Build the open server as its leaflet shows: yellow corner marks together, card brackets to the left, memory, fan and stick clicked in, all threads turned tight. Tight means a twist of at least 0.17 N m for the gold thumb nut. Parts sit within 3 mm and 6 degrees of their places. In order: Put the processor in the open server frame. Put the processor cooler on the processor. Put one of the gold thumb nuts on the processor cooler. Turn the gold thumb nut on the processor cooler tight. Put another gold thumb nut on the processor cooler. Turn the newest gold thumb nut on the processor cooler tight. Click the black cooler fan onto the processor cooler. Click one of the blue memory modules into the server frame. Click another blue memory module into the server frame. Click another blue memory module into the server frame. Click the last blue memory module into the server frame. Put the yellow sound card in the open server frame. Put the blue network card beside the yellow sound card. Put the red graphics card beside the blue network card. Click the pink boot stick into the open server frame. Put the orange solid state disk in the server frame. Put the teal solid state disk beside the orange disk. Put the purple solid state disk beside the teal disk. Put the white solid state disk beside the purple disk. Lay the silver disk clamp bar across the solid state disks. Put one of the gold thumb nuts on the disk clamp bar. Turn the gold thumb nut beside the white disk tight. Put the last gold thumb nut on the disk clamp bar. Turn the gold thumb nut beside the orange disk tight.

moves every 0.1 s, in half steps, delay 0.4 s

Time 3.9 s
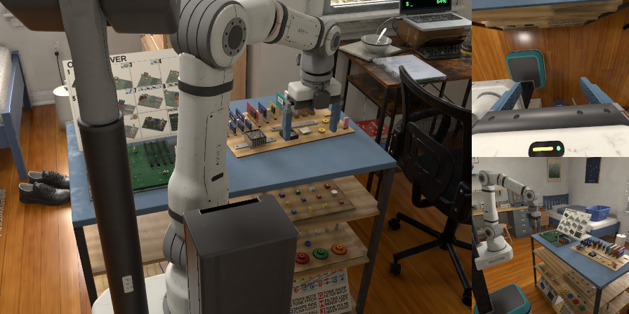C533 R544646497500600499594501534110e491561427

hold
B500500497
B499500491
B498500480
B498500466
R502500499 B497500453
B496500441
R502500499 B495500430
B495500418
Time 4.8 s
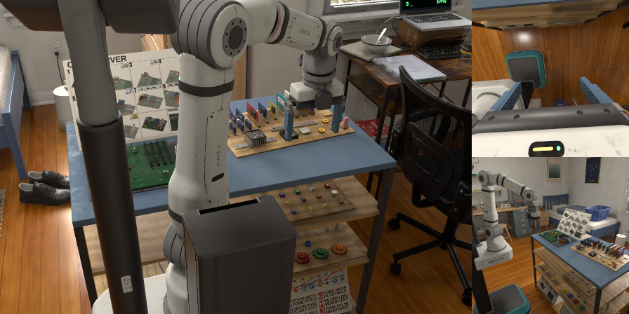C533 R547646495500600499595500532110e491561426

R502500499 B494500406
B494501396
B494500387
R503502501500502500500 B495500381
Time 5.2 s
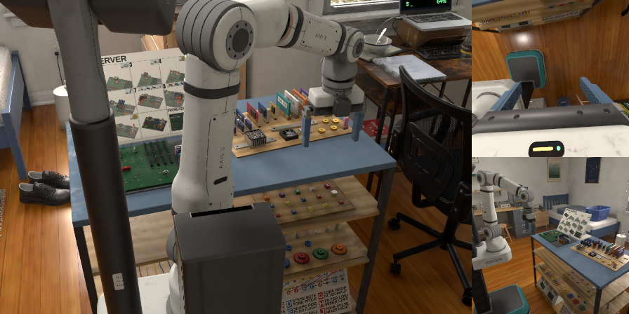C533 R558646486500600500598500520110e495561424

B492503380
B492501378
B494499381
B491503384
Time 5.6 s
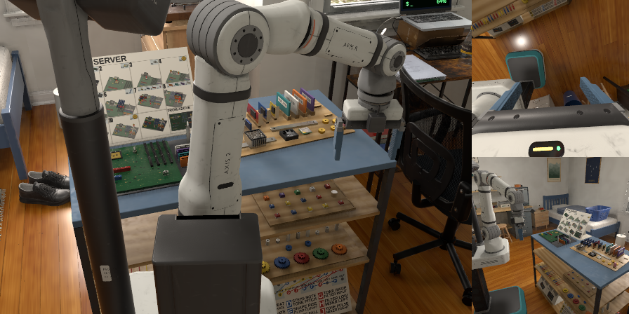C533 R575647467499600499600501498110e499561420

B490503386
B492498394
B493500396
B493503402
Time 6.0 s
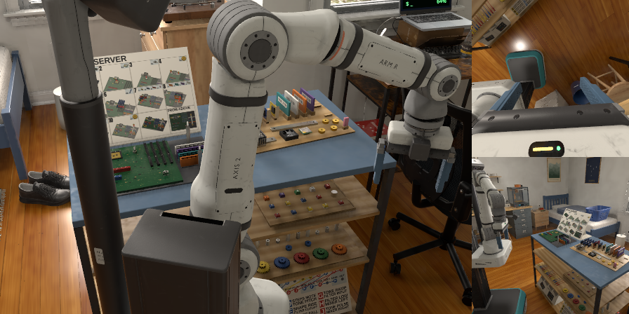C533 R588647440499600500596501472110e503561415

B497499410
R511504503 B499499418
B496504435
B497503443
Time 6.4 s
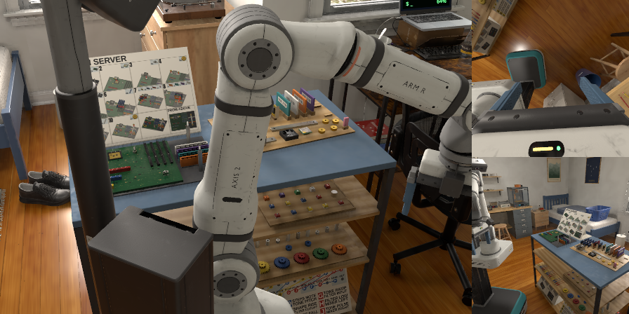C533 R592646414500600500588500452110e505561408

R503500501500498500500 B498501454
R511506503 B497502466
R492496502 B498502477
B503501482
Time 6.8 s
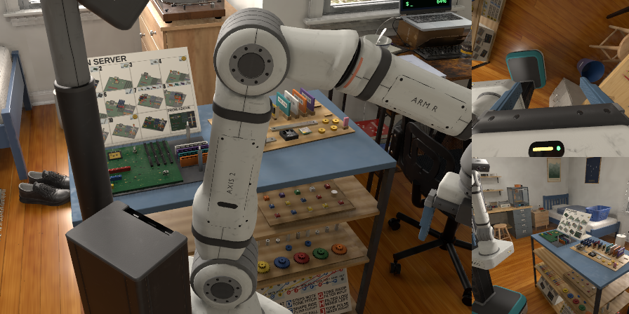C533 R594645397500600500579500439110e507561404

B511501477
B521501465
B531501448
B540500431
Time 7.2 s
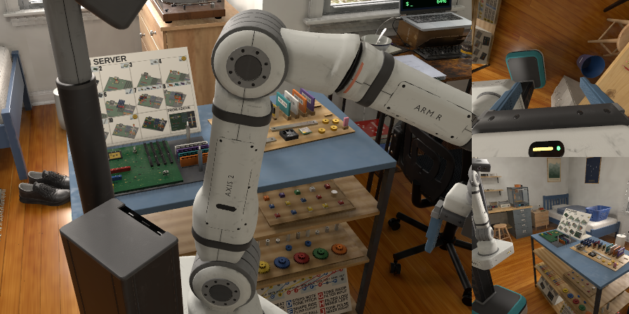C533 R594646391500600500577500436110e507561403

B546498416
B551497404
R501500497 B553495395
B553494392
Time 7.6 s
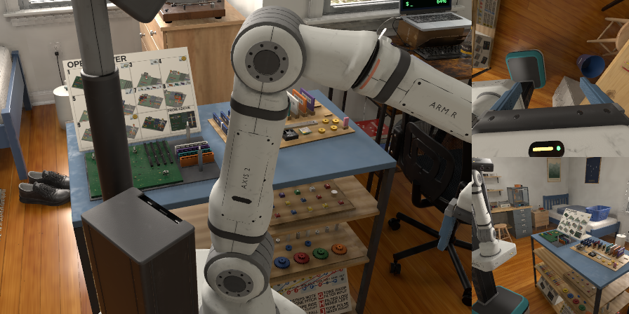C533 R601646393499600500573501432110e513561408

R499500498500502500500 B551492394
B548491403
R502502499500500500500 B542490417
R500500500 B534490432
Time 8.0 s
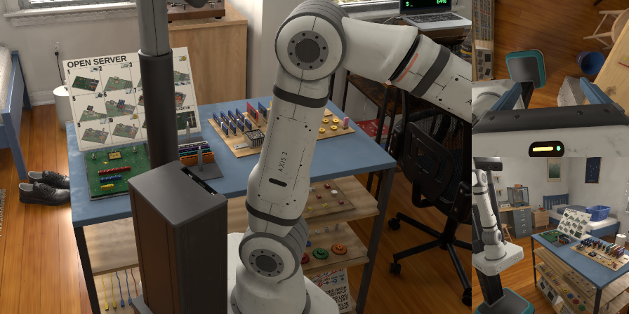C533 R615646388499600500559501419110e533561420

B525488456
R503500501 B514486482
B505486500
R495498503 B502485511
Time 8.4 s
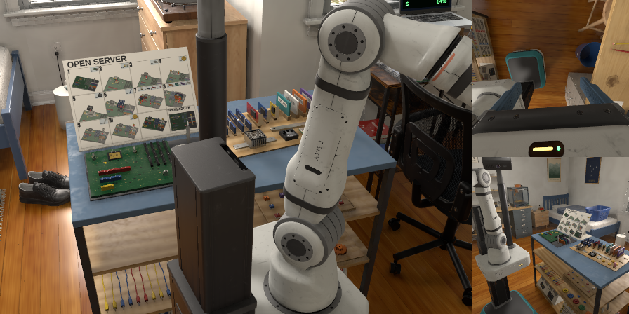C533 R621646377500600500540500408110e548561426

R501500502 B503485519
B505485529
R503500501500498500500 B507485540
B509486552
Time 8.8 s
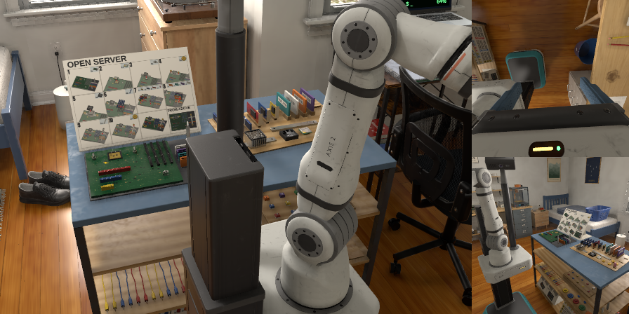C533 R623646375500600500537500407110e551561427

R501500502 B511486565
B512486577
B514487589
B517488599
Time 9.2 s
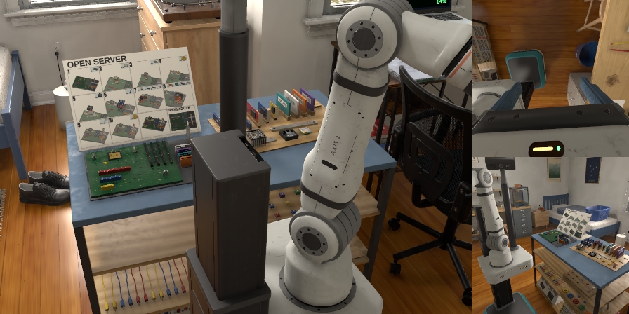C533 R628646381500600500541501409110e554561429

R502500503 B518488610
B519489621
B520491631
R502500503 B522492638
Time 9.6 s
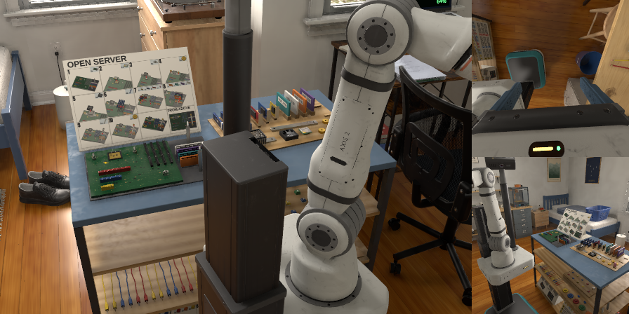C533 R638646395500600500551501414110e559561435

B521492643
R500500496 B522494646
B523497650
B522496652
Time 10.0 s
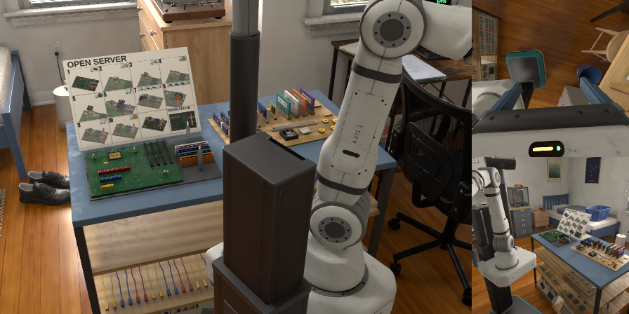C533 R648646417499600500565501424110e563561441

R500500493 B523498653
B527504647
B525500640
B524499638
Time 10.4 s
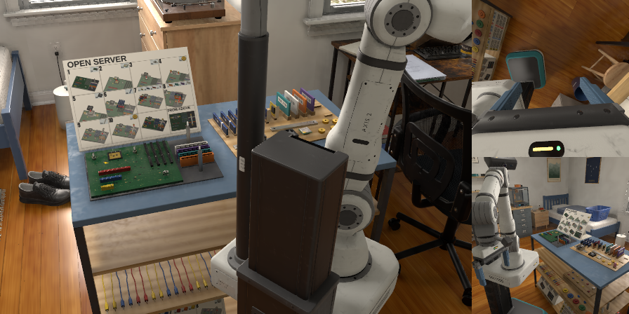C533 R657646450499600500581500442110e568561453

B526505626
B525504622
B523501619
R510502485 B526507610
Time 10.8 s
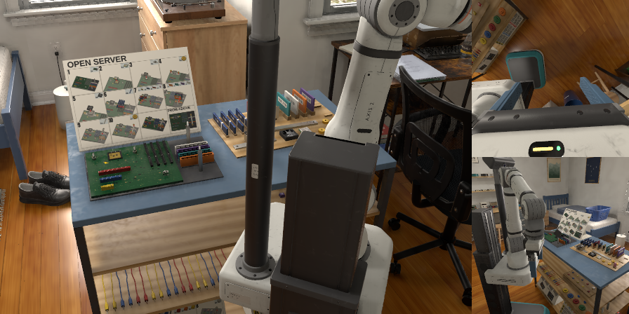C533 R656646487499600500595501468110e569561465

B524506603
R499500498 B520501594
B520506585
B519508576
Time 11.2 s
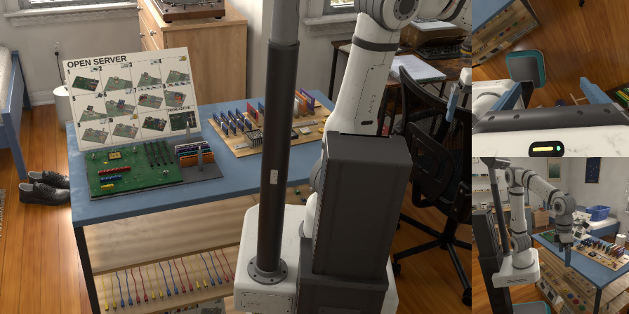C533 R645646521499600500600501494110e567561478

R495498503 B514504570
B514507562
B513509550
B510507541
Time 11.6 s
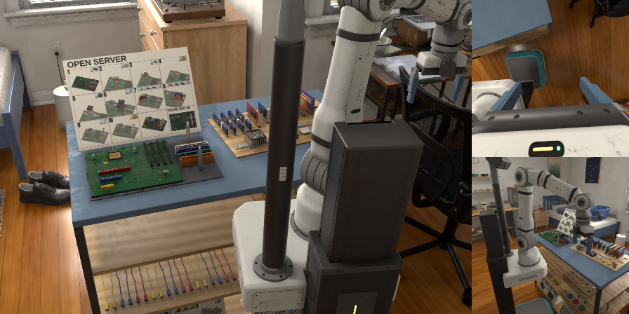C533 R628646548500600499599500514110e562561489

B507507534
B506509523
B503508517
R505500497
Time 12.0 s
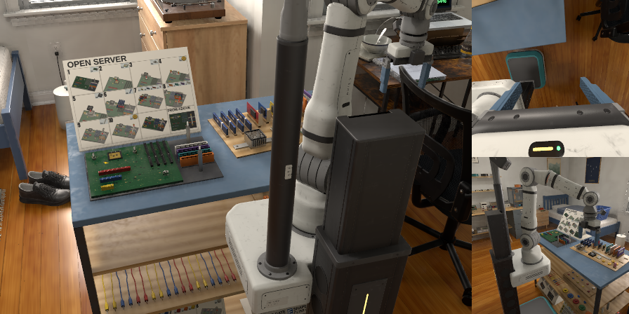C533 R615646564500600499595500530110e558561496

hold
hold
hold
hold
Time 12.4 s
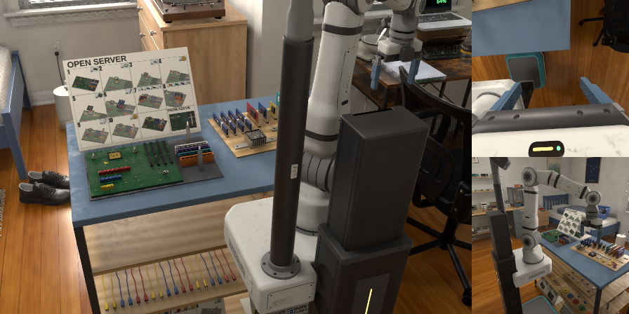C533 R612646568500600499594501534110e557561498

hold
hold
hold
R486514515500486500460 B500500500
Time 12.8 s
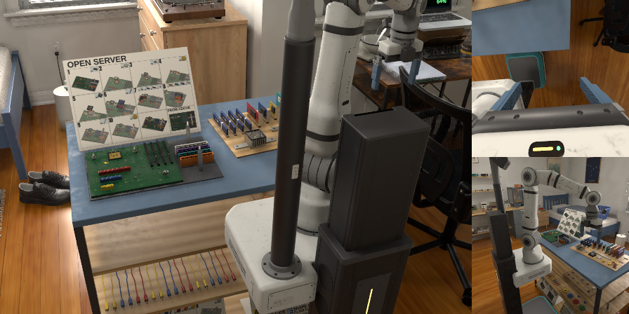C533 R612646567500600500594501534110e557561498

R469528534500470500460
R453544555500456500460
R444554564500446500460
R439558567500442500460
R438558570500440500462
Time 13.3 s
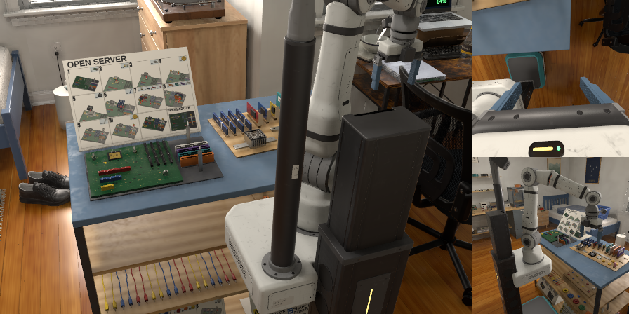C533 R611647568500600500593500536110e557561498

R438558570500440500500
R438558570503440501500
R437558571503440501500
R438558570503440501500
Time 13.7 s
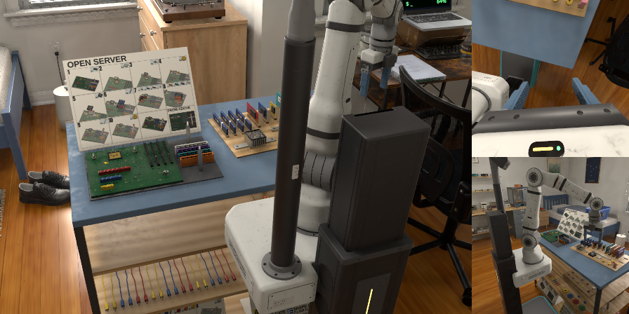C533 R600657580500600499575501566077e560562505

R438558570500440500500
R438558570500440500500
R438558570502440499500
R440562569503442501500
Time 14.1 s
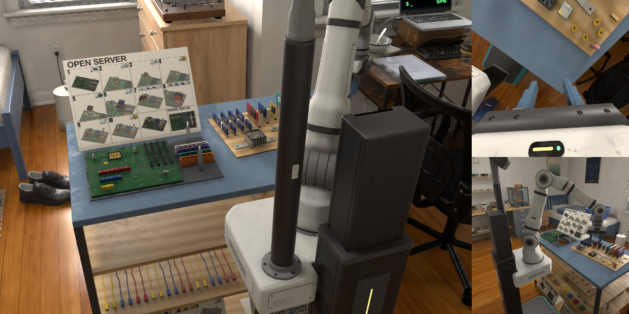C533 R588669594500600499541500591048e561565518

R443568562501446502500
R449576557501452502500
R461588545500462500500
R474594531502472499500
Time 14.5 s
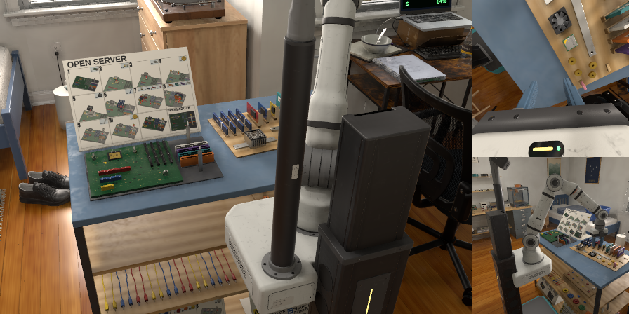C533 R575681608501600499500501600048e560570533

R487584517
R494564506503494501500
R498534501
R500512500
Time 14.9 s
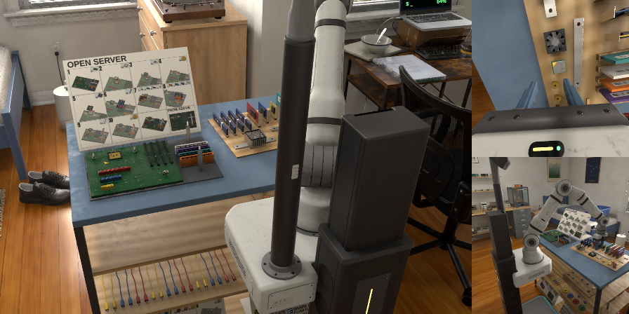C533 R565696619501600499467501594048e557579548

hold
hold
hold
R498506508
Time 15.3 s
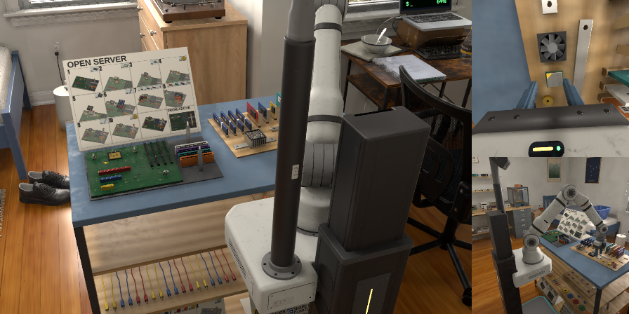C533 R563710621501600500460500592048e557585556

R496514514498502501500
R496522514
R499524505
R500518500
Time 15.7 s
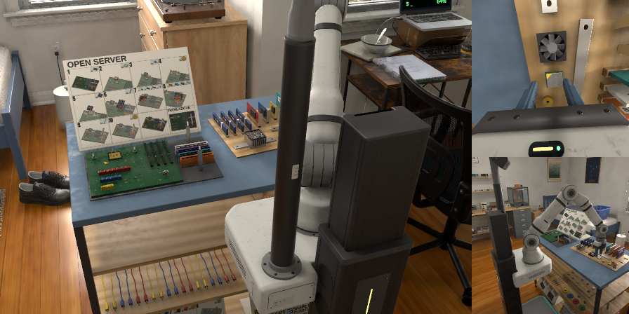C533 R563710622500600501460500592048e557585556

R500512500
hold
hold
hold
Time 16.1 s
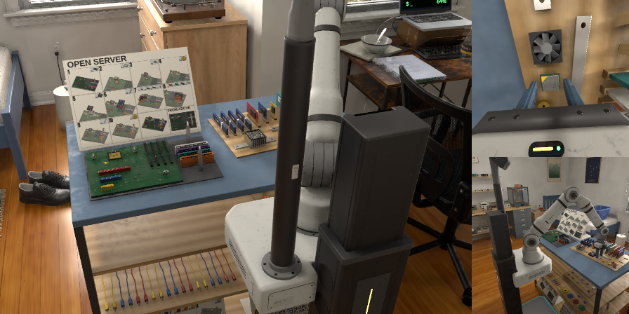C533 R562714623500600500461500592048e557588559

R500500500500500500460
R500500500500500500460
R500500500500500500460
R500498500500500500461
hold
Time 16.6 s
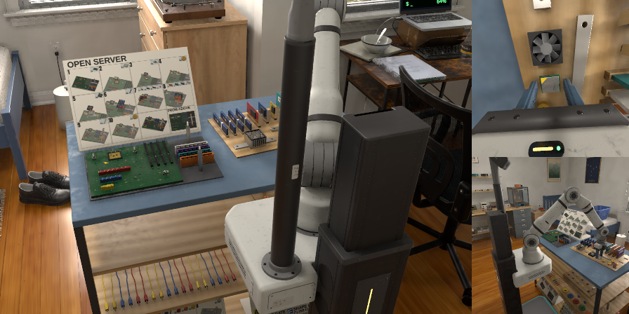C533 R562715624500600500461500592048e557589560

hold
hold
hold
hold
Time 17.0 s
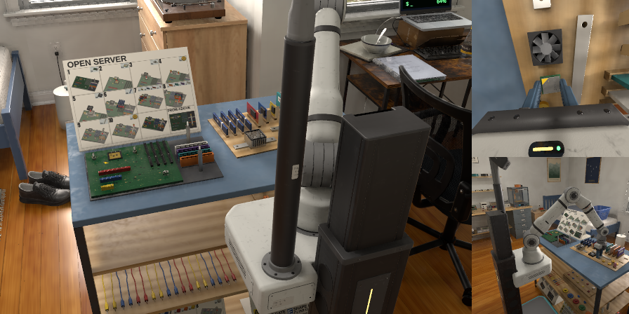C533 R562715624500600500461500592034e557589560

hold
R501500497500500500510
hold
R500500500
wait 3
R499500503500504500500
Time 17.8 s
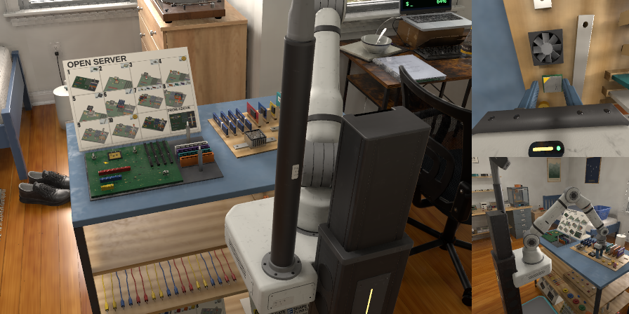C533 R562715623500600500461500592044e557589560

R496502505502506499500
R496502505502506499500
hold
hold
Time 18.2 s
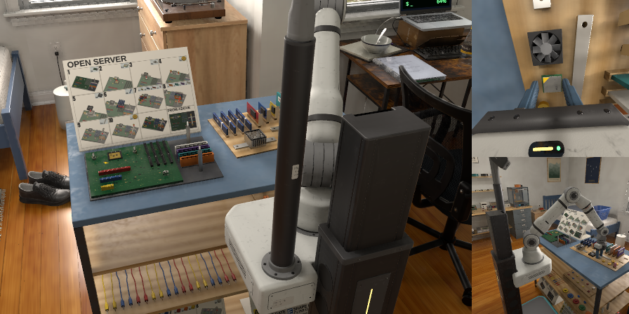C533 R562715624500600500462500592044e557589560

hold
R500498500500500500460
R500498500500500500460
R500498500500500500460
R500500500500500500463
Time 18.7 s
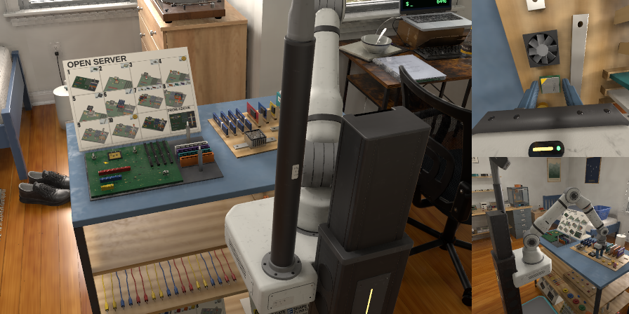C533 R561716624501600500464500593044e556589561

hold
hold
hold
hold
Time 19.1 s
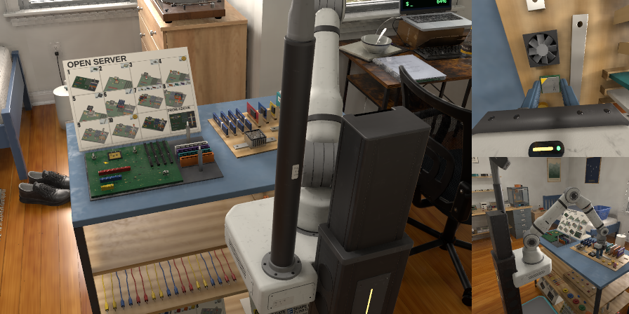C533 R561715624501600500464500593037e556589561

R496472498
R491442496
R472418491
R451414487
R425426481
R405446476
R394464471498500501500
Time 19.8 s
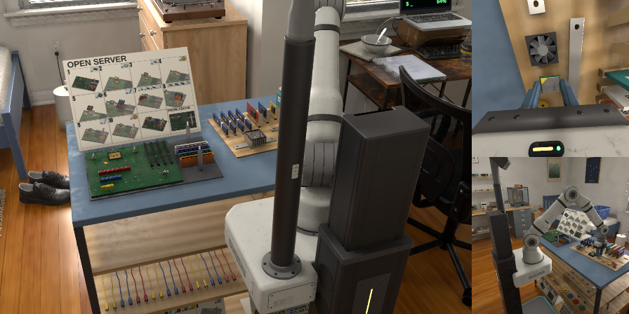C533 R560708624501600501464500593037e555584555

R391474470
R391476470
R391480470499502503500
R391482470
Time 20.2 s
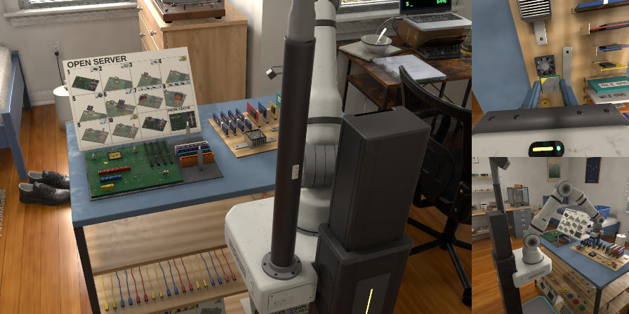C533 R544695619501600501464500593037e547577546

R391486470
R388490469
R388492469
R388496469
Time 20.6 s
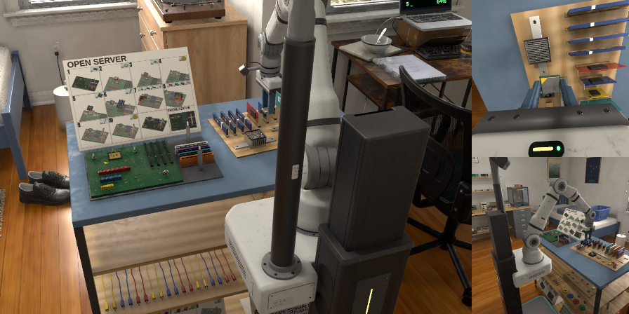C533 R522690613500600500465500594037e538575541

R389498471500502500500
R389500471
R390500468
R390498468499500503500
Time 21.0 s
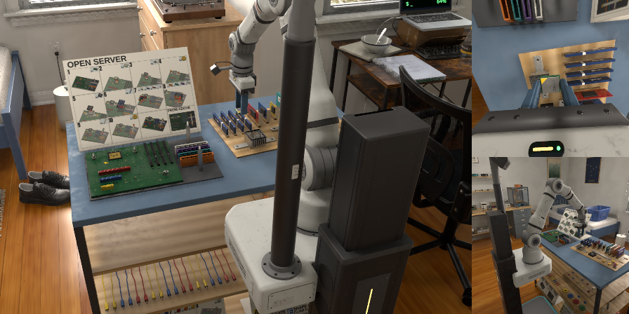C533 R500688607501600500465500594037e529575538

R388500469
R389502471
R388506469
R390510468501502502500
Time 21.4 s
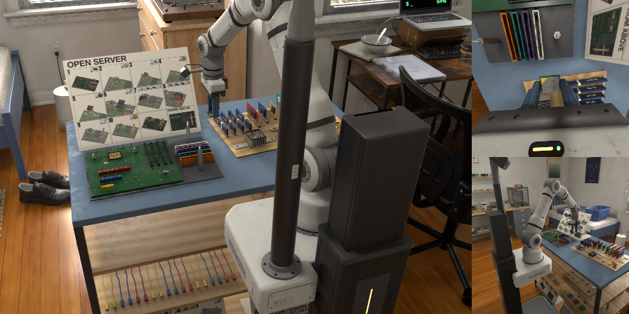C533 R477688600501600500466500594037e519578536

R391514470
R391520470498502501500
R391522470
R393526469
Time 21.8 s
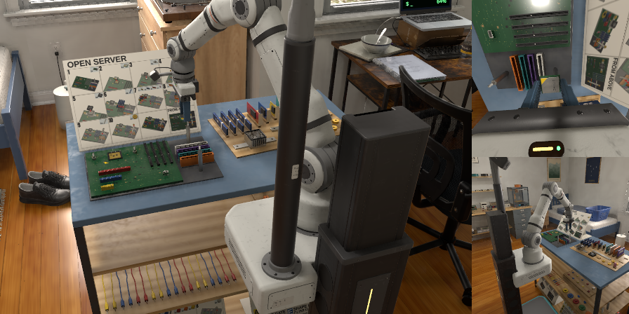C533 R455689594501600500466500594037e507583536

R394526471
R394528471
R396530472501502502500
R412538474
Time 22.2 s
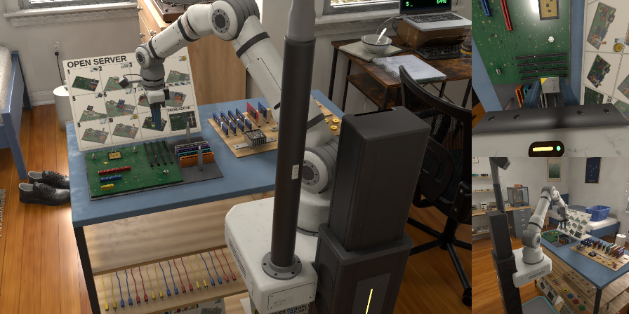C533 R433693588501600499467501594037e494592536

R432546481
R459552489
R481548495
R495530499
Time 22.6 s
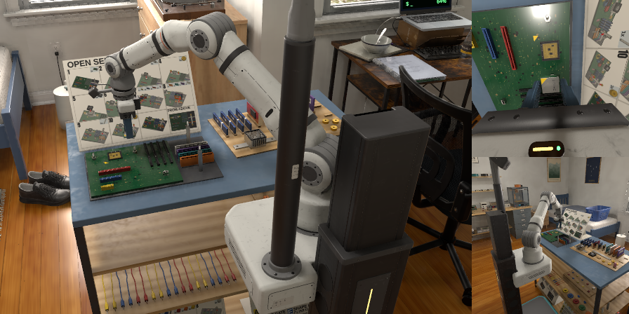C533 R412699582501600500468500595037e481604535

hold
hold
hold
R502498499
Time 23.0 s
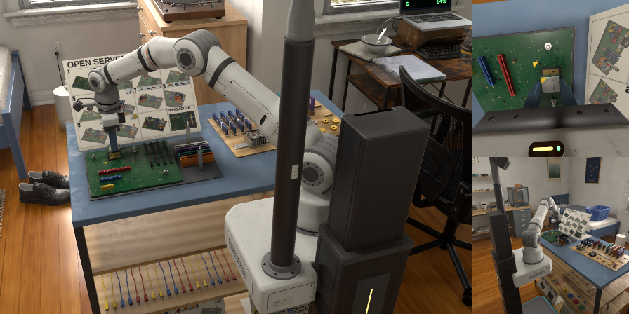C533 R404709580500600500468500595032e476612536

R502500499
R500512500
R499524503499498498500
R499528503
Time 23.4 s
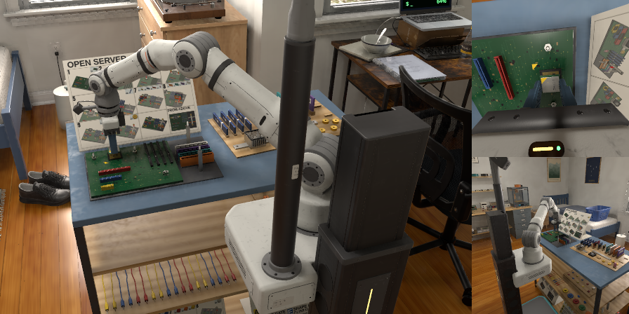C533 R404709580500600500468500595032e476612536

R501522502
R500512500
hold
hold
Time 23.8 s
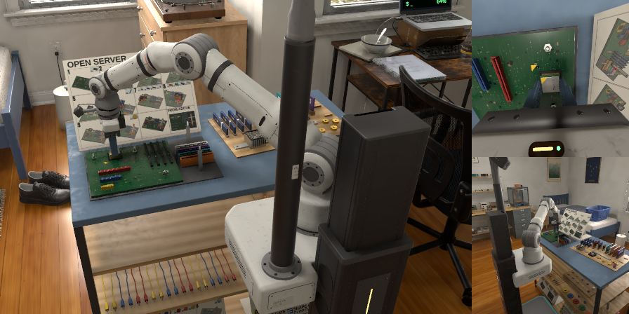C533 R404713580501600500467501595032e475614537

R500502500501500502511
hold
hold
hold
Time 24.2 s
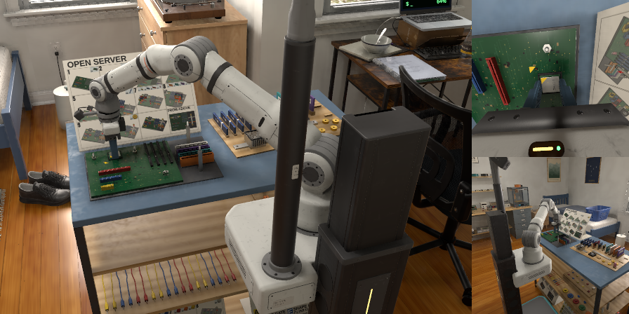C533 R404714580501600499467501595032e475615537

R502496499
R504476500500502500500
R510448501500504500528
R531426505500512500500
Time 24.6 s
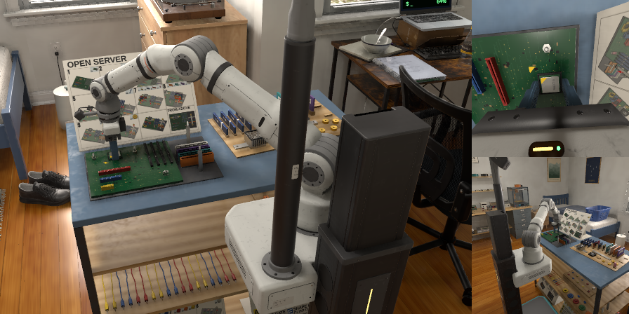C533 R404714580500600500467500595043e475615537

R554422510500520500500
R579434517500530500500
R594452520500536500500
R601468520499538498500
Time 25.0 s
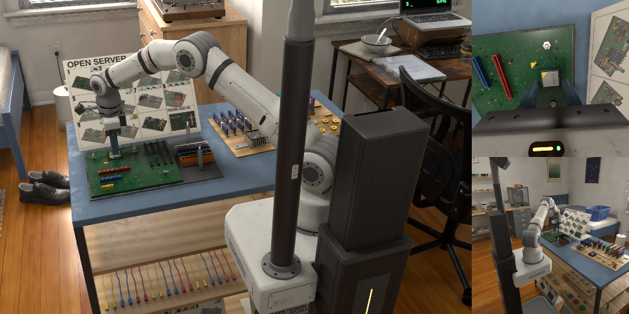C533 R406706580500600500471500596050e478609536

R604474521499538498500
R607480522499540498500
R607482522500540500500
R607486522500540500500
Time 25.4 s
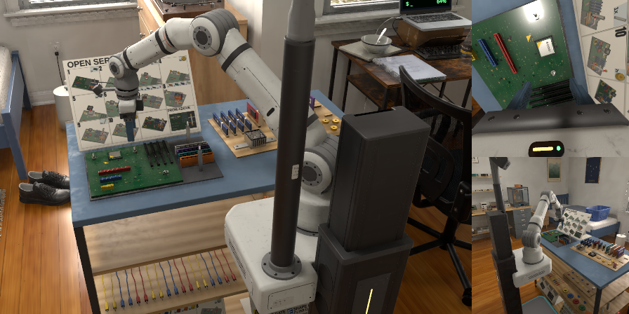C533 R422696584500600500490500600071e487598535

R607490522500540500500
R607494522499540498500
R607498522499540498500
R607500522499540498500
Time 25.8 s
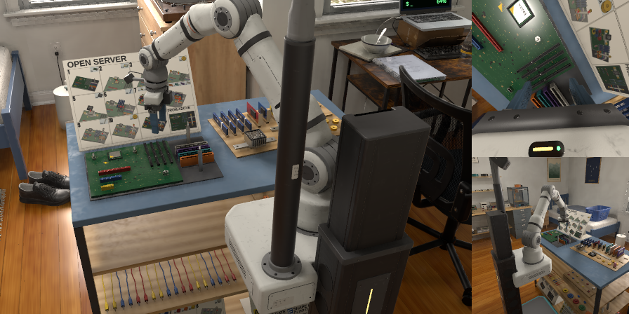C533 R446692589500600500522500598071e504584535

R607504522500540500500
R607506522502540499500
R609510521502540499500
R607514522499540498500
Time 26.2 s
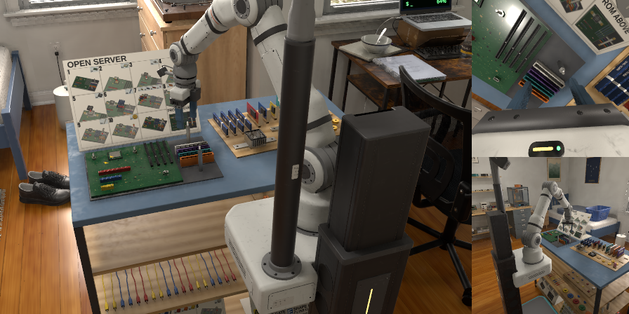C533 R467691594500600499548501587071e515579535

R607518522499540498500
R604522521499540498500
R603524519502538499500
R598528518502536499500
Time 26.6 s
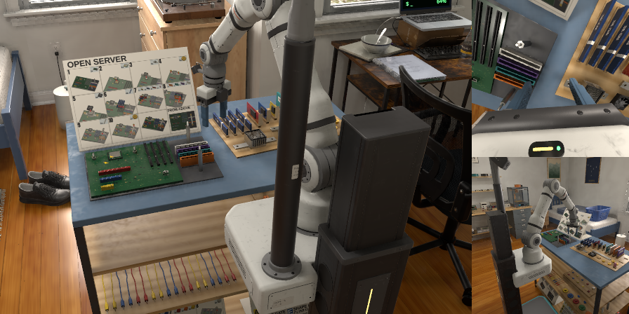C533 R489693598499600500571501570071e525575536

R586532518500532500500
R555536512499520498500
R529536506499510498500
R508524502
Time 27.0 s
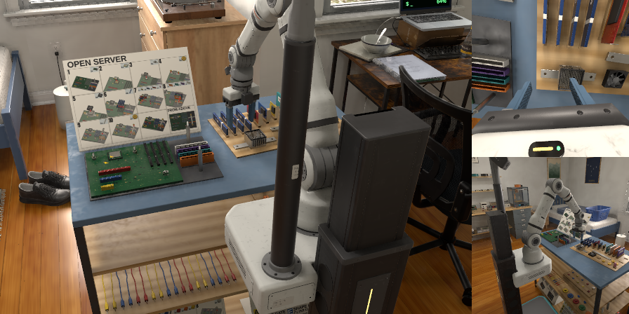C533 R510698603500600500587500549071e533575540

hold
hold
R499498498
hold
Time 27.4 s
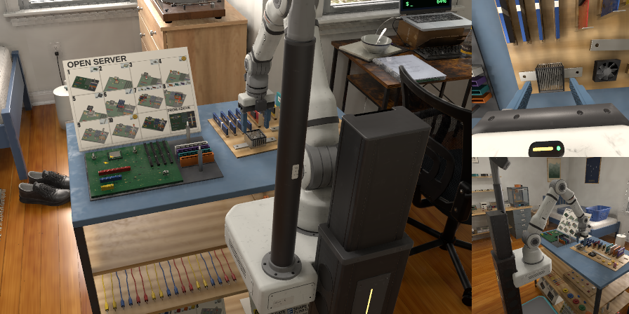C533 R518705604500600499592500540071e535578545

R500508500
R500522500
R499534498502500499500
R499538498
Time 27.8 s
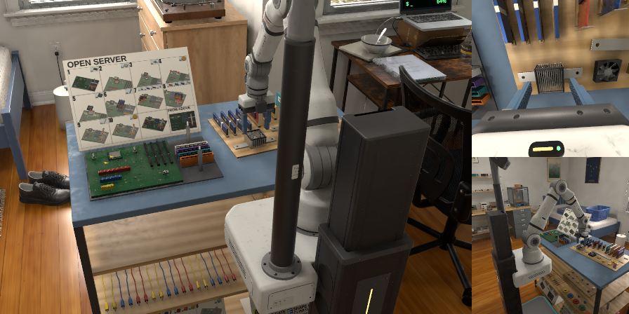C533 R518705604500600499592500540071e535578545

R500530500
R500520500
R500510500
hold
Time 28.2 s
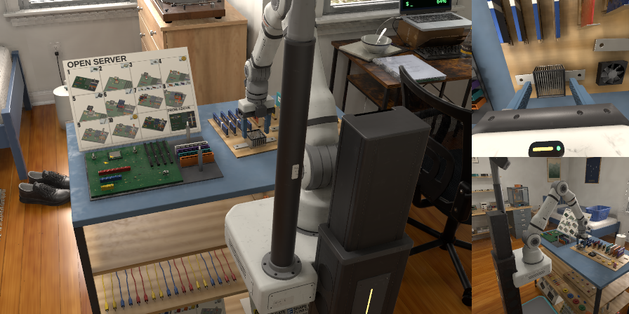C533 R517711604501600500592499540071e534580548

hold
R500498500501500502460
R500498500500500500460
R500500500500500500460
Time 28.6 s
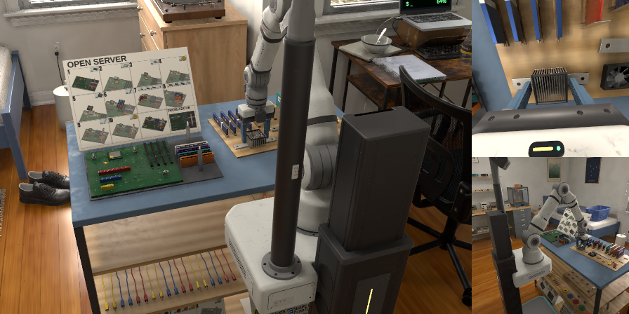C533 R517714604501600500592499540071e534582550

R500500500500500500460
R500500500500500500490
R500500500500500500490
R500500500500500500490
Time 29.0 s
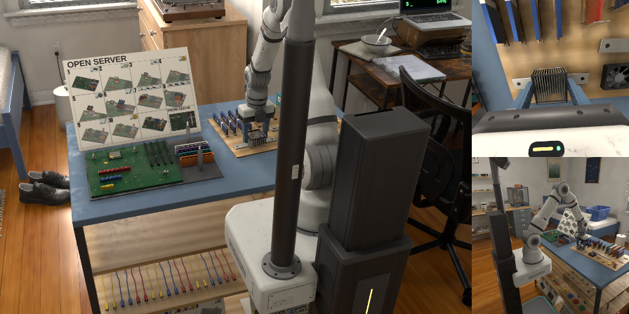C533 R517713604500600500592499540057e534581549

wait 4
R497474499
R492444498
R476414495
R457406490
R433414488500502500500
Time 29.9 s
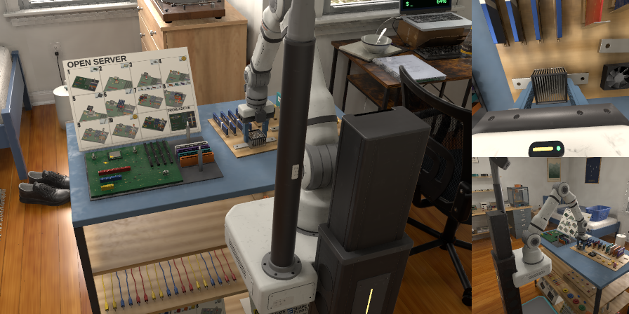C533 R517713604500600500592499540057e534581549

R417432483
R403452479
R395466477498502501500
R390474477
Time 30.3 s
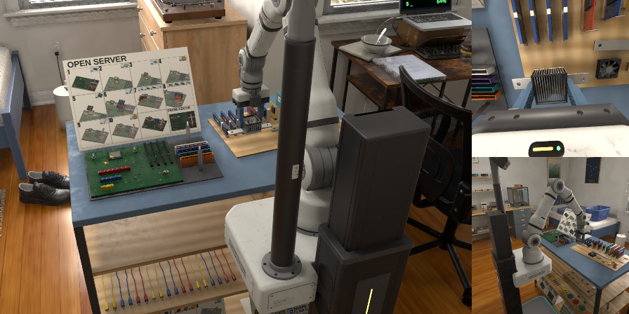C533 R509695603501600501592499539057e533574538

R389480478
R389484478501502502500
R390488477
R390494477500502500500
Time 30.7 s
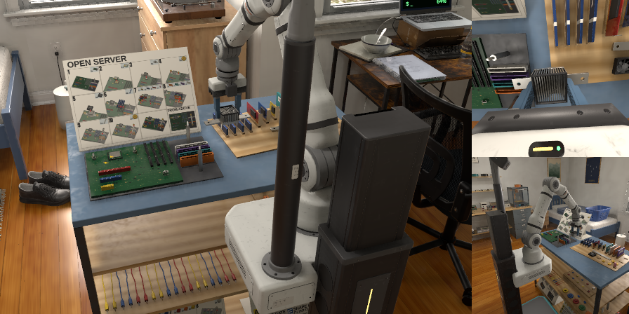C533 R489687598501600500593499538057e526573533

R389498476498502501500
R388502477
R389502478501502502500
R390508477500502500500
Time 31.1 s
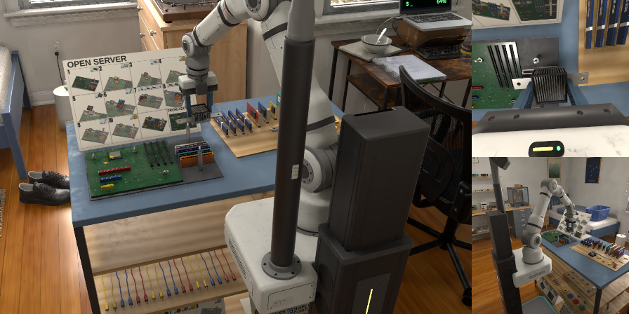C533 R466684593501600501593499537057e516577532

R390514477500502500500
R390520477
R393524478501502502500
R393530478
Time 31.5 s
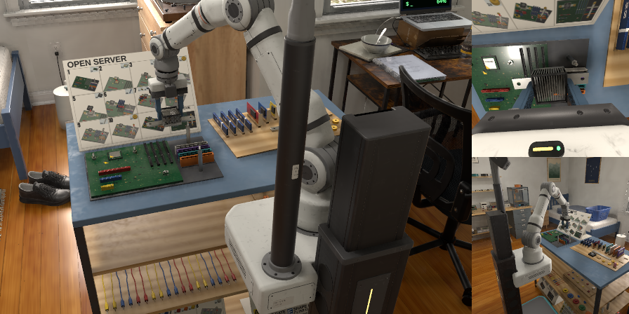C533 R444685589501600501594499535057e504583533

R396536479499502503500
R401538480498502501500
R415540484500502500500
R443542489
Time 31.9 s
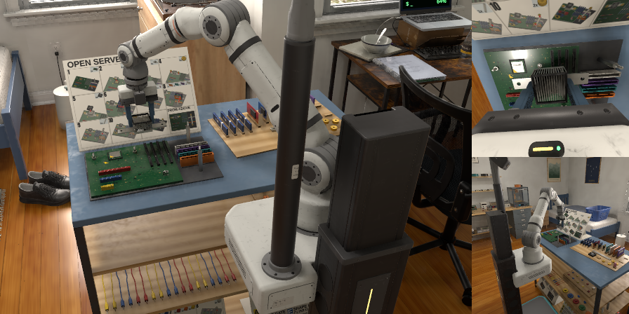C533 R425689584501600501594499534057e494591534

R473540493
R494524497
hold
hold
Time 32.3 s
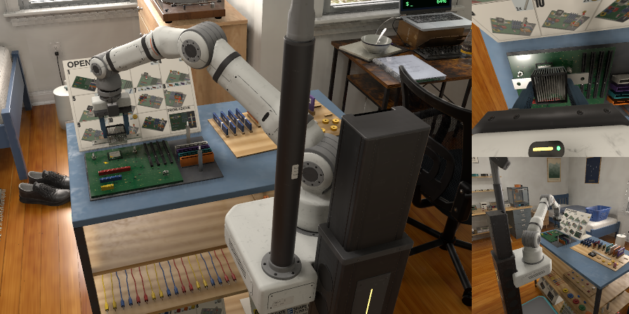C533 R405699580502600500594498533057e478608535

hold
hold
R501508502
R503520501501502502500
R503526501
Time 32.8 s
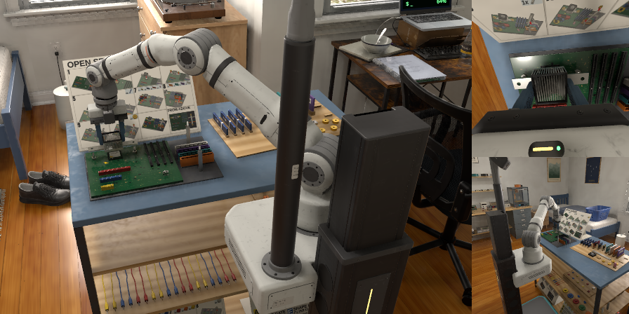C533 R404702580501600501594499533057e477610535

R502522499
R500522500
R500524500
R500516500
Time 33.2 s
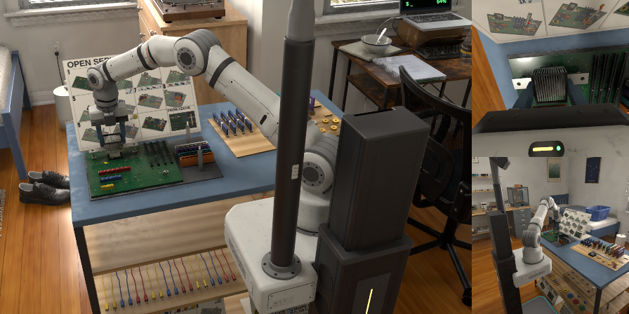C533 R404705580500600501595499532057e477610535

hold
hold
R500502500500500500510
hold
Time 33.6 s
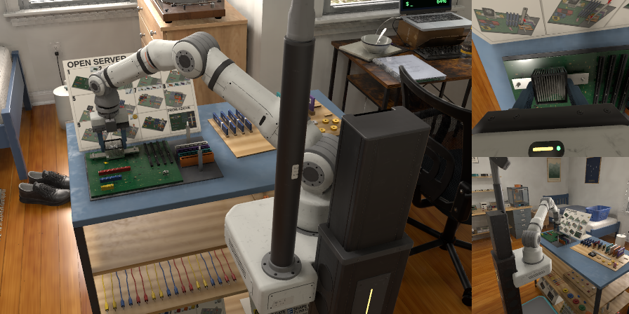C533 R404710580500600501595499532057e476612536

hold
hold
R500484500
R500456500
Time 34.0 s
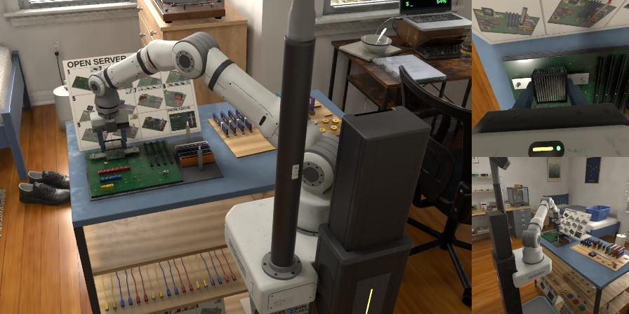C533 R404710580501600501595499532066e476613536

R510424501500498500500
R526404506500496500500
R554412513500492500468
R583440520500488500500
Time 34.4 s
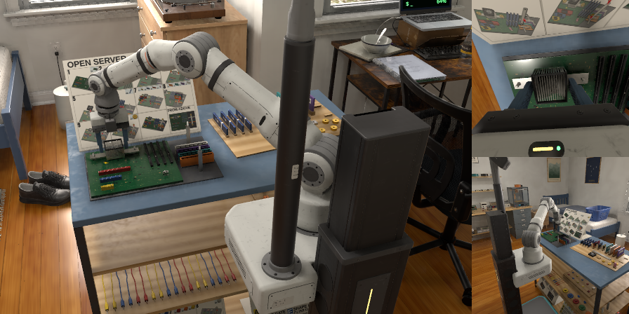C533 R404707580501600501595499532067e477611535

R604468526499484498500
R613488528499484498500
R613496528499484498500
R614500527500482500500
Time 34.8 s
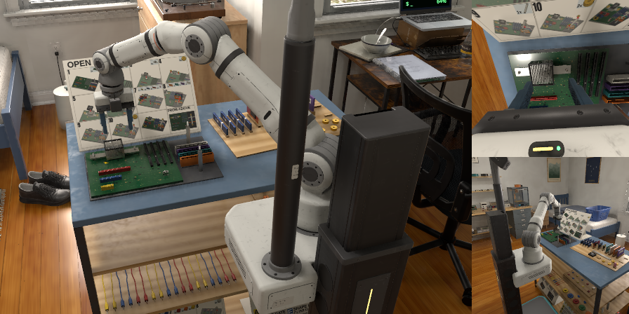C533 R411691582500600501593500536067e483602534

R615498529500482500500
R615500529499482498500
R614500530499484498500
R614500527501484497500
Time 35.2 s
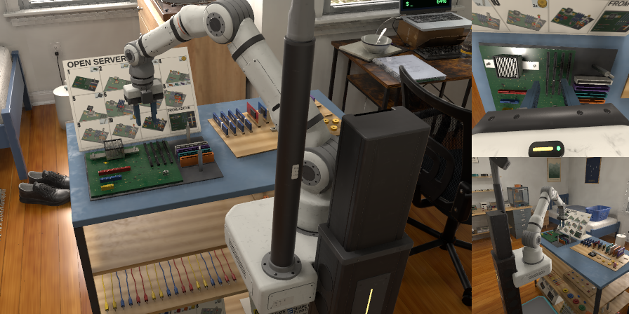C533 R436689589500600501588500548035e499587535

R615498529502484499500
R614498527500482500500
R615500529500482500500
R615500529501482497500
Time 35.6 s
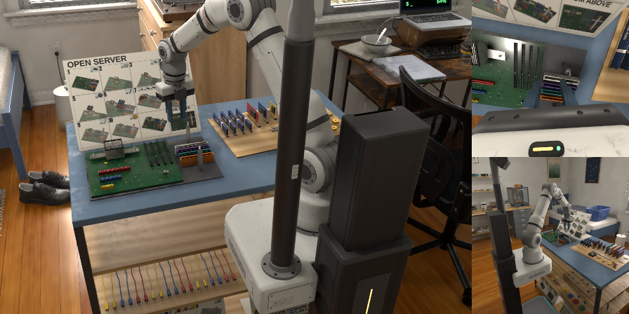C533 R460689595500600500581500558035e512580536

R615500529501484497500
R614498527499484498500
R614500527500482500500
R614500527502482499500
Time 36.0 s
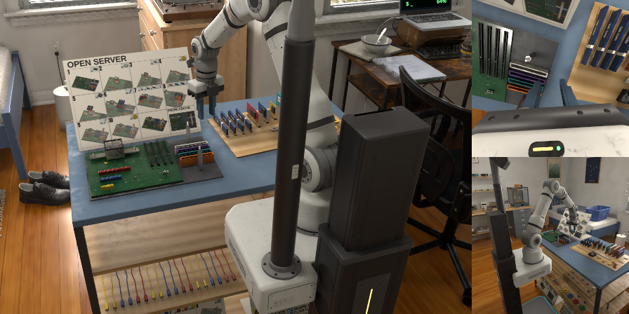C533 R483689601500600500573500568035e523576536

R615502529501484497500
R615504529499484498500
R614510530499482498500
R613514528501482497500
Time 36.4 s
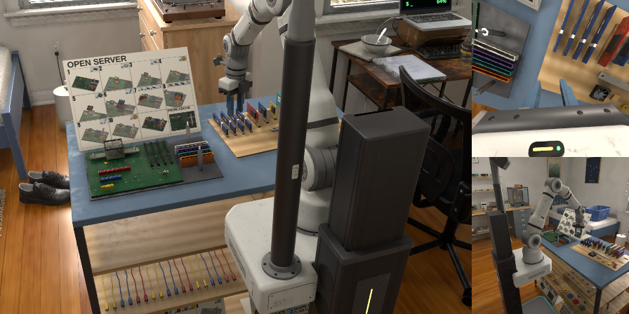C533 R506689606499600500564500577035e533574537

R613518528501484497500
R614520527502484499500
R614524527500484500500
R612526526500482500500
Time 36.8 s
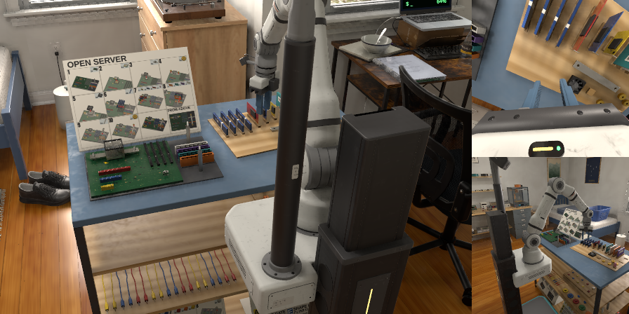C533 R529691612500600500554500584035e542574541

R611526529501482497500
R613528528501484497500
R603534524501486497500
R585546520500488500500
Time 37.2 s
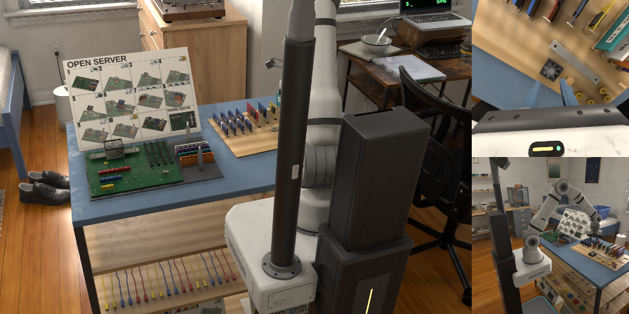C533 R552695618499600500544501590035e552577547

R559554515500490500500
R533558509
R513544502
R503522501
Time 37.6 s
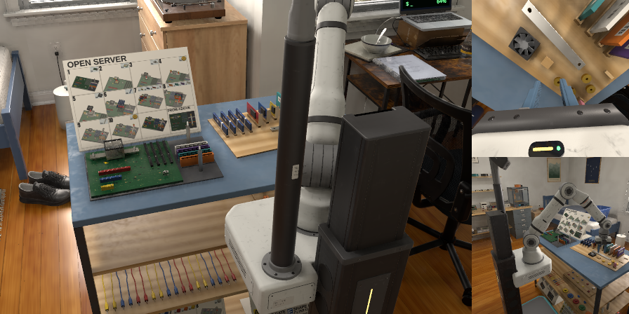C533 R573702623500600500534500594035e562583554

hold
hold
R497518499501506497500
R496536498501510497500
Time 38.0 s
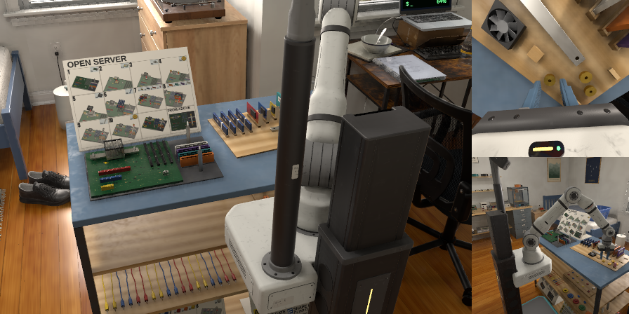C533 R577711625499600500532500595035e564588559

R498534497500508500500
R500518500500504500500
hold
hold
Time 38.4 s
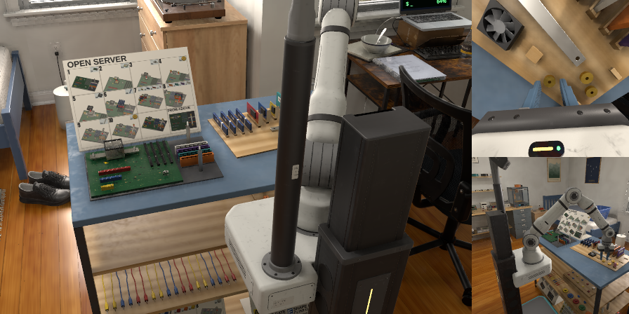C533 R577715624501600500536500593035e564590560

hold
R500500500500500500465
R500500500
hold
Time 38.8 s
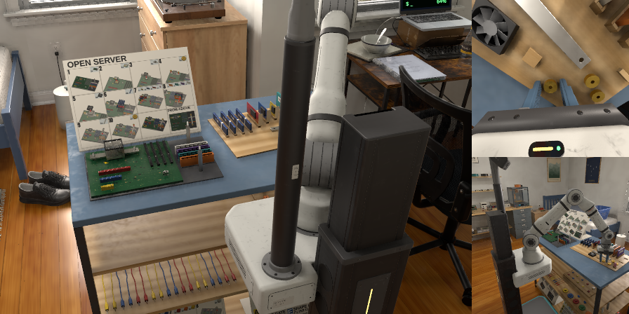C533 R576717624501600500537500593035e564591562

hold
hold
hold
hold
hold
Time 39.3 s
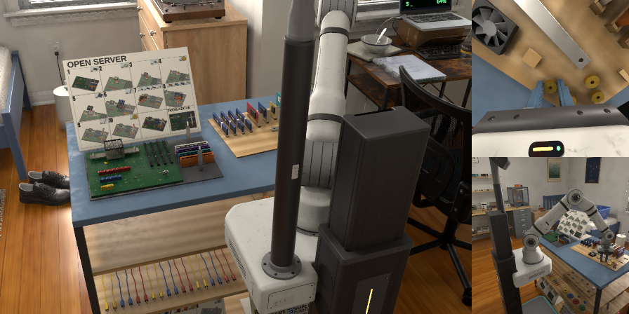C533 R576717624501600500537500593024e564591562

R499470498
R495440499500498500500
R478412494500490500500
R456408488500480500500
R427424482500470500500
R405446476498460501500
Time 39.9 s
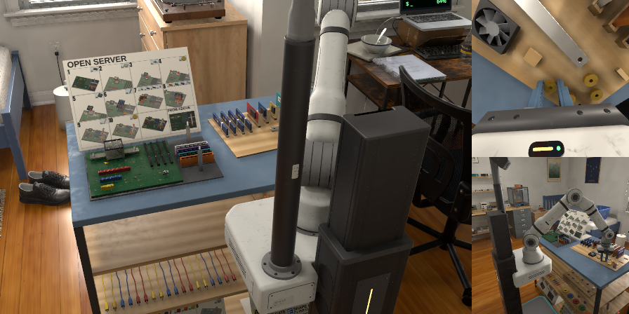C533 R576714624501600500537500593024e564590561

R393468474498454501500
R388476474498452501500
R386480470501452502500
R386480470499452503500
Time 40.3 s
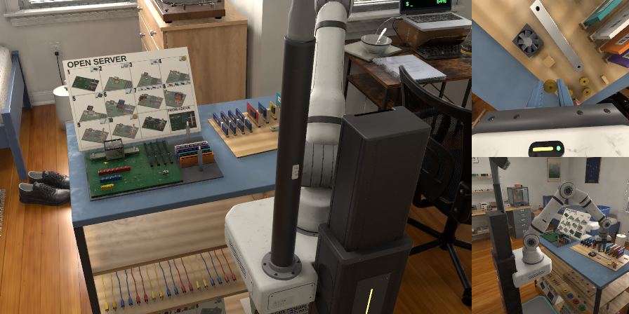C533 R563696621501600500518499598024e556579549

R387482472498452501500
R387484472498452501500
R385486471500452500500
R386486470501452502500
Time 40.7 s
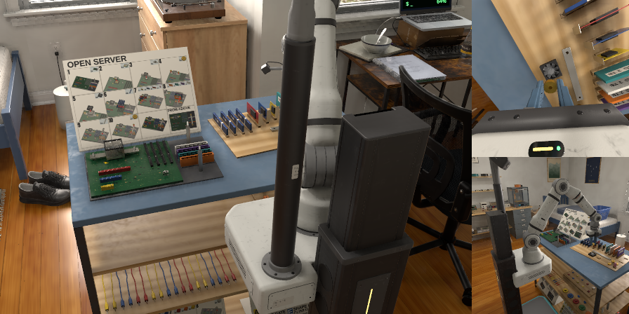C533 R540692615500600501484500599024e547575543

R385492471501450502500
R386496473499450503500
R386498473498452501500
R386498470498452501500
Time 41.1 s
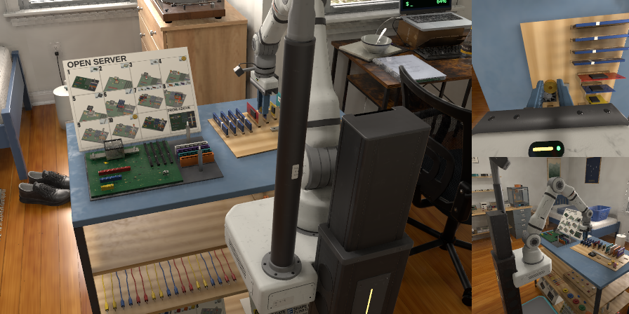C533 R518689609501600500452500588024e538573538

R386498470500452500500
R385500471501452502500
R385500471499452503500
R386500470498450501500
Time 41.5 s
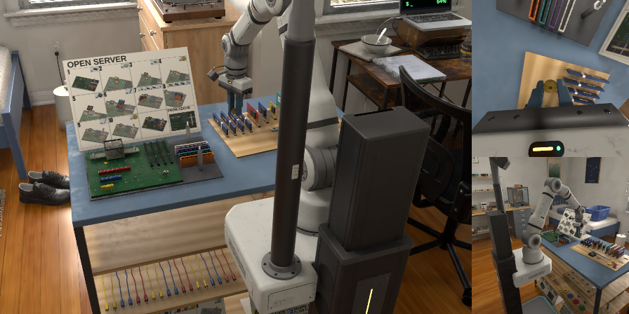C533 R494688603501600500425501566024e528574536

R387500472500450500500
R387502472500452500500
R386504470499452503500
R386508470499452503500
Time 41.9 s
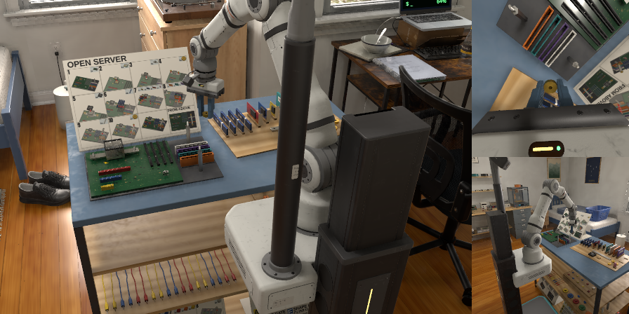C533 R471688597500600500407500536024e517578535

R386512470501452502500
R387514472500452500500
R387518472500452500500
R387522472498452501500
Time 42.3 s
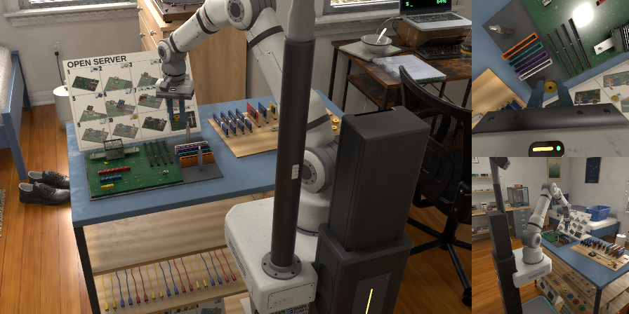C533 R451689591500600500400500507024e509582535

R389524471499452503500
R389524471501452502500
R390524473501452502500
R390524473500454500500
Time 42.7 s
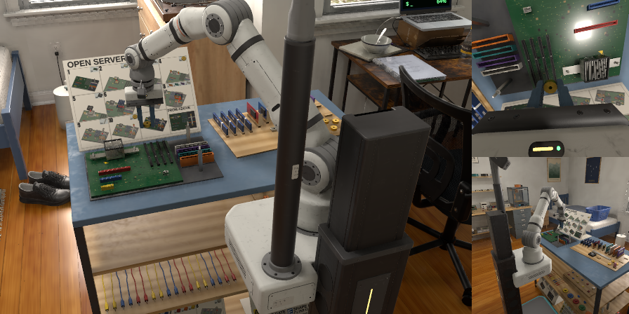C533 R425693585501600499405501469024e492593535

R396526474500456500500
R405530476500460500500
R435536482501472502500
R466538492499486503500
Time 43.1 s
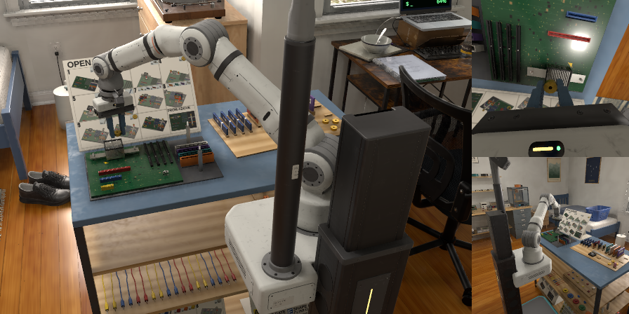C533 R406697579501600500418500442024e481604534

R489524497499494503500
hold
hold
hold
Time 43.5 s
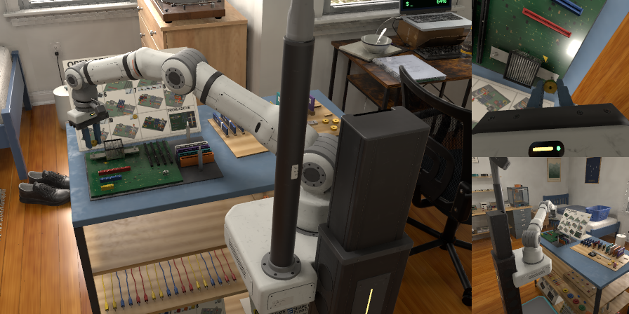C533 R389704575501600500435500424024e469624533

hold
R500512500
R500524500
R500532500
R500526500
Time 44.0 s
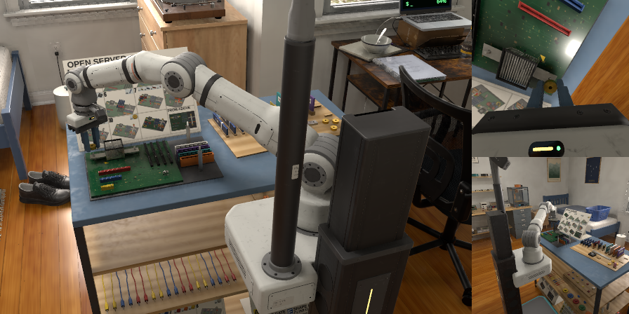C533 R389706575500600499436500423024e468624533

R500514500
hold
hold
R500502500502548499500
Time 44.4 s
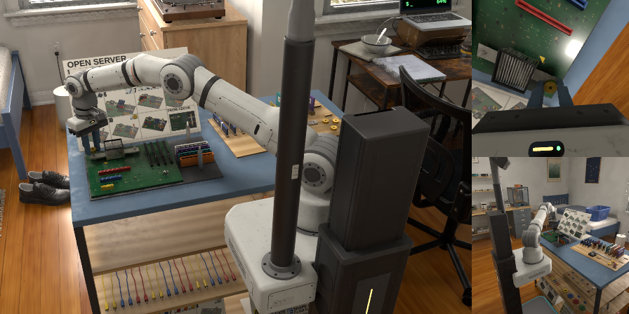C533 R389710575501600499436500423024e468626534

R500502500502594499500
R500502500500618500500
R500502500500620500500
R500502500500620500500
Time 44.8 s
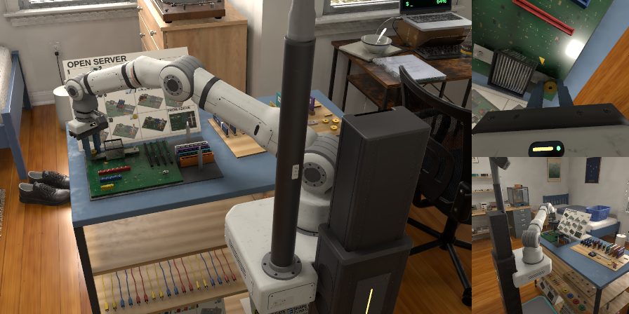C533 R389711575500600499436500423024e467627534

R500502500500620500500
R501502502500620500500
R503502501500622500500
R503502501500620500500
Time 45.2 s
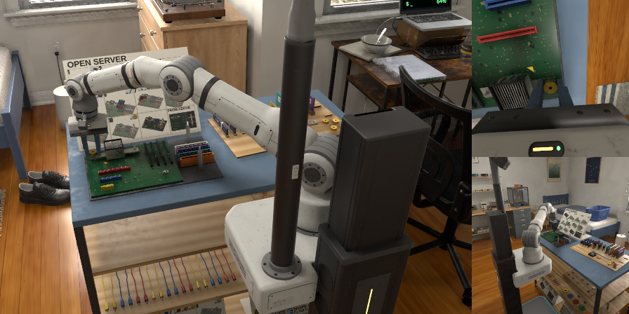C533 R388711575500600500400500495024e467627534

R503502501500620500500
R503502501500620500500
R502502499500620500500
R502502499500620500500
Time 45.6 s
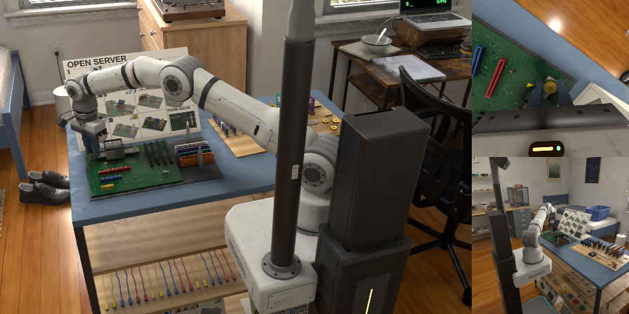C533 R388711575500600500423500563024e467627534

R502502499500620500500
R502502499500620500500
R502502499500620500500
R502502499500620500500
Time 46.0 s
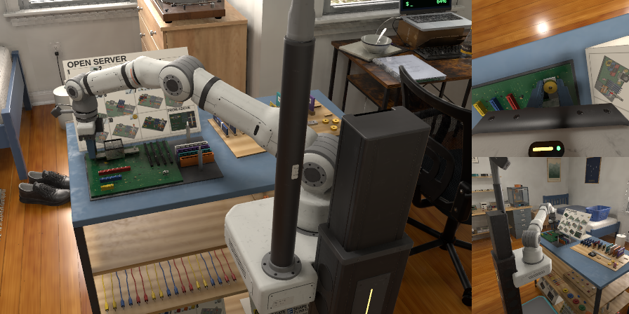C533 R388711575500600500495500600024e467627534

R502502499498620501500
R502502499498620501500
R502502499500620500500
R501502497500620500500
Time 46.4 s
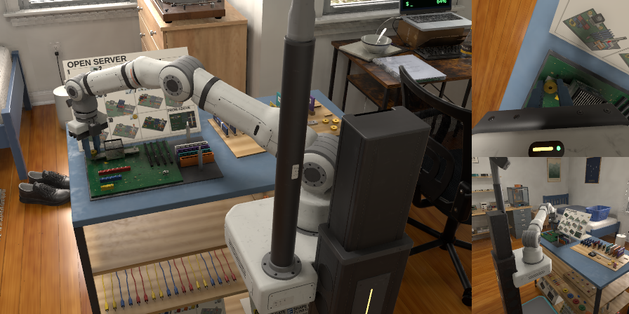C533 R388711575500600500578499563024e467627534

R501502497500620500500
R501502497500618500500
R501502497500618500500
R501502497500620500500
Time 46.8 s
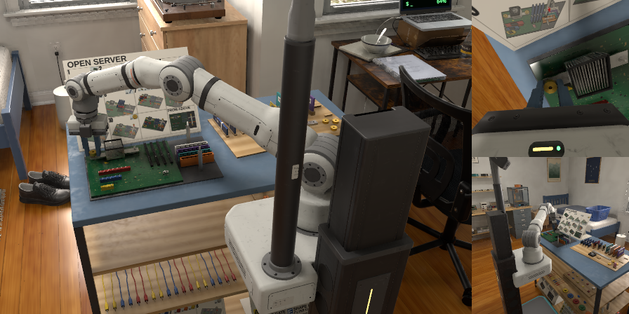C533 R388711575501600500599499484024e467627534

R500502500500620500500
R500502500500620500500
R500502500501612502500
R500502500501572502500
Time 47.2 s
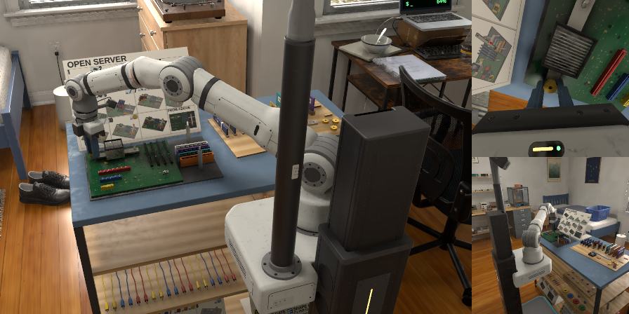C533 R389711575501600500554499416024e467627534

R500502500500530500500
hold
hold
R500502500500498500510
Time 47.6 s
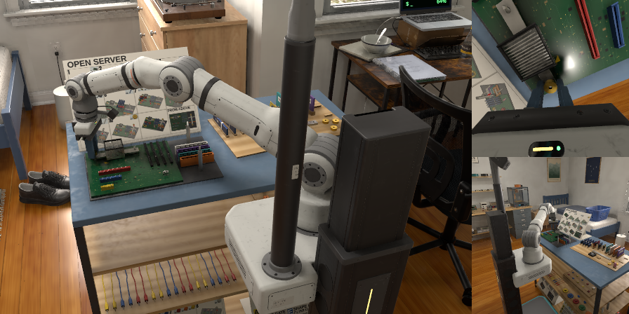C533 R389711575501600500485500401024e467627534

R500502500500498500508
hold
R500500500500500500500
R500498500500492500500
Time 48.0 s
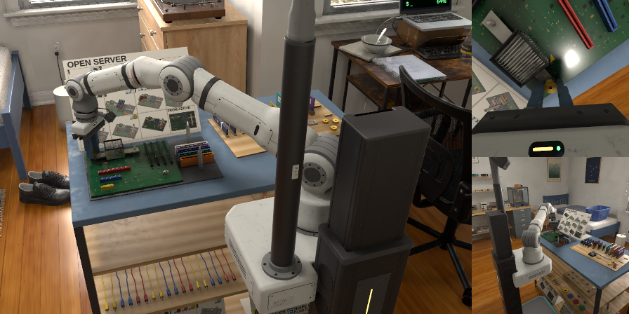C533 R389712575501600500472500404024e467627534

R500498500500454500500
R500500500500410500500
R502500499500384500500
R502500499500380500500
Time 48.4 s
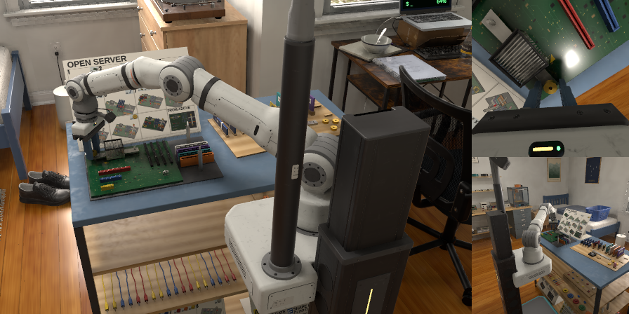C533 R389712575501600500473500404032e467627534

R500498500500380500500
R500498500500380500500
R500498500500378500500
R500500500500378500500
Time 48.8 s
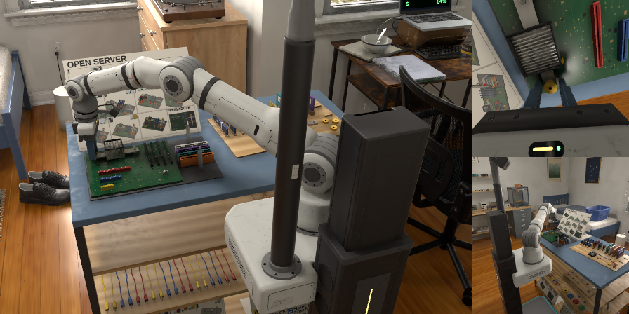C533 R389712575501600500534500406032e467627534

R500500500500380500500
R500500500500380500500
R500498500500380500500
R500498500500380500500
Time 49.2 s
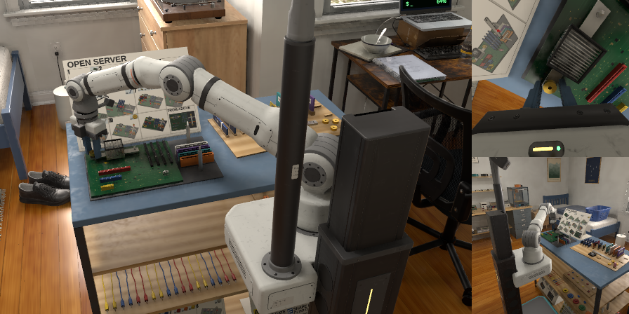C533 R389712575501600500593499463032e467627534

R500498500500380500500
R500498500500378500500
R500498500500378500500
R499500498500380500500
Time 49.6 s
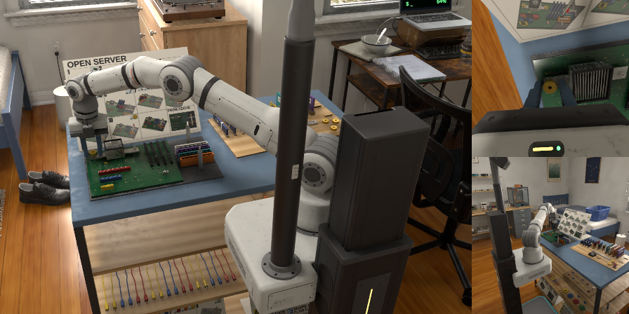C533 R389712575500600500589500545032e468627534

R501500497500380500500
R502500499502380499500
R500498500502380499500
R500498500500380500500
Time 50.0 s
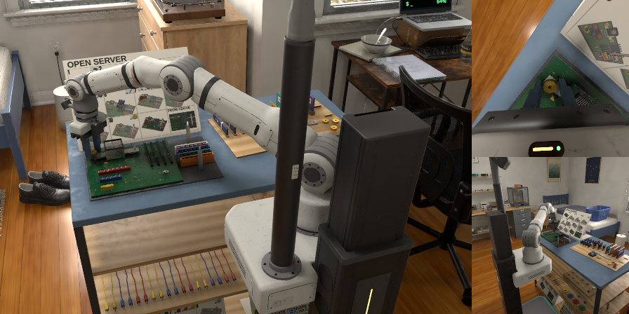C533 R388711575500600500525500597032e467627534

R500500500500378500500
R501500502500378500500
R500498500500380500500
R500498500500380500500
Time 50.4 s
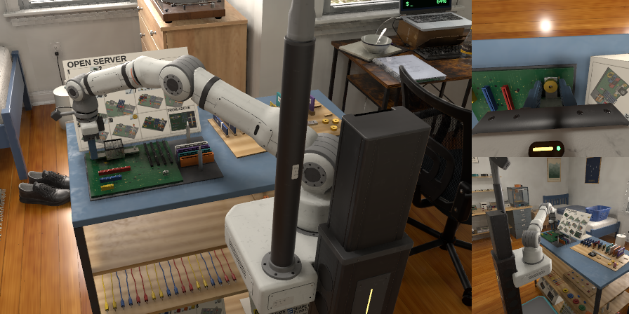C533 R388711575501600500445500583032e467627534

R500498500500380500500
R500500500500386500500
R499500498500426500500
R500500500500470500468
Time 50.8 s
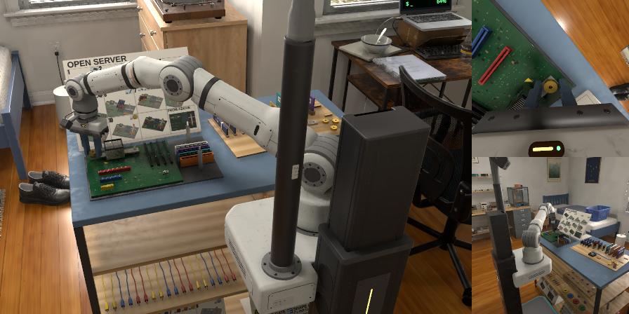C533 R389711575501600500403501524032e467627534

hold
hold
hold
hold
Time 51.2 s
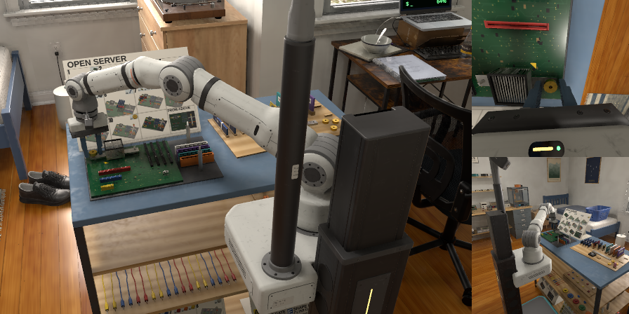C533 R388711575501600500412501452032e467627534

hold
hold
hold
R502500499500546500500
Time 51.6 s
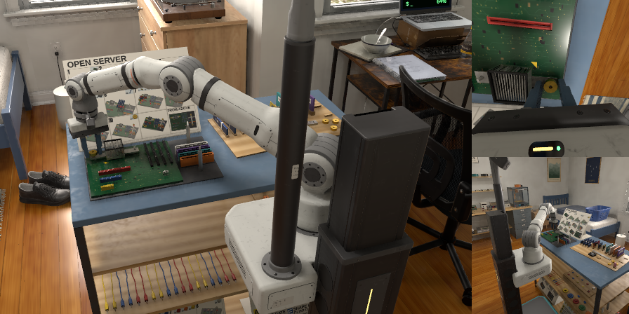C533 R388711575501600500413501451025e467627534

R502500499500594500500
R502500499500620500500
R502500499500620500500
R502500499500620500500
R502500499500620500500
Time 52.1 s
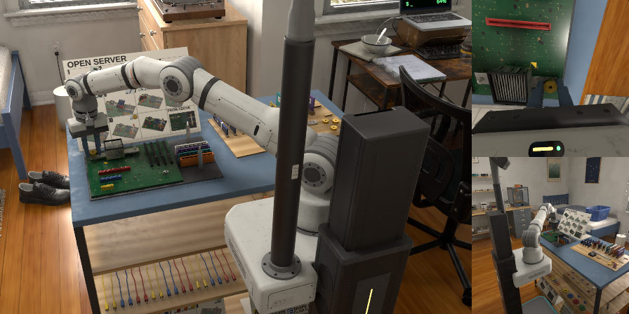C533 R388711575501600500408501460024e467627534

R502500499500622500500
R502500499500622500500
R502500499500620500500
R502500499500620500500
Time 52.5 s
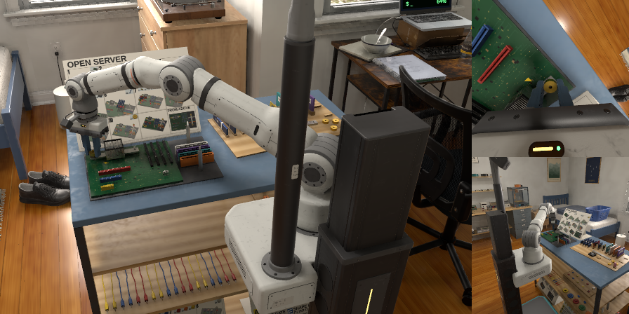C533 R388711575501600500414501551024e467627534

R502500499500620500500
R502500499500622500500
R502500499500622500500
R502500499500620500500
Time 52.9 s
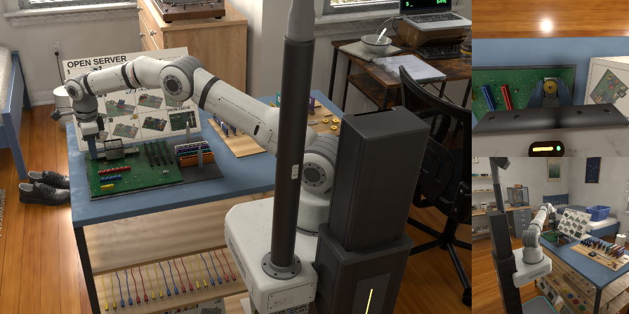C533 R388711575500600500471501596024e467627534

R502500499500620500500
R502500499499620498500
R502500499499620498500
R502500499500620500500
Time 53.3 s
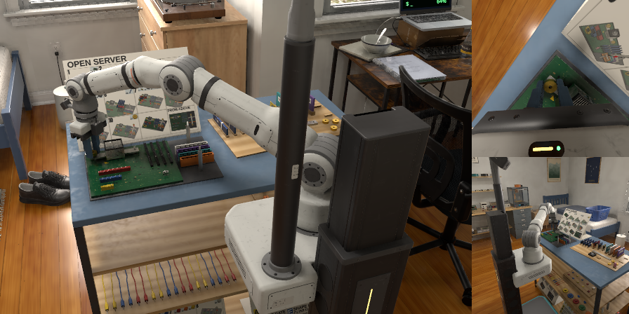C533 R388711575500600500553500585024e468627534

R502500499500622500500
R502500499500622500500
R502500499500620500500
R502500499500620500500
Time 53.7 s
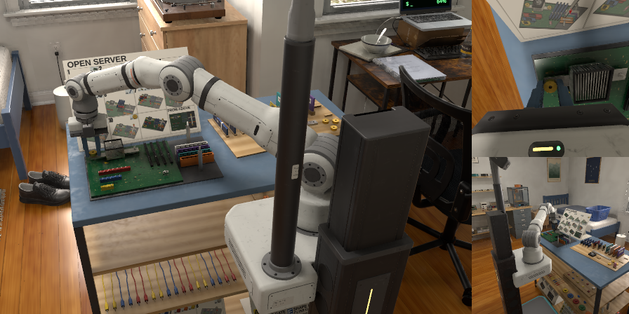C533 R388712575500600500600500507024e467627534

R502500499500620500500
R502500499500622500500
R502500499500622500500
R502500499500614500500
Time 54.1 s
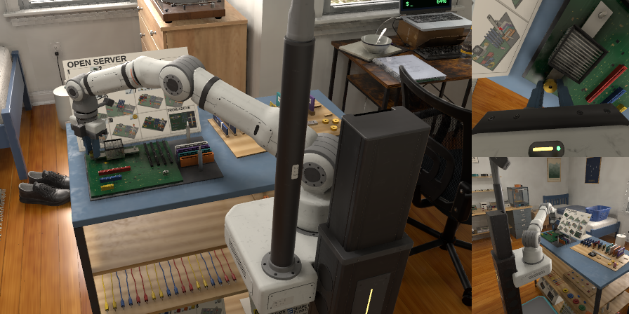C533 R388712575500600500578500438024e467627534

R502500499500574500500
hold
hold
hold
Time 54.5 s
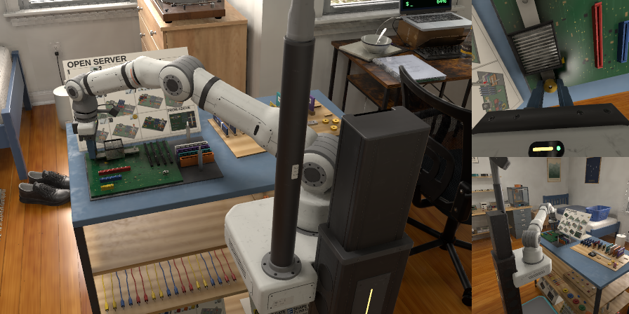C533 R388712575500600500495500400024e467627534

R502498499500500500510
R502498499500500500508
hold
hold
R500500500500474500500
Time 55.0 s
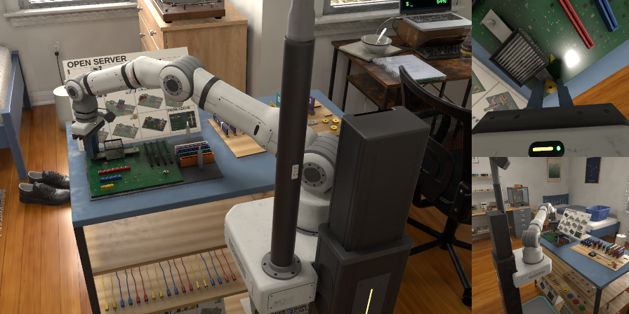C533 R388712575500600500472500404024e467627534

R500500500500428500500
R500500500500394500500
R500500500500382500500
R500500500500380500500
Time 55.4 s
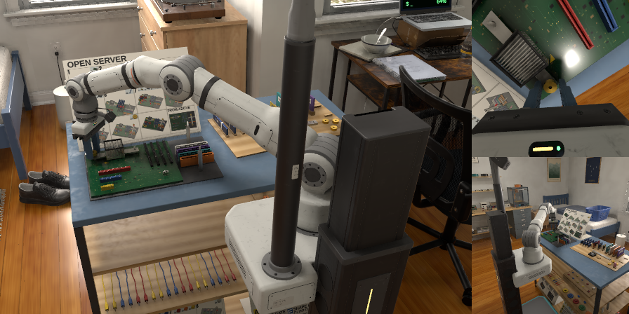C533 R389711575500600500473500404032e468627534

R500500500500378500500
R500498500500378500500
R500498500500380500500
R500498500500380500500
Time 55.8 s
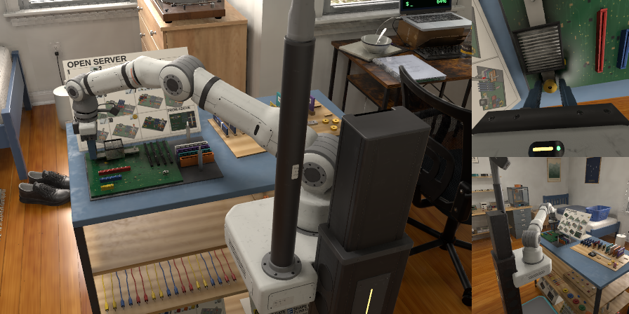C533 R389712575500600500543500410032e467627534

R500500500500380500500
R500500500500380500500
R500500500500380500500
R500500500500380500500
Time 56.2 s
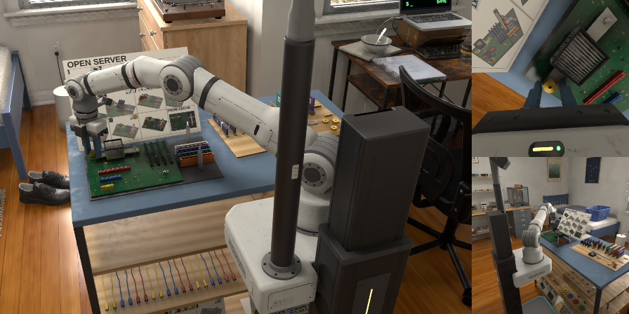C533 R389711575500600500596500473032e468627534

R500500500500378500500
R502500499502378499500
R502498499502380499500
R499498498500380500500
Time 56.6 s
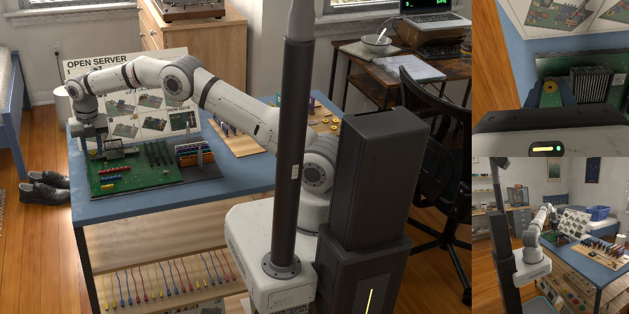C533 R388711575500600500584500554032e467627534

R500500500500380500500
R500502500500380500500
R500498500500380500500
R500498500500378500500
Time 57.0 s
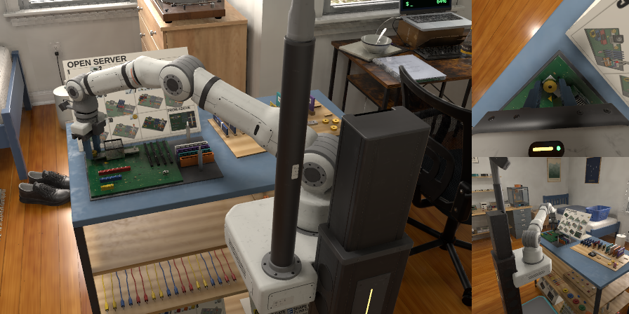C533 R389711575500600500515500599032e467627534

R500500500500378500500
R500500500500380500500
R500500500500380500500
R500500500500380500500
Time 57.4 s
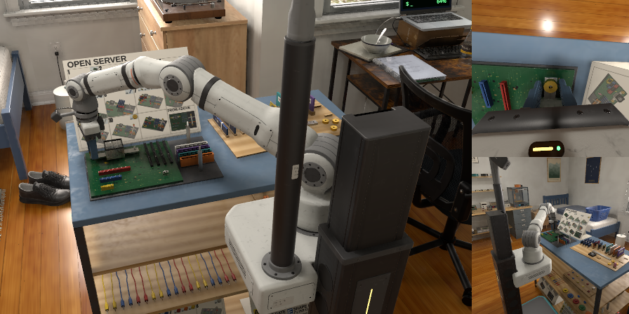C533 R388711575500600500445501583032e467627534

R500500500500380500500
R500500500500404500500
R500498500501448502500
R502498499501484502468
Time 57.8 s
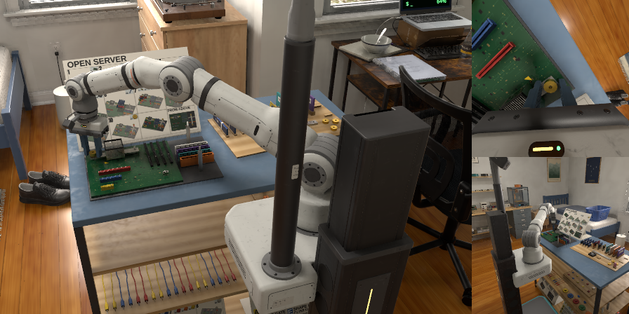C533 R388712575501600499400501503032e467627534

hold
R500500500
hold
hold
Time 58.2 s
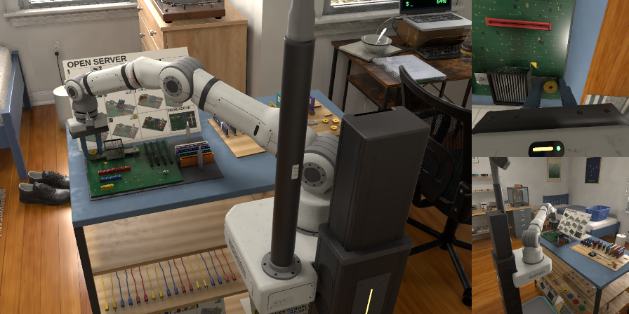C533 R388712575501600500413501452032e467627534

hold
hold
hold
R500500500500548500500
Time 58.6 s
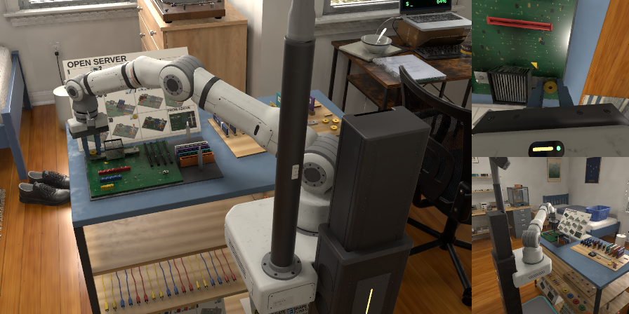C533 R389711575500600500413500451024e467627534

R500500500500596500500
R500500500500620500500
R501500502500620500500
R501500502500620500500
R501500502500620500500
R503500501500620500500
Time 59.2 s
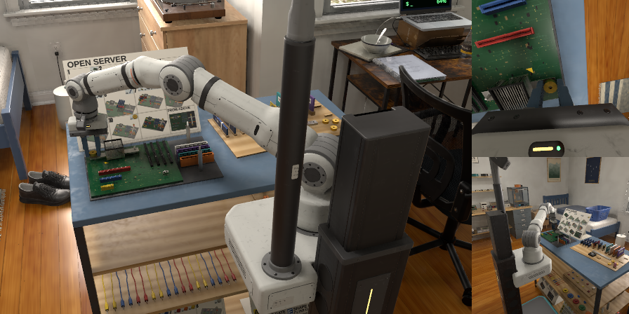C533 R388712575500600500400500501024e467627534

R503500501500622500500
R503500501500622500500
R503500501500620500500
R503500501500620500500
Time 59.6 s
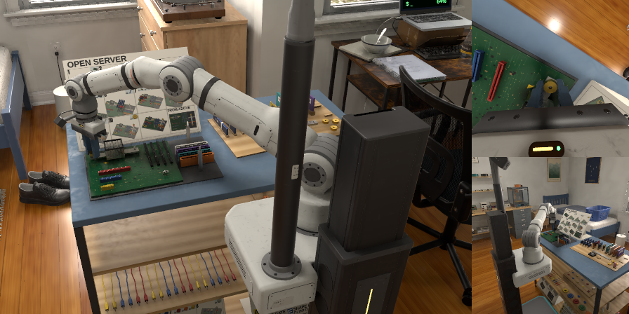C533 R388712575501600500434500575024e467627534

R502500499500622500500
R502500499500622500500
R503500498500620500500
R503500498500620500500
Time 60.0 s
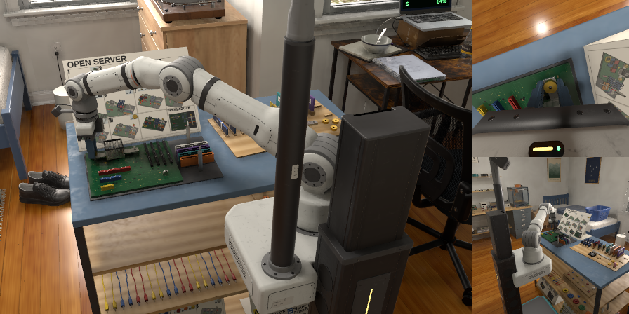C533 R388712575501600500513500599024e467627534

R502500499500620500500
R502500499500620500500
R501500497500620500500
R501500497498622501500
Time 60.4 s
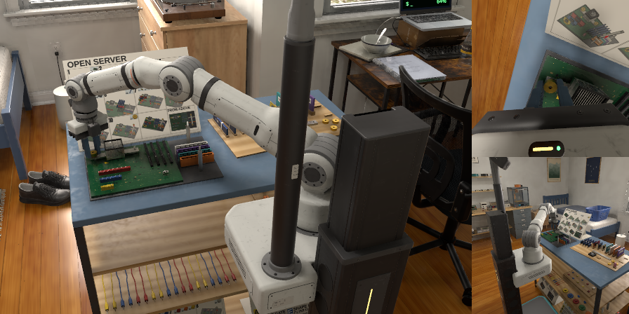C533 R388712575500600500576500565024e467627534

R501500497500622500500
R501500497500620500500
R501500497500620500500
R499500498500620500500
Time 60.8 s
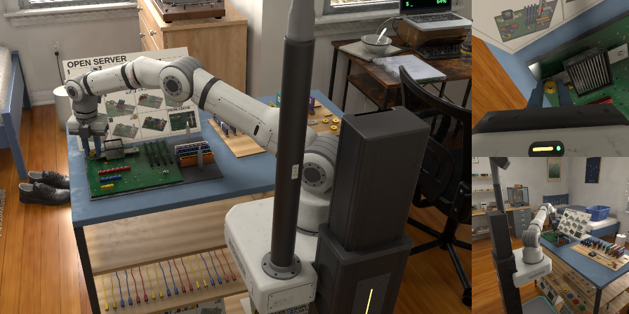C533 R388712575501600500597499475024e467627534

R499500498500622500500
R499500498501622502500
R499500498501614502500
R499500498500574500500
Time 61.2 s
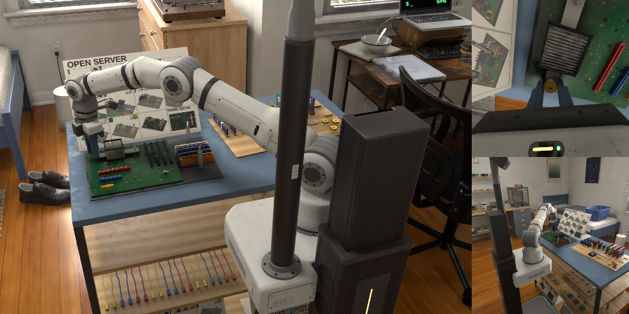C533 R389712575501600500555499416024e467627534

R500500500500530500500
hold
hold
R500500500500500500510
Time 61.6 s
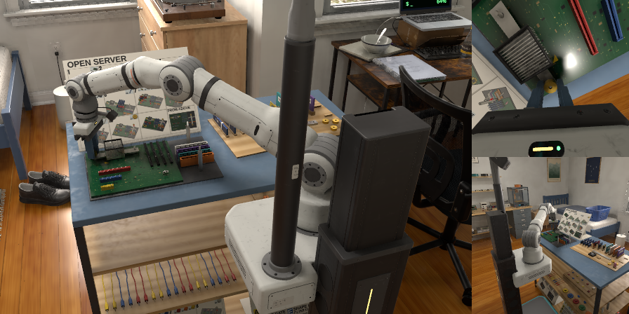C533 R389712575501600500475500403024e467627534

R500500500500500500508
hold
hold
R500500500500492500500
R500500500500452500500
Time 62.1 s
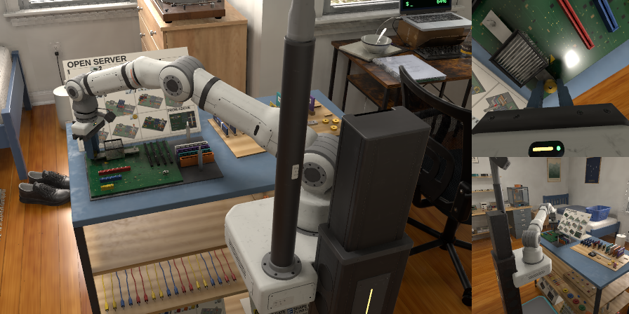C533 R389712575501600500472500404026e467627534

R500498500500410500500
R500498500500384500500
R500498500500380500500
R500500500500380500500
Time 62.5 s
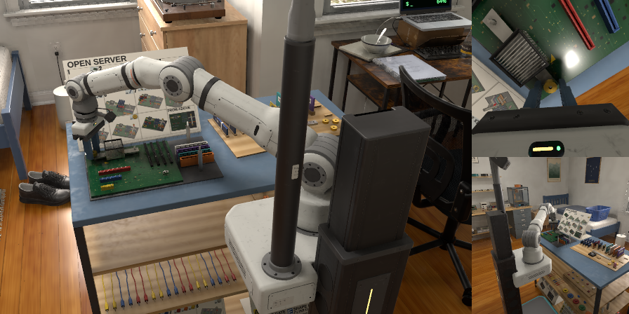C533 R389712575501600500484500401032e467627534

R500500500500380500500
R500500500500378500500
R500500500500378500500
R502500499500380500500
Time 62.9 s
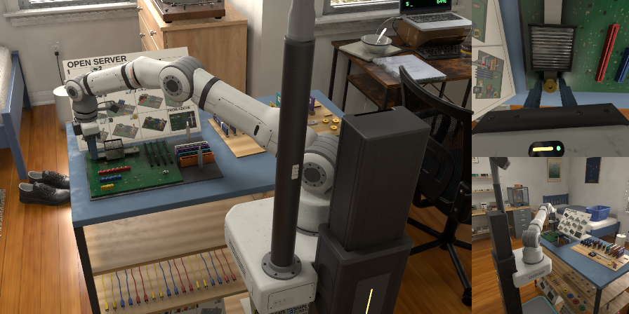C533 R388712575501600500561500421032e467627534

R502498499500380500500
R500498500500380500500
R500498500500380500500
R500500500499380498500
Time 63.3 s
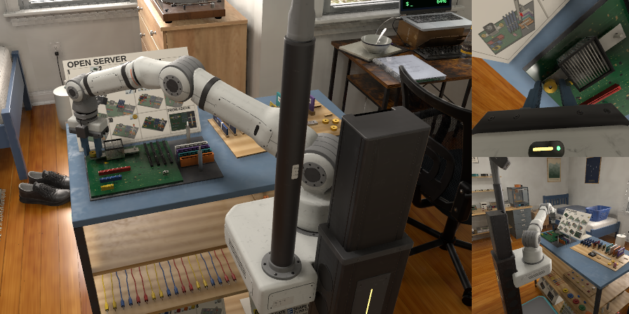C533 R388712575500600500599500484032e467627534

R500500500500380500500
R500500500500380500500
R502500499500378500500
R500500500500378500500
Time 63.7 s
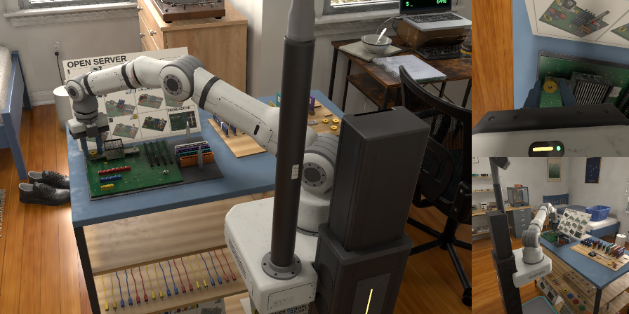C533 R389712575500600500571500570032e467627534

R500500500500380500500
R500498500500380500500
R500498500502380499500
R499500498500380500500
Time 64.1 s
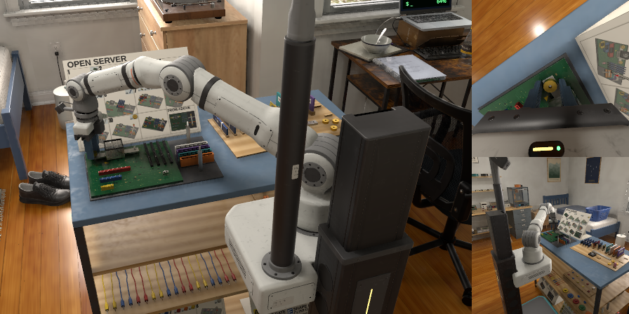C533 R389712575500600499494501600032e467627534

R499500498500380500500
R500500500500378500500
R500500500500378500500
R500500500500380500500
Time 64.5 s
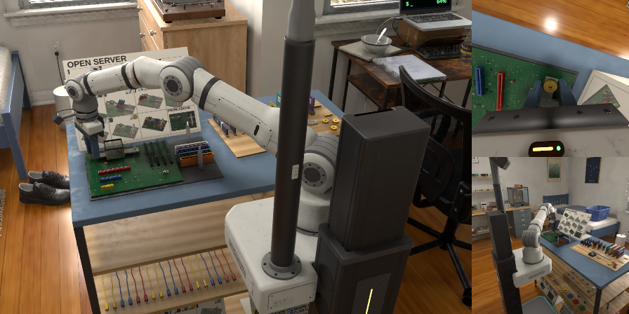C533 R388712575501600500422501562032e467627534

R500500500500388500500
R502498499501426502500
R502498499500470500468
hold
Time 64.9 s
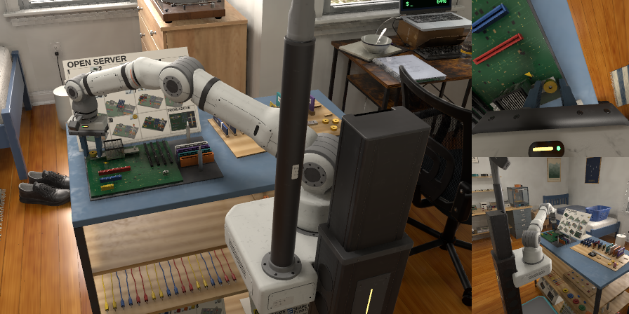C533 R388712575501600500402501482032e467628534

R500500500500500500500
hold
hold
hold
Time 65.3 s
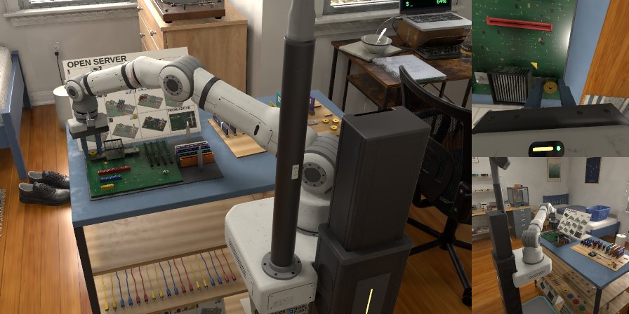C533 R389712575501600500413501451025e467627534

R500502500500548500500
R500502500500594500500
R501502502500618500500
R501502502500620500500
R501502502500622500500
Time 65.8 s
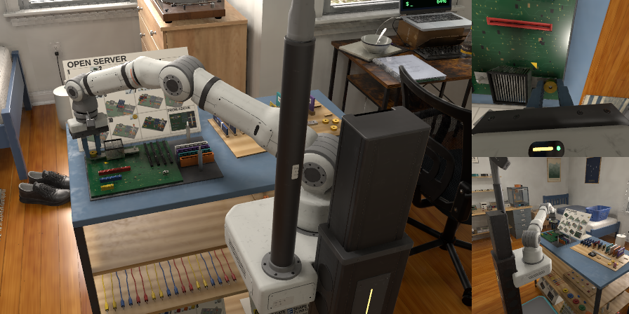C533 R389712575501600500412501453024e467627534

R501502502500622500500
R503502501500622500500
R503502501500620500500
R503502501500620500500
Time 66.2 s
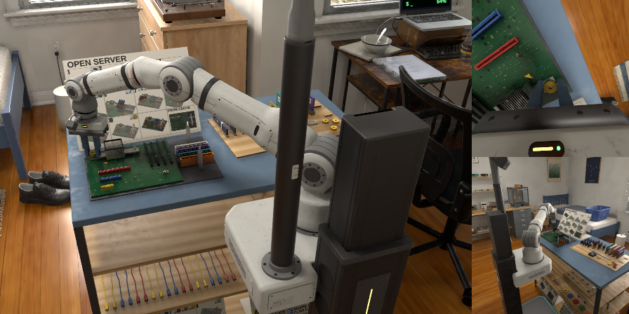C533 R388712575501600500405501532024e467627534

R503502501500622500500
R503502501500622500500
R504502500500622500500
R503502498500620500500
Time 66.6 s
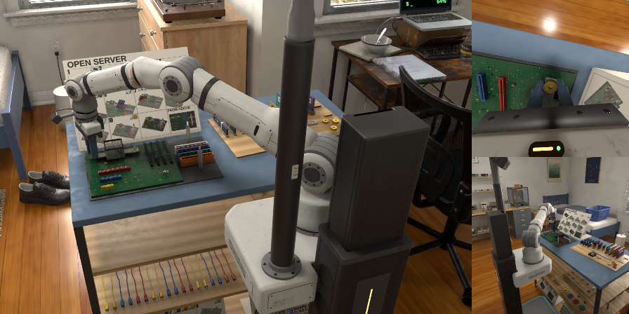C533 R388712575501600500451501587024e467627534

R503502498499620498500
R503502498499620498500
R503502498499622498500
R502502496500622500500
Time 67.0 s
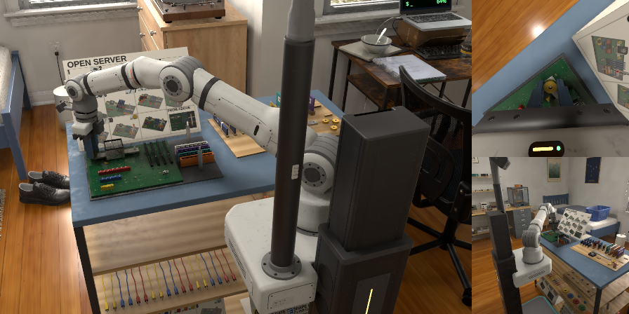C533 R388712575500600500543500590024e467627534

R501502497500620500500
R501502497500620500500
R501502497498622501500
R501502497498622501500
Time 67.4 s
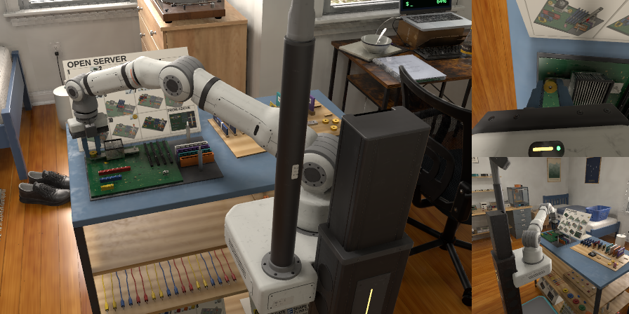C533 R388712575500600500596500527024e467627534

R501502497500620500500
R499502498500620500500
R499502498500620500500
R499502498500620500500
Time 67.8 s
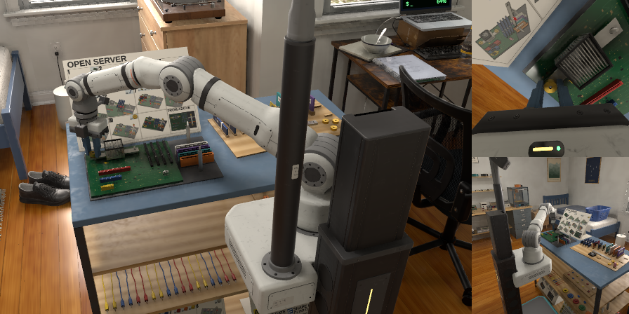C533 R389712575501600500584499446024e467627534

R499502498500614500500
R499502498500574500500
R500502500500530500500
hold
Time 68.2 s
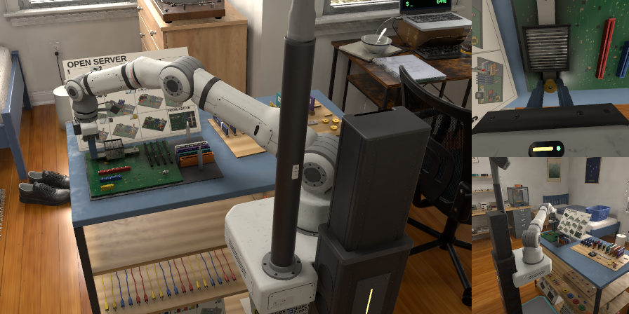C533 R389712575501600500516500401024e467627534

hold
R500502500500500500510
R500502500500500500508
hold
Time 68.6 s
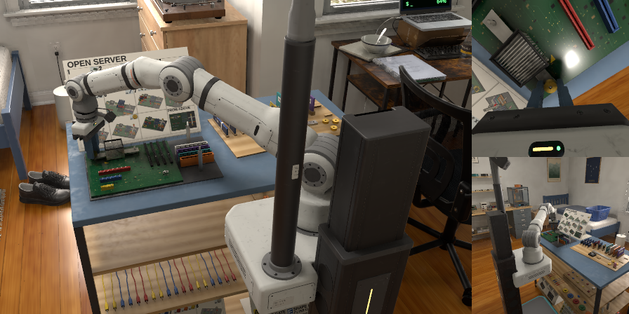C533 R389712575501600500473500404024e467627534

hold
R500498500501492502500
R500498500501452502500
R500498500500408500500
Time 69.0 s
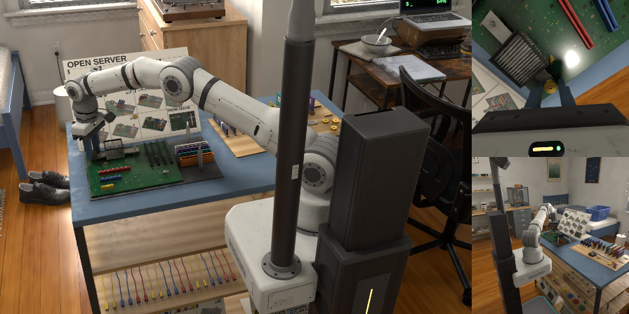C533 R389712575501600500472500404032e467627534

R498498501500382500500
R500500500500378500500
R500500500500378500500
R500500500500378500500
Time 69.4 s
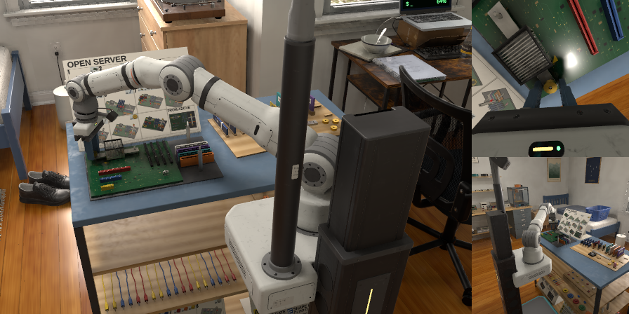C533 R389712575500600500503500400032e467627534

R499500498500378500500
R502500499500378500500
R500498500500378500500
R500498500500378500500
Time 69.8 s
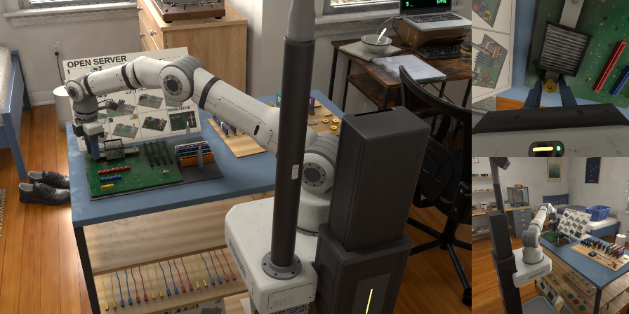C533 R388712575500600500578500437032e467627534

R500500500500378500500
R502500499500378500500
R500500500502378499500
R500498500502378499500
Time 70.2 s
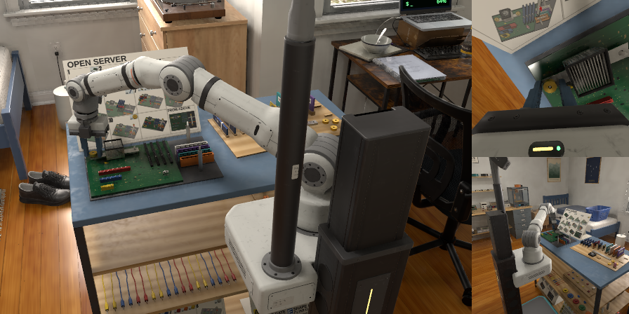C533 R388712575500600500598500517032e467627534

R499498498500378500500
R500500500500378500500
R500500500500378500500
R500500500500378500500
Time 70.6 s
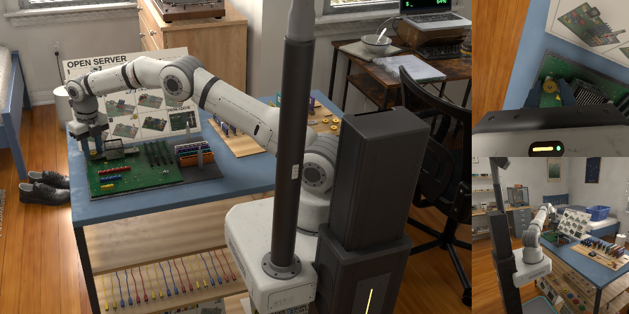C533 R388712575500600500551500586032e467627534

R500498500500378500500
R502500499502378499500
R502500499502378499500
R500500500500386500500
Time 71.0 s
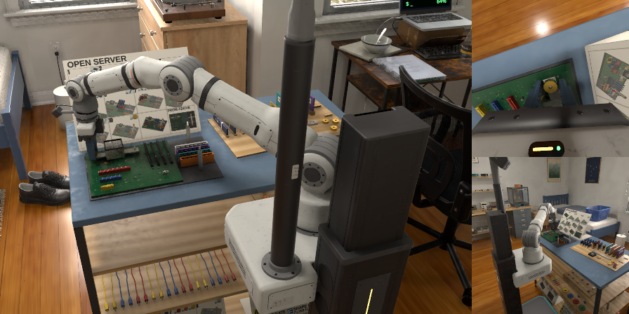C533 R388712575500600500479500598032e467627534

R500500500500424500500
R500500500500468500468
hold
hold
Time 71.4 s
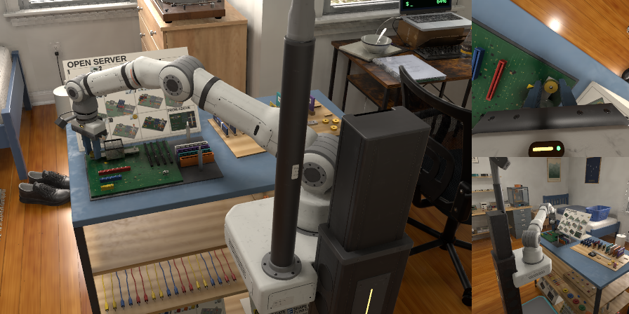C533 R389712575501600500413501549032e467627534

hold
hold
hold
R501500502500548500500
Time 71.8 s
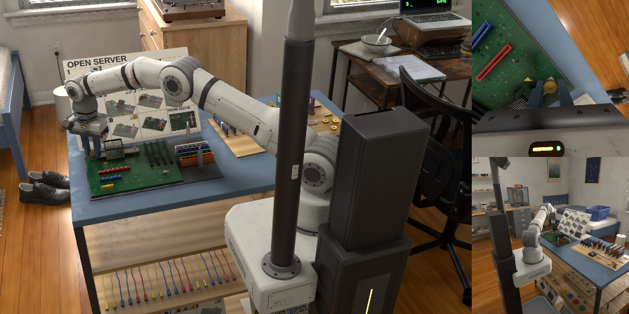C533 R388712575500600500404500527024e467627534

R501500502500594500500
R503500501500618500500
R503500501500620500500
R503500501500620500500
R503500501500620500500
R503500501500620500500
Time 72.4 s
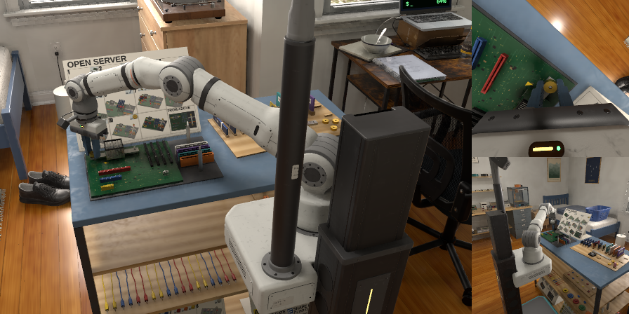C533 R388712575501600500423500563024e467627534

R502500499500620500500
R502500499500620500500
R502500499500620500500
R502500499500622500500
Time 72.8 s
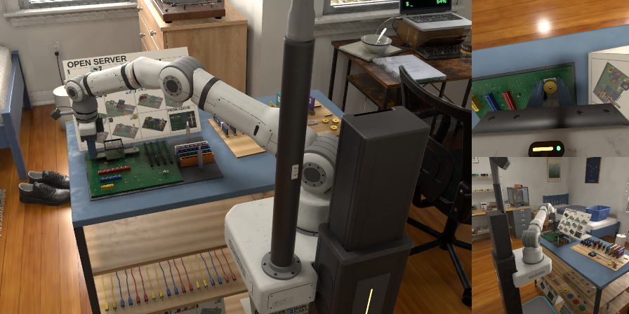C533 R388712575500600500495500600024e467627534

R502500499500620500500
R502500499500620500500
R501500497500620500500
R501500497500620500500
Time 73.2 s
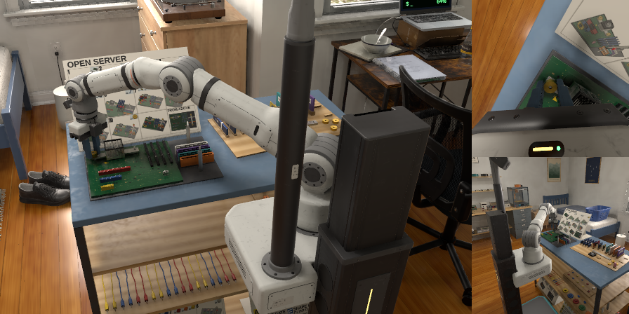C533 R388712575501600500571500571024e467628534

R501500497500612500500
R501500497500574500500
R500500500500532500500
hold
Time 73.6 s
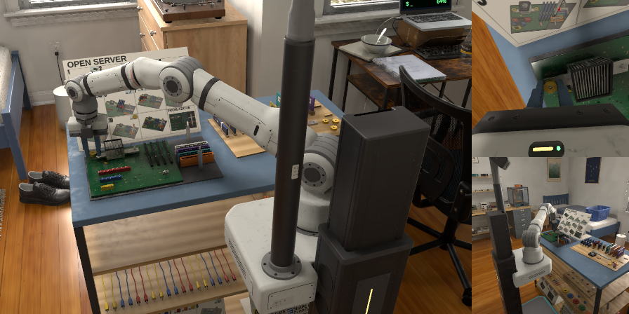C533 R388712575501600500600499494024e467628534

hold
R502500499500526500500
R502500499500550500500
R502500499500542500500
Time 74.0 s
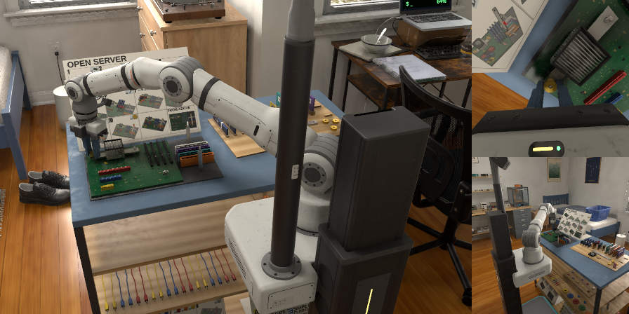C533 R388712575501600500588499453023e467628534

hold
hold
hold
R502500499500528500500
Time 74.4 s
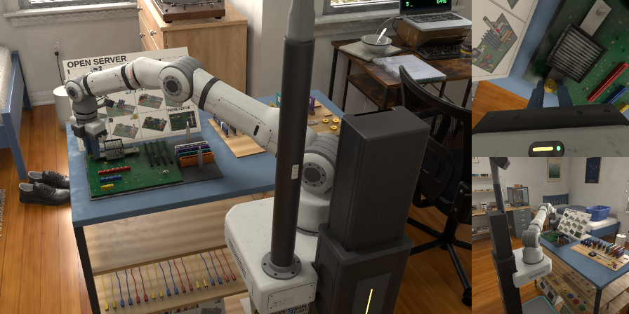C533 R388712575501600500577499436023e467627534

R502500499500552500500
R502500499500544500500
hold
hold
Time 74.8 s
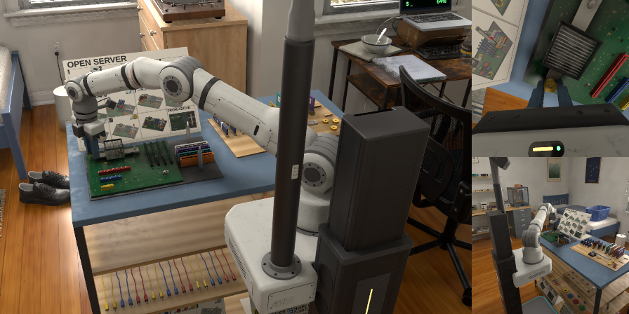C533 R388712575501600500574500433022e467627534

hold
R502500499500504500510
R502500499500504500509
hold
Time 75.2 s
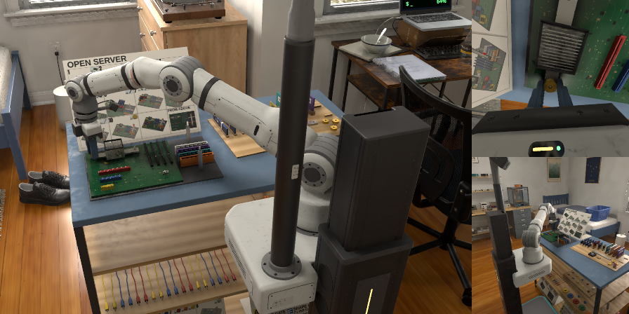C533 R388712575500600500557500418022e467627534

hold
R501484502500500500500
R504458502500498500500
R515430505500494500500
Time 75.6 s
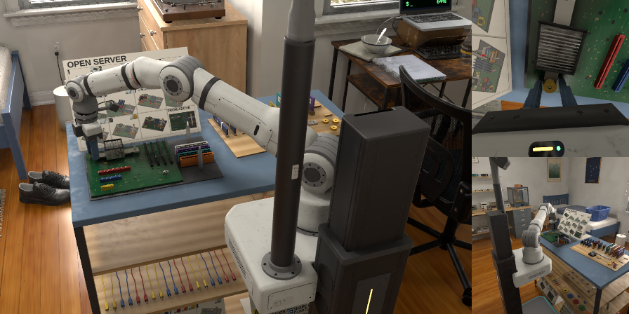C533 R389712575500600500556500417032e467627534

R533412509500490500500
R556414517500484500504
R577432525500476500500
R594458532499470498500
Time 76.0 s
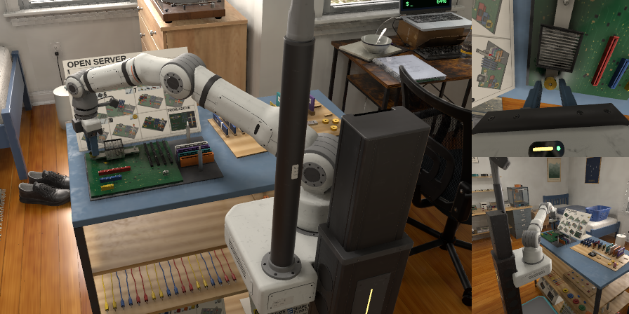C533 R390705575500600500557500418031e469623533

R603480536499468498500
R606492536500466500500
R608498535500466500500
R608498535502466499500
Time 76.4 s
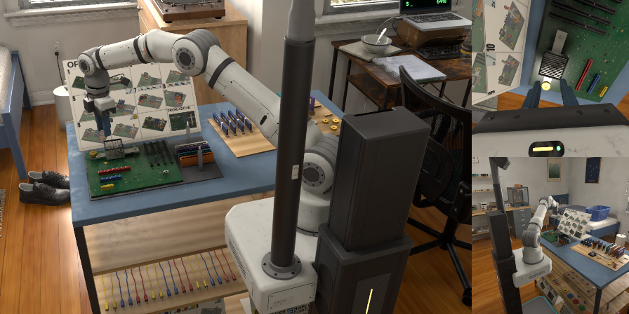C533 R404691580500600500569500428035e480606534

R608498535502466499500
R606498536500466500500
R606500536499466498500
R606500536501466497500
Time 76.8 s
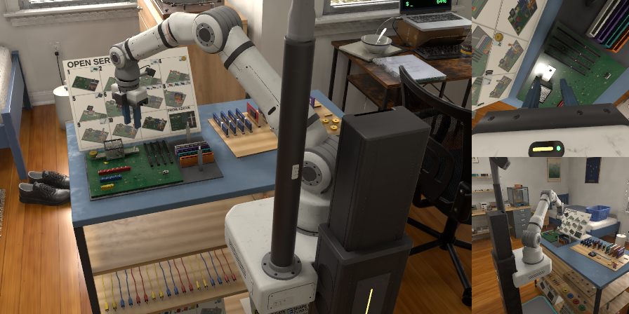C533 R425690588500600500584500446035e492593536

R607500534501466497500
R608498535500466500500
R608500535500466500500
R608500535502466499500
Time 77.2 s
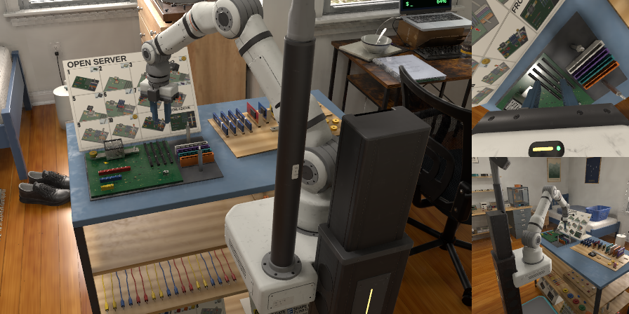C533 R444690594500600500594500465035e501587537

R608500535501466497500
R608498535499466498500
R608500535499468498500
R608500535502468499500
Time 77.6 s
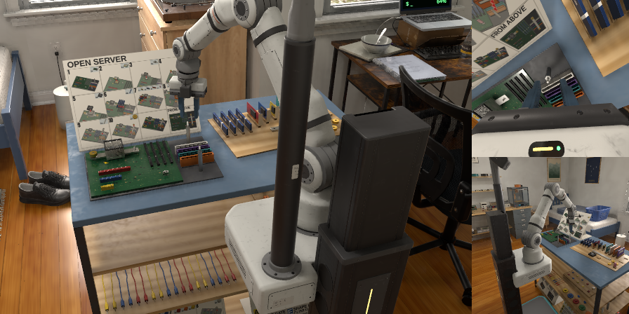C533 R469691603499600500600501491035e515581540

R608500535502466499500
R606500536500466500500
R608500535499466498500
R608502535501466497500
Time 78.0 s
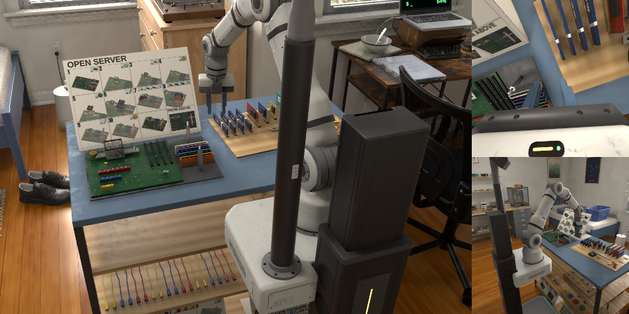C533 R488690609500600500599500512035e523579542

R607504534501466497500
R607508534500466500500
R606510536500466500500
R606514536502466499500
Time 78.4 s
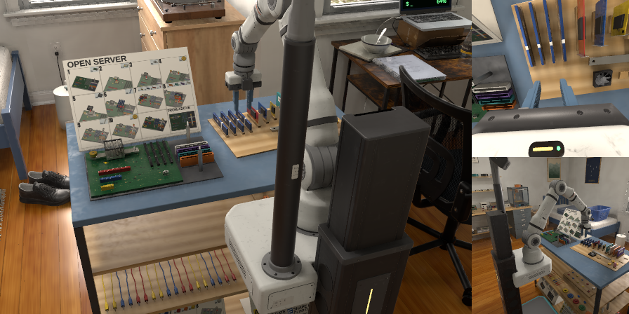C533 R509690617499600500594501535035e532578544

R606516536501466497500
R605520535501466497500
R607522534499466498500
R605522535500468500500
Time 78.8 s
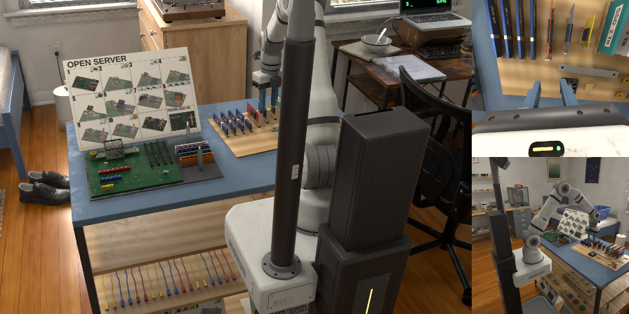C533 R533693625499600500581501559035e544580550

R605522535502468499500
R605522535502466499500
R604522533501466497500
R596528531501470497500
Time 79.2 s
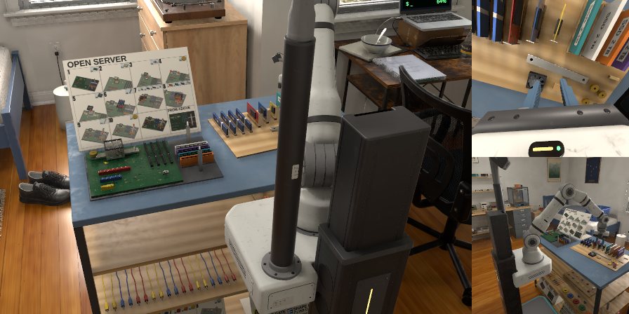C533 R555697632499600499565501576035e553585557

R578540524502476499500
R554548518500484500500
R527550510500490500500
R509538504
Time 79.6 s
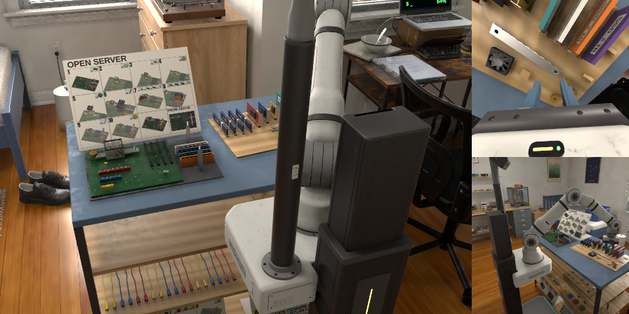C533 R575702639500600500545500589035e563592563

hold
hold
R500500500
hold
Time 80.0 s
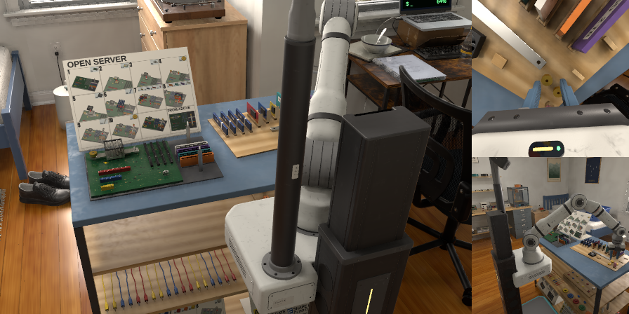C533 R583711642499600499538501593035e567599568

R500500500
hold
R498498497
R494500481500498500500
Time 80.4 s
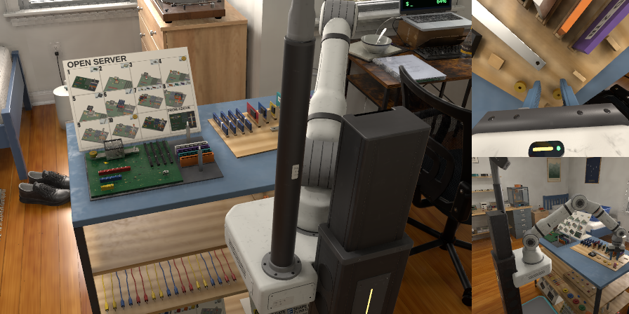C533 R583712642500600500538500593035e567599568

R489498460500496500500
R483498438500494500500
R479496427500492500500
R480498433
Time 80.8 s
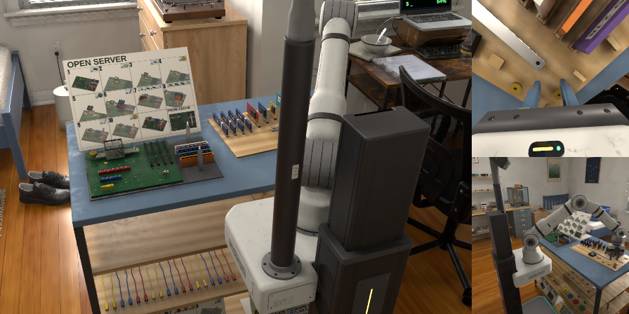C533 R582712641500600500537500593035e567598567

R486498451500496500500
R492500474
hold
hold
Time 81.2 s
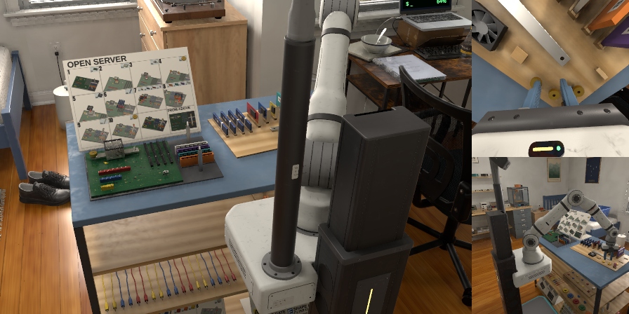C533 R579711628500600500533500594035e565590560

hold
R500518496497506499500
R499534494497510499500
R499534494
R499518498500504500500
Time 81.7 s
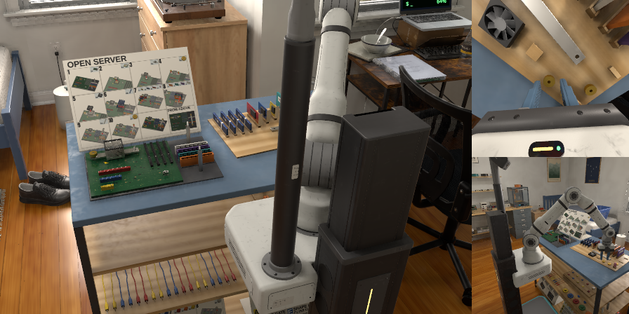C533 R578711624500600500532500595035e565588559

hold
R500502500
hold
R502500499500500500465
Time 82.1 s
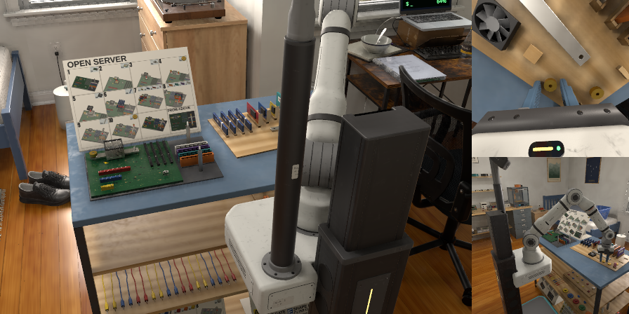C533 R577717624500600499537501593035e565591561

hold
hold
hold
hold
hold
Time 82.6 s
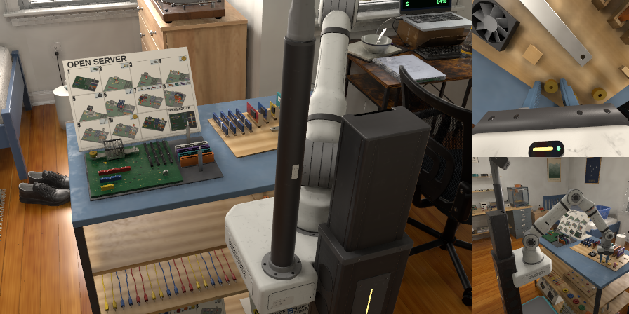C533 R578717623500600499537501593035e565591561

hold
hold
R497472499500498500500
R490444499500496500500
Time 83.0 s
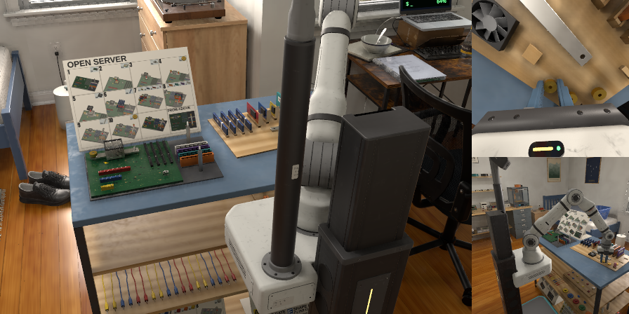C533 R578717624500600499537501593024e565591562

R474416494500488500500
R455412489500478500500
R431420484500466500500
R413438481500458500500
R399458477500452500500
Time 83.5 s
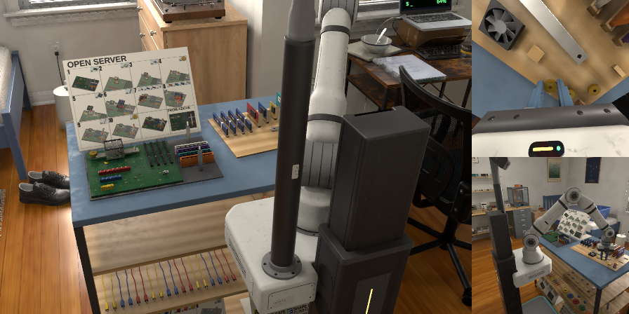C533 R575708623500600499534501594024e563586557

R395470477498450501500
R391478475498448501500
R391480475499448503500
R391482475501448502500
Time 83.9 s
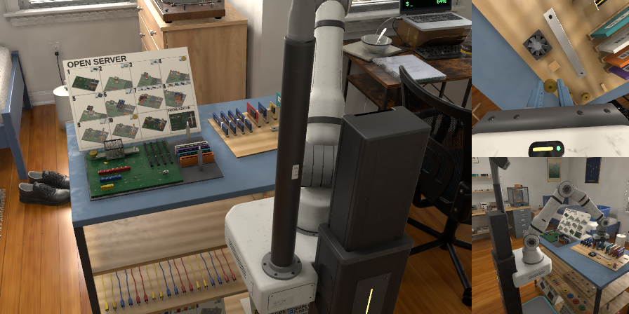C533 R559694619501600500507500600024e555578547

R392484476501448502500
R389488476500448500500
R389490476498446501500
R390494473498446501500
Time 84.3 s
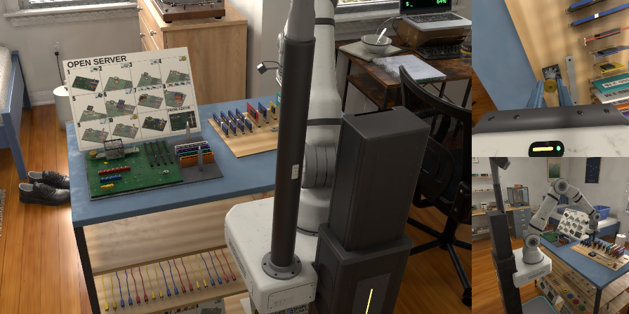C533 R540691615501600499475501597024e548575543

R391498475499448503500
R389500476501448502500
R389500476501446502500
R389500476500446500500
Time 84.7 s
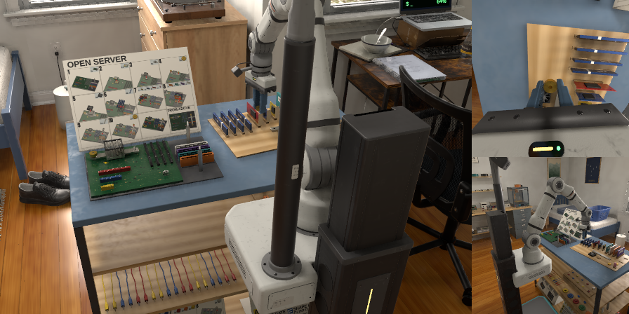C533 R518688609501600499441501581024e539574539

R391500475498448501500
R391502475498448501500
R389504476499448503500
R389508476501448502500
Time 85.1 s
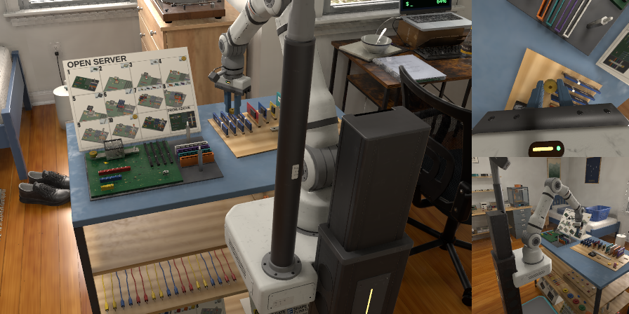C533 R493688603501600500413501549024e527575537

R391512475501448502500
R391516475500448500500
R391518475499448503500
R391524475499448503500
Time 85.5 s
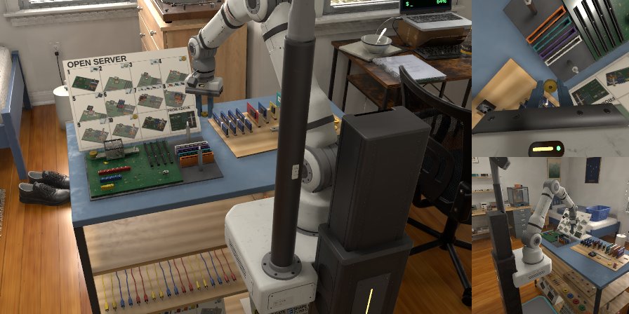C533 R470689598501600500401501514024e516579537

R394526475501448502500
R394528475500448500500
R395528477500450500500
R402530478500452500500
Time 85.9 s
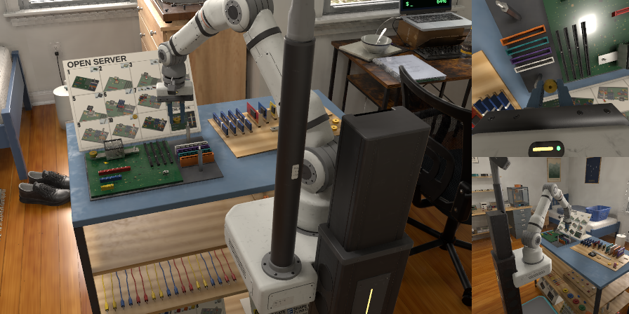C533 R448693593500600500403500478024e504585537

R412532479501458502500
R441536485499472503500
R470536492499486503500
R493524500
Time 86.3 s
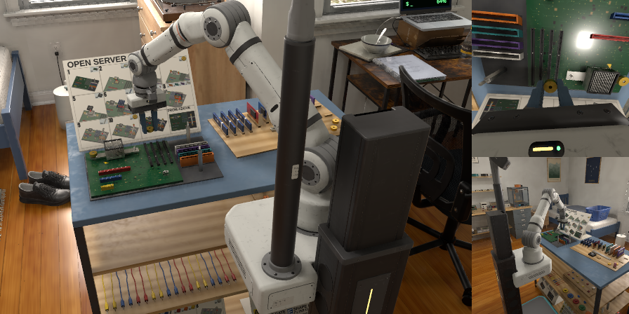C533 R430698588501600500414501448024e494593538

R498508501500498500500
R500500500
hold
R502500499
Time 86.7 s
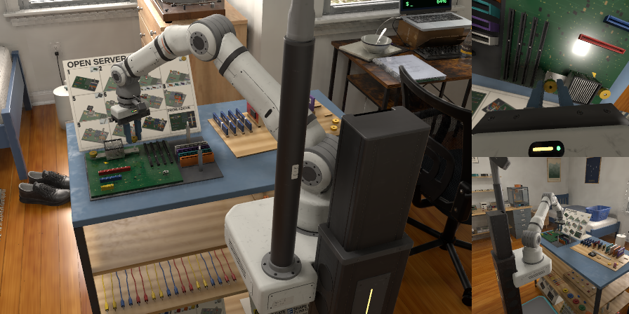C533 R419705586500600499425500434024e486602538

R502506499
R502520499
R499528498
R499530498
R500520500
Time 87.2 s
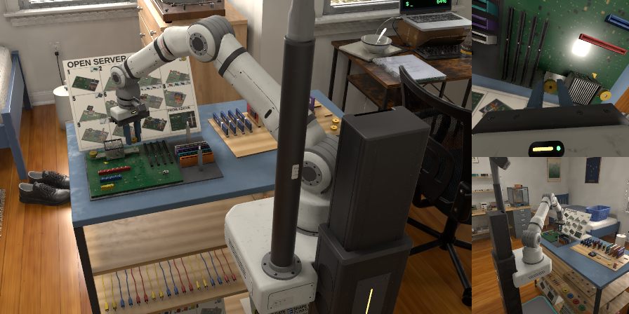C533 R419706586500600499425500434024e485603538

hold
hold
R500504500500546500500
R501504502500592500500
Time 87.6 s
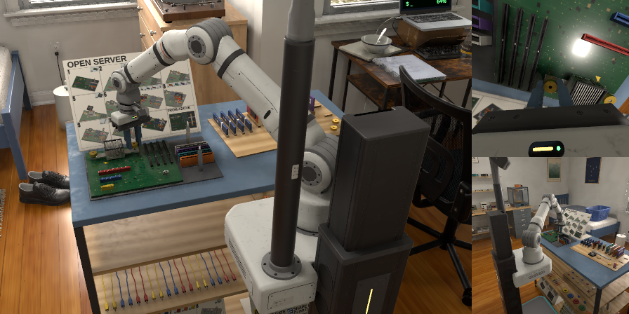C533 R419711585501600499425500434024e484605539

R503504501500618500500
R503504501500620500500
R503504501500622500500
R503504501500622500500
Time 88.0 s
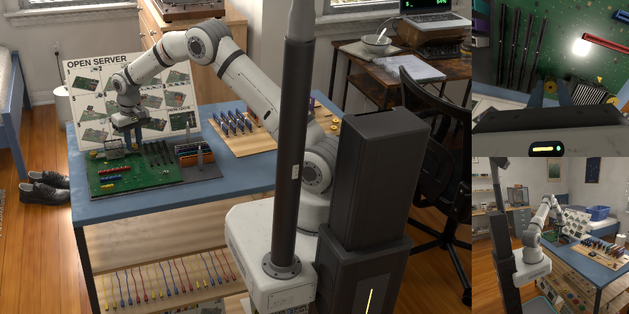C533 R419711585500600499419500441024e484605539

R503504501500622500500
R503504501500620500500
R502504499500620500500
R502504499500622500500
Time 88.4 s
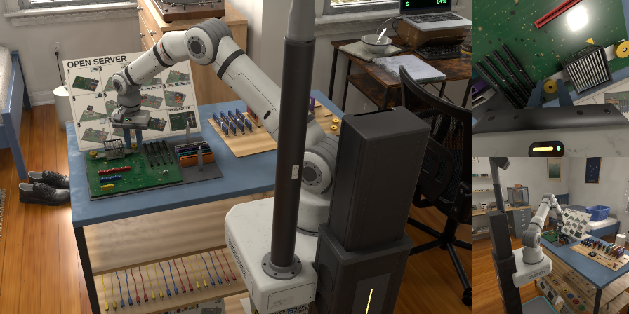C533 R419711585500600500405500530024e484605539

R502504499500622500500
R502504499500620500500
R502504499500620500500
R502504499500622500500
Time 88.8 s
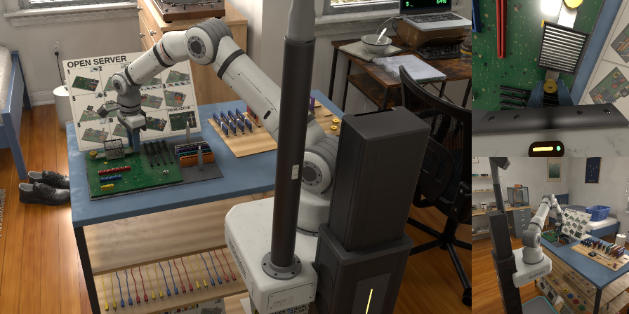C533 R419711585500600500449500586024e484605539

R502504499500622500500
R502504499500620500500
R502504499500620500500
R501504497500622500500
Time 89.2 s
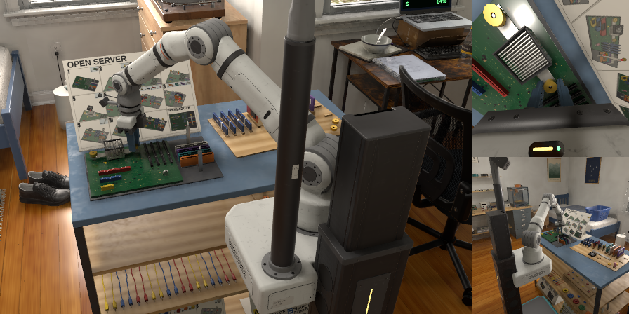C533 R419711585500600500539500592024e484605539

R501504497500622500500
R501504497500620500500
R500504500498620501500
R500504500498620501500
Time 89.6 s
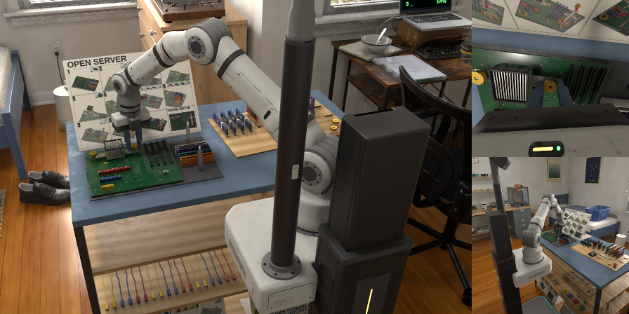C533 R419711585501600500595499532024e484605539

R500504500500622500500
R500504500500622500500
R500504500500622500500
R500504500500620500500
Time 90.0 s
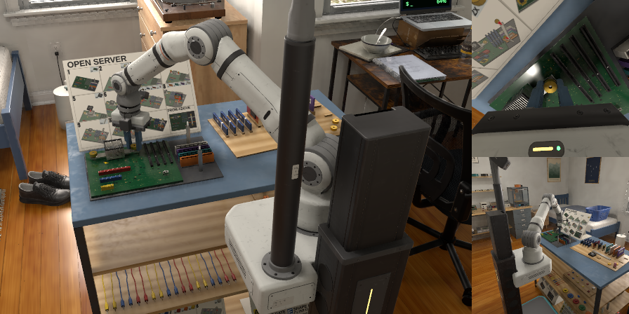C533 R419711585501600500587499451024e483605539

R500504500500620500500
R500504500500614500500
R500502500500574500500
R500502500500532500500
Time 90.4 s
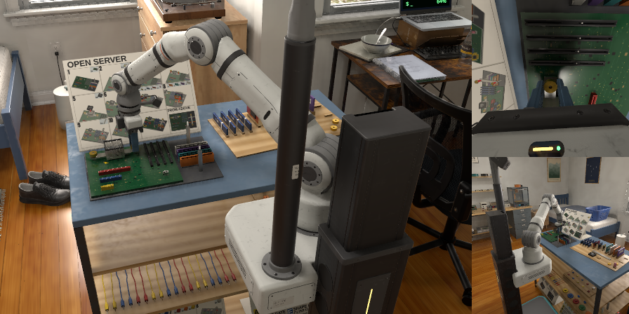C533 R419711585501600500522499402024e483605539

hold
hold
R500502500500500500510
R500502500500500500508
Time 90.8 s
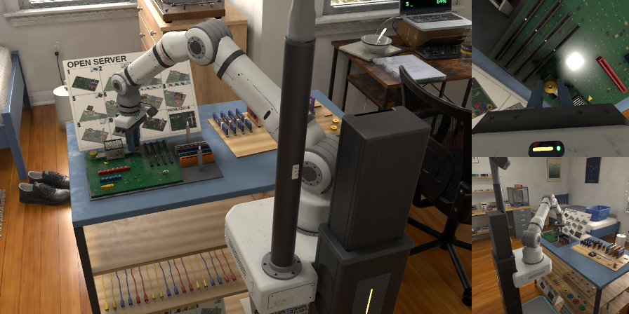C533 R419712585500600500462500408024e483605539

hold
hold
R500500500500492500500
R500500500500454500500
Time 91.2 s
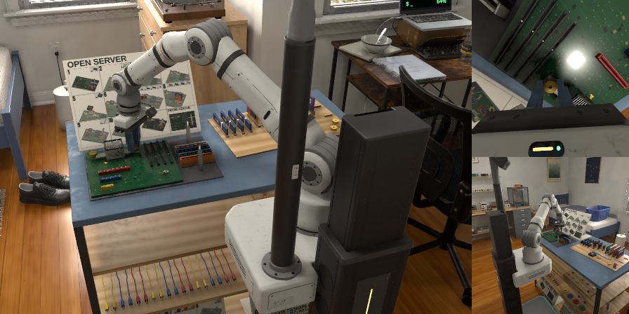C533 R419712585501600500459500409026e483605539

R500500500500410500500
R502498499500384500500
R502498499500380500500
R500500500500380500500
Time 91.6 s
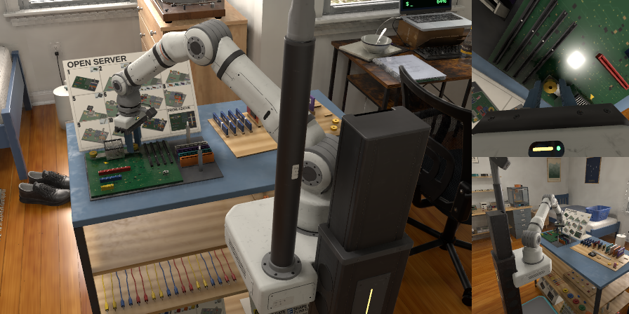C533 R419712585501600500463500407032e483605539

R500500500500380500500
R500500500500380500500
R500498500500378500500
R500498500500378500500
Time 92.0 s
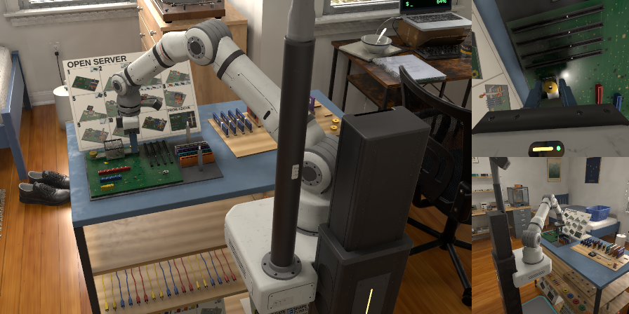C533 R419712585501600500540499408032e483605539

R500498500500380500500
R502500499500380500500
R502500499500380500500
R500498500500380500500
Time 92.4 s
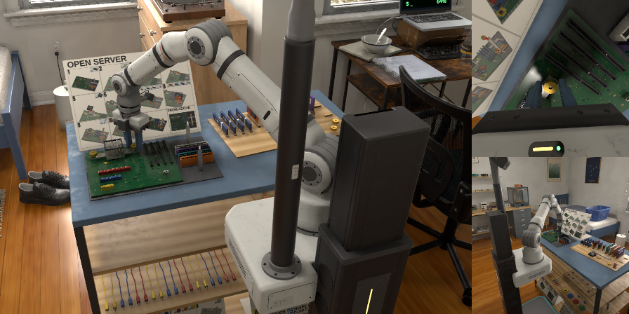C533 R419712585501600500591499459032e483605539

R500498500500380500500
R500498500500380500500
R500500500500378500500
R500498500500378500500
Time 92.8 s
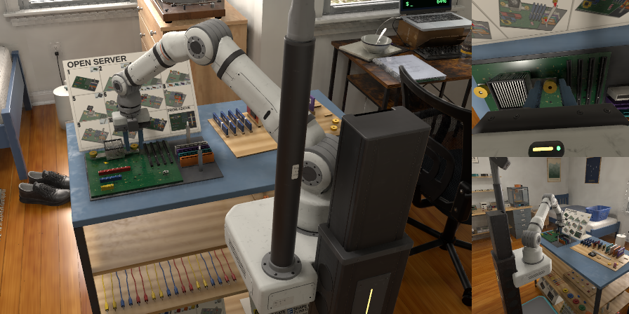C533 R419712585500600500586500551032e484605539

R500500500500380500500
R500500500502380499500
R502500499502380499500
R501498497500380500500
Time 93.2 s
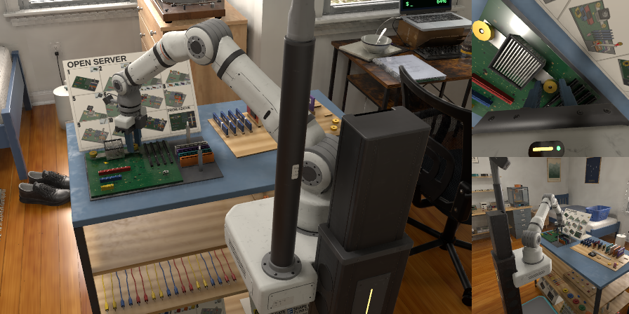C533 R419712585500600500519500598032e484605539

R500498500500380500500
R500498500500378500500
R500500500500378500500
R500500500500380500500
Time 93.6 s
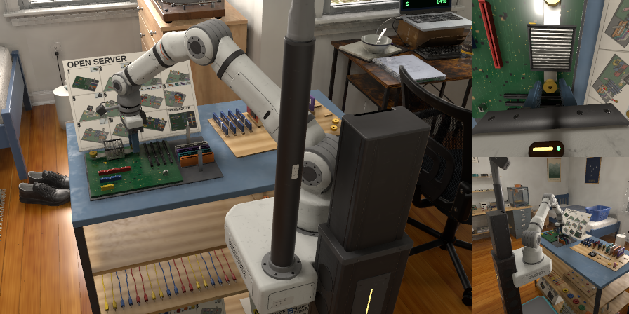C533 R419712585501600500439500579032e484605539

R500500500500388500500
R500498500500426500500
R500498500500470500468
hold
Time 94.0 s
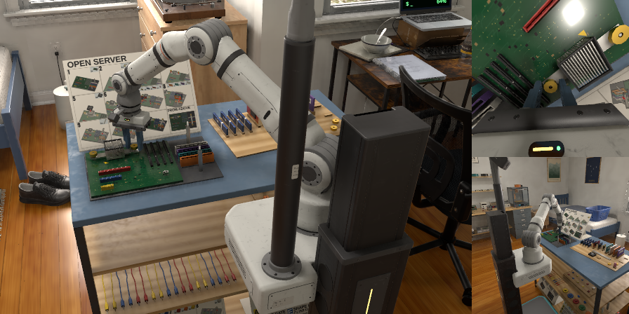C533 R419711585501600500400501507032e484605539

R502500499500500500500
hold
hold
hold
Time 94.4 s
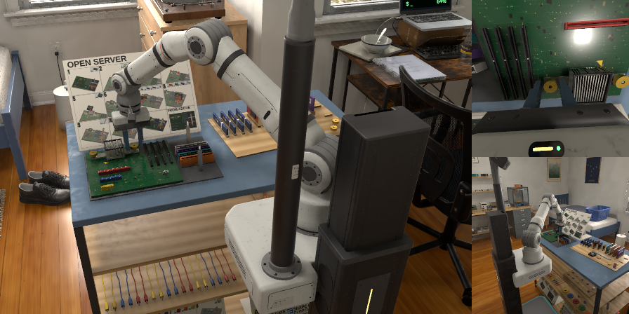C533 R419711585501600500407500464032e484605539

R502500499500548500500
R502500499500594500500
R502500499500620500500
R502500499500620500500
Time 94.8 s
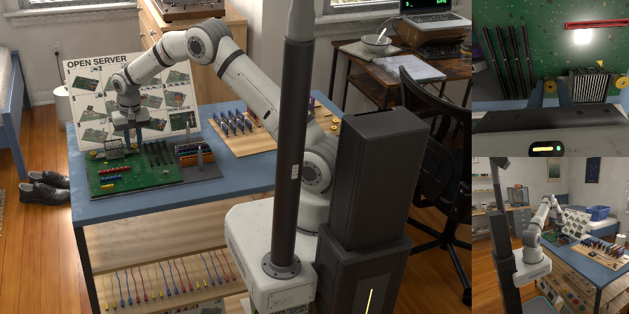C533 R419711585501600500407500464024e484605539

R502500499500620500500
R502500499500620500500
R500500500500622500500
R500500500500622500500
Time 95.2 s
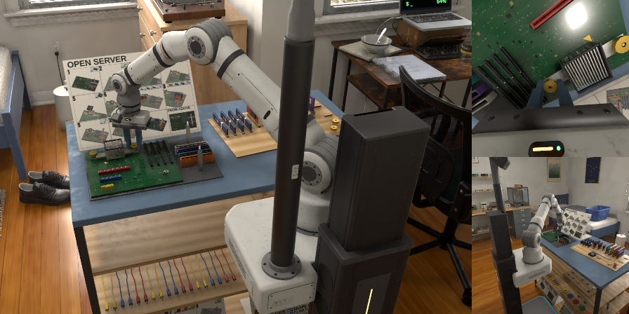C533 R419711585501600500407501535024e484605539

R500500500500622500500
R500500500500620500500
R500500500500620500500
R500500500500620500500
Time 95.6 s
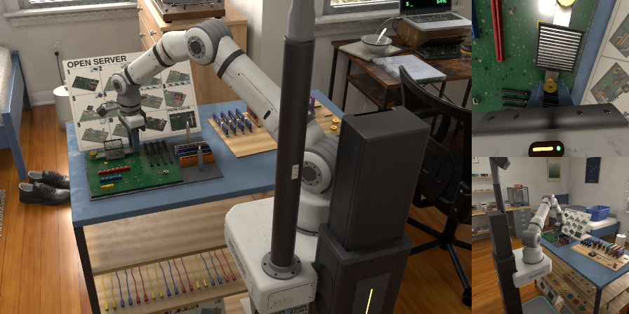C533 R419711585501600500455501589024e484605539

R500500500500620500500
R500500500500620500500
R500500500500622500500
R500500500500622500500
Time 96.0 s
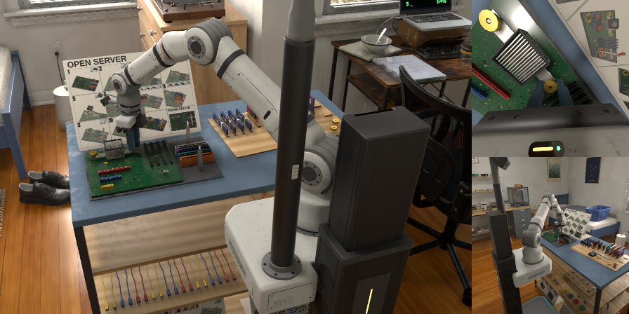C533 R419711585501600500546500589024e484605539

R500500500500620500500
R500500500500620500500
R500500500500622500500
R500500500500622500500
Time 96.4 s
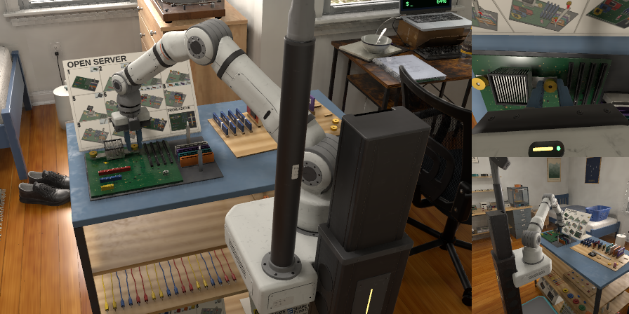C533 R419711585500600500597500524024e484605539

R500500500500620500500
R502500499500620500500
R502500499500620500500
R502500499500622500500
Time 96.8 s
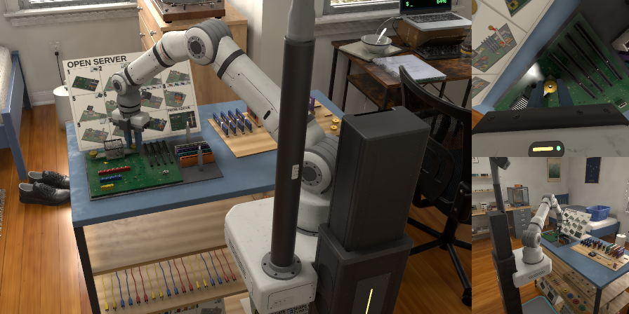C533 R419711585500600500582499443024e484605539

R502500499500622500500
R502500499500612500500
R502500499500574500500
hold
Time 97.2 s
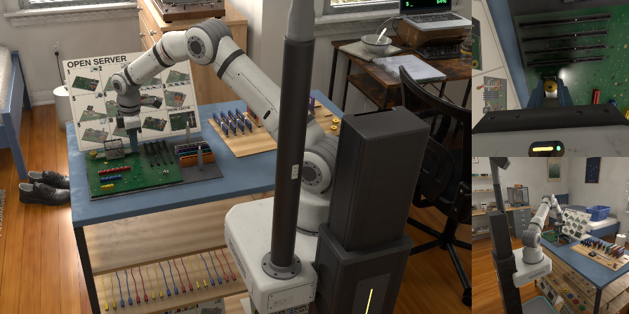C533 R419711585500600500523500403024e484605539

hold
hold
R502500499500500500510
R502500499500500500508
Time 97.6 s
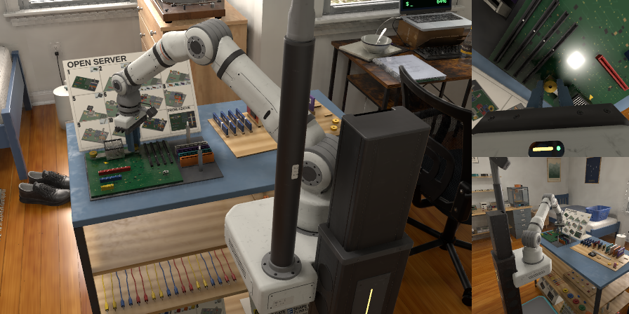C533 R419711585500600500459500409024e484605539

hold
hold
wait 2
R500500500500474500500
R500500500500430500500
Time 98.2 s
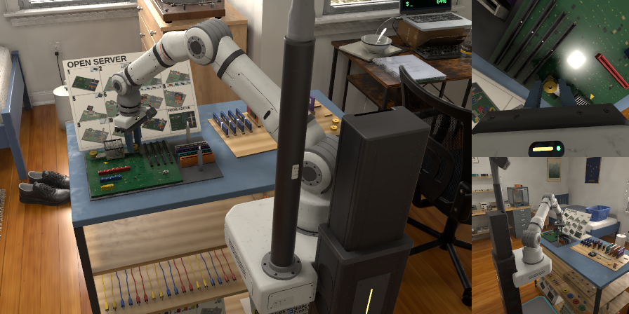C533 R419712585500600500458500409032e484605539

R500500500500394500500
R500498500500380500500
R500498500500378500500
R500500500500380500500
R500500500500380500500
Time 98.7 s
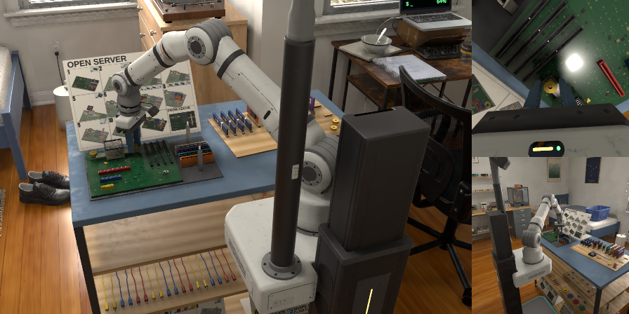C533 R419712585500600500479500402032e484605539

R500500500500380500500
R500500500500380500500
R500500500500380500500
R500500500499378498500
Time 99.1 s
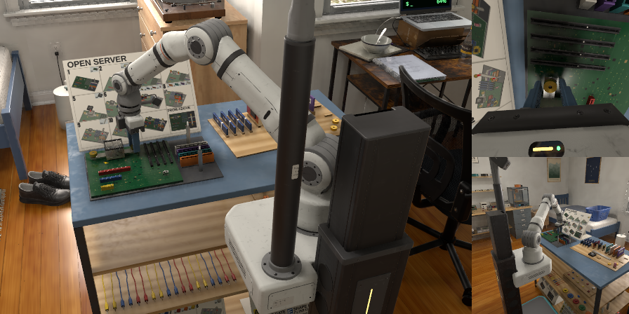C533 R419711585500600500559500419032e484605539

R500498500500378500500
R502500499500380500500
R502500499500380500500
R500500500500380500500
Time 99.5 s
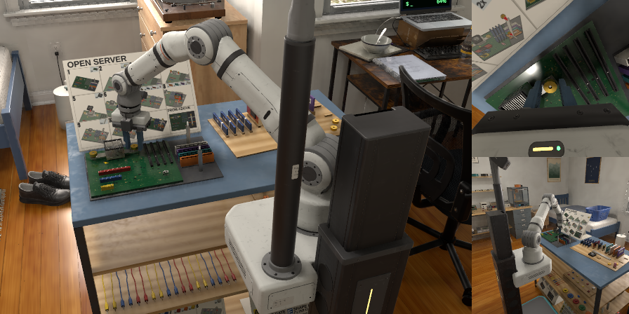C533 R419712585500600500599500490032e484605539

R500498500500380500500
R500498500500380500500
R500500500500378500500
R499500498500378500500
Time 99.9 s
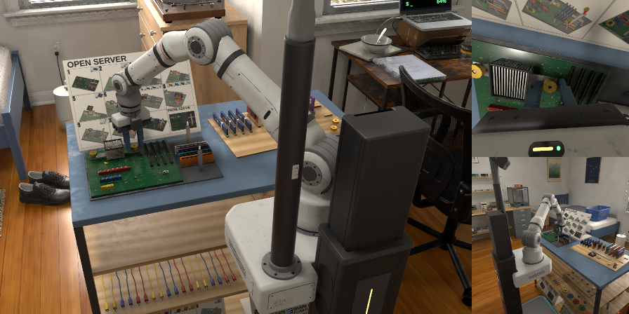C533 R419712585500600500574500568032e484605539

R502500499500380500500
R502498499500380500500
R500500500500380500500
R500500500500380500500
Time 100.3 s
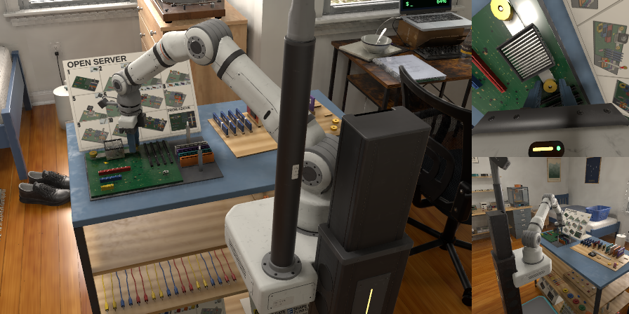C533 R419711585500600499498501600032e484605539

R500500500500380500500
R500500500500378500500
R500500500500378500500
R500500500500404500500
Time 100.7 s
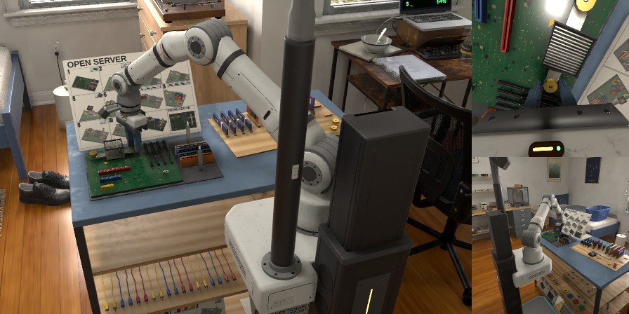C533 R419712585501600499417501556032e483605539

R500498500501450502500
R500498500501486502468
hold
hold
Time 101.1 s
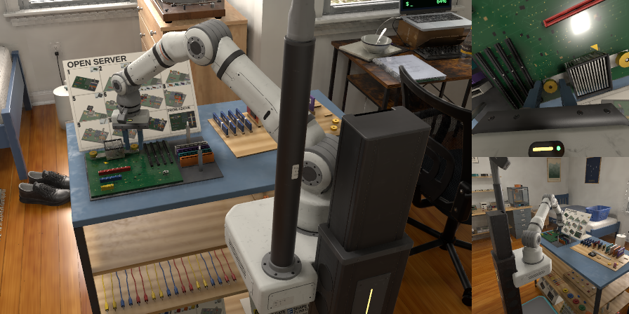C533 R419712585501600500403501476032e483605539

hold
hold
hold
R500500500500548500500
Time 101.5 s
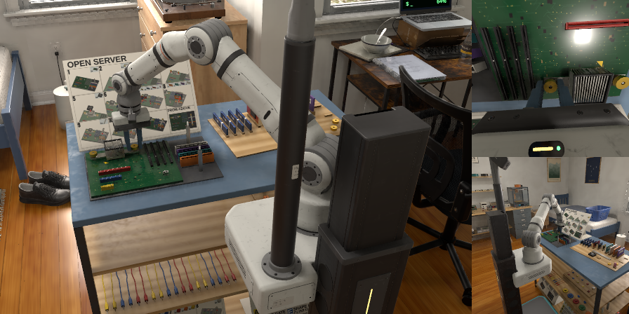C533 R419711585500600500407500464025e484605539

R500500500500594500500
R500500500500618500500
R500500500500620500500
R500500500500620500500
R502500499500620500500
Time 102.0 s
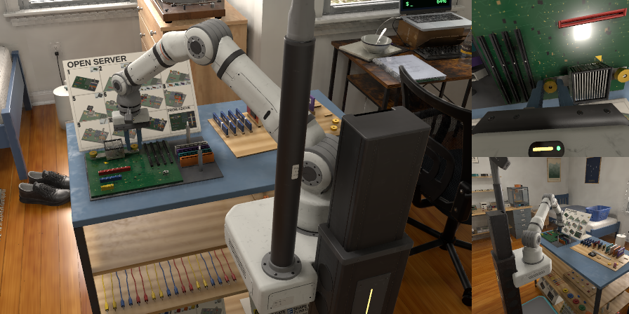C533 R419711585501600500400501495024e484605539

R502500499500620500500
R502500499500622500500
R502500499500622500500
R502500499500622500500
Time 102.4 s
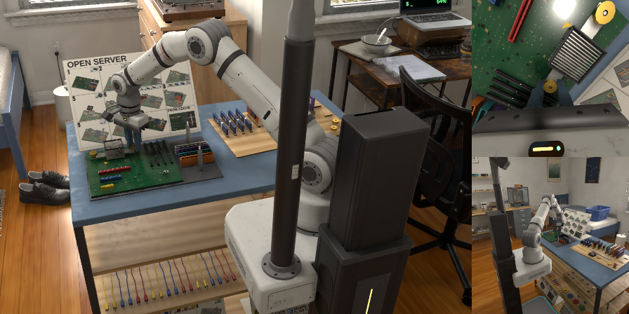C533 R419712585501600500422501563024e483605539

R502500499500620500500
R502500499500620500500
R502500499500620500500
R502500499500620500500
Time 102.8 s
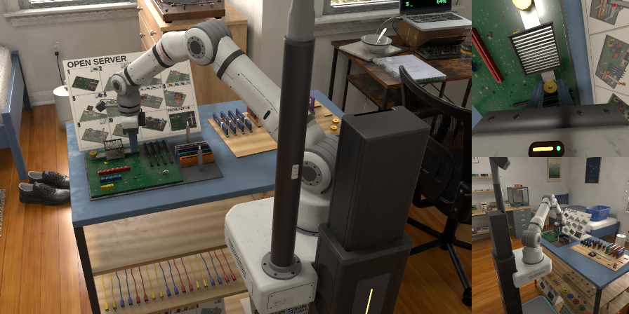C533 R419712585501600500496500600024e483605539

R502500499500620500500
R502500499502622499500
R502500499502622499500
R502500499500620500500
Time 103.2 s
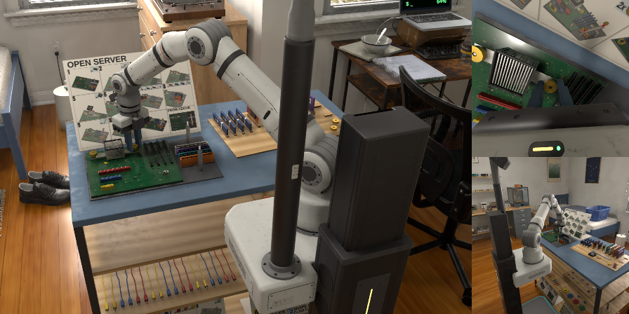C533 R419712585501600499579500562024e484605539

R502500499500620500500
R502500499500620500500
R502500499500622500500
R500500500500622500500
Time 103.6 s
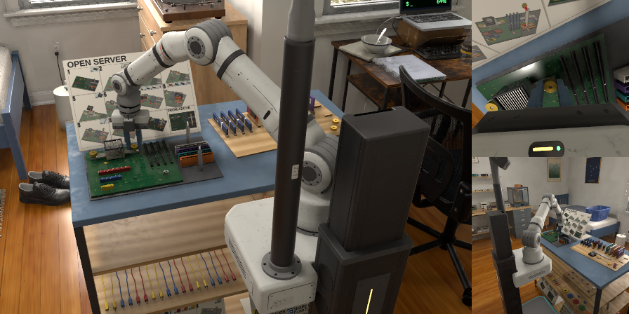C533 R419712585501600500598499482024e484605539

R500500500500620500500
R500500500500620500500
R500500500500620500500
R500500500500614500500
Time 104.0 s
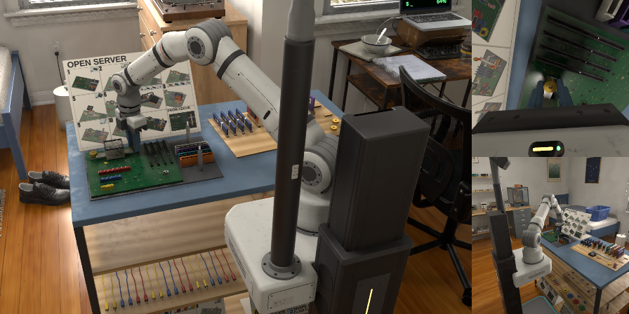C533 R419712585501600500551499414024e483605539

R500500500500574500500
R500500500500530500500
hold
hold
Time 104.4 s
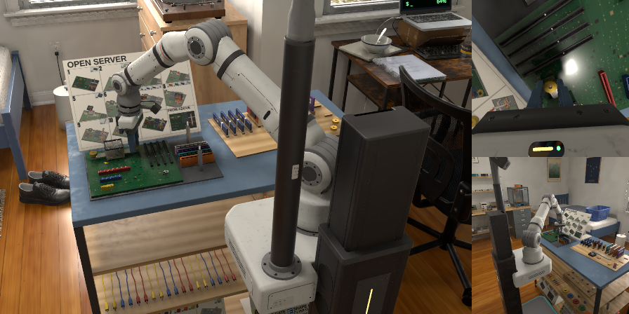C533 R419712585501600500472500404024e483605539

R500500500500500500510
R500500500500500500508
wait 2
R500500500500492500500
R502500499500454500500
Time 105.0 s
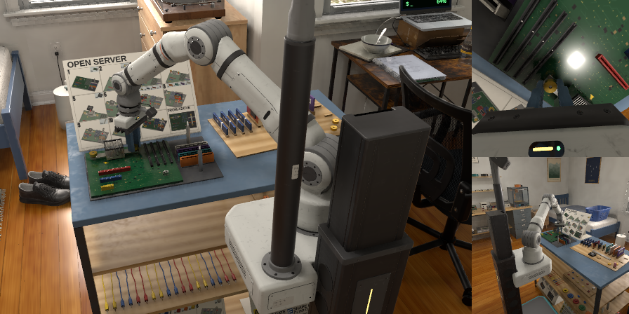C533 R419712585501600500459500409024e483605539

R502500499500410500500
R500498500500386500500
R500498500500380500500
R500500500500378500500
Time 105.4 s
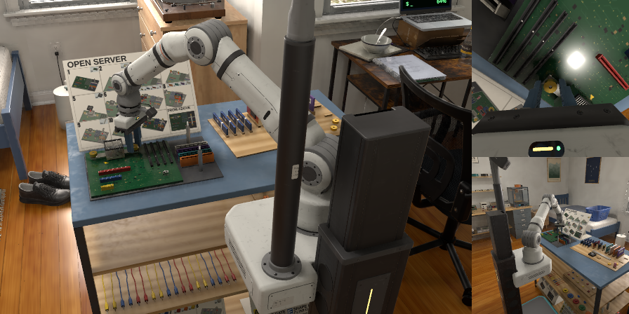C533 R419712585501600500463500407032e483605539

R500500500500378500500
R500500500500380500500
R500500500500380500500
R500498500500380500500
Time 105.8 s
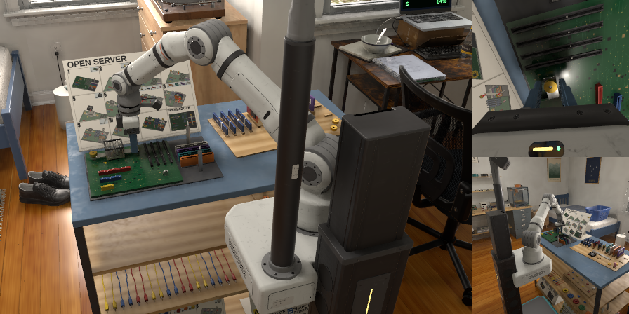C533 R419712585501600500540499408032e483605539

R500498500500380500500
R500500500500380500500
R500500500499380498500
R500500500499380498500
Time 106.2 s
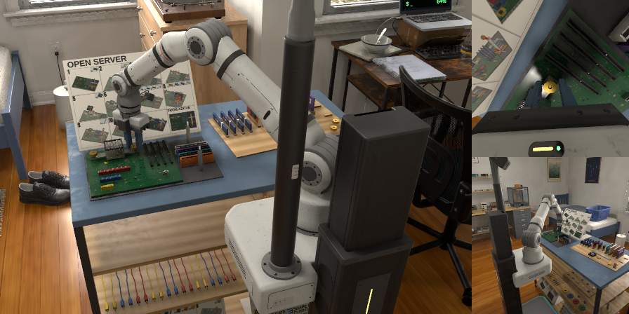C533 R419712585501600500591499459032e483605539

R499500498500378500500
R501500497500378500500
R502498499500380500500
R500498500500380500500
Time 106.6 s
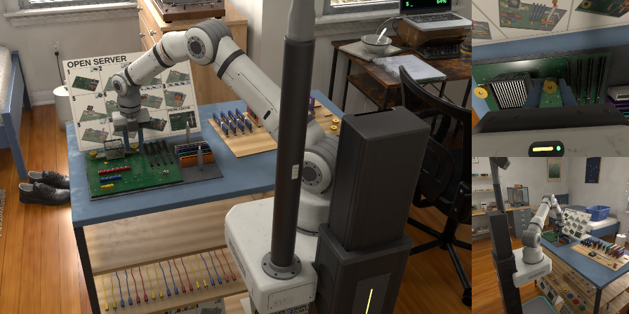C533 R419712585501600500586499551032e483605539

R500500500500380500500
R500500500500380500500
R500500500500380500500
R500500500500378500500
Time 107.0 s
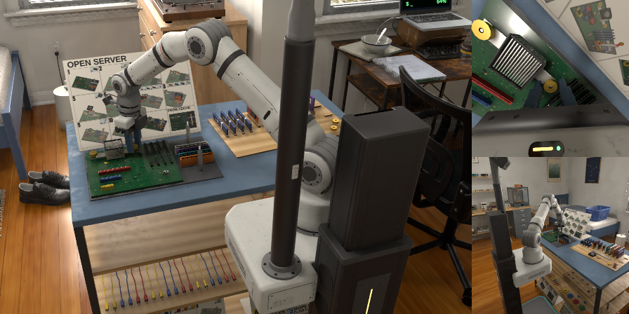C533 R419712585501600500529500596032e483605539

R500500500500378500500
R500500500500380500500
R500498500500380500500
R502498499500380500500
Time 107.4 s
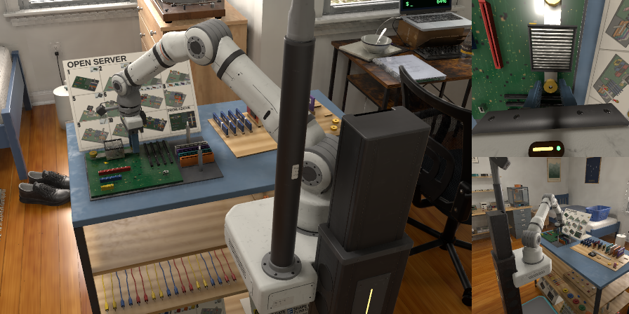C533 R419712585500600500448501585032e484605539

R500498500500386500500
R500500500500426500500
R500500500500470500468
hold
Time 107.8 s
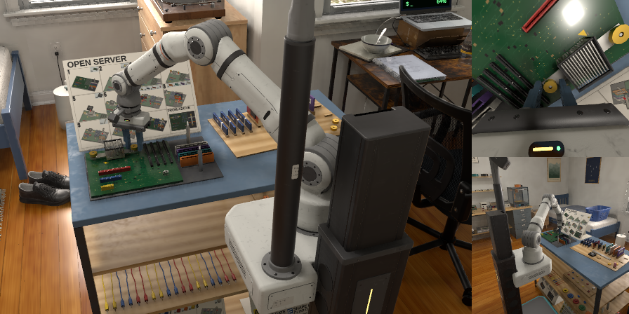C533 R419712585501600500400501507032e484605539

hold
hold
hold
hold
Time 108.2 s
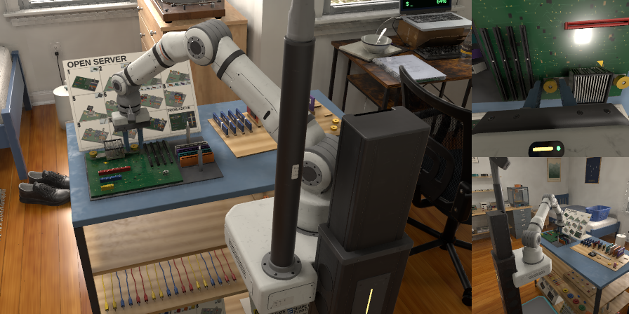C533 R419712585501600500407501464032e483605539

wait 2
R500500500500546500500
R500500500500594500500
R500500500500618500500
R500500500500620500500
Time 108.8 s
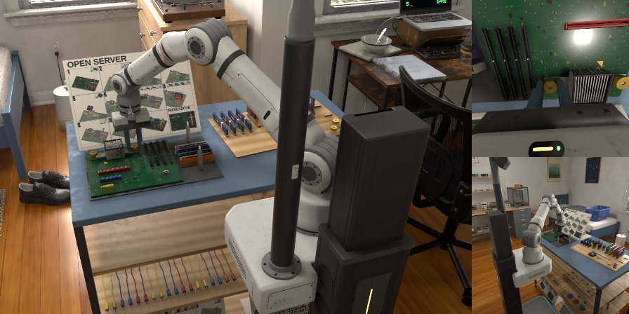C533 R419712585501600500407501464024e483605539

R500500500500622500500
R500500500502622499500
R502500499500620500500
R502500499500620500500
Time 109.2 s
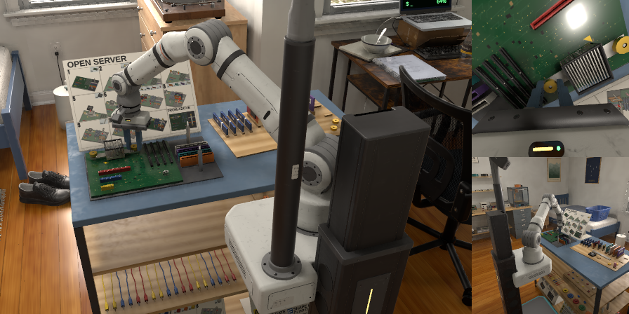C533 R419712585501600499403501525024e483605539

R502500499500620500500
R502500499500620500500
R502500499500620500500
R502500499500622500500
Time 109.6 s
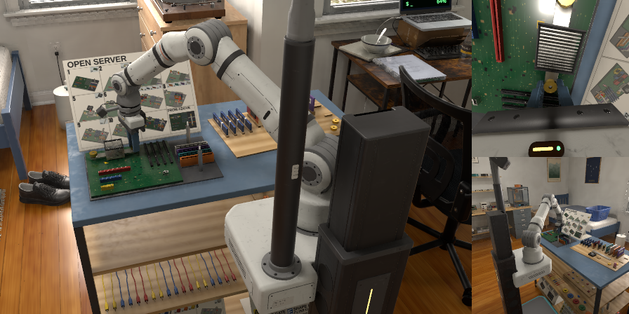C533 R419712585500600500465501594024e484605539

R502500499500622500500
R502500499500620500500
R502500499500620500500
R502500499500620500500
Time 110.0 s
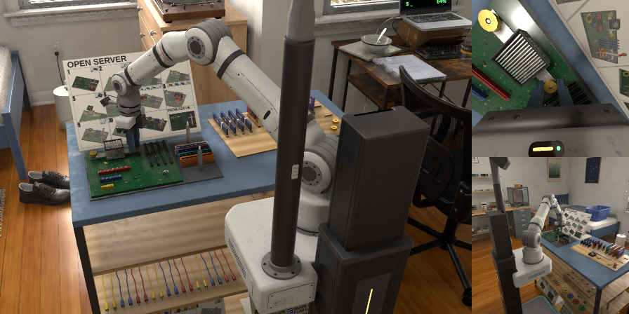C533 R419712585500600500537500593024e484605539

R502500499500622500500
R502500499500622500500
R502500499500620500500
R502500499500620500500
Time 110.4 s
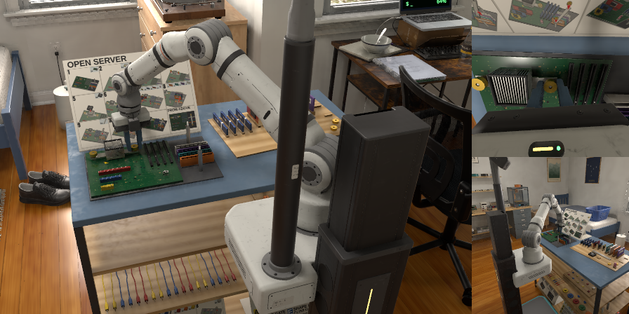C533 R419712585500600500597500524024e484605539

R502500499500620500500
R502500499500620500500
R500500500500622500500
R500500500500622500500
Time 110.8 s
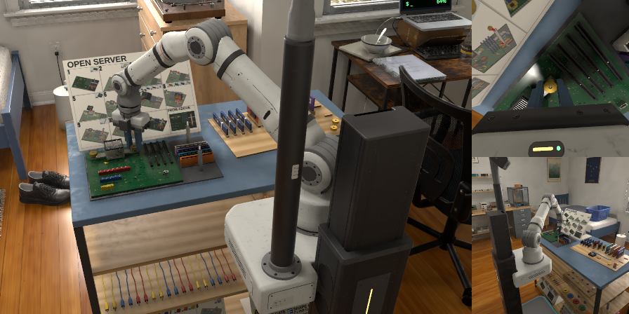C533 R419712585500600500588500452024e484605539

R500500500500620500500
R500500500500612500500
R500500500500574500500
R500500500500532500500
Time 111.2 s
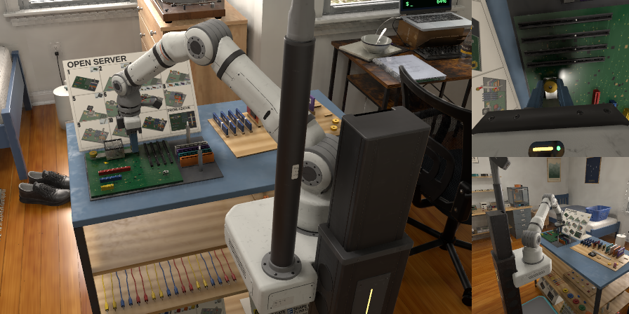C533 R419712585501600500512500401024e483605539

hold
hold
R500500500500498500510
R500500500500498500508
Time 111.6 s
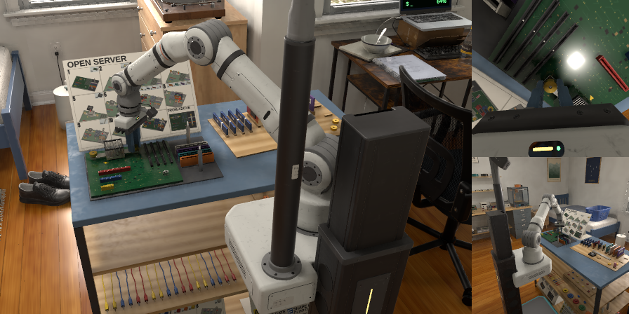C533 R419712585501600500459500409024e483605539

hold
hold
R500500500500492500500
R500500500500454500500
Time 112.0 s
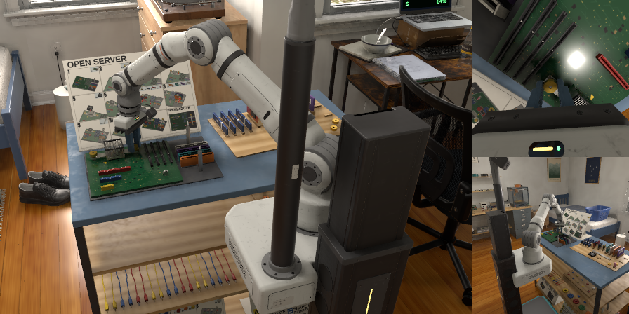C533 R419712585501600500459500409034e483605539

R500500500500410500500
R502498499500384500500
R502498499500378500500
R500500500500378500500
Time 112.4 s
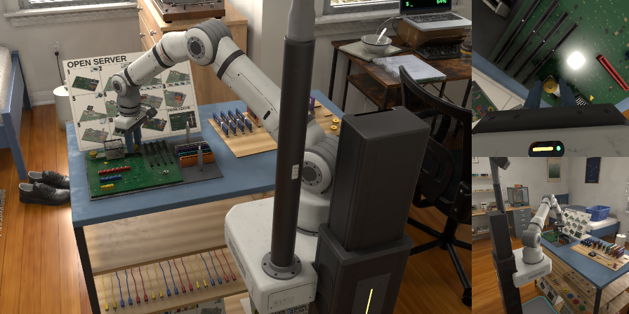C533 R419712585501600500464500407032e483605539

R500500500500378500500
R500500500500378500500
R500498500500378500500
R500498500500378500500
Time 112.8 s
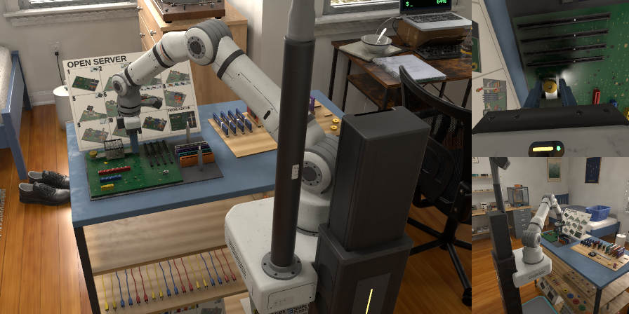C533 R419712585501600500541500409032e484605539

R500500500499378498500
R500500500499378498500
R500500500500378500500
R500500500500376500500
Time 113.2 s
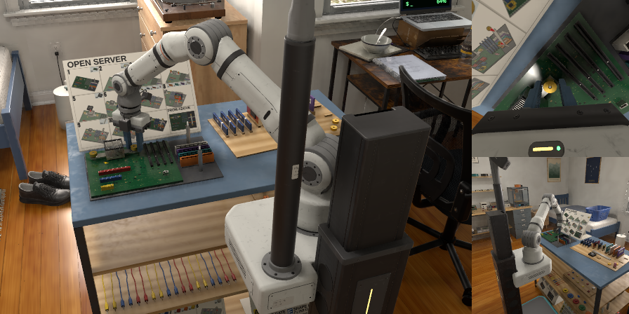C533 R419712585500600500598500481032e484605539

R502500499500376500500
R499500498500378500500
R500500500500378500500
R500498500500378500500
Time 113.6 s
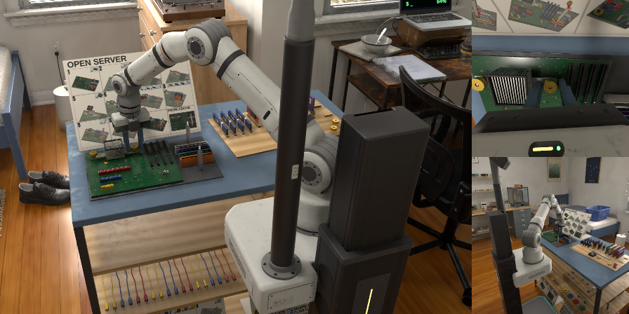C533 R419712585501600500585500553032e483605539

R500500500500378500500
R500498500500378500500
R500500500500378500500
R500500500500378500500
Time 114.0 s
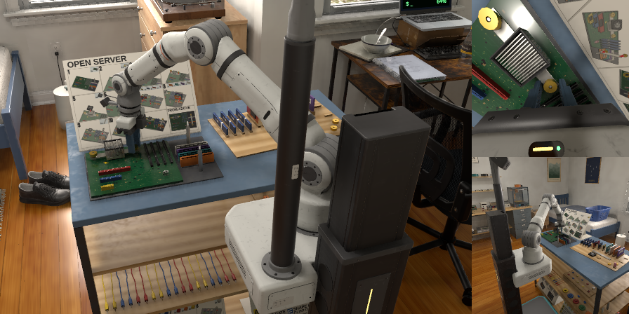C533 R419712585500600500504500600032e483605539

R502500499500386500500
R502498499500426500500
R500498500500470500468
R500500500
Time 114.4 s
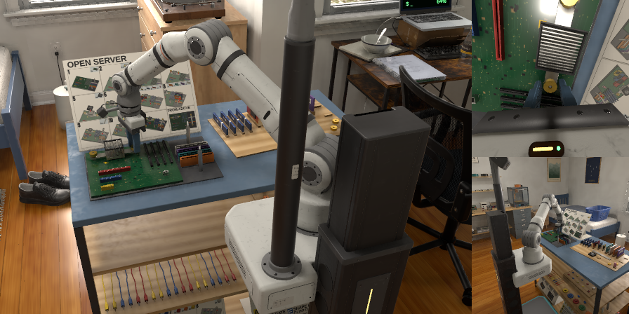C533 R419712585500600499427501568032e483605539

hold
hold
hold
hold
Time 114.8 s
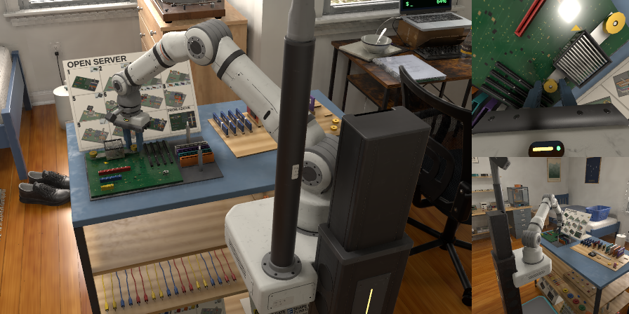C533 R419712585501600499409501541030e483605539

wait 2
R502498499502546499500
R502500499502592499500
R502500499500618500500
R500500500500620500500
R500500500500620500500
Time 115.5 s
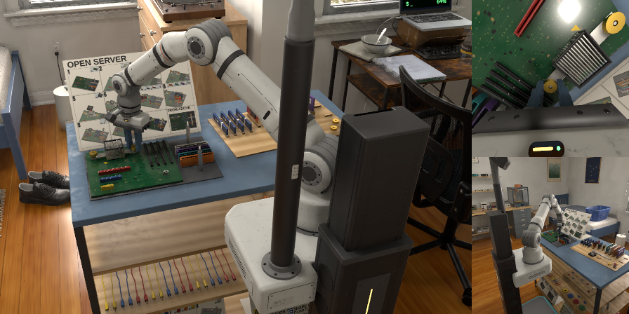C533 R419712585500600499409501541024e483605539

R500500500500620500500
R500500500500620500500
R500500500500620500500
R500500500500620500500
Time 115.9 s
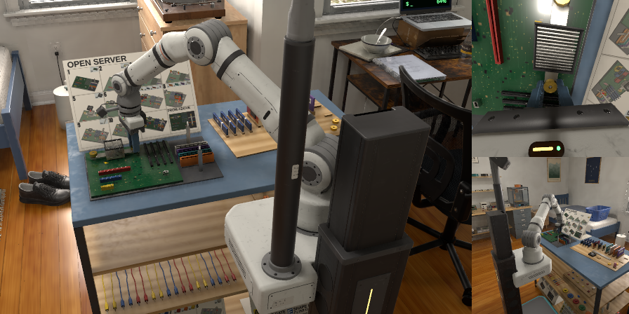C533 R419712585501600500458500591024e483605539

R500500500500620500500
R500500500500620500500
R500500500500620500500
R500500500500620500500
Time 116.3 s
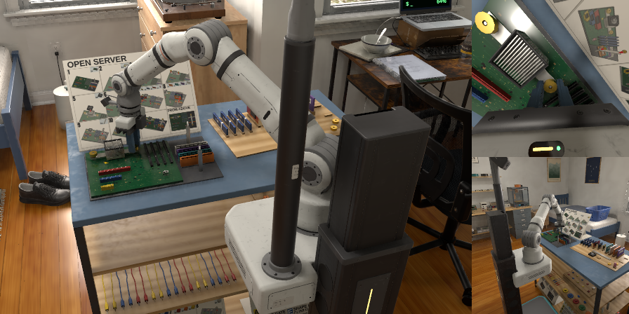C533 R419712585501600500549500587024e483605539

R500500500500620500500
R500500500500620500500
R500500500500612500500
R502498499500574500500
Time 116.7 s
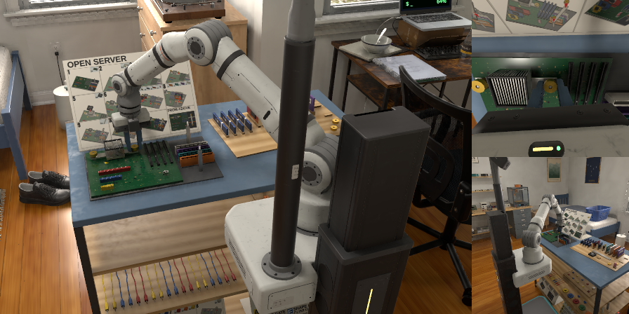C533 R419712585501600499598500521024e483605539

hold
hold
hold
R502498499500526500500
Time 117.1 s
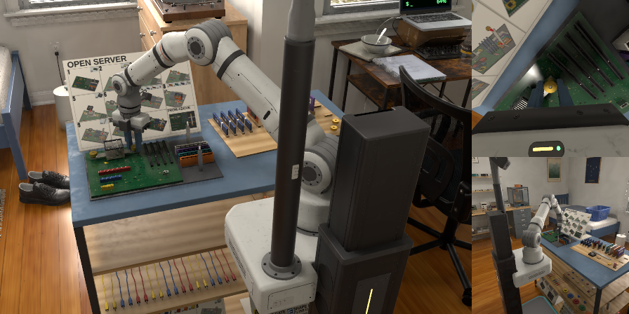C533 R419712585500600499584499446024e483605539

R502498499500550500500
R502500499500542500500
hold
hold
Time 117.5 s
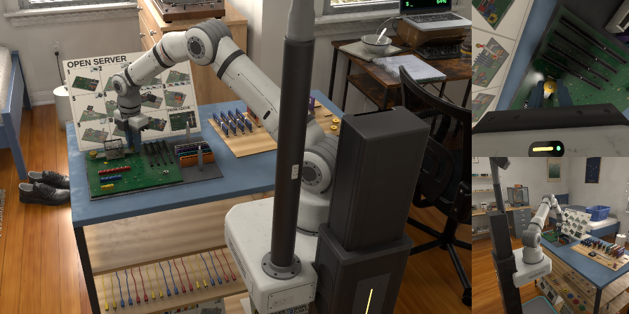C533 R419712585500600499580499440023e484605539

hold
R502500499499528498500
R502500499499550498500
R502500499500544500500
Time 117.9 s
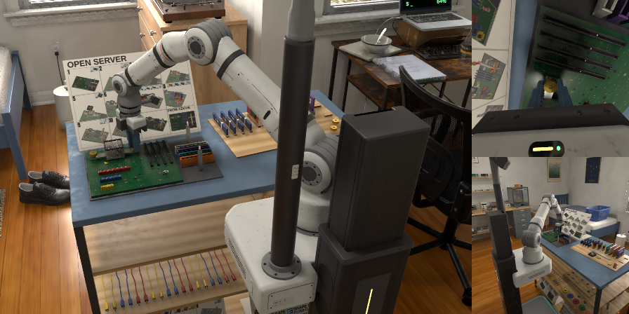C533 R419712585500600500564500423022e484605539

R502500499500520500500
hold
hold
R500498500500502500510
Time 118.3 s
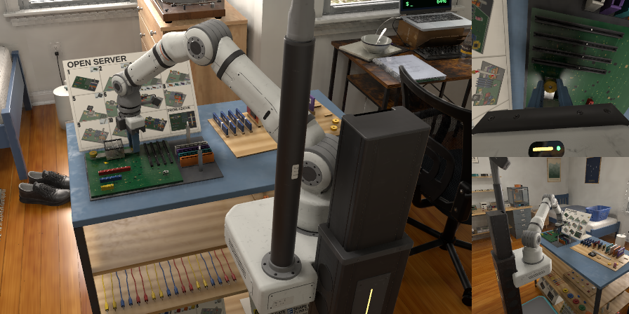C533 R419712585501600500551499414022e483605539

R500498500500502500509
hold
hold
R502496499
R505472501500498500500
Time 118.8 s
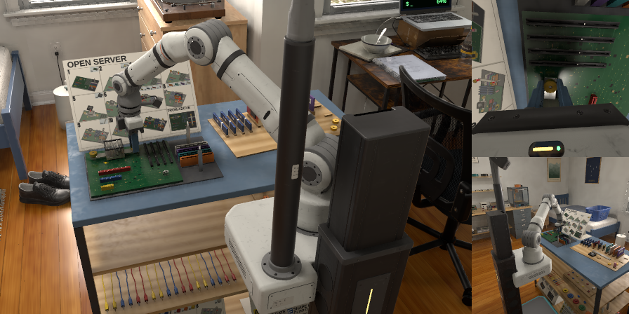C533 R419712585500600500544500410022e483605539

R514446504500496500531
R538426510500488500500
R568428514500478500500
R591442522500470500500
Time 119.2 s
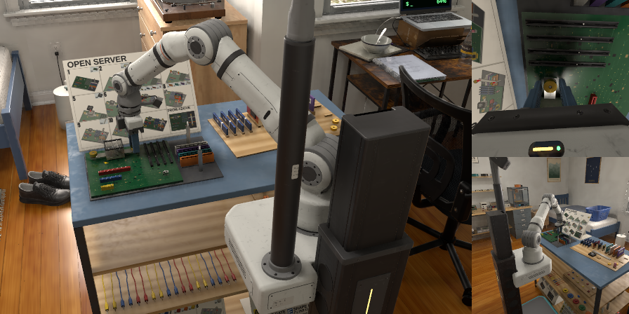C533 R420711585500600500544499410032e484604539

R603460524500466500500
R607472526501462497500
R611474524501462497500
R611478524499462498500
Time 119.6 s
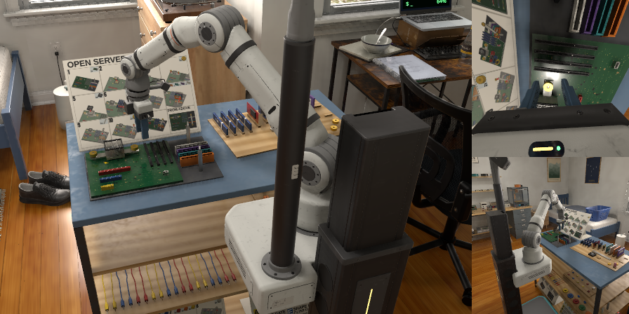C533 R432697588500600500556500417049e494593537

R612484526500462500500
R613488528500462500500
R612490526500462500500
R612494526499462498500
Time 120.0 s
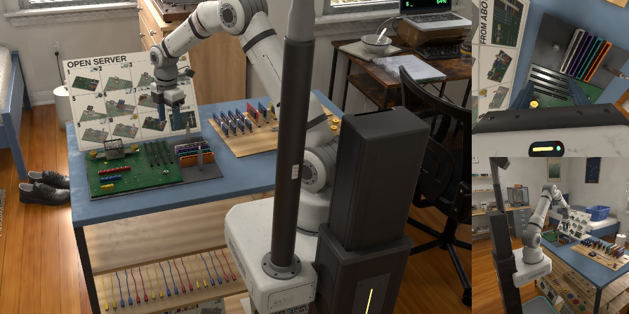C533 R454691594500600500575500434063e507583537

R613498528501462497500
R613500528501462497500
R613502525500462500500
R612506526500462500500
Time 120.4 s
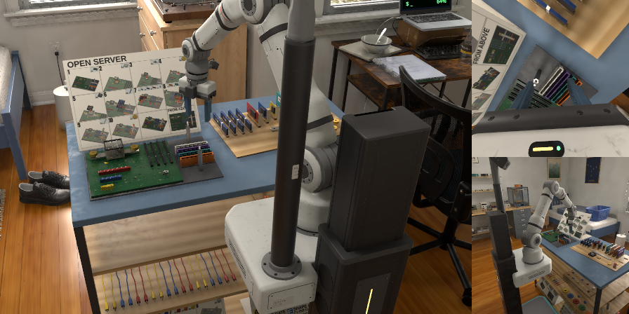C533 R473690599499600500589500454063e517579537

R612510526502462499500
R612514526501464497500
R612518526501464497500
R610526527499464498500
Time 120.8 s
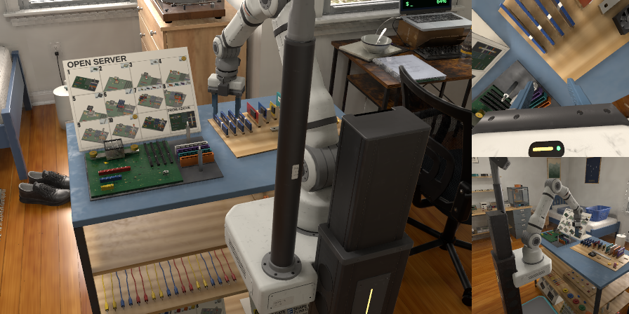C533 R496690604499600499598501479063e527575538

R609530525499462498500
R607532526500462500500
R603534524502464499500
R590544520501470497500
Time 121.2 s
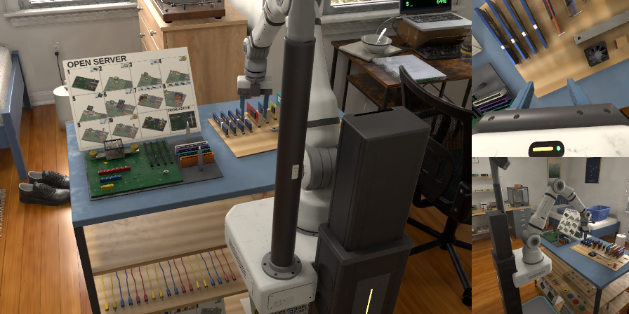C533 R521694611500600499600500508063e539575542

R569552516501478497500
R540554509499486498500
R518548503
R504530500
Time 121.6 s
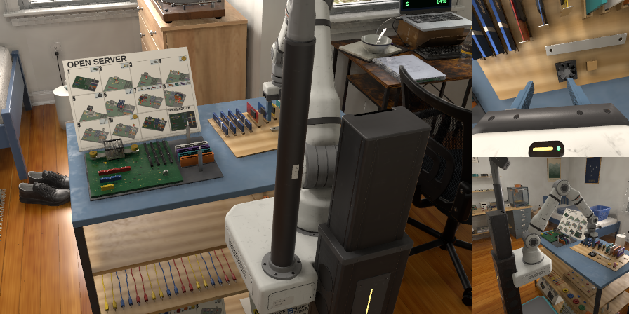C533 R542701616500600499595501532063e547579549

hold
R500500500
hold
hold
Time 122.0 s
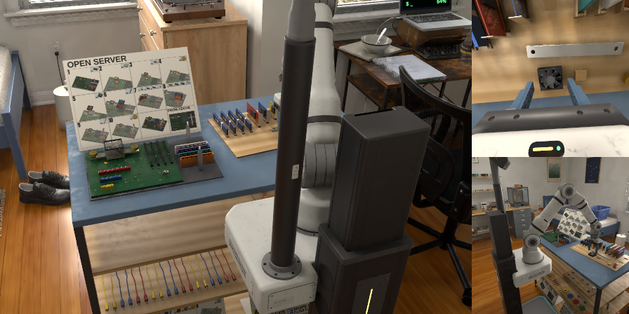C533 R547711617500600499592500538063e549584555

R500514500503498501500
R500528500503496501500
R501530502
R501516502
R500504500
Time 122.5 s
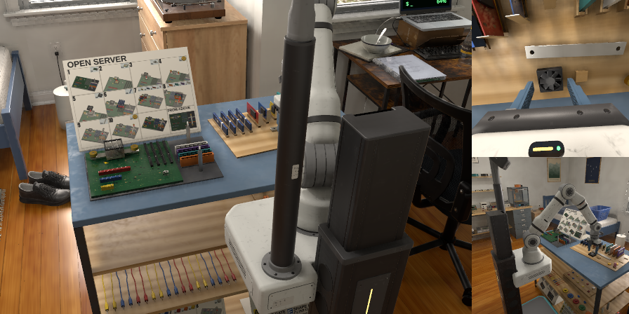C533 R547711617500600499593500538063e549584555

hold
R500500500500500500460
R500500500500500500460
R502500499500500500460
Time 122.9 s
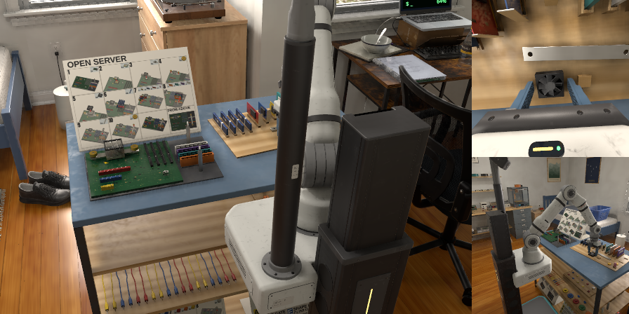C533 R547716617500600500592500540063e549586557

R500500500500500500460
R500500500500500500490
R500500500500500500490
R500500500500500500490
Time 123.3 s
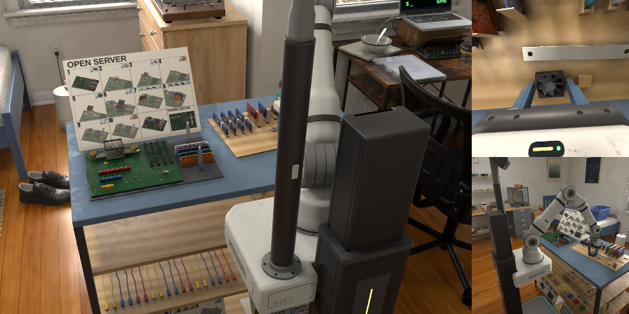C533 R547716617500600500592500540050e549586557

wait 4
R496472498
R489442497
R470416492
R446414487
R420428481
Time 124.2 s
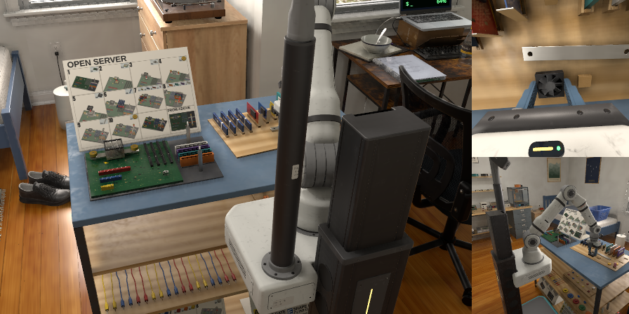C533 R547716617500600500592500540049e549585557

R404446477498502501500
R393464474
R390472473498502501500
R387476472500502500500
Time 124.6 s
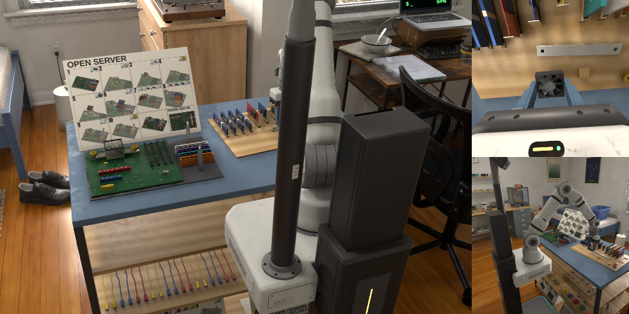C533 R540700615500600500592500539049e545577546

R387480472
R387486472
R387488472499502503500
R387492472
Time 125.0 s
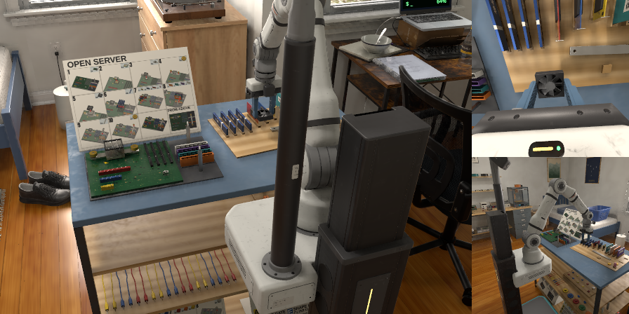C533 R521693610501600500592500538049e538575541

R387496472500502500500
R387500472500502500500
R386500470
R387500472
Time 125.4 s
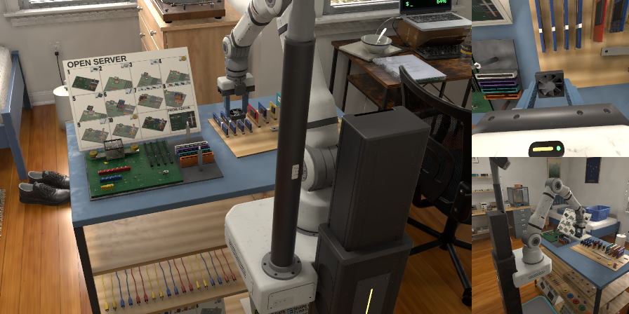C533 R495689604501600500593500537049e527575537

R387500472501502502500
R387502472
R386502470
R387504472498502501500
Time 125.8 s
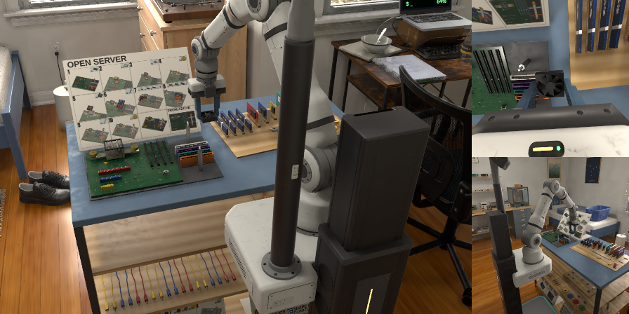C533 R473689598501600500593499536049e516579536

R387506472
R387510472
R386512470501502502500
R387512472
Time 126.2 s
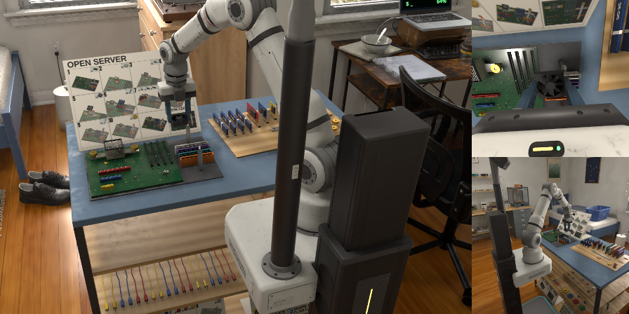C533 R450690592501600501594499535049e504584535

R390512473
R395514473
R403520475500502500500
R433528483
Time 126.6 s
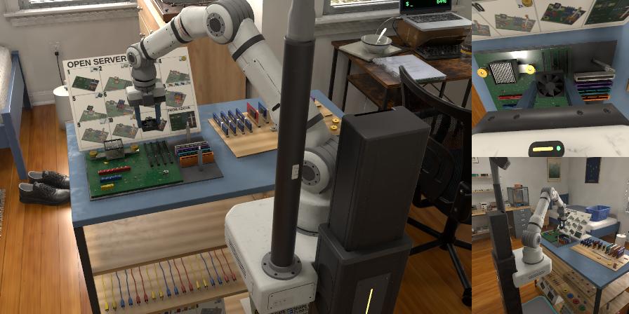C533 R430691587501600500594499534049e494591535

R466536492
R490524499
hold
R502500499
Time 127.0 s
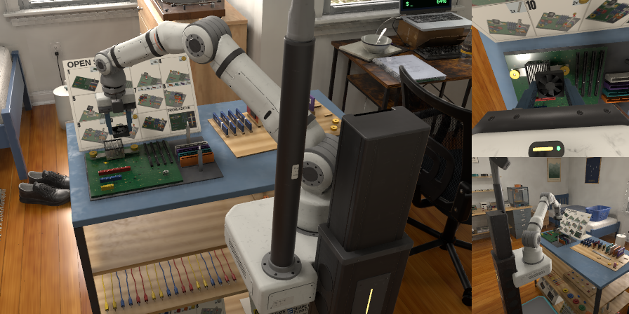C533 R406695580501600500595499532049e479607534

R502500499
hold
R500506500
R503516501501500502500
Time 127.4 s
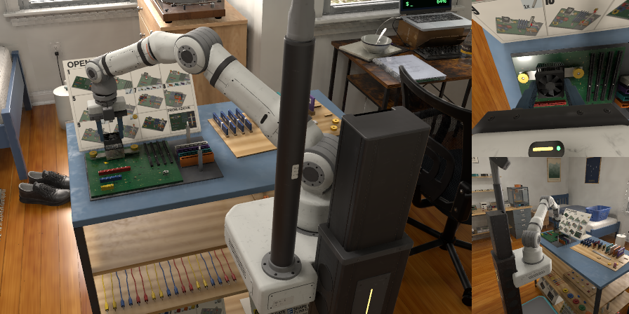C533 R404699580501600500595499532049e478609535

R503526501
R503526501
R500526500
R502526499
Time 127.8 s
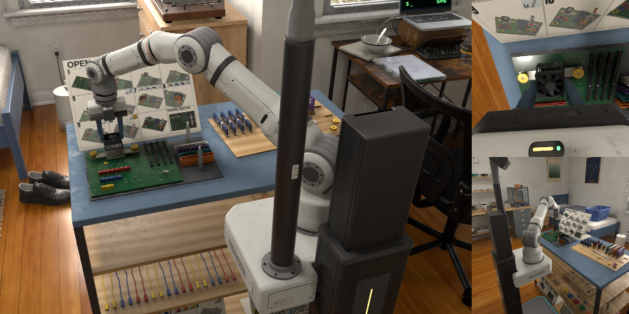C533 R404700580501600500595499532049e478609535

R502530499
hold
hold
R502520499
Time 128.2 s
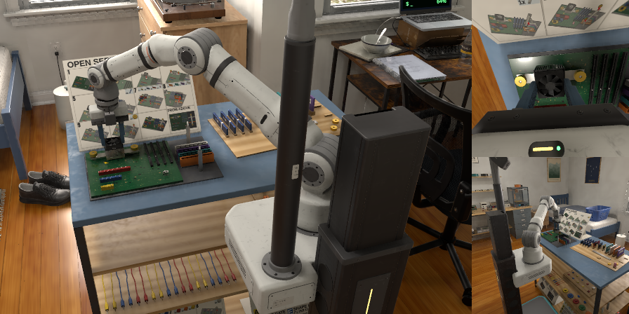C533 R404704580500600501595499532049e477610535

R502512499
R501502497
R501496497
R501494497
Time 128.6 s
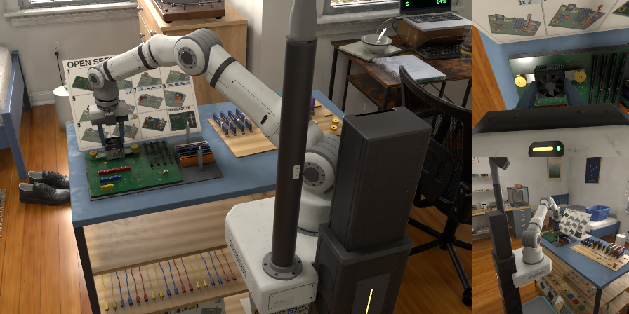C533 R404704580500600501595500532049e477610535

hold
hold
R501498497
R501500497
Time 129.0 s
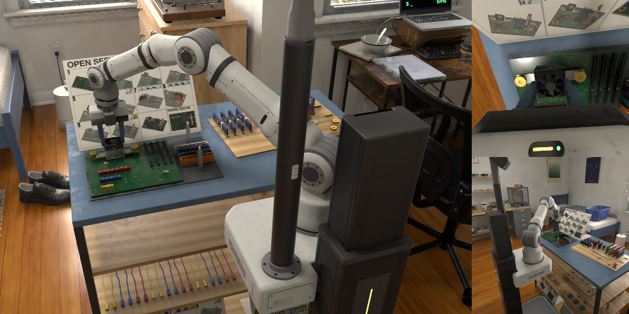C533 R404704580500600501595500532049e478609535

R501502497
R501502497497500499511
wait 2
R502500499500500500500
R503494501
R507470505
R519448512500500500460
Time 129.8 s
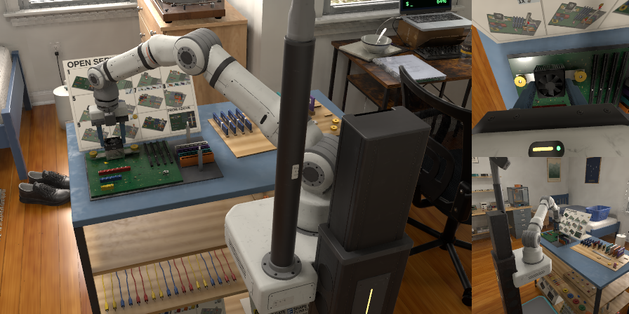C533 R404704580500600501595500532059e477610535

R549446530500498500460
R579462545500498500460
R597482557500498500466
R601492560
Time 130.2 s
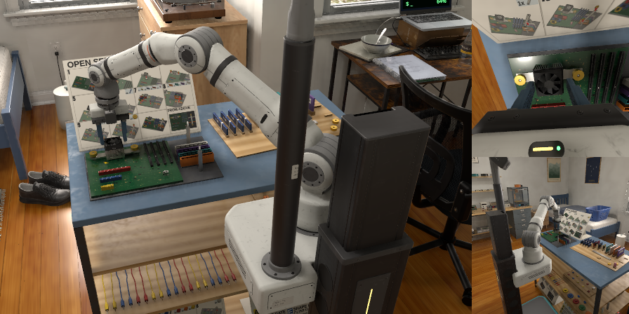C533 R405700581500600501595500532060e478609535

R603500559499498498500
R602500562499496498500
R602500562
R602500562500498500500
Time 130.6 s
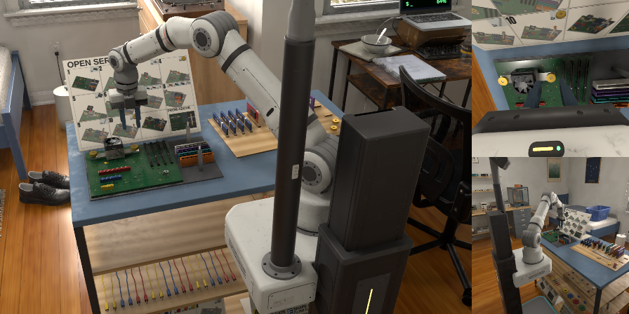C533 R423694592500600501594500534024e490598539

R604500561500498500500
R604502561
R601508560499498498500
R601512560499496498500
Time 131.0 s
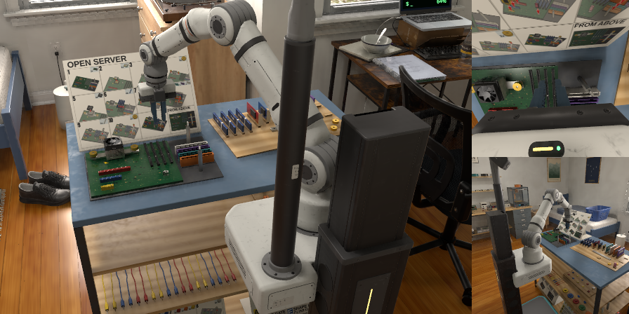C533 R444694604500600500593500536017e501593544

R601520560
R600524558502496499500
R594530557
R586534550
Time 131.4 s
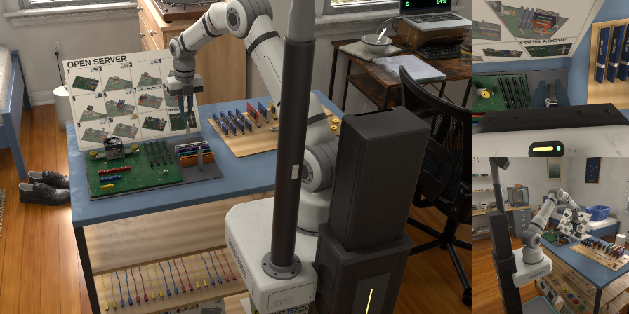C533 R464695617500600499593500537017e510592550

R558538534
R529538518
R507526505
R503512501500498500500
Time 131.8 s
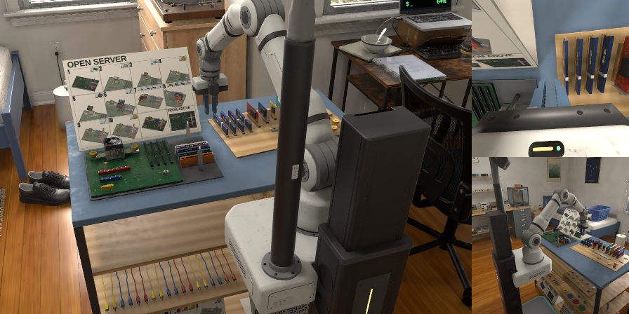C533 R483701628500600500592500539017e518594558

hold
R500498500500500500500
hold
R500506500
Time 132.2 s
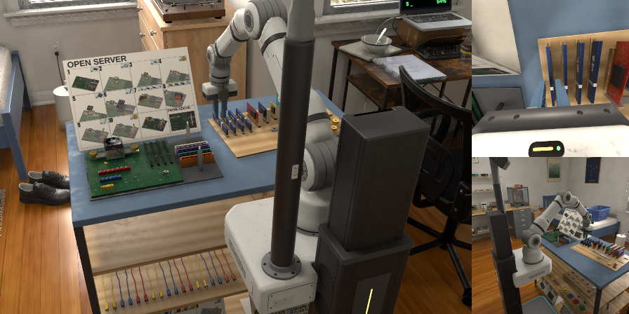C533 R487707631500600500592500539017e519597561

R503520501
R503530501
R503534501
R500528500
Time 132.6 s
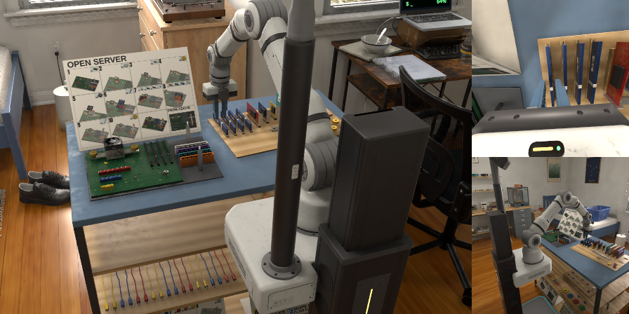C533 R487707631500600500592500540017e519597561

R500518500
R500508500
hold
hold
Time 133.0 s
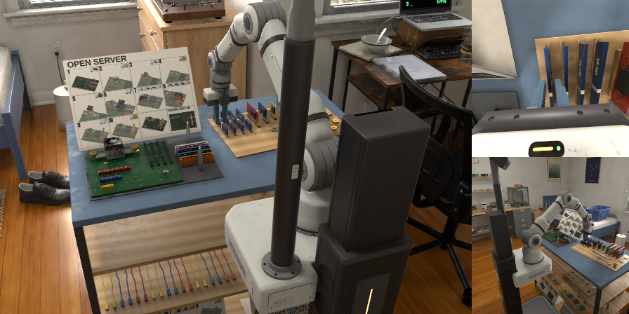C533 R488713631500600499592500540017e518600563

R499500498500500500483
hold
R500500500
hold
hold
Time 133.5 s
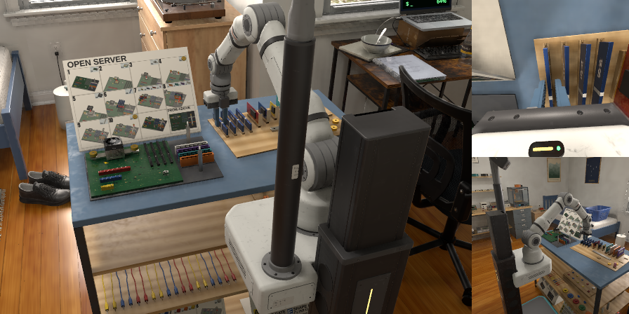C533 R487714631500600499592500540017e518600563

hold
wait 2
R499472498
R495442496
R486412487
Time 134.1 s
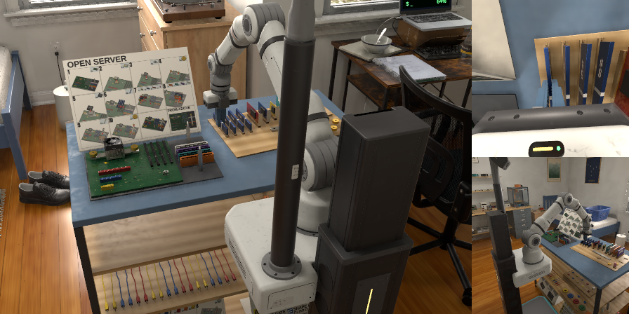C533 R487714631500600499592500540005e518600563

R475402477500502500500
R456408463
R440426447499502498500
R424448435499502498500
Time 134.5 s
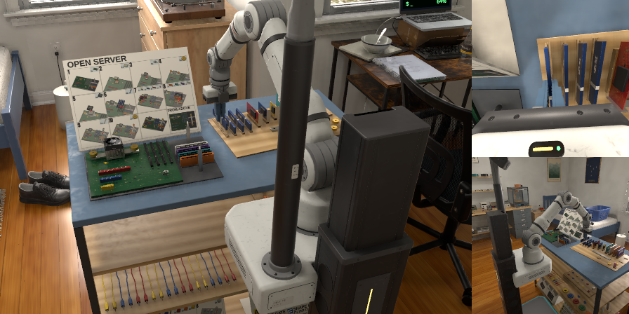C533 R487707630500600500592500540005e519598561

R418464429500504500500
R414476427
R413486425498504501500
R413496425
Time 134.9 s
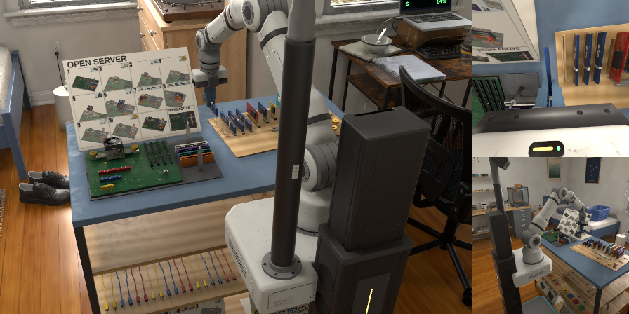C533 R475689620501600500592499538005e516587549

R413506425498504501500
R415516424
R417528428500504500500
R419540431
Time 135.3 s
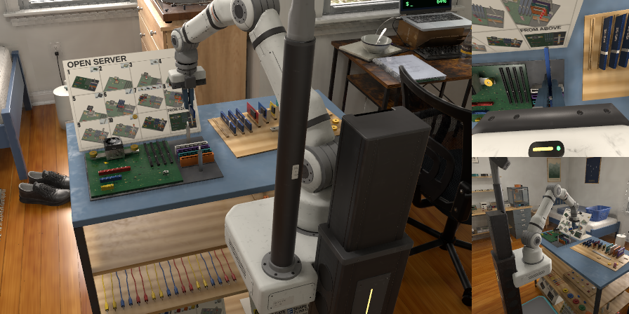C533 R458686605501600500593499536005e510585541

R424548435500504500500
R440556447
R455560461
R475560477
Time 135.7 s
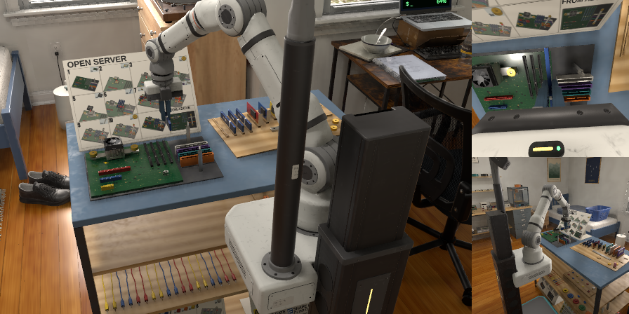C533 R443690592501600500594499533005e503586537

R488552491
R496530498
hold
hold
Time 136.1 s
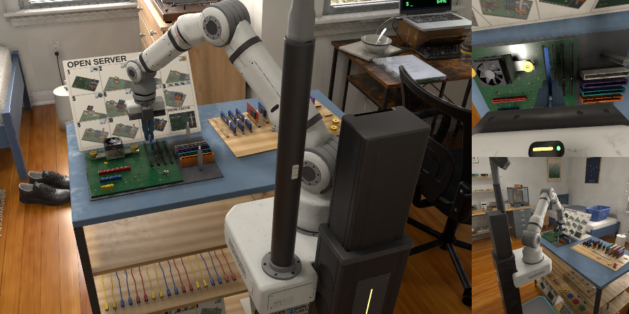C533 R432702582501600500595499532005e494591535

R502498499
hold
R500506500
R499516498
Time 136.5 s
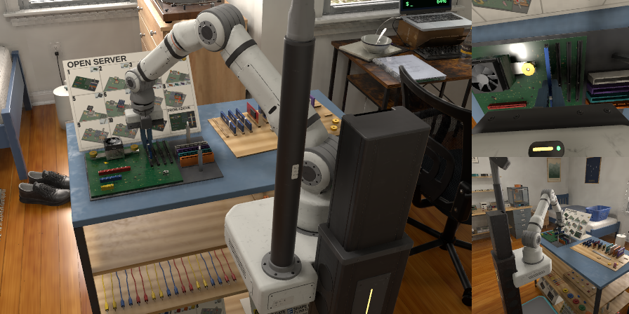C533 R431707581501600500595499532005e491595536

R499524498
R499524498
R502522499
R502522499
R502520499
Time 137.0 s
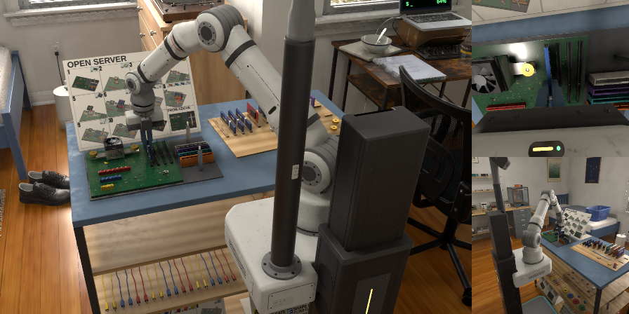C533 R431710581501600500595499532005e490596536

R502520499500500500500
hold
hold
R502506499
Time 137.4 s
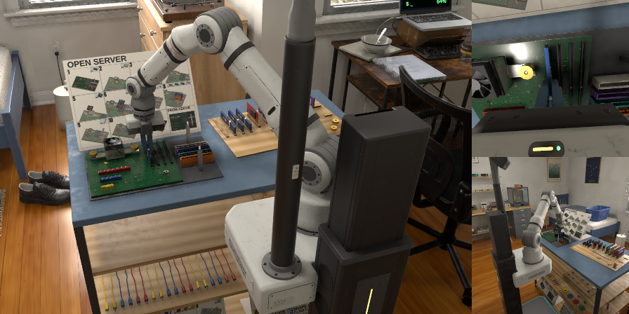C533 R431712581501600500595500532005e489597537

R502496499
R502494499
hold
hold
R502496499
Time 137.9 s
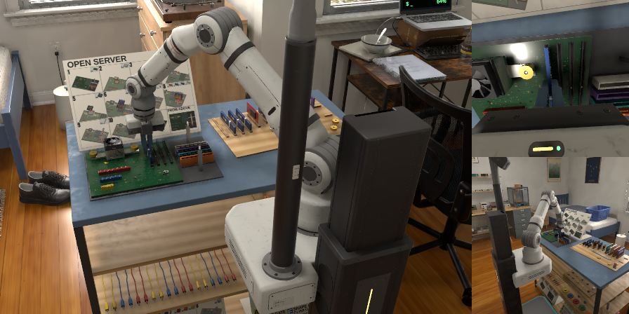C533 R431712581500600500595500532005e490597537

R502500499
hold
R502500499500500500510
R502500499500500500507
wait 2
R500496500
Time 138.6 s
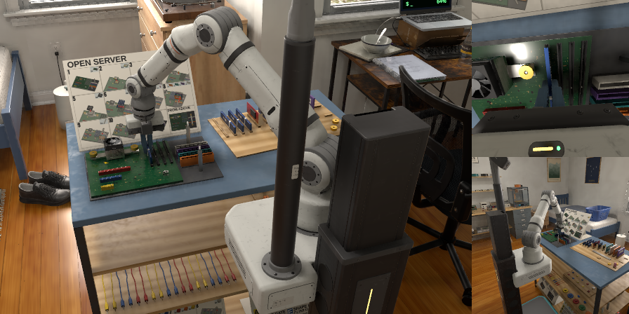C533 R431712581500600500595500532005e489597537

R502474499
R504446502500500500505
R520424514
R539422533
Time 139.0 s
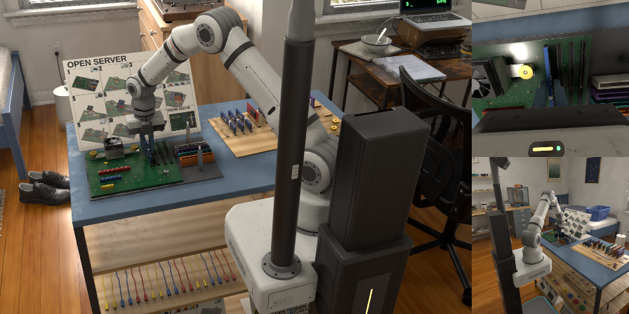C533 R431712581500600500595500532012e490597537

R562436552500498500500
R577452562
R584466567499496498500
R586472570
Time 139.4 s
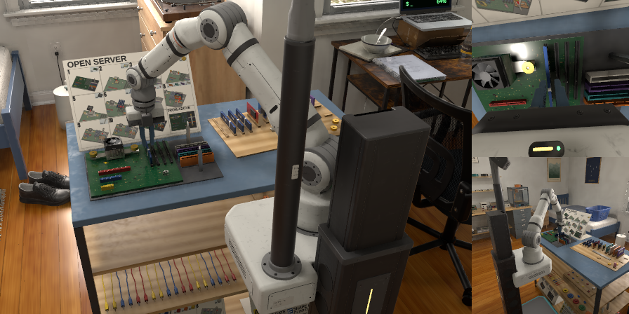C533 R433701583500600500595500533017e496590535

R586482570500496500500
R587488572
R587496572500496500500
R587502572
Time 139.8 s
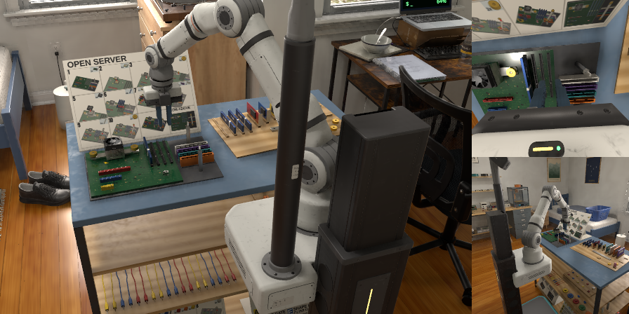C533 R449691595500600499594500535017e506586539

R586512570501496497500
R585522569
R584534567502498499500
R582542566500498500500
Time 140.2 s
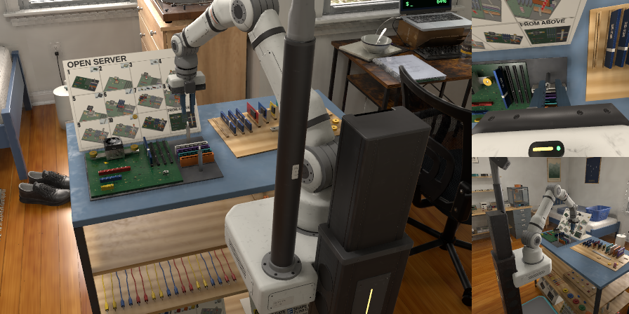C533 R464689608500600499593501536017e512585544

R574546561500496500500
R564550551
R542548534
R521542516
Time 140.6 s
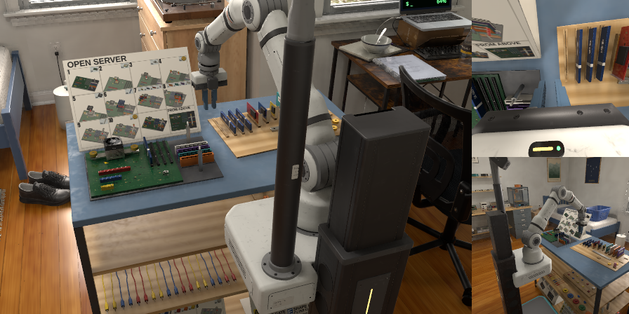C533 R483695624500600499592500538017e520590555

R506524506
R503510501
hold
hold
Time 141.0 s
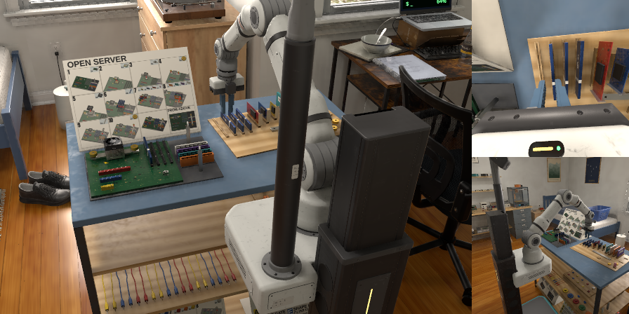C533 R494703633500600499592500540017e523595561

hold
R497514499
R497528499
R499536498
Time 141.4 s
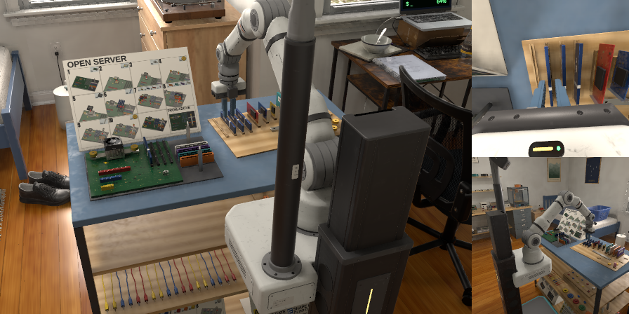C533 R495707634500600499592500540017e523597562

R500532500
R500522500
R500512500
R502506499
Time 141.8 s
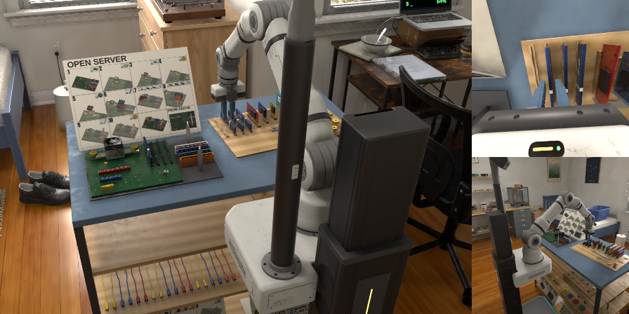C533 R494711634500600499592500540017e522599564

hold
hold
R500498500500500500483
hold
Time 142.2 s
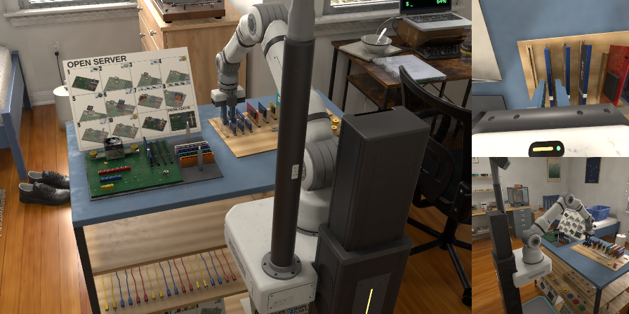C533 R494714634500600499592500540017e522600565

hold
hold
R500500500
hold
hold
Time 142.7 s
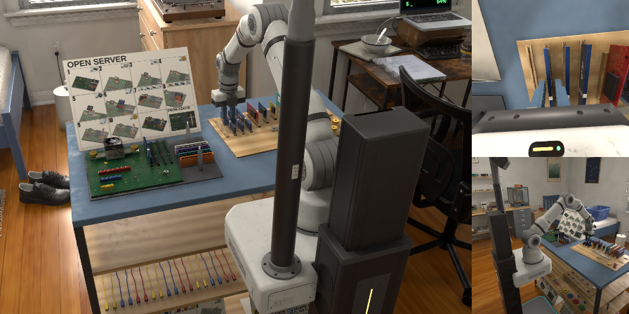C533 R494714634500600499592500540009e522601565

hold
R499472498
R495440496
R485410486
R472400475500502500500
R451410459
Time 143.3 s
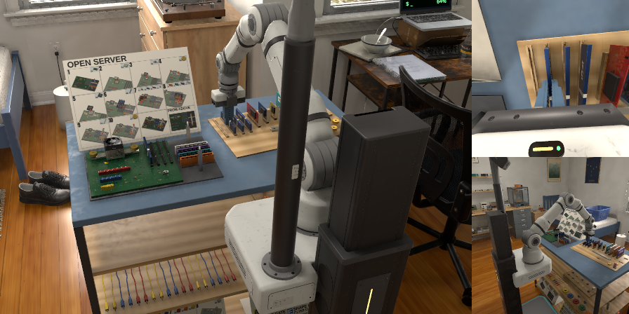C533 R494714634500600499592500540005e522600565

R436426444500502500500
R423450433500504500500
R417464428
R413478425500504500500
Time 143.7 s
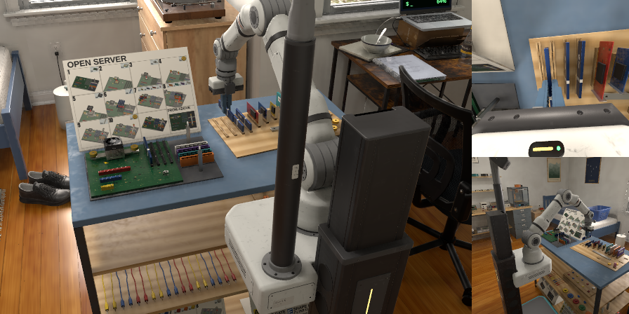C533 R490697631500600500592500539005e522590556

R411486424
R411496424498504501500
R411506424
R413516425498502501500
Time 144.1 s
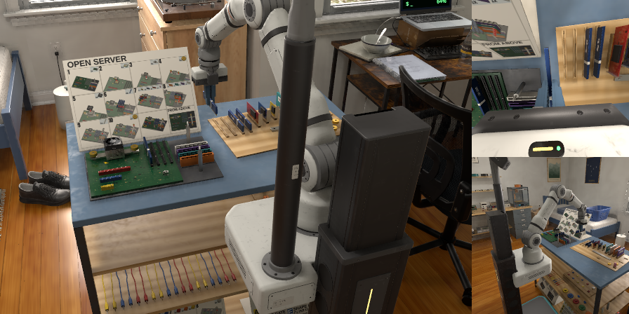C533 R475687617501600500593499537005e516584545

R414526427500502500500
R418538429500504500500
R421550434
R436558444
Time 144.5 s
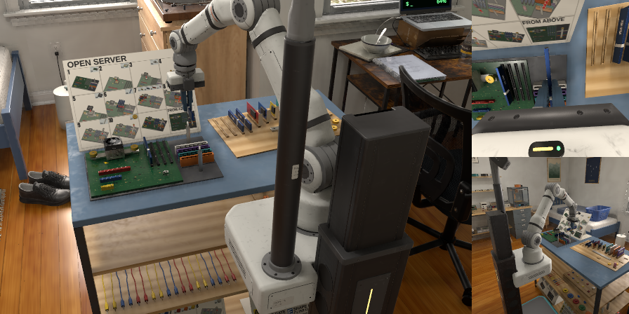C533 R459687603501600500594499535005e511584540

R453562458499502503500
R473558476
R488550491
R496530498500500500500
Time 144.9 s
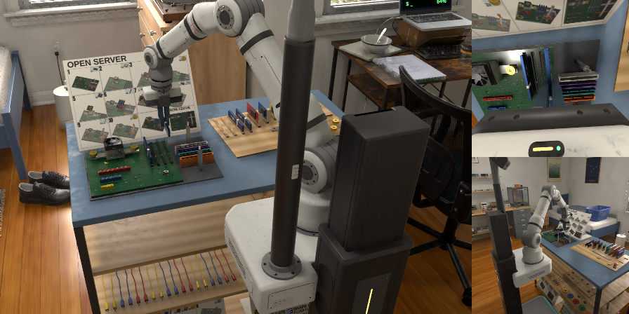C533 R441695587501600500594499533005e498588535

R499512498
hold
hold
hold
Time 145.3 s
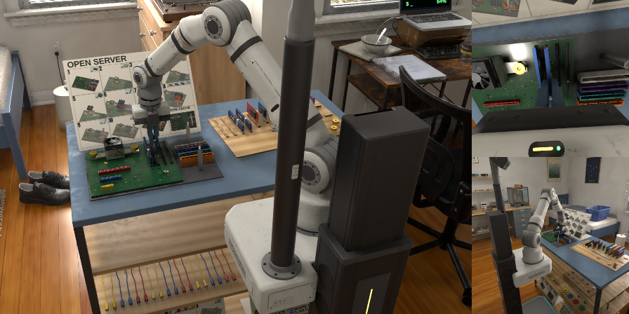C533 R436707583500600499595500532005e494593536

R502510499
R500520500
R500526500
R500524500
R502520499
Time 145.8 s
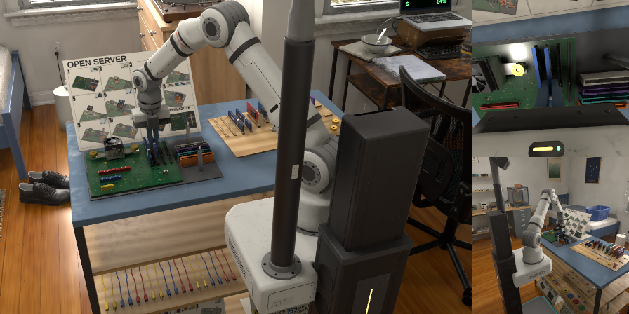C533 R436707583500600500595500532005e493593537

R500520500
R500522500
hold
hold
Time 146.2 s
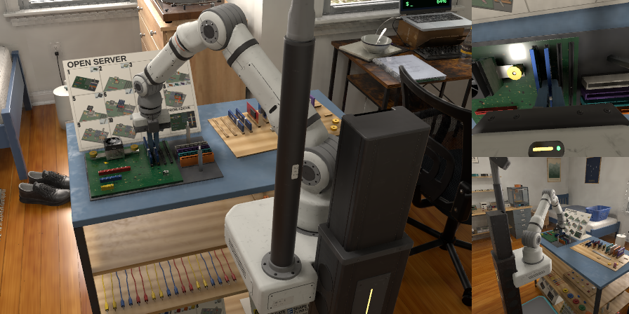C533 R436712583500600500595500532005e492595538

R501506497
R501496497
R501494497
hold
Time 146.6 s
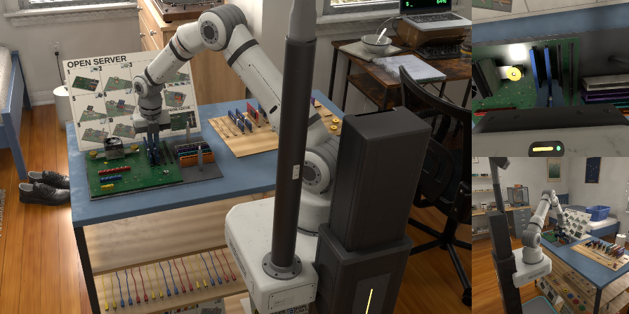C533 R436712583500600500595500532005e492595538

hold
R501496497
R501500497
hold
R501500497499500498510
R501500497499500498507
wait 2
R500496500
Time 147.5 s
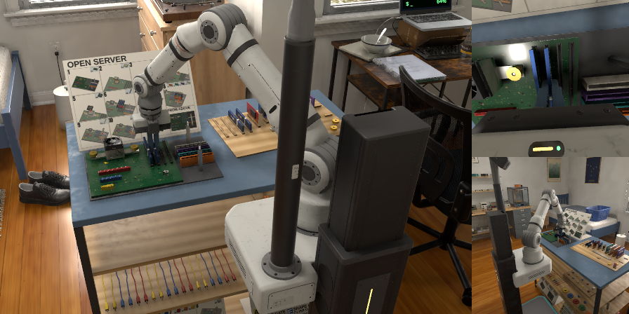C533 R436712583500600500595500532005e492595538

R501472502
R506444506500500500505
R525422520
R546420536500498500500
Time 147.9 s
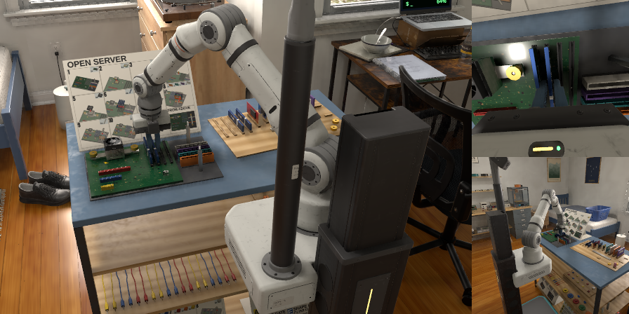C533 R436712582501600500595499532012e492595538

R566434552
R579452561500498500500
R585466569500496500500
R587474572
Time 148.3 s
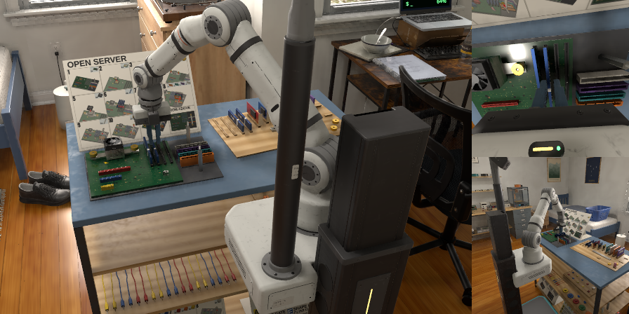C533 R437703584501600500595499532014e496591536

R587482572500496500500
R589488571
R589496571
R589504571502498499500
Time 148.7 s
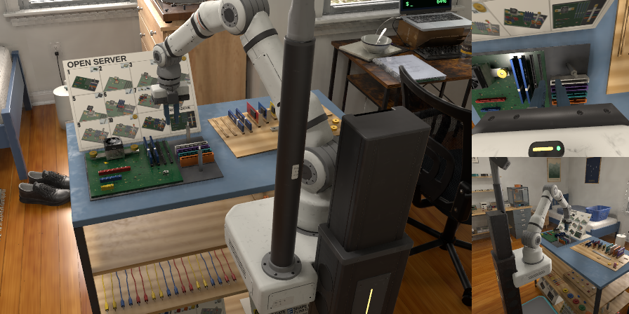C533 R454691598500600499594500535017e509584540

R589516571502496499500
R587522572
R585532569500498500500
R582540566500496500500
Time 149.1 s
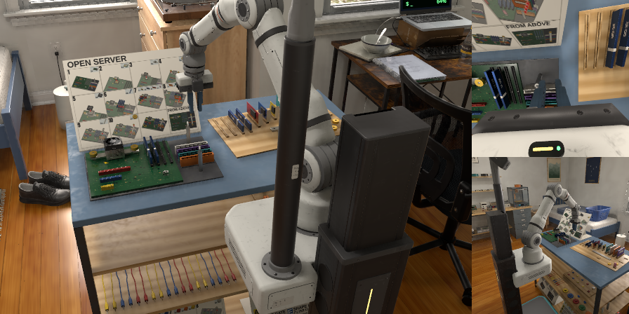C533 R472689613500600499593500536017e517585546

R576546560
R566550552
R543548535
R522544518
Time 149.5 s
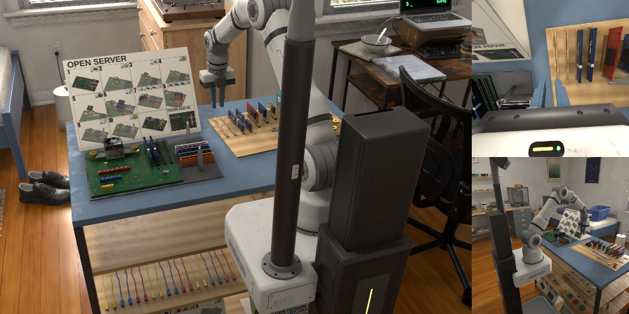C533 R489695627500600499592501538017e523590556

R506526506
hold
hold
hold
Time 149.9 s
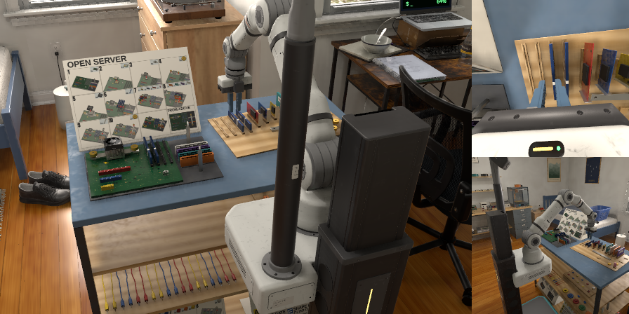C533 R500703636500600499592501539017e526595562

hold
R500514500
R499526498
R499534498499500498500
R499532498
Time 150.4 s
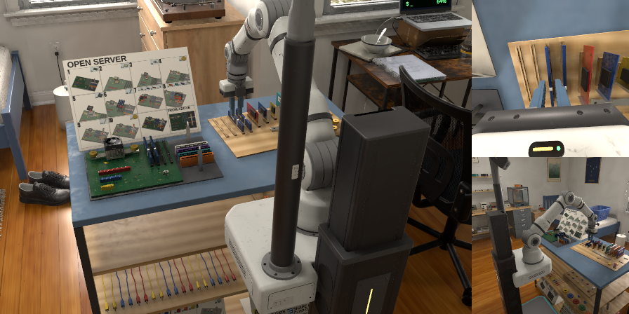C533 R501707637500600499592500539017e526597564

R500522500
R500514500
hold
hold
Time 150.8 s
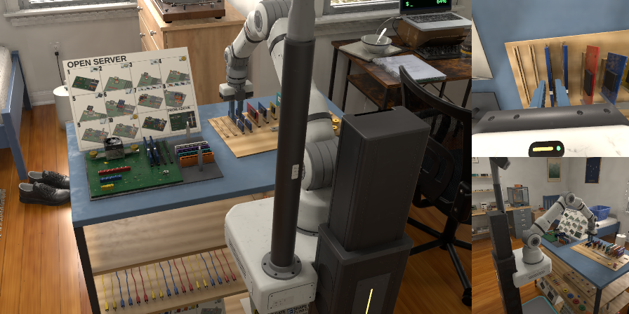C533 R501711637500600499592500539017e526599565

hold
R502500499500500500483
hold
hold
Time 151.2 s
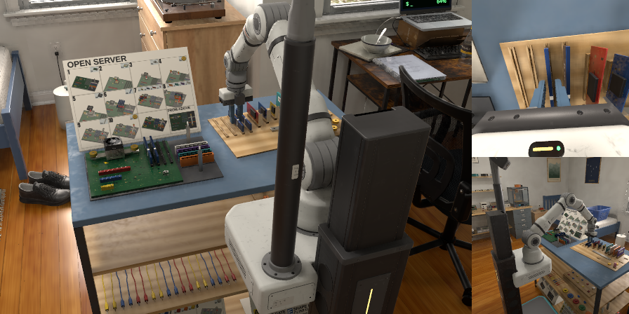C533 R501714637501600499592500539017e525601566

hold
hold
hold
hold
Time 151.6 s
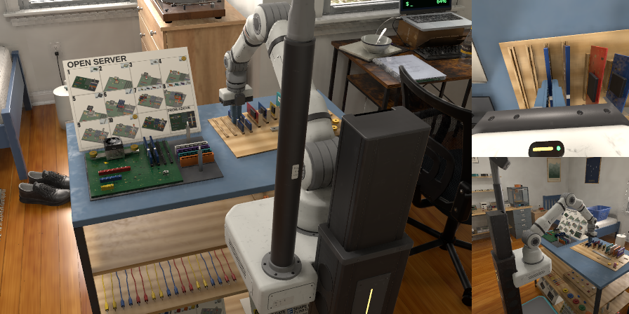C533 R501715637501600499592500539006e525601566

hold
R497470499
R494438497
R482408485
R471402473
R450410457500502500500
R432430442
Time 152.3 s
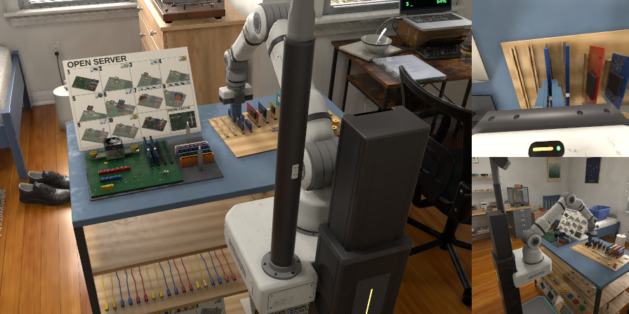C533 R500709637501600499592500539005e525598564

R419452431500504500500
R414466427
R412478423498504501500
R411486424
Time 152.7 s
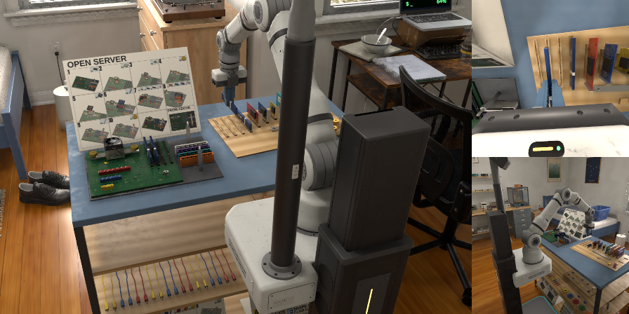C533 R491692628501600500592499538005e524588554

R410498423498502501500
R410506423500502500500
R411516424500504500500
R412526426
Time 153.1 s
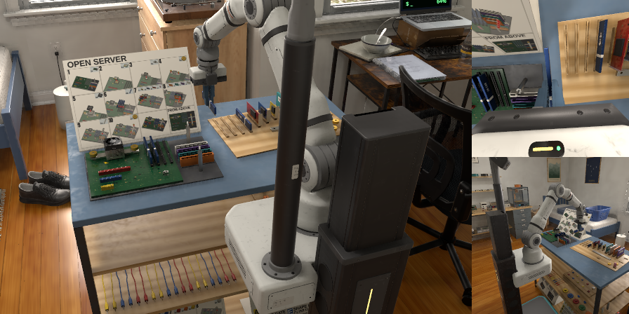C533 R474686613501600500593499536005e517583544

R415538429498504501500
R420548433
R435556443
R450562457501502502500
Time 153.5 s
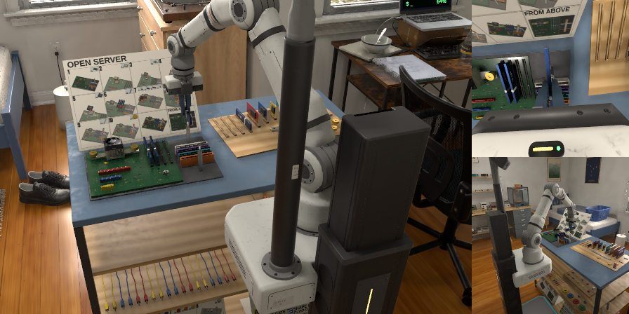C533 R456689598501600500594499534005e509583538

R472560475
R487552489
R496532498
hold
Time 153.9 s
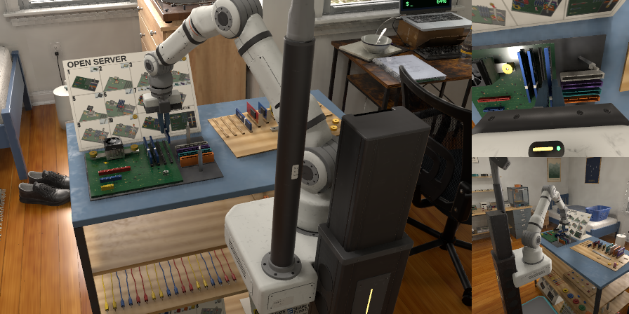C533 R442700586501600500595499533005e499588536

hold
hold
hold
R500510500
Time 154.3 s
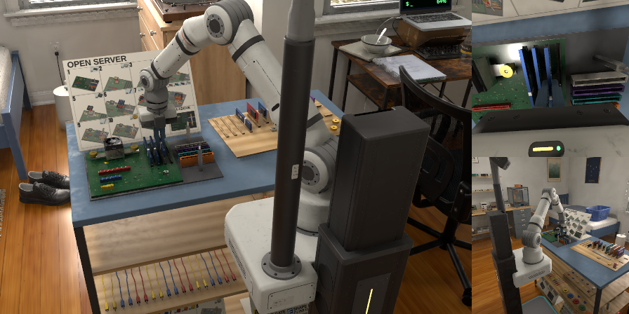C533 R441708584501600500595499532005e496591537

R500520500
R500524500
R502520499
R502520499
R502520499
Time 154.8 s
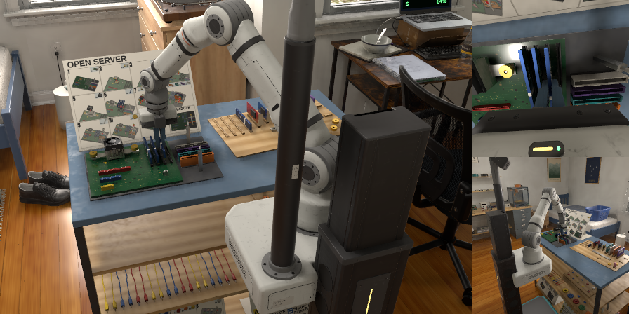C533 R441710584501600500595499532005e495592538

R502520499
hold
hold
R502506499
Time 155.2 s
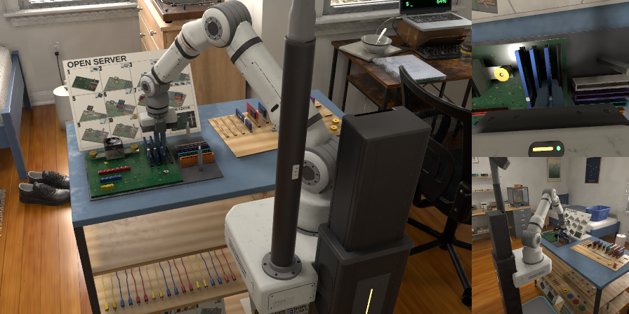C533 R441712584500600500595500532005e494593539

R502496499
R502494499
hold
hold
R502496499
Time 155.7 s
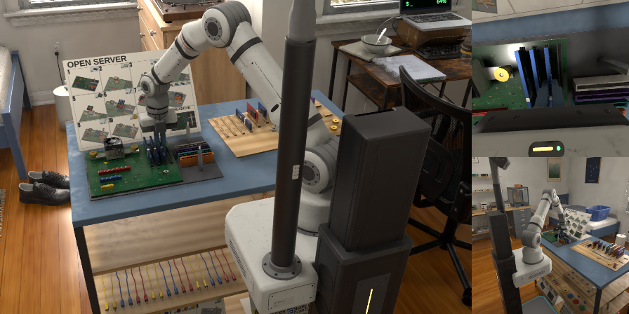C533 R441712584500600500595500532005e495593538

R502500499
hold
R502500499499500498510
R502500499499500498507
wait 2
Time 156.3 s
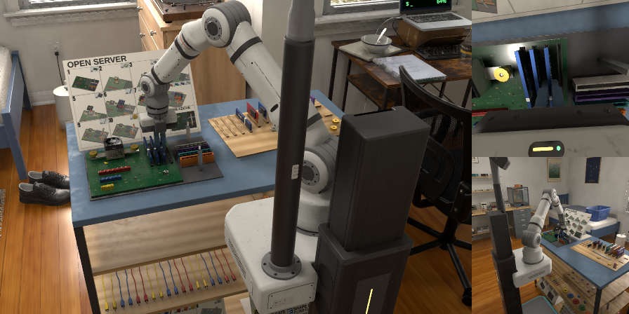C533 R441712584500600500595500532005e495593538

R500496500
R501472502
R505444504
R517420513
R533410525500498500505
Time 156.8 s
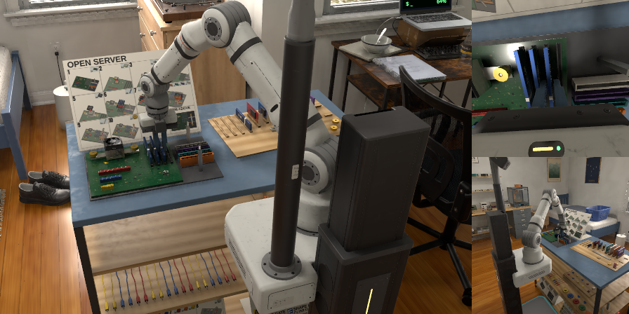C533 R441712584501600499595499532012e494593539

R552418542
R567434554500498500500
R580456563500498500500
R584468567500498500500
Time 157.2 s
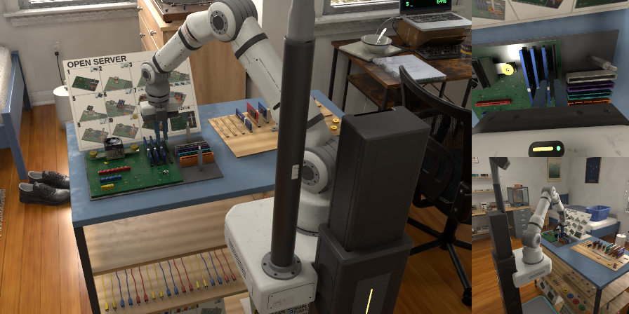C533 R444698587501600500594499533015e501587536

R586478570500498500500
R586484570500496500500
R588492569
R588498569
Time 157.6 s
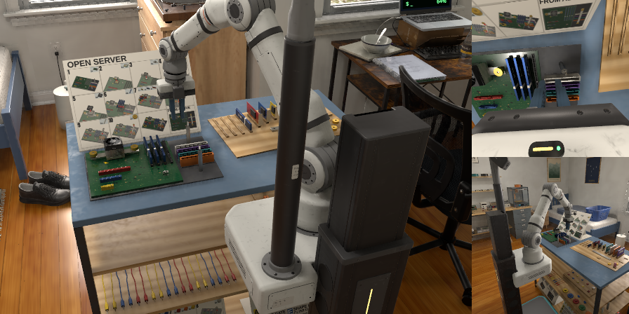C533 R459687599500600500594500534017e511582538

R588506569501498497500
R586514570501496497500
R585522569
R583530568500498500500
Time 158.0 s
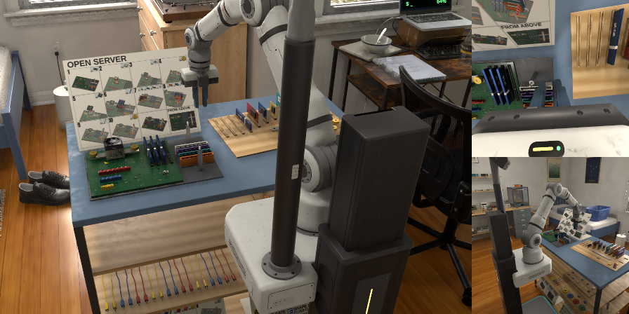C533 R474685612500600499593500536017e517582542

R582538566500498500500
R577546562502496499500
R564552551
R546558536
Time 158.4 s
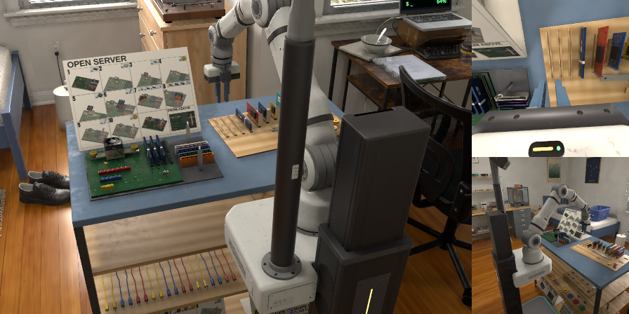C533 R493689628500600499593500538017e525587553

R525556520
R512548509
R504528502
hold
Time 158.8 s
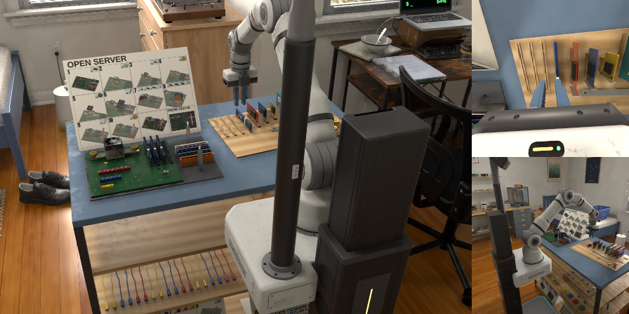C533 R506700639501600499592500540017e529594562

hold
hold
hold
R499514498
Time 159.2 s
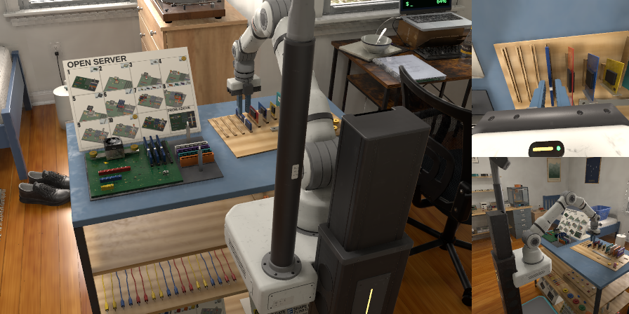C533 R508706640501600500592499539017e529597565

R499530498
R500538500
R500532500
R502522499
R502514499
R500506500
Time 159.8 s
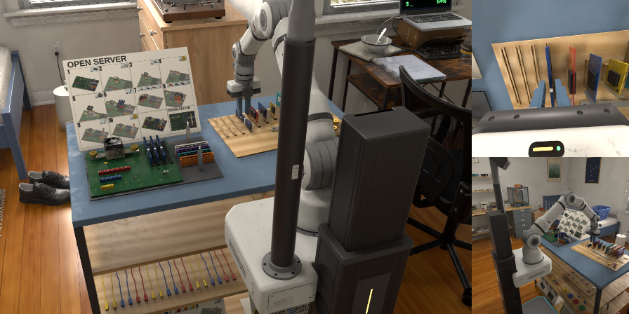C533 R508710640501600500592499539017e529600567

hold
R500498500501500502483
hold
hold
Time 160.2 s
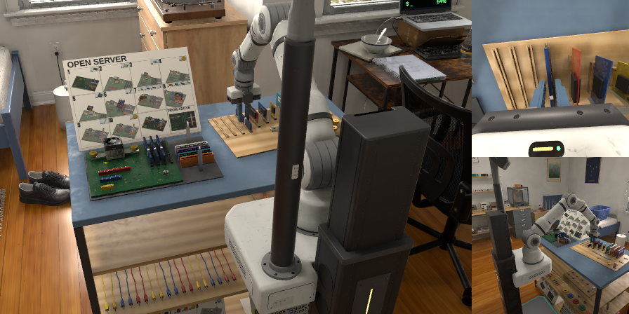C533 R508715640501600500592499539017e529601568

R500500500
hold
hold
R499474498
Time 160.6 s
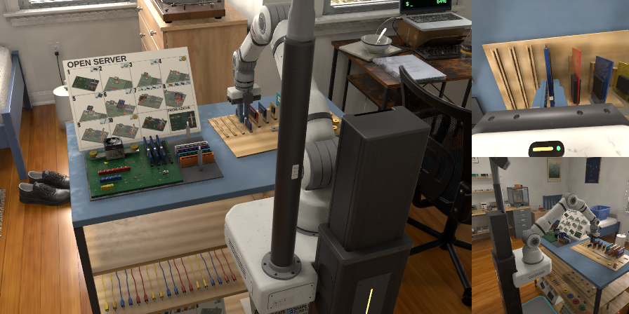C533 R508715640500600500592500539006e529601568

R495446496
R486416487
R474408478
R457412465497502499500
R443426452
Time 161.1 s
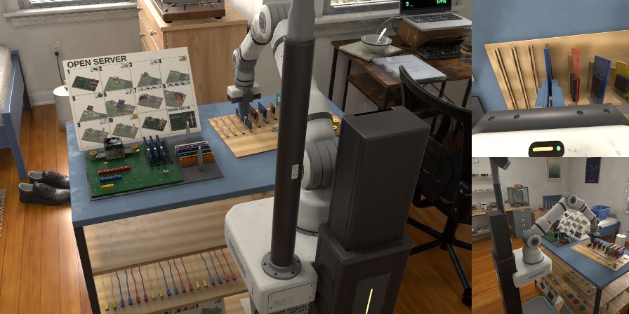C533 R508710640500600500592500539005e529598566

R431446440500502500500
R423462433500502500500
R418474429500504500500
R416484430498504501500
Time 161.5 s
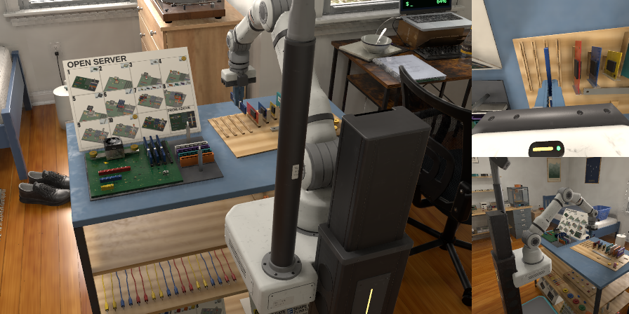C533 R500693633500600499592500539005e527589557

R418490429498504501500
R418494429
R416496430500502500500
R415500429500502500500
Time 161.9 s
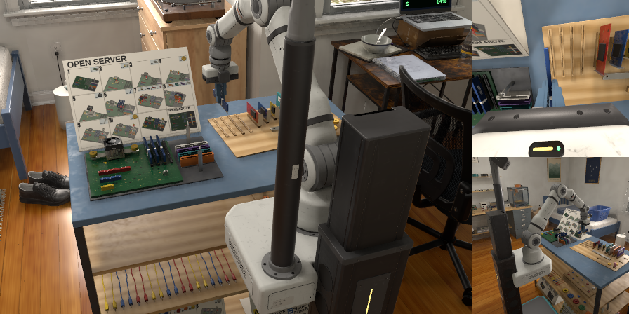C533 R484687619501600500593499537005e521583547

R415502429498504501500
R416506430498504501500
R421522434
R428542438501502502500
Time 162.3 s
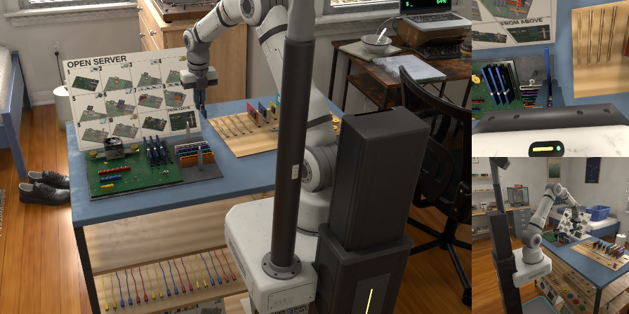C533 R467686604501600500594499535005e515581540

R442568450
R460582466500502500500
R478580482
R492562493
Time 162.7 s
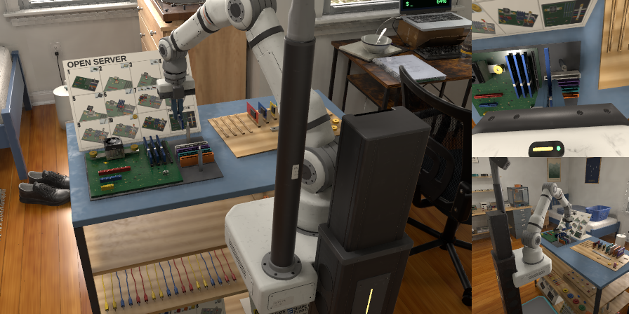C533 R453689592501600500594499533005e509582536

R499534498
hold
hold
hold
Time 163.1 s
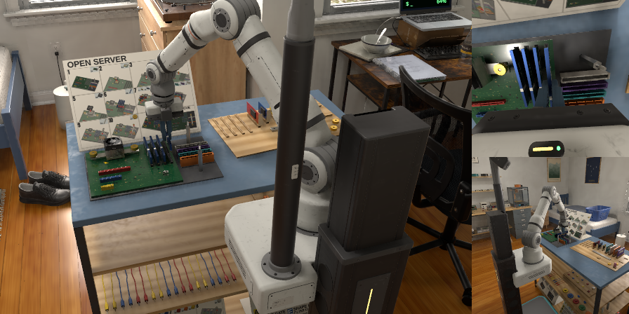C533 R446706586501600500595499532005e499589537

hold
R500510500
R500522500
R500526500498500501500
R502524499
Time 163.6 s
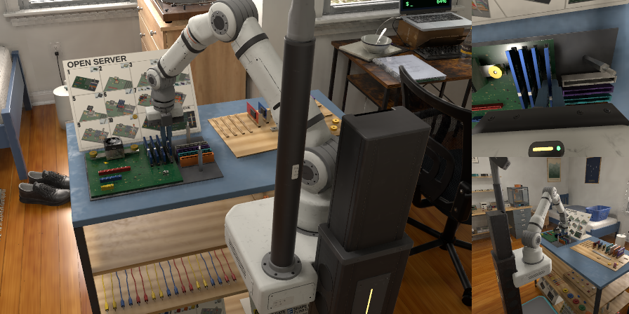C533 R446707586501600500595499532005e499590538

R502520499
R502520499
R502520499
hold
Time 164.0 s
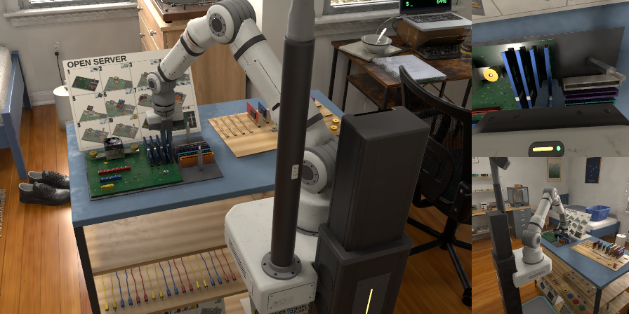C533 R446712586500600499595500532005e497592539

hold
R502506499
R502496499
R502494499
hold
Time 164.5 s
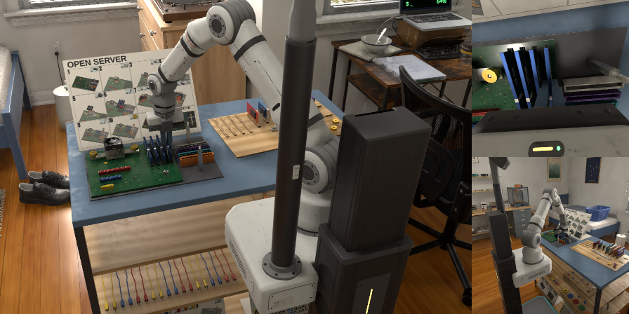C533 R446712586500600500595500532005e497592540

hold
R502496499
R502500499
hold
R502500499500500500510
R502500499500500500507
hold
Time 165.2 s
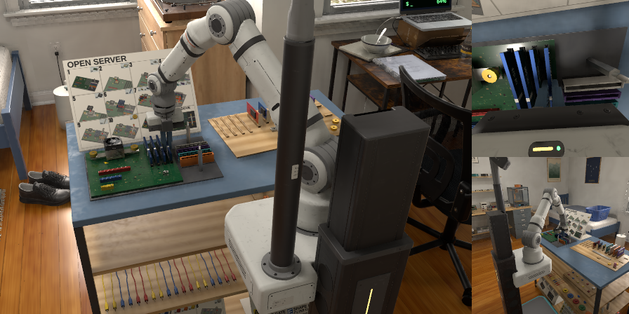C533 R446712586500600500595500532005e497592539

R500500500
R500496500
R503472501
R507442505
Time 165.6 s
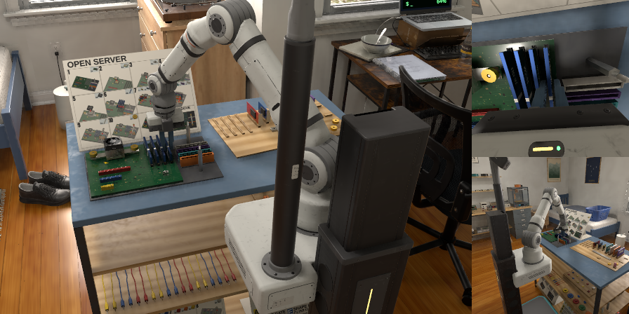C533 R446712586500600500595500532015e497592539

R521416513
R538408527500498500509
R559422542
R577444555499498498500
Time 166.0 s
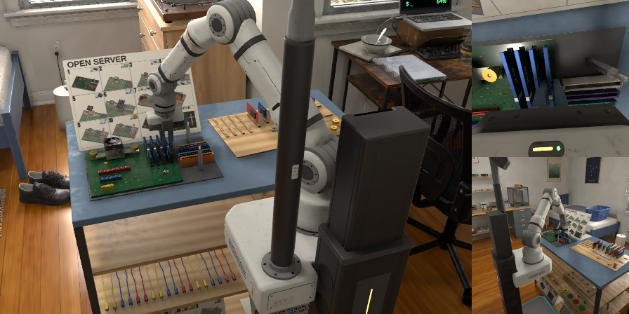C533 R446709586500600500595500532012e499589538

R590470564499498498500
R593486567
R596496567500498500500
R596498567
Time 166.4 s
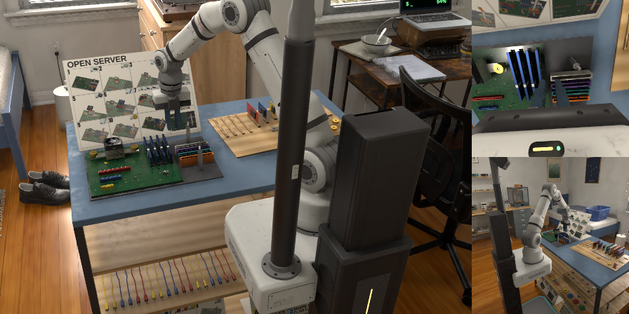C533 R455692593500600500594500533022e509582537

R596500567502498499500
R594500568
R594500568502496499500
R596500567
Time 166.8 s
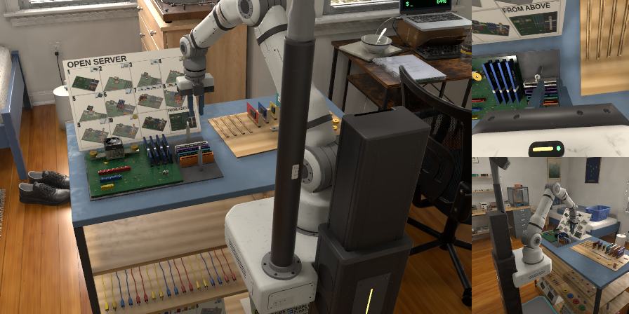C533 R474689606500600499594501534022e518581542

R596502567
R594504568499498498500
R596508567
R596510567502498499500
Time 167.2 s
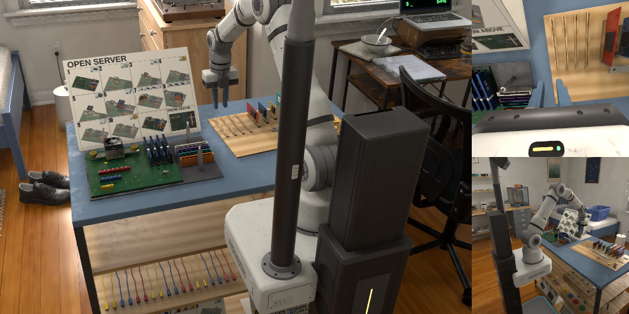C533 R493689620500600499593500536022e526583549

R595512566502498499500
R593514567502496499500
R590520564
R581524557
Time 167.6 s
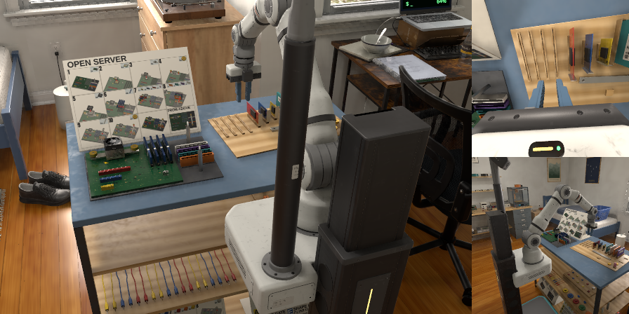C533 R512691634500600499593500537022e534588557

R557530539
R528534521
R507524505
R501510502
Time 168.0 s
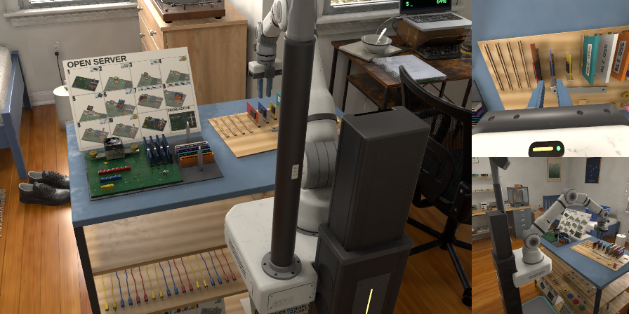C533 R530694648500600499592500539022e542596566

hold
hold
hold
R501520497500498500500
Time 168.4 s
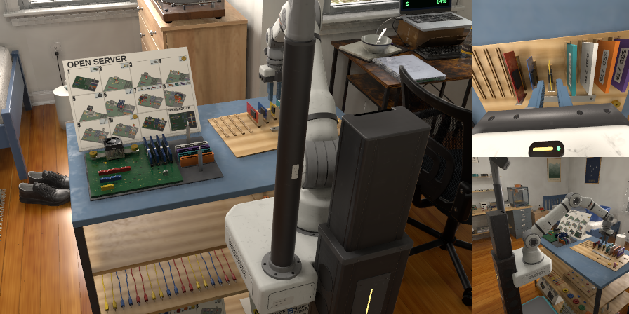C533 R536699652500600499592500539022e544599569

R502540499
R502554499
R500548500
R499532498
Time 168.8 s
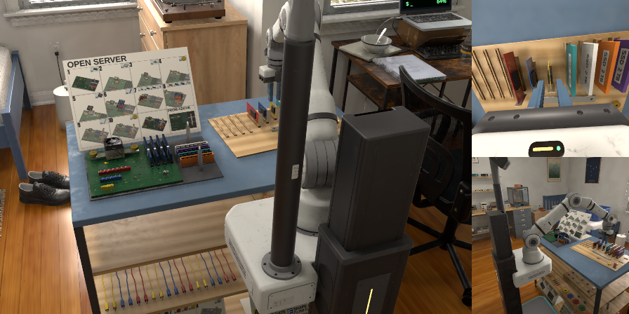C533 R536700652500600500592500540022e544600570

R500518500
hold
hold
R500498500500500500478
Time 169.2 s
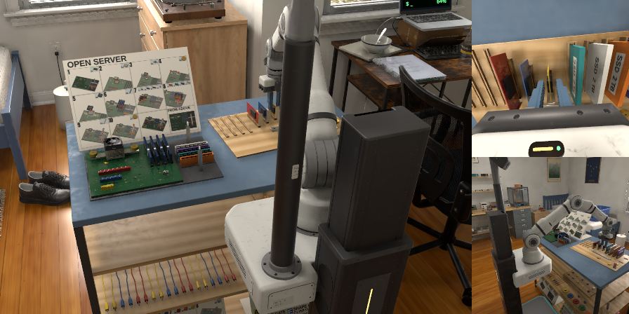C533 R536710652500600499592500540022e543604573

hold
hold
hold
hold
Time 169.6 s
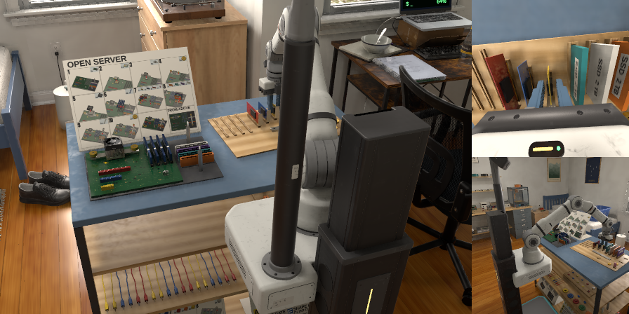C533 R536711652500600499592500540018e543604573

hold
R500472500
R499442498
R497410495500502500500
R488402486500506500500
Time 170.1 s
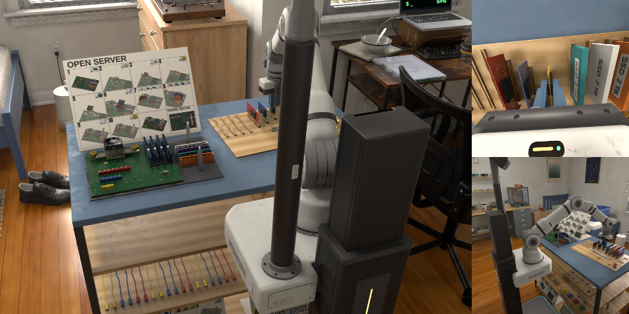C533 R536711652500600499592500540009e543604573

R463418468500514500500
R439448445500522500500
R421476430500528500500
R416490426498530501500
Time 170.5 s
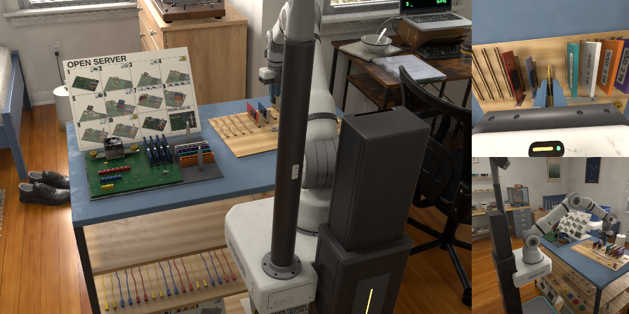C533 R535696651500600500592500538009e543597568

R415498424498530501500
R415500424498530501500
R414500422500530500500
R415498424500532500500
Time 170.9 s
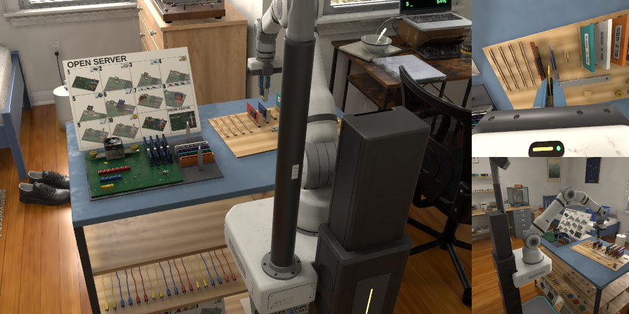C533 R523689640501600500597499524009e539589560

R415498424500532500500
R415498424499530503500
R415500424499530503500
R415500424498530501500
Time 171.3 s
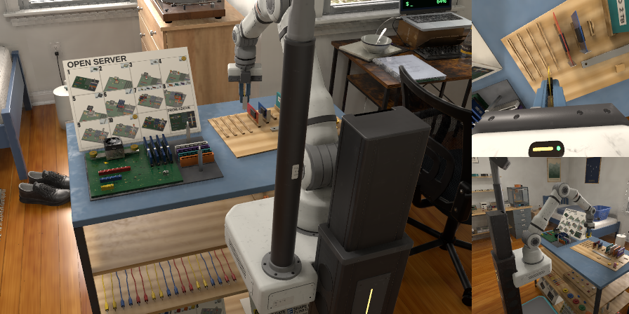C533 R504689622501600500600499500009e530581548

R415500424498532501500
R415498424500532500500
R415498424500530500500
R415500424500530500500
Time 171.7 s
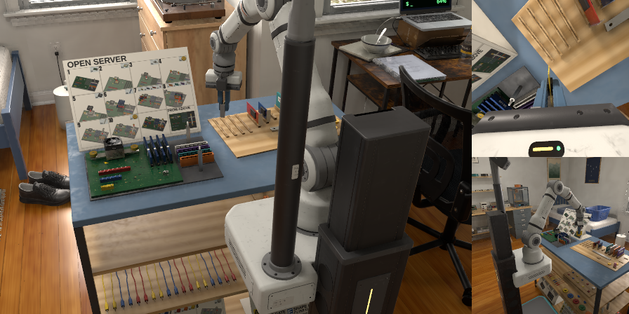C533 R489689609500600500598500481009e526578542

R415500424499532503500
R415500424499532503500
R415500424498530501500
R415504424498530501500
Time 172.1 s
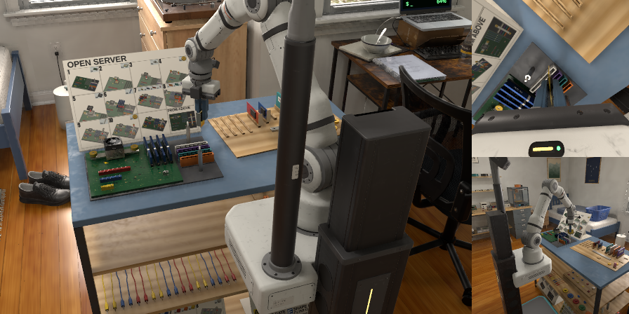C533 R470689591501600500590499457009e517576532

R415506424500530500500
R415508424500532500500
R415510424498532501500
R415514424498530501500
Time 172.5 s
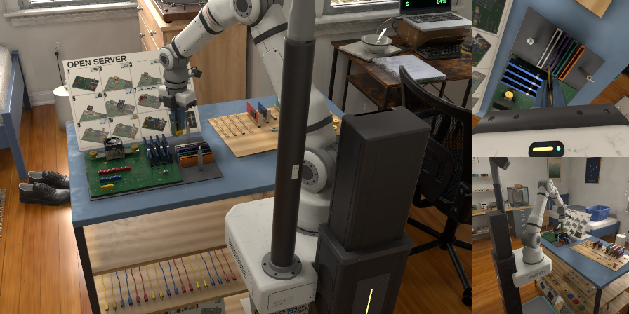C533 R455689578501600500581499441009e512576528

R418516425498530501500
R415518424500530500500
R416518426501530502500
R418518425501530502500
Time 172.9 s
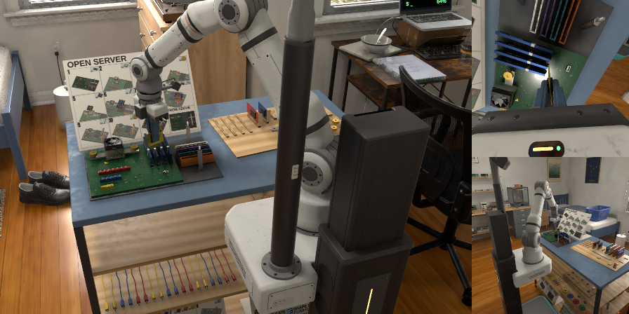C533 R438691562501600500565499424009e503579522

R423520429498530501500
R429524437498526501500
R453532458498518501500
R475536477
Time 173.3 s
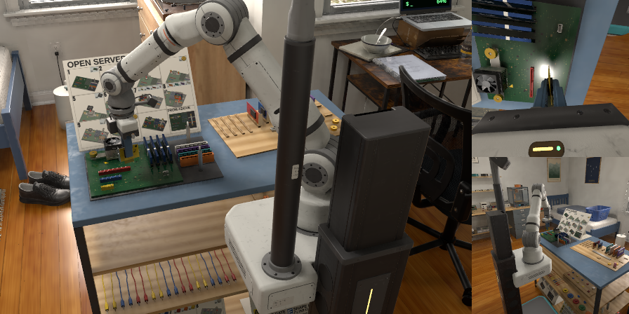C533 R421694547501600500548499412009e493584517

R494524494
hold
hold
R500498500500502500500
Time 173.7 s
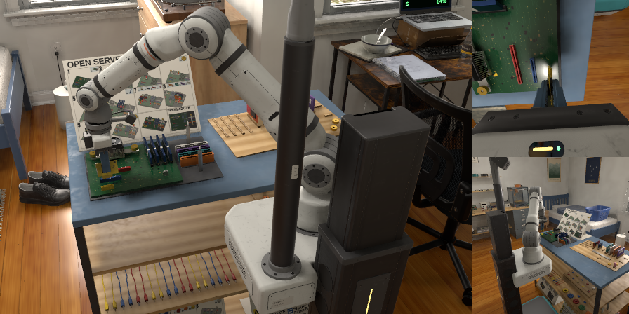C533 R409701535501600499533499406009e482591512

R500500500
hold
hold
R498510501
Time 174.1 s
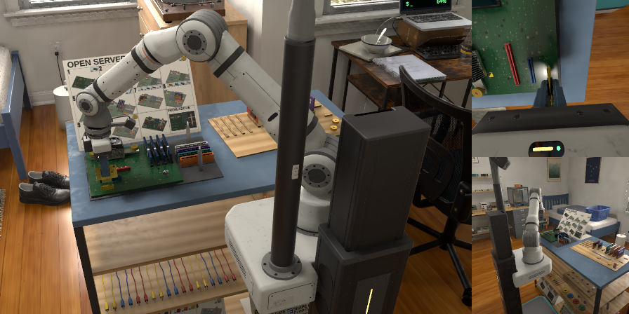C533 R409702535501600499534499406009e482592512

R499520503
R499524503
R500520500
R500518500
R500518500
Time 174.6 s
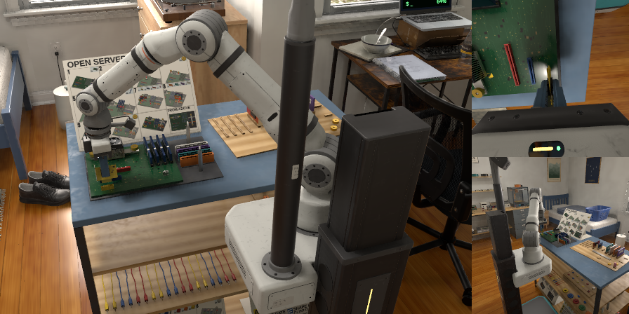C533 R408704535501600499533499406009e481593513

R502512499
hold
hold
R502504499500500500511
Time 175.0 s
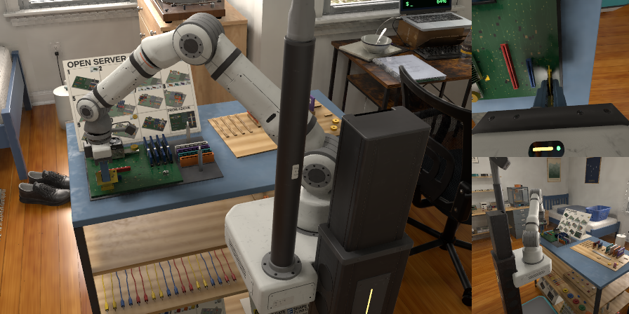C533 R408707535501600499533499405009e480594513

hold
hold
hold
hold
hold
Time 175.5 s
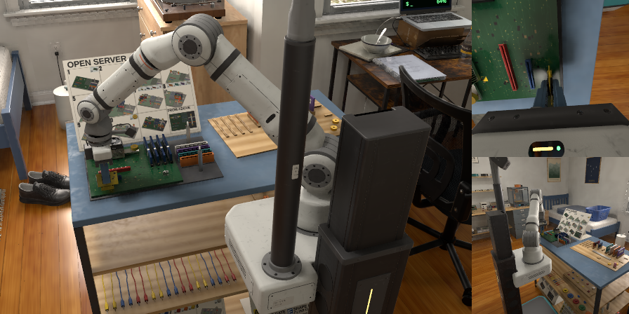C533 R408708535500600499533499405009e479595513

R500484500
R500456500
R510430510500496500500
R531422531500488500500
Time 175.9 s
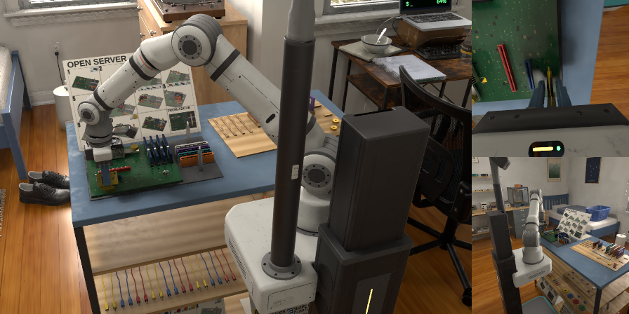C533 R409709535500600499533499406020e479595513

R556438553500478500503
R574466568500470500500
R583490577502468499500
R587500579502466499500
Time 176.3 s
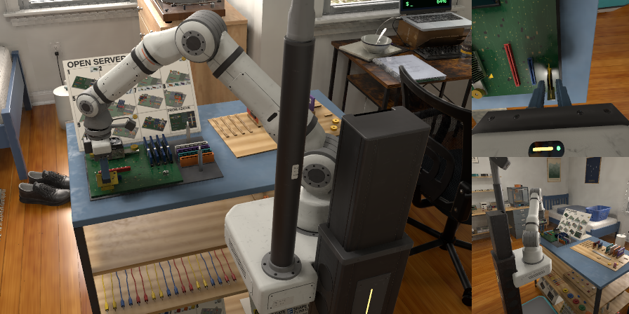C533 R410699537500600499535499406020e485589513

R588500581500466500500
R587498579500466500500
R585500580502466499500
R587500579501466497500
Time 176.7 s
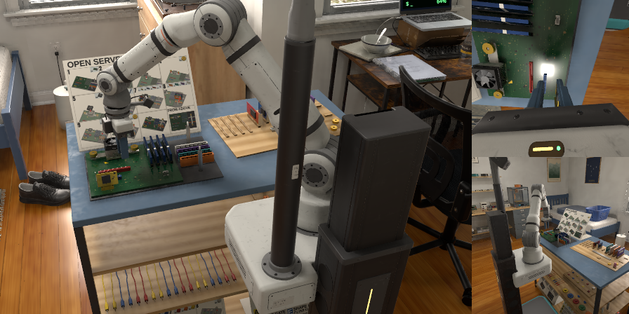C533 R424693551500600500553500415023e495582518

R588500581501466497500
R588500581500466500500
R585500580500466500500
R587500579502466499500
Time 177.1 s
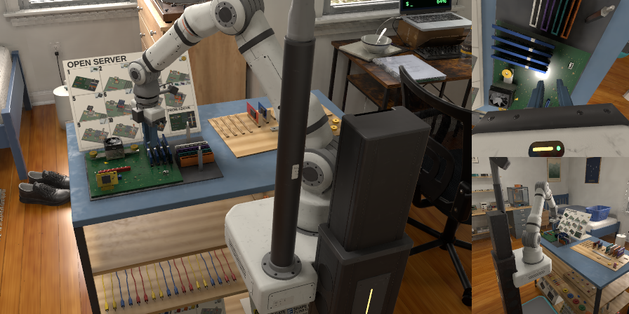C533 R442693567500600500572500430023e504579525

R587500579502466499500
R587500579502466499500
R585500580500466500500
R585500580502466499500
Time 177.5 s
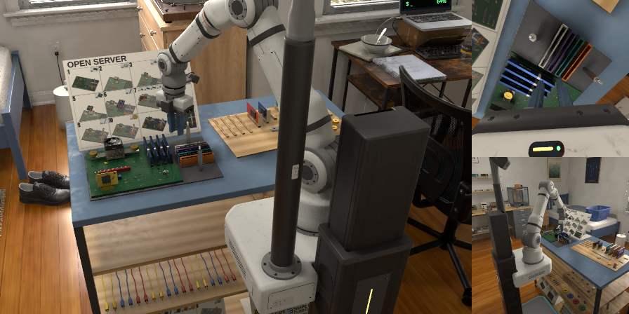C533 R457693582500600499585500447023e510578531

R587500579502466499500
R587498579502466499500
R587500579499466498500
R587502579499466498500
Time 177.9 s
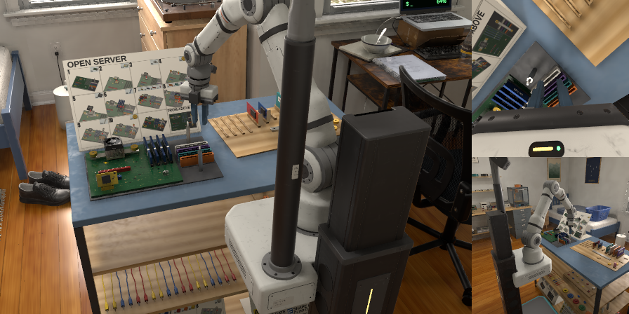C533 R476693600500600499596500471023e519579540

R587502579502466499500
R587502579502466499500
R586502582502466499500
R585504580500466500500
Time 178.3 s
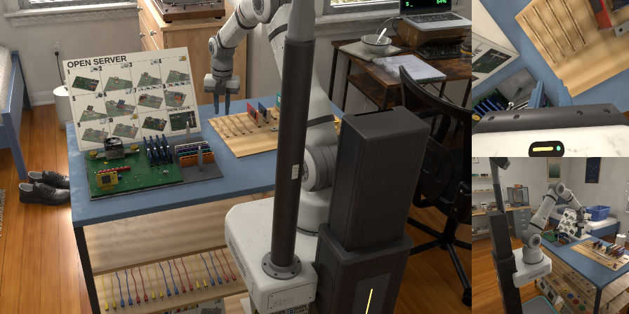C533 R494693617500600499600500495023e526583549

R584506579500468500500
R581506573502468499500
R566516559502474499500
R540528537502484499500
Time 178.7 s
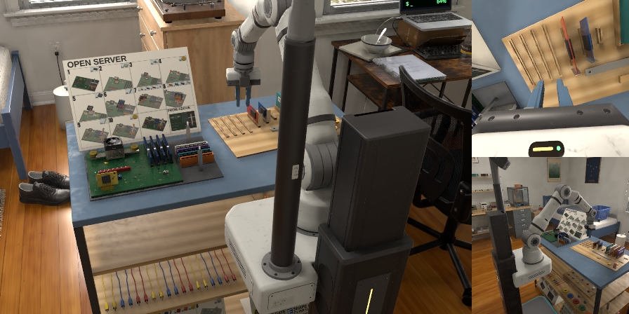C533 R511694633500600499598500519023e534589558

R518530515
hold
hold
R500500500500500500500
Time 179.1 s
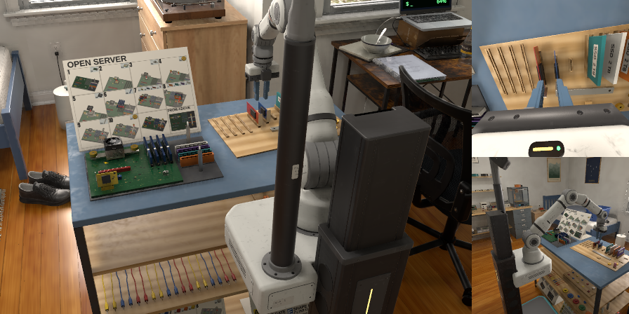C533 R526696647500600499592500538023e539596566

hold
R500500500
R499498498
hold
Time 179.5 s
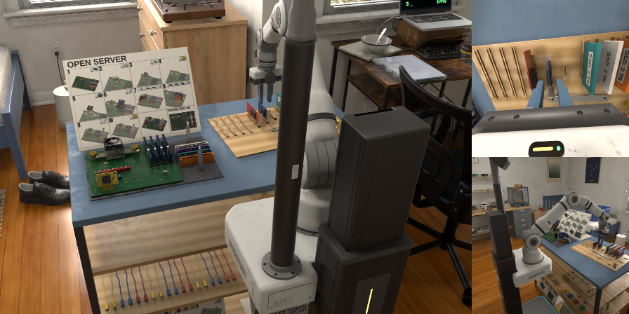C533 R527699648500600500592500539023e539597567

hold
R499498498
hold
hold
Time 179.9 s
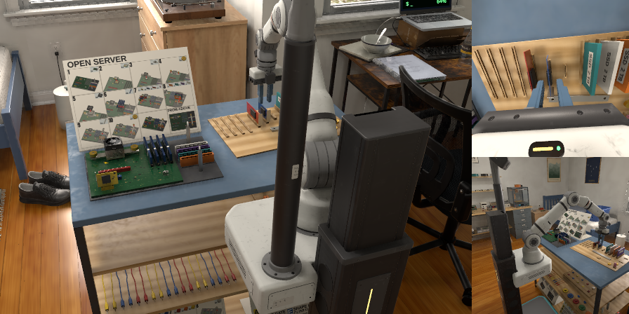C533 R527699648500600499592500540023e539597567

hold
R500520500
R502542499500498500500
R502554499
R500548500
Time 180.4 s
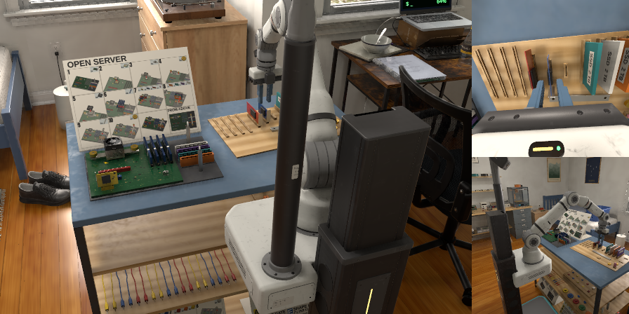C533 R527699648500600499592500540023e539597567

R500532500
R500518500
R502506499
hold
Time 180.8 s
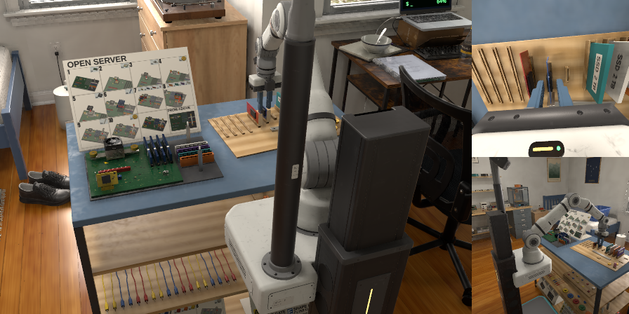C533 R527707648500600499591500540023e539600569

hold
hold
R500498500500500500477
hold
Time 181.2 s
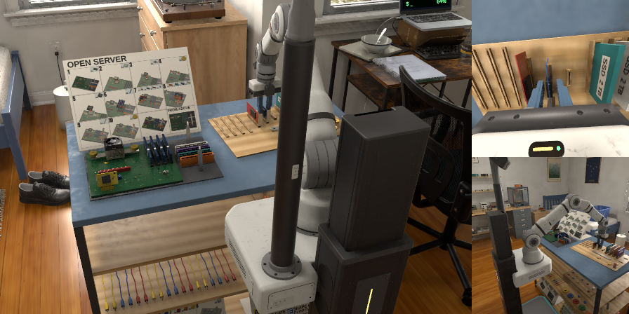C533 R527711648500600499591500540023e539602571

hold
hold
R500500500
hold
hold
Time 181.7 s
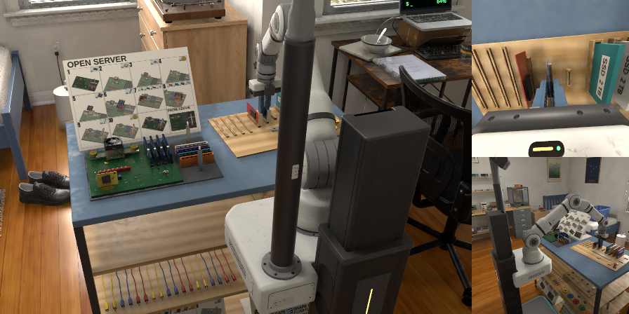C533 R527711648500600499591500540010e539602571

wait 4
R503502501
hold
hold
R500472500
R499442498
R487408489502504499500
R473400476500512500500
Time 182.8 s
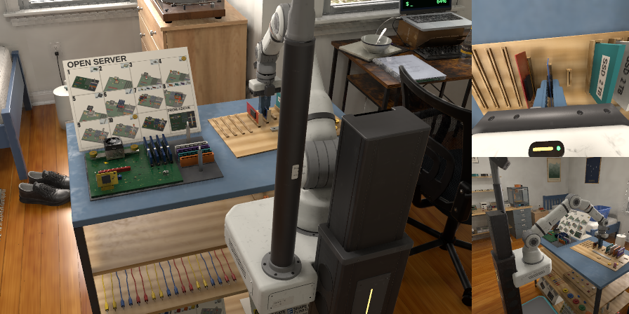C533 R527711648500600499592501540009e539602571

R452408461500520500500
R434430445500526500500
R420456433500530500500
R413476428498534501500
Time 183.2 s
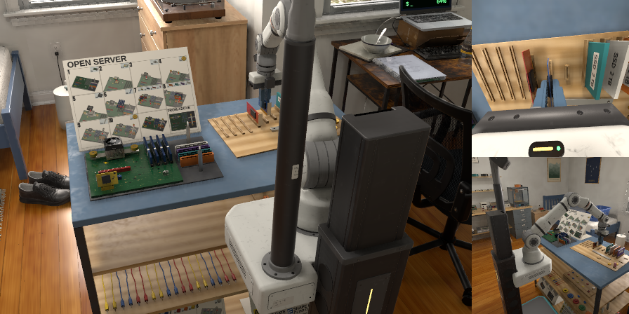C533 R526701647500600500592500539009e539597567

R411492424498536501500
R411498424498536501500
R410500423500536500500
R408498424500536500500
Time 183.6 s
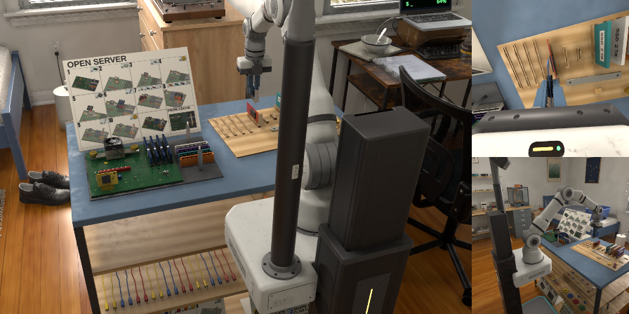C533 R512685635501600500598499520009e533585553

R408498424501534502500
R411500424499534503500
R411500424498536501500
R409500425498536501500
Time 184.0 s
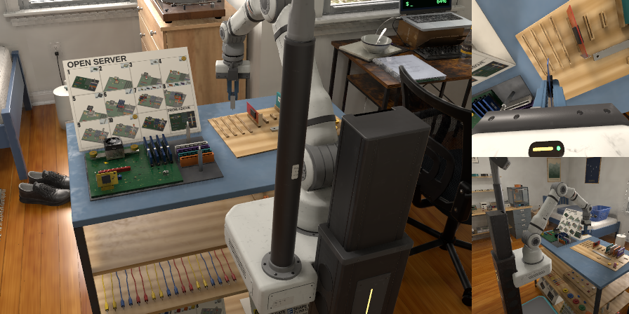C533 R494685619501600500600499495009e525580545

R408500424500536500500
R410498423500536500500
R410498423501536502500
R411500424499536503500
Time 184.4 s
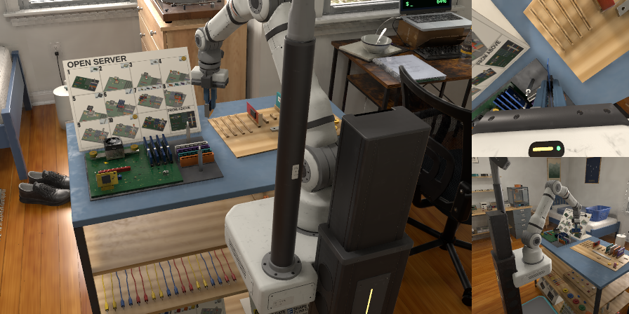C533 R476685604501600500595499470009e518578537

R411504424498536501500
R411508424498536501500
R409516425500536500500
R411520424500536500500
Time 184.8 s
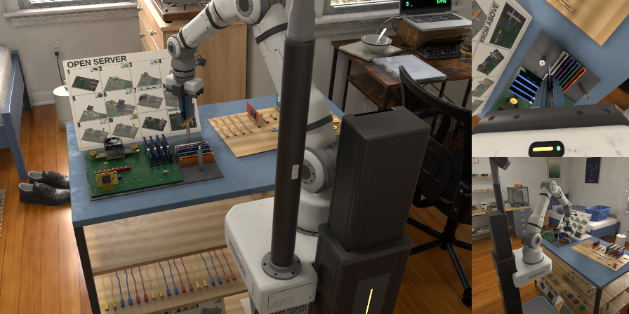C533 R460685590501600500587499450009e513578532

R412522426498534501500
R413526425498534501500
R414528427501534502500
R413530428501534502500
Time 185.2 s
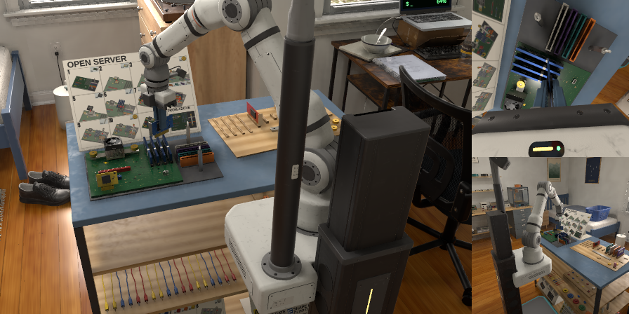C533 R442687574501600500571499430009e504580526

R416532430498532501500
R425534437498530501500
R450538457500522500500
R475538477
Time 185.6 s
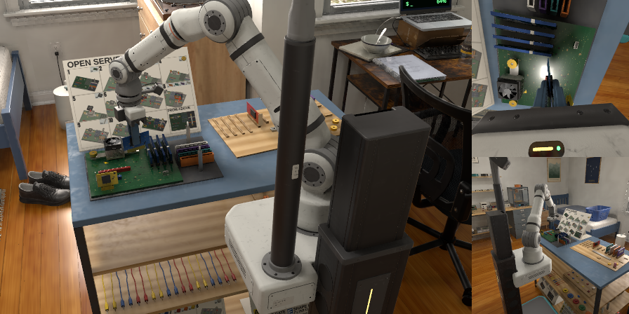C533 R422693557501600500550500413009e490587520

R494526494
hold
hold
R500498500
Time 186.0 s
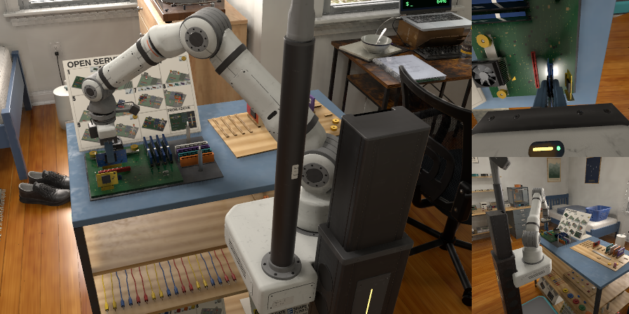C533 R409699547502600500534499406009e483593517

hold
R500504500
R500512500499500503500
R500520500
R501520502
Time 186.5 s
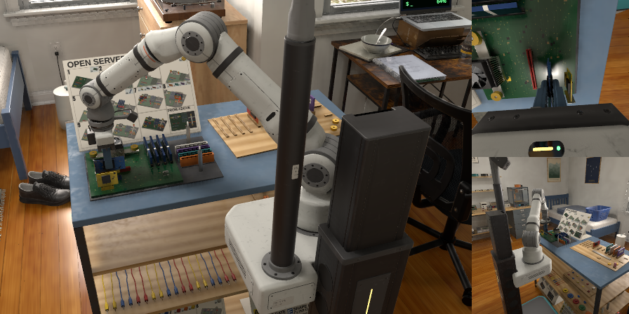C533 R408703546501600500533499406009e481594518

R500518500
R502516499
R502514499
hold
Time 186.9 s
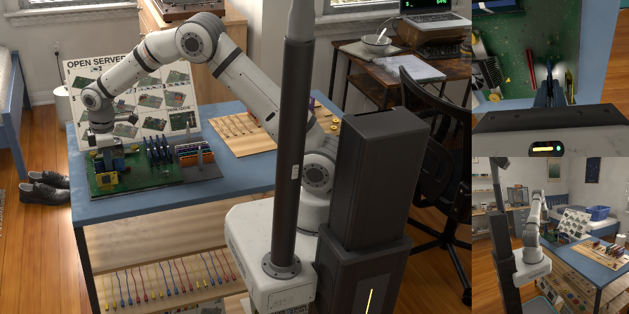C533 R408705546500600499533499406009e480596518

hold
R502502499500500500511
hold
hold
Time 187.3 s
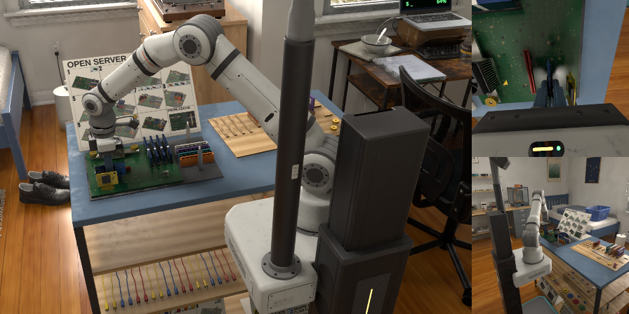C533 R408708546500600500533500406009e479596518

hold
R500494500
R500470500
R502442503
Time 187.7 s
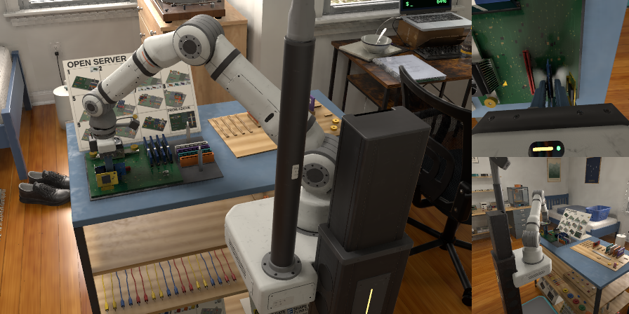C533 R409709546500600500533500406020e479597518

R518420515500492500500
R537414532499484498503
R560434553499476498500
R575462567500468500500
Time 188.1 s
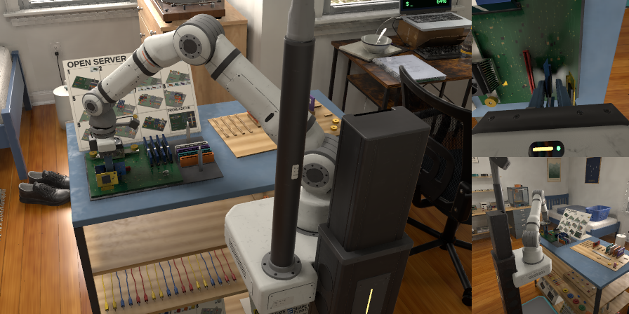C533 R408705546500600500533500406020e481594518

R586488573500464500500
R587496575500462500500
R588500577502462499500
R588500577502464499500
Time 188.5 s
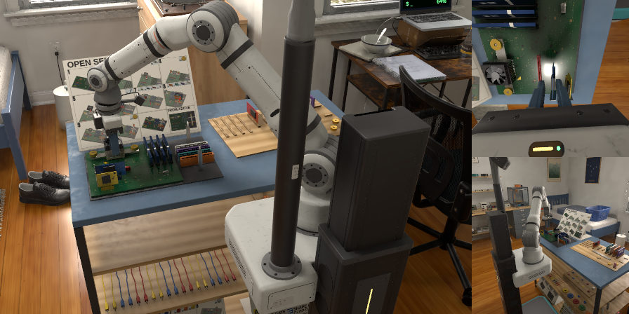C533 R417690554500600499544499410023e492586520

R588500577502464499500
R588500577500462500500
R588500577500462500500
R588500577502462499500
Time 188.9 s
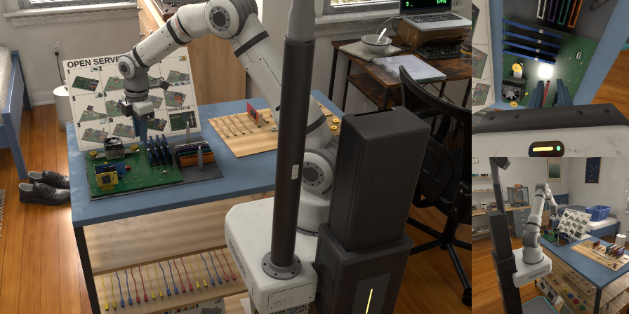C533 R432690567500600499564500423023e499582524

R587500575501462497500
R587498575501464497500
R588500577502464499500
R588500577502462499500
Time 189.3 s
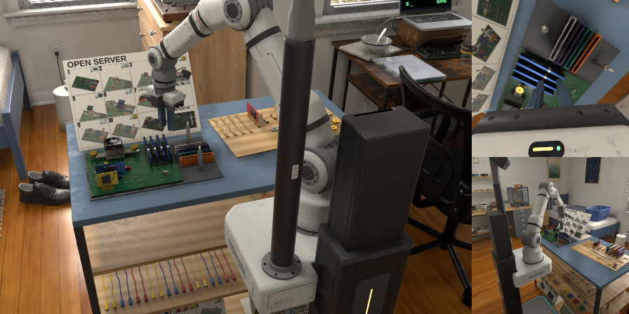C533 R450690583499600499582500442023e507580531

R588502577500462500500
R588504577500464500500
R588506577502464499500
R587506575502462499500
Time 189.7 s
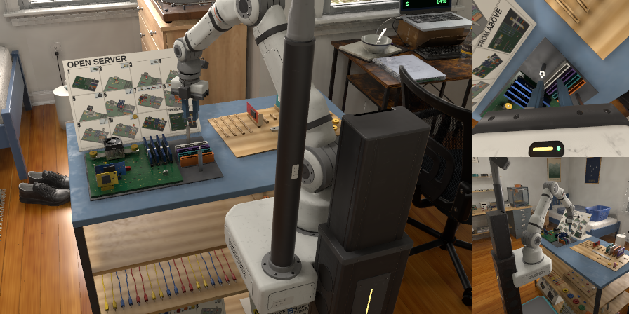C533 R467690599500600499594500465023e515580538

R587508575501462497500
R588510574499464498500
R587512575500464500500
R587512575502462499500
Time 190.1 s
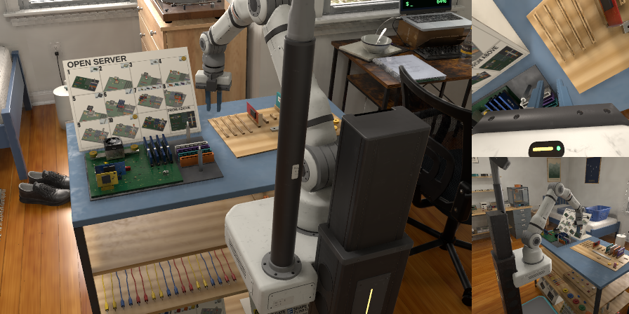C533 R485690615500600499600500491023e522582545

R583516572502464499500
R574520566502468499500
R551528545500478500500
R526534522
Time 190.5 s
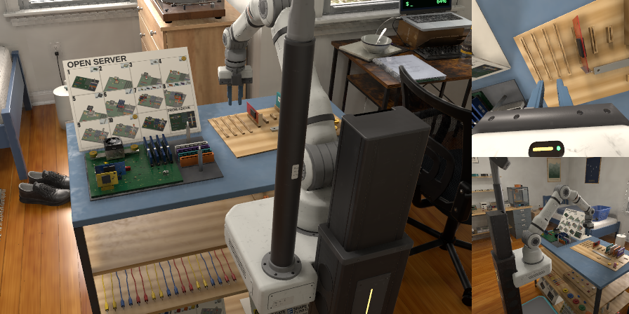C533 R504693632500600499598501520023e531589557

R507524505502496499500
R503510501
hold
hold
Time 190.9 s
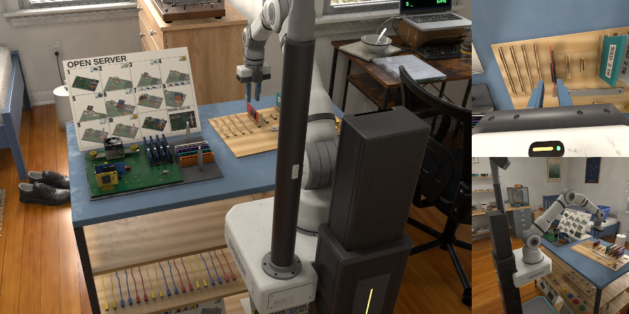C533 R517697643500600499592501539023e535595565

hold
R500518500
R500540500
R500552500
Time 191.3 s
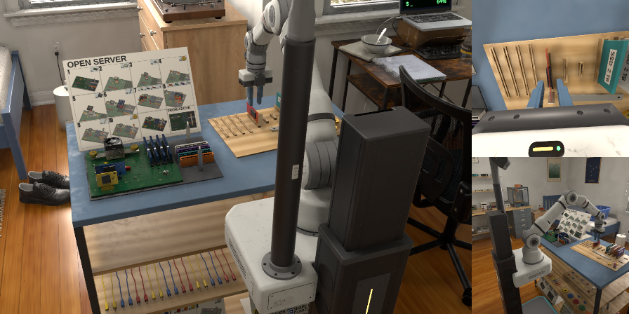C533 R518700644500600500592500540023e535596565

R500546500
R502532499
R500518500
hold
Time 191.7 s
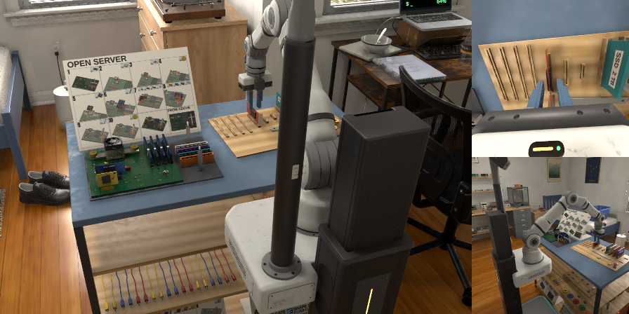C533 R518706644500600500592500540023e534598567

hold
R500498500500502500477
hold
hold
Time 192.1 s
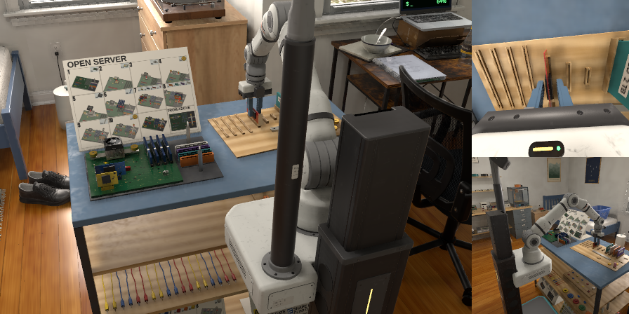C533 R518711644500600500592500540023e534600569

R502500499
hold
hold
hold
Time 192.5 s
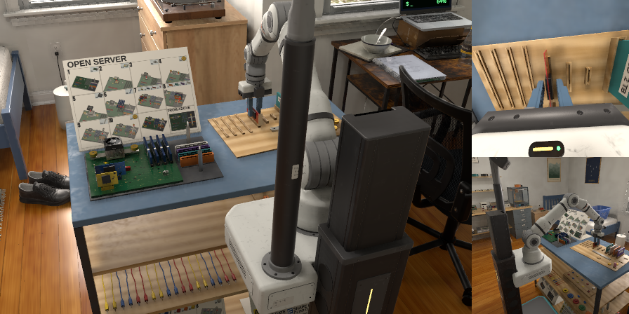C533 R518711644500600500592500539013e534600569

hold
R500472500
R498440497
R487410489500506500500
R469404474500512500500
R445416460500522500500
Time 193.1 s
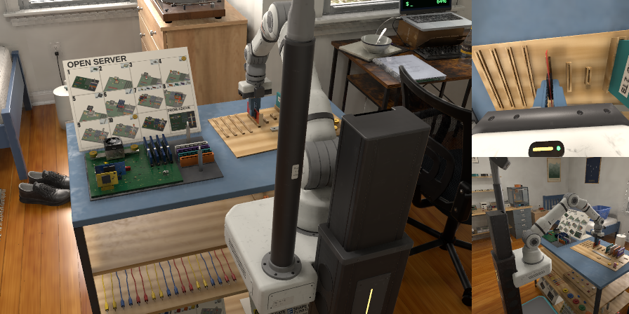C533 R518711644500600499592500539009e534600568

R426434443500530500500
R417454435500536500500
R412468431498538501500
R411476429498538501500
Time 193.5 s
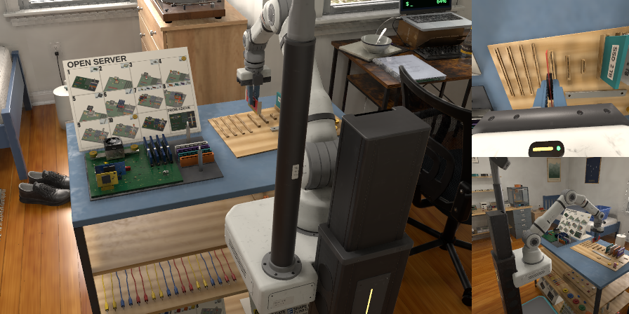C533 R514694641500600500594500534009e533590560

R409478430498538501500
R408482428500540500500
R408486428500540500500
R408490428500540500500
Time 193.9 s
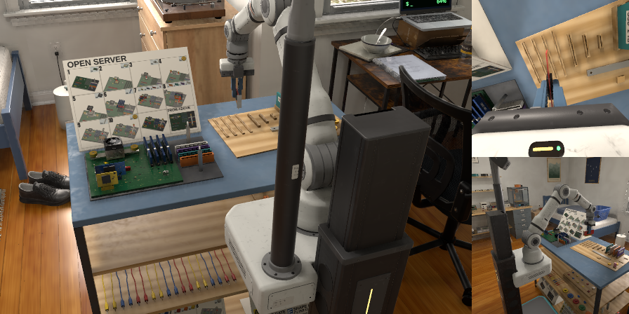C533 R497685627500600500600500509009e527583549

R408492428499540503500
R408496428499540503500
R408498428498540501500
R408500428500540500500
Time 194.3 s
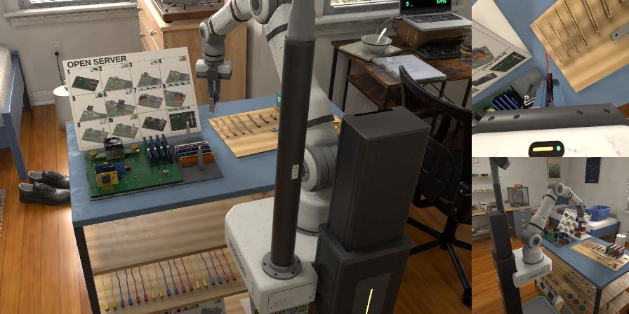C533 R479682613501600500598499481009e520580541

R408502428500538500500
R408506428500538500500
R408510428498540501500
R408516428498540501500
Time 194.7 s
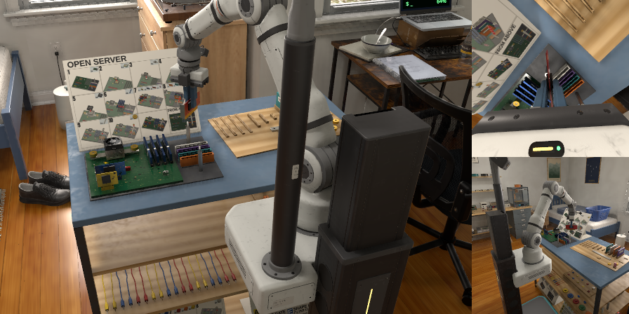C533 R463681600501600500591499458009e514579536

R411518429501540502500
R412524431501538502500
R412528431500538500500
R412532431498538501500
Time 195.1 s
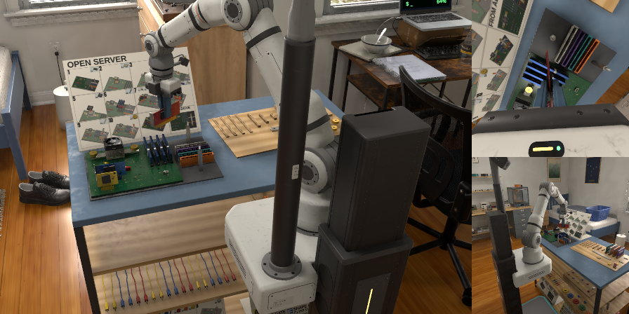C533 R442683583501600500573499432009e503582529

R413534432498536501500
R428542442498532501500
R445550456500526500500
R466554473501516502500
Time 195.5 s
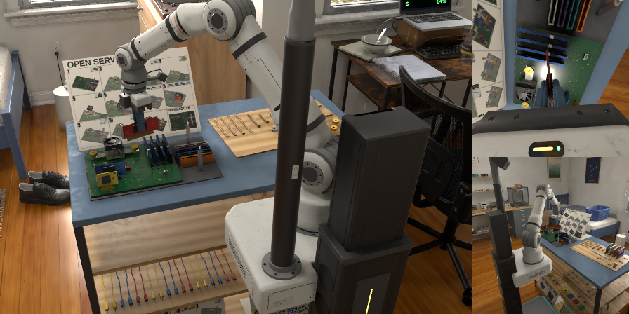C533 R424688569502600500552499415009e492588525

R483548487
R496530498
hold
R500498500500500500500
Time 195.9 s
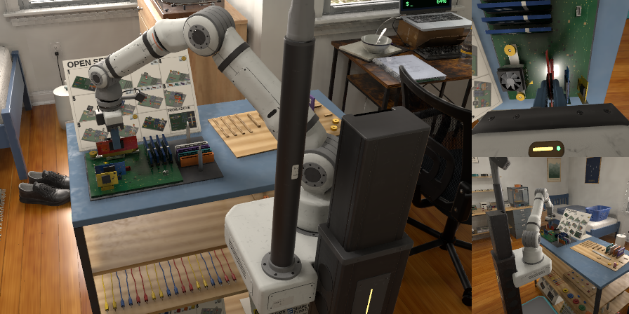C533 R410697558502600499533499406009e483595523

hold
hold
R500510500
R502518499
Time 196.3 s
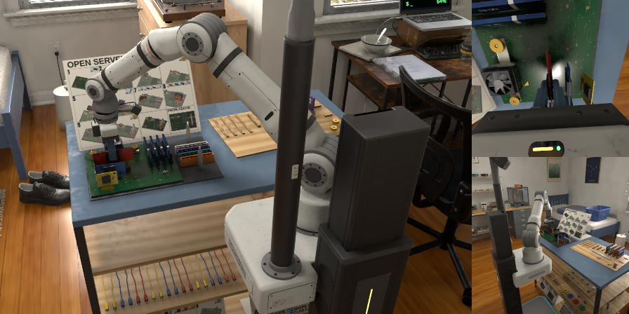C533 R409702557501600500532499405009e481597523

R502522499
R500518500
R500516500
R500516500
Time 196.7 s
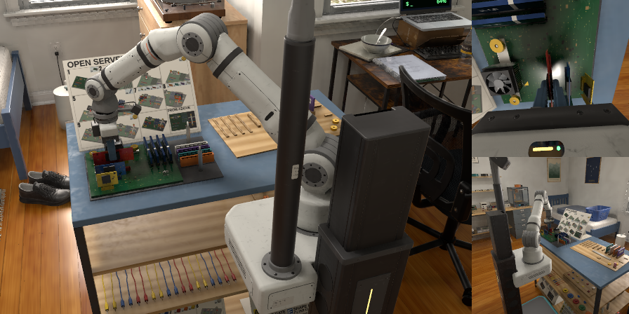C533 R409703557501600500532499405009e481598523

R502510499
hold
hold
R500502500499500498511
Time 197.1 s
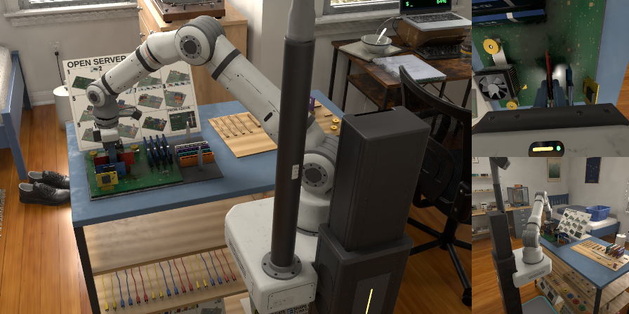C533 R409707557501600500532499405009e479599524

hold
hold
hold
R503484501
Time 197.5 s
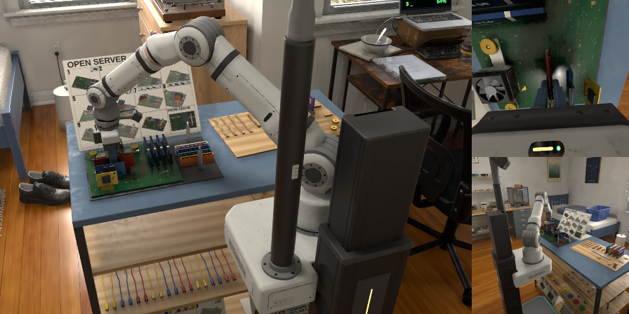C533 R409708557501600500532499405009e479599524

R505458501
R523434508
R548426519
R574438529
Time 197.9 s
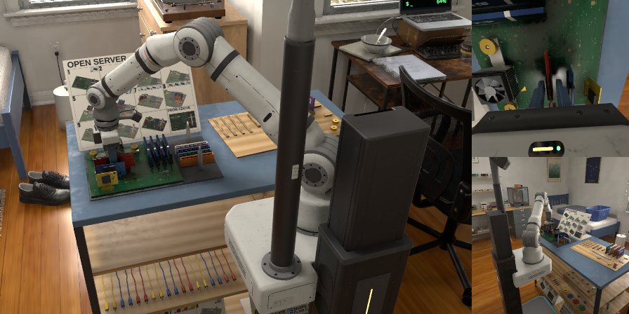C533 R409708557502600499532499405020e479599524

R592464535500498500500
R602486538
R606496541
R607498542
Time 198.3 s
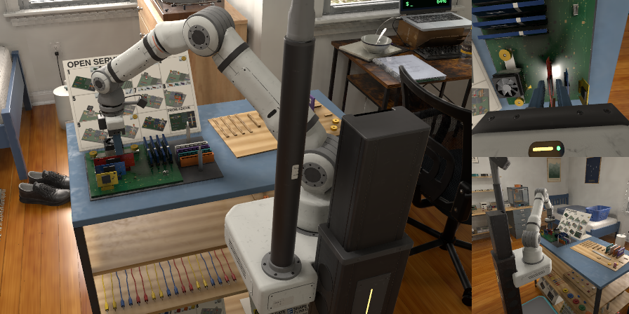C533 R418695560501600499532499405020e488590523

R607500542500498500500
R606500541
R606500541
R606500541
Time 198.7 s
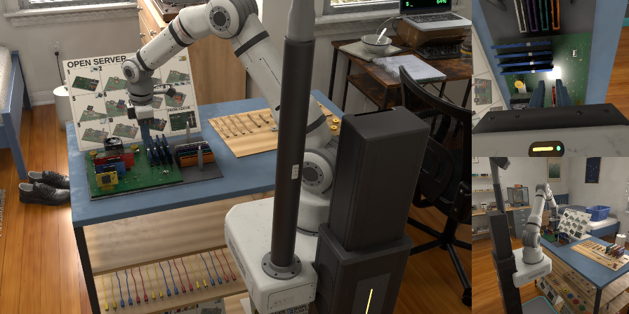C533 R439693569501600499533499406020e501581525

R606500541501498497500
R606500541
R606498541
R606498541500498500500
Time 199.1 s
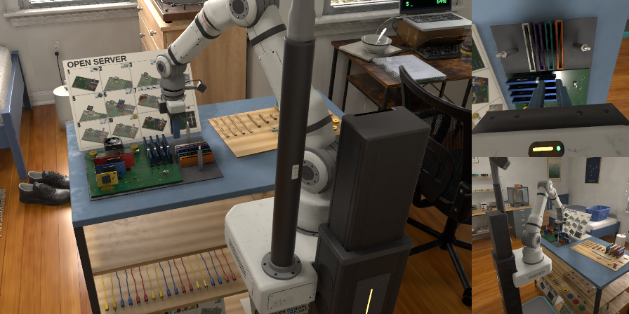C533 R460693577500600499534499406020e512576528

R606498541
R606500541
R606500541
R607500542
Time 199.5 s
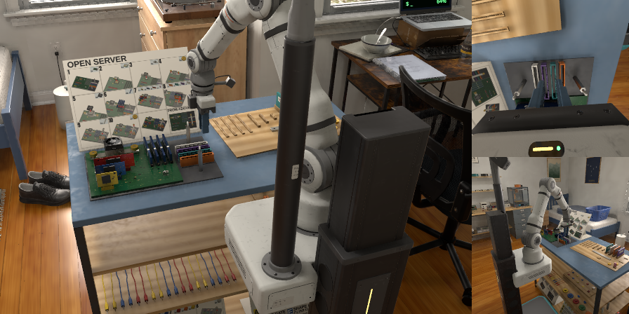C533 R479693585501600499535499406020e520574529

R606500541501498497500
R606500541
R606500541502498499500
R607500542
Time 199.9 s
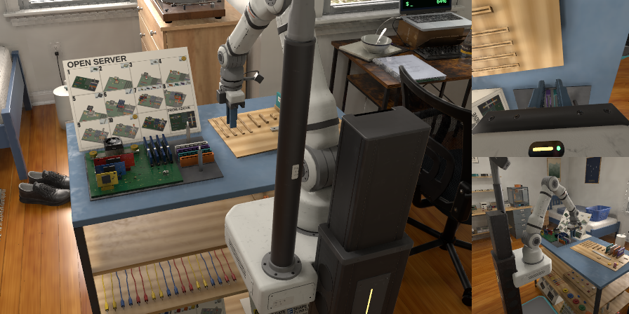C533 R503693594500600499536499407020e532572533

R606500541
R606502541
R604504542499498498500
R606504541
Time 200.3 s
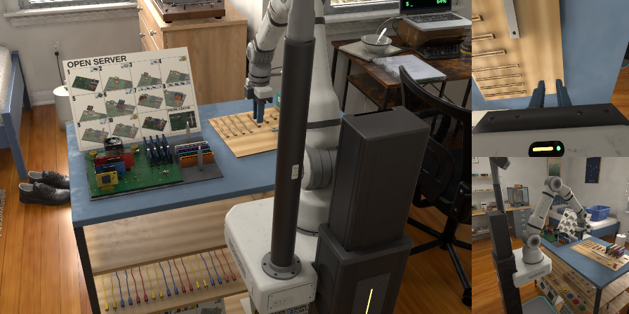C533 R525693603500600499537499407020e540572536

R606506541
R606506541502500499500
R606508541502498499500
R606508541
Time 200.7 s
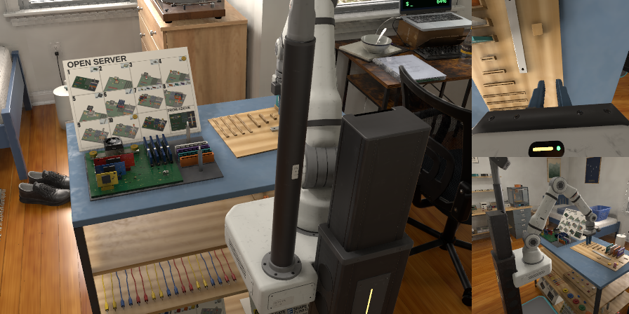C533 R546694611500600499538499407020e549574542

R606510541
R604510542
R604508542500498500500
R603510540
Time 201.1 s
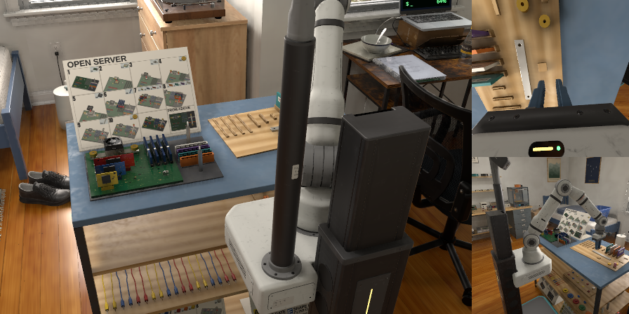C533 R567695620500600499538499408020e558579548

R599514536
R576522528
R545530518501500497500
R518528508
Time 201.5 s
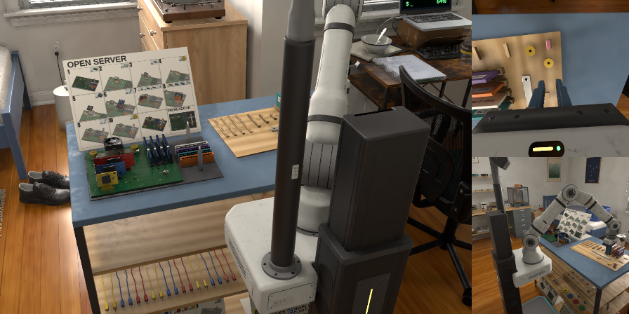C533 R588697629499600499539499408020e569586555

R505516501
hold
hold
hold
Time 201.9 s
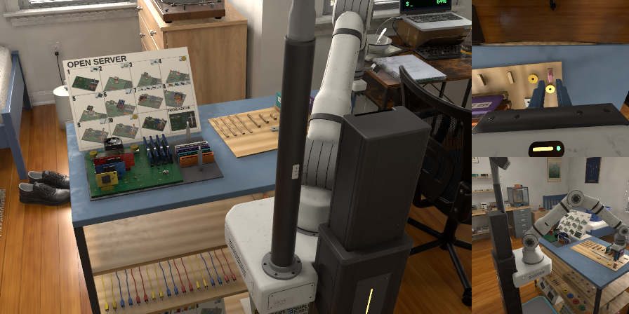C533 R599703633500600499539499408020e575592560

R499516498
R495532496
R496540498
R499536498
R502524499
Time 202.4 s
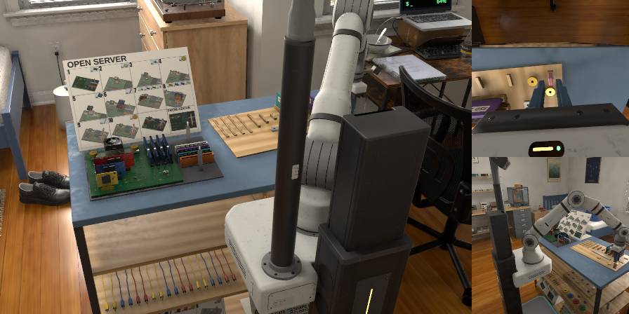C533 R599703633501600499539499408020e575593560

R502516499
R500506500
hold
hold
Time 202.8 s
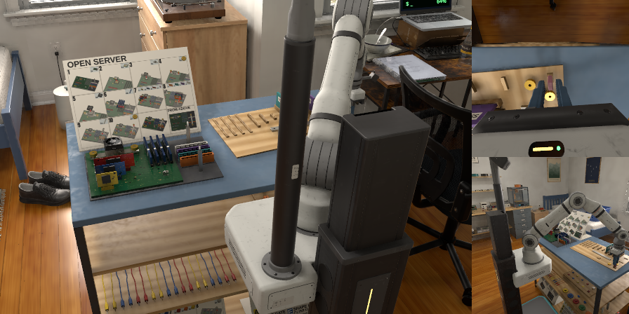C533 R599711632501600499539499408020e575596563

R500498500500500500480
R500500500
hold
hold
hold
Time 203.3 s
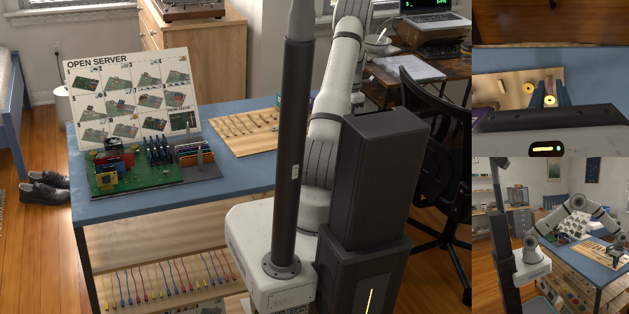C533 R599712632501600499539499408020e576596563

hold
hold
hold
R497472499
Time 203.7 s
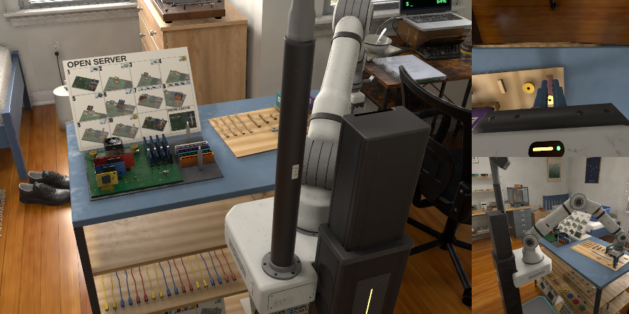C533 R599712632501600499539499408008e576596563

R494442497
R483412491
R469402483
R448408474
R429422465
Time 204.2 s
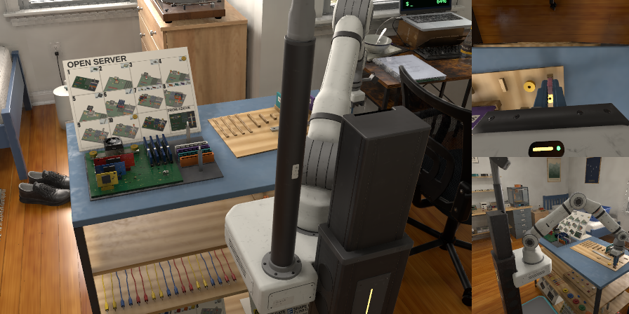C533 R599709633500600499539499408008e575595563

R416442458498502501500
R407458454
R401470451
R400476449501502502500
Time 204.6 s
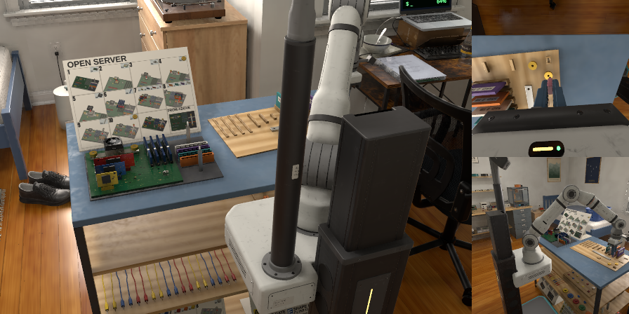C533 R589689627501600500539499408008e568582551

R400480449
R400482449
R398486450
R398490450498502501500
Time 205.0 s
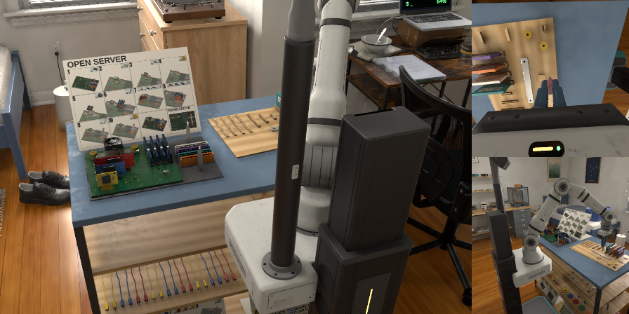C533 R572682619501600499538499408008e561575542

R397492448
R397494448
R397498448
R397500448500502500500
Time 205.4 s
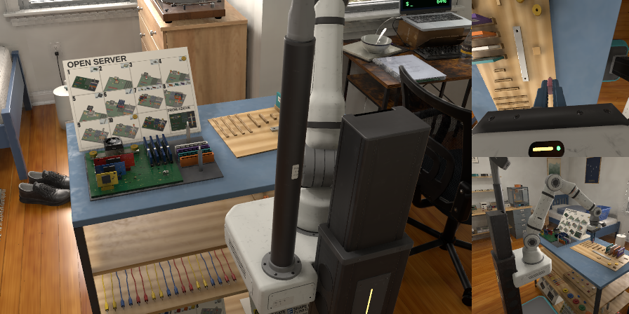C533 R549679607501600500537500407008e551568530

R398500450
R397498448499502503500
R397500448
R397502448
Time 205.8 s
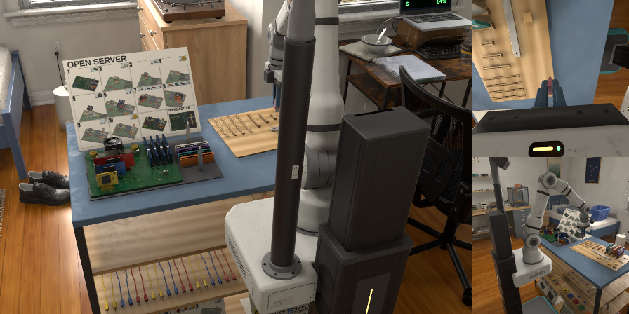C533 R529678596501600500536499407008e544566522

R395504449498502501500
R396506451
R398512450
R398516450501502502500
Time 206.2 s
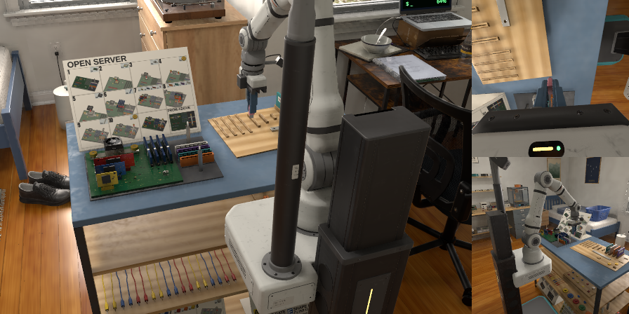C533 R508678585501600500535500406008e539565517

R397520448
R398522450
R398526450
R399528452498502501500
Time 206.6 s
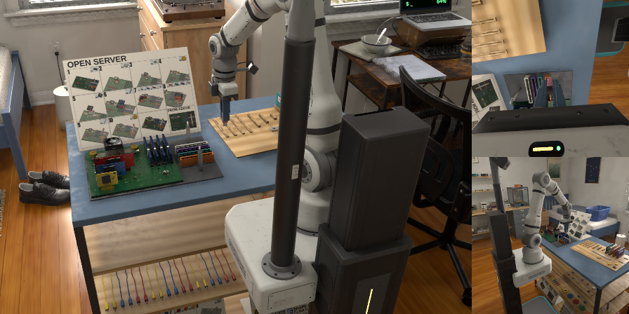C533 R488680575501600500534499406008e532565516

R399530452
R402534453
R414550459
R434566469
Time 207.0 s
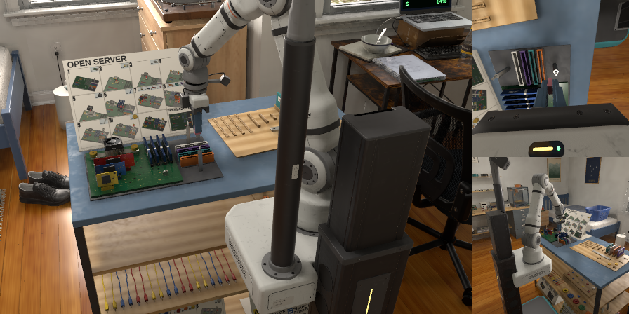C533 R468685564501600500533500406008e522568516

R460570482
R482560492
R495536499
R500514500
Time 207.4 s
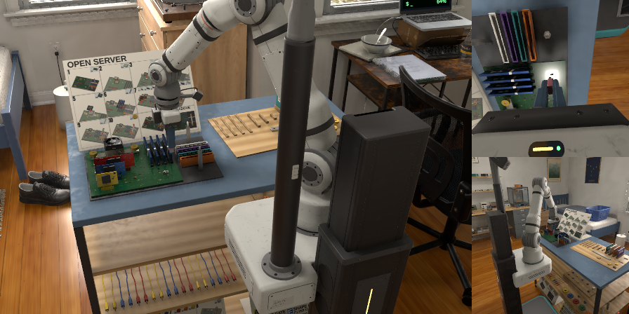C533 R451695555501600500533499406008e508574518

hold
hold
hold
R500510500500502500500
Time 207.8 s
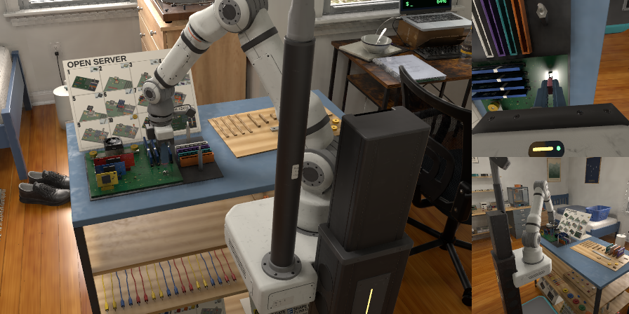C533 R448703554501600500533499406008e503578520

R499520498
R501524497
R500520500
R500518500
R502520499
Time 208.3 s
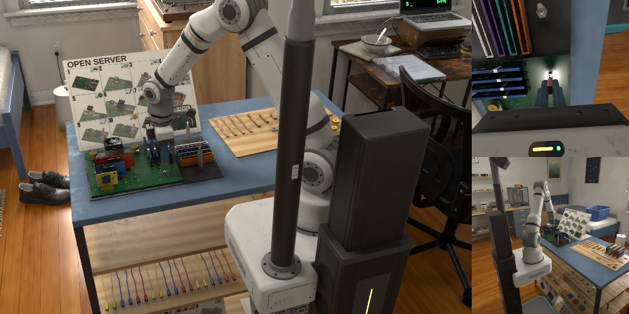C533 R448704554501600500532499405008e503578520

R502522499
R502524499
R500524500
hold
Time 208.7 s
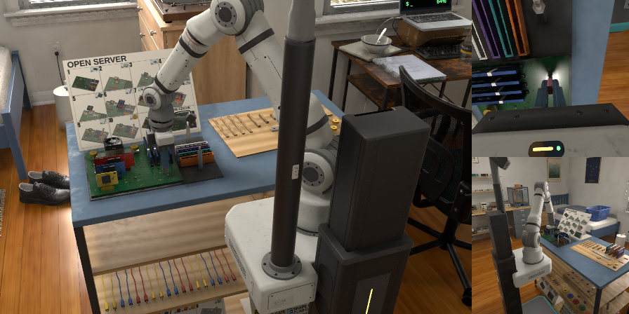C533 R448708554501600500532499405008e500580522

hold
R502506499
R502498499
R502496499
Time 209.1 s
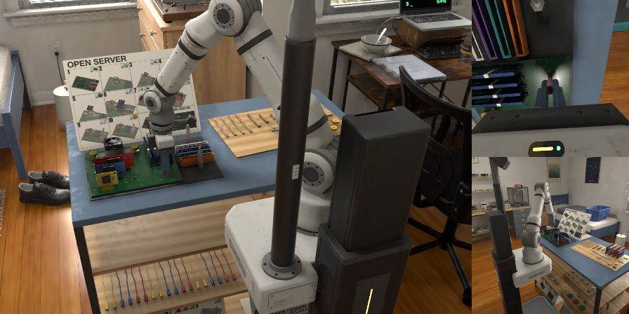C533 R448710554500600500532500405008e499581522

hold
hold
R502498499500500500500
R500502500
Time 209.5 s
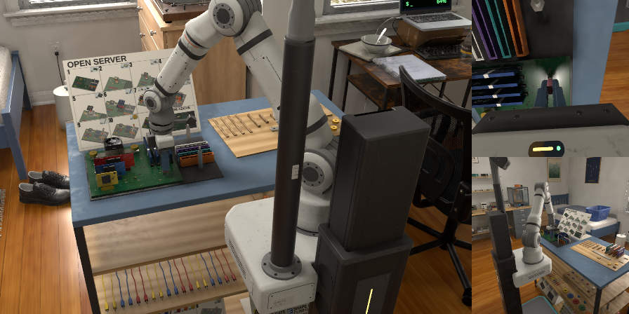C533 R448709554501600500532500405008e500581522

hold
R500502500500500500511
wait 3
R500494500
R500470500
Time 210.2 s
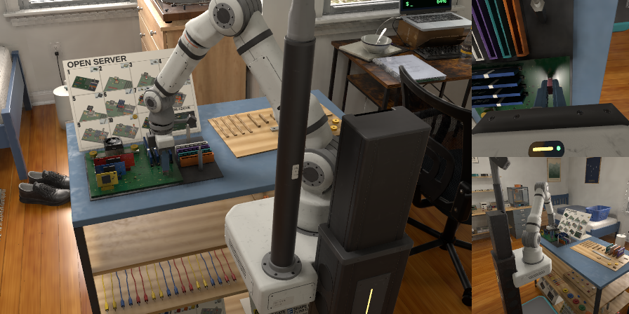C533 R448709554500600500532500405011e500581522

R505444504500498500500
R524436521500490500500
R546448545500482500500
R568472567500472500500
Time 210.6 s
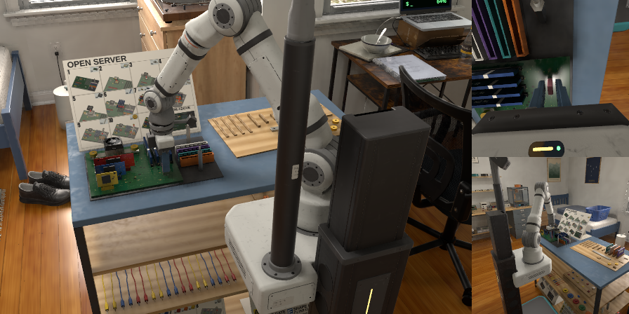C533 R448710554500600500532500405019e500581522

R579490577500468500500
R583500581499466498500
R584500583499464498500
R585500585502464499500
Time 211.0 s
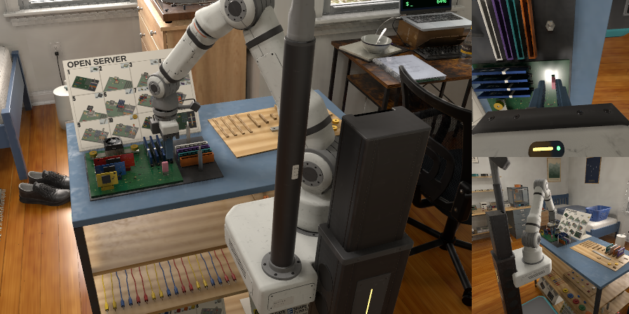C533 R454698560500600500540500408019e510575522

R586500582502464499500
R586500582502464499500
R584500583502466499500
R584500583502466499500
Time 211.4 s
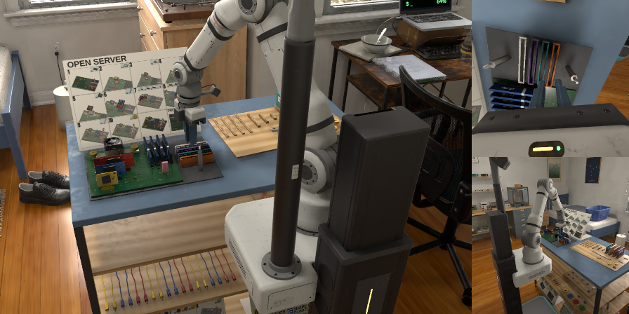C533 R471697577500600499561499421019e517574529

R586500582502464499500
R586500582500464500500
R584500583499464498500
R584500583501464497500
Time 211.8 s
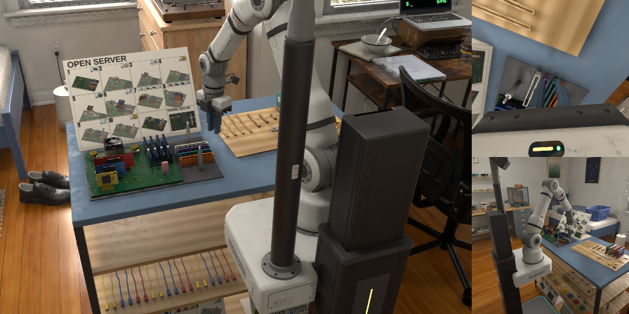C533 R486697592500600499577500436019e523575535

R583500581502464499500
R585498580502466499500
R586500582502466499500
R584500583502466499500
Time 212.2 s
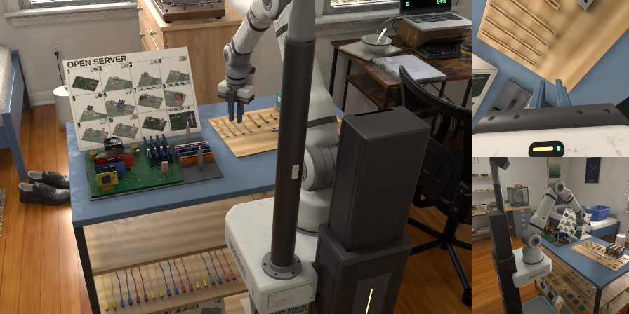C533 R505697611500600499592500460019e531580546

R583500581500464500500
R583500581500464500500
R583500581502464499500
R586500582502466499500
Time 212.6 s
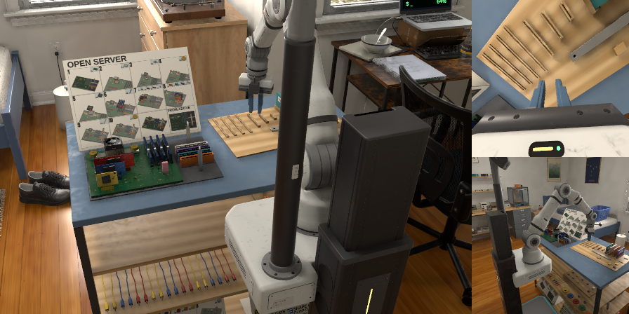C533 R522697628500600499599500484019e539585555

R585500580501466497500
R583500581501466497500
R580500579502466499500
R568500567500470500500
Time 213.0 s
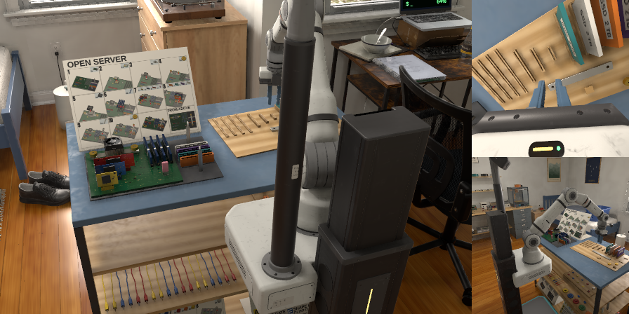C533 R536697642499600499600501506019e544592563

R554500550500478500500
R528500528502488499500
hold
R500500500
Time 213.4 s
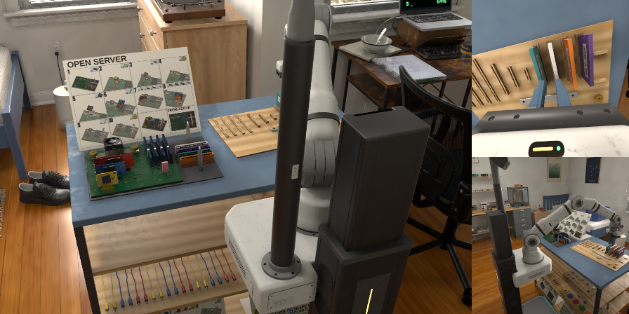C533 R553697659500600499595500530019e552604573

hold
hold
R500516500
R500532500
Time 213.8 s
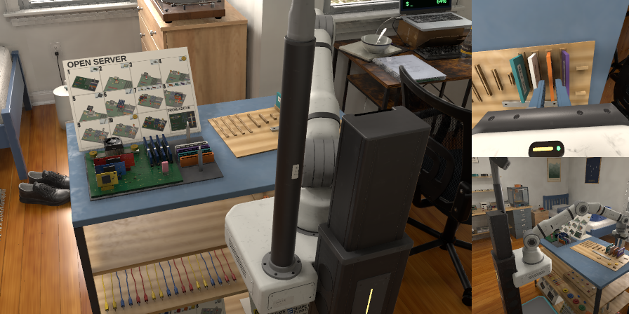C533 R560697666500600499592500540019e556611578

R500542500
R501534502
R500524500
R502516499
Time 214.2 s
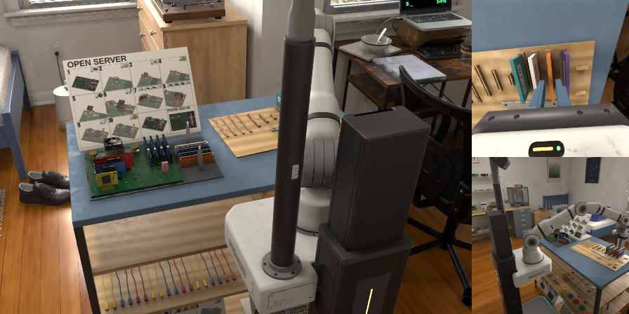C533 R560698666500600500592500539019e556612578

hold
hold
hold
R500498500500500500481
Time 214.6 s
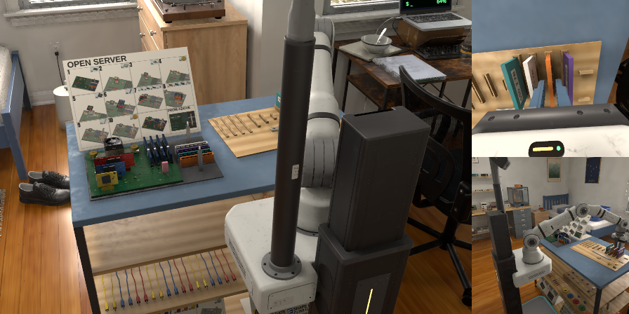C533 R560706666500600500592500539019e556615580

hold
hold
R500500500
hold
hold
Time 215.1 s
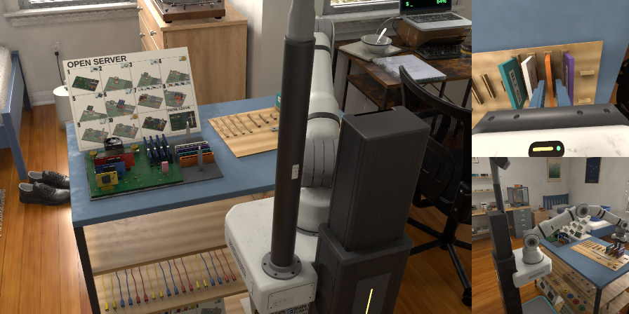C533 R560706666500600500592500539019e556615580

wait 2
R500472500
R500440500
R497404499
R492394491500504500500
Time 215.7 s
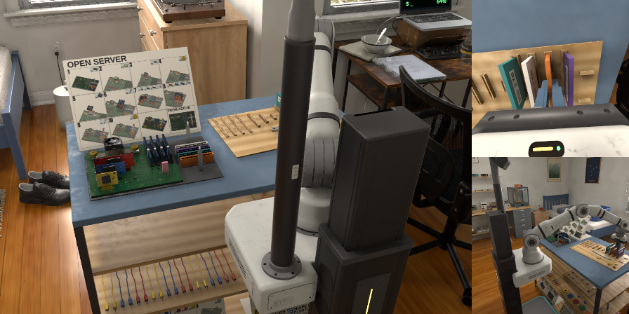C533 R560706666500600500592500539006e556615580

R470408471500516500500
R446434446500528500500
R428464426498536501500
R421484418498540501500
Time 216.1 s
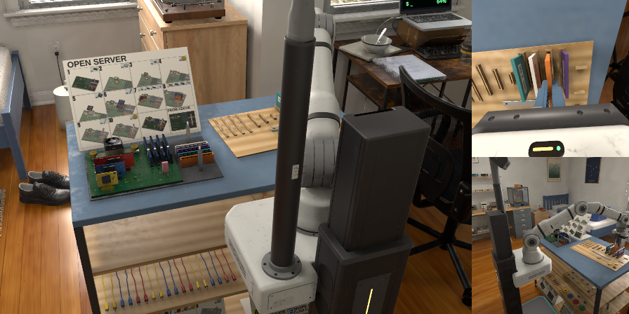C533 R560690666500600500592500539006e555608576

R417498416498542501500
R416500417500544500500
R416500417501544502500
R417498416499542503500
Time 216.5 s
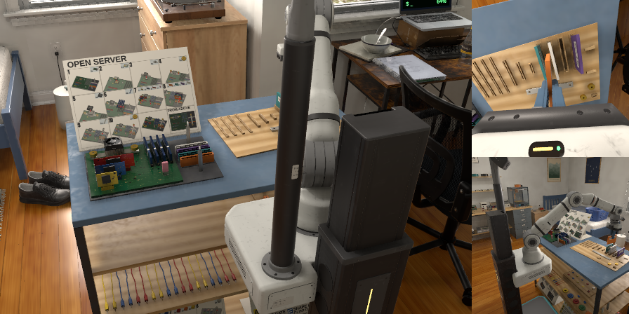C533 R547681653500600500599500516006e549593565

R417498416498542501500
R416498417498544501500
R416500417500544500500
R417498416500542500500
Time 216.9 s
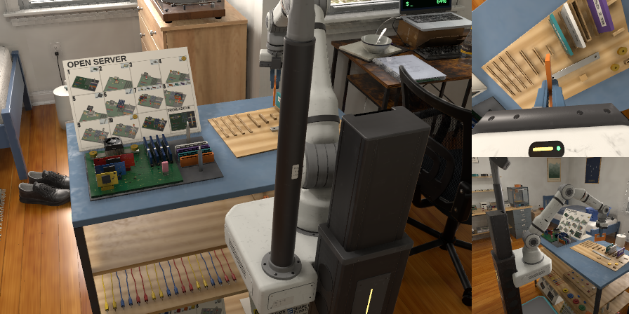C533 R530682635500600500599500486006e542582553

R417500416498542501500
R417502416498544501500
R418506418498544501500
R417508416500542500500
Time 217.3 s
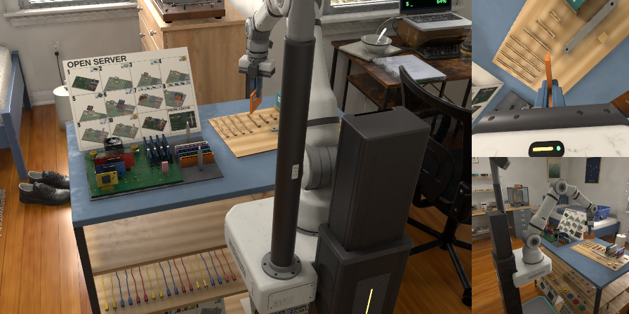C533 R514682618501600500590499457006e536576541

R418514418501542502500
R418518418499544503500
R418520418498544501500
R419522419498542501500
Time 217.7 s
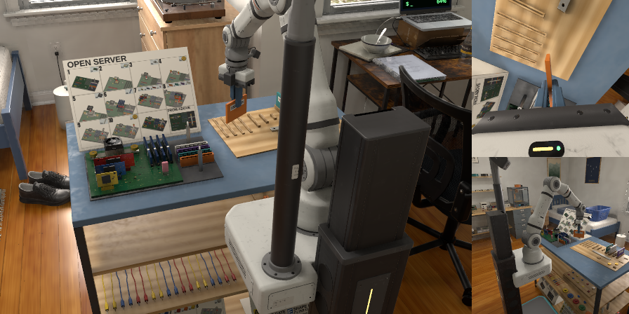C533 R497683601501600500573499432006e531572532

R421526423500540500500
R430530430498536501500
R452536452498524501500
R477538476499512503500
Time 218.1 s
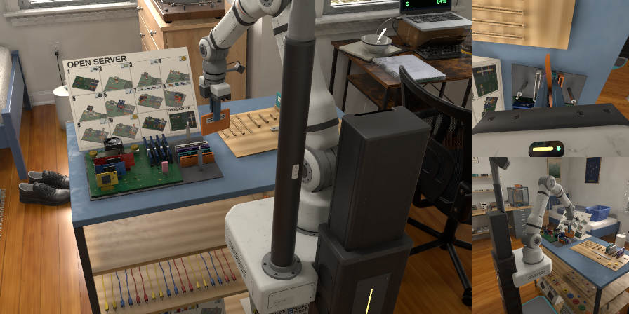C533 R481687584501600500549499413006e524571526

R494526494
R499510498500502500500
hold
hold
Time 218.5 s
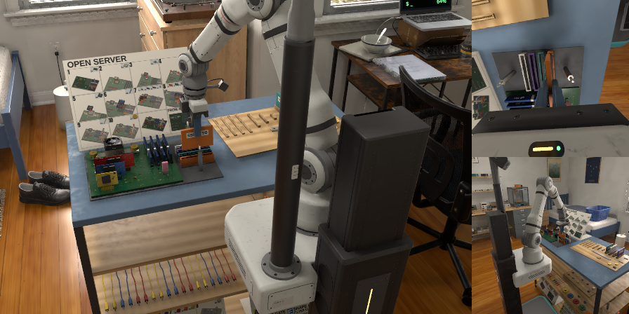C533 R471694574501600499533499406006e518572525

hold
R500510500
R501520497
R501524497
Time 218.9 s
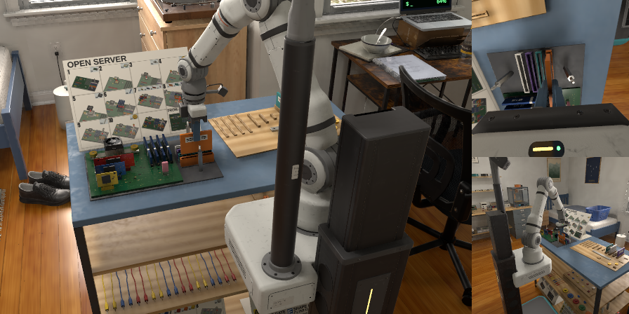C533 R471695573501600499532499405006e517573525

R499520498
R500524500
R500532500
R500532500
R500526500
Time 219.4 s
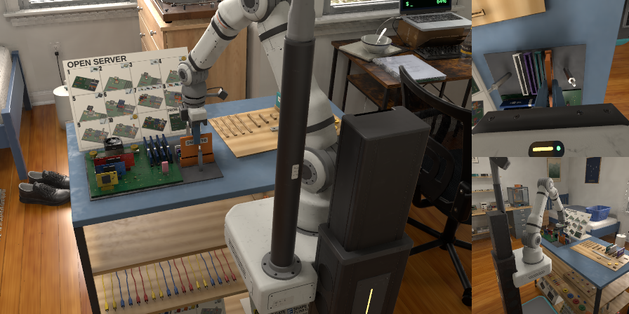C533 R471699573501600499532499405006e515574527

R500514500
hold
hold
R502502499500500500510
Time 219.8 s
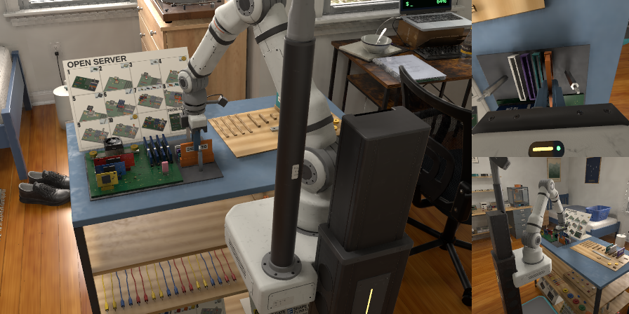C533 R470705573501600499532499405006e513577530

R502502499500500500508
hold
R500502500
R500494500
R500470500
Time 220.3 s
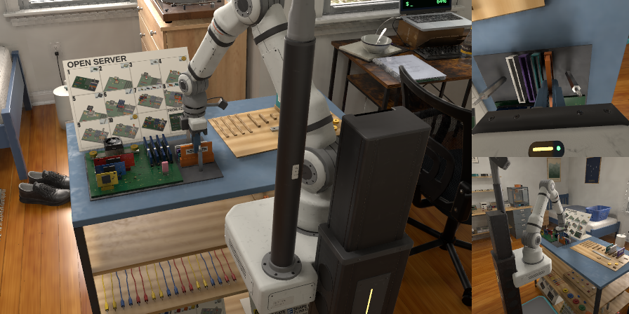C533 R471706573501600500532499405006e513577530

R502442503500498500500
R515426519500490500500
R533428538500480500505
R556454562500466500500
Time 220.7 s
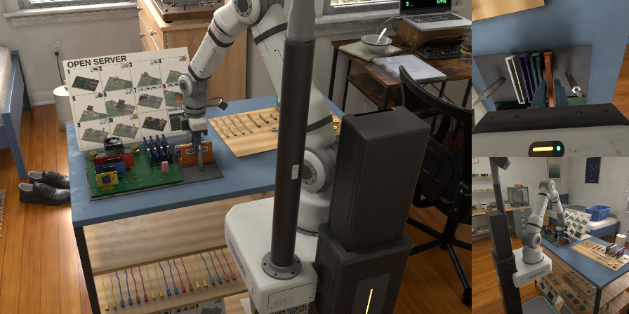C533 R471706573501600499532499405014e513577530

R571482579500456500500
R577500587499452498500
R578502589500452500500
R577498587502452499500
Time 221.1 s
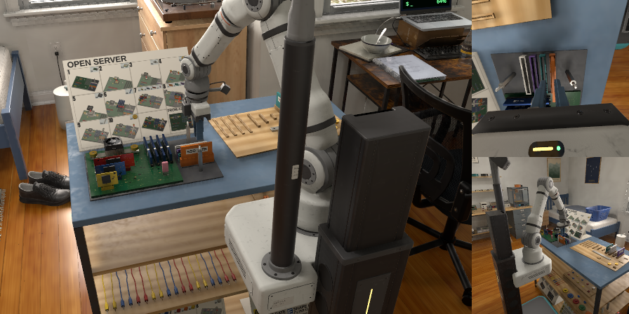C533 R475692578500600500541500409019e522572526

R578498589502450499500
R577500590502450499500
R578502589502450499500
R577500587502452499500
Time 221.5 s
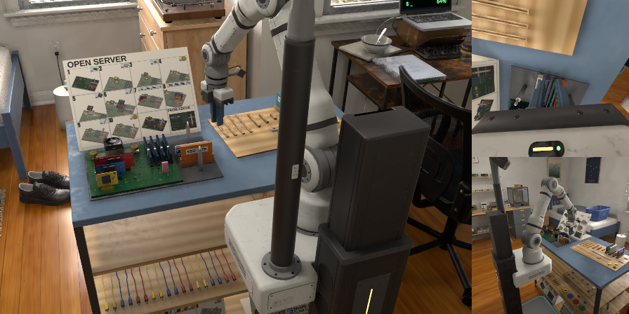C533 R488691594500600499566499425019e526573533

R577500587502452499500
R577500587500452500500
R577502587499450498500
R577502587502450499500
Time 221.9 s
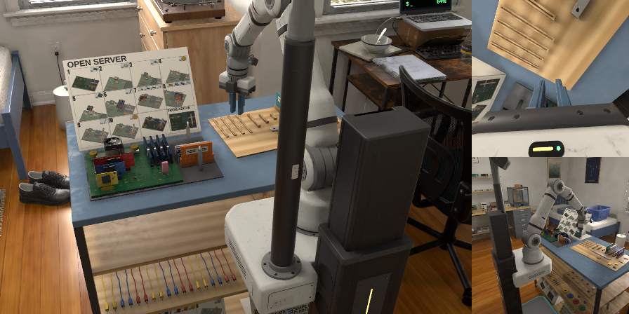C533 R506691614500600500589500455019e532578545

R577502587502452499500
R577502587502452499500
R577504587500452500500
R574508585500452500500
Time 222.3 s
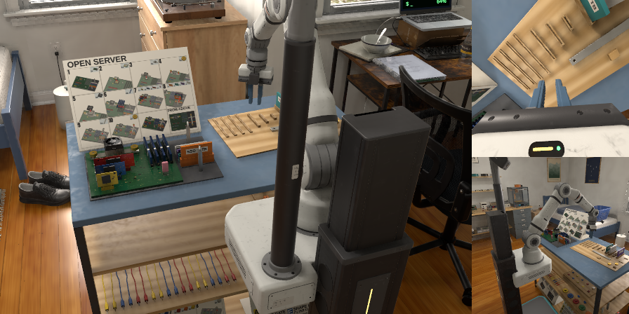C533 R519691630500600499599500484019e537584553

R569512576502458499500
R548524551502470499500
R525532527502484499500
R508524509
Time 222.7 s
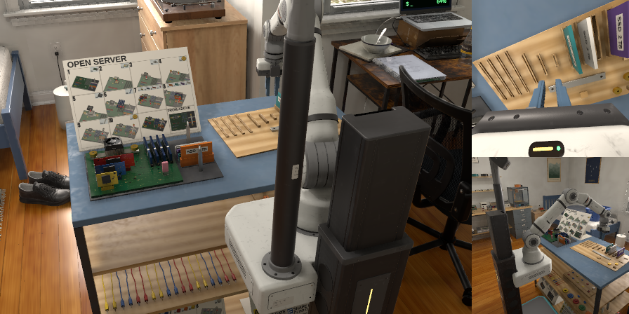C533 R534691648500600499598500518019e543593565

hold
hold
hold
hold
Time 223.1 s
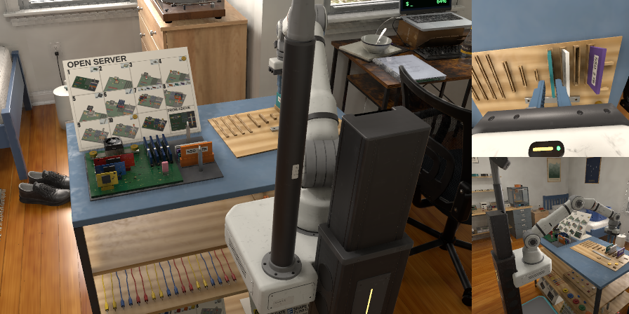C533 R545697660500600499592500540019e548605574

R500516500
R500532500
R500542500
R500538500
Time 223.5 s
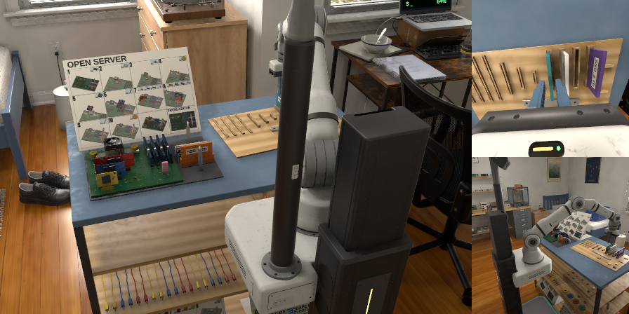C533 R545697660500600500592500539019e548604573

R501526497
R502514499500500500500
hold
R500502500
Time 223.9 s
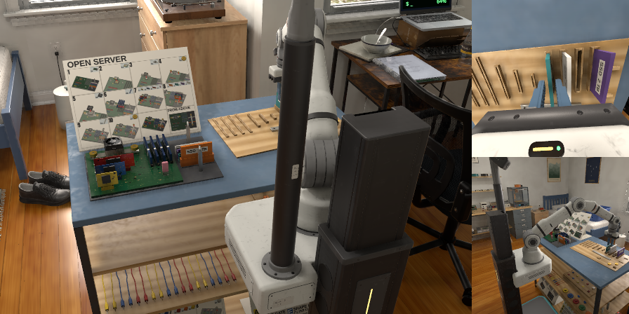C533 R545703660500600500592500539019e548606575

hold
R499500498500500500481
hold
hold
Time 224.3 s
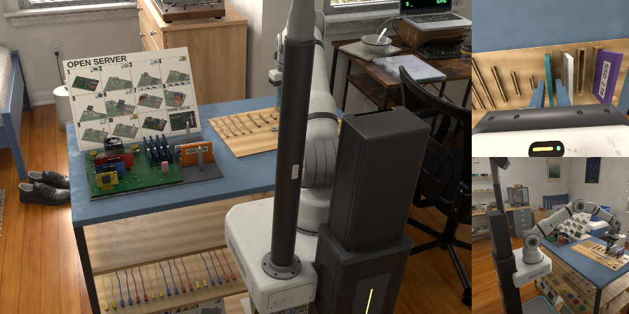C533 R545706660500600500592500539019e548608576

hold
hold
hold
hold
hold
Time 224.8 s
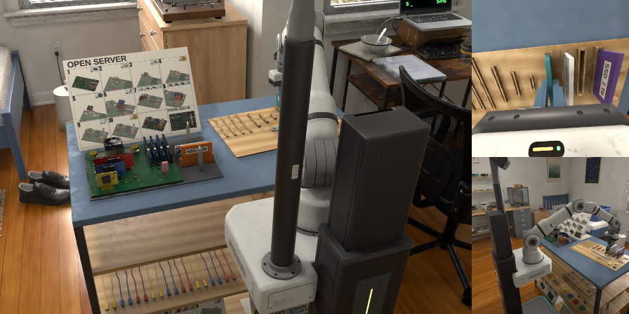C533 R545706659500600500592500539007e548608576

R500470500
R499440498
R488414486500508500500
R470416468500518500500
R446444446500532500500
R428478426500542500500
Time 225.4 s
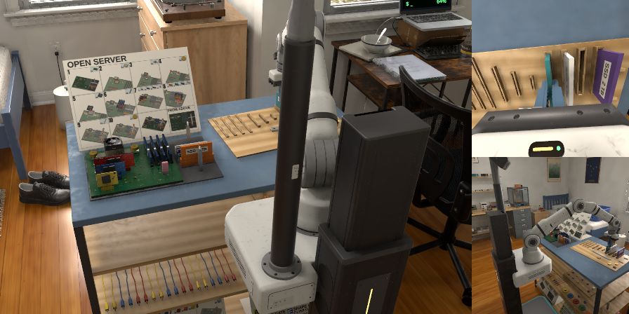C533 R545703660500600500592500539006e548605574

R418498418498548501500
R417498416498550501500
R419498415498550501500
R419498415500550500500
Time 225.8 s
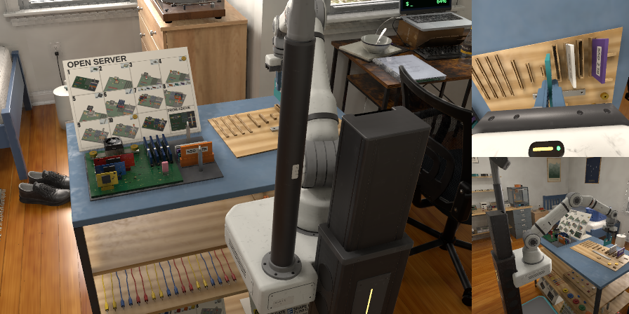C533 R539690654500600500596500528006e546597568

R417500416500550500500
R417498416500550500500
R417498416498550501500
R419498415498550501500
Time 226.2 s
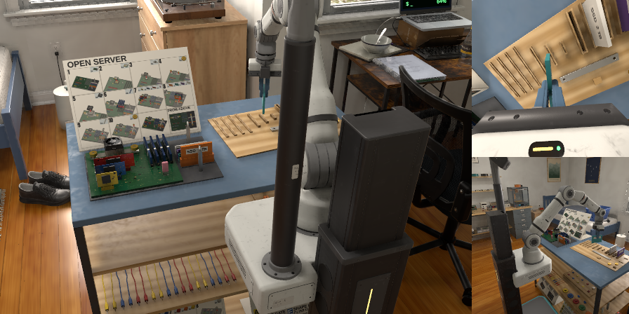C533 R523689637500600500600500494006e538586557

R419500415498550501500
R417500416500550500500
R418498418501550502500
R417498416499550503500
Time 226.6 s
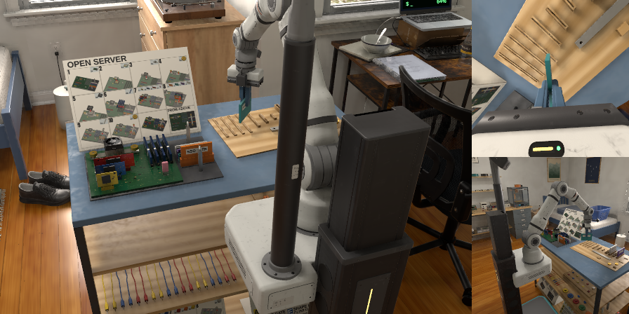C533 R505689617501600500590499456006e530578544

R419498415498552501500
R420502417498550501500
R423506422498546501500
R434514432498540501500
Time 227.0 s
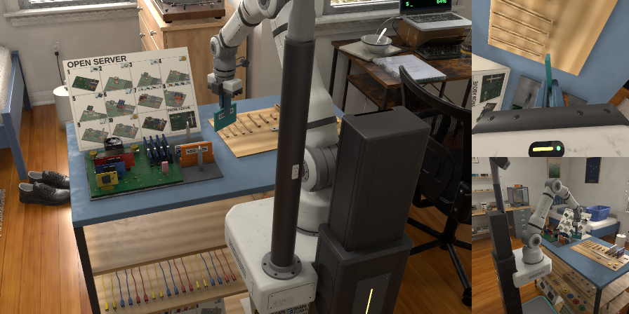C533 R488689600501600500569499428006e524575534

R456526456500528500500
R478536478500514500500
R494526494
hold
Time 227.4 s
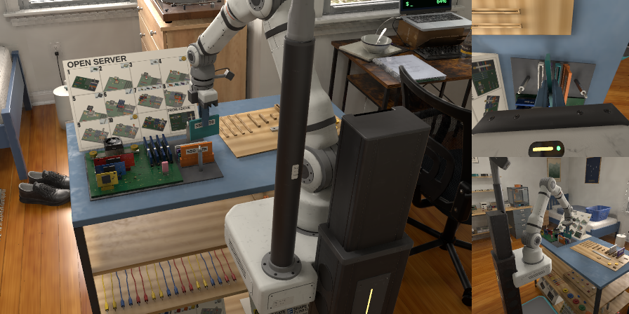C533 R474690585501600500544499410006e520574529

hold
hold
hold
R502510499
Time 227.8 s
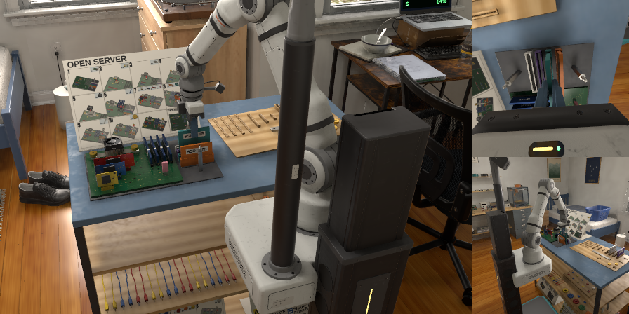C533 R468696579501600499532499405006e515575529

R502518499
R502522499
R500520500
R502524499
R500530500
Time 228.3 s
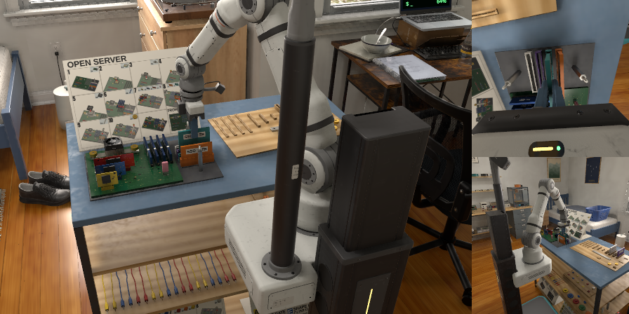C533 R469697579501600499532499405006e515576529

R500532500
R500526500
hold
R500504500
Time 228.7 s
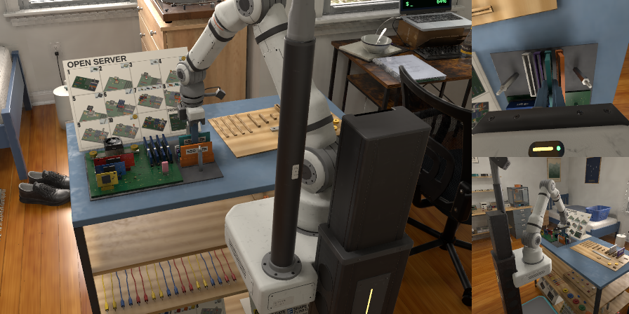C533 R469702579501600499532499405006e513578532

hold
hold
R500504500500500500510
R500504500500500500508
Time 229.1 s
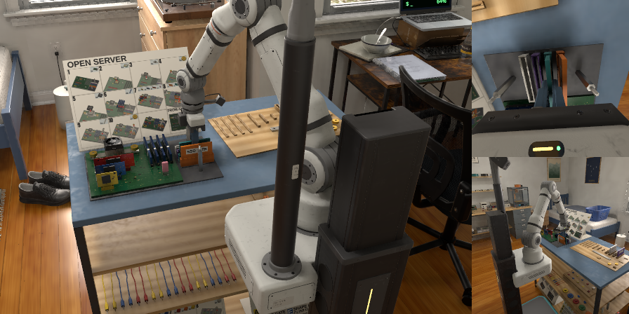C533 R469706579501600499532499405006e511579533

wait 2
R500482500
R500456500
R509432508500496500500
R526422522500490500500
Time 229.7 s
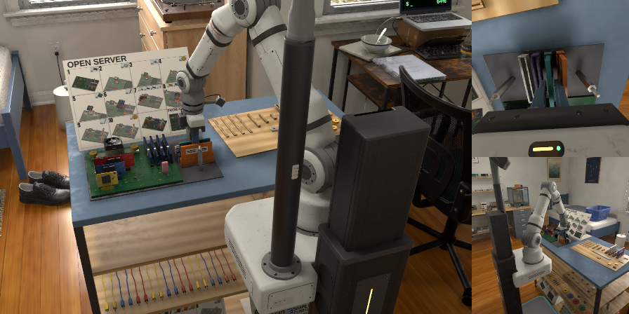C533 R469707579501600499532499405014e511579533

R549436541500478500505
R569466560500468500500
R581492573500462500500
R586502578499460498500
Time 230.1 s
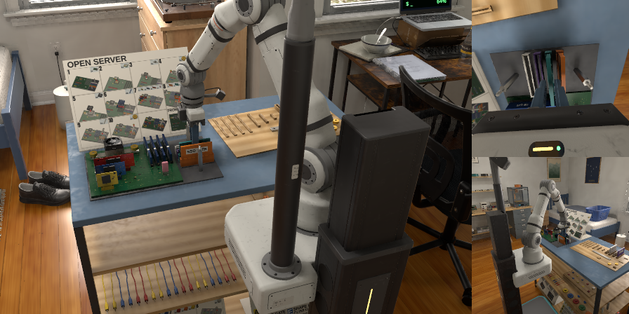C533 R470697580501600499534499406014e517575529

R588500577500460500500
R588498577502460499500
R588500577502460499500
R586502578502458499500
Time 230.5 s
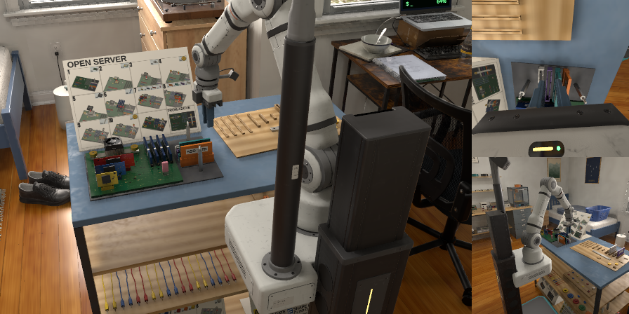C533 R484691593500600499554499416019e524574533

R588500577500458500500
R587500575500460500500
R587500575502460499500
R585500576502460499500
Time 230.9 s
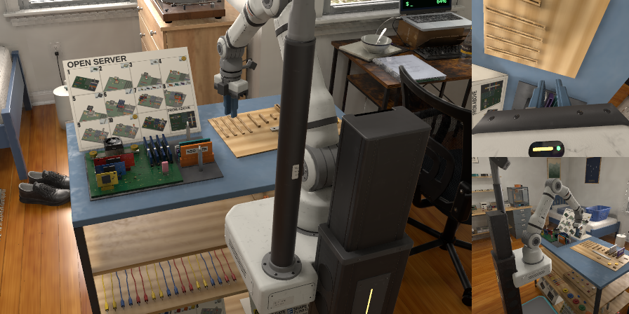C533 R501691608500600499576499434019e531577541

R588500577501460497500
R588500577502460499500
R587502575500458500500
R587500575500460500500
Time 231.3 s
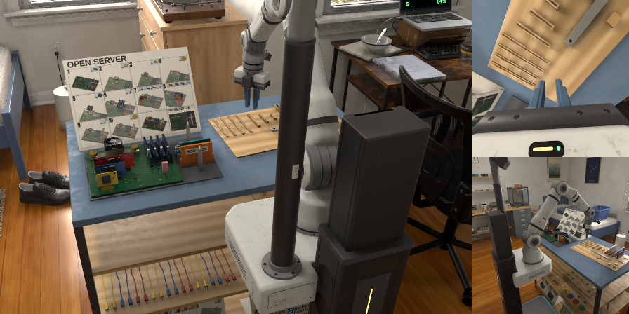C533 R518691624500600500591500459019e538581550

R586502578502460499500
R586502578502460499500
R587504575502460499500
R587504575500460500500
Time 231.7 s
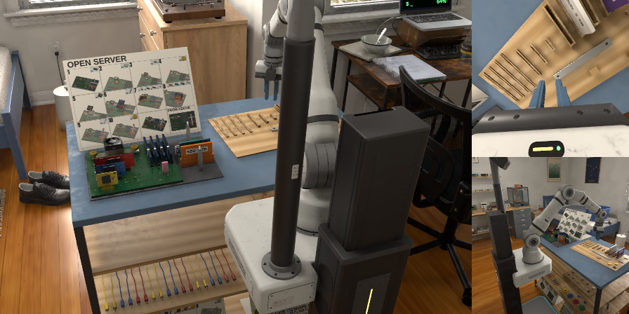C533 R536691640500600499599500486019e545589560

R584506574500460500500
R580508572501462497500
R564518556501470497500
R538528534502482499500
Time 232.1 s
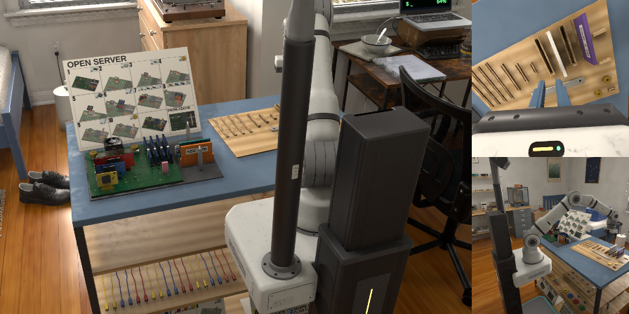C533 R553691656500600499599500514019e553601571

R515530514
R505516504502498499500
hold
hold
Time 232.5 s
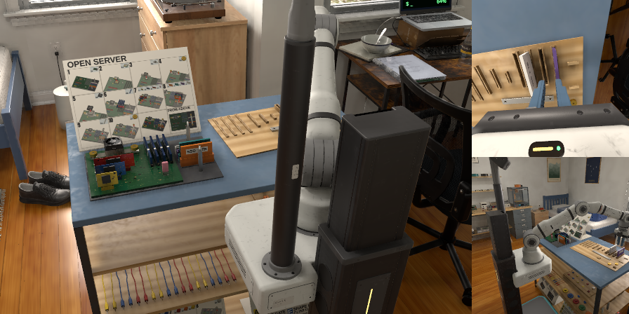C533 R566693668500600499593500536019e559613578

hold
R500516500
R500532500500498500500
R499542498
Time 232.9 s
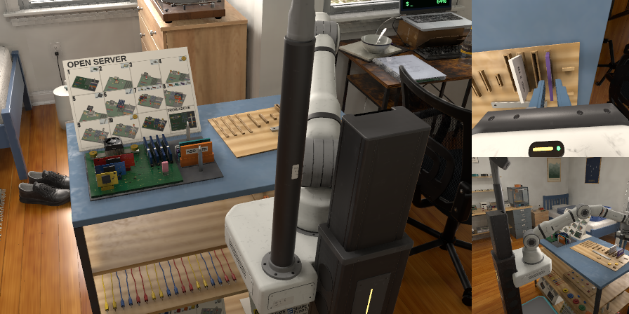C533 R569697670500600500592500539019e560616580

R500538500
R500526500
R500516500
hold
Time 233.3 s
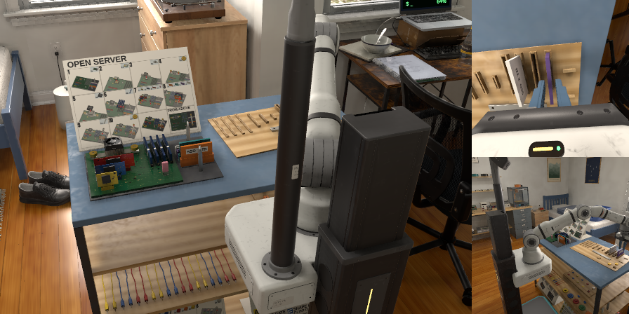C533 R568702670500600499592500540019e560618581

R499502498
hold
R500500500500500500481
hold
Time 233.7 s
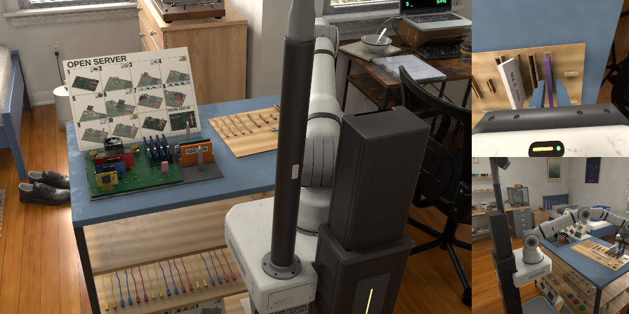C533 R568706670500600500592500540019e560620582

hold
hold
hold
hold
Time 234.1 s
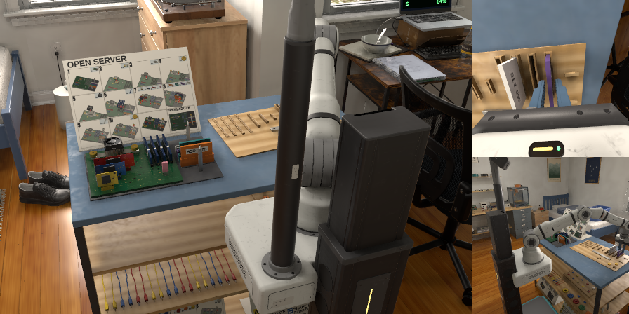C533 R568706670500600500592500540019e560620582

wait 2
R500470500
R499440498
R492408493500504500500
R480402481500510500500
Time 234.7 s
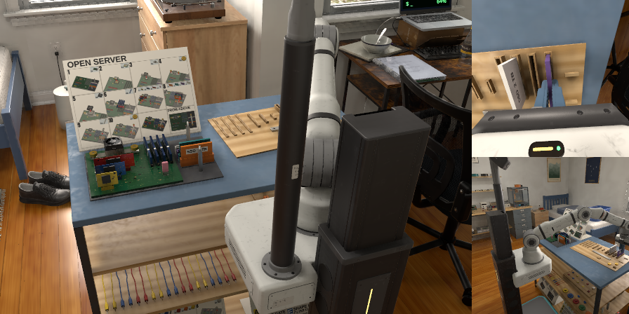C533 R568706670500600500592500540006e560620582

R453424462500522500500
R428456442500532500500
R412484431500538500500
R410494427498542501500
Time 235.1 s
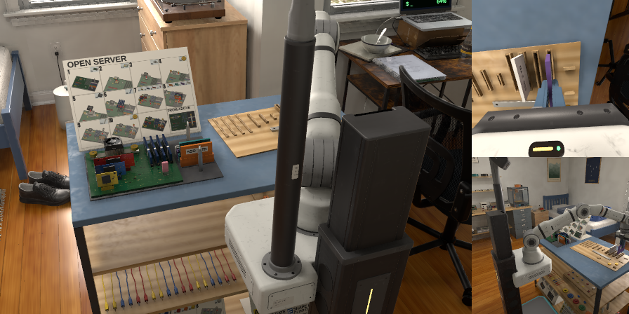C533 R567691668500600500593500537006e559612578

R411498424498542501500
R409498425500542500500
R409498425501542502500
R410498427499542503500
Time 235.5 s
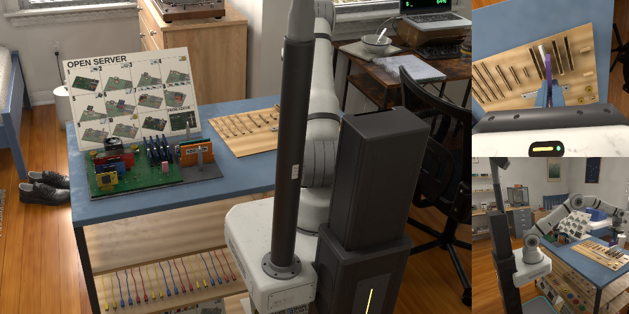C533 R553686657501600500599499516006e553600570

R410498427498542501500
R410500427500540500500
R409500425500540500500
R411498424498542501500
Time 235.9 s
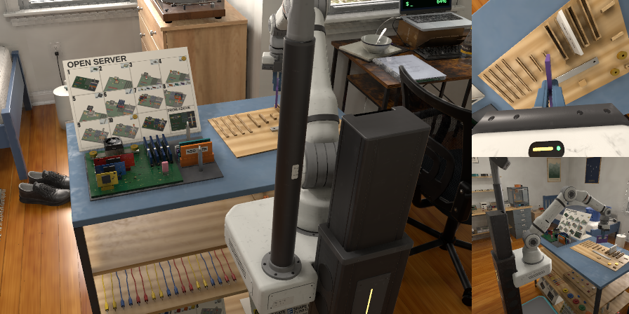C533 R533686640500600500599500483006e543586557

R410498427498542501500
R410500427498542501500
R408502428501542502500
R409506425501542502500
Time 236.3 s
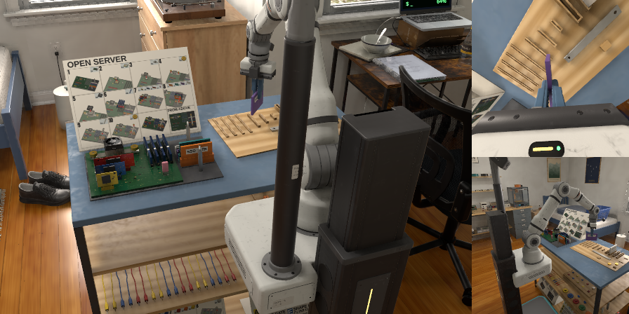C533 R517686627501600500591499459006e537581550

R409508425498542501500
R410510427498542501500
R410510427498542501500
R410512427498540501500
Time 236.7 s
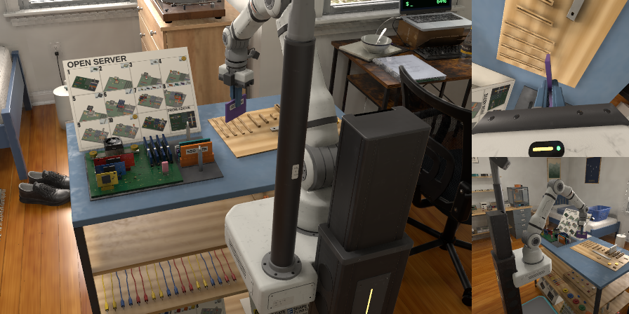C533 R499686612501600500575500434006e530577541

R414516430498540501500
R422522436500536500500
R447528456500524500500
R474534478499512503500
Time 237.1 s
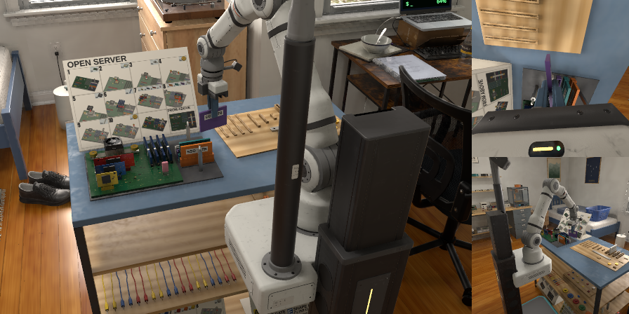C533 R478689594501600499550499413006e521575533

R494526494499506503500
R499510498
R499498498
hold
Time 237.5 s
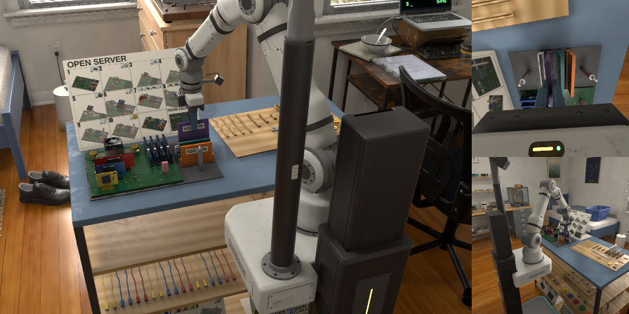C533 R467694585501600499533499406006e514577532

hold
R500510500
R502518499499498498500
R502522499
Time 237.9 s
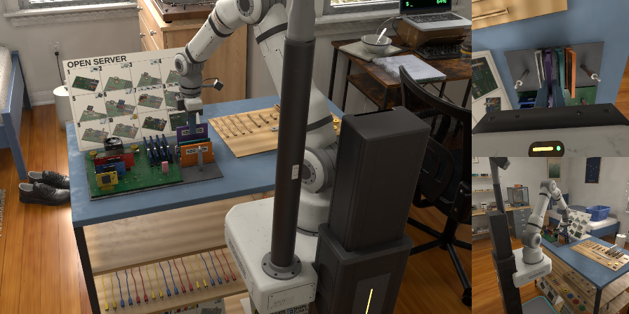C533 R467696585500600499532499405006e514577532

R500520500
R500524500
R500530500
R500530500
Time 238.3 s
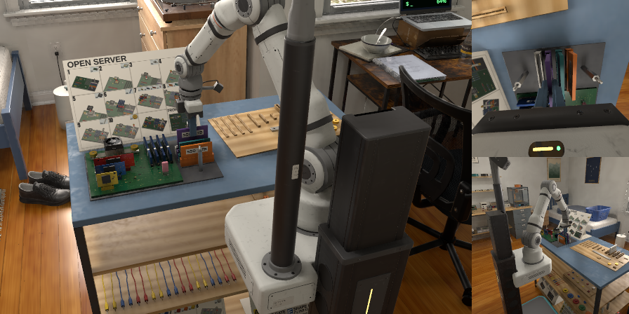C533 R467698585501600499533498406006e513579533

R501526497
R501514497
hold
hold
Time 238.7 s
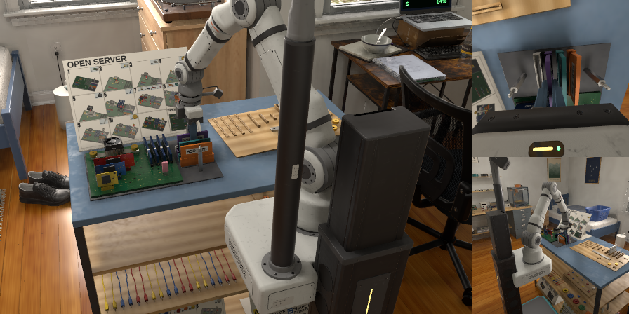C533 R467703585501600499533498406006e511580535

R500502500500500500510
R500502500500500500508
hold
hold
hold
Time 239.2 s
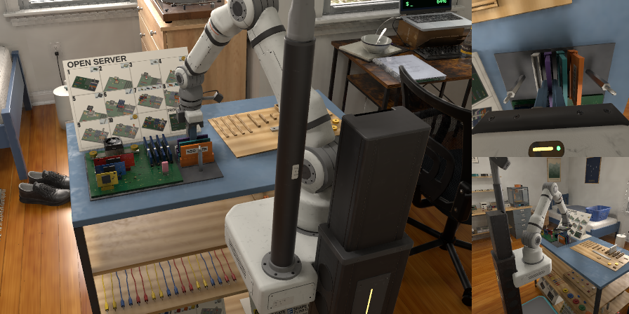C533 R467706584501600499533499405006e510581536

hold
R500484500
R500460500
R508436507500496500500
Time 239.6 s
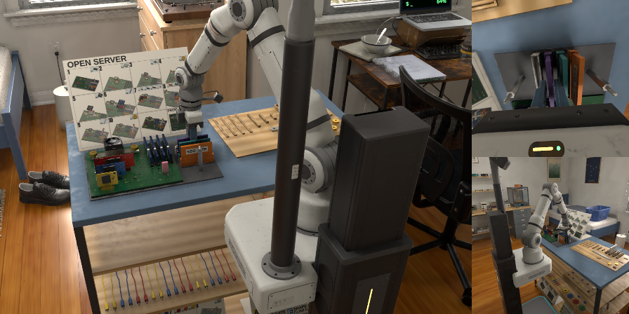C533 R467706584501600499533499405014e510582536

R523422519500488500500
R543436540500478500505
R565466557500466500500
R578492568499458498500
R582500575502456499500
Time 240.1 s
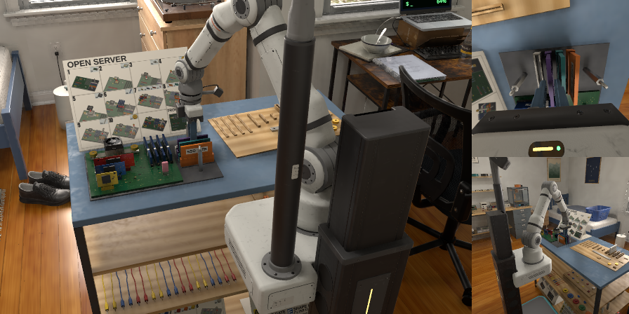C533 R468697585501600499534499406014e515577533

R584500574502456499500
R583500572500454500500
R583500572500454500500
R583500572502456499500
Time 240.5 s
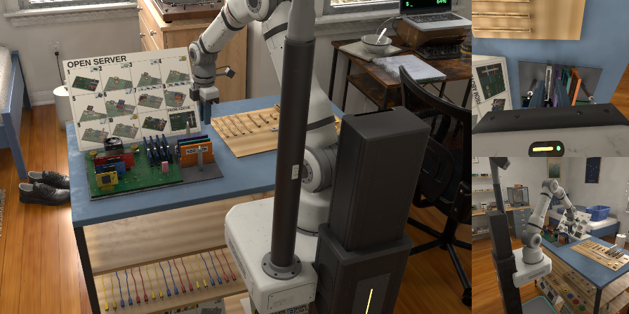C533 R481691597501600499556499417019e522577537

R583500572502456499500
R581500573502456499500
R581500573500454500500
R583500572500454500500
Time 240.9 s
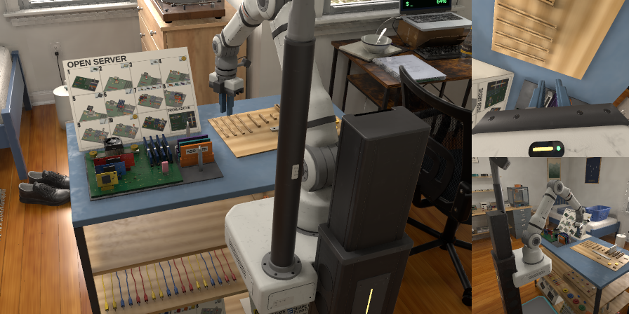C533 R497691612500600499579499439019e529579544

R583500572502456499500
R583500572502456499500
R582502571501456497500
R583502572500456500500
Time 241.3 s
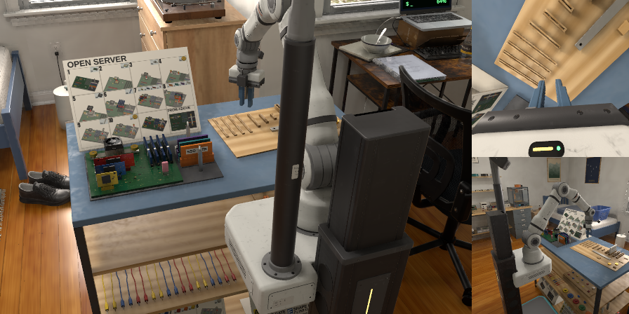C533 R512691626500600500593500463019e534582551

R581504573500456500500
R583502572500454500500
R579506570502456499500
R574510566502460499500
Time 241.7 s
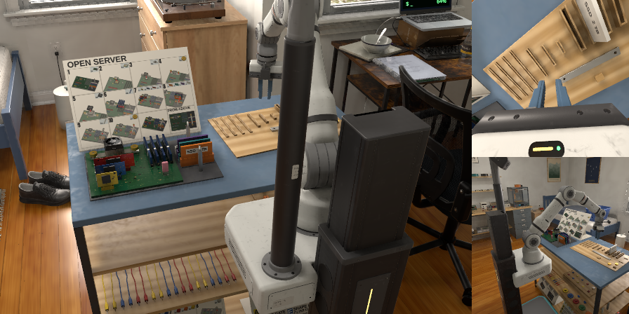C533 R530691642501600500600499497019e542591562

R559518551502468499500
R536528530500480500500
R514528513
R504516502502498499500
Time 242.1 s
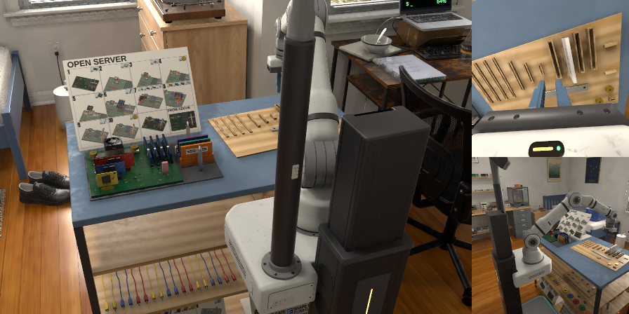C533 R544692656500600499597500525019e548599569

hold
hold
R498500501
hold
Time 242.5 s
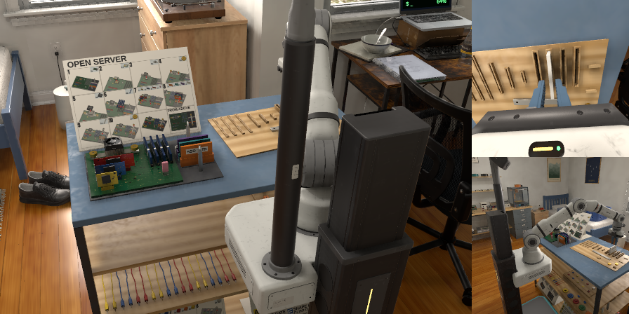C533 R553697663500600499592501540019e552608576

R500502500
R500516500
R500532500497500499500
R500540500
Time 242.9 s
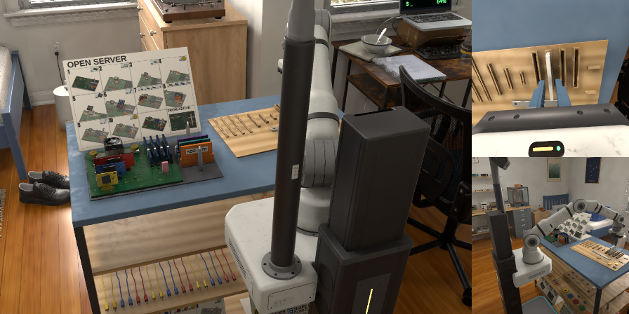C533 R553697663500600500592500540019e552608576

R500538500
R499526498
R499516498
hold
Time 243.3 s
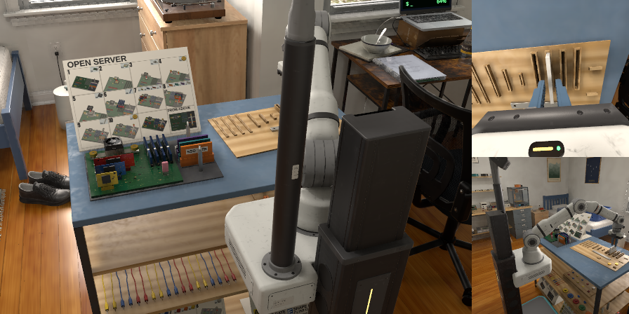C533 R553702663500600499592500540019e552610577

hold
R502500499500500500481
hold
R500500500
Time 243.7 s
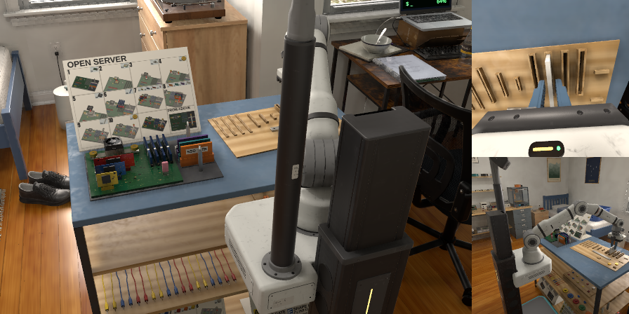C533 R553706663501600499592500540019e552612578

hold
hold
hold
hold
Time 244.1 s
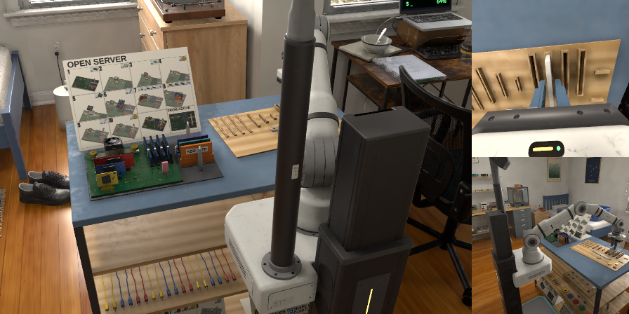C533 R553707663501600499592500540008e552612578

hold
R500470500
R498440497500502500500
R482414485503510501500
R461418467501520502500
R435442447500534500500
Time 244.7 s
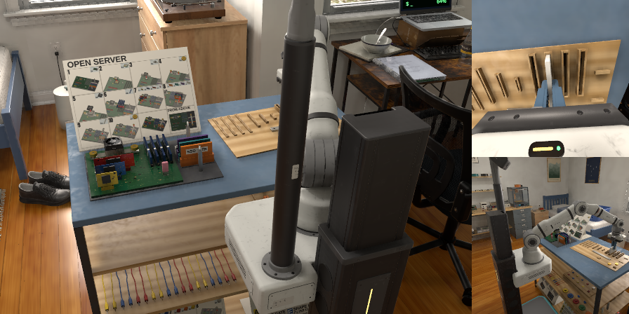C533 R553706663501600499592500540006e552611578

R418474434499544498500
R410494427500548500500
R407498426498548501500
R409500425498548501500
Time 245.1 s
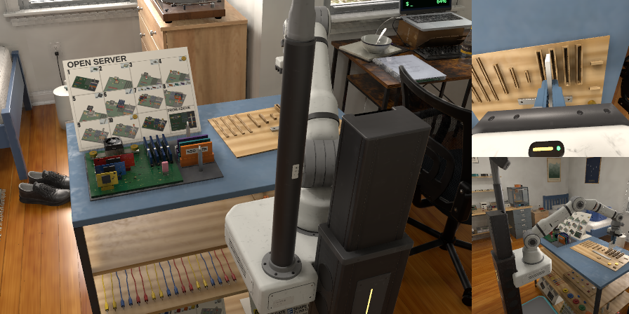C533 R549693660500600500594500533006e550603573

R407500426498548501500
R409498425500548500500
R409498425500550500500
R409498425500550500500
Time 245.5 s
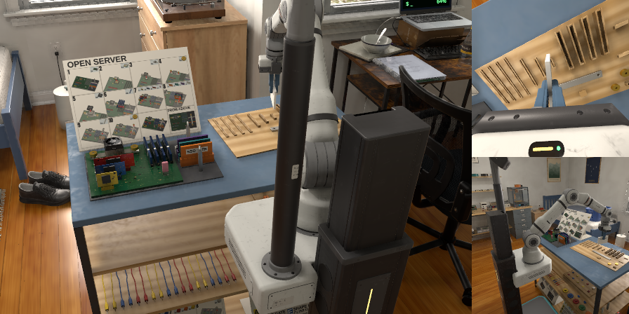C533 R530689644501600500600499498006e540590560

R408500428499548503500
R409500425499548503500
R409500425498548501500
R409500425500550500500
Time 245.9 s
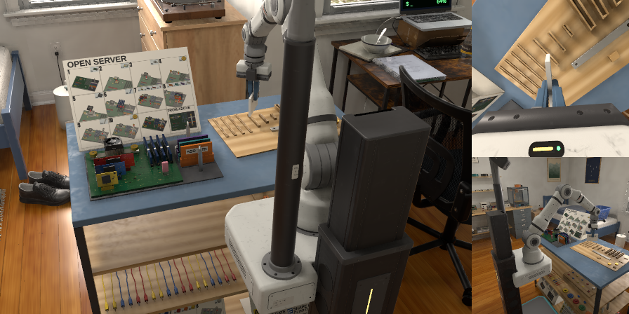C533 R511689629501600500593499464006e532583551

R407502426500550500500
R407502426498548501500
R409502425498548501500
R414506430498546501500
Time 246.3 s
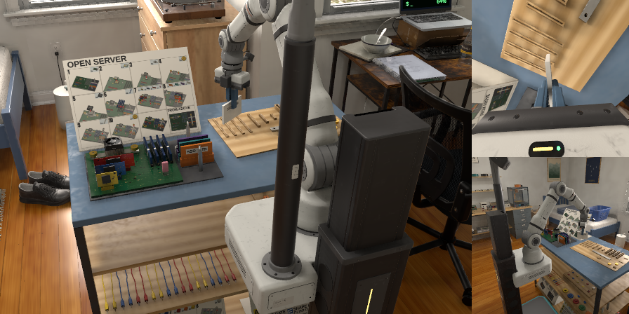C533 R493690614501600499576499435006e525579543

R421510434498544501500
R445524456498530501500
R470532476500516500500
R491526492
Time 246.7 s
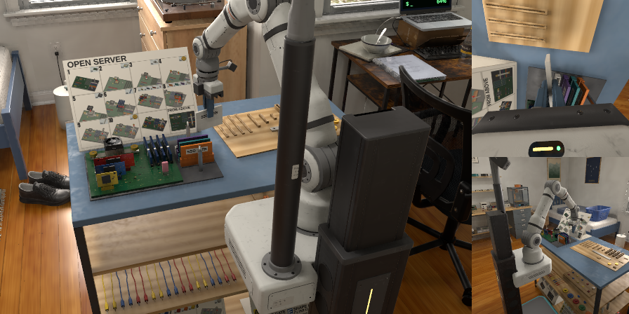C533 R475690598501600499549499413006e517578536

hold
hold
hold
hold
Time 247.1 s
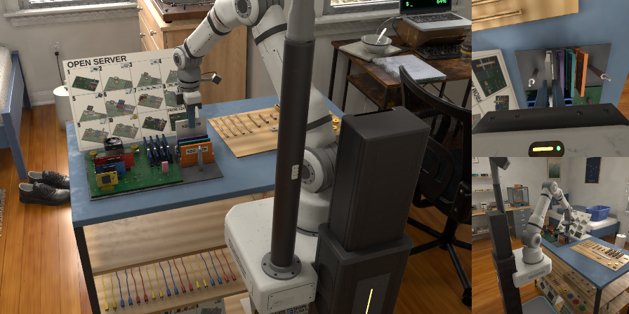C533 R465695590501600499533498406006e512580535

R501508502
R503518501499502503500
R503522501
R502520499
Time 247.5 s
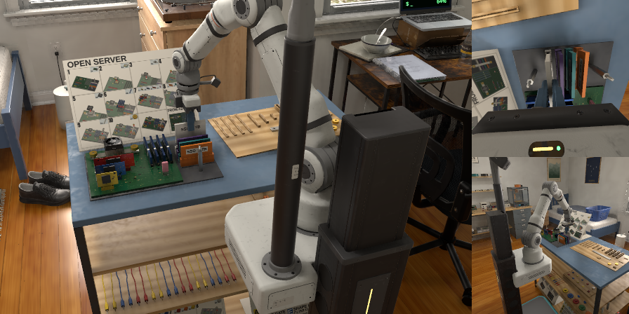C533 R465696590501600499533498406006e512580535

R499524498
R499532498
R500532500
R502524499
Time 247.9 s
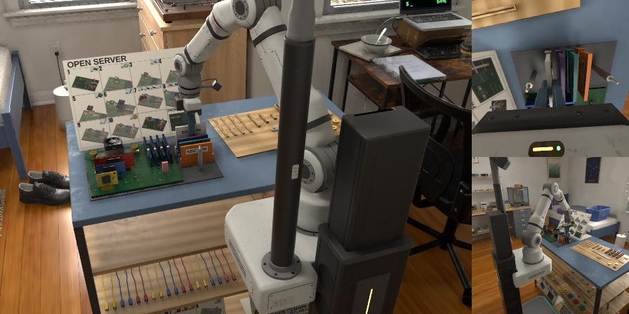C533 R465699590500600498532498405006e512581537

R500512500
hold
hold
R500500500500500500510
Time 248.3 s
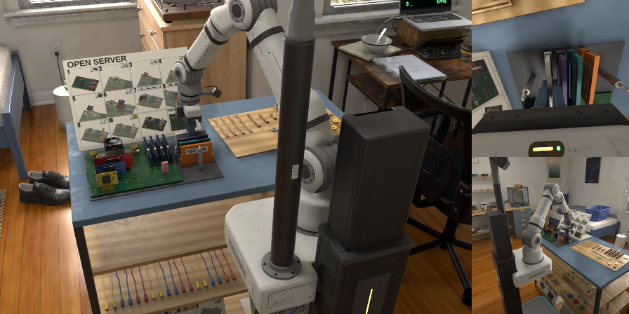C533 R465705590500600498532499405006e510583539

R500500500500500500508
hold
hold
R500496500
R502474499
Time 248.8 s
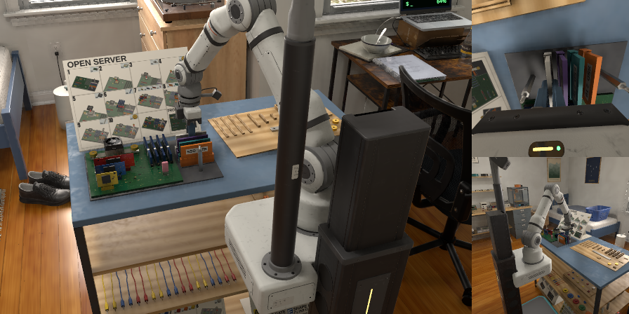C533 R465706590500600498532499405007e509584540

R503448501
R519432510
R541434520500498500520
R570458534
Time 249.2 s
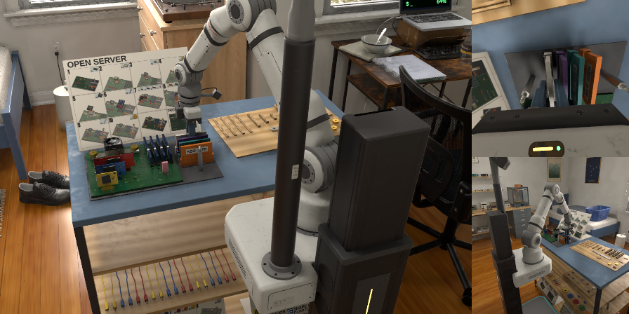C533 R465705590500600498532498405014e510583539

R589484543
R599500549
R601500548
R601498548502500499500
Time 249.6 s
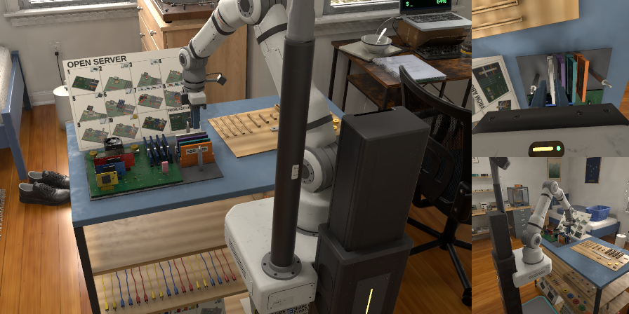C533 R473693594500600499533499406019e517578536

R601500548
R599500549
R601500548
R601502548
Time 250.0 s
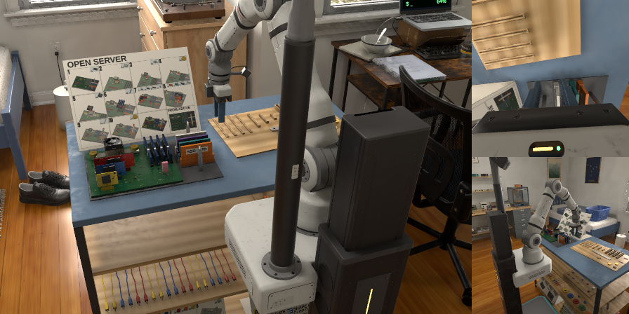C533 R493692604499600498533499406034e526577540

R601506548
R599512549
R598518547
R597526546
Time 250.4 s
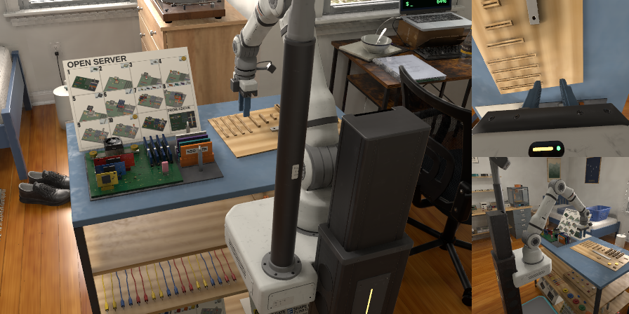C533 R513693614499600499533499406034e535578544

R596530547
R594536548
R589542543502498499500
R573546535
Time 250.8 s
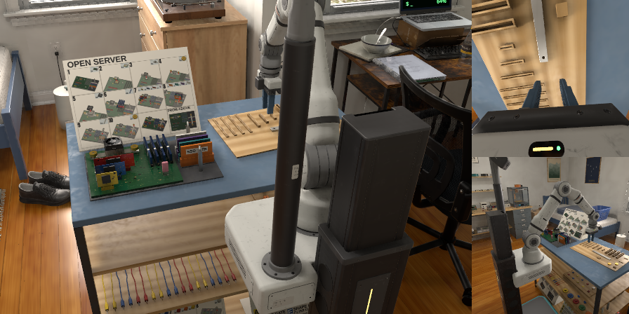C533 R530695623499600499533499406034e541580550

R551546524
R525544511501500497500
R509542504
R500526500
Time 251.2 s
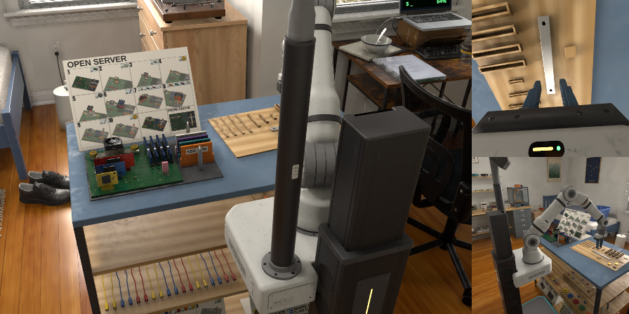C533 R549703632499600499534499406034e549587558

R499510498
hold
hold
hold
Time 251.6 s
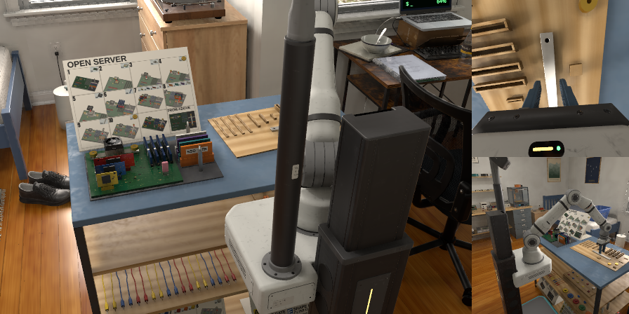C533 R554712635500600499534499406034e552593565

R499514498
R499526498
R499528498
R500516500
hold
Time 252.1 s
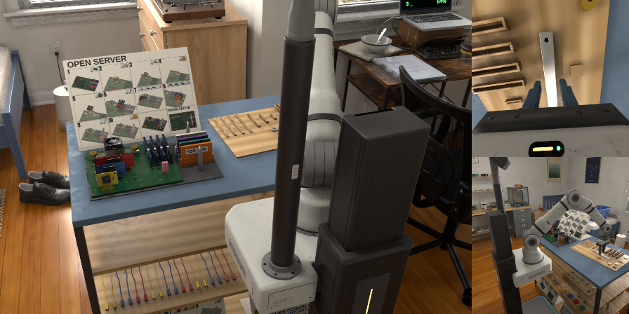C533 R554712635500600499534499406034e552593565

hold
R500500500501500502466
hold
hold
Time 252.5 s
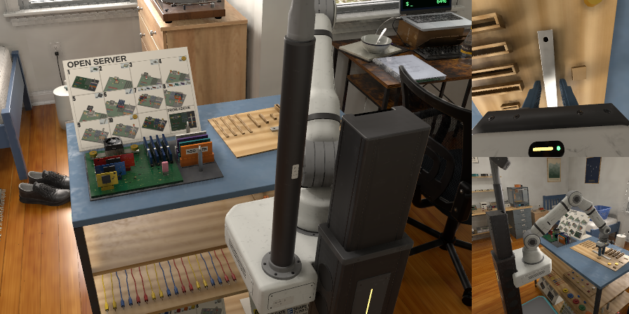C533 R553717634500600499534499406034e552595567

hold
hold
hold
hold
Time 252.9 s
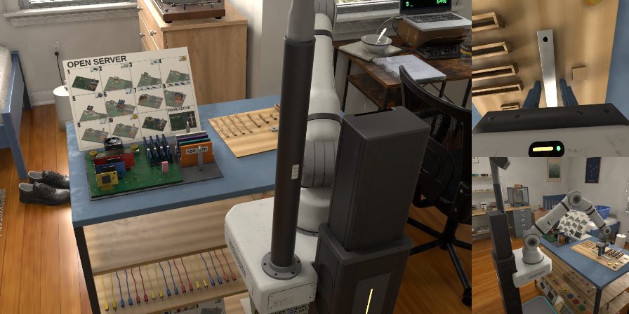C533 R553717634500600500534500406026e553595567

hold
R498472497
R493444495500496500500
R477418488500488500500
R461412476500480500500
R440422463500470500500
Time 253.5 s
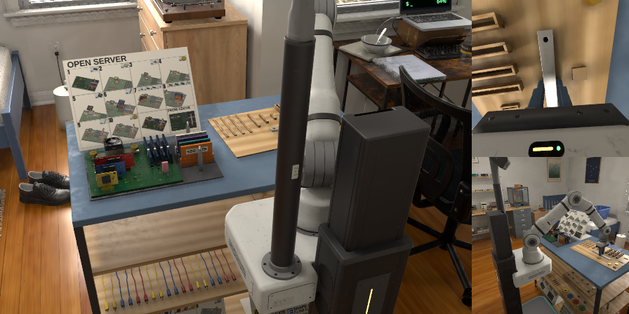C533 R553717634500600500534500406021e552595566

R425438453500462500500
R413456448499456498500
R410466448498452501500
R406476445498450501500
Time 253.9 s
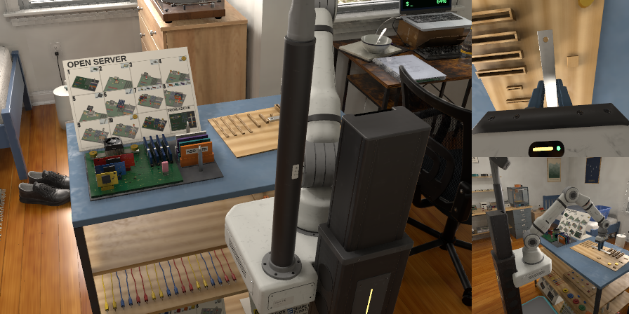C533 R549704632500600500540500409021e550587559

R406482443498450501500
R403490443500452500500
R405494442500452500500
R406496443498450501500
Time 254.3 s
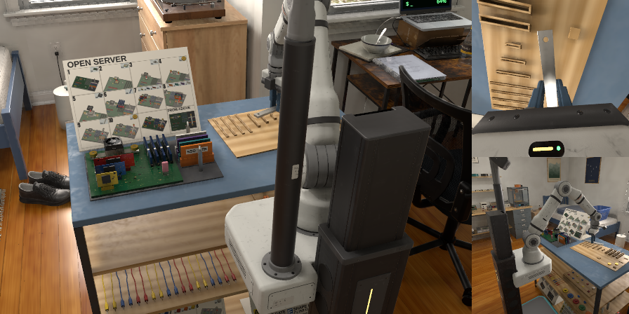C533 R531693620500600500569500428021e541578546

R406498443498450501500
R406500443498450501500
R403498443499452503500
R403498443499450503500
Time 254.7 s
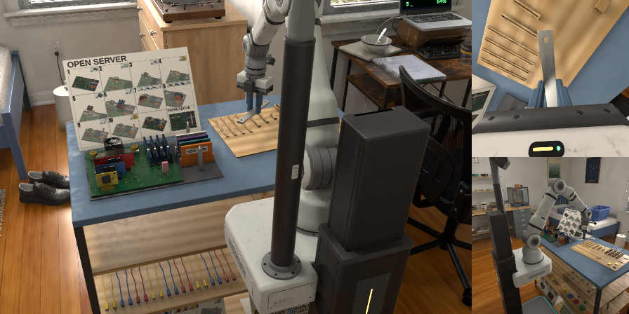C533 R511691608501600500589499455021e534575539

R406500443500450500500
R406500443500450500500
R408500444498454501500
R422500452498460501500
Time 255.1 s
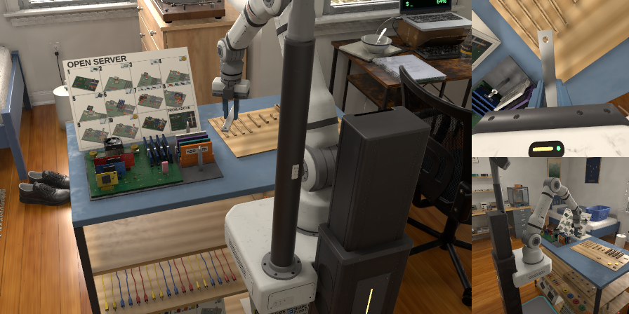C533 R492691597500600499599500489021e526574533

R442500466500470500500
R469498483500484500500
R490498494
hold
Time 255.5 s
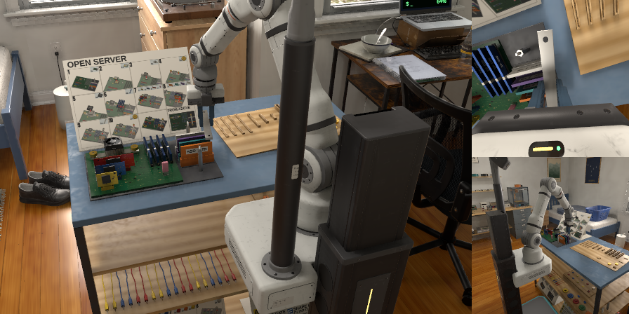C533 R474691585501600499597500523021e518574529

hold
R499512498
R501522497498500501500
R501528497
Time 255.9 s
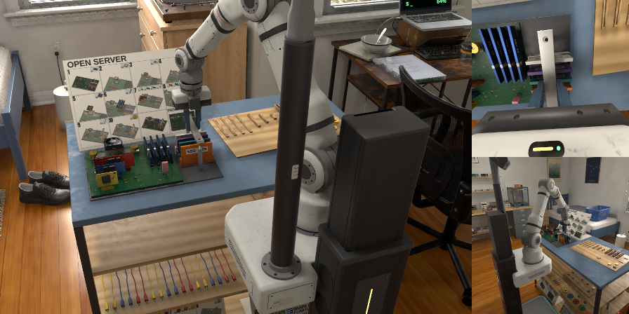C533 R468691582501600499594499533021e516575529

R500526500
R500526500
R500526500
R500518500
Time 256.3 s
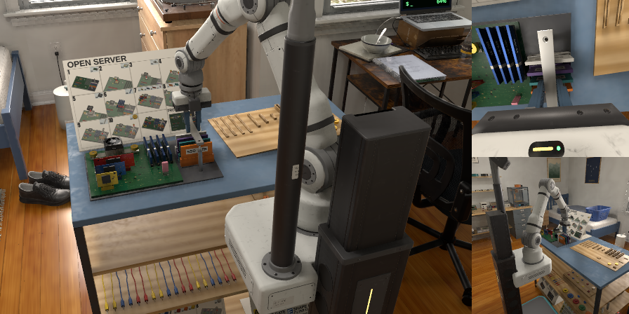C533 R468694582501600498594500533021e515576530

hold
hold
R500502500500500500511
hold
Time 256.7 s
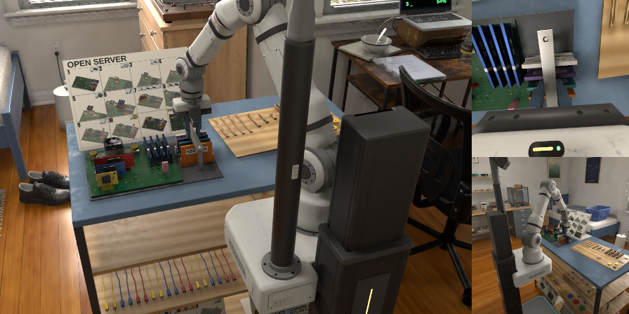C533 R468699582501600498594500533021e514577532

hold
hold
R503496501
R509476504501498502500
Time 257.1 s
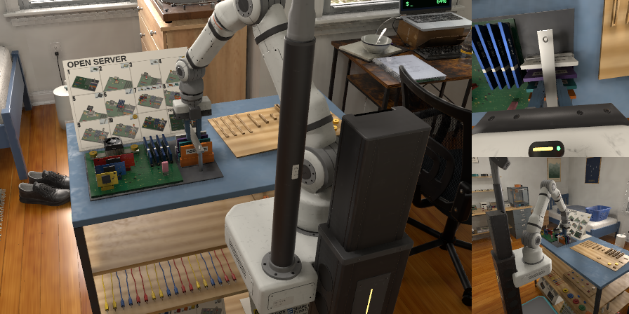C533 R468699582501600498595500533026e513578532

R521456509501498502503
R556462521500496500500
R591484534499492498500
R609500541500490500500
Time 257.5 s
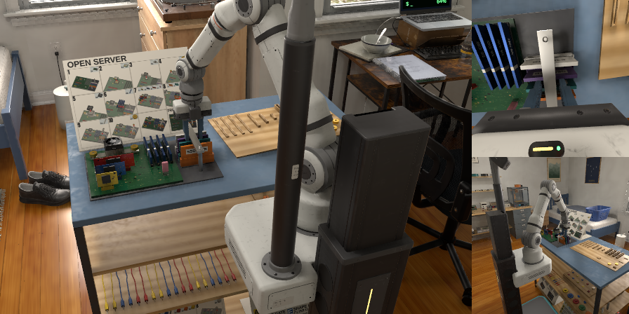C533 R468698582500600498594500533032e514577532

R609500541502492499500
R611500540502492499500
R609500541502490499500
R610500543500490500500
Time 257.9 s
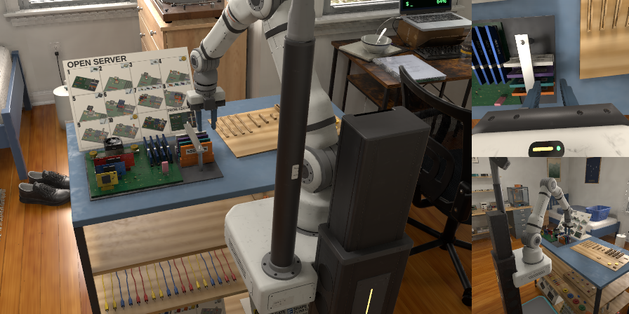C533 R481693587500600498593501537035e521574531

R609498541501492497500
R612500542501492497500
R612500542502492499500
R609500541500492500500
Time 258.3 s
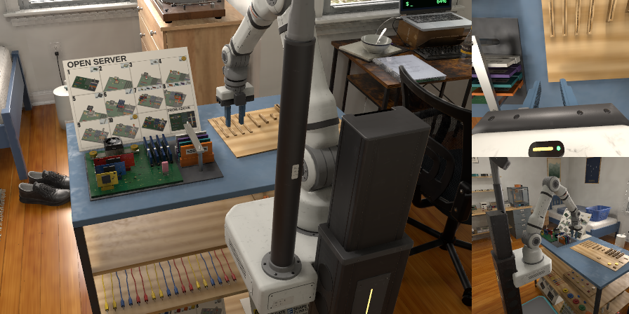C533 R503693595499600499590501543035e530572533

R609500541499490498500
R609502541501490497500
R610506543502492499500
R609512541502492499500
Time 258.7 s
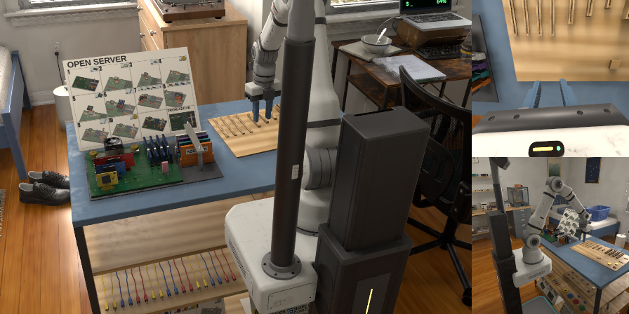C533 R528693605499600499588501548035e542573538

R609518541502492499500
R608524540501490497500
R606528541501490497500
R604532542500492500500
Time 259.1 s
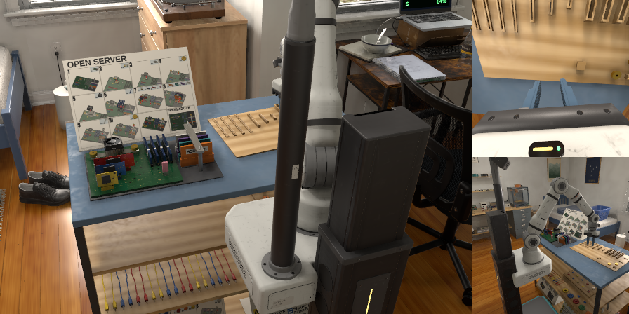C533 R550695614499600499584501554035e551576544

R603534540500492500500
R597536537502492499500
R584536530501494497500
R553540520
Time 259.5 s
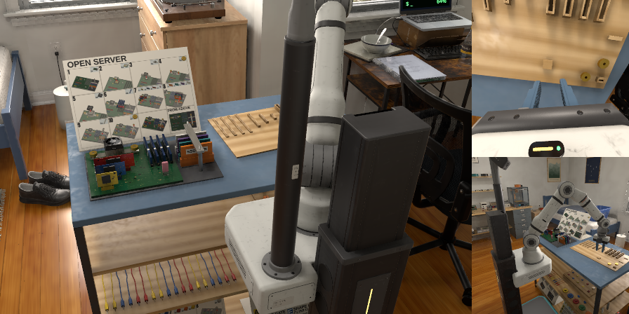C533 R571700622500600499580501559035e561582552

R524542509502498499500
R504528502
hold
hold
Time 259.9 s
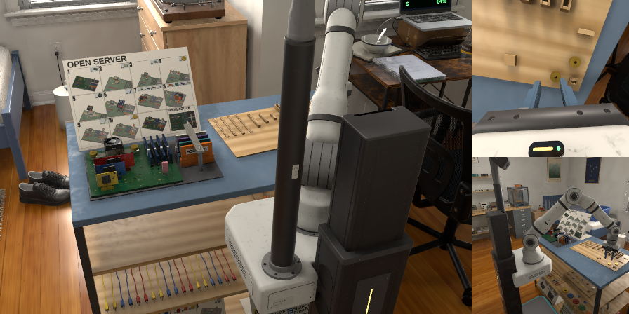C533 R587706629500600499578501563035e568589558

hold
hold
R498518501500502500500
R498534501498504501500
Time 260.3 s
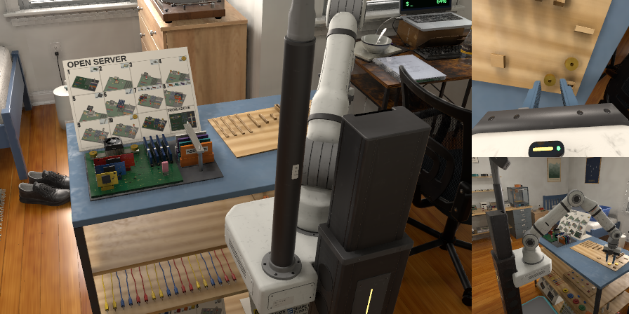C533 R588711629500600500578500563035e570592561

R498534501
R500518500
hold
hold
hold
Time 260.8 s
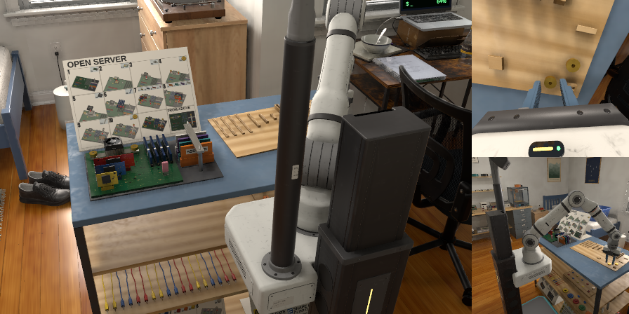C533 R588715629500600499578500562035e570594563

R500500500500500500465
hold
hold
hold
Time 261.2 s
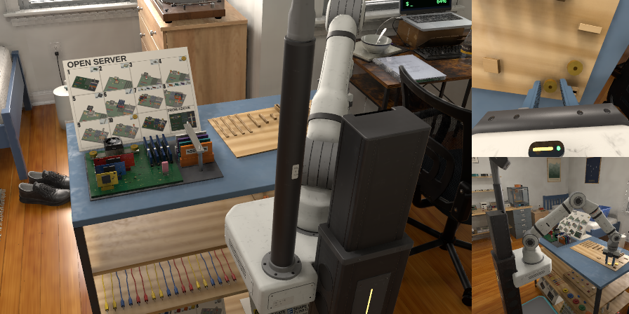C533 R588717629500600499579501562035e571595564

hold
hold
hold
hold
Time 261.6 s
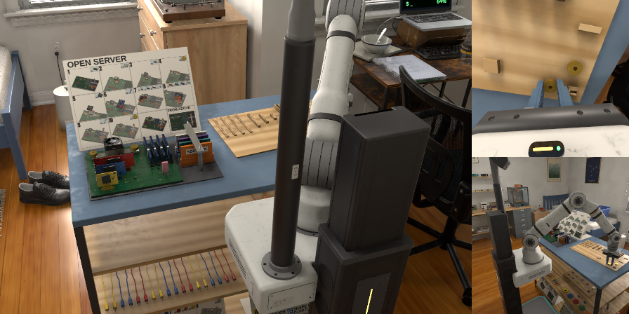C533 R588717629500600499579501562023e571595564

R497472499500498500500
R489444497500492500500
R469418495502480499500
R449416488500466500500
R424428484500452500500
R408446481500440500500
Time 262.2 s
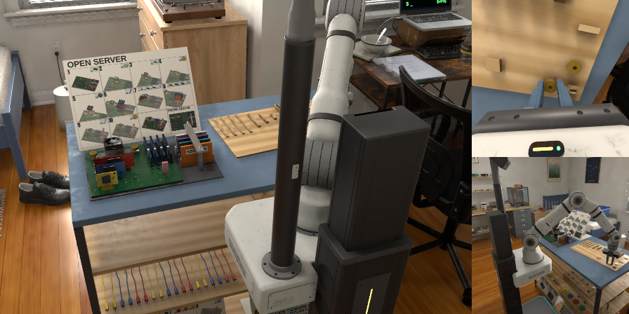C533 R587712629500600499577501563023e570592562

R400462479500434500500
R398472478498432501500
R398478478498432501500
R398482478500432500500
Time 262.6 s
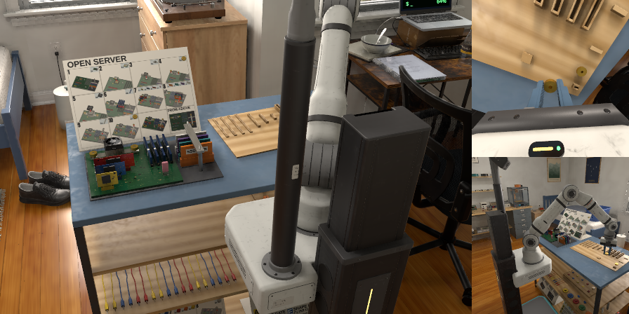C533 R576699627500600500559500581023e564585555

R398484478500432500500
R397490476498432501500
R398492478499432503500
R398496478501434502500
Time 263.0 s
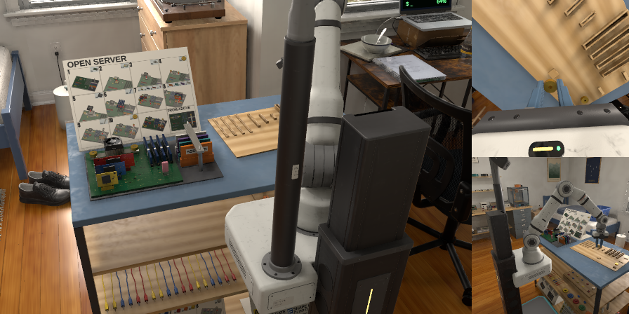C533 R555693622501600500515500599023e554579549

R398496478501434502500
R398498478500432500500
R399500477498432501500
R398500478498432501500
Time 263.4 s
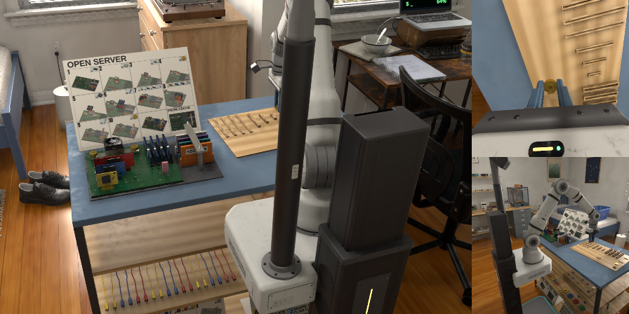C533 R535691617500600500467501594023e545576545

R398500478499432503500
R398500478501432502500
R397500476500434500500
R397500476500434500500
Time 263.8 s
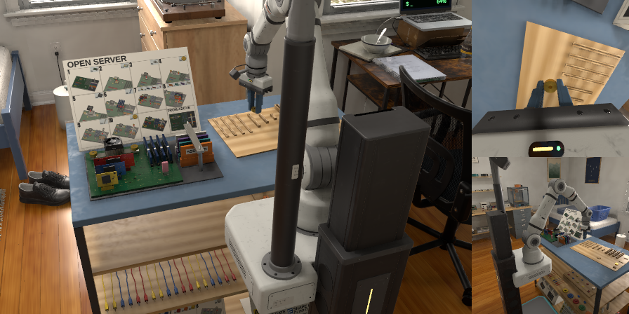C533 R512691612501600499423501564023e534576542

R398500478498432501500
R399498477499432503500
R398498478499432503500
R400500479500434500500
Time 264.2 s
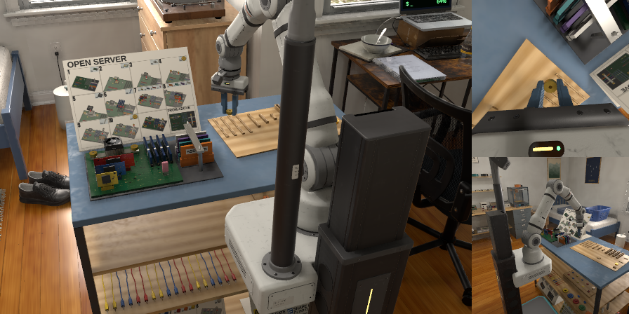C533 R490691607501600500402501522023e525578541

R416500481500444500500
R436500484500458500500
R465500490499476503500
hold
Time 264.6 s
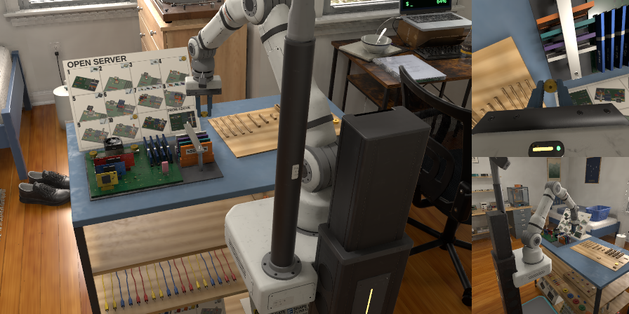C533 R473691603500600499402500479023e518580540

hold
hold
hold
R503510501
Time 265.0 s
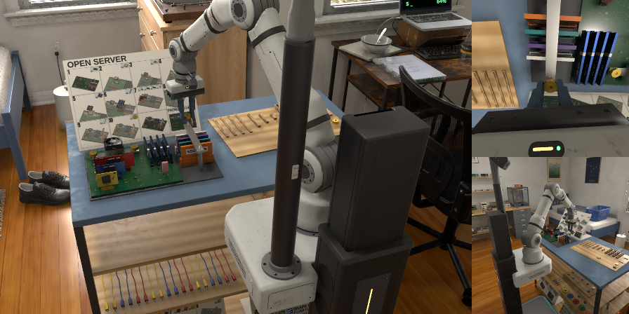C533 R461691600500600499411500455023e511583540

R503522501502502499500
R503528501
R500524500
R500514500
R502506499
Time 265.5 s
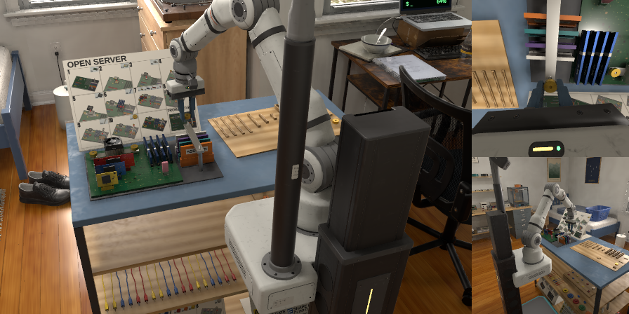C533 R462692600500600499411500455023e511584540

hold
hold
R503502501500546500500
R503502501500592500500
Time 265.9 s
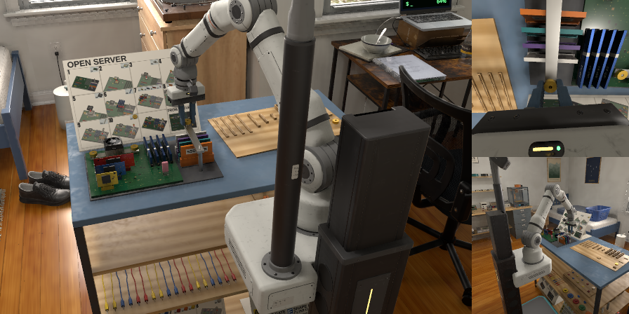C533 R462696600500600500410500456022e510585541

R503502501500618500500
R503502501500620500500
R503502501500620500500
R503502501500620500500
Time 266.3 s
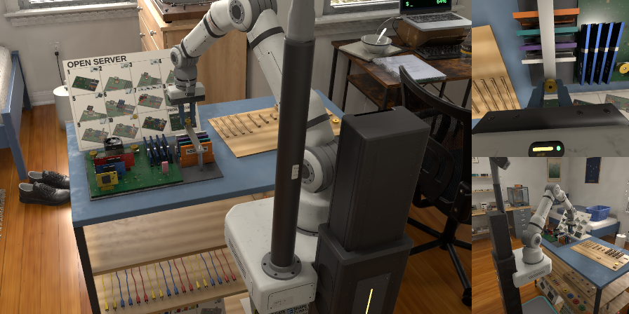C533 R462696600500600500403500474022e510585541

R502502499500622500500
R502502499498622501500
R502502499498620501500
R503502501500620500500
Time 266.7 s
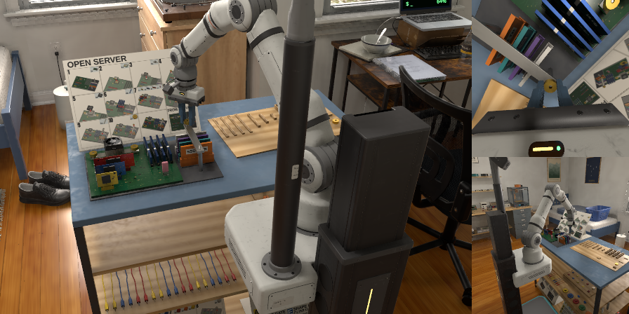C533 R462696600500600500416500554022e510585541

R503502501500622500500
R503502501500622500500
R503502501500620500500
R503502501500620500500
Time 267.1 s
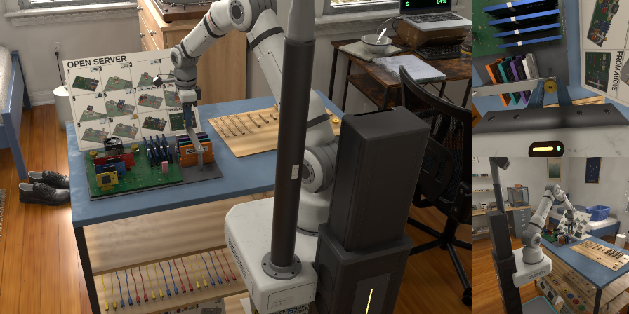C533 R462696600500600500483500599022e510585541

R503502501500622500500
R503502501500622500500
R503502501500620500500
R503502501500620500500
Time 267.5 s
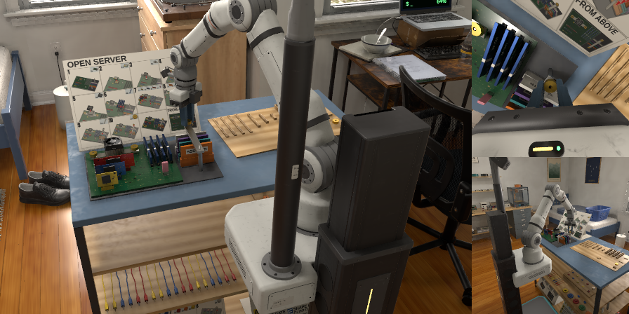C533 R462696600500600500570500572022e510585541

R503502501500620500500
R503502501500622500500
R503502501500622500500
R503502501501622502500
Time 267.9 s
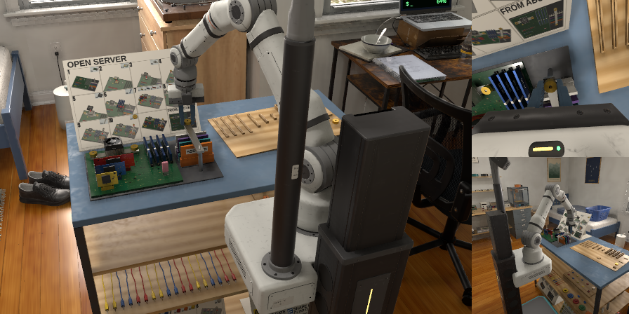C533 R462696600501600500600499496022e510585541

R503502501501620502500
R503502501500620500500
R503502501500620500500
R503502501500622500500
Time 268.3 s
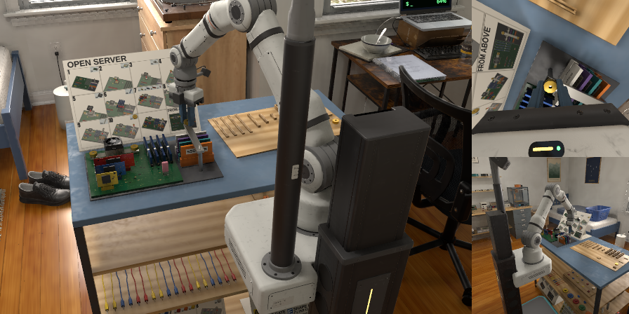C533 R462696600501600500571499430022e510585541

R503502501500622500500
R503502501500614500500
R503502501500574500500
R503502501500532500500
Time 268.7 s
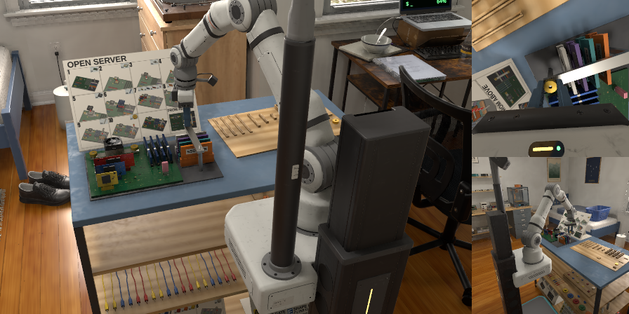C533 R462696600500600500496500400022e510585541

hold
hold
R503502501500500500510
R503502501500500500509
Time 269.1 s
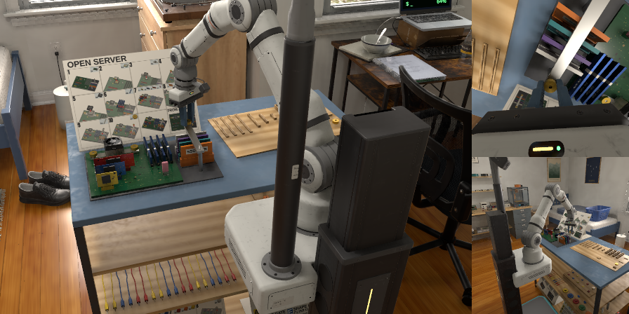C533 R462696600500600500437500422022e510585541

hold
hold
R499498498500492500500
R500498500500454500500
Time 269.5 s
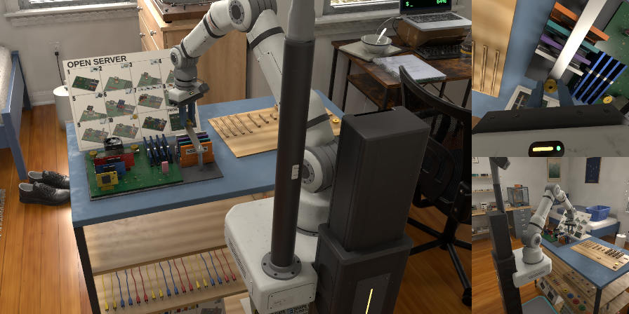C533 R462697600500600499437500423032e510585541

R500498500500410500500
R500498500500384500500
R500500500500380500500
R500500500500380500500
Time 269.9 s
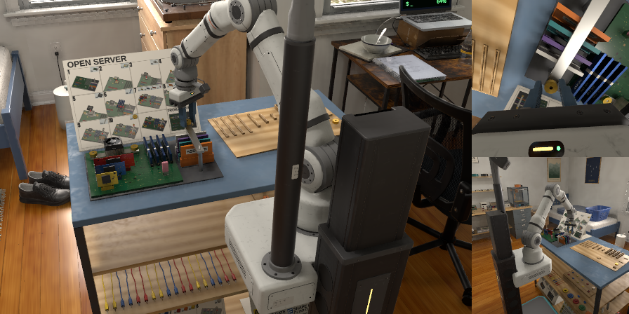C533 R462697600500600499446500416031e510585541

R500500500500380500500
R500498500500378500500
R500498500500378500500
R500500500500380500500
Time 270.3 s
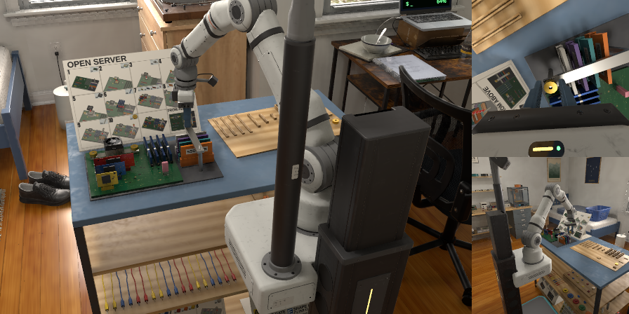C533 R462697600500600500515500401031e510585541

R500500500500380500500
R500500500500380500500
R500498500500380500500
R500498500500380500500
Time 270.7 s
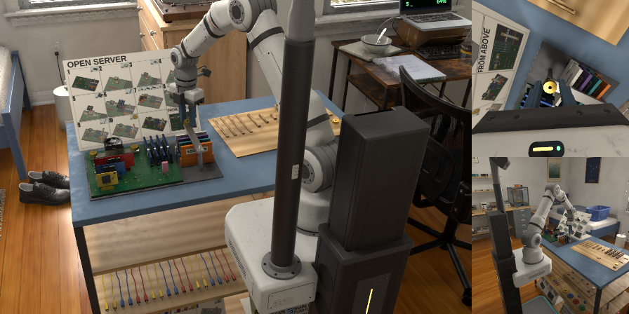C533 R462696600500600500584499446031e510585541

R500498500500380500500
R500500500500380500500
R500500500500378500500
R499500498500378500500
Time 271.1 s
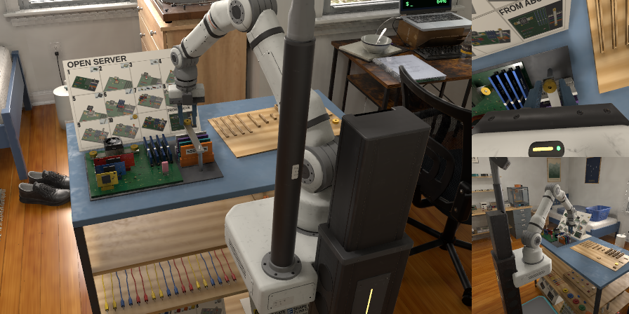C533 R462696600500600500593500537031e510585541

R499498498502380499500
R502498499502380499500
R502498499500380500500
R500500500500380500500
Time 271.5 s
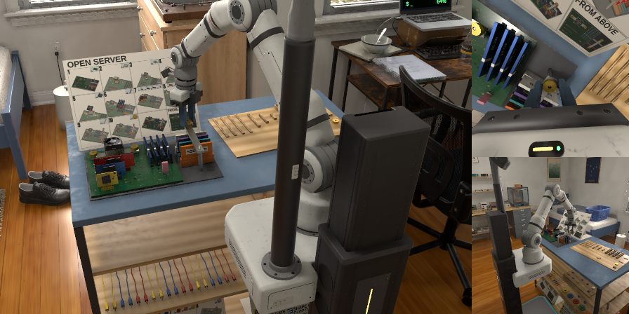C533 R462696600500600499544501590031e510585541

R500500500500380500500
R500500500500378500500
R500500500500378500500
R500500500500380500500
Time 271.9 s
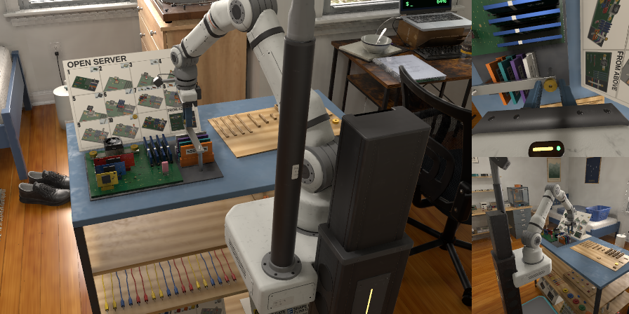C533 R462696600500600500453500588031e510585541

R500498500500388500500
R500498500500426500500
R500500500500470500469
hold
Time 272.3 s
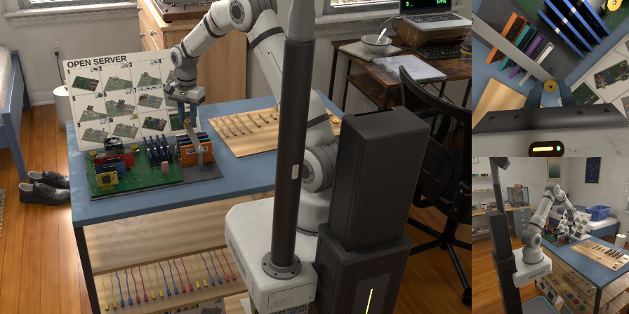C533 R462696600500600499403501523031e510585541

R502500499500500500500
hold
hold
hold
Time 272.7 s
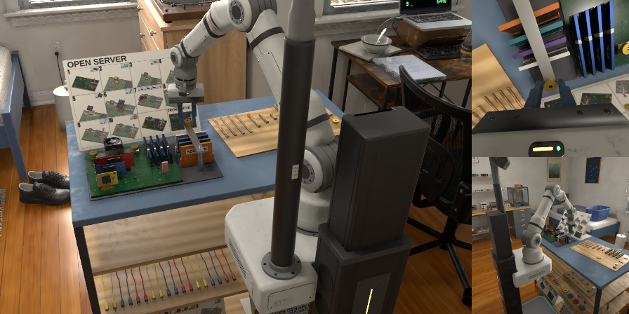C533 R462696600500600499401500490023e510585541

R502498499500548500500
R502498499500594500500
R502498499500620500500
R502498499500620500500
R502498499500620500500
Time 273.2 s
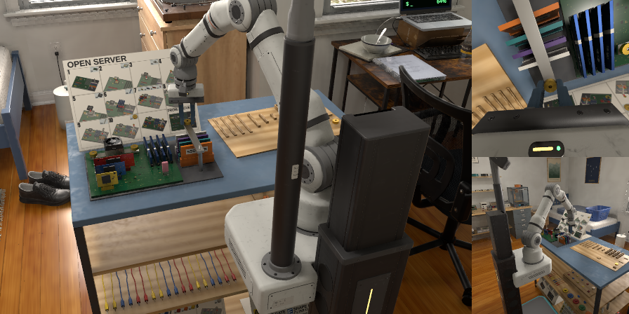C533 R462696600500600499400500491022e510585541

R502498499500620500500
R502498499500622500500
R502498499500622500500
R500498500500620500500
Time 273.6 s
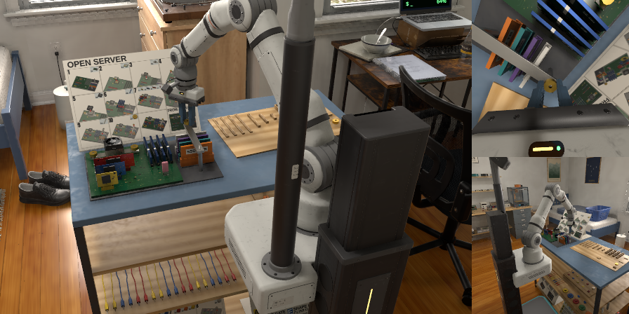C533 R462696600500600499426501567022e510585541

R500498500500620500500
R500498500500620500500
R501498502500622500500
R501498502500622500500
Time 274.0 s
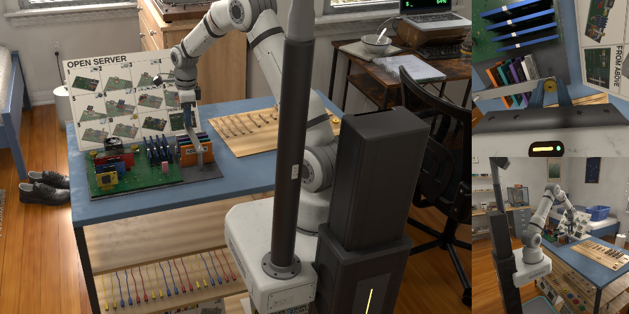C533 R462696600500600500490500600022e510585541

R501498502500620500500
R501498502500620500500
R501498502500620500500
R501498502500622500500
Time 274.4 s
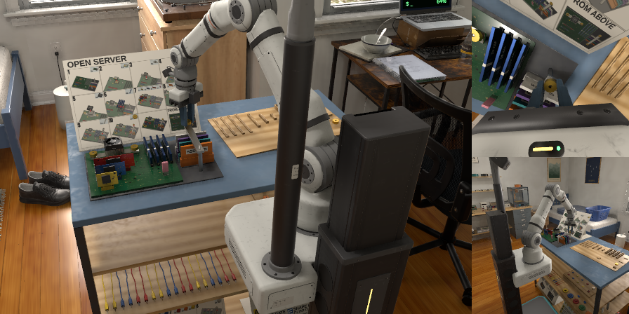C533 R462696600500600500576500566022e510585541

R503498501500622500500
R503498501500620500500
R503498501500620500500
R503498501500620500500
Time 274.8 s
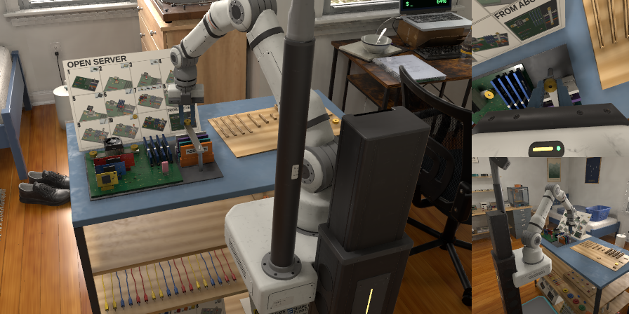C533 R462696600500600500600500498022e510585541

R503498501500622500500
R503498501500622500500
R503498501500622500500
R503498501500620500500
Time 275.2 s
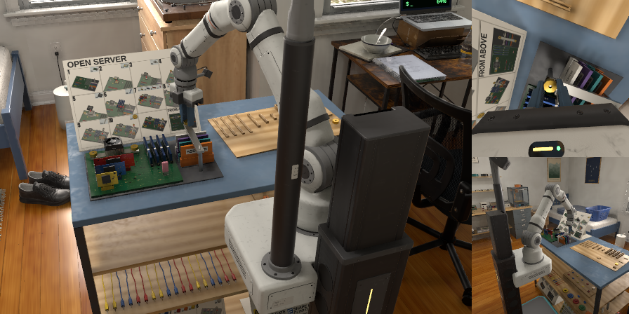C533 R462696600500600500556500417022e510585541

R503498501500612500500
R503498501500574500500
hold
R503498501500506500500
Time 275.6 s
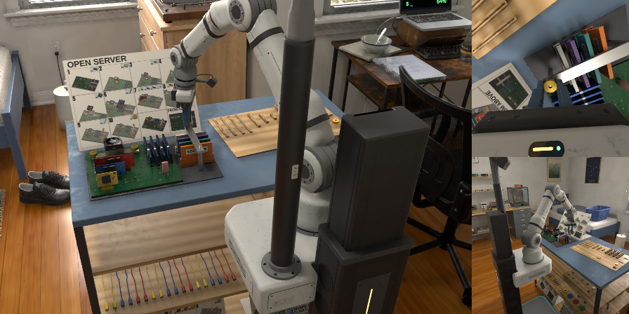C533 R461696600500600500485500401022e510585541

hold
hold
R503498501500498500510
R502498499500498500509
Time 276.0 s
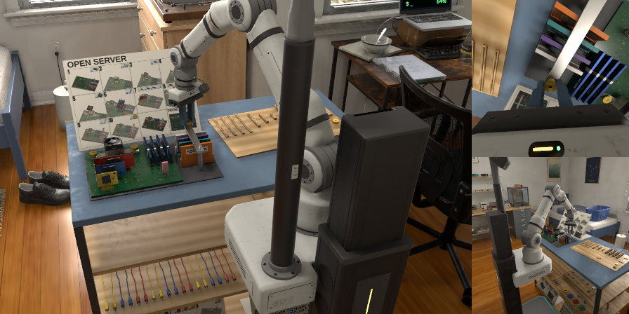C533 R462696600500600500437500423022e510585541

hold
hold
R500500500500474500500
R500500500500430500500
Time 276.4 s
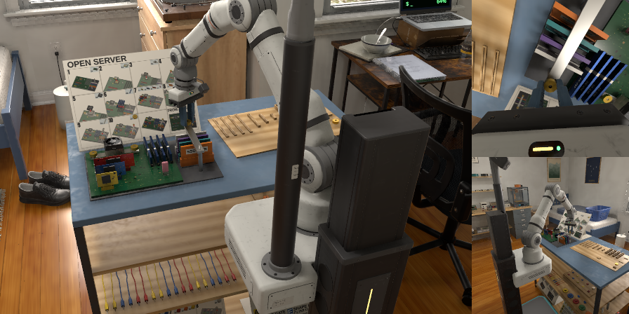C533 R462696600500600500436500423028e510585541

R500500500500394500500
R500500500500382500500
R500500500500380500500
R500500500500380500500
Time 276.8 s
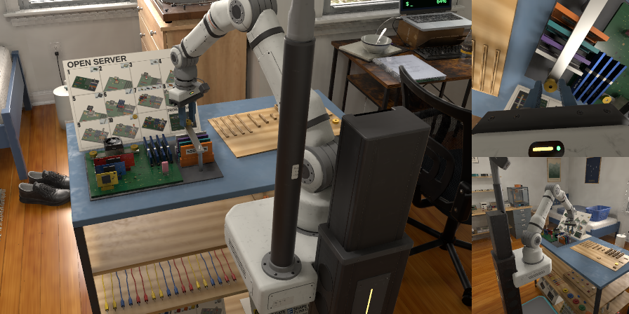C533 R462696600500600500446500416031e510585541

R500500500500378500500
R500500500500378500500
R502500499500380500500
R502498499500380500500
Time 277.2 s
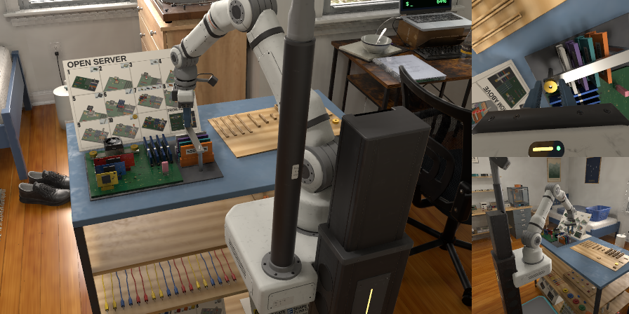C533 R462696600500600500525500403031e510585541

R500498500500380500500
R500500500500380500500
R500500500500380500500
R500500500500380500500
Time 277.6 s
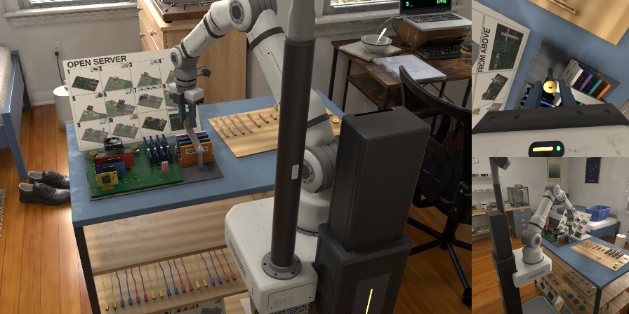C533 R462696600500600499589500455031e510585541

R500498500500378500500
R500500500500378500500
R500500500502380499500
R500500500502380499500
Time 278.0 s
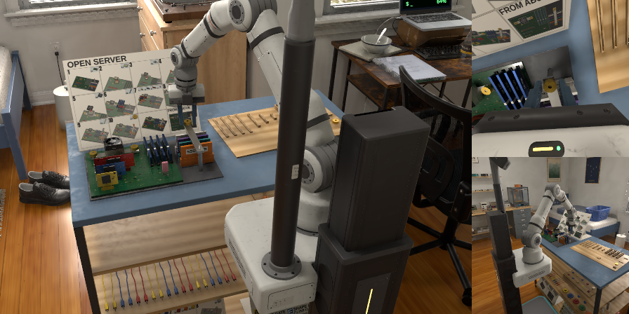C533 R462696600500600499593500536031e510585541

R499498498500380500500
R500498500500380500500
R502500499500380500500
R502500499500378500500
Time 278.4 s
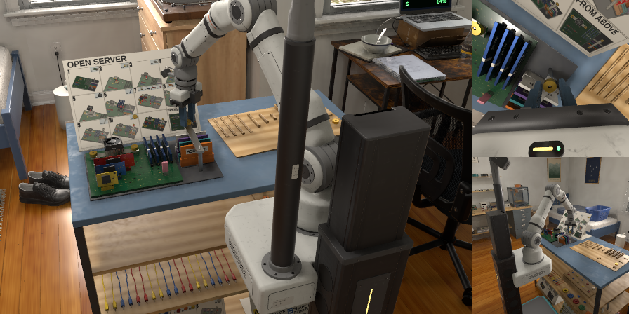C533 R462696600500600500544500590031e510585541

R500500500500378500500
R500500500500380500500
R500500500500380500500
R500500500500380500500
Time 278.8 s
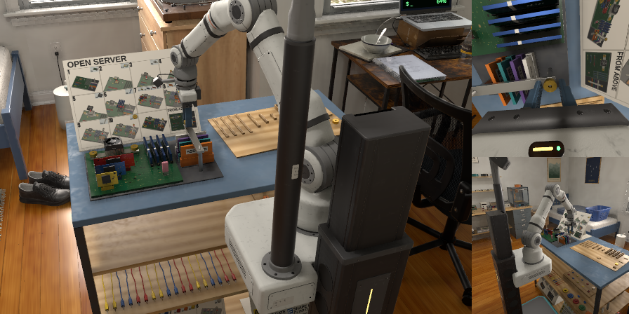C533 R462696600500600500453501588031e510585541

R500498500500404500500
R500498500500450500500
R500498500500486500469
hold
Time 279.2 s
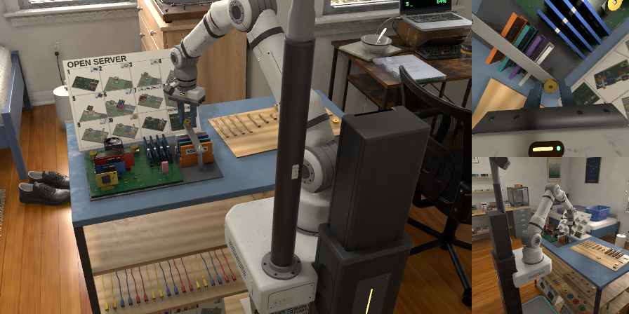C533 R462696600500600499403501523031e510585541

hold
R502500499500500500500
hold
hold
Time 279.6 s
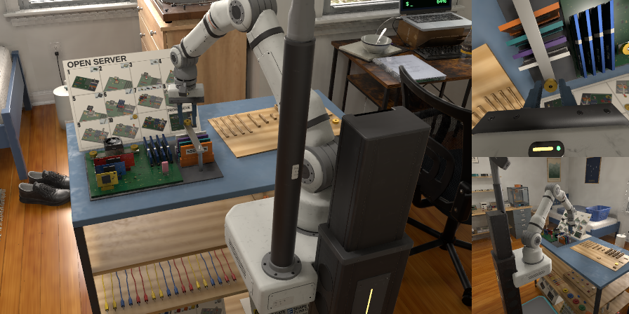C533 R462696600501600499401501490030e510585541

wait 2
R502500499500548500500
R502500499500594500500
R502500499500618500500
R502500499500620500500
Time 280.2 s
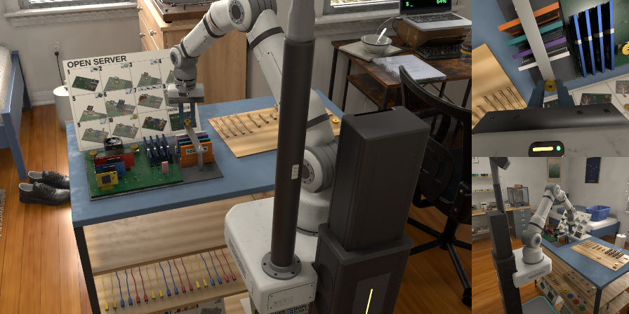C533 R462696600500600499401500490022e510585541

R502500499500622500500
R502500499500622500500
R502500499500620500500
R502500499500620500500
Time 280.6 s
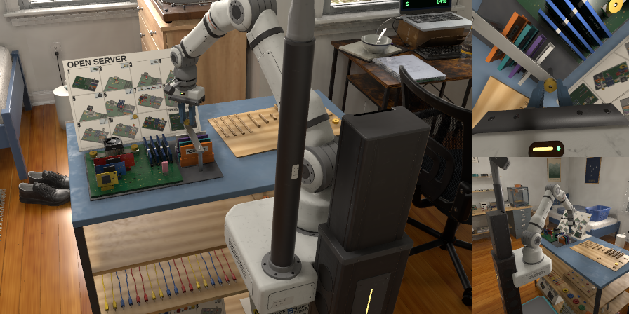C533 R462696600500600500419501559022e510585541

R500500500500620500500
R500500500500620500500
R500500500500620500500
R501500502500622500500
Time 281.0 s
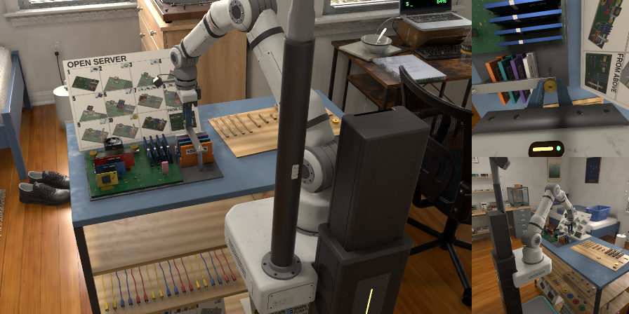C533 R462696600500600500480500598022e510585541

R501500502500622500500
R501500502500620500500
R501500502500620500500
R501500502500620500500
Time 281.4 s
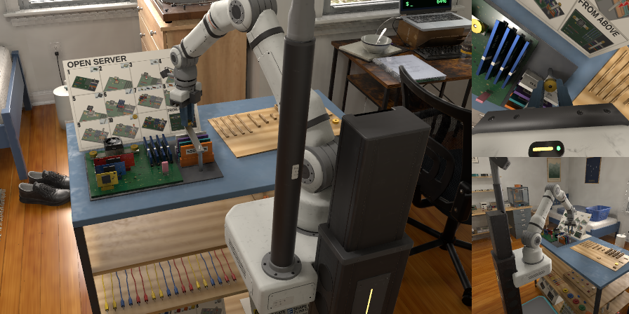C533 R462696600500600500568500573022e510585541

R503500501500622500500
R503500501500622500500
R503500501500622500500
R503500501500620500500
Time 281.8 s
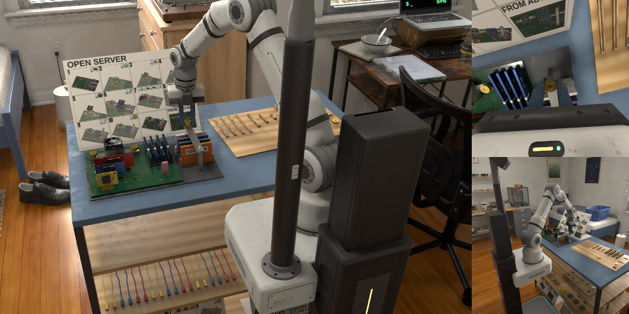C533 R462696600501600500600499508022e510585541

R503500501500620500500
R503500501500620500500
R503500501500622500500
R503500501500622500500
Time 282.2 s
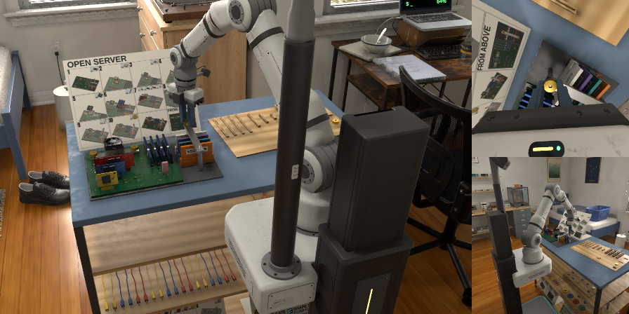C533 R462696600500600499564499424022e510585541

R503500501500620500500
R503500501500612500500
R503500501500574500500
hold
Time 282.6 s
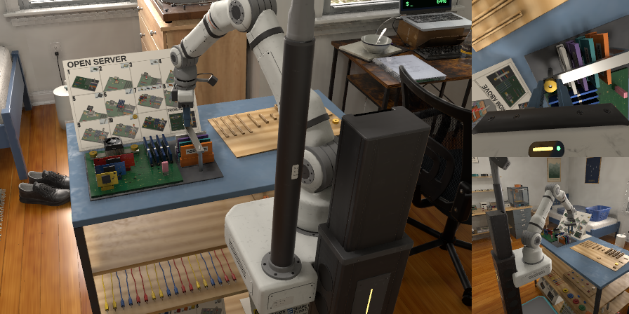C533 R461696600500600499485499401022e510585541

R503500501500506500500
hold
hold
R503500501500498500510
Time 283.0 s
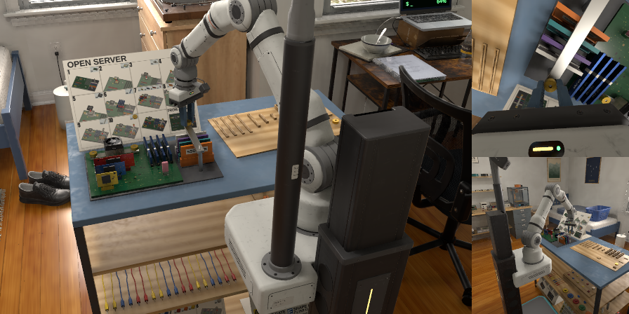C533 R462696600500600500437500422022e510585541

R503500501500498500509
hold
hold
R499500498500474500500
R499500498500430500500
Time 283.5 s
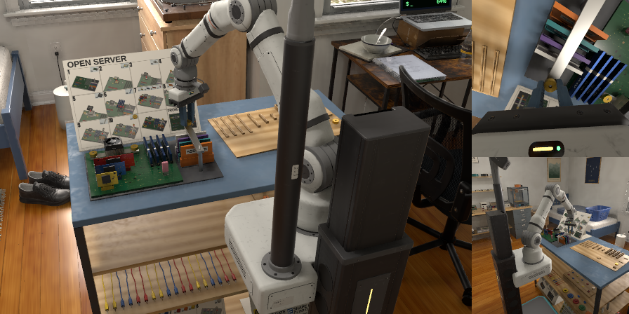C533 R462696600500600500436500423022e510585541

R500500500500394500500
R500500500502382499500
R500500500502380499500
R499498498500378500500
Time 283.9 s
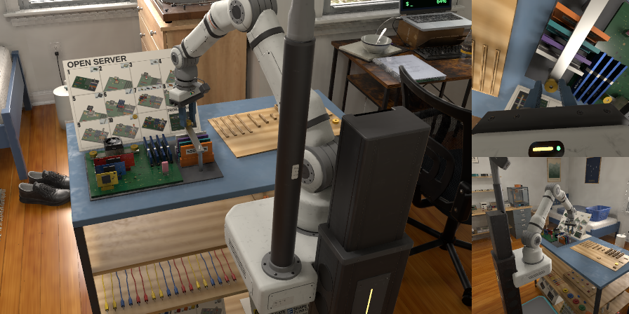C533 R462697600500600499446500416031e510585541

R500498500500378500500
R500500500500380500500
R500500500500380500500
R500500500500380500500
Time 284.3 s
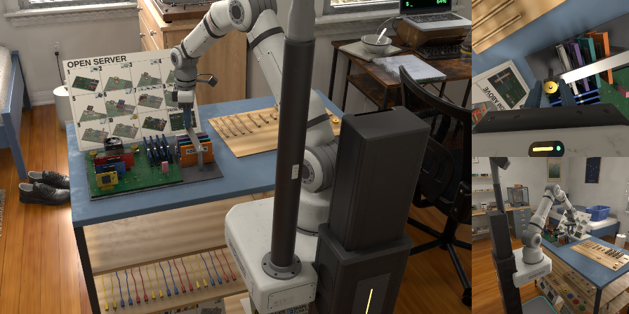C533 R462697600500600500515500401031e510585541

R500500500500380500500
R502500499500380500500
R500500500500380500500
R500498500500380500500
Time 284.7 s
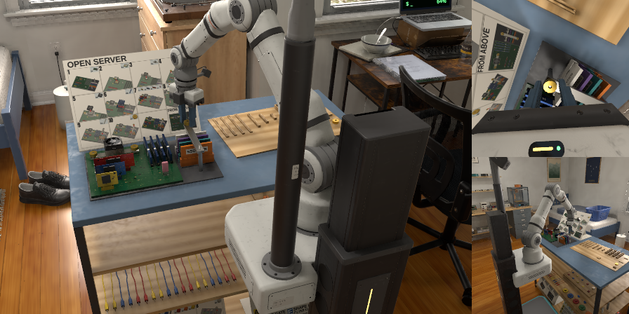C533 R462697600500600500584500446031e510585541

R500498500502378499500
R500498500502378499500
R500500500500380500500
R500500500500380500500
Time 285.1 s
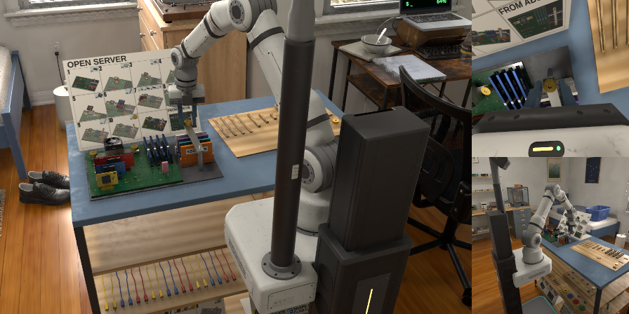C533 R462697600500600499593500536031e510585541

R502500499500380500500
R502500499502378499500
R500500500502380499500
R500500500500380500500
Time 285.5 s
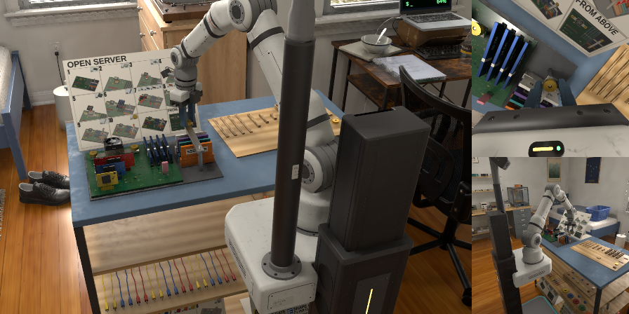C533 R462696600500600500544500590031e510585541

R500498500500380500500
R500500500500378500500
R500500500500378500500
R500500500500380500500
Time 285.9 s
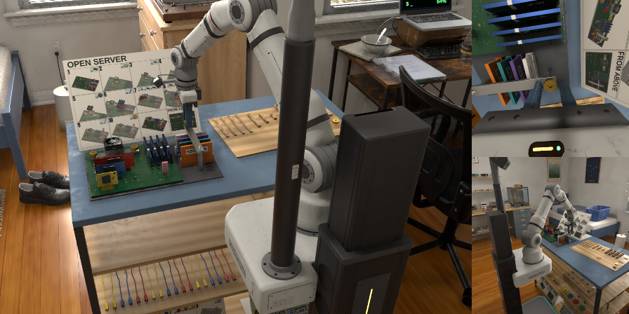C533 R462697600500600500462500592031e510585541

R500498500500406500500
R500498500500450500500
R500500500500484500469
hold
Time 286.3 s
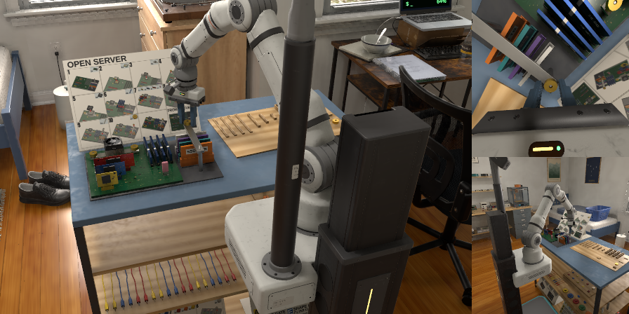C533 R462697600500600499405500532031e510585541

hold
hold
hold
hold
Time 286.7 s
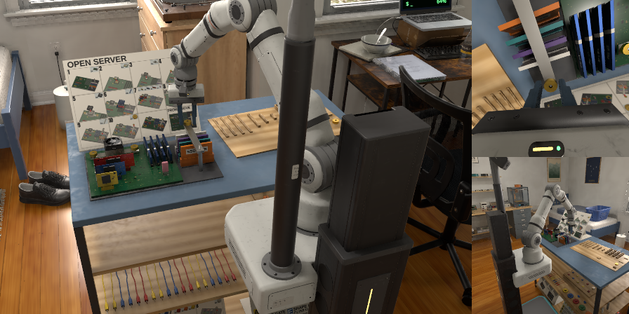C533 R462697600500600499401500489027e510585542

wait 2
R502498499500548500500
R502498499500594500500
R502498499500620500500
R502498499500622500500
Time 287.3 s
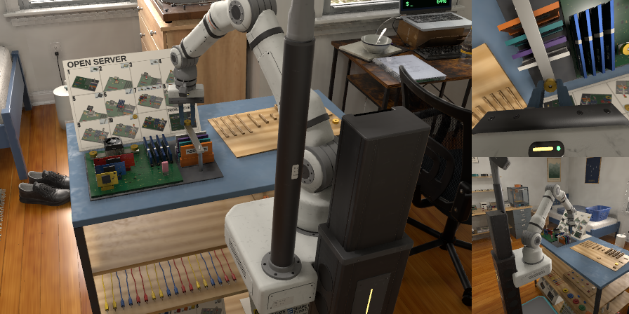C533 R462697600500600499401500490022e510585542

R502498499500620500500
R502498499500620500500
R502500499500620500500
R500500500500622500500
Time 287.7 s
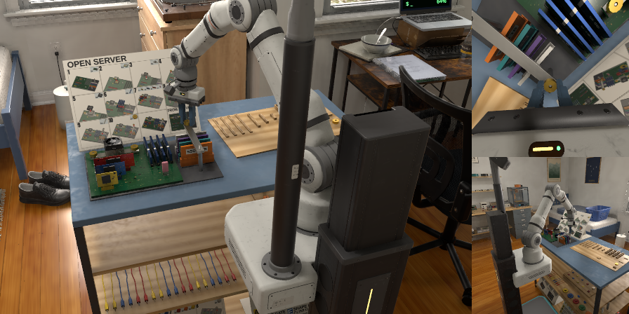C533 R462697600500600499419500559022e510585541

R500498500500622500500
R500498500500620500500
R500498500500620500500
R500498500500620500500
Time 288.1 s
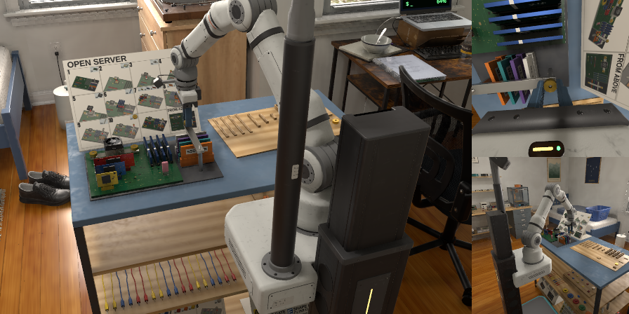C533 R462697600500600500480500598022e510585541

R501498502500622500500
R501500502498622501500
R501498502500620500500
R501498502500620500500
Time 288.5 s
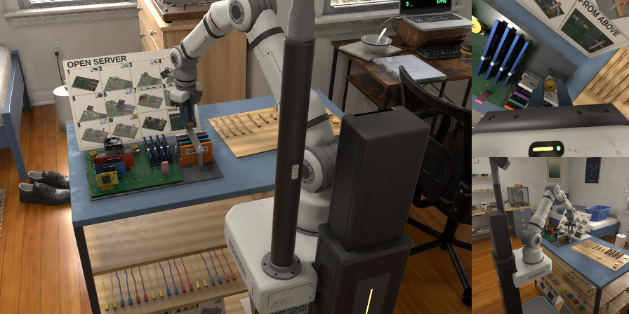C533 R462697600501600500568500573022e510585541

R501498502500620500500
R501498502501622502500
R503500501501622502500
R503500501500620500500
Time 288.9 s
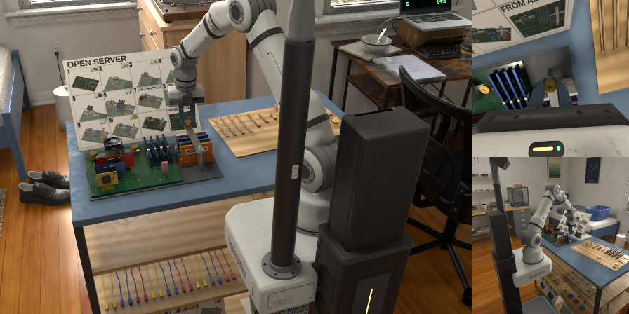C533 R462697600501600499600499498022e510585541

R503500501500620500500
R503498501500620500500
R503498501500622500500
R503500501500622500500
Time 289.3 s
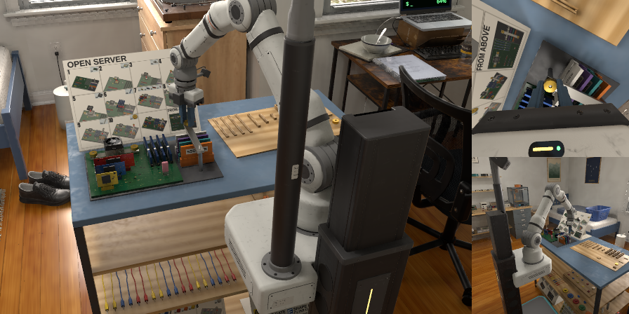C533 R461697600500600500565499424022e510585541

R503500501500622500500
R503500501500612500500
R503500501500574500500
hold
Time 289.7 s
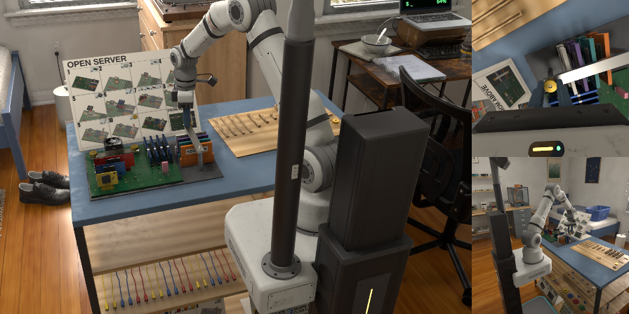C533 R461697600500600499485499401022e510585541

hold
R502498499500500500500
hold
hold
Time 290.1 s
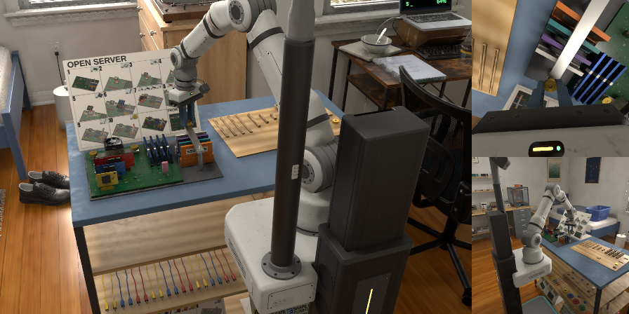C533 R461697600500600500437500422022e510585541

R502498499500500500510
R502498499500500500509
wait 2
R502500499
hold
R500500500500474500500
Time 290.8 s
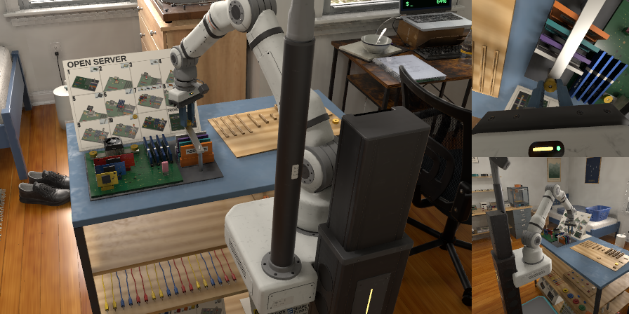C533 R462697600500600500436500423029e510585541

R500500500500428500500
R500500500500392500500
R500500500500380500500
R500500500500378500500
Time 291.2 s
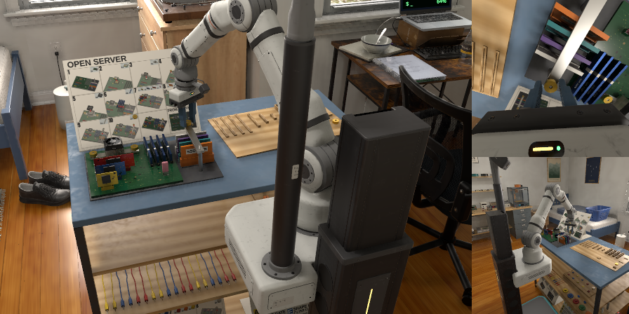C533 R462697600500600500437500422031e510585541

R500500500500378500500
R500498500500378500500
R500498500500378500500
R500500500500378500500
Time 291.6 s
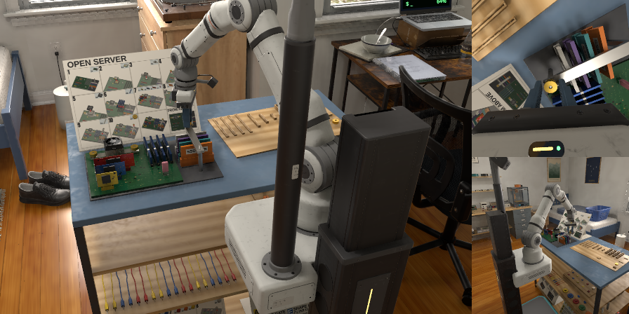C533 R462697600500600499516499401031e510585541

R500500500500378500500
R500500500500378500500
R500500500500378500500
R500500500500378500500
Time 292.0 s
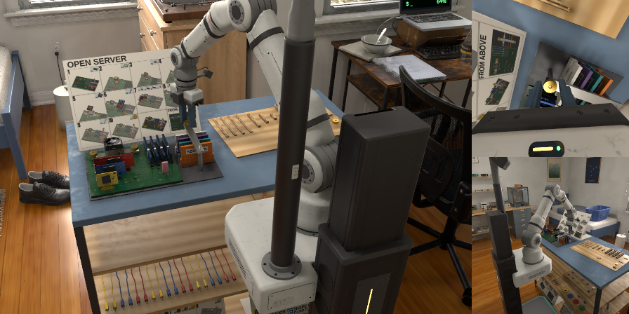C533 R462697600500600499585499447031e510585541

R500500500500378500500
R502498499500378500500
R502498499500378500500
R500498500500378500500
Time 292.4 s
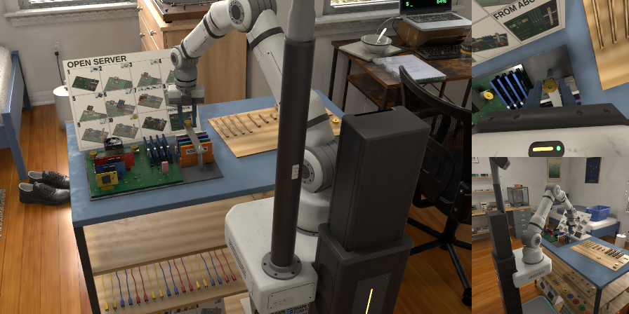C533 R462697600500600499596500529031e510585542

R500500500500378500500
R500500500500376500500
R500500500500376500500
R500500500500378500500
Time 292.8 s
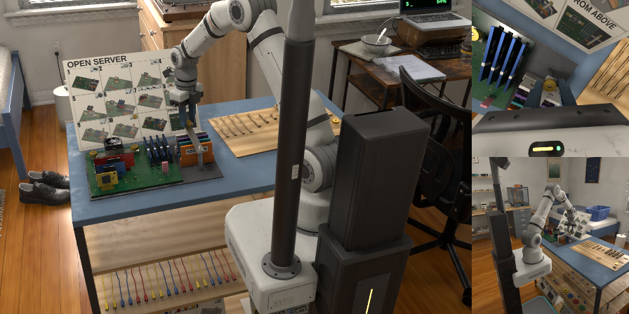C533 R462697600500600499540501591031e510585541

R499500498500378500500
R499500498501404502500
R500498500501450502500
R503498501502486499469
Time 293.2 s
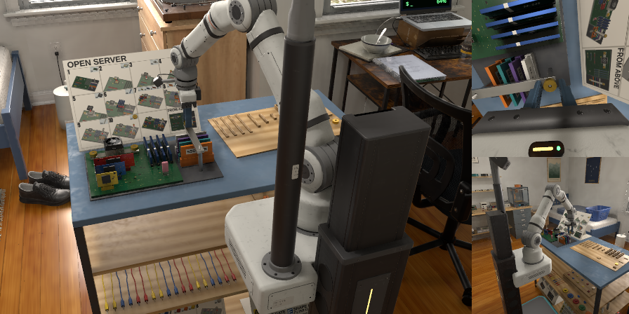C533 R462697600500600499457501590031e510585542

hold
R499500498500500500500
hold
hold
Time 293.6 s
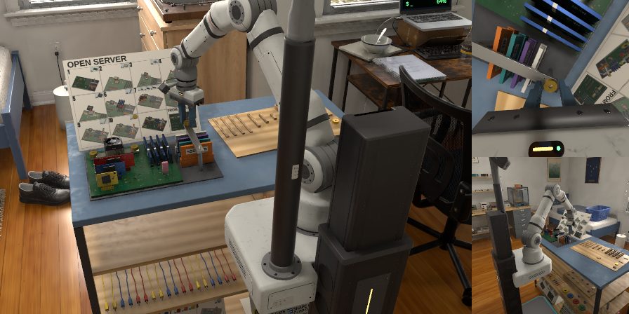C533 R462697600500600500423500563031e510585541

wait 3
R502500499500548500500
R502500499500594500500
R500500500500618500500
R500500500500618500500
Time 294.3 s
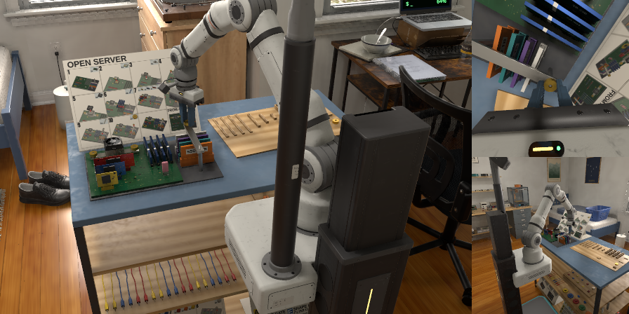C533 R462697600500600500422500563022e510585541

R500500500500620500500
R500500500500620500500
R500500500500620500500
R500500500500620500500
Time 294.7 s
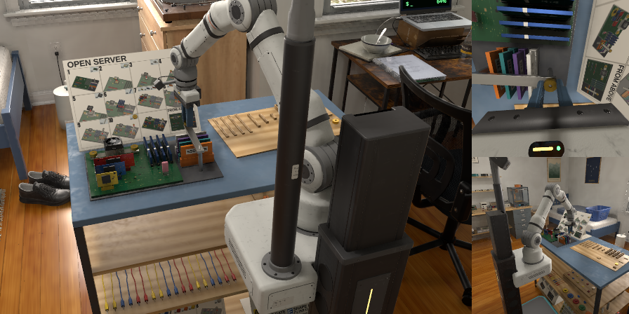C533 R462697600501600500464500593022e510585541

R501500502501620502500
R501500502501620502500
R501500502500620500500
R501500502500620500500
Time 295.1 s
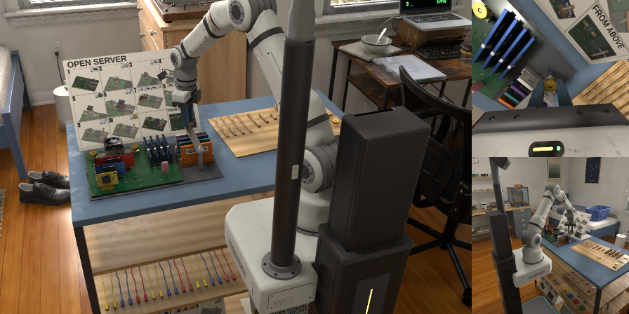C533 R462697600501600500545500589022e510585541

R501500502500620500500
R501500502500620500500
R502500503500620500500
R504500502500612500500
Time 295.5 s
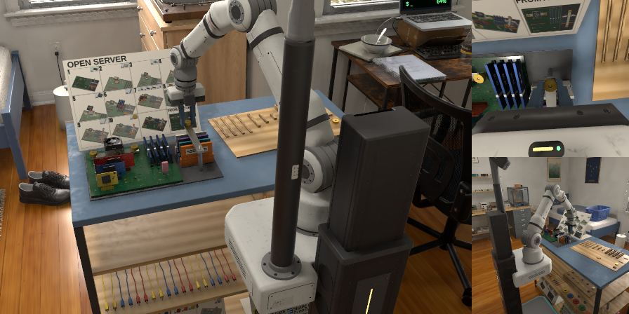C533 R462697600501600500599500516022e510585541

R504500502500574500500
hold
R503500501
hold
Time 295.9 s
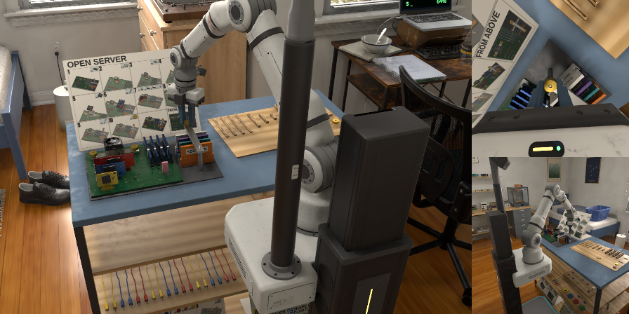C533 R461697600501600499584499446022e510585541

hold
R503500501502502499510
R503500501502502499509
hold
hold
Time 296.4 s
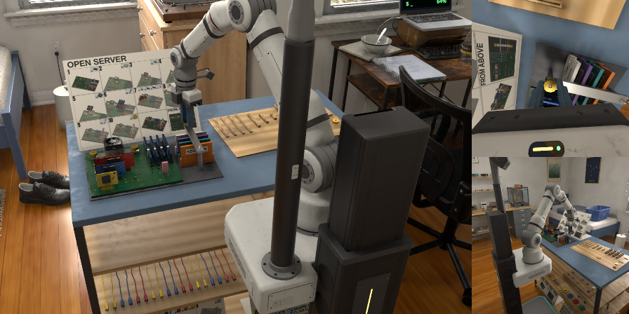C533 R461697600500600499563499422022e510585541

R503486501500498500500
R511460503500496500500
R535446510500488500504
R569452520500474500500
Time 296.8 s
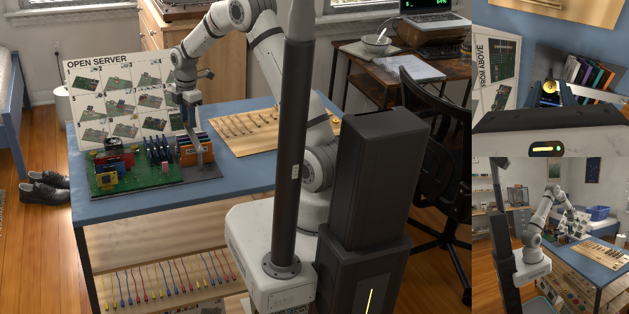C533 R462697600501600500562500422031e510585541

R596472531500464500500
R609488534500458500500
R611496533500458500500
R611500533499458498500
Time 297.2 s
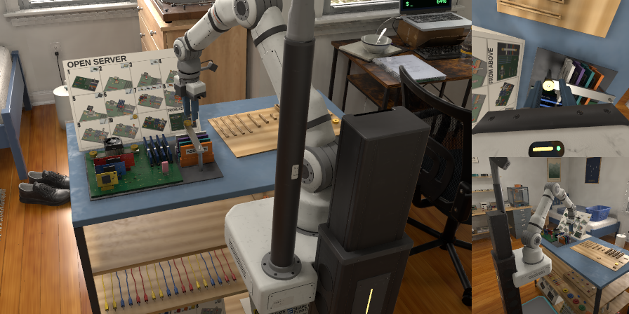C533 R469688602500600500569500428035e515581539

R612500535499458498500
R610500536502456499500
R611498533502456499500
R611500533502458499500
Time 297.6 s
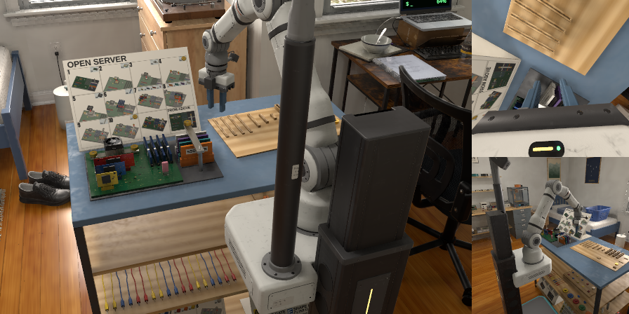C533 R488687609500600500585500447035e524578540

R611500533499458498500
R612500535499458498500
R611500533499456498500
R611502533502458499500
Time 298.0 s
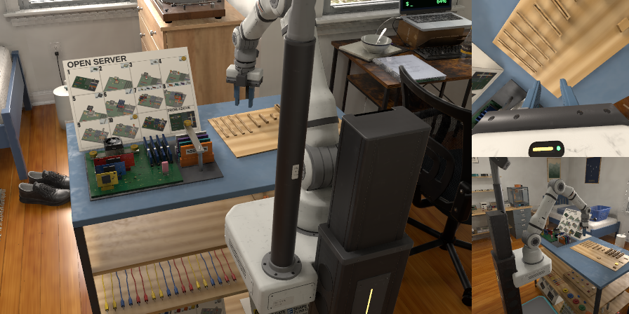C533 R513687617500600500598500479035e536577543

R611504533502458499500
R611506533501458497500
R609512534499456498500
R609518534500458500500
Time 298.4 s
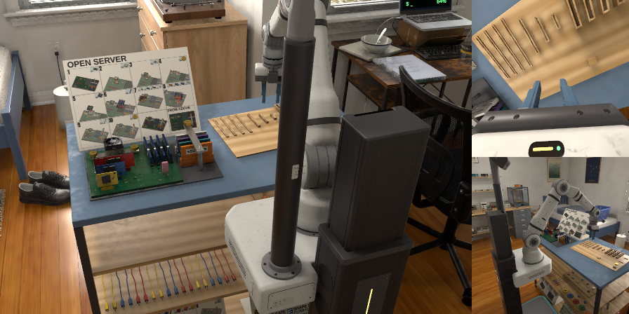C533 R536687624499600499600501509035e545578547

R609524534500458500500
R608528533501458497500
R606532532501458497500
R606534532502460499500
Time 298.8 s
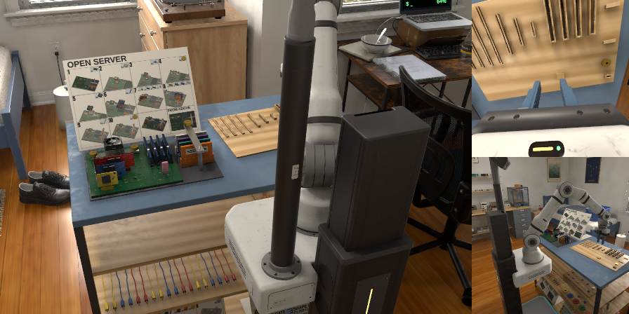C533 R555689630500600499594501535035e552581551

R597544530500464500500
R580560523500470500500
R553568516501478497500
R528566509
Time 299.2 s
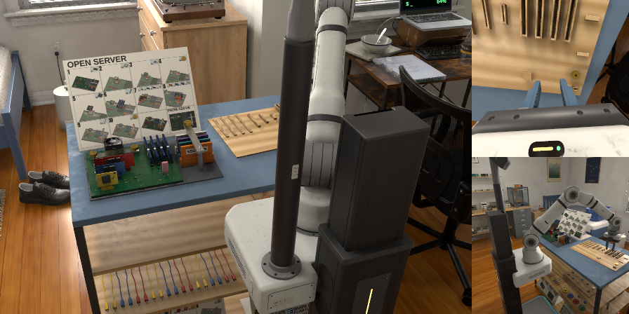C533 R579696638500600499578501563035e565590560

R509548504502496499500
hold
R500504500
hold
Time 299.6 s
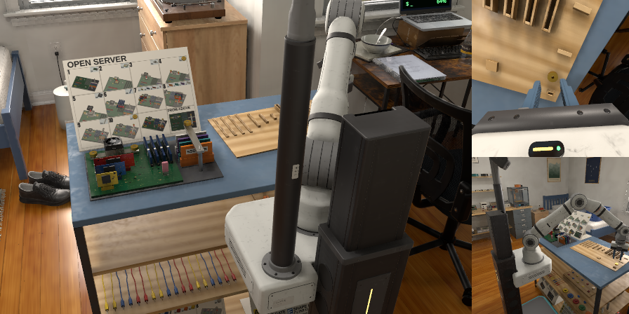C533 R592708642500600499567500575035e572599567

hold
R499518498
R499534498
R499534498
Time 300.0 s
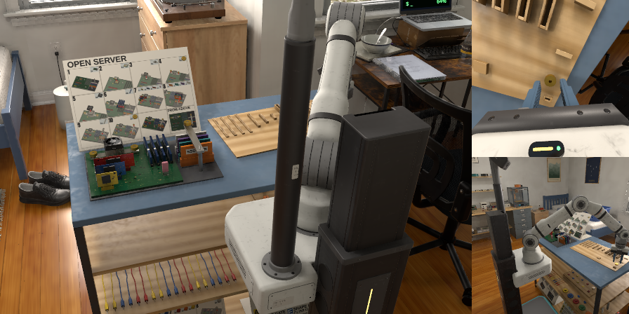C533 R592711642500600500566500575035e572601568

R501518502
hold
hold
hold
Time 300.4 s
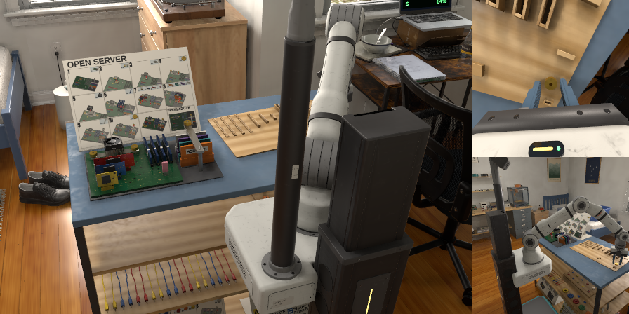C533 R592716642500600499566500575035e572603570

R499500498500498500465
hold
R500500500
hold
hold
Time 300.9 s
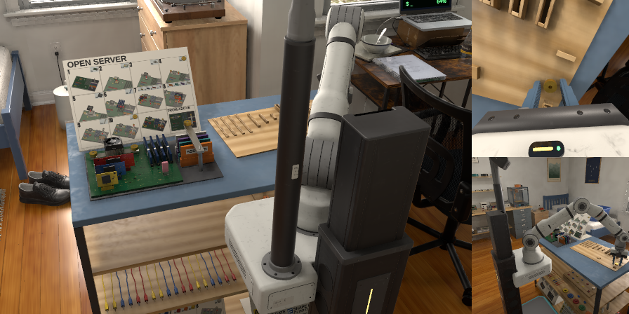C533 R592717642500600500566500575035e573603570

hold
hold
hold
R496472498500498500500
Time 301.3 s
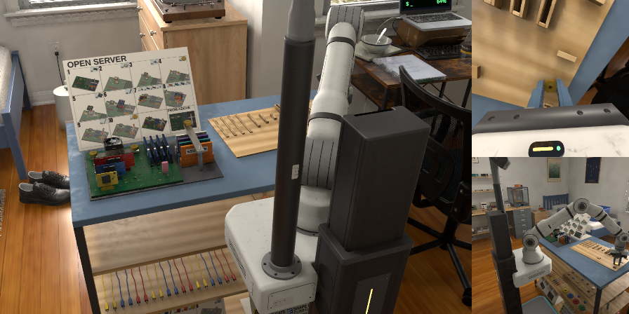C533 R592717642500600499566500575022e573603570

R492442493500494500500
R474416483500482500500
R454414468500468500500
R431428456500454500500
R416446446499444498500
R409464441499438498500
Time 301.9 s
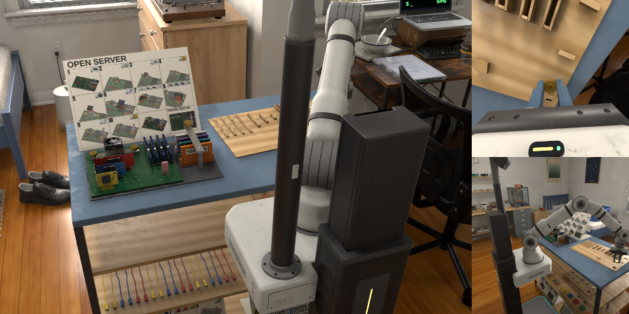C533 R591710641500600500563500577022e572600568

R405472439498434501500
R405478439498434501500
R405480439498434501500
R404484437500434500500
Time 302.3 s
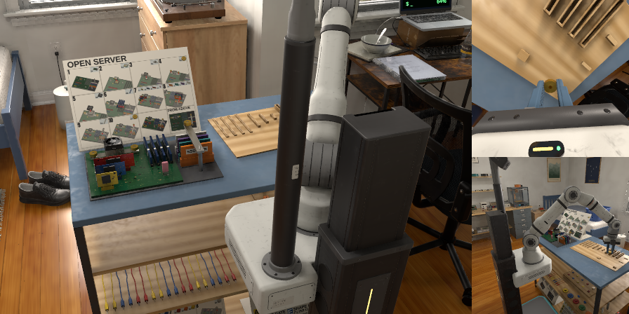C533 R574696630501600500529500596022e562584555

R404488437500432500500
R404492437498432501500
R403496438498432501500
R402498436499434503500
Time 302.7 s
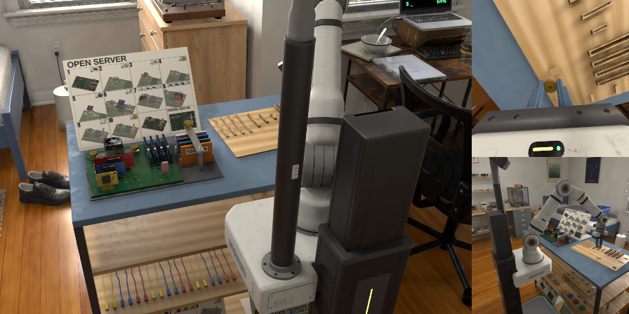C533 R557692619501600500488500599022e555578547

R402498436501434502500
R404498437498434501500
R404500437498432501500
R403500438498432501500
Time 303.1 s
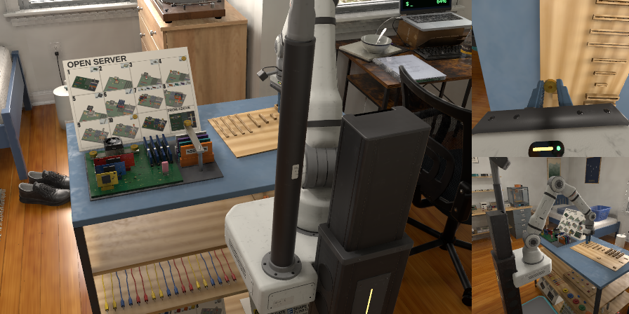C533 R538691606501600500443500582022e547572537

R402500436499434503500
R402500436498434501500
R403500438498432501500
R403500438500432500500
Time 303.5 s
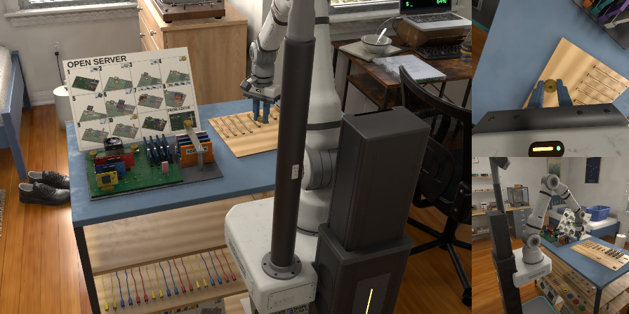C533 R519691593501600500412500547022e540569529

R402500436499434503500
R402498436499434503500
R404498440498436501500
R418500450498446501500
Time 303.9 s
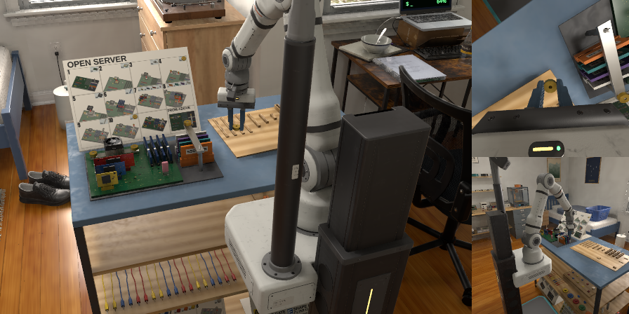C533 R497691578501600500400501496022e532567522

R439500461498458501500
R468500479499476503500
hold
hold
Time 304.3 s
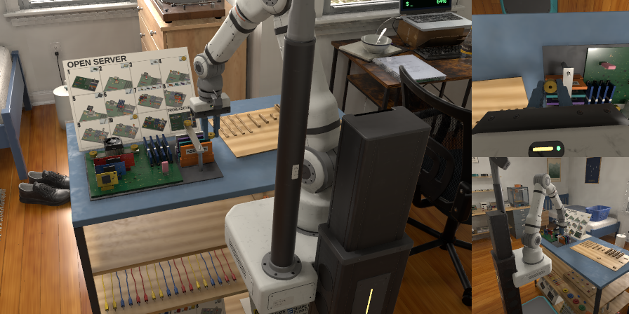C533 R480690567501600500410501457022e526568518

hold
hold
R498512501
R498526501501500497500
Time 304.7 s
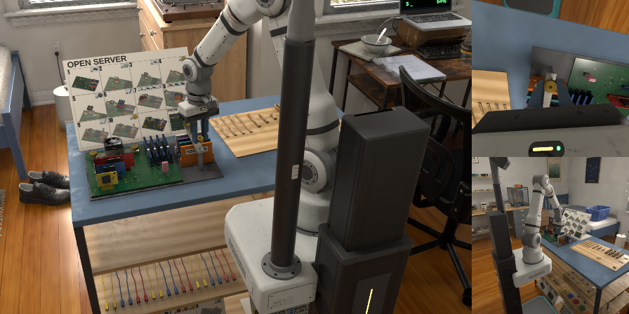C533 R474691563500600499417499444022e523568517

R497532499
R499524498
R502516499
hold
hold
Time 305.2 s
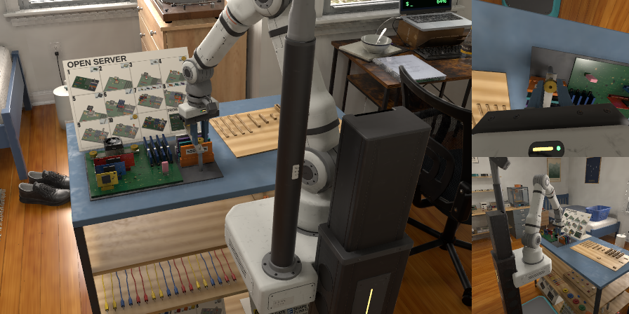C533 R474693564500600500417500444022e522569518

R500502500500548500500
R501502502500594500500
R501502502500618500500
R500502500500620500500
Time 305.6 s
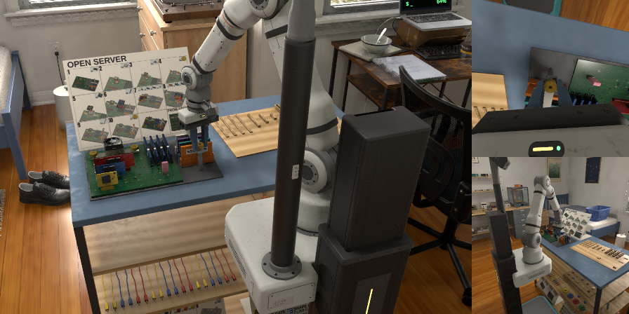C533 R474696563501600500417501444022e520570520

R501502502500620500500
R501502502500620500500
R501502502500622500500
R501502502500622500500
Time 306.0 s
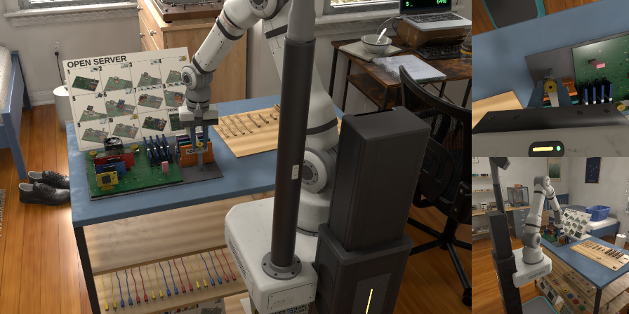C533 R474696563501600500400501492022e520570520

R500502500500622500500
R500502500500620500500
R500502500500620500500
R500502500500620500500
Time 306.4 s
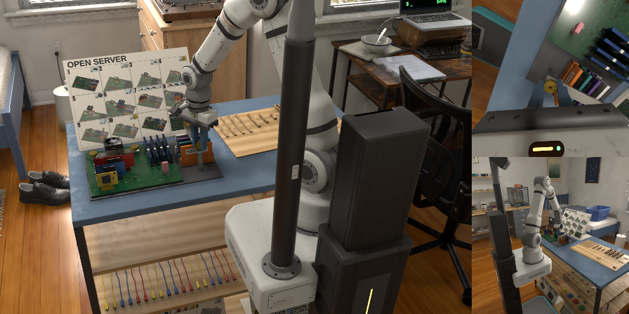C533 R474696563500600499435501576022e520570520

R500502500500622500500
R500502500500622500500
R500502500500622500500
R500502500500620500500
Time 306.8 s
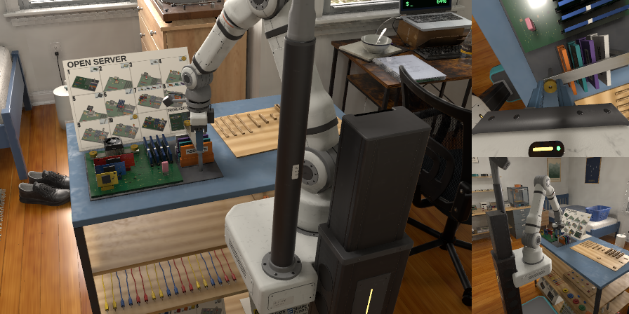C533 R474696563500600500512500599022e520570520

R500502500500620500500
R500502500500620500500
R500502500500622500500
R500502500500622500500
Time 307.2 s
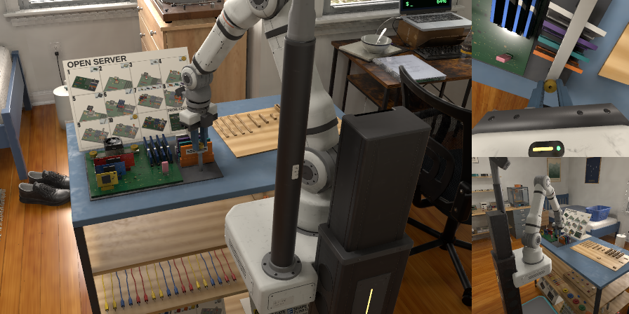C533 R474696563500600500582500557022e520570520

R500502500500620500500
R500502500500620500500
R500502500500620500500
R500502500500622500500
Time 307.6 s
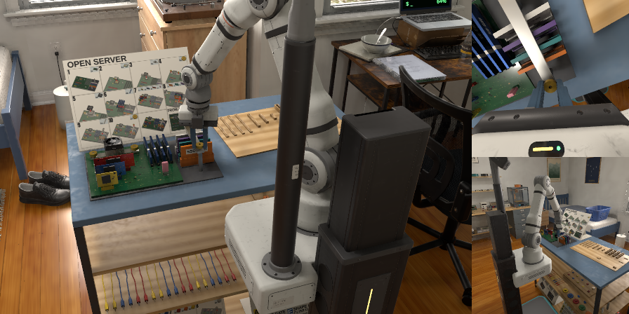C533 R474696563501600500597499477022e520570520

R500502500500622500500
R500502500500622500500
R500502500500620500500
R500502500500612500500
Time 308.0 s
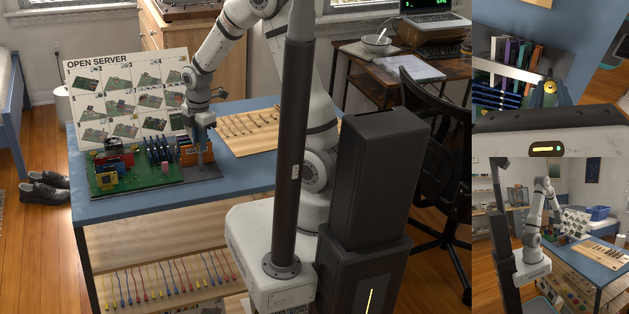C533 R474696563501600500549499413022e520570520

R500502500500574500500
R500502500500532500500
hold
hold
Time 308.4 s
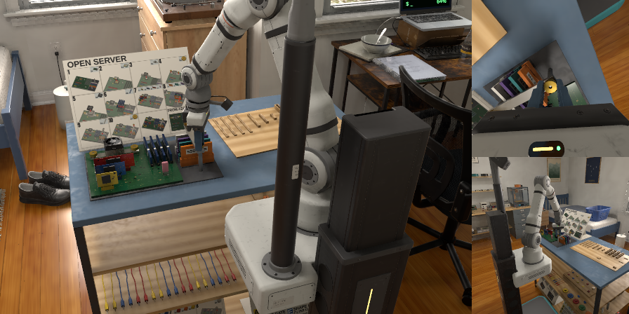C533 R474696563501600499468500405022e520570520

R500502500500502500510
R500502500500502500509
hold
hold
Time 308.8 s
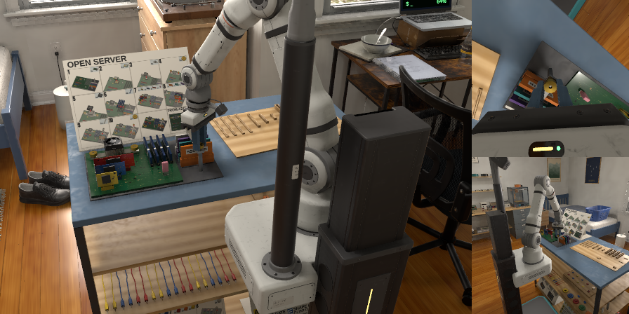C533 R474696563501600499448500415022e520570520

R500500500500492500500
R500498500500452500500
R500498500500410500500
R500498500500386500500
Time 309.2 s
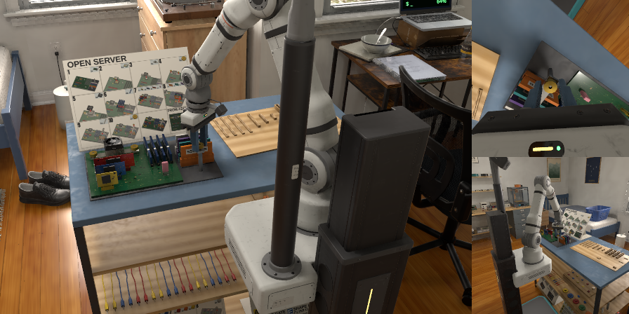C533 R474697563501600499447500415031e520570520

R500500500500380500500
R500500500500378500500
R500500500500378500500
R500498500500380500500
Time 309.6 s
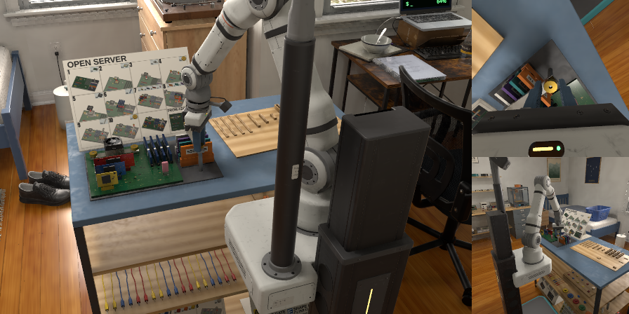C533 R474697563501600500496500400031e520570520

R500498500500380500500
R502500499500380500500
R502500499500380500500
R500500500500380500500
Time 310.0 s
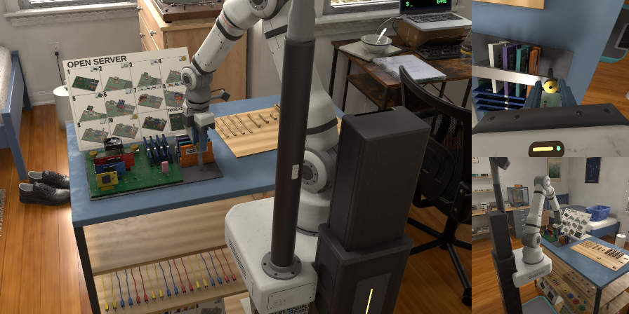C533 R474697563501600500565499424031e520570520

R500498500500380500500
R500498500500378500500
R500498500499378498500
R500500500499380498500
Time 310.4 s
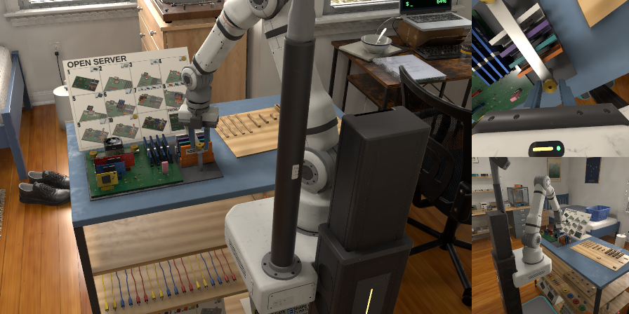C533 R474697563500600500600500497031e520570520

R500500500500380500500
R500500500500380500500
R500498500500380500500
R500500500500380500500
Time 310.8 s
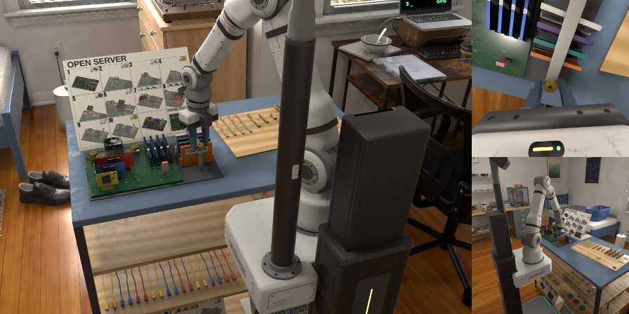C533 R474696563501600499560500580031e520570520

R500500500500378500500
R502500499500378500500
R500498500500380500500
R500498500500380500500
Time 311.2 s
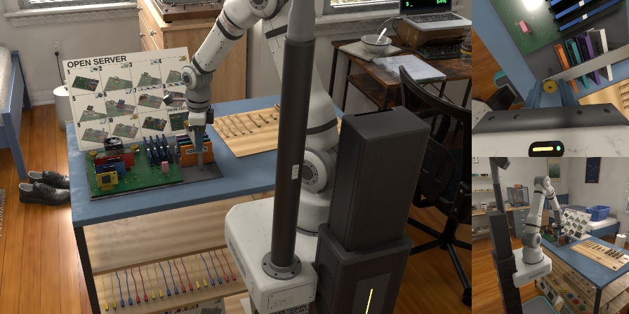C533 R474696563501600499480501598031e520570520

R500498500500380500500
R500500500500380500500
R500500500500386500500
R500500500500426500500
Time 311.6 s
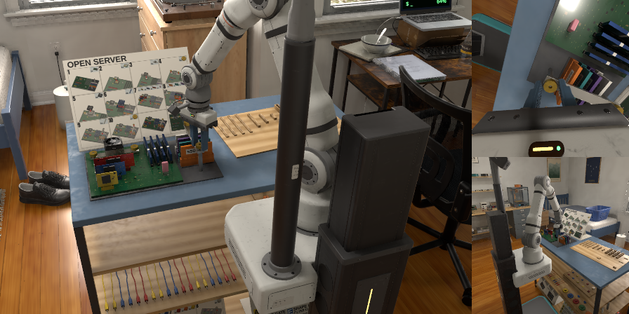C533 R474696563501600499413501550031e520570520

R500500500500470500469
hold
hold
hold
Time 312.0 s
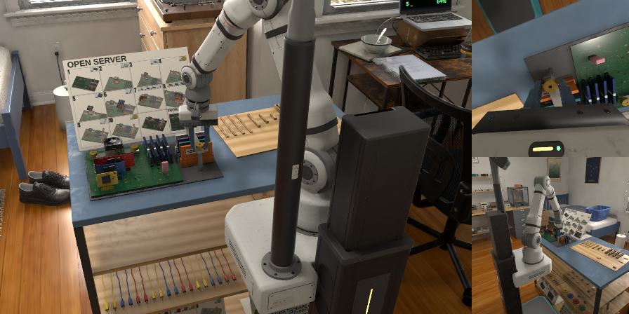C533 R474696563501600500402501479031e520570520

hold
hold
hold
hold
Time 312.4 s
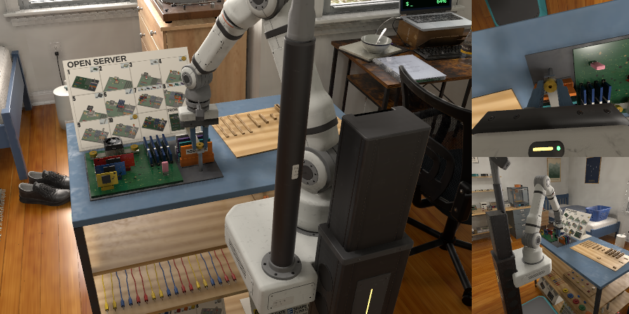C533 R474696563501600500403501477022e520570520

R500498500501546502500
R500498500501594502500
R500498500500618500500
R500498500500620500500
R500498500500620500500
R500498500500622500500
R500498500500622500500
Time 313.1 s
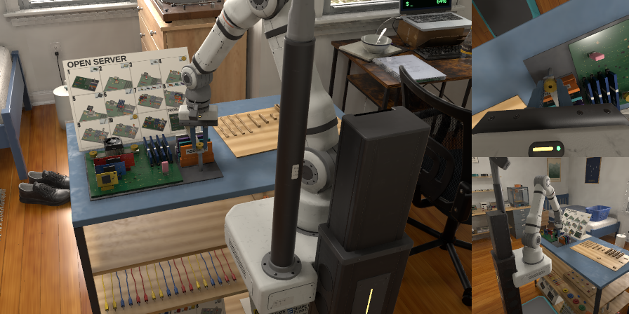C533 R474696563501600500402501518022e520570520

R500500500500620500500
R500498500500620500500
R500498500500620500500
R500498500500622500500
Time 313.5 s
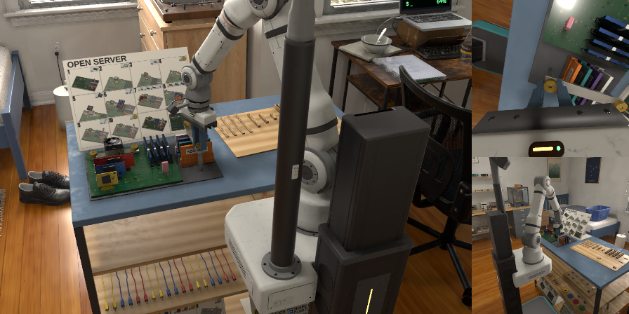C533 R474696563501600499448501586022e520570520

R500498500500622500500
R500500500500620500500
R500500500502620499500
R500498500500620500500
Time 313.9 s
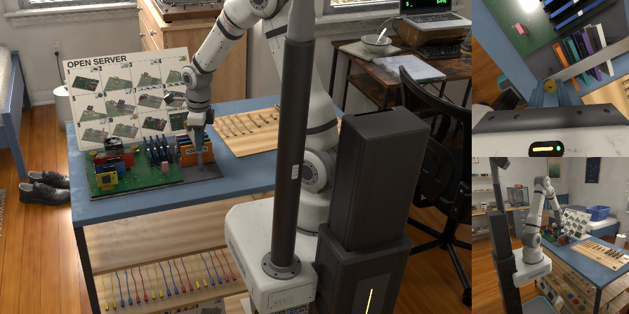C533 R474696563501600499529501596022e520570520

R500498500500622500500
R501498502500622500500
R501498502500620500500
R501498502500620500500
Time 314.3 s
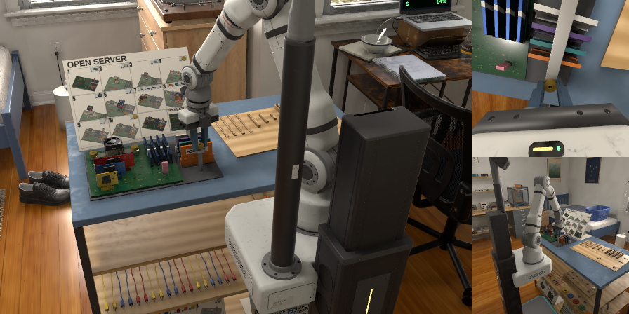C533 R474696563501600499586500551022e520570520

R501500502500620500500
R501498502502622499500
R501498502500620500500
R501498502500620500500
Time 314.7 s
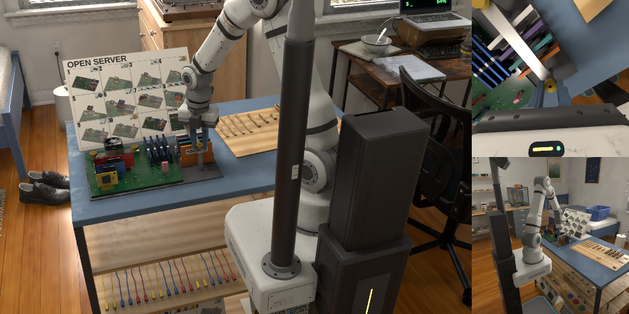C533 R474696563500600499591499459022e520570520

R501498502500620500500
R501500502500622500500
R502500499500614500500
R502498499500574500500
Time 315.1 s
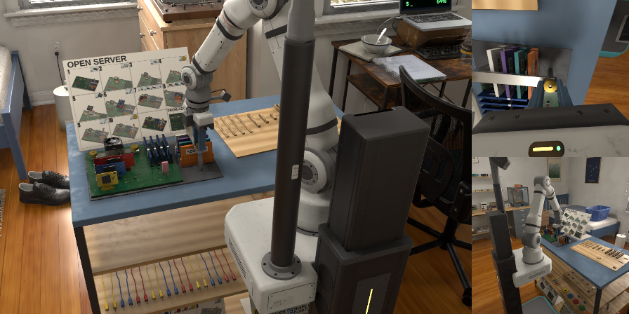C533 R474696563500600499530499405022e520570520

hold
hold
hold
R502498499500500500510
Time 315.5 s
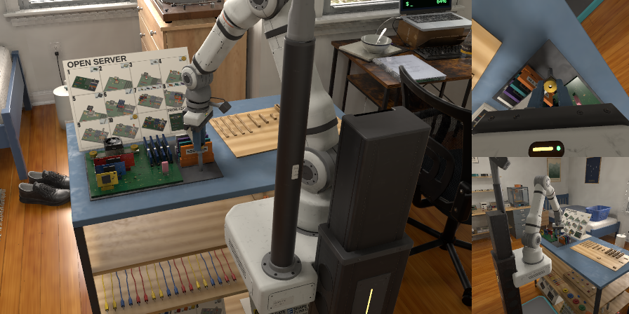C533 R474696563500600500452500412022e520570520

R502498499500500500509
hold
R500500500
R498500501499476498500
R500500500500430500500
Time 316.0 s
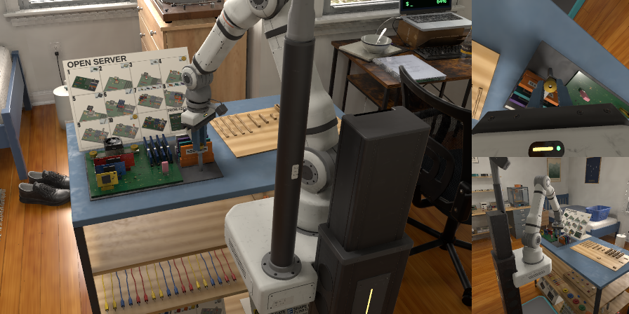C533 R474696563500600500447500415022e520570520

R500500500500394500500
R500500500500382500500
R500500500500380500500
R500500500500378500500
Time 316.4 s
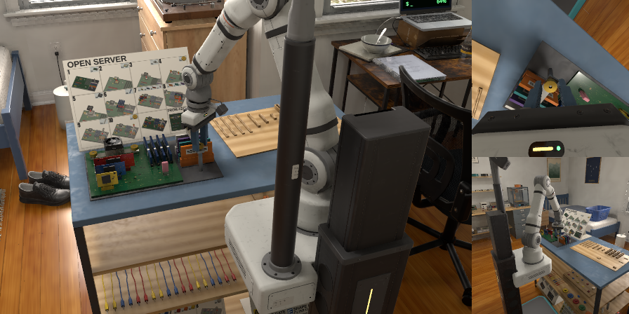C533 R474696563501600499457500410031e520570520

R502500499500378500500
R500500500500380500500
R500500500500380500500
R500498500500380500500
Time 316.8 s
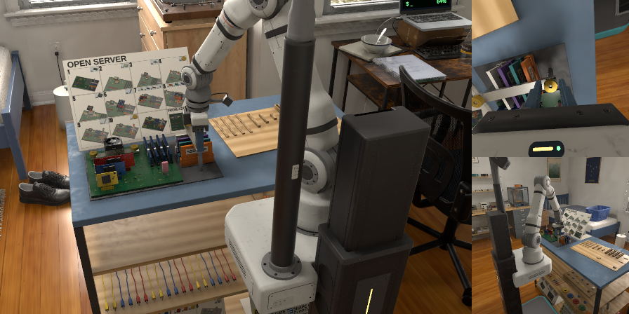C533 R474696563500600500537499407031e520570520

R500498500500380500500
R500500500500380500500
R500500500500380500500
R500500500500380500500
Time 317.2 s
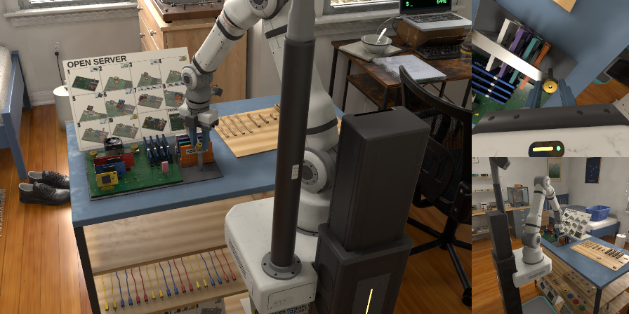C533 R474696563500600500594500467031e520570520

R500500500500378500500
R500500500500378500500
R500500500500380500500
R500498500502380499500
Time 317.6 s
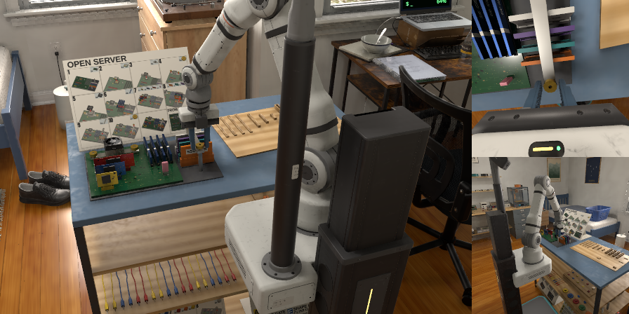C533 R474696563500600500588500548031e520570520

R500498500502380499500
R500500500500378500500
R500500500500380500500
R502500499500380500500
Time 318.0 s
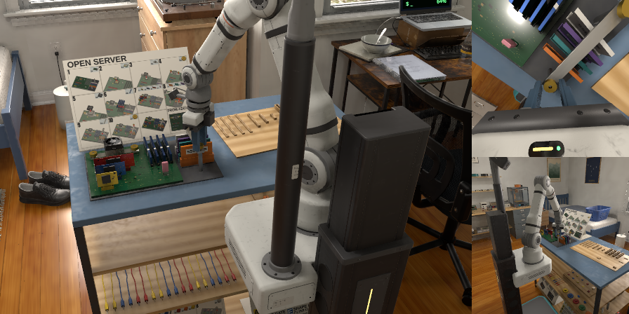C533 R474696563500600499532501595031e520570520

R502500499500380500500
R500500500500378500500
R500500500500378500500
R500498500500380500500
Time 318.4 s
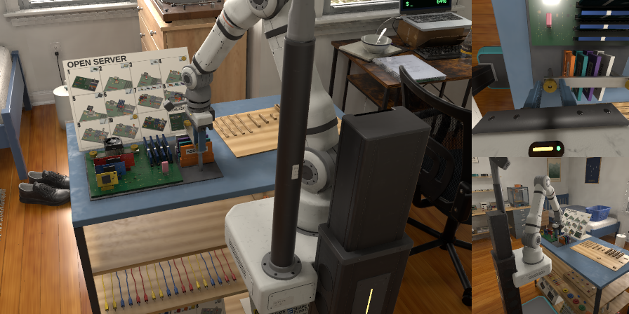C533 R474696563500600500442500581031e520570520

R500498500500406500500
R500500500500450500500
R500500500500484500469
hold
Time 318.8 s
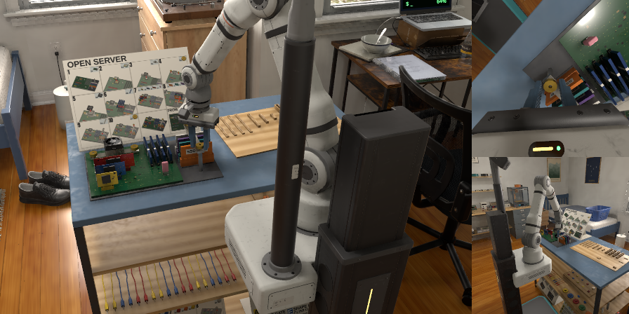C533 R474696563500600499400501509031e520570520

hold
hold
hold
hold
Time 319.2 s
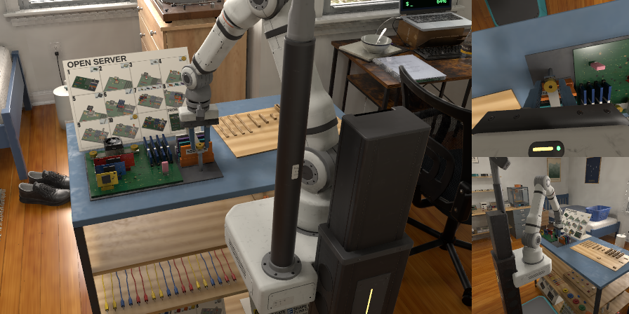C533 R474696563501600499403500476026e520570520

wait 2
R500500500500548500500
R500500500500594500500
R500500500500618500500
R500500500500620500500
R500500500500622500500
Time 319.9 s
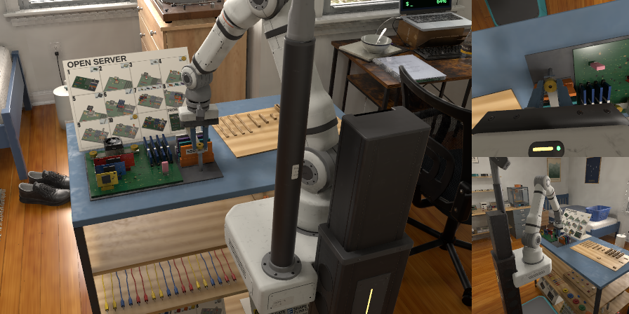C533 R474696563501600499402500479022e520570520

R500500500500622500500
R500500500500620500500
R500500500500620500500
R500500500500620500500
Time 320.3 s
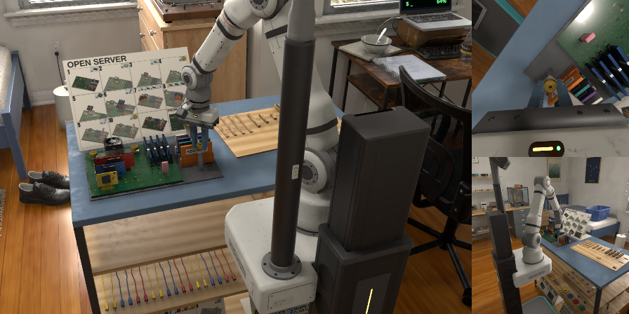C533 R474696563500600499412501548022e520570520

R500500500500622500500
R500500500500622500500
R500500500500620500500
R500500500500620500500
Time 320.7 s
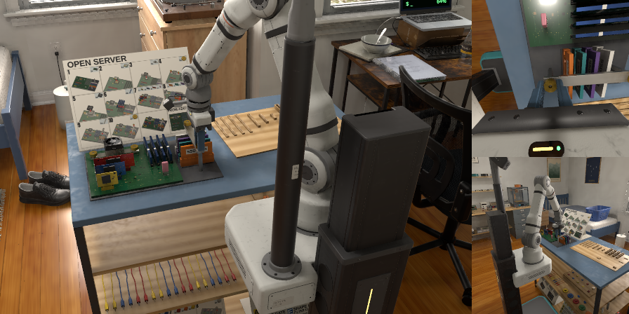C533 R474696563500600499488501599022e520570520

R500500500500620500500
R500500500500622500500
R500500500500622500500
R500500500500620500500
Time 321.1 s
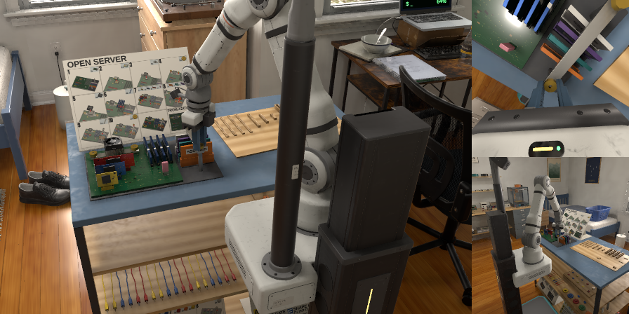C533 R474696563500600500566500575022e520570520

R500500500500620500500
R500500500500620500500
R501500502500622500500
R501500502500620500500
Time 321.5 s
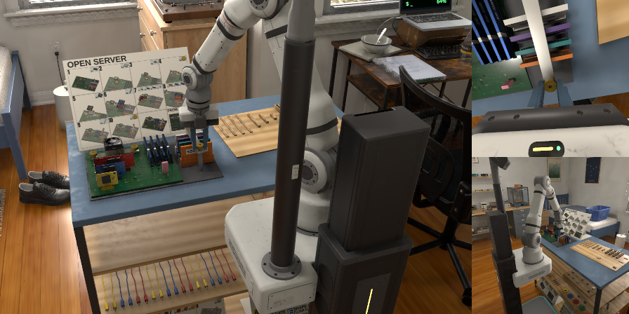C533 R474696563500600500600500500022e520570520

R501500502500620500500
R500500500500620500500
R500500500500622500500
R500500500500622500500
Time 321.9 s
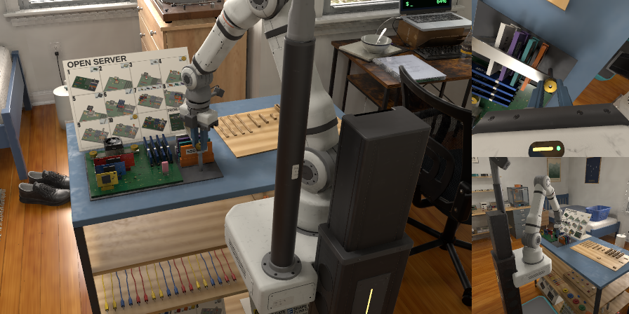C533 R474696563500600500566500425022e520570520

R500500500500614500500
R500500500500574500500
hold
hold
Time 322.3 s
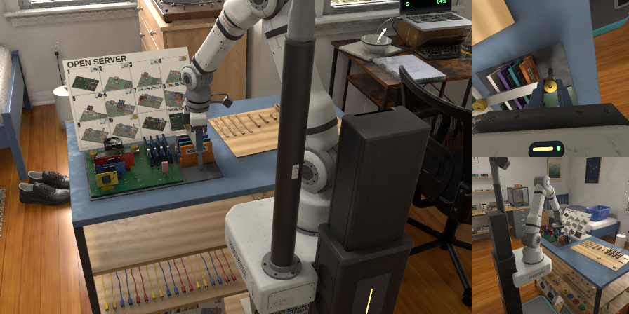C533 R474696563501600500488500401022e520570520

R500500500500500500500
hold
R500500500500500500510
R500500500500500500509
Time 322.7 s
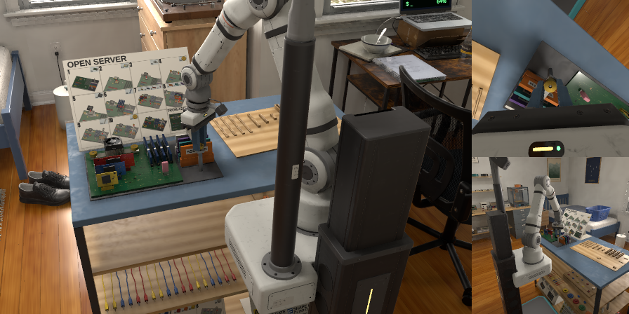C533 R474696563501600500447500415022e520570520

hold
hold
R502500499500474500500
R500500500500430500500
R500500500500394500500
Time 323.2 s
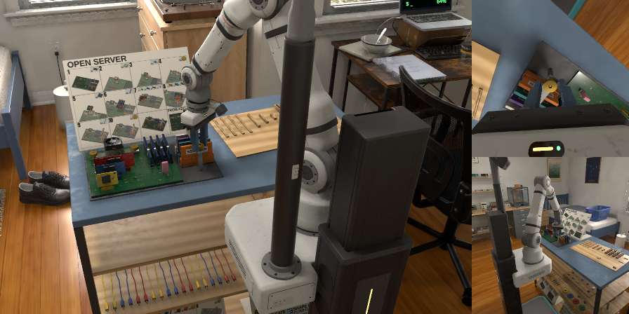C533 R474697563501600500447500415032e520570520

R500500500500382500500
R500500500500380500500
R500498500500380500500
R500498500500380500500
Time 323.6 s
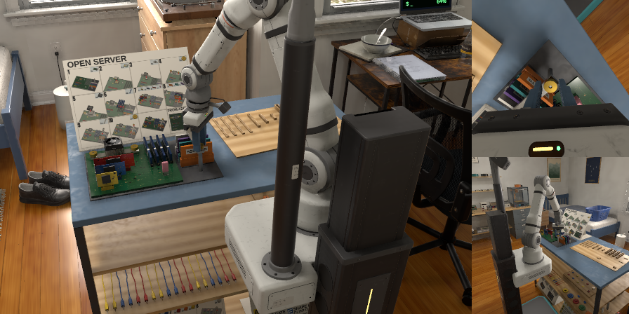C533 R474697563501600500486500401031e520570520

R502500499500380500500
R500500500500378500500
R500500500500378500500
R500500500499380498500
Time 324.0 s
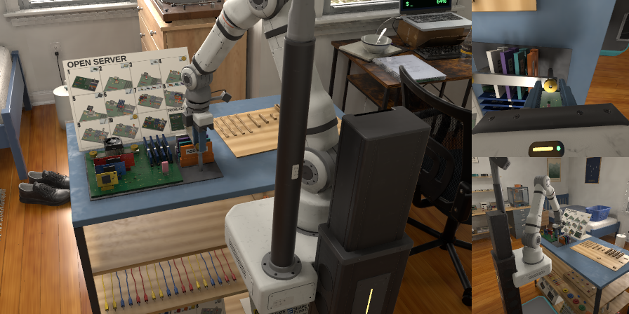C533 R474696563501600500556500417031e520570520

R500500500499380498500
R500500500500380500500
R500500500500380500500
R502498499500380500500
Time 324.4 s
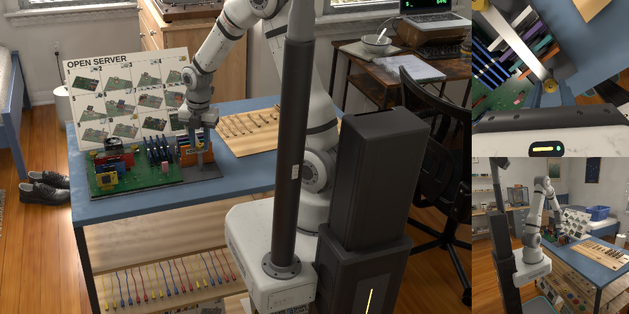C533 R474697563500600500599500487031e520570520

R500498500500378500500
R500500500500378500500
R500500500500380500500
R500500500500380500500
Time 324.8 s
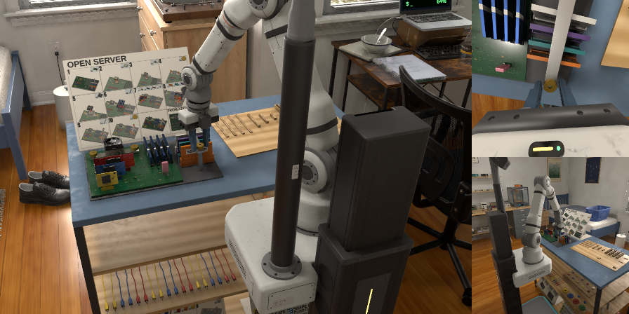C533 R474697563501600500568500573031e520570520

R500500500500380500500
R500500500500380500500
R500500500500380500500
R500500500500378500500
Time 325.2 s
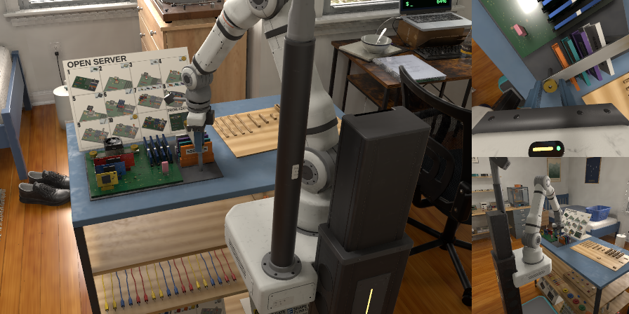C533 R474697563500600500490500600031e520570520

R500500500500378500500
R500500500500380500500
R500498500500380500500
R502498499500404500500
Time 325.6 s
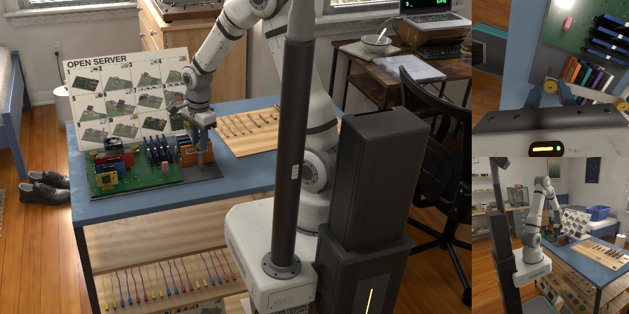C533 R474697563500600499419501559031e520570520

R500500500500450500500
R500500500500486500469
hold
hold
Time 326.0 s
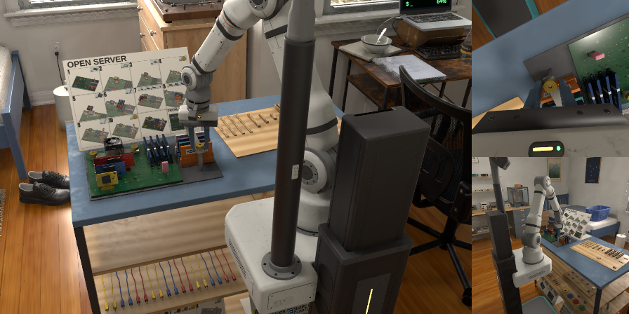C533 R474696563501600499401501483031e520570520

hold
hold
hold
hold
hold
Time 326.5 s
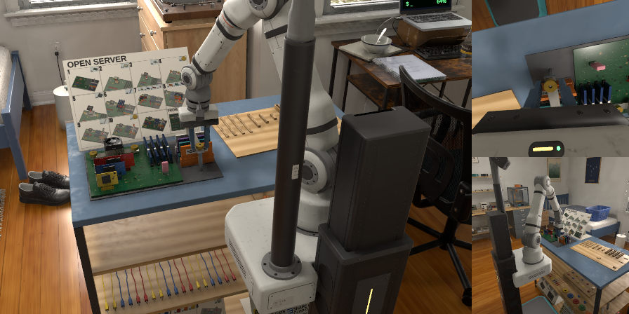C533 R474696563501600499403501477031e520570520

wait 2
R500500500500546500500
R500500500500594500500
R500500500500618500500
R500500500500620500500
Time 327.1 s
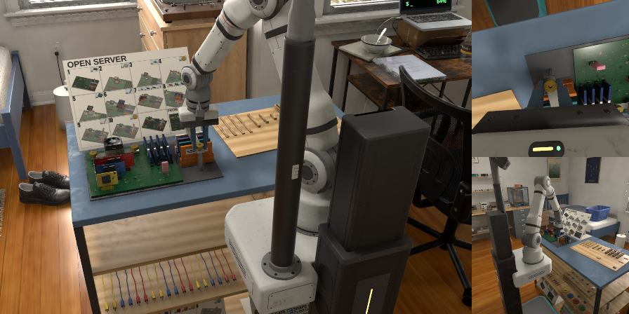C533 R474697563501600499403501477022e520570520

R500500500500620500500
R500500500502622499500
R500500500502622499500
R500500500500620500500
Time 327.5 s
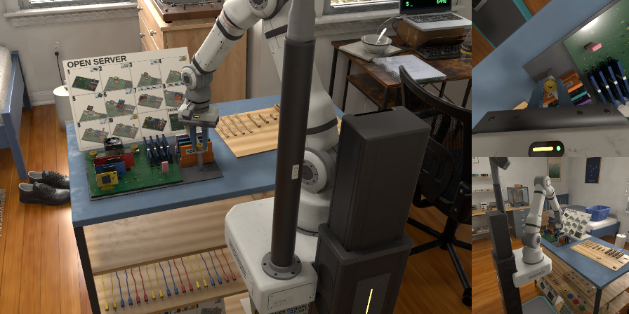C533 R474697563501600499404501528022e520570520

R500500500500620500500
R500500500500620500500
R500500500500622500500
R500500500500622500500
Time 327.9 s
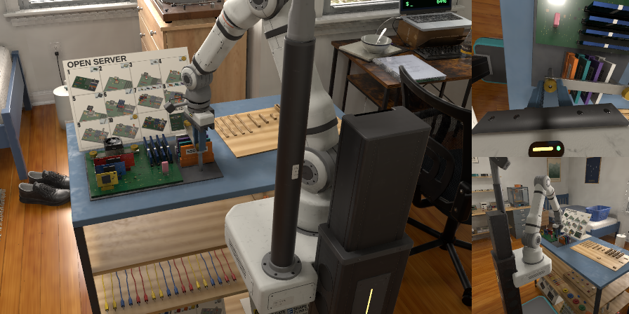C533 R474697563501600500468501595022e520570520

R500500500500620500500
R500500500500620500500
R500500500500620500500
R500500500500622500500
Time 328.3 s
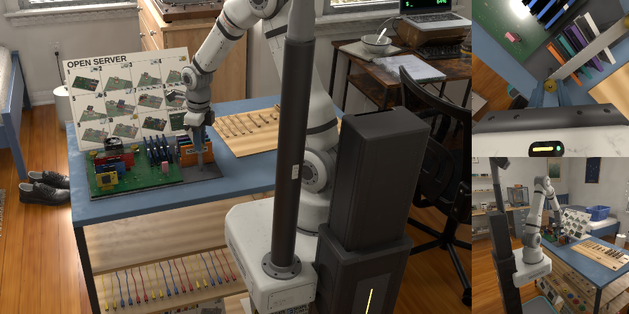C533 R474697563501600499549500587022e520570520

R500500500500622500500
R501500502500620500500
R501500502500620500500
R501500502500620500500
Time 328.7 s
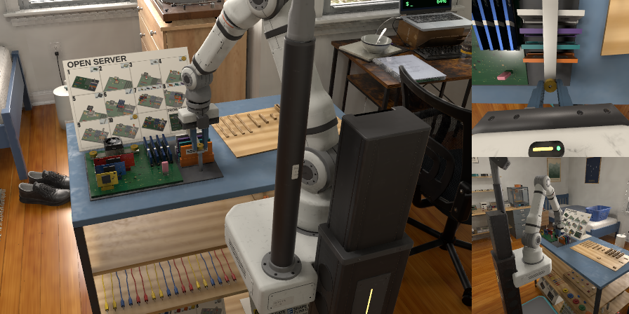C533 R474697563501600499595500531022e520570520

R501500502502620499500
R501500502502620499500
R501500502500622500500
R501500502500622500500
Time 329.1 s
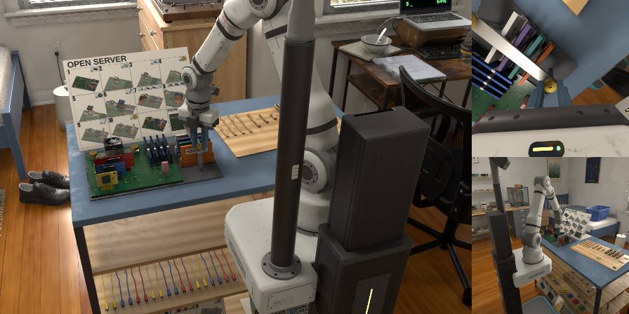C533 R474697563500600499581499441022e520570520

R500500500500620500500
R500500500500612500500
R500500500500574500500
hold
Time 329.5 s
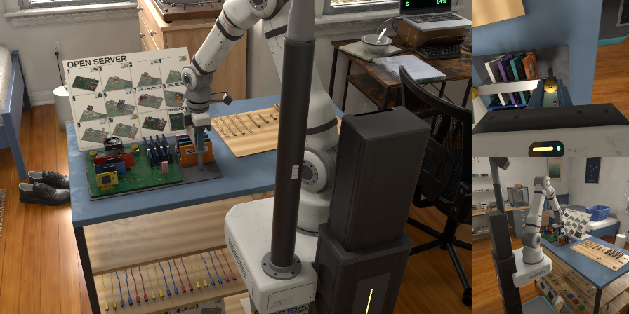C533 R474697563500600500520499402022e520570520

R500500500500506500500
hold
hold
R500500500500500500510
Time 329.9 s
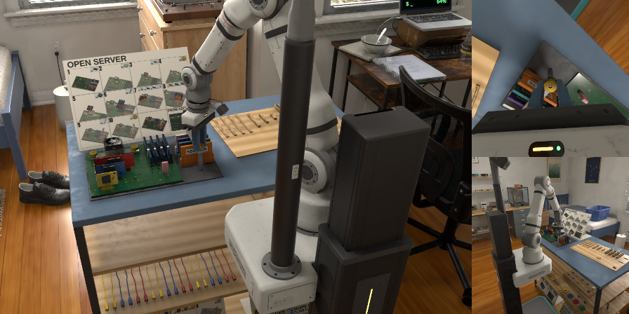C533 R474697563500600500448500415022e520570520

R500500500500500500509
hold
hold
R502500499500474500500
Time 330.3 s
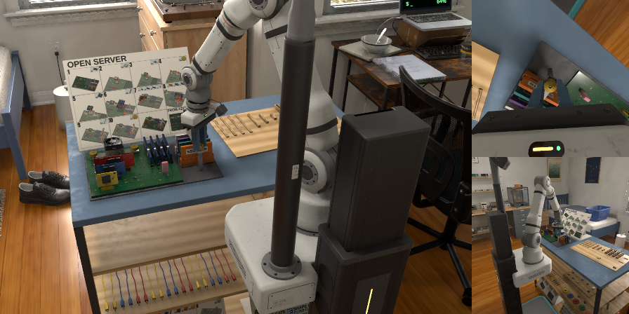C533 R474697563500600500447500415022e520570520

R502500499500428500500
R500500500500392500500
R500498500500380500500
R500500500500378500500
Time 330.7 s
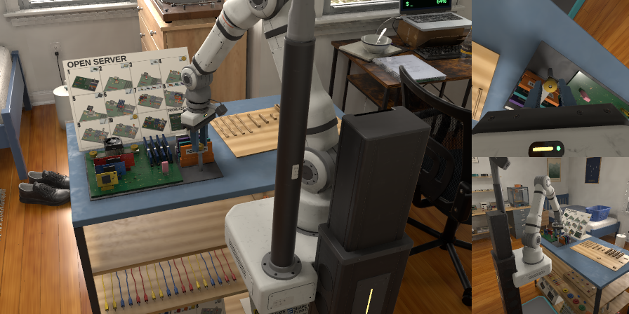C533 R474697563500600500452500412031e520570520

R500500500500378500500
R500500500500378500500
R500498500500378500500
R500500500500378500500
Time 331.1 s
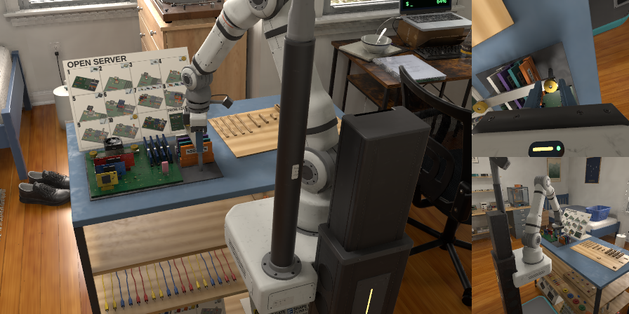C533 R474697563501600500518500402031e520570520

R500500500500378500500
R500500500500378500500
R500498500500378500500
R500500500500378500500
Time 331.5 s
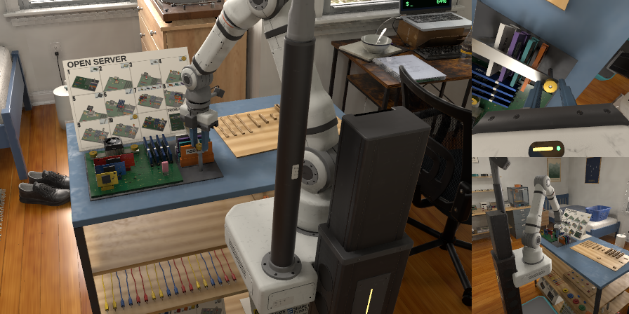C533 R474697563500600500591500459031e520570520

R500500500500378500500
R500500500500378500500
R502500499500378500500
R500500500500378500500
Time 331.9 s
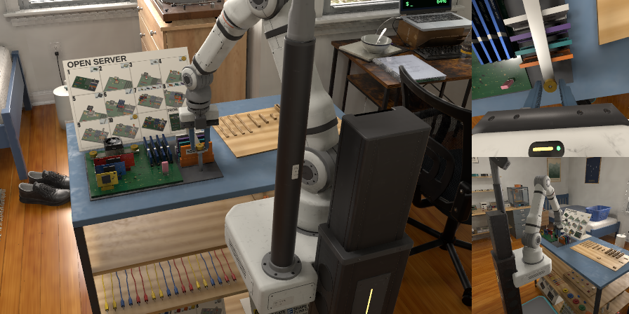C533 R474697563500600500591500542031e520570520

R500500500502378499500
R500498500502378499500
R500498500500378500500
R500500500500378500500
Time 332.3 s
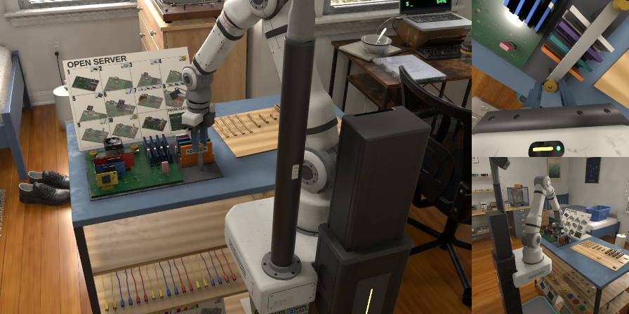C533 R474697563500600499528501596031e520570520

R500500500500378500500
R502500499500402500500
R500500500500448500500
R500500500500486500469
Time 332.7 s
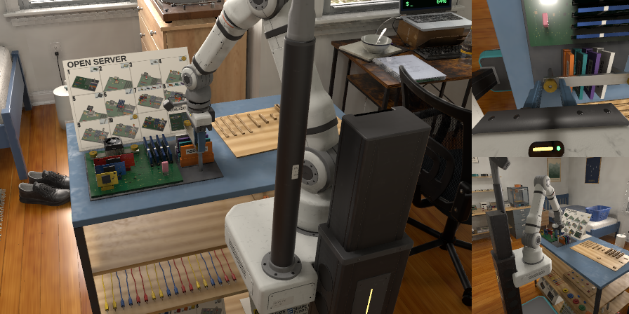C533 R474697563500600500446500584031e520570520

hold
hold
R500500500500500500500
hold
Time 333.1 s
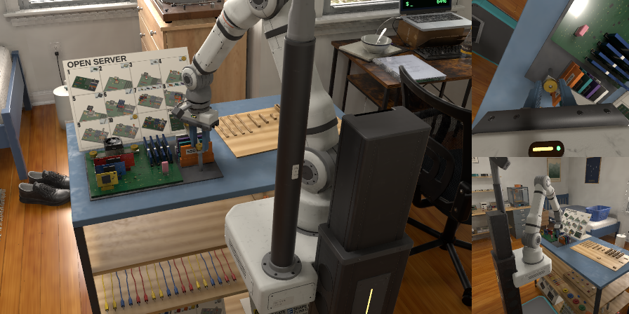C533 R474697563500600500415501553031e520570520

hold
hold
hold
R500500500500546500500
R500500500500594500500
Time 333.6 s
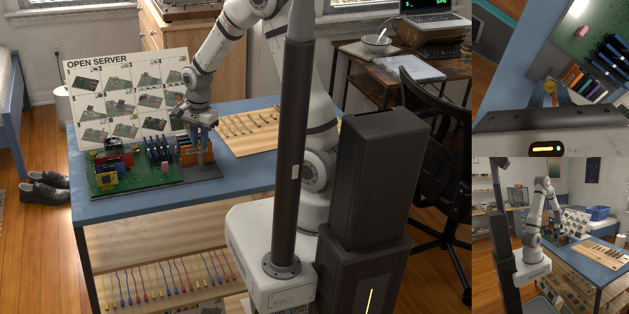C533 R474697563500600499415501553022e520570520

R500500500500618500500
R500500500500618500500
R500500500500620500500
R500500500500620500500
R500500500500620500500
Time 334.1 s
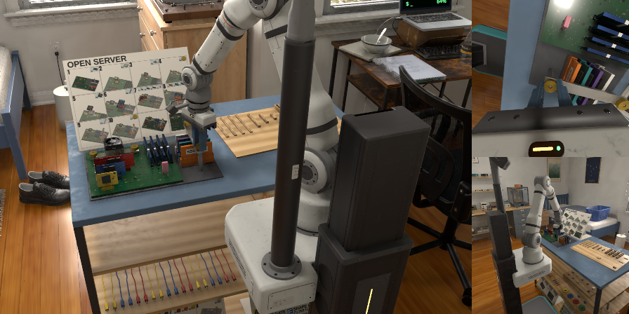C533 R474697563500600500452501588022e520570520

R500500500500620500500
R500500500500620500500
R500500500500620500500
R500500500500620500500
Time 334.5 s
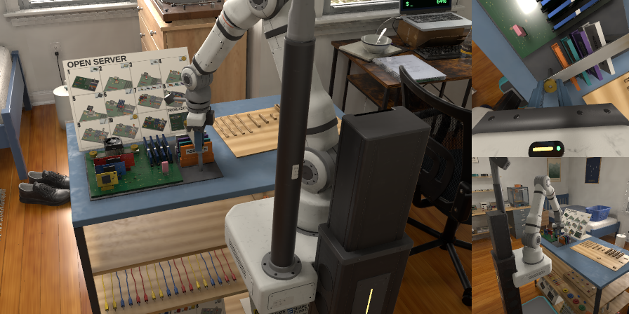C533 R474697563500600500533500594022e520570520

R500500500500620500500
R500500500500620500500
R500500500500620500500
R500500500500620500500
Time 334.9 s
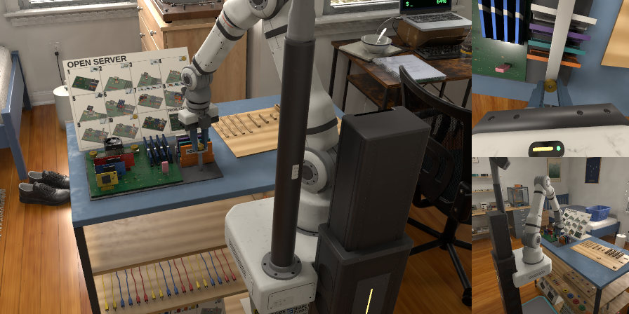C533 R474697563501600500592500538022e520570520

R500500500500612500500
R500500500500574500500
R500500500500532500500
hold
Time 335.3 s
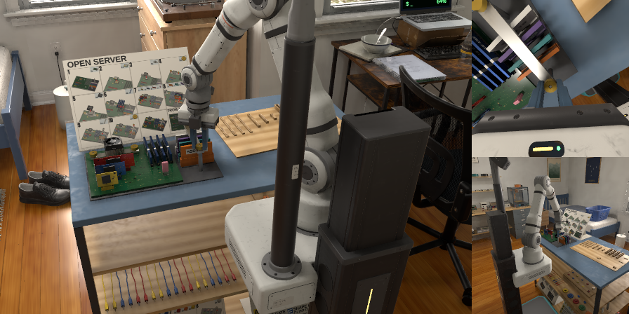C533 R474697563501600500590499457022e520570520

hold
R500500500500502500510
R500500500500502500509
hold
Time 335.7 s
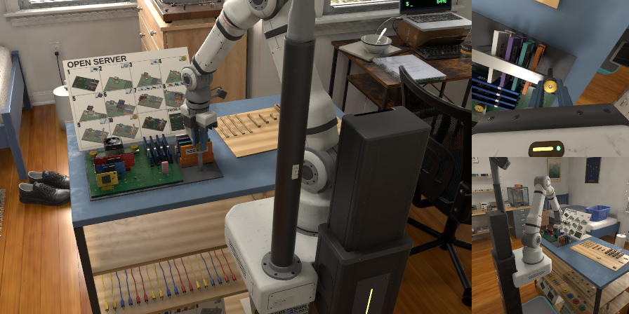C533 R474697563501600500572499431022e520570520

hold
R500496500
R500474500
R502450499
R511422491
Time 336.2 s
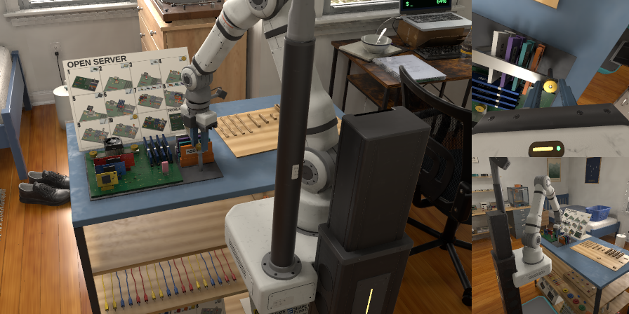C533 R474697563501600500572499431031e520570520

R521410481500500500529
R534410467
R544422456
R542440457
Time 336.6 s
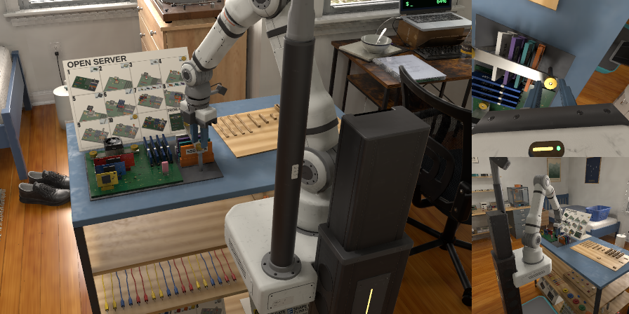C533 R474692563501600499572499430031e522569518

R534458467
R520480482
R506494494
hold
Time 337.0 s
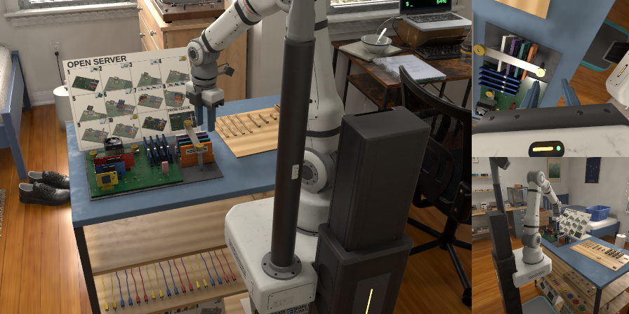C533 R482673556500600500572500430048e539562502

hold
hold
hold
hold
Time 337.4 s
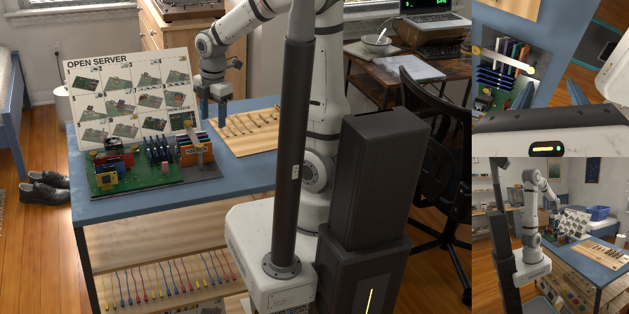C533 R485669553500600500572499430060e542561499

hold
hold
hold
hold
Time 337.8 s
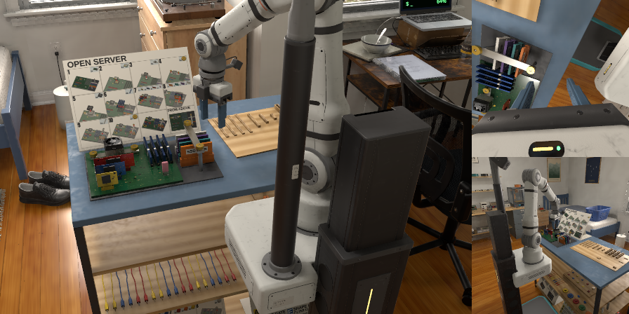C533 R485669553501600499572499430060e542561499

hold
hold
hold
hold
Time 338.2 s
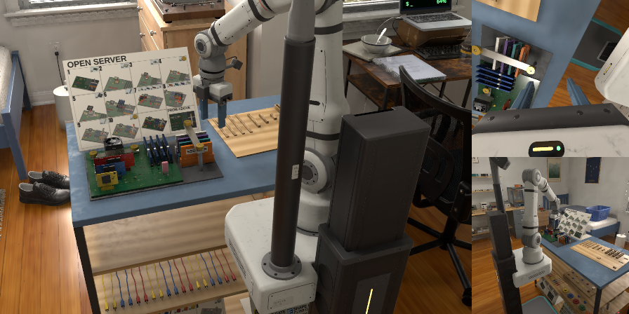C533 R485669553501600499572499430060e542561499

done
